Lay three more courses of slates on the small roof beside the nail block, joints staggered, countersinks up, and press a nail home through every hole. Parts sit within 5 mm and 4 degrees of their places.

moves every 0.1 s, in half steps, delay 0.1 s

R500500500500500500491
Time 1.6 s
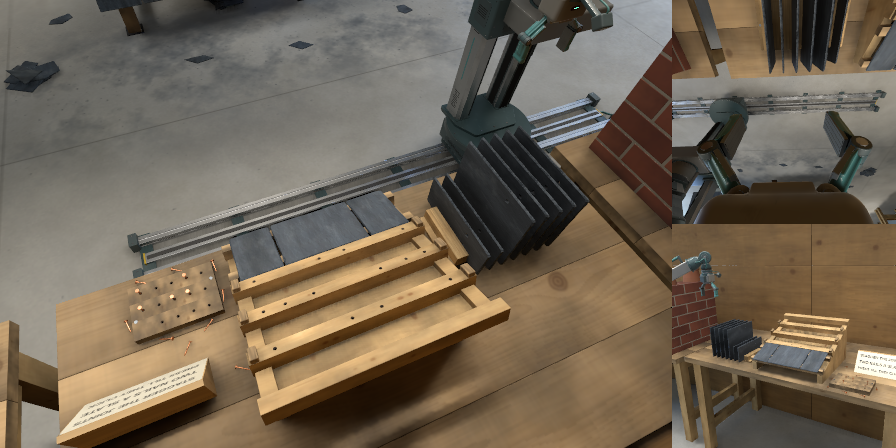C558 R610626433500600500407500462096e620579453

R501510491
R501524475500500500476
R501546456
R502562438500500500469
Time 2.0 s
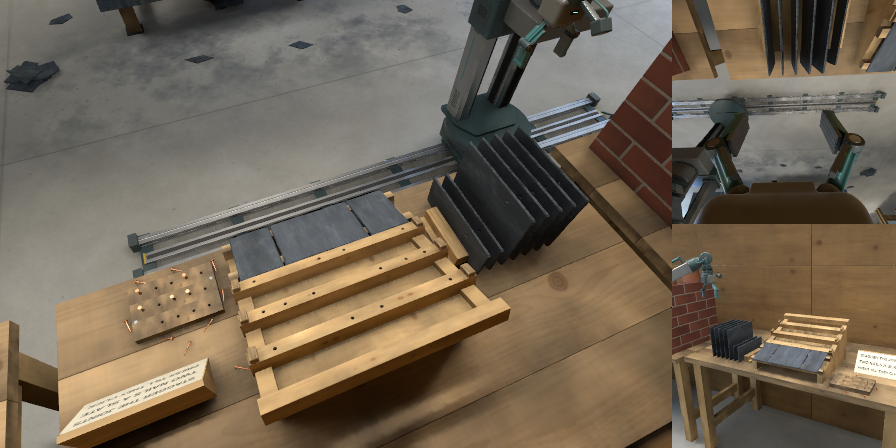C558 R610628431500600500407500462083e620580452

R503574429
R505580423500500500480
R503582422
R504582420500500500475
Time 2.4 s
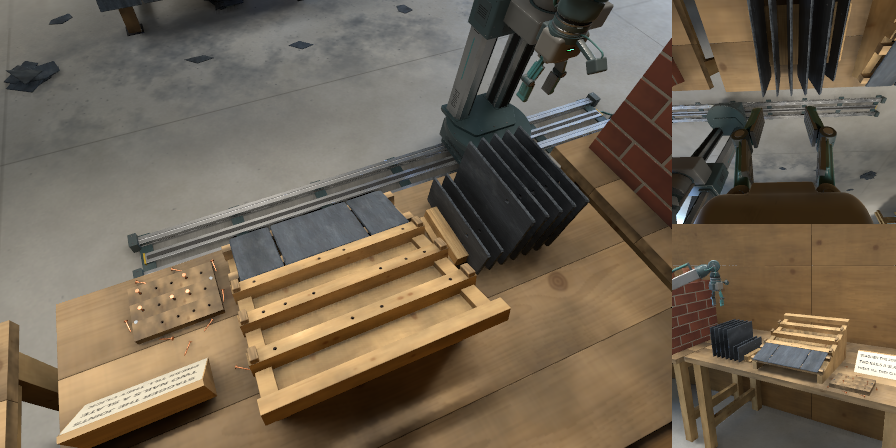C558 R610642418500600500407500462043e620593439

R504582420
R503582422500498500483
R503574429
R502562443
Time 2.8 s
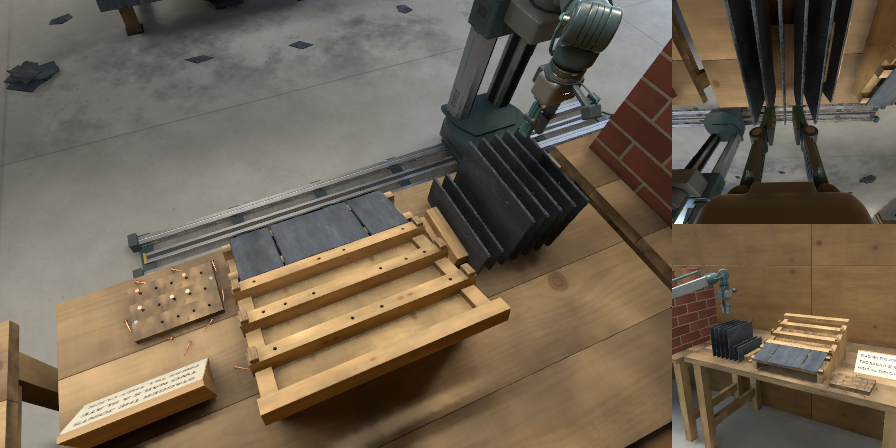C558 R611654406500600501408500462020e621602429

R502540459
R501522479
hold
hold
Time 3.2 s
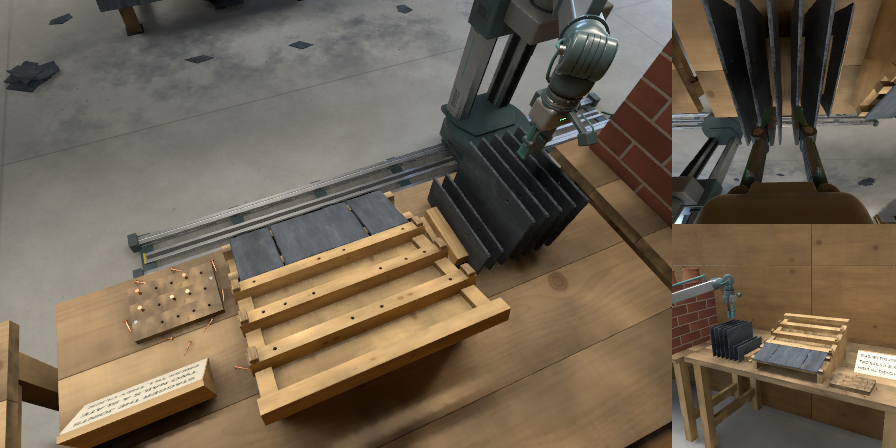C558 R611661399500600501408500462020e620610421

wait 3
R503500499
B500499500
R504500500
B500499500
B500499500
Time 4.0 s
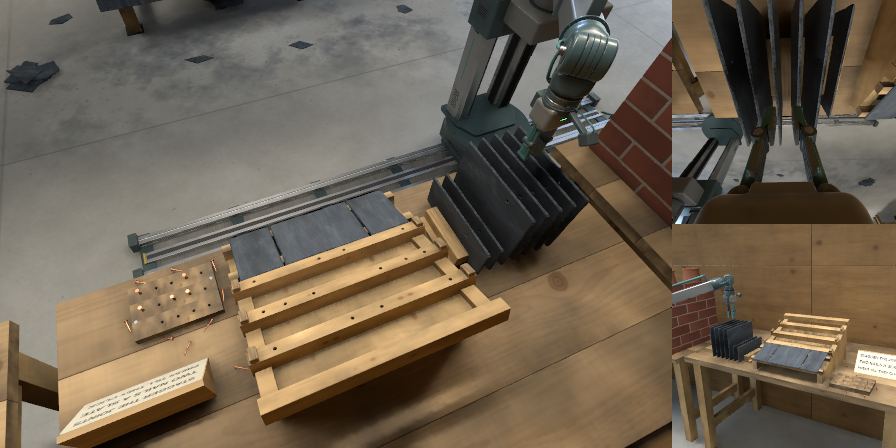C558 R611661399500600500408500462020e621610421

R503498502 B500498500
R503500502 B500497500
R505500503
R507500504 B500498500
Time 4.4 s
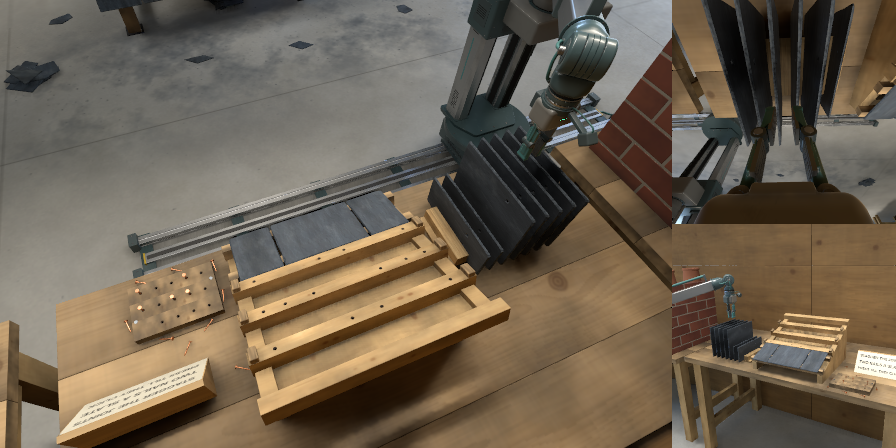C558 R611661399500600500408500462020e620610421

R508500502 B500497500
R508500502 B500496500
R506500501 B500496500
R509500505 B500497500
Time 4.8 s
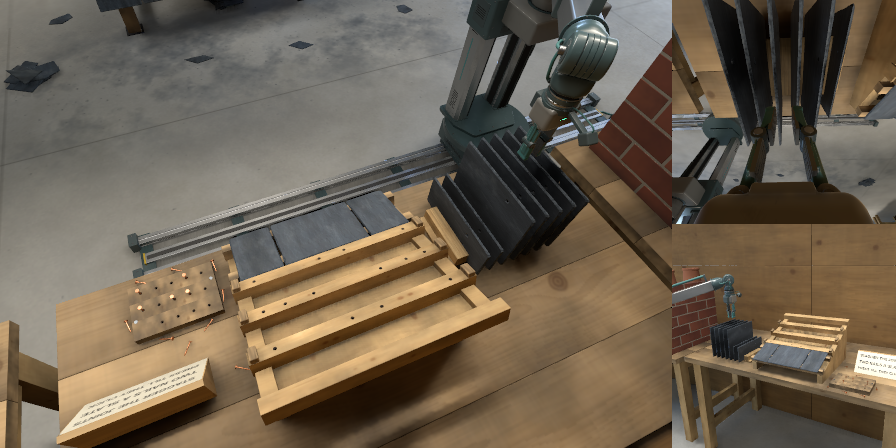C558 R611661399500600500408500462020e620610421

R509500505 B500496500
R509500505 B500496500
R510500503 B500495500
R511500505 B500495500
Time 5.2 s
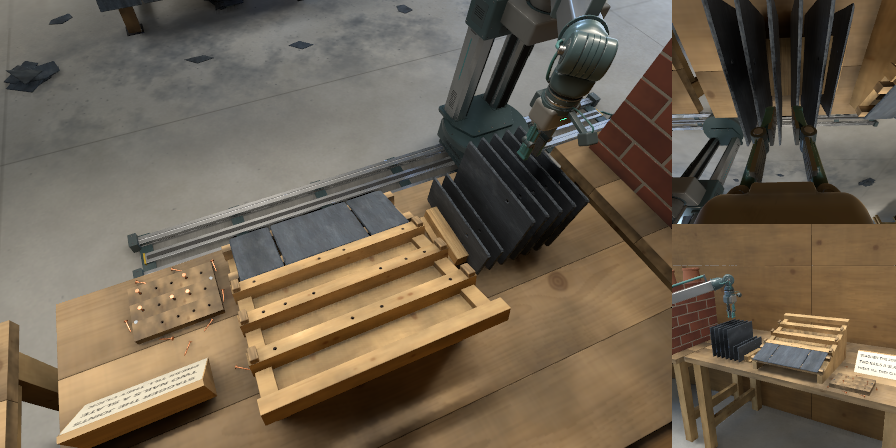C558 R611661399500600500408500462020e620610421

R513500506 B500495500
R511500505 B500495500
R513500506 B500495500
R513500506 B500494500
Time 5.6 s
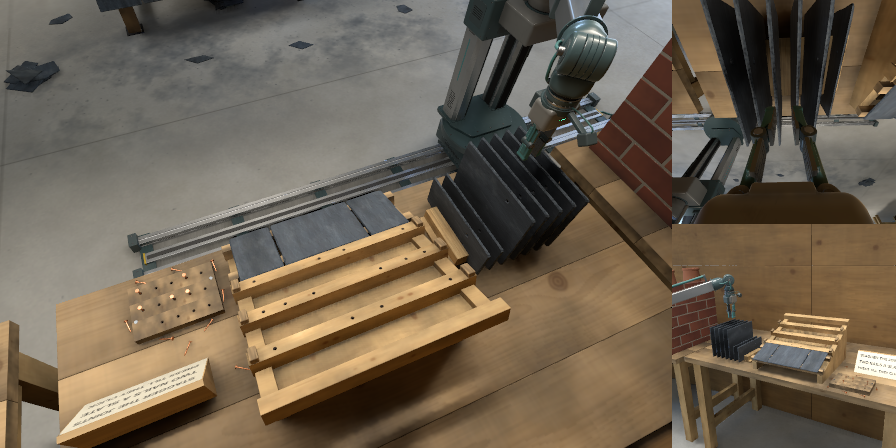C558 R611661399500600500408500462020e620610421

R515500507 B500494500
R515500507 B500494500
R515500507 B500494500
R515500507 B500493500
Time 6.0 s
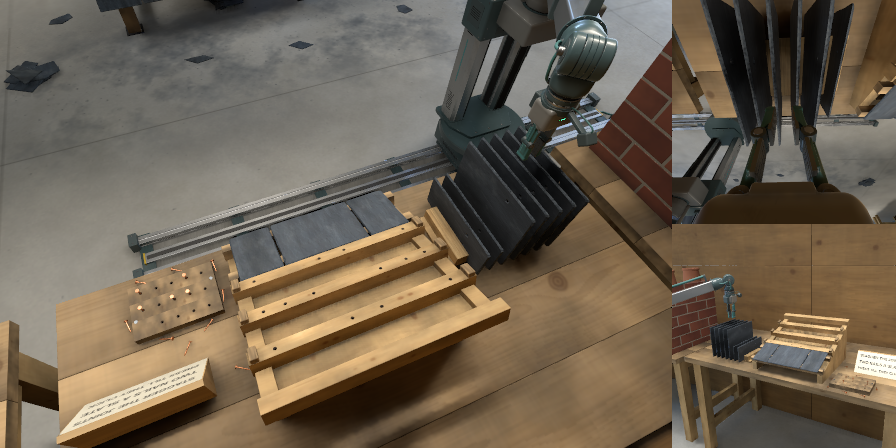C558 R611661399500600500408500462020e620610422

R516500505 B500492500
R517500506 B500492500
R519500507 B500493500
R520500510 B500493500
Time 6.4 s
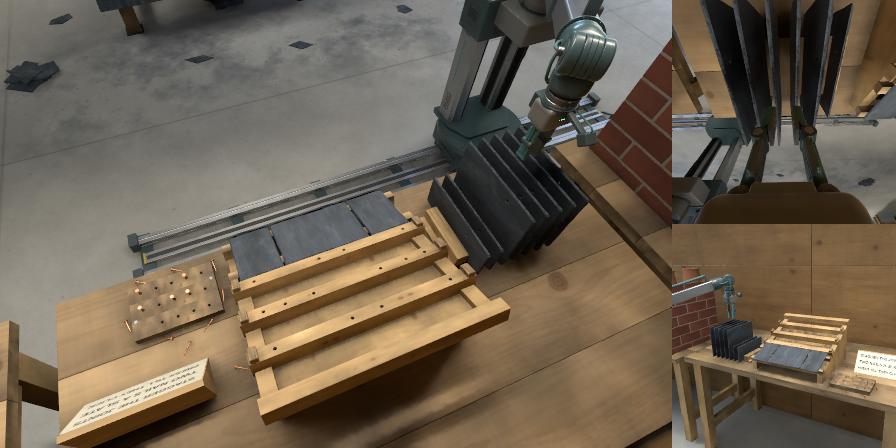C558 R610661399500600500408500462020e619610421

R520500510 B500492500
R518500509 B500491500
R518500509 B500491500
R519500507 B500491500
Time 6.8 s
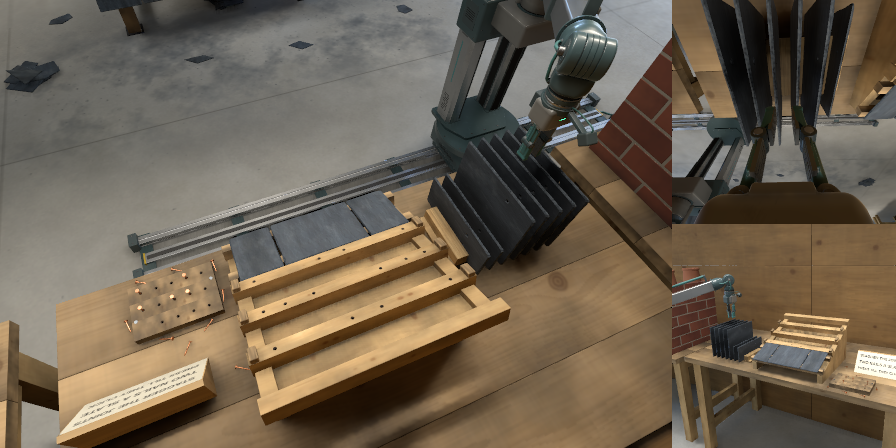C558 R611661399500600500408500462020e619610422

R521500508 B500491500
R521500508 B500491500
R523500509 B500491500
R524500510 B500490500
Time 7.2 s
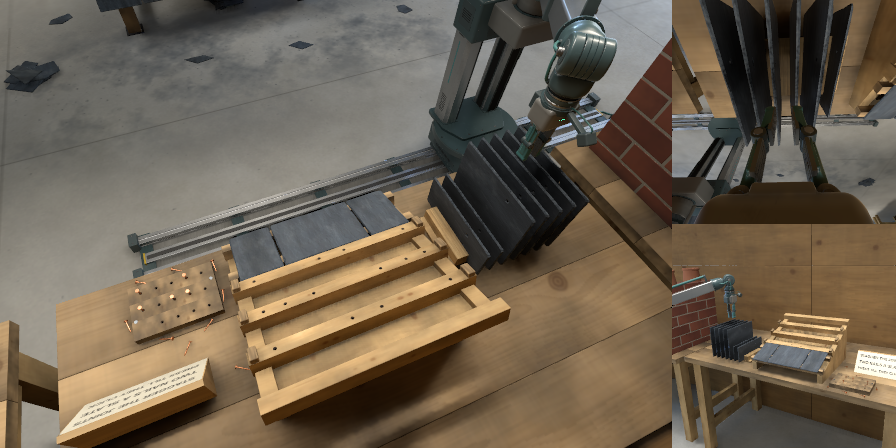C558 R610661399500600500408500462020e619610422

R524500510 B500490500
R524500510 B500490500
R524500510 B500489500
R524500510 B500489500
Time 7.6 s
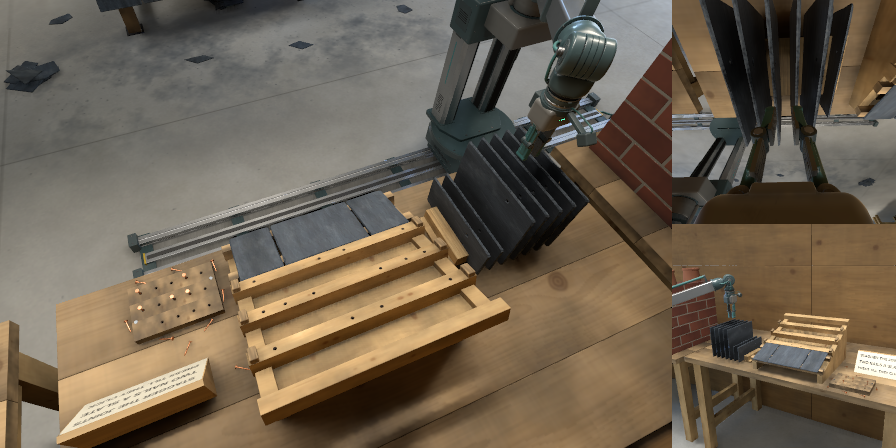C558 R610661399500600500408500462020e618610422

R523502512 B500489500
R526500511 B500489500
R528500512 B500489500
R526500511 B500488499
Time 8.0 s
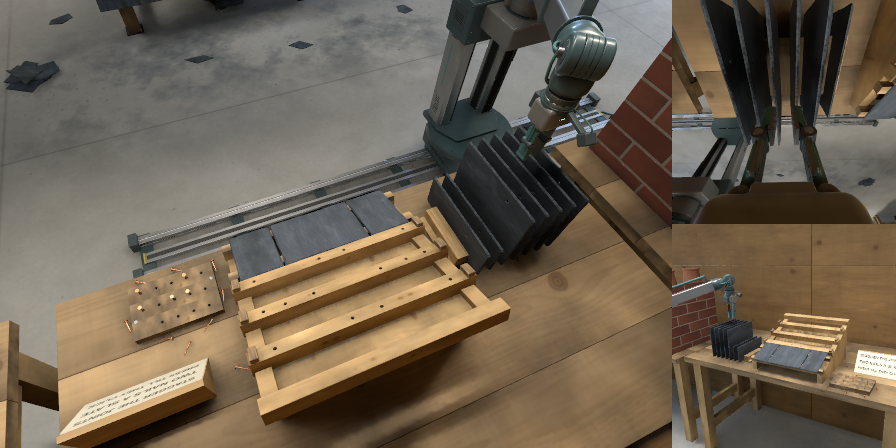C558 R610661399500600500408500462020e618611422

R528500512 B501488499
R526500511 B501488500
R529502510 B500488500
R529498513 B499488500
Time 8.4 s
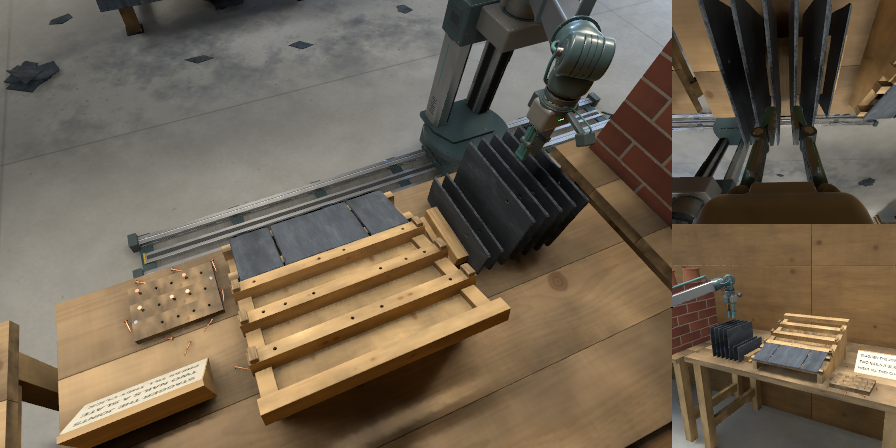C558 R610661399500600500408500462020e617611422

R529500513 B500487500
R530500512 B501487500
R530502512 B500487500
R529500513 B500487500
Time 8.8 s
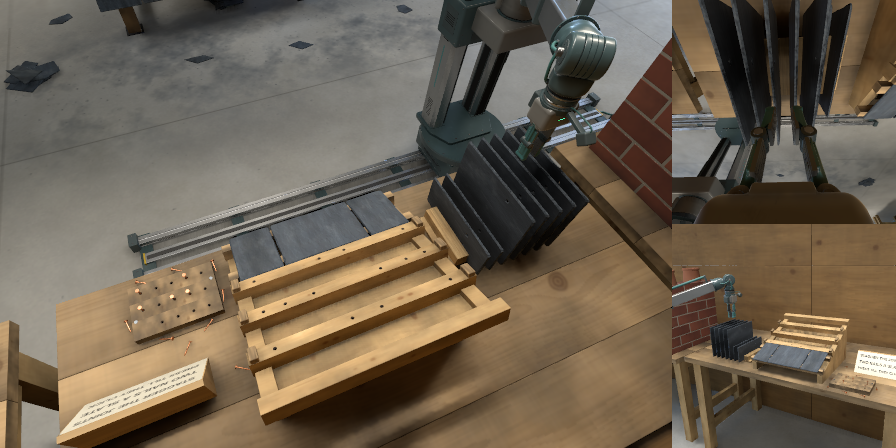C558 R610661399500600500408500462020e617611422

R530498516 B500487500
R531502510 B500486500
R531498514 B500486500
R532500513 B500486500
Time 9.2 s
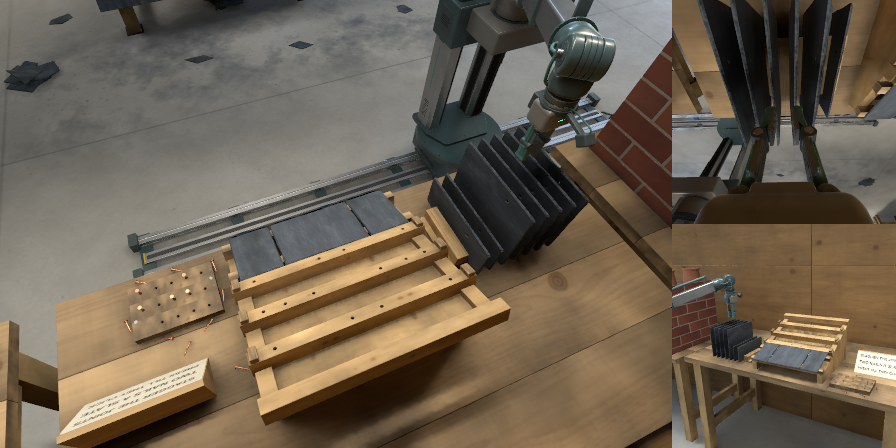C558 R610661399500600500408500462020e616611422

R534500514 B500486500
R536500515 B500486500
R533500515 B500486500
R533500515 B500485500
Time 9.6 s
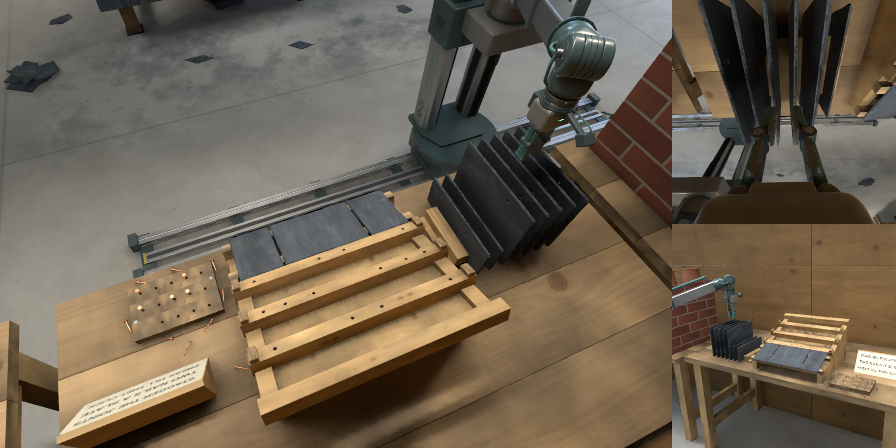C558 R610661399500600500408500462020e616611422

R533500515 B500485500
R533500515 B500485500
R536500515 B500485500
R537498516 B500485500
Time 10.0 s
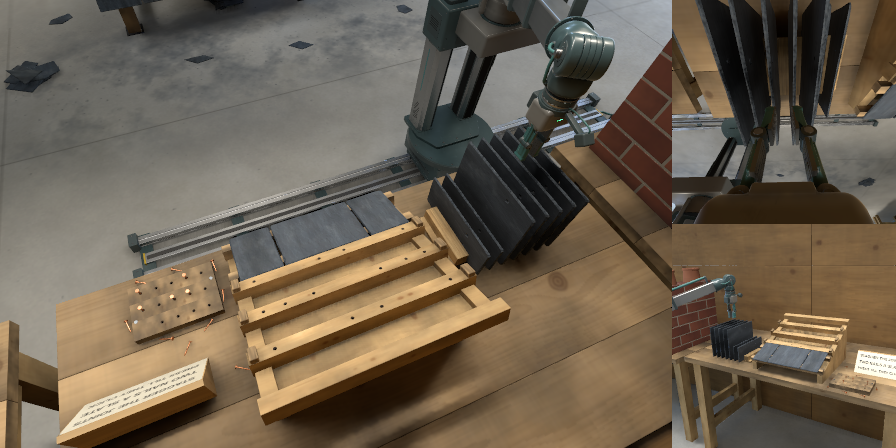C558 R609661399500600500408500462020e615611422

R536500515 B500484500
R537500516 B500484500
R536500515 B500484500
R537500516 B500485500
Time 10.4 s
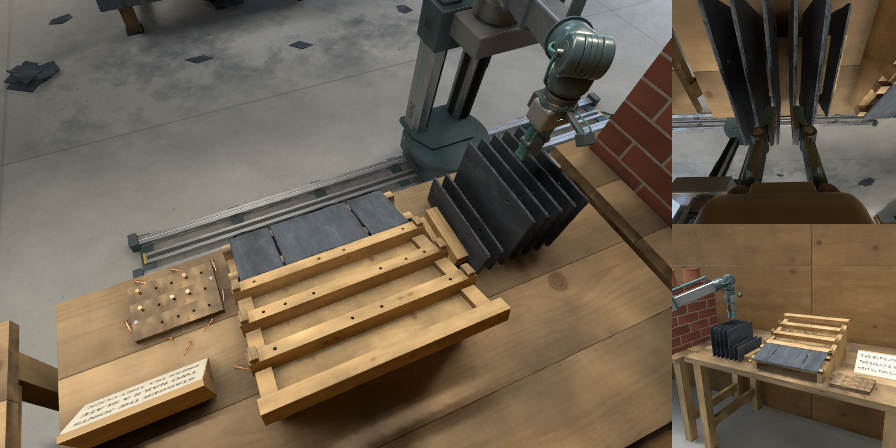C558 R609661399500600500408500462020e614611422

R537500516 B500484500
R539500517 B500484500
R537502516 B501484500
R537500516 B501484500
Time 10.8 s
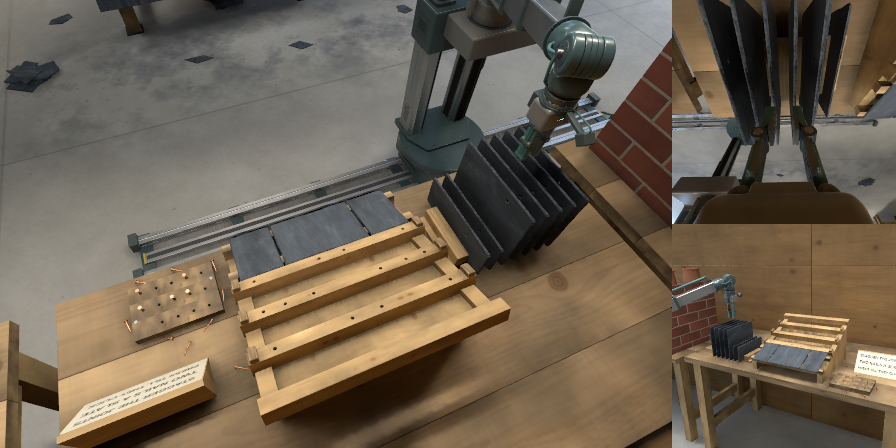C558 R609661399500600500408500462020e614611422

R540502515 B500483500
R536500517 B499483500
R539500517 B500483500
R539500517 B501483500
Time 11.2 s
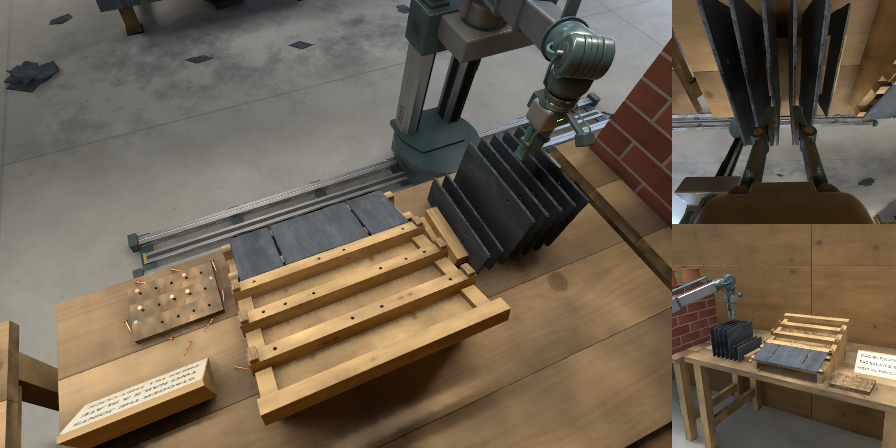C558 R609661399500600500408500462020e613611422

R540500515 B500483500
R539500517 B500483499
R541498518 B500483499
R542502516 B500483500
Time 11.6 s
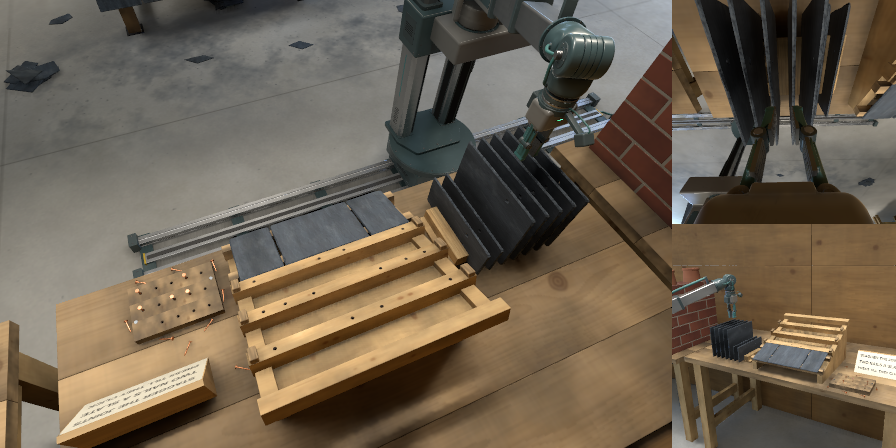C558 R609661399500600500408500462020e612612422

R540498519 B500483500
R541500518 B500482500
R541500518 B500482500
R539500517 B500482500
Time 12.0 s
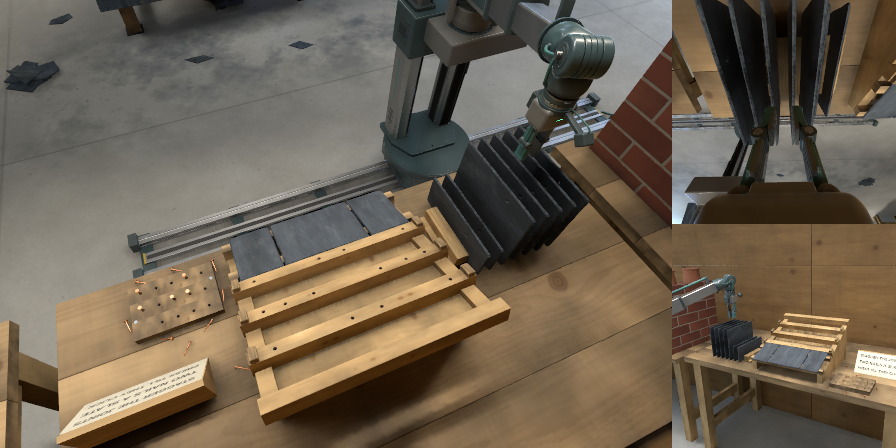C558 R609661399500600500408500462020e611612422

R541500518 B500483500
R543500517 B500482500
R543500517 B500482500
R541500518 B500482500
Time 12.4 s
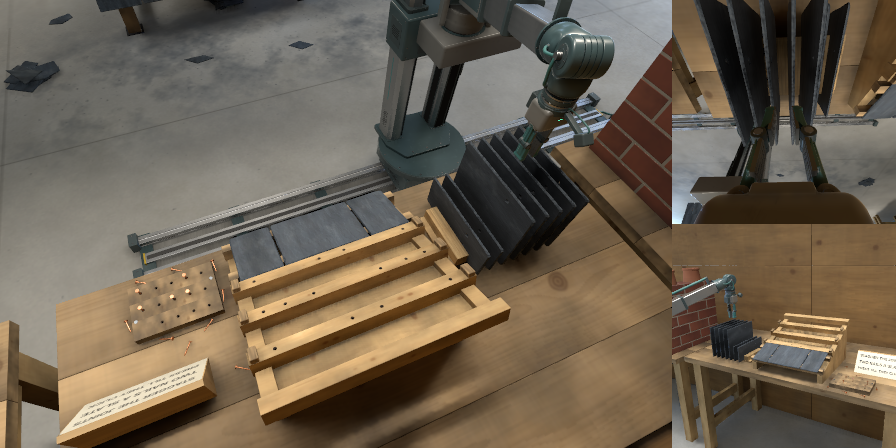C558 R609661399500600500408500462020e610612422

R541500518 B501482500
R542500519 B501482500
R542502516 B500482500
R542498519 B500482500
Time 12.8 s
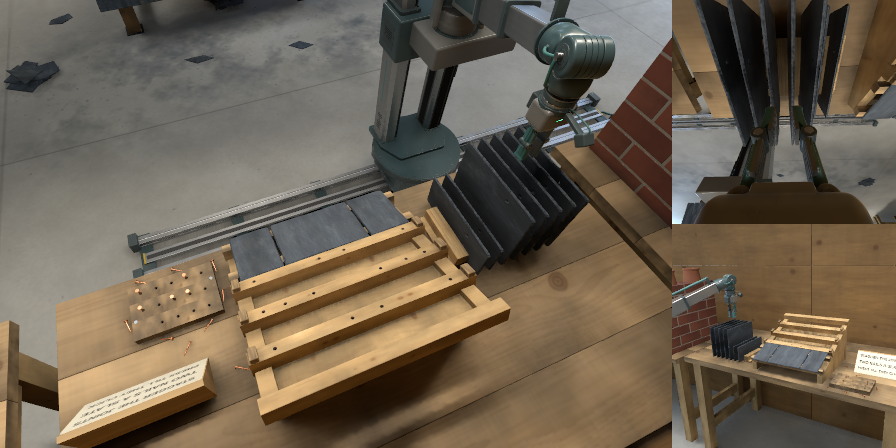C558 R609661398500600500408500462020e609612422

R543500517 B500482500
R542502516 B500482500
R540500519 B500482500
R542500519 B500481500
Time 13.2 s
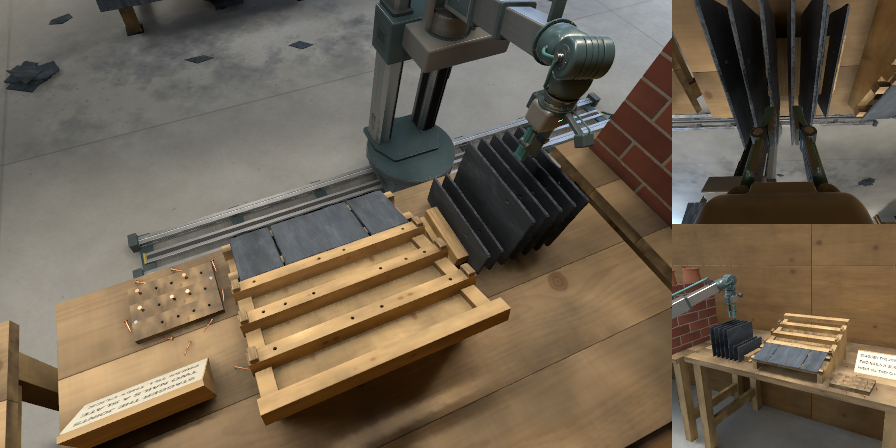C558 R609661398500600500408500462020e608612422

R542500519 B500481500
R542500519 B500482500
R543500517 B500482500
R545500518 B500482500
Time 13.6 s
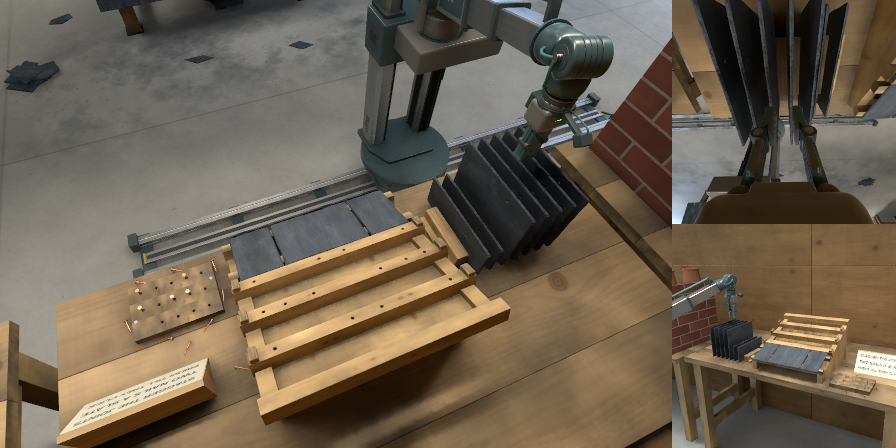C558 R609661399500600500408500462020e607612422

R541500518 B500481500
R542500519 B500481500
R544500520 B500482500
R543500517 B500482500
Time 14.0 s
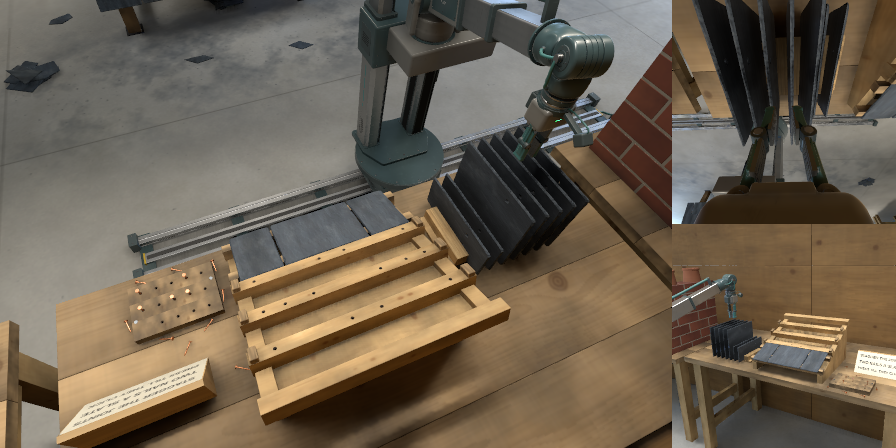C558 R609661399500600500408500462020e606612422

R543500517 B501482499
R543500517 B501481500
R543502517 B500481500
R541498521 B500481500
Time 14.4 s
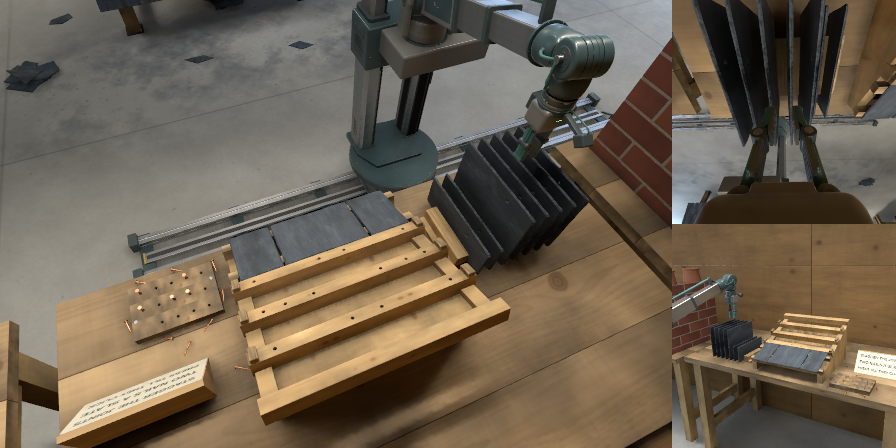C558 R609661398500600500407500462020e605612421

R542500519 B500482500
R542500516 B500482500
R542500519 B500482500
R543500517 B500482500
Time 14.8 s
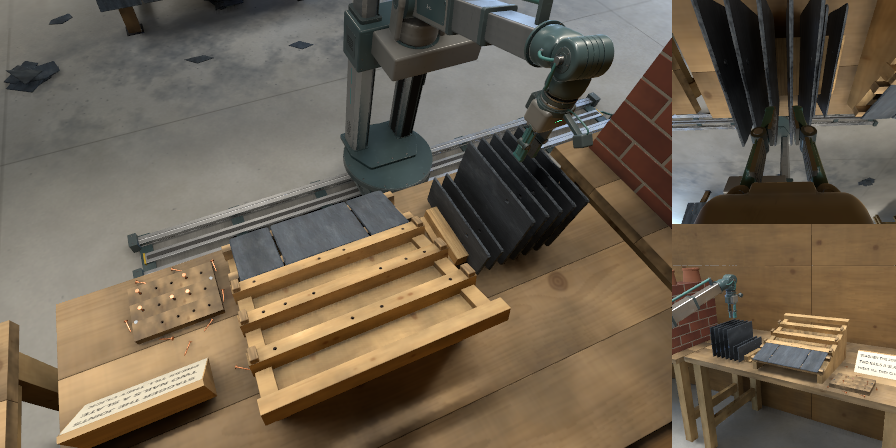C558 R608661398500600500408500462020e604612421

R542500519 B500482500
R542500519 B500482500
R542500519 B500481500
R541500518 B500481500
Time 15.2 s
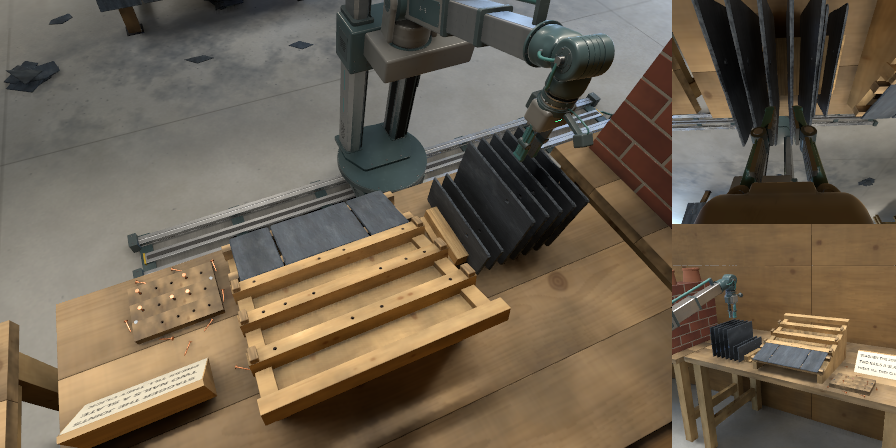C558 R609661398500600500407500462020e603612421

R542500519 B500482500
R542500519 B500483500
R543500517 B501482500
R542500516 B501482499
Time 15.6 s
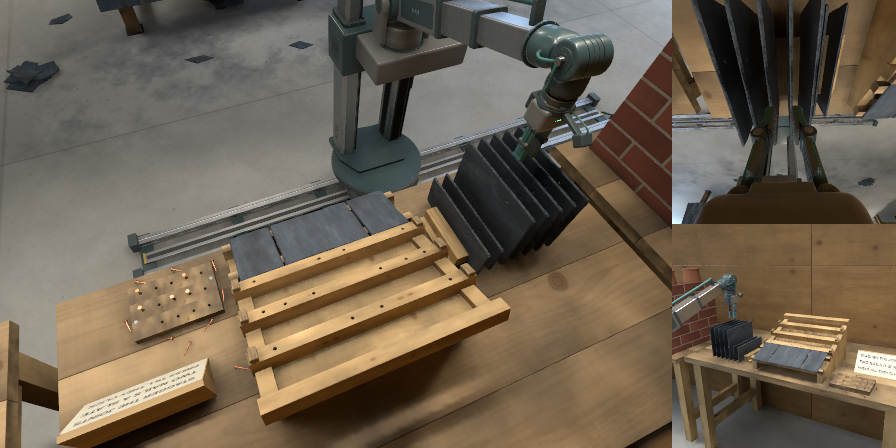C558 R608661398500600500408500462020e602613421

R542500516 B500482499
R540498519 B500482500
R542500519 B500482500
R542502516 B500483500
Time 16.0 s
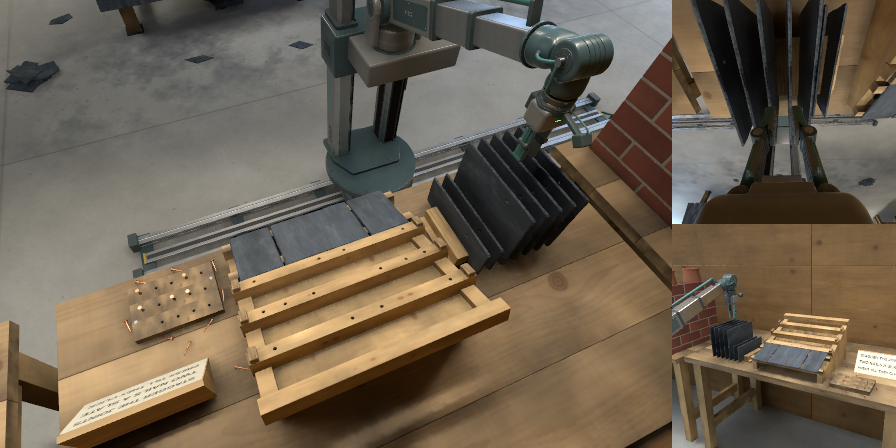C558 R608661398500600500407500462020e601612420

R541500518 B500483500
R541500518 B500483500
R539500517 B500482500
R539500517 B500482500
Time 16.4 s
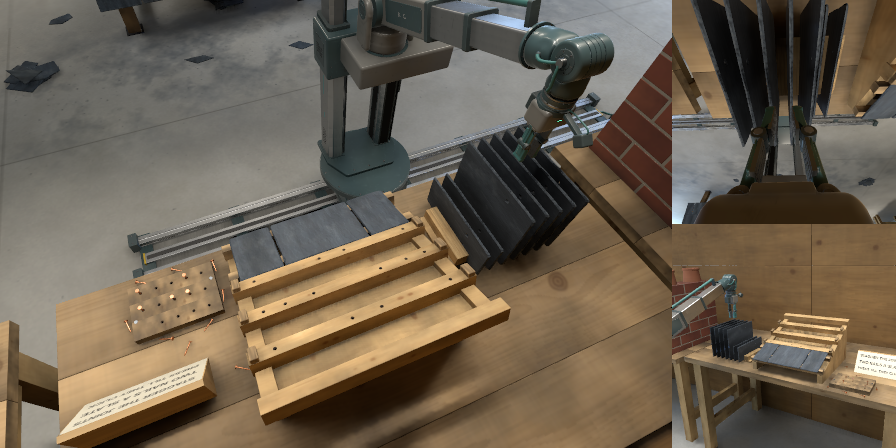C558 R608661398500600500407500462020e600613420

R541500518 B500483500
R539500517 B500483500
R539500517 B500483500
R539500517 B501483500
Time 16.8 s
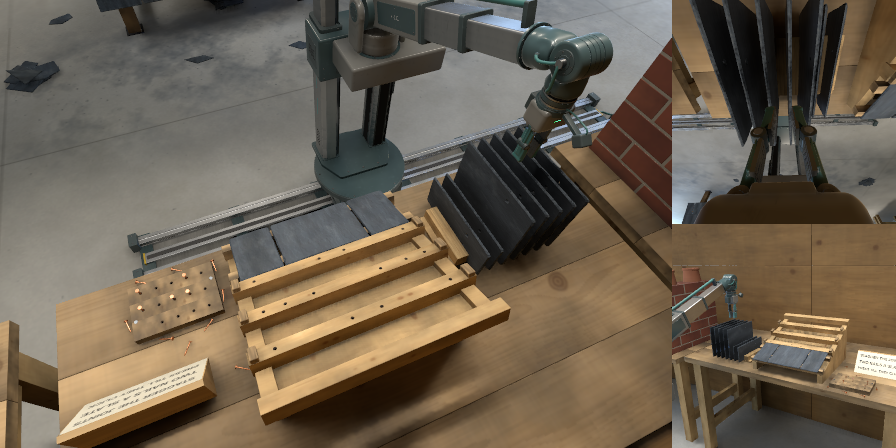C558 R608661398500600500407500462020e599613420

R540500515 B501484500
R540500515 B500484500
R538498518 B500483500
R537500516 B500483500
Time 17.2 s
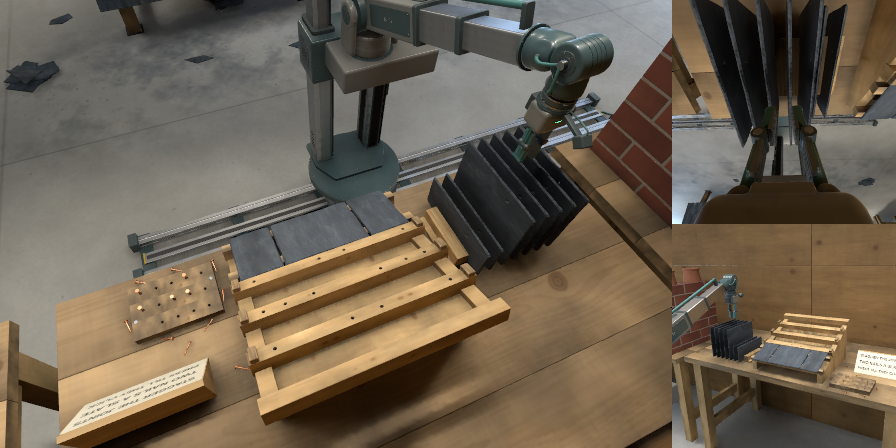C558 R608661398500600500407500462020e598613419

R537502516 B500484500
R539500517 B500484500
R539500517 B500484500
R536500515 B500484500
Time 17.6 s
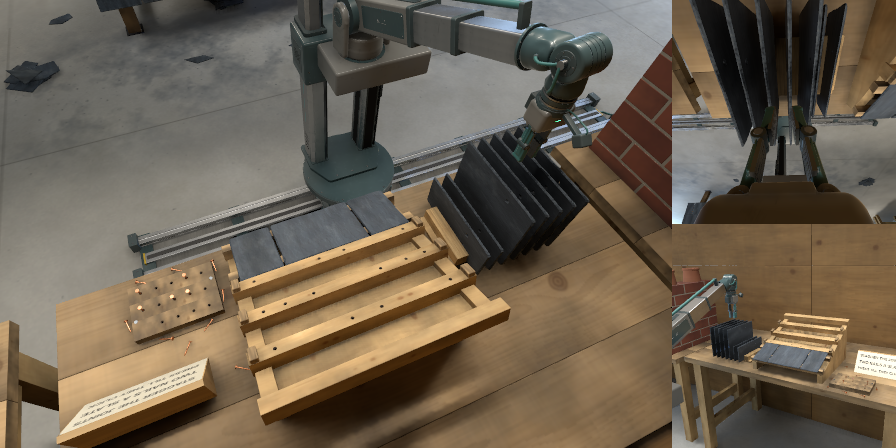C558 R608661398500600500407500462020e597613419

R536500515 B500485500
R537500516 B500485500
R536500515 B500485500
R536500515 B500484500
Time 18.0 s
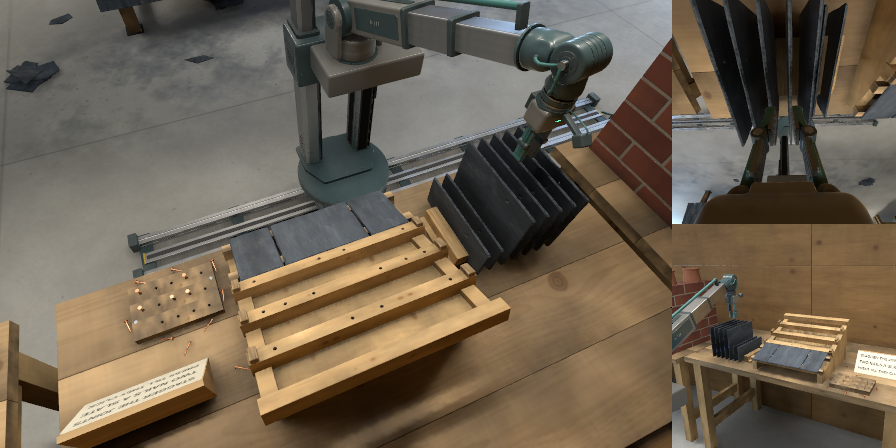C558 R608661398500600500407500462020e597612418

R536500515 B500484500
R536500515 B501485500
R534500514 B501486500
R534500514 B500486500
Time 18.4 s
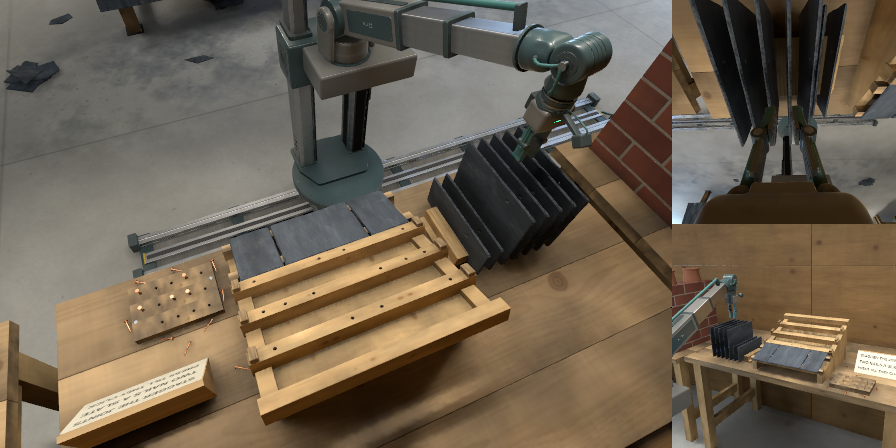C558 R608661398500600500407500462020e596612417

R533498515 B499486500
R531500514 B500485499
R534500514 B501486499
R532502513 B500486500
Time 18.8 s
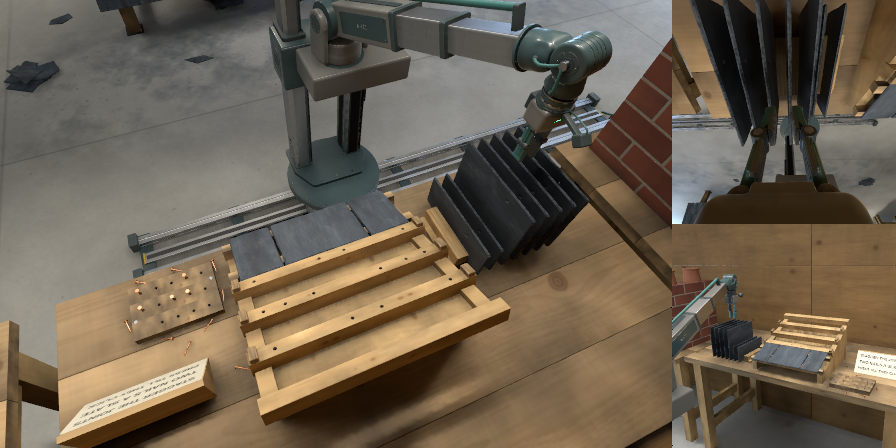C558 R608660398500600500407500462020e595612417

R533500515 B500486500
R531500514 B500486500
R530502509 B500487500
R531498514 B500487500
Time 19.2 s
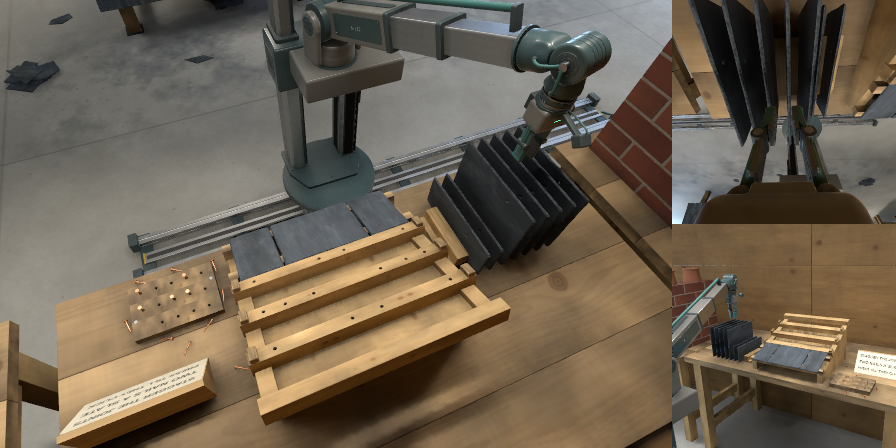C558 R608661397500600500407500462020e594612417

R531500514 B500487500
R529500513 B500487500
R529500513 B500488500
R530500512 B500488500
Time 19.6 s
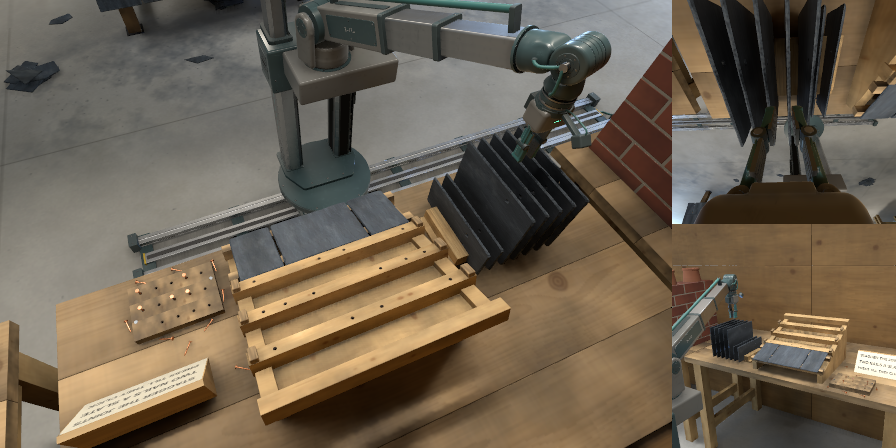C558 R608661398500600500407500462020e593612416

R529500510 B501488500
R527500509 B501488500
R527500509 B500488500
R527500514 B499489500
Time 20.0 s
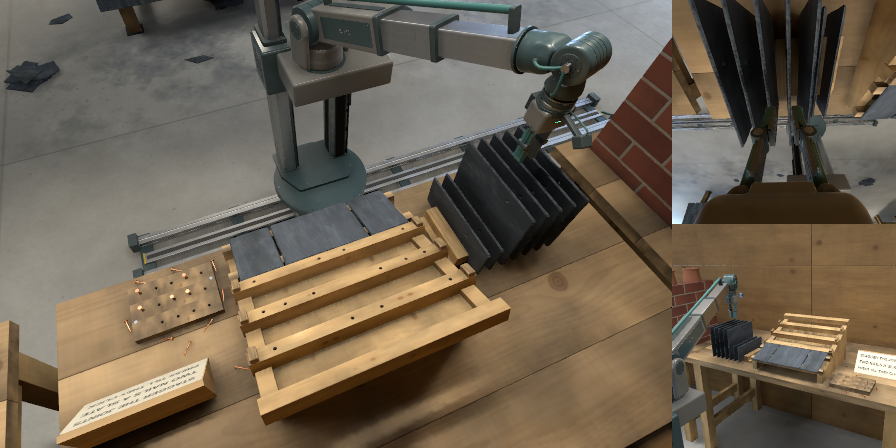C558 R608661397500600500407500462020e593612415

R528500512 B500489500
R528500512 B501489500
R525500508 B500489500
R522500511 B500489500
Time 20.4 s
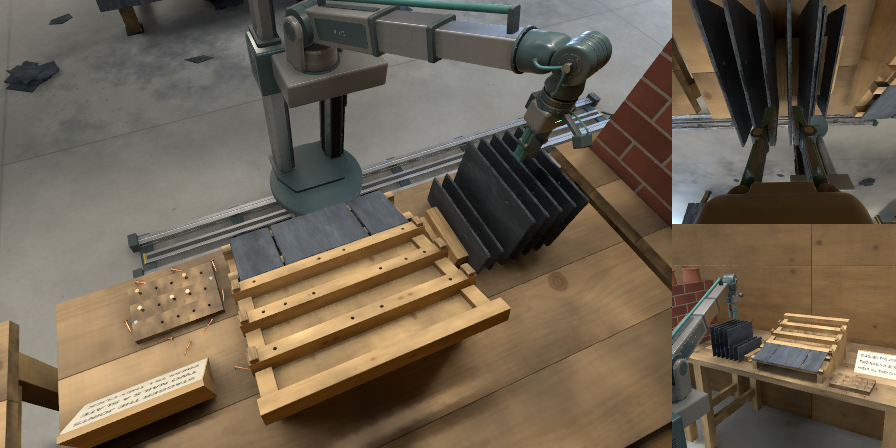C558 R608661397500600500407500462020e593612415

R523500512 B500490500
R525502508 B500490500
R523498512 B500490500
R523500509 B500490500
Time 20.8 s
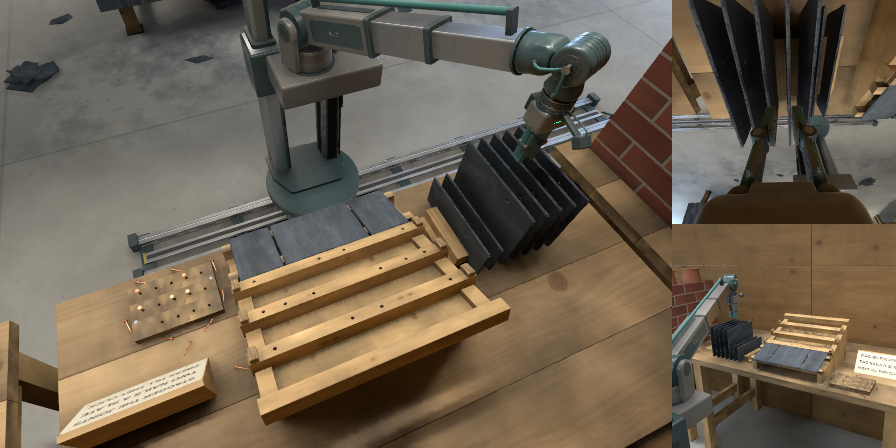C558 R608661398500600500407500462020e592612415

R521500508 B500491500
R523500509 B500491500
R521500508 B500491500
R520500510 B500491500
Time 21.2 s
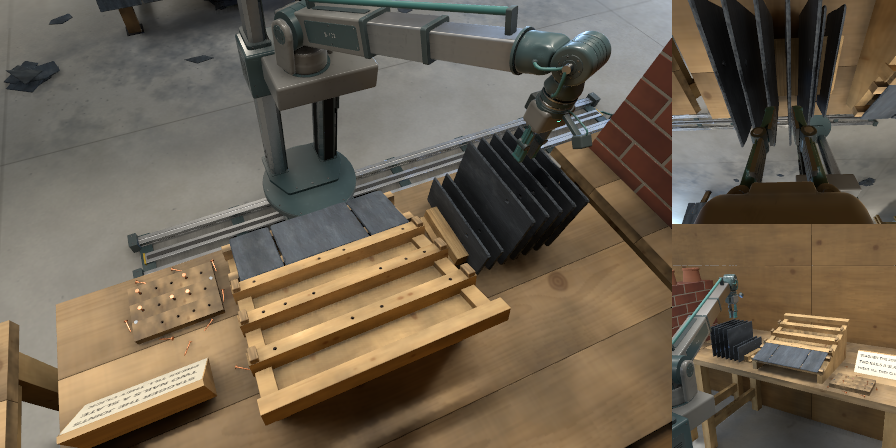C558 R608661398500600500407500462020e592612415

R520500510 B500491500
R520500510 B500492500
R519500507 B500492500
R519500507 B500492500
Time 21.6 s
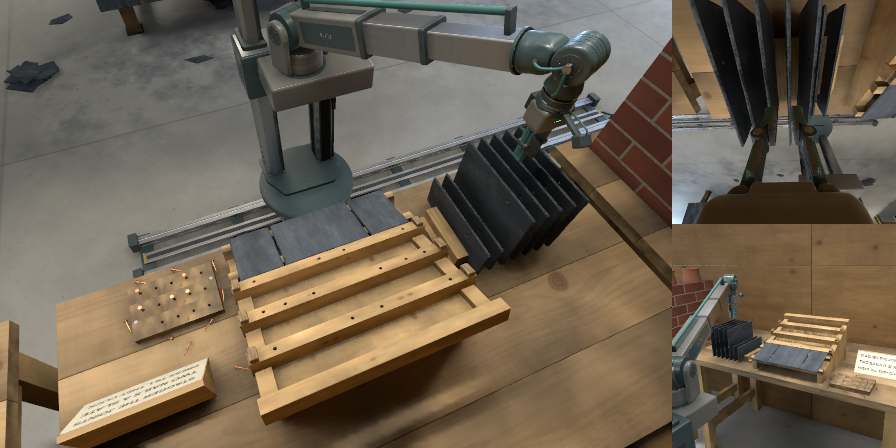C558 R608661398500600500407500462020e592612415

R517500506 B501493500
R515500507 B501493500
R517502506 B500493500
R515498509 B499493500
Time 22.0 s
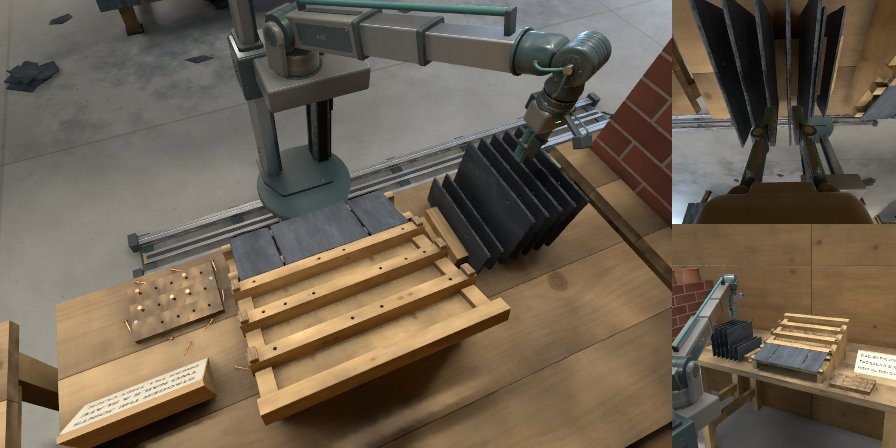C558 R608661397500600500407500462020e591612414

R515498507 B500494500
R516500508 B501494500
R516502505 B500494500
R512500507 B500494500
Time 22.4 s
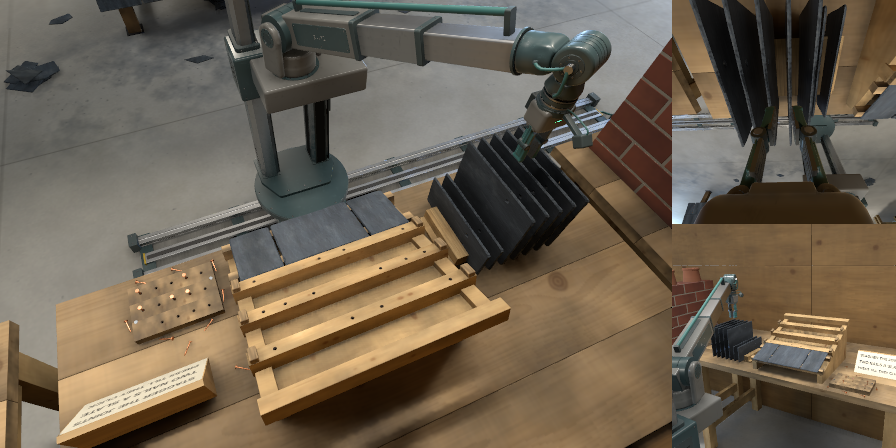C558 R608661397500600500407500462020e591612414

R510498506 B500495500
R512502503 B500495500
R511498505 B500495500
R511500505 B500495500
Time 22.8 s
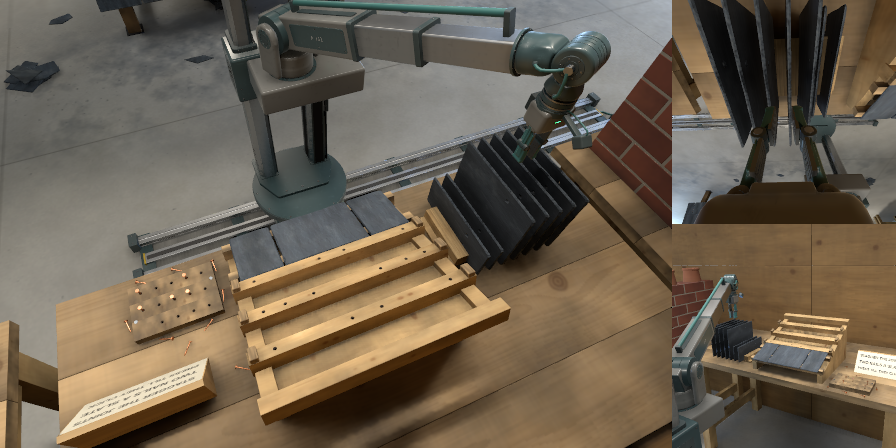C558 R608661398500600500407500462020e591612414

R511500505 B500496500
R511500505 B500496500
R510500503 B500496500
R508500502 B500496500
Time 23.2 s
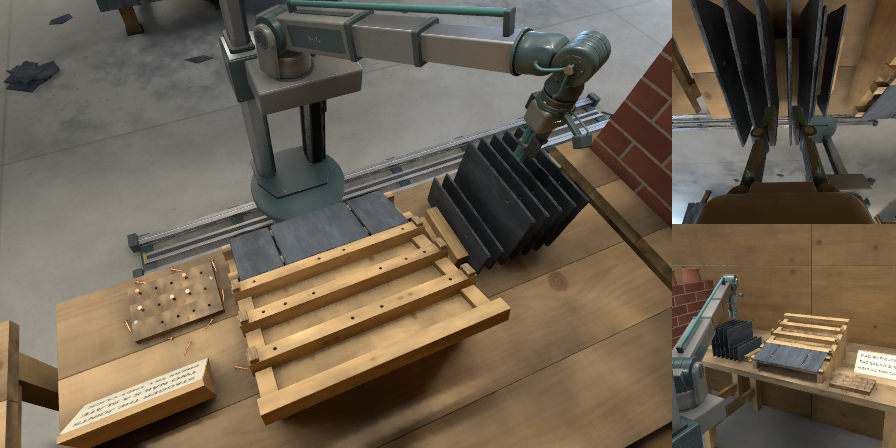C558 R608661398500600500407500462020e591612414

R507500504 B500497500
R507500504 B500497500
R508500502 B500497500
R506500501
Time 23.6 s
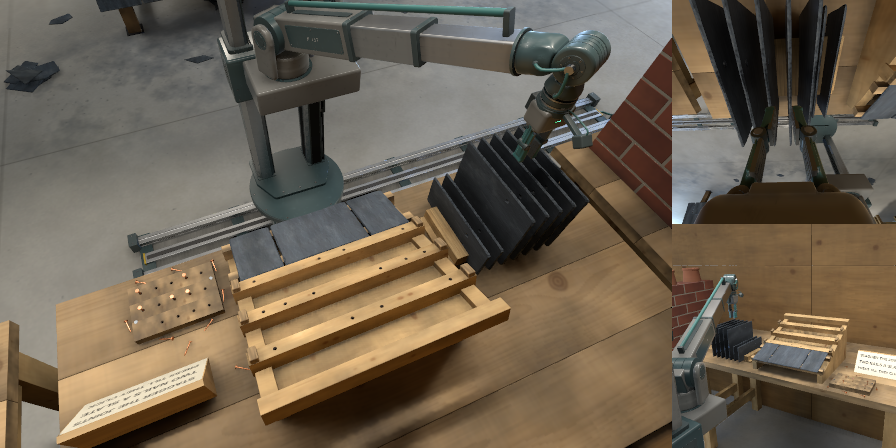C558 R608661398500600500407500462020e591612414

R506500501 B500498500
hold
R502500501 B500498500
R502500501
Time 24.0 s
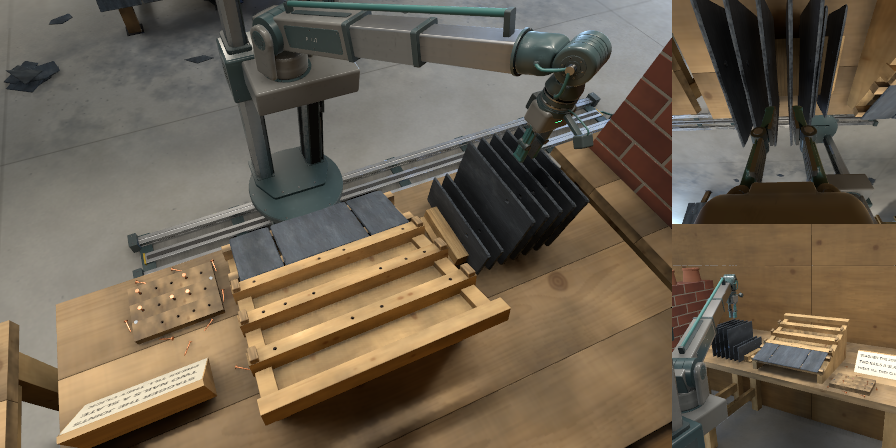C558 R608661398500600500407500462020e591612413

B500499500
R502500501
R502500501 B500499500
R502500501
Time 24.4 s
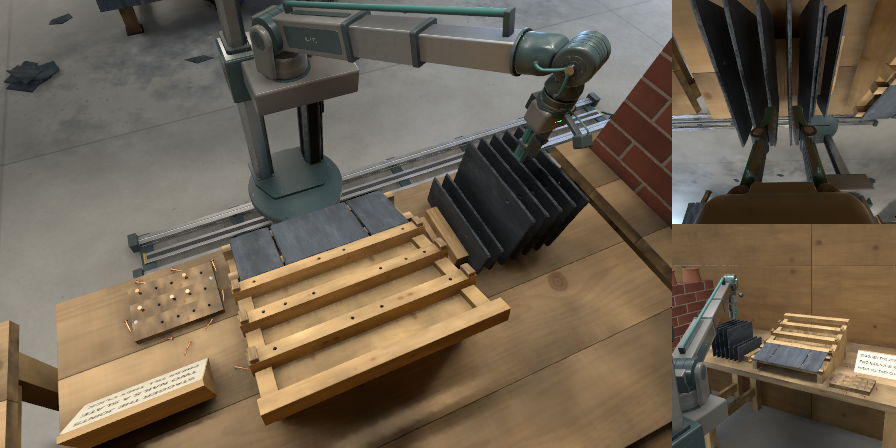C558 R608661398500600500407500462020e591612414

hold
hold
hold
hold
R496492476
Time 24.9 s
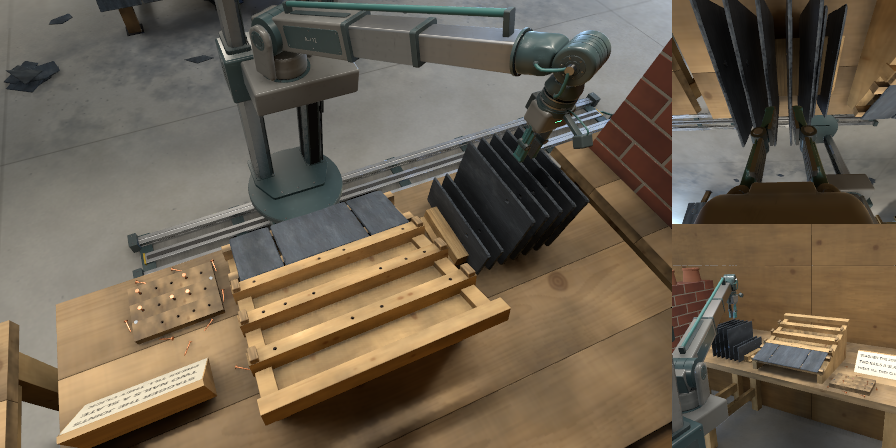C558 R608661398500600500407500462020e591612414

R492488448
R486496407
R484514385
R485532390
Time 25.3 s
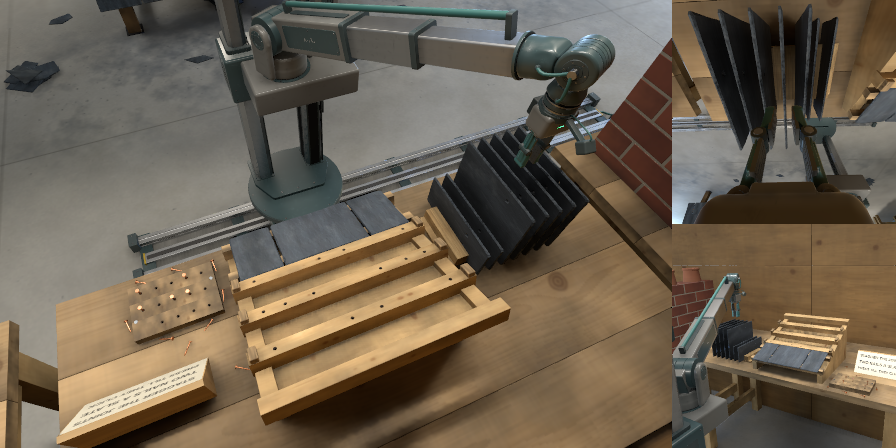C558 R607659391500600500407500462020e590610407

R488540416
R492532451
hold
hold
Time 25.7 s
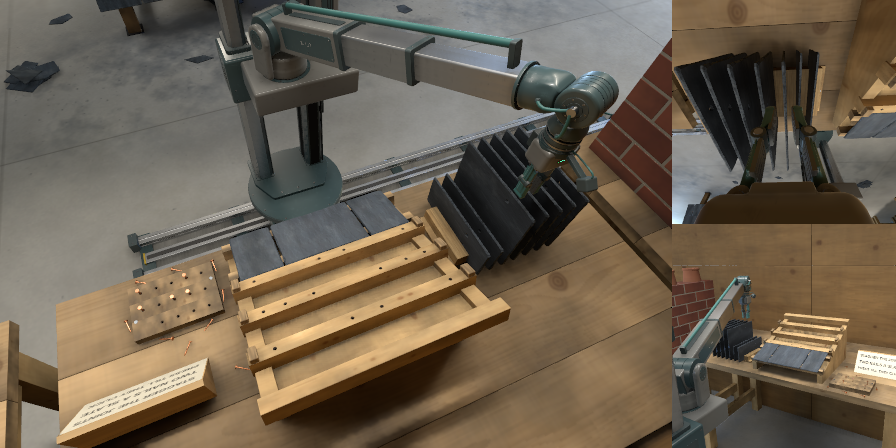C558 R605665375500600501407500462020e589615393

hold
hold
R503522495
R507542493
R507562493
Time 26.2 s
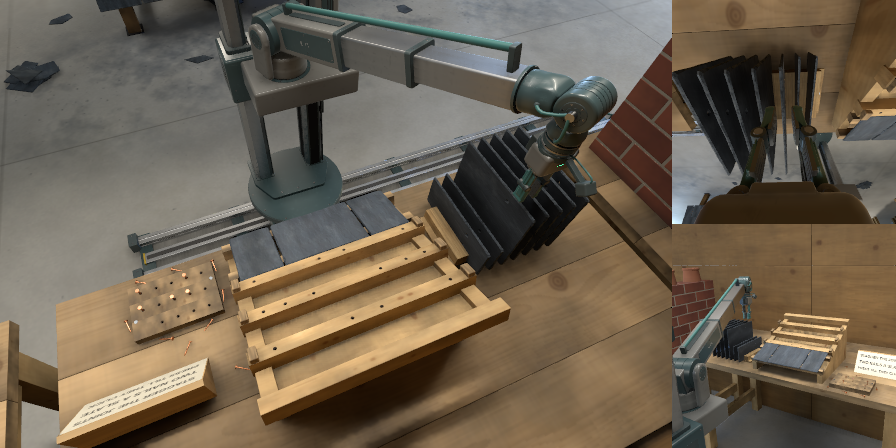C558 R605666374500600500407500462020e589616392

R505568496
R501564498
R500560500
R500540500
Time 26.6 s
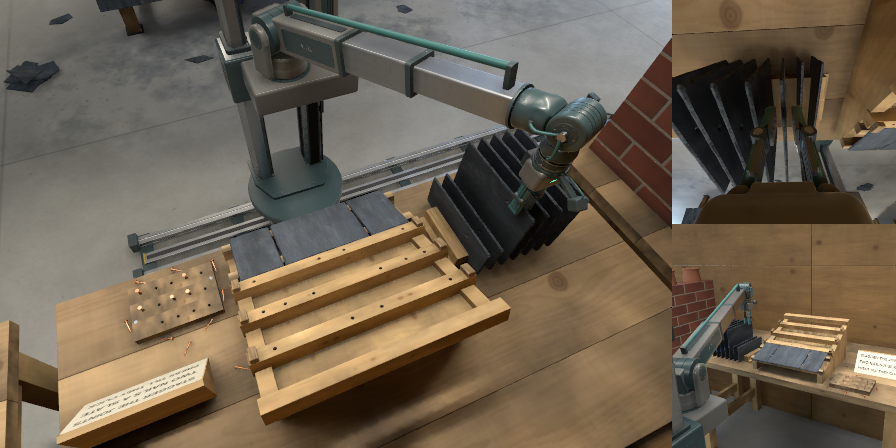C558 R605677373500600500407500462020e589626391

hold
hold
R500502500
R500500500500500500480
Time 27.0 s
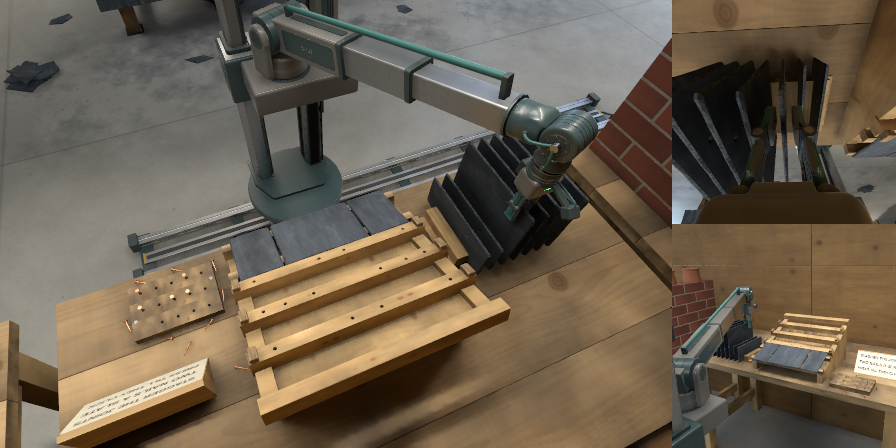C558 R606682373500600500407500462020e589630391

hold
R500500500
hold
hold
hold
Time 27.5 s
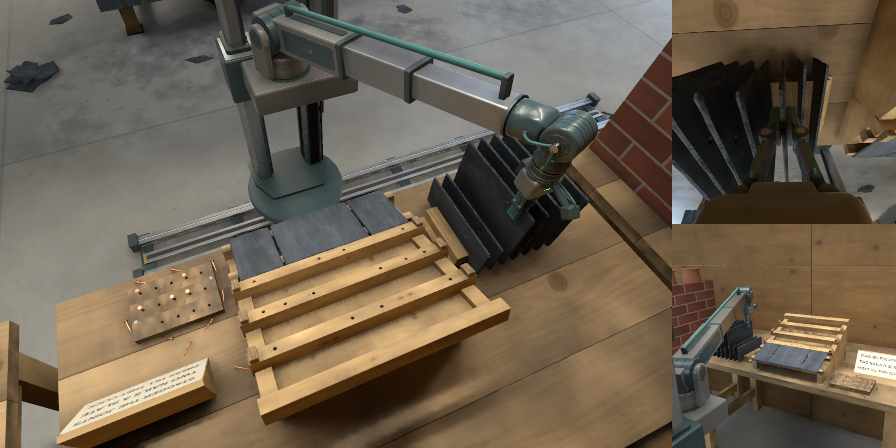C558 R606682373500600500407500462005e589630391

hold
hold
R494488513490500497500
R487478529482500491500
R482466545472500488500
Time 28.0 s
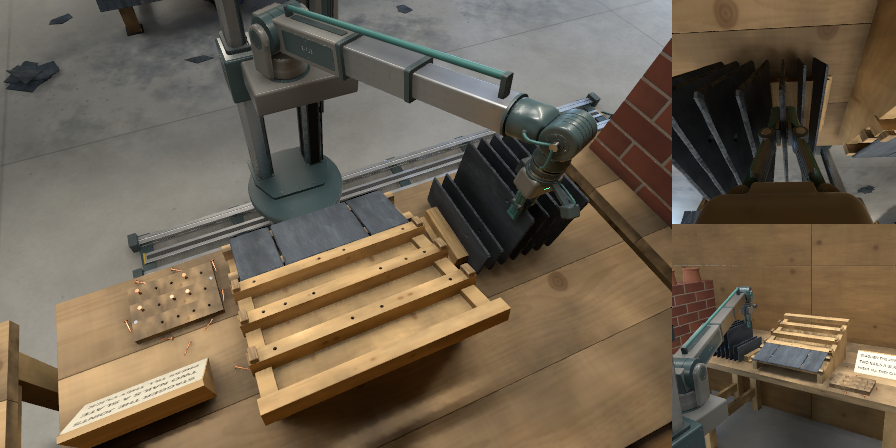C558 R605681375501600497407500462005e588629395

R477462554469500486500
R474458562466500486500
R472454569464500485500
R467450578463500484500
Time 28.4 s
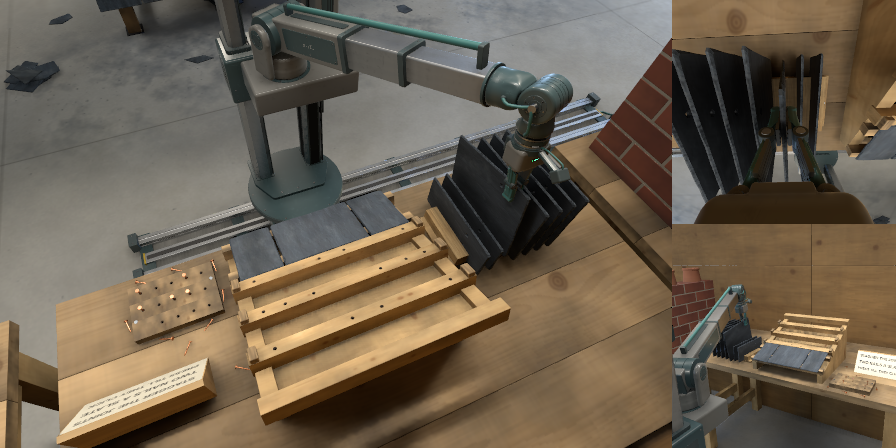C558 R602675383508598480407500462005e581626408

R466450582461500483500
R464454586461500483500
R466454582463500484500
R474442562474500489500
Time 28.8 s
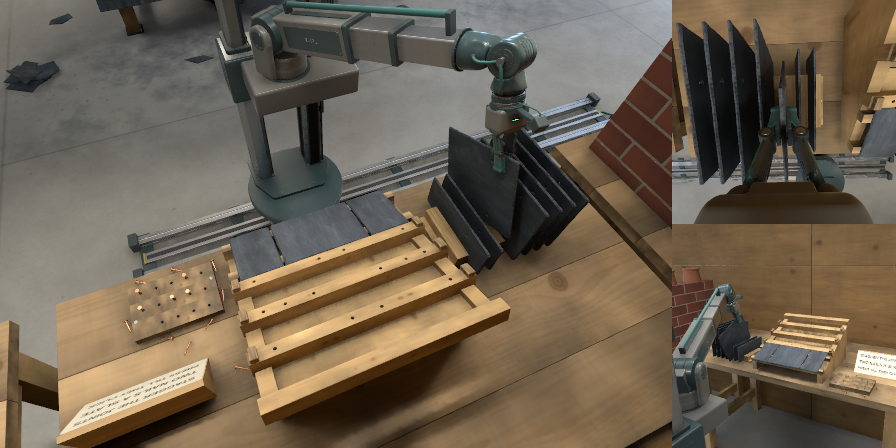C558 R596666396517589458407500462005e570623433

R484422535
R491396511
R493374500
R488364497
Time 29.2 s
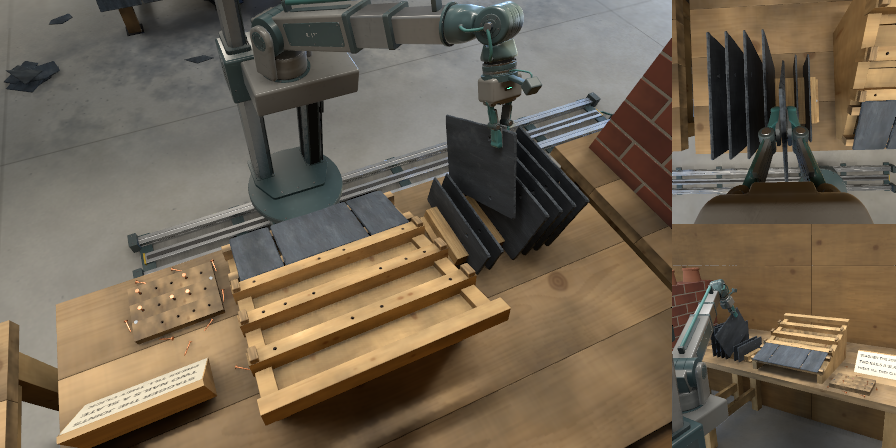C558 R593654402520585451407500462005e564617445

R479360492
R465364488497502501500
R451370480495504504500
R431382472491508511500
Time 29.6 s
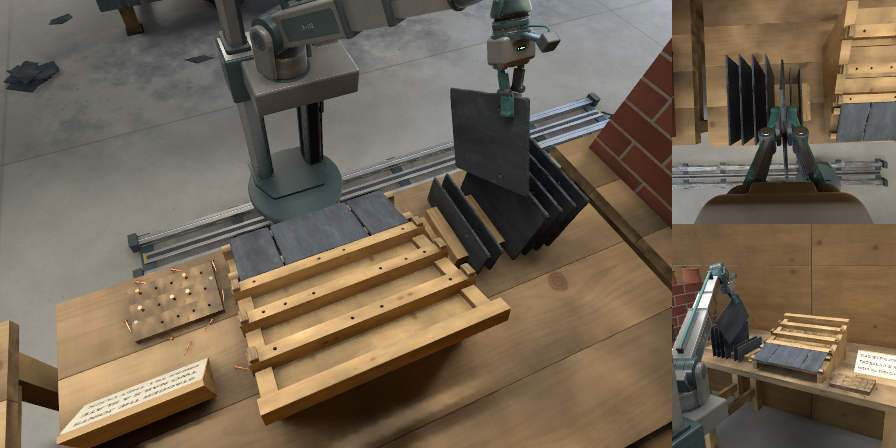C558 R589628400519584450407499463005e561593443

R414400464488514520500
R395426457483518527500
R384452453480522532500
R379480449481522535500
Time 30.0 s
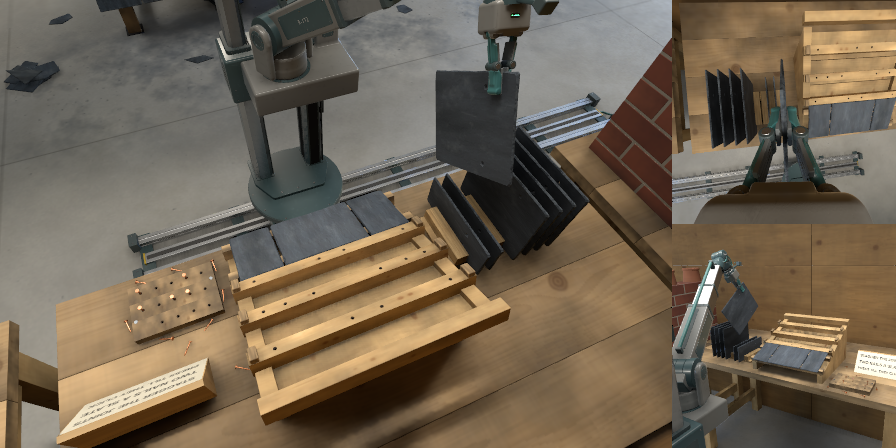C558 R575615395506582444406486470005e557583442

R377502448482524538500
R378522447483524539500
R381536449484524542500
R383548450484524542500
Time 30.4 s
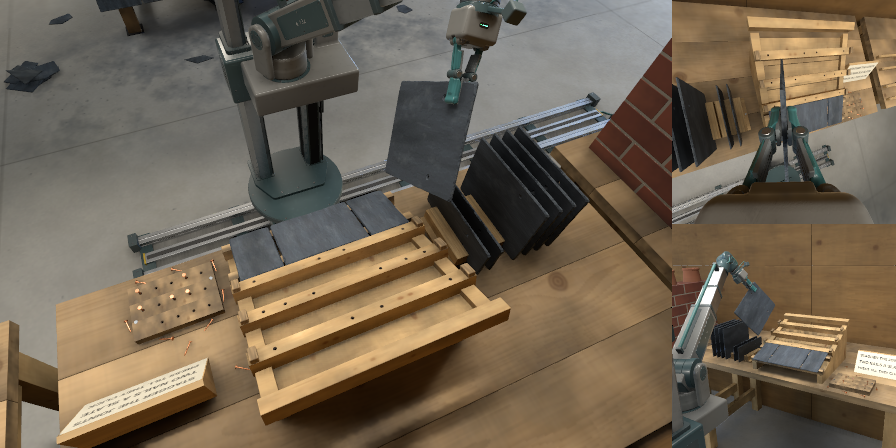C558 R555616386481575436408464485005e551586438

R386556449487524541500
R387564450488524542500
R390570450491524541500
R395576450491524541500
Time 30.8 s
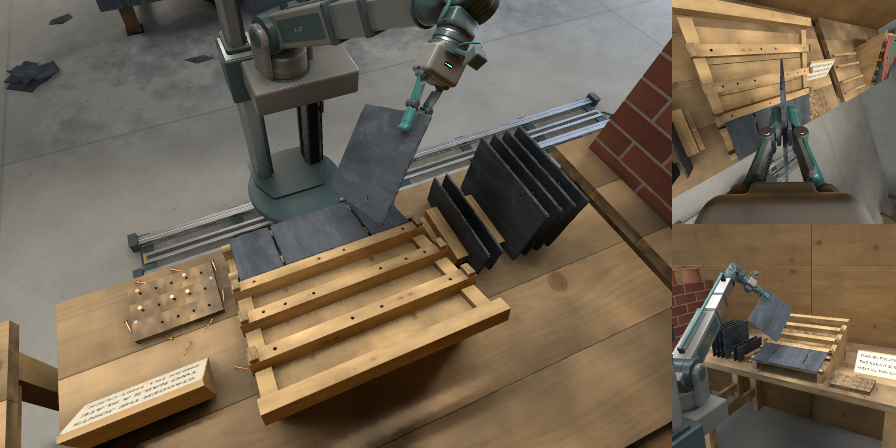C558 R533627377453561435419441503005e545604431

R398582452493522542500
R403588452494522541500
R407592453497522540500
R414596452497522540500
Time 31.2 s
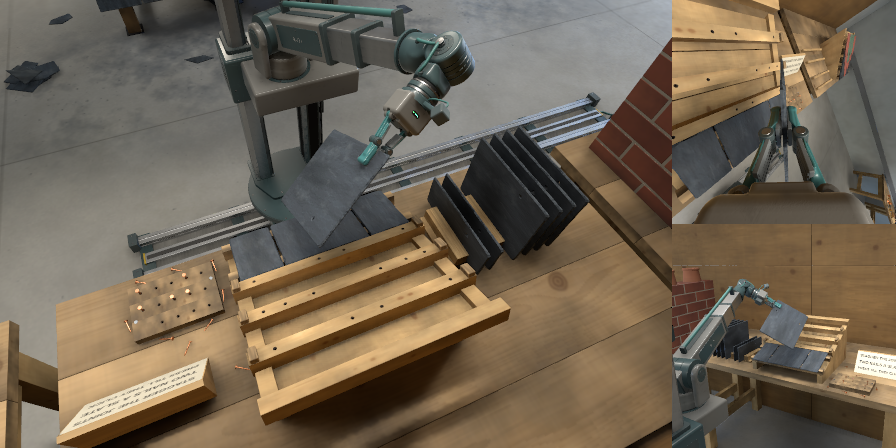C558 R516642368434546441435425515005e540624422

R419602453498522541500
R428606454499520539500
R435610453501518536500
R449608457502516532500
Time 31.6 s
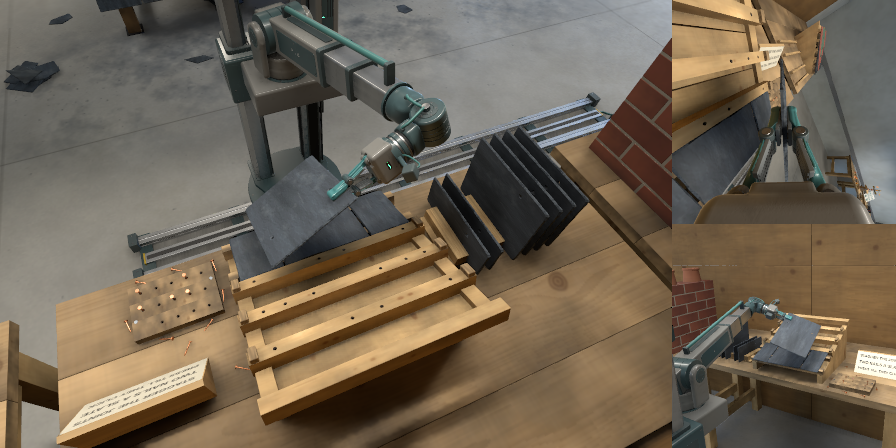C558 R503659360419530449455414522005e536646411

R463602461502512527500
R478586468502508520500
R488568477503506514500
R494542487
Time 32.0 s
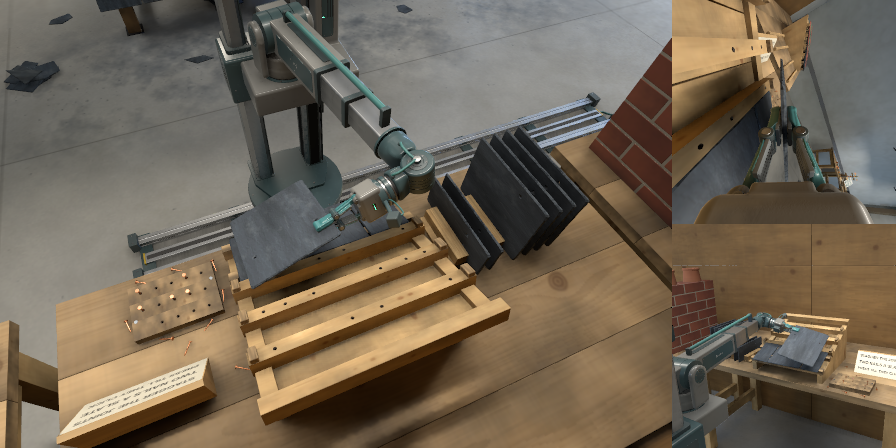C558 R498674355414521454465410524005e535661404

hold
hold
hold
R500498500
R500498500500500507500
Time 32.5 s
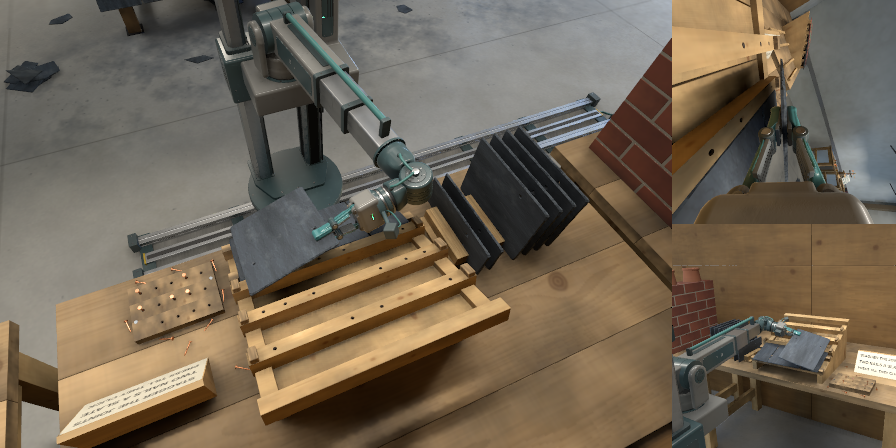C558 R498678354413521455466409524005e535666401

R500496500502500508500
hold
hold
hold
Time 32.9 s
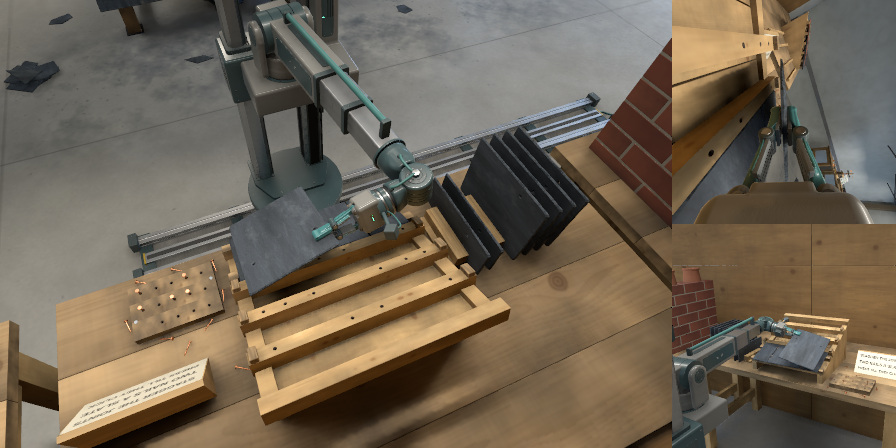C558 R498678354413520455467409524005e535667401

R502498501500500507500
R500500500
R501508494500498507500
R503516488
R504524482
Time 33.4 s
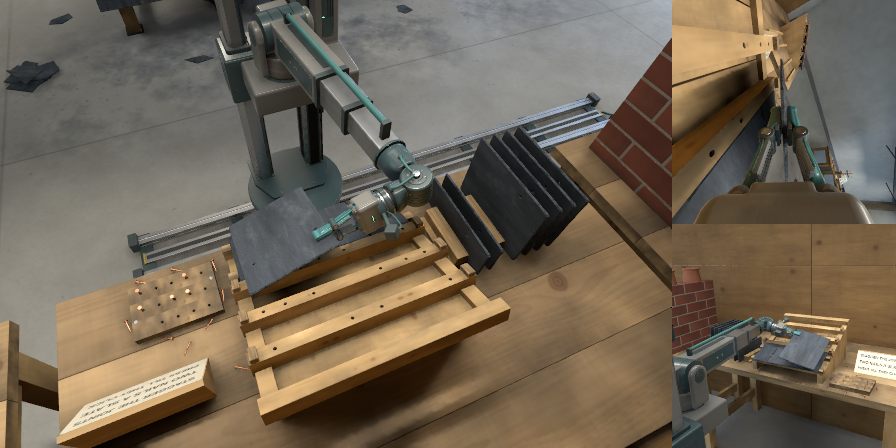C558 R498678353413519455468408524005e535668401

R504526479501498505500
R502522478
R498514480501498505500
R497506482
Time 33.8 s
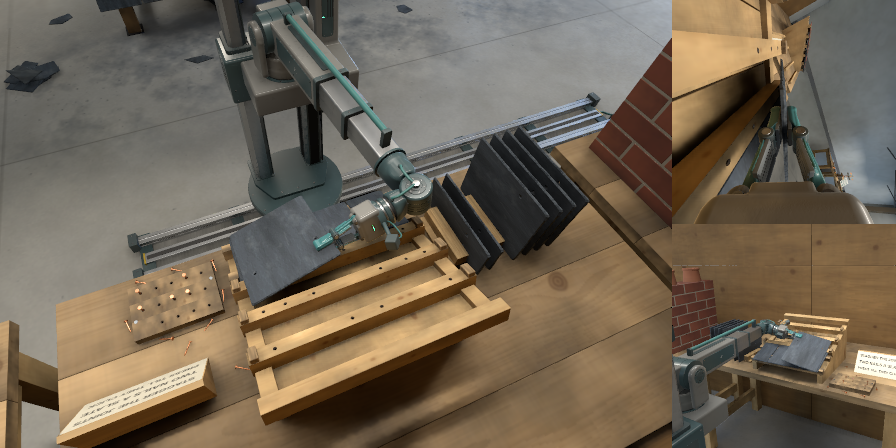C558 R498683350413518454468408523005e536672398

R496500484
hold
R497500493498496496512
R498500496498498496500
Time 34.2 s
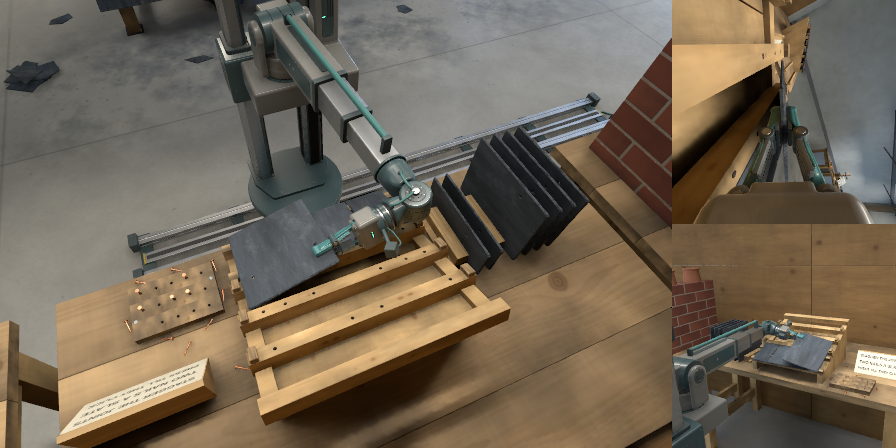C558 R498684347413518455469408523005e536673395

R497500498500500496531
hold
R497498501501502498538
R497498501501502498500
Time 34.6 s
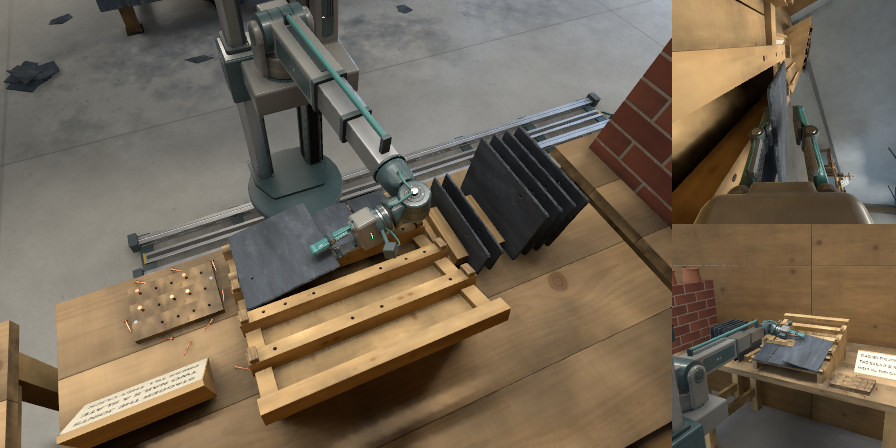C558 R497684347413519454467408523029e535672395

R498498499502502497500
hold
R498500499
R500508496501500494500
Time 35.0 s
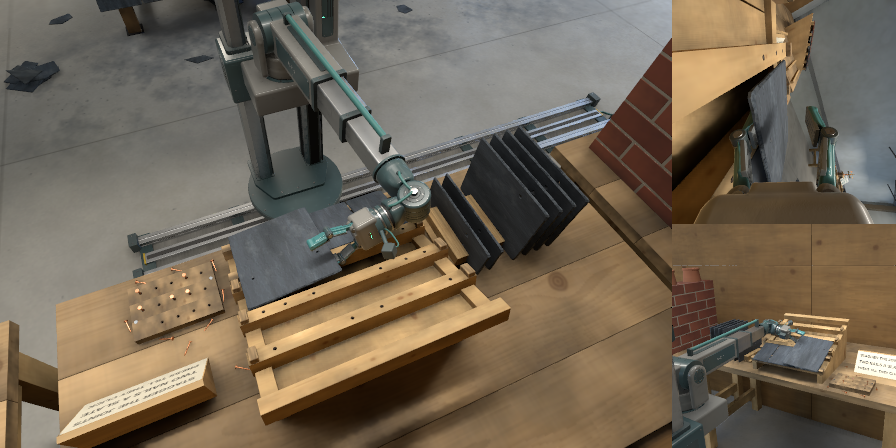C558 R497684347413521456467409523055e535671394

R501516494503496490500
R503520490506496487500
R505520489507494485500
R505518489506496487500
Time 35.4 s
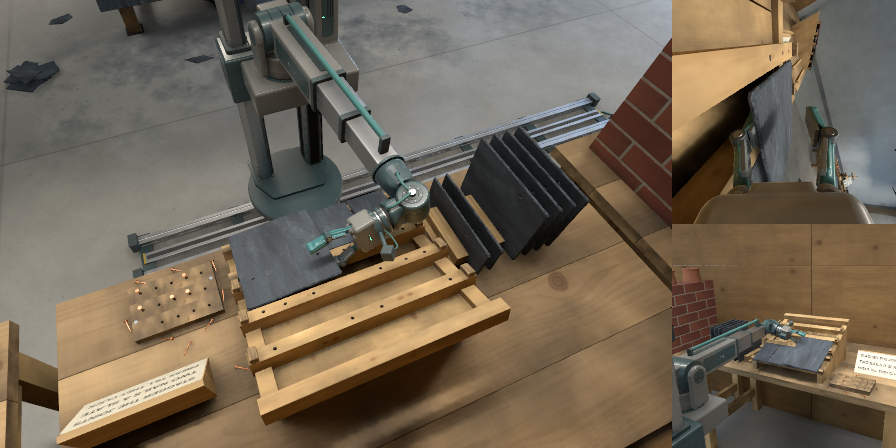C558 R497686346414525455463410520055e534671394

R505514489505496489500
R510510495502496492500
R516508500501498494500
R527502509
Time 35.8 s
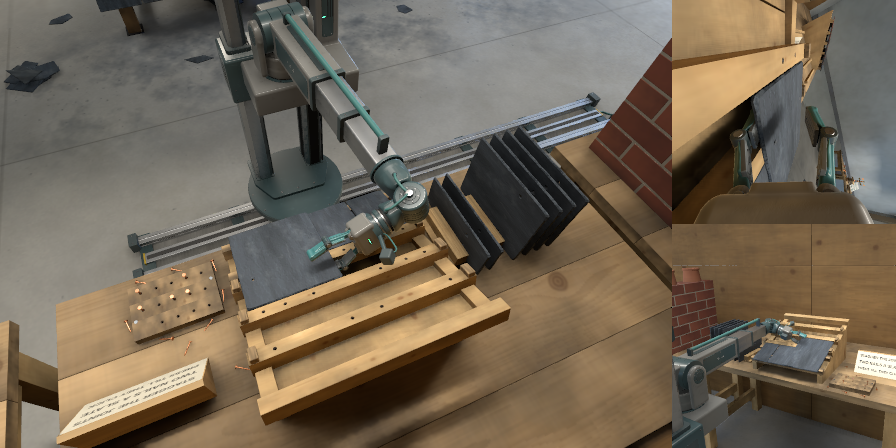C558 R498688344417532454456412517055e534670392

R532494517501500498500
R526492516
R514494508
hold
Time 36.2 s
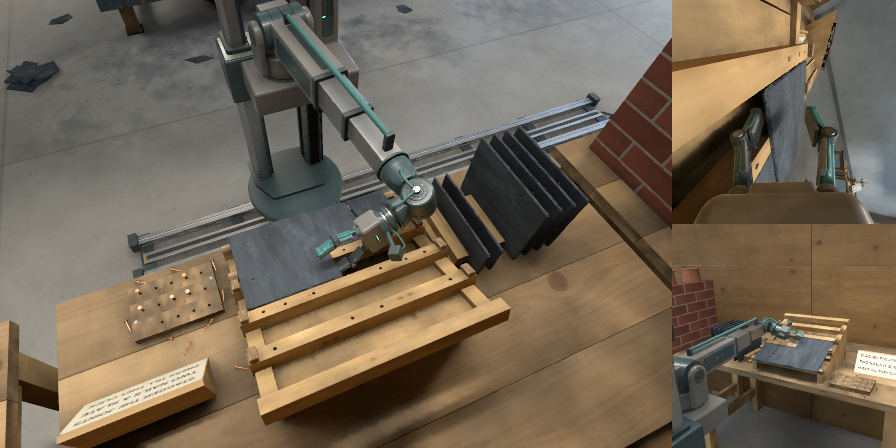C558 R502688346418533453455412516055e537669394

hold
hold
R519488511501500498500
R540474522501500494496
R567442529508498484500
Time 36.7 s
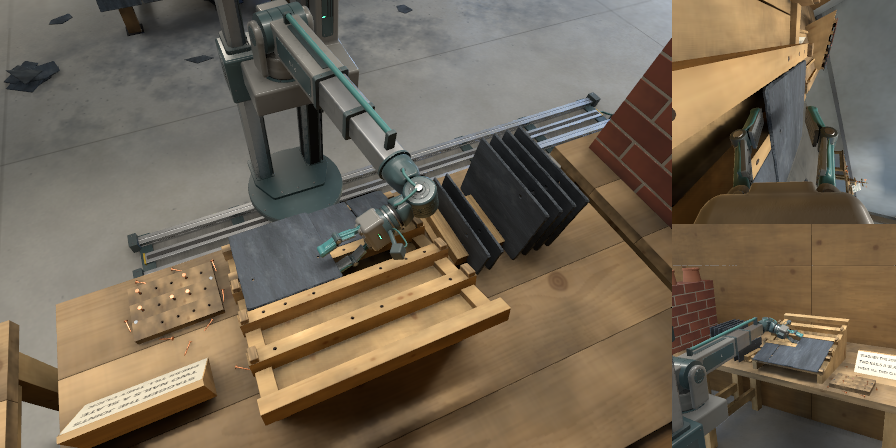C558 R504687347418534454454412516055e540667396

R583416529513498471485
R605410531519498460500
R625420537523498455482
R642436540525496455500
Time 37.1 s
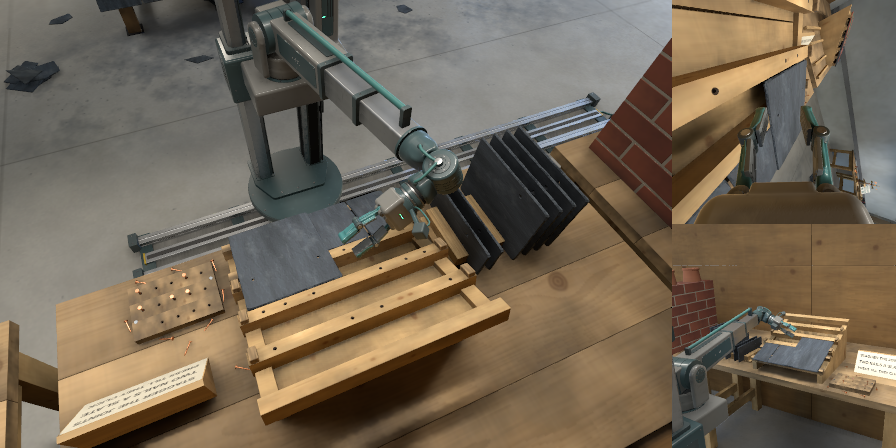C558 R519674352426551456440421509038e550646398

R652448543525494455488
R656460544526492457500
R659468543526492457495
R661474544527492460500
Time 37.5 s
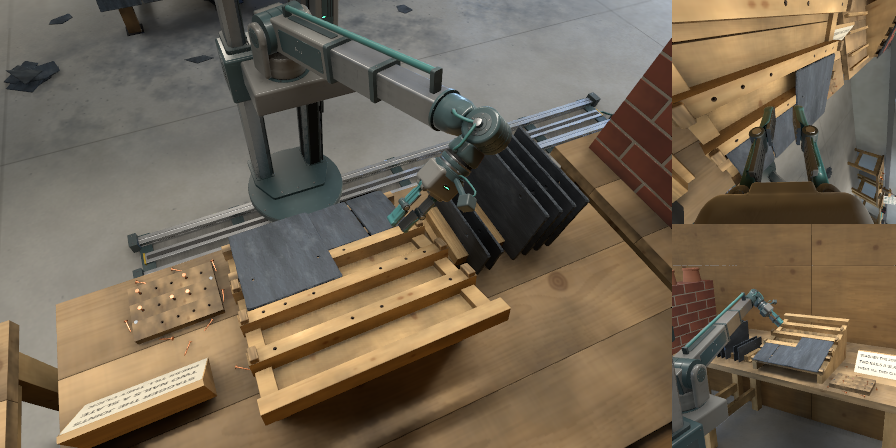C558 R544666359444574462421438497021e564628399

R661478544528490461500
R661482544530488462500
R662488545530488462500
R662494545533486461500
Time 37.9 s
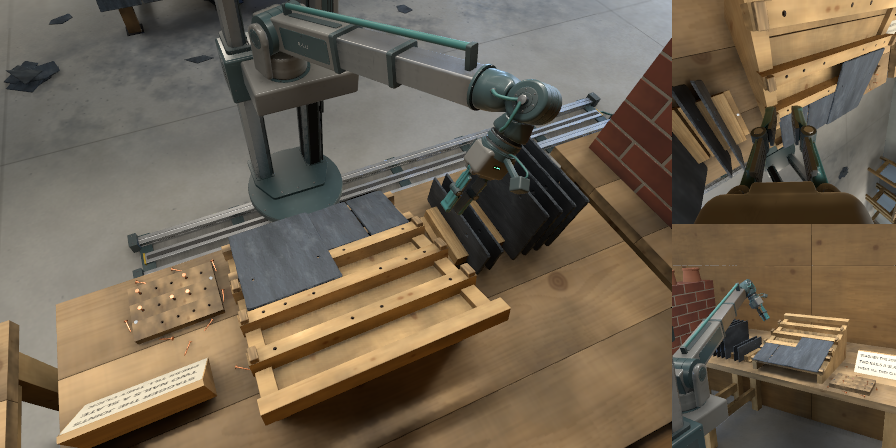C558 R568662365461588471411456485019e574619399

R662498545533486461500
R660504546535484463500
R654512543534482464500
R628524536529484468500
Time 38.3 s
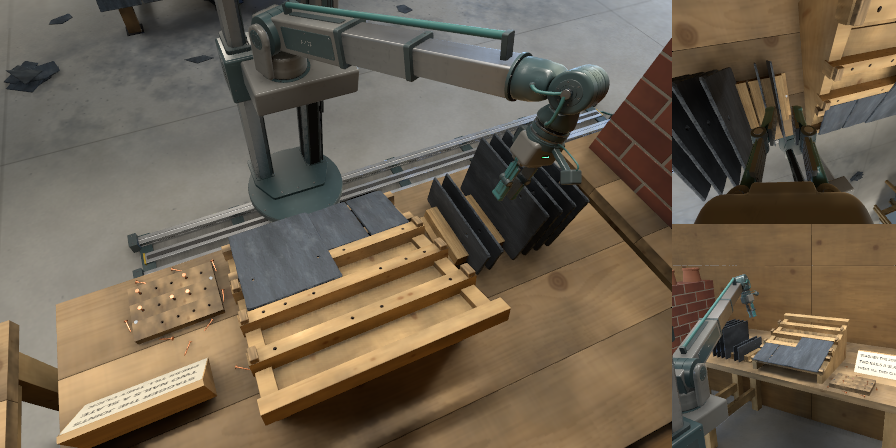C558 R595661372483598486406480472019e588613397

R595530525522486476500
R554526514514492485500
hold
hold
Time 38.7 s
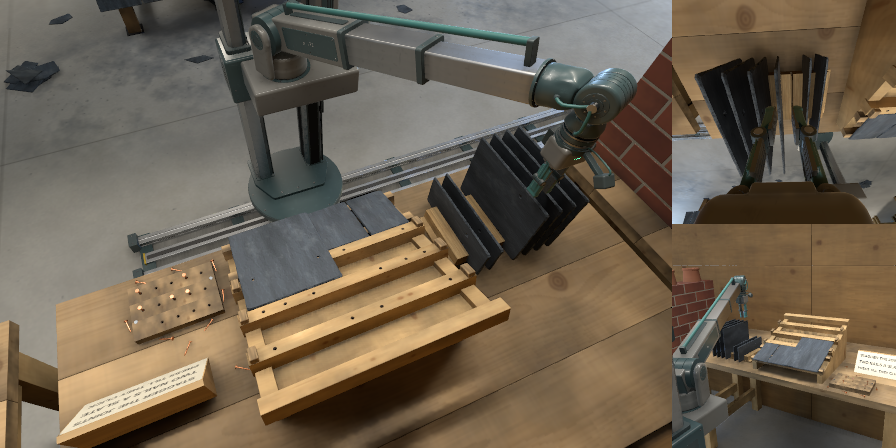C558 R613665377499600499407498462019e597615395

hold
hold
hold
hold
R500520500
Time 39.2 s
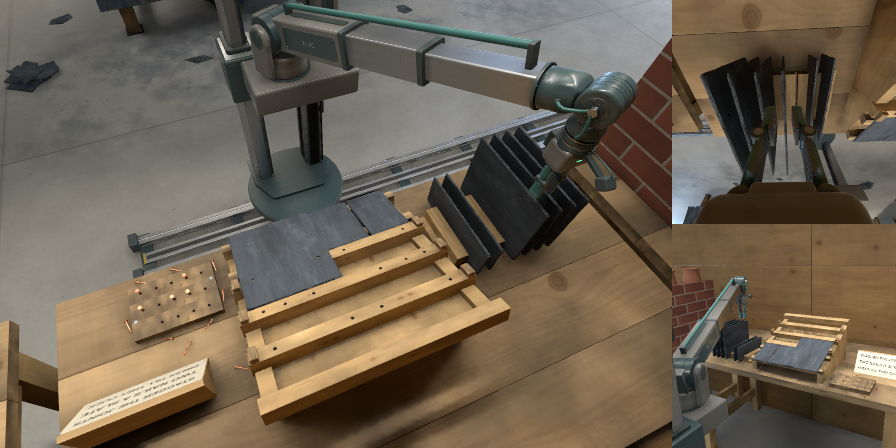C558 R614666377500600500408500462019e597616394

R500542500
R500560500
R500566500
R501566498
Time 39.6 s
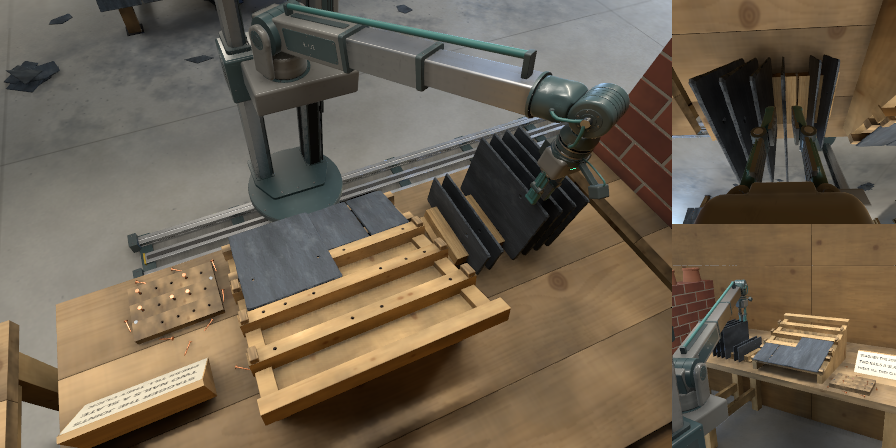C558 R614672377500600500407500462019e597620394

R501562498
R501542498
hold
hold
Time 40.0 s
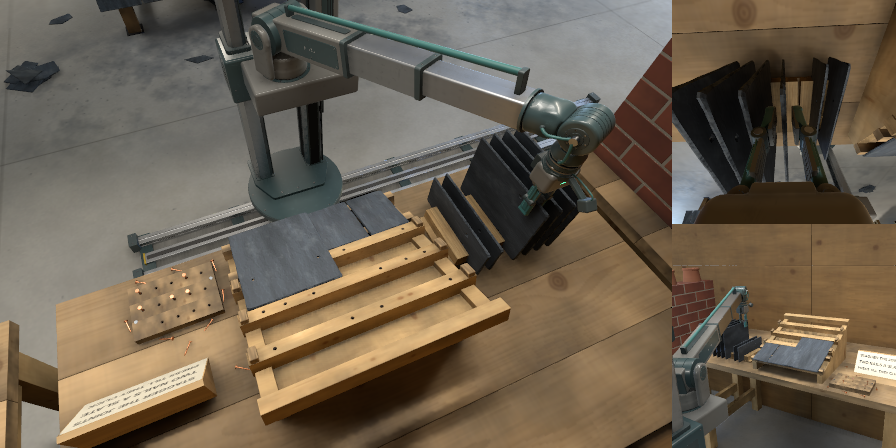C558 R614682377500600500407500462019e597629394

hold
R499500502500500500481
hold
hold
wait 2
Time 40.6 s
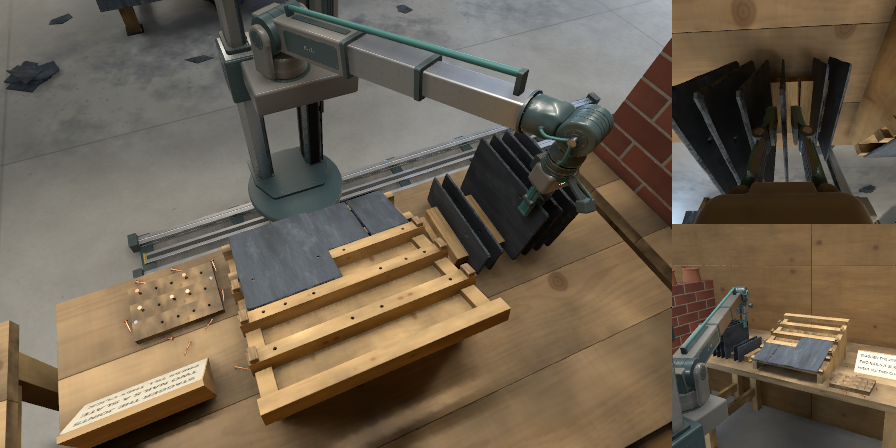C558 R614682377500600500407500462013e597630395

hold
hold
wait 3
R494488513491500495500
R488476528482500491500
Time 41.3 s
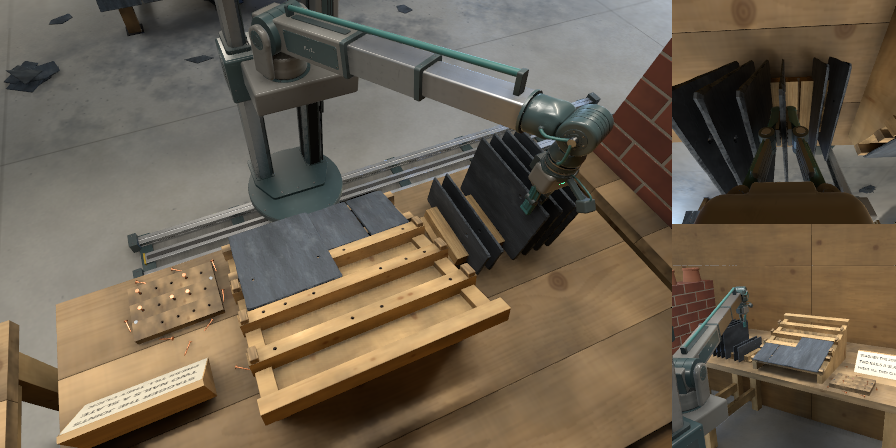C558 R614682377500600500408500462005e597630395

R481466542474500489500
R478462552471500487500
R475458557469500486500
R471454567464500485500
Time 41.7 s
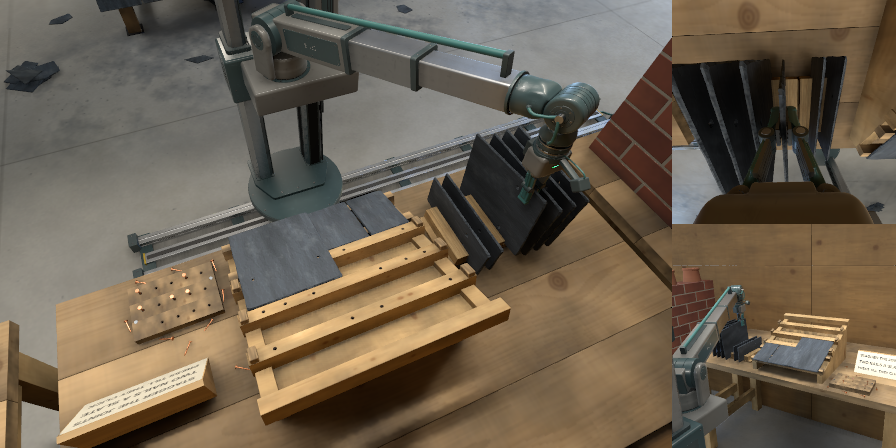C558 R612677383505599488408500462005e591627406

R469452575463500484500
R465450580463500484500
R463456583463500484500
R464456581464500485500
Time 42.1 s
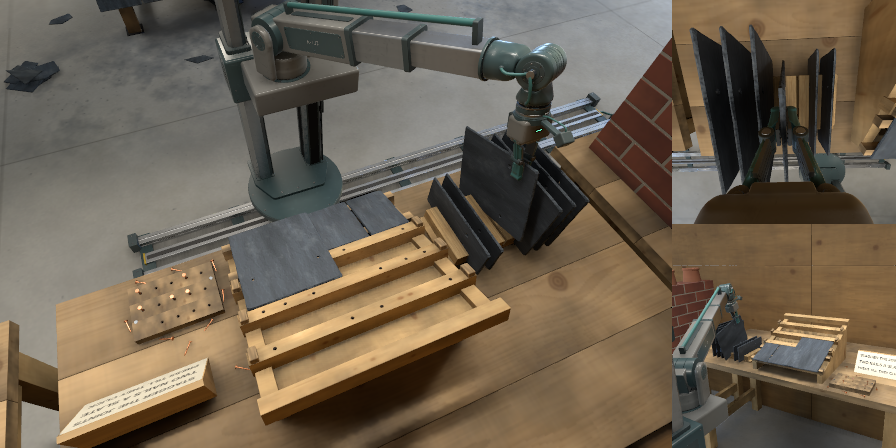C558 R607669394514593467408500462005e581624429

R473446563474500489500
R484428537485500493500
R492400514493502500500
R493380503495504504500
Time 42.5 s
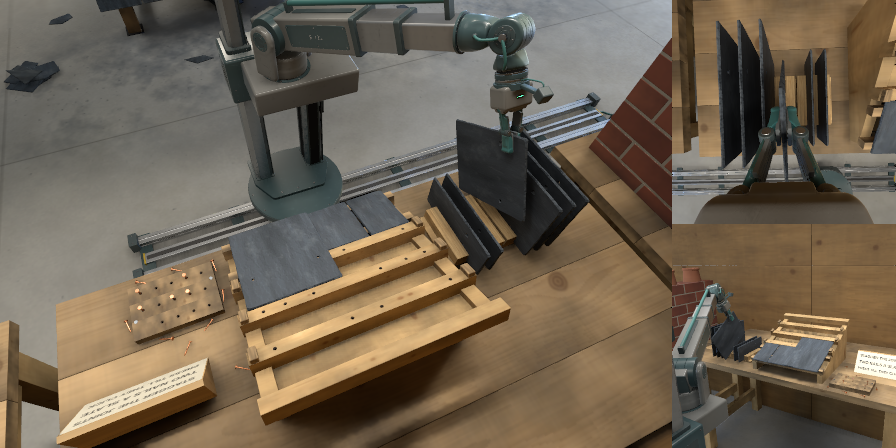C558 R602659406520585451408500462005e572618448

R491366499495506509500
R488362497493508512500
R481362493491510515500
R471364490488514520500
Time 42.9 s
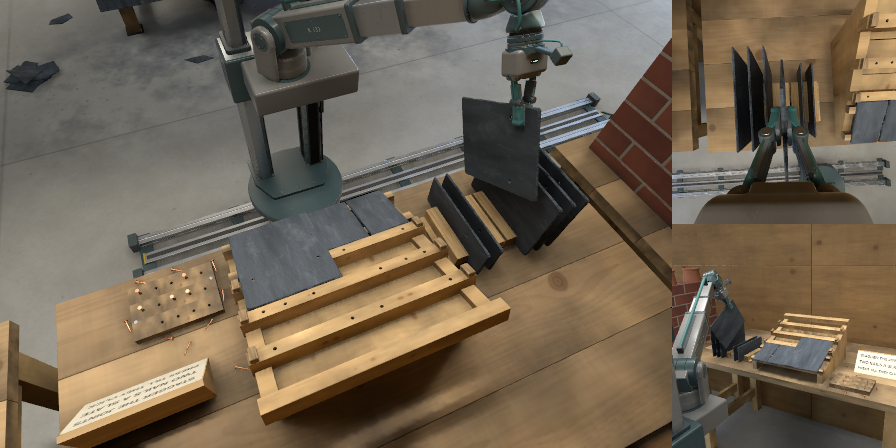C558 R601641405515584448407495465005e574604449

R458376484484516526500
R445392478481520531500
R436420475482522533500
R429448471483524536500
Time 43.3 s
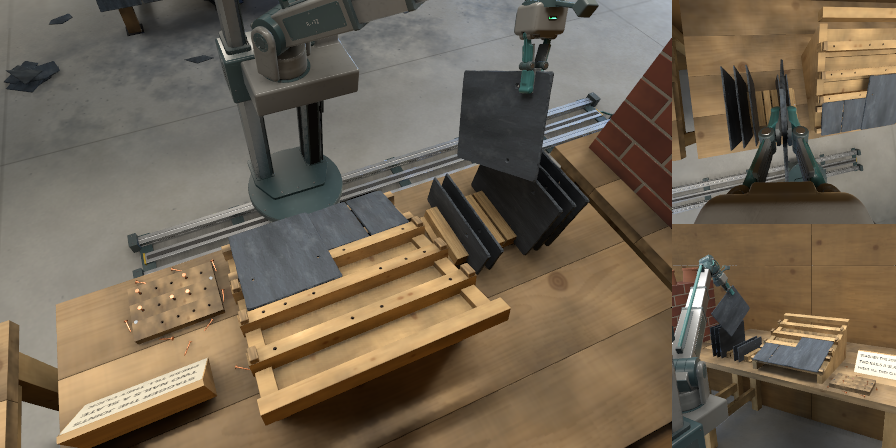C558 R595620403499581441406480474005e578587449

R425478469484524537500
R424500468485524540500
R422522467485522540500
R422538467487522541500
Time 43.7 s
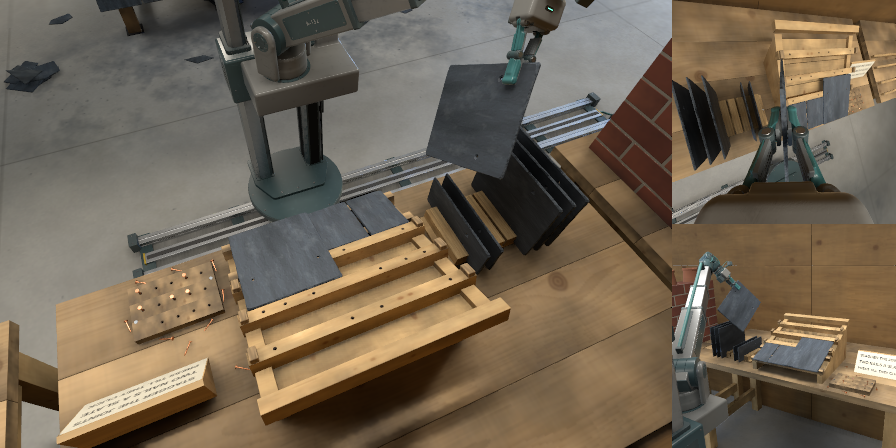C558 R583614398474572435410458489005e580586447

R423556465489522540500
R423568465491524541500
R424582463493524542500
R423592460493524542500
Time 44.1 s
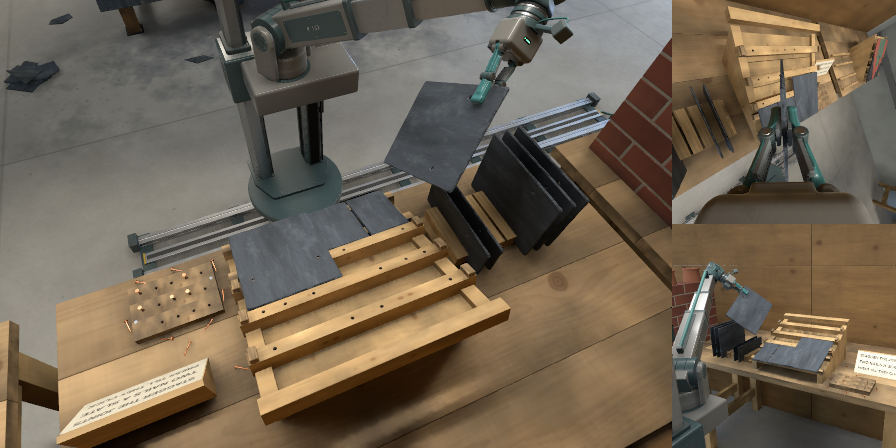C558 R570622392451559436421439504005e580600442

R428600461496522542500
R432606461497522540500
R439612463498520538500
R443616463499520537500
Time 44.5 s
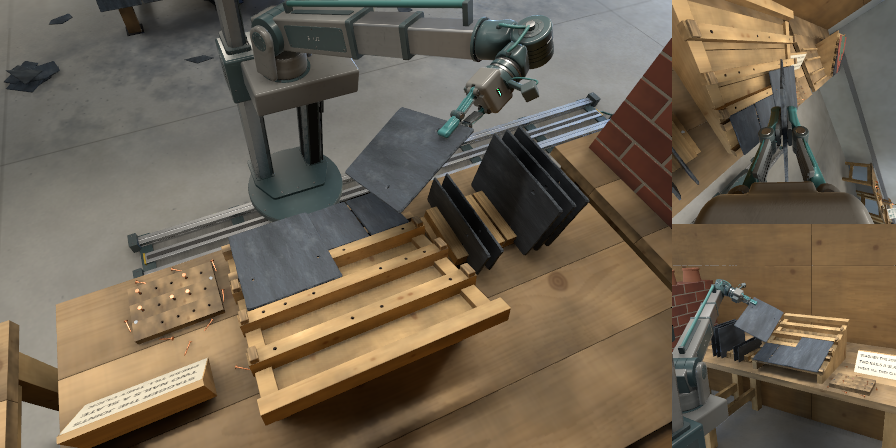C558 R557639385431543442439423516005e578622434

R450618463501518536500
R457620462504516533500
R471614463502514527500
R480604467503512523500
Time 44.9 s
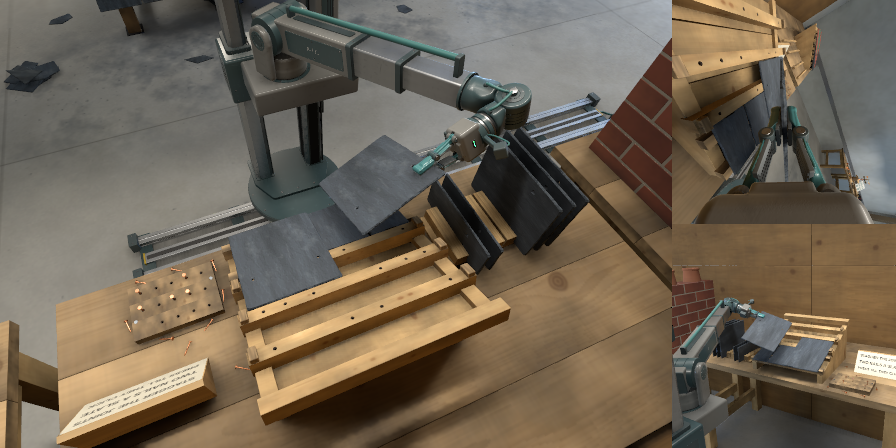C558 R548659379418528450457413522005e577647425

R491586473501508517500
R496568479
R498540487
hold
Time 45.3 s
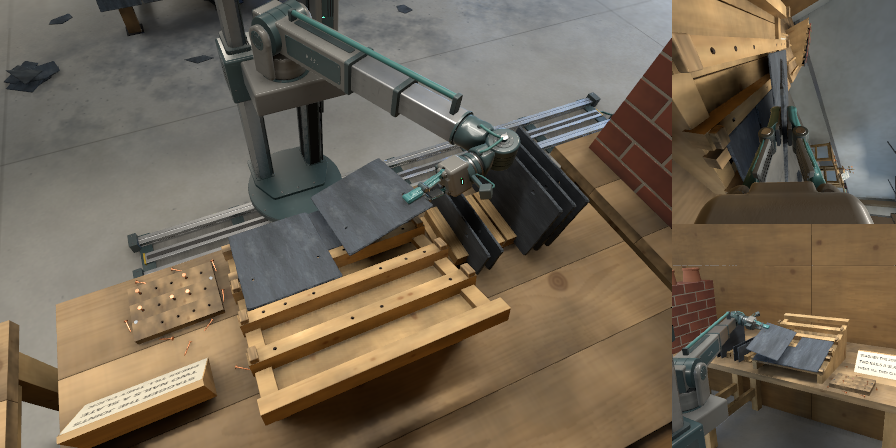C558 R546675374413521454466409524005e577664417

hold
hold
R501508494502500508500
R503516488
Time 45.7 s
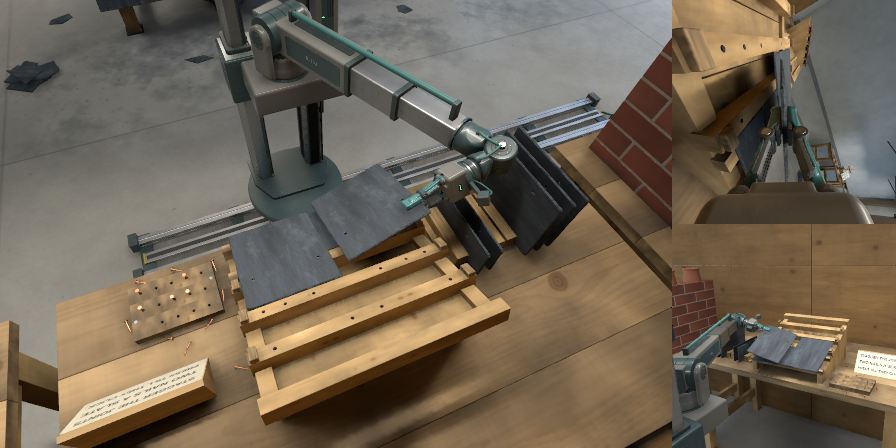C558 R546678373413521454466409524005e577666417

R503526480502498508500
R502526478
R499522478500498507500
R499516478
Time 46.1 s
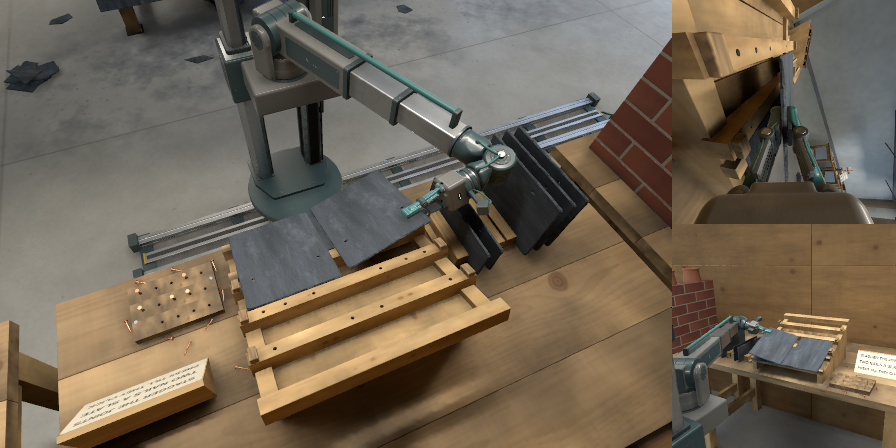C558 R546682369413519454468408523005e578671414

R498508480500498504500
R496500484
hold
R497500493499498497512
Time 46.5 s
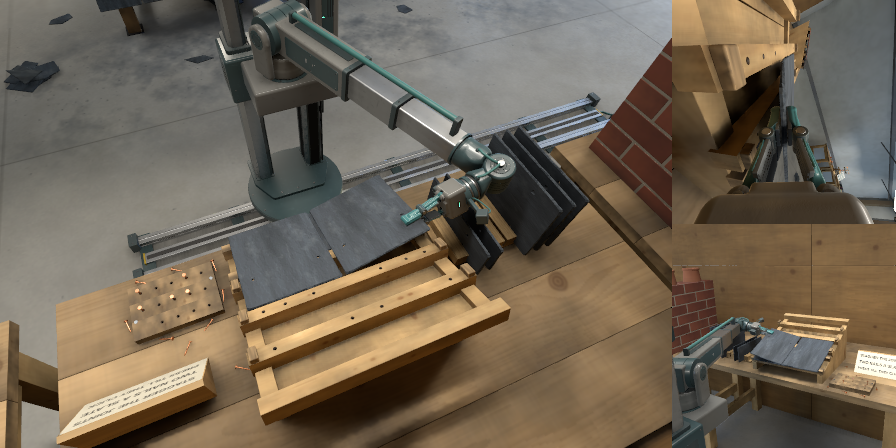C558 R545684367413518454469408523005e578673411

R498500496
R497500498501500498531
R497498501501500498500
R497498501502502497533
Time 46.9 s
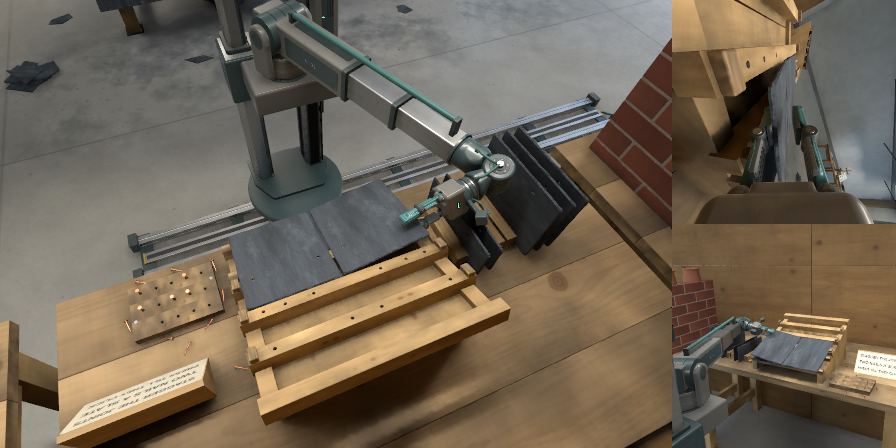C558 R545684366413519454468408523035e577672410

R498498499502502497500
R498498499
R498498499501502498500
R498500499
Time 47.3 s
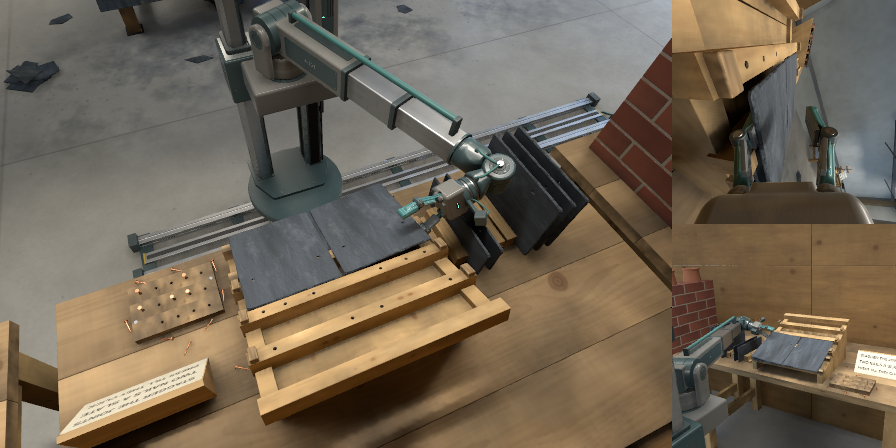C558 R545684366413521455467408523055e577672410

R499508497503500495500
R501516494505496489500
R503522490507494485500
R505520489507494485500
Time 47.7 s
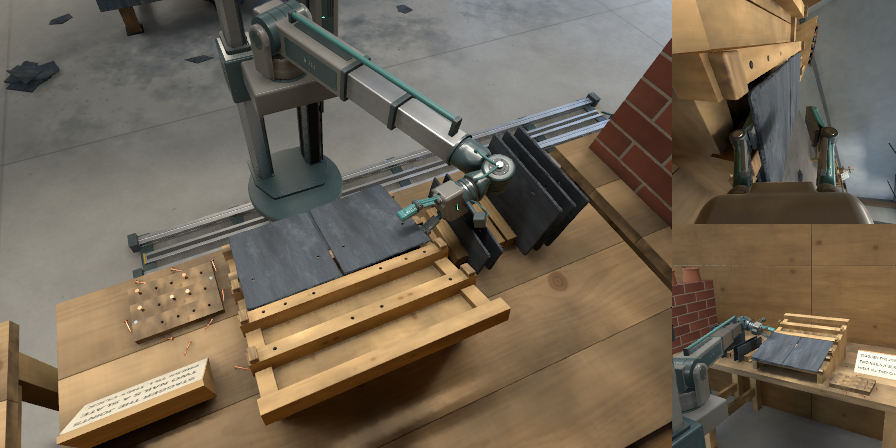C558 R545686365415526455462410520055e576671409

R506518487506496487500
R505514489505496489500
R509510494
R516508500503498495500
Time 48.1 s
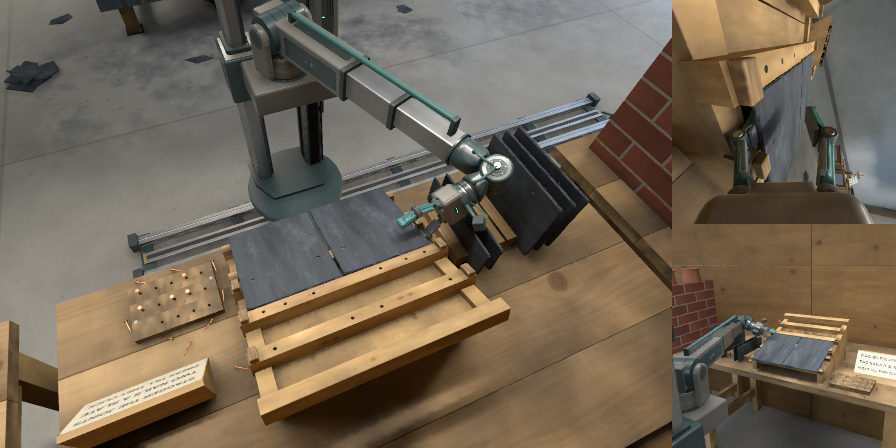C558 R545688363417532454456412517055e576670408

R527502509502498497500
R532494517
R528492515
hold
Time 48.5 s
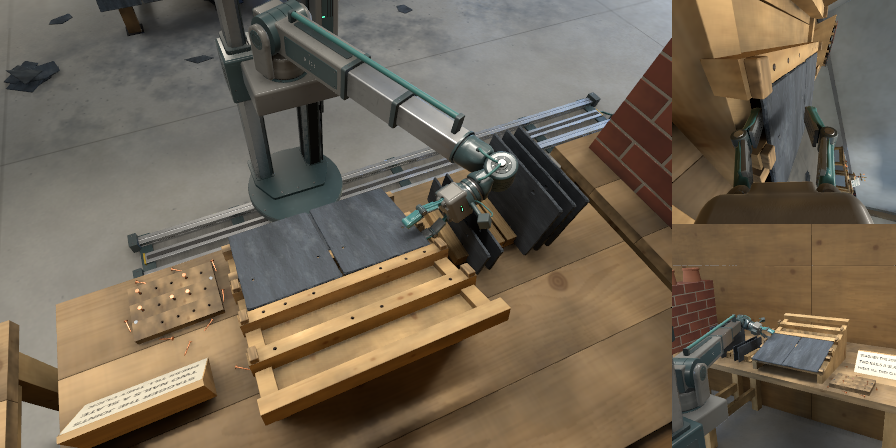C558 R549688365418534453455412516054e578669409

hold
hold
hold
R514486511
R528464519
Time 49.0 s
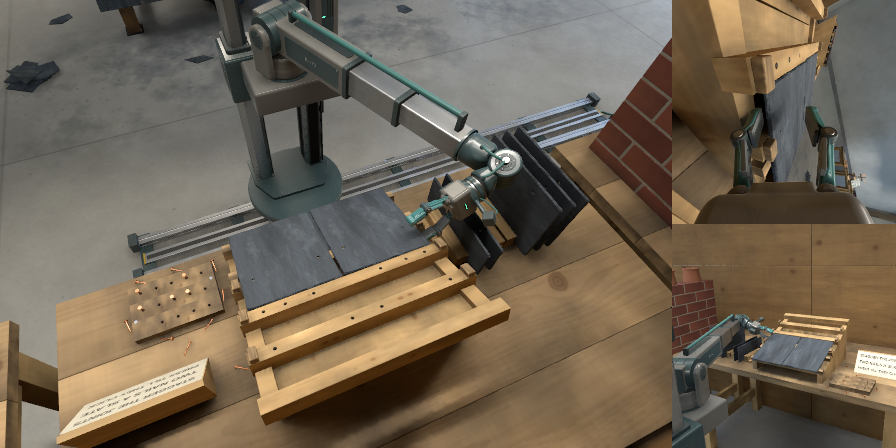C558 R551688365418534453455412516055e580669410

R518424520
R491388511500500500494
R445374497
R408380489500500500485
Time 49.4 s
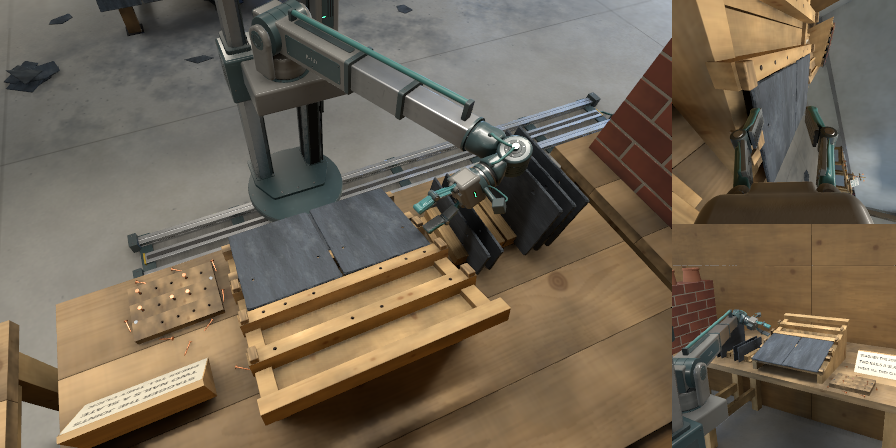C558 R553678368418534453454412516055e582660412

R377408483
R355434480499500502487
R344464480
R338484478502502501491
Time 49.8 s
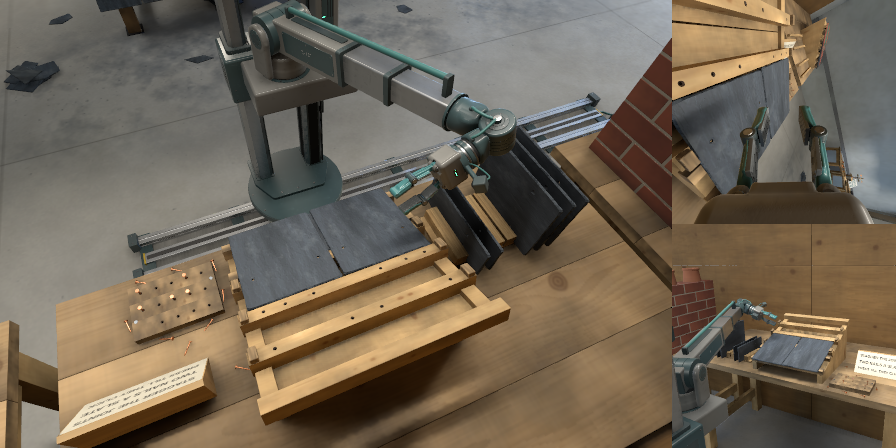C558 R535661366419534453454413516034e566645411

R338502478505502499500
R338516478511504497495
R339528479521506492500
R341538480532508489500
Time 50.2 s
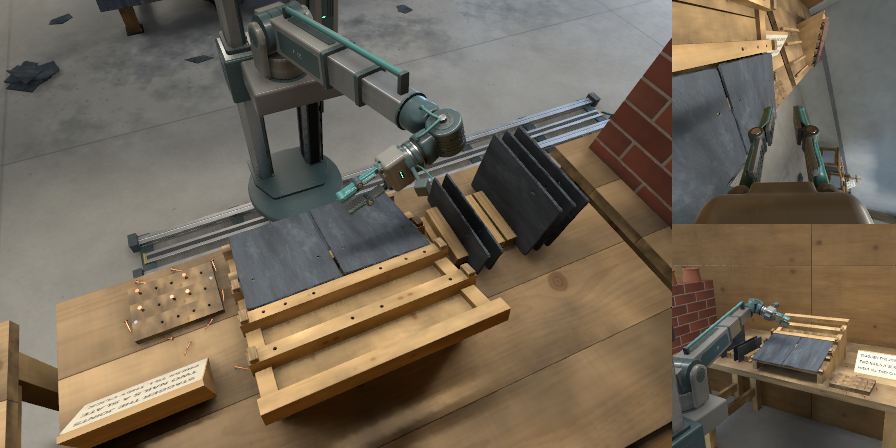C558 R508659362418536455454412514022e541643409

R343544481543510484500
R344550482549510478500
R345556481551510470500
R349560483552508464500
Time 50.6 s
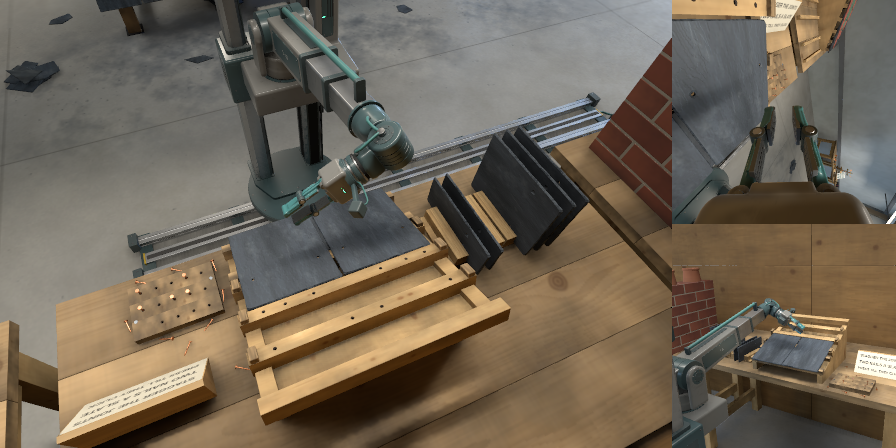C558 R481666359420551469447415498021e518642400

R352564482551506459500
R353568483547502454500
R356572483541500448500
R358578484535498442500
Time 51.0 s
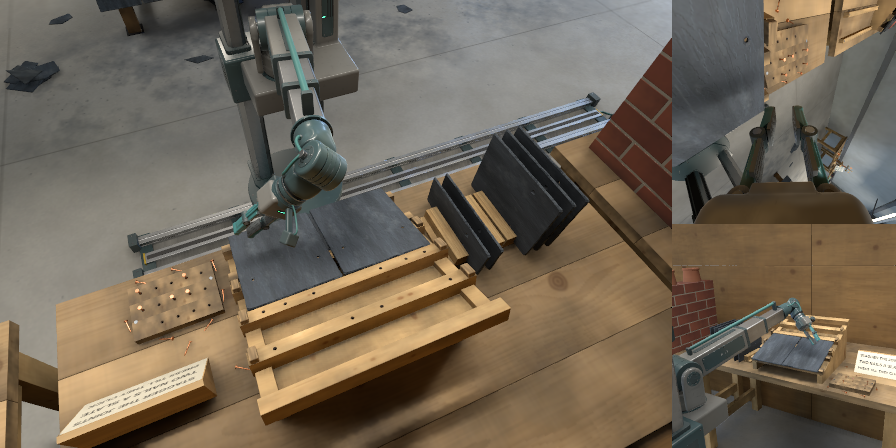C558 R456677357434574490429434477021e489640386

R363582482530496436500
R368588483520494433500
R375594482508492432500
R388598483498492433500
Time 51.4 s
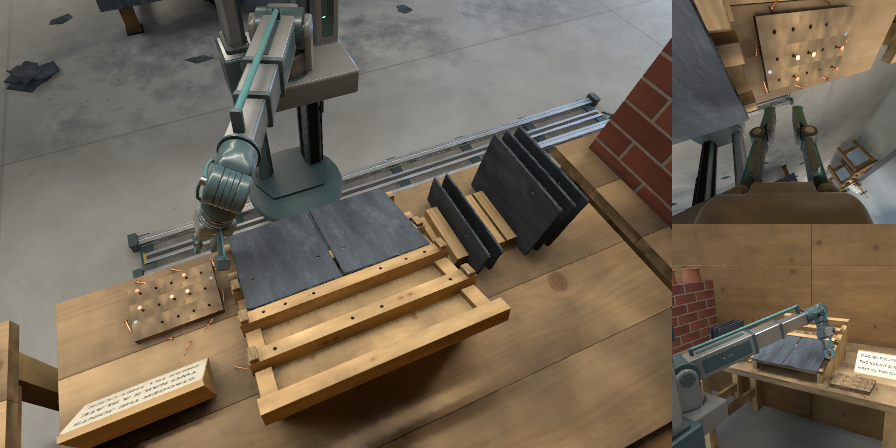C558 R432691354464593505412468466021e455642376

R414588487493492446500
R442574491491494462500
R473546495492498479500
R489524498
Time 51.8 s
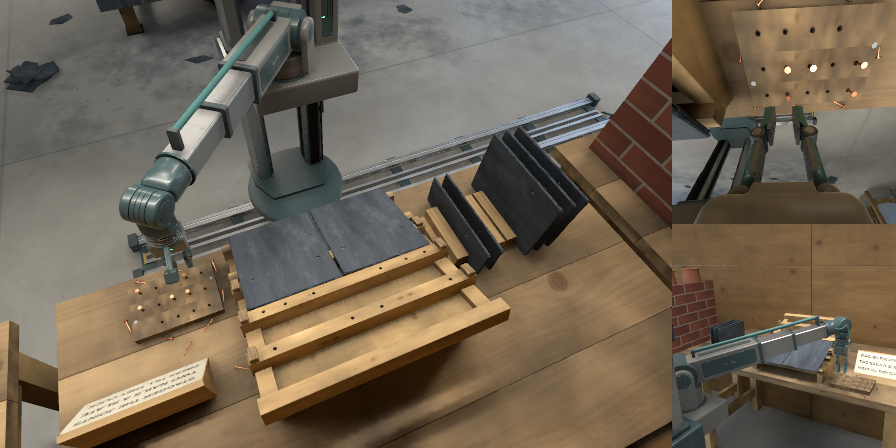C558 R416706352496600502407497462021e425652375

hold
hold
hold
R498514499
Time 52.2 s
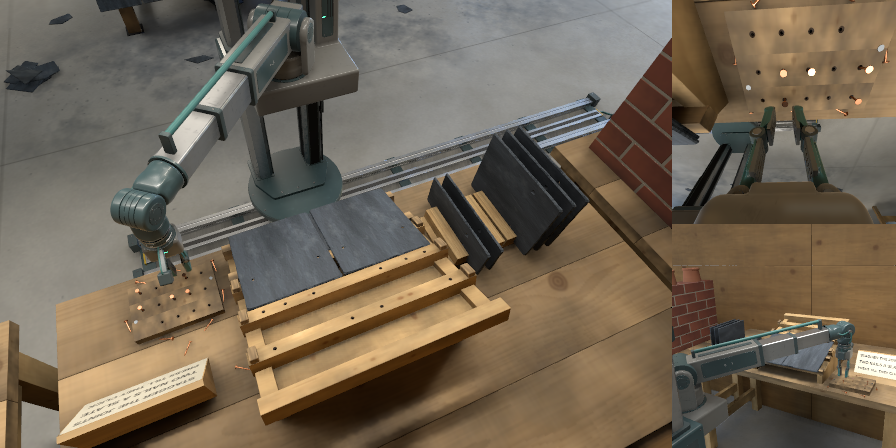C558 R415709352500600500407500463021e422655376

R499528497
R499540497
R499540497
R500528500
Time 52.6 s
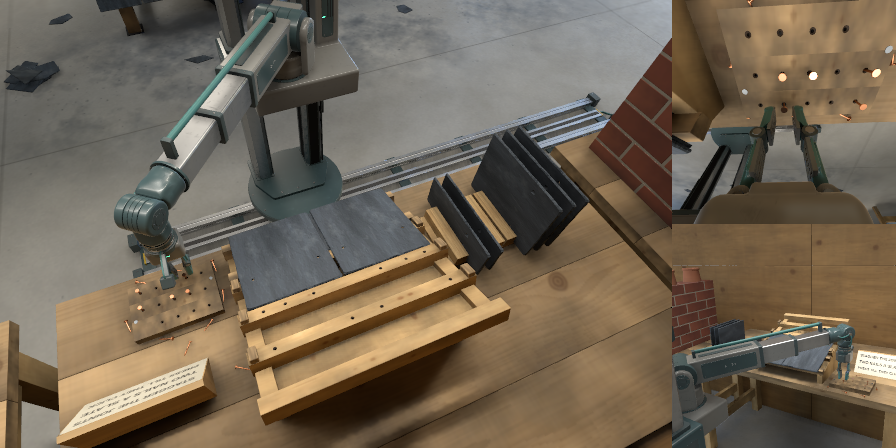C558 R415714351500600500407500463021e422658376

R500516500
hold
hold
R500500500500498500478
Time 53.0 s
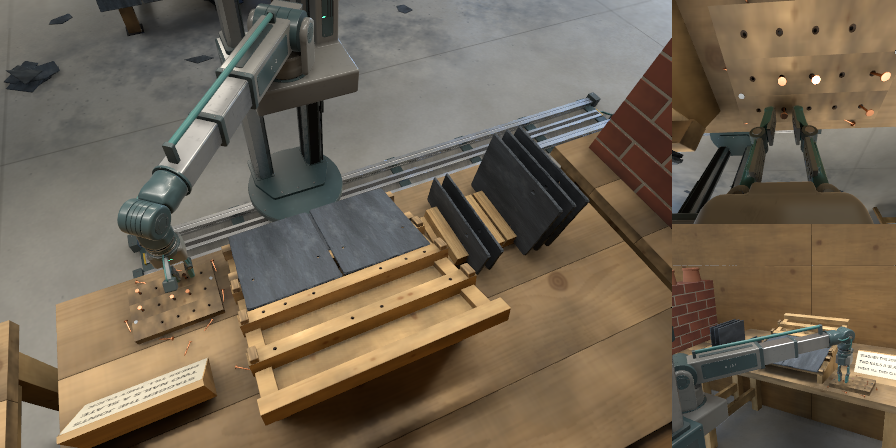C558 R415717351500600500407500463021e422661376

hold
hold
hold
hold
hold
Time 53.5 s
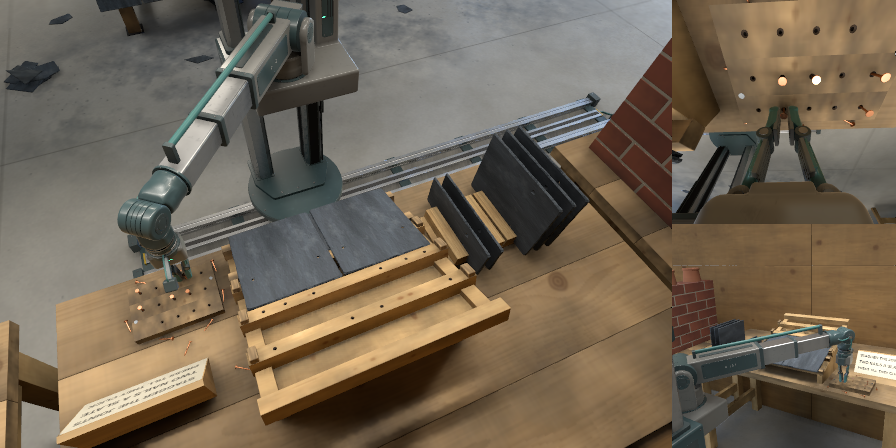C558 R415717351500600500408500462009e422661376

R500496500
R500482500
R503460499
R508430498496498500500
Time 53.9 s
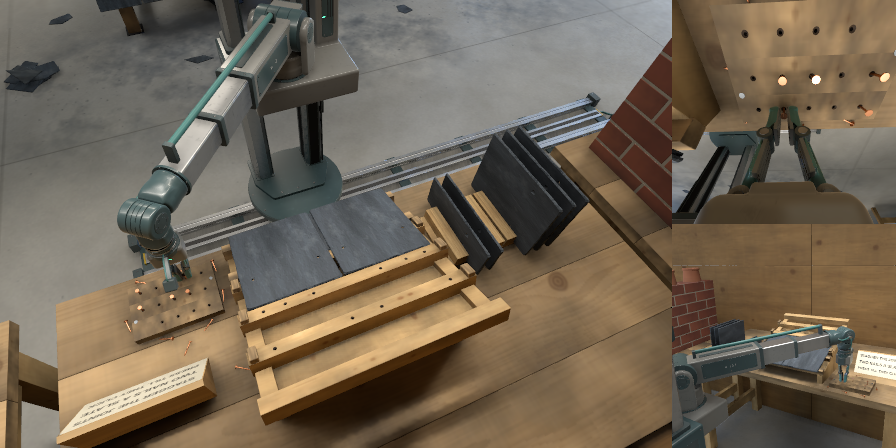C558 R415715351500600500408500462008e422659376

R521404496492496498500
R544388494488494497500
R567386489483492497500
R591396485480490495500
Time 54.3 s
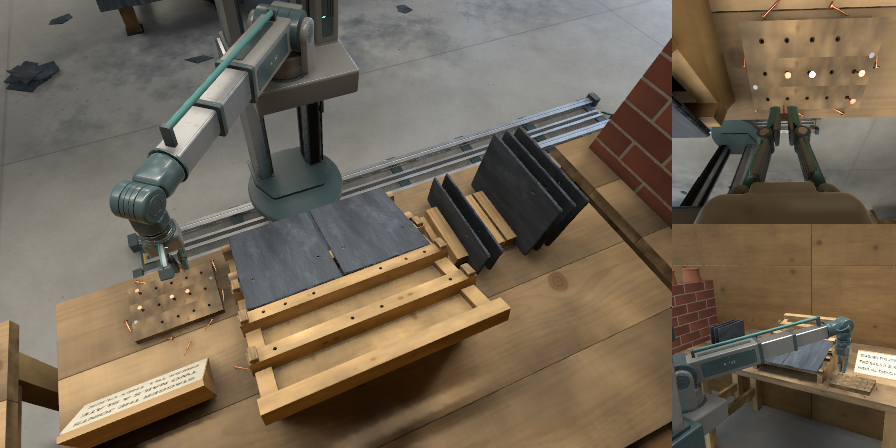C558 R418702351501600496408499460008e424648377

R609410482478488494500
R620426480476488493500
R628438475475486492500
R632458472474486489500
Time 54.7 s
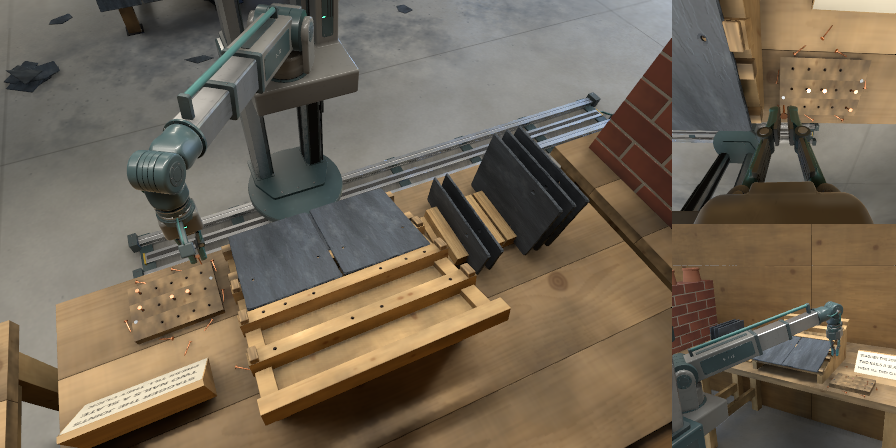C558 R437684347505598483411496454008e441633382

R625474471476488490500
R603498474480490490500
R573514476485492493500
R542518486
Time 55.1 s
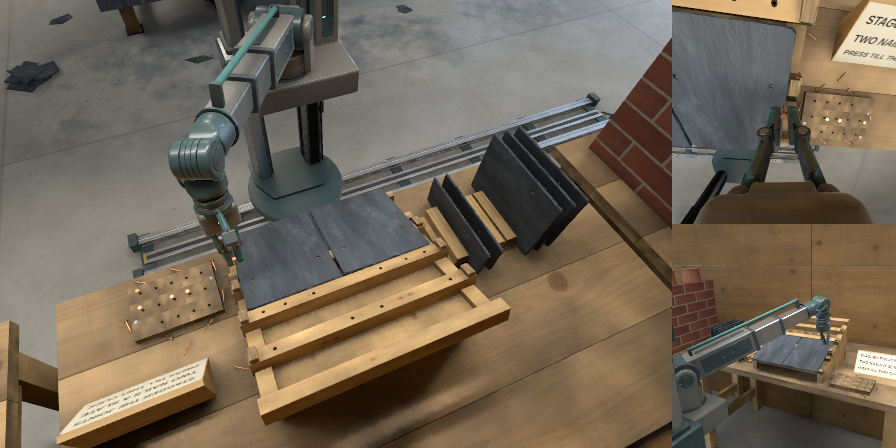C558 R455680343510595471414494449008e451632383

hold
hold
hold
hold
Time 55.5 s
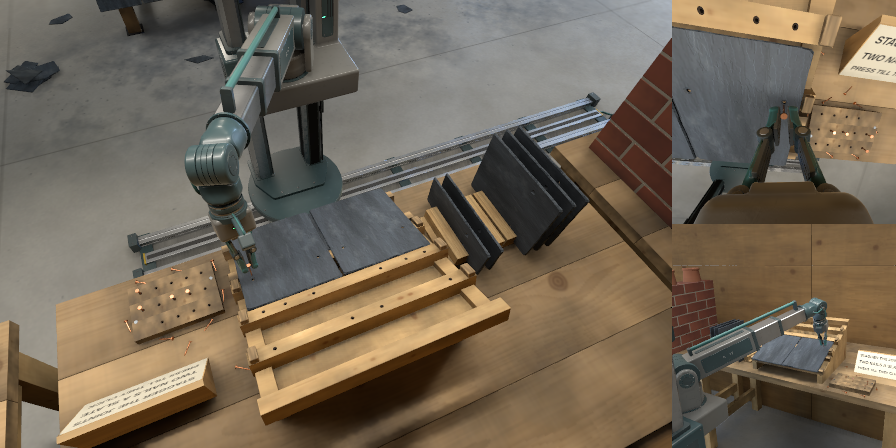C558 R460683341513594468415494448008e455635383

R499506497
R498510496
R499516495
R500516496
R503516495
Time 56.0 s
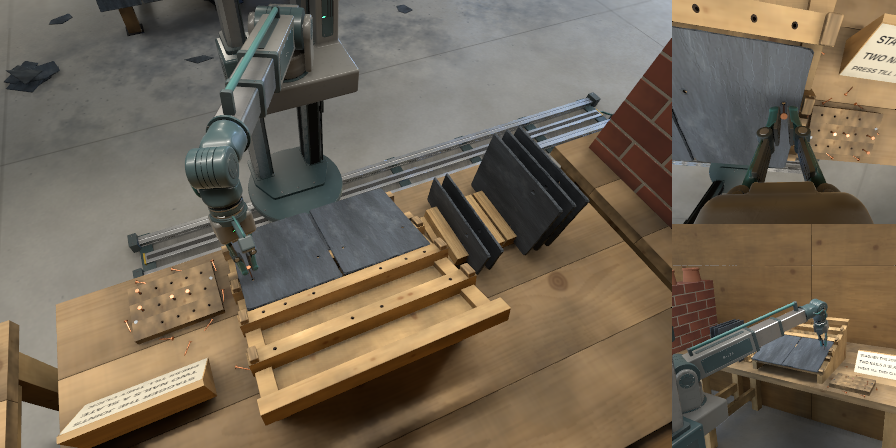C558 R460684340513594468415494448008e455636383

R503514495
R504518493
R504520493
R505526491
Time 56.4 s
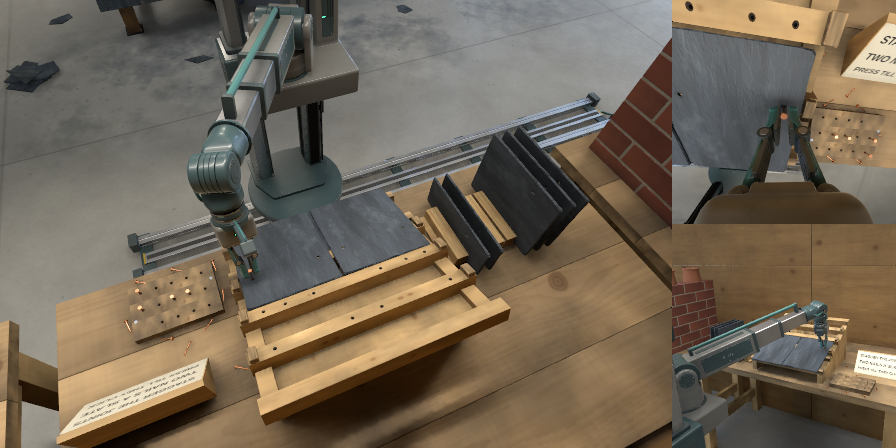C558 R461686340513594468415494448008e455638382

R505532489
R502522492
R501508498500500500510
R500502500500500500508
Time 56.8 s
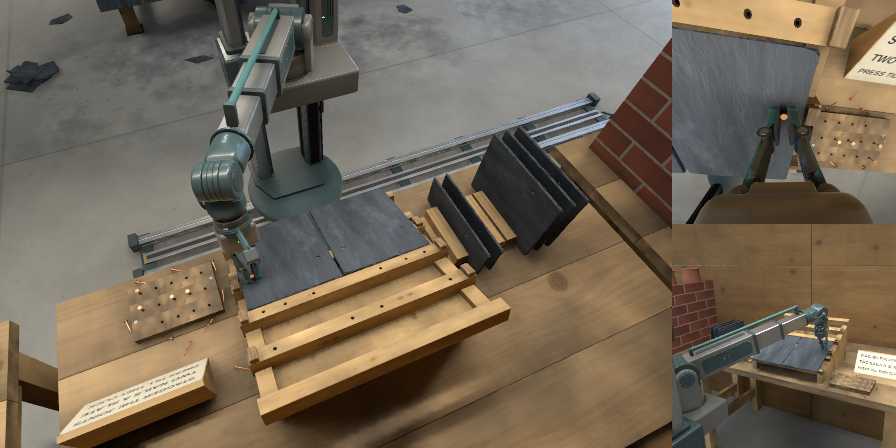C558 R461690338513594468415494448008e455642381

hold
hold
R500500500500500500494
R500496500
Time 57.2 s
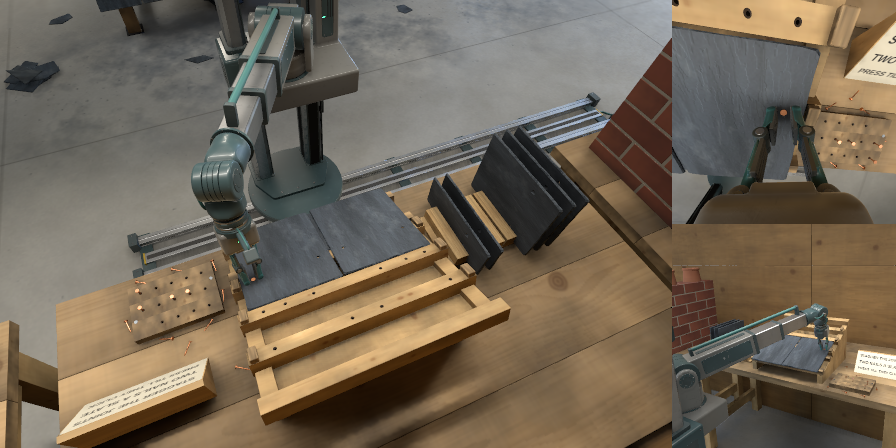C558 R461690338513594468415494448015e455642381

R501492503500500500488
R501490503
R501492503
hold
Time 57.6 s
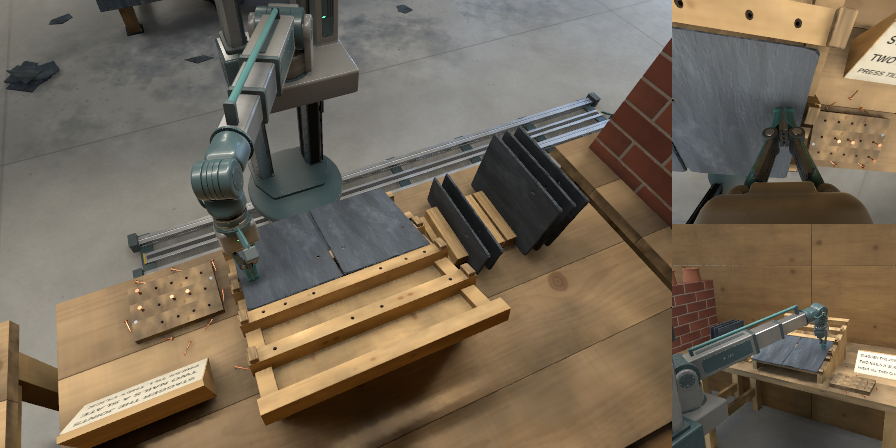C558 R461689339513594468415494448000e455641381

R500498500
R499506497
R501512494
R502518492
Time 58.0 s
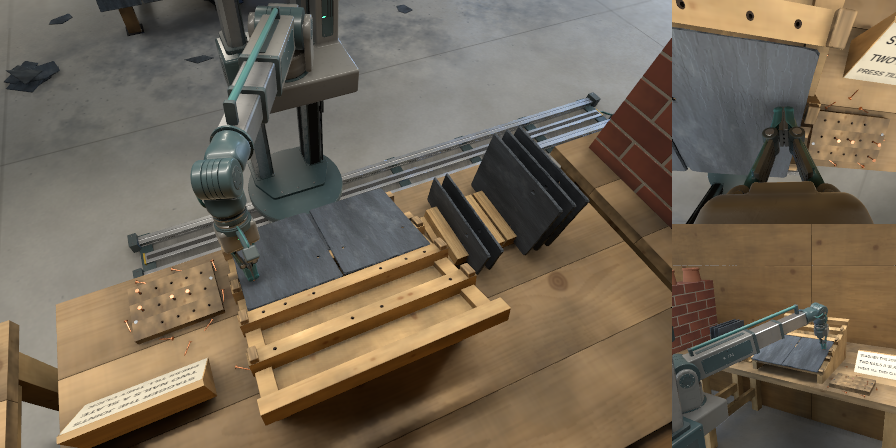C558 R461689339513594468415494448000e456640381

R504518493
R503520495
R503522495
R504522493
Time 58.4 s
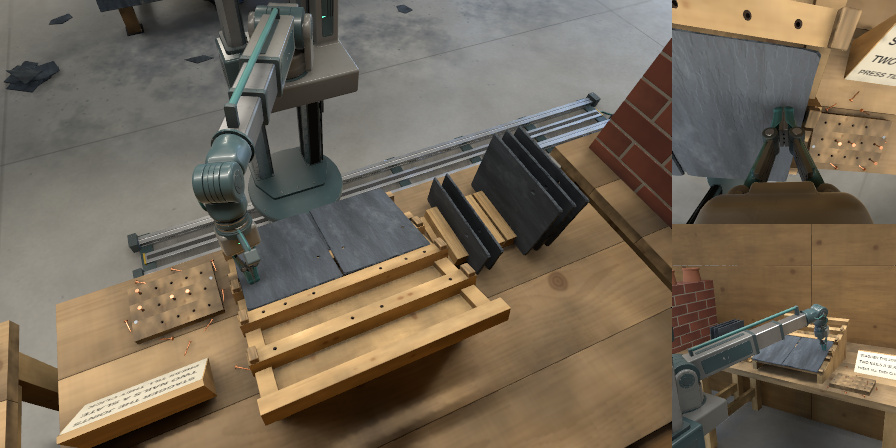C558 R462691338513594468415494448000e456642380

hold
hold
R499500502
R495474509501500498504
R484436514504502500500
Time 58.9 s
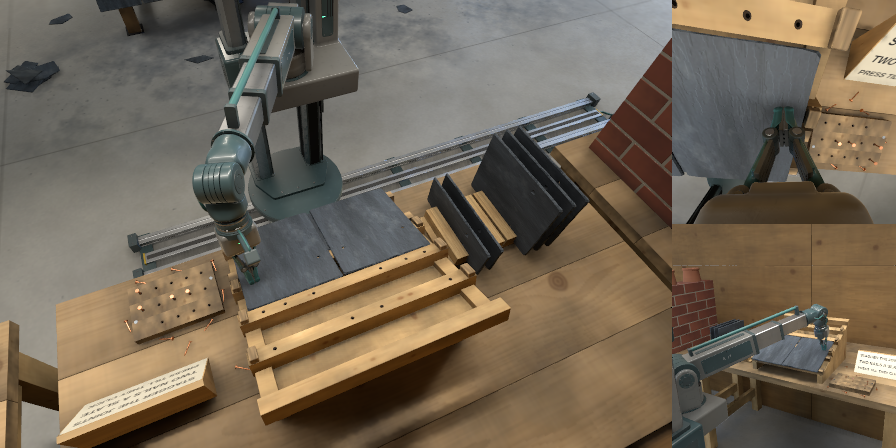C558 R462691338513594468415494448000e456642381

R466402517510506503516
R430412511518510509500
R392450504526514511515
R367502503529514510500
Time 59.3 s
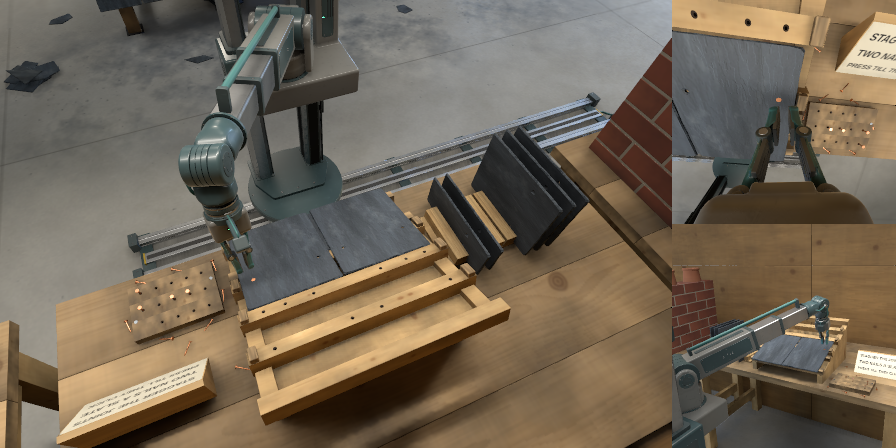C558 R457679340511595472414495449015e453631380

R362542503530514509500
R371578504528514508500
R384600502525514508500
R405618503522512506500
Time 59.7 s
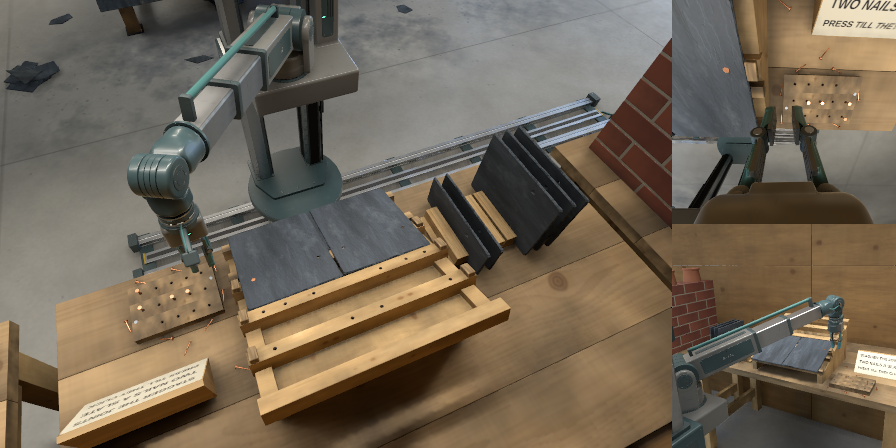C558 R435683341504599488410498456020e437632372

R426624502517508506500
R451610500511506505500
R471586501
R487550502
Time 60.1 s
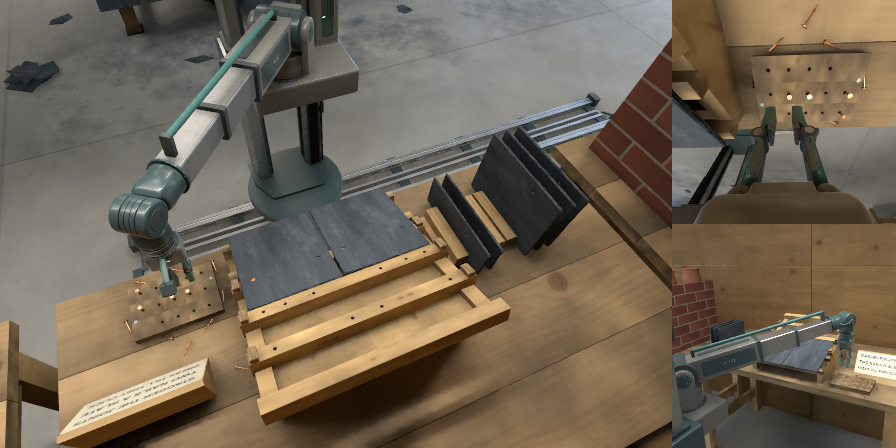C558 R421702341501600499408500461020e426648366

hold
R500506500500500500500
R500502500
hold
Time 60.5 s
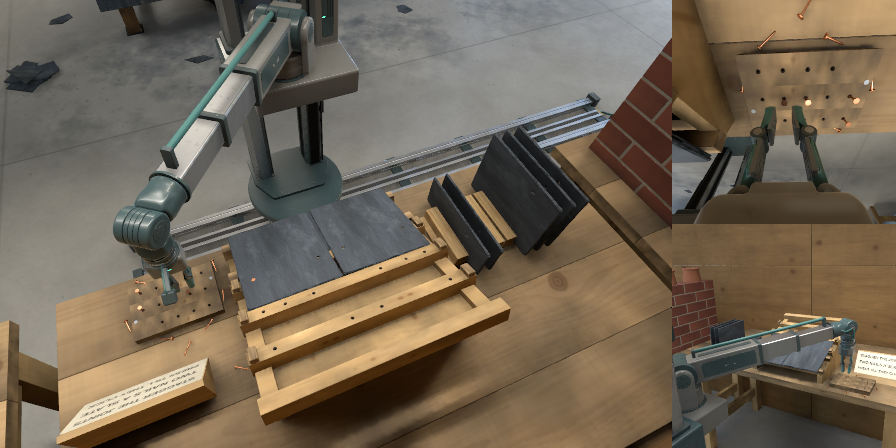C558 R419709341500600500408500462020e425654366

hold
R501516498
R501530498
R501542498
R499542497
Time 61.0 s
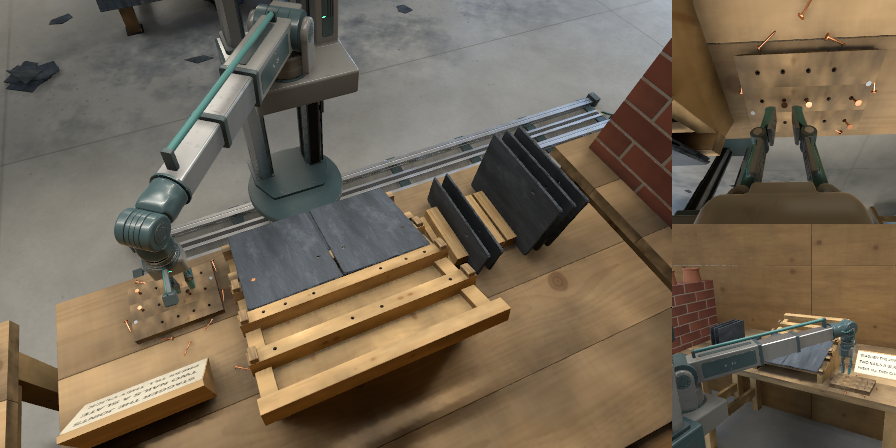C558 R419711341500600500408500462020e425656366

R499530497
R499516497500500500480
R500506500
hold
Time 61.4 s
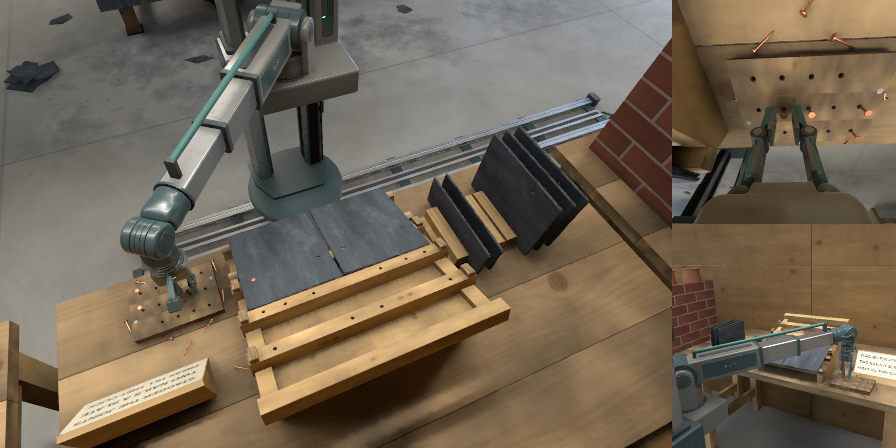C558 R419716341500600500408500462020e425661365

hold
hold
hold
R500496500
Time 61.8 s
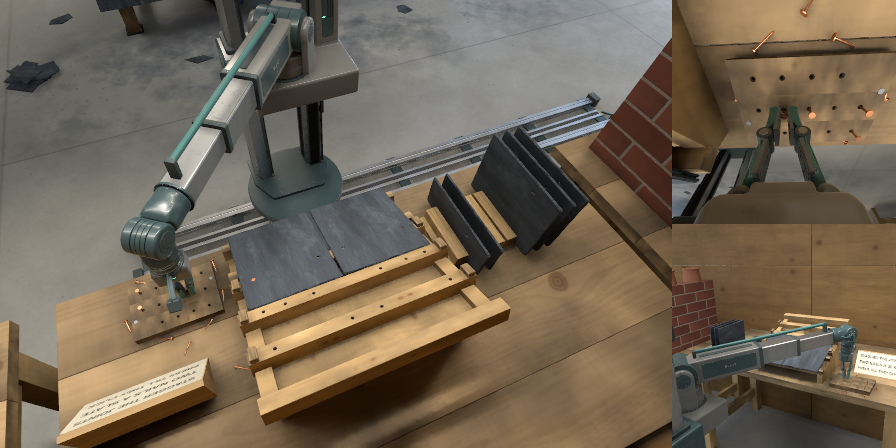C558 R419717341500600500408500462008e425661365

R500478500
R502452501
R510416503
R520388505
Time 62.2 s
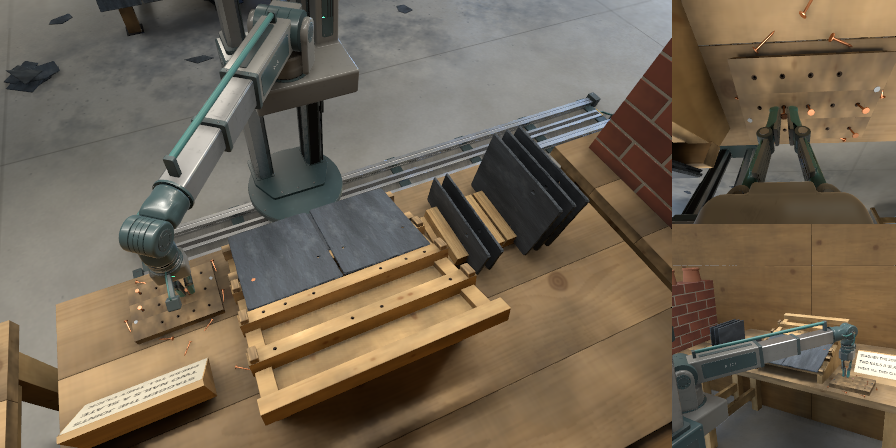C558 R419713341500600500408500462008e425658365

R543370510498498499500
R567370517496496500500
R594382522491490499500
R613398529487486499500
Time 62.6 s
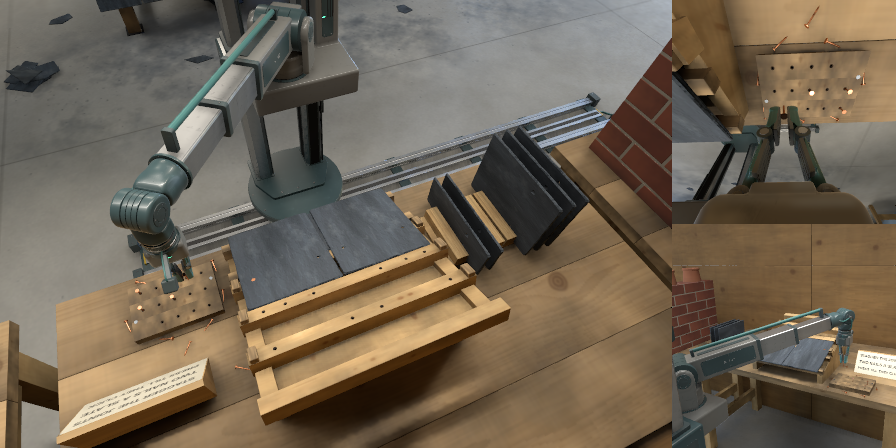C558 R425694342500600499408500461008e430641367

R630420532483484497500
R642438535480482497500
R650456535480480497500
R654470535480478495500
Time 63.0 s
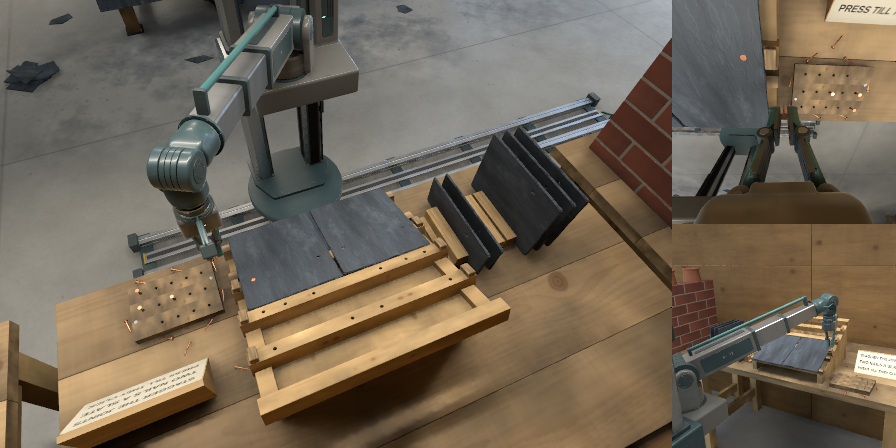C558 R449678348501599489412496452008e453627380

R655486534478478494500
R656500532479476492500
R651514529479476492500
R643528524479478492500
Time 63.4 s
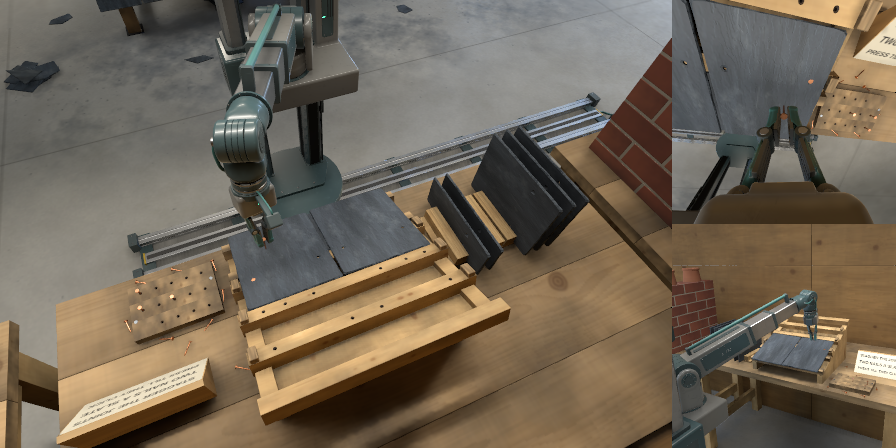C558 R475675353506597477419491442008e473628391

R613538515482482491500
R579542506487488494500
R542530500493492496500
R518516497
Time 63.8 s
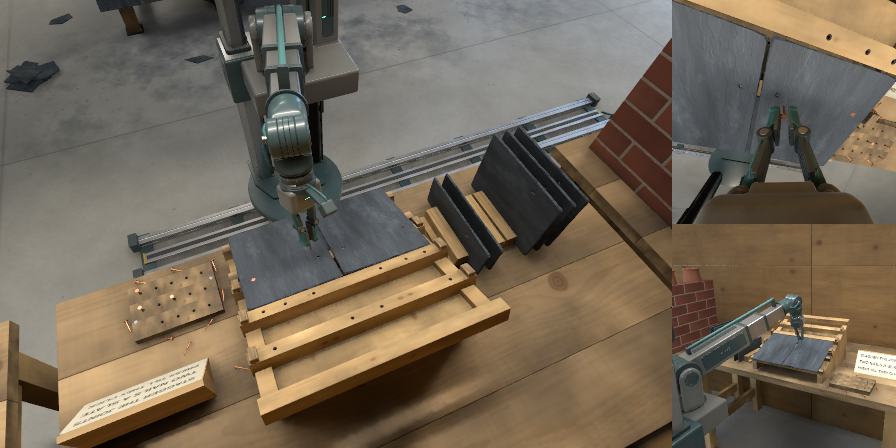C558 R493681355512594469425488435008e483635397

hold
hold
hold
R498506499
R498512499
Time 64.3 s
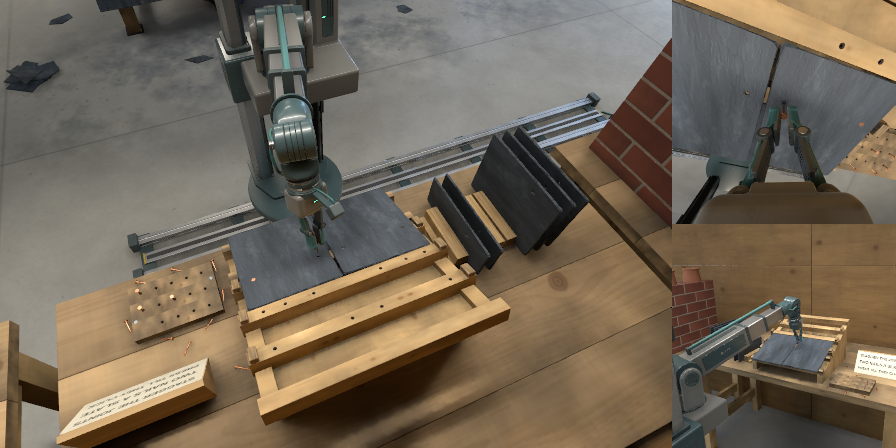C558 R494682355513594468425488434008e483635397

R499516497
R500518496
R503516495
R504516493
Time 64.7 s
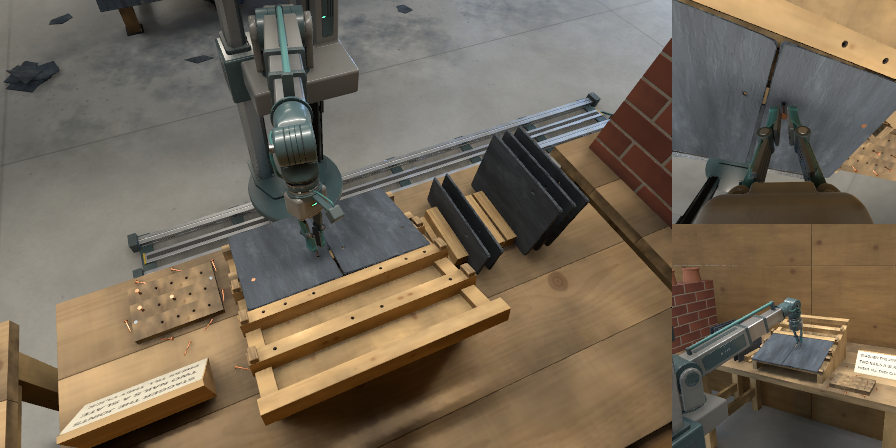C558 R494685354513594468425488434008e483637396

R504518493
R502520492
R502522492
R502524492
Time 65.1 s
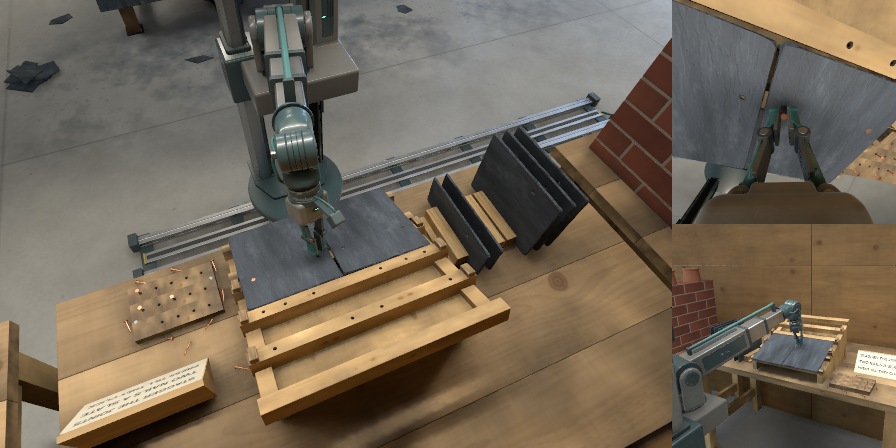C558 R495687353513594468425488434008e484639395

R503516495
R501508498500500500510
R500502500500500500508
R500500500
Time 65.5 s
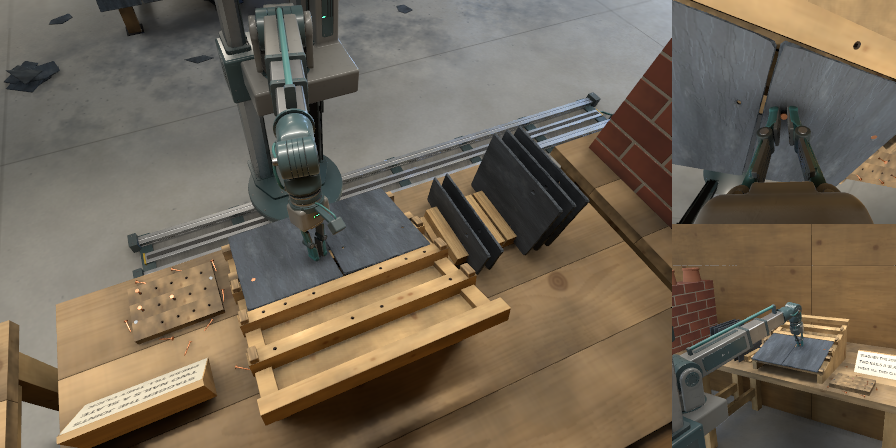C558 R495690352513594468425488434008e484642395

hold
R500500500500500500495
R499496502
R499492502500500500488
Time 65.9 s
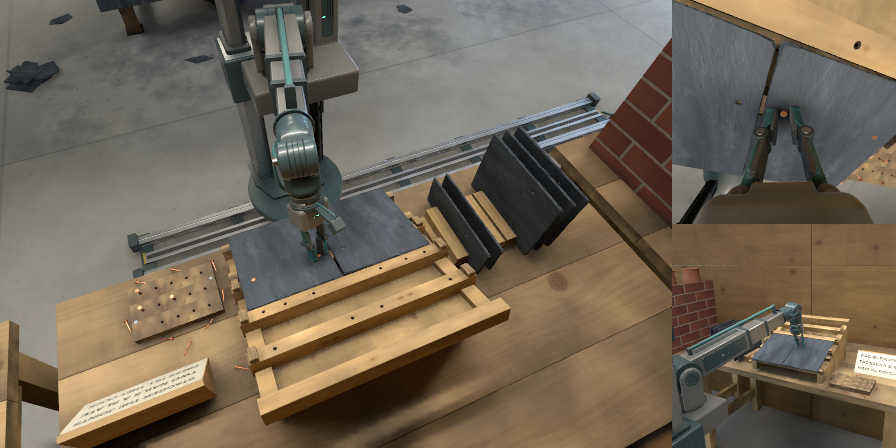C558 R495690352513594468425488434012e484642395

R501490503
R502492501
hold
hold
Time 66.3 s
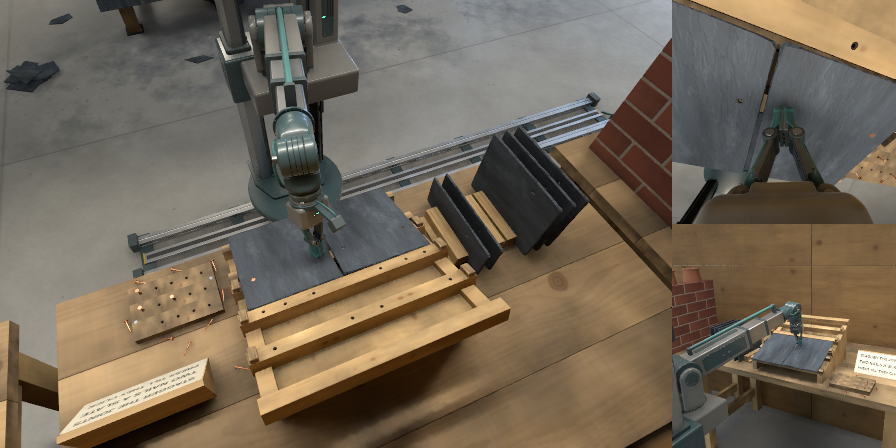C558 R495689353513594468425488434000e484641395

R501506498
R500512496
R501518494
R501518494
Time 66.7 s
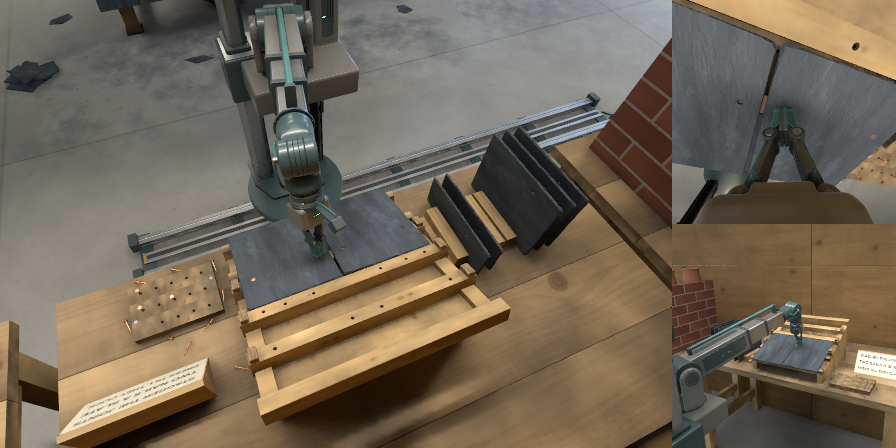C558 R495690352513594468425488434000e484641395

R503518495
R504522493
hold
R504522493
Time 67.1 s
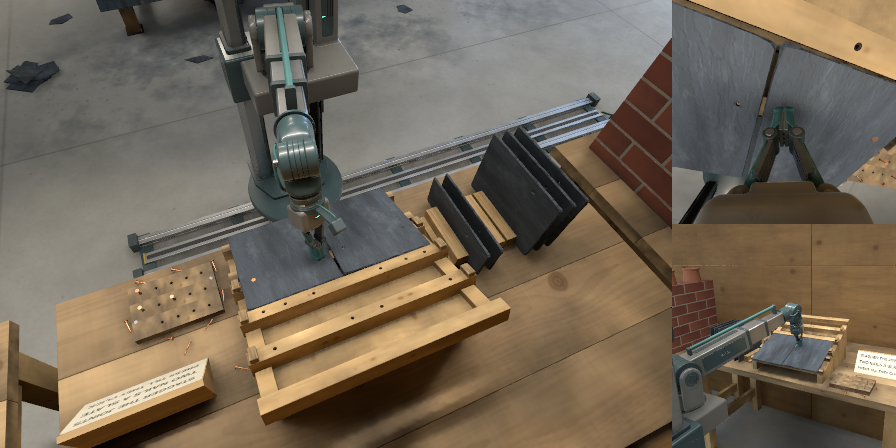C558 R496691352513594468425488435000e485643394

hold
hold
R500500500
R494476506
R480440509
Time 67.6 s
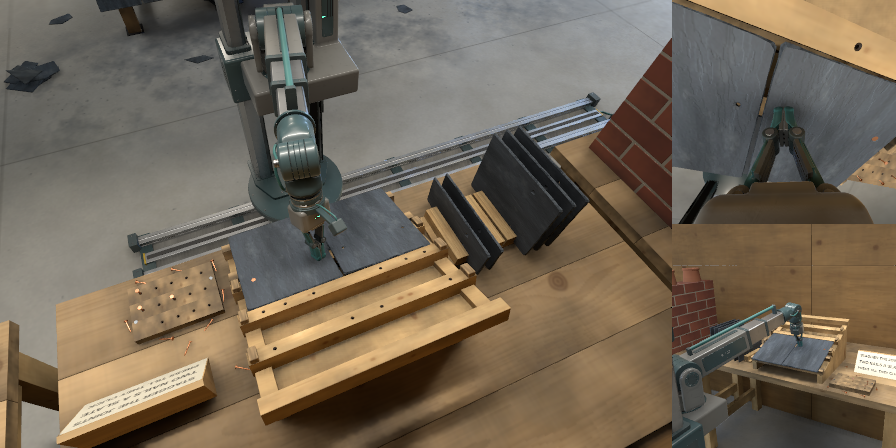C558 R496691352513594468425488434000e484642394

R460408508500500500509
R425410496
R392434481500500500515
R367466473
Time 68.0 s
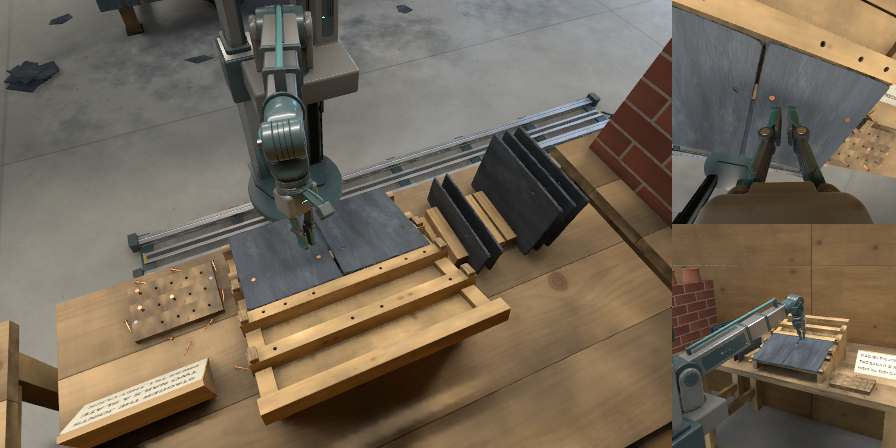C558 R485677352513594468425488434015e476630394

R354490470502502501505
R351510468505506503500
R351522468509510505500
R353534469513514506500
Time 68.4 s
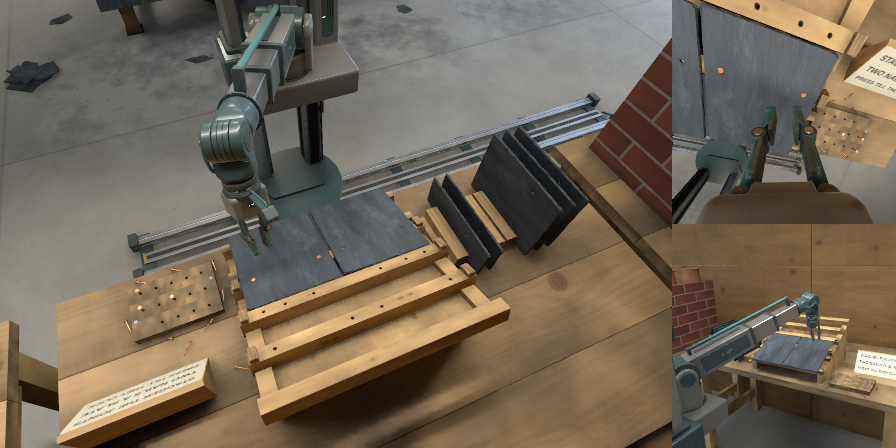C558 R464676348512594469424489436019e460629390

R354544470516518508500
R358552472521522508500
R360558473523524509500
R364568473525526508500
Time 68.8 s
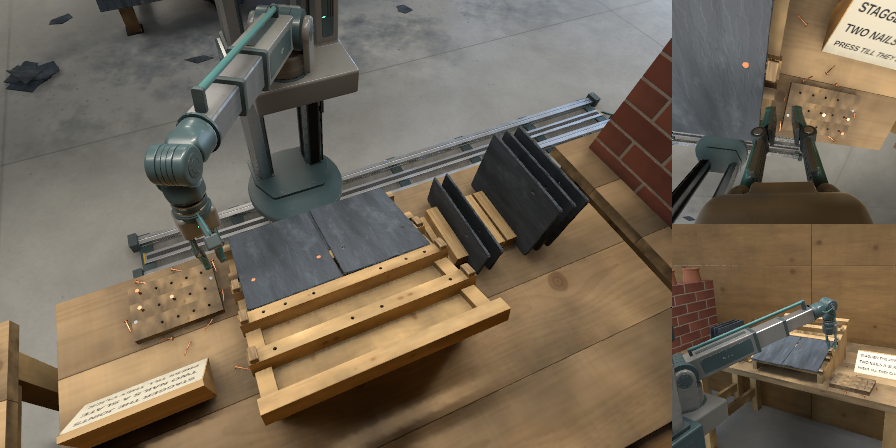C558 R439683343506597478418492443019e442633381

R372578476526528507500
R387590478527528505500
R404598481524526503500
R431590486520520503500
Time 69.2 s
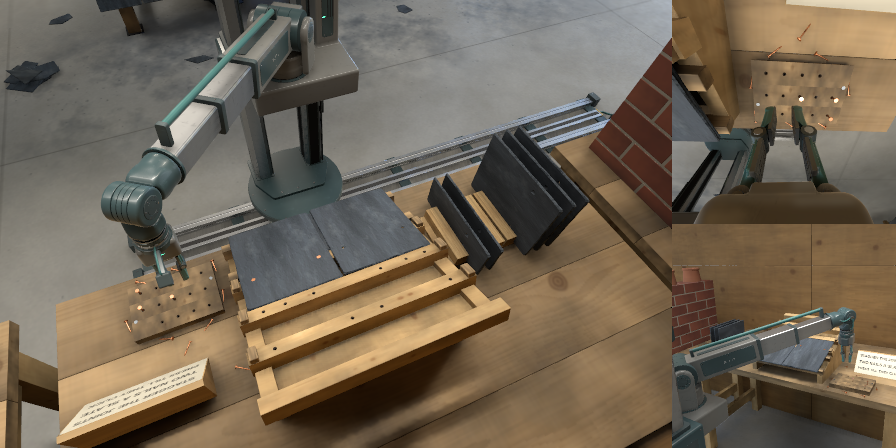C558 R416699339501600494410498457019e422645366

R458574493513512501500
R480546497506506501500
hold
hold
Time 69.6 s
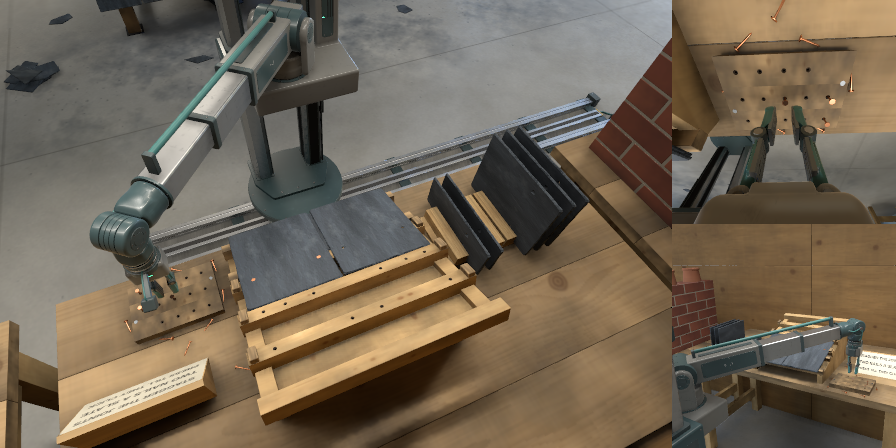C558 R411709338500600500407500462019e418654362

R500502500
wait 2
R500516500
R501530498
R501542498
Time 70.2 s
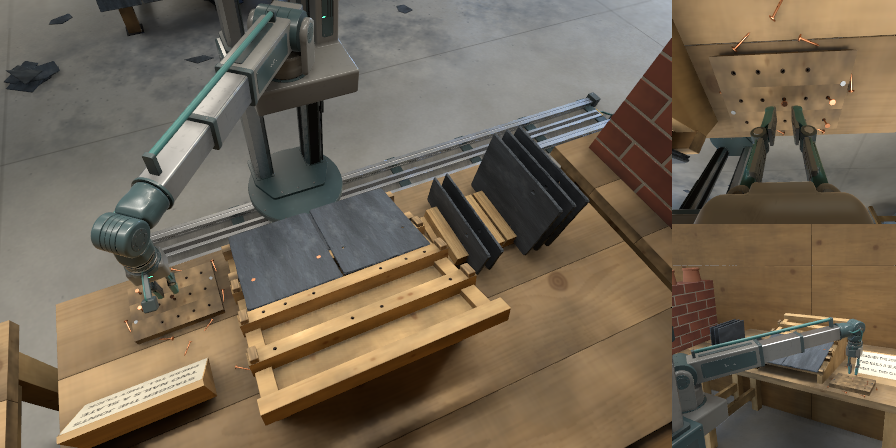C558 R411709338500600500407500462019e418654362

R499542497
R499530497
R500516500500500500480
R500506500
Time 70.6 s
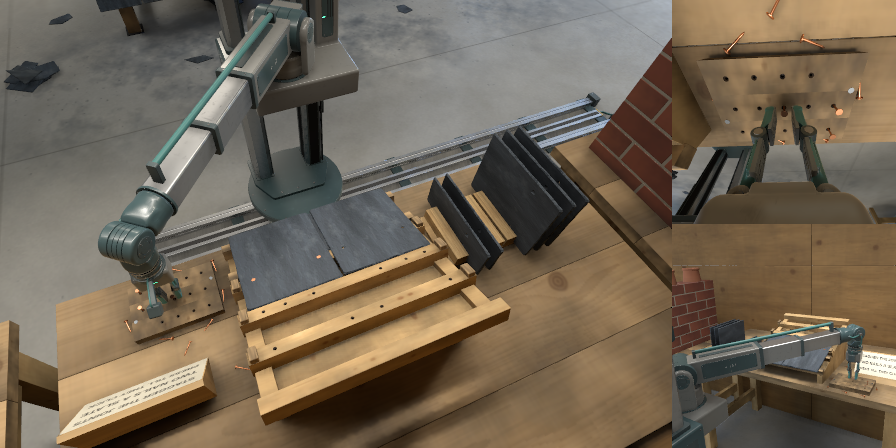C558 R411716338500600500407500462019e418660362

hold
R500500500
hold
hold
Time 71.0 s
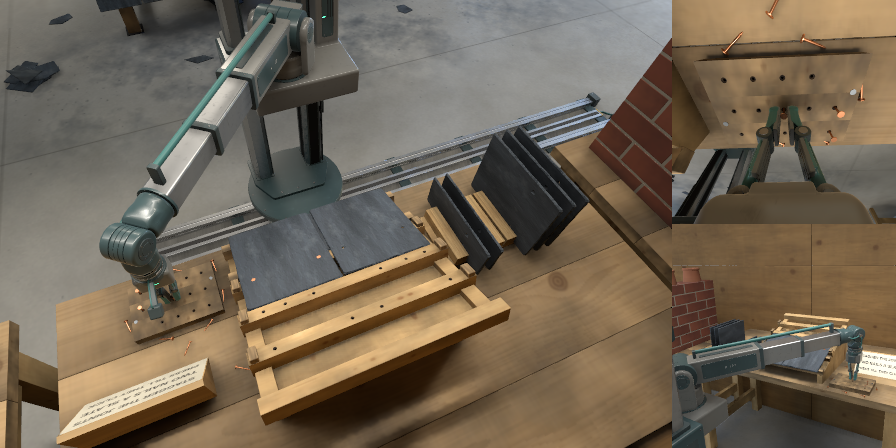C558 R411717338500600500407500462008e418661362

R500496500
R500480500
R502456501
R510422503
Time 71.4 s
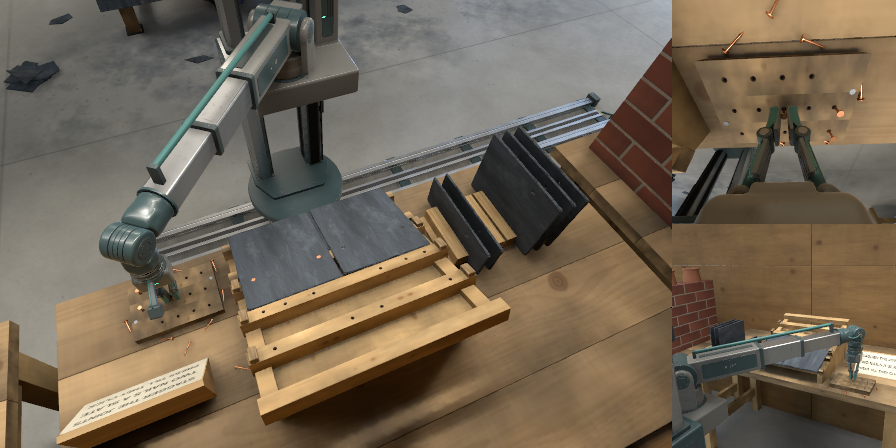C558 R411716338500600500407500462008e418660362

R522394506
R546380514
R569380521
R594392529
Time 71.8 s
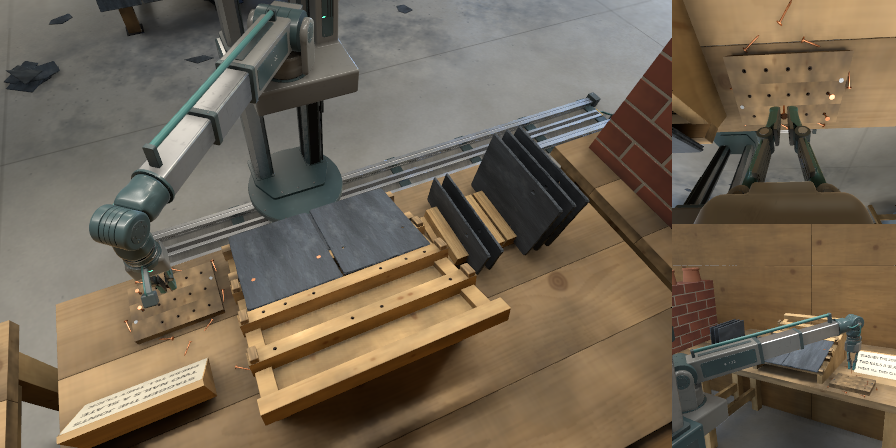C558 R414700338500600500407500462008e421647363

R613406534
R624424538
R633438539498498499500
R639452540496494500500
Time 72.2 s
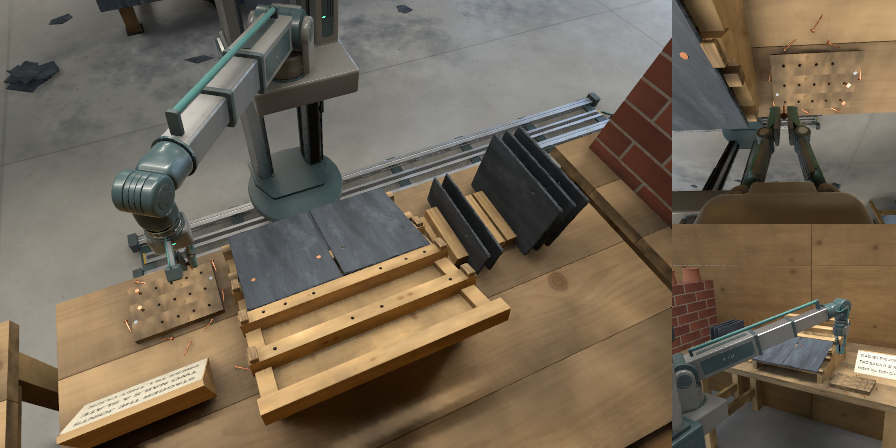C558 R434682344500600500407499462008e441630369

R644462541494488499500
R645472542489482498500
R647480540487478499500
R648488538482472499500
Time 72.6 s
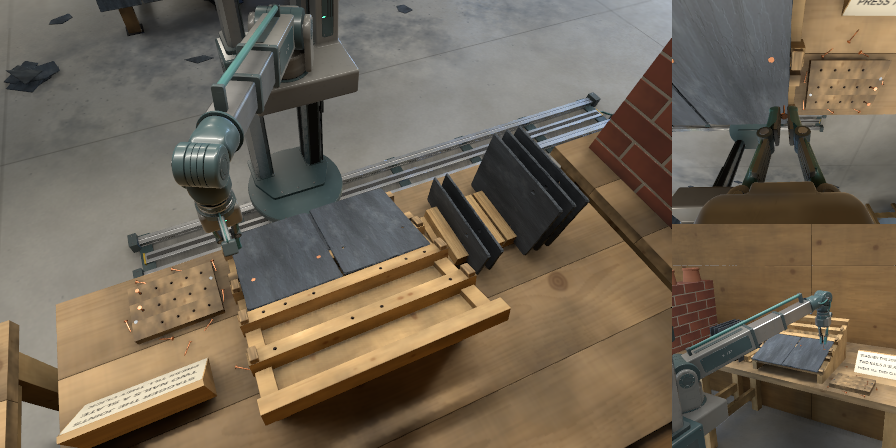C558 R455676350500600496410498457008e457626376

R649496537479468499500
R649502537476464497500
R647510536474462496500
R645520532474460493500
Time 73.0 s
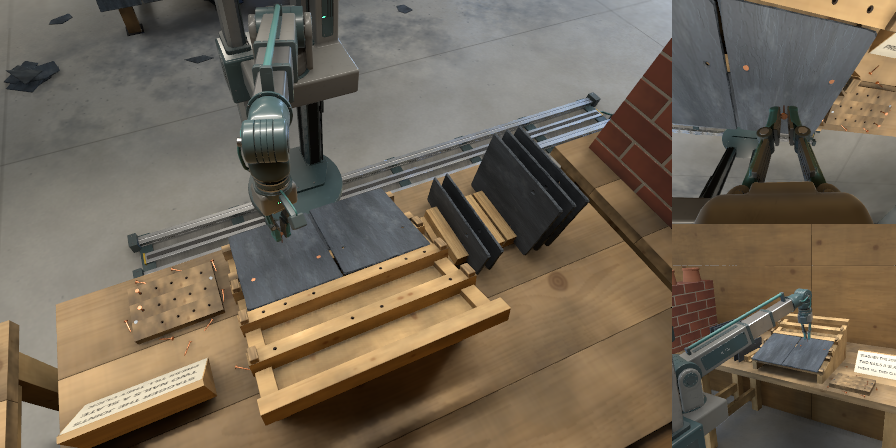C558 R480675356501599485418492443008e477626388

R636528527472460492500
R607534516477466491500
R575536508483474494500
R539528501491484495500
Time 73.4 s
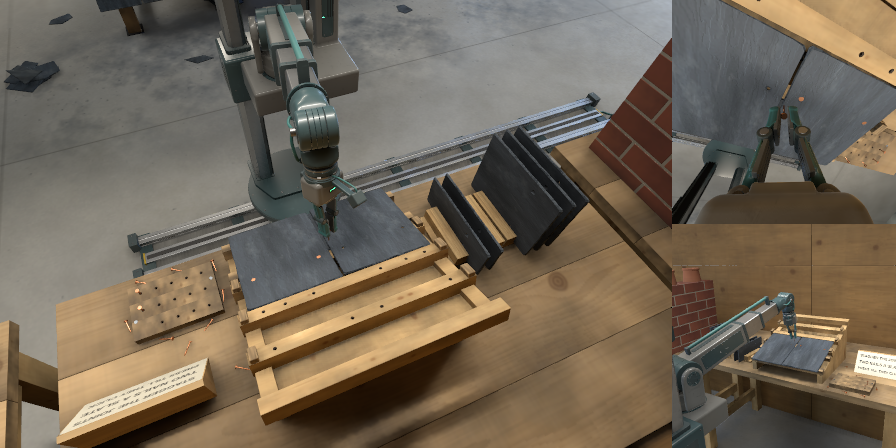C558 R505680360510595470434484426008e494633401

hold
R504504500
hold
hold
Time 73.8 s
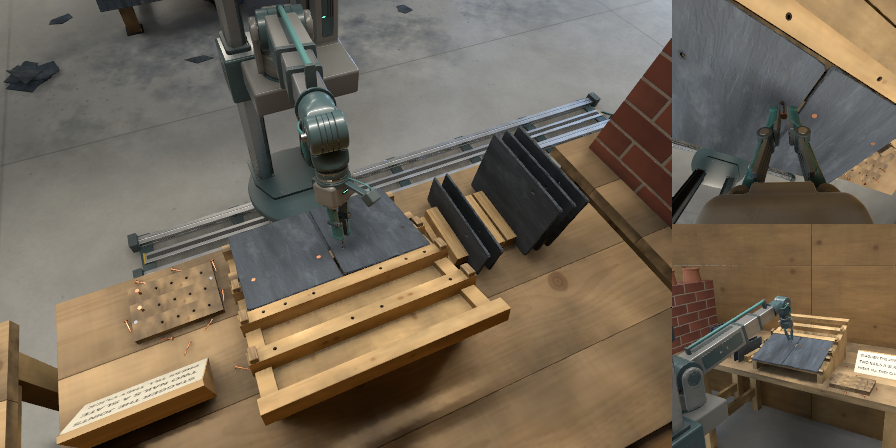C558 R508682360513594468438483424008e495635402

R499506502
R499512502
R500516500
R501516498
R503516495
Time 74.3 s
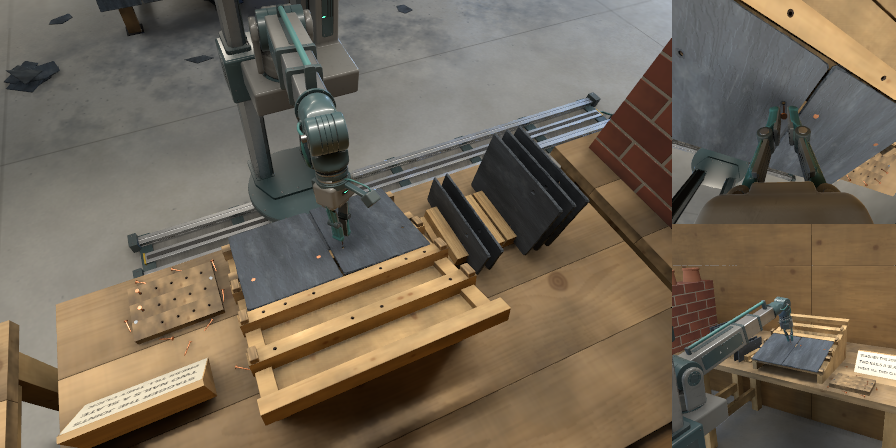C558 R508684361513594468438483424008e495637402

R502514492
R503516490
R503520490
R505528489
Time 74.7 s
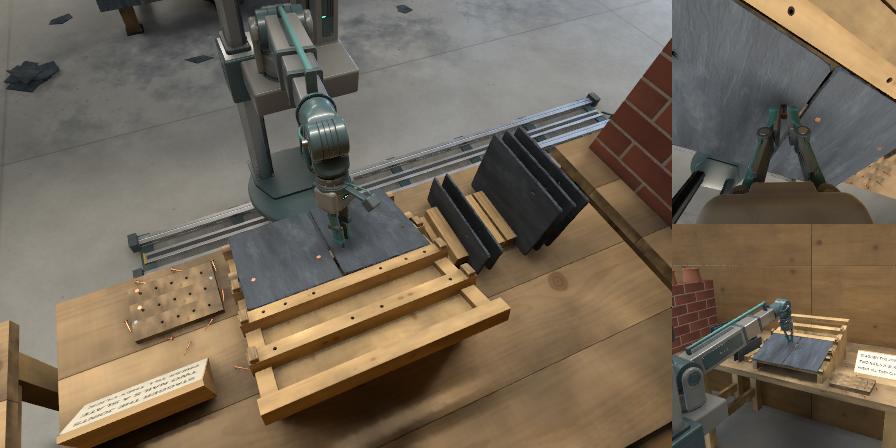C558 R508686360513594469438483424008e495638401

R505534489
R503530490
hold
hold
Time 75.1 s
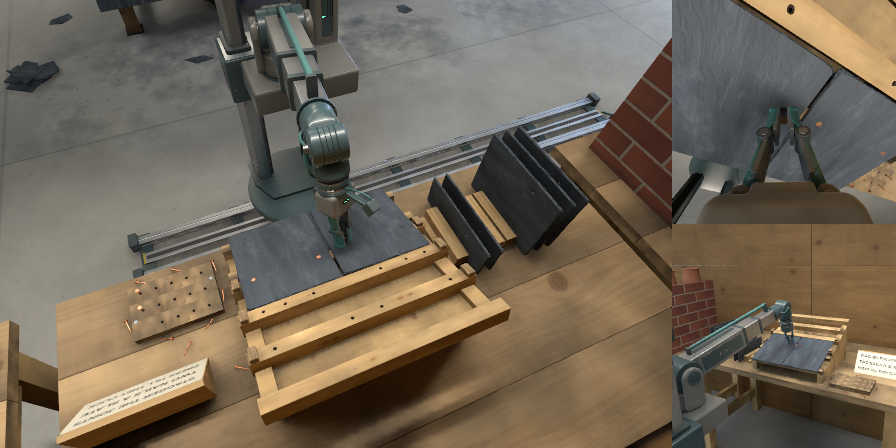C558 R509689359513594468438483424008e496641400

hold
hold
R500502500
R500492504
R497480510
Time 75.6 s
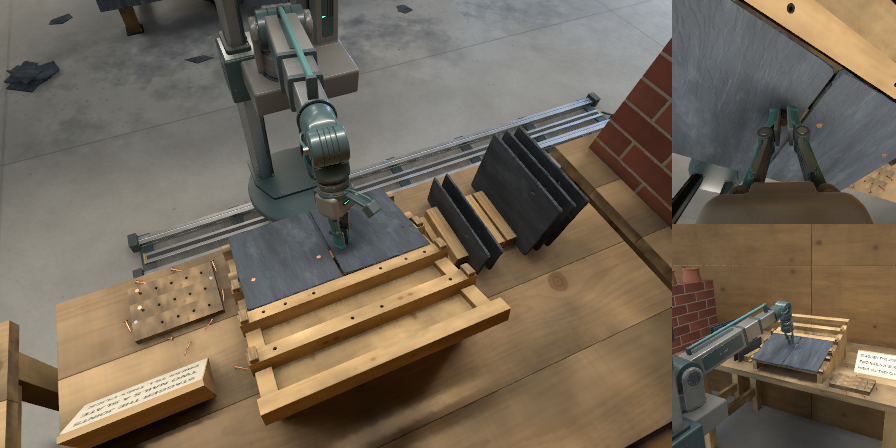C558 R509689358513594468438483424008e496641400

R494470513
R494468513
R495470511
R498480508
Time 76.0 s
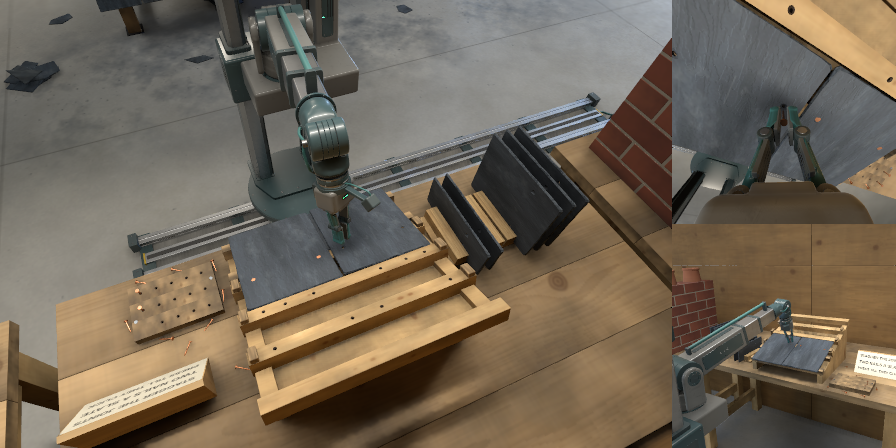C558 R508685360513594468438483424008e495638402

hold
hold
hold
R502506497491500495500
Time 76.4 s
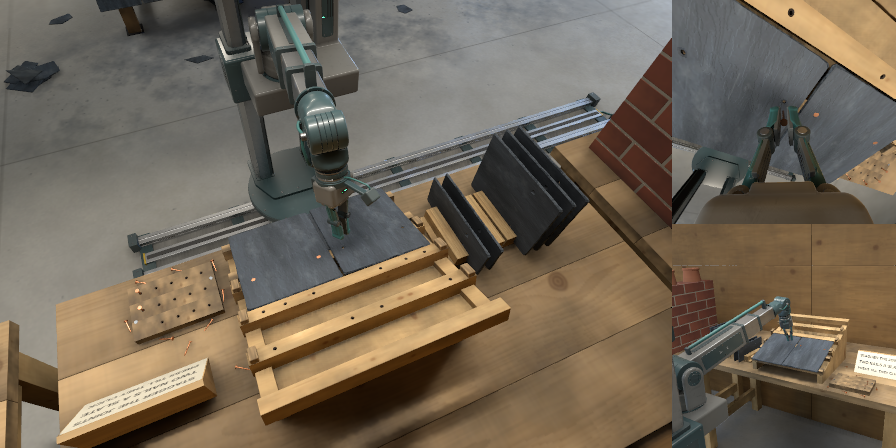C558 R508683361513594469438483424008e495636403

R504514493485498491500
R505520491480498488500
R503522490481498489500
R502520492
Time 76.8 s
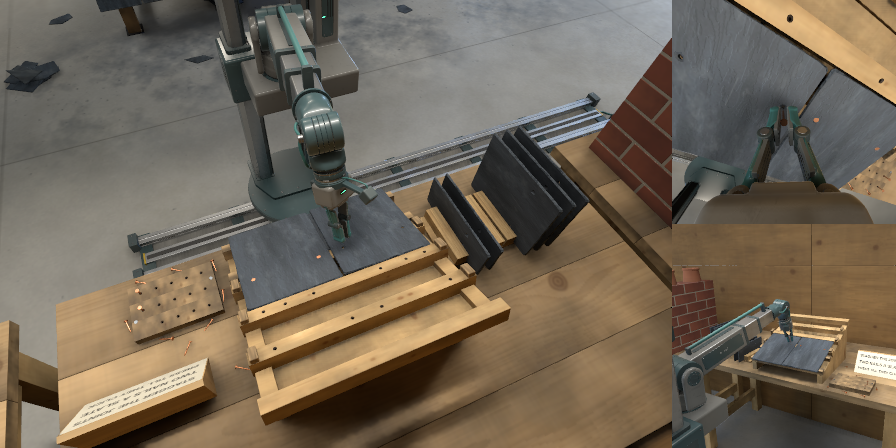C558 R508685360518590461437480425008e493639405

R504518493
R503516495
R503516495498500499500
R501514494
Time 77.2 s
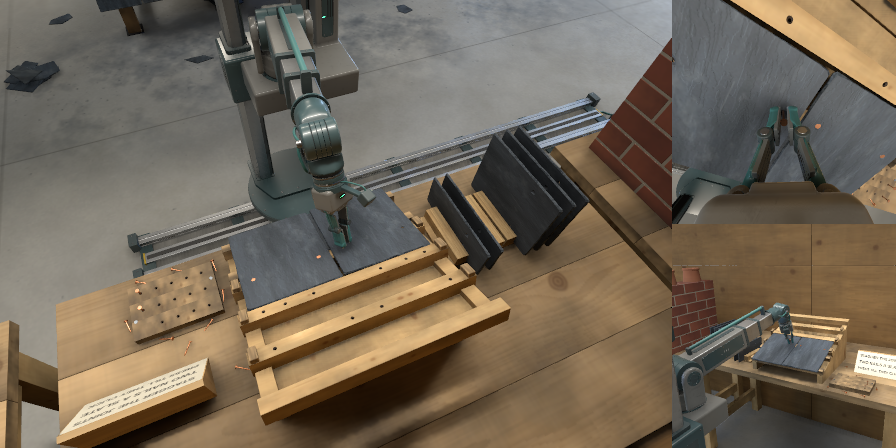C558 R509688359520588458437479425008e492643407

R502512492
hold
hold
hold
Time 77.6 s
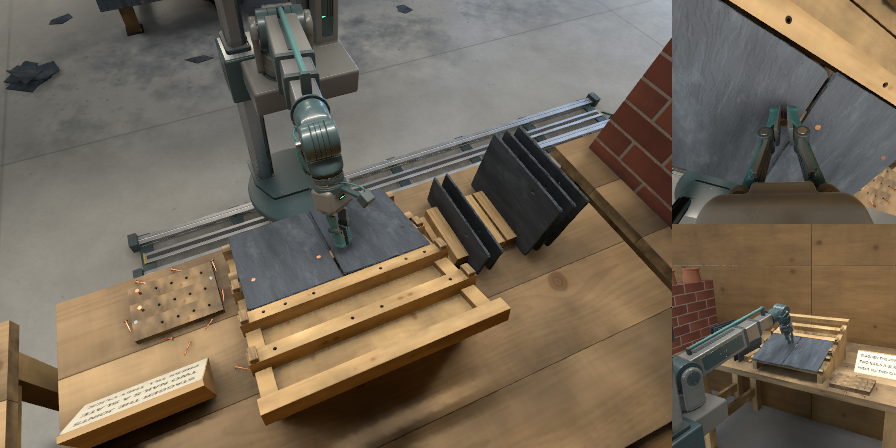C558 R509688358521588457437478425008e492644407

hold
R501502498
R500492504
R498482508
R495474511
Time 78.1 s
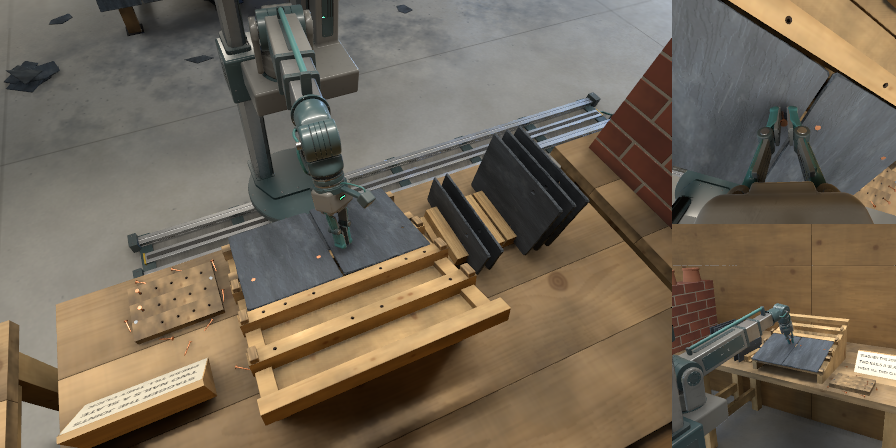C558 R509688359521588457437479425007e492643407

R494470513
R495474511
R498480508
hold
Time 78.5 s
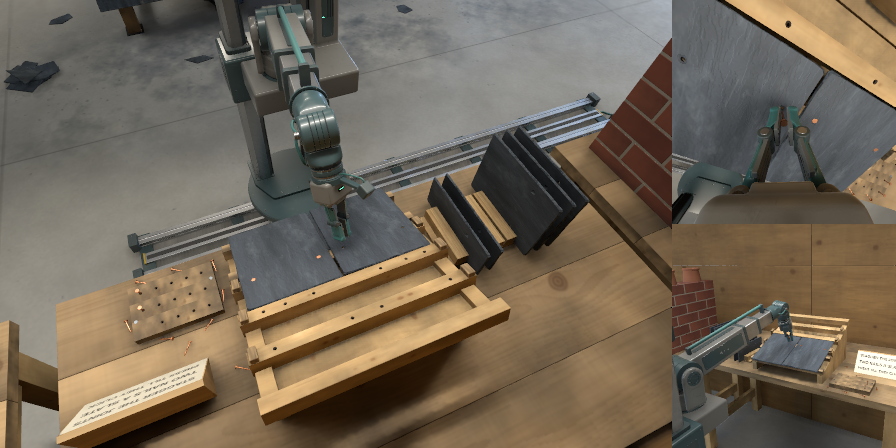C558 R508683361521588457437479425007e491640408

hold
hold
R499510497
R499522495
R498528492
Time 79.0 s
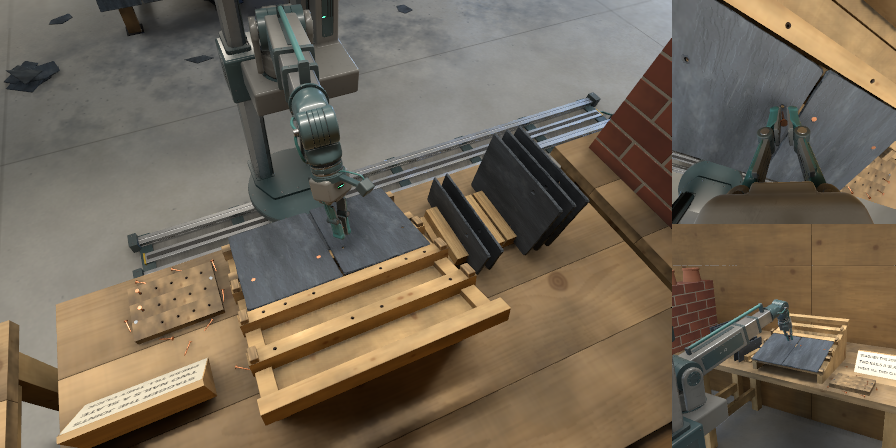C558 R508683361521588457437479425007e491640409

R501526491
R501522491
R502520492
R502518492
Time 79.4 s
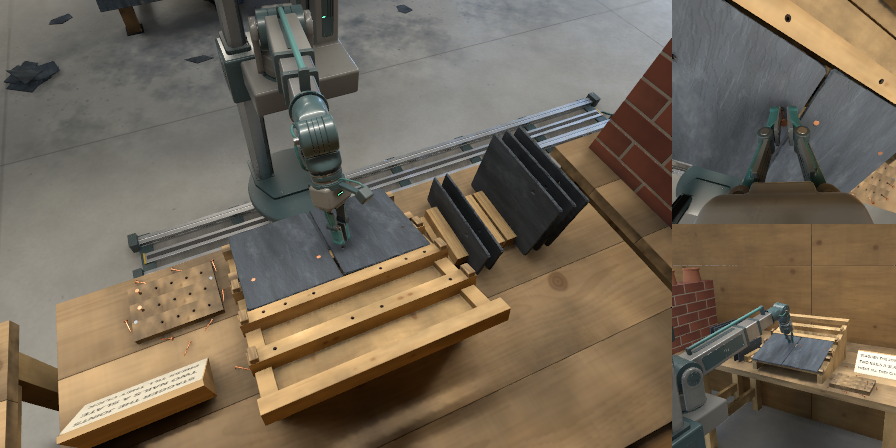C558 R508687359521588457437479425007e491642408

R504514493
R503508495
R502504497
hold
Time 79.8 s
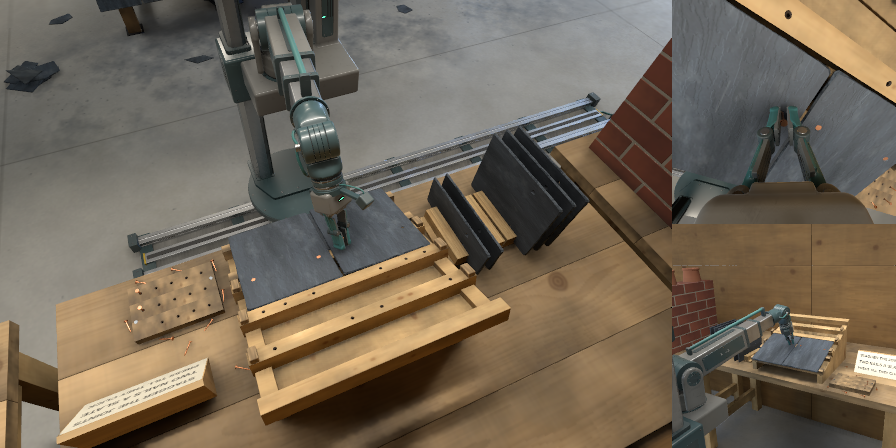C558 R508690358521588457437479425007e492644407

hold
R499494502
R497484505
R497476510
R497470512
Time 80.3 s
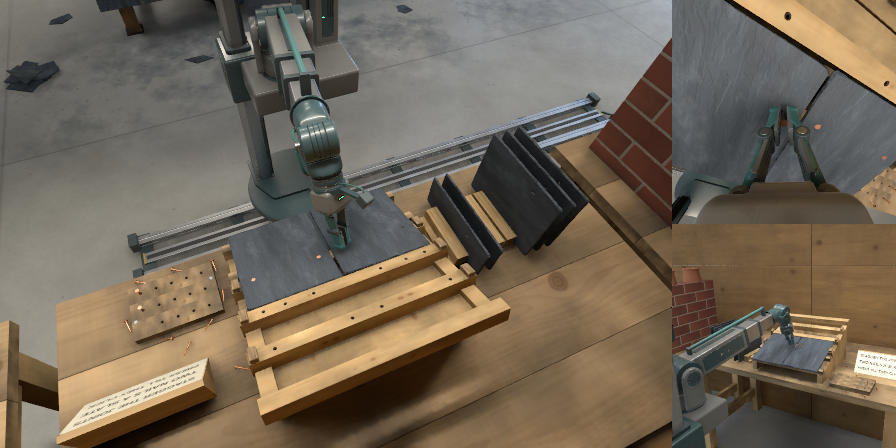C558 R508688359521588457437479425007e491644407

R498472511
R501474510
R500480507
hold
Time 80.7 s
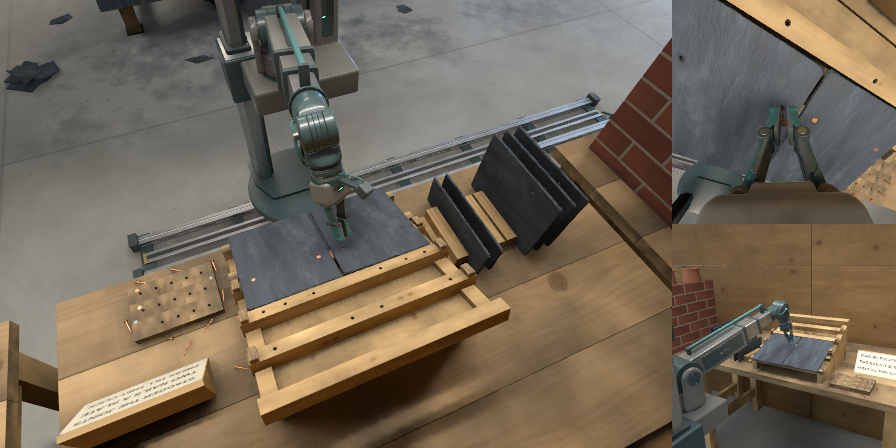C558 R508683361521588457437478425007e491639409

hold
hold
R501502498500488504500
R501504498499476509500
R502506497497458517500
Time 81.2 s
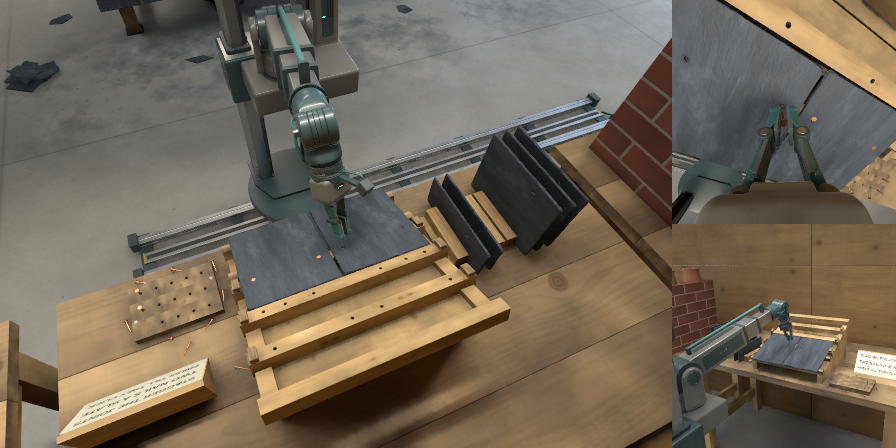C558 R508683361521588458438478425007e491639409

R502508497495446523500
R504510498493438526500
R504510498495434527500
R502510497494434529500
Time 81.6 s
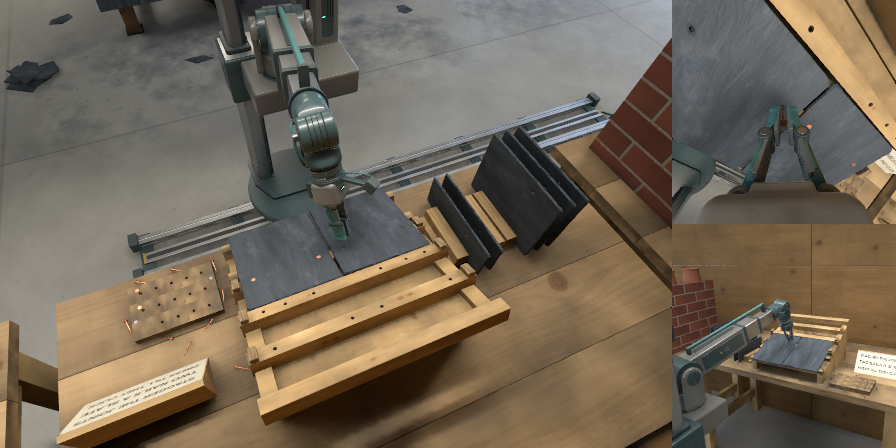C558 R509684360522590462469470410007e491639405

R503510495494434529500
R502510497494434529500
R502510497495436527500
R502508497495446523500
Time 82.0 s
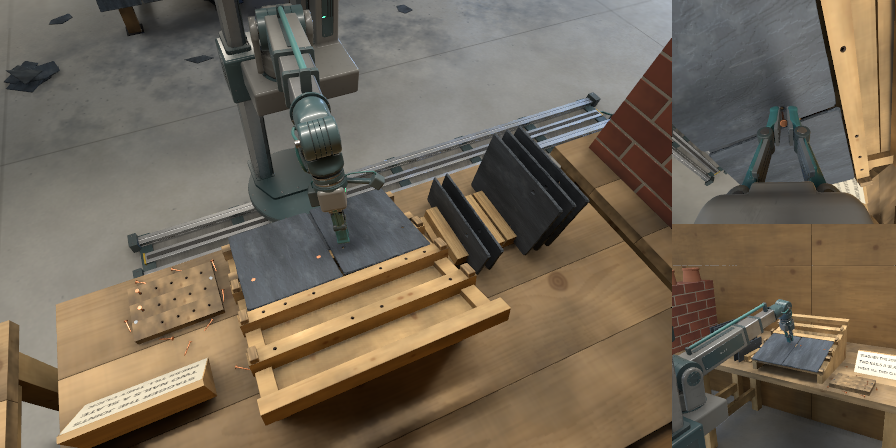C558 R509686360520592467505465406007e492639402

R502506497497458517500
R501504498498474511500
hold
R500500500499496502500
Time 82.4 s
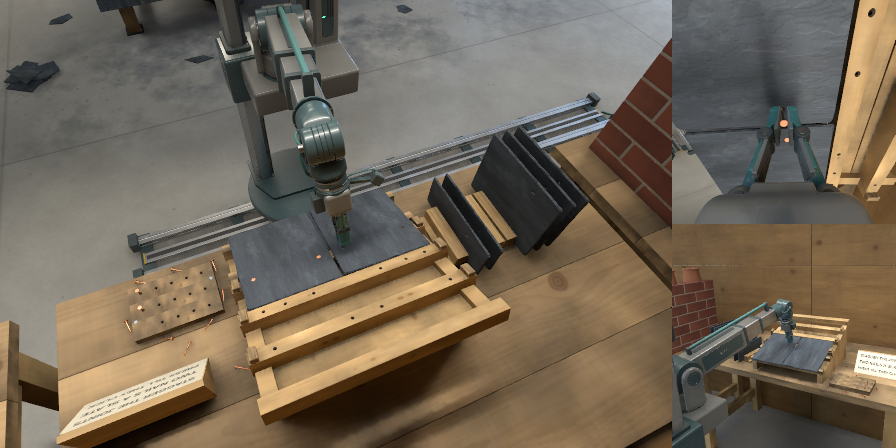C558 R509687359518594470534466412007e494639400

hold
R500500500
hold
R500504500
R500508500
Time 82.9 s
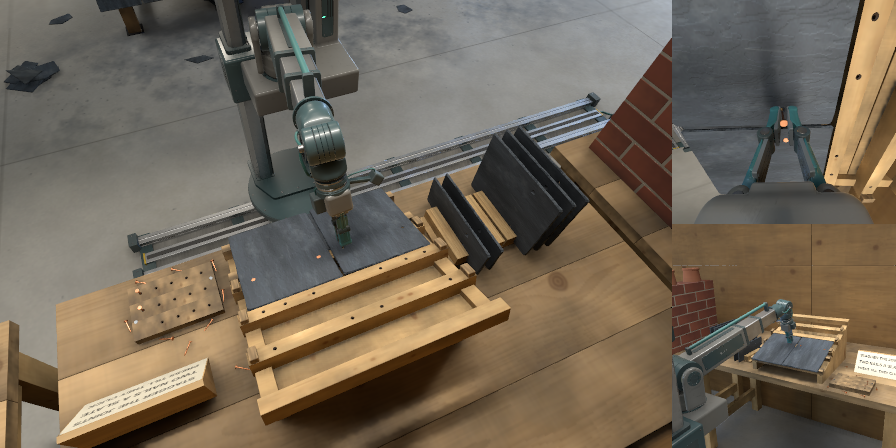C558 R509687359518594470536465413007e494639400

R501512498
R502514497
R503512495
R501508494
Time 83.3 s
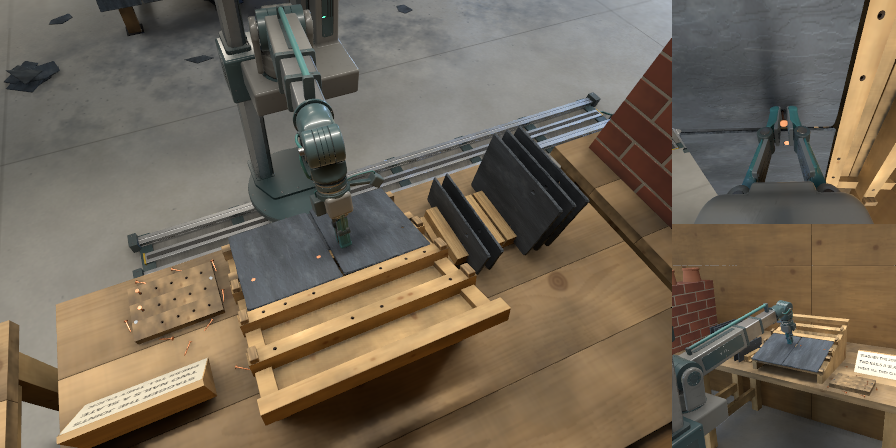C558 R509689359518594470535466413007e494641400

R502502492
R502500492
R503498490
R503498490
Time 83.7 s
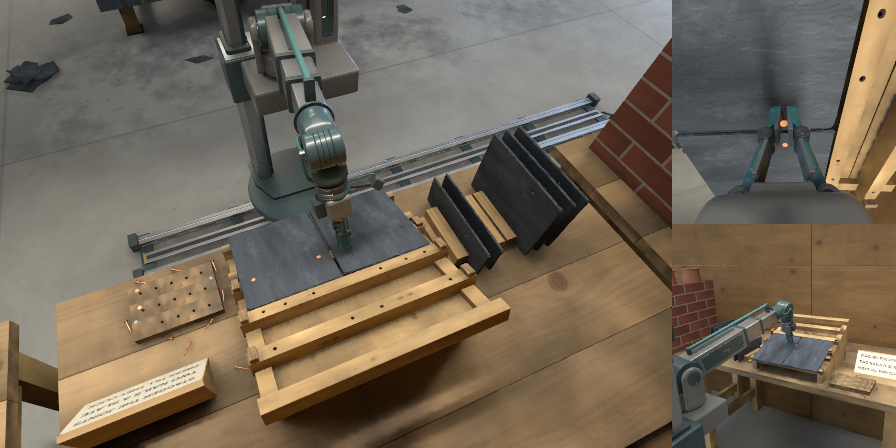C558 R510689358518594471535466413007e494641399

R503498490
hold
hold
hold
R504502493
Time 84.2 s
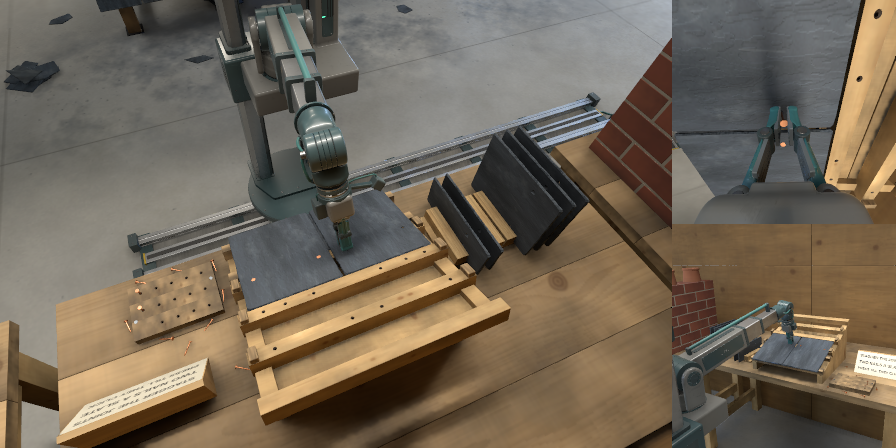C558 R510689357518594471535466413007e495641398

R502504492
R502508492
R501510494
hold
R503508495
hold
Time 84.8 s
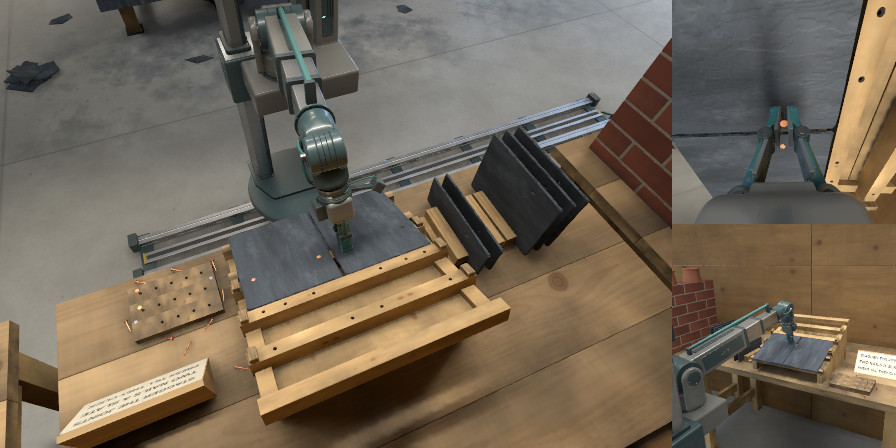C558 R510690357518594471535466413007e495642398

hold
R501502498500500500511
R500502500
R497500505
R492496509
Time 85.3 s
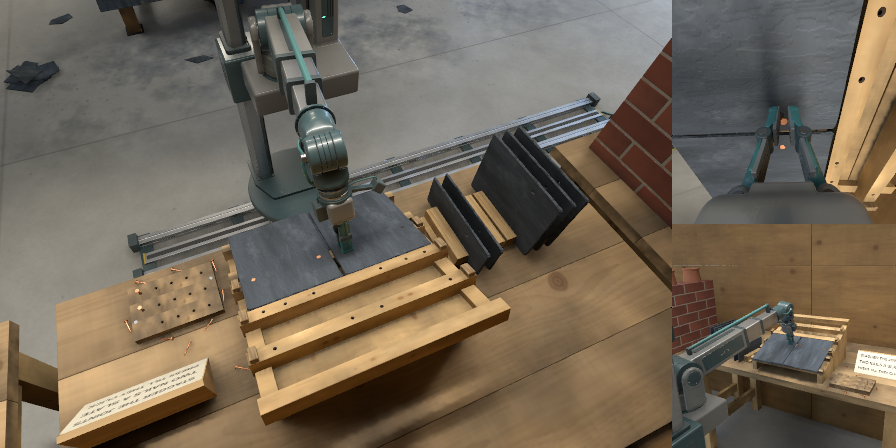C558 R510690357518594470535466413018e495642398

hold
hold
R499498502
hold
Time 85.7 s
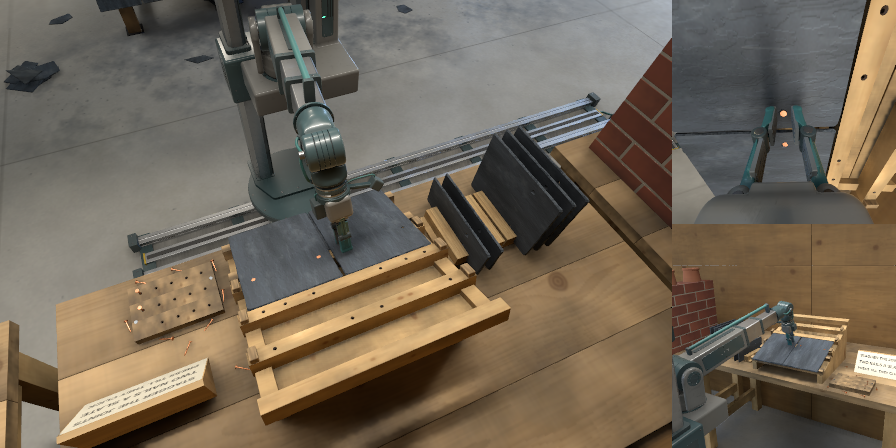C558 R509690358518594470535466413018e494641399

hold
R500498500497502505481
R499496502495504509500
R499496502
hold
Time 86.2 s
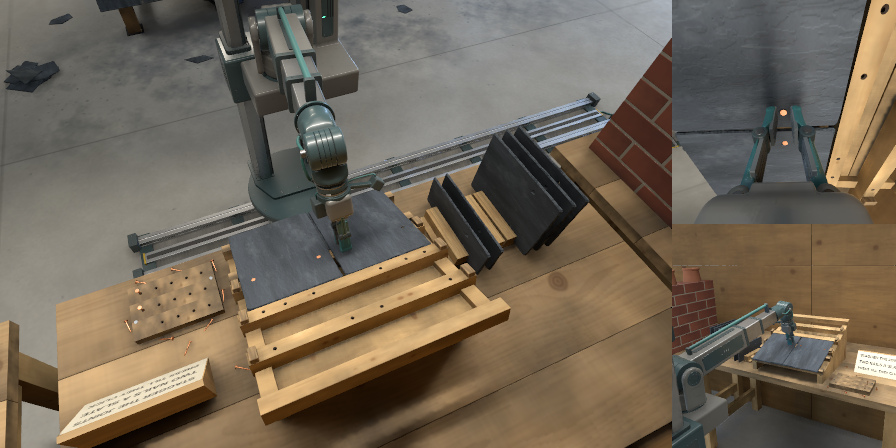C558 R509689358515594469535465413013e495641399

R499506497
R500514496
R503518495
R504520493
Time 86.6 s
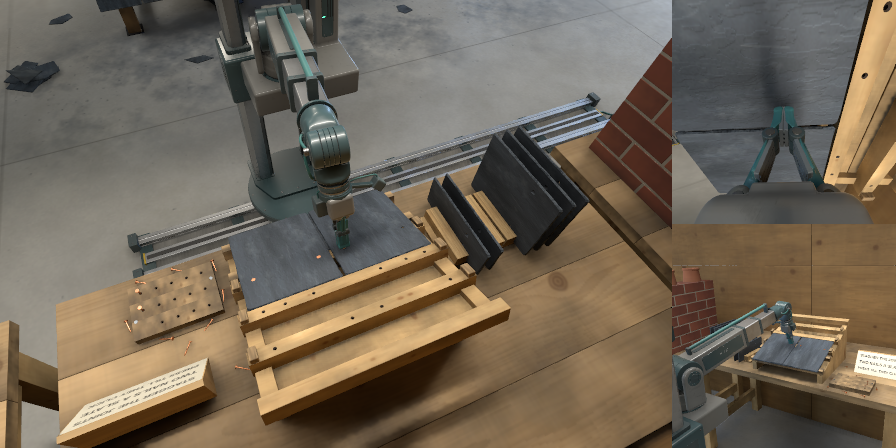C558 R509690358514594468535465413000e496642400

R504518493
R502522492
R503522490502500501500
hold
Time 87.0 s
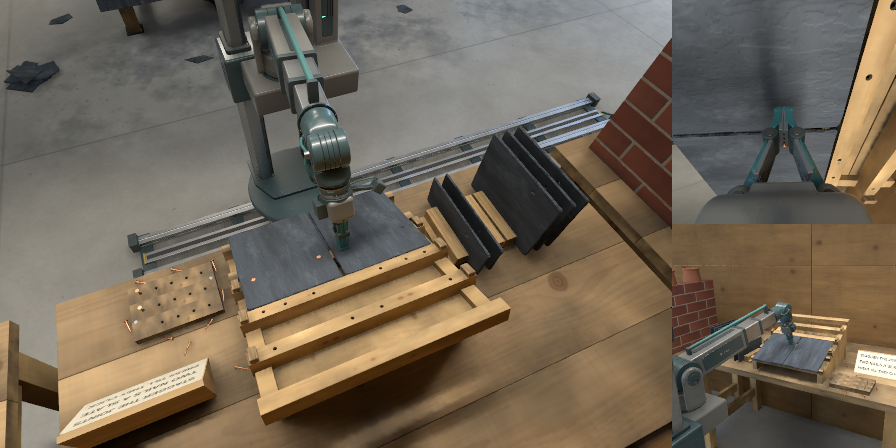C558 R509691358514594468535465413000e496643399

hold
hold
R500500500
R492480505
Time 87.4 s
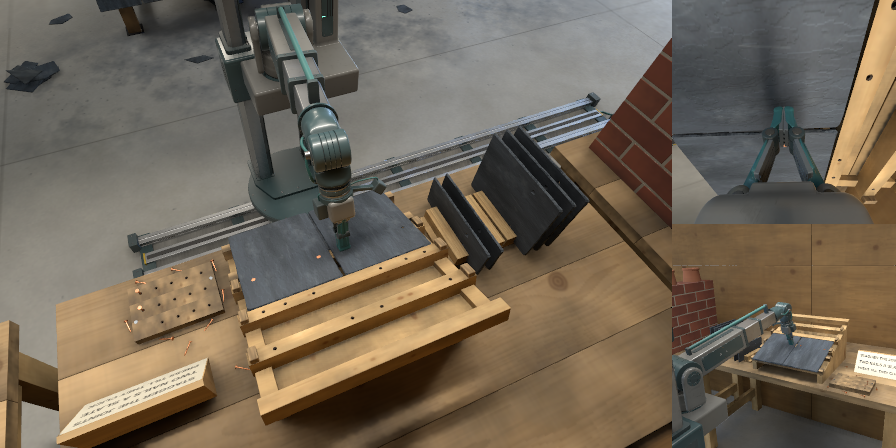C558 R509691358513594468535466413000e496643399

R468454506
R434436504500504500509
R398446494504516498500
R372468483509532496513
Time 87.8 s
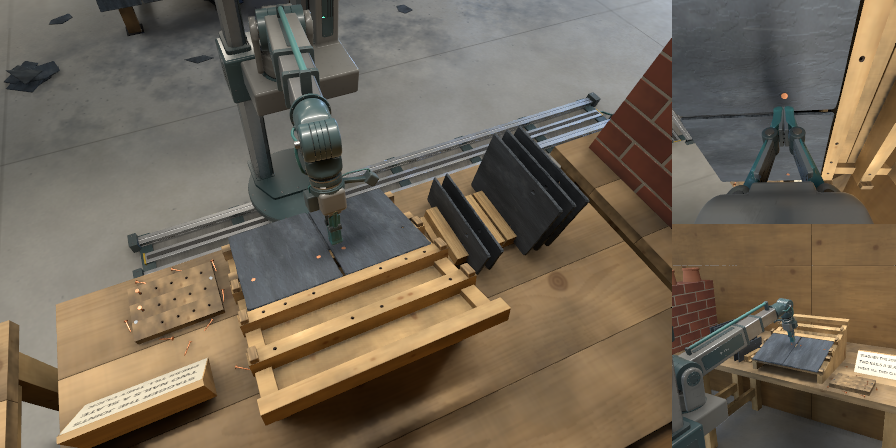C558 R503684358513594468534466413002e492638400

R356486478512544496500
R350496474515550495504
R350504474515552495500
R348508473515554495503
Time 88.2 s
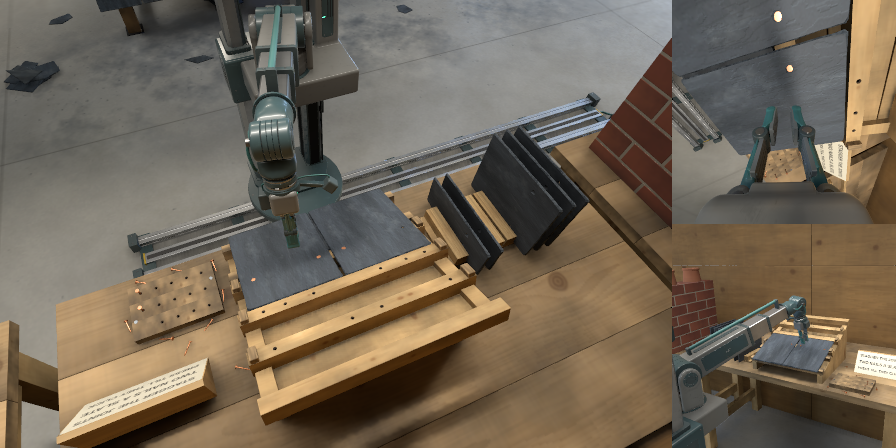C558 R476681354508596473507472404017e470633394

R349512476515556495500
R349516476514558497500
R349520476514558497500
R349522476514560497500
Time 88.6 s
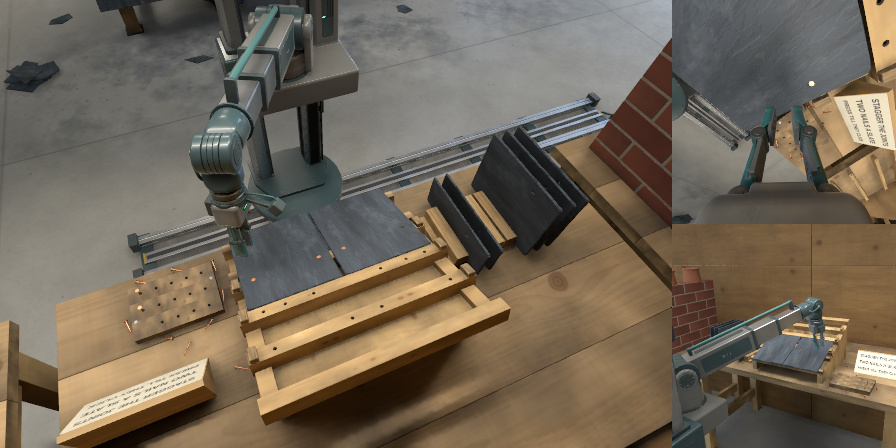C558 R451684350503598479475481405020e451634386

R350524477515560495500
R350528477515560495500
R353532476514560497500
R353538476514562497500
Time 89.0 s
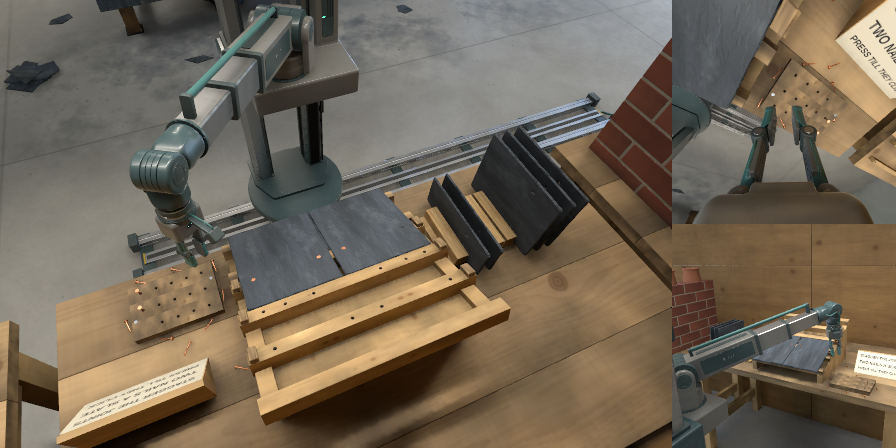C558 R429688347501599486447489416020e436636380

R357546476515564498500
R359552477515564498500
R371566477514562497500
R385574481513556498500
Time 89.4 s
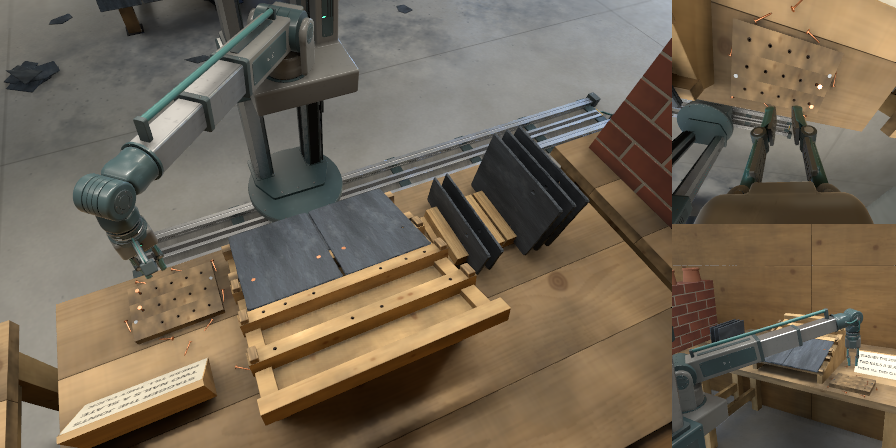C558 R405695344500600495420496441020e415642371

R417574487508542498500
R447564491505526499500
R474542496503514499500
R489522498
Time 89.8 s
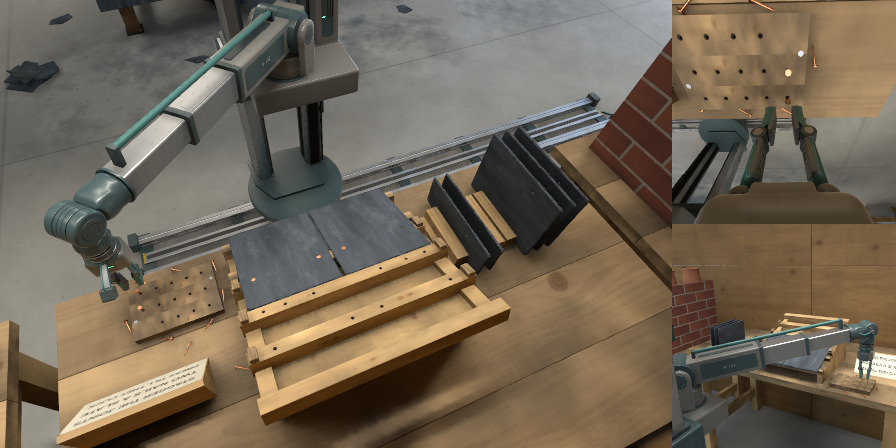C558 R390708341501600500408501462020e399653365

hold
R500502500
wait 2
R500514500
R501530498
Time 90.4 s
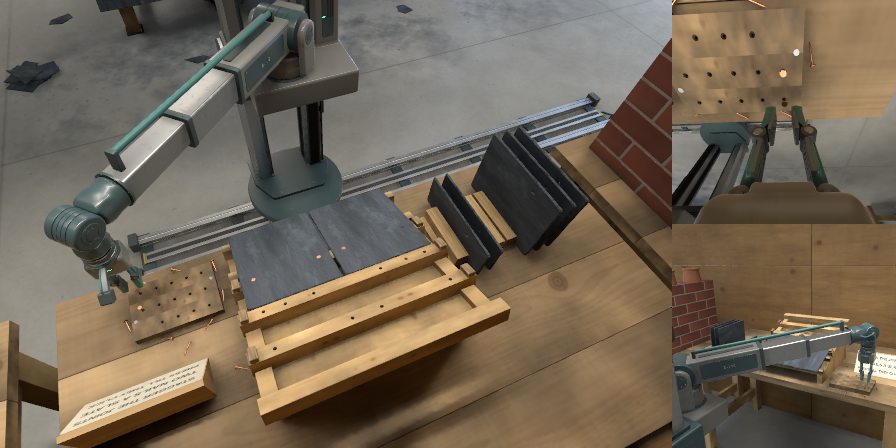C558 R390709341500600500407500462020e399654365

R499542497
R499542497
R498530499
R500516500500500500480
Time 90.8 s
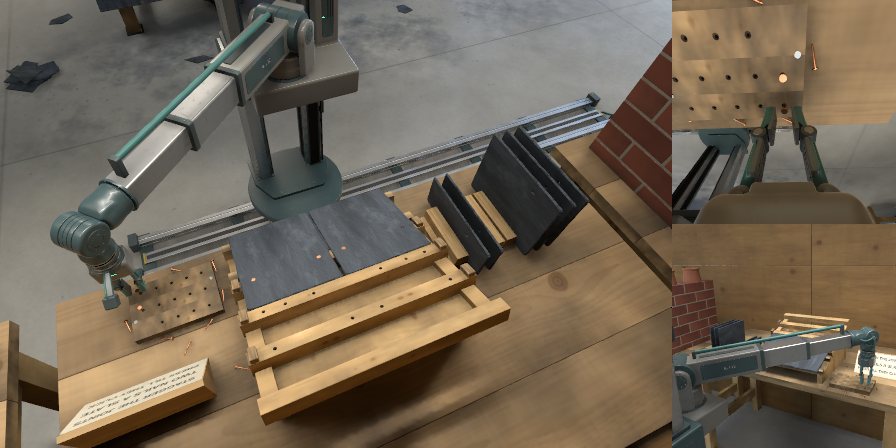C558 R390714341500600500407500462020e399659364

hold
hold
hold
hold
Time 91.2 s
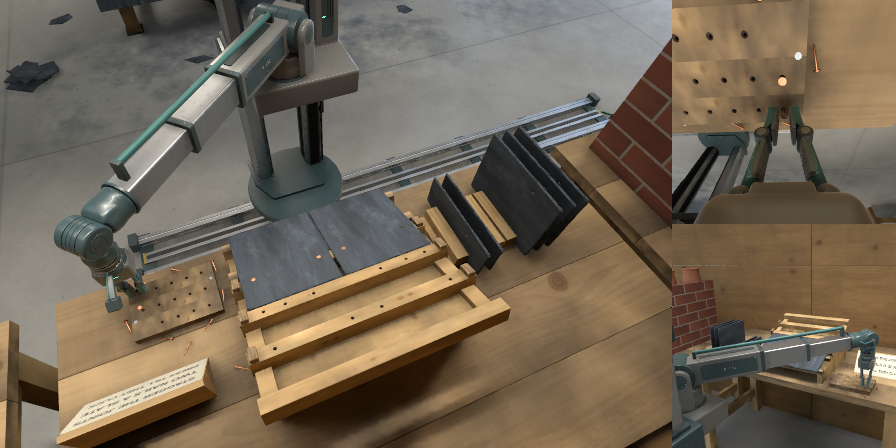C558 R390716341500600500407500462009e399661364

R500500500
R500496500
R500478500
R504452500499498502500
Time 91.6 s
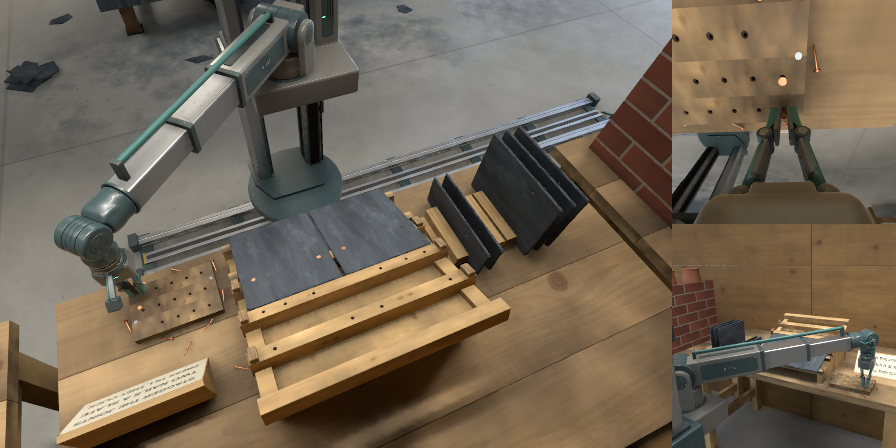C558 R390716341500600500407500462008e399660364

R518416504496494502500
R540390511495488501500
R570380519493484503500
R598388527492480502500
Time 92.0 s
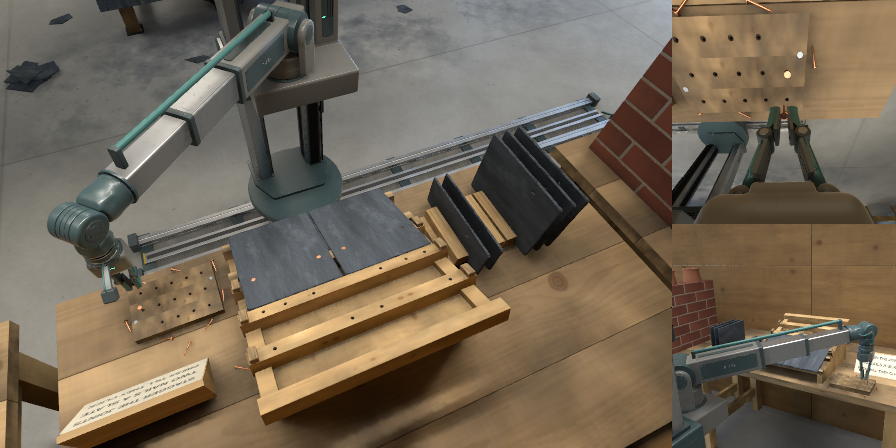C558 R394702342499600498409499459008e405646367

R623406533491480504500
R638422535491480504500
R648436538490480501500
R652446539490480501500
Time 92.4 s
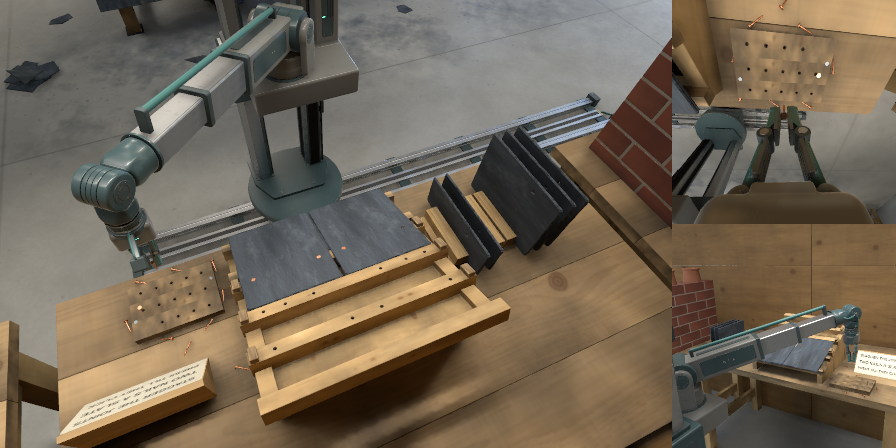C558 R411688346498600493414495450008e419636374

R654458540491480499500
R655464541490480501500
R656472539491480499500
R658476540491482499500
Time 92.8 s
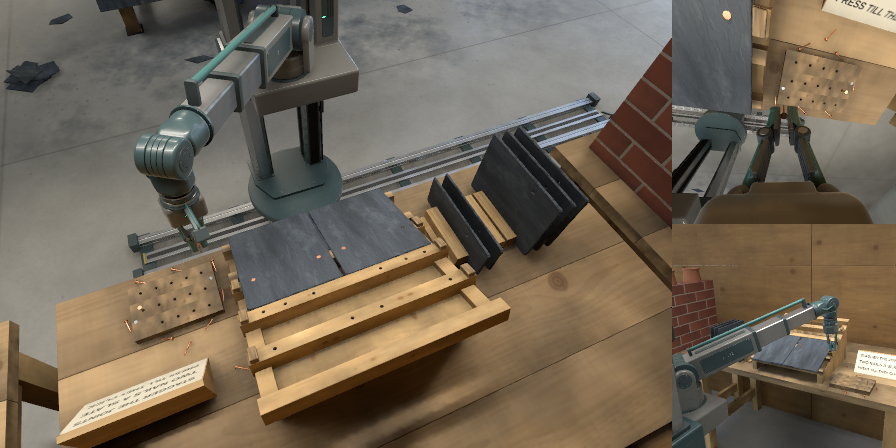C558 R437680352498599487420491441008e442630383

R659480538491482499500
R661484540491482499500
R661488540490480497500
R660492541490480497500
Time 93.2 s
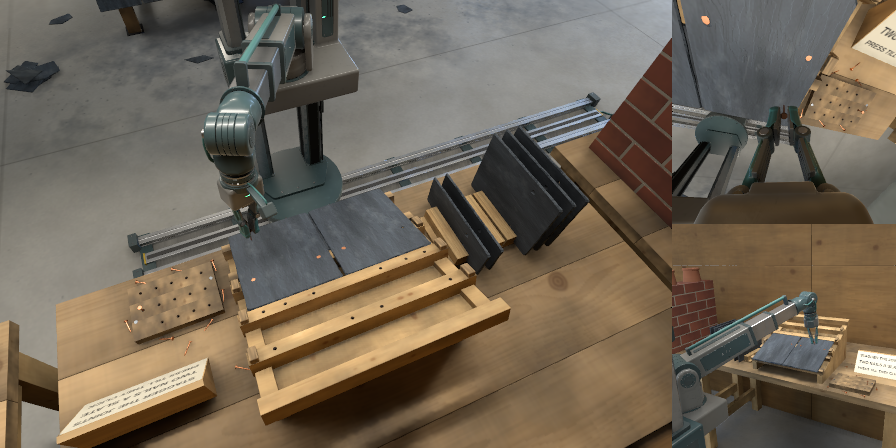C558 R467675359499598481428486432008e470627395

R660496541490480497500
R661498540490482497500
R660502537490480497500
R660504537490480497500
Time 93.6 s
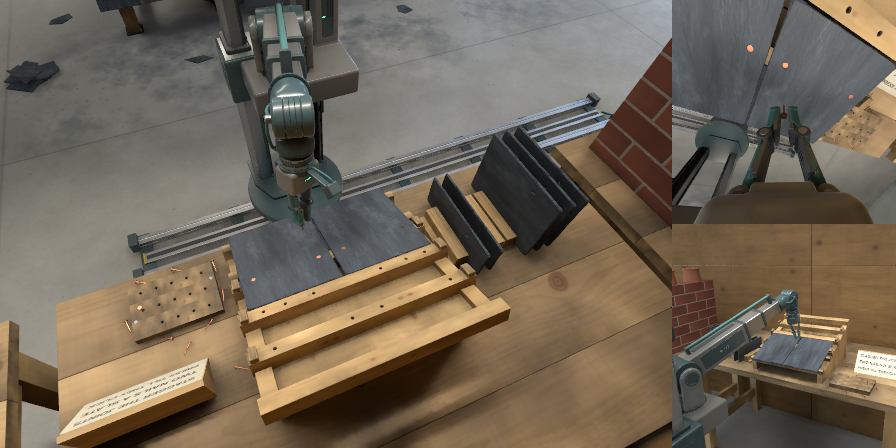C558 R491675365502597476435483426008e486627402

R660510537491480495500
R660514537491480495500
R658522533491480495500
R649528528491480495500
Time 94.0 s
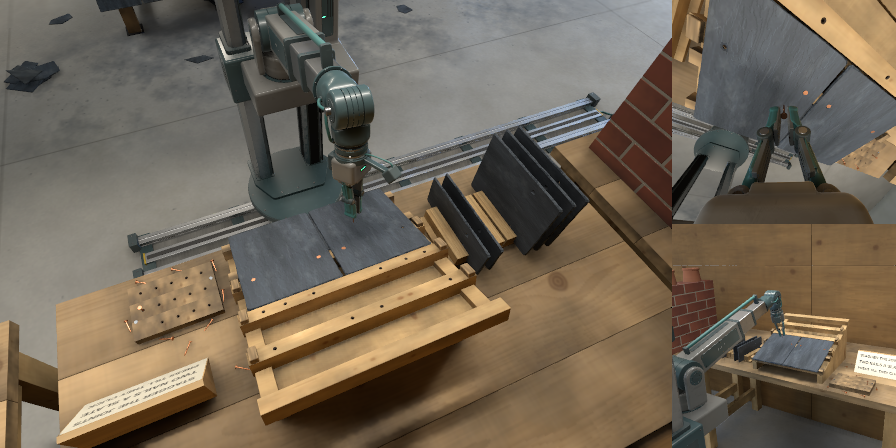C558 R521676371508595471444480419008e511630411

R620532519493484496500
R585532510496488495500
R546524505498492496500
R521512501
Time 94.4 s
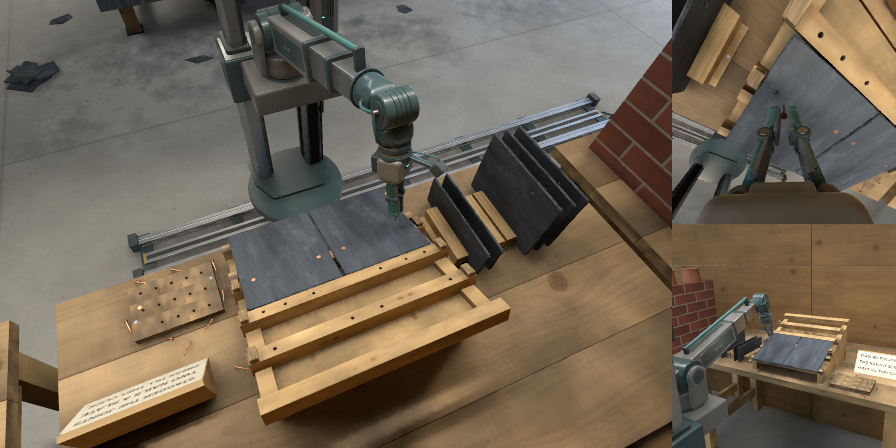C558 R541681374512594468451478416008e523635414

hold
hold
hold
R501506498
R501512498
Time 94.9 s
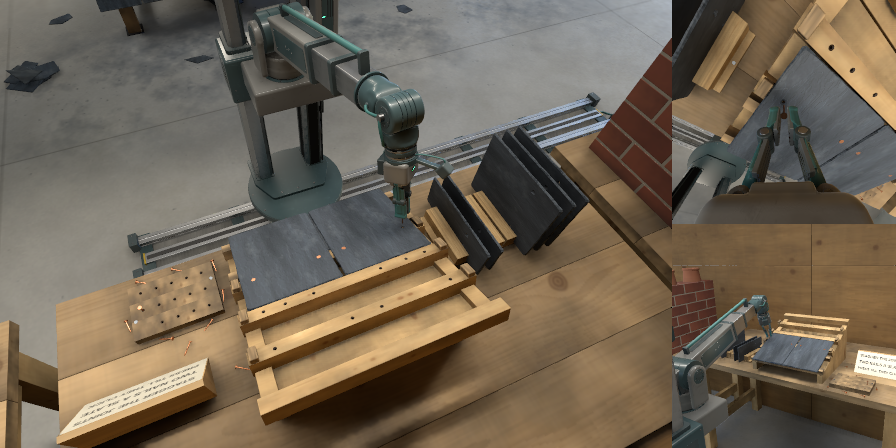C558 R542682374513594468452478415008e523635414

R502516497
R502516497
R501516494
R501516494
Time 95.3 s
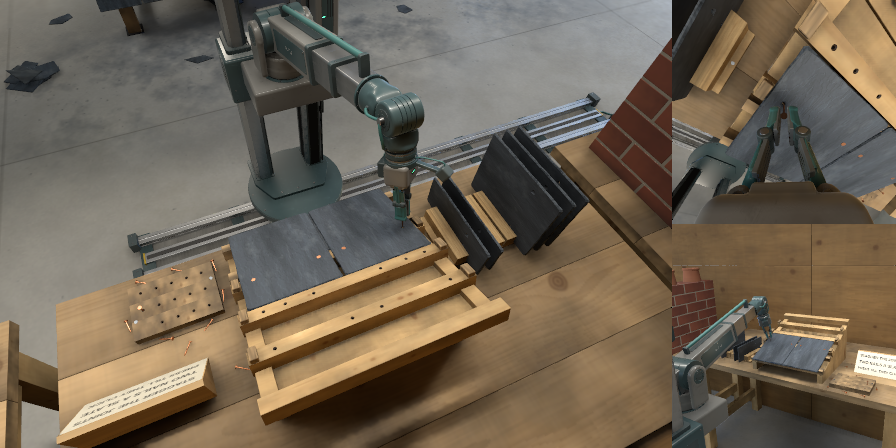C558 R542685374513594468452478415008e524638413

R502518492
R502520492
R504522493
R504522493
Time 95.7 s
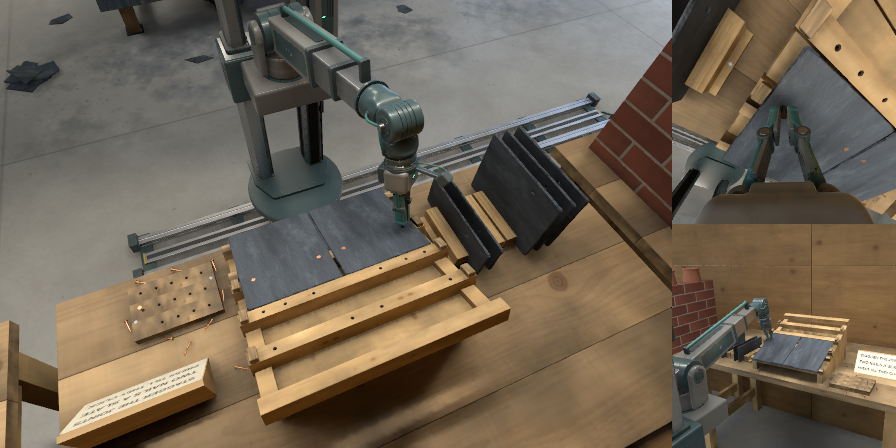C558 R543687373513594468452478415008e524640413

R503516495
R502510497500500500510
R500504500500500500508
R500500500
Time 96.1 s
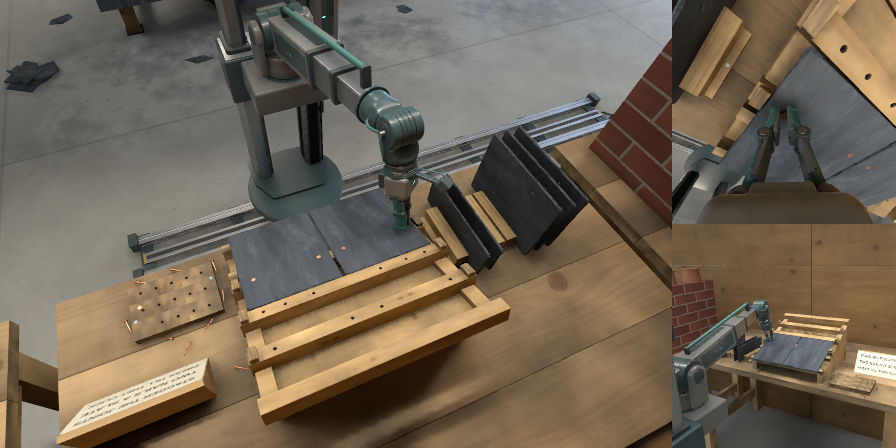C558 R543690372513594468452478415008e525642412

hold
R500498500500500500495
R499496502
R499492502500500500488
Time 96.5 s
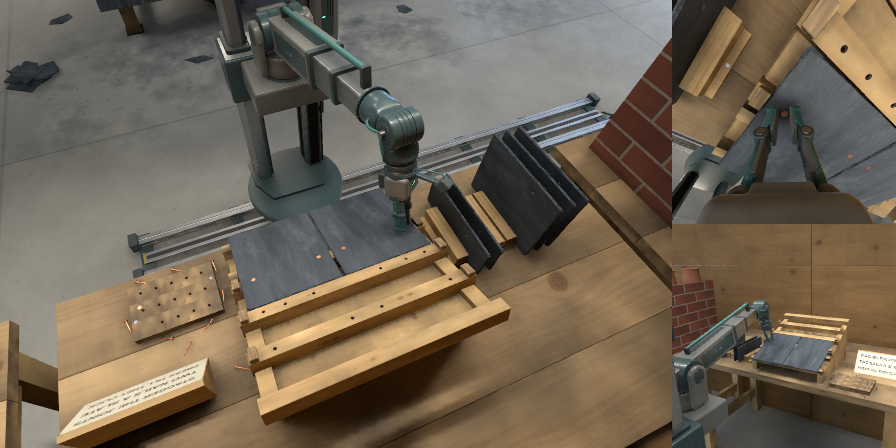C558 R543690372513594468452478415011e525642412

R499490502
R499492502
hold
R500500500
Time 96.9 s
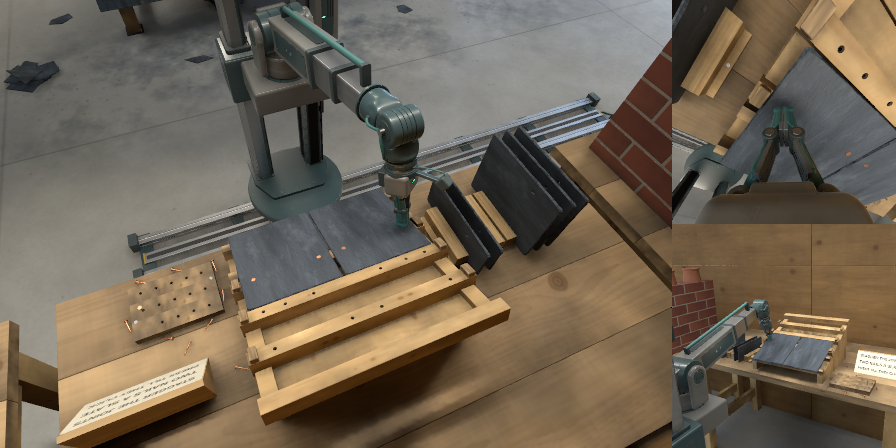C558 R543689372513594468452478415000e524641412

R501506498
R502512497
R501518494
R502520492
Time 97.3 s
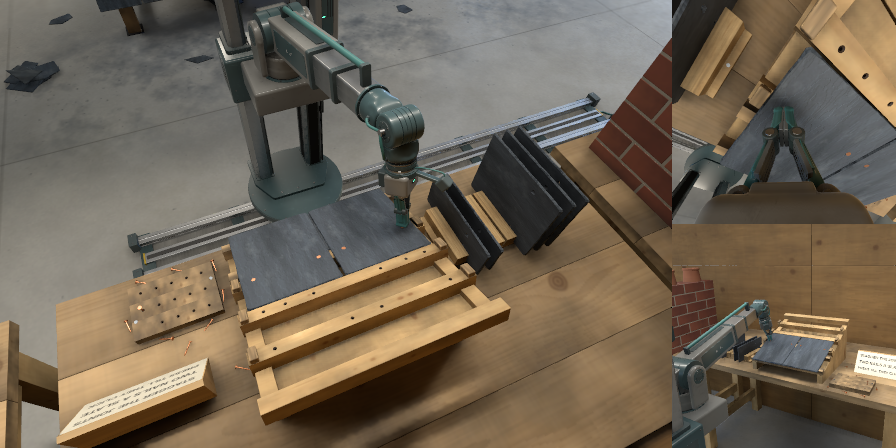C558 R543690372513594468452478415000e525642412

R502518492
R502522492
hold
hold
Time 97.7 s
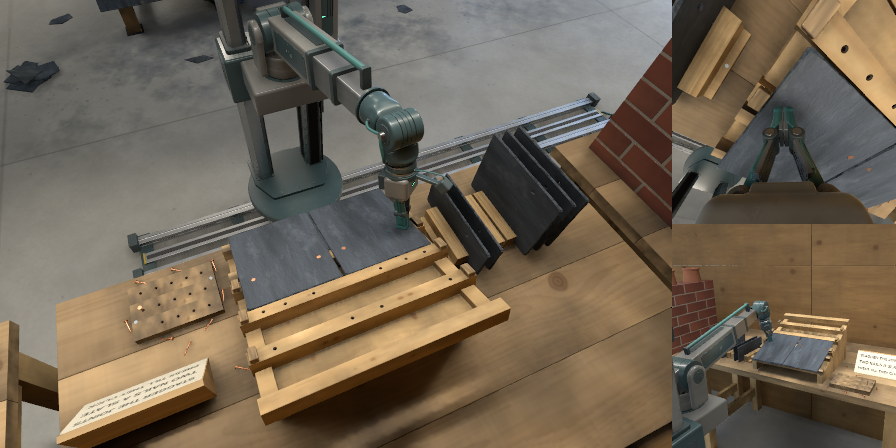C558 R543691371513594468452478415000e525643411

hold
R500500500
R499474506502502501500
R505432510505508499500
R519394511511516497513
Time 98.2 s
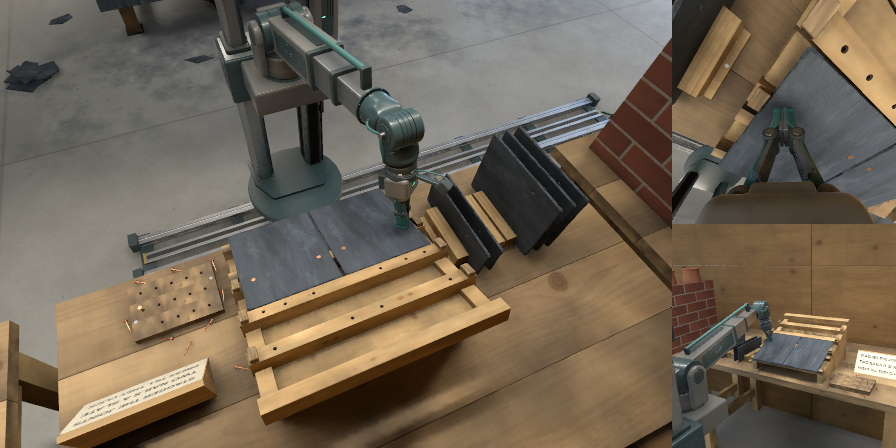C558 R543691371513594468452478415000e525642411

R555388503519530495500
R592406491526542495520
R626440485532552498500
R644474482533556499500
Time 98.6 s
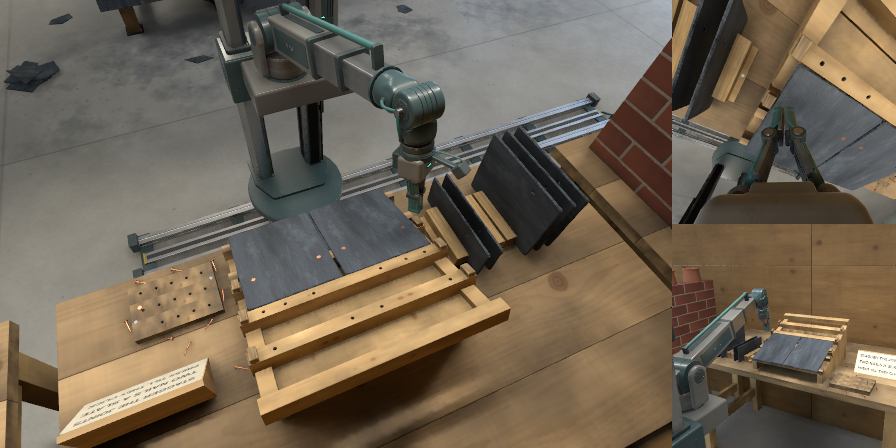C558 R550674372511596475440487421004e532626407

R648514480531558503500
R642544481529556506500
R624576484524550507500
R603596488519542507500
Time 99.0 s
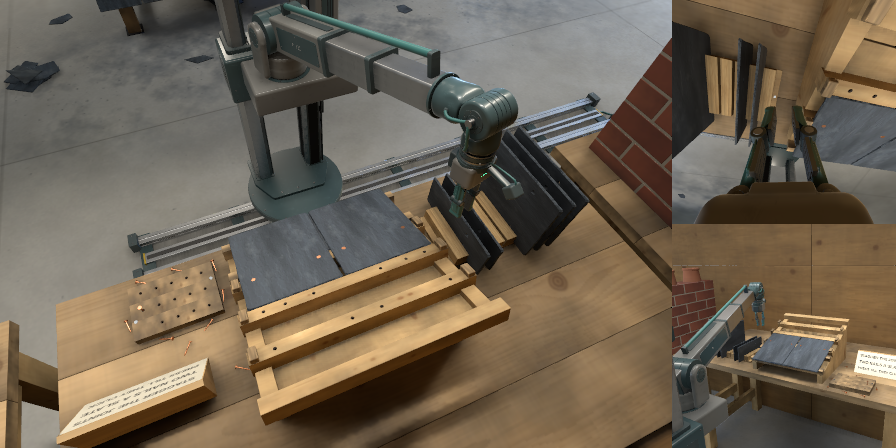C558 R577674368504600492415499447020e564626391

R568596492514530504500
R538582495508518502500
R515552498
hold
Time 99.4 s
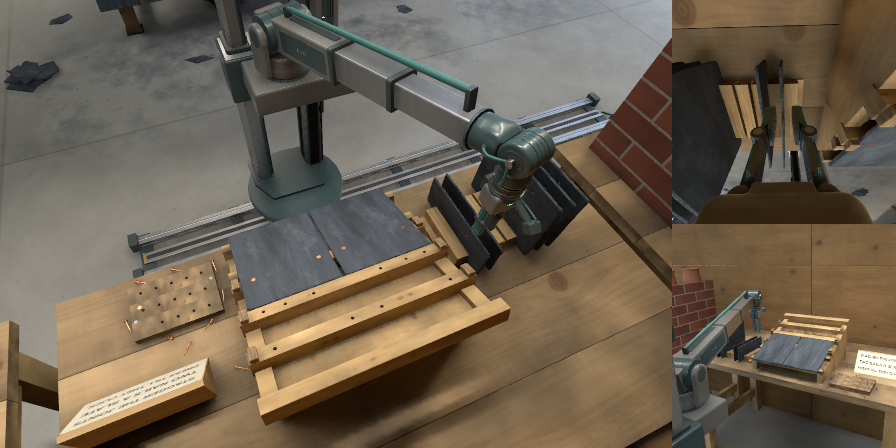C558 R588689367500600500408500462020e574638387

hold
hold
hold
R500520500
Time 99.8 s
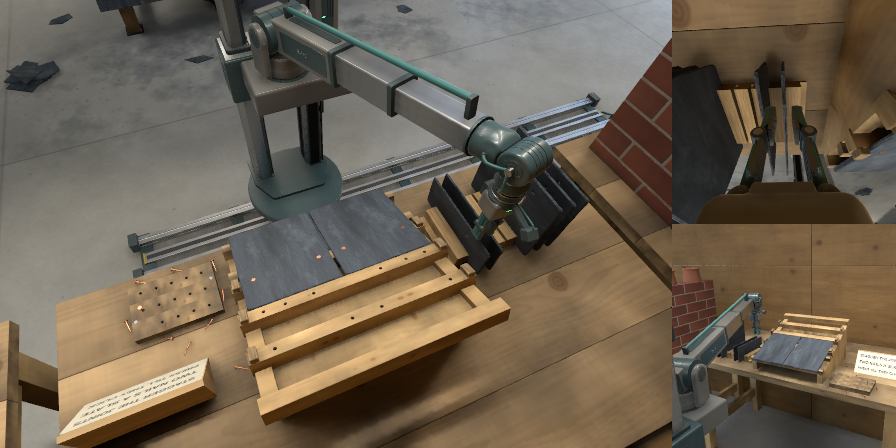C558 R589691367500600500407500462020e574639387

R500540500
R500560500
R501568498
R500568500
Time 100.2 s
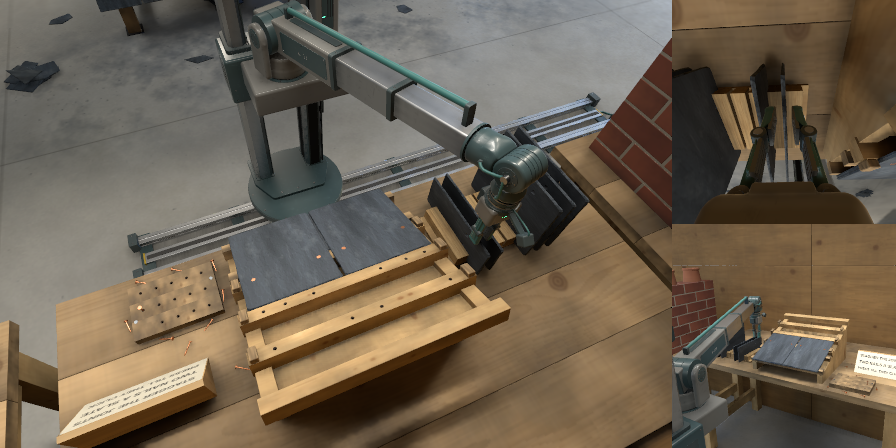C558 R589699367500600500407500462020e574646387

R501560498
R500542500
hold
hold
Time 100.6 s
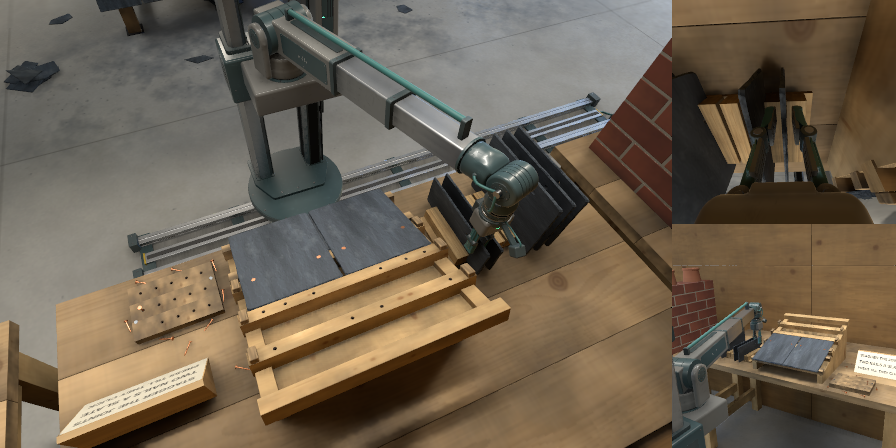C558 R589707367500600500407500462020e574652387

hold
R500500500500500500480
hold
hold
hold
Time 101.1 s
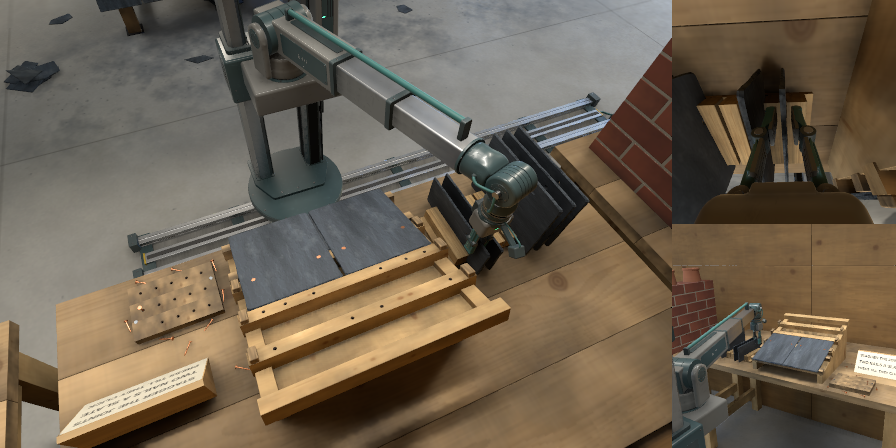C558 R589707367500600500407500462015e574653387

hold
hold
R498494503497500498500
R497482510487500494500
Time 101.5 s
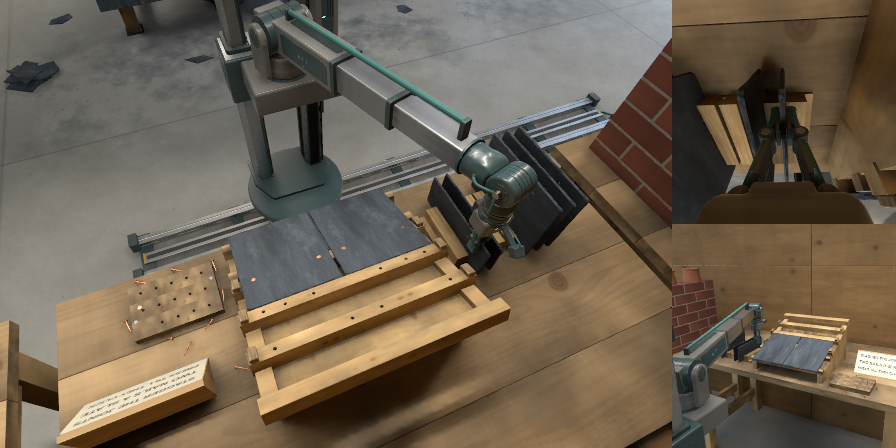C558 R589707367500600499407500462004e574653387

R491470518477500491500
R490460524471500487500
R487452529466500486500
R485444536464500485500
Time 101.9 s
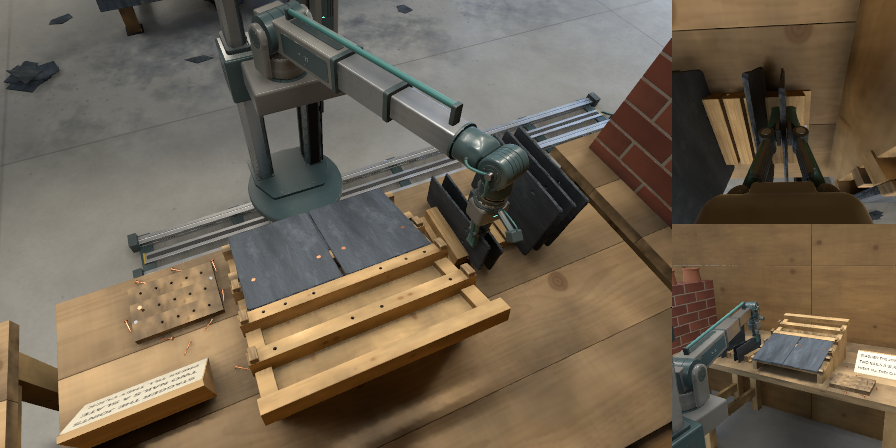C558 R588703369505599487408500462005e570650394

R481438542463500484500
R479430550461500483500
R476432555459500482500
R474434562458500481500
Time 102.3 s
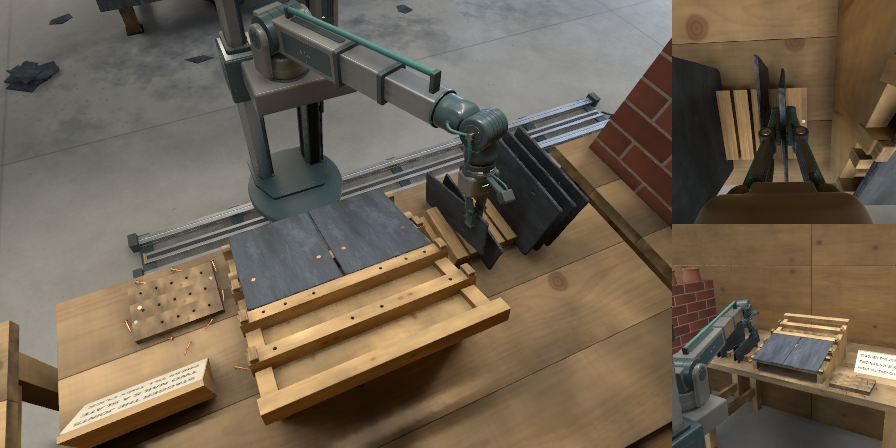C558 R584691378516591462407500462004e559644418

R477432554463500484500
R483422539476500490500
R489406519486502496500
R491392504493504503500
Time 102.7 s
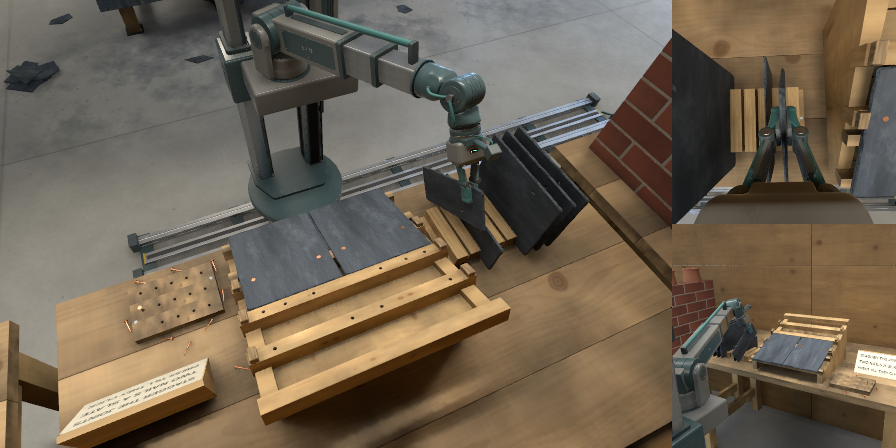C558 R581681385522582447407500462004e553641432

R485380493493506507500
R474372484492510514500
R456374473490514520500
R437382461487516525500
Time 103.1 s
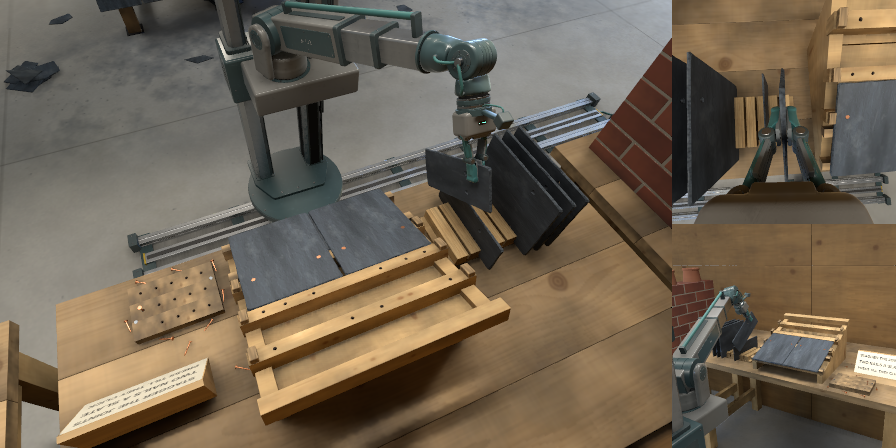C558 R577658383513580442406492467004e554621433

R418400450486520531500
R401420440485522533500
R389442432485522536500
R382462428485522536500
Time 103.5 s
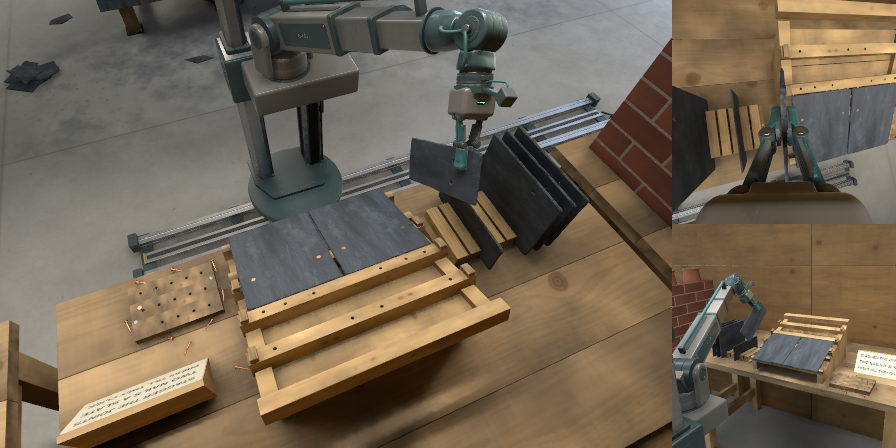C558 R562644374492576435406473479004e552611428

R378478428487522537500
R377492425489524538500
R377506425492524537500
R378516423492522537500
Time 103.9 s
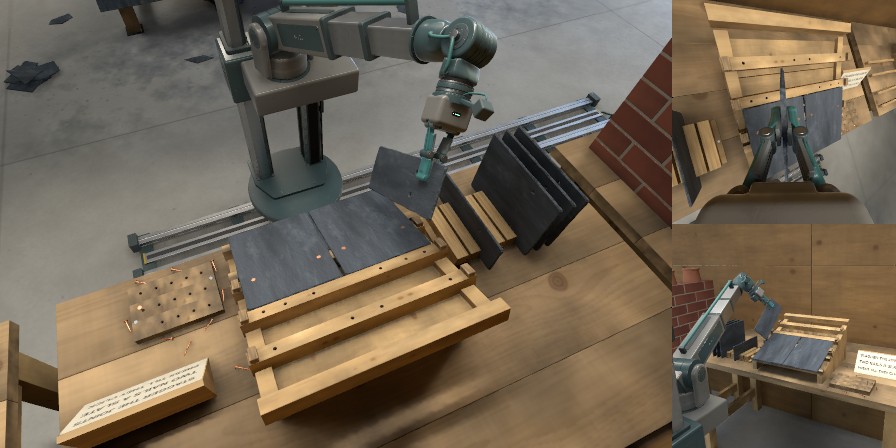C558 R542641362469567433412453494004e546613419

R379524426493522535500
R380530427494520536500
R383538426495520535500
R384544425497520536500
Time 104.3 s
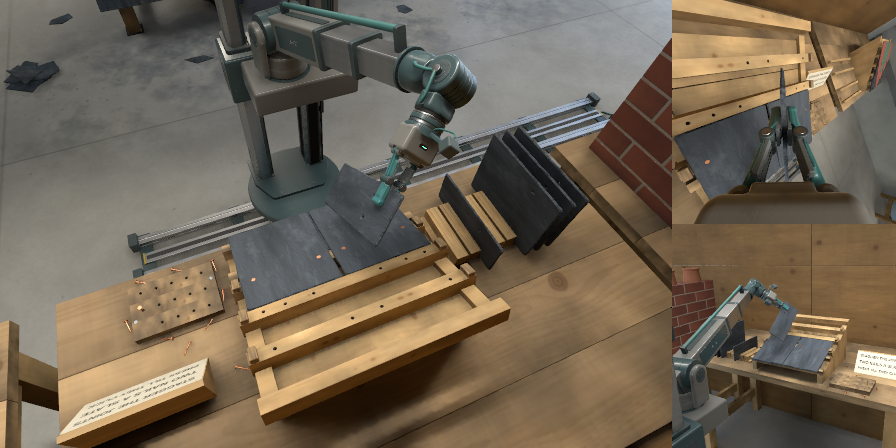C558 R524645351451557435422438504004e540619410

R386548426498520534500
R390554426500520535500
R394560428500520535500
R397566428500520535500
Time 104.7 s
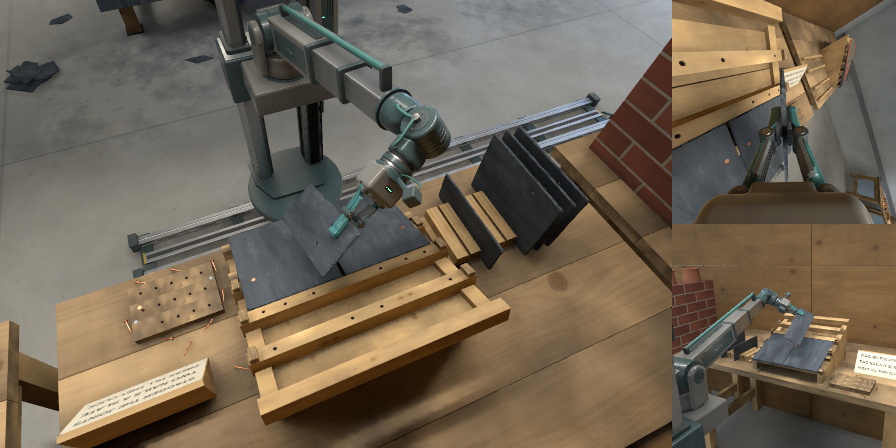C558 R505653339433545441437424514004e533631396

R403574429501520533500
R412580430503520534500
R428582437504516528500
R451576449504512521500
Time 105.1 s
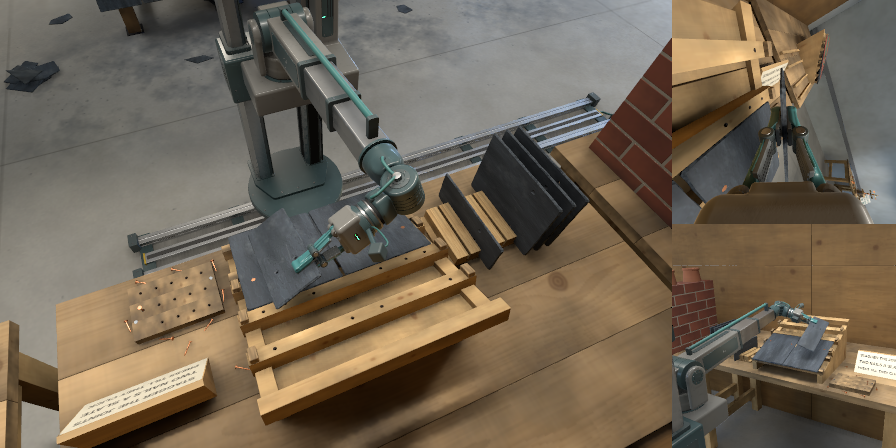C558 R489665327420531449454413520004e526648381

R471558466503506514500
R487534483
hold
hold
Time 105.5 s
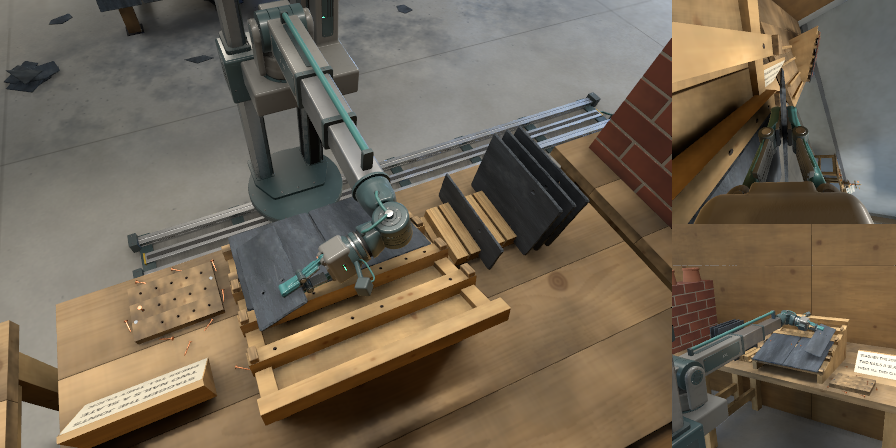C558 R484674321416525453461410520004e523661372

hold
R502506492
R503514480
R502520473
R501520472
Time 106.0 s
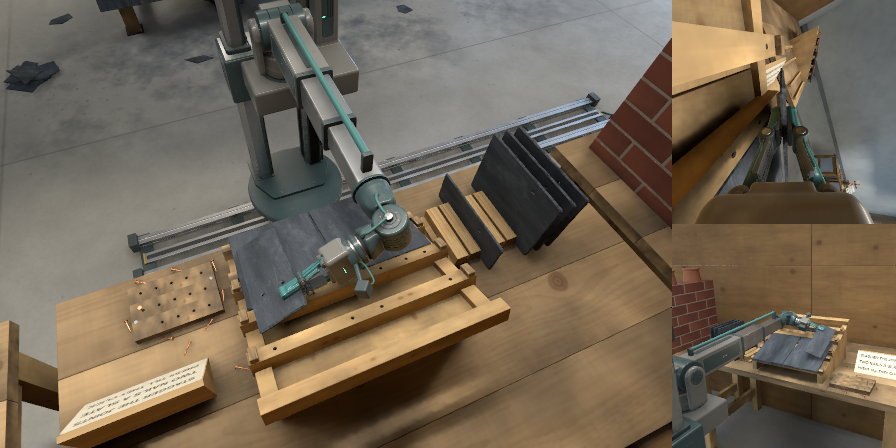C558 R484675320416526453461410520004e523662371

R497512477
R494506482
hold
R497502493500498500512
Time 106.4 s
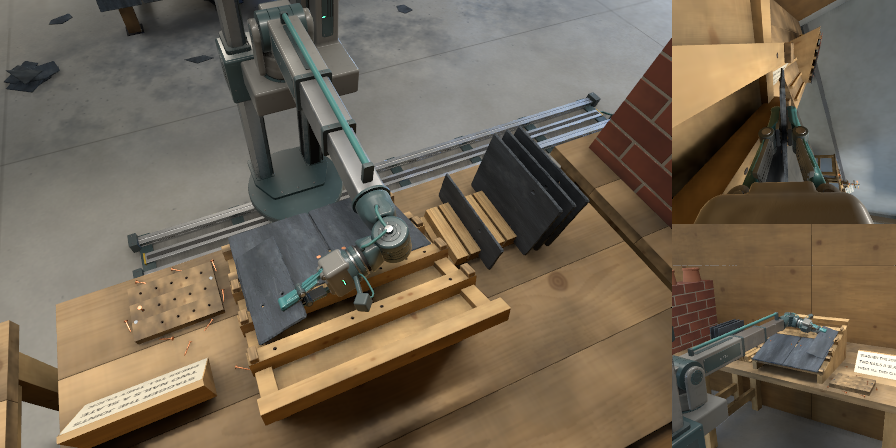C558 R483678316415525453462410520004e523664366

R497500498
R497500498501500498531
R496500500
R497500498501502498533
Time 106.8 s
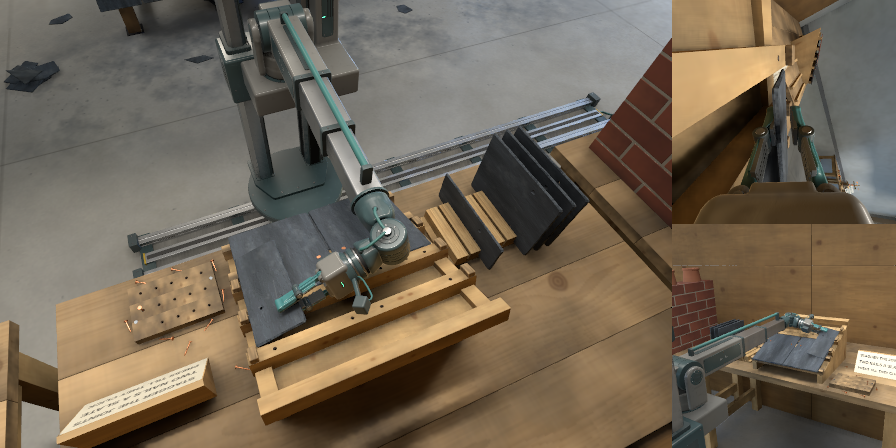C558 R483678315416526453462410520022e522664366

R497500498501502498500
R497500498
hold
R498500499501500498500
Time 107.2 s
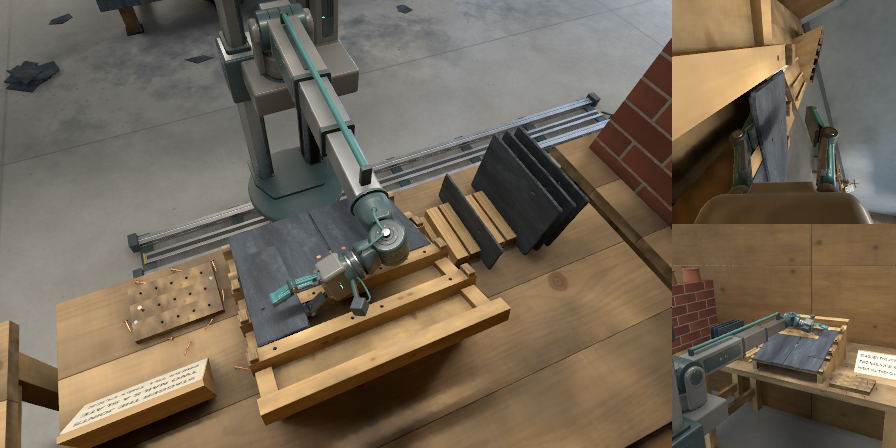C558 R482678315415527454461410519055e522664365

R499500497502498492500
R500502496505496489500
R502504492505496489500
R503506490503496490500
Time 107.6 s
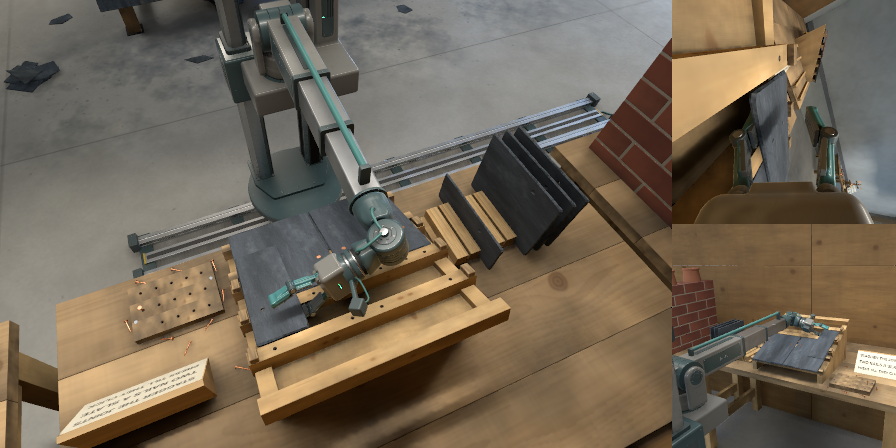C558 R482678315416530454458411518055e521662365

R509508494
R514508499503498495500
R524500510
R532492517
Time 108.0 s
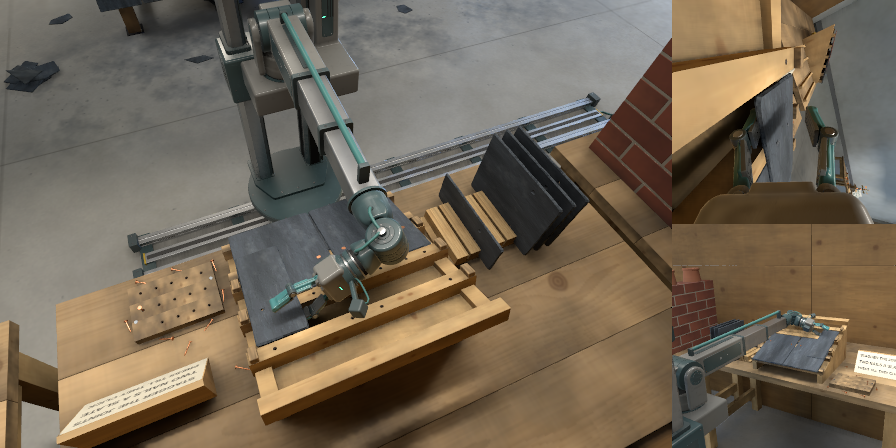C558 R483680314419534453454413516055e521661364

R526490516
hold
hold
hold
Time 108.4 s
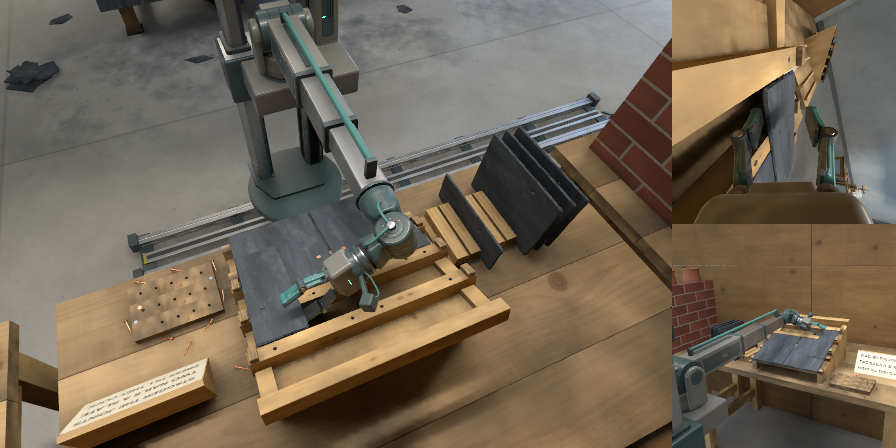C558 R487678316419535453453413515055e525660366

R519490511
R539478521500500496497
R564450534504498486500
R580430542507498474489
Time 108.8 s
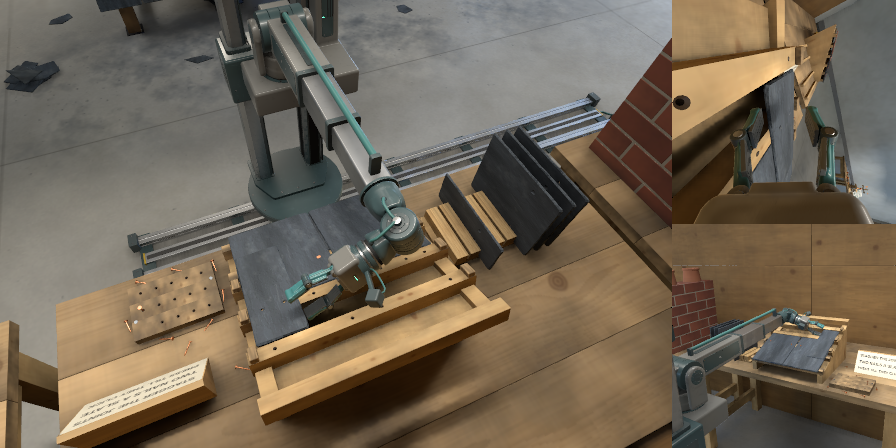C558 R491676318420536453452413515055e527658367

R600424551510496464500
R617436557512496461489
R630452563514496462500
R635464566516496463491
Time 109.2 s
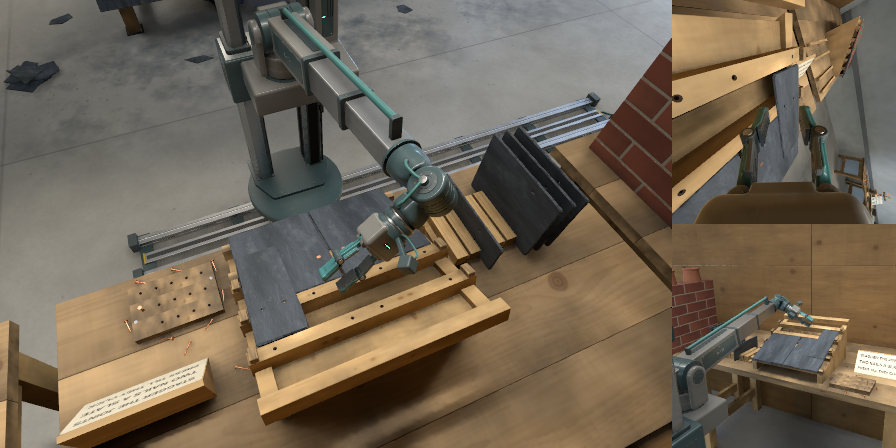C558 R508665326429554454436424509036e536641374

R639472568516494465500
R639478568518494467493
R642484568519494469500
R642488568519494469495
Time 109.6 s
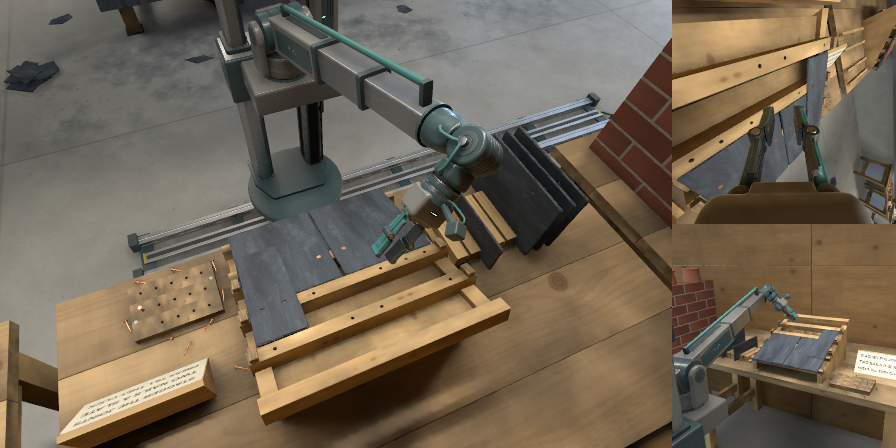C558 R531660337444571457422438501024e549627381

R643490569520492470500
R642492570520492470500
R640496569522492471500
R642498570521492473500
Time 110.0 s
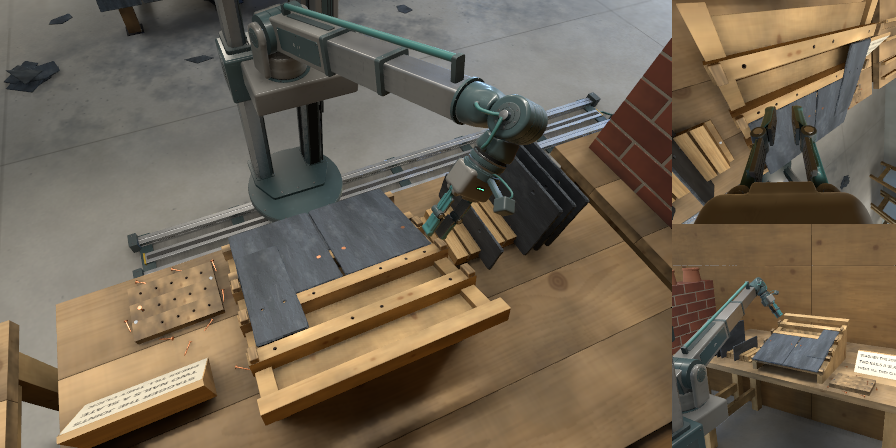C558 R558658350460585465412454490020e567617389

R642500570523490474500
R642502570523490474500
R640506569525490475500
R640508569525490475500
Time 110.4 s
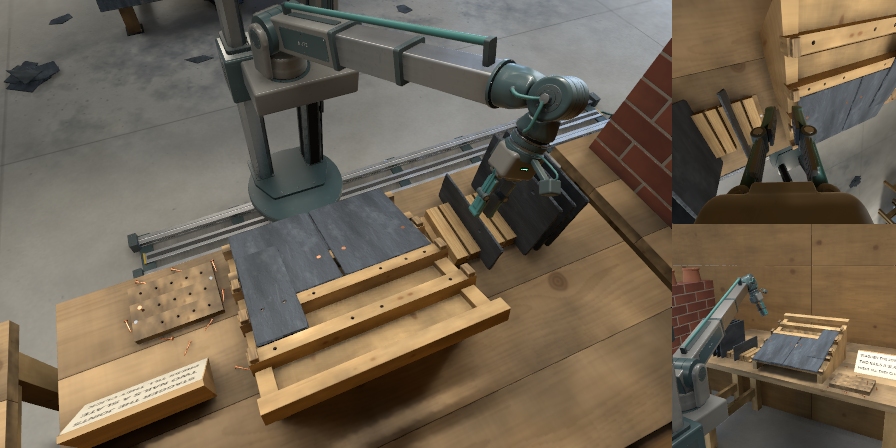C558 R579658360473593473407468481020e577614393

R640510569526488476500
R642512570526486476500
R639518568529484476500
R631524566528484477500
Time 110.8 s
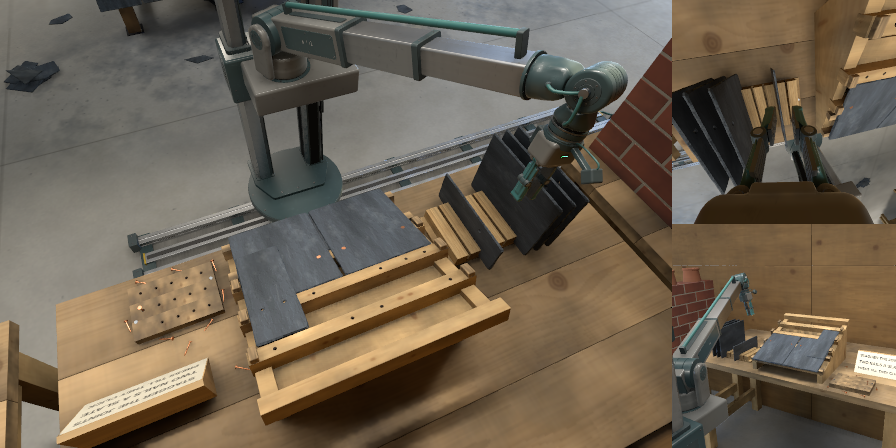C558 R603660371488598486406484471020e592611396

R606530553526486481500
R579530539520490486500
R546522521
hold
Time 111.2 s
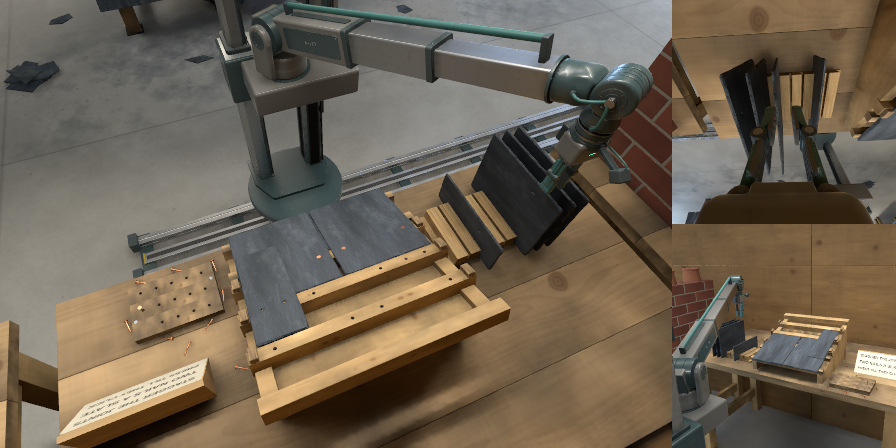C558 R621665380499600499407499462020e604615397

hold
hold
hold
R500522500
R500542500
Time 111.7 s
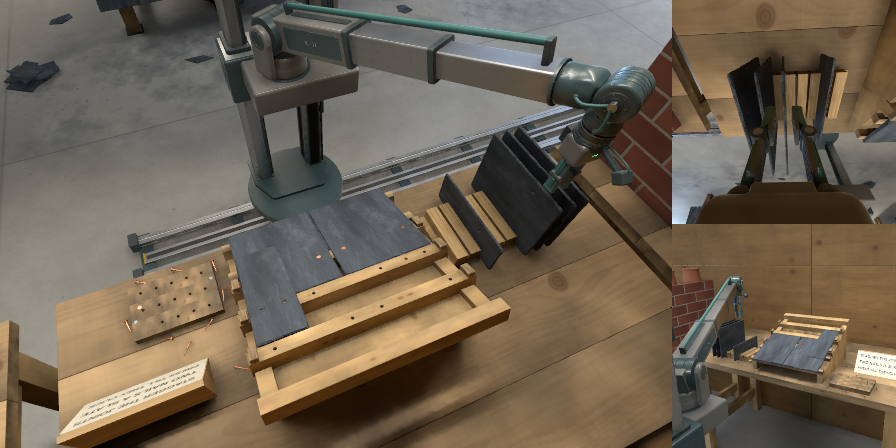C558 R622665380500600500407500462020e605615397

R500562500
R500566500
R500566500
R500560500
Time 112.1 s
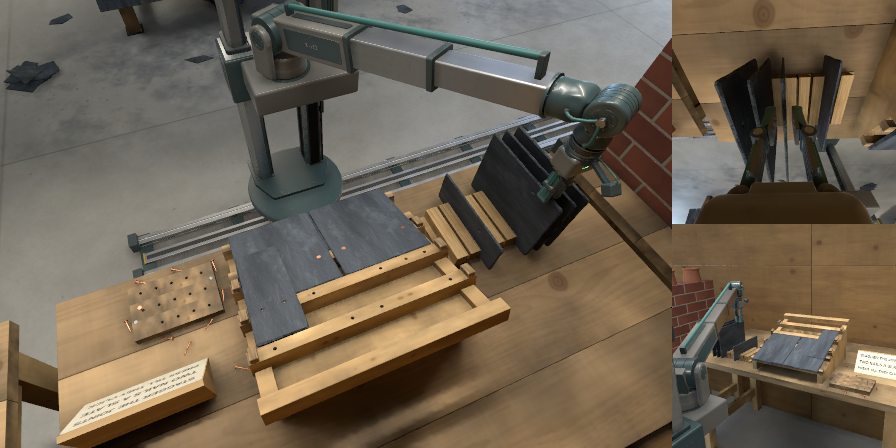C558 R622675380500600500407500462020e605623397

R500542500
hold
hold
hold
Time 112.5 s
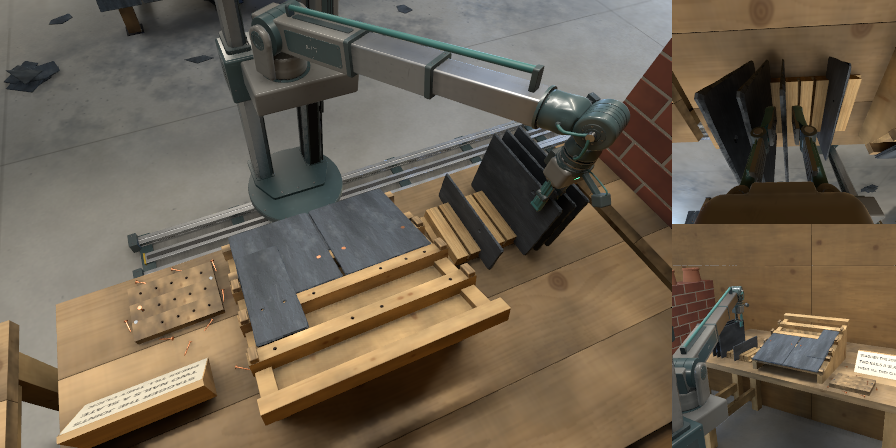C558 R622682380500600500407500462020e605630397

R500500500500500500480
hold
hold
hold
hold
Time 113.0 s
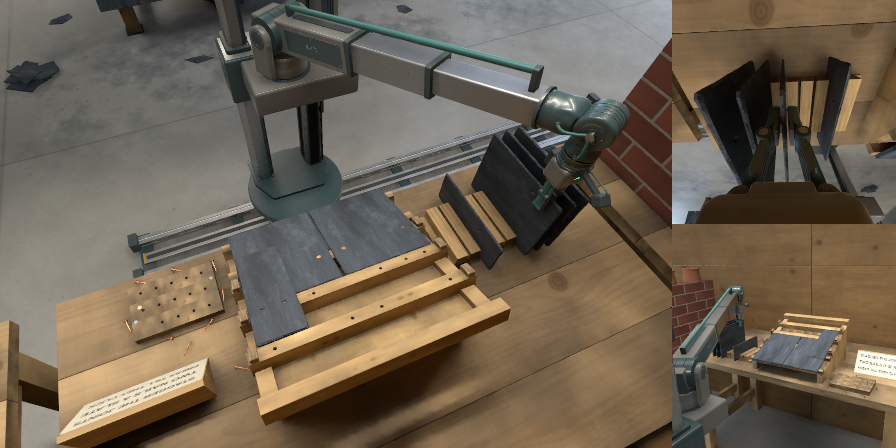C558 R622682380500600500407500462005e605630397

hold
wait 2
R493488515491500495500
R487476529482500491500
R480464544474500489500
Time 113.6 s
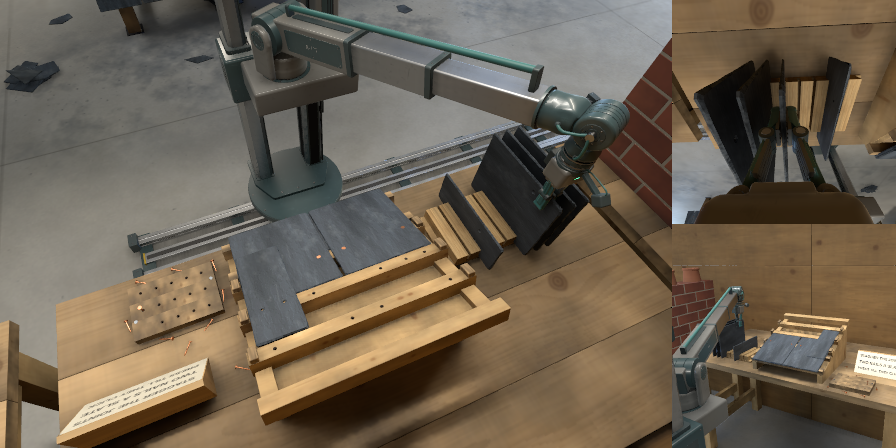C558 R622682380500600499407500462005e604630398

R478460552471500487500
R474458559469500486500
R471454567464500485500
R468450576463500484500
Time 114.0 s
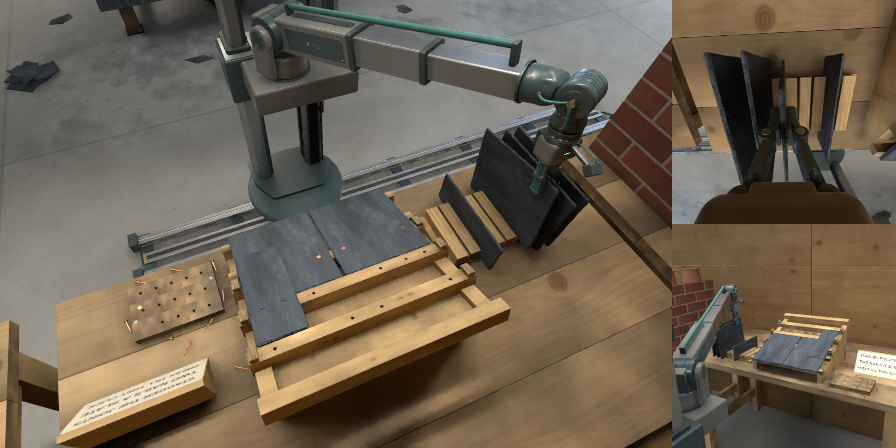C558 R619676388507598483407500462005e596626414

R465448580463500484500
R463454583463500484500
R464454581464500485500
R472442561474500489500
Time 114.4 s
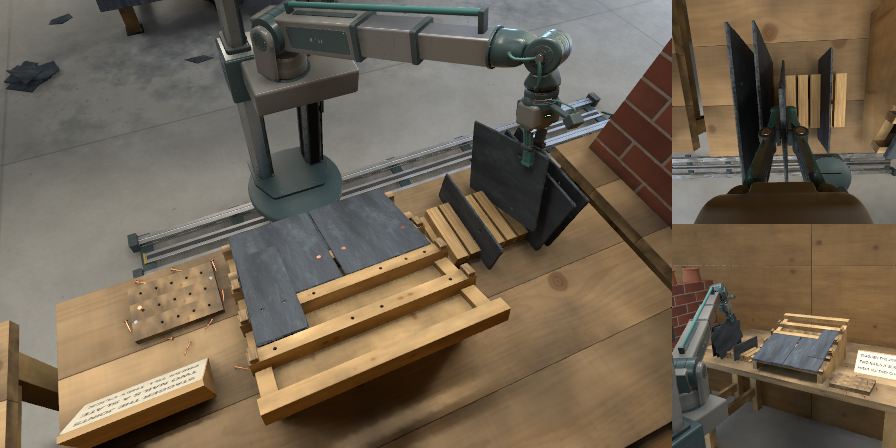C558 R613666403517589458407500462005e583623444

R484424537
R490398513495500497500
R490382501
R484370492
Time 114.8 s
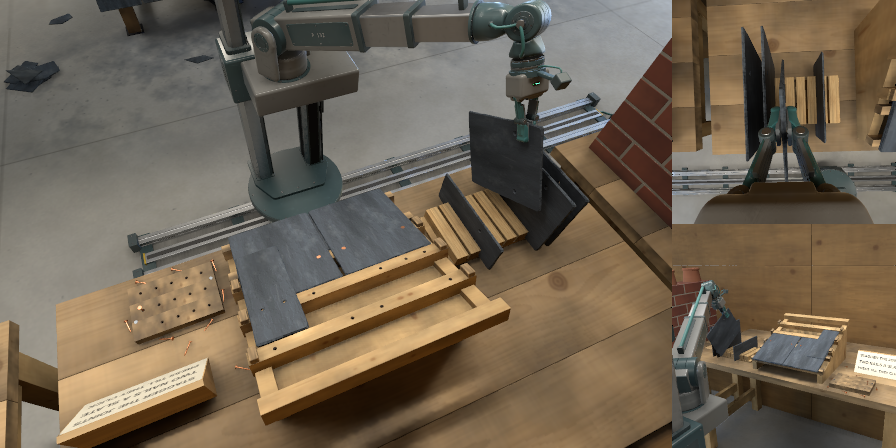C558 R610656409520585451407500462005e579617450

R473368483499500502500
R457372474497504505500
R440380464493508512500
R423396453488514520500
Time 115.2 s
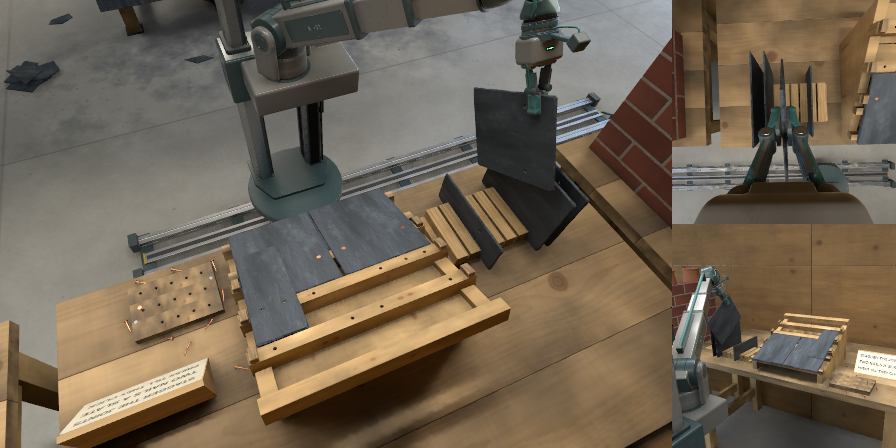C558 R605633406519584450407498463005e576594447

R409412445483518527500
R400434437481520531500
R395454434479522534500
R396472432481522535500
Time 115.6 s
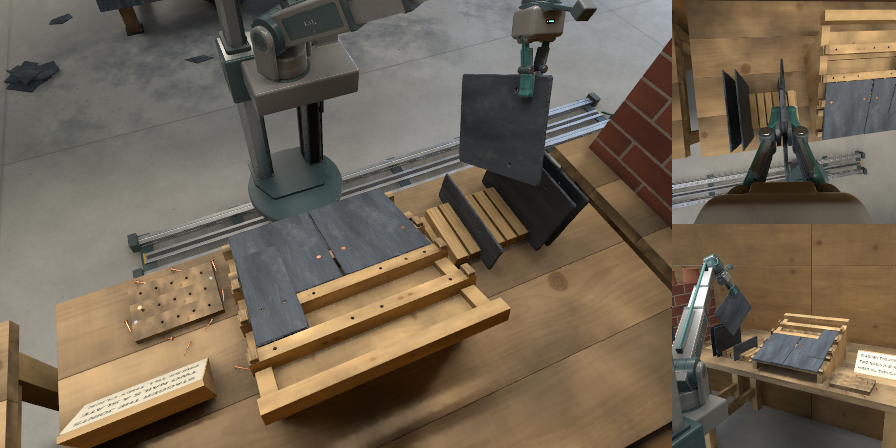C558 R592620398503582443406484471005e573586444

R398486433482524538500
R400500434485524540500
R401510435485524540500
R402520433487524541500
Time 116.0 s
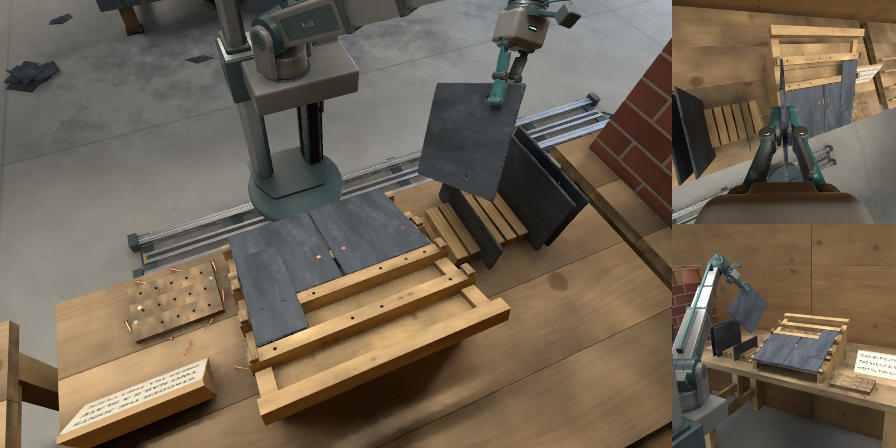C558 R573617386476572435410459488005e570590436

R405526433487524541500
R406536431488524542500
R408544432491524541500
R411554431493524542500
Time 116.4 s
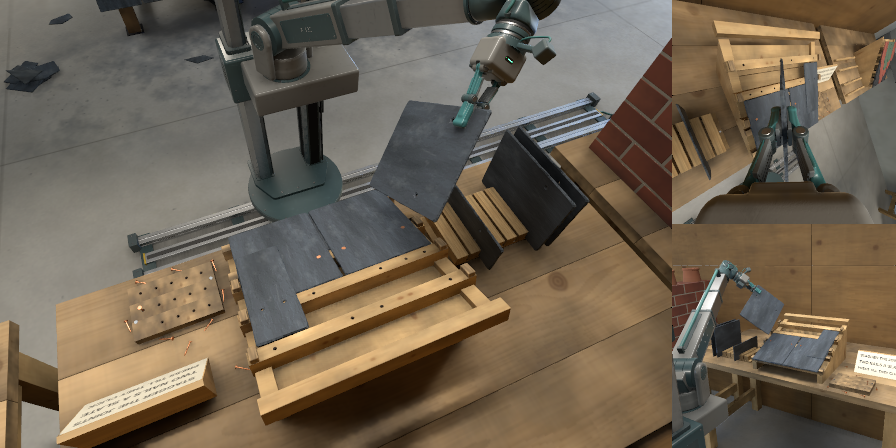C558 R559621376454561435419442502005e568598428

R416560430495524544500
R419572429496522545500
R424582428496522545500
R431592430498522541500
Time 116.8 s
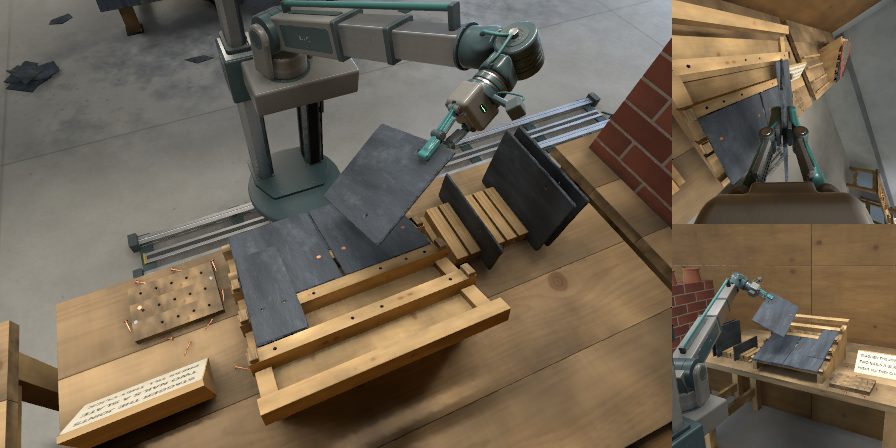C558 R544631364433545441436425515005e566614416

R441598431499520539500
R454604437501518536500
R465606441502514532500
R479600450502512524500
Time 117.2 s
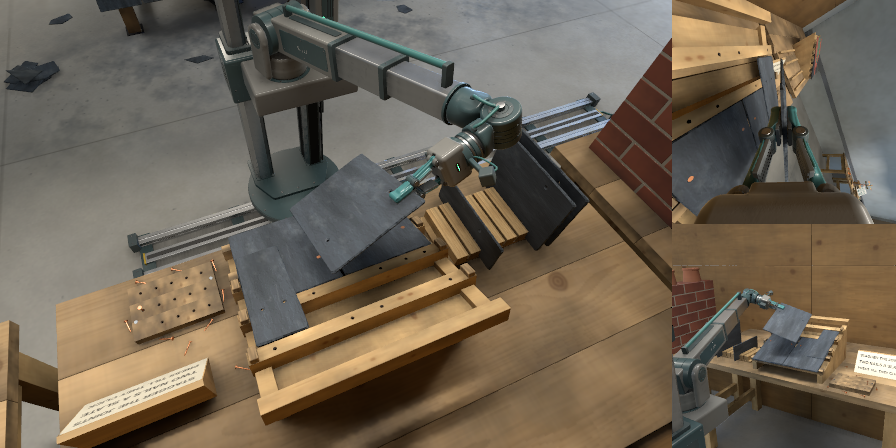C558 R533647353419529449455413522005e564636401

R489590460501508517500
R495574469
R498560476502502508500
R499536486
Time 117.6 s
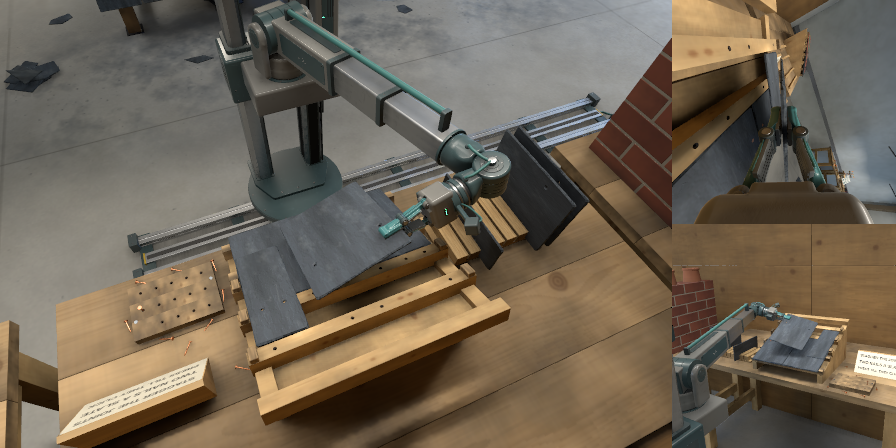C558 R530663345414521454465409524005e565653391

R501518494
hold
hold
R499496502502500508500
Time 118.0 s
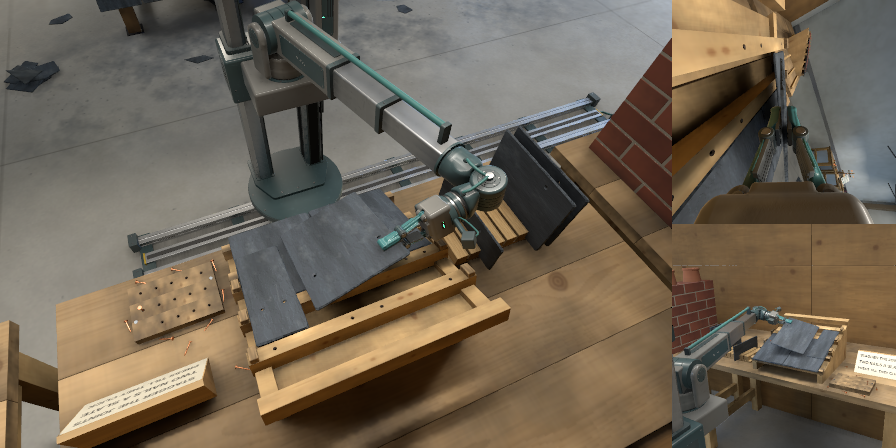C558 R530668343413521454466409524005e565658389

R499496502
R499496502502500508500
hold
hold
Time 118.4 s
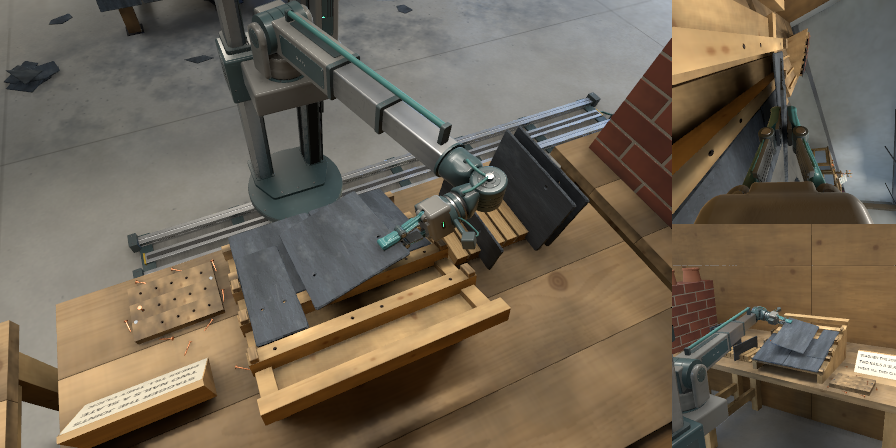C558 R530668343413520455467409523005e565658389

R501506494
R503516488500498507500
R504526479
R502528478
R499522478501498505500
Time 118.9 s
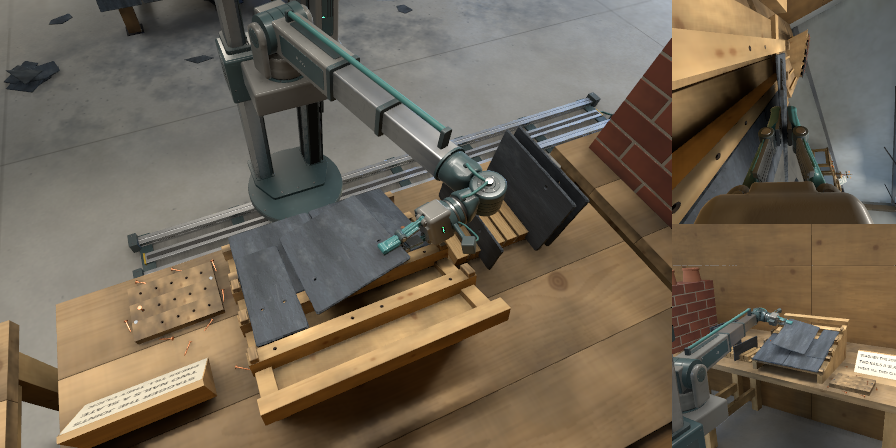C558 R530671341413519454468408523005e565661388

R498514480
R497506482
R496500484499498502500
R496498488
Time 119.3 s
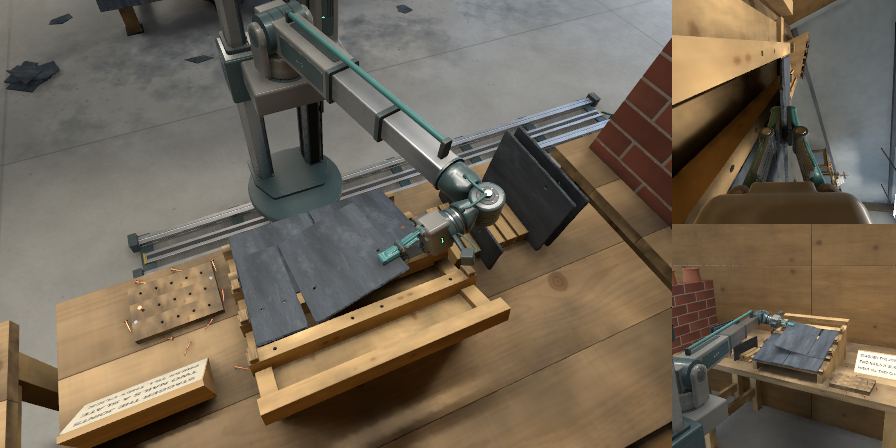C558 R530674338413518454469408523005e565665385

R497500493499498497512
hold
R498500499499500497530
R497498501501502498500
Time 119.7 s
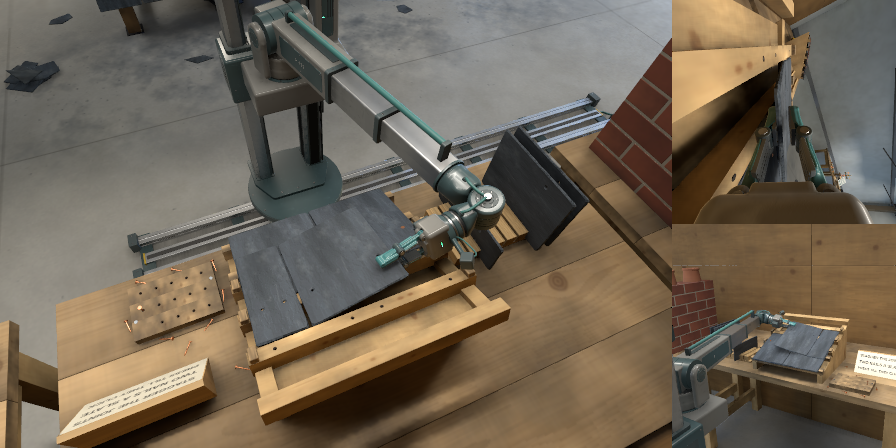C558 R530674336413519454468408523017e565664383

R496498500502502497527
R498498499502502497500
R498498499502502497500
hold
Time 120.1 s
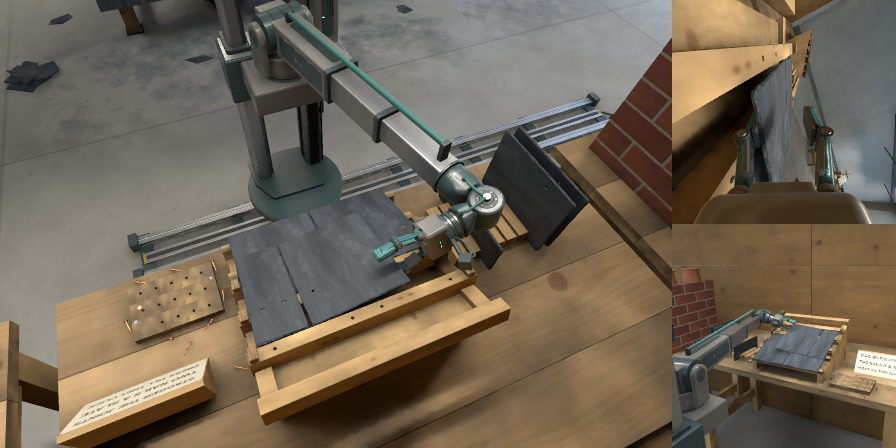C558 R529674336413520455467408522055e565663382

R498500499
R499508497501498494500
R501516494505496489500
R503520490507496485500
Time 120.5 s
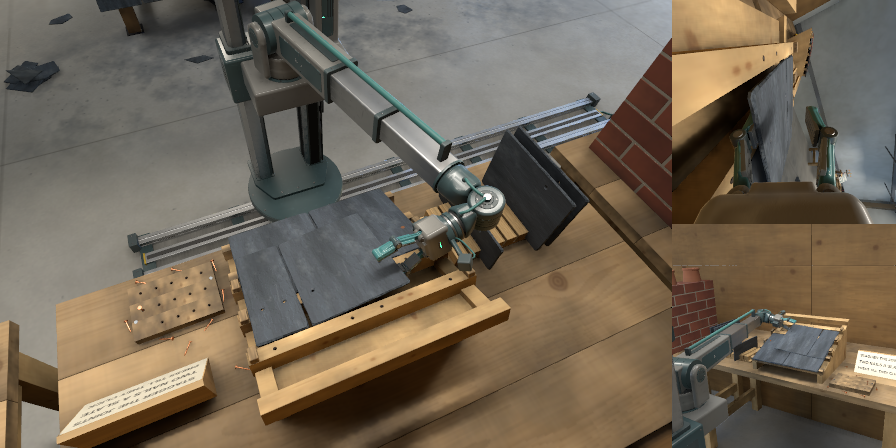C558 R529675336413521456466409522055e564663382

R505520489507496485500
R506518487506496487500
R505514489503496490500
R509510494502496492500
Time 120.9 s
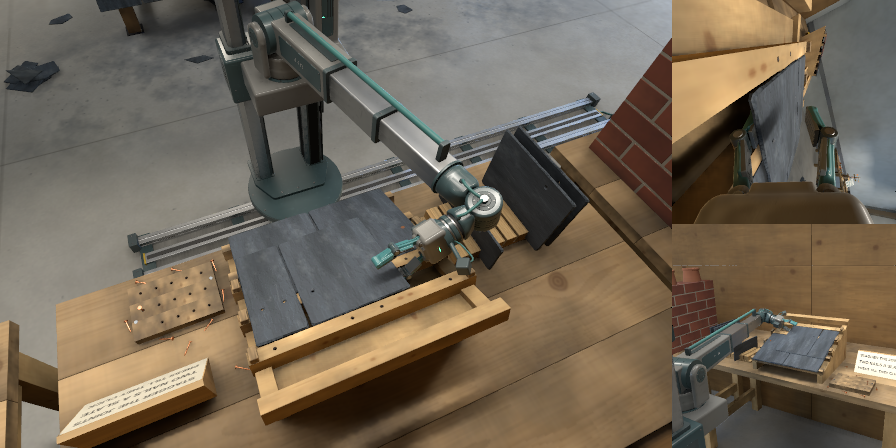C558 R530678334416530454459411518055e563662381

R516508500
R526500511502498497500
R532492517
R526490516
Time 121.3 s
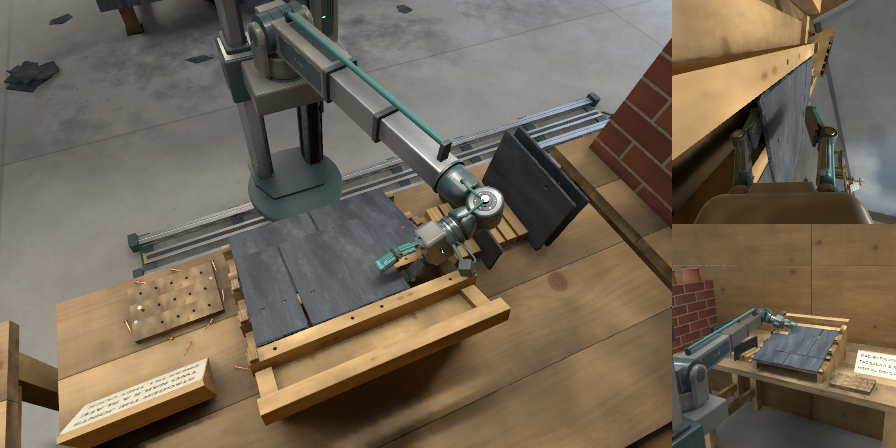C558 R532680333418533453455412516054e565662381

hold
hold
hold
R517492510501500498500
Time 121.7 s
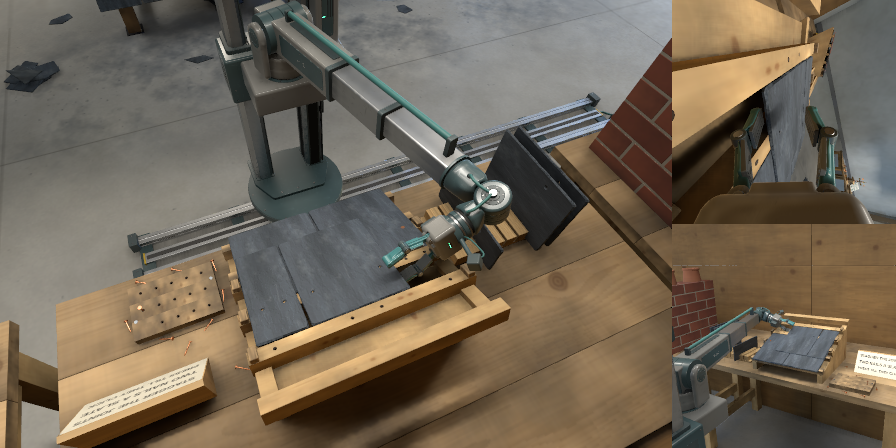C558 R535678335418534453455412516054e567660383

R536478522503500495495
R556448532511498481500
R568424539523496467478
R586422550535492451500
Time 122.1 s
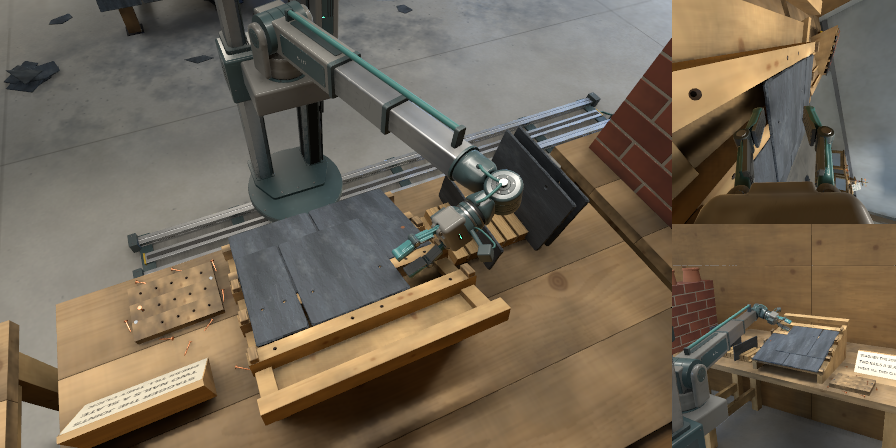C558 R541674339421540454450414513048e571656385

R607442563543490442477
R627474573547488438500
R635500578547488438496
R637522579546488439500
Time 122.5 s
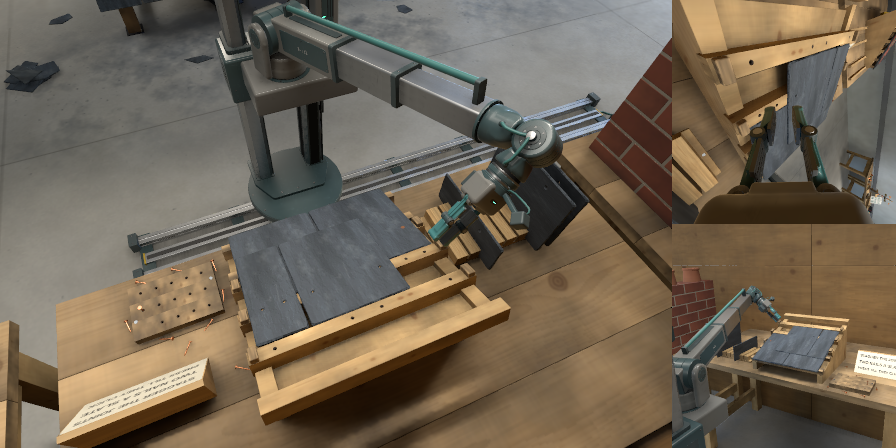C558 R559665349442573463425435491020e576631388

R634538579546486439500
R629556576545486441500
R622572572543486444500
R607590563538486448500
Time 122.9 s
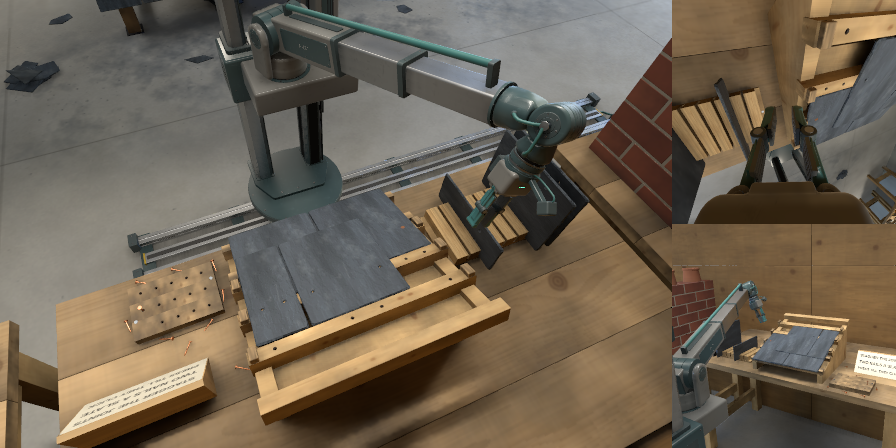C558 R581671362473595482409469472020e581623391

R590602552534488455500
R563596536525492466500
R537582520515496479500
R515552509
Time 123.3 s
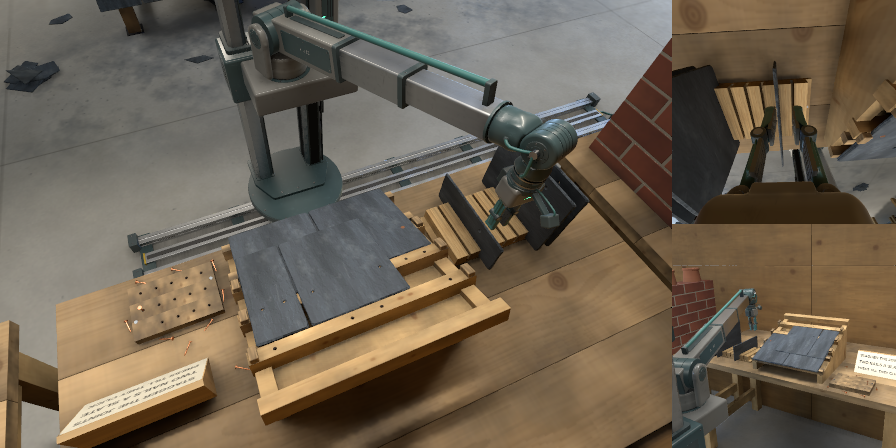C558 R596688370498600499407498462020e582636389

R505528503
hold
R500502500
hold
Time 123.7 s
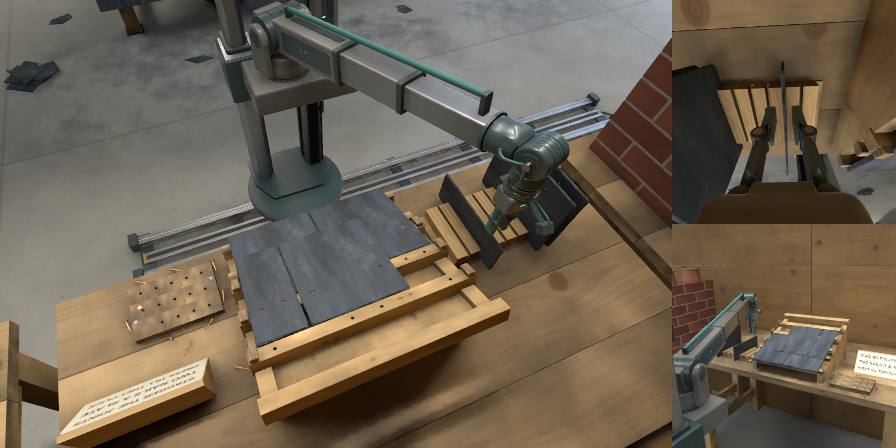C558 R597691370500600500407500462020e581639389

hold
R500520500
R500542500
R501560498
R501568498
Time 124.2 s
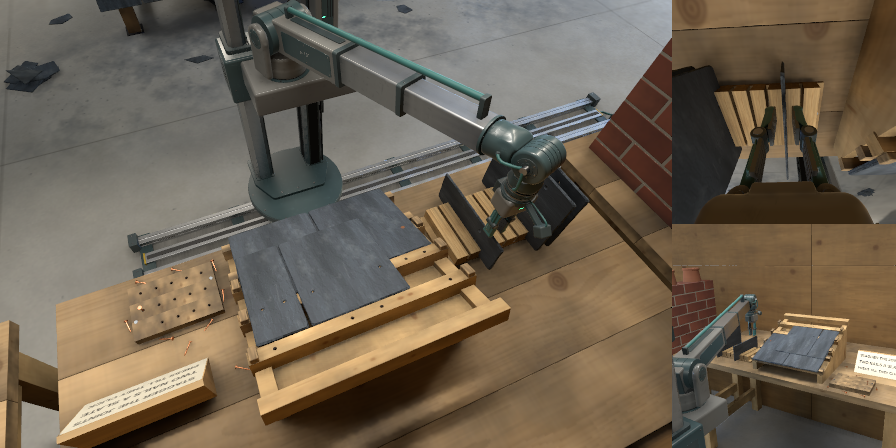C558 R597697370500600500407500462020e581643389

R500566500
R500560500
R500542500
R500520500500500500480
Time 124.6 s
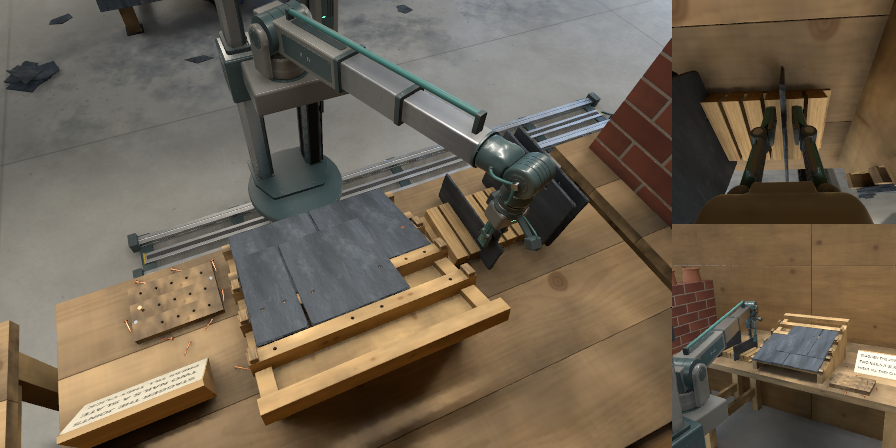C558 R597707370500600500407500462020e581652389

R500506500
hold
hold
hold
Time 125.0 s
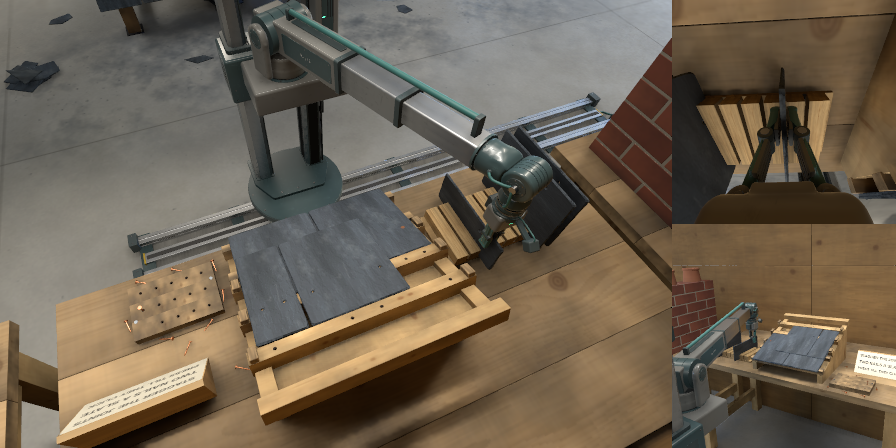C558 R597707370500600500407500462005e581653389

hold
R500498500498500499500
R499488506491500495500
R494476513482500491500
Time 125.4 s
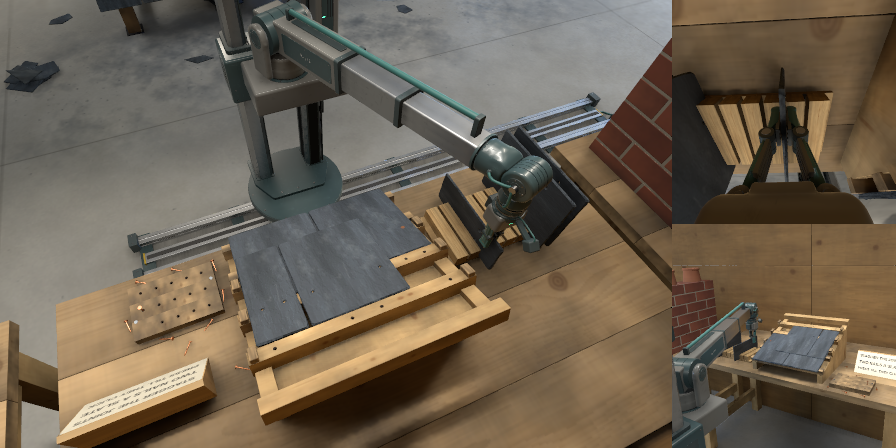C558 R597707370500600499407500462004e581652390

R492464521474500489500
R489458526470500488500
R485450533466500486500
R483442539463500484500
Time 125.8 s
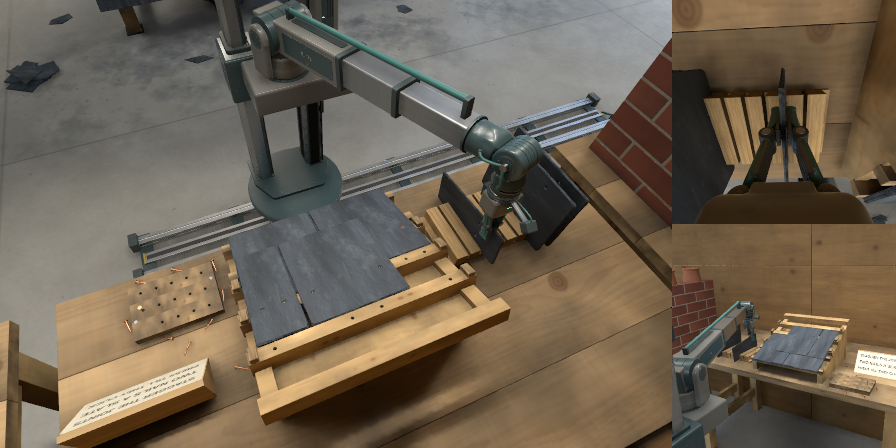C558 R596702373506599485407500462005e577649399

R479436546461500483500
R478432552459500482500
R475434557459500482500
R476434558459500482500
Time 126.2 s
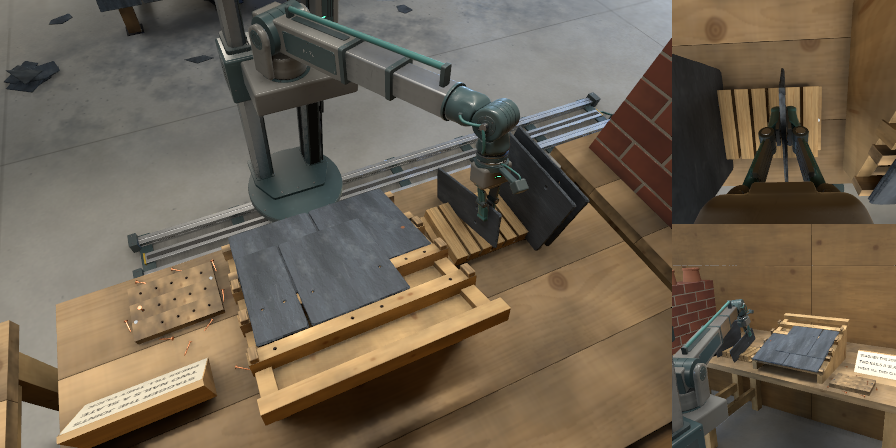C558 R593691381515591462407500462005e568644418

R481428547469500486500
R486418531479500492500
R492400514490502501500
R490388501492506509500
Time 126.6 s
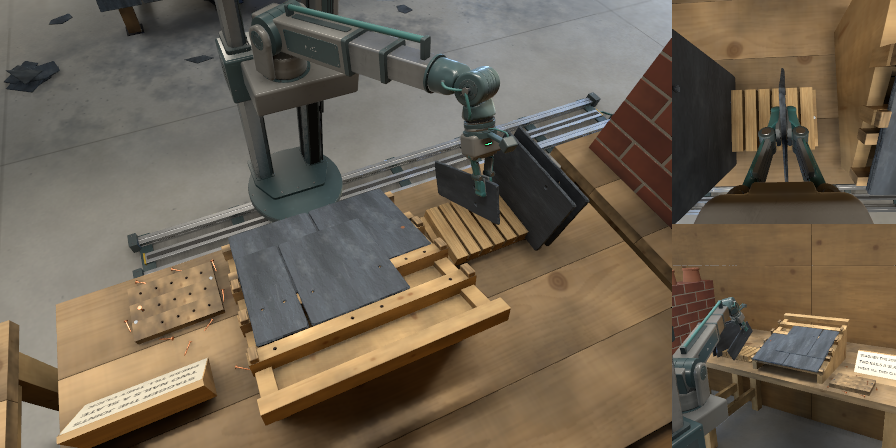C558 R590679389522582446407500462004e560640435

R484378488490512520500
R472376476485518528500
R458390465483524539500
R445410455483528543500
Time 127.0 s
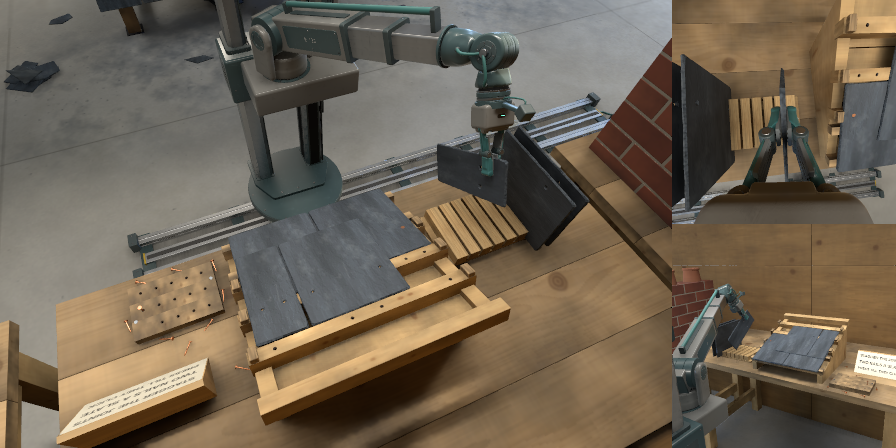C558 R586659386508580440406487469005e563624437

R437438445483530548500
R433460441484532549500
R430482438485532552500
R429500436488532554500
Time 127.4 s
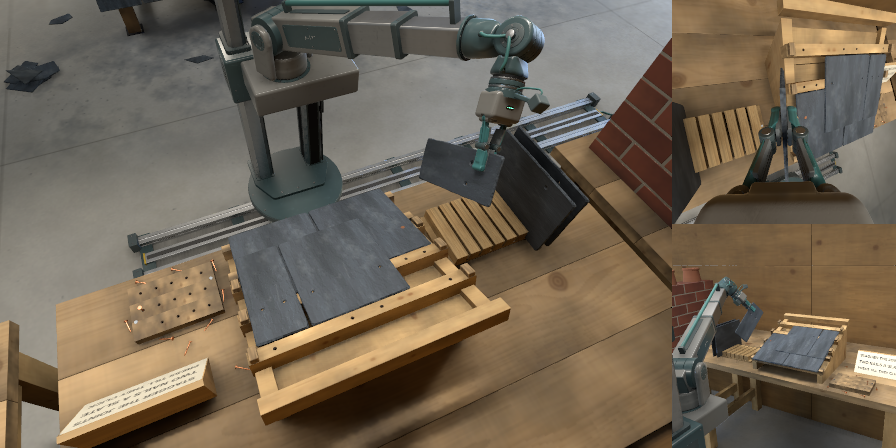C558 R575649376473570434411456490004e573617430

R430516434491530553500
R431530432494530552500
R432546431496530553500
R436562428497530555500
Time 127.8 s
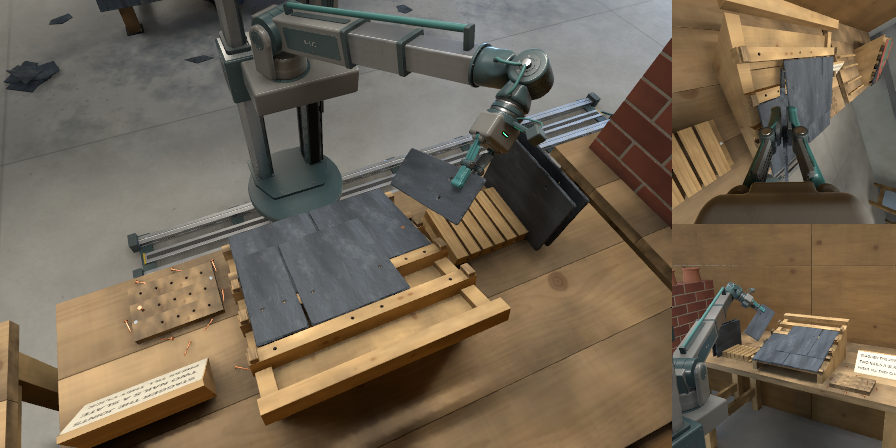C558 R564651367446557438425434505004e577624421

R445580429501530552500
R457592432502526546500
R472590446503520534500
R486576458504512521500
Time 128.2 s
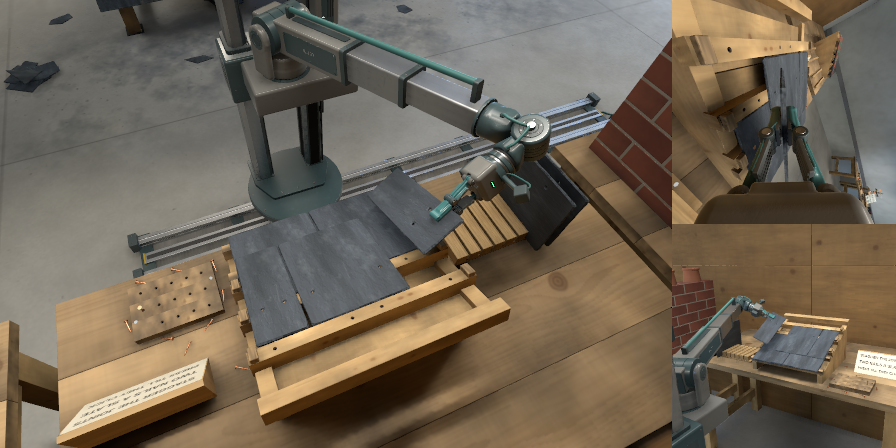C558 R555664355423538448448416515004e582643405

R495548478503506511500
hold
hold
hold
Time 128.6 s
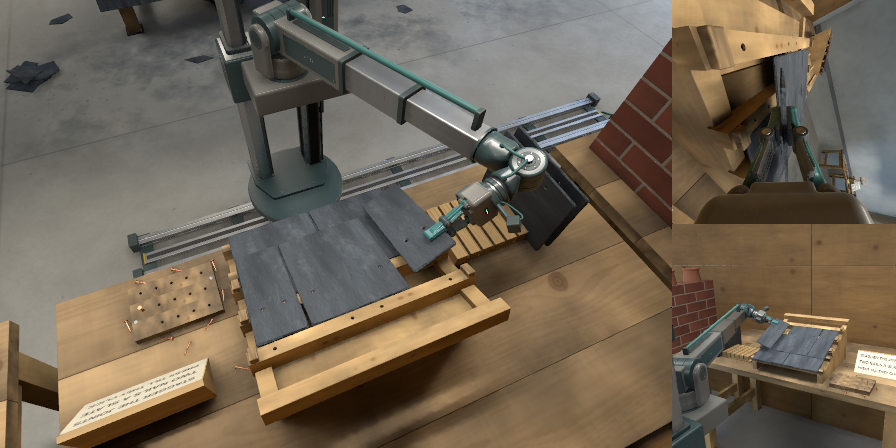C558 R554673351419533452454413516004e584656397

hold
R501506491
R503514480
R502520473
R501520472
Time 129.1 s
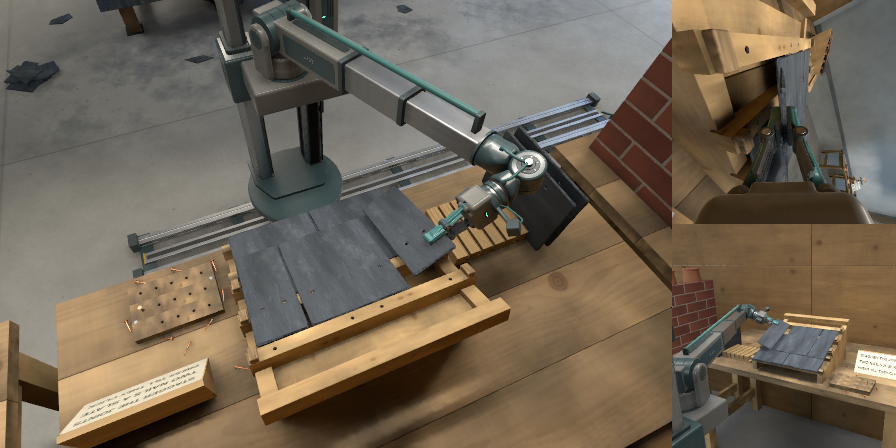C558 R554674349419533452454413516004e584657396

R497512477
R494506482
hold
R497502493498498499512
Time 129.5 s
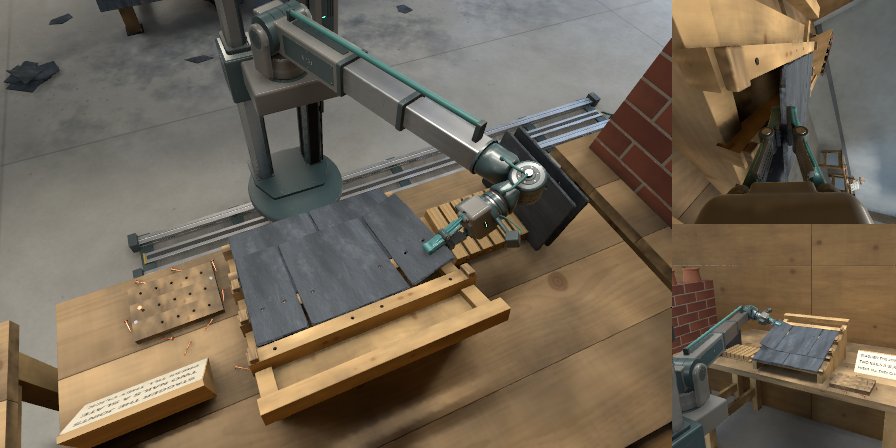C558 R554676346419533452455412516004e584659392

R498502496
R497502498501500498531
R497500498
R496500500501502498540
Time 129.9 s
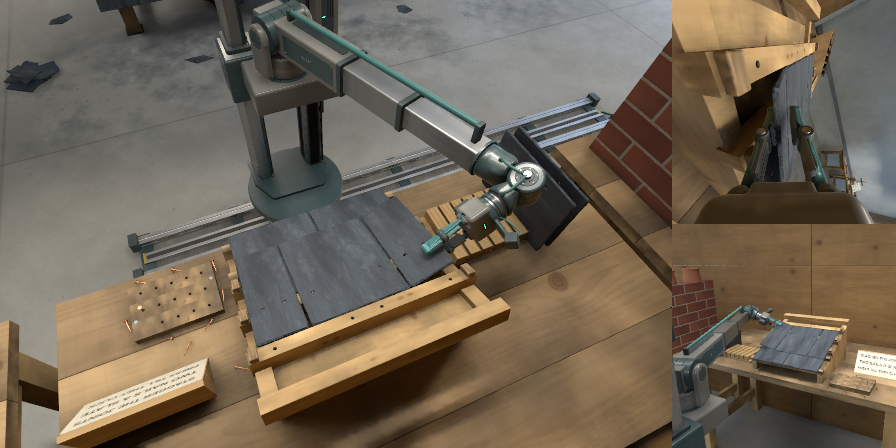C558 R553677345419534452454413516021e583659391

R496500500501500498500
R497500498501500498500
R497500498
R498502499501500498500
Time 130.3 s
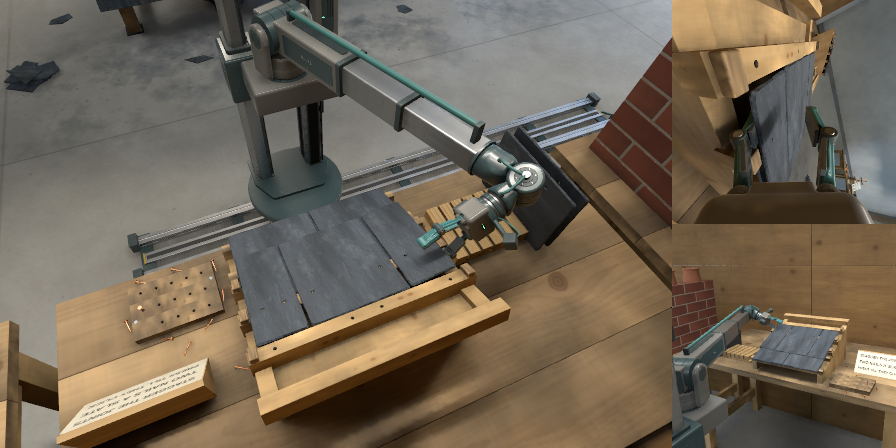C558 R553677345419535452454413516055e583659391

R500508496503500495500
R504516493505498491500
R506516487503498490500
R507514488502498492500
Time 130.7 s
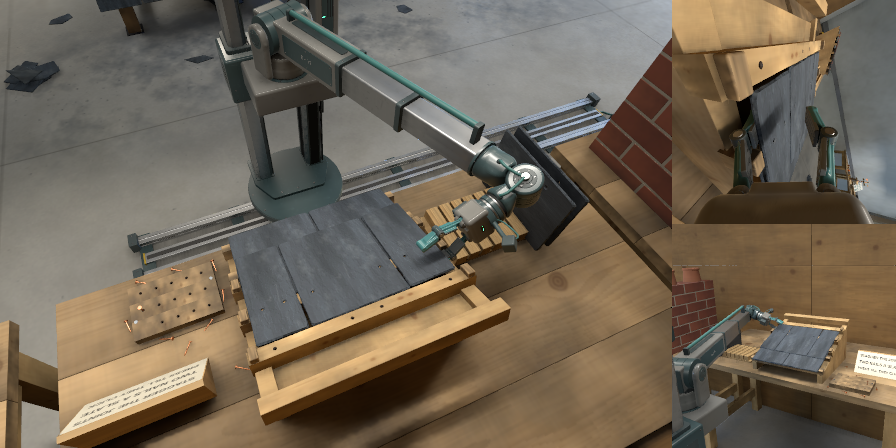C558 R553678344420538453451414514055e582658390

R510510492501498494500
R514508499
R524500510
R530490516501498498500
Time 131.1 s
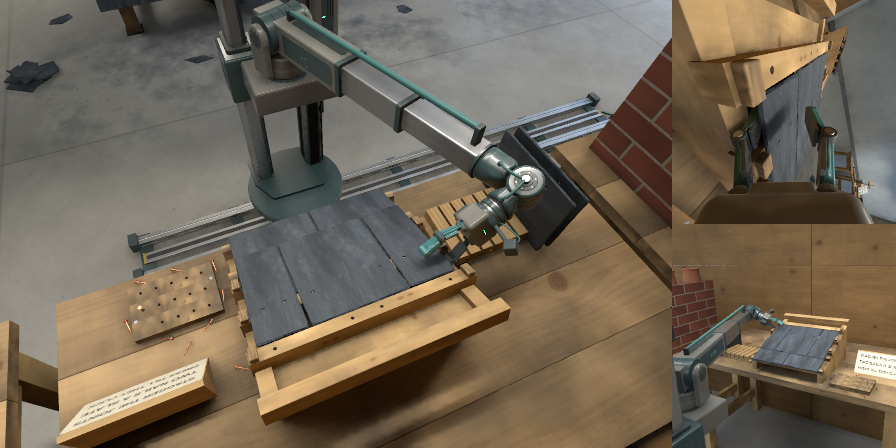C558 R554680343422541452448415513054e582658389

R528490515
hold
hold
hold
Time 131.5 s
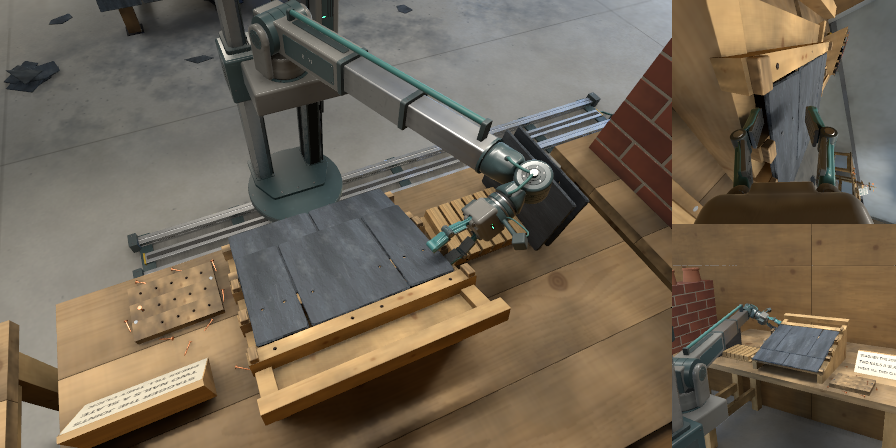C558 R558679345423541452447416512054e586657391

R516484512
R526464523
R519424526
R494392522500500500495
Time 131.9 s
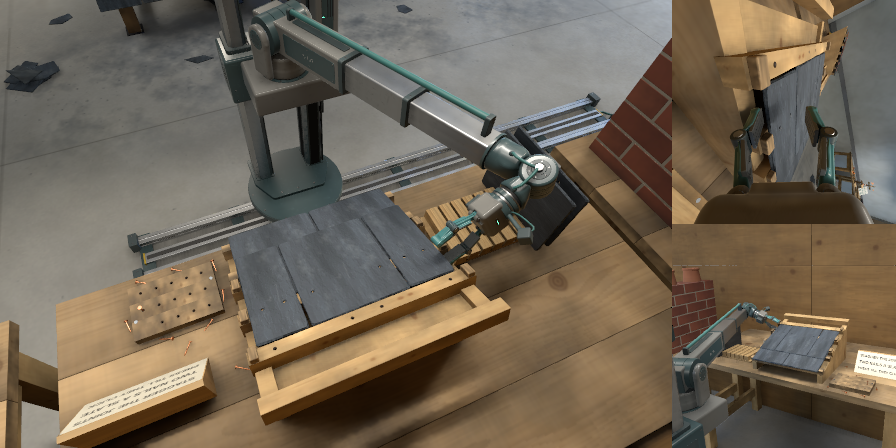C558 R561675347423541452447416512054e588655392

R454376521504502500500
R419378526510502499486
R388400530519504495500
R367426534529504492487
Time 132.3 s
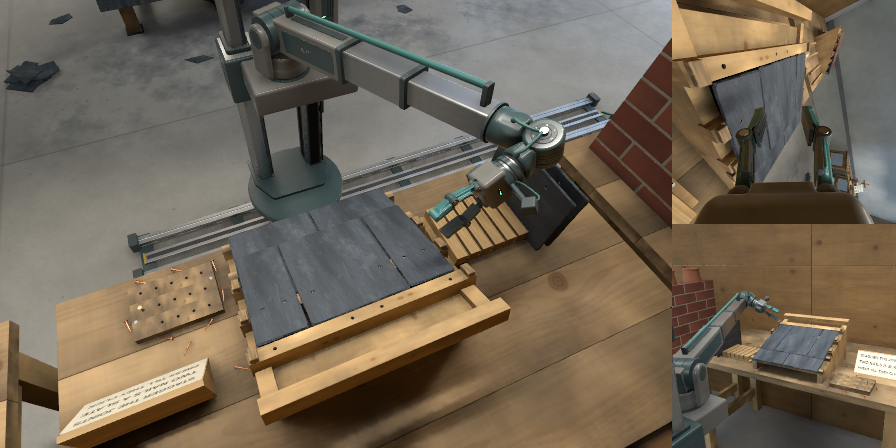C558 R553656351423543454447416509041e583638395

R353454537535504489500
R348474538541504487490
R345494539540504484500
R345506539541504483493
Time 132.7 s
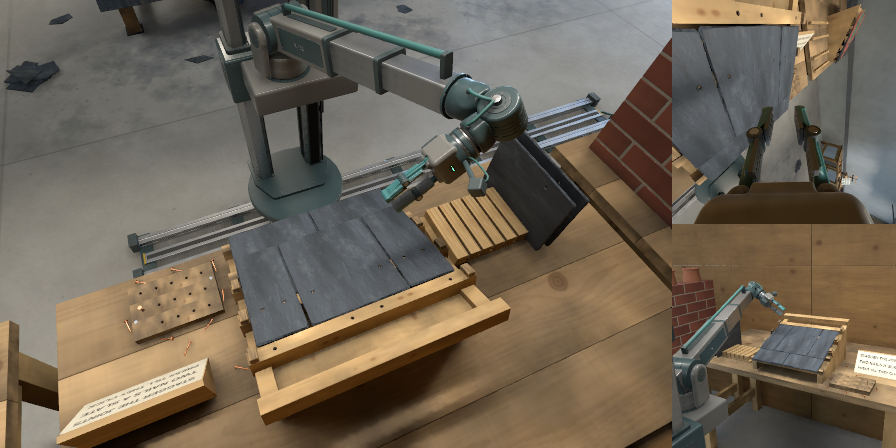C558 R526648358426559468440420492025e555621396

R344520536539502479500
R344528536538500476496
R347538536534500474500
R350544535533498473500
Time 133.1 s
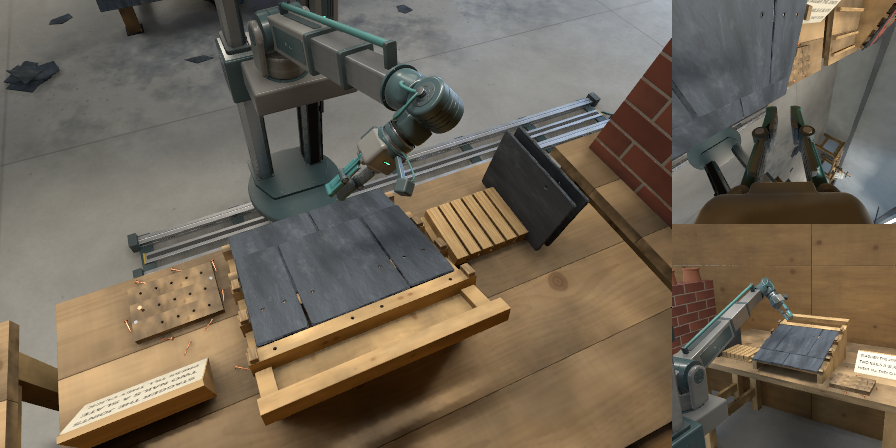C558 R503651364434572481431431477017e534618396

R352552532529498471500
R354558528529498468500
R357566527524496468500
R359570524521496466500
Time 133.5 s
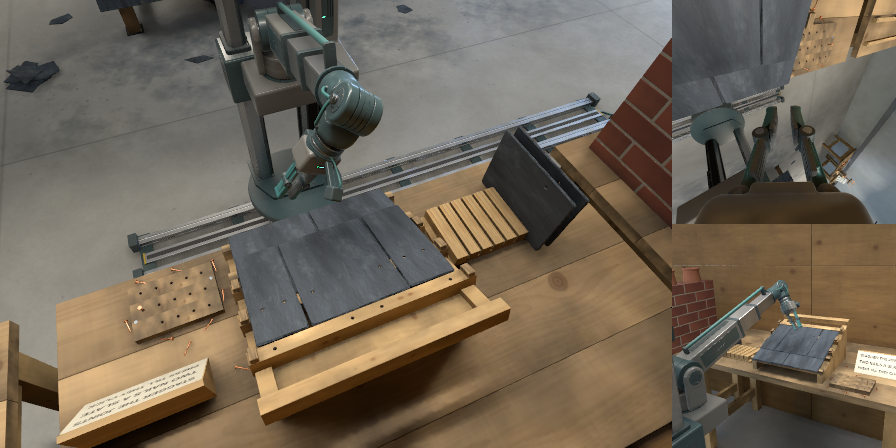C558 R478660369448585494421449466017e505620396

R363578522516494465500
R365582518515494464500
R371590515512494465500
R376598511507494465500
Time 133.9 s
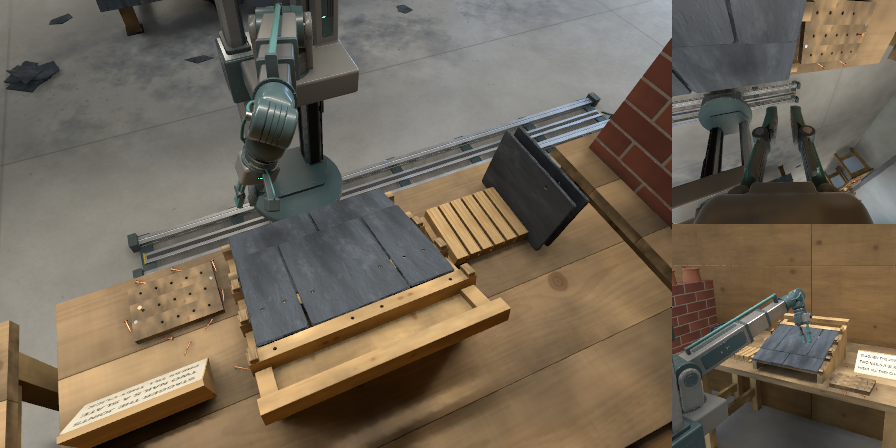C558 R452675374469595502413472458017e469628396

R383608504503494464500
R392614497500494465500
R406622489498494468500
R424626482496494472500
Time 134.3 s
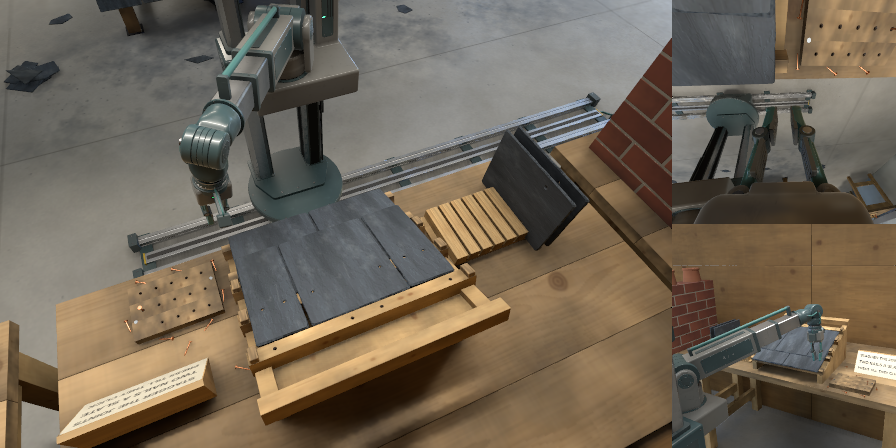C558 R436691374486599503411489455017e450639397

R447620475496496479500
R468606471497498486500
R484584472498500492500
R495566478499500495500
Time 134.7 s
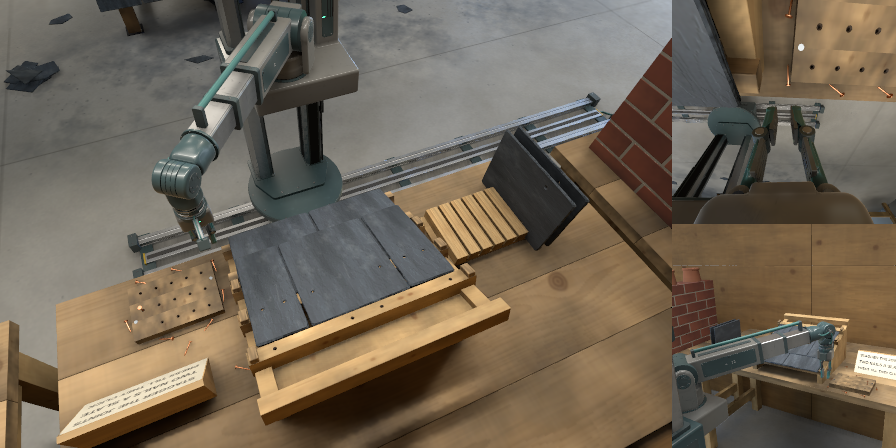C558 R427711370499600501412499453017e434655394

R498540485
R500520493
hold
hold
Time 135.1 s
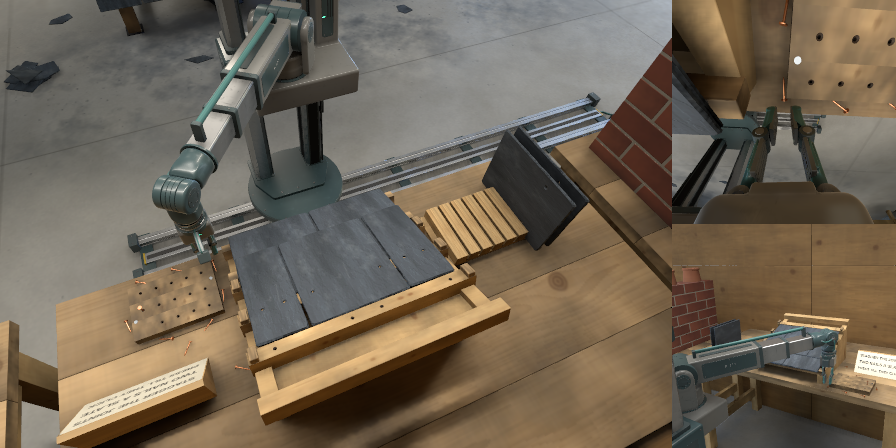C558 R426718368500600500412500453017e432662392

hold
R500514500
R501528498
R501540498500502500500
R501540498
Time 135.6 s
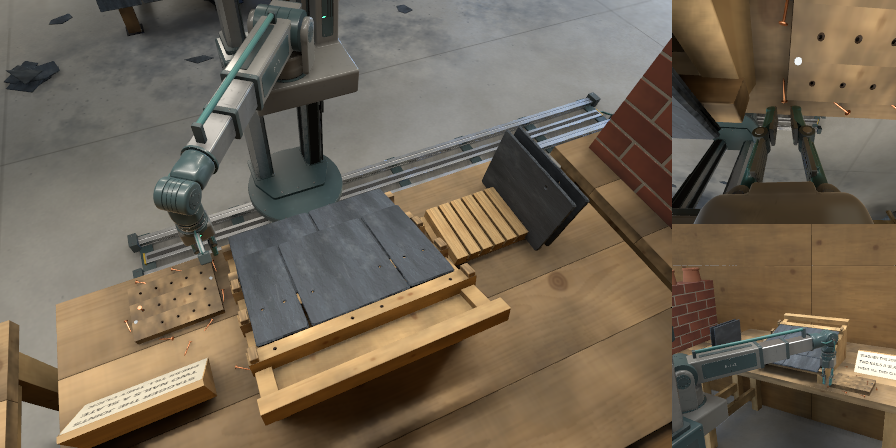C558 R426720368500600500412500453017e432664392

R501530498
R500516500500500500483
hold
R500502500
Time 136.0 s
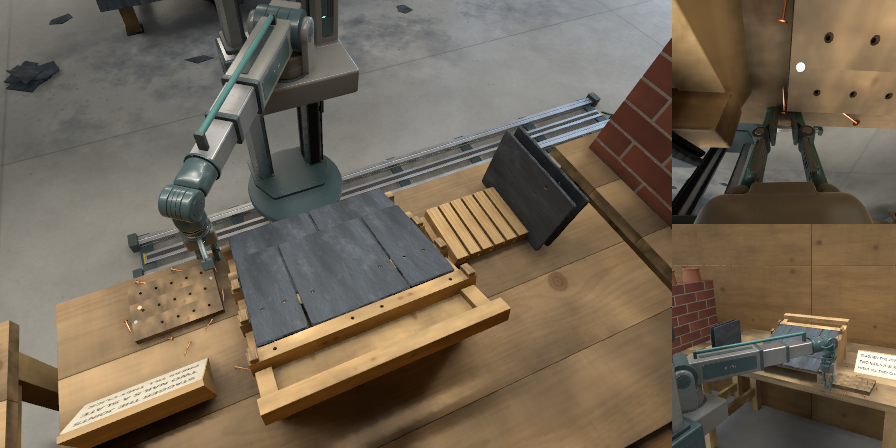C558 R426725367500600500411500454017e432669391

hold
hold
hold
R500498500
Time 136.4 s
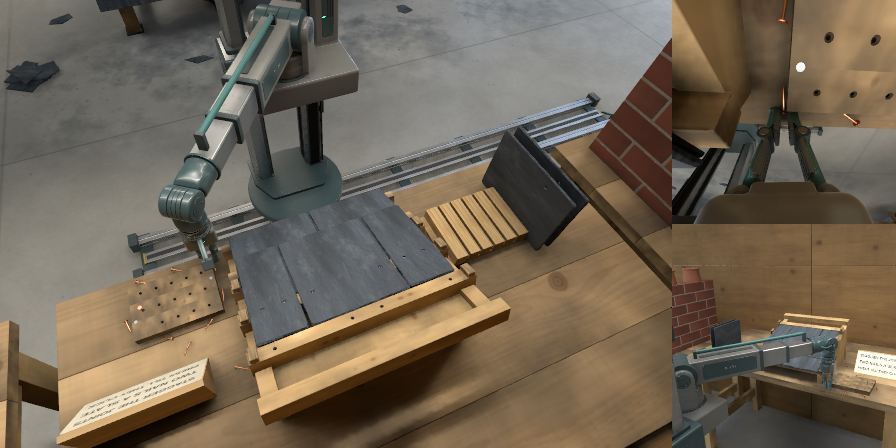C558 R426725367500600500411500454008e432669391

R500482500
R500458500
R501426498500498504500
R502400497502494508500
R508374491503488514500
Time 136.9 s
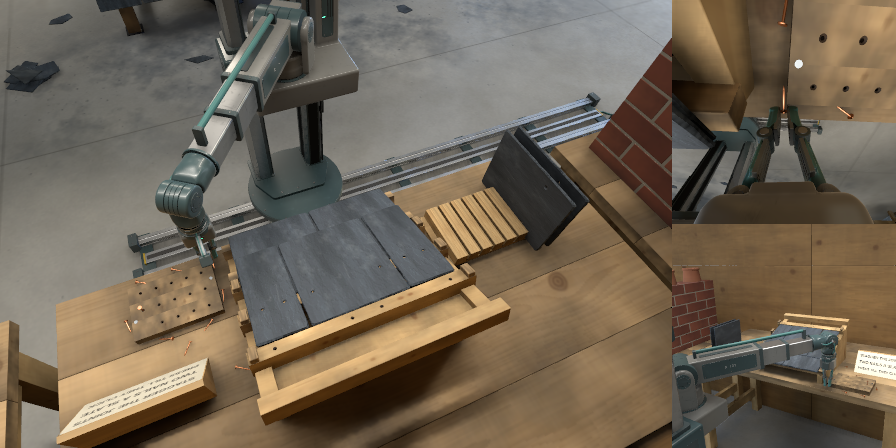C558 R426718367499600500411499454008e433660391

R513358487505482519500
R523352477507476527500
R533352469508472533500
R546358455511466540500
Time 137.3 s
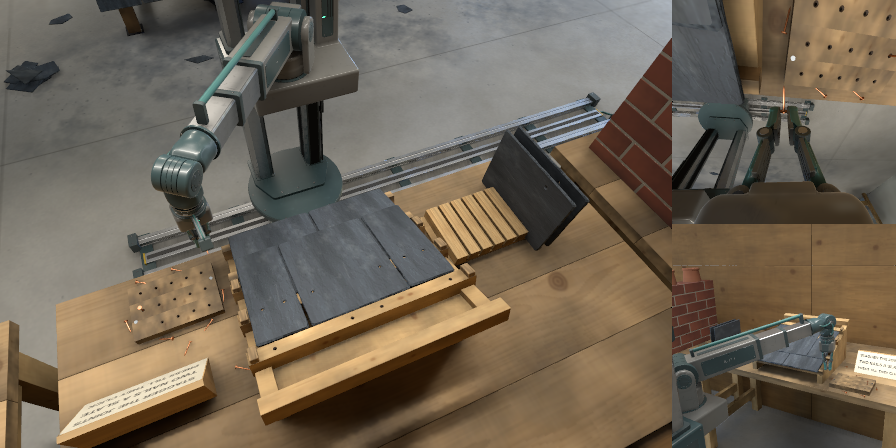C558 R428697365490599502416492446008e439645388

R556366443512462545500
R569382429513456552500
R580398418514452558500
R592420406516450566500
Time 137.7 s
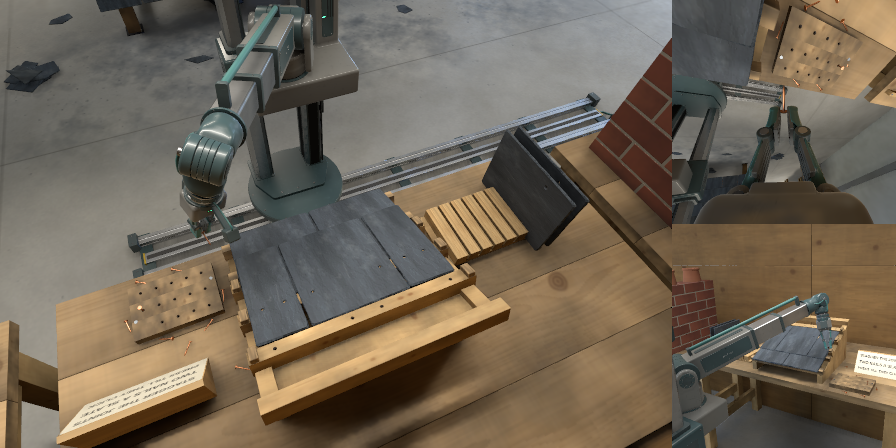C558 R436675357465594504433478429008e457628379

R600442397516450570500
R605470389516452573500
R605496389515454572500
R598524393513460567500
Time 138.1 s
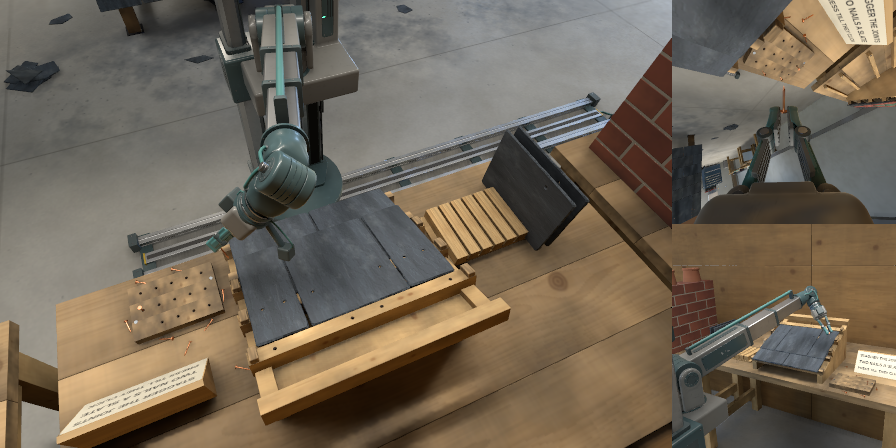C558 R454663338429570496472466410008e494631362

R585546407510466557500
R562554430506476541500
R538550453504486524500
R517534475
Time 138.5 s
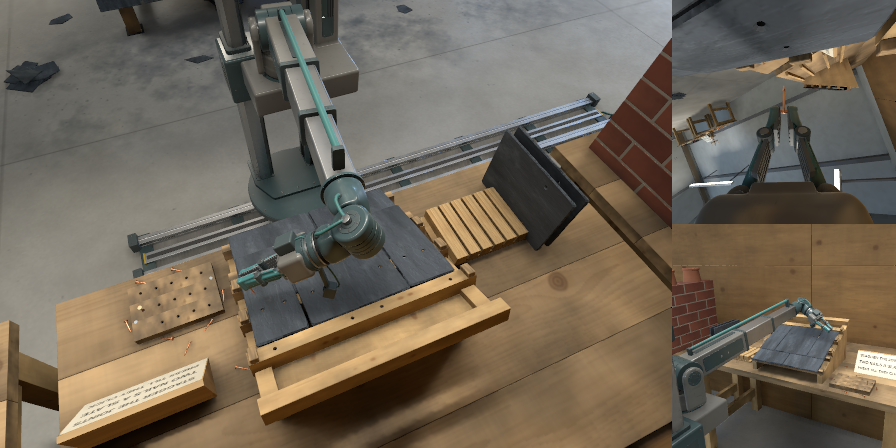C558 R466669324413547486497467406008e510645356

R506518490501498503500
hold
hold
hold
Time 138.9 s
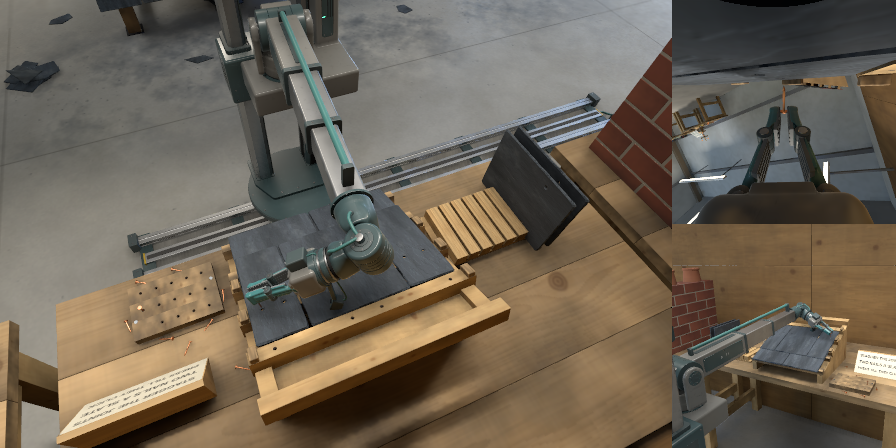C558 R469673321411543484502468405008e513651354

R499506502
R498512503
R499516502
R499516497
R501512494
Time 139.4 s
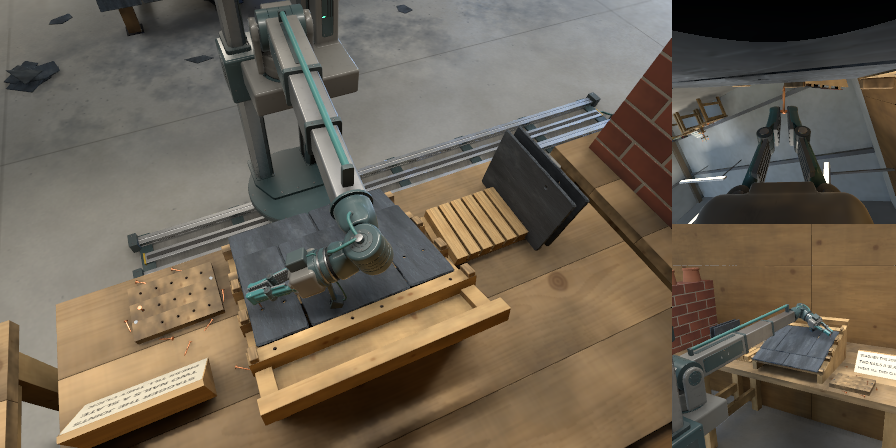C558 R469675321411543484501468405008e512652354

R504506493
R504502493
R506500494
R509506494
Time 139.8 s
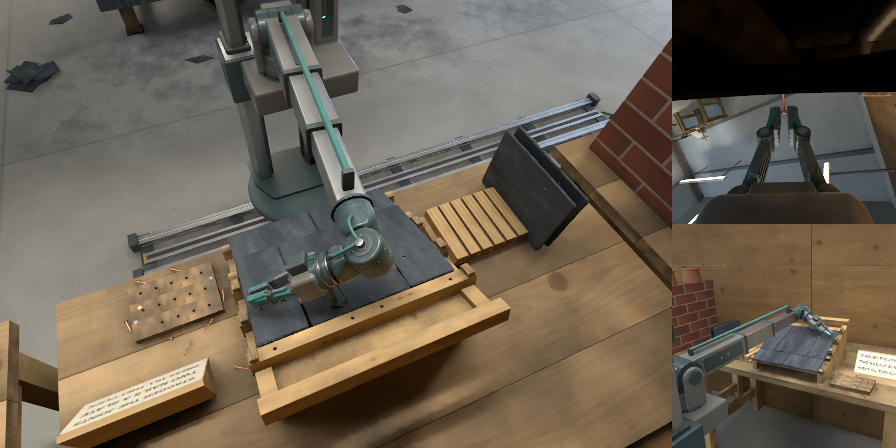C558 R469676320411543484501468405008e513654353

R513514494
R513520494
R513524494
R509520494
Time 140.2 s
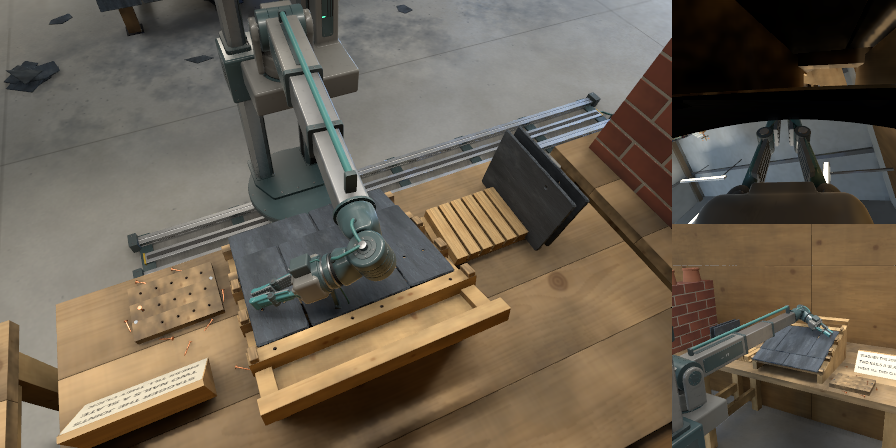C558 R470677319411543484501468405008e514655352

hold
hold
hold
hold
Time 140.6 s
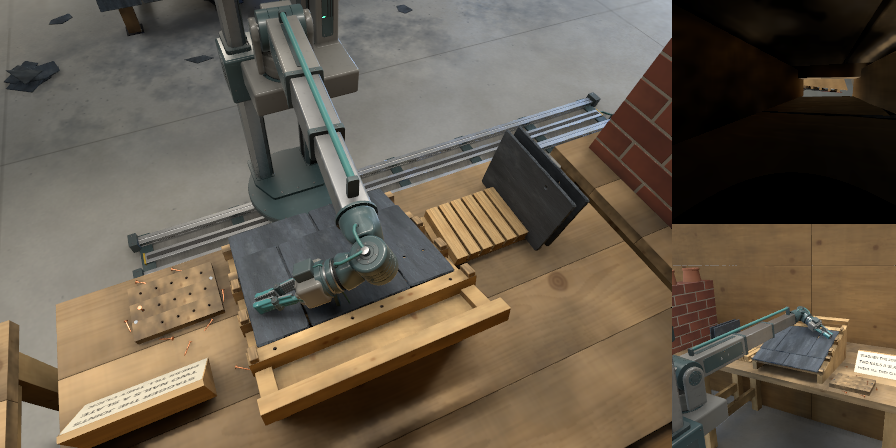C558 R471680318411543484501468405008e515657352

R500500500500500500510
R500500500500500500509
hold
hold
R499494502500500496500
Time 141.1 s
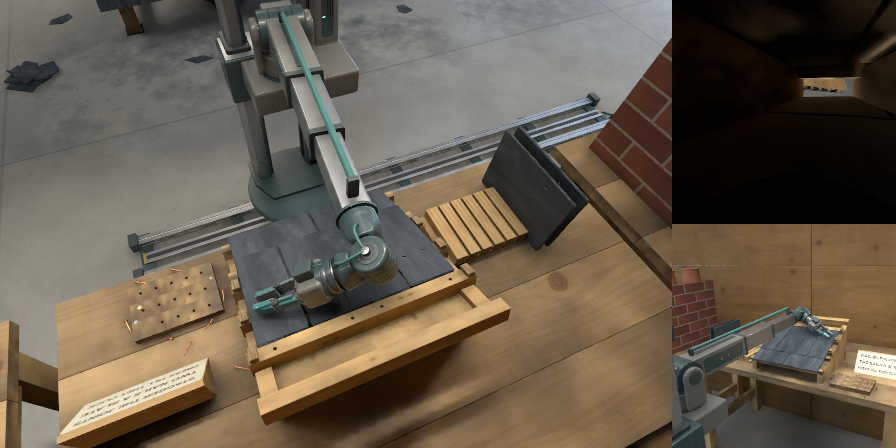C558 R471680318411543484501468405017e515657352

R500484504502498485500
R496476507502498466500
R494474506502498443500
R492480505501498426494
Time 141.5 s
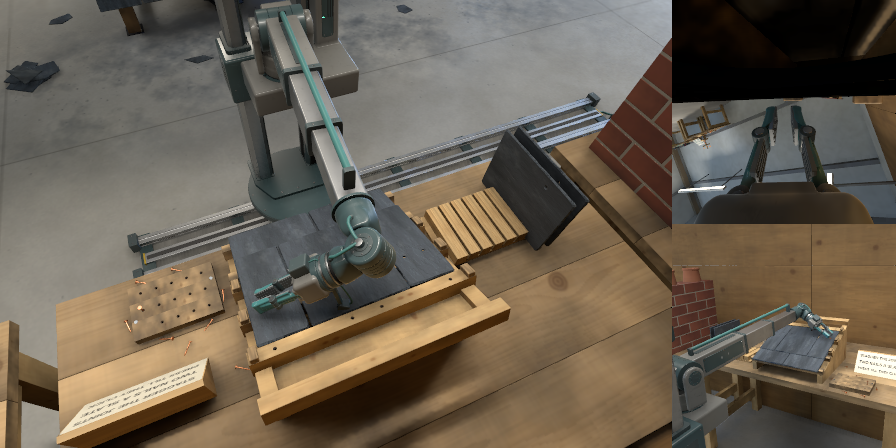C558 R471677319417553483499468405017e513652352

R493486503500498416500
R496492502496498411490
R497496501491496408500
R497500501488496408491
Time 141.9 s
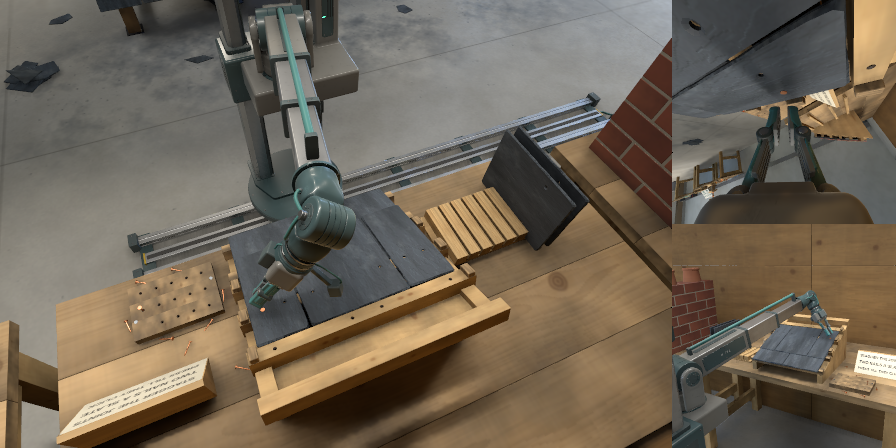C558 R470675320451585482485471406005e497634354

R496504500484498411500
R497508498483498420500
R500512496485500432500
R501518494487500452500
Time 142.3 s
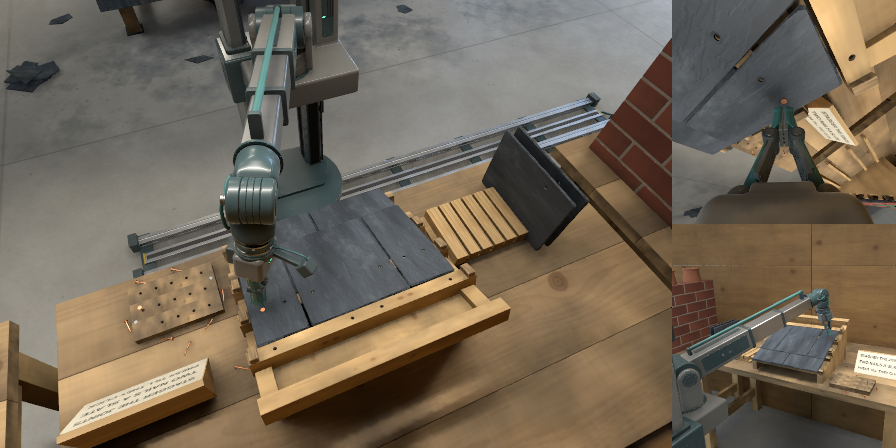C558 R469676320497596473472473408000e473627359

R504524493492500471500
R502526492
R503526490
R503526490
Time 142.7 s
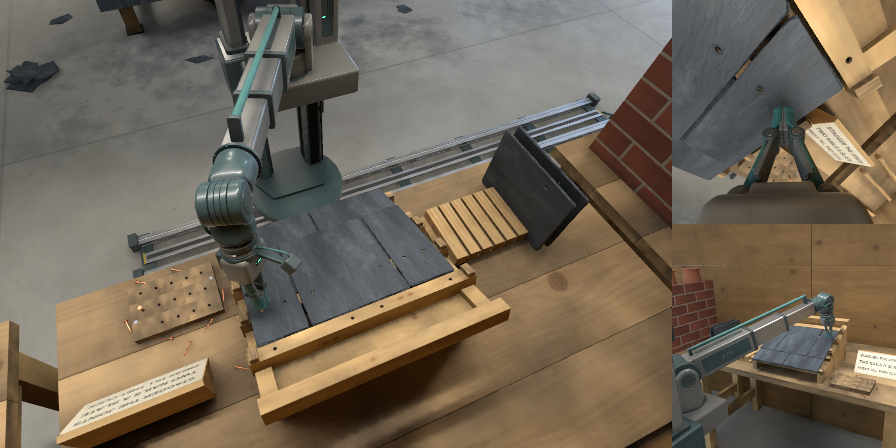C558 R470680318513594468468474409000e463632361

R503528490
R504522493
R503522495
hold
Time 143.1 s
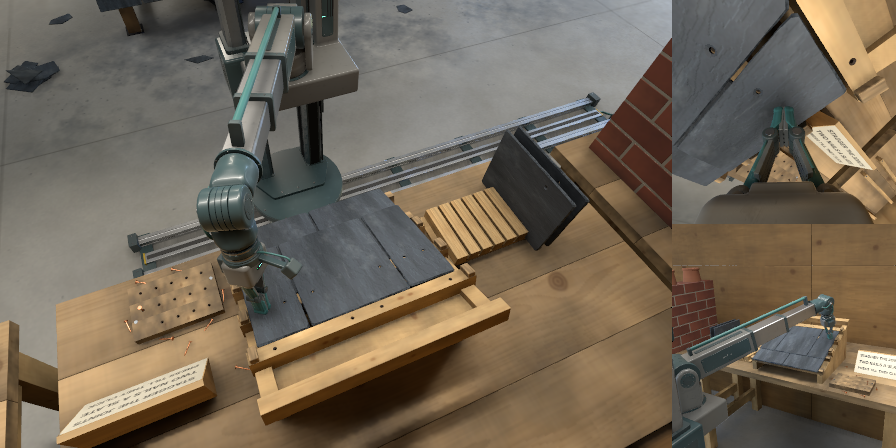C558 R470682318513594467468473409000e463634360

hold
R499500502
R496476507
R484438511
R466404514500500500514
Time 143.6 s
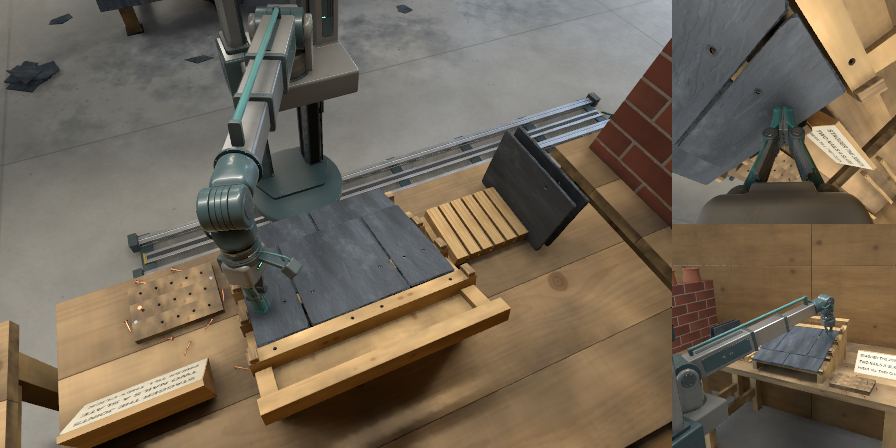C558 R469679318513594468468474409000e462631361

R430408504502500501500
R399440490503498502517
R383494478512494503500
R383546469520492505500
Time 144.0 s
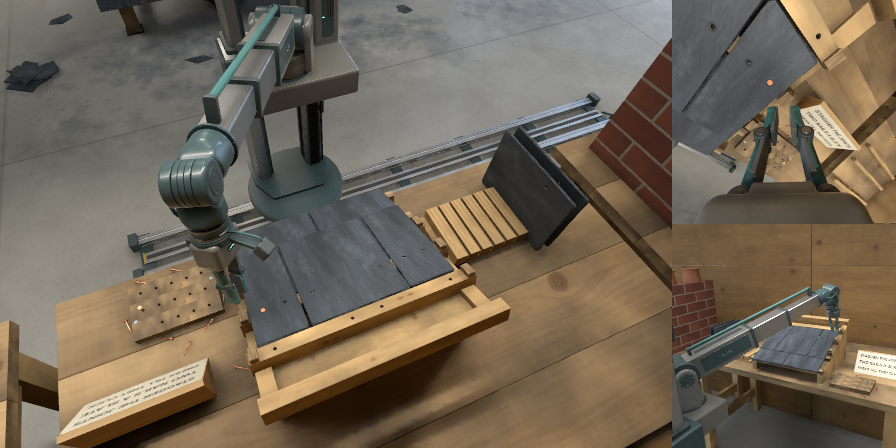C558 R458667318513594469468474409017e455621361

R409592461528490508500
R437620457531488507500
R468634457527488505500
R489640456523490505500
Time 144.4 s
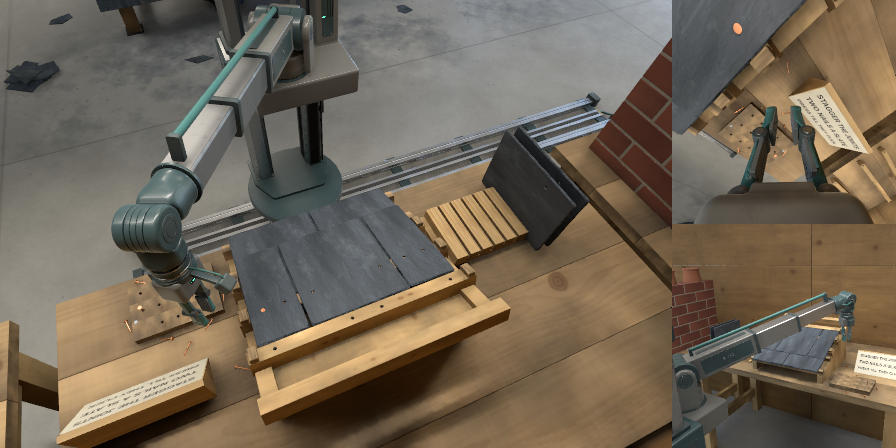C558 R443681312511598485475488404017e441628347

R509638459517492503500
R521628461513494501500
R526610469509496501500
R526590473506498501500
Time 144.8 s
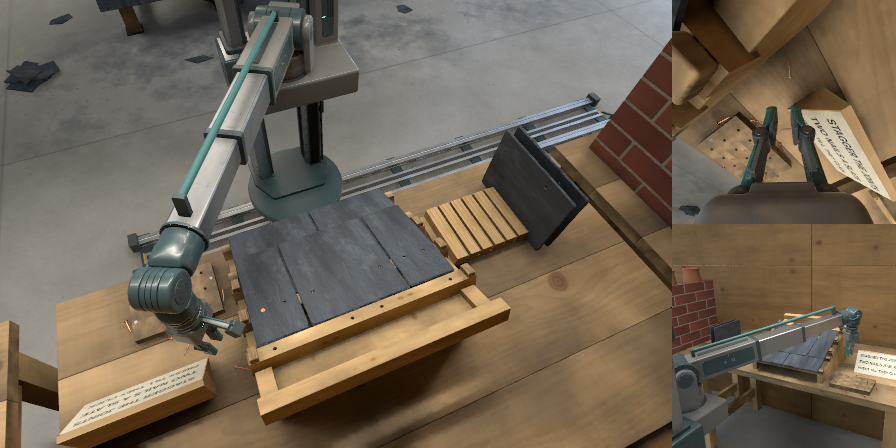C558 R444704305511599495479498402017e441648334

R522572479
R518556483
R512538488
hold
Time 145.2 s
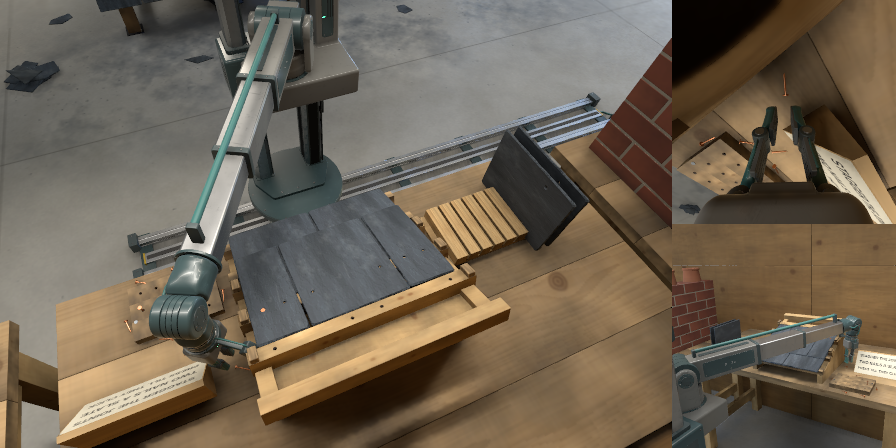C558 R448716302510599498480500402017e444660328

hold
hold
R503514499501498498500
R505528499501494498500
R505540499500494500500
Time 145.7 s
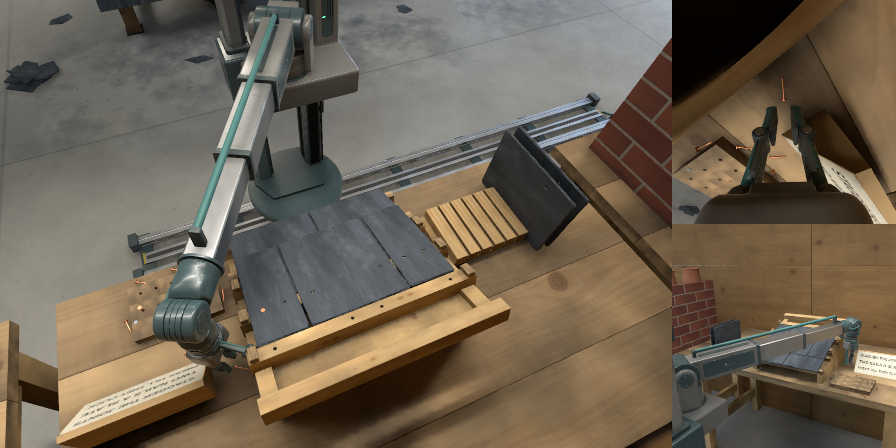C558 R448719301511599498480500402017e445664327

R505542499500494500500
R503530499
R501516498500498500483
R501504498
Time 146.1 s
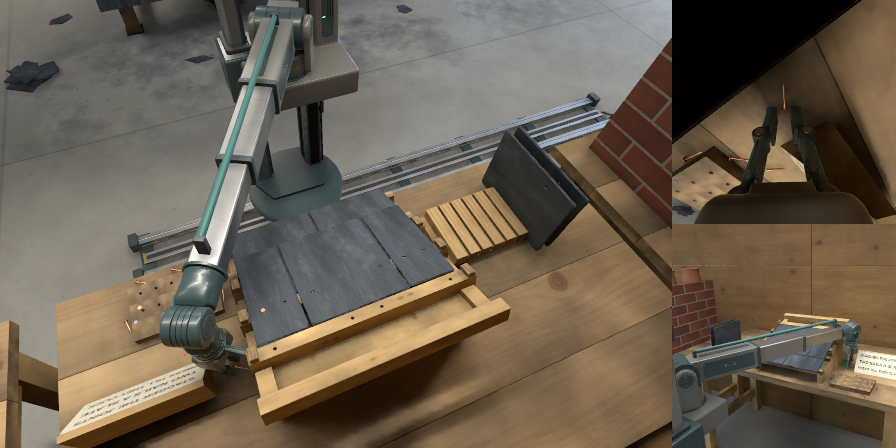C558 R449724301511599498483500401017e445668327

hold
hold
hold
hold
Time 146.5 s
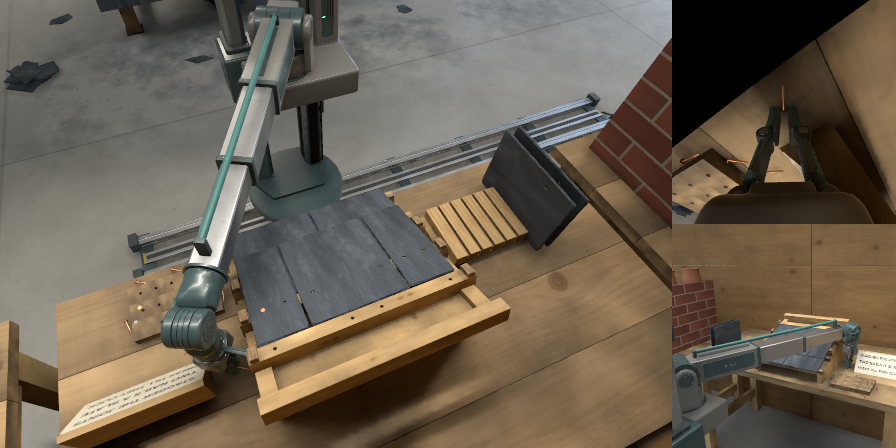C558 R449725301511599498484500401009e446668327

R500496500
R497480501
R493456503
R483424513
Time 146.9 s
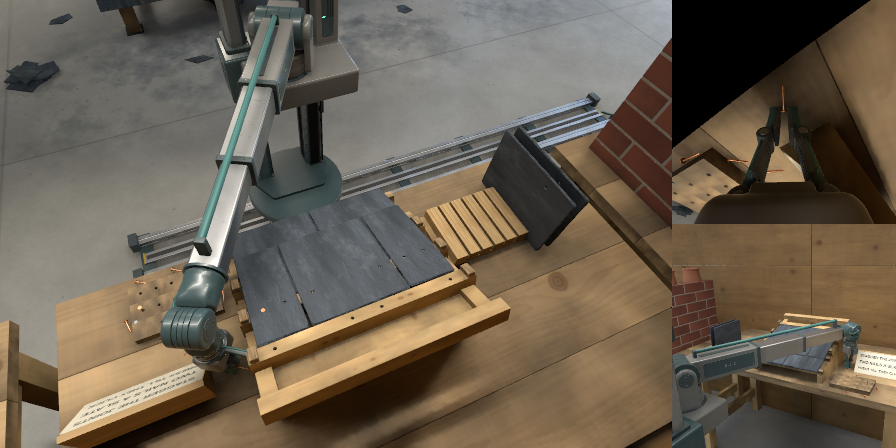C558 R449724301511599498484500401009e446668327

R472396523
R464374536
R459358545
R462350552501500503500
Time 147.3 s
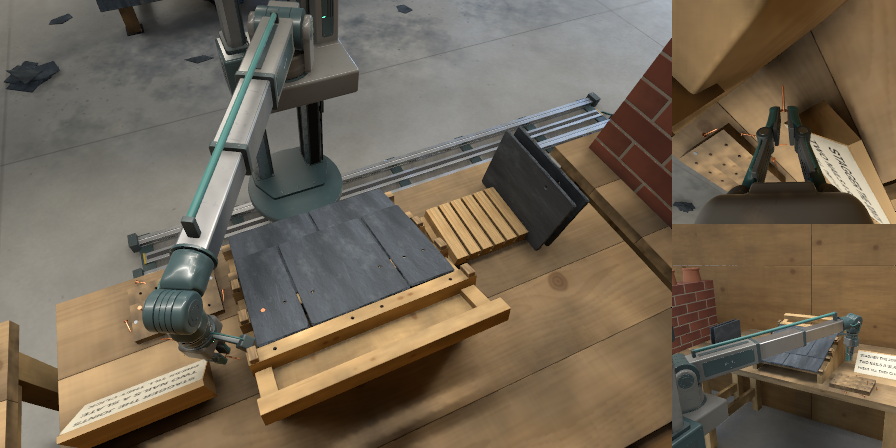C558 R445709304511599498484500401009e442654330

R467348555502498508500
R482346557503498518500
R496348561504498528500
R518352563503496544500
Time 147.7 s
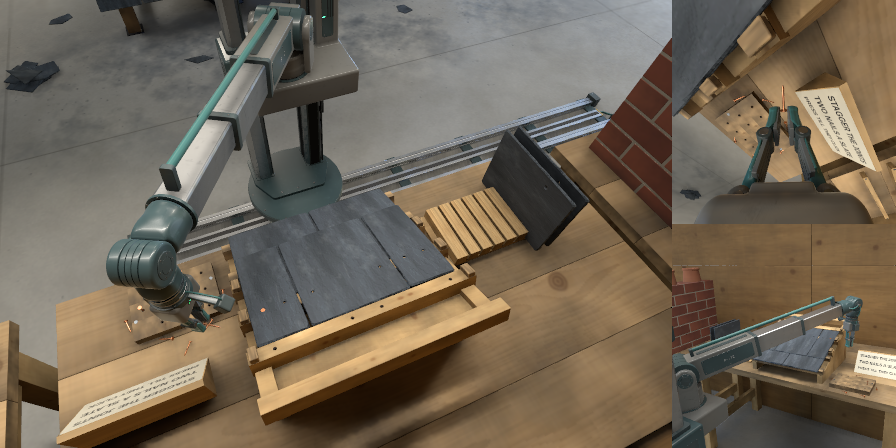C558 R440680314505600499484499401009e441626340

R540362564504496559500
R567384562501496575500
R591408555496498587500
R611446544488498593500
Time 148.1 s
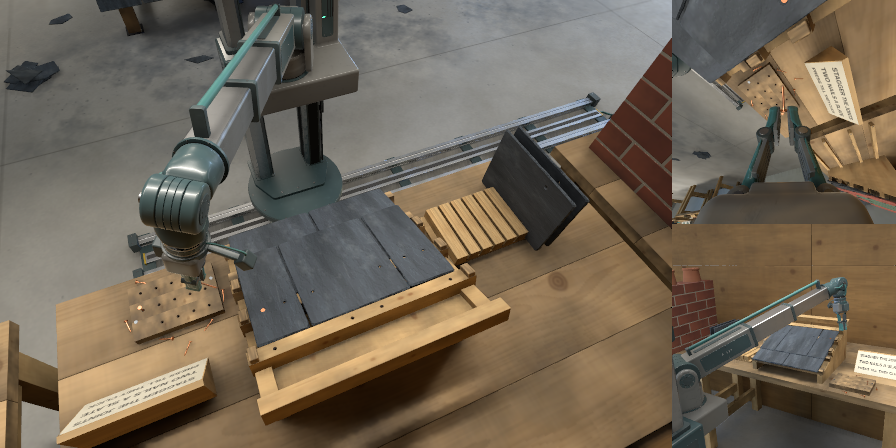C558 R445660323477597500487497401009e459612347

R624482531480500594500
R630526514473500591500
R625560499470498585500
R603584485472498565500
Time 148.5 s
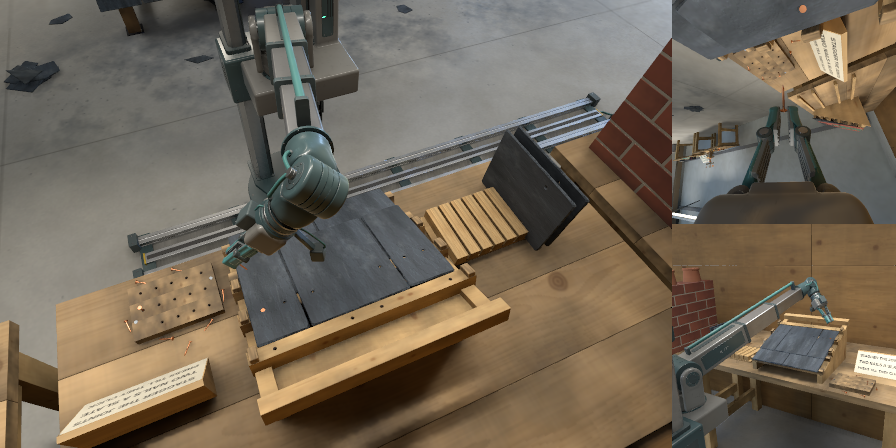C558 R467656329427567492493480402009e507627358

R575590480479498546500
R546578479487498525500
R527560483493498512500
R513536489
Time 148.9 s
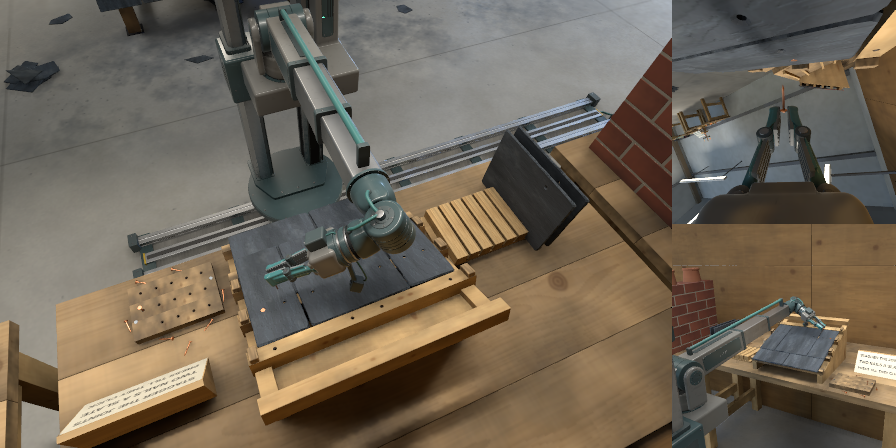C558 R478668326412545485501469405009e521646359

hold
R501506498500500500500
hold
hold
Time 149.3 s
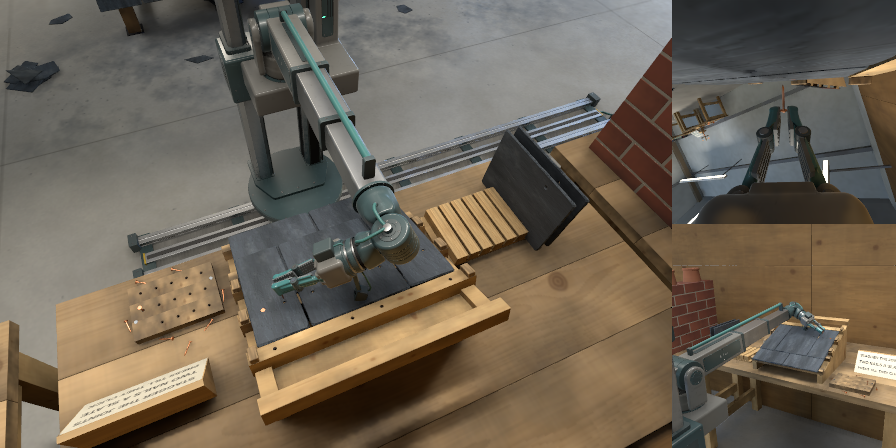C558 R480673325411543483502468405009e523651358

hold
R500506500
R499512497
R500516496
R501518494
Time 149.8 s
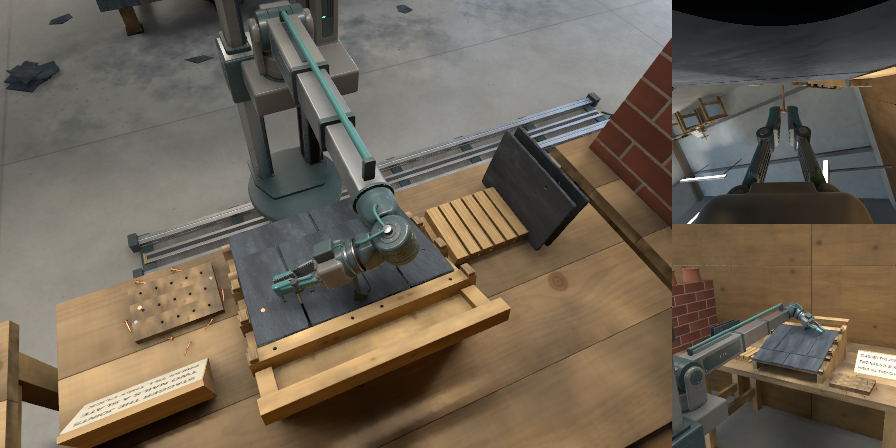C558 R480674325411543483502468405009e523652358

R506518494
R509520494
R510522492
R510524492
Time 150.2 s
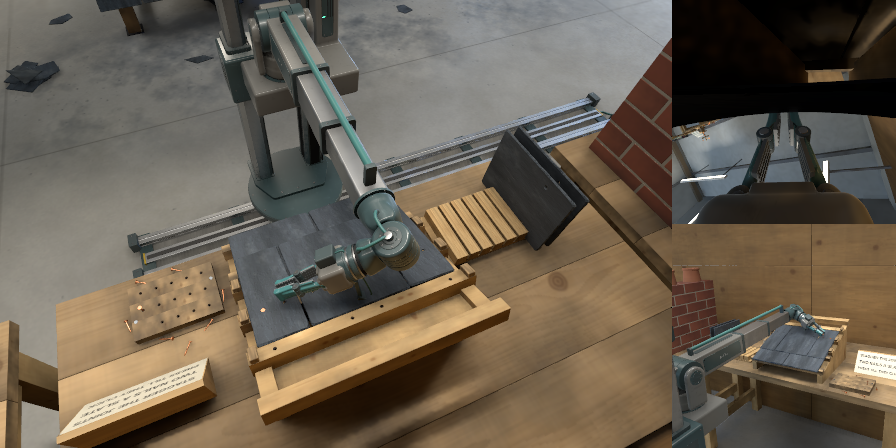C558 R481678323411543483502468405009e524655356

hold
hold
R503502499
hold
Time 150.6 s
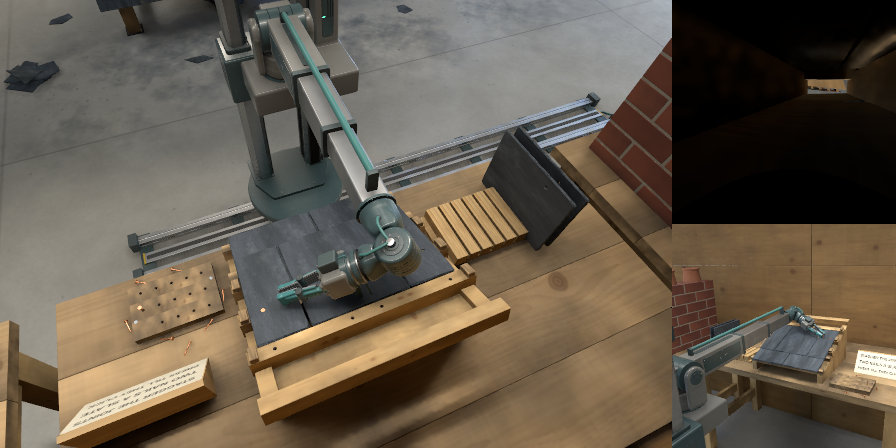C558 R482680323411543483502468405009e524657356

hold
R500500500
R500500500500500500510
R500500500500500500508
hold
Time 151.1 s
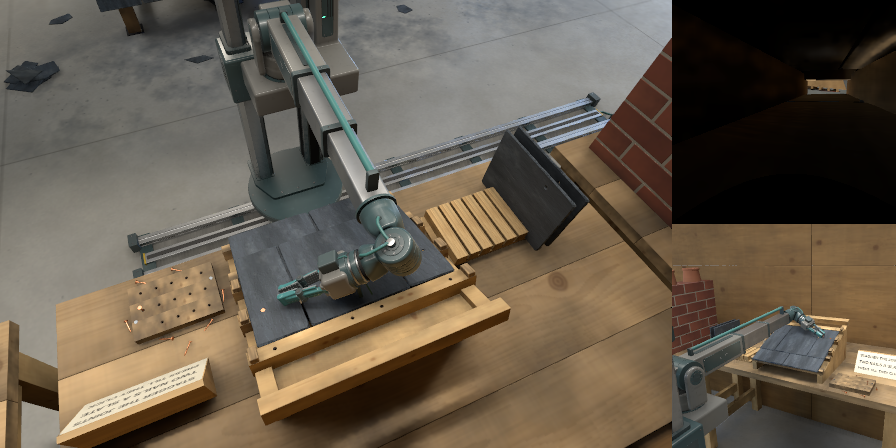C558 R482680323411543483502468405009e524657356

hold
hold
hold
R500498500501500498500
R498490503502500489500
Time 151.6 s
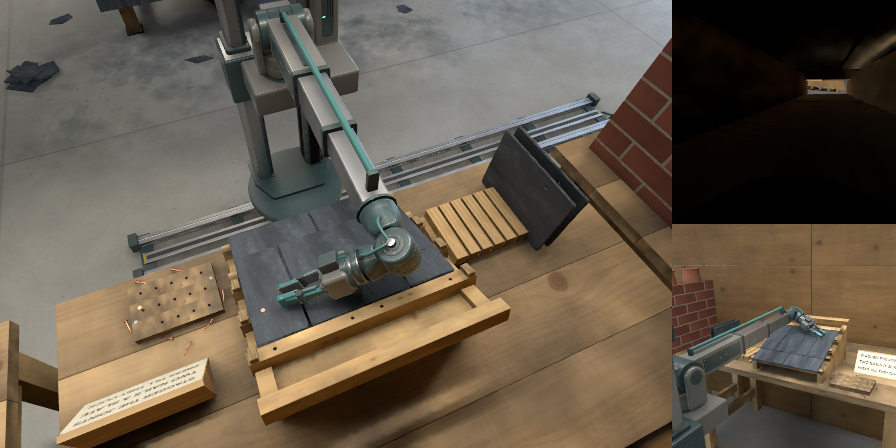C558 R482680323411543483502468405017e525657356

R496480507503500476500
R493474507502498454500
R491476506502498436494
R493484503500496420500
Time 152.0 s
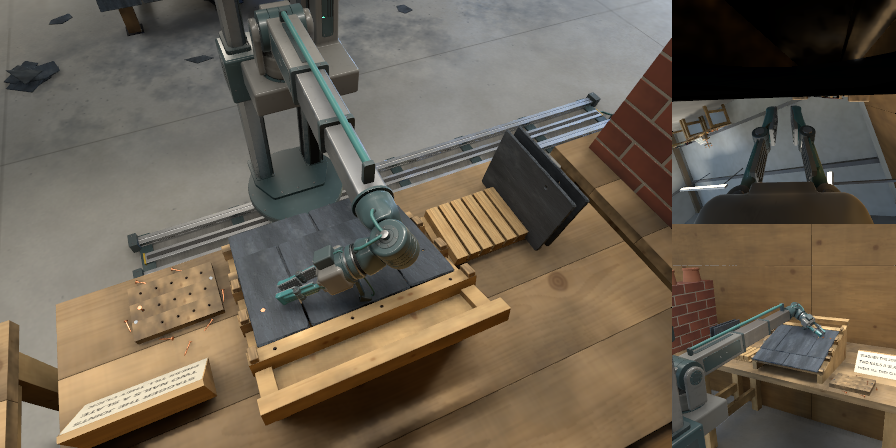C558 R481677324420557484497469405017e518645357

R495490501498496412490
R495494501492496409500
R496496500491496408495
R496502500485498409500
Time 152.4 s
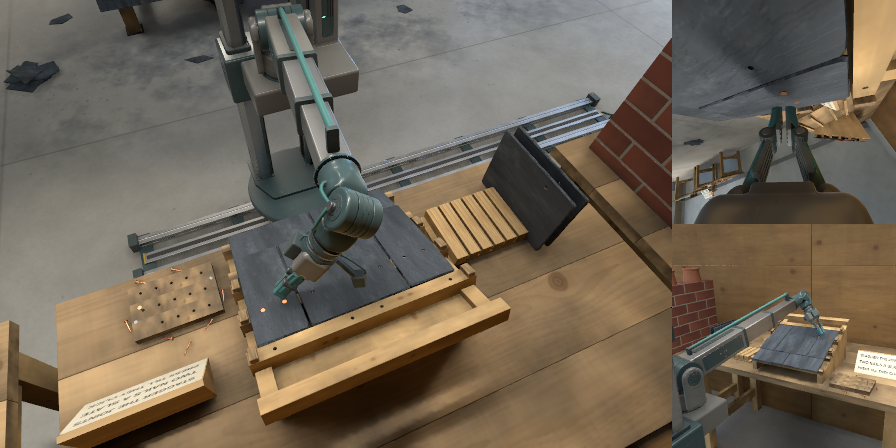C558 R480675324451585481486471405004e503632358

R497506498483498412500
R497512498485500425500
R498516496487500441500
R501522494491500464500
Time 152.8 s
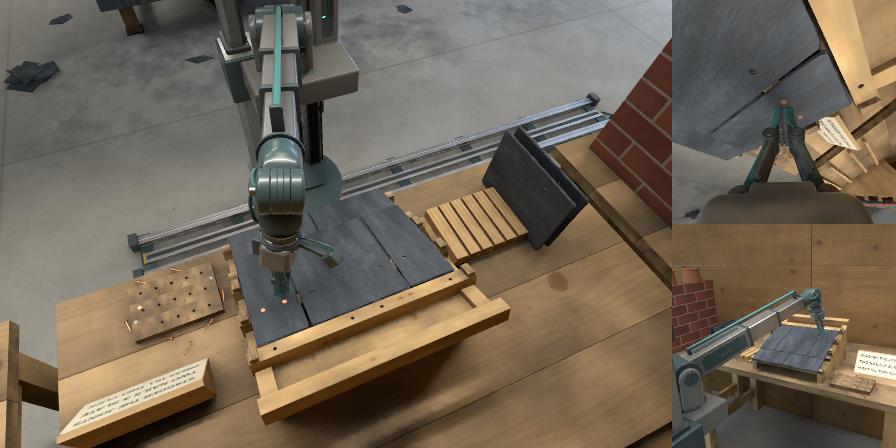C558 R479676324497596472472473408000e479627364

R502524492495500481500
R505526491
R503526490
R503528490
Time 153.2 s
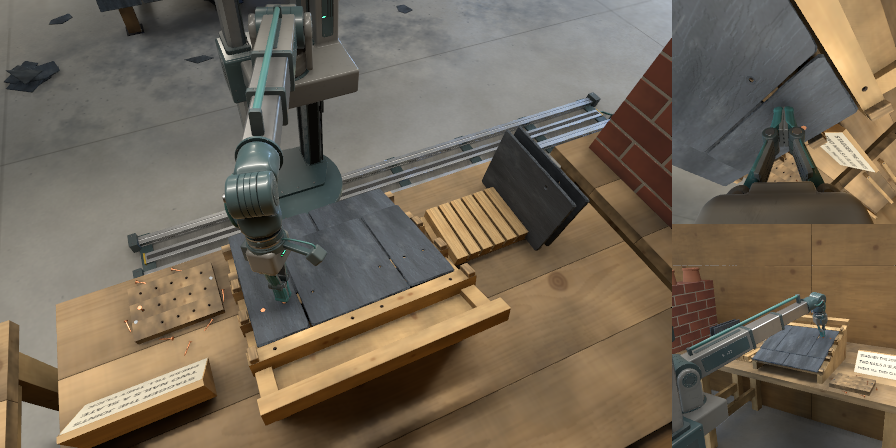C558 R480680322513594468468474409000e471633365

R503526490
R502522492
hold
hold
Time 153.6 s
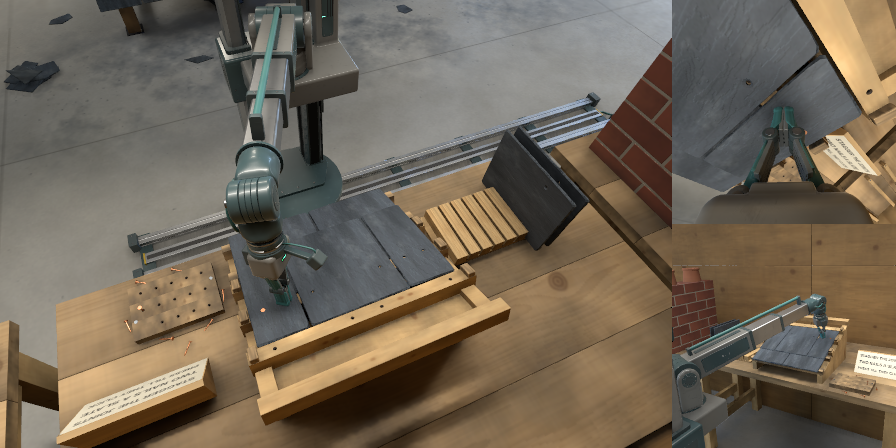C558 R480682322513594468468474409000e472634364

R500500500
R492480509500500500505
R469460523
R441446539500500500510
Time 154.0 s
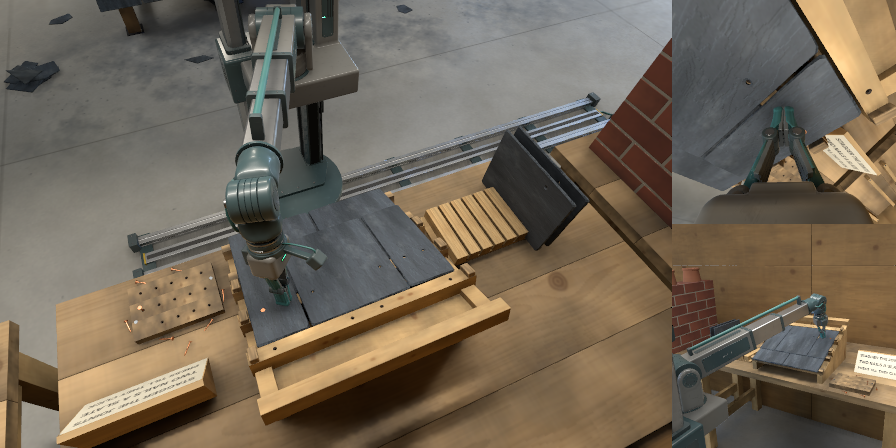C558 R479679323513594468468474409001e470632366

R407464549
R385496554500500500508
R370522559502500501500
R365536560502500504503
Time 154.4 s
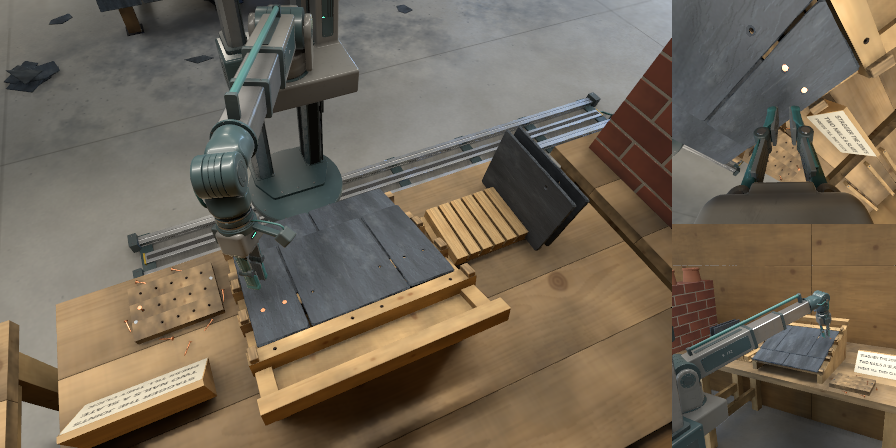C558 R462676332513594468468474409014e456629374

R366544559506498506500
R369552558508496510500
R371556557512496512500
R371560557515494514500
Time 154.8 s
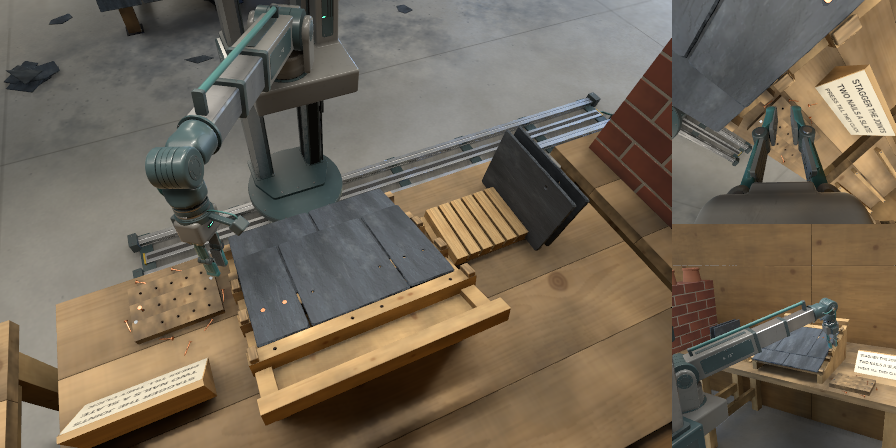C558 R440684342510596472471476407017e438636382

R374566557519494514500
R375572555521492515500
R381580554523492512500
R386586552524490510500
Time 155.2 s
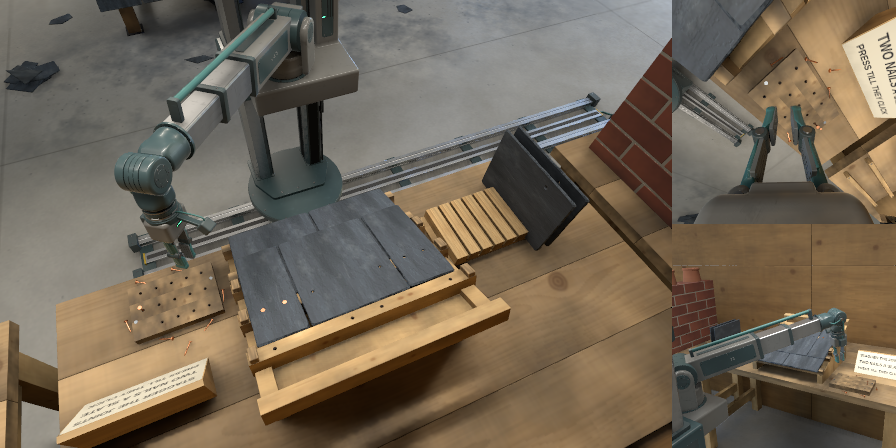C558 R419696352504599483476485404017e423644385

R399596546525490508500
R415600540524490507500
R441590527518494504500
R464574518512496503500
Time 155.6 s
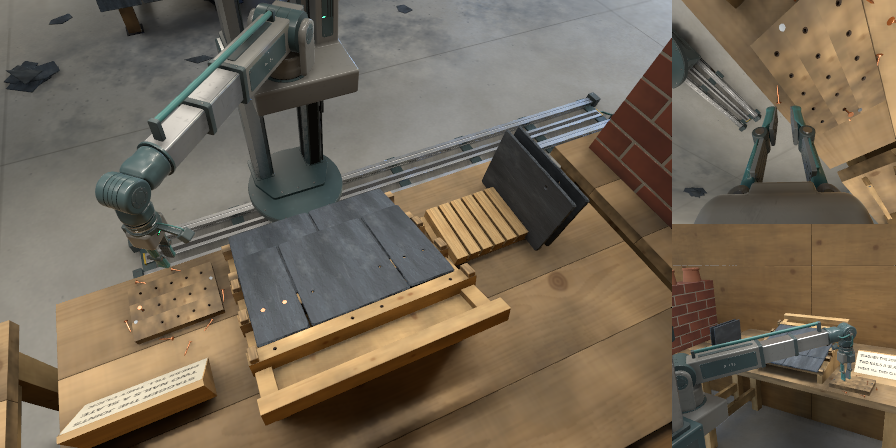C558 R404712359501600497482497402017e412657384

R483546508
hold
hold
hold
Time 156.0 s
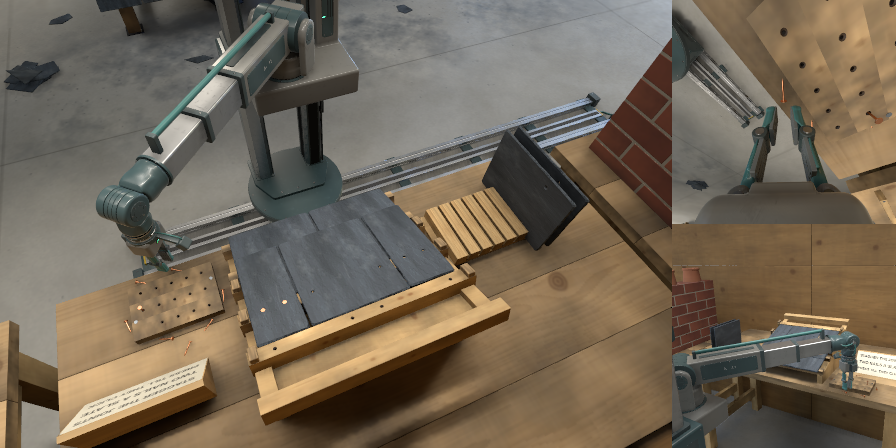C558 R401718360500600500483500402017e410662383

R500500500
hold
R500508500
R500522500500498500500
R500534500
R500542500
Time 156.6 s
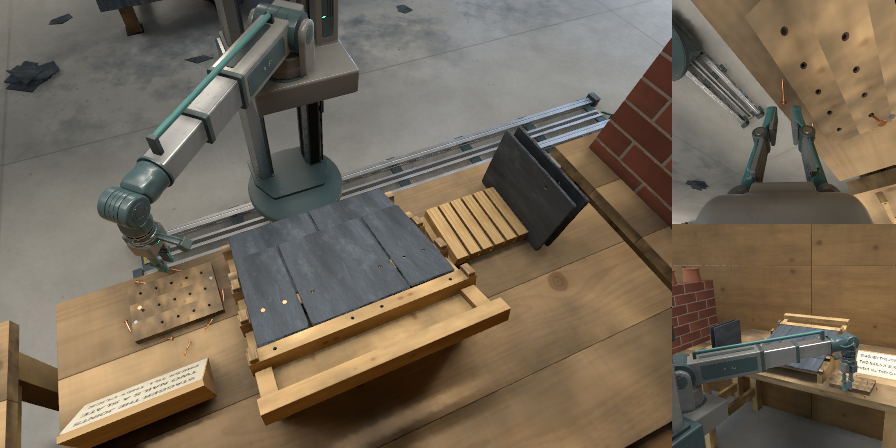C558 R401720360500600500483500401017e410663384

R500536500
hold
R500508500500498500483
hold
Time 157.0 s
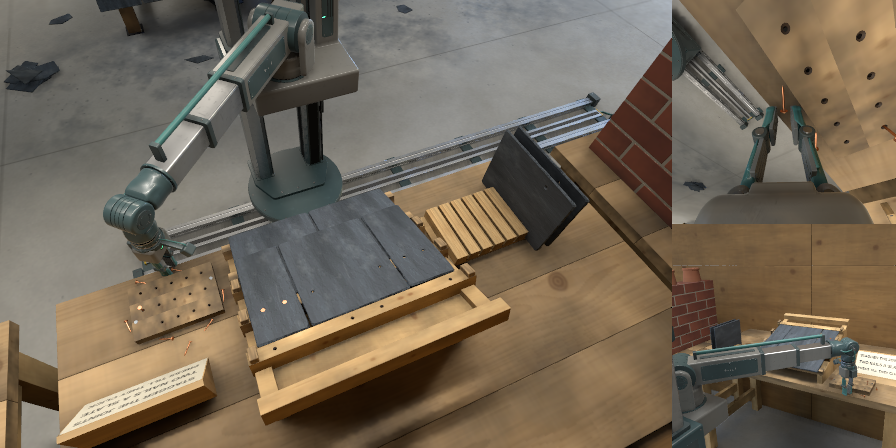C558 R401725360500600500483500401017e410668384

hold
hold
hold
hold
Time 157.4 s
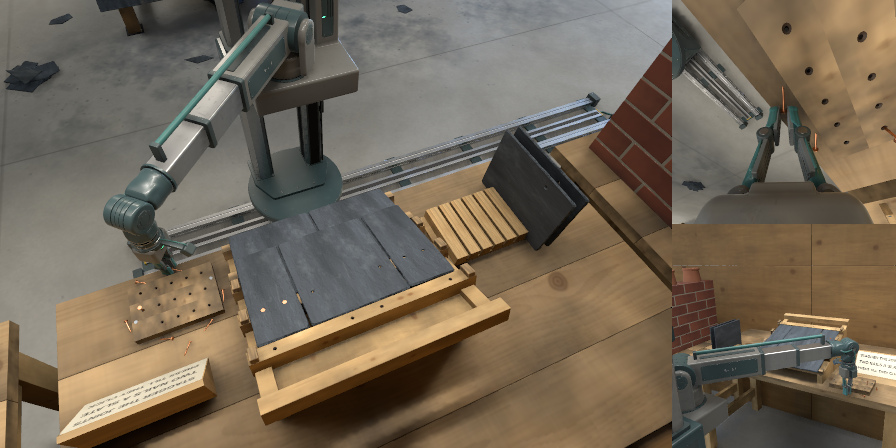C558 R401725360500600500484500401008e410669384

R500490500
R500472500
R503442499501500503500
R508412498502500508500
R522388495506498518500
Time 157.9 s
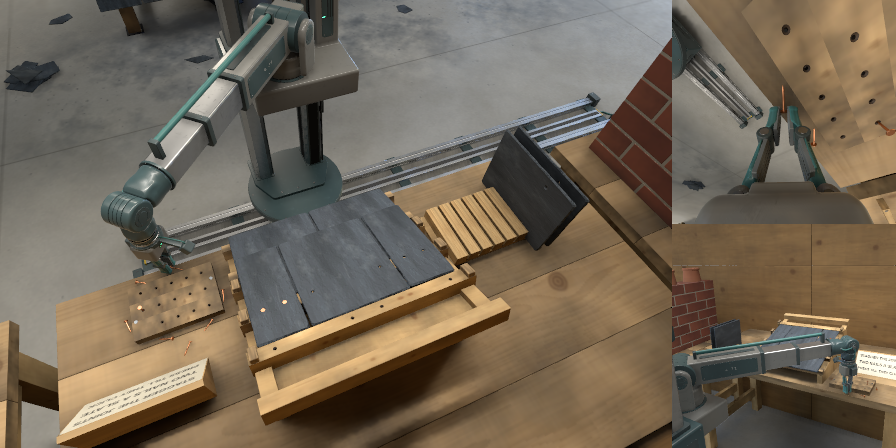C558 R401721360500600500484500401008e410665384

R541372490508496526500
R564370483508494533500
R586376478507494539500
R604390472505494543500
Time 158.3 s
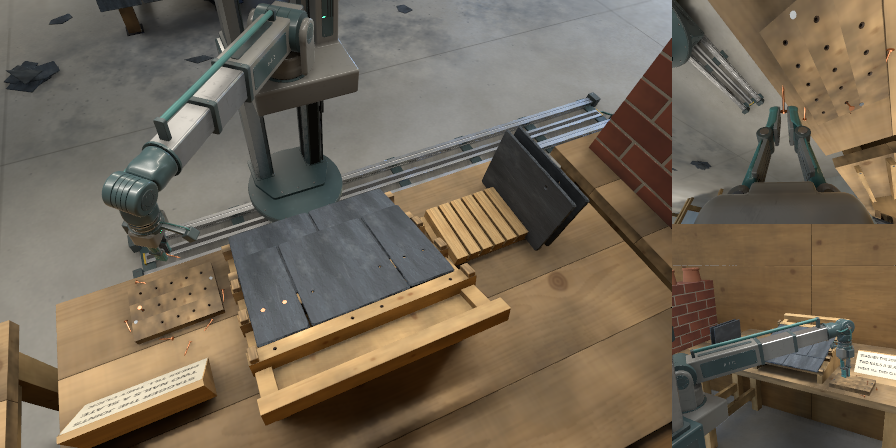C558 R409699358485599503486501401008e427644379

R618404469502492546500
R629416466499492548500
R635426463494492548500
R639436460491492549500
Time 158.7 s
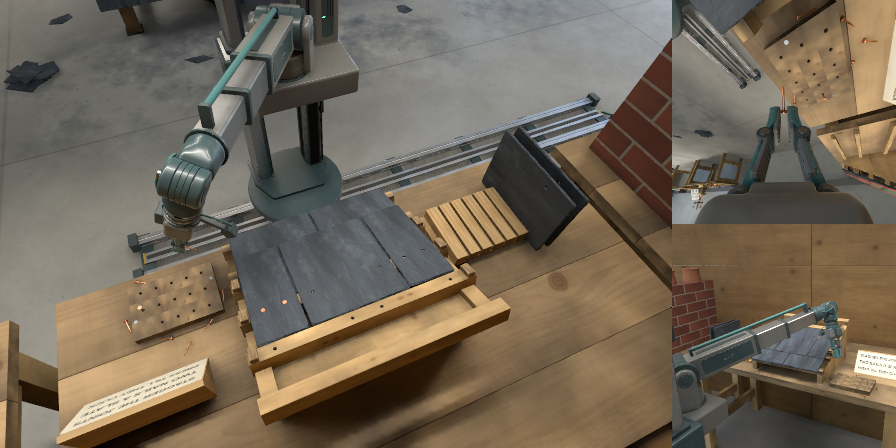C558 R428683352459591503491499400008e457635374

R642446460488492547500
R645454457485490547500
R646462456482490545500
R647470454477488545500
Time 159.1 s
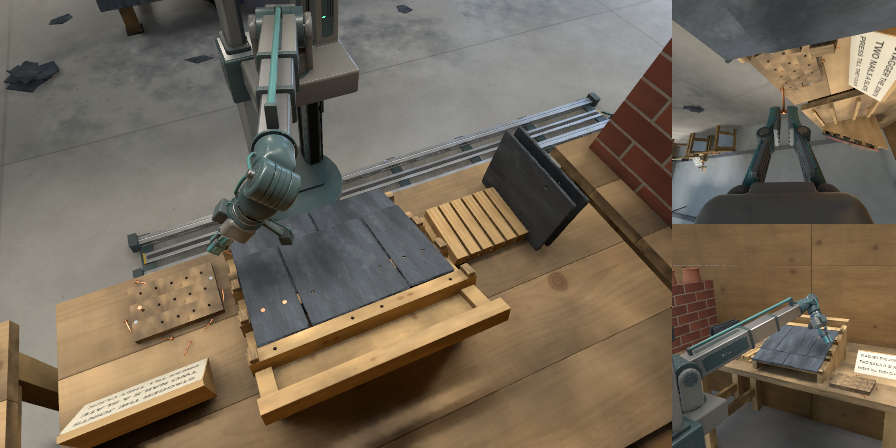C558 R452673345436577495497491400008e489636372

R649478452475488545500
R649486452470486545500
R644498452467486543500
R626510455468486537500
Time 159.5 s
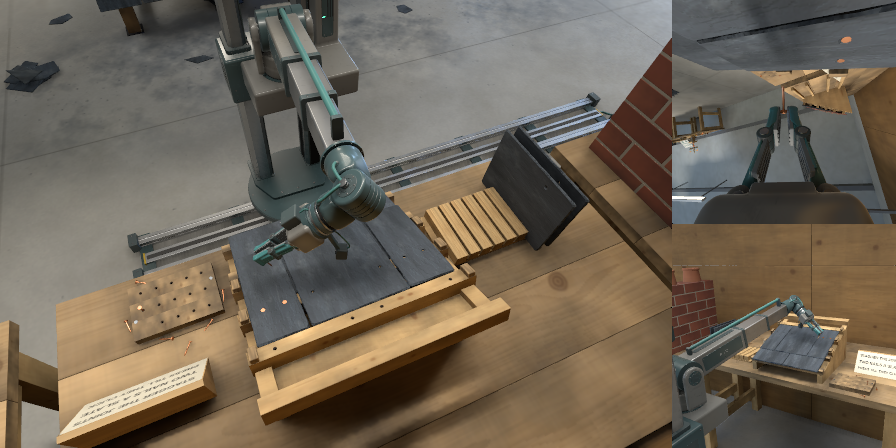C558 R477670337419555480508477403008e519644372

R596522462476488528500
R559524473485492517500
hold
R510508495496498502500
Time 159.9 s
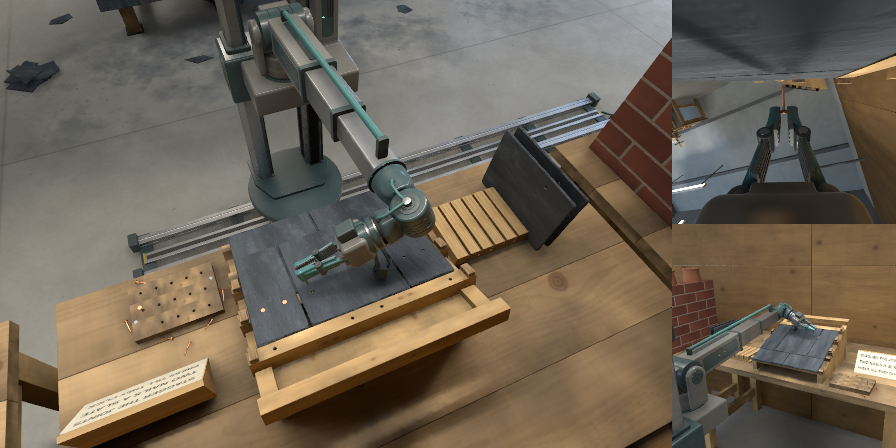C558 R491672331413539470518467407008e531652371

R503502499
hold
hold
R498506499
R498512499
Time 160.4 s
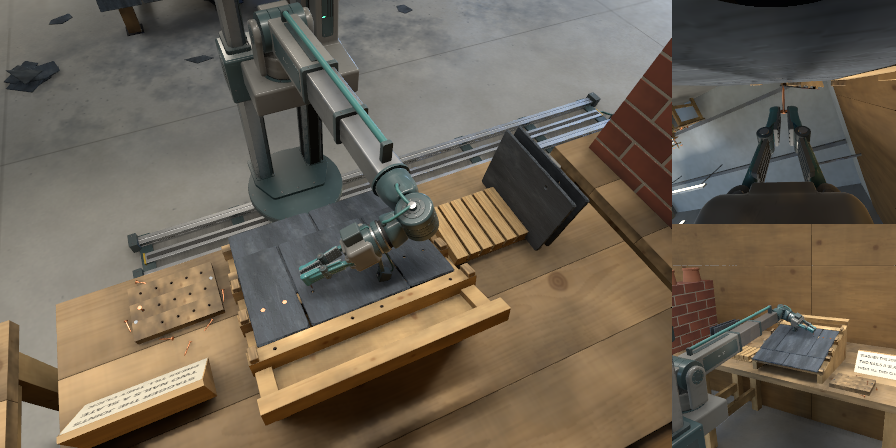C558 R493673330413538468519466408008e532654371

R499516497
R500516496
R503512495
R505508496
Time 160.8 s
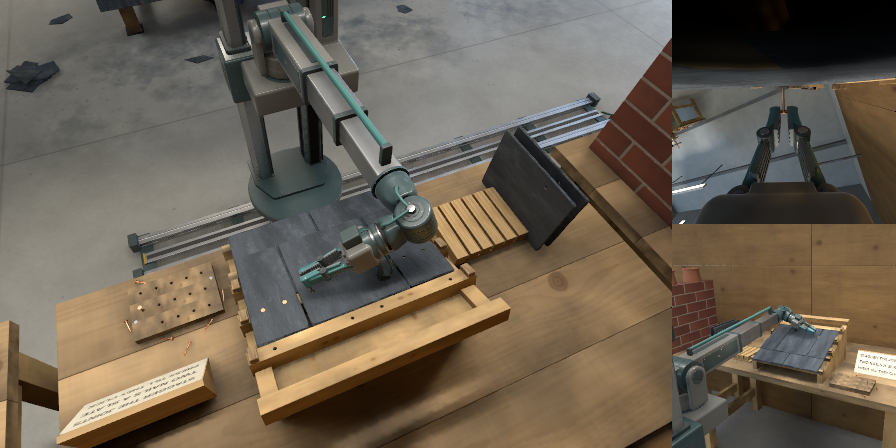C558 R492675330413538468519466408008e532656371

R509510496
R513514498
R514518497
R512520496
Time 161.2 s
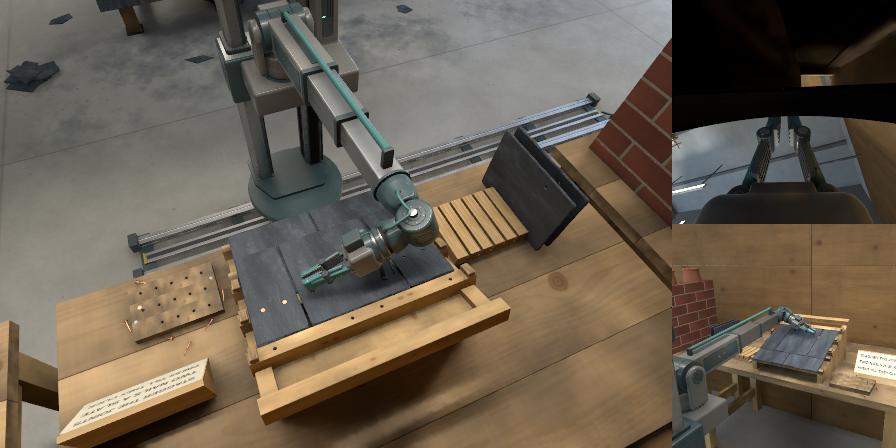C558 R494678329413538468519466408008e534658370

R508516495
hold
hold
hold
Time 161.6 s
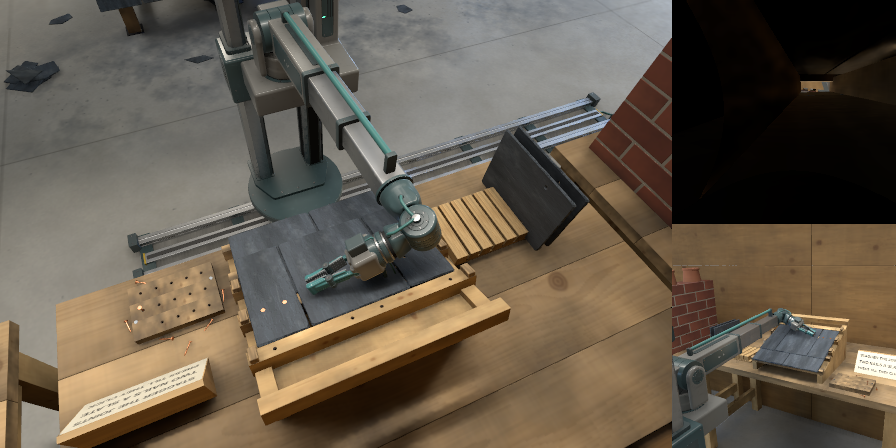C558 R495680329413538468519466408008e535660370

R500500500500500500510
R500500500500500500508
hold
hold
hold
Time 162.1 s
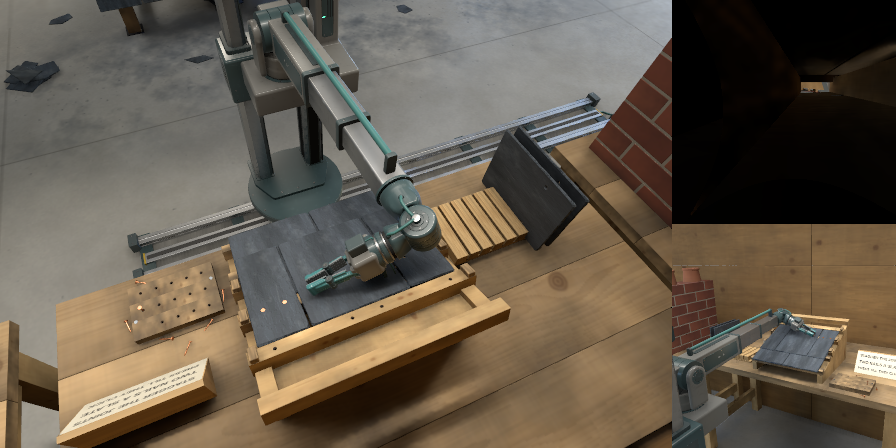C558 R495680329413538468519466408016e535660370

hold
R499498502501500498500
R498490503503500490500
R496480507506500478500
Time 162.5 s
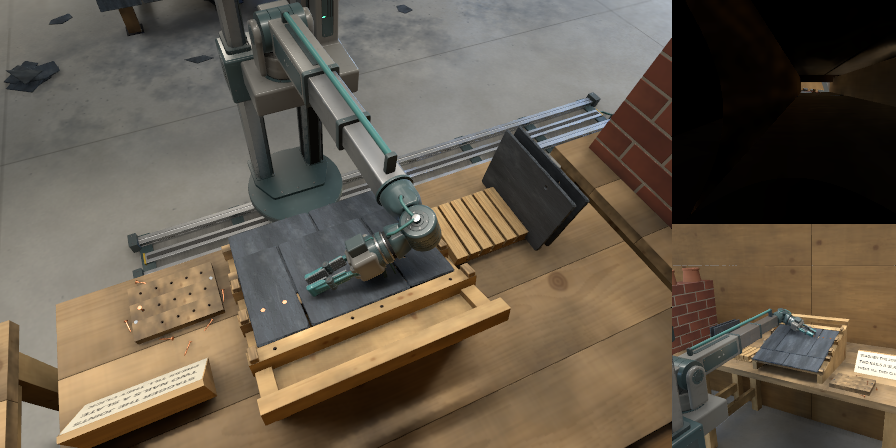C558 R495680329413538468519466408016e535660370

R496474507511500455500
R494476506513498436495
R493482503514498419500
R495488501511496413495
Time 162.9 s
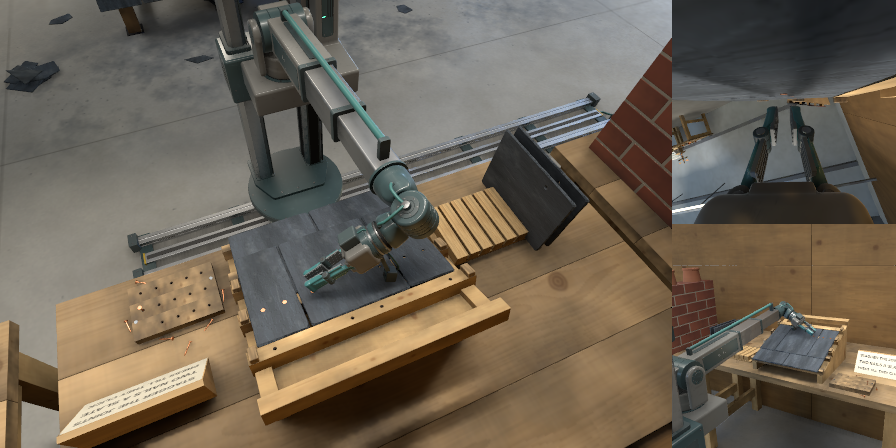C558 R495677330423557470512467406012e529647369

R496492500509496409500
R498496499504494409494
R497502498500494408500
R498506499496494411500
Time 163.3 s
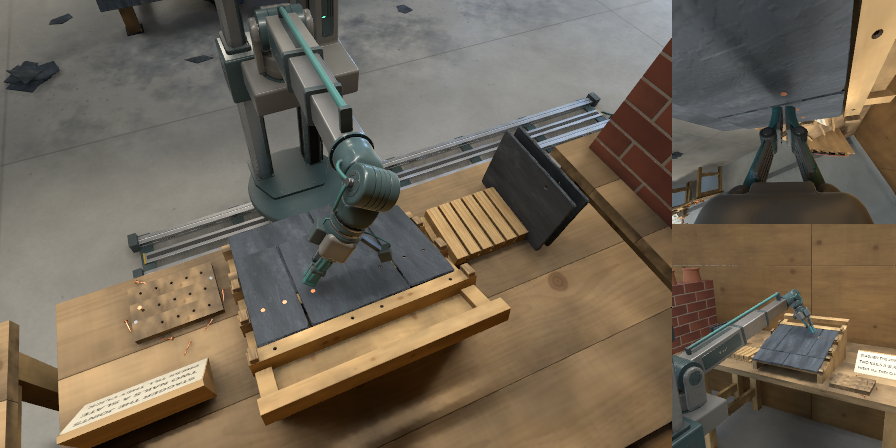C558 R493675330461588473498469405000e509631369

R499510497495496424500
R500516496494496440500
R502522492495498462500
R502526492
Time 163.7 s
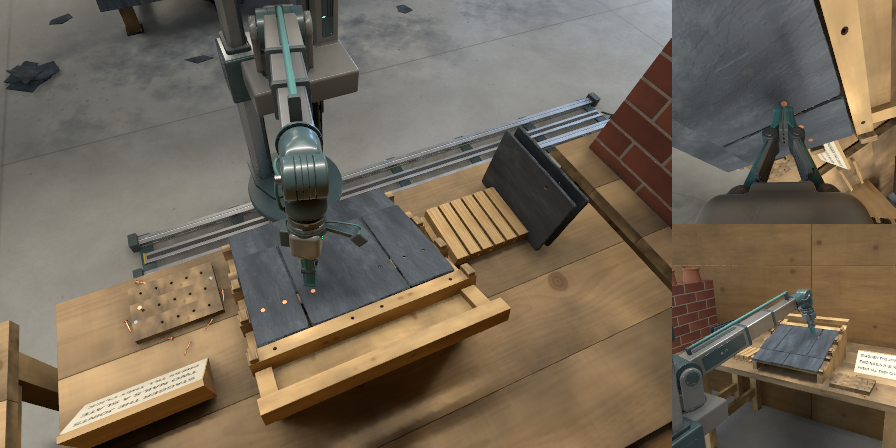C558 R493677329508595469486470406000e485630371

R503526490
R503526490
R503526490
R504526493
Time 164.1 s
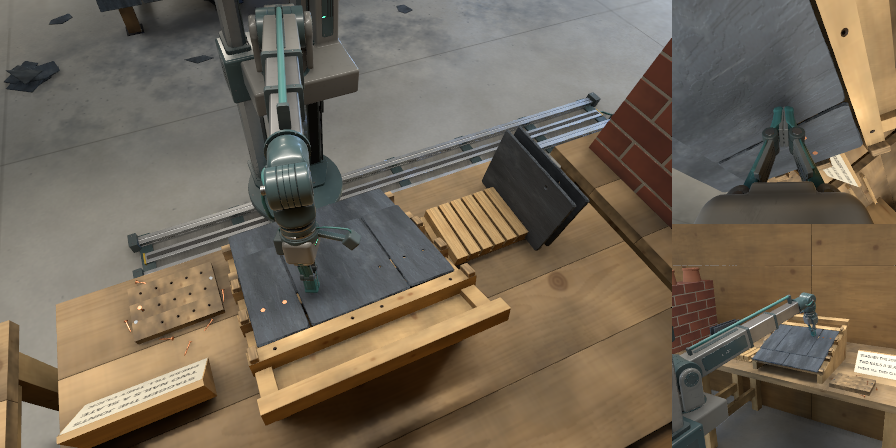C558 R494681328513594468484470406000e484634370

R504522493
hold
hold
R501508498
R498494503501500498510
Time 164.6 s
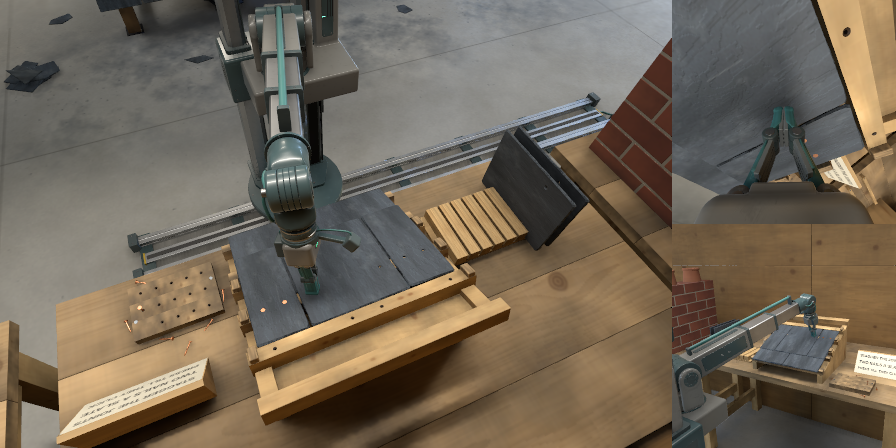C558 R494682327513594468484470406000e484634370

R492482509500500500509
R483472513500500500520
R475466515
R472472511
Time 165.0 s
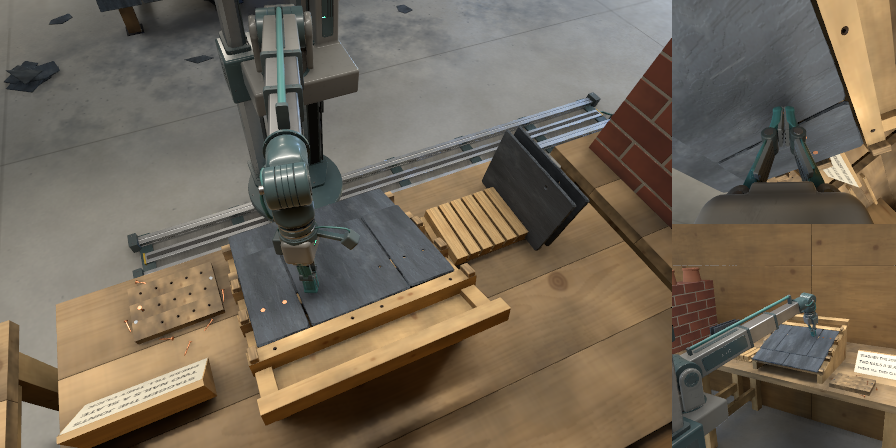C558 R492679329513594468484470406009e482631371

R479484508
R488492504
hold
hold
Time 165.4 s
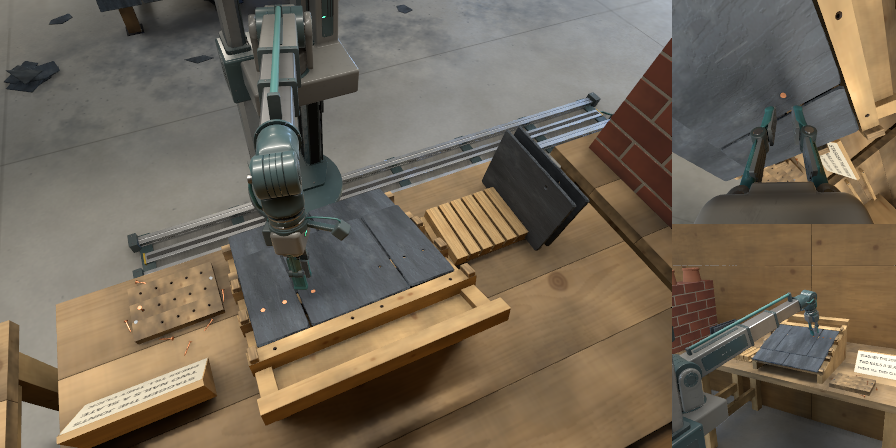C558 R489676330513594468484470406020e479629372

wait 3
R509506496500500500490
R518512494500500500480
R526518492
R527518491
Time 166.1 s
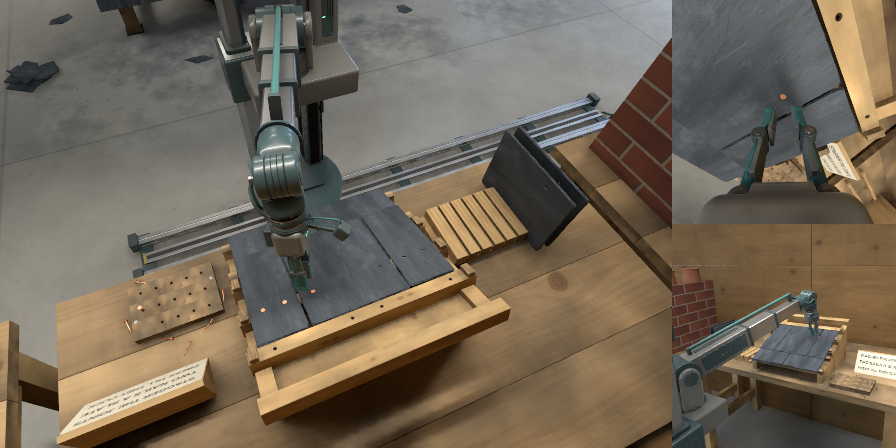C558 R491677329513594468484470406011e481630372

hold
R509508496
R504508498
R502512497
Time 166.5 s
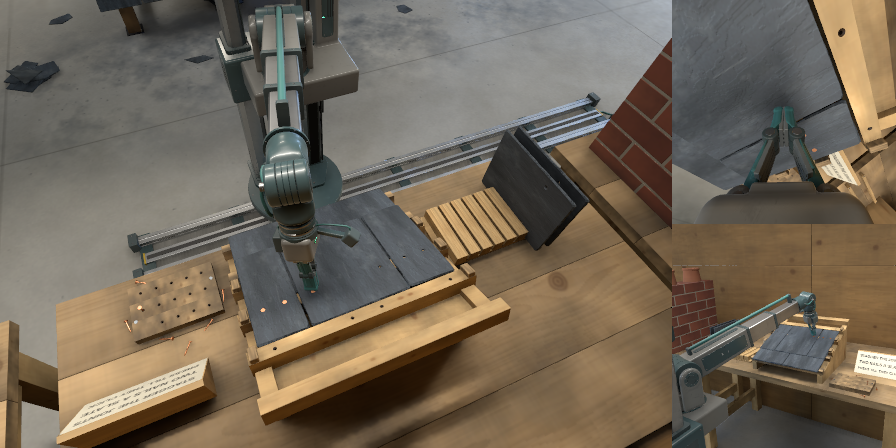C558 R493679328513594468484470406000e483631371

R503516495
R501518494
R502518492
R502518492
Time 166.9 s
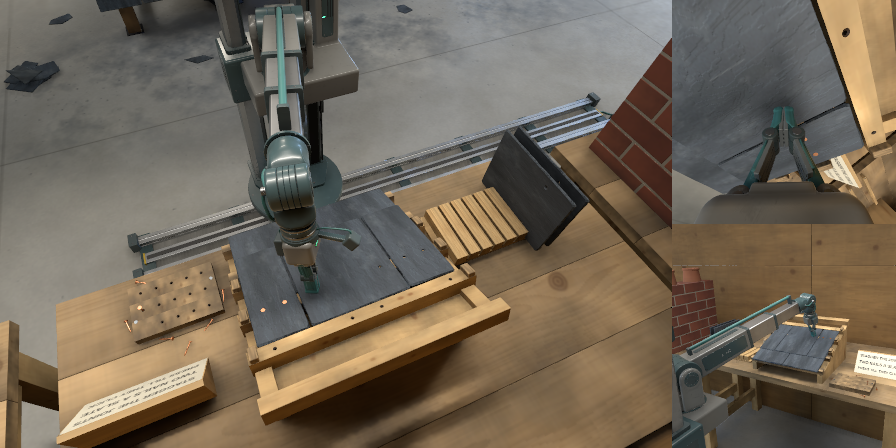C558 R494681328513594468484470406000e483633370

R502520492
R503526490
hold
R503528490
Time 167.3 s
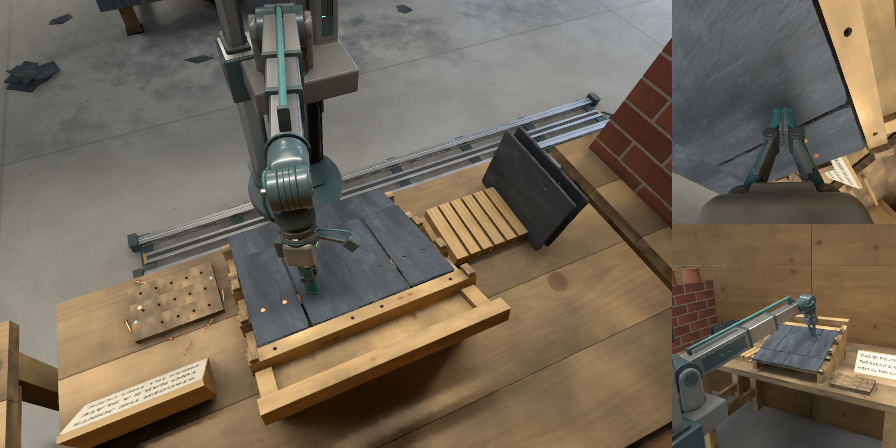C558 R494682328513594468484470406000e484634370

hold
hold
R505532489
R506534487
R506536487
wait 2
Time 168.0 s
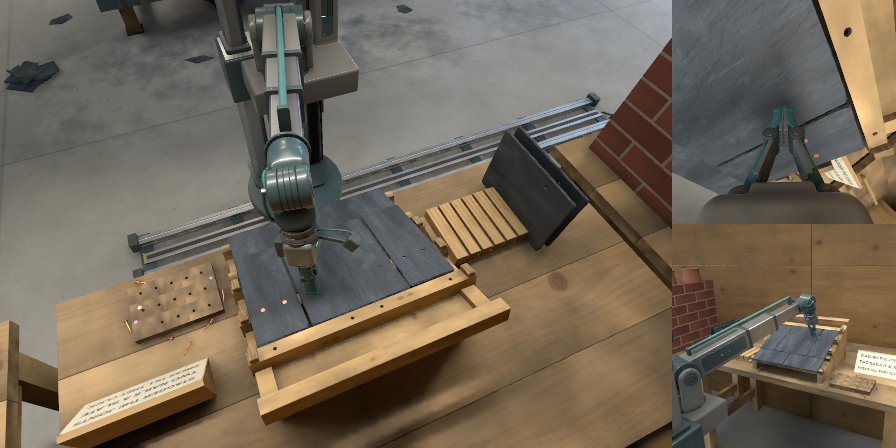C558 R494682328513594467484470406000e484634369

R506538487
R507540485
hold
hold
R507542485
hold
R507544485
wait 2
R502520492
R498496499503500499500
R491458506504508498500
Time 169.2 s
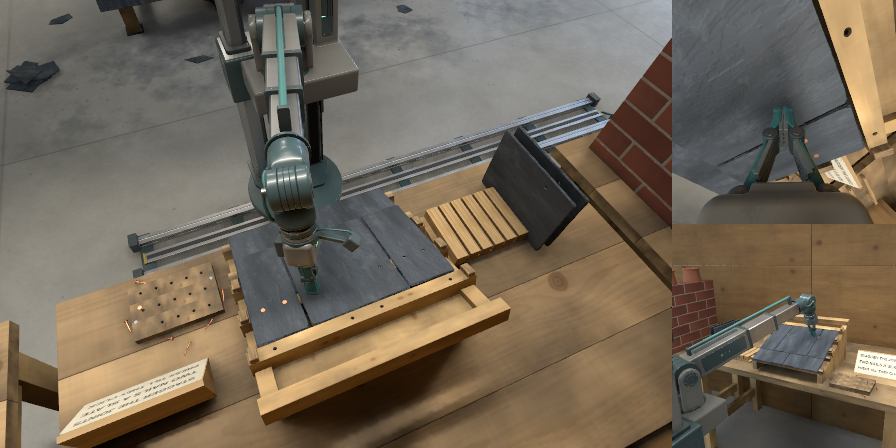C558 R494682328513594468484470406000e484635369

R478422510508522495510
R447402505514546492508
R418412492521568489513
R389438479523584488500
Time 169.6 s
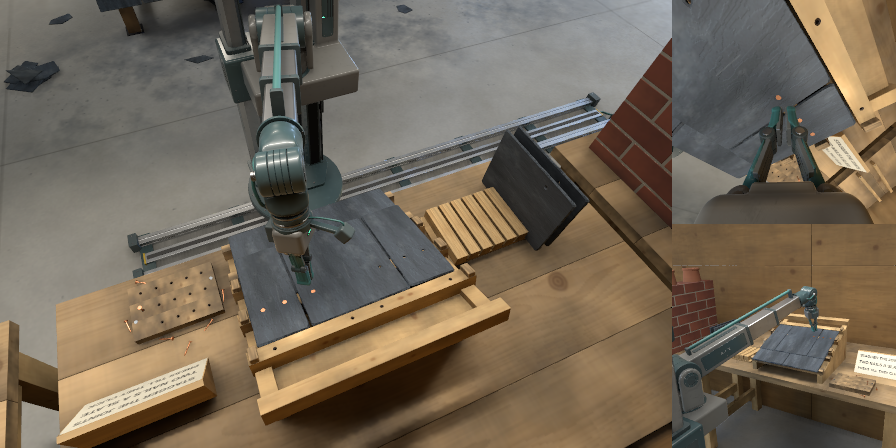C558 R489670329511595471469475408006e481625370

R372462476524590487511
R361488471523592488500
R355512468522592490500
R353536469523592493500
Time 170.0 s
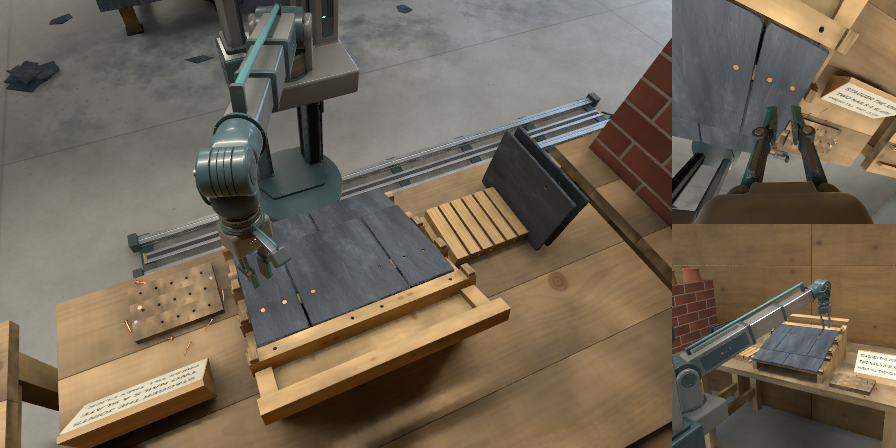C558 R468664325506598480426491434017e467616361

R354556470522590495500
R361578471519586495500
R373598474518580497500
R390618477515572498500
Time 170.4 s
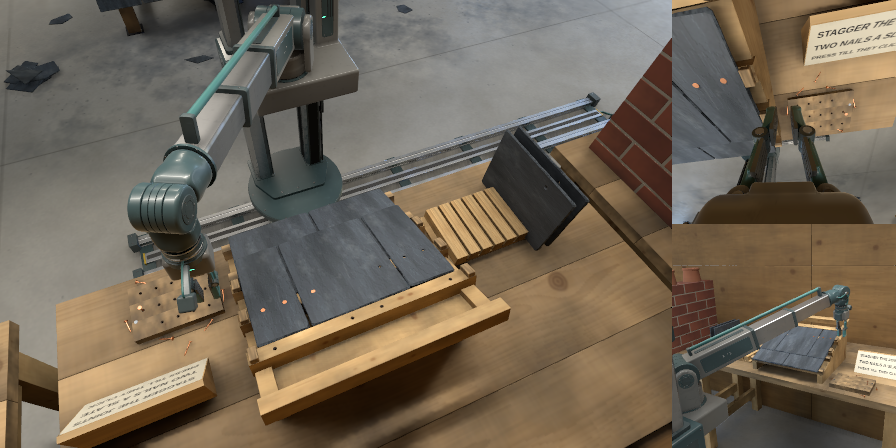C558 R441676319502600491401500484017e443625348

R406632480514564499500
R428640484512552500500
R446642488509540501500
R466628494504526500500
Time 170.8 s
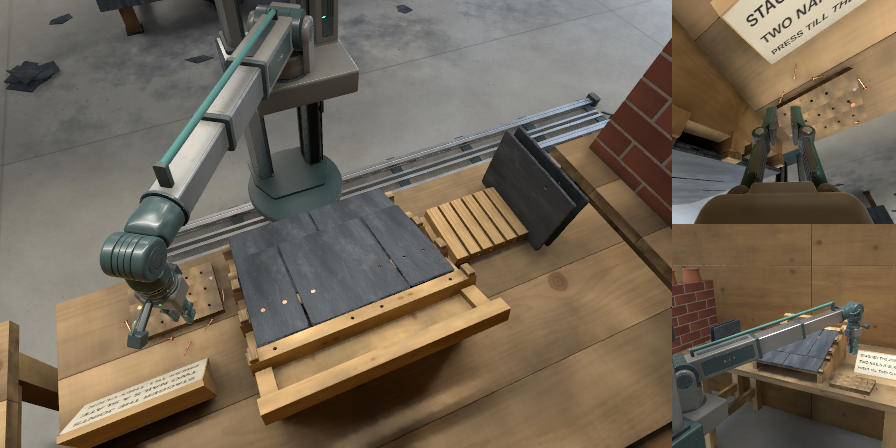C558 R428695317501600498401501515017e433639343

R479610496502516501500
R489588498502510501500
R494570499
R497546498
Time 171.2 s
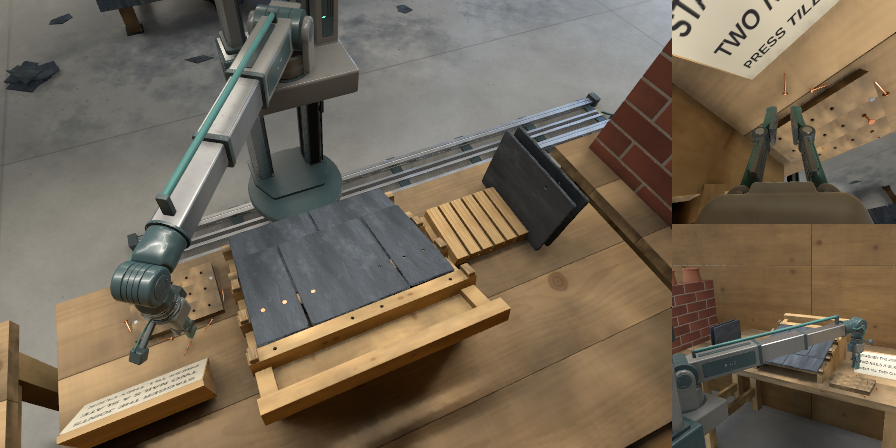C558 R424714316500600500403500525017e429657341

hold
hold
hold
hold
R500514500
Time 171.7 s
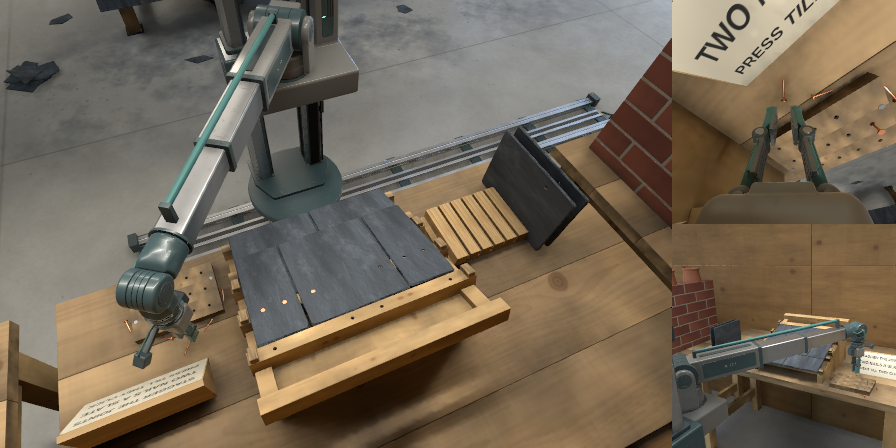C558 R424718316500600500403500525017e429662340

R501528498
R501542498
R501542498
R500530500
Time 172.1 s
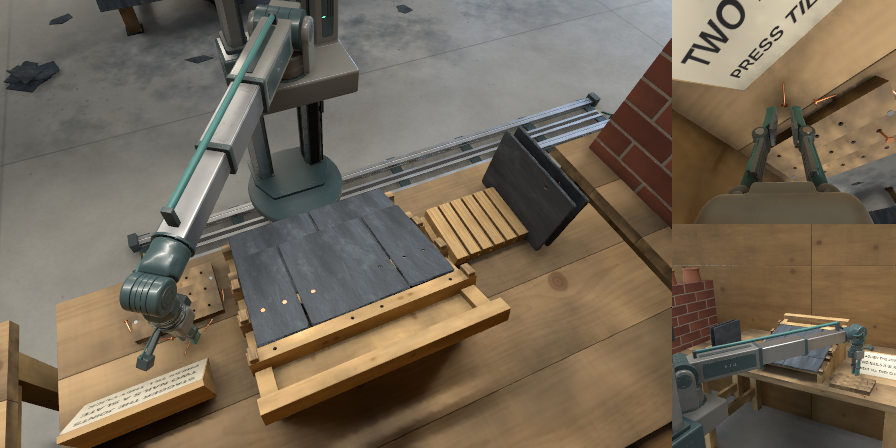C558 R424723316500600500403500525017e429665340

R500516500500500500483
hold
hold
hold
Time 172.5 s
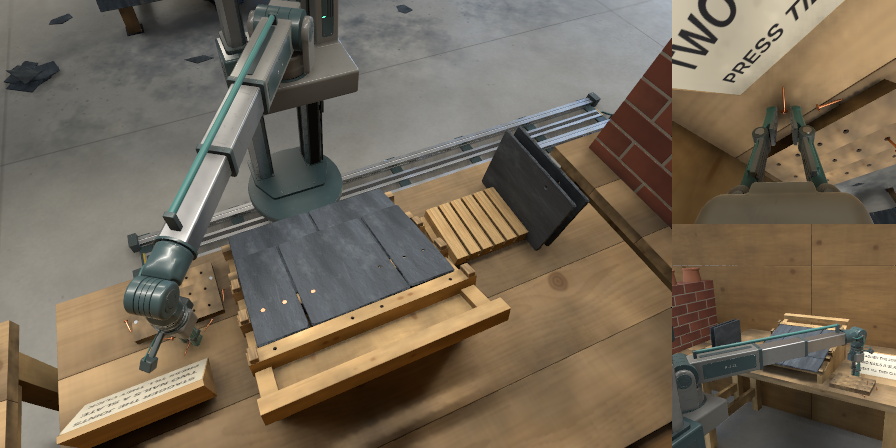C558 R424725316500600500403500525014e429668340

hold
hold
R500498500
R500480500
R500456500
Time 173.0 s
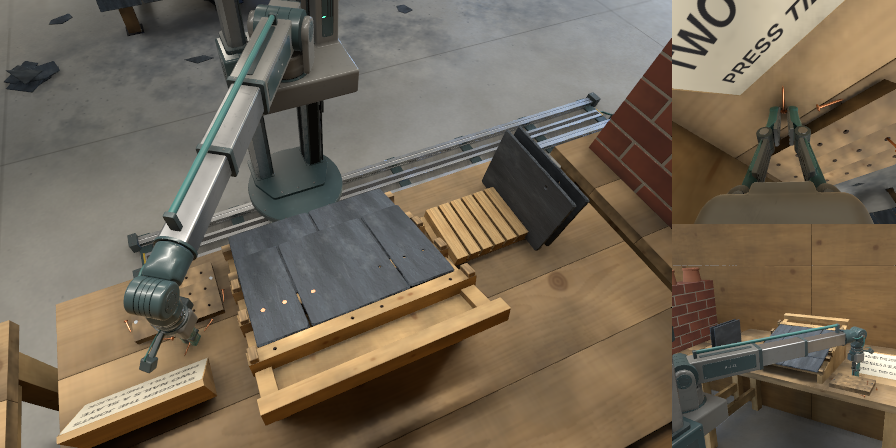C558 R424725316500600500403500525008e429668340

R503420502
R510392503
R524368507
R538356514
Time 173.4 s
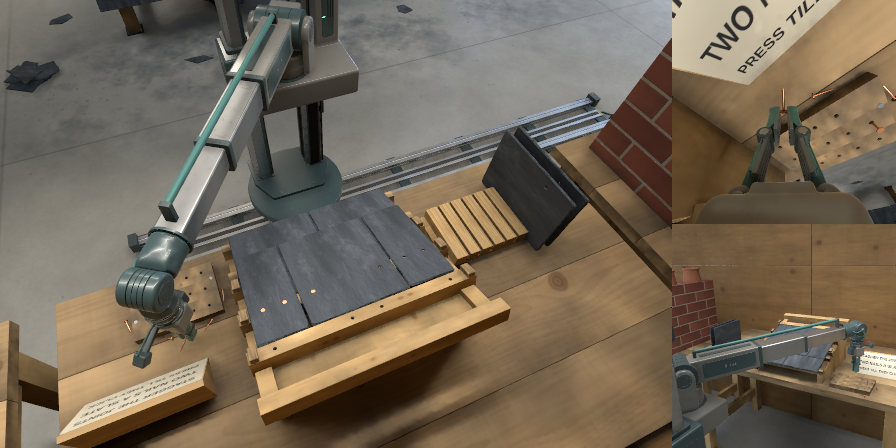C558 R425712316500600500403500525008e430654341

R557354521
R574362529499502497500
R594374534500508488500
R612388540501514479500
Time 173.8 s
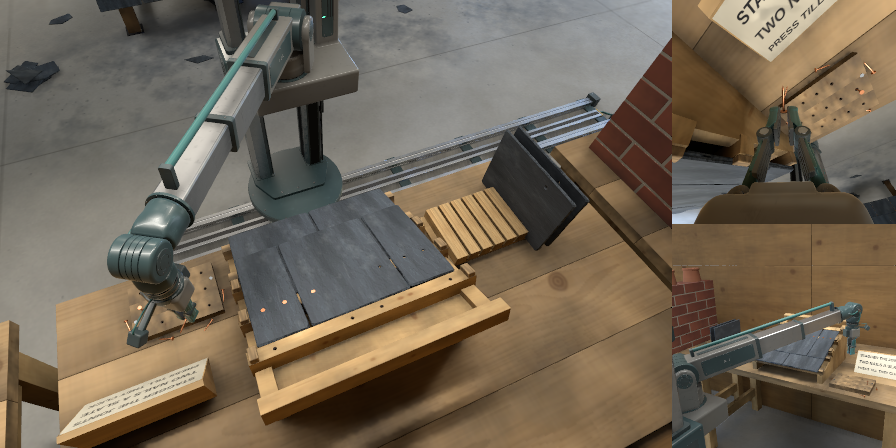C558 R433690319500600500403500525008e436638343

R626404544503522464500
R638418547508530453500
R646432549513536440500
R652444550520538433500
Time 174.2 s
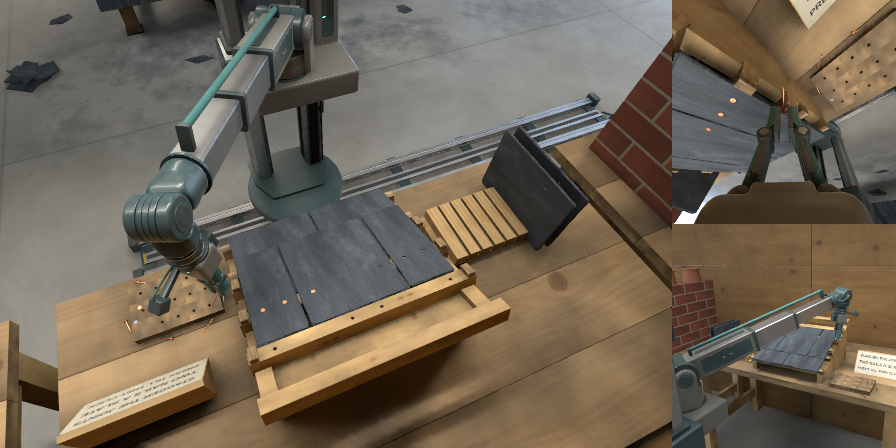C558 R453673325517599500408516536008e446623350

R656454551528538428500
R659464550536536426500
R661476551546532425500
R661486551553526425500
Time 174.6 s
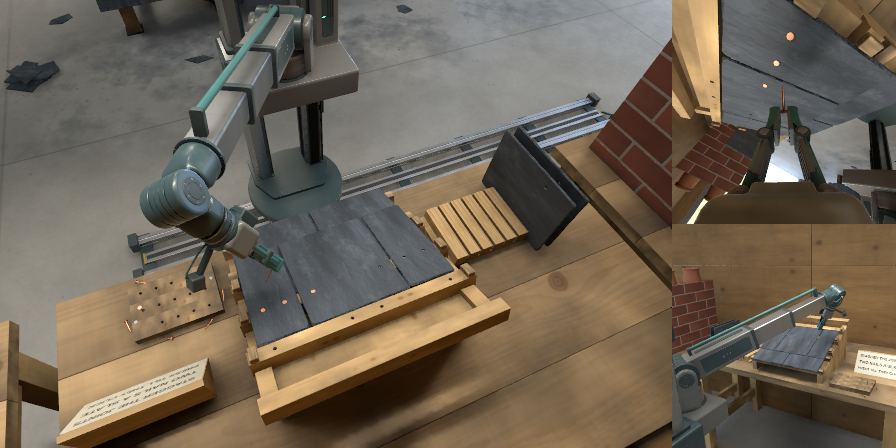C558 R479665333553585504430541558008e451623355

R660498548560518429500
R658510545561512434500
R649528537554506446500
R635544528544502459500
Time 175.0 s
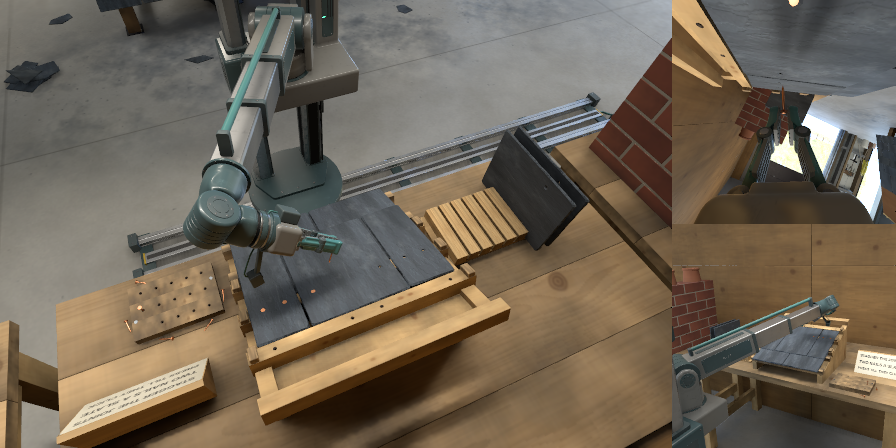C558 R509664342585549519458542581008e463643356

R601554515527500474500
R568552504
R534536497
hold
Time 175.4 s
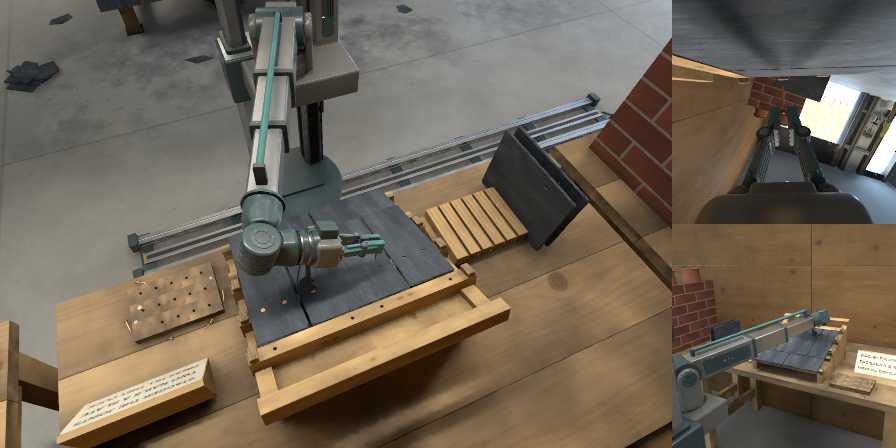C558 R525671345591532525464535587008e472654355

hold
R500502500
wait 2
R499506497
R498512496
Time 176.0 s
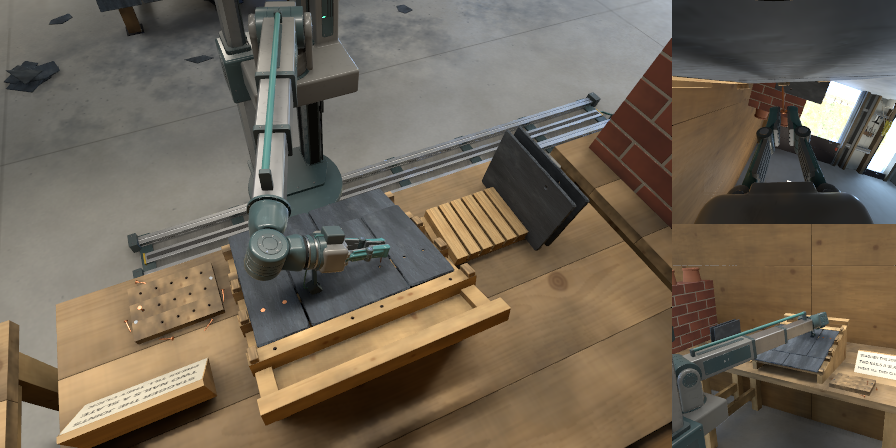C558 R527673344591532525464534587008e473657355

R499516495
R499516495
R503512495
R503510495
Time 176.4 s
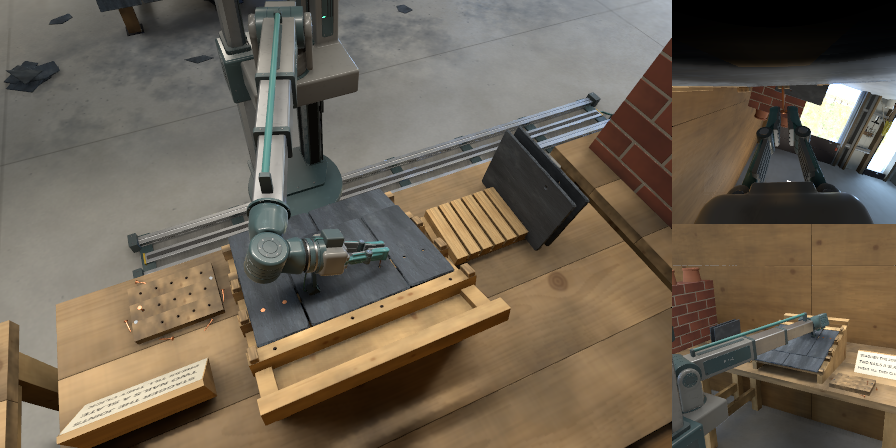C558 R526675344591532525464535587008e473659354

R499512495
R494516491
R492520490
R495522490
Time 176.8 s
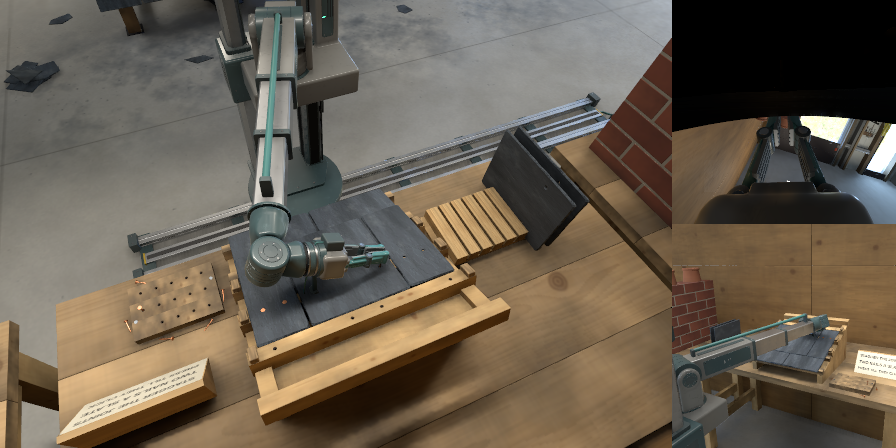C558 R526677343591532525464535587008e473660353

R495516492
R498508496
hold
hold
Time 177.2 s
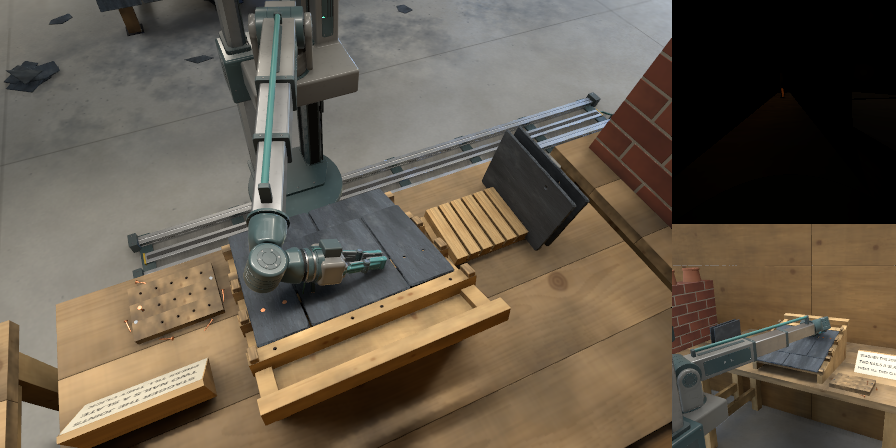C558 R526680341591532525464535587008e473663352

R500500500500500500510
R500500500500500500508
hold
hold
hold
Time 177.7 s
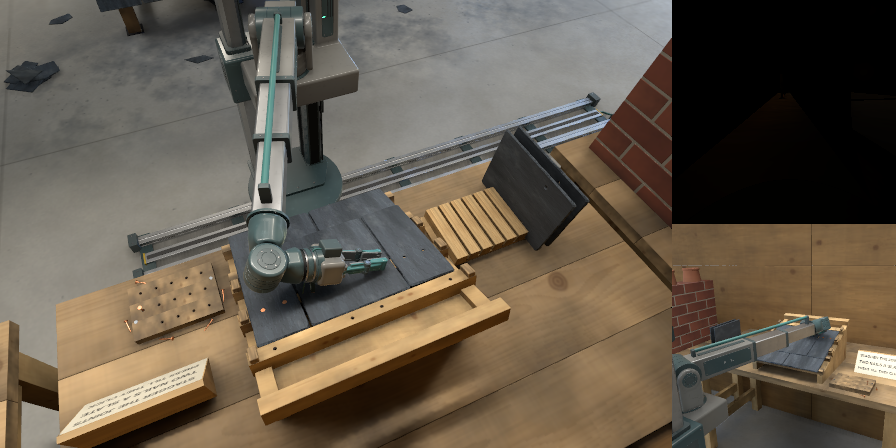C558 R526680341591532525464535587016e472663352

hold
R499494502499502506500
R498484503495502516500
R498476508486504534500
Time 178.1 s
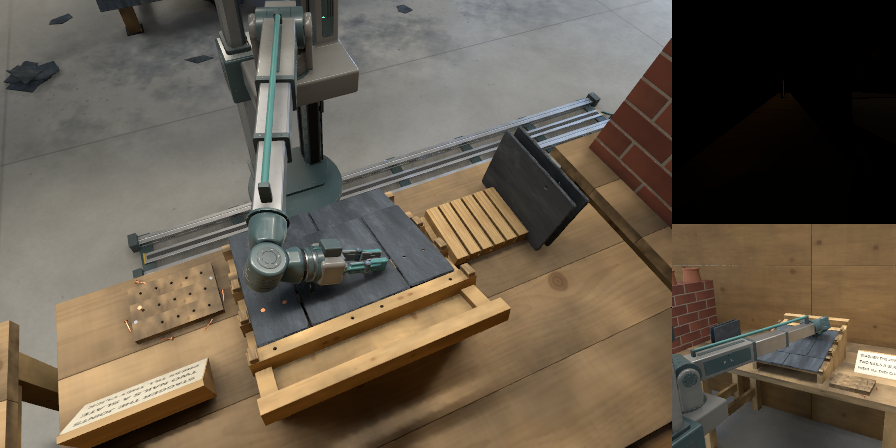C558 R525679342591535524464534587016e473661353

R499474509478504552500
R502480508468506567494
R504486505460506577500
R503492502454508580490
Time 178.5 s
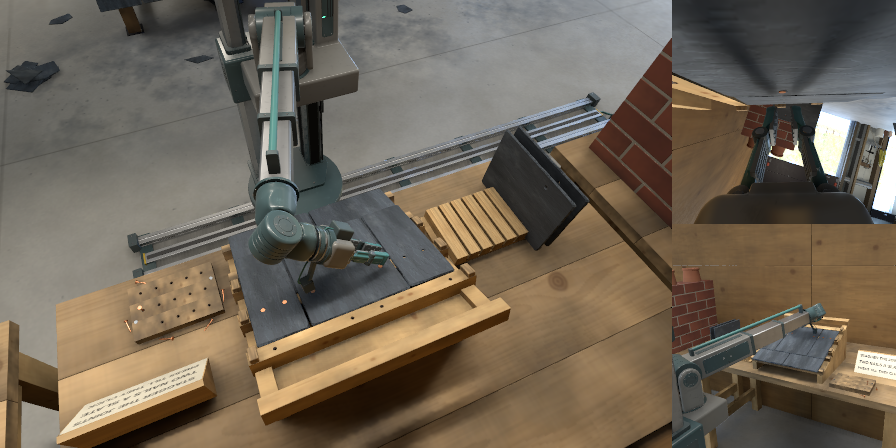C558 R526676343577562516456533583016e478647357

R503496502449506579500
R503500502446506577489
R504504500444506573500
R505508499449504565500
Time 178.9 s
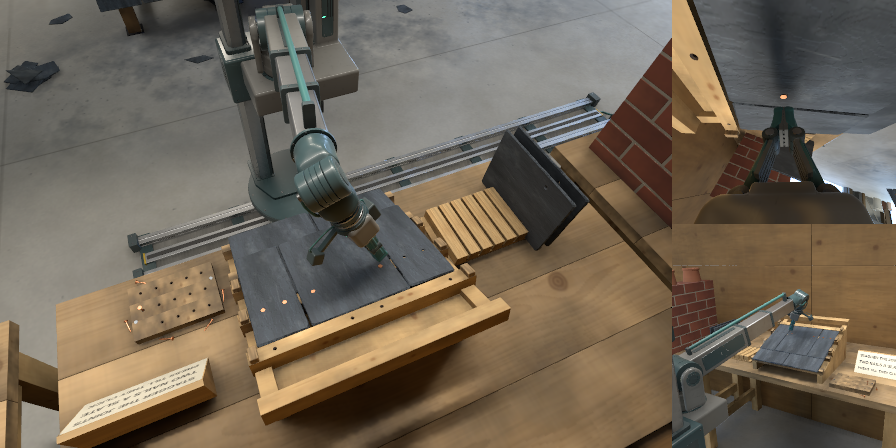C558 R526676343542590492444533576000e495631370

R504514498457502551500
R505520496470502533500
R504524493484502518500
R503528490
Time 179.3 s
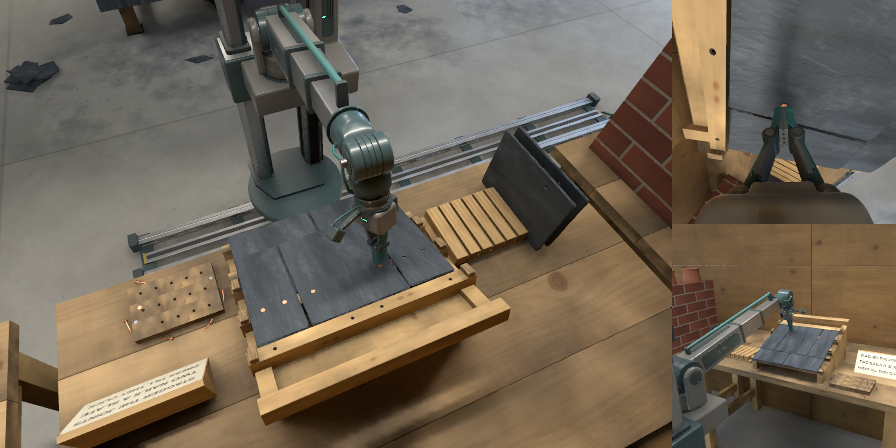C558 R527678343514594469435532569000e512631383

R505528489498500503500
R503528490
R505526491
R504524493
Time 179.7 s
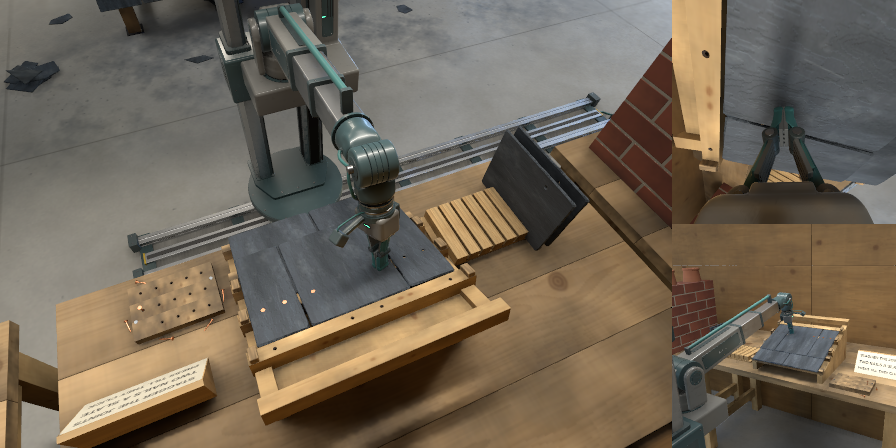C558 R528682341513594468435532569000e513634383

R504524493
hold
hold
R500502500
R493478507
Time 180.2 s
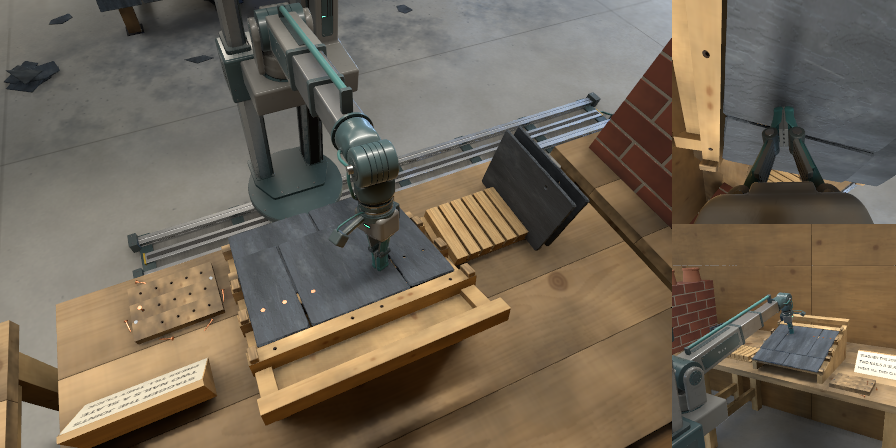C558 R528682341513594468435532569000e513634382

R473444514
R445416518500498500507
R405424514500484507500
R371452508501470514509
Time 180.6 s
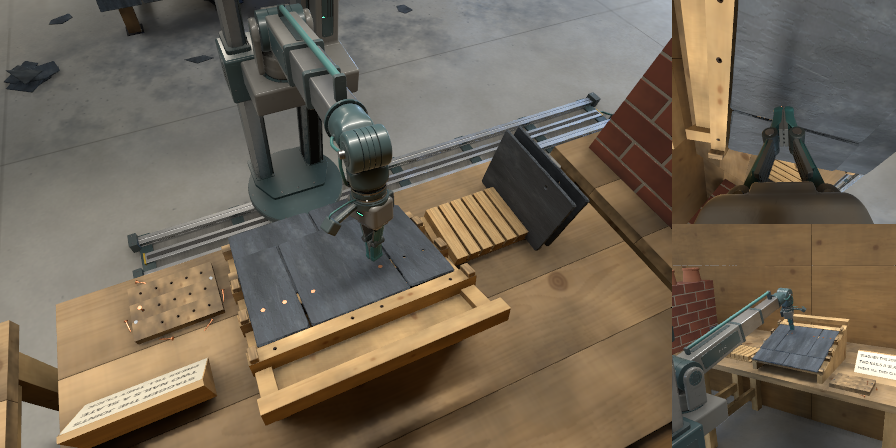C558 R522673343513594468434532568000e510628384

R349482506501454522500
R340500505501444526505
R340514505501438529500
R340522505501434529503
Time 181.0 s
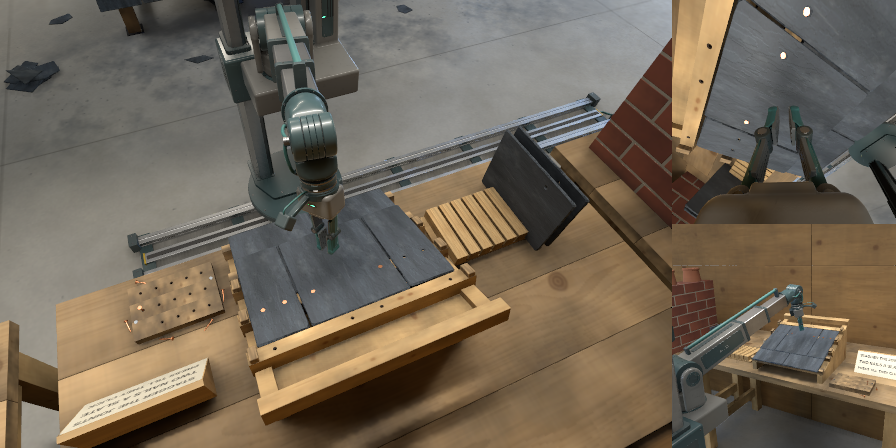C558 R498669345510595471416523548013e491622385

R340528508504434528500
R341534506505432526500
R343538507506432525500
R344540506507430523500
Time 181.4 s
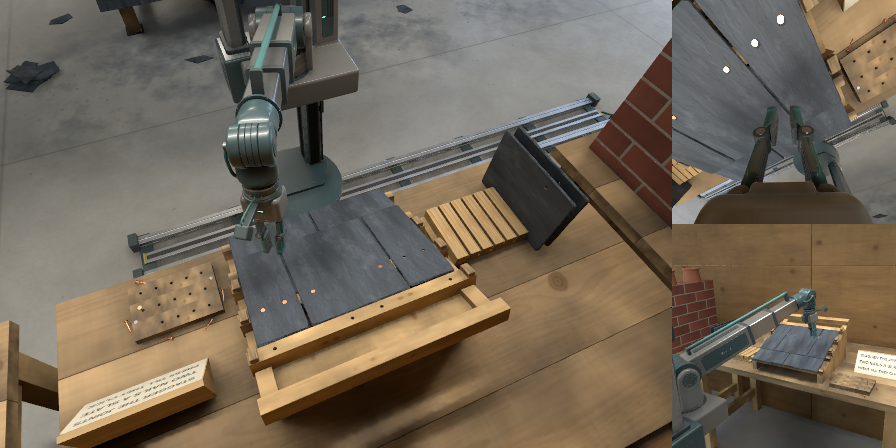C558 R471674346505597476401508513015e470625384

R344542506507428523500
R344546506508428521500
R346548507509428520500
R348552508510428518500
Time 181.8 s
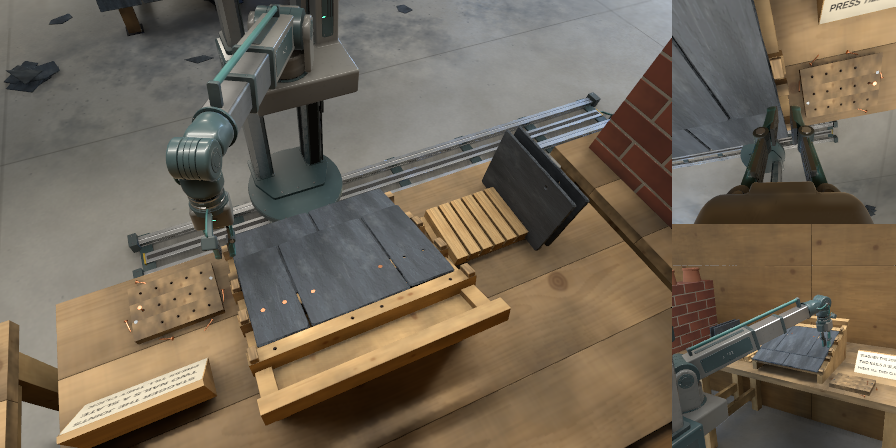C558 R442682348501598483406495467015e444632382

R349556506511426516500
R351558505512424514500
R351562505512424512500
R354566505513424510500
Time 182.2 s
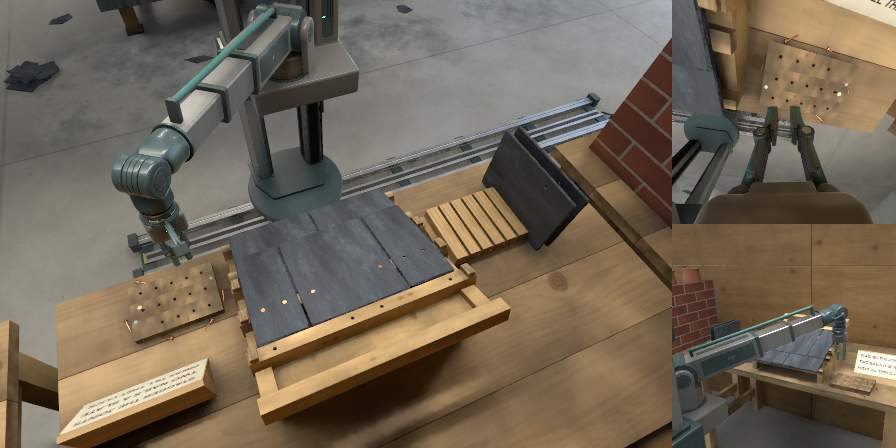C558 R416692349499599489429492430015e423640379

R356572506512424507500
R362578507513422506500
R372586506512424503500
R389590505511430502500
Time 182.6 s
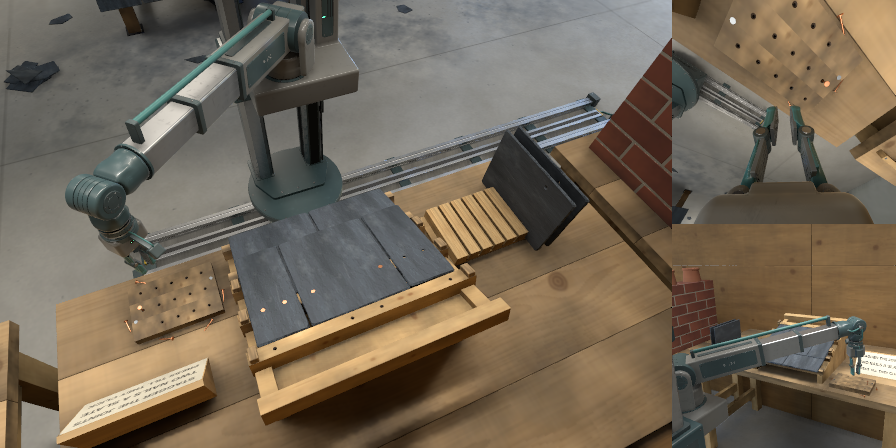C558 R393705350500600496466497406015e403651375

R418586504507448500500
R447570503504466500500
R473544502
R488522500
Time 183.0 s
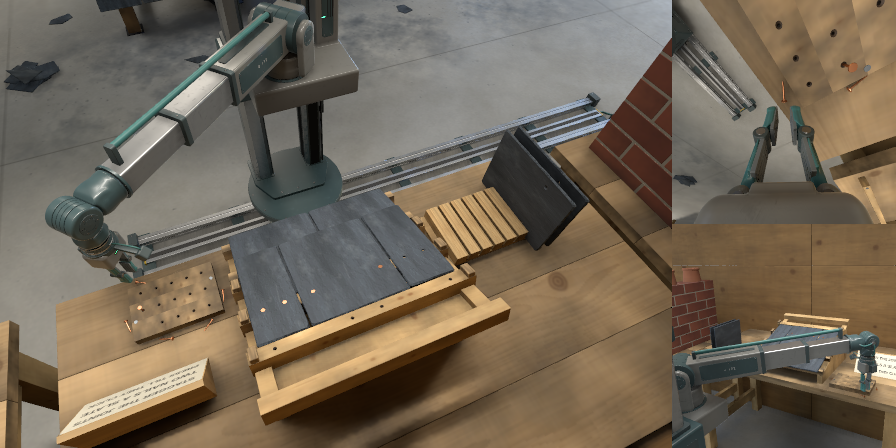C558 R382716351500600500489500401015e393660374

hold
hold
hold
R500514500
R500528500
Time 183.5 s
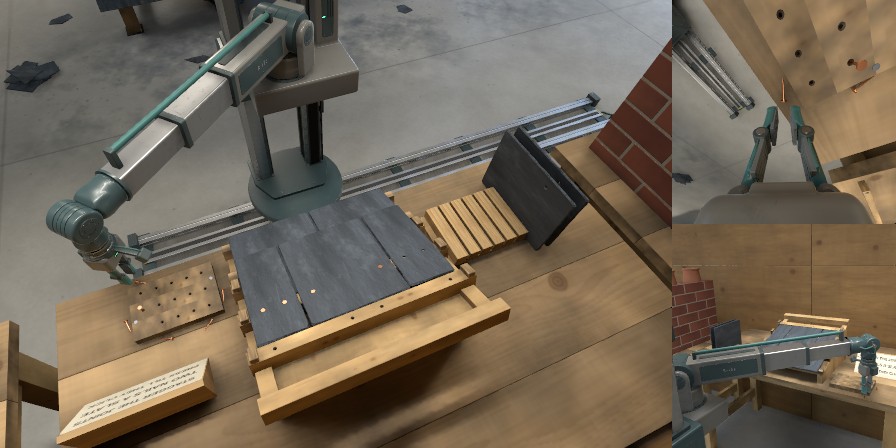C558 R381718351500600500490500400015e392662374

R500540500
R500542500
R500530500
R500516500500500500485
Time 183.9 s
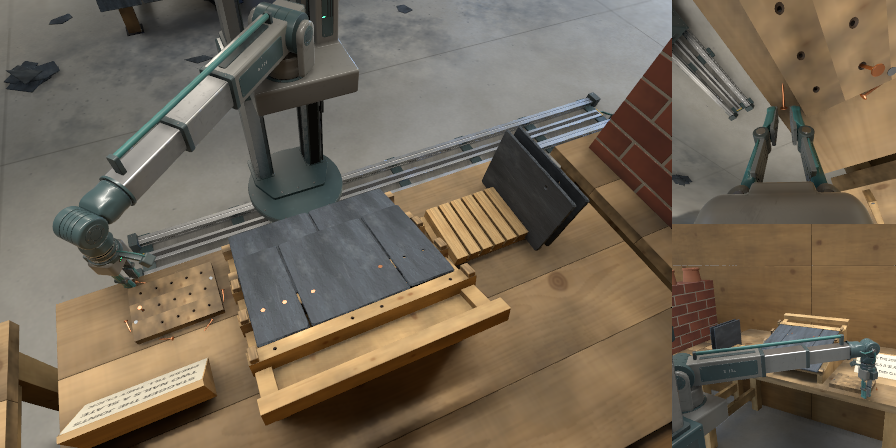C558 R381724351500600500490500401015e392667374

hold
hold
hold
hold
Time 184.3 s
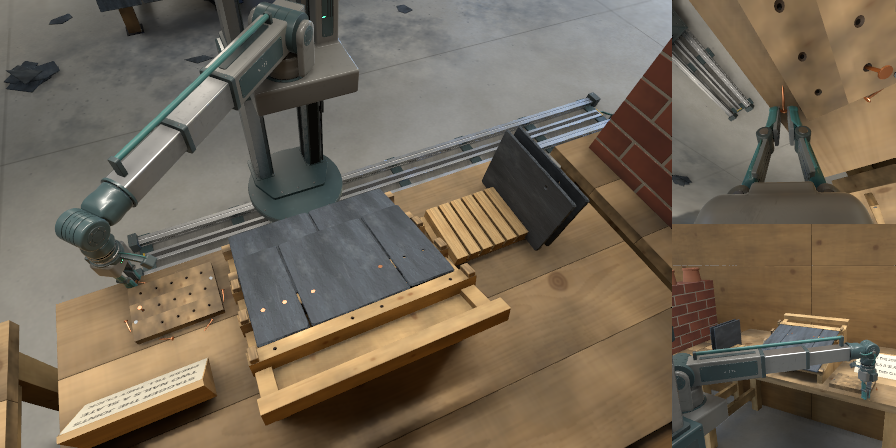C558 R381725351500600500490500400009e392669374

hold
R500498500
R500480500
R504458500
R521426501
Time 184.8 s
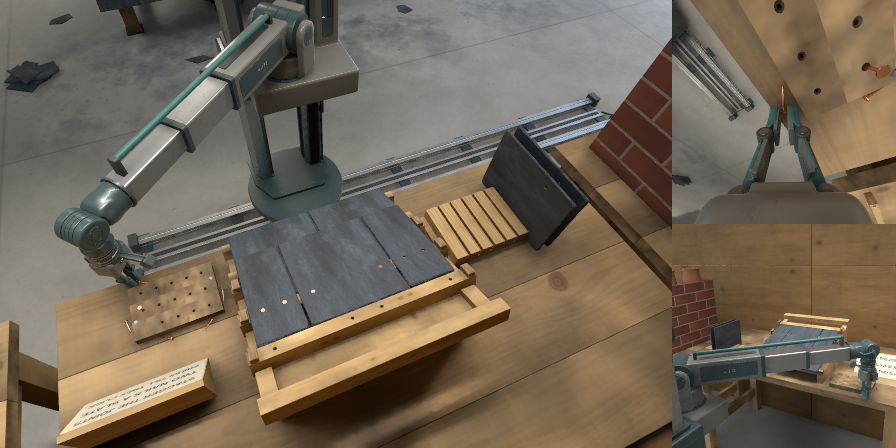C558 R381724351500600500490500401008e392668374

R543406503
R577398505
R605400508
R629410508
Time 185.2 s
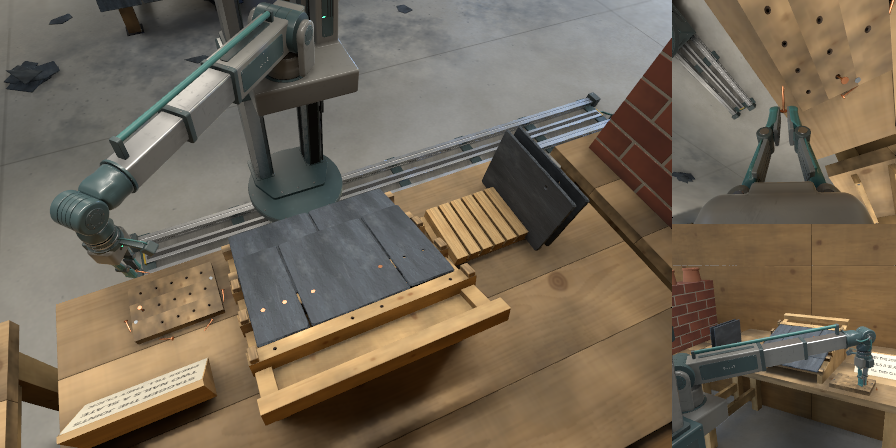C558 R392707351500600500490500400008e402652374

R640420508
R646428510
R649432509
R652438508500500500500
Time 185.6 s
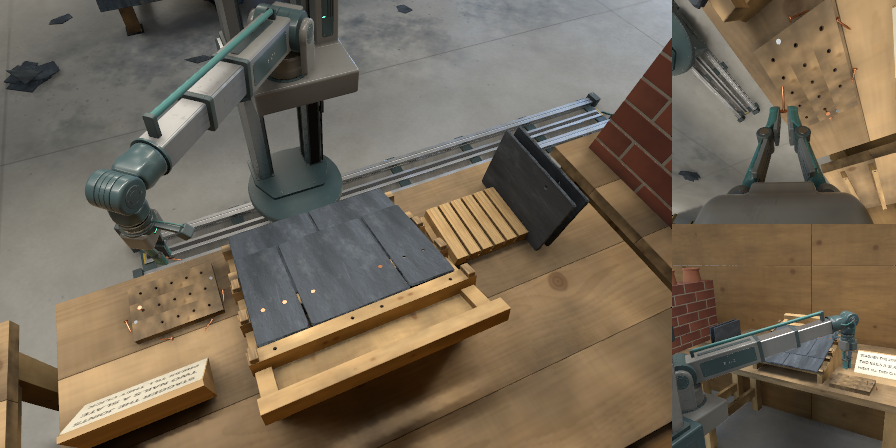C558 R416694353499600500490500401008e423641376

R655442508502498504500
R655448508505496508500
R655450508506496513500
R655452508509494520500
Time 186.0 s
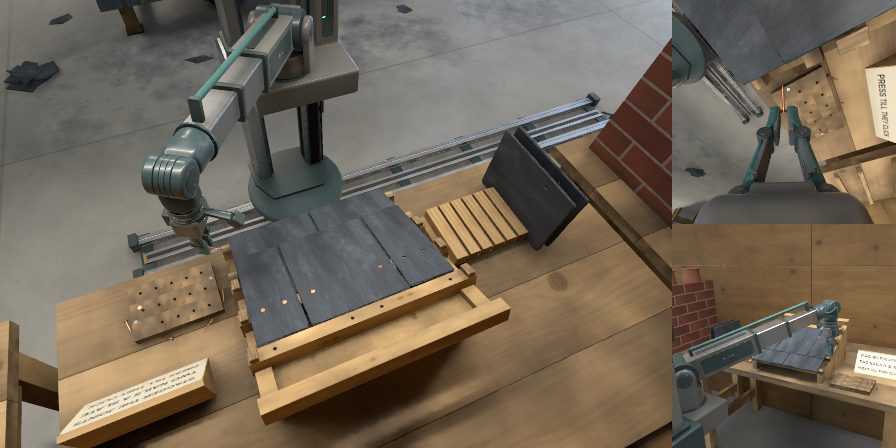C558 R442684353495600502492501400008e447633377

R655454508509492527500
R655456508510490534500
R656460506507488539500
R656460506503488544500
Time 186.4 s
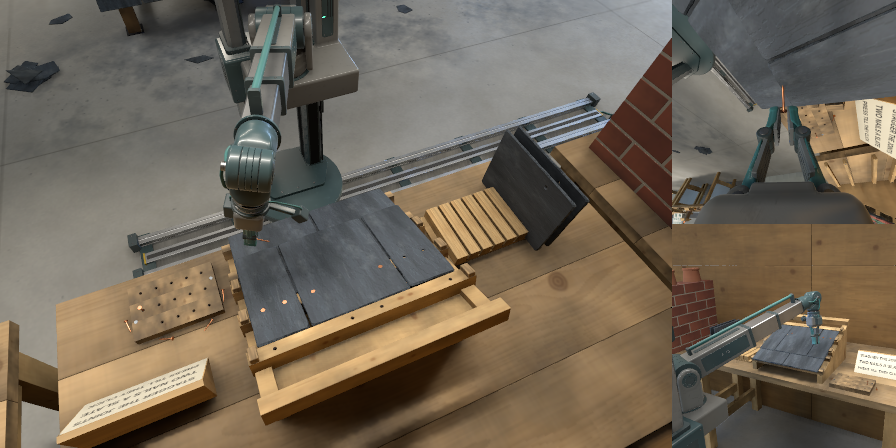C558 R465678354480598506495505400008e470629375

R656462506500488549500
R657466504494486552500
R658470502489484557500
R659474501481482559500
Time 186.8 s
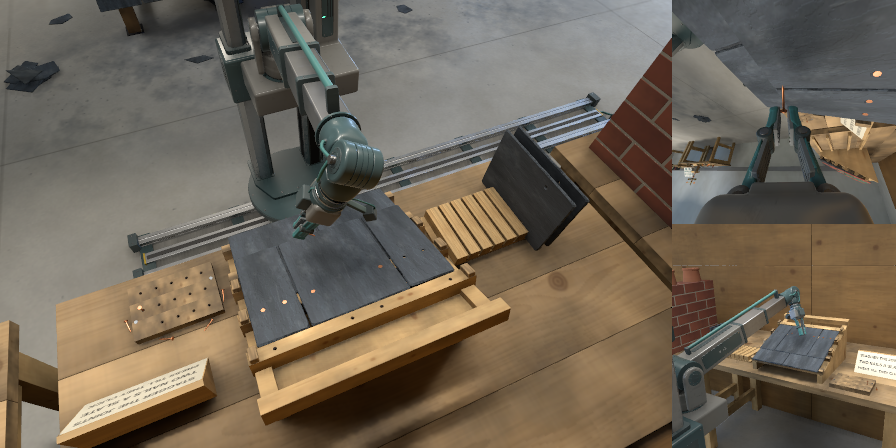C558 R494671355449586502503504400008e515628377

R659478496474480559500
R659484494462478559500
R658492491453474558500
R646506488444474553500
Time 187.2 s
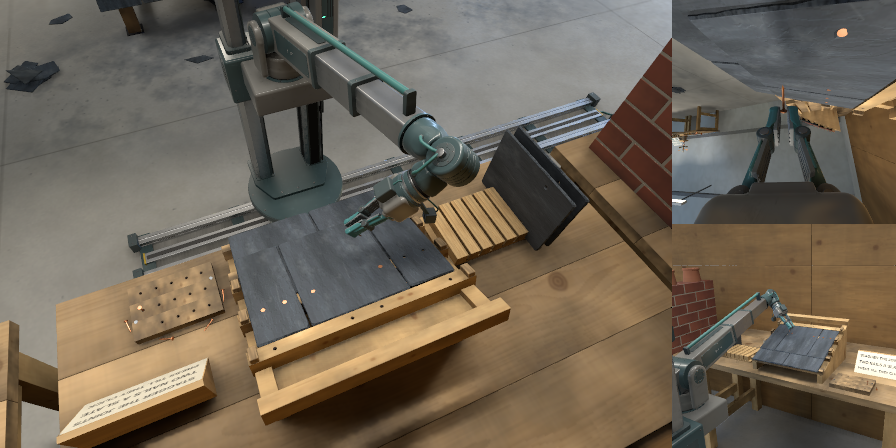C558 R521668353424562480516488402008e551637386

R627518484444474546500
R592528483455478531500
R562532484469484521500
R532524489482490510500
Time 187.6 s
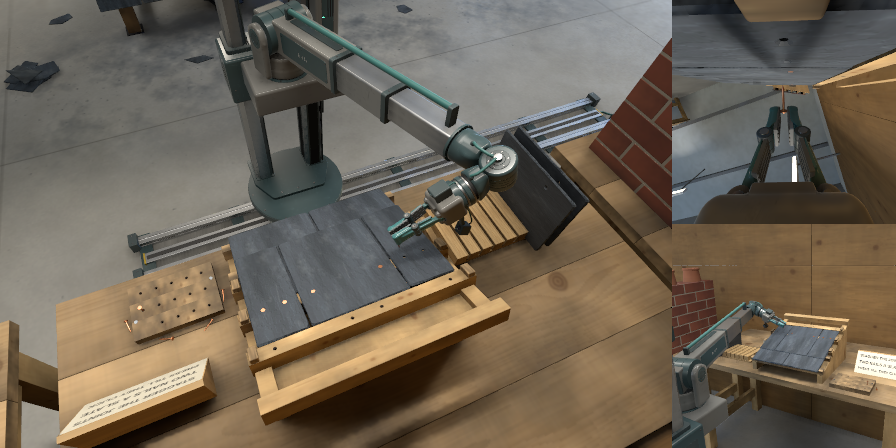C558 R539672351417535456533468411008e570654395

R513514494
hold
hold
hold
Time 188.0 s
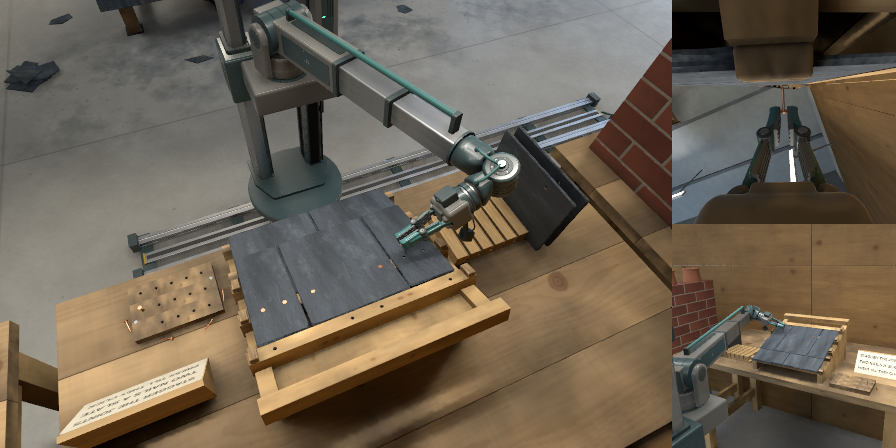C558 R540673350418532453536465413008e572657396

R497506501
R495510501
R496516500
R499516497
R503512495
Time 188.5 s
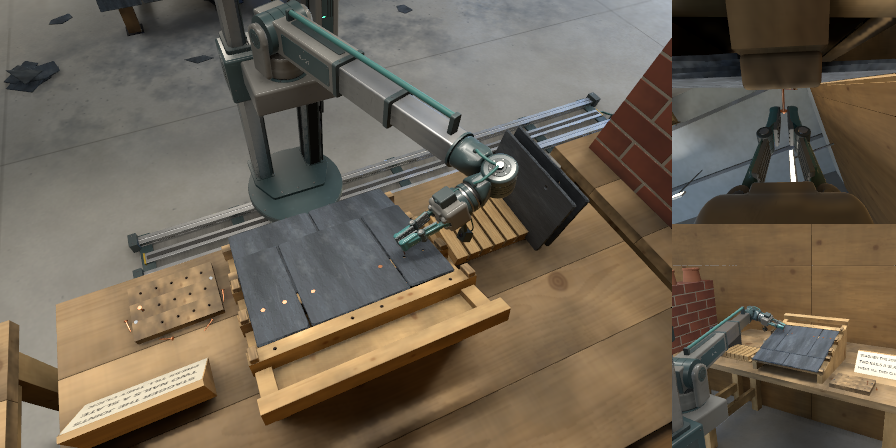C558 R540675350418532453536465413008e571658396

R506506494
R506502494
R506500494
R509508496
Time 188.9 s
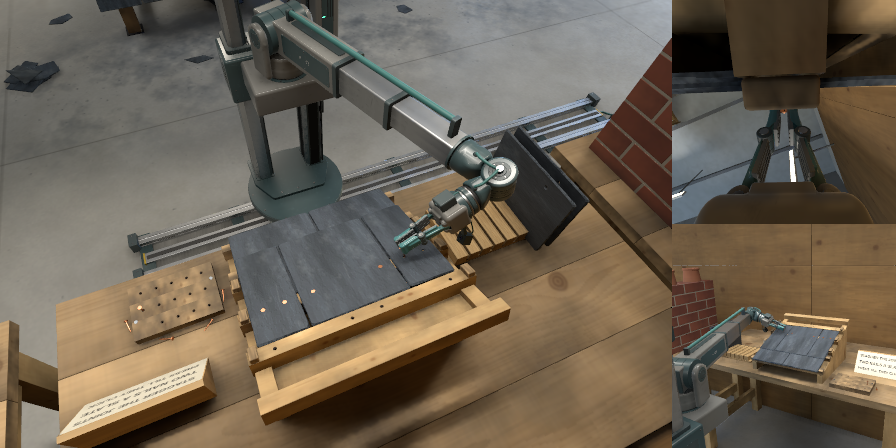C558 R540676349417532454535466413008e572659395

R513516498
R513522498
R514526497
R510526495
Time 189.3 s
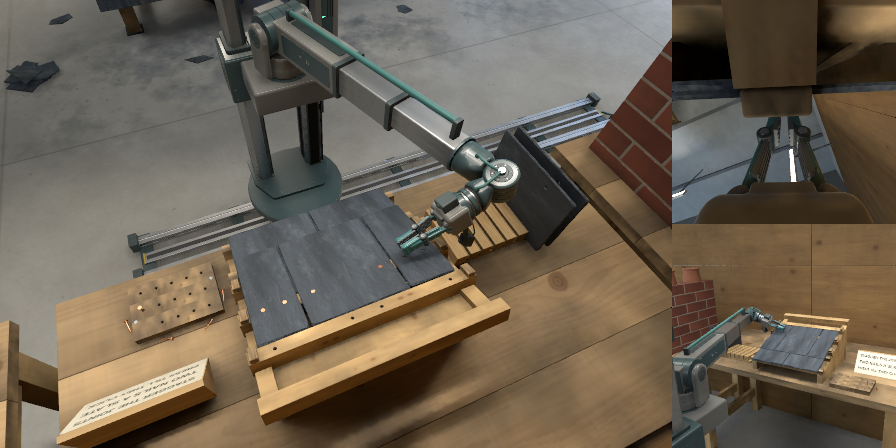C558 R542677349417531453536465413009e573662395

hold
hold
hold
R500500500500500500510
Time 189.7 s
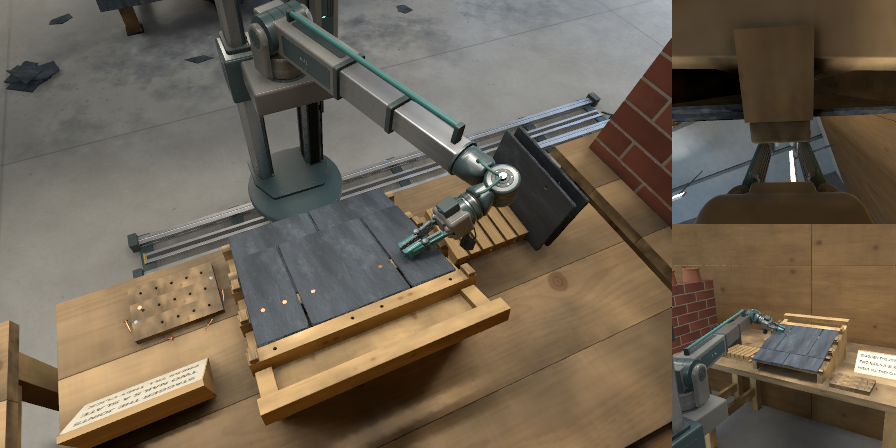C558 R543680348418532453536465413008e574663394

R500500500500500500508
hold
hold
hold
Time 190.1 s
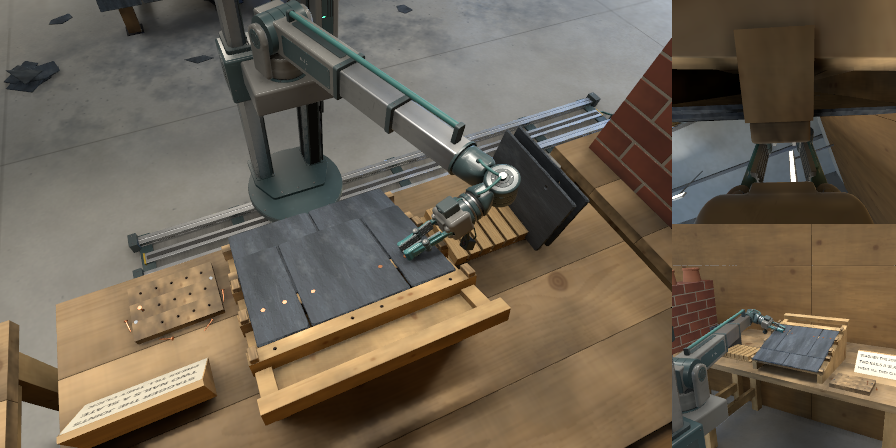C558 R543680348418532453536465413016e574663394

hold
R501494503503500495500
R499484506508500486500
R496476507515498467500
R494474506522496448500
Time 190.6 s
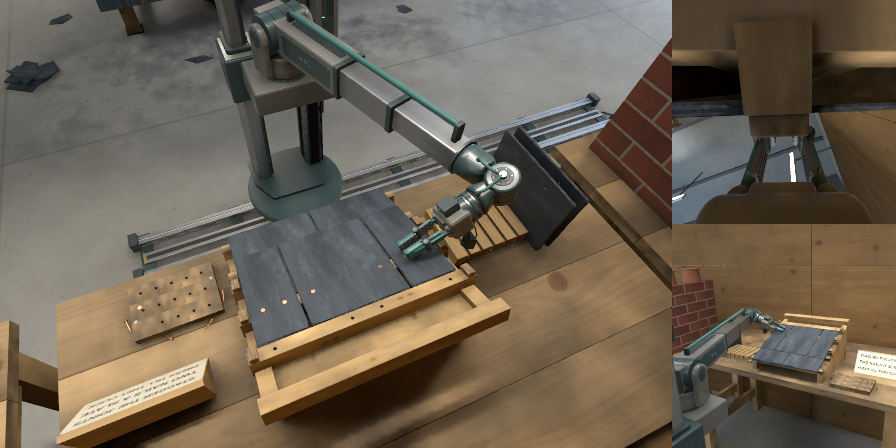C558 R543679349419535454535466413016e573661394

R493480503527496430495
R495486501528494419500
R497492501525494412490
R497496501523492409500
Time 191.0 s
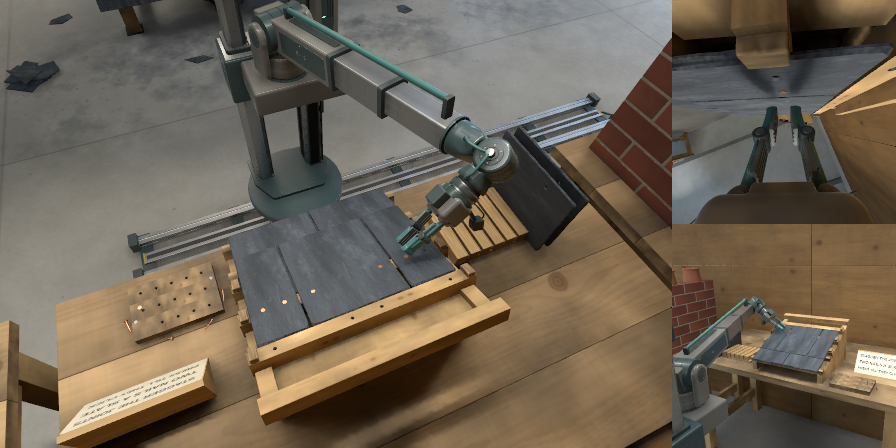C558 R542676349438567459525467409016e563642393

R498500499517494407491
R497504498514494408500
R498508496509496419500
R499514495506496433500
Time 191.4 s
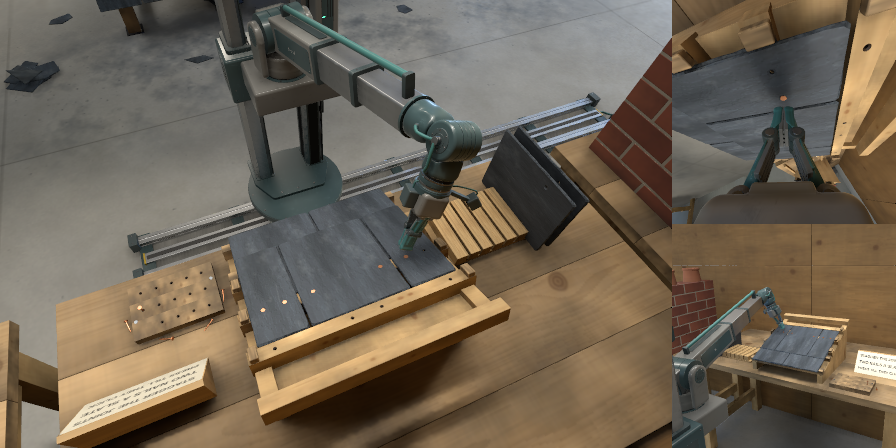C558 R541676349482592466511467406000e540629390

R501518494502498454500
R504524493501498475500
R504528493
R505530491
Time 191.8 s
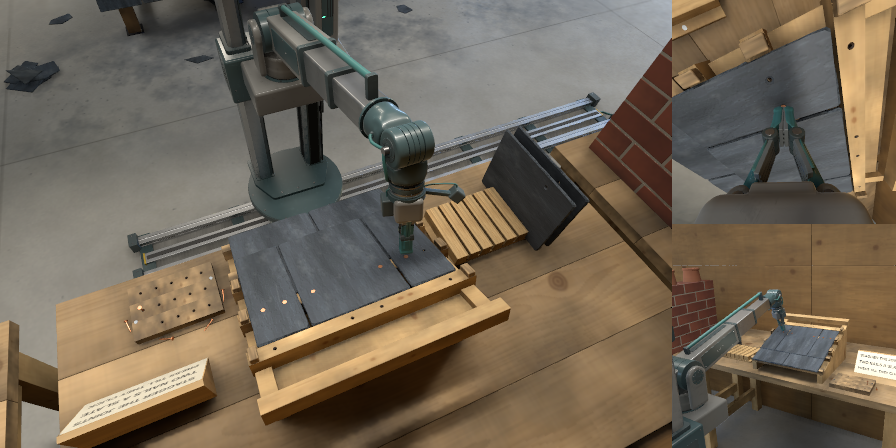C558 R541678348512594468502467405000e525631389

R503528490
R503526490
R503524490
hold
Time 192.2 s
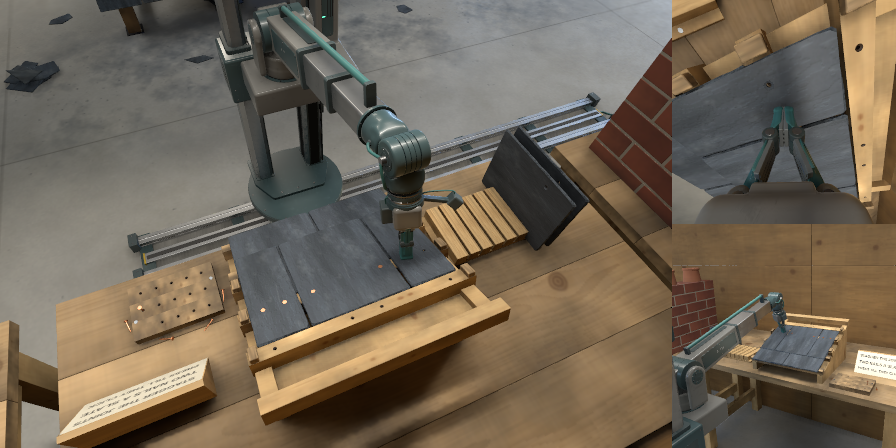C558 R541682347513594468502467406000e525634387

hold
hold
R503528490
R505532489
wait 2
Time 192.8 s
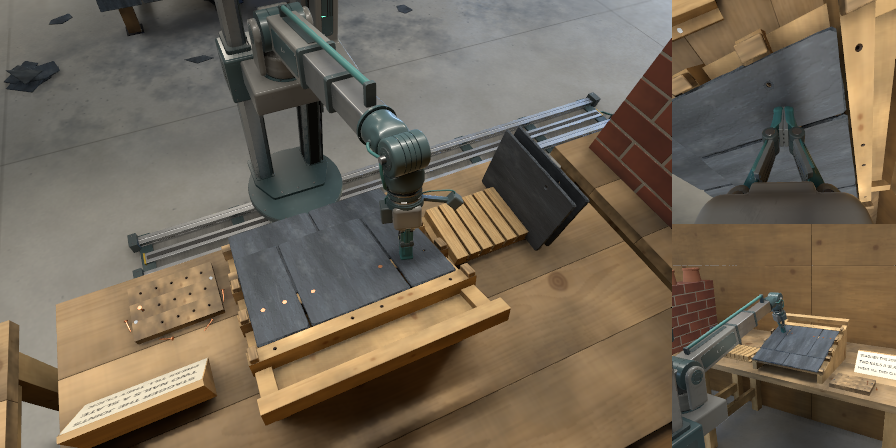C558 R541682347513594468502467406000e525635387

R501518494
R498502499502500501510
R493488503
R486474508500500500514
R475464510
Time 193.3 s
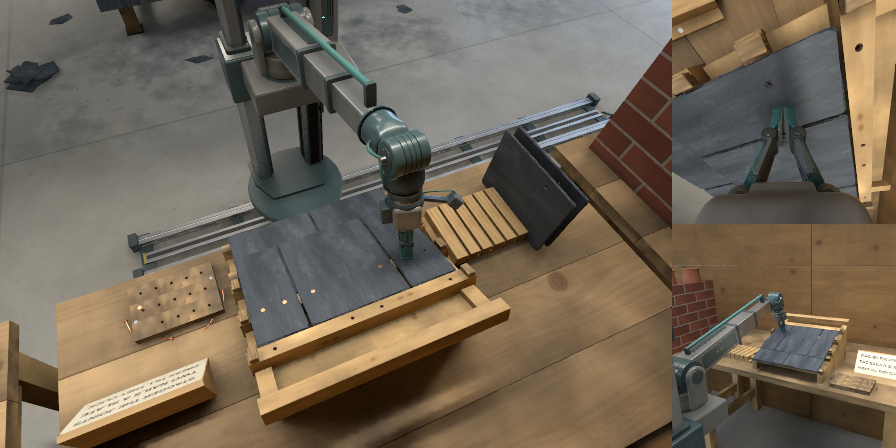C558 R541681347513594468502468405013e524633388

R469466512
R477478507
R486490503
hold
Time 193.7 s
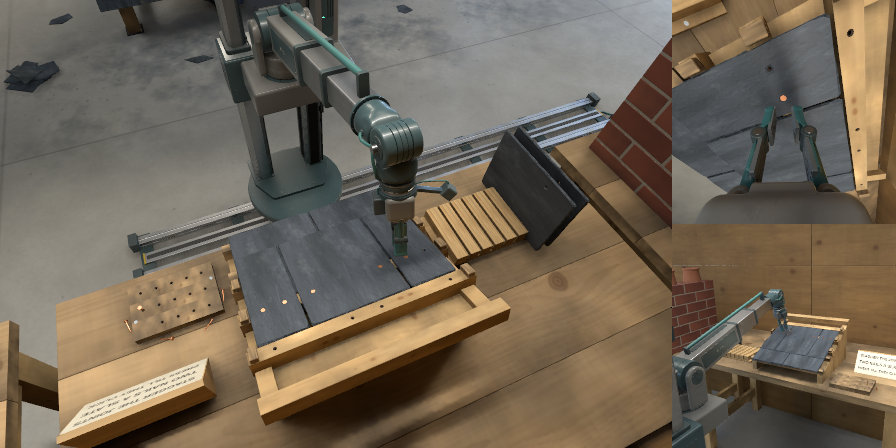C558 R537676349513594468502467405020e520629390

hold
hold
R486478496504512498500
R464458490508526498497
R426442479512542496500
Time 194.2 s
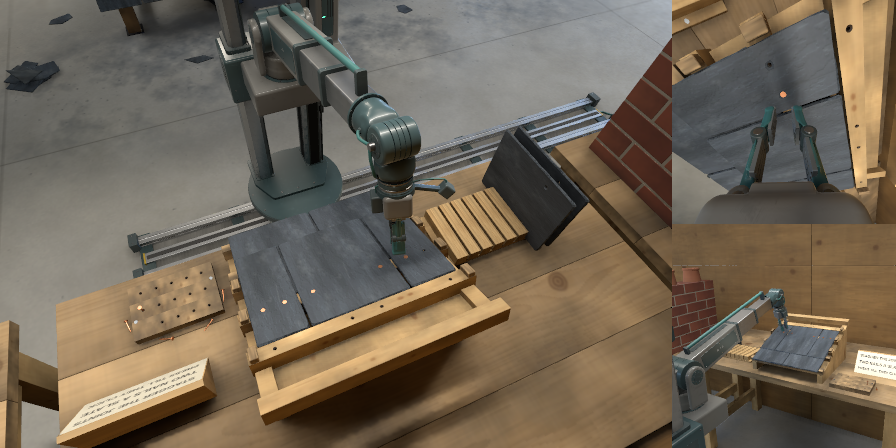C558 R535674349513594468499468405020e519626389

R390442468515552495496
R363450459516556493500
R348462457515556495500
R343476454515554495500
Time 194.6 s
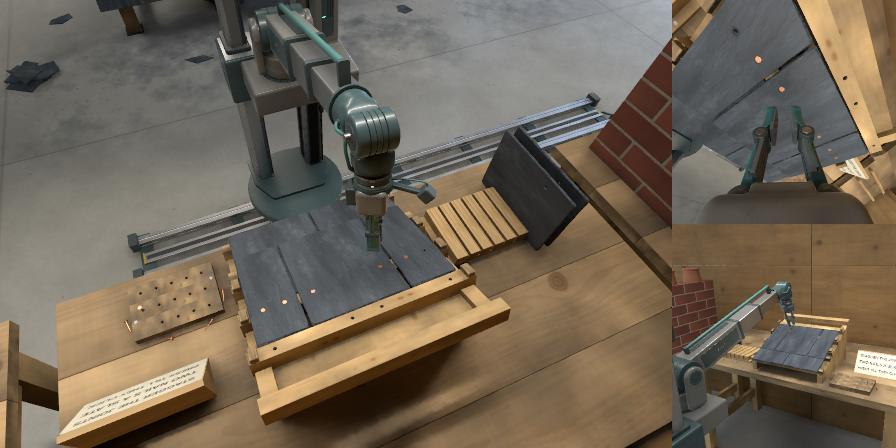C558 R521666345508596473474475406016e509619383

R340486454514554497496
R340494454514552497500
R340502454512552496500
R340510454512552496500
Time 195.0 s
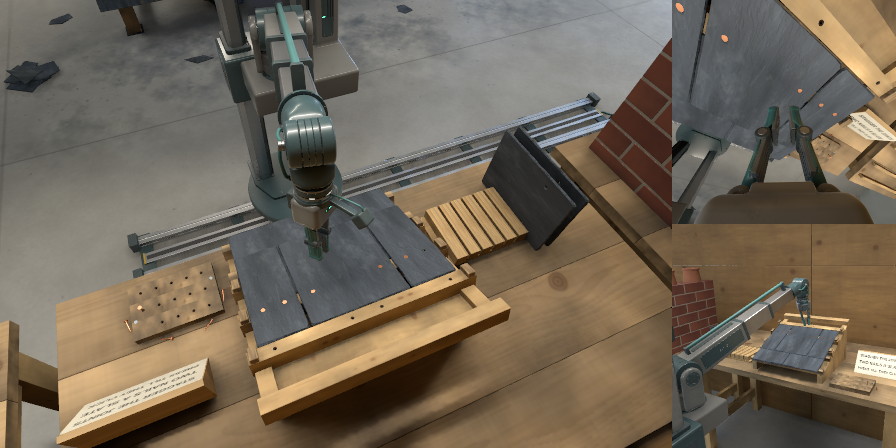C558 R494662337503598479446484417012e489615373

R342518453512550496500
R343526454513550498500
R345534455511548497500
R347544456511548497500
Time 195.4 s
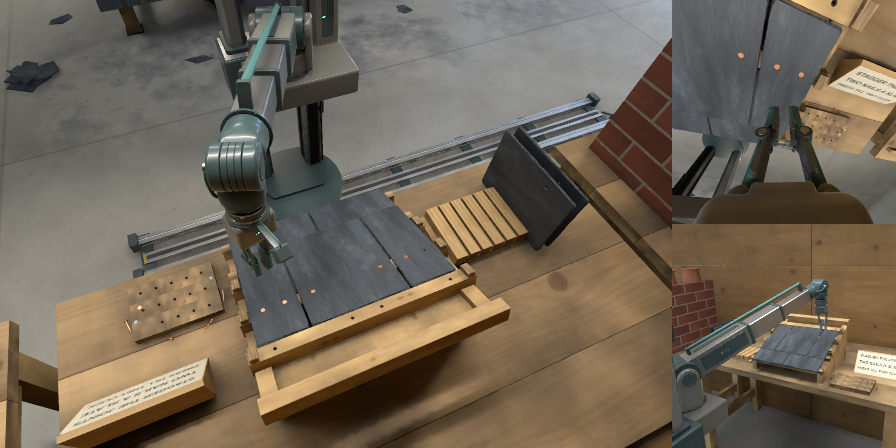C558 R467665330501599485424492436012e466616362

R351554456511548497500
R356566456511548497500
R361580460510546499500
R370594463510544499500
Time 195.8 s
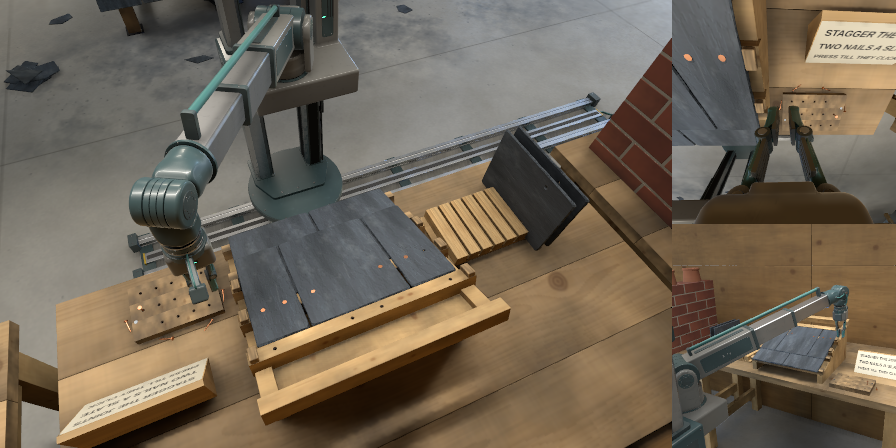C558 R439675322500600493407497462012e440626349

R384608467510542499500
R404620472508536498500
R423626476505530499500
R447618484504522500500
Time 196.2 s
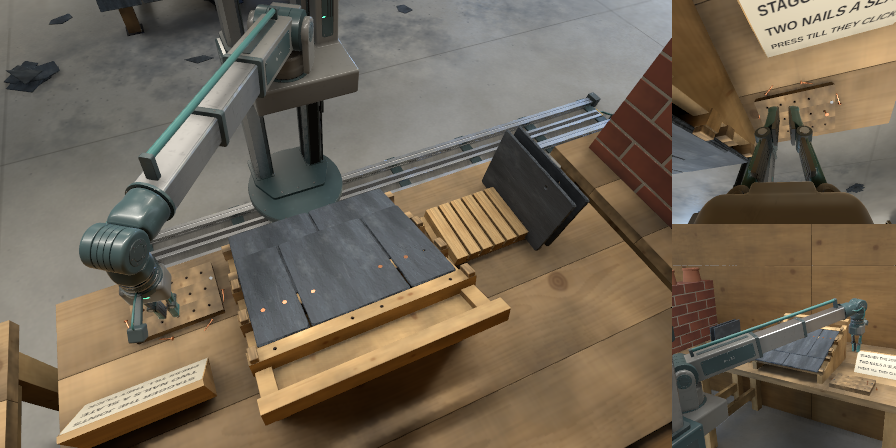C558 R422690317500600498401500483012e427637342

R464604490502514501500
R480586495502508501500
R488568497
R494544499500502500500
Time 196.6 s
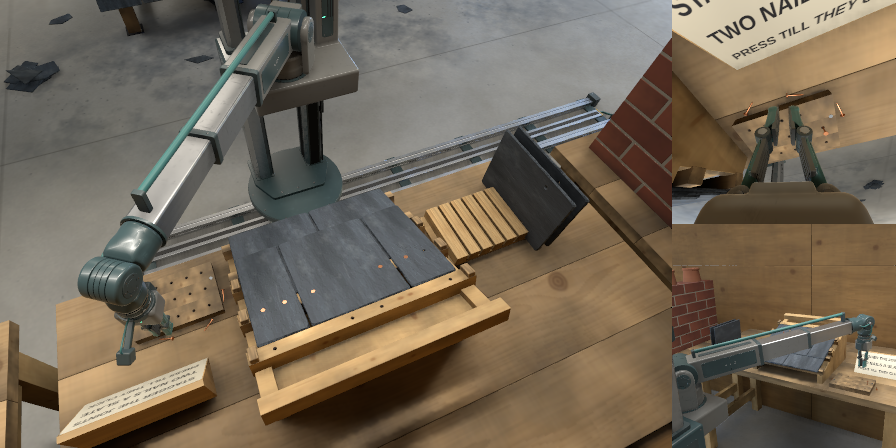C558 R414710315500600500400500493012e419656339

hold
hold
hold
hold
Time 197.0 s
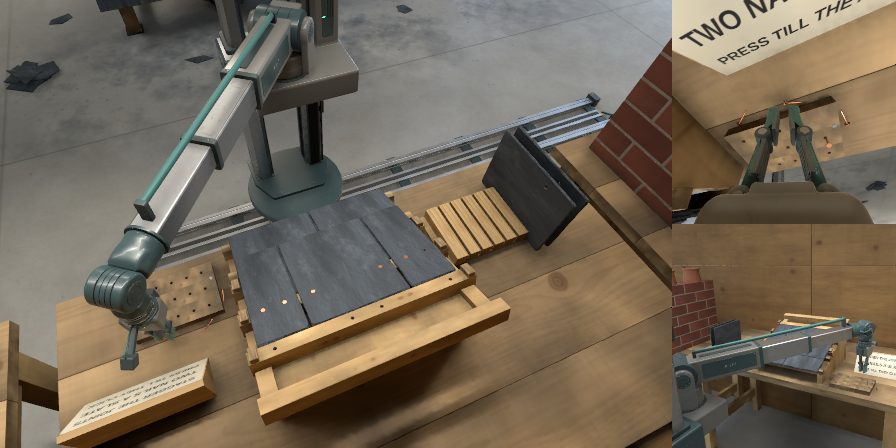C558 R413714315500600500400500494012e419659339

R500512500
R500526500
R500538500
R500542500
R500540500
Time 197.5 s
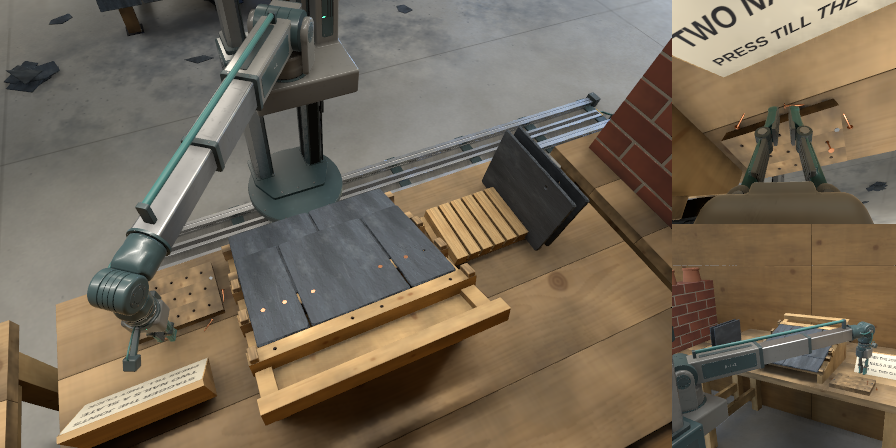C558 R413718315500600500400500494012e419663339

R500536500
R500526500
hold
hold
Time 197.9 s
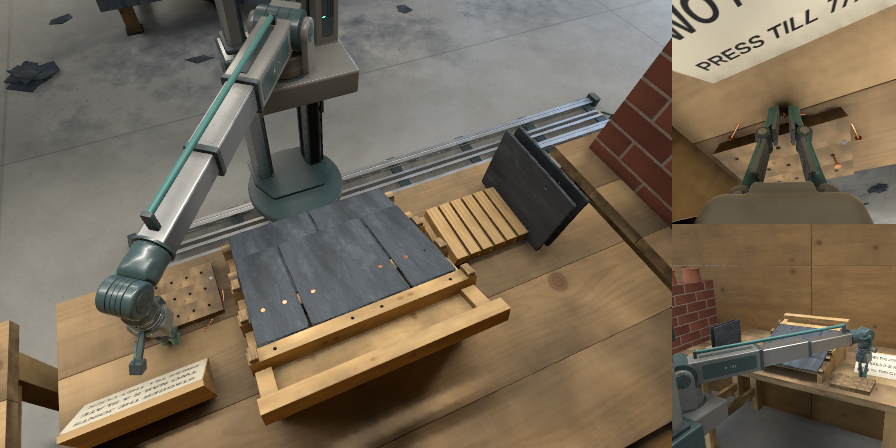C558 R413724315500600500400500494012e419667339

R500502500500500500488
hold
hold
hold
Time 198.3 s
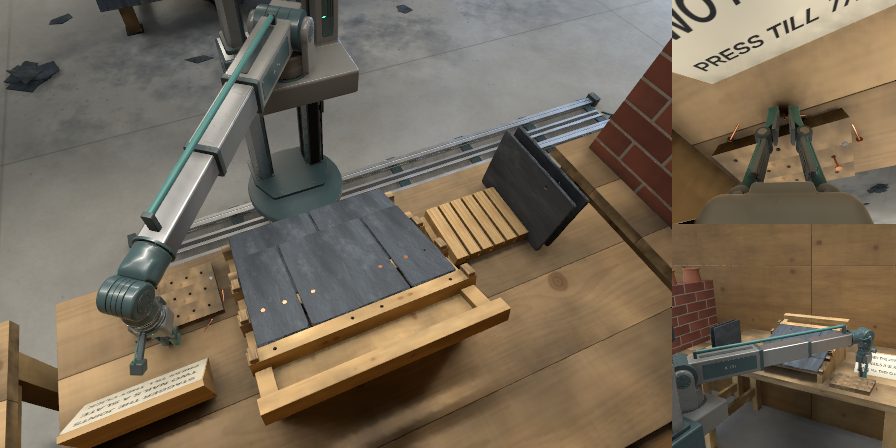C558 R413724315500600500400500494011e419667339

hold
hold
R501500498
R503492490
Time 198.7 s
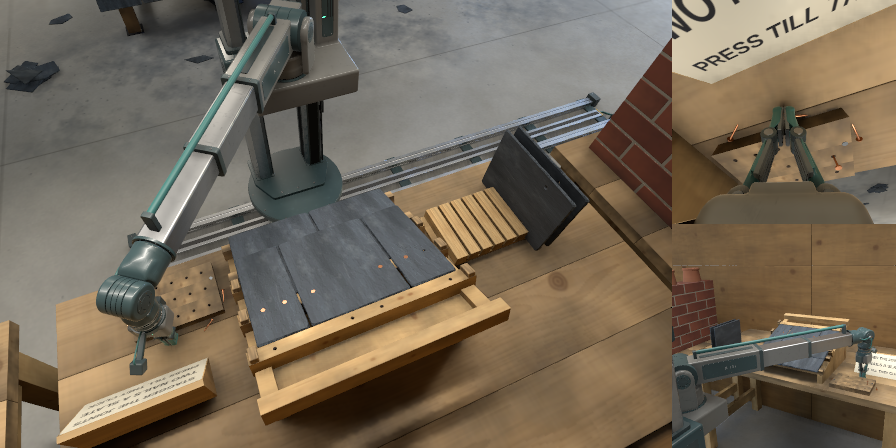C558 R413724315500600500400500494000e419667339

R508486484
R508492479
R508506484
R505512489
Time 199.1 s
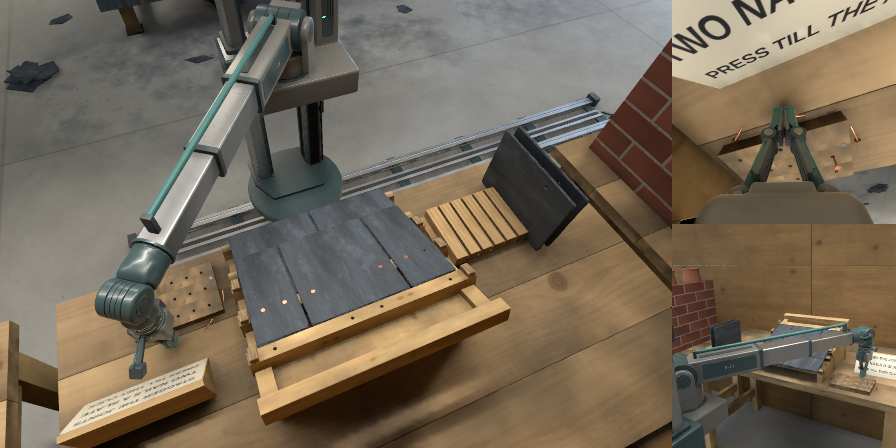C558 R414723312500600500400500494000e420666337

R503510495500500500510
R501502498500500500507
hold
hold
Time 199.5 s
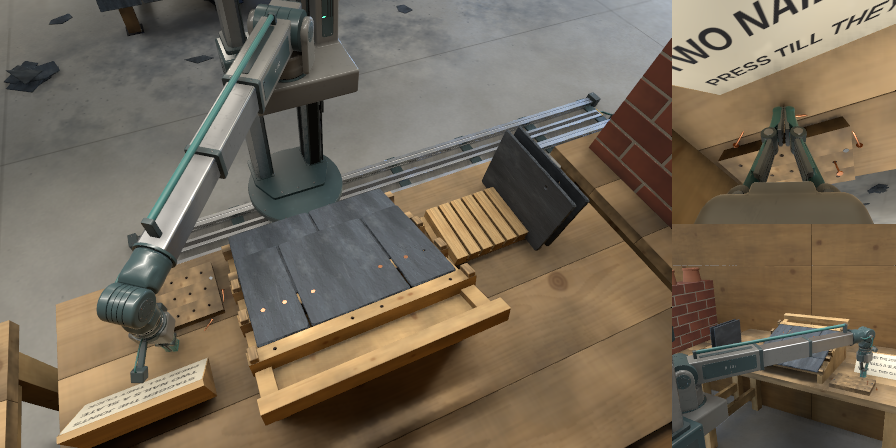C558 R415724311500600500400500494000e420667336

hold
hold
hold
R500502500
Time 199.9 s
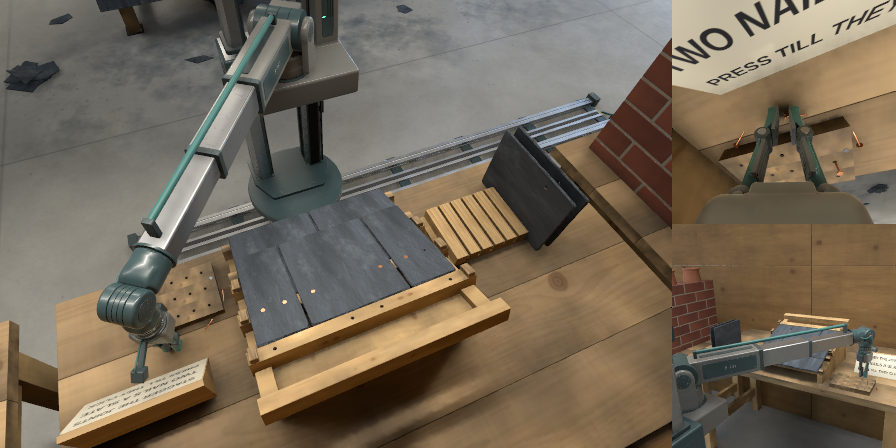C558 R415724311500600500400500494013e420667336

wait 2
R500484500500506500500
R500468500500514500500
R500462500500534500500
R502466501500554500503
R502478501500572500500
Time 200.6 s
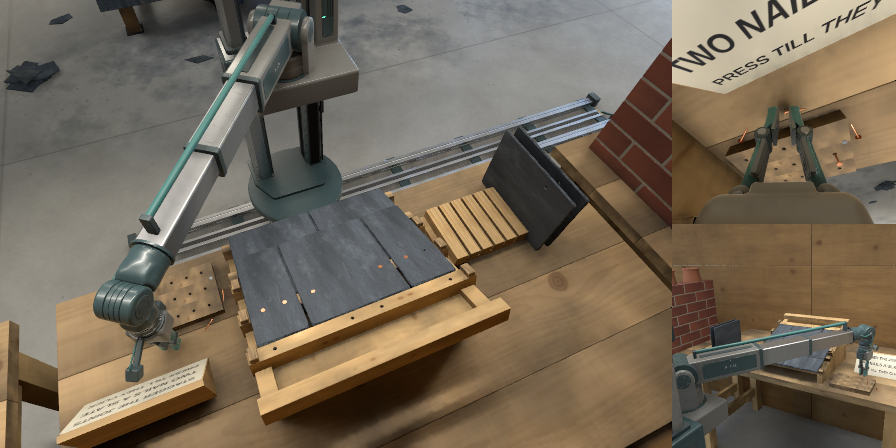C558 R415720311500600500400500502013e420664336

R503482502500580500500
R503484502500584500500
R503488502500584500500
R503490502500584500500
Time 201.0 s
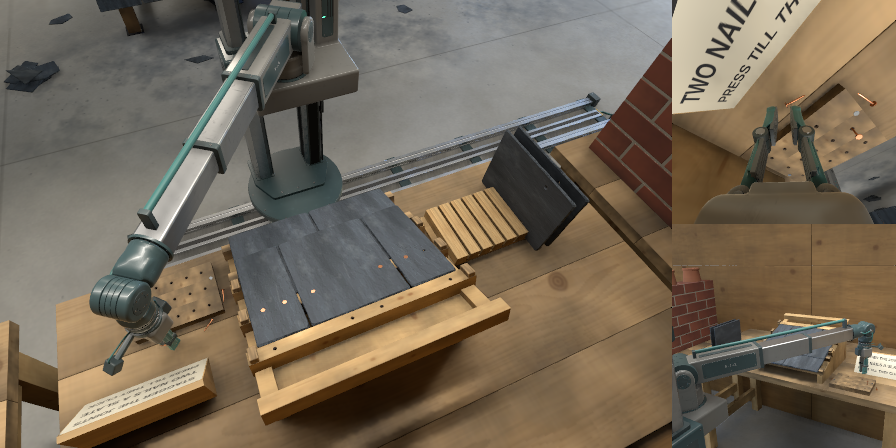C558 R415717312500600500410500543016e421661336

R502494504500586500500
R503498502500586500500
R503500502500584500500
R503504502500582500500
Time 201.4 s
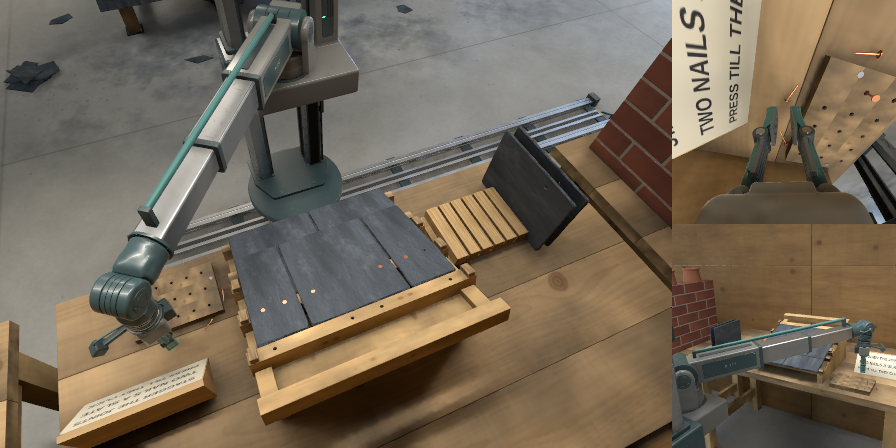C558 R416715312500600500441500581016e421660337

R503508502500576500500
R503514502500562500500
R502516501500546500500
R502512501500528500500
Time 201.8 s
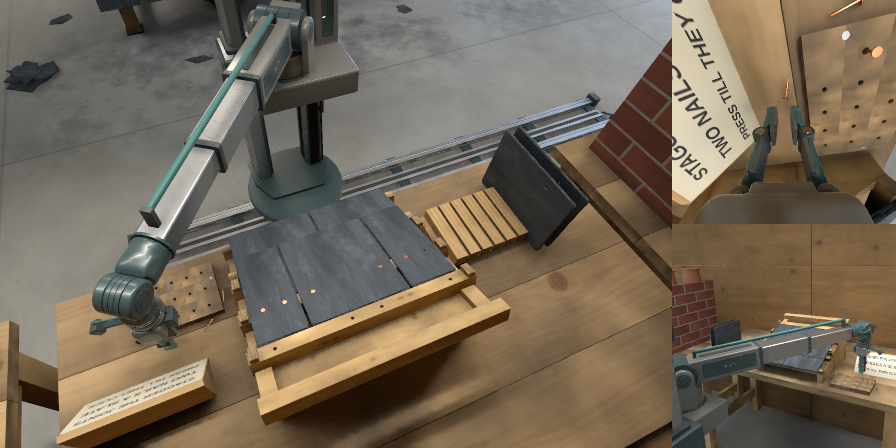C558 R416717312500600500485500599016e422661337

hold
hold
hold
hold
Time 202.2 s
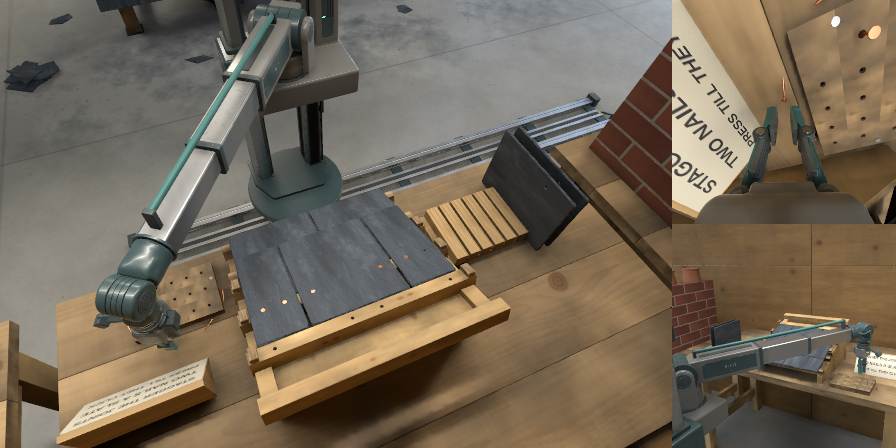C558 R416718313500600500494500600016e422662337

R498514499
R498530499500502500500
R498542499
R498542499
R497530501
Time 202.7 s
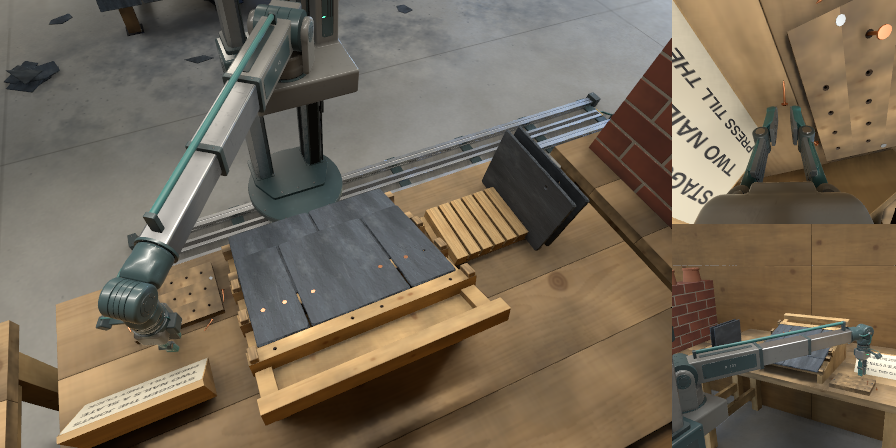C558 R416722312500600500495500600016e422665337

R500514500500502500484
R500504500
hold
hold
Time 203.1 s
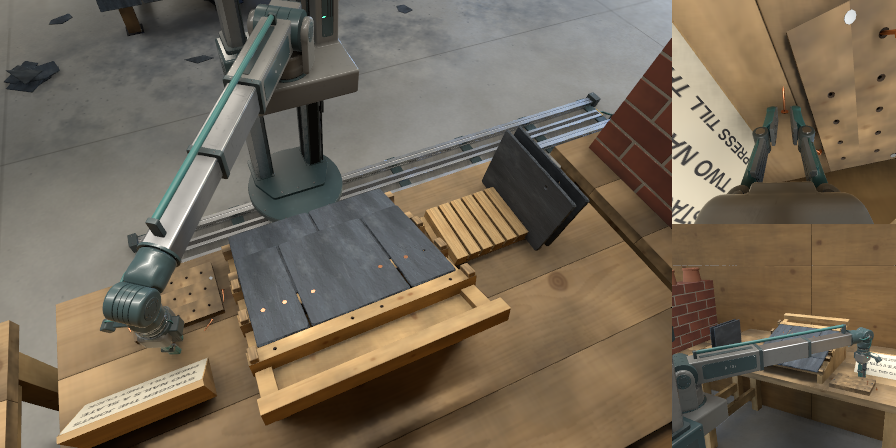C558 R416725312500600500495500600015e422668337

hold
hold
R500498500
R500480500
R500456500
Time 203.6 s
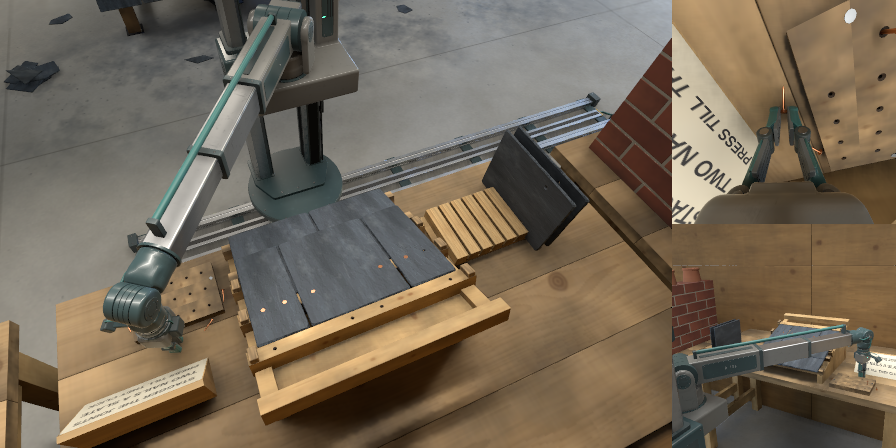C558 R416725312500600500496500600008e422668337

R505420503
R515390507
R532368513499498497500
R550356519
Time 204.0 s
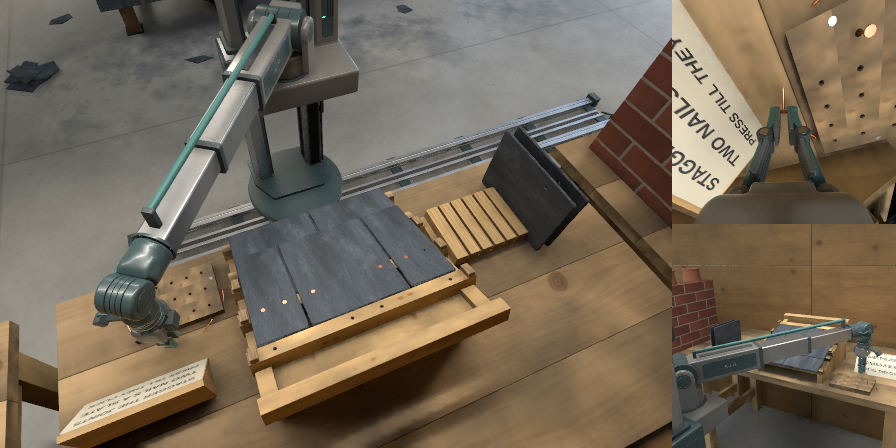C558 R417712313500600500496500600008e424654338

R570360527498496492500
R590370534497494486500
R609384541495492478500
R625398545493490470500
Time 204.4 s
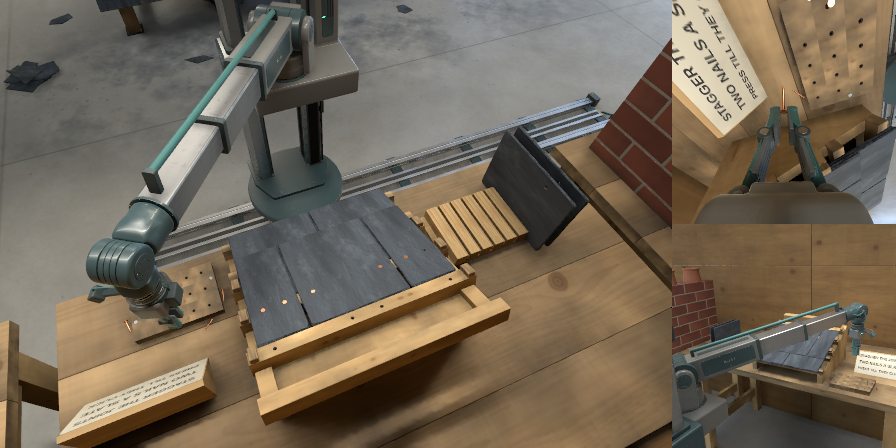C558 R427691316503600499494502600008e430638341

R634412549491488464500
R642424551491488462500
R648438553492486460500
R652446555493486458500
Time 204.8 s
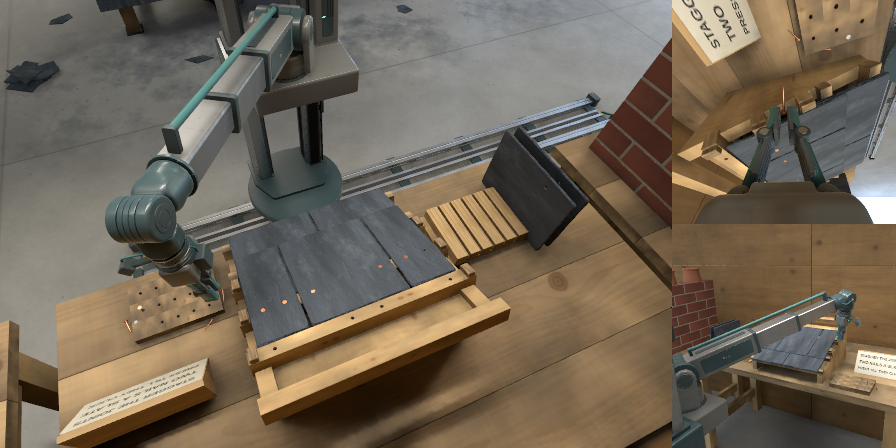C558 R452674325524597494488509599008e443624354

R656456555494486456500
R656462555493486454500
R658468556494484452500
R658476556495484450500
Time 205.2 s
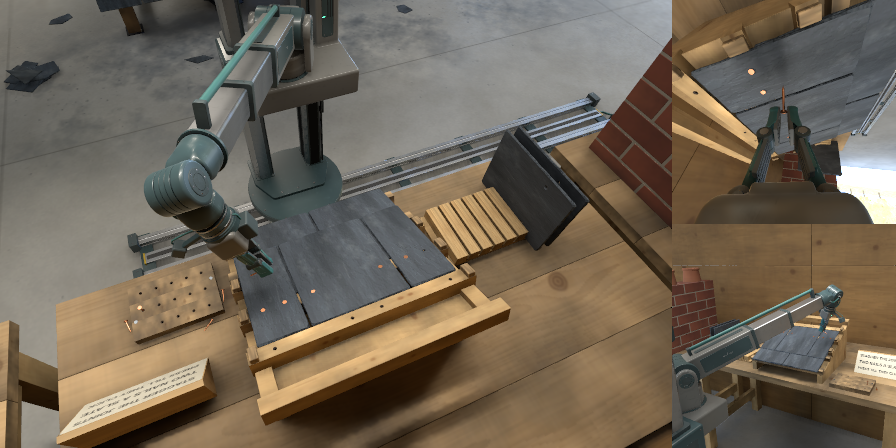C558 R475667333544589493483516597008e452623361

R660482556497484451500
R662488554497484451500
R662494554498484450500
R663502552499486448500
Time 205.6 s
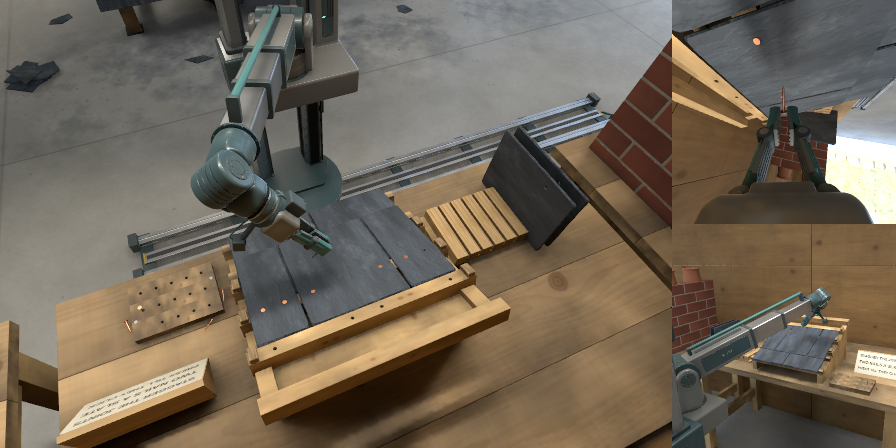C558 R502663342567574496480524595008e464628369

R661510551500486446500
R660518548503484445500
R653532542504484447500
R637544532504486451500
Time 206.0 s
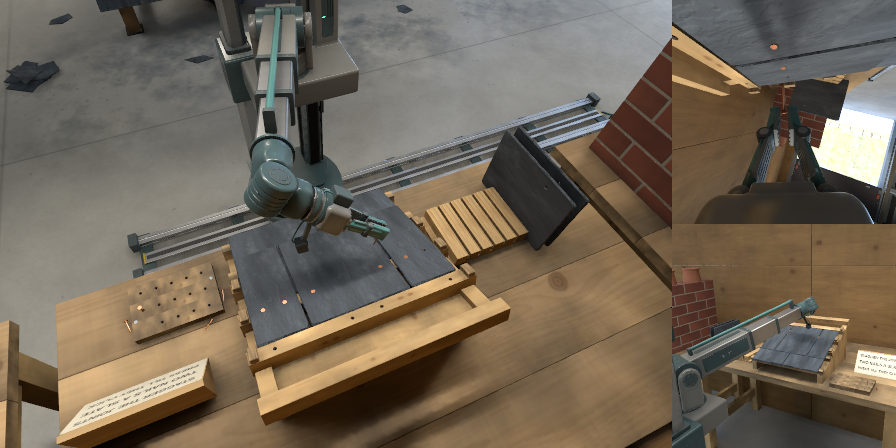C558 R529664350586551502480531593008e478640374

R605550520502490462500
R570548508501494475500
R536534499501496487500
hold
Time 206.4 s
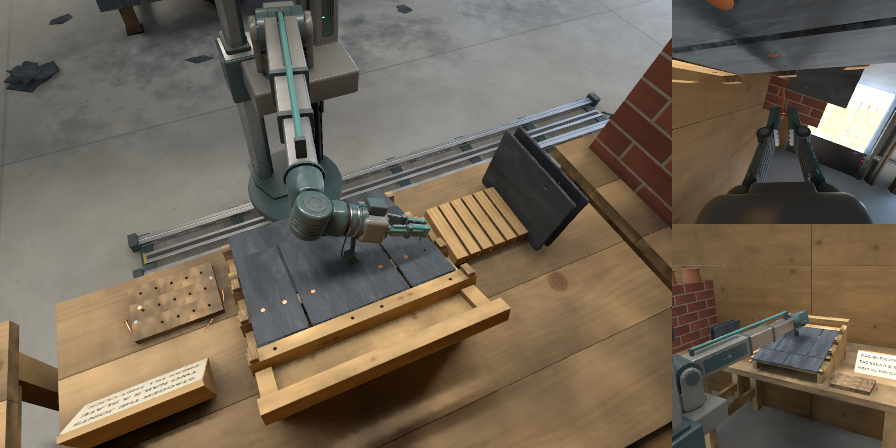C558 R548671354595529509481534592008e490657374

R504506498
hold
hold
R498508499
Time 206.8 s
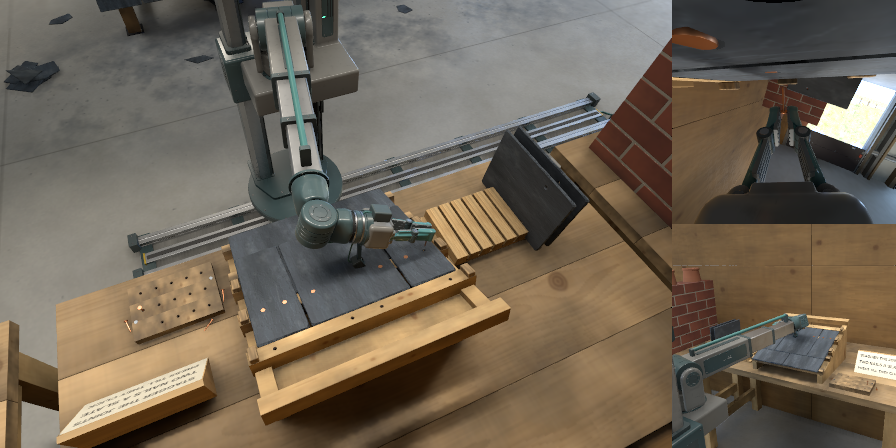C558 R550673354596526510481534592008e492660373

R498512496
R499516495
R501516494
R503514495
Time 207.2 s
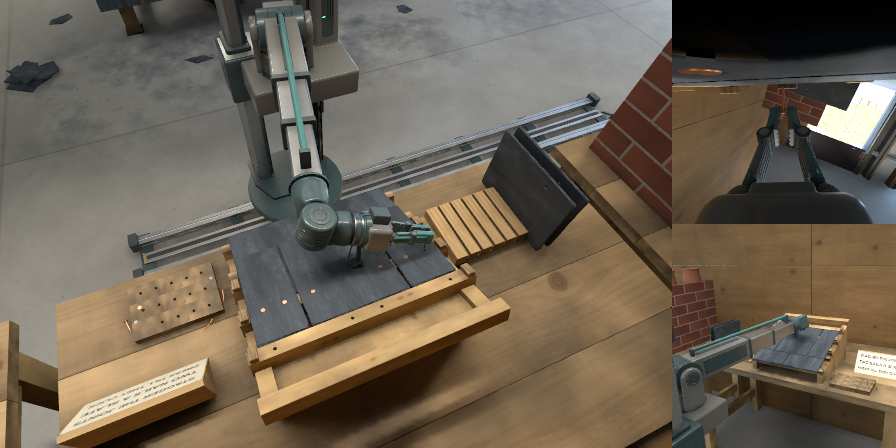C558 R550675353596526510481534592008e491662372

hold
R499510495
R493514493
R491520492
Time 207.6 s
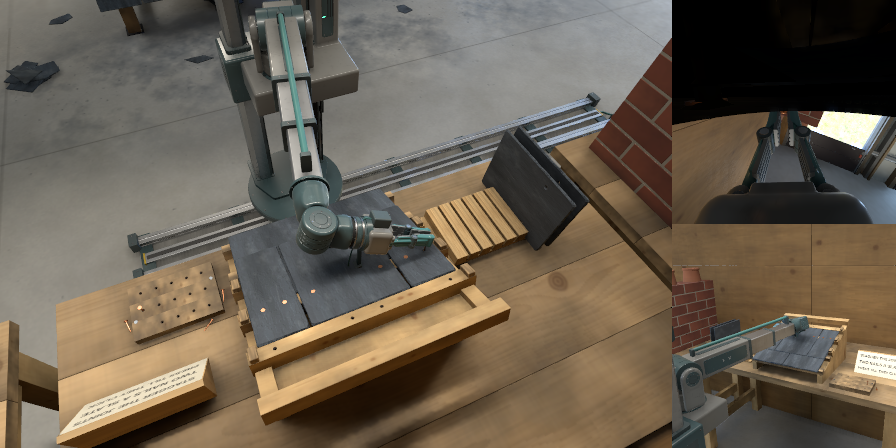C558 R550677353596526510481534592008e492663372

R494522491
R497516493
R498510496
hold
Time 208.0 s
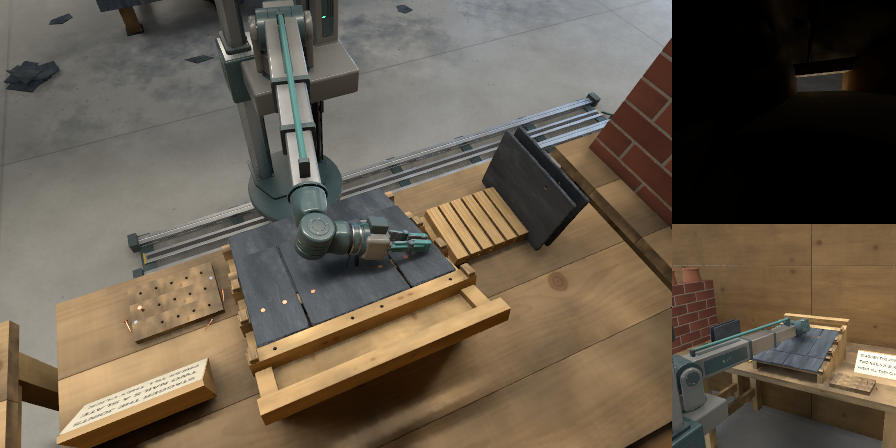C558 R549680352596526510481534592008e491666370

hold
hold
R500500500500500500510
R500500500500500500508
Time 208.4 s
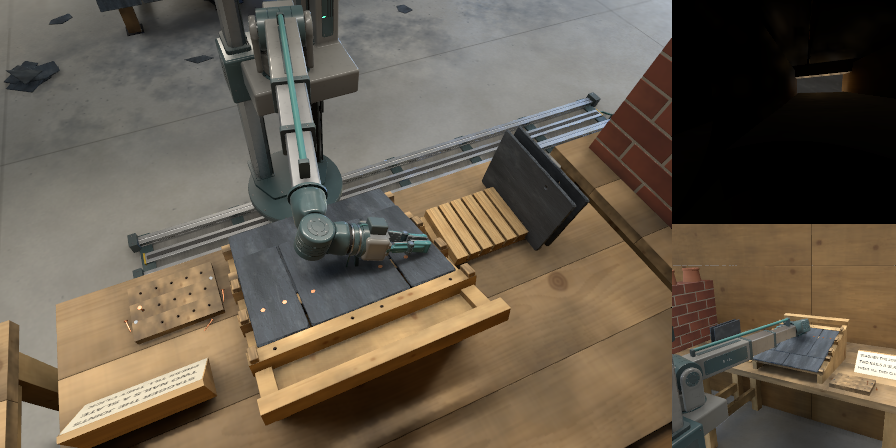C558 R549680351596526510481534592008e491666370

hold
hold
hold
hold
R499494502499500506500
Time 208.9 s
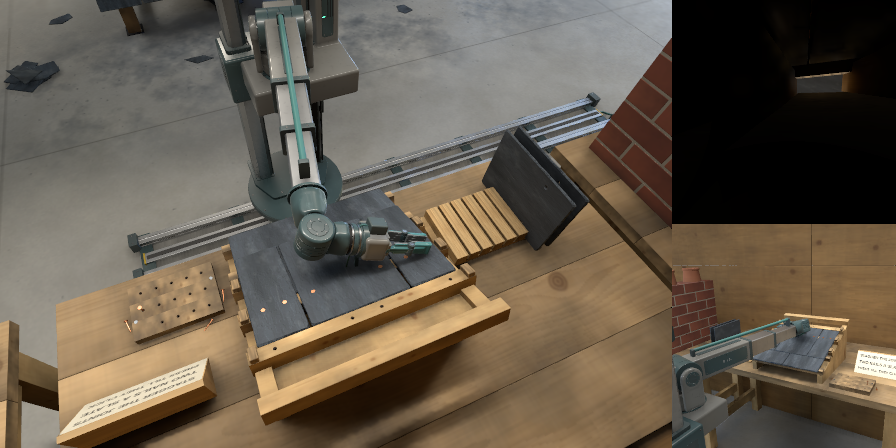C558 R549680351596526510481534592016e491666370

R497484505495498516500
R499476509488496535500
R500476507478494555500
R501480505470492573495
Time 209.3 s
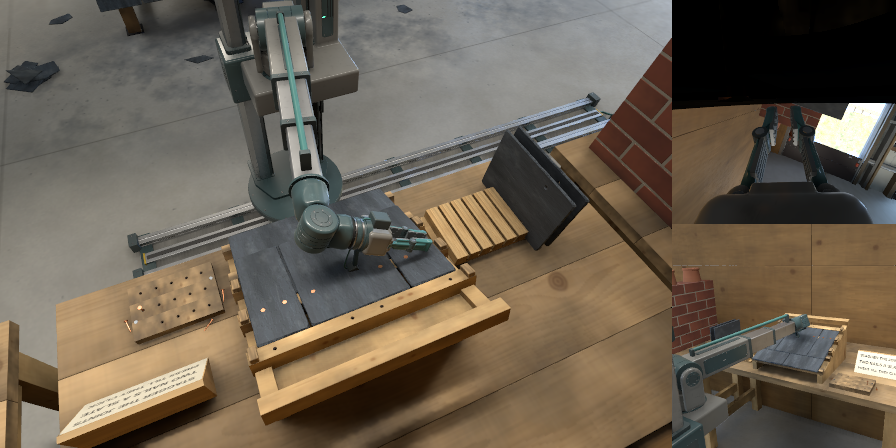C558 R549678352592538510475535590016e492660371

R502484504463494580500
R503490502458494584490
R503494502455496585500
R504500500452498583494
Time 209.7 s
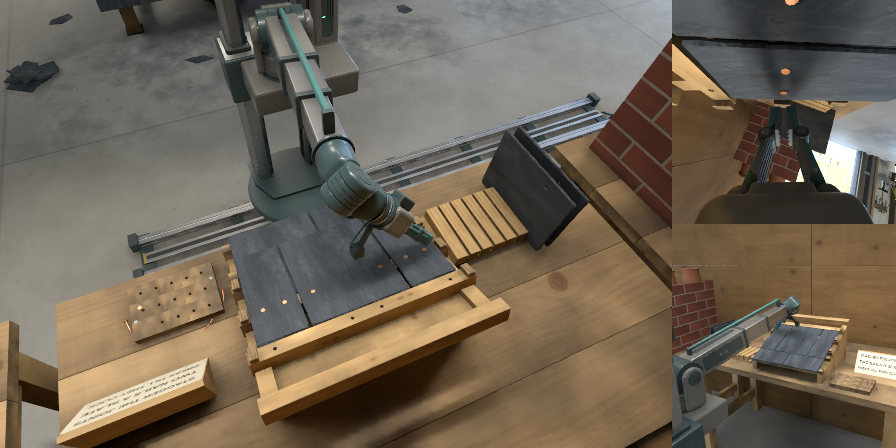C558 R550676353565576501455537581003e504640375

R505504499449500579500
R505508499453502570500
R505512496458502557500
R503518495471502541500
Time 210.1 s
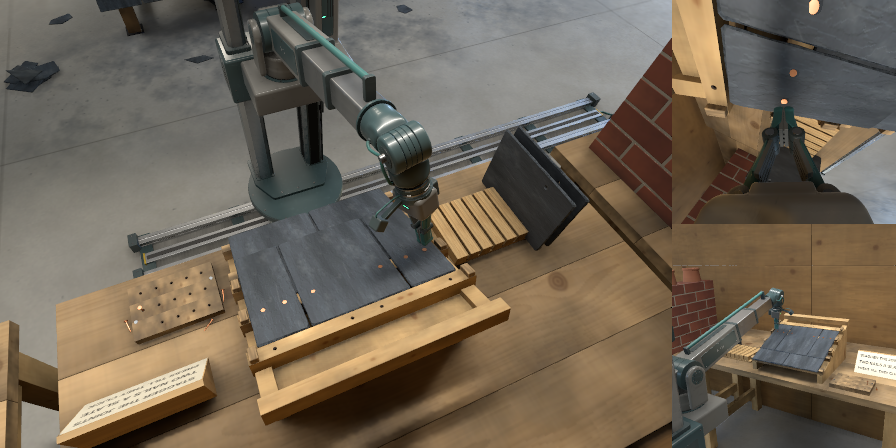C558 R551676353527594478439534572000e524629386

R504524493
R505528491492500509500
R503528490
R503528490499500502500
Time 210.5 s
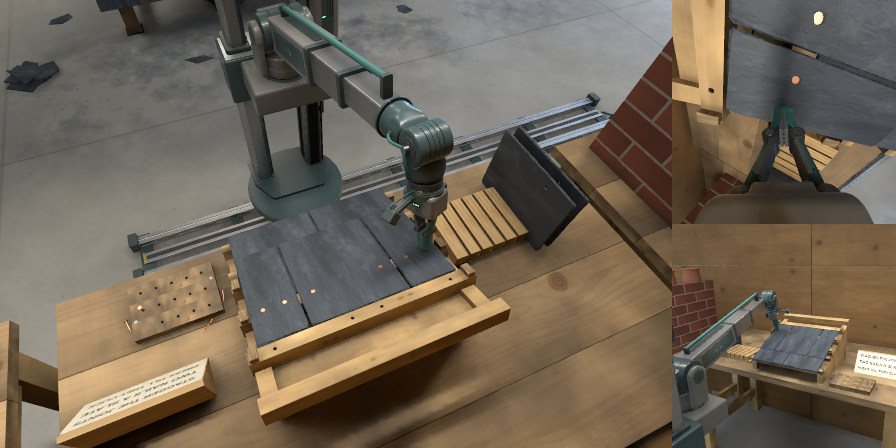C558 R551681352514594468435532569000e533633391

R503526490
R503524490
hold
hold
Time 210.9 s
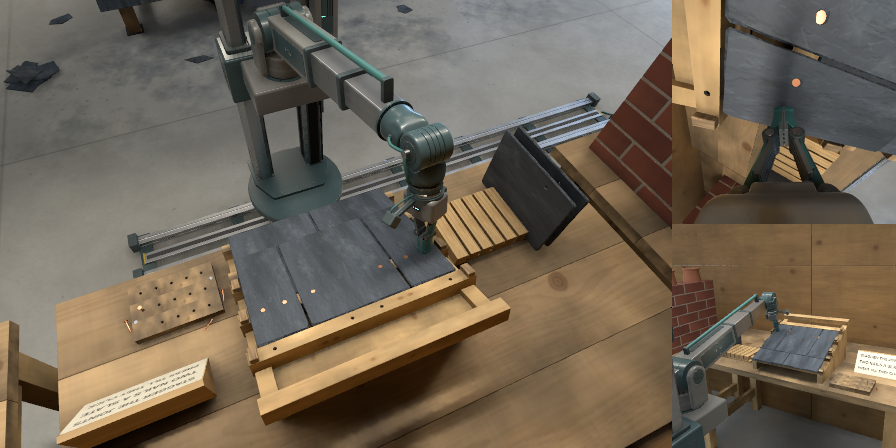C558 R552682351513594468435533568000e533634391

hold
R501504498
R500480507502498501500
R515448518502486504500
R535418531504470509510
R572416544508456514500
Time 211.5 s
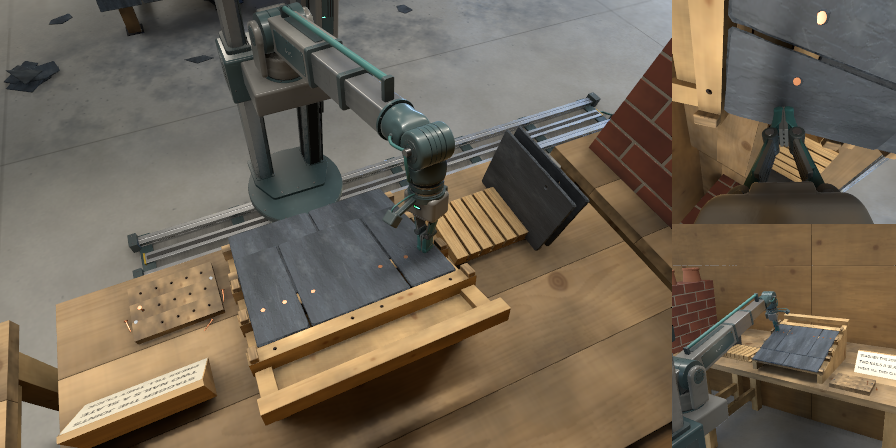C558 R552679352513594469433531567000e534632392

R605434547510446518516
R628452552510442518500
R637462555510442518505
R641470558511442516500
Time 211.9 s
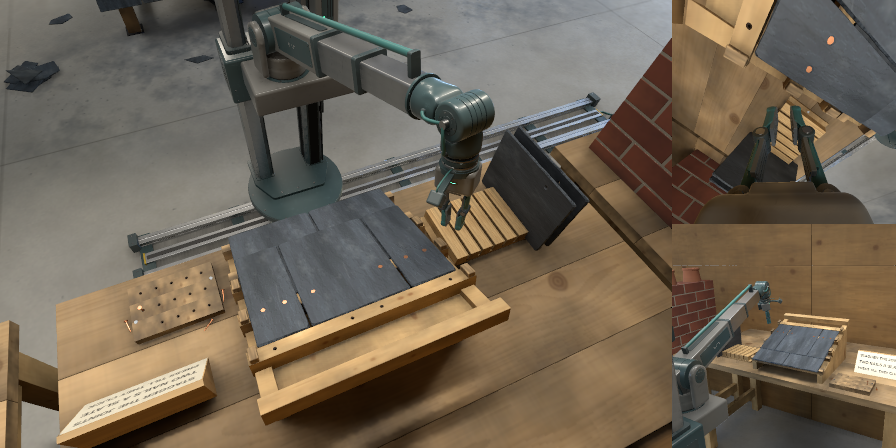C558 R567667359512597477415522547016e548619393

R642476556509444515500
R642482556511444513500
R642486556511446513500
R642492559511444513500
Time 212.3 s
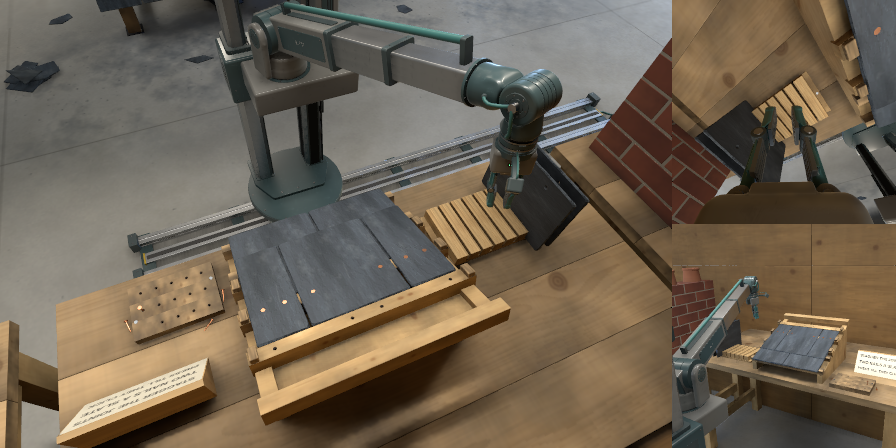C558 R594662370508599487401510513019e577613396

R643496557511444513500
R641504558512444512500
R632510552512444512500
R608520542509454508500
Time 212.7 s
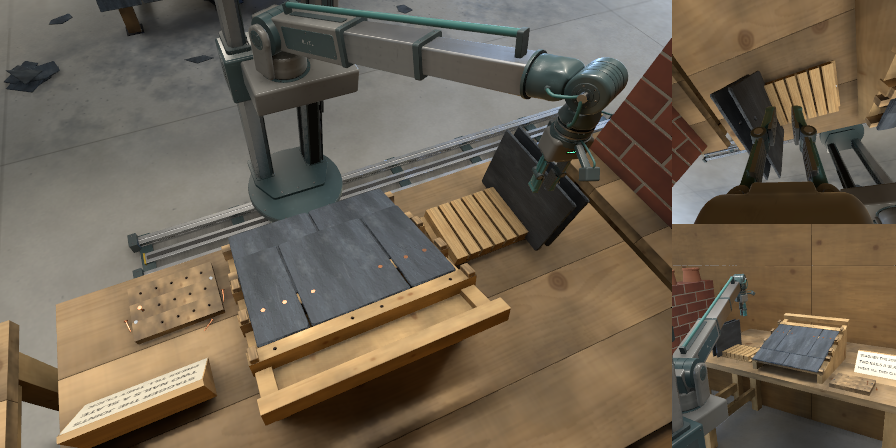C558 R617662379503600495402503482019e601612399

R577526531507464507500
R542522519
R518514509502490501500
hold
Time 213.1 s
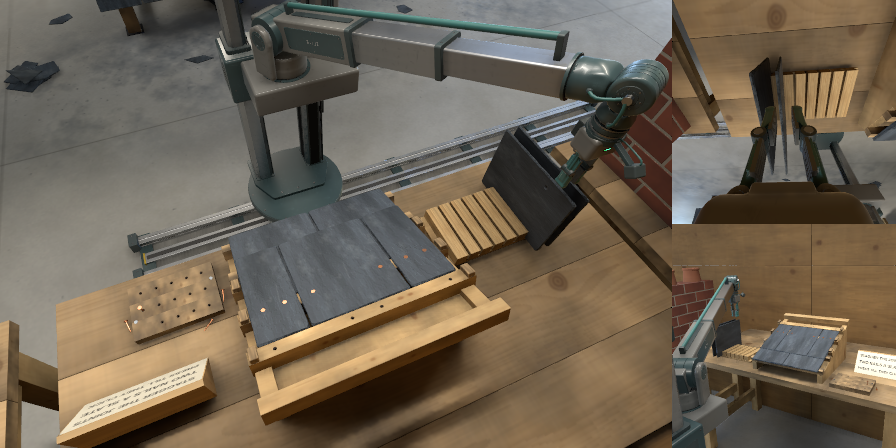C558 R630665384500600500407500463019e612615400

hold
hold
R501520498
R500540500
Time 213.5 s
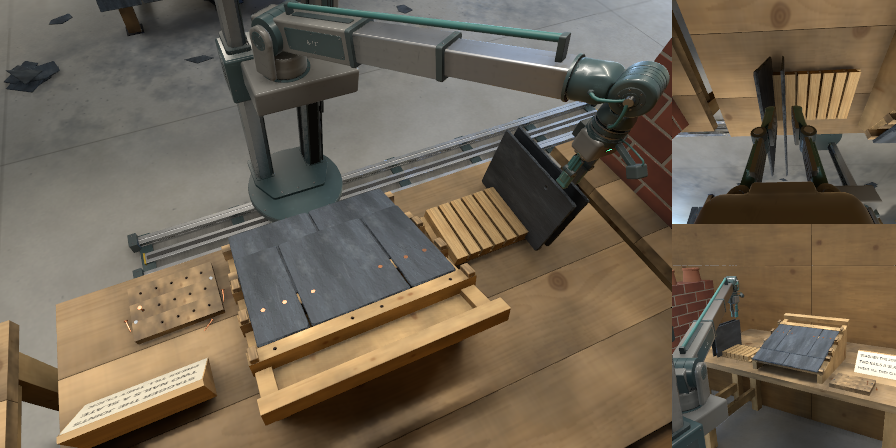C558 R630666384500600500408500462019e612615400

R500560500
R500566500
R500566500
R501560498
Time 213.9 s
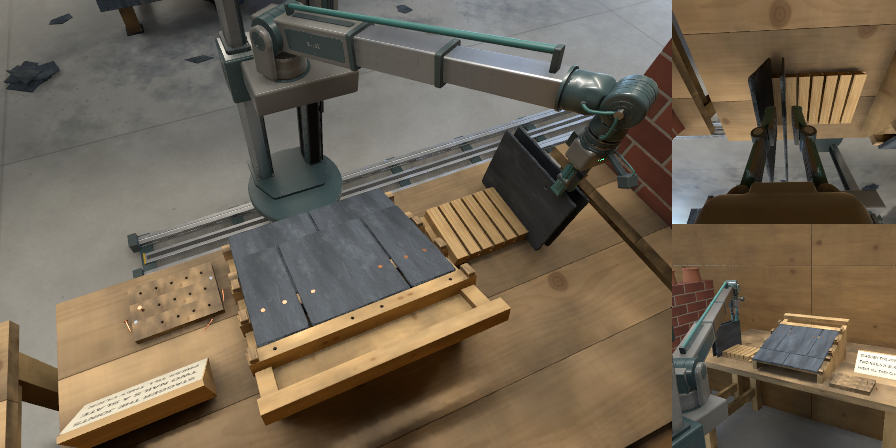C558 R630674384500600500407500462019e612623400

R501542498
hold
hold
hold
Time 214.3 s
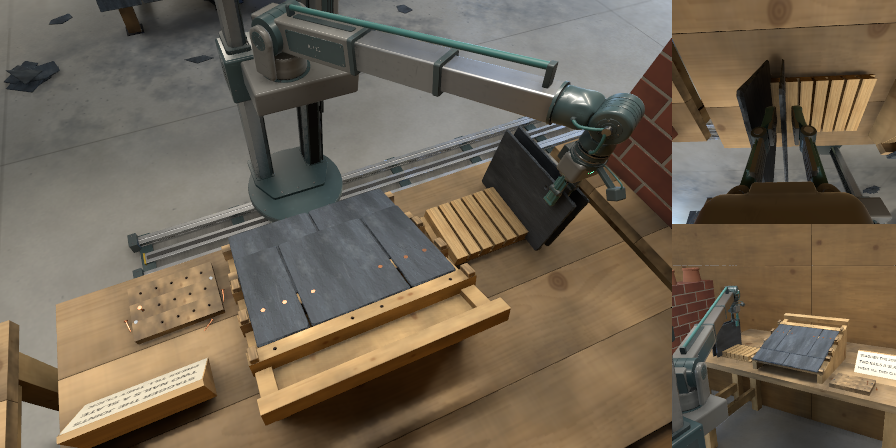C558 R630682384500600500407500462019e612630400

R500500500500500500481
hold
hold
hold
hold
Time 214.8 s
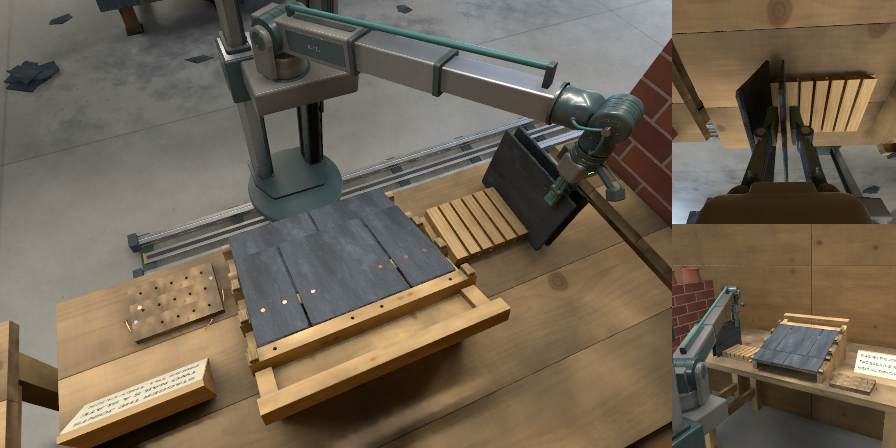C558 R630682384500600500407500462009e612630400

hold
hold
hold
R495488516492500498500
R488478530484500492500
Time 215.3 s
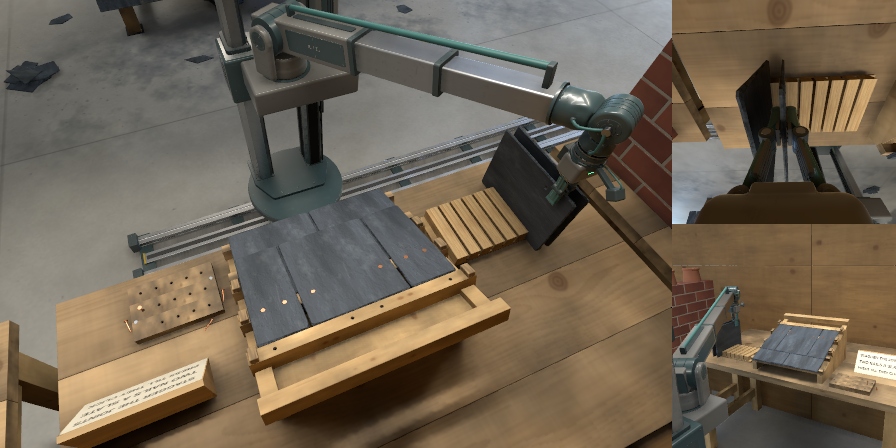C558 R630682384500600500407500462005e612630400

R482466545474500489500
R477462554471500487500
R472458561468500487500
R470454568464500485500
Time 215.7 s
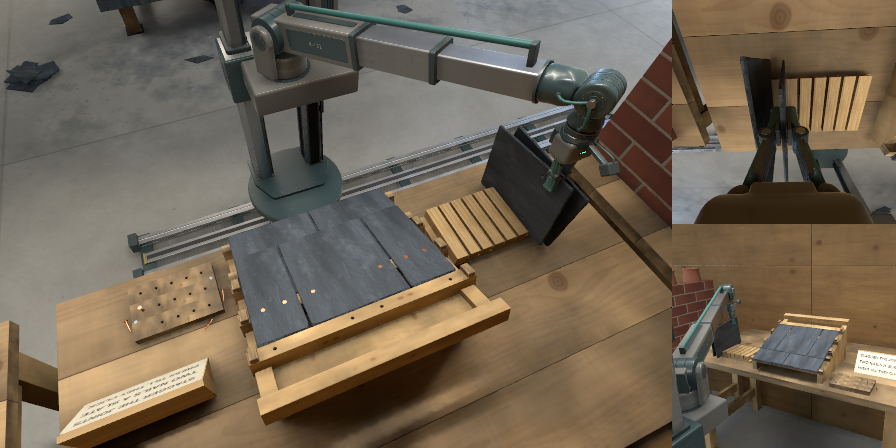C558 R628676390506599485407500462005e607626412

R467450578463500484500
R463450583461500483500
R464456586461500483500
R465456584464500485500
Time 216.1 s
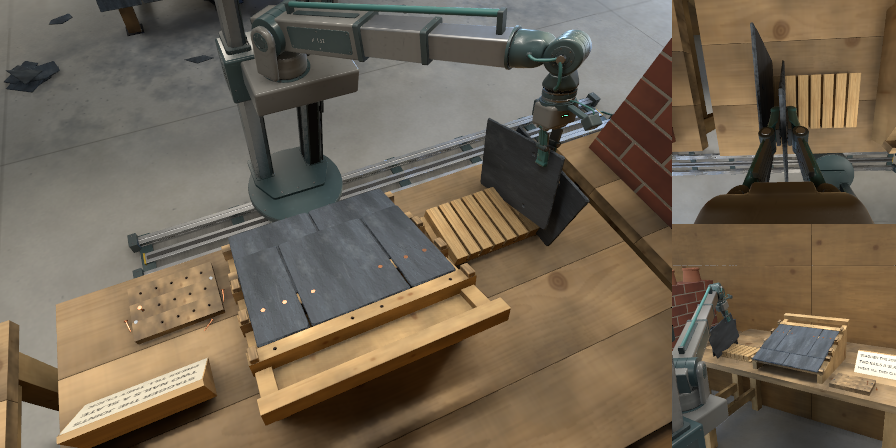C558 R622667405516591461407500462005e593623441

R473444563474500489500
R481426535486500496500
R484400507490504505500
R480382488489510514500
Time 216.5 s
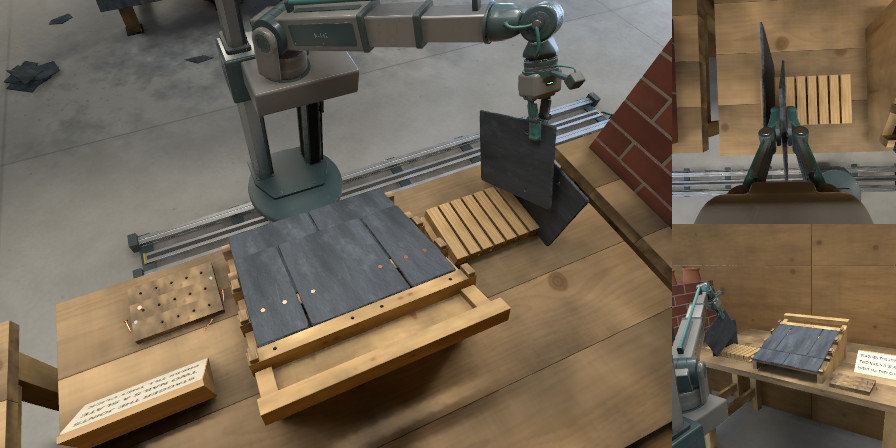C558 R619659413520585450407499462005e587621453

R464384471485516524500
R447396456481520531500
R430418441481522535500
R421436431480524537500
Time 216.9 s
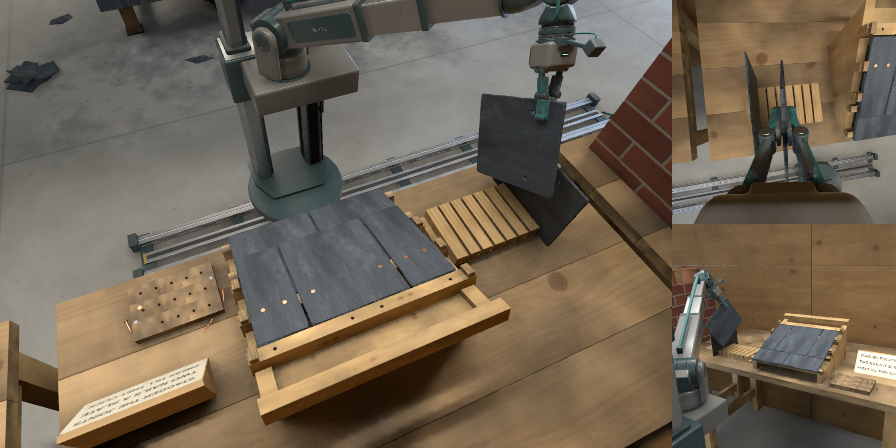C558 R612641407503582442406484471005e590606453

R413450424482524538500
R408460420483524539500
R406470417483524539500
R400478414485524540500
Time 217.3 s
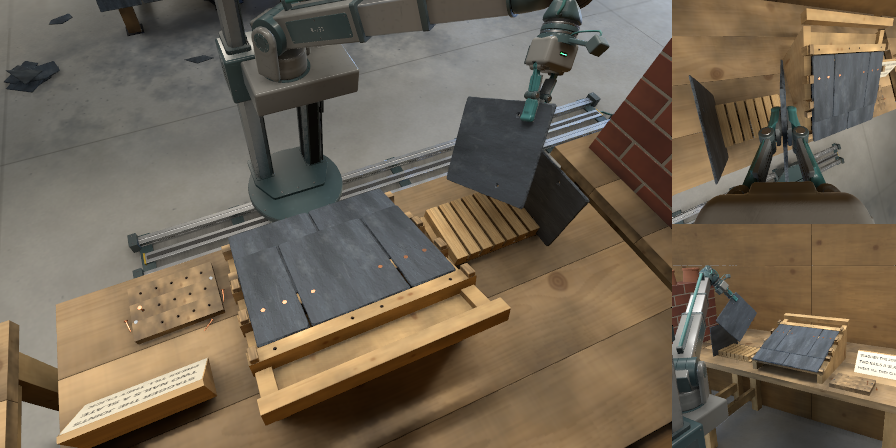C558 R598633395478573436409461487005e591601446

R398486410488524539500
R395490408489522540500
R396496406491522541500
R394500405491522541500
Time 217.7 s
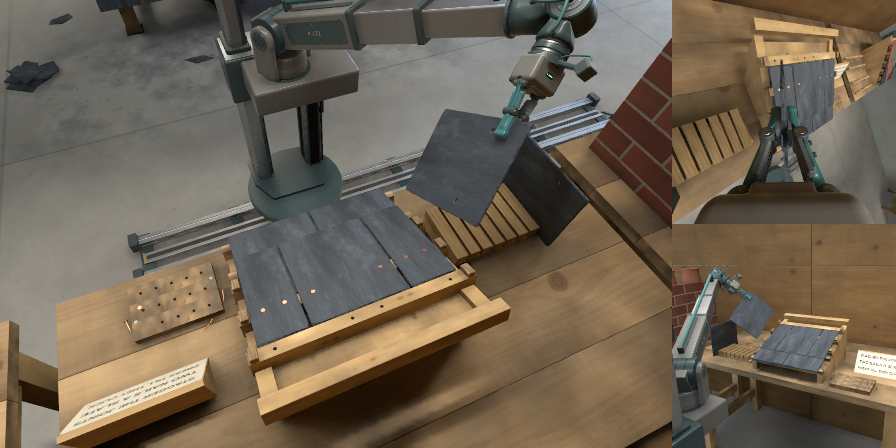C558 R581631380454561435419441502005e589605433

R396504406492522540500
R396510406495520539500
R397512407496520537500
R398516405499520537500
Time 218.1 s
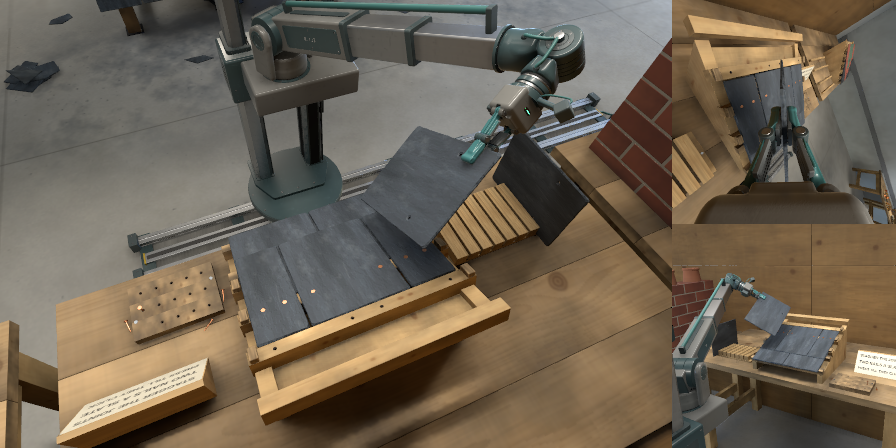C558 R563632364435547440434426514005e584612417

R398520405500518535500
R400524406500518535500
R400526406499516532500
R403530406500514531500
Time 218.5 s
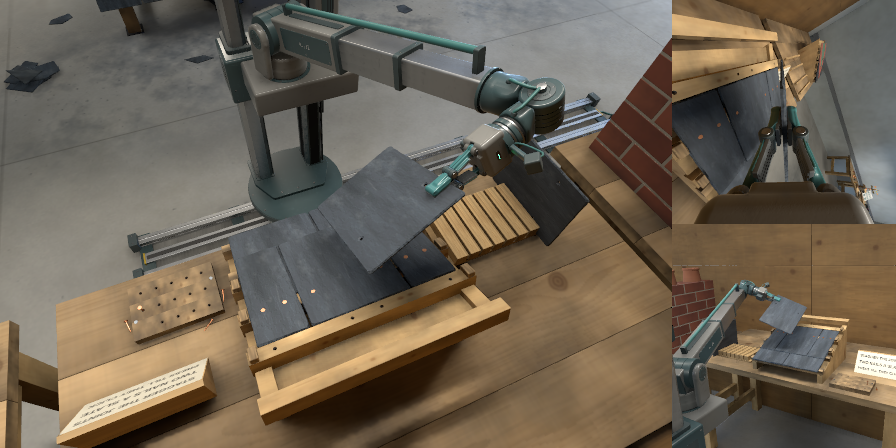C558 R544636347420531448453414521005e574625395

R406534405502512527500
R407540406503510523500
R412546406501508517500
R416554407
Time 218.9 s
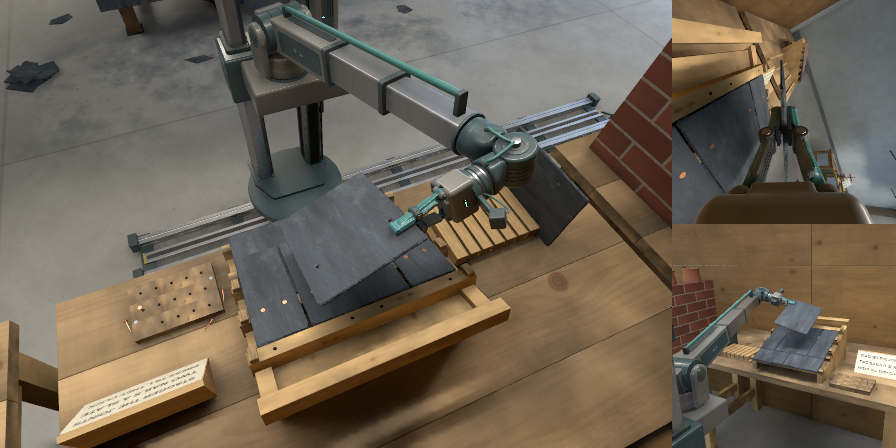C558 R530642333414522453464410523005e566633382

R424560409502502508500
R435566418
R453564434
R473558453
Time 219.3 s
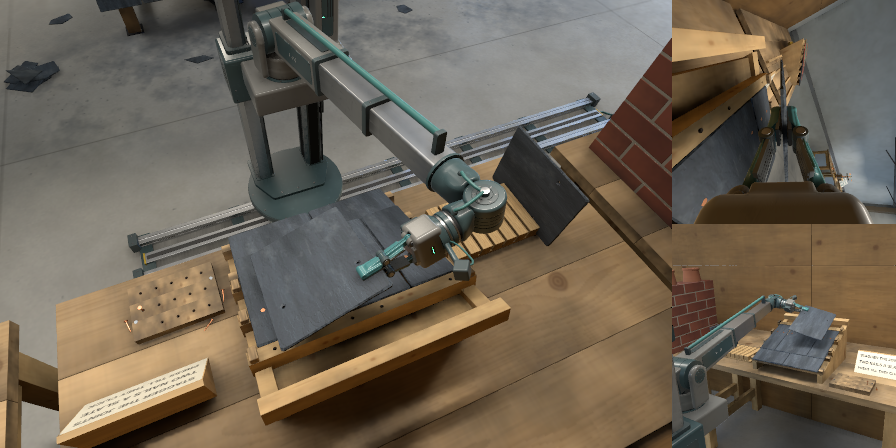C558 R517652318413521454466409524005e556643367

R488536474
hold
hold
hold
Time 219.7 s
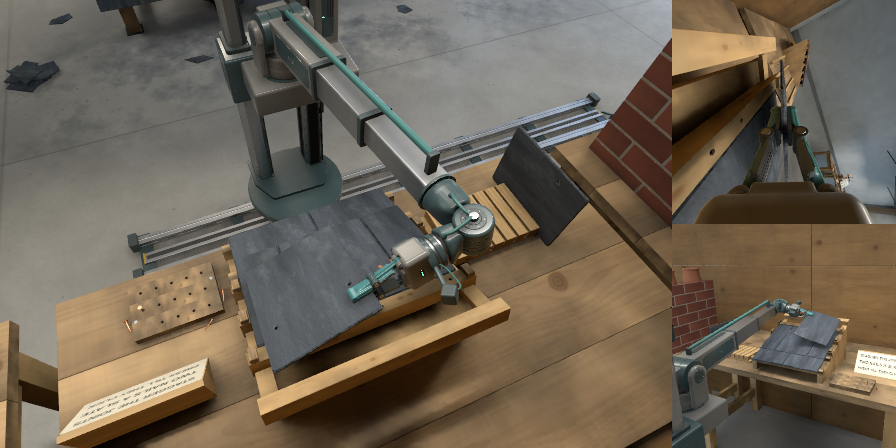C558 R515659313413521455466409524005e553650361

R500498500500500507500
R500498500502500508500
hold
hold
hold
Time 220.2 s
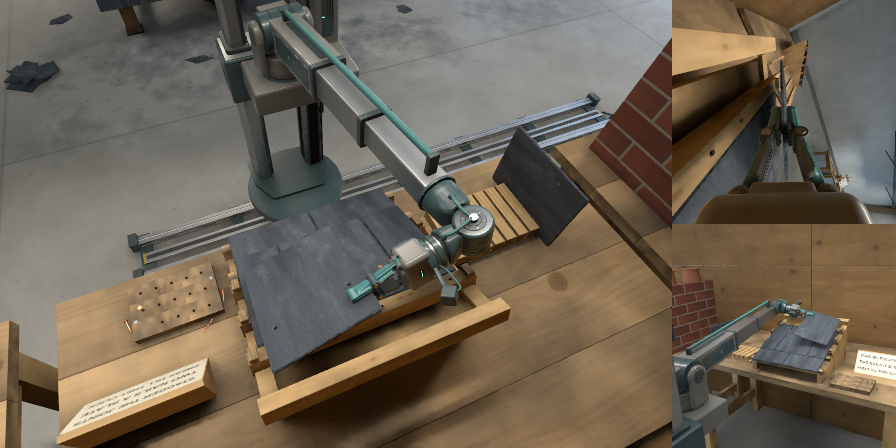C558 R515659313413520455467409523005e553650361

R501496503500500507500
R500496500
R500506496
R501516487501498505500
R503524480
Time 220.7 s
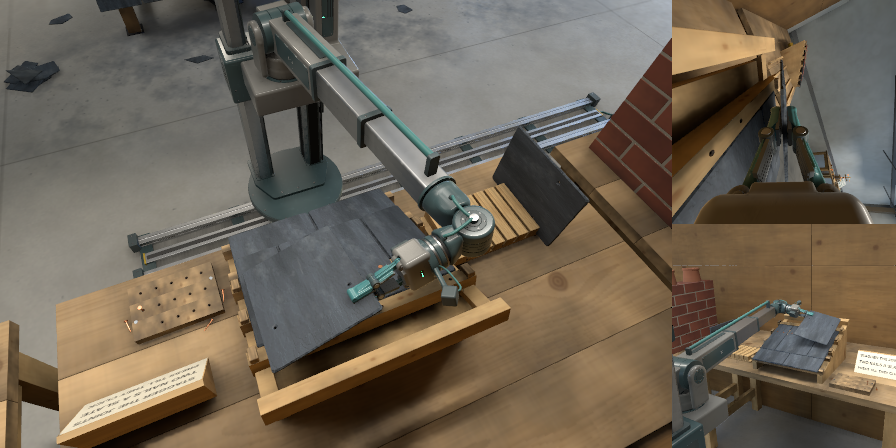C558 R515660313413519455468408524005e553652360

R504526479501498505500
R501522479501498505500
R498514480
R497506482
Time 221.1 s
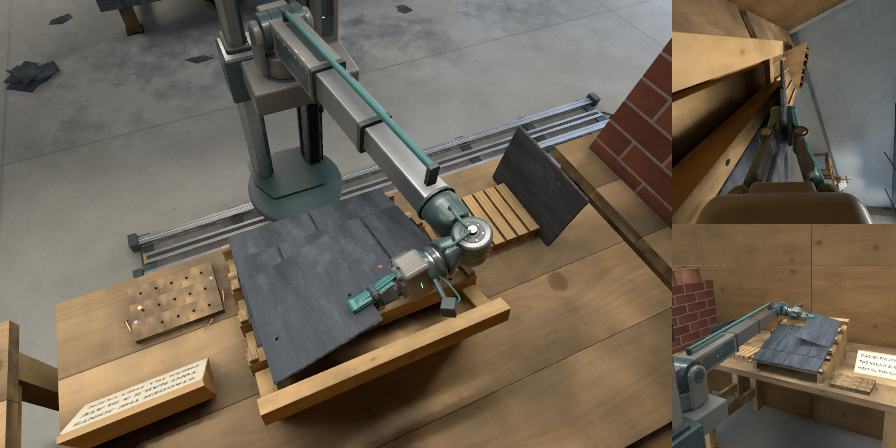C558 R515664309413519454468408523005e553655358

R496500484
R497498489499496502500
R497500493499498497512
hold
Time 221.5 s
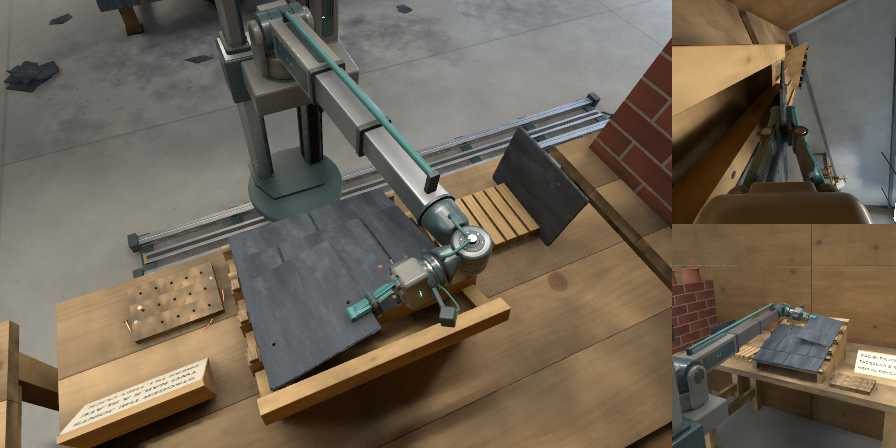C558 R514665307413518454469408523005e553656355

R498500499500500496531
hold
R496498500501502498534
R496498500501504498500
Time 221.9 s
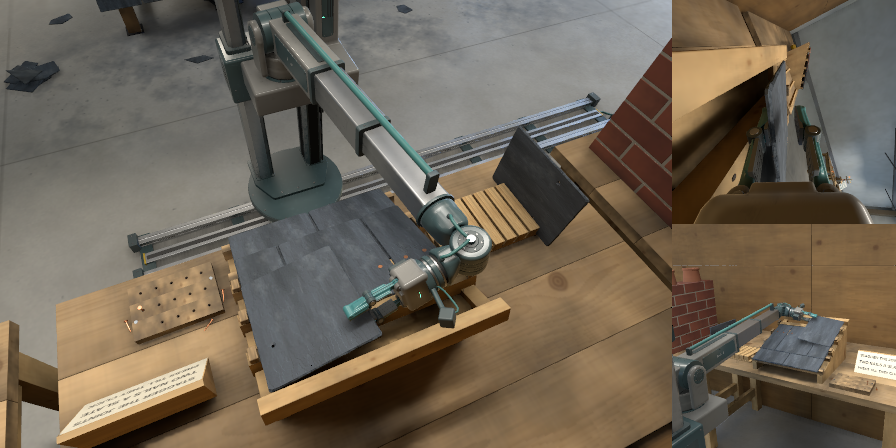C558 R514665306413520454467408523040e552656355

R498498499502504497500
hold
hold
R500506496501498494500
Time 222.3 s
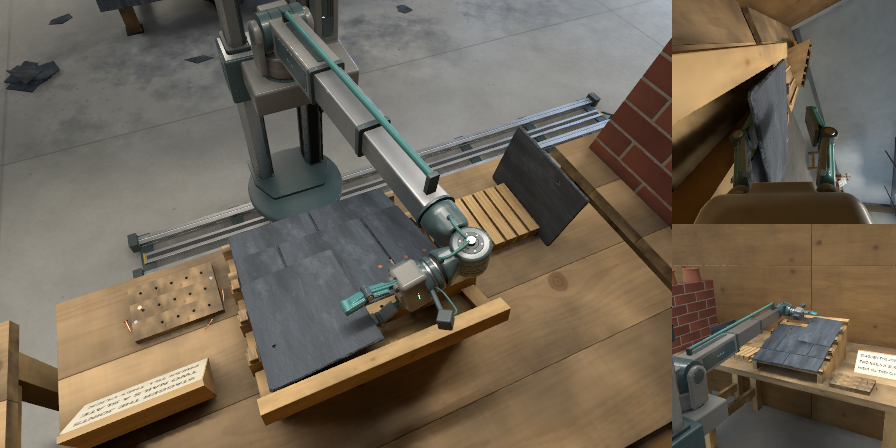C558 R514665306413521456467408523055e552655354

R501516494505496489500
R503522490506494487500
R505522489507494485500
R505518489506494487500
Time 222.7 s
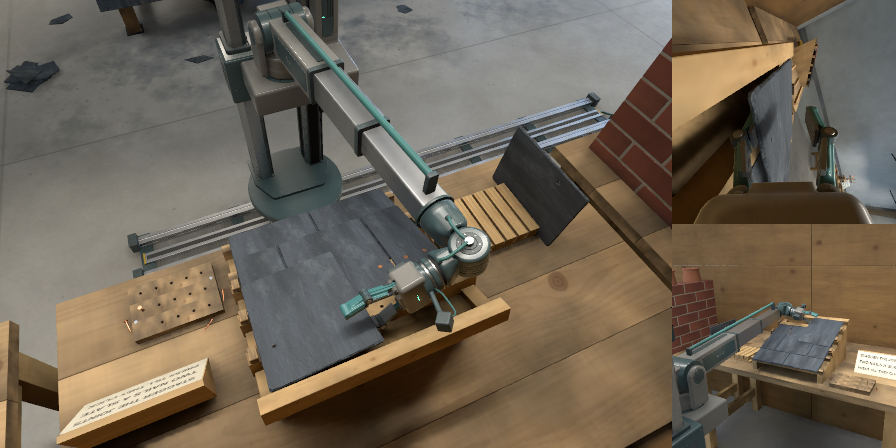C558 R514667305415526455462410520055e551654353

R505512489505496489500
R509508494502498492500
R514508499501498494500
R525502508
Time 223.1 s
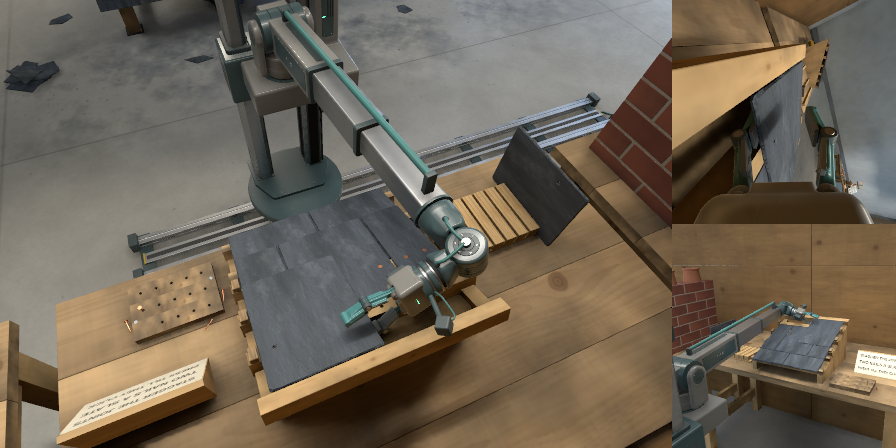C558 R515670303418533453456412517054e551653352

R532494517
R526492516
hold
hold
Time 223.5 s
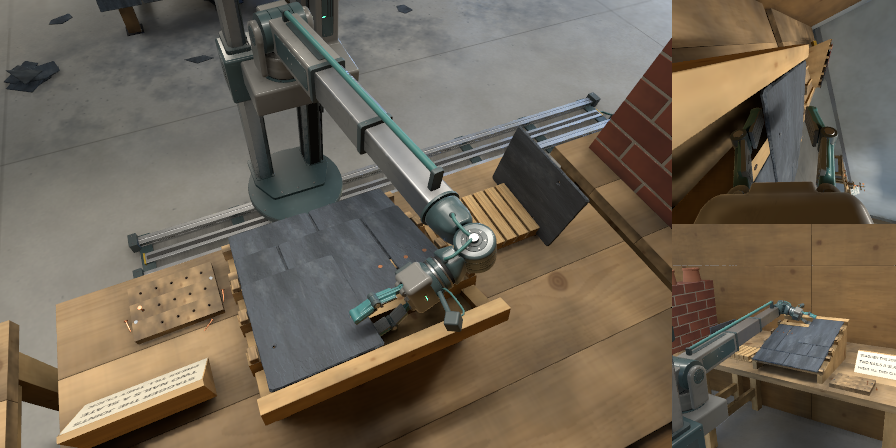C558 R519669305418533453455412516054e555652354

hold
R520488512501500498500
R541474525503500495497
R566448542506498483500
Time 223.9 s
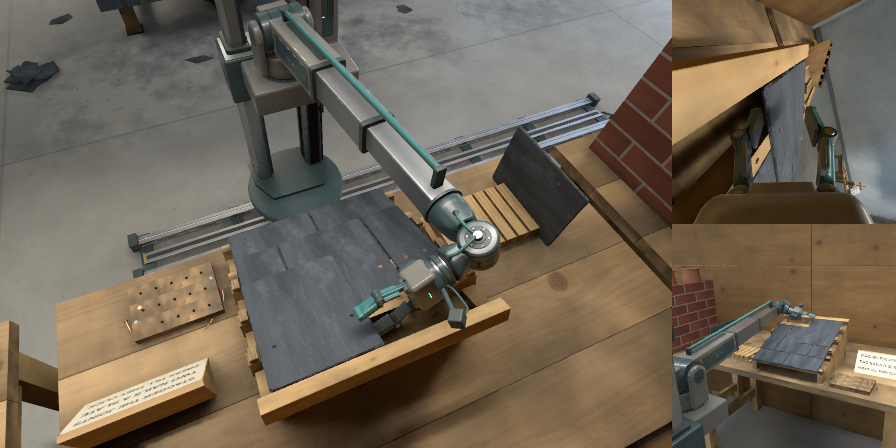C558 R522668307419535453454413516054e557650356

R582430554510496471488
R602430571514494462500
R616444582516492458487
R628462590519492458500
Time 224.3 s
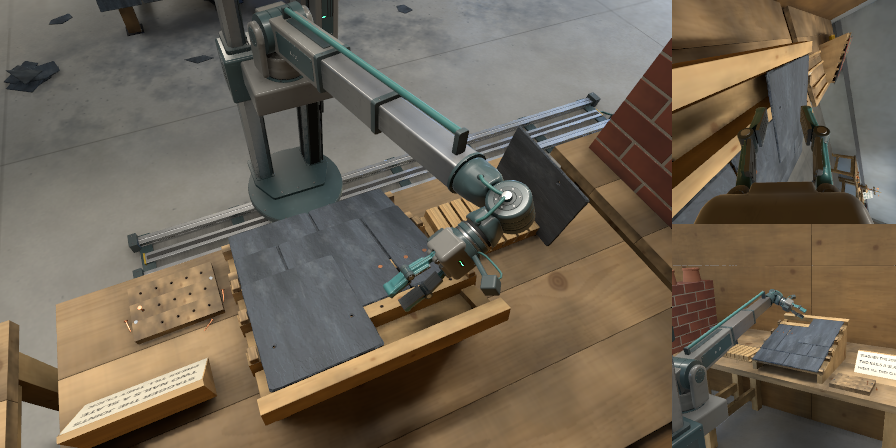C558 R538657317428552454438422509037e566632365

R633474593519492460489
R635484594520492463500
R637492595521492466493
R636498597521492466500
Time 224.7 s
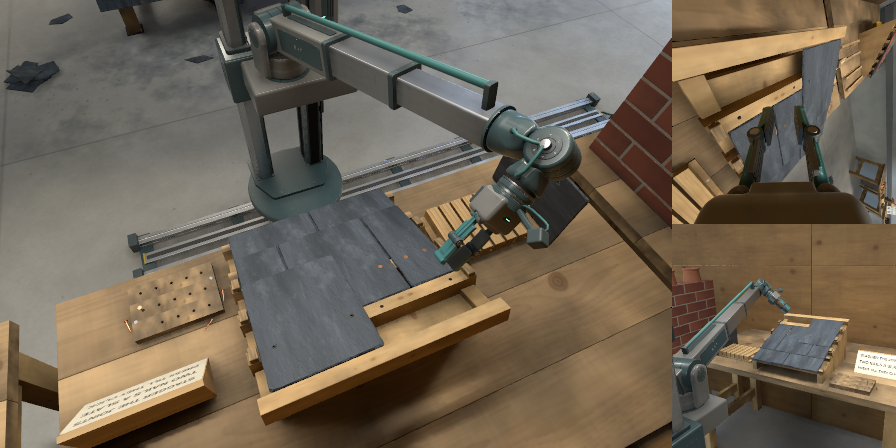C558 R558654331442569457423436499025e575622374

R636500597523492467500
R636502597523492467500
R636506597523492470500
R636510597525490471500
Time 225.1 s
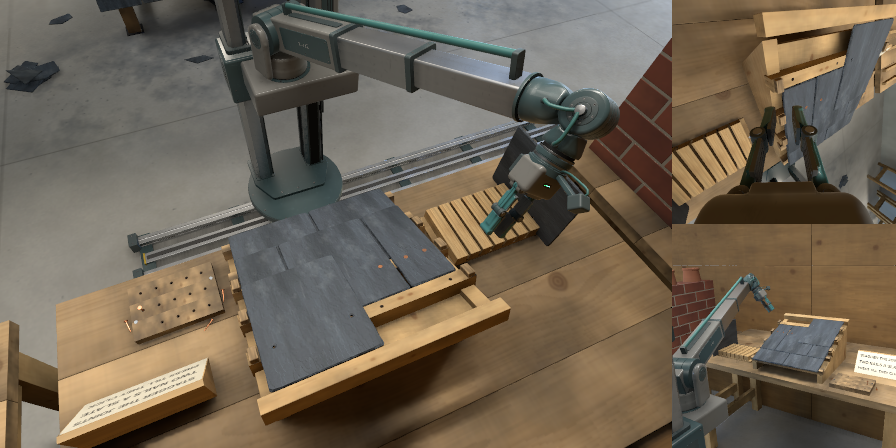C558 R584654349461585465412454487021e590612387

R636512597525490471500
R634514596527490472500
R636518597527490472500
R634520596527490474500
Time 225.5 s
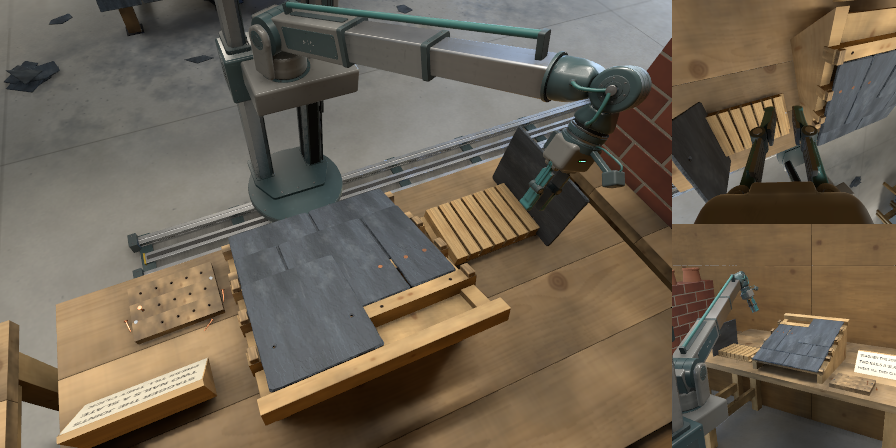C558 R606656365477594476407472476021e602610395

R634524596529488476500
R632530595530486474500
R626534589532486475500
R602538574527488479500
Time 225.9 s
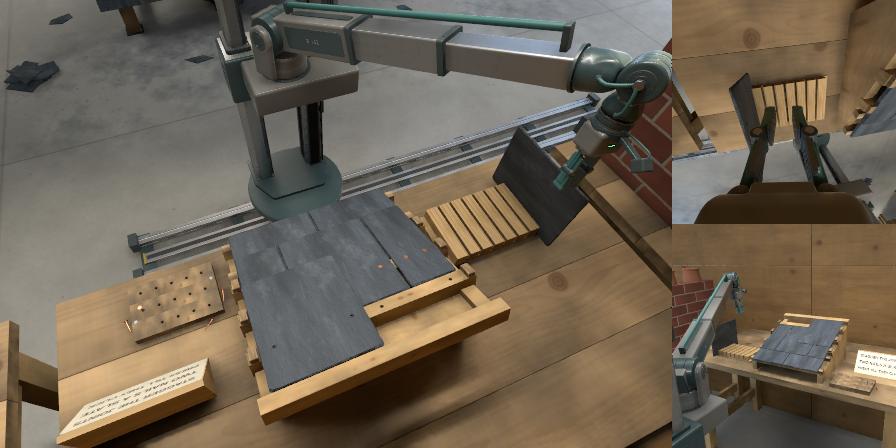C558 R626660378491599489406488467021e612610400

R575538553521492485500
R542528530
R519516514506498494500
hold
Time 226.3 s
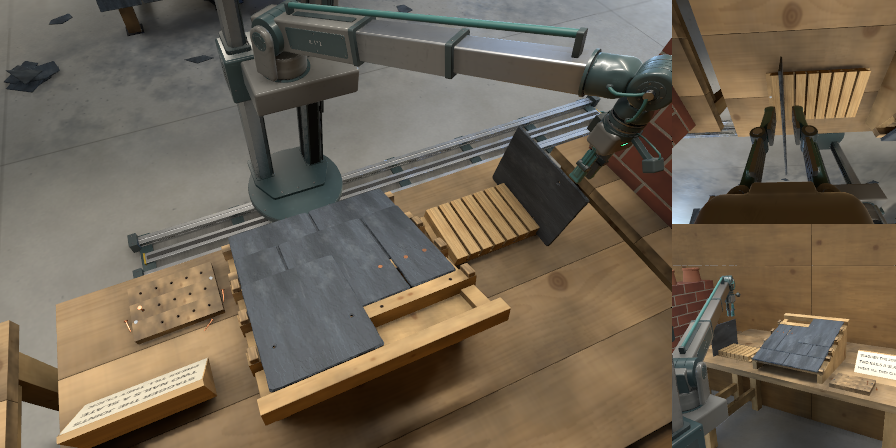C558 R639665387499600499407499462021e620615403

hold
hold
R501520498
R501540498
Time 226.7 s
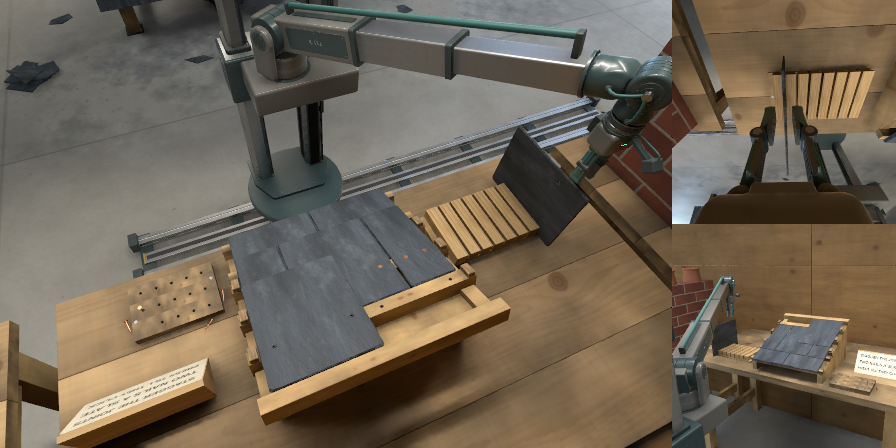C558 R639666387500600500407500462021e620616403

R499560497
R498568499
R498568499
R500560500
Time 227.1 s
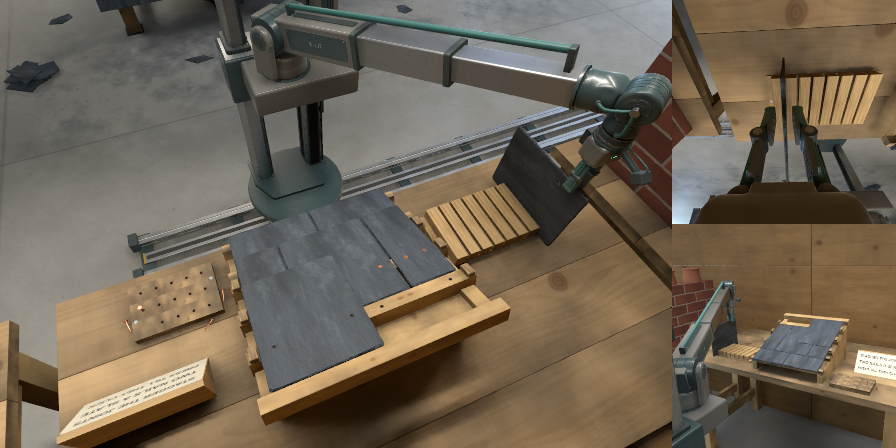C558 R639677387500600500407500462021e620625403

R500542500
R500522500
hold
hold
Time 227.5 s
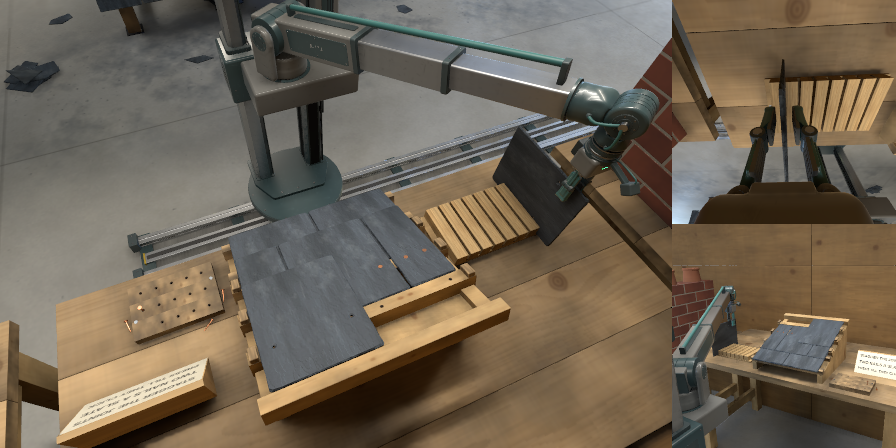C558 R639682387500600500407500462021e620630403

R500500500500500500479
hold
hold
hold
hold
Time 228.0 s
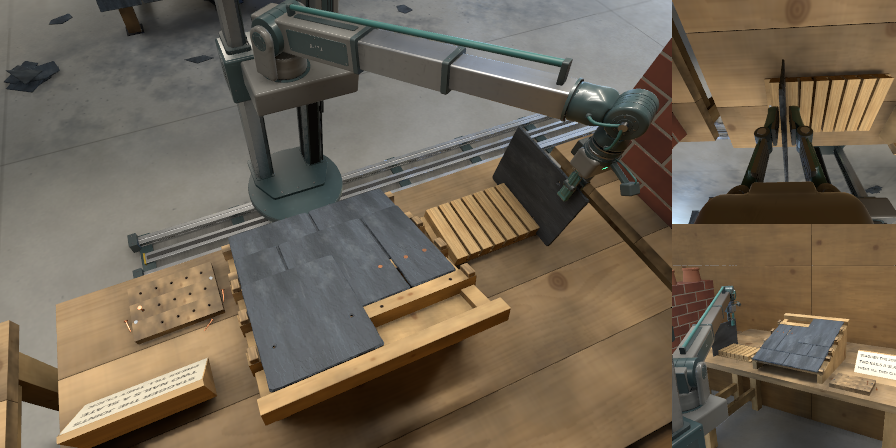C558 R639682387500600500407500462005e620630403

hold
R498494508494500499500
R491482523487500494500
R484470537477500491500
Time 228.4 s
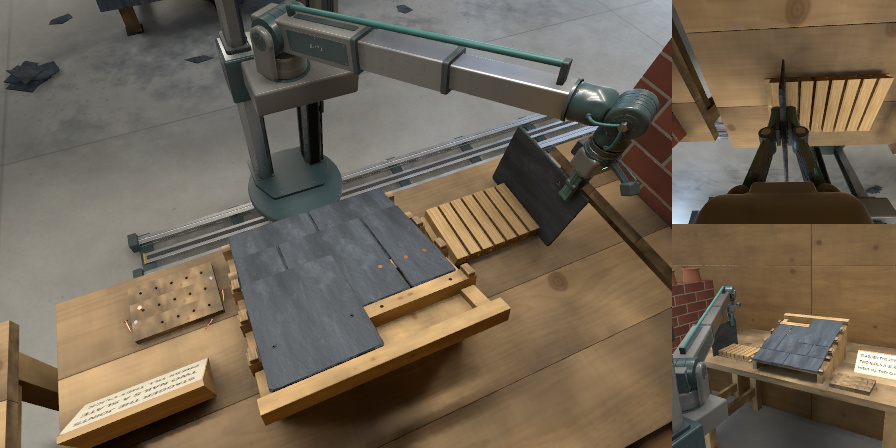C558 R639682387500600499407500462005e619630403

R479462550472500488500
R475458560469500486500
R471454567464500485500
R468450576463500484500
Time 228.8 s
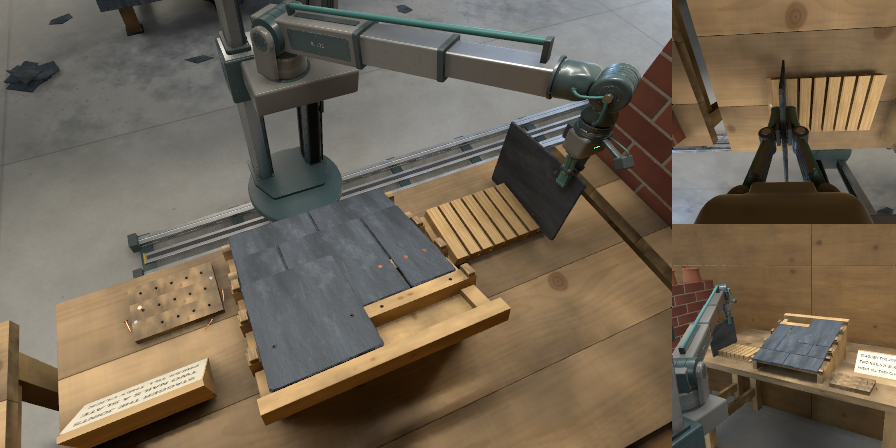C558 R636676394506599485407500462005e613626418

R464448581461500483500
R462452585461500483500
R464454586463500484500
R471446571470500488500
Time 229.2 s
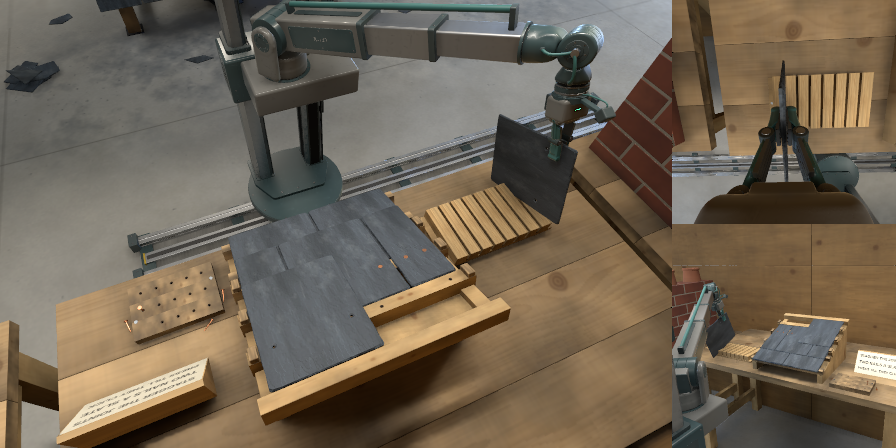C558 R630667409517590460407500462005e599623447

R480428544
R487402513490504501500
R485378493492508509500
R473370474489512519500
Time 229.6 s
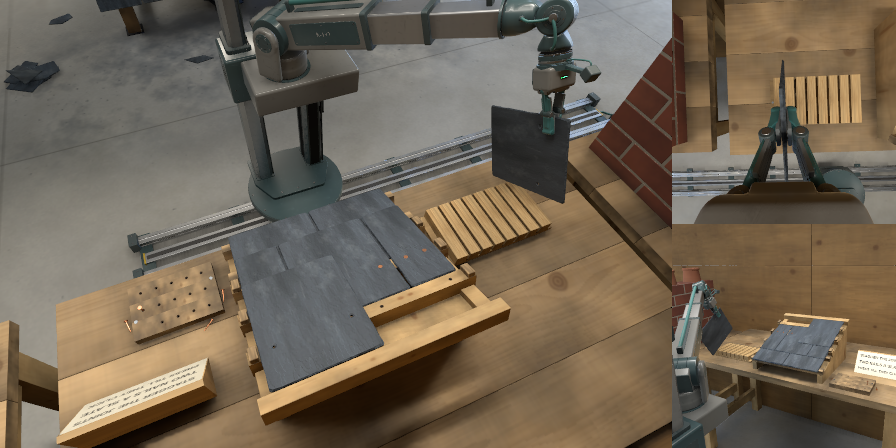C558 R626655416519584450407499463005e596613456

R456376457483518527500
R440394437482522533500
R429414421480524537500
R419432413479524539500
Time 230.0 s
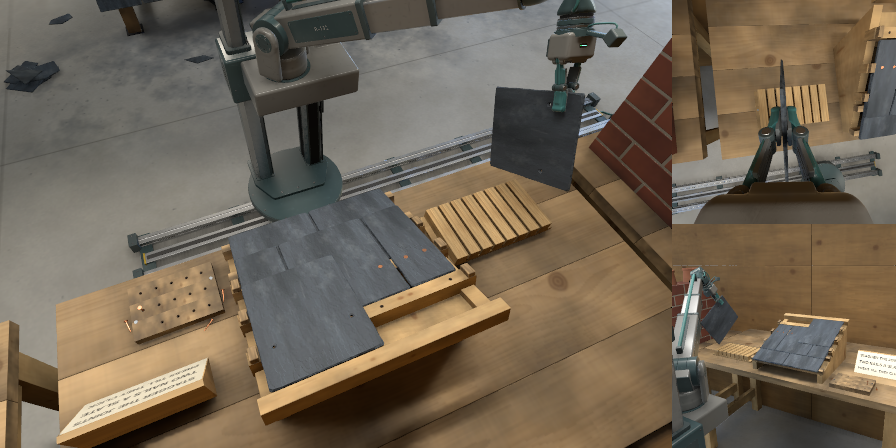C558 R619636408500581442406481473005e600599452

R413448405481524540500
R410464401482524541500
R410476398485524540500
R408488397487524541500
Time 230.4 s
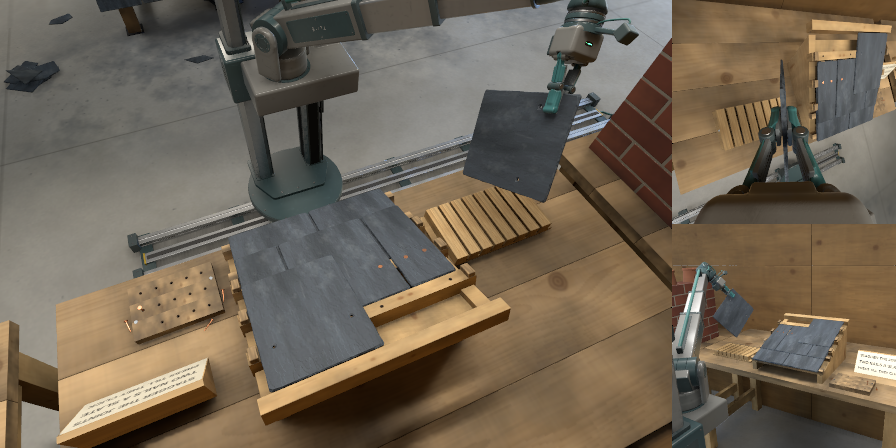C558 R607628395477573435409461487005e600597444

R407496394488524542500
R407506392490524543500
R408516390492524544500
R410524391492524544500
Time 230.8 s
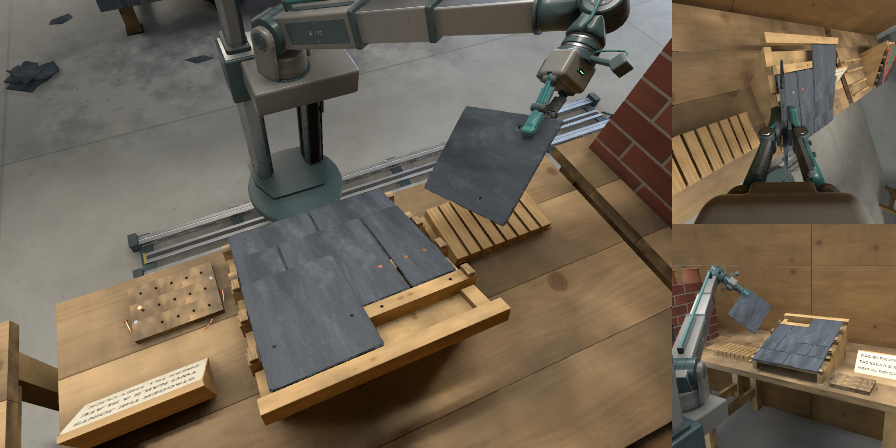C558 R591627377453560435420440503005e599602428

R412534390495524544500
R416542392495524544500
R422552394497522543500
R429564398498520541500
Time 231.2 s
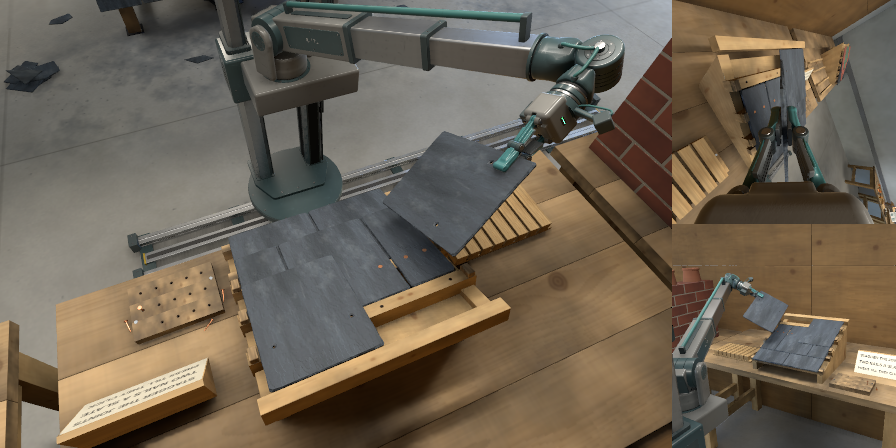C558 R576632359432544442437424515005e597614408

R438576401501520540500
R450584409501518536500
R466588421501514529500
R479584438501510522500
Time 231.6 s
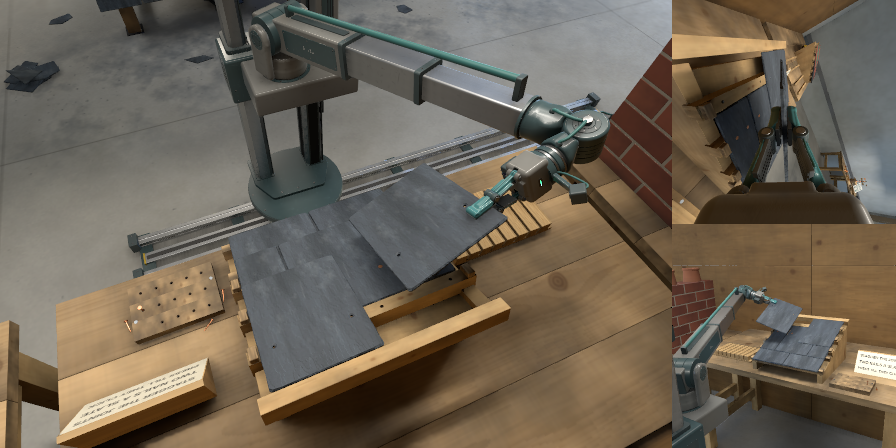C558 R565644342418527450457412522005e595633389

R489574456502506515500
R494552471
R499528486
hold
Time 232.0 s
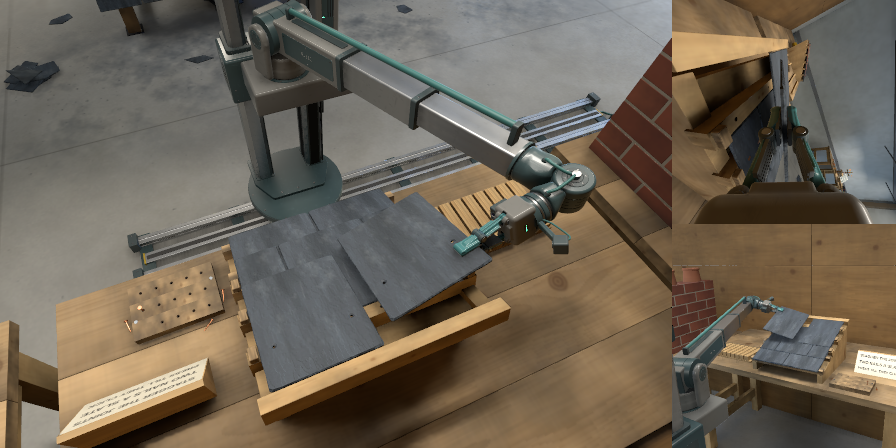C558 R562658333413521454466409524005e595649378

hold
hold
R500506496500500507500
R501516487
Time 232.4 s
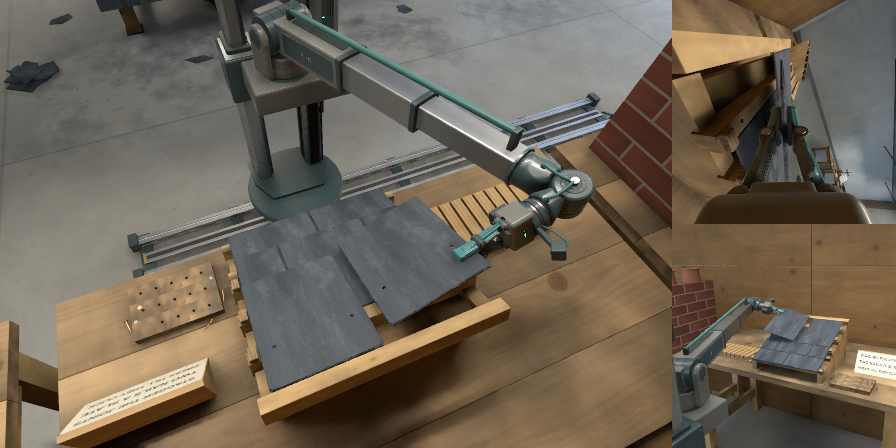C558 R562659332413521454466409523005e595649377

R503526480501498510500
R502528478
R501522479
R498514480
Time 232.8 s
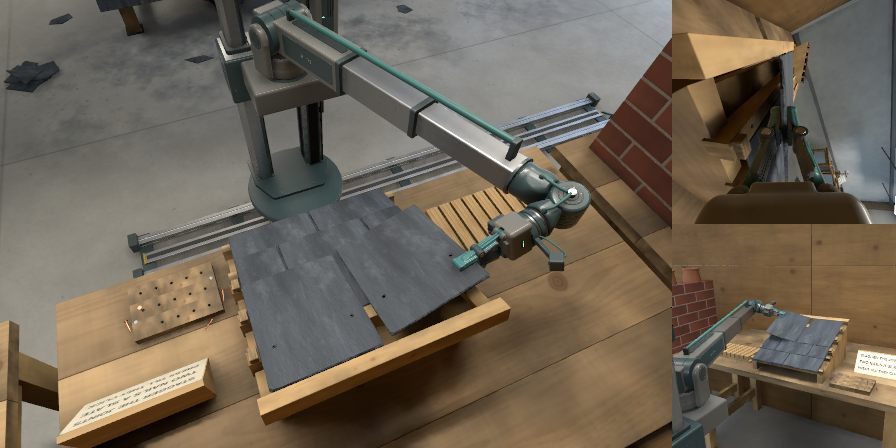C558 R563664329413519454468408523005e596654375

R495506481500498504500
R494500482
R496498488499496502500
R497500493499498497512
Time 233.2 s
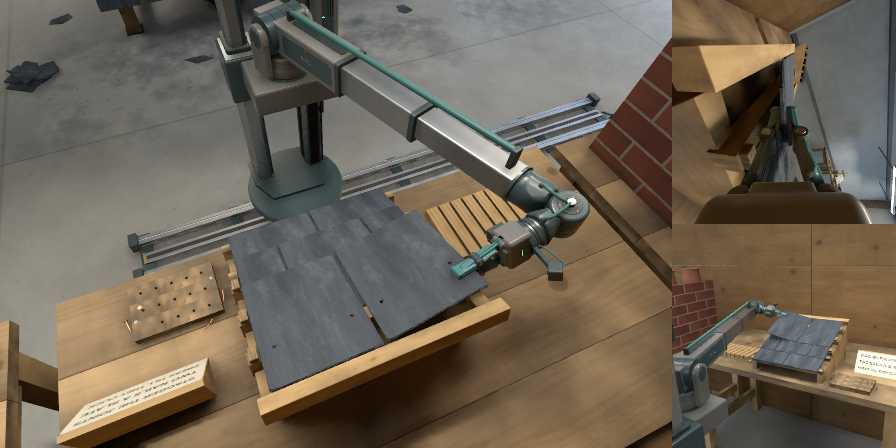C558 R562665326413517454469408523005e596656372

hold
R498500499500500496531
R497498501
R497498501502502497528
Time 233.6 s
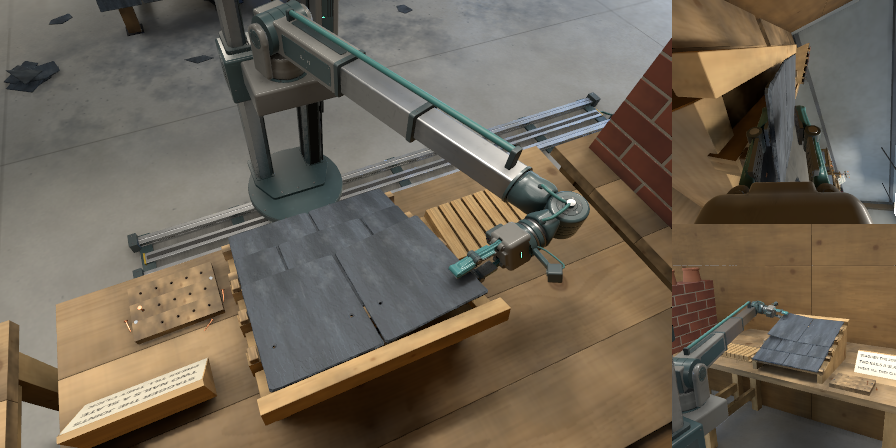C558 R562665325413519454468408523034e595656371

R497498501
R498498499502504497500
hold
hold
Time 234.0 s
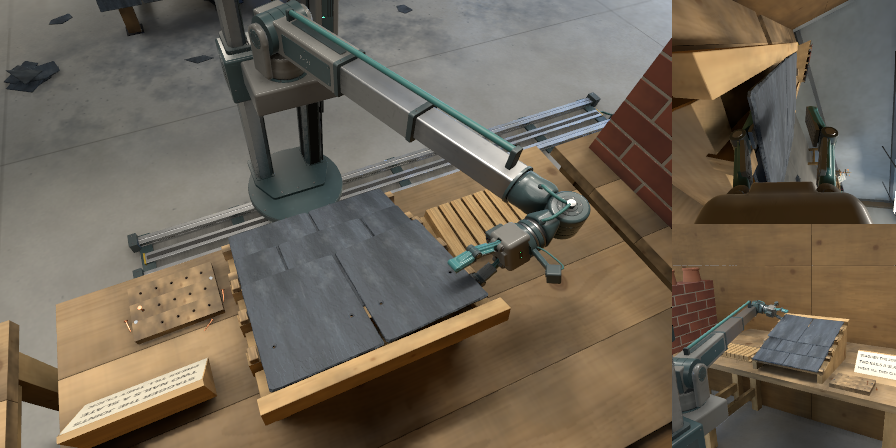C558 R561665325413521456467408523055e595655370

R502506497503498495500
R503516495505496489500
R503522490506494487500
R505522489507494485500
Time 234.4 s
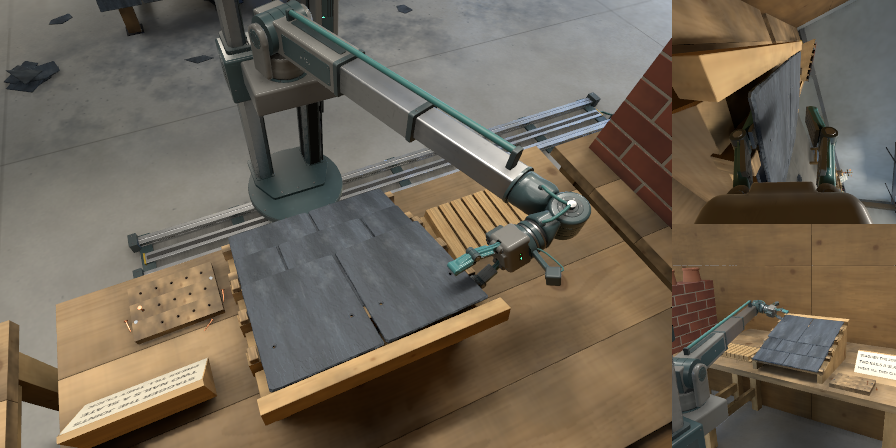C558 R561667325414525455463409521055e595654370

R503518488506494487500
R505512489505496489500
R509510494502498492500
R516508500501498494500
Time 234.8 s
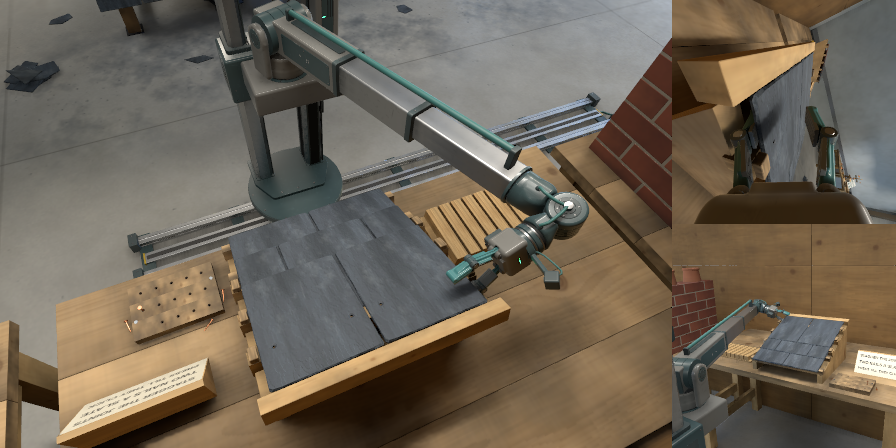C558 R562670323418532453456412517055e594653369

R525502508
R532492517
R528492515
hold
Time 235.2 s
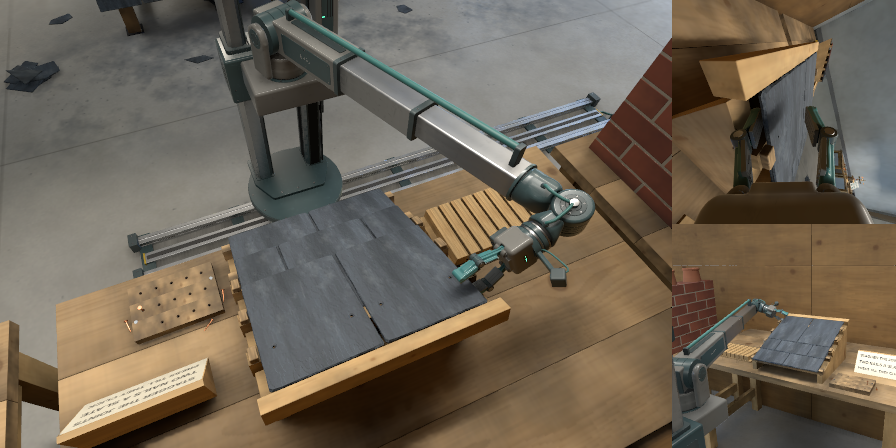C558 R566669324418533453455412517055e596653370

hold
hold
hold
R514486511501500498500
R525468520502502497500
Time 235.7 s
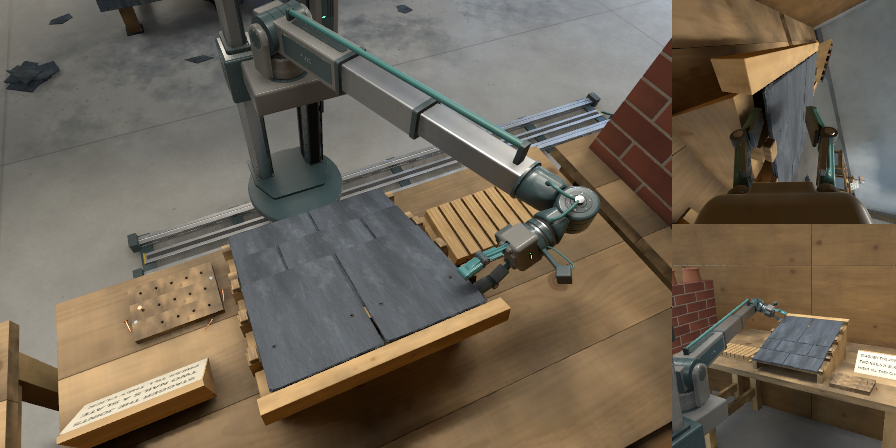C558 R567669325418534453455412516055e598652371

R515430521505506491500
R484400514508512486494
R438388506510518480500
R397400503513522475486
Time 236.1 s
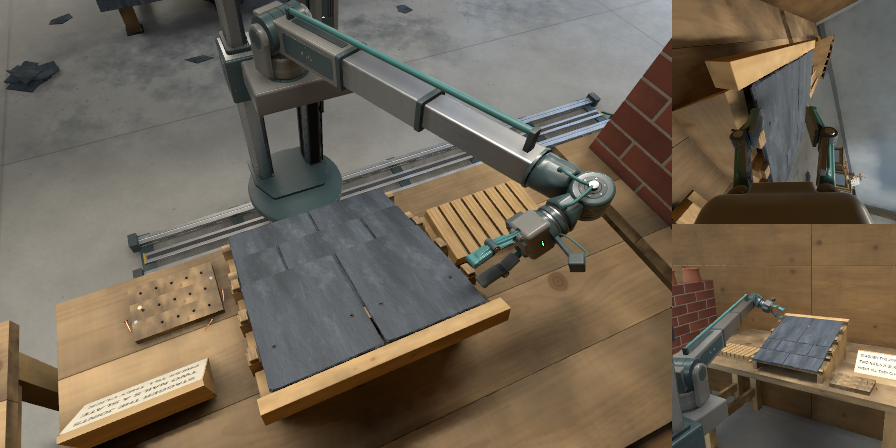C558 R570660328419538456452414516055e600642372

R369428500512524472500
R354456498512526472488
R345480497510526471500
R342498498508524472490
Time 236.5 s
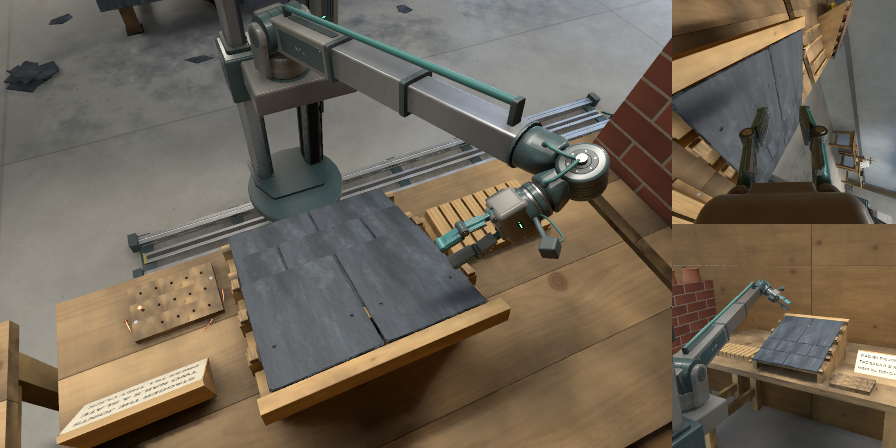C558 R547646328421555472440422518033e575619363

R341510499507524474500
R341520499507524474493
R344528499505524473500
R345534497504522474495
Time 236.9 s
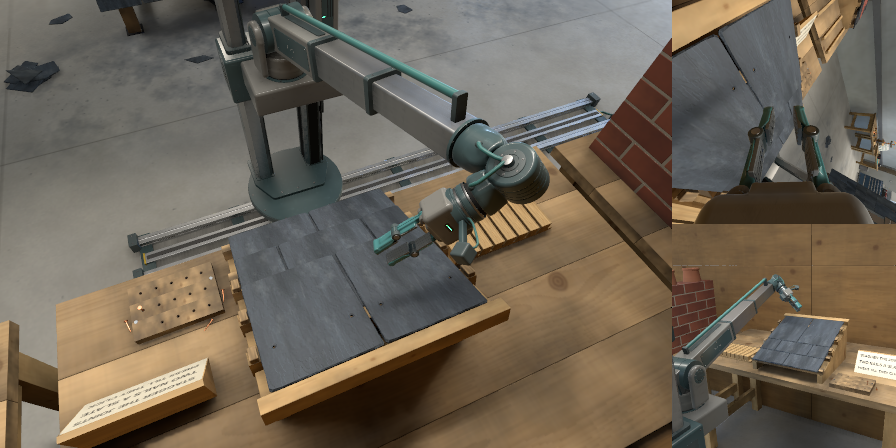C558 R520647328428568485431432524020e547615357

R345538497502522473500
R348542496501522475496
R348546496501522475500
R349550497501522475500
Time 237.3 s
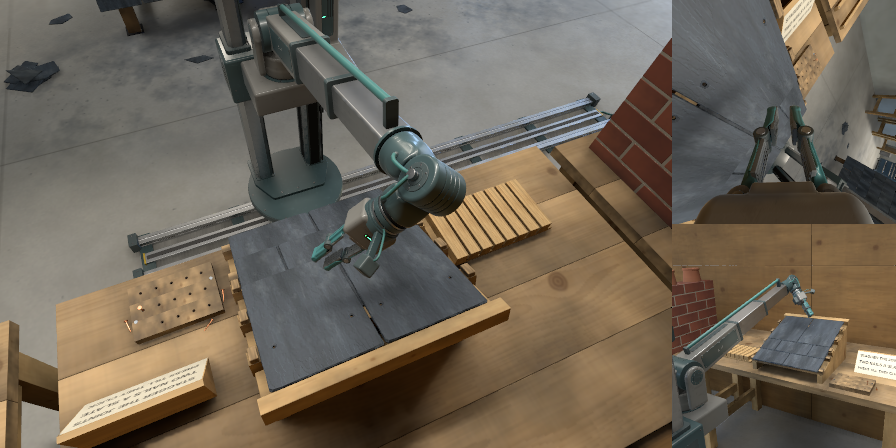C558 R494654328438578495425443533012e519617353

R350554496499522474500
R350556496498522476500
R352558497498522476500
R354558498497522477500
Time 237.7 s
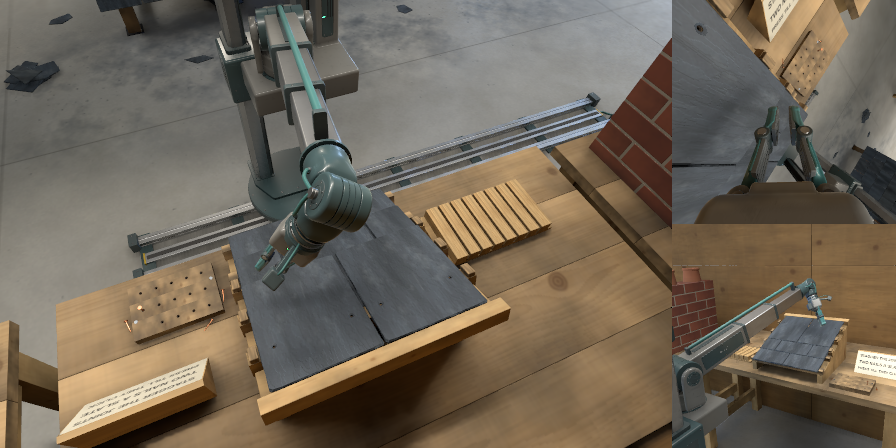C558 R469663327450586502422454543012e490621350

R355560496496522476500
R355564496496522476500
R355568496496522476500
R357570497496522476500
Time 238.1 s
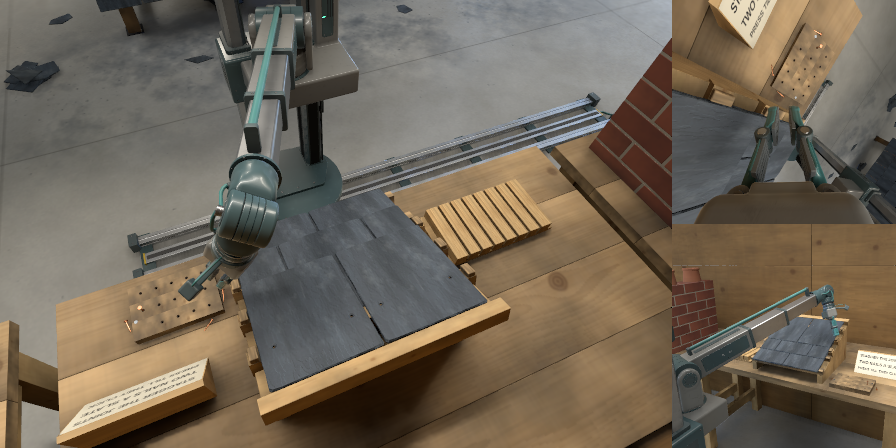C558 R448672327461592505423464552012e469625349

R359570496495524478500
R359572496493524477500
R362576496493524477500
R362578496491524476500
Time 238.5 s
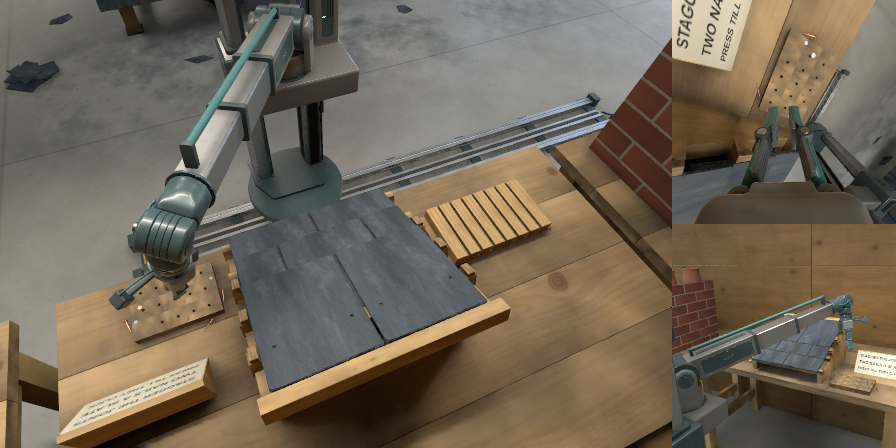C558 R424684327475596507426476563012e441634347

R365584495491524476500
R368586494490524478500
R378592496490524478500
R392590497491522480500
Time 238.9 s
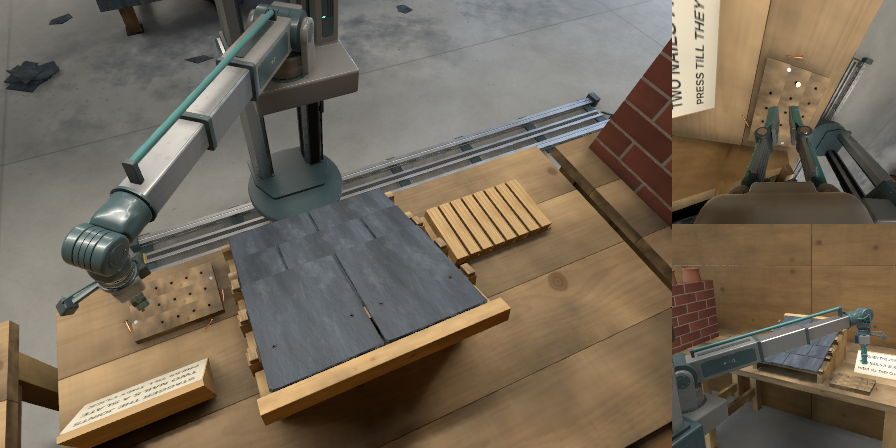C558 R401698326489599504434489574012e414645348

R417582498493518484500
R443566498495512490500
R471542498
R487520499
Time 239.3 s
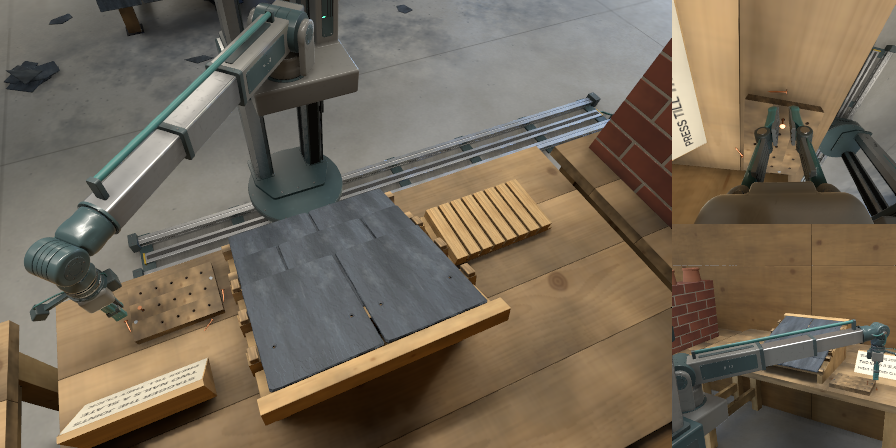C558 R385712326500600501442499581012e395657349

hold
hold
hold
R500512500
R500526500
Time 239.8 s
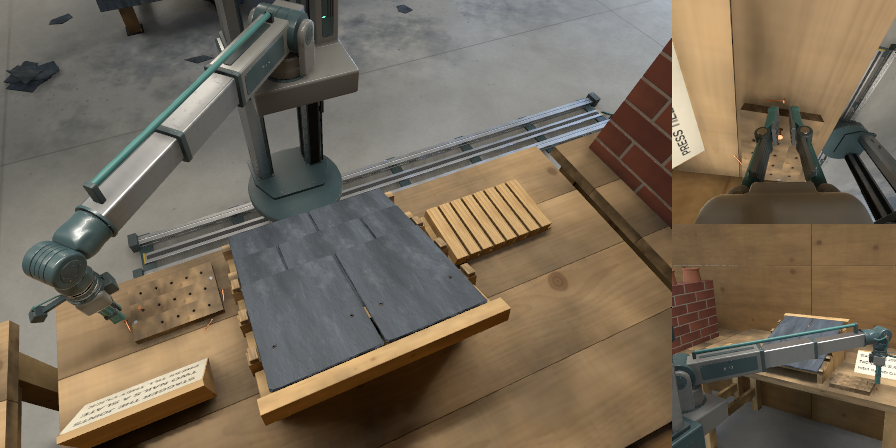C558 R384714326500600500443500582012e393659349

R500538500500502500500
R500540500
R501538498
R501536498
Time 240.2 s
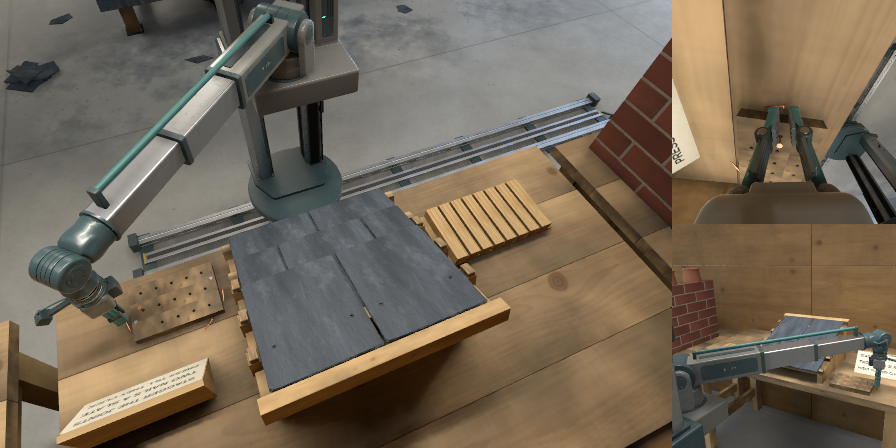C558 R384719326500600500443500582012e393663349

R501526498
hold
hold
R500502500500500500488
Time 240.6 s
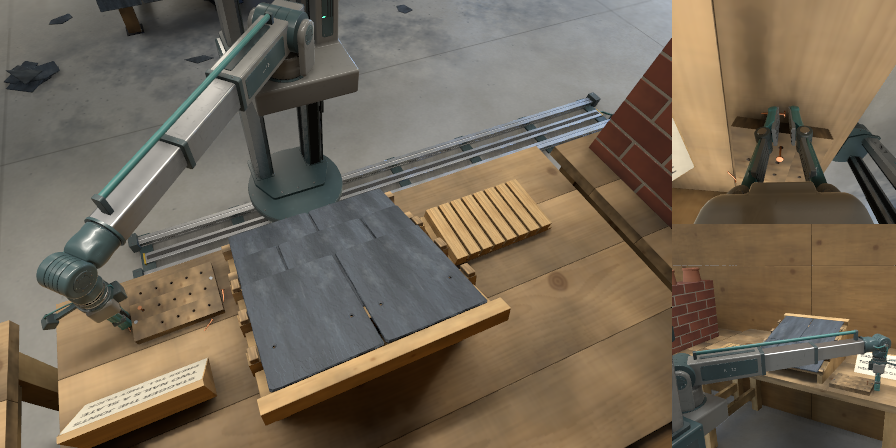C558 R384724326500600500443500582012e393667349

hold
hold
hold
hold
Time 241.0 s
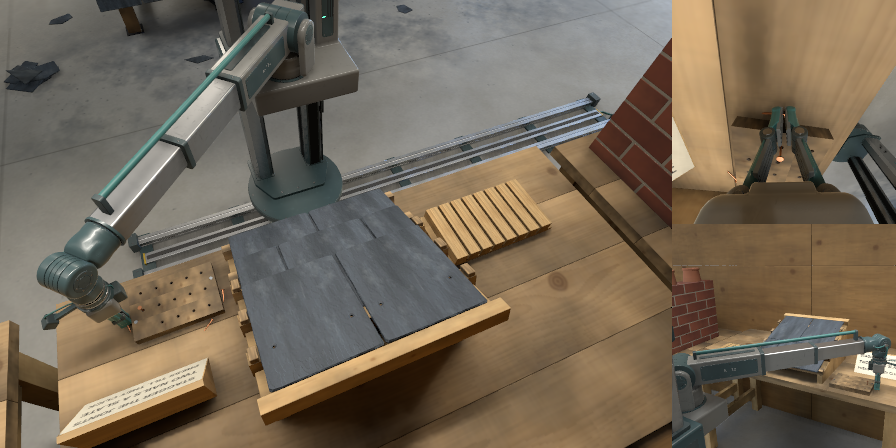C558 R384724326500600500443500582001e393667349

hold
R499500502
R491492504
R484486507
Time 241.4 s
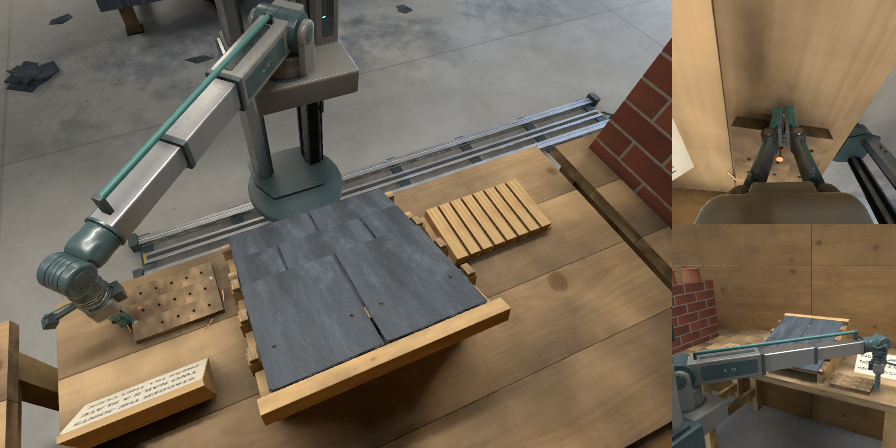C558 R384724326500600500443500582000e393667349

R480492506
R481506507
R488514504
R493510503500500500510
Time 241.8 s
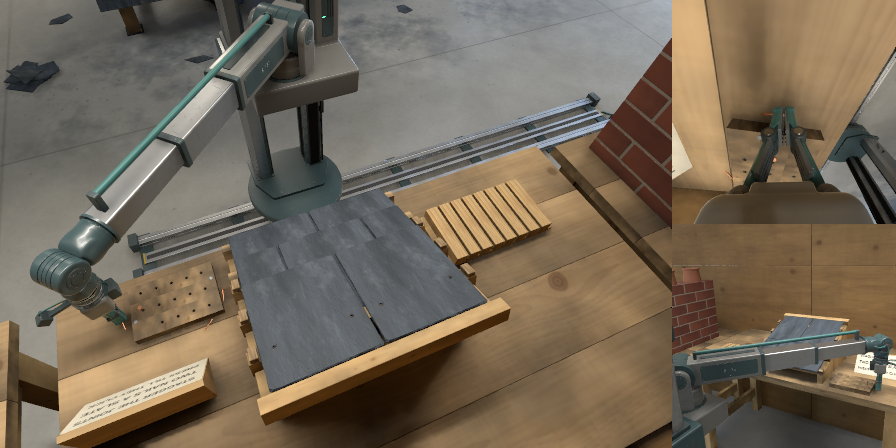C558 R381723327500600500443500582000e391666350

R499502502500500500507
R500502500
hold
hold
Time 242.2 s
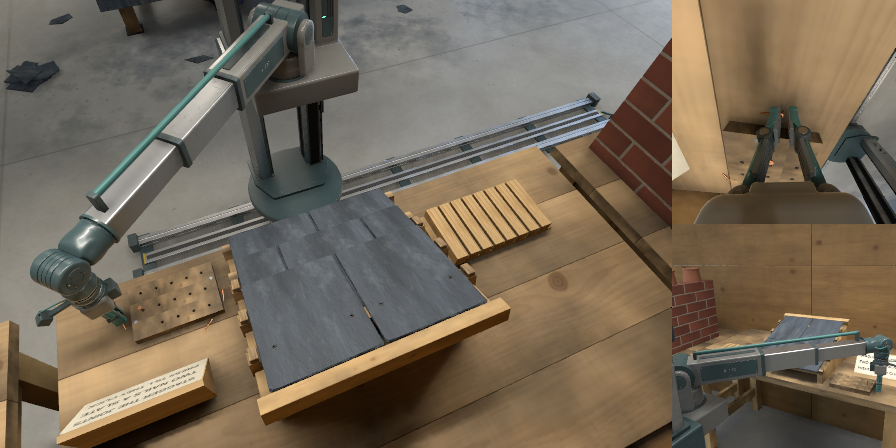C558 R380724327500600500443500582013e390667350

hold
hold
hold
R500484500500496500500
R498468499500486500500
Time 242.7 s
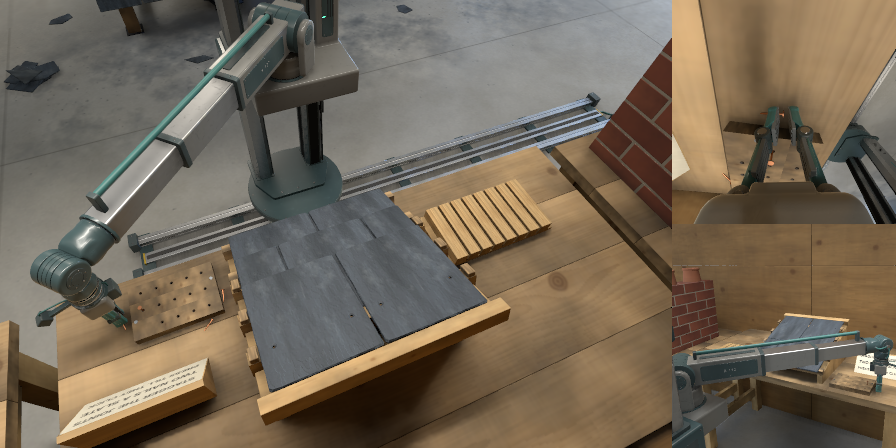C558 R380724327500600500443500582012e390667350

R497462501500466500500
R499466502500446500503
R499476502500430500500
R499482502500420500504
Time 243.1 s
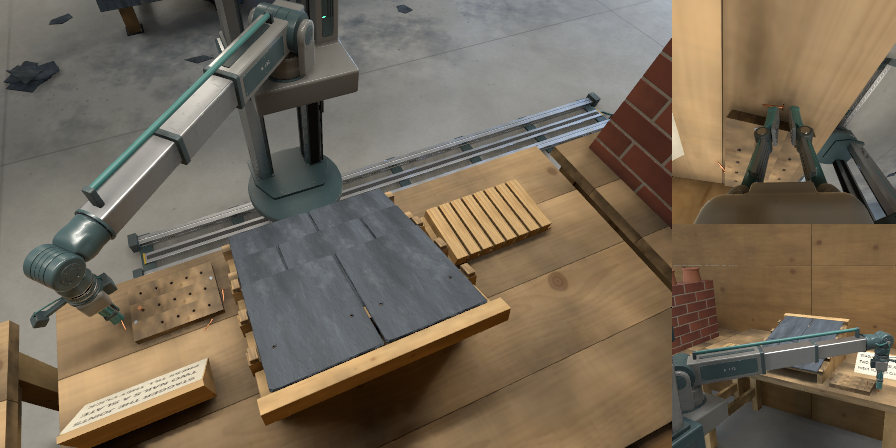C558 R380719327500600500431500572013e390663350

R498486503500416500500
R498488503500416500500
R498490503500416500500
R498494503499414502500
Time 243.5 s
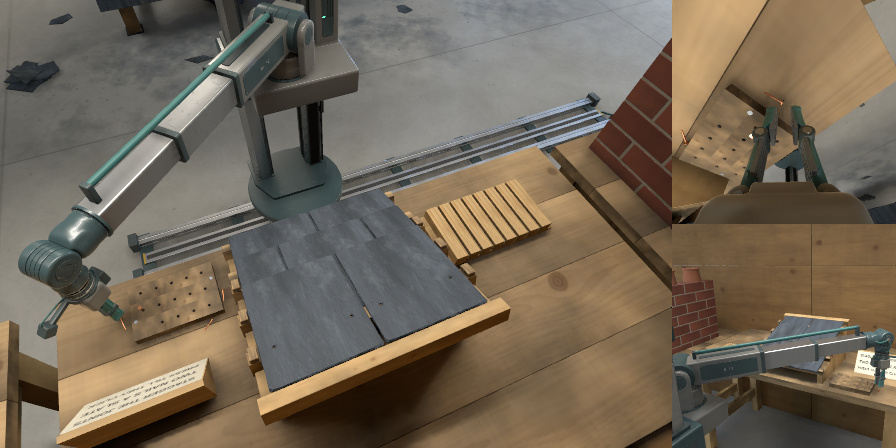C558 R380716328500600500404500528017e389660351

R498498503499414502500
R498500503500414500500
R498504503500418500500
R499508502500424500500
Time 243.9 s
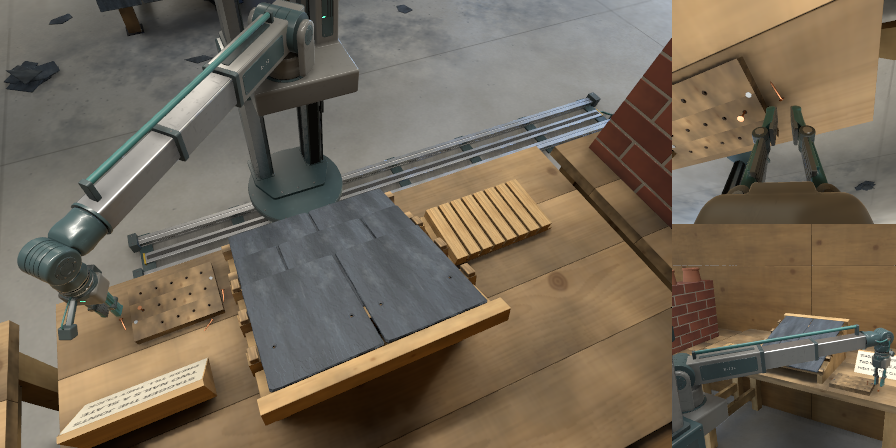C558 R380715328500600500401500485017e390660351

R499514502500438500500
R499514502500454500500
R499512502500472500500
R500506500
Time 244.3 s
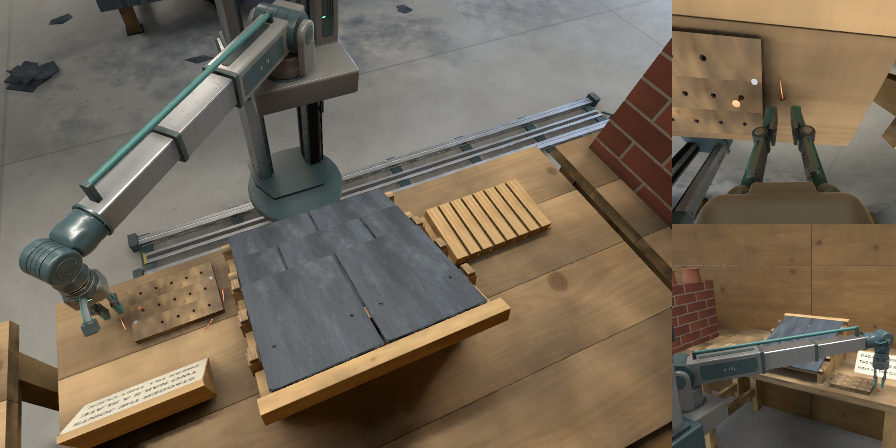C558 R379717329500600500414500449017e389661352

hold
hold
hold
R500514500
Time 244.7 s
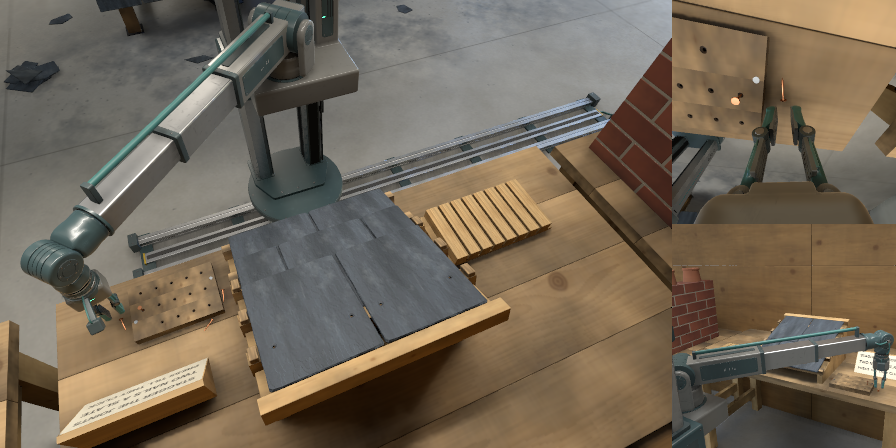C558 R379718329500600500417500444017e389662352

R501530498
R501542498
R503542499
R503530499
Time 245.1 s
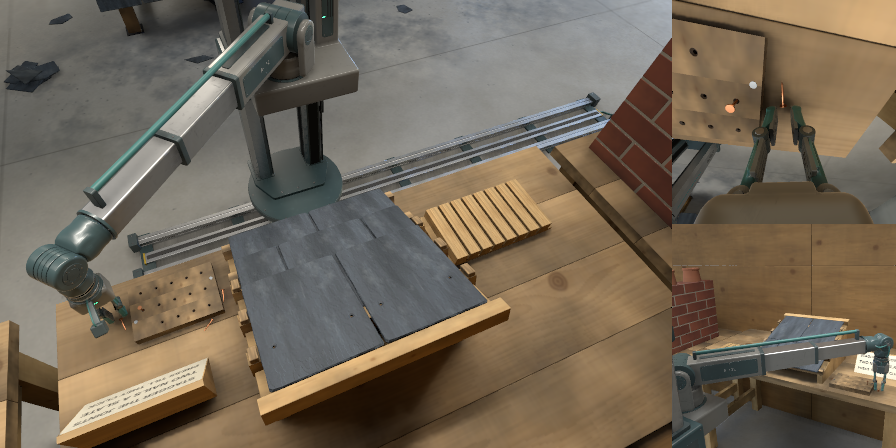C558 R380723328500600500417500444017e389665352

R502514501500500500483
R500504500
hold
hold
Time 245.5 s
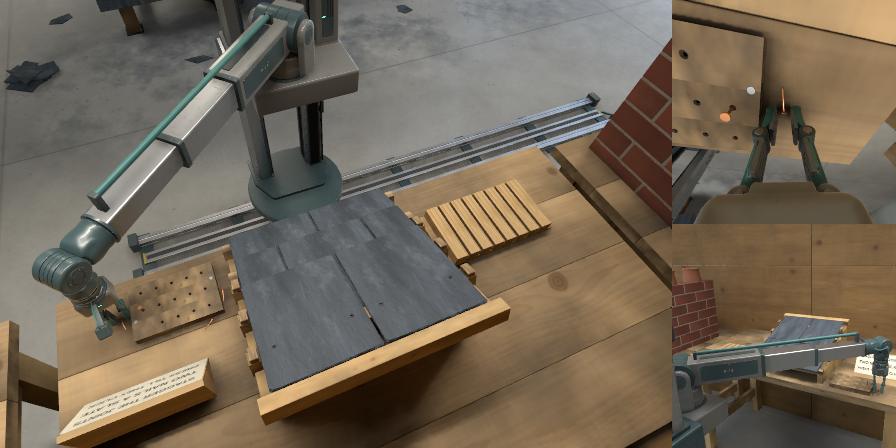C558 R380725328500600500417500444012e390668352

hold
hold
R500498500
R500480500
R503458499501498503500
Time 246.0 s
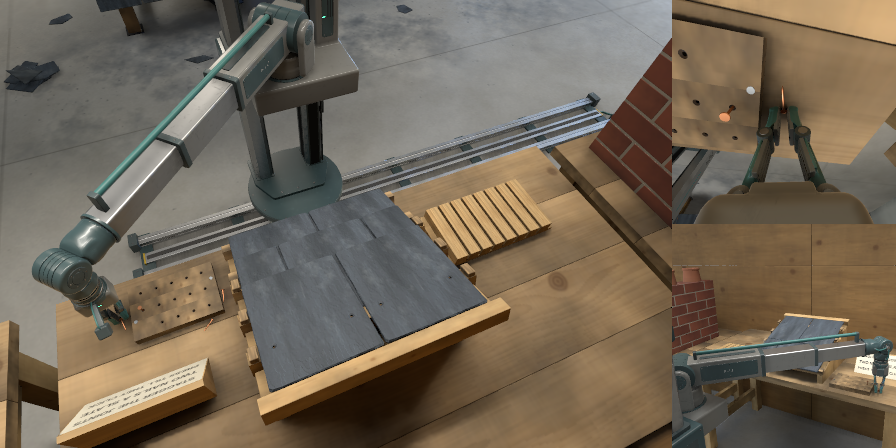C558 R380725328500600500417500444008e390668352

R521428496504490512500
R545408492510478525500
R575398485513470536500
R599392480514466542500
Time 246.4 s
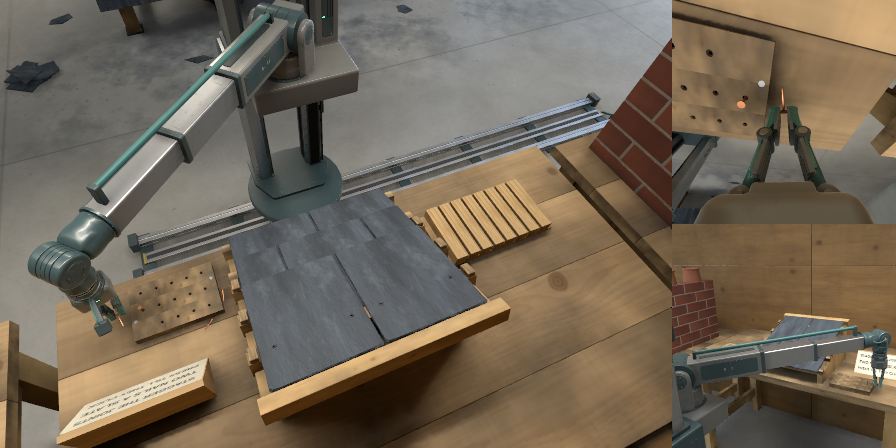C558 R384713328492600503422495438008e400656349

R615396476513466543500
R623398474514468542500
R627402472513470541500
R630404471511472540500
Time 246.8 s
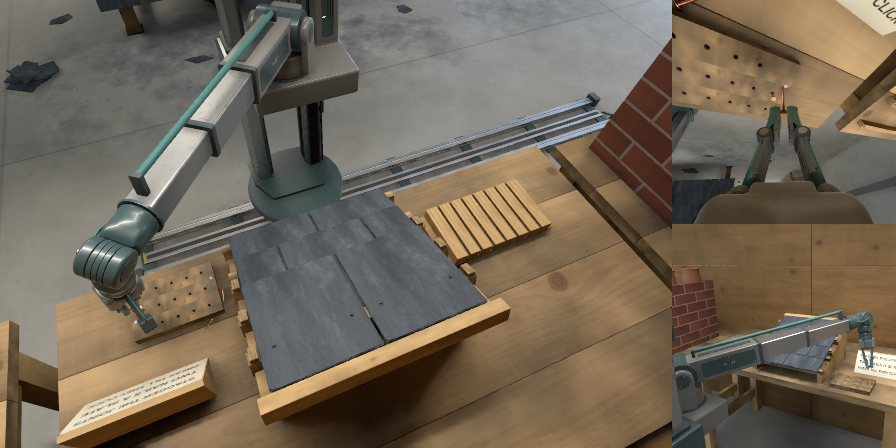C558 R400698324470595507436485425008e423647344

R633408471508472540500
R634410469507472539500
R635414467507472539500
R636416466506474541500
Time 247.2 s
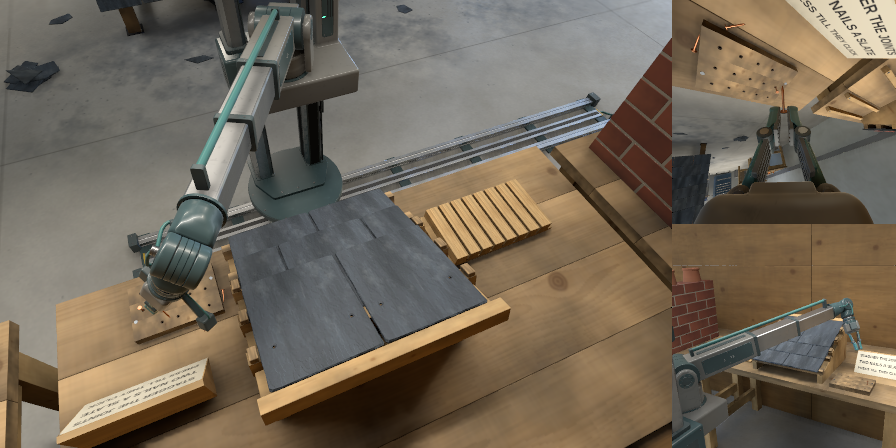C558 R425680318446584505456476413008e460636340

R638420465506474541500
R641426464505474543500
R643432461503474542500
R645442457502476543500
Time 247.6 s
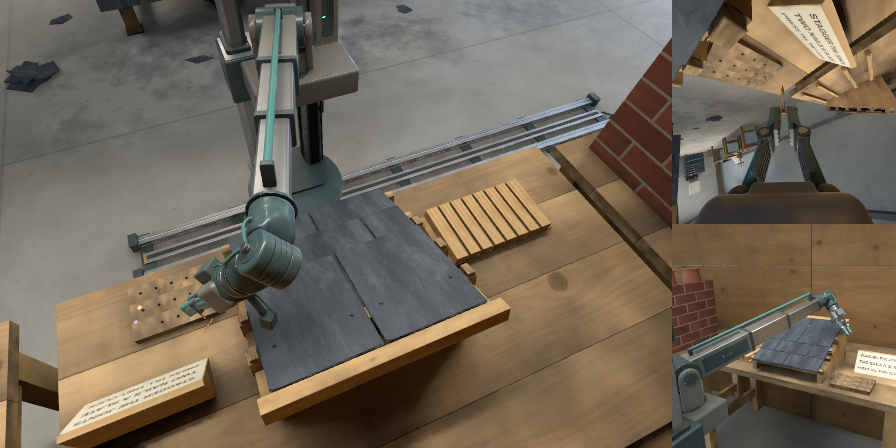C558 R445668313429571499474472408008e483633338

R641460453499476544500
R631484451498478541500
R599508457497482531500
R565524467497490520500
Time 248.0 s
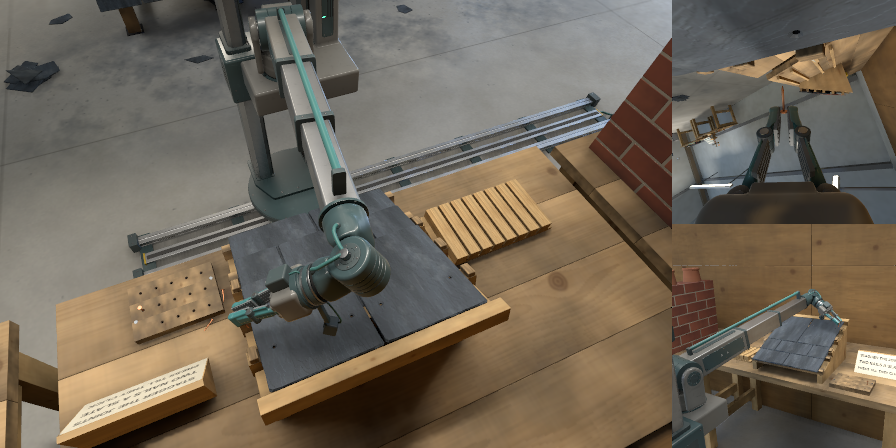C558 R469661305415551488494469405008e511636336

R531522479
R512514491500498504500
R504504498
hold
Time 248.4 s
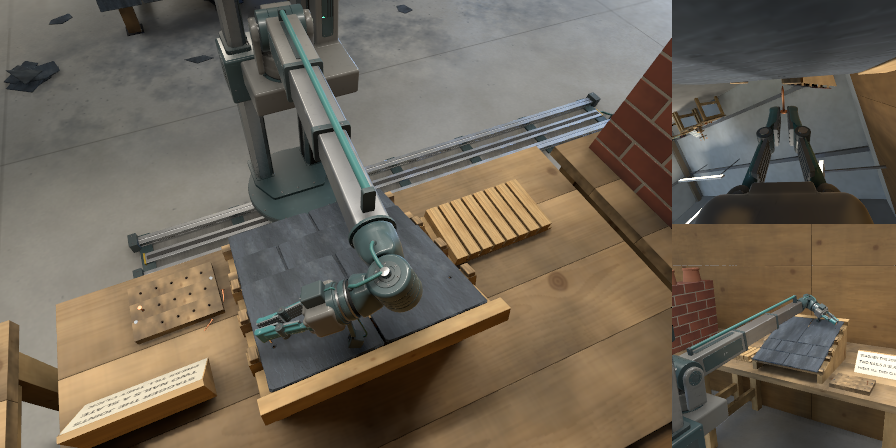C558 R477664300411543484502468405008e521643334

hold
R501508498
R502514497
R503518495
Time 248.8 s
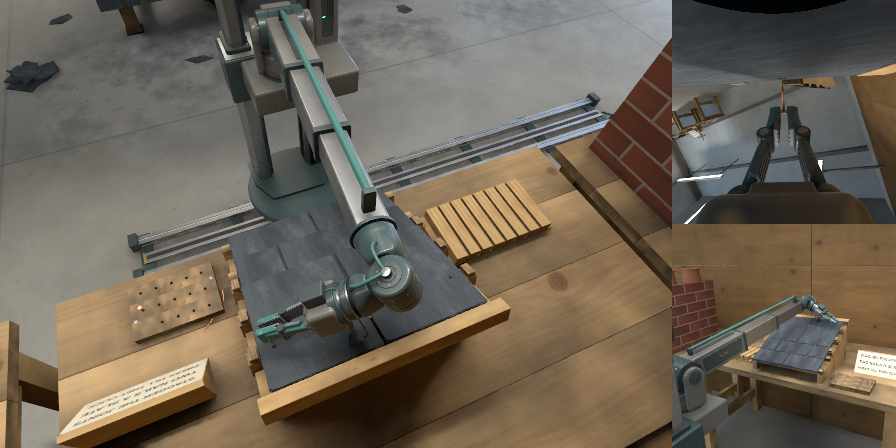C558 R477664300411543483502468405008e521643334

R504518493
R508518495
R510518495
R513520494
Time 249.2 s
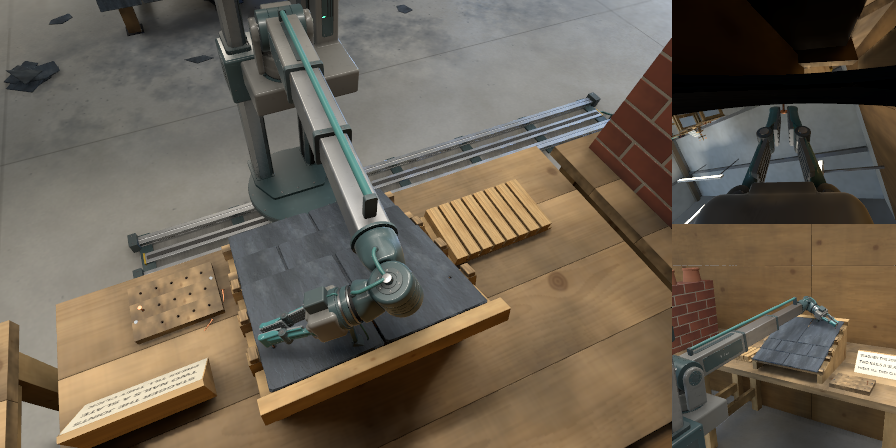C558 R478668299411543484502468405008e522646332

R513520494
R510516495
hold
hold
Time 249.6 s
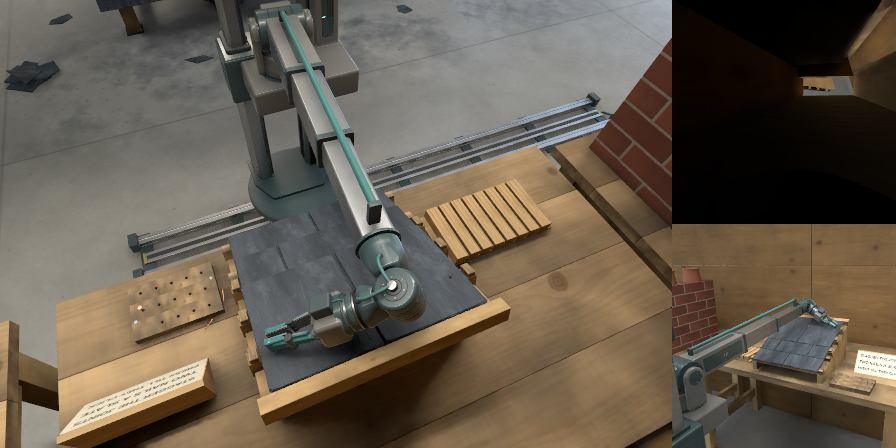C558 R480671298411543484502468405008e523649331

hold
R500500500501500498510
R500500500501500498508
hold
R500500500500500500500
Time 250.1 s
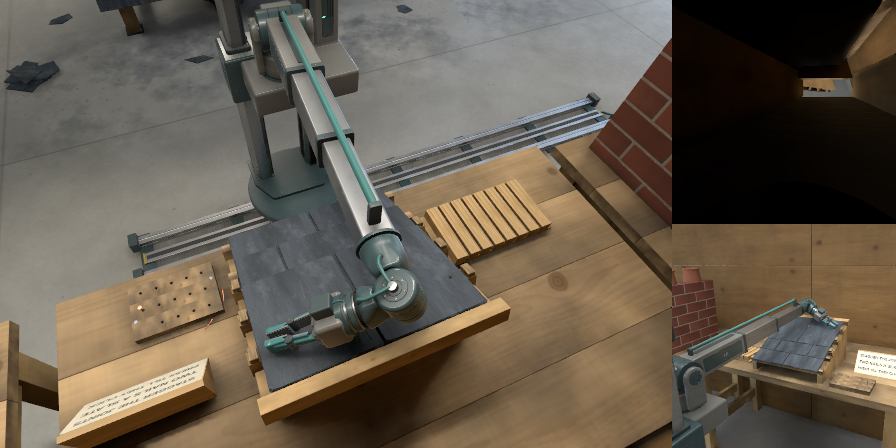C558 R480671298411543484502468405017e523648331

R499498502498500499500
R498488503499500490500
R496478507501498475500
R494474506502498454500
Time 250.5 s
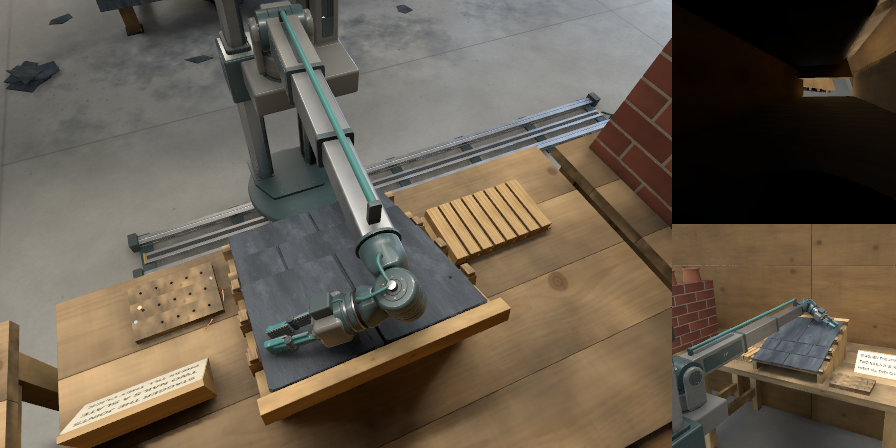C558 R480670298413546483501467405016e522645332

R494478506501496433494
R493484503499496417500
R493488503496496411495
R495494501492496406500
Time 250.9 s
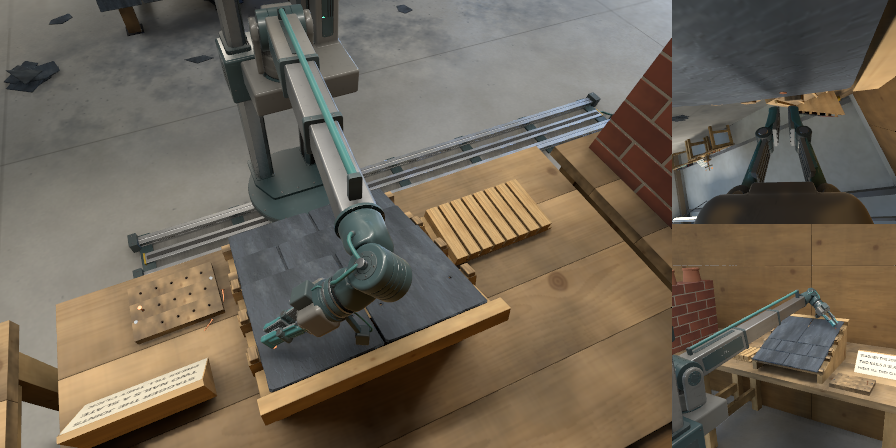C558 R479667299431571482492469405010e512631333

R497498501489496407495
R496502500486496407500
R497506498485498413500
R498512496485500428500
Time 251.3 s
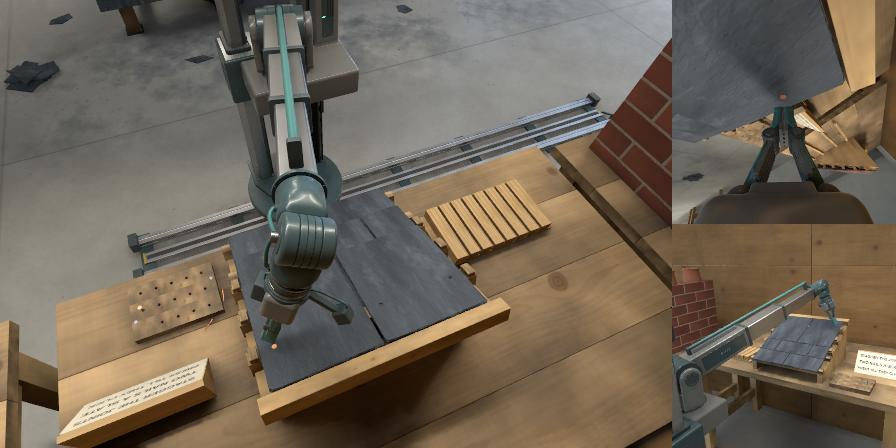C558 R478666299477594476478471407000e488619337

R500516496489500444500
R501522494493500465500
R502526492
R503530490
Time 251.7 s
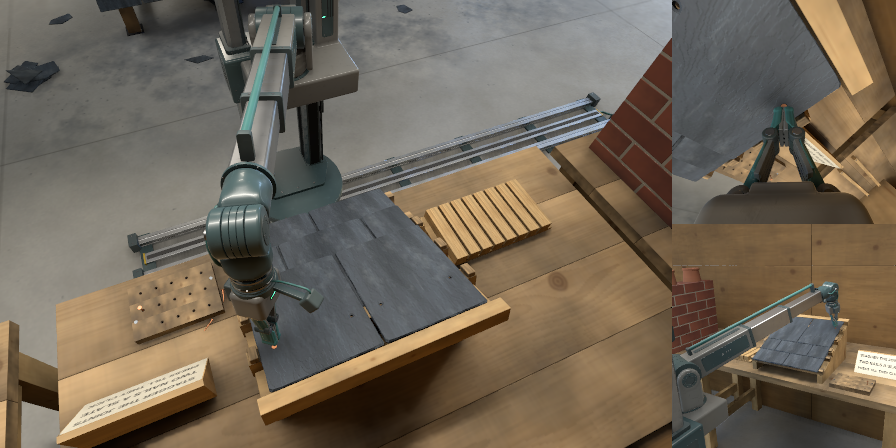C558 R478669299512594469468474409000e470622341

R505530491
R505528491
R505524491
R505524491
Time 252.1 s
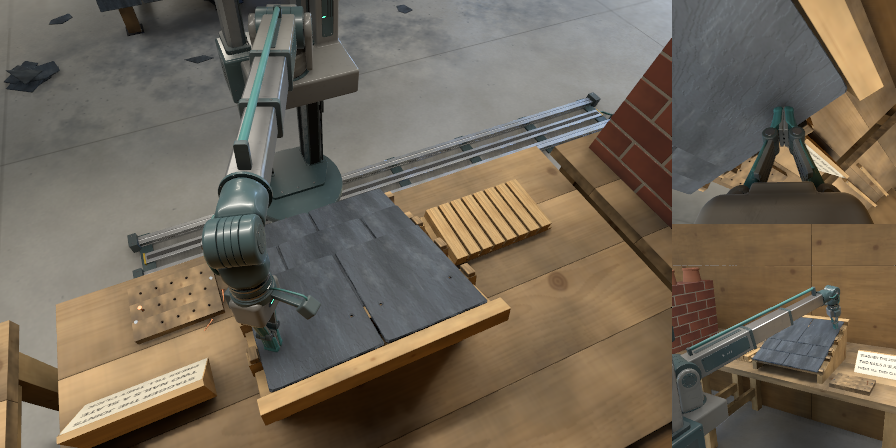C558 R478672298513594468468474409000e470625340

hold
hold
R501502498
R493480507500500500506
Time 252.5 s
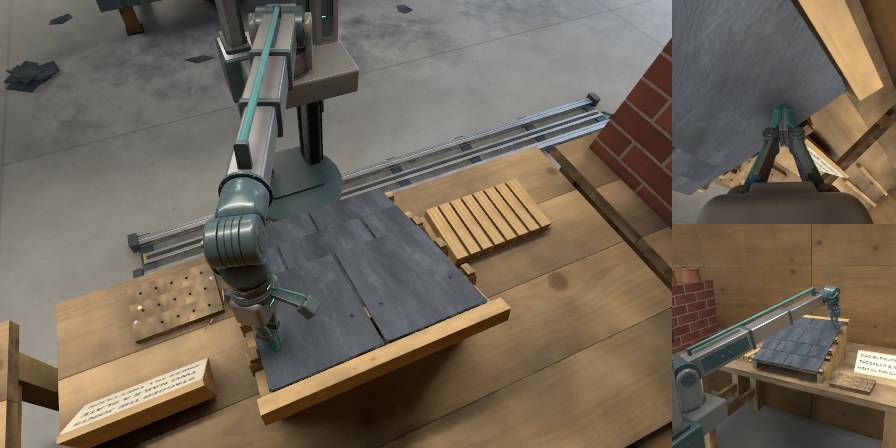C558 R478672298513594468468474409000e470625340

R470460519
R439444535500500500511
R402462546503506499500
R375496548507514500507
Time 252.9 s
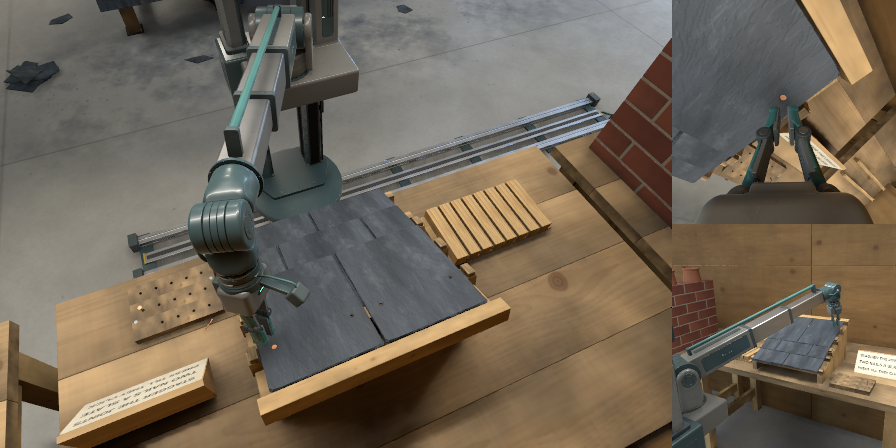C558 R470666302513594468467474409011e463619344

R362522549512526500500
R357536554517536499504
R358544552522546499500
R358550552523552500500
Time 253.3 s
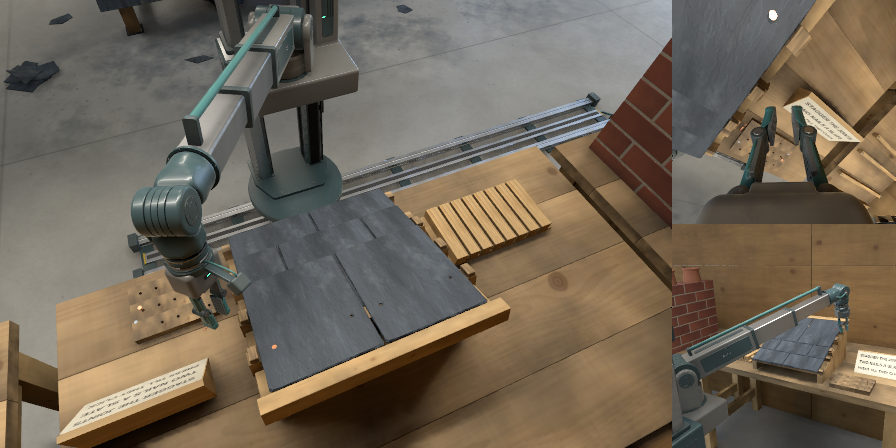C558 R450670310509596473454480414020e449621349

R361556551523554500500
R364562551523556500500
R367566550523556500500
R368570548523556500500
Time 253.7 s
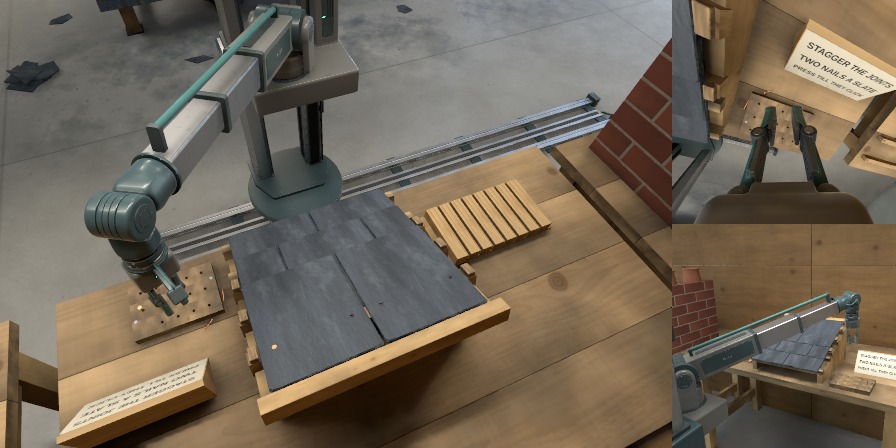C558 R427679319503599484429491430020e432627351

R373578547523552500500
R380586544521548501500
R392596539516538500500
R406600534511526502500
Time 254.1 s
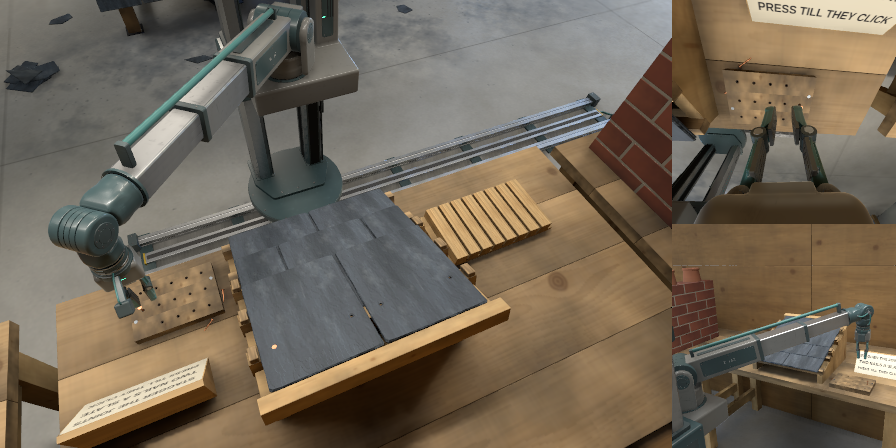C558 R406692327501600496411499454020e414638352

R433592525506514501500
R460576516
R481548507
hold
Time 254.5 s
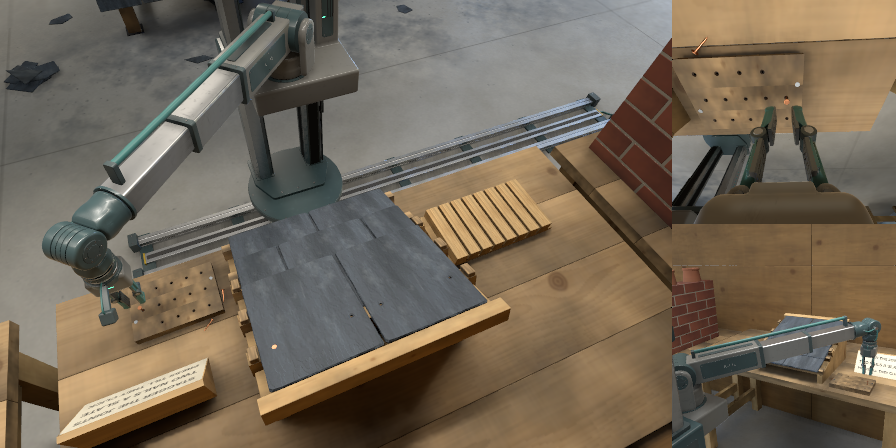C558 R395707331500600500408500462020e403651354

hold
hold
hold
R500516500
R500530500
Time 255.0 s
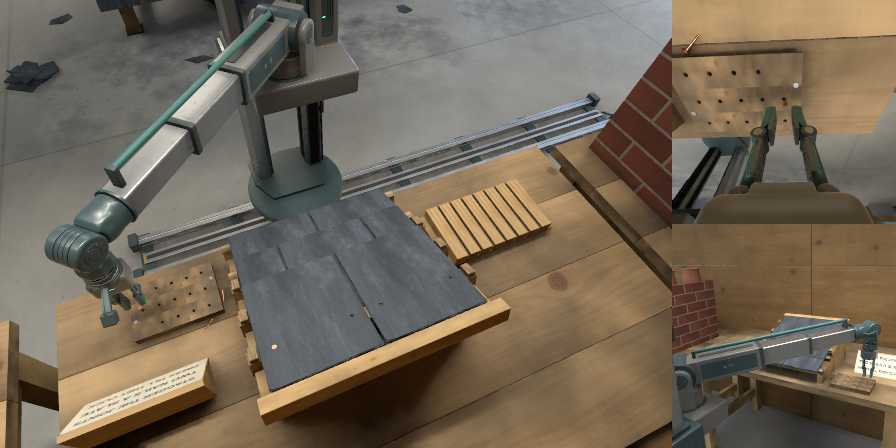C558 R394709331500600500408500462020e403654355

R499544497
R499542497
R499530497
R500516500
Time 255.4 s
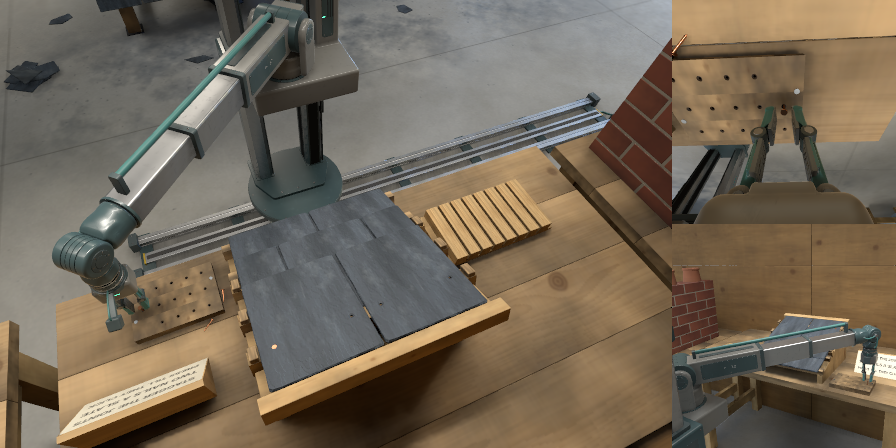C558 R394716331500600500408500462020e403660354

hold
hold
R500500500500500500480
hold
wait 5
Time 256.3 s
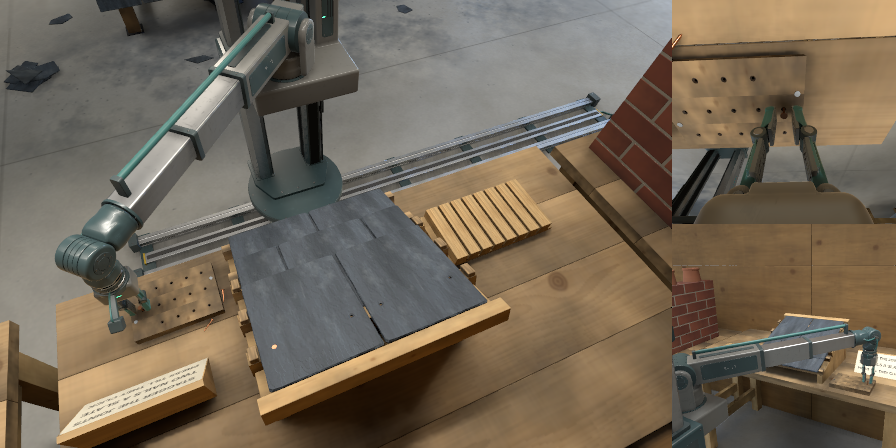C558 R394716331500600500408500462019e403661354

hold
hold
hold
R500490500
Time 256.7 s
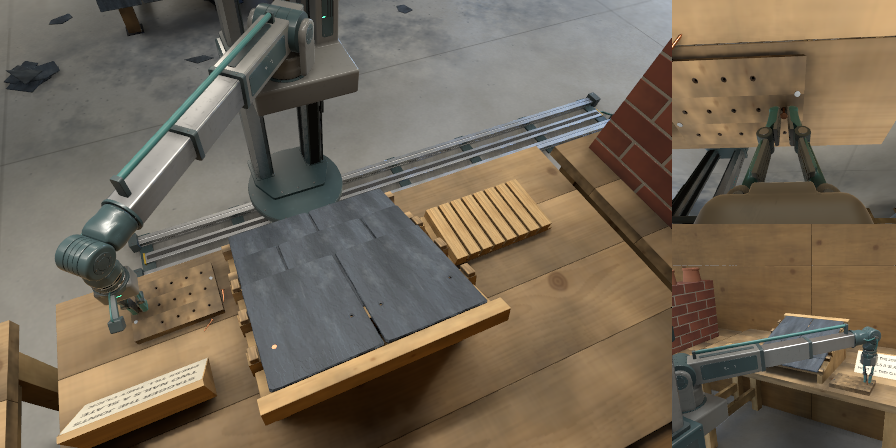C558 R394716331500600500408500462008e403661354

R500472500
R514450504
R536432510
R569432521
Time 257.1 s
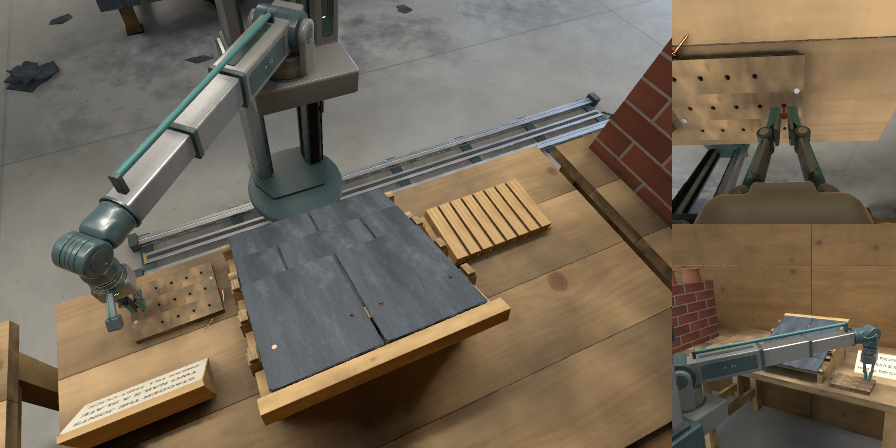C558 R395711331500600500408500462008e404655355

R601446531
R624468538
R635488540
R634506542
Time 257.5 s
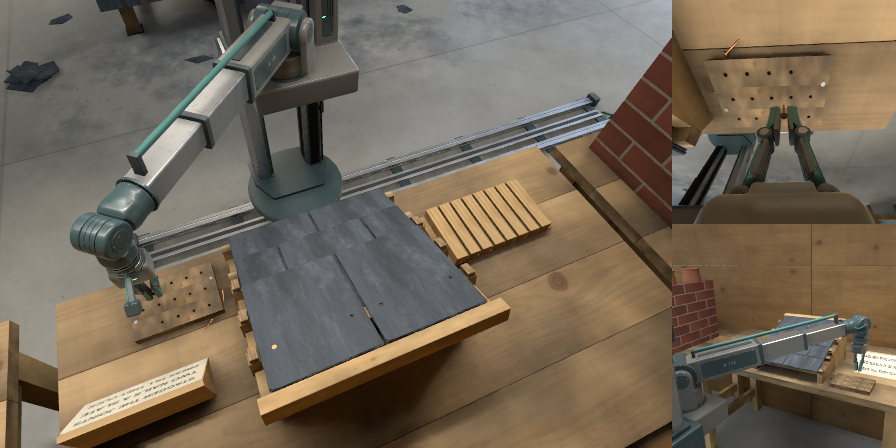C558 R409703335500600500408500462008e416649359

R629522541
R610536534
R580542526
R547538515
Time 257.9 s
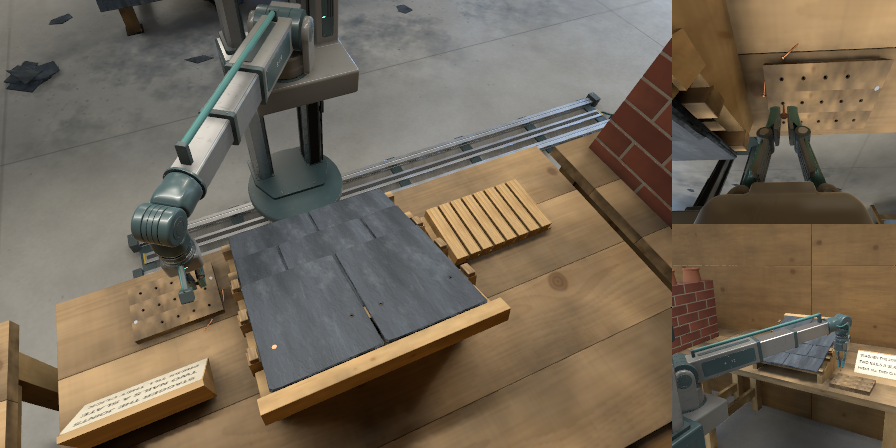C558 R433706342500600500408500462008e438653367

hold
hold
hold
R500500500500502500500
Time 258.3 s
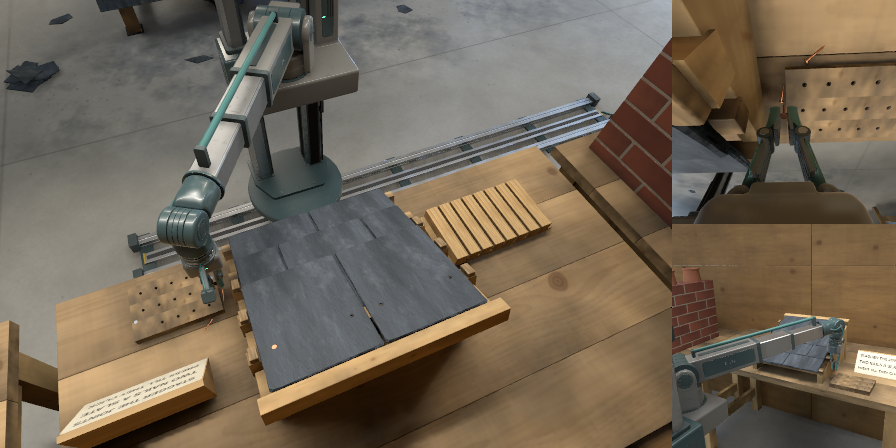C558 R437710343500600500408500462008e440655368

hold
hold
R499504495510500499500
R496508491519498500500
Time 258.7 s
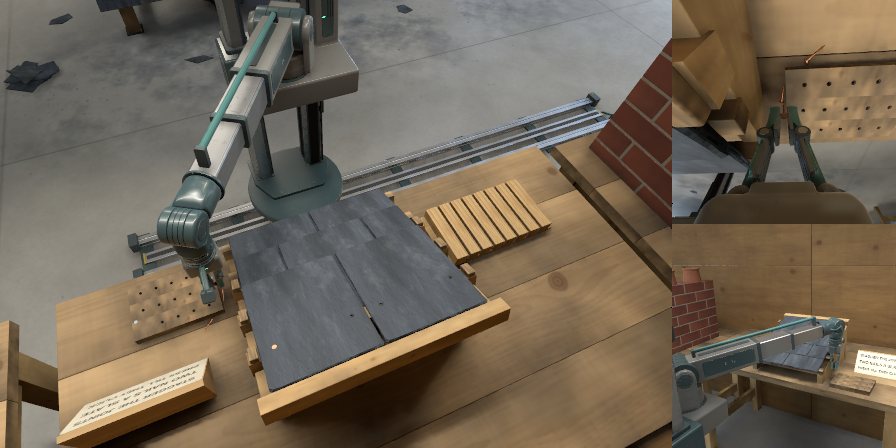C558 R437710343500600500407500463008e441655368

R496522491521498501500
R499532497
R501536503
R500532504503500499500
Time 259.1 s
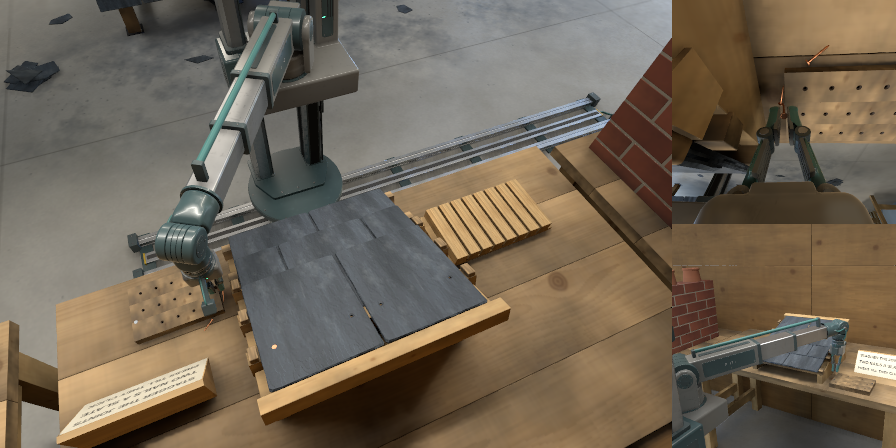C558 R436714342500600510408504462008e440658361

R500524504502500497500
R502516504504500493500
R504508505503500490500
R506502506506500487500
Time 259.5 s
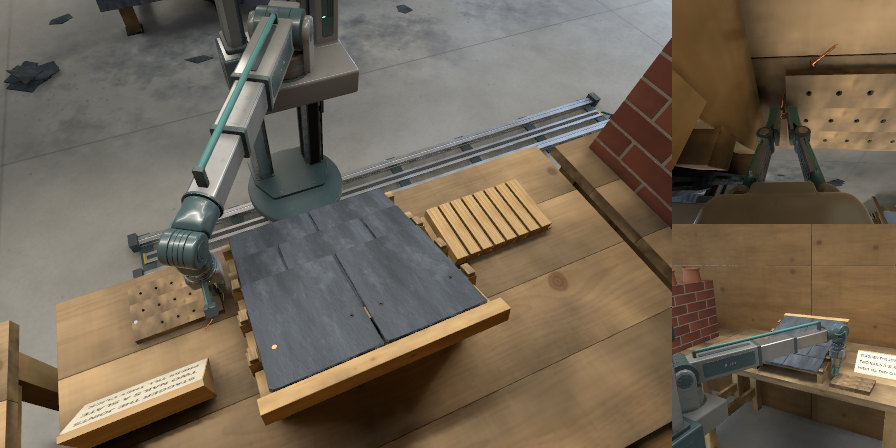C558 R437718343502599511408506462008e439662361

R506500506506500487500
R506500506506500487500
R504500505503500490500
R502498501
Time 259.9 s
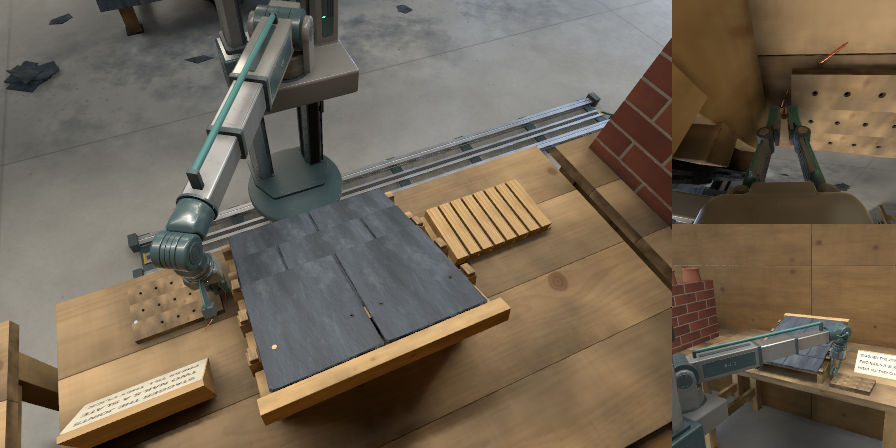C558 R438718344510598514409515462008e436663360

R498486499
R496472495
R494462494
R495460492
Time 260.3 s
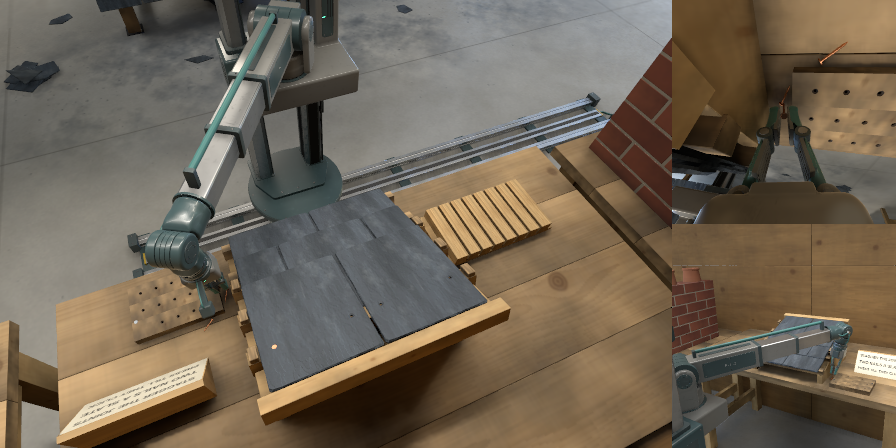C558 R437715343511598514409516462008e435660360

R496472495
hold
R498494499
hold
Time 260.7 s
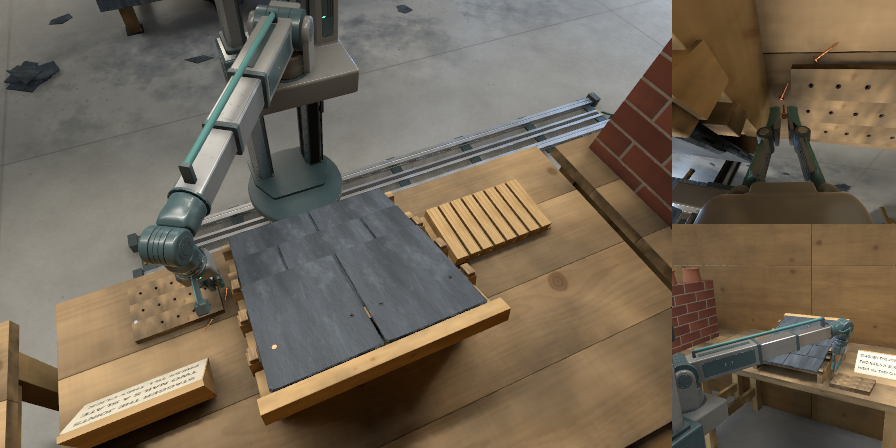C558 R437711343511598515409516462008e435657359

hold
hold
R500490493496490500500
R496482484492480502500
R490478463484464504500
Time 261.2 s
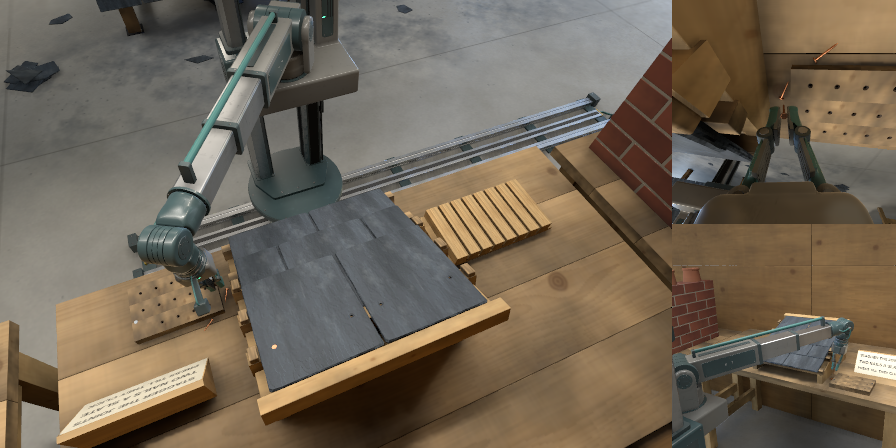C558 R436710342510599513410515458008e435655359

R482482445479452508500
R479492431476444509500
R479502426477442512500
R483514440480450509500
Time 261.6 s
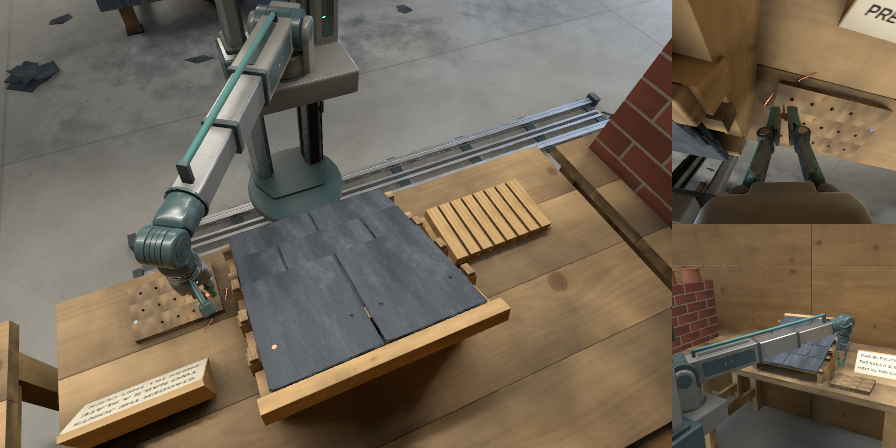C558 R434707333504600504424506436008e435653356

R487522457486464508500
R493518477492480505500
R497510489496490502500
hold
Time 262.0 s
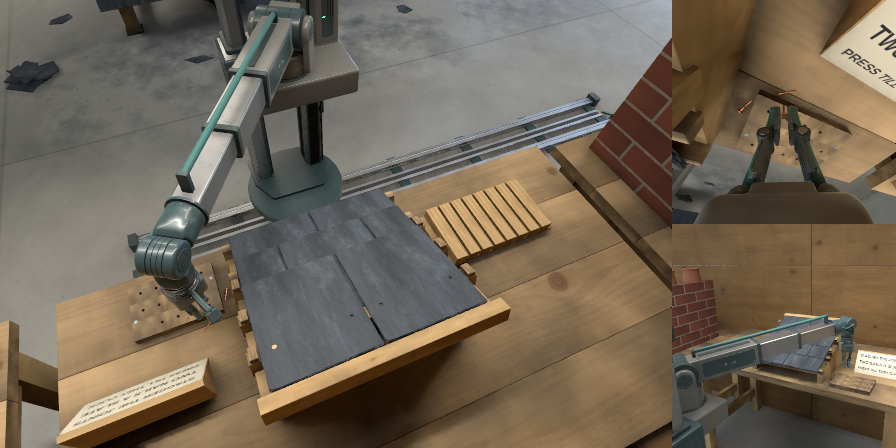C558 R431710326500600497438498422008e436655352

R500500500
hold
hold
R500500500500486500500
R500500500500472500500
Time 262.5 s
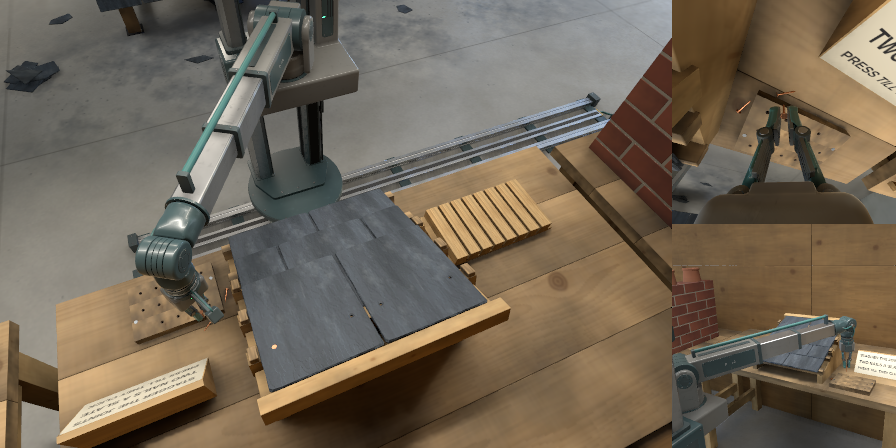C558 R431711326500600497440497420008e436656352

R499500502501454498500
R499500502501442498500
R499500502501438498500
R499504502501440498500
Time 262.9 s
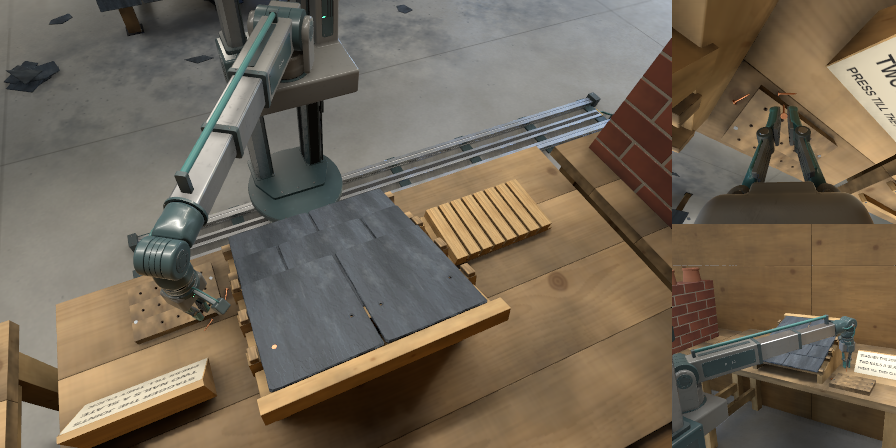C558 R431711326501600497462498408008e435656352

R500516500502456501500
R500532500502474501500
R500538500500488500500
R500536500
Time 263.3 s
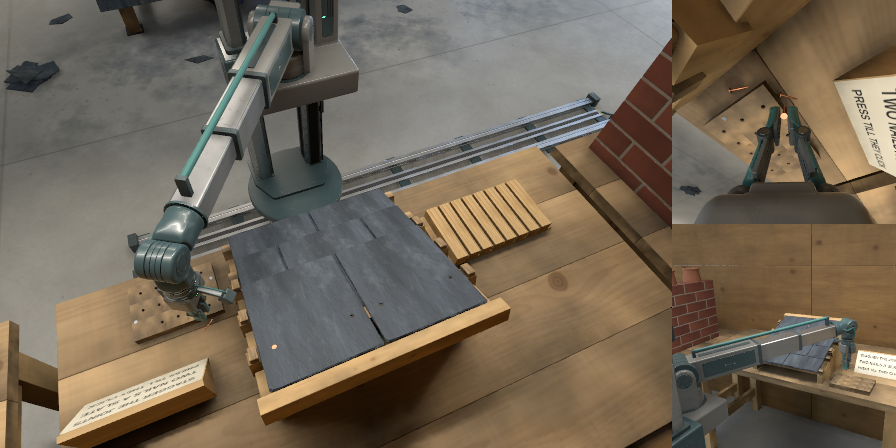C558 R431714326502600499486499401008e435659352

R503526499
R506516494
R510506492
R513502489
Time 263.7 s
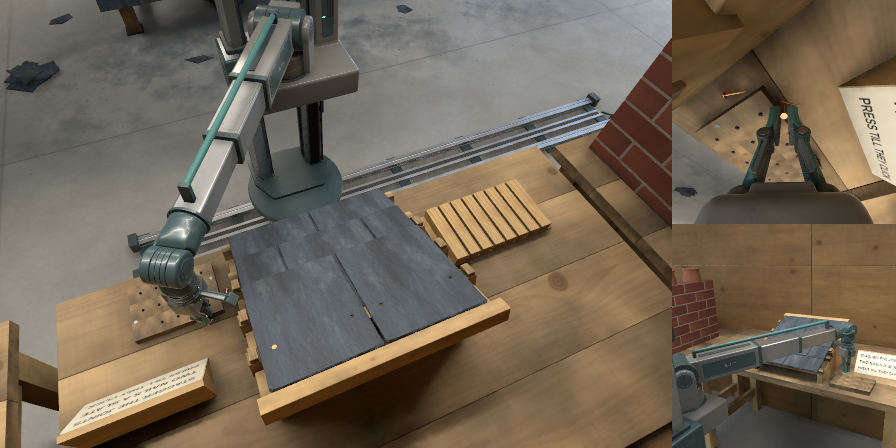C558 R432718326502600498486499401008e435662352

R515500491
R515500491
R513500489
R513500489
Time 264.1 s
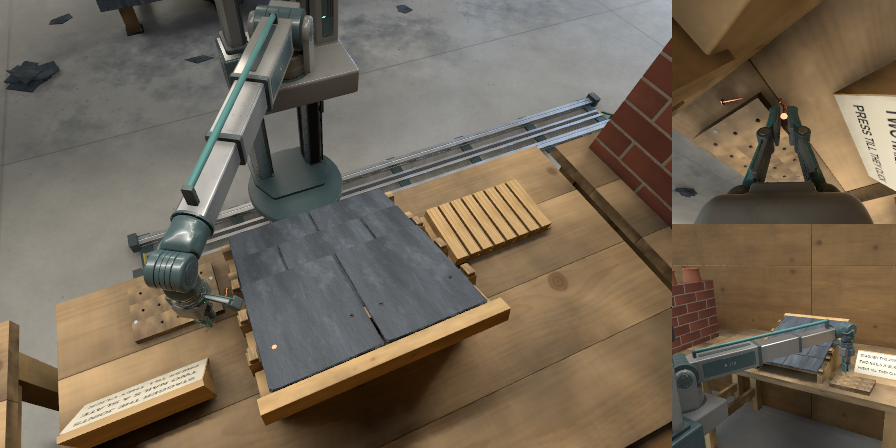C558 R434718324502600498486499401008e437662350

R513500489
R512500491
R511500493
R509500494
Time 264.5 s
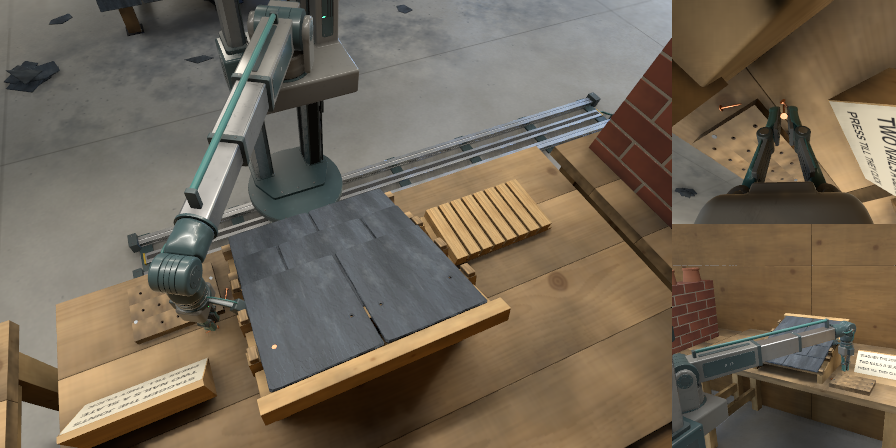C558 R437718322502600498486499401008e439662348

hold
R502498497
R500486500
R500470500
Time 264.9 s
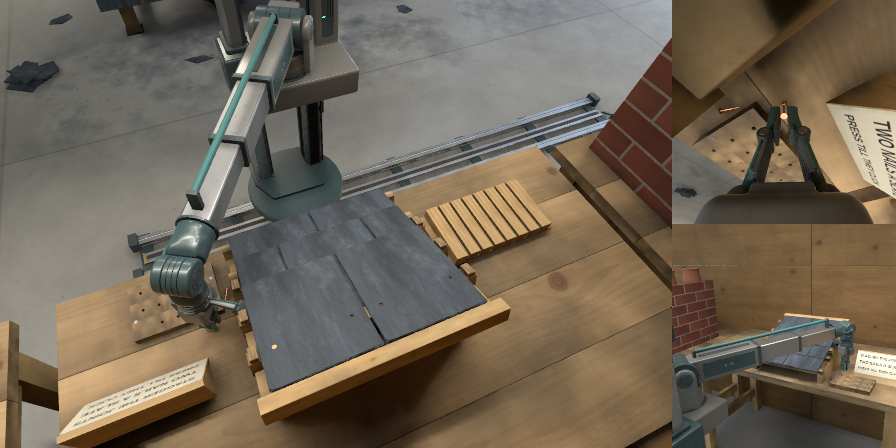C558 R437718322502600498486499401008e440662347

R500460500
R500458500
R500472500
R500484500
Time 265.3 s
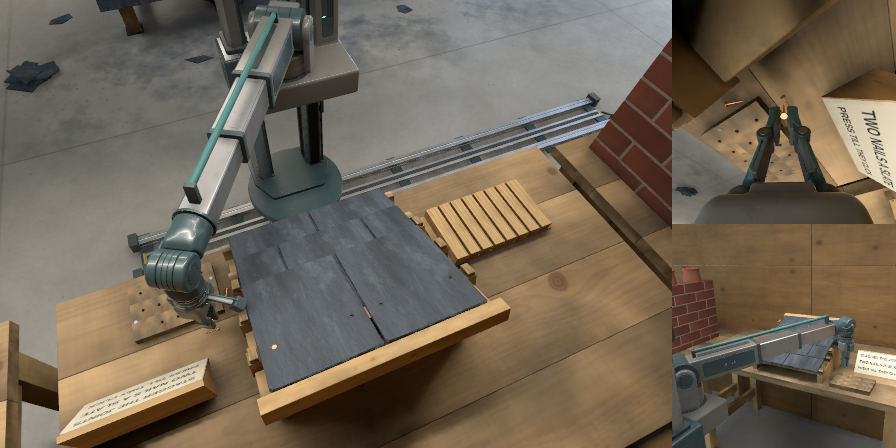C558 R437711322502600498486499401008e440656347

hold
hold
hold
R502476501
R504448500
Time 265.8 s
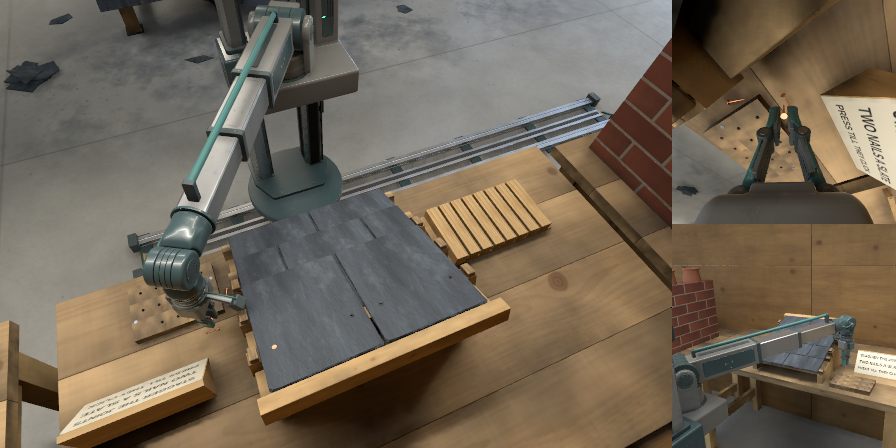C558 R437710322502600498486499401008e440655347

R511408502
R518382501
R532364501
R546358502
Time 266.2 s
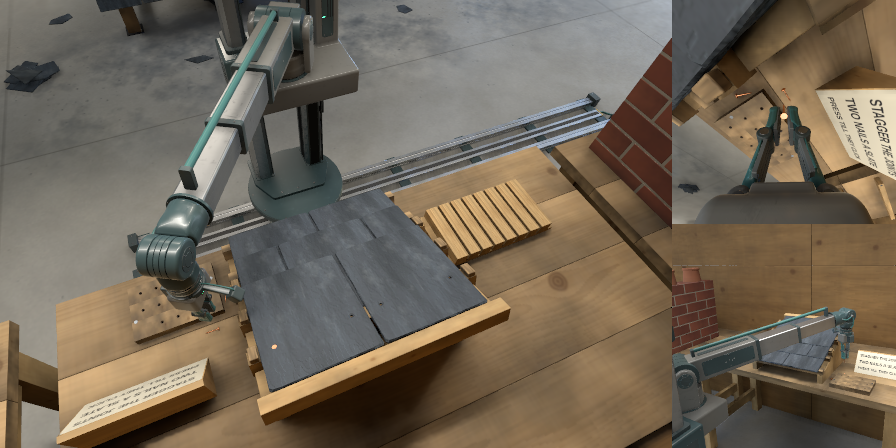C558 R439698322502600498486498401008e441644348

R563362501
R577368500
R594382499
R609394498498498499500
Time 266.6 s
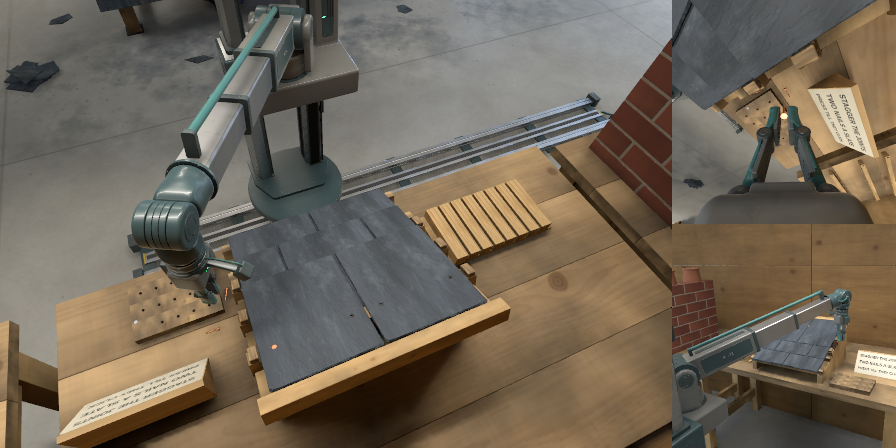C558 R450672322502600498486498401008e452619347

R623412498494494499500
R634426495489488498500
R644444494483482497500
R649462490477476495500
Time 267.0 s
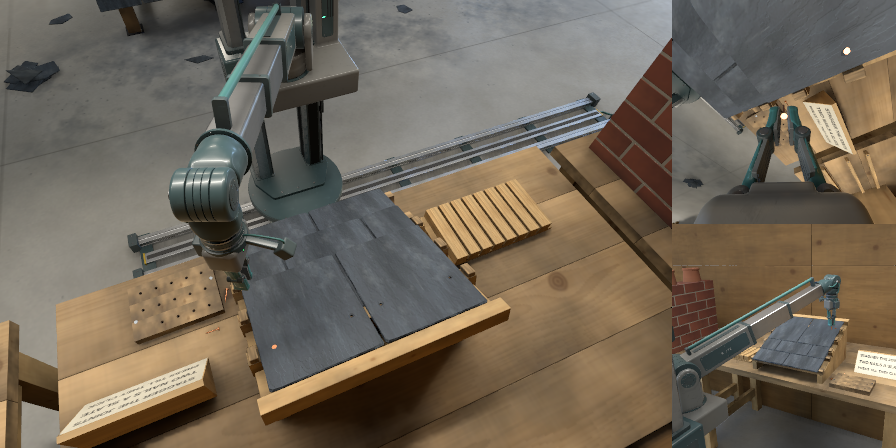C558 R467659321502600495489496401008e466609348

R653482488472470492500
R652502485469468490500
R641526480467466489500
R624546477470468488500
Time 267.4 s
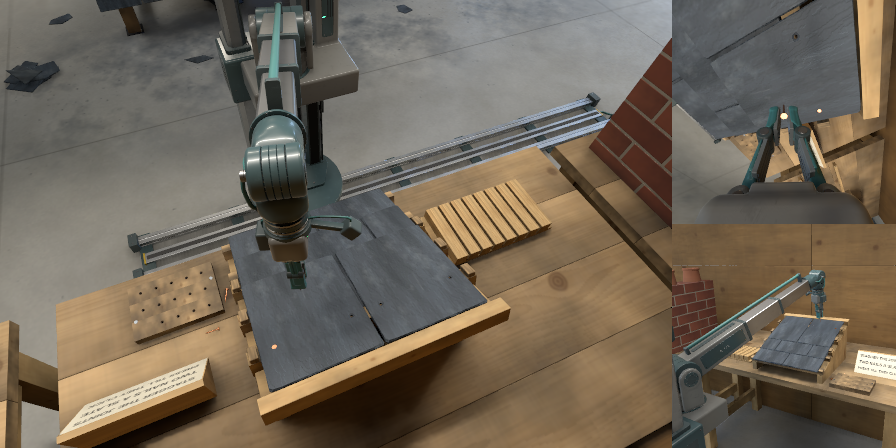C558 R493654319507598482504481402008e486607353

R589552477476476490500
R556550480484484492500
R526534488
R510518495497496498500
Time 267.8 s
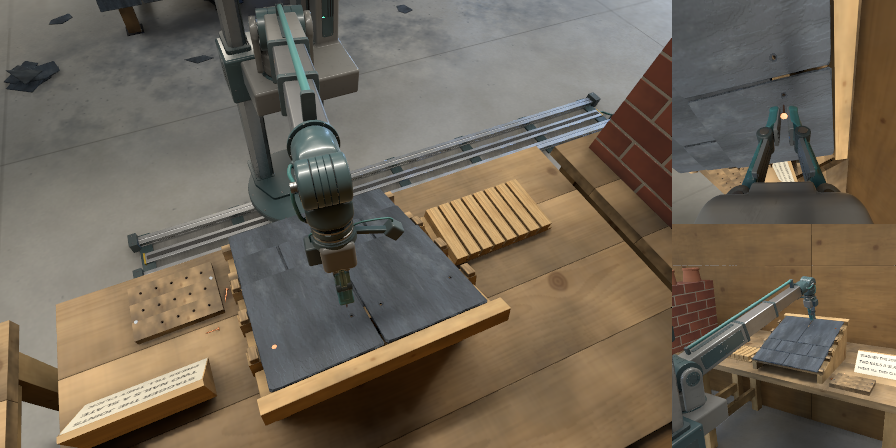C558 R510663315516594468518466408008e497617356

hold
hold
hold
R497506501
R497510501
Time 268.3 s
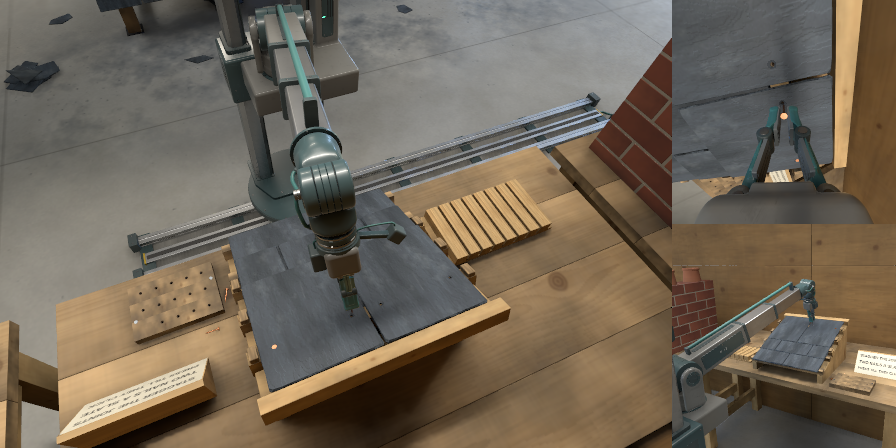C558 R511664314517593468519465408008e497618356

R498516499
R500516496
R503512495
R503508495
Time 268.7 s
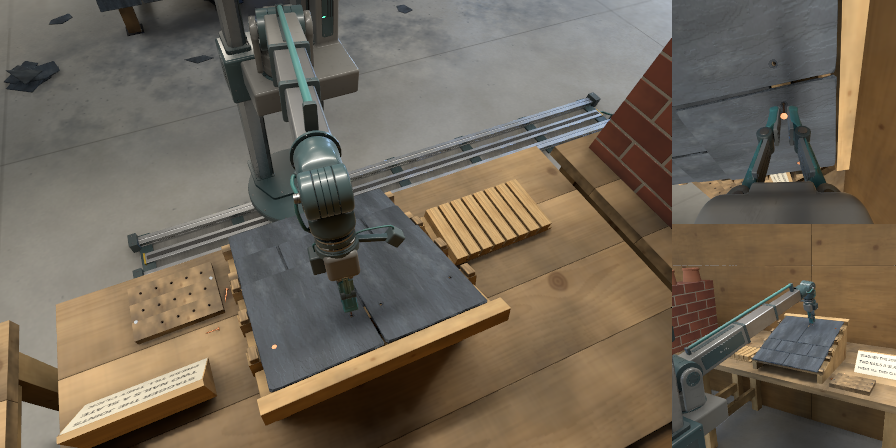C558 R511666314517593468519465408008e497620356

R503510495
R503514495
R501518494
R504518493
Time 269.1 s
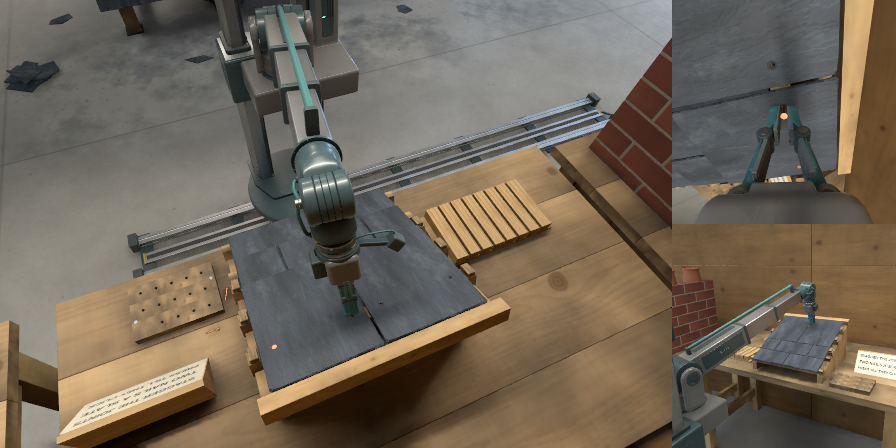C558 R511668313517593468519465408008e497621355

R502518492
R504518493
hold
R501508498500500500510
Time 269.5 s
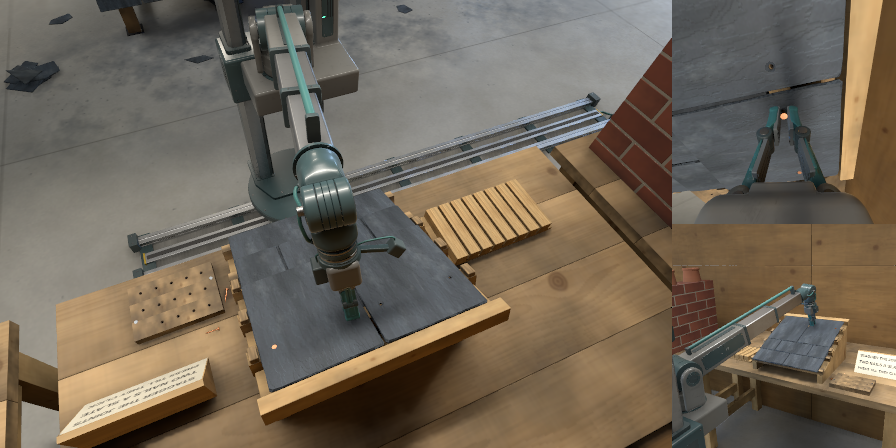C558 R512671312517593468519465408008e498624354

R500504500500500500508
hold
R500500500
R500498500500500500493
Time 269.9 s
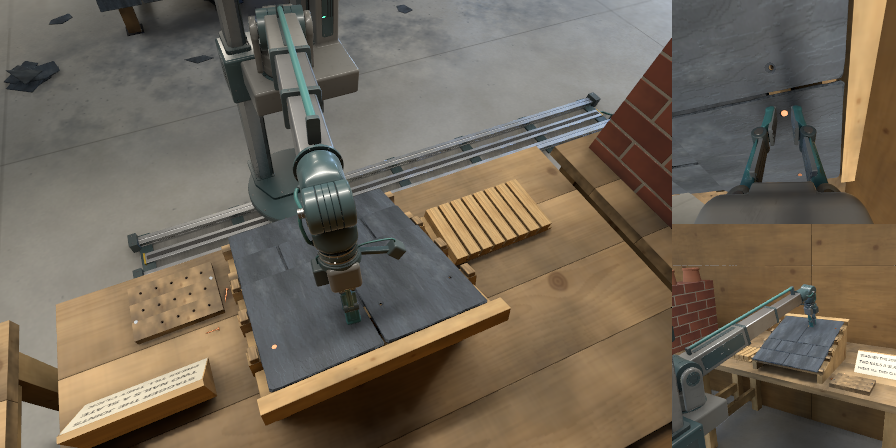C558 R512672312517593468519465408017e498625354

R499494502
R499492502501500503488
R499492502501502505500
R502494501500502507500
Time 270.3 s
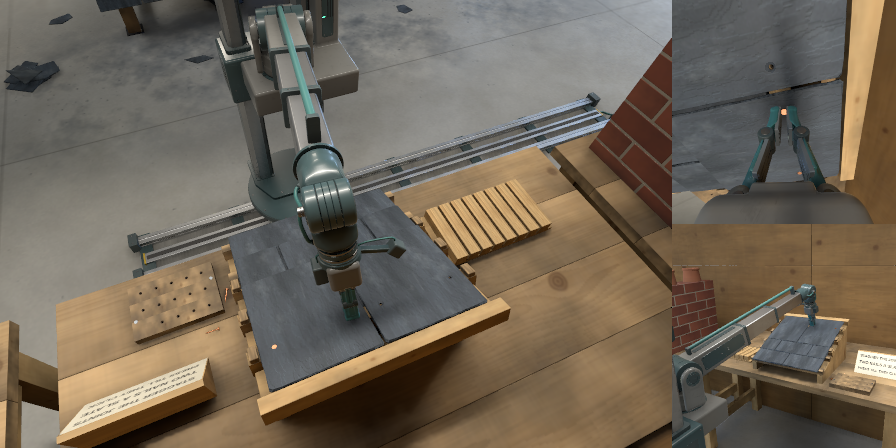C558 R512671312516593468519465408001e498624354

R502496501
hold
R499506497
R500514496
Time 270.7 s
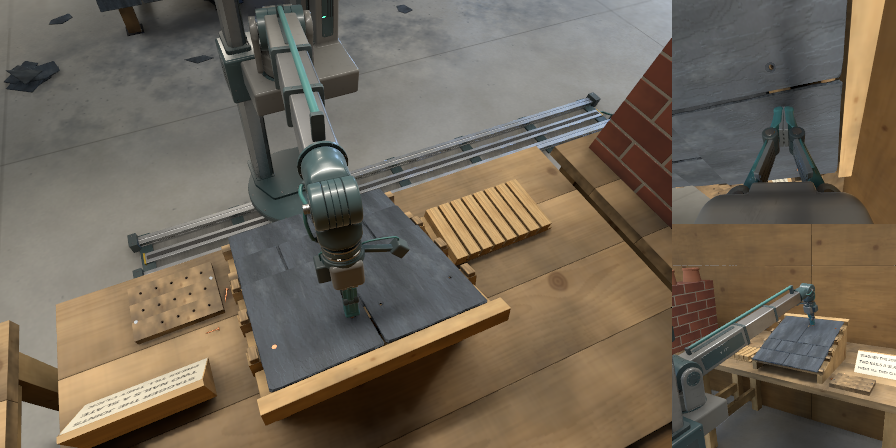C558 R512670312513594468519466408000e500623354

R502520492
R504520493
R504520493
R504524493
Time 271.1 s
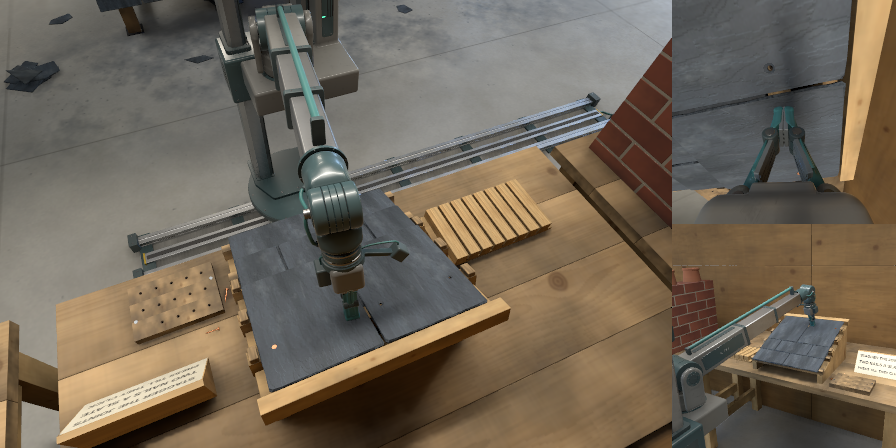C558 R512672311513594468519466408000e500625353

hold
R502524492
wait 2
R500500500
R495474509
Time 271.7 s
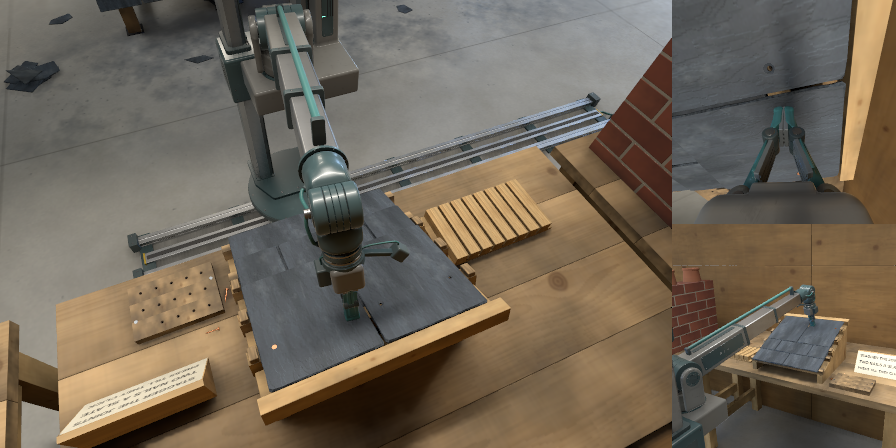C558 R512672311513594467519465408000e500625353

R479436520
R455402531500500500508
R418400542
R388424546502500501510
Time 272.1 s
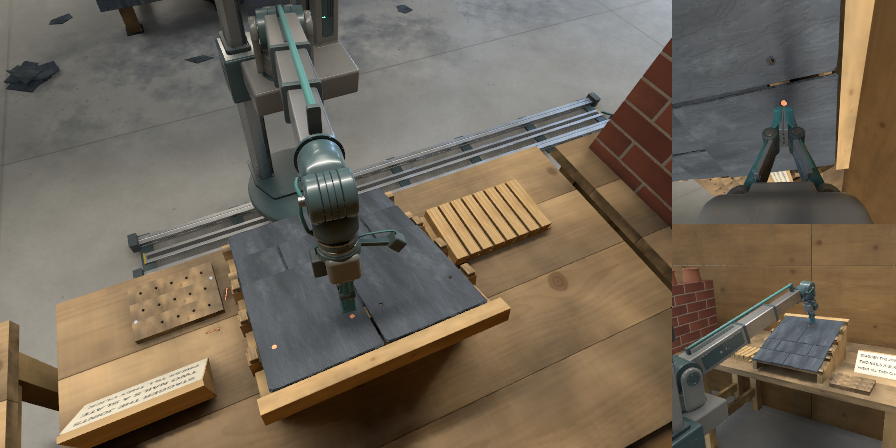C558 R509664314513594468519466408000e497618356

R363452555
R351476559503498502509
R350500561510494503500
R350520561517492506500
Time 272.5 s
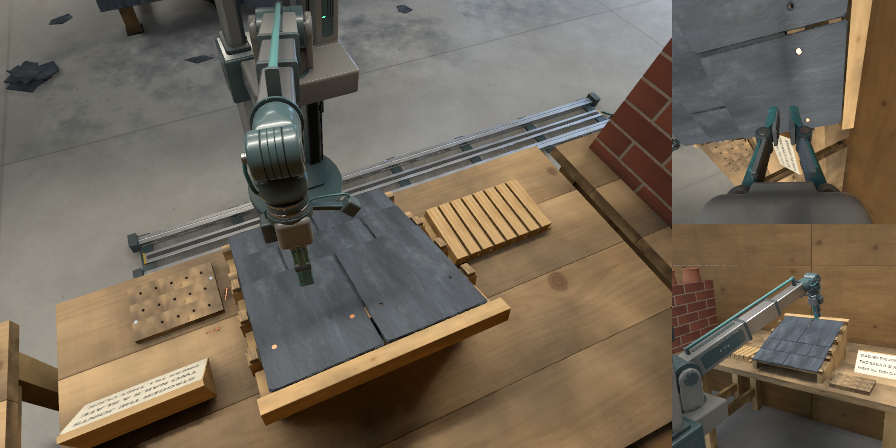C558 R489654323513594469519467408012e479609364

R354540559525488506500
R359556559527484505500
R366576554529482502500
R377594552531482500500
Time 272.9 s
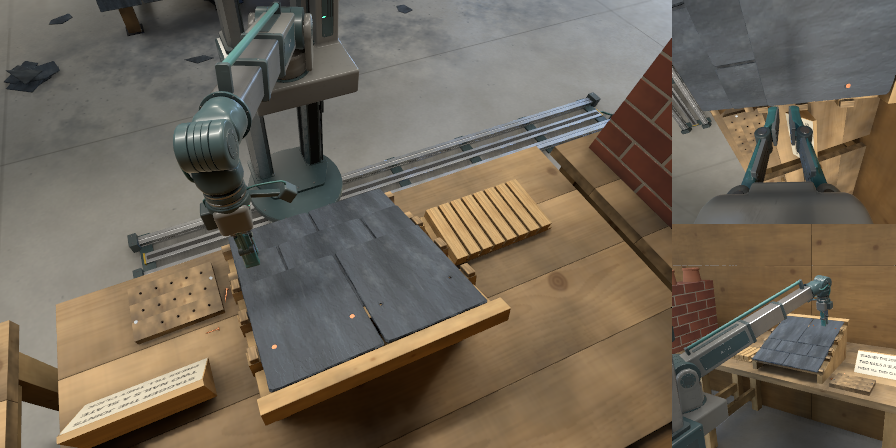C558 R464659333512597480526478406012e458612368

R393612545530482497500
R408626540526484495500
R427634531520486494500
R446636523516488493500
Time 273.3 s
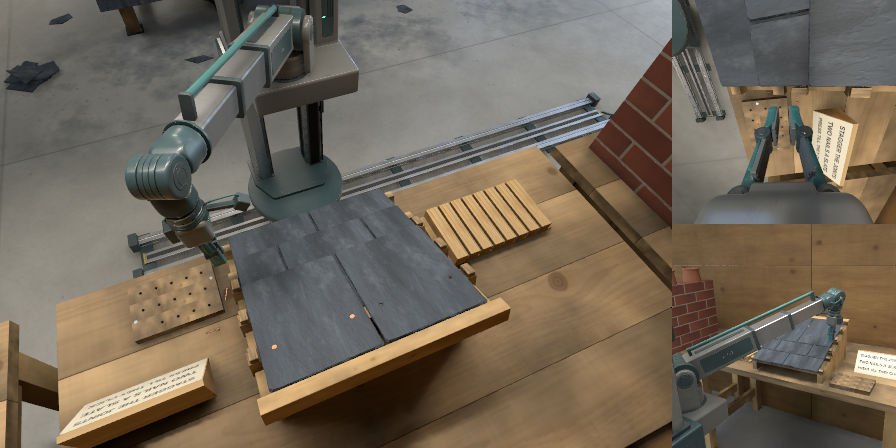C558 R445677341515599498536493407012e440627366

R466624514512492496500
R478608510508496498500
R487586506505498499500
R492568505503498499500
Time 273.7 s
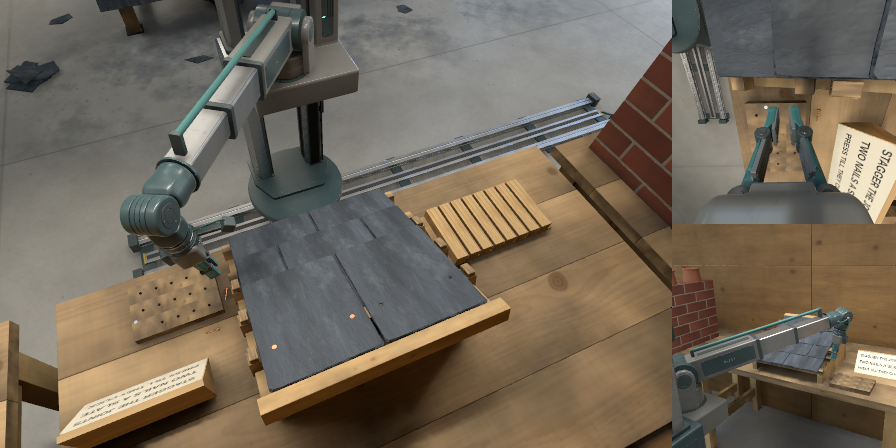C558 R438698345519598507541499409012e432646365

R496542502
R497522501
hold
hold
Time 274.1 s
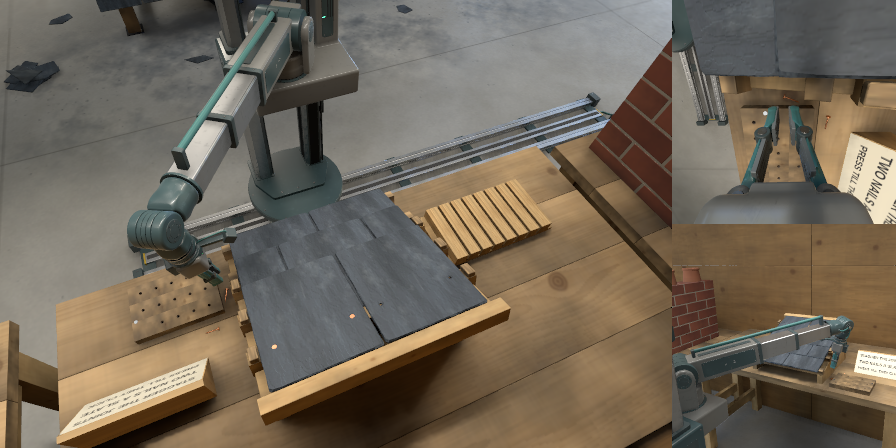C558 R437707345519598509542500409012e431653365

hold
R502514501500512500500
R503530502500524500500
R506548506500532500500
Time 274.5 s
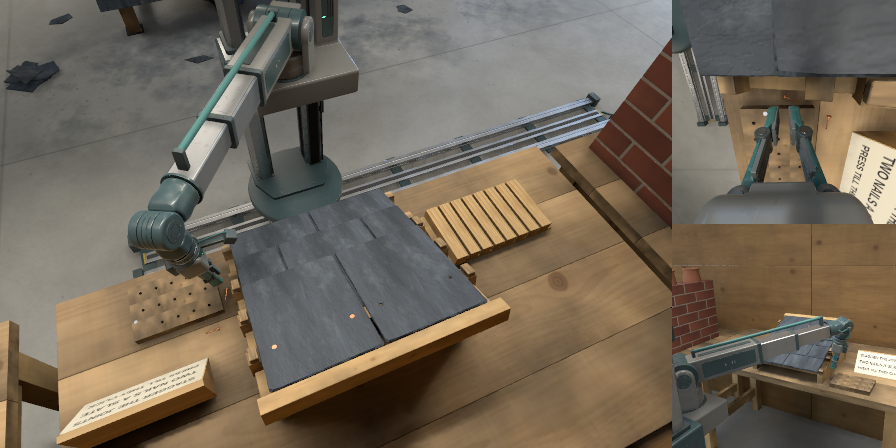C558 R437708345519598508539500408012e431654365

R507556507500532500500
R509556505500524500500
R510552503
R510548503
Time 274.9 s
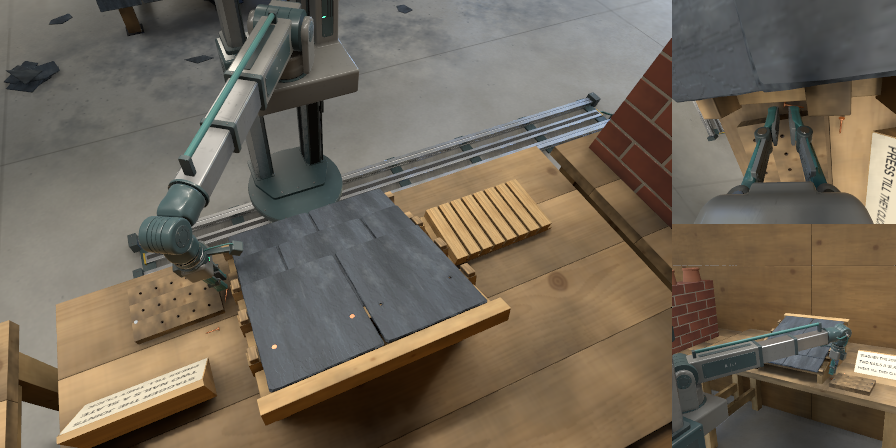C558 R438717346520598505523500403012e432661368

R508544502
R506530501
R504516500
hold
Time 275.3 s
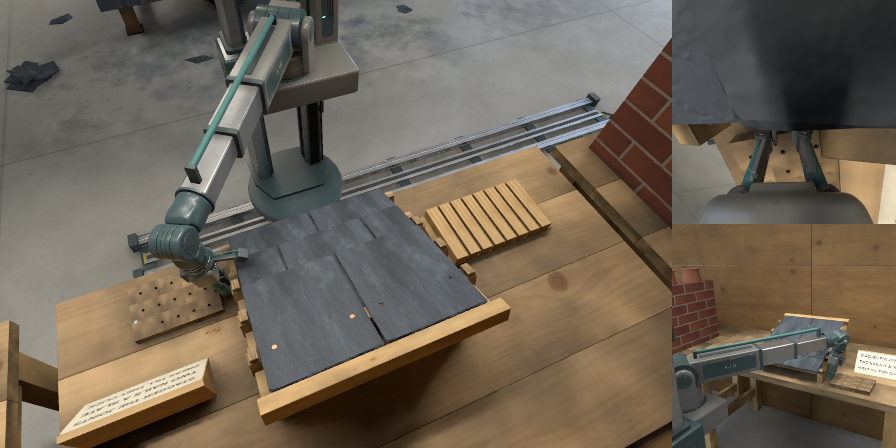C558 R439724346520598505522500402012e433668368

R500502500500500500488
R500502500
hold
hold
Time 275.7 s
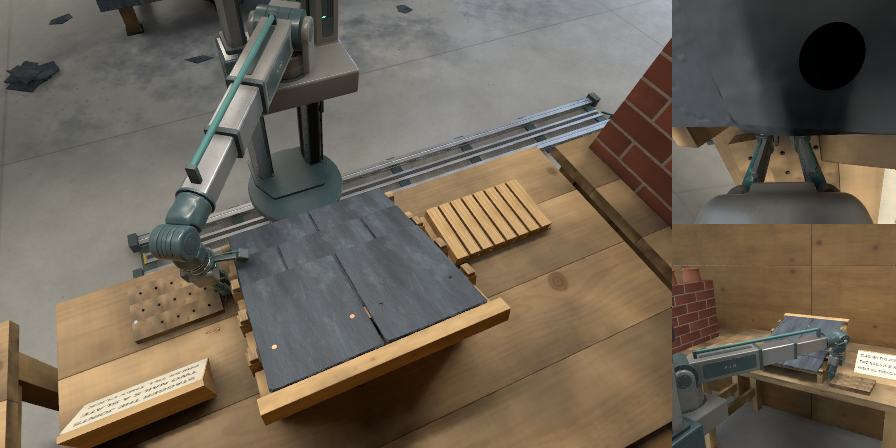C558 R439724346520598505522500402001e433668368

hold
hold
R500498500
R500486500
R500472500
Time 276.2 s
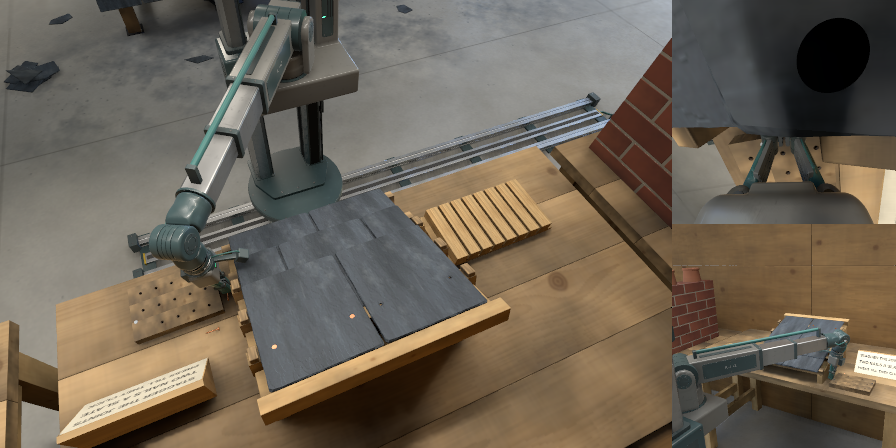C558 R439724346520598505522500402000e433668368

R498460499500504500500
R493458496500508500500
R482468491500522500500
R467482485500534500500
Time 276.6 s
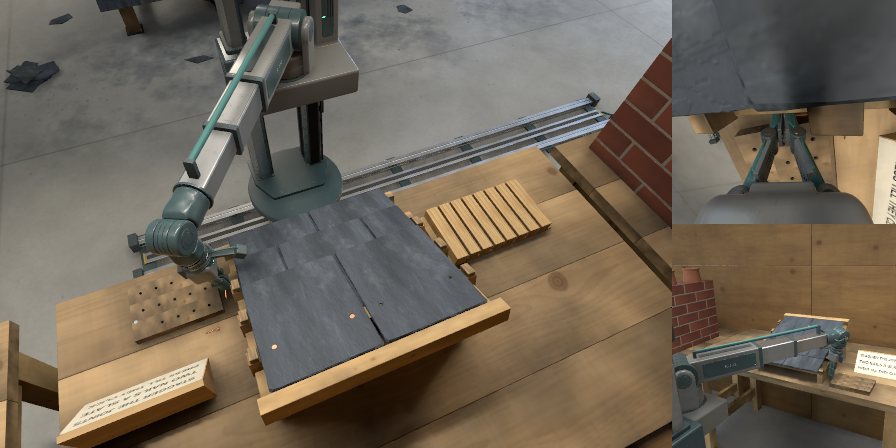C558 R439718346520598504519500402000e432662368

R458494481500544500500
R455500482500546500500
R466510486500538500500
R477518491498526499500
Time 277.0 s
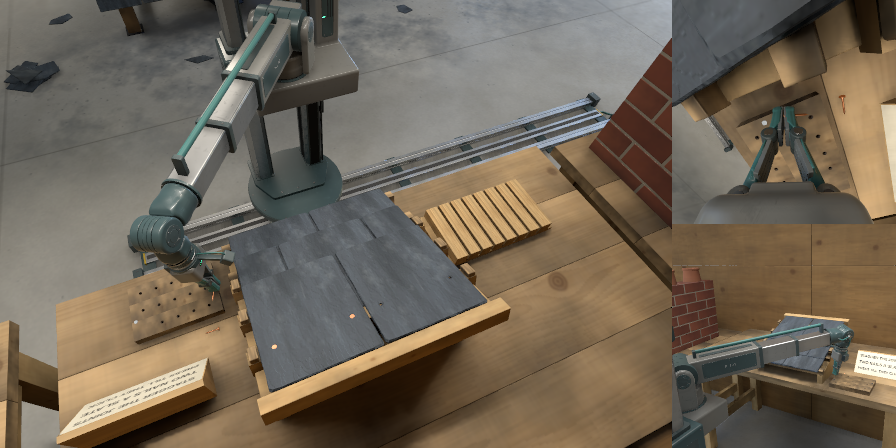C558 R433716344521598500498500400000e427662368

hold
R494510499500506500510
R498502499500502500507
hold
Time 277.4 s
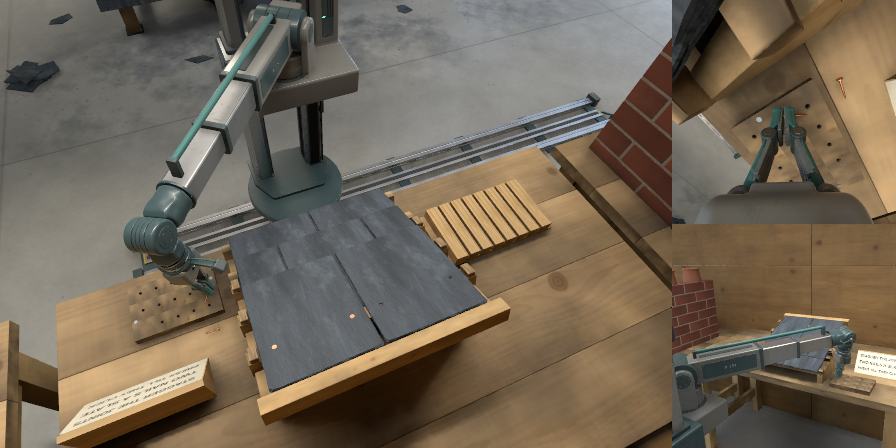C558 R430718343521598497487500401000e424664369

R500502500
hold
hold
hold
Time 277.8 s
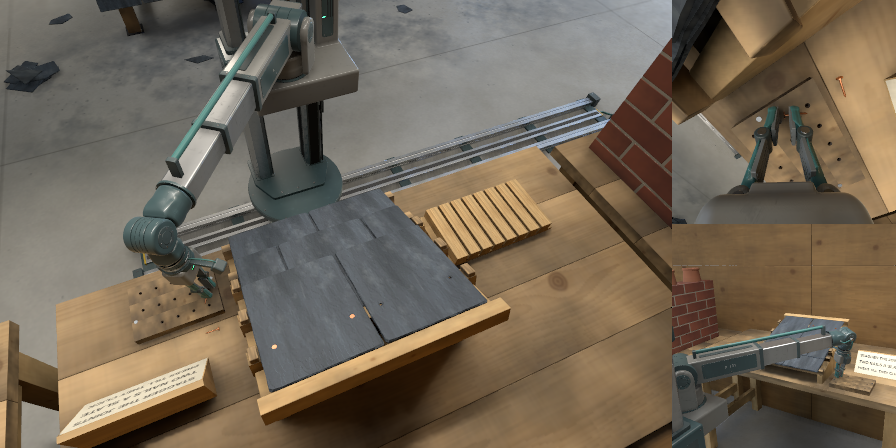C558 R430718343521598497486500401013e424664369

hold
hold
hold
hold
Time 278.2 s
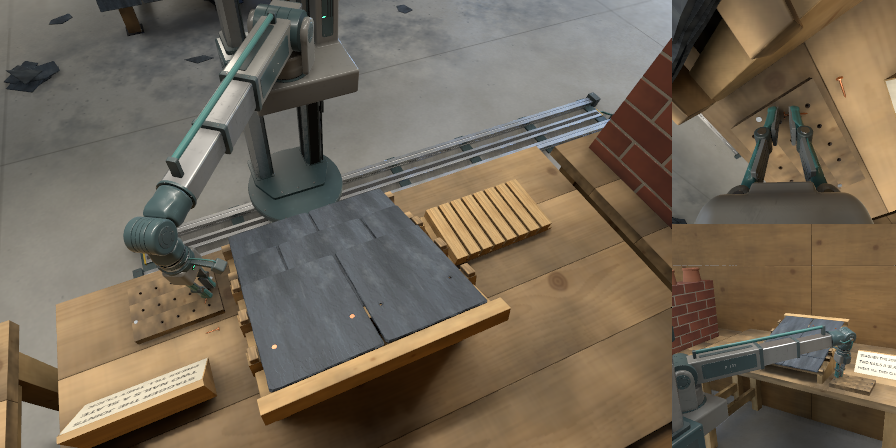C558 R430718343521598497486500401013e424664369

hold
R500484500502504501500
R500470500503514502500
R500462500507534504500
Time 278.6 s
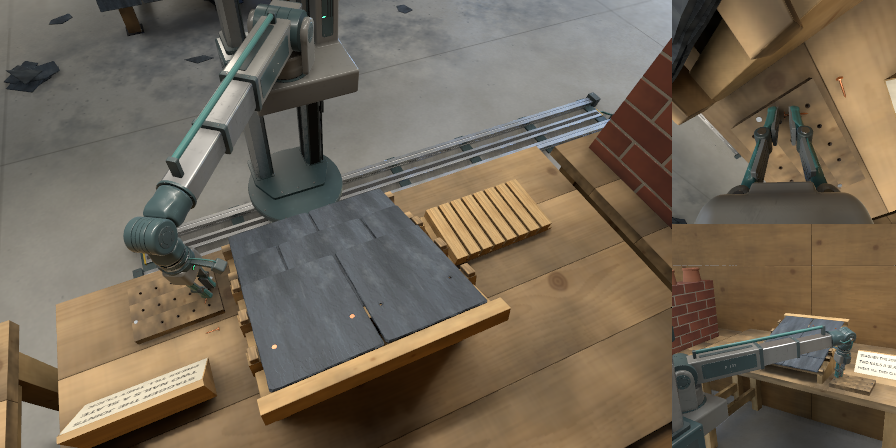C558 R430718343521598497486500401013e424663369

R499466502510554506503
R499476502515570507500
R501482503516578508500
R500486504515582509500
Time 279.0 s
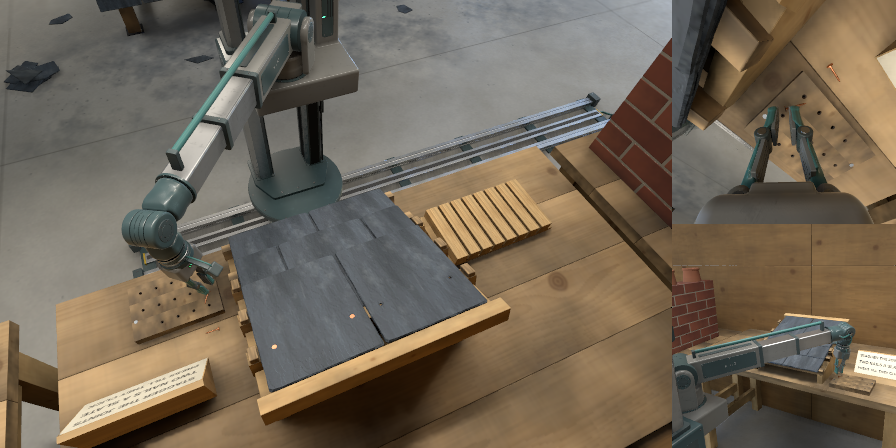C558 R430712343517598497461504408013e426658369

R500488504513584510500
R500492504510584511500
R501494503510584511500
R501498503508584510500
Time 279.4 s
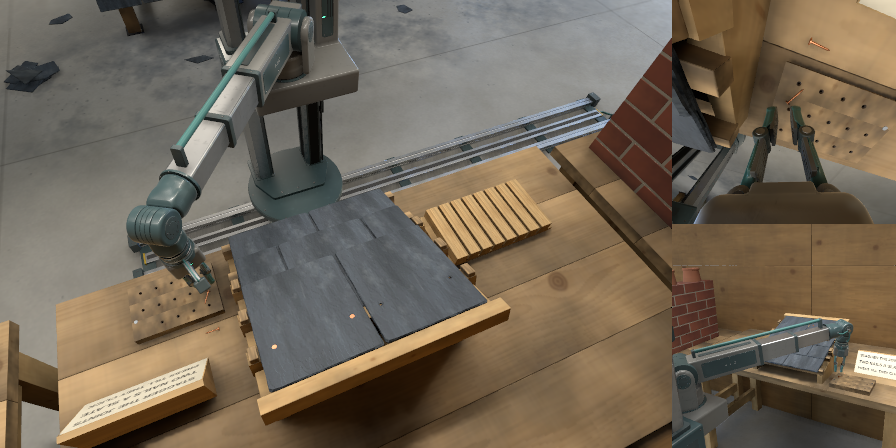C558 R430710343511599498423507437016e429656369

R501500503508584510500
R500506504505582510500
R501508503504576509500
R501514503502564508500
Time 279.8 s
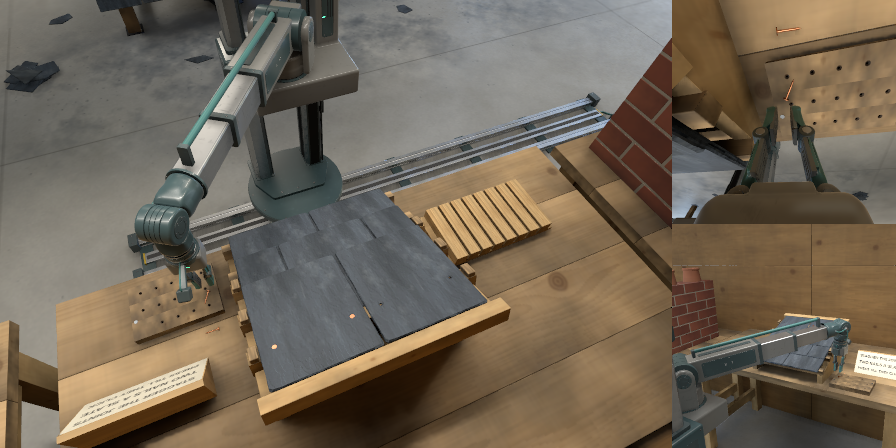C558 R430710344504600499402504480016e433655369

R499516502501548505500
R499512502501528503500
R500506500
hold
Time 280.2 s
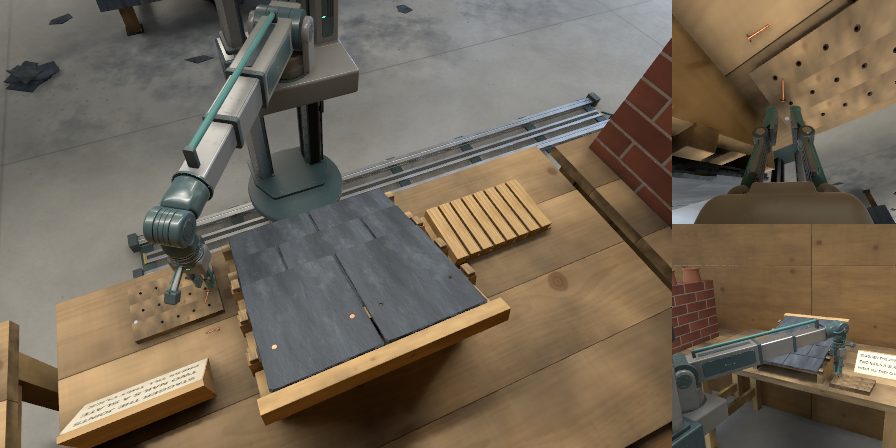C558 R430713344500600500401500512016e434658369

hold
hold
R501514498
R501530498
R502542497500498500500
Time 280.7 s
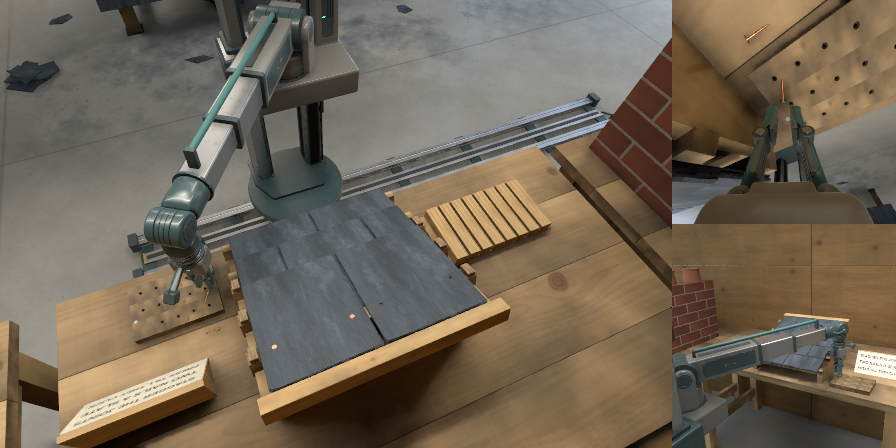C558 R430713344500600500401500513016e435658369

R502542497
R501530498
R501514498500498500484
hold
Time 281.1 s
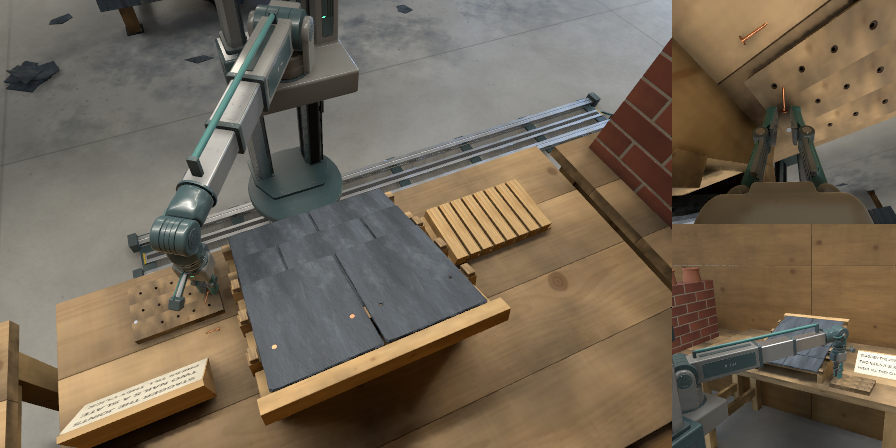C558 R430720344500600500401500512016e435664369

hold
R501504498500500500500
hold
R500502500
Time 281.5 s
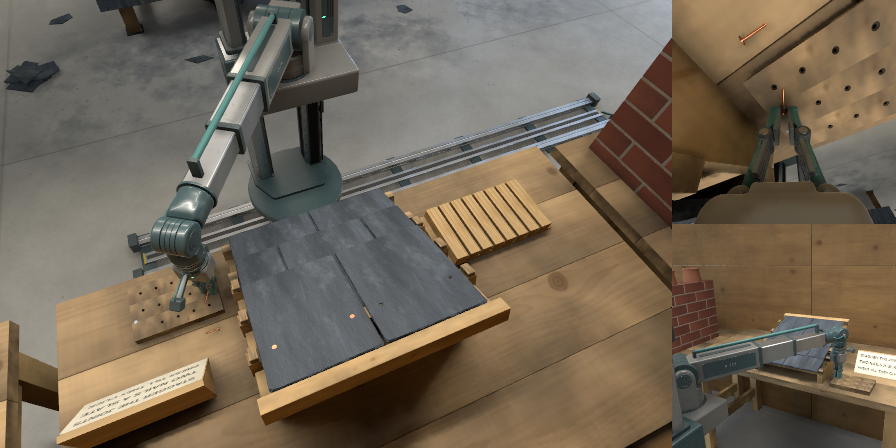C558 R430720344500600500401500512008e435664368

R500500500
R500482500
R500460500
R503426499
R508398498
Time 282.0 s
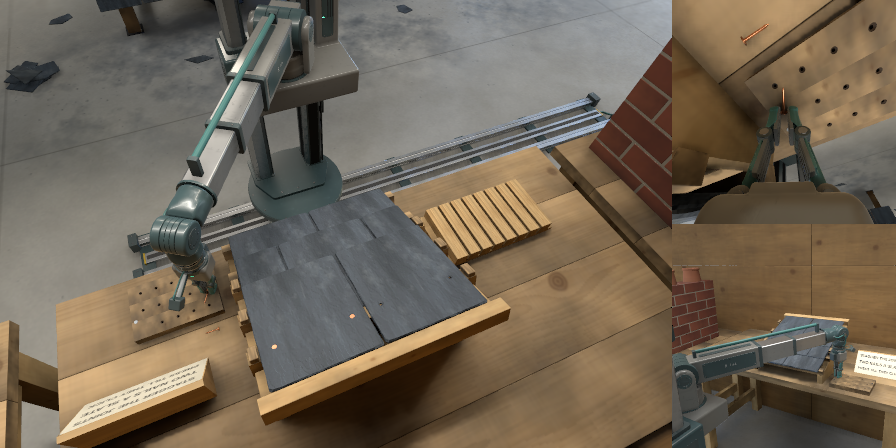C558 R430718344500600500401500512008e435662368

R518374497
R531360495501502498500
R549356492500506493500
R566358488499512486500
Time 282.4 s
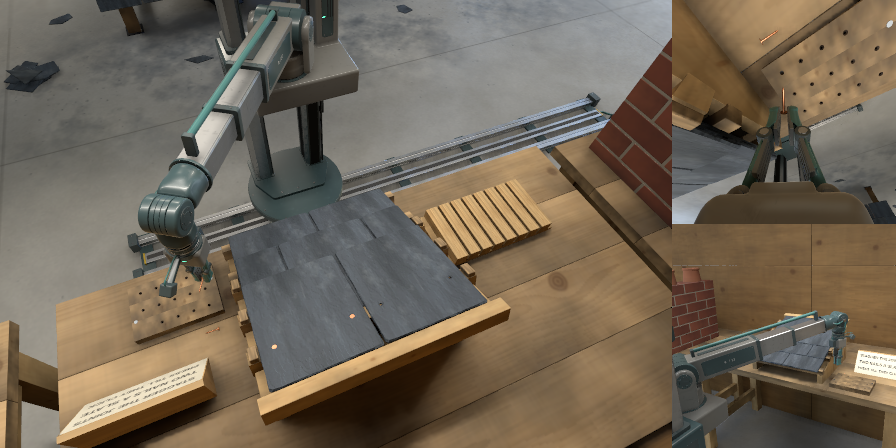C558 R433698343500600500401500512008e437645368

R585368484499520474500
R601378480500528465500
R617394477502534454500
R628406475505538449500
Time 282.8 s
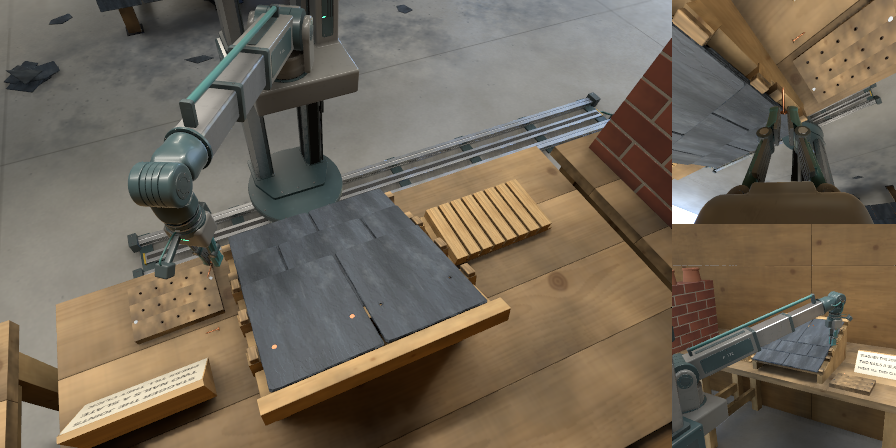C558 R446676341512599498403512522008e442626366

R640420473511540443500
R647432470517540438500
R653446469523540435500
R655456465532540433500
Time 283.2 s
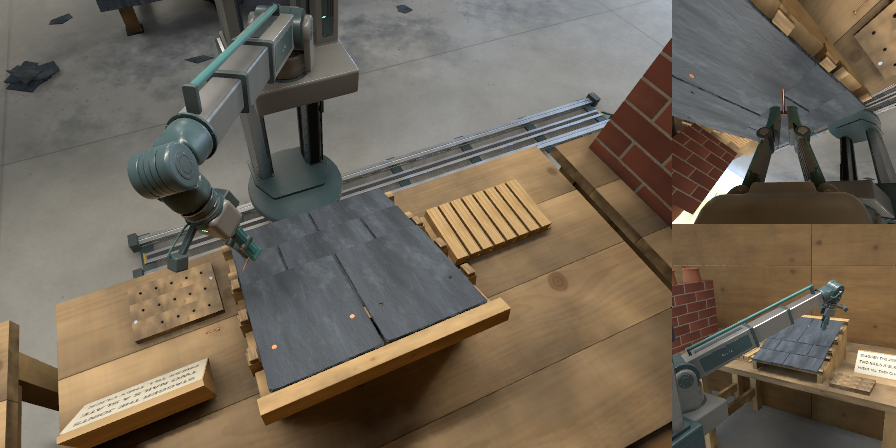C558 R468661336540591497418538543008e448617362

R657470465539538432500
R658480463544534431500
R657496462552530431500
R652510462556524431500
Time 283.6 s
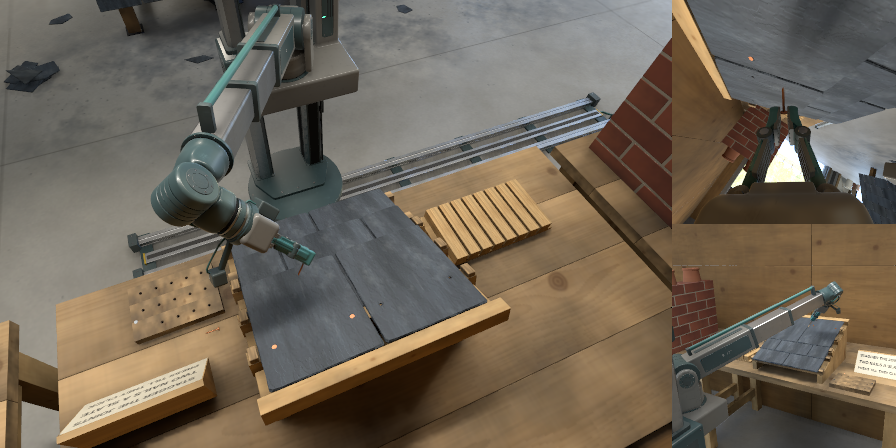C558 R494655330571570500448553567008e455622354

R639526460559518438500
R620540461555512444500
R586548466541508459500
R556548473527504474500
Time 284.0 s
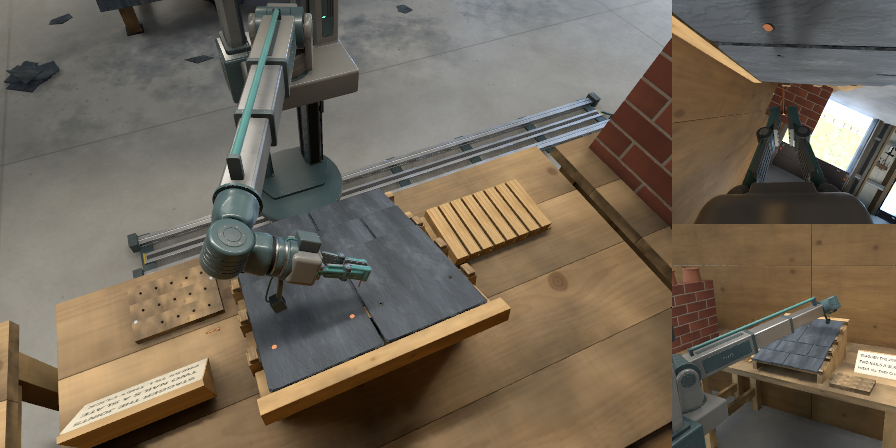C558 R518658323592539508475542587008e465640344

R528532484
hold
R504506498
hold
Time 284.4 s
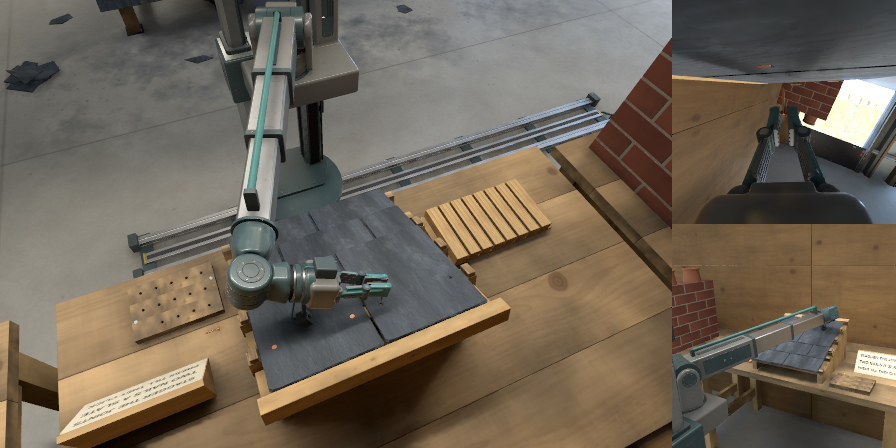C558 R525664320596527510481534592008e470651339

hold
hold
R498506499
R497512498
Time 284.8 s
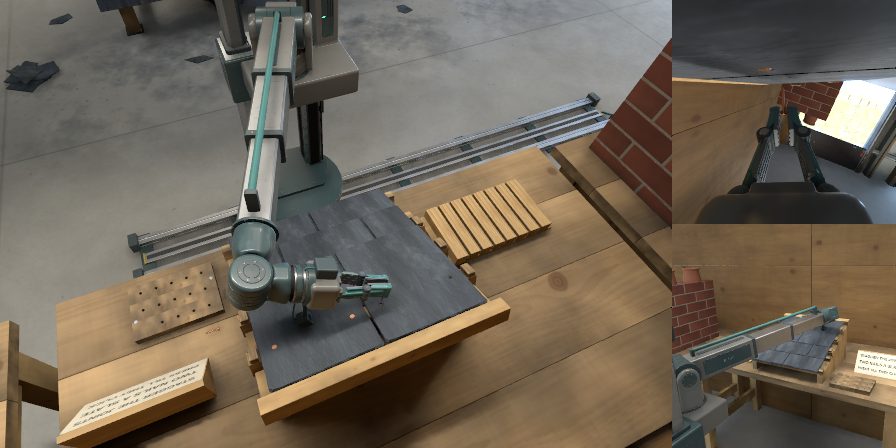C558 R525664320596527510481534592008e470651339

R496518495
R499518495
R500514496
R503510495
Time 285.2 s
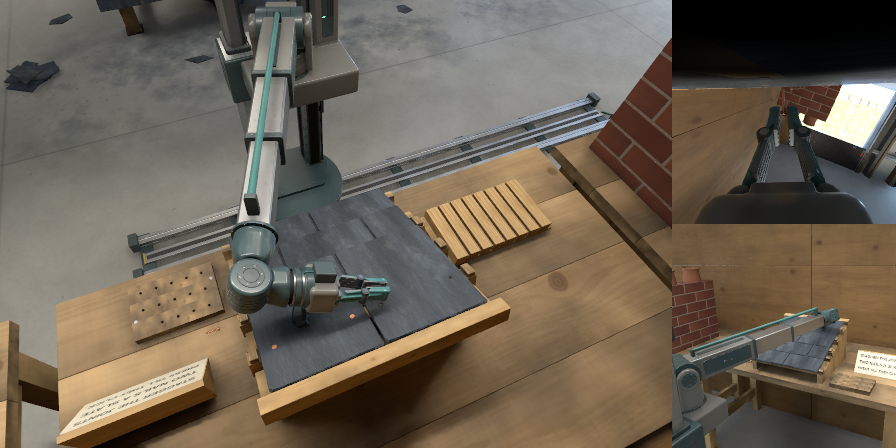C558 R524667319596527510481534592008e469653338

R499510495
R495514492
R493518493
R494524491
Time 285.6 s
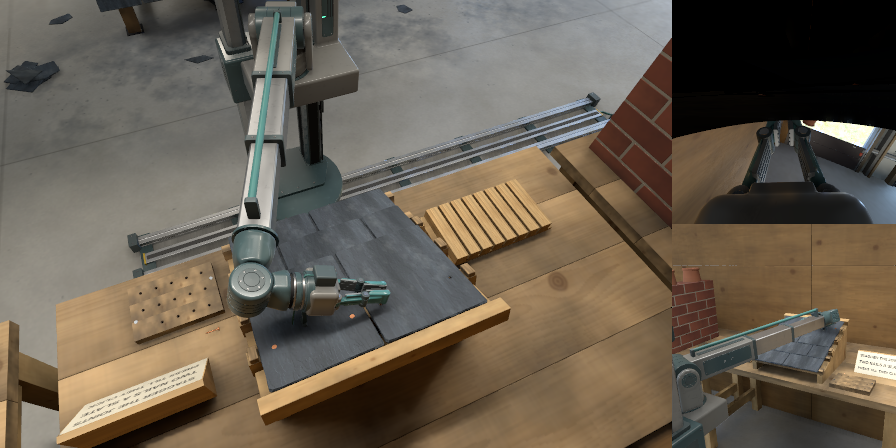C558 R524669318596526511481534592008e469655337

R495518492500502500500
hold
R498502499
hold
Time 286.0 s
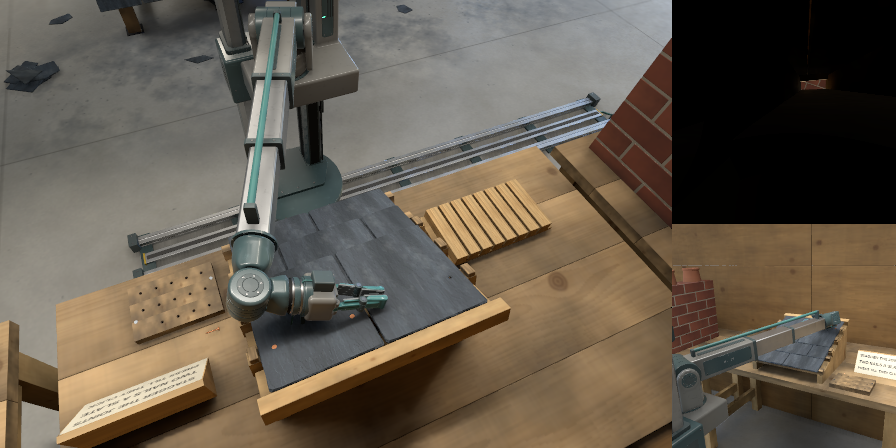C558 R524671317596526510481534592008e469657337

hold
hold
R498500499500500500510
R498500499500500500508
hold
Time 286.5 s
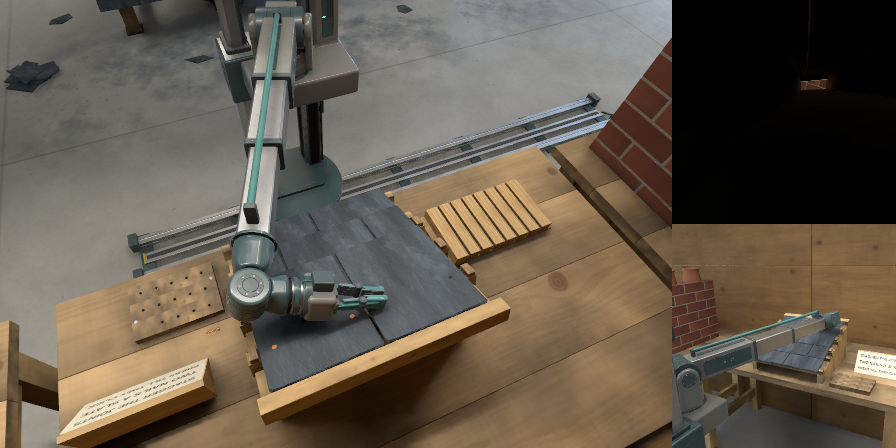C558 R524671317596526510481534592008e468657337

hold
R502498501501500503500
R500490504498500511500
R499480506494500525500
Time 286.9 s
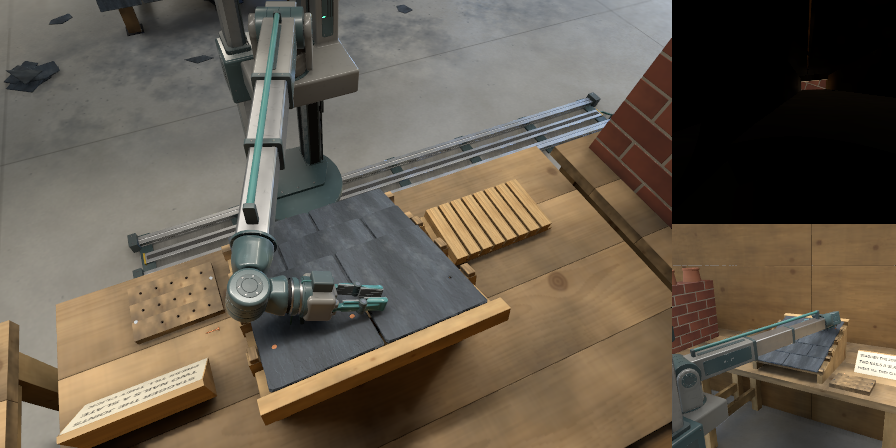C558 R523671317596526510481534592016e468657337

R499474509486502546500
R500476507480502563495
R503482507474504578500
R503488502470506585490
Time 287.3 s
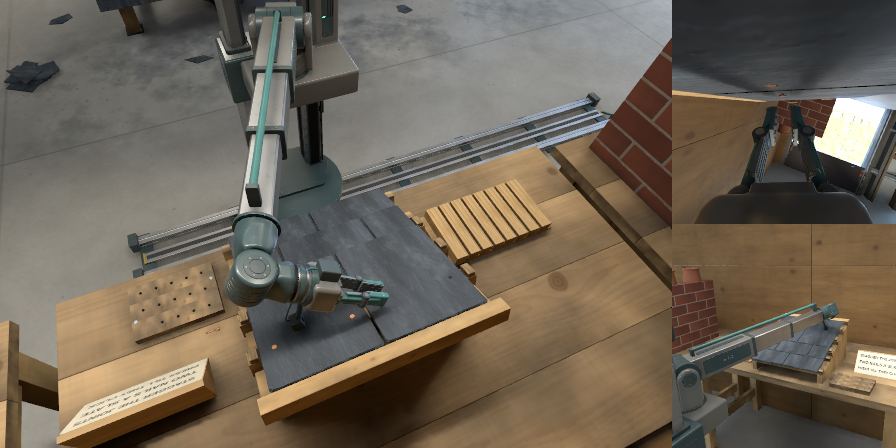C558 R523667319585552506473534590015e475639340

R503492502466508587500
R504498500462508585495
R504502500459508583500
R505506499458508577500
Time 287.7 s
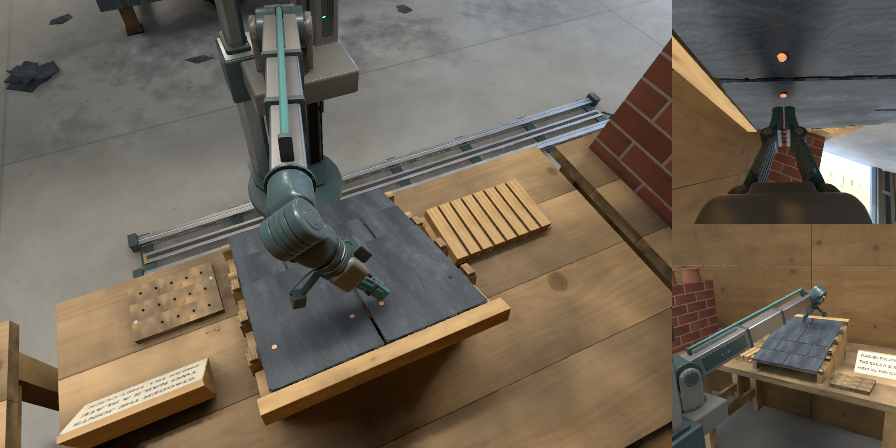C558 R524666319556583492461534585000e489625347

R505510499463508564500
R505516496470506550500
R504522493481504531500
R505526491
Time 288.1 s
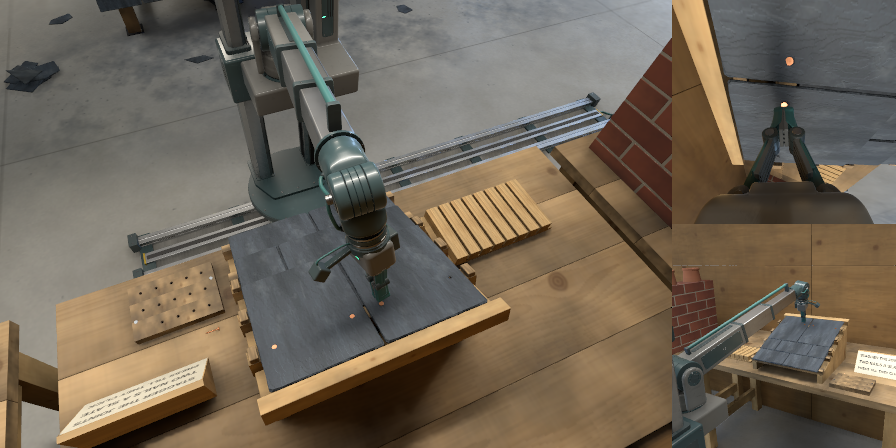C558 R525667319520594472451534580000e508621358

R503528490
R503528490
R503528490
R505526491
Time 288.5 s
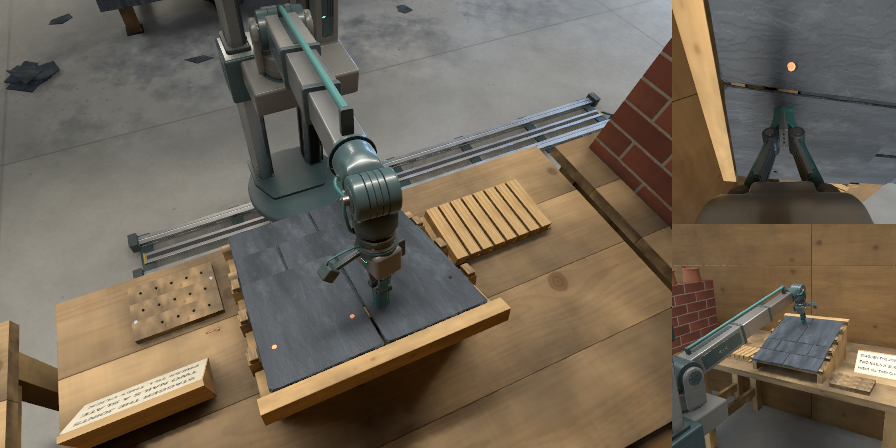C558 R526672317513594468449534579000e512625359

R504524493
hold
hold
R500502500
R496478507
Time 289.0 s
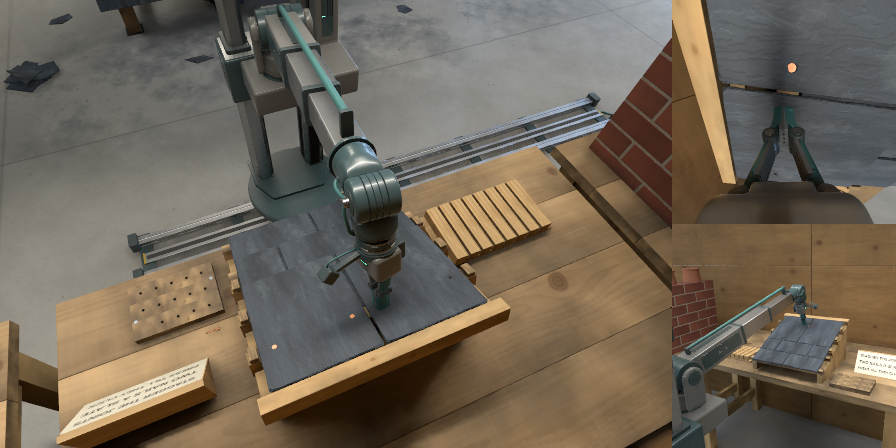C558 R526672317513594468449534579000e512625358

R478442513
R455408517501504498510
R414408513508524495508
R381432507514546492510
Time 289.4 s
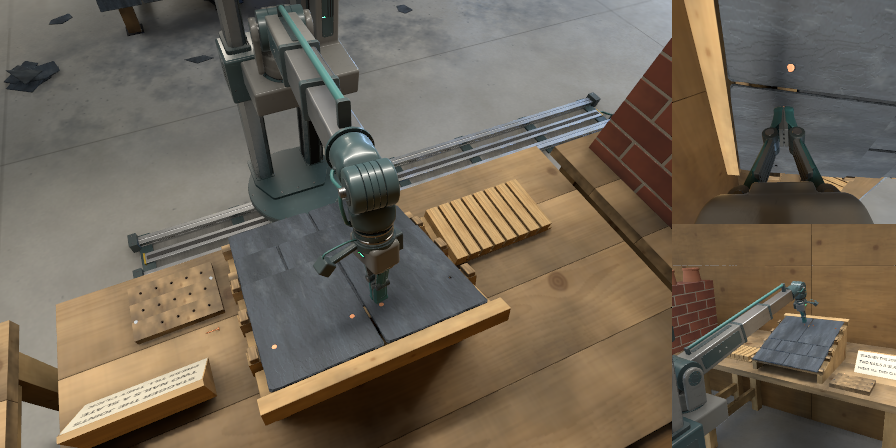C558 R523665318513594468449534579000e509619360

R358462502518568490500
R346484502522580487507
R346504502522586487500
R348520503523588488500
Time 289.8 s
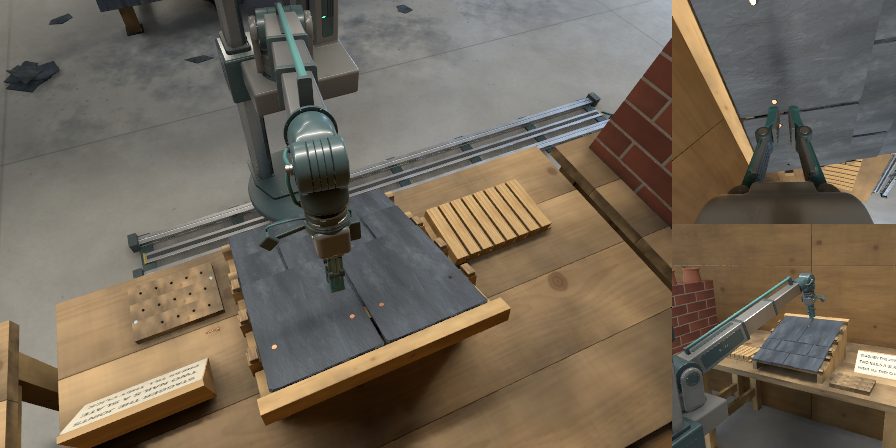C558 R502656320509596473480528594012e493610358

R351534503522588490500
R355546503521588492500
R358562502519588493500
R364576504518588494500
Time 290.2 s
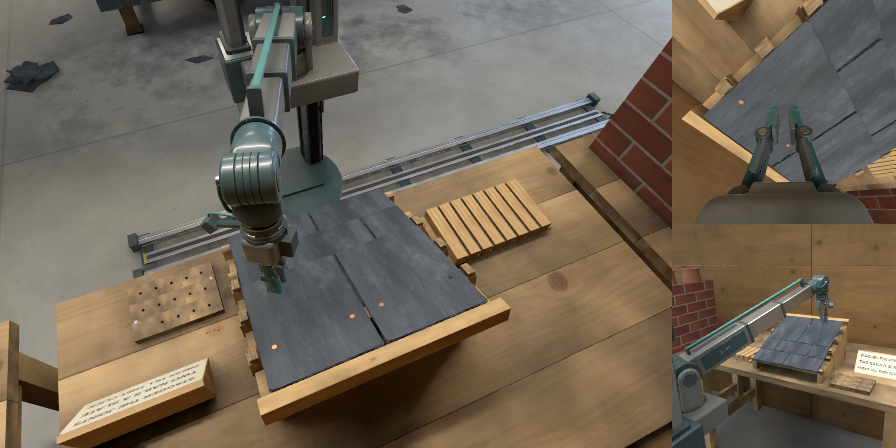C558 R476661320504598482530515594012e473612354

R371590504516584496500
R381602503516580496500
R396616502515574498500
R410628501513566498500
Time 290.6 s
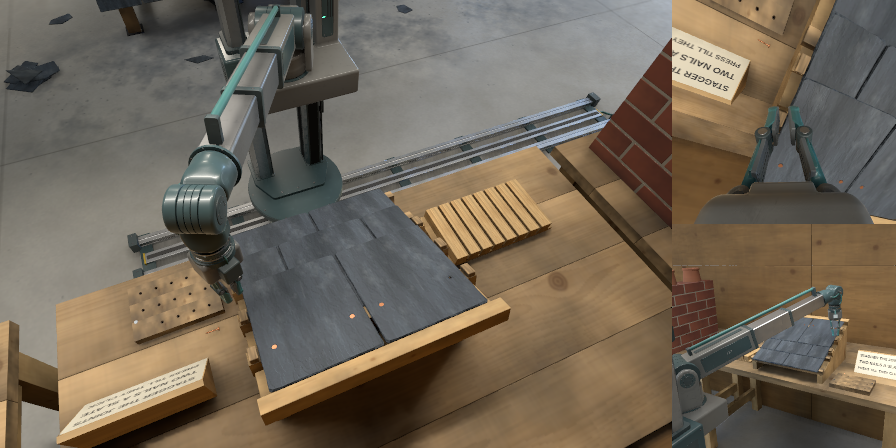C558 R454675321501600491572505569012e455624350

R432632501512554500500
R448630501509542501500
R467616501506528501500
R478600501503518499500
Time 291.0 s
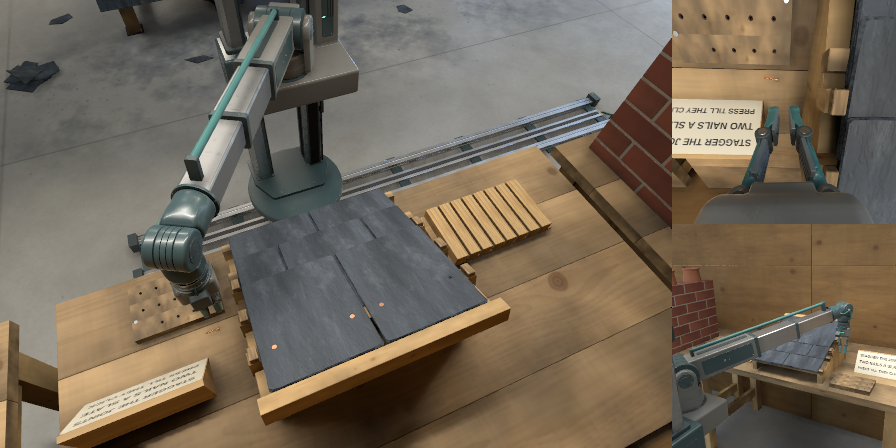C558 R440699322500600499592500539012e443647347

R487582502500510500500
R493566500500506500500
R497542501
R498520499
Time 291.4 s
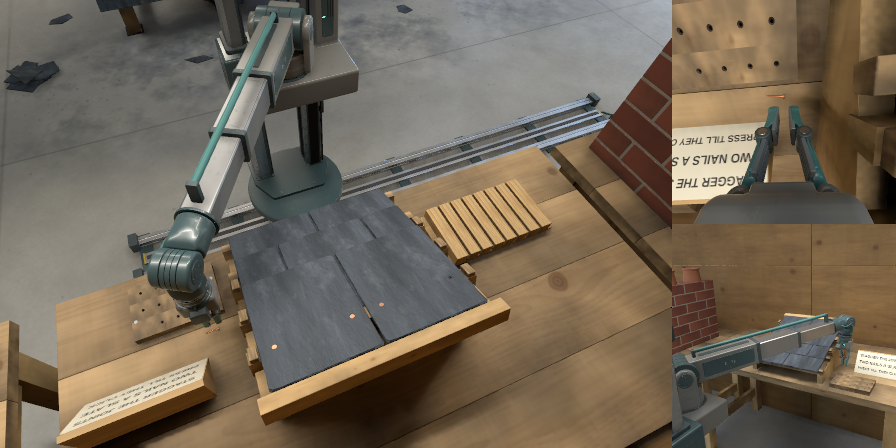C558 R438712322500600500594500533012e441657347

hold
hold
hold
R500512500
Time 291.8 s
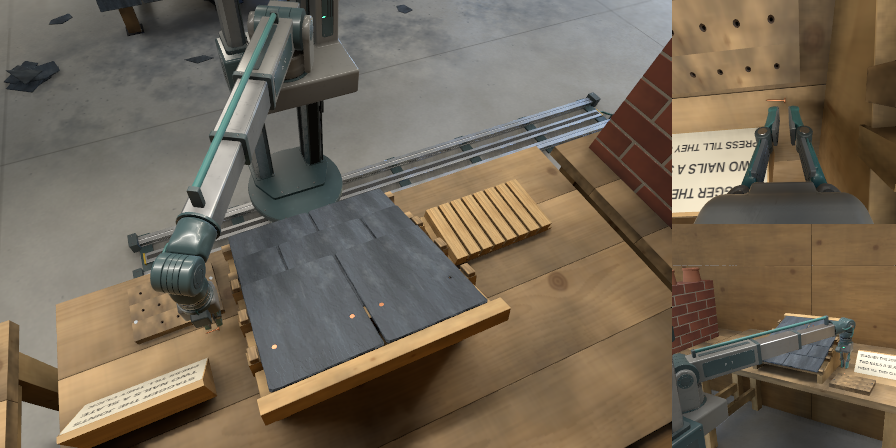C558 R438714322500600500594500533012e441659347

R500526500
R500538500
R501540498
R501538498
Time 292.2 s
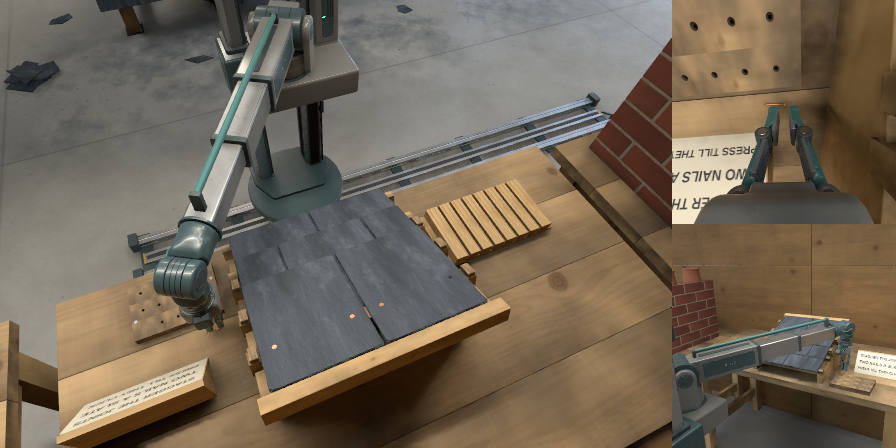C558 R438719322500600500594500533012e441662347

R501536498
R500526500
R500514500
hold
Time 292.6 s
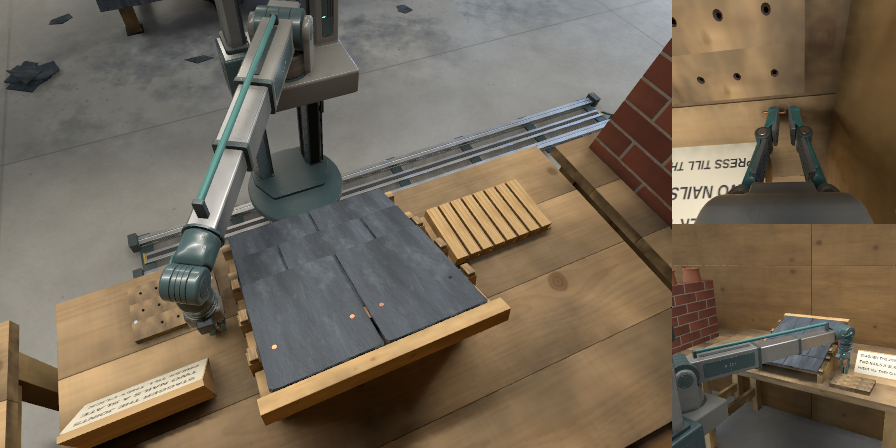C558 R438724322500600500594500533012e441667346

R500502500500500500488
hold
hold
hold
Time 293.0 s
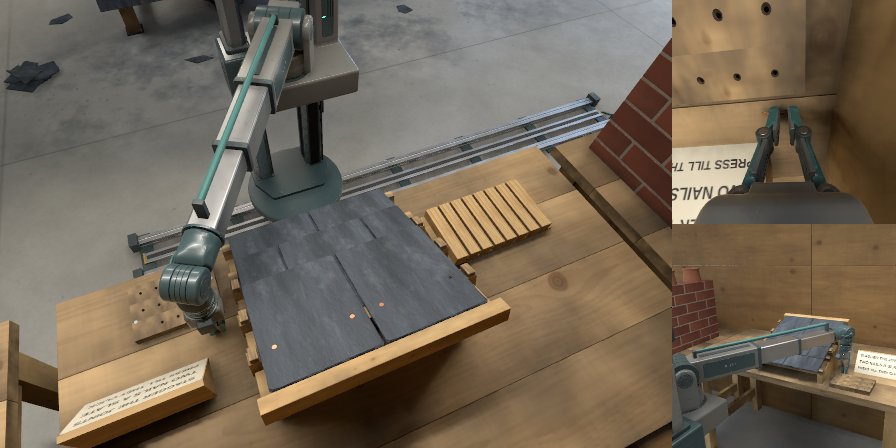C558 R438724322500600500594500533002e441667346

hold
hold
R498500499
R491492495
R482484491
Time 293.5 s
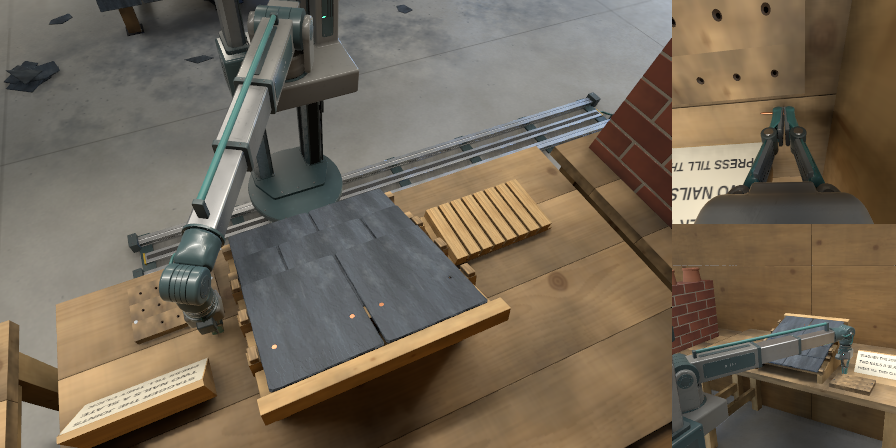C558 R438724321500600500594500533000e441667346

R464482485
R451490480
R440498475
R440502475
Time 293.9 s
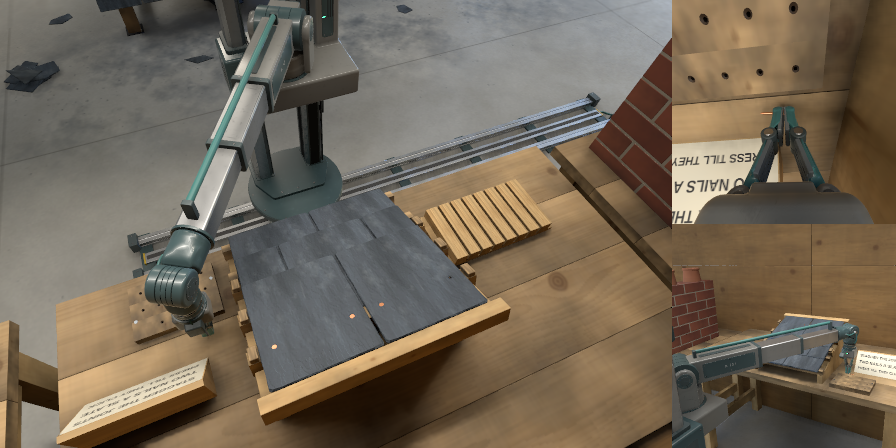C558 R431722318500600500594500533000e435665343

R453510481
R470516488
R485516493
R495510497500500500510
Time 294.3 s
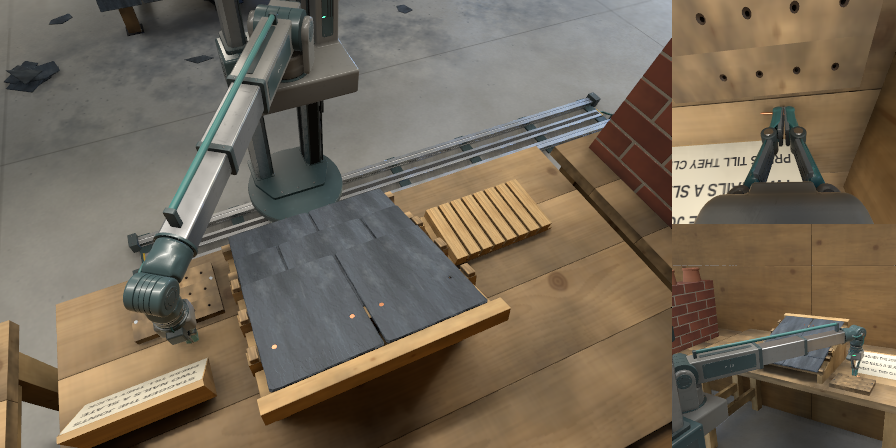C558 R424724316500600500594500533000e429666341

R498502499500500500507
hold
R500502500
hold
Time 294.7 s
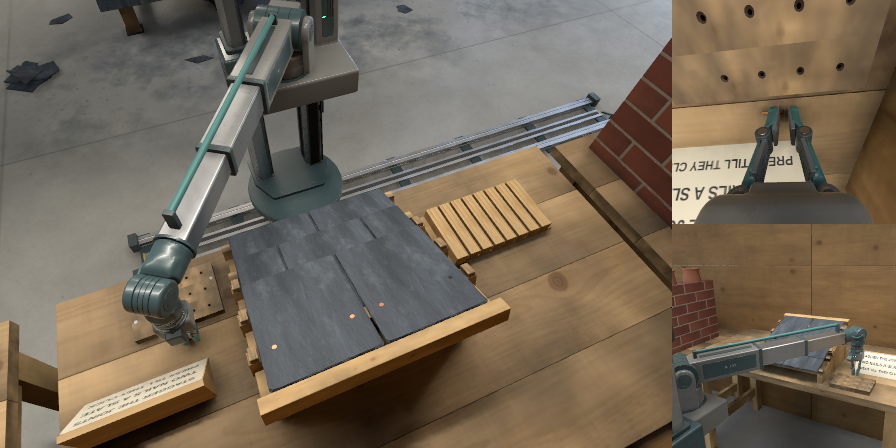C558 R424724316500600500594500533013e429667340

hold
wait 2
R500484500500494500500
R500468500500486500500
R500460500500466500500
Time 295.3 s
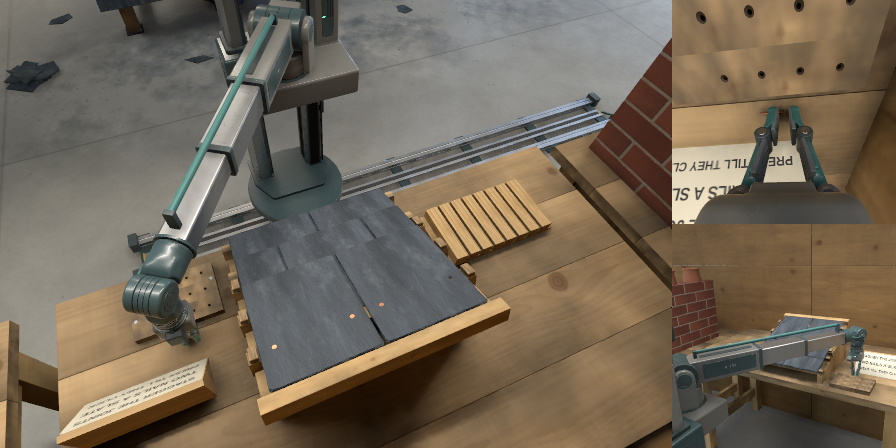C558 R424723316500600500594500534013e429666341

R502466501500446500503
R503478499500428500500
R503482499500420500500
R504484500500416500500
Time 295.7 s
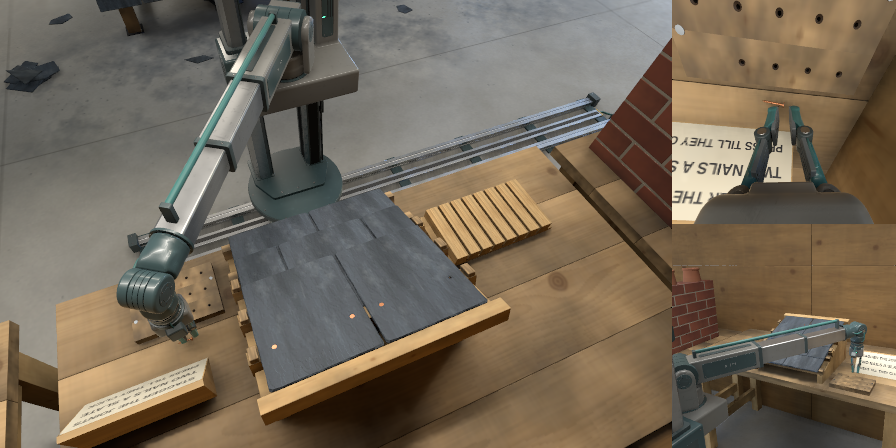C558 R424718316500600500582500557013e429662341

R503488502500416500500
R503492502500416500500
R503494502500414500500
R503496502500414500500
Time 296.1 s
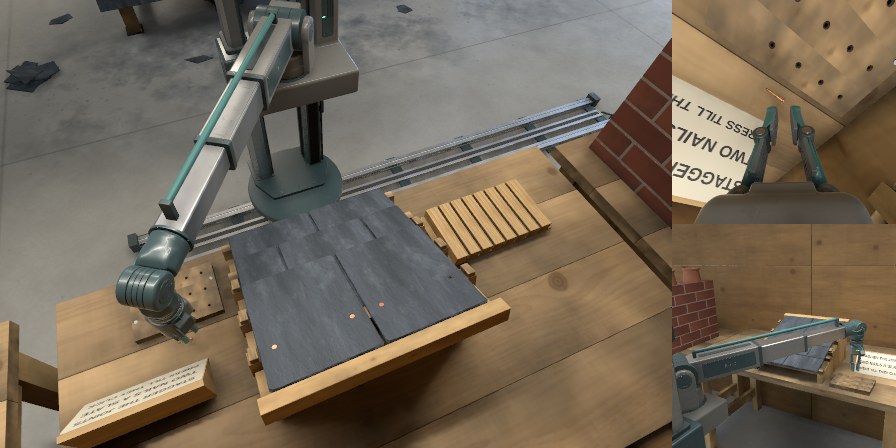C558 R425716316500600500546500589016e429660341

R503500502500416500500
R502504501500418500500
R503510499500424500500
R503514499500438500500
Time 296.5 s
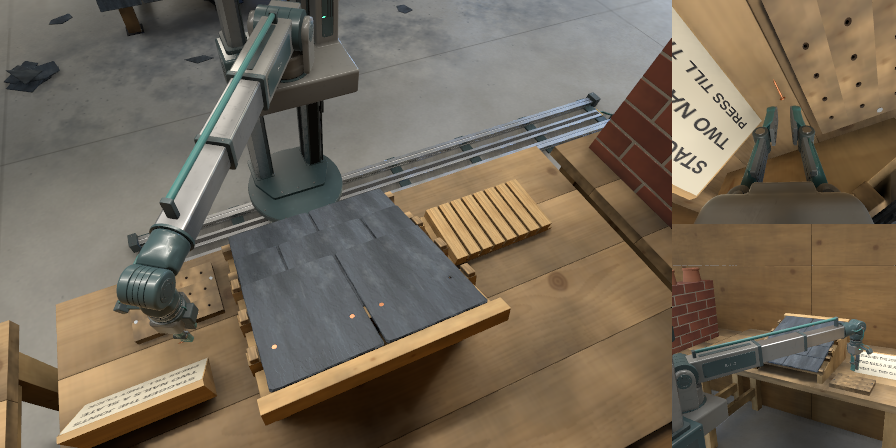C558 R425715316500600500499500600016e430660341

R502516501500454500500
R500512500500472500500
R500506500
hold
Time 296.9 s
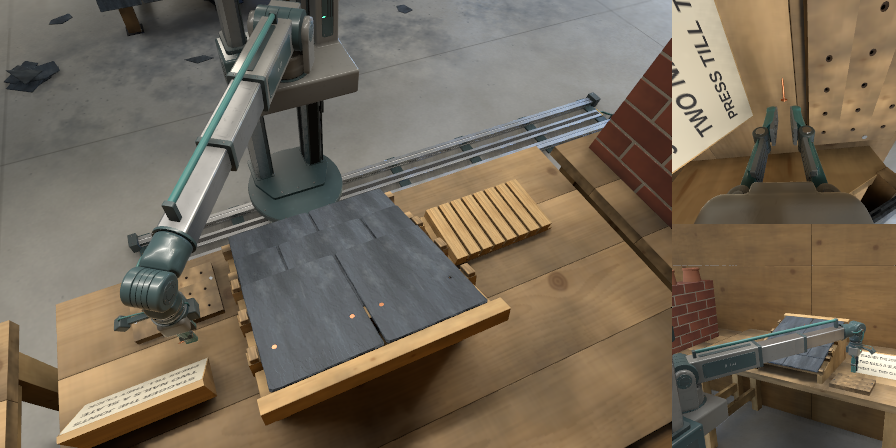C558 R426718316500600500469500595016e430662341

hold
hold
R500514500
R500528500500498500500
R498540499
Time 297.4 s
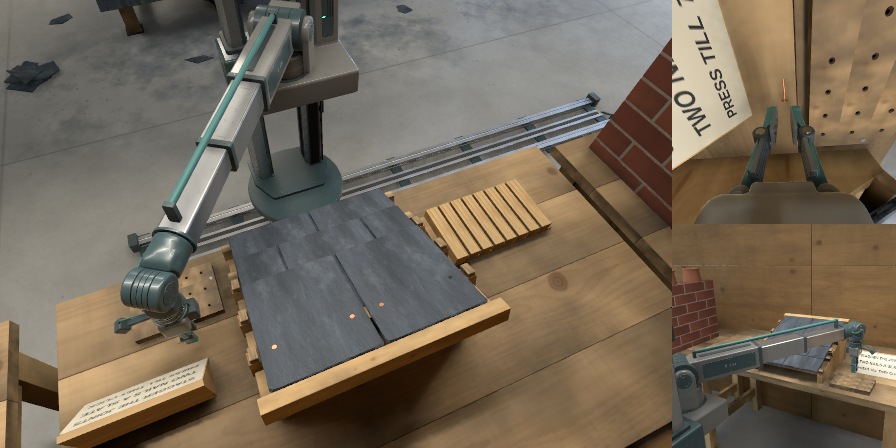C558 R426718316500600500467500594016e430662341

R498542499
R497530501
R499516502500500500484
hold
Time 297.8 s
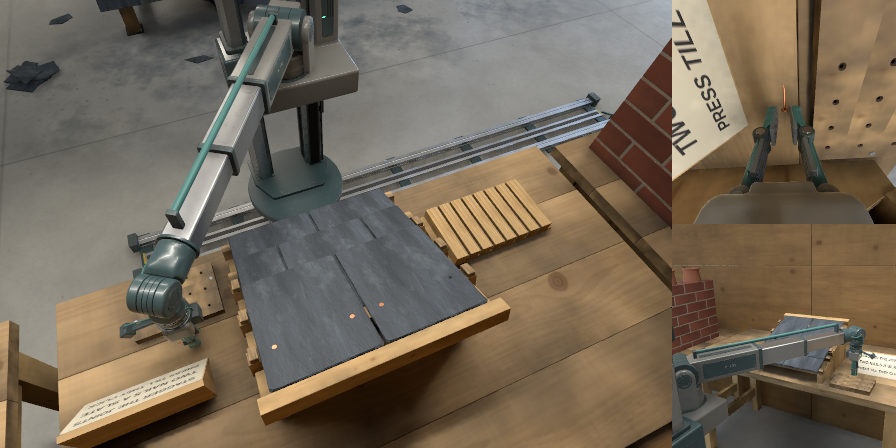C558 R426725316500600500466500594016e430668341

hold
hold
hold
hold
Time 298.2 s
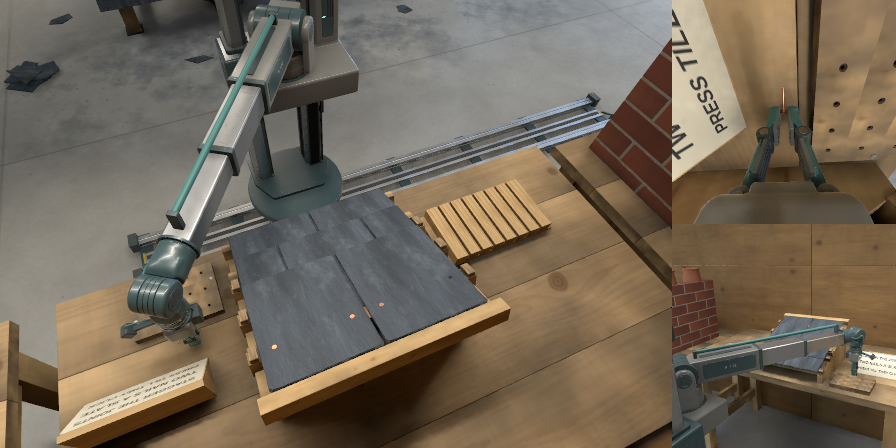C558 R425725316500600500466500594009e430669341

R501498498
R501480498
R501456498498498499500
R506422501499498495500
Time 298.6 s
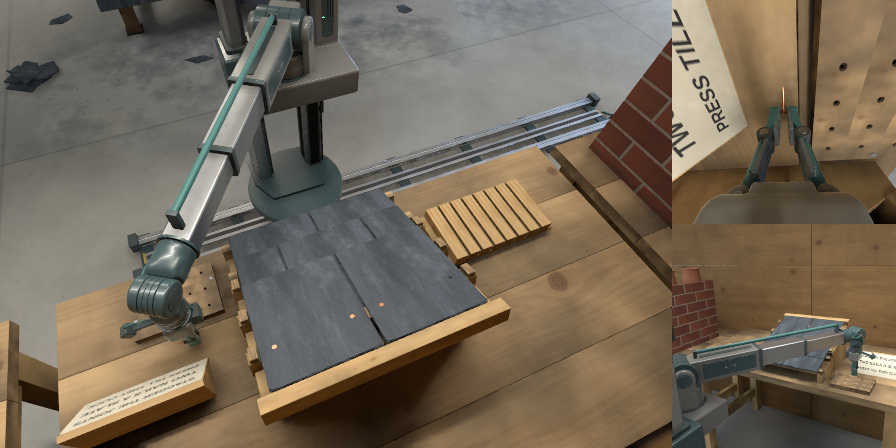C558 R426724316500600500466500594008e430668341

R514394504498498487500
R529372506497496477500
R546358509497496470500
R567356513497494463500
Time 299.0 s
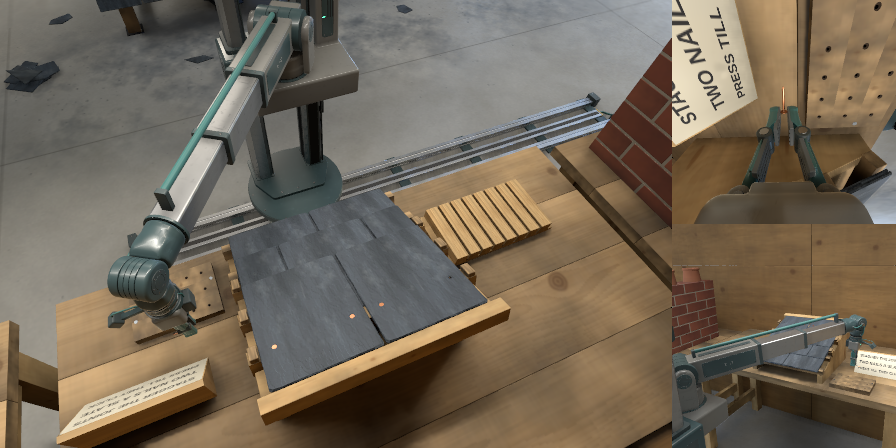C558 R430703317511599498465505593008e428649342

R588364516497492458500
R608376519498492454500
R620388522499490452500
R633400525500490451500
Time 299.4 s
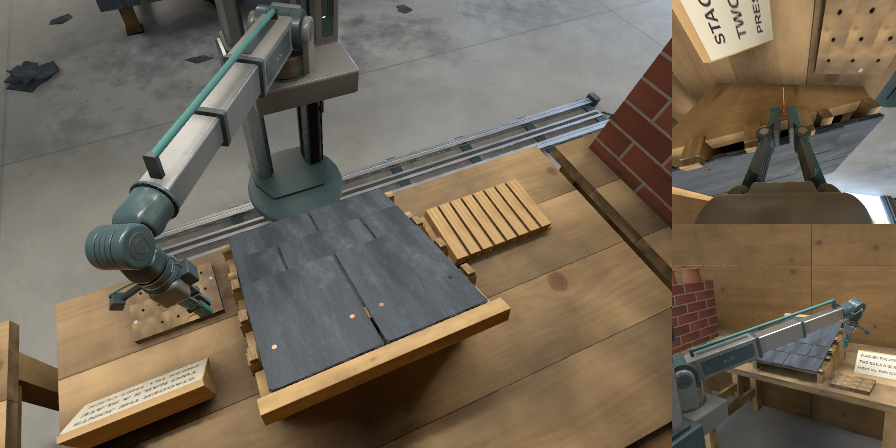C558 R446681320534594497463516592008e431633345

R639410526502490450500
R645422527505488449500
R650430526505488449500
R657440527508486449500
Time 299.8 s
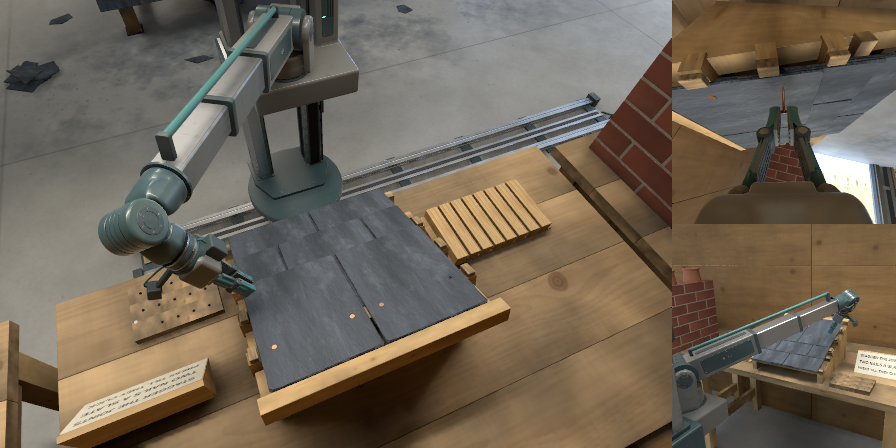C558 R467669323556583501463524590008e437627347

R657446527509486451500
R660456530510486452500
R661462528511486455500
R661470528511486455500
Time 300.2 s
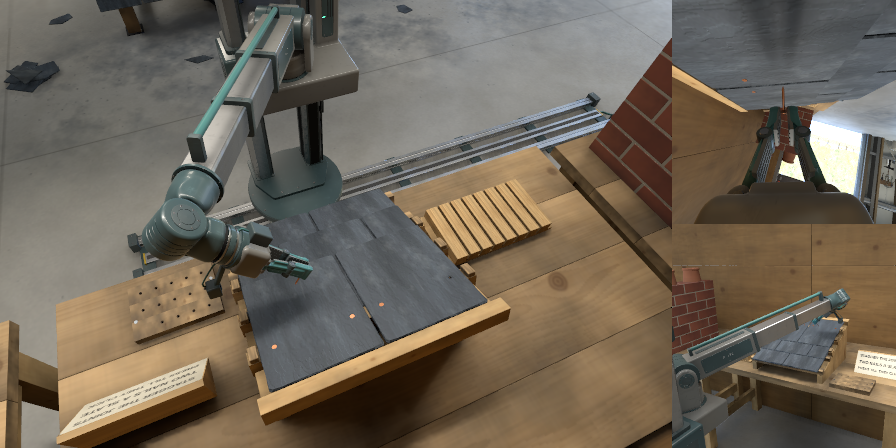C558 R493660328576564509464530588008e449628347

R662476526512486458500
R662482526512488461500
R663488524512488465500
R664498523509490473500
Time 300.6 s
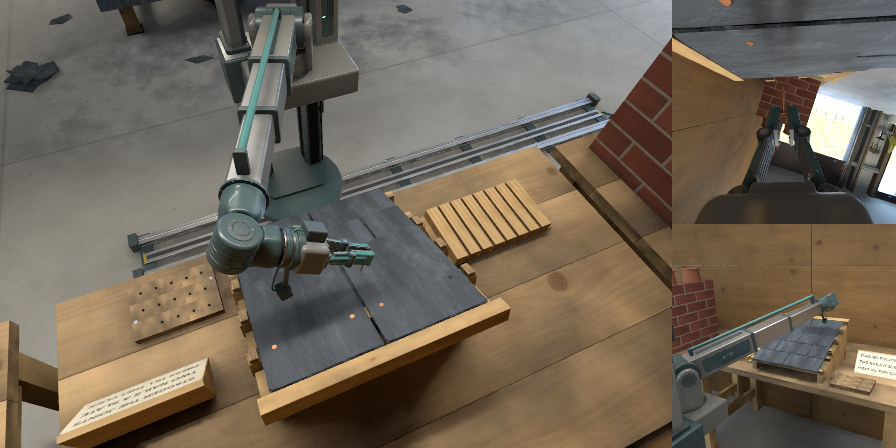C558 R524655332589541520464534587008e472636345

R661510521507492481500
R653524514503496488500
R637536509
R605544501
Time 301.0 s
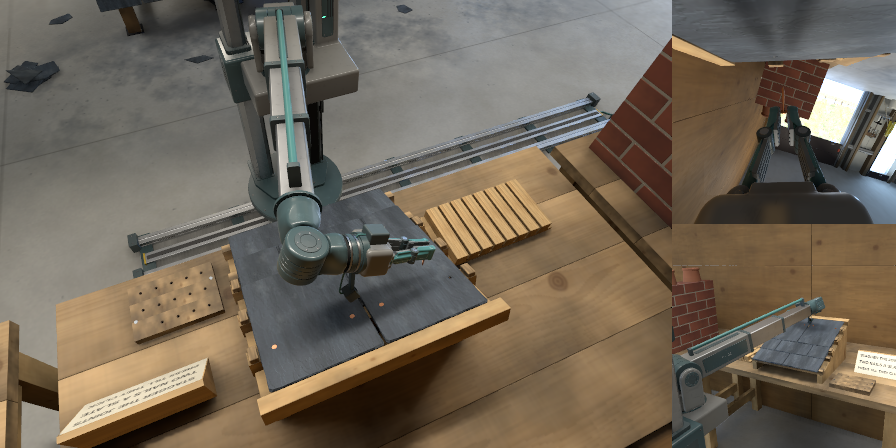C558 R547657335591533525464534587008e489641345

R570542496
R535530496
hold
hold
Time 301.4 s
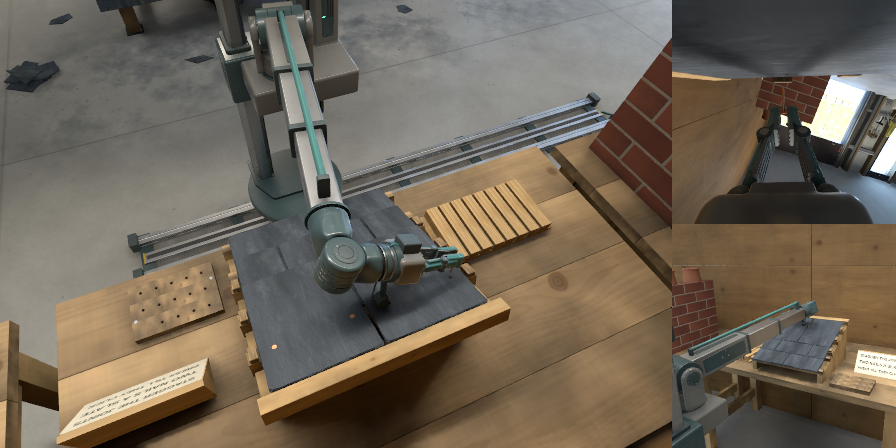C558 R559664334591532525464535587008e502648344

hold
hold
R498506496
R497512493
R498516492
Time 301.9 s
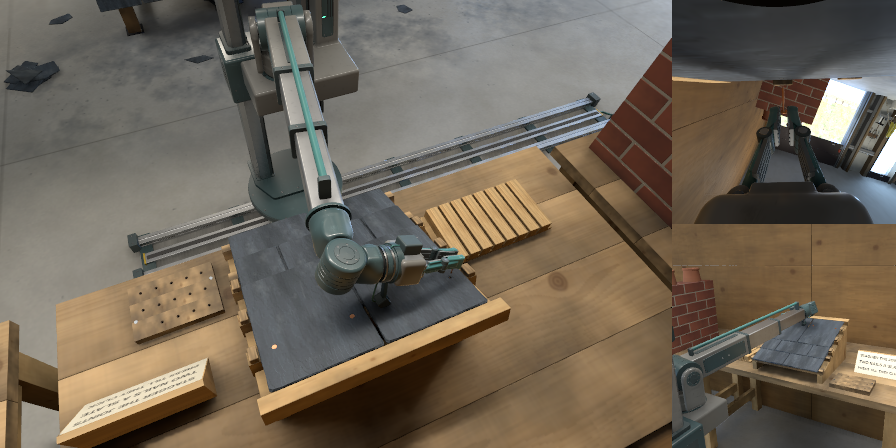C558 R559664334591532525464535587008e502648344

R500518493
R500518493
R496520491
R495522490
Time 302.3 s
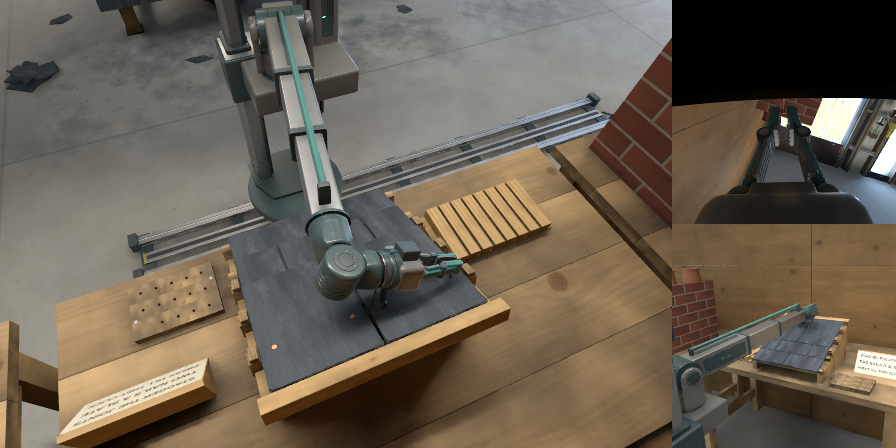C558 R558667332591532525464535587008e502651343

R495522490
R495518492
hold
hold
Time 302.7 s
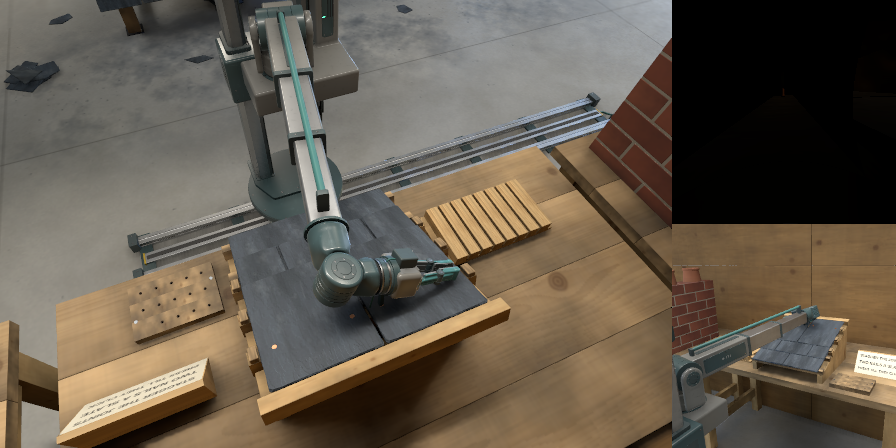C558 R558671331591532525465535587008e501654342

R500500500
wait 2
R500500500500500500510
R500500500500500500508
hold
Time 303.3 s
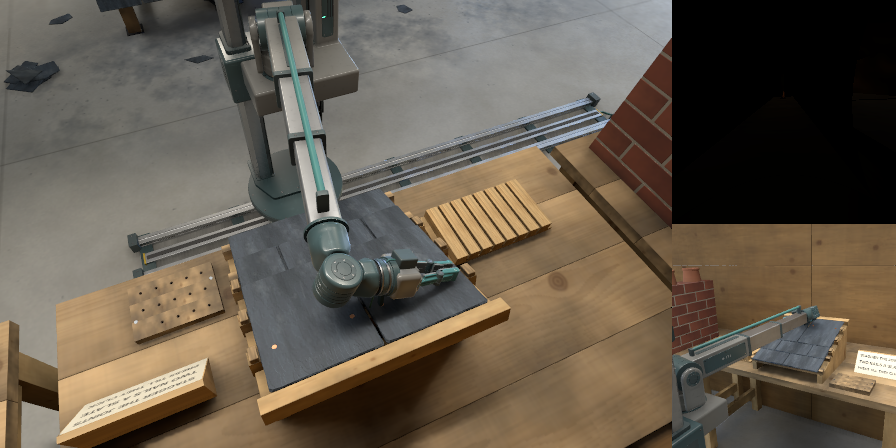C558 R558671331591532525465535587008e501654341

hold
hold
hold
R499494502499500506500
R500482504495500516500
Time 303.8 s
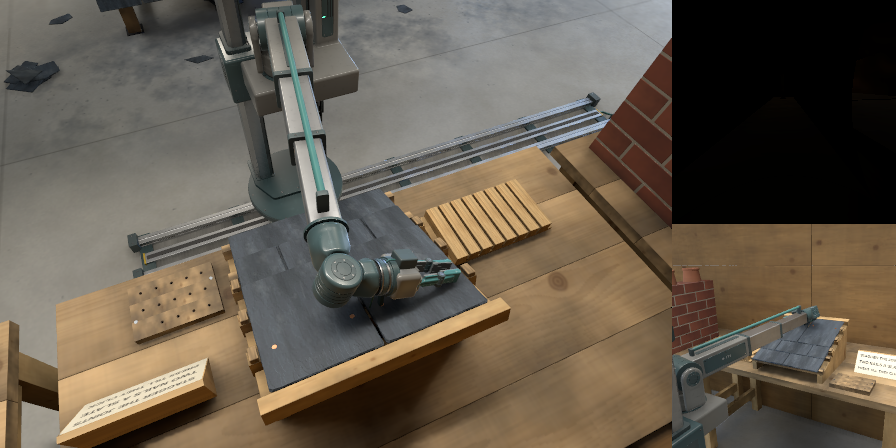C558 R558671331591532524464535587016e501654341

R498476508486502531500
R499476509476502551500
R500480507466504568495
R504486505459506576500
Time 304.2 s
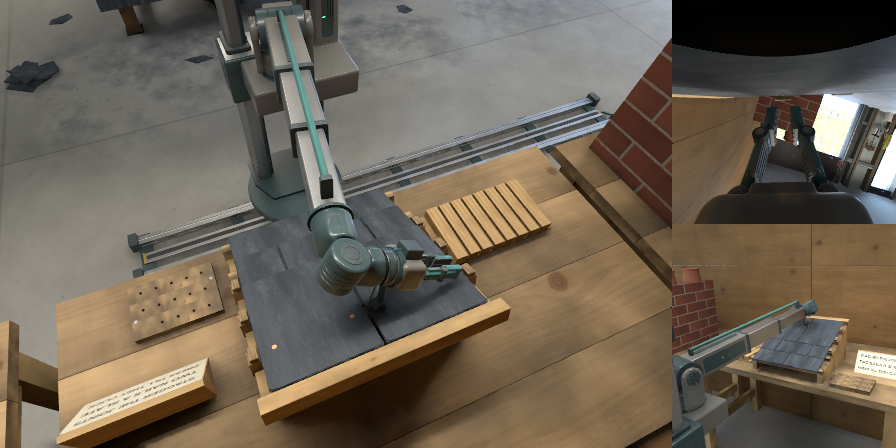C558 R557668332586547521460534585016e504644344

R505490503454506580490
R503496502449508579500
R503500502446508577493
R504504500444508573500
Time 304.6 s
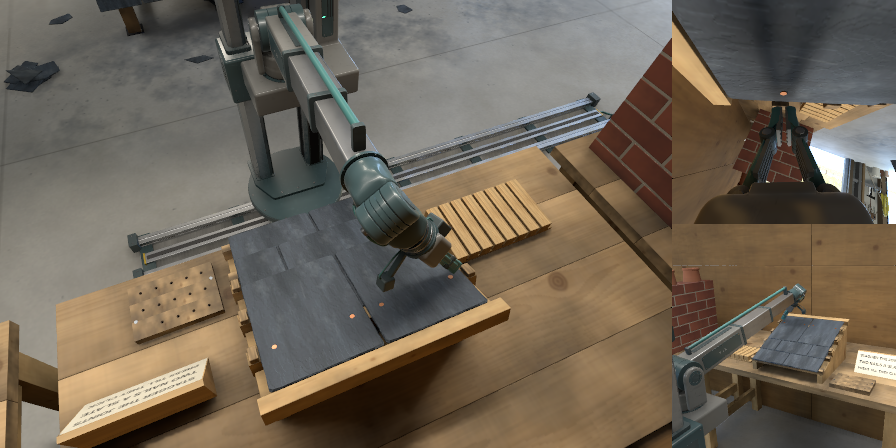C558 R558666333556583503447533578003e519625354

R505508499450506563500
R505512496457504551500
R503520495470504533500
R502526492483502520500
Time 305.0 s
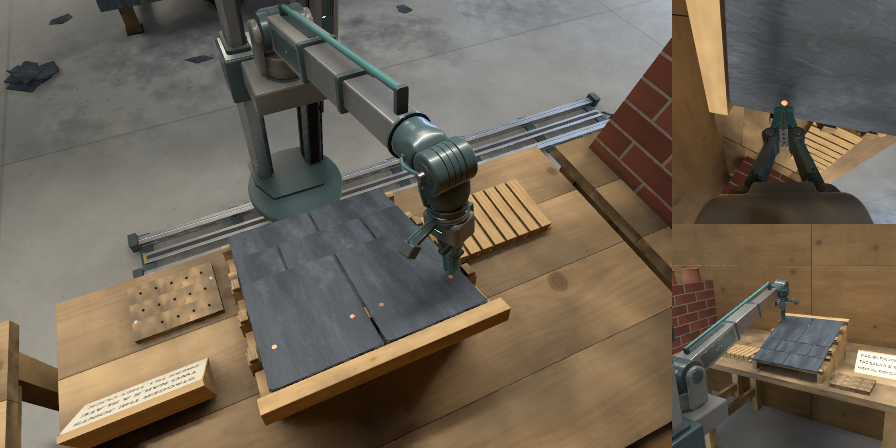C558 R559667332519594473436533570000e539621370

R503528490
R503528490
R503528490
R505528491
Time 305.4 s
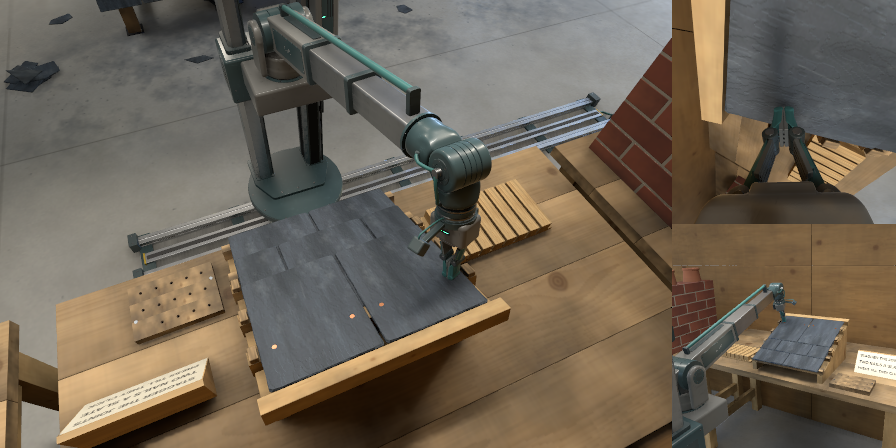C558 R560672331513594468435532569000e542625371

R504524493
R504524493
hold
hold
R500502500
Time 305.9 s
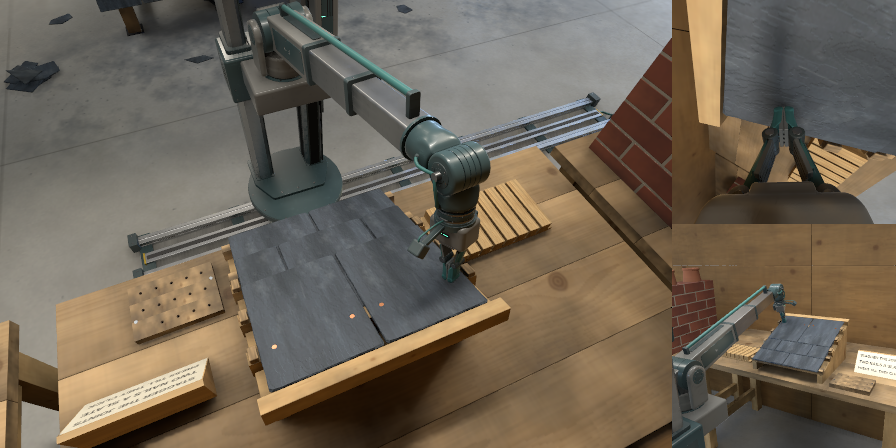C558 R560672331513594468435533568000e542625370

R497480510500500500510
R489456526
R482434545500500500537
R477434554
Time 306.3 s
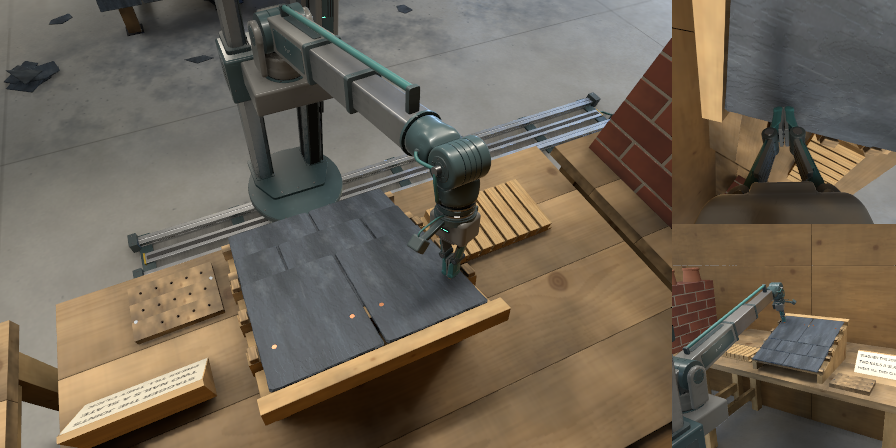C558 R559668333513594468435532568002e541623372

R477446556500500500540
R476454555500500500538
R476456558500500500540
R475456557500500500531
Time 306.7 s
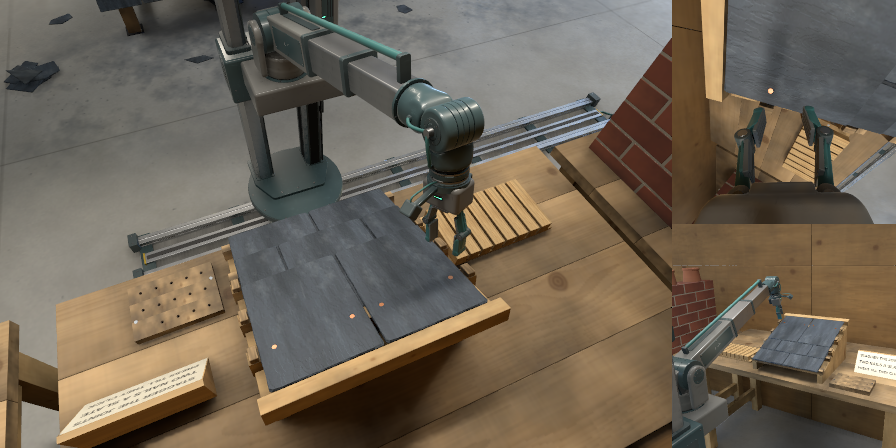C558 R555658344513594468435533568062e537613383

R477456556501500498534
R477460554
R481464547
R486478531
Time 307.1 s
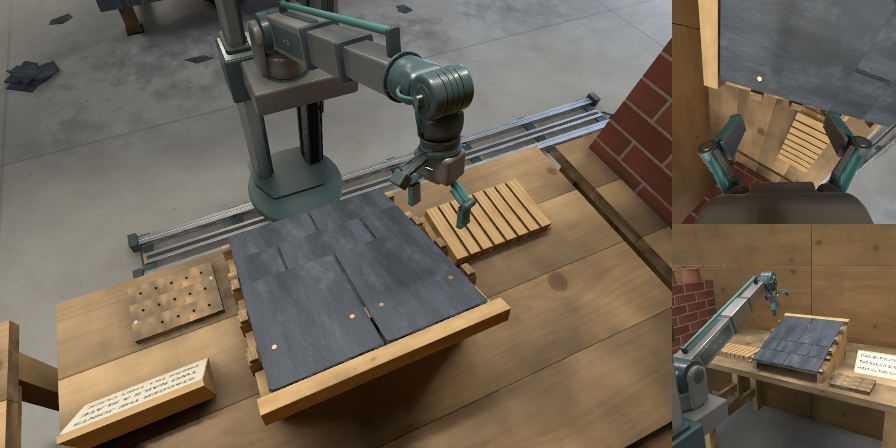C558 R551652352514594468435533568096e534608390

R492488516
hold
hold
hold
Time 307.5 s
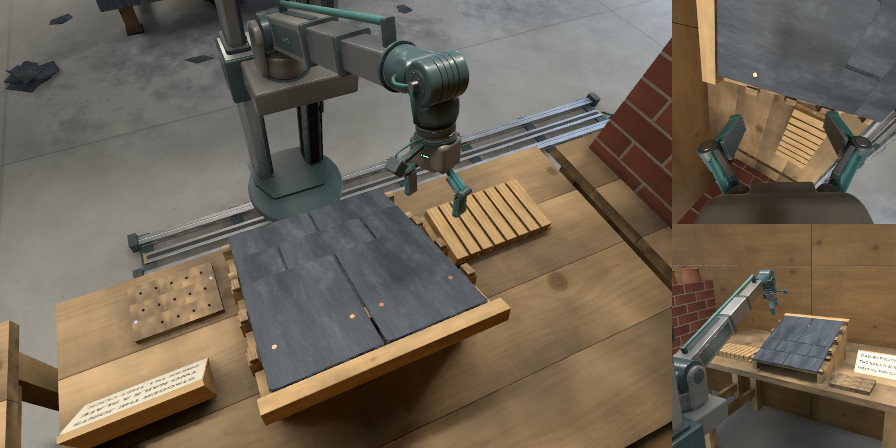C558 R550650355514594468435533568096e532606394

hold
hold
hold
hold
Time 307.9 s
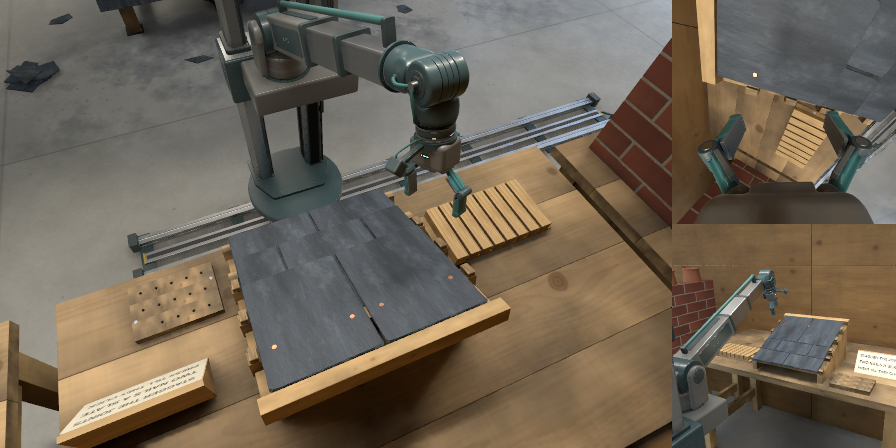C558 R550650355514594468435533569096e532606394

hold
hold
hold
hold
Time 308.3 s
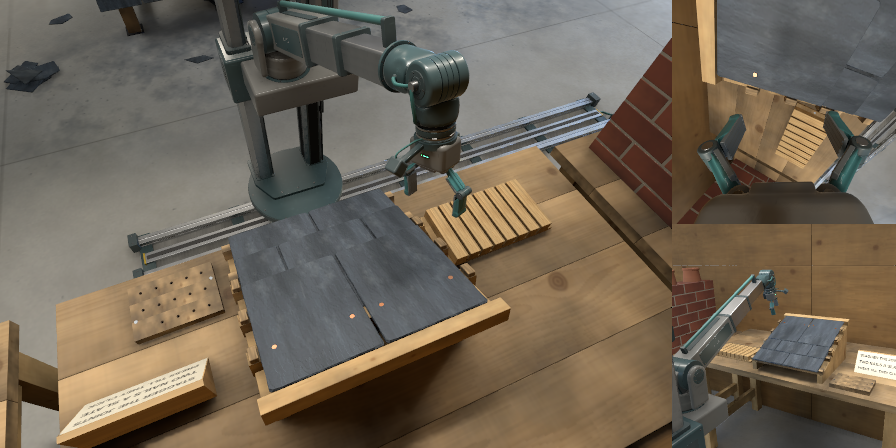C558 R550650355514594468435533569096e532606394

done
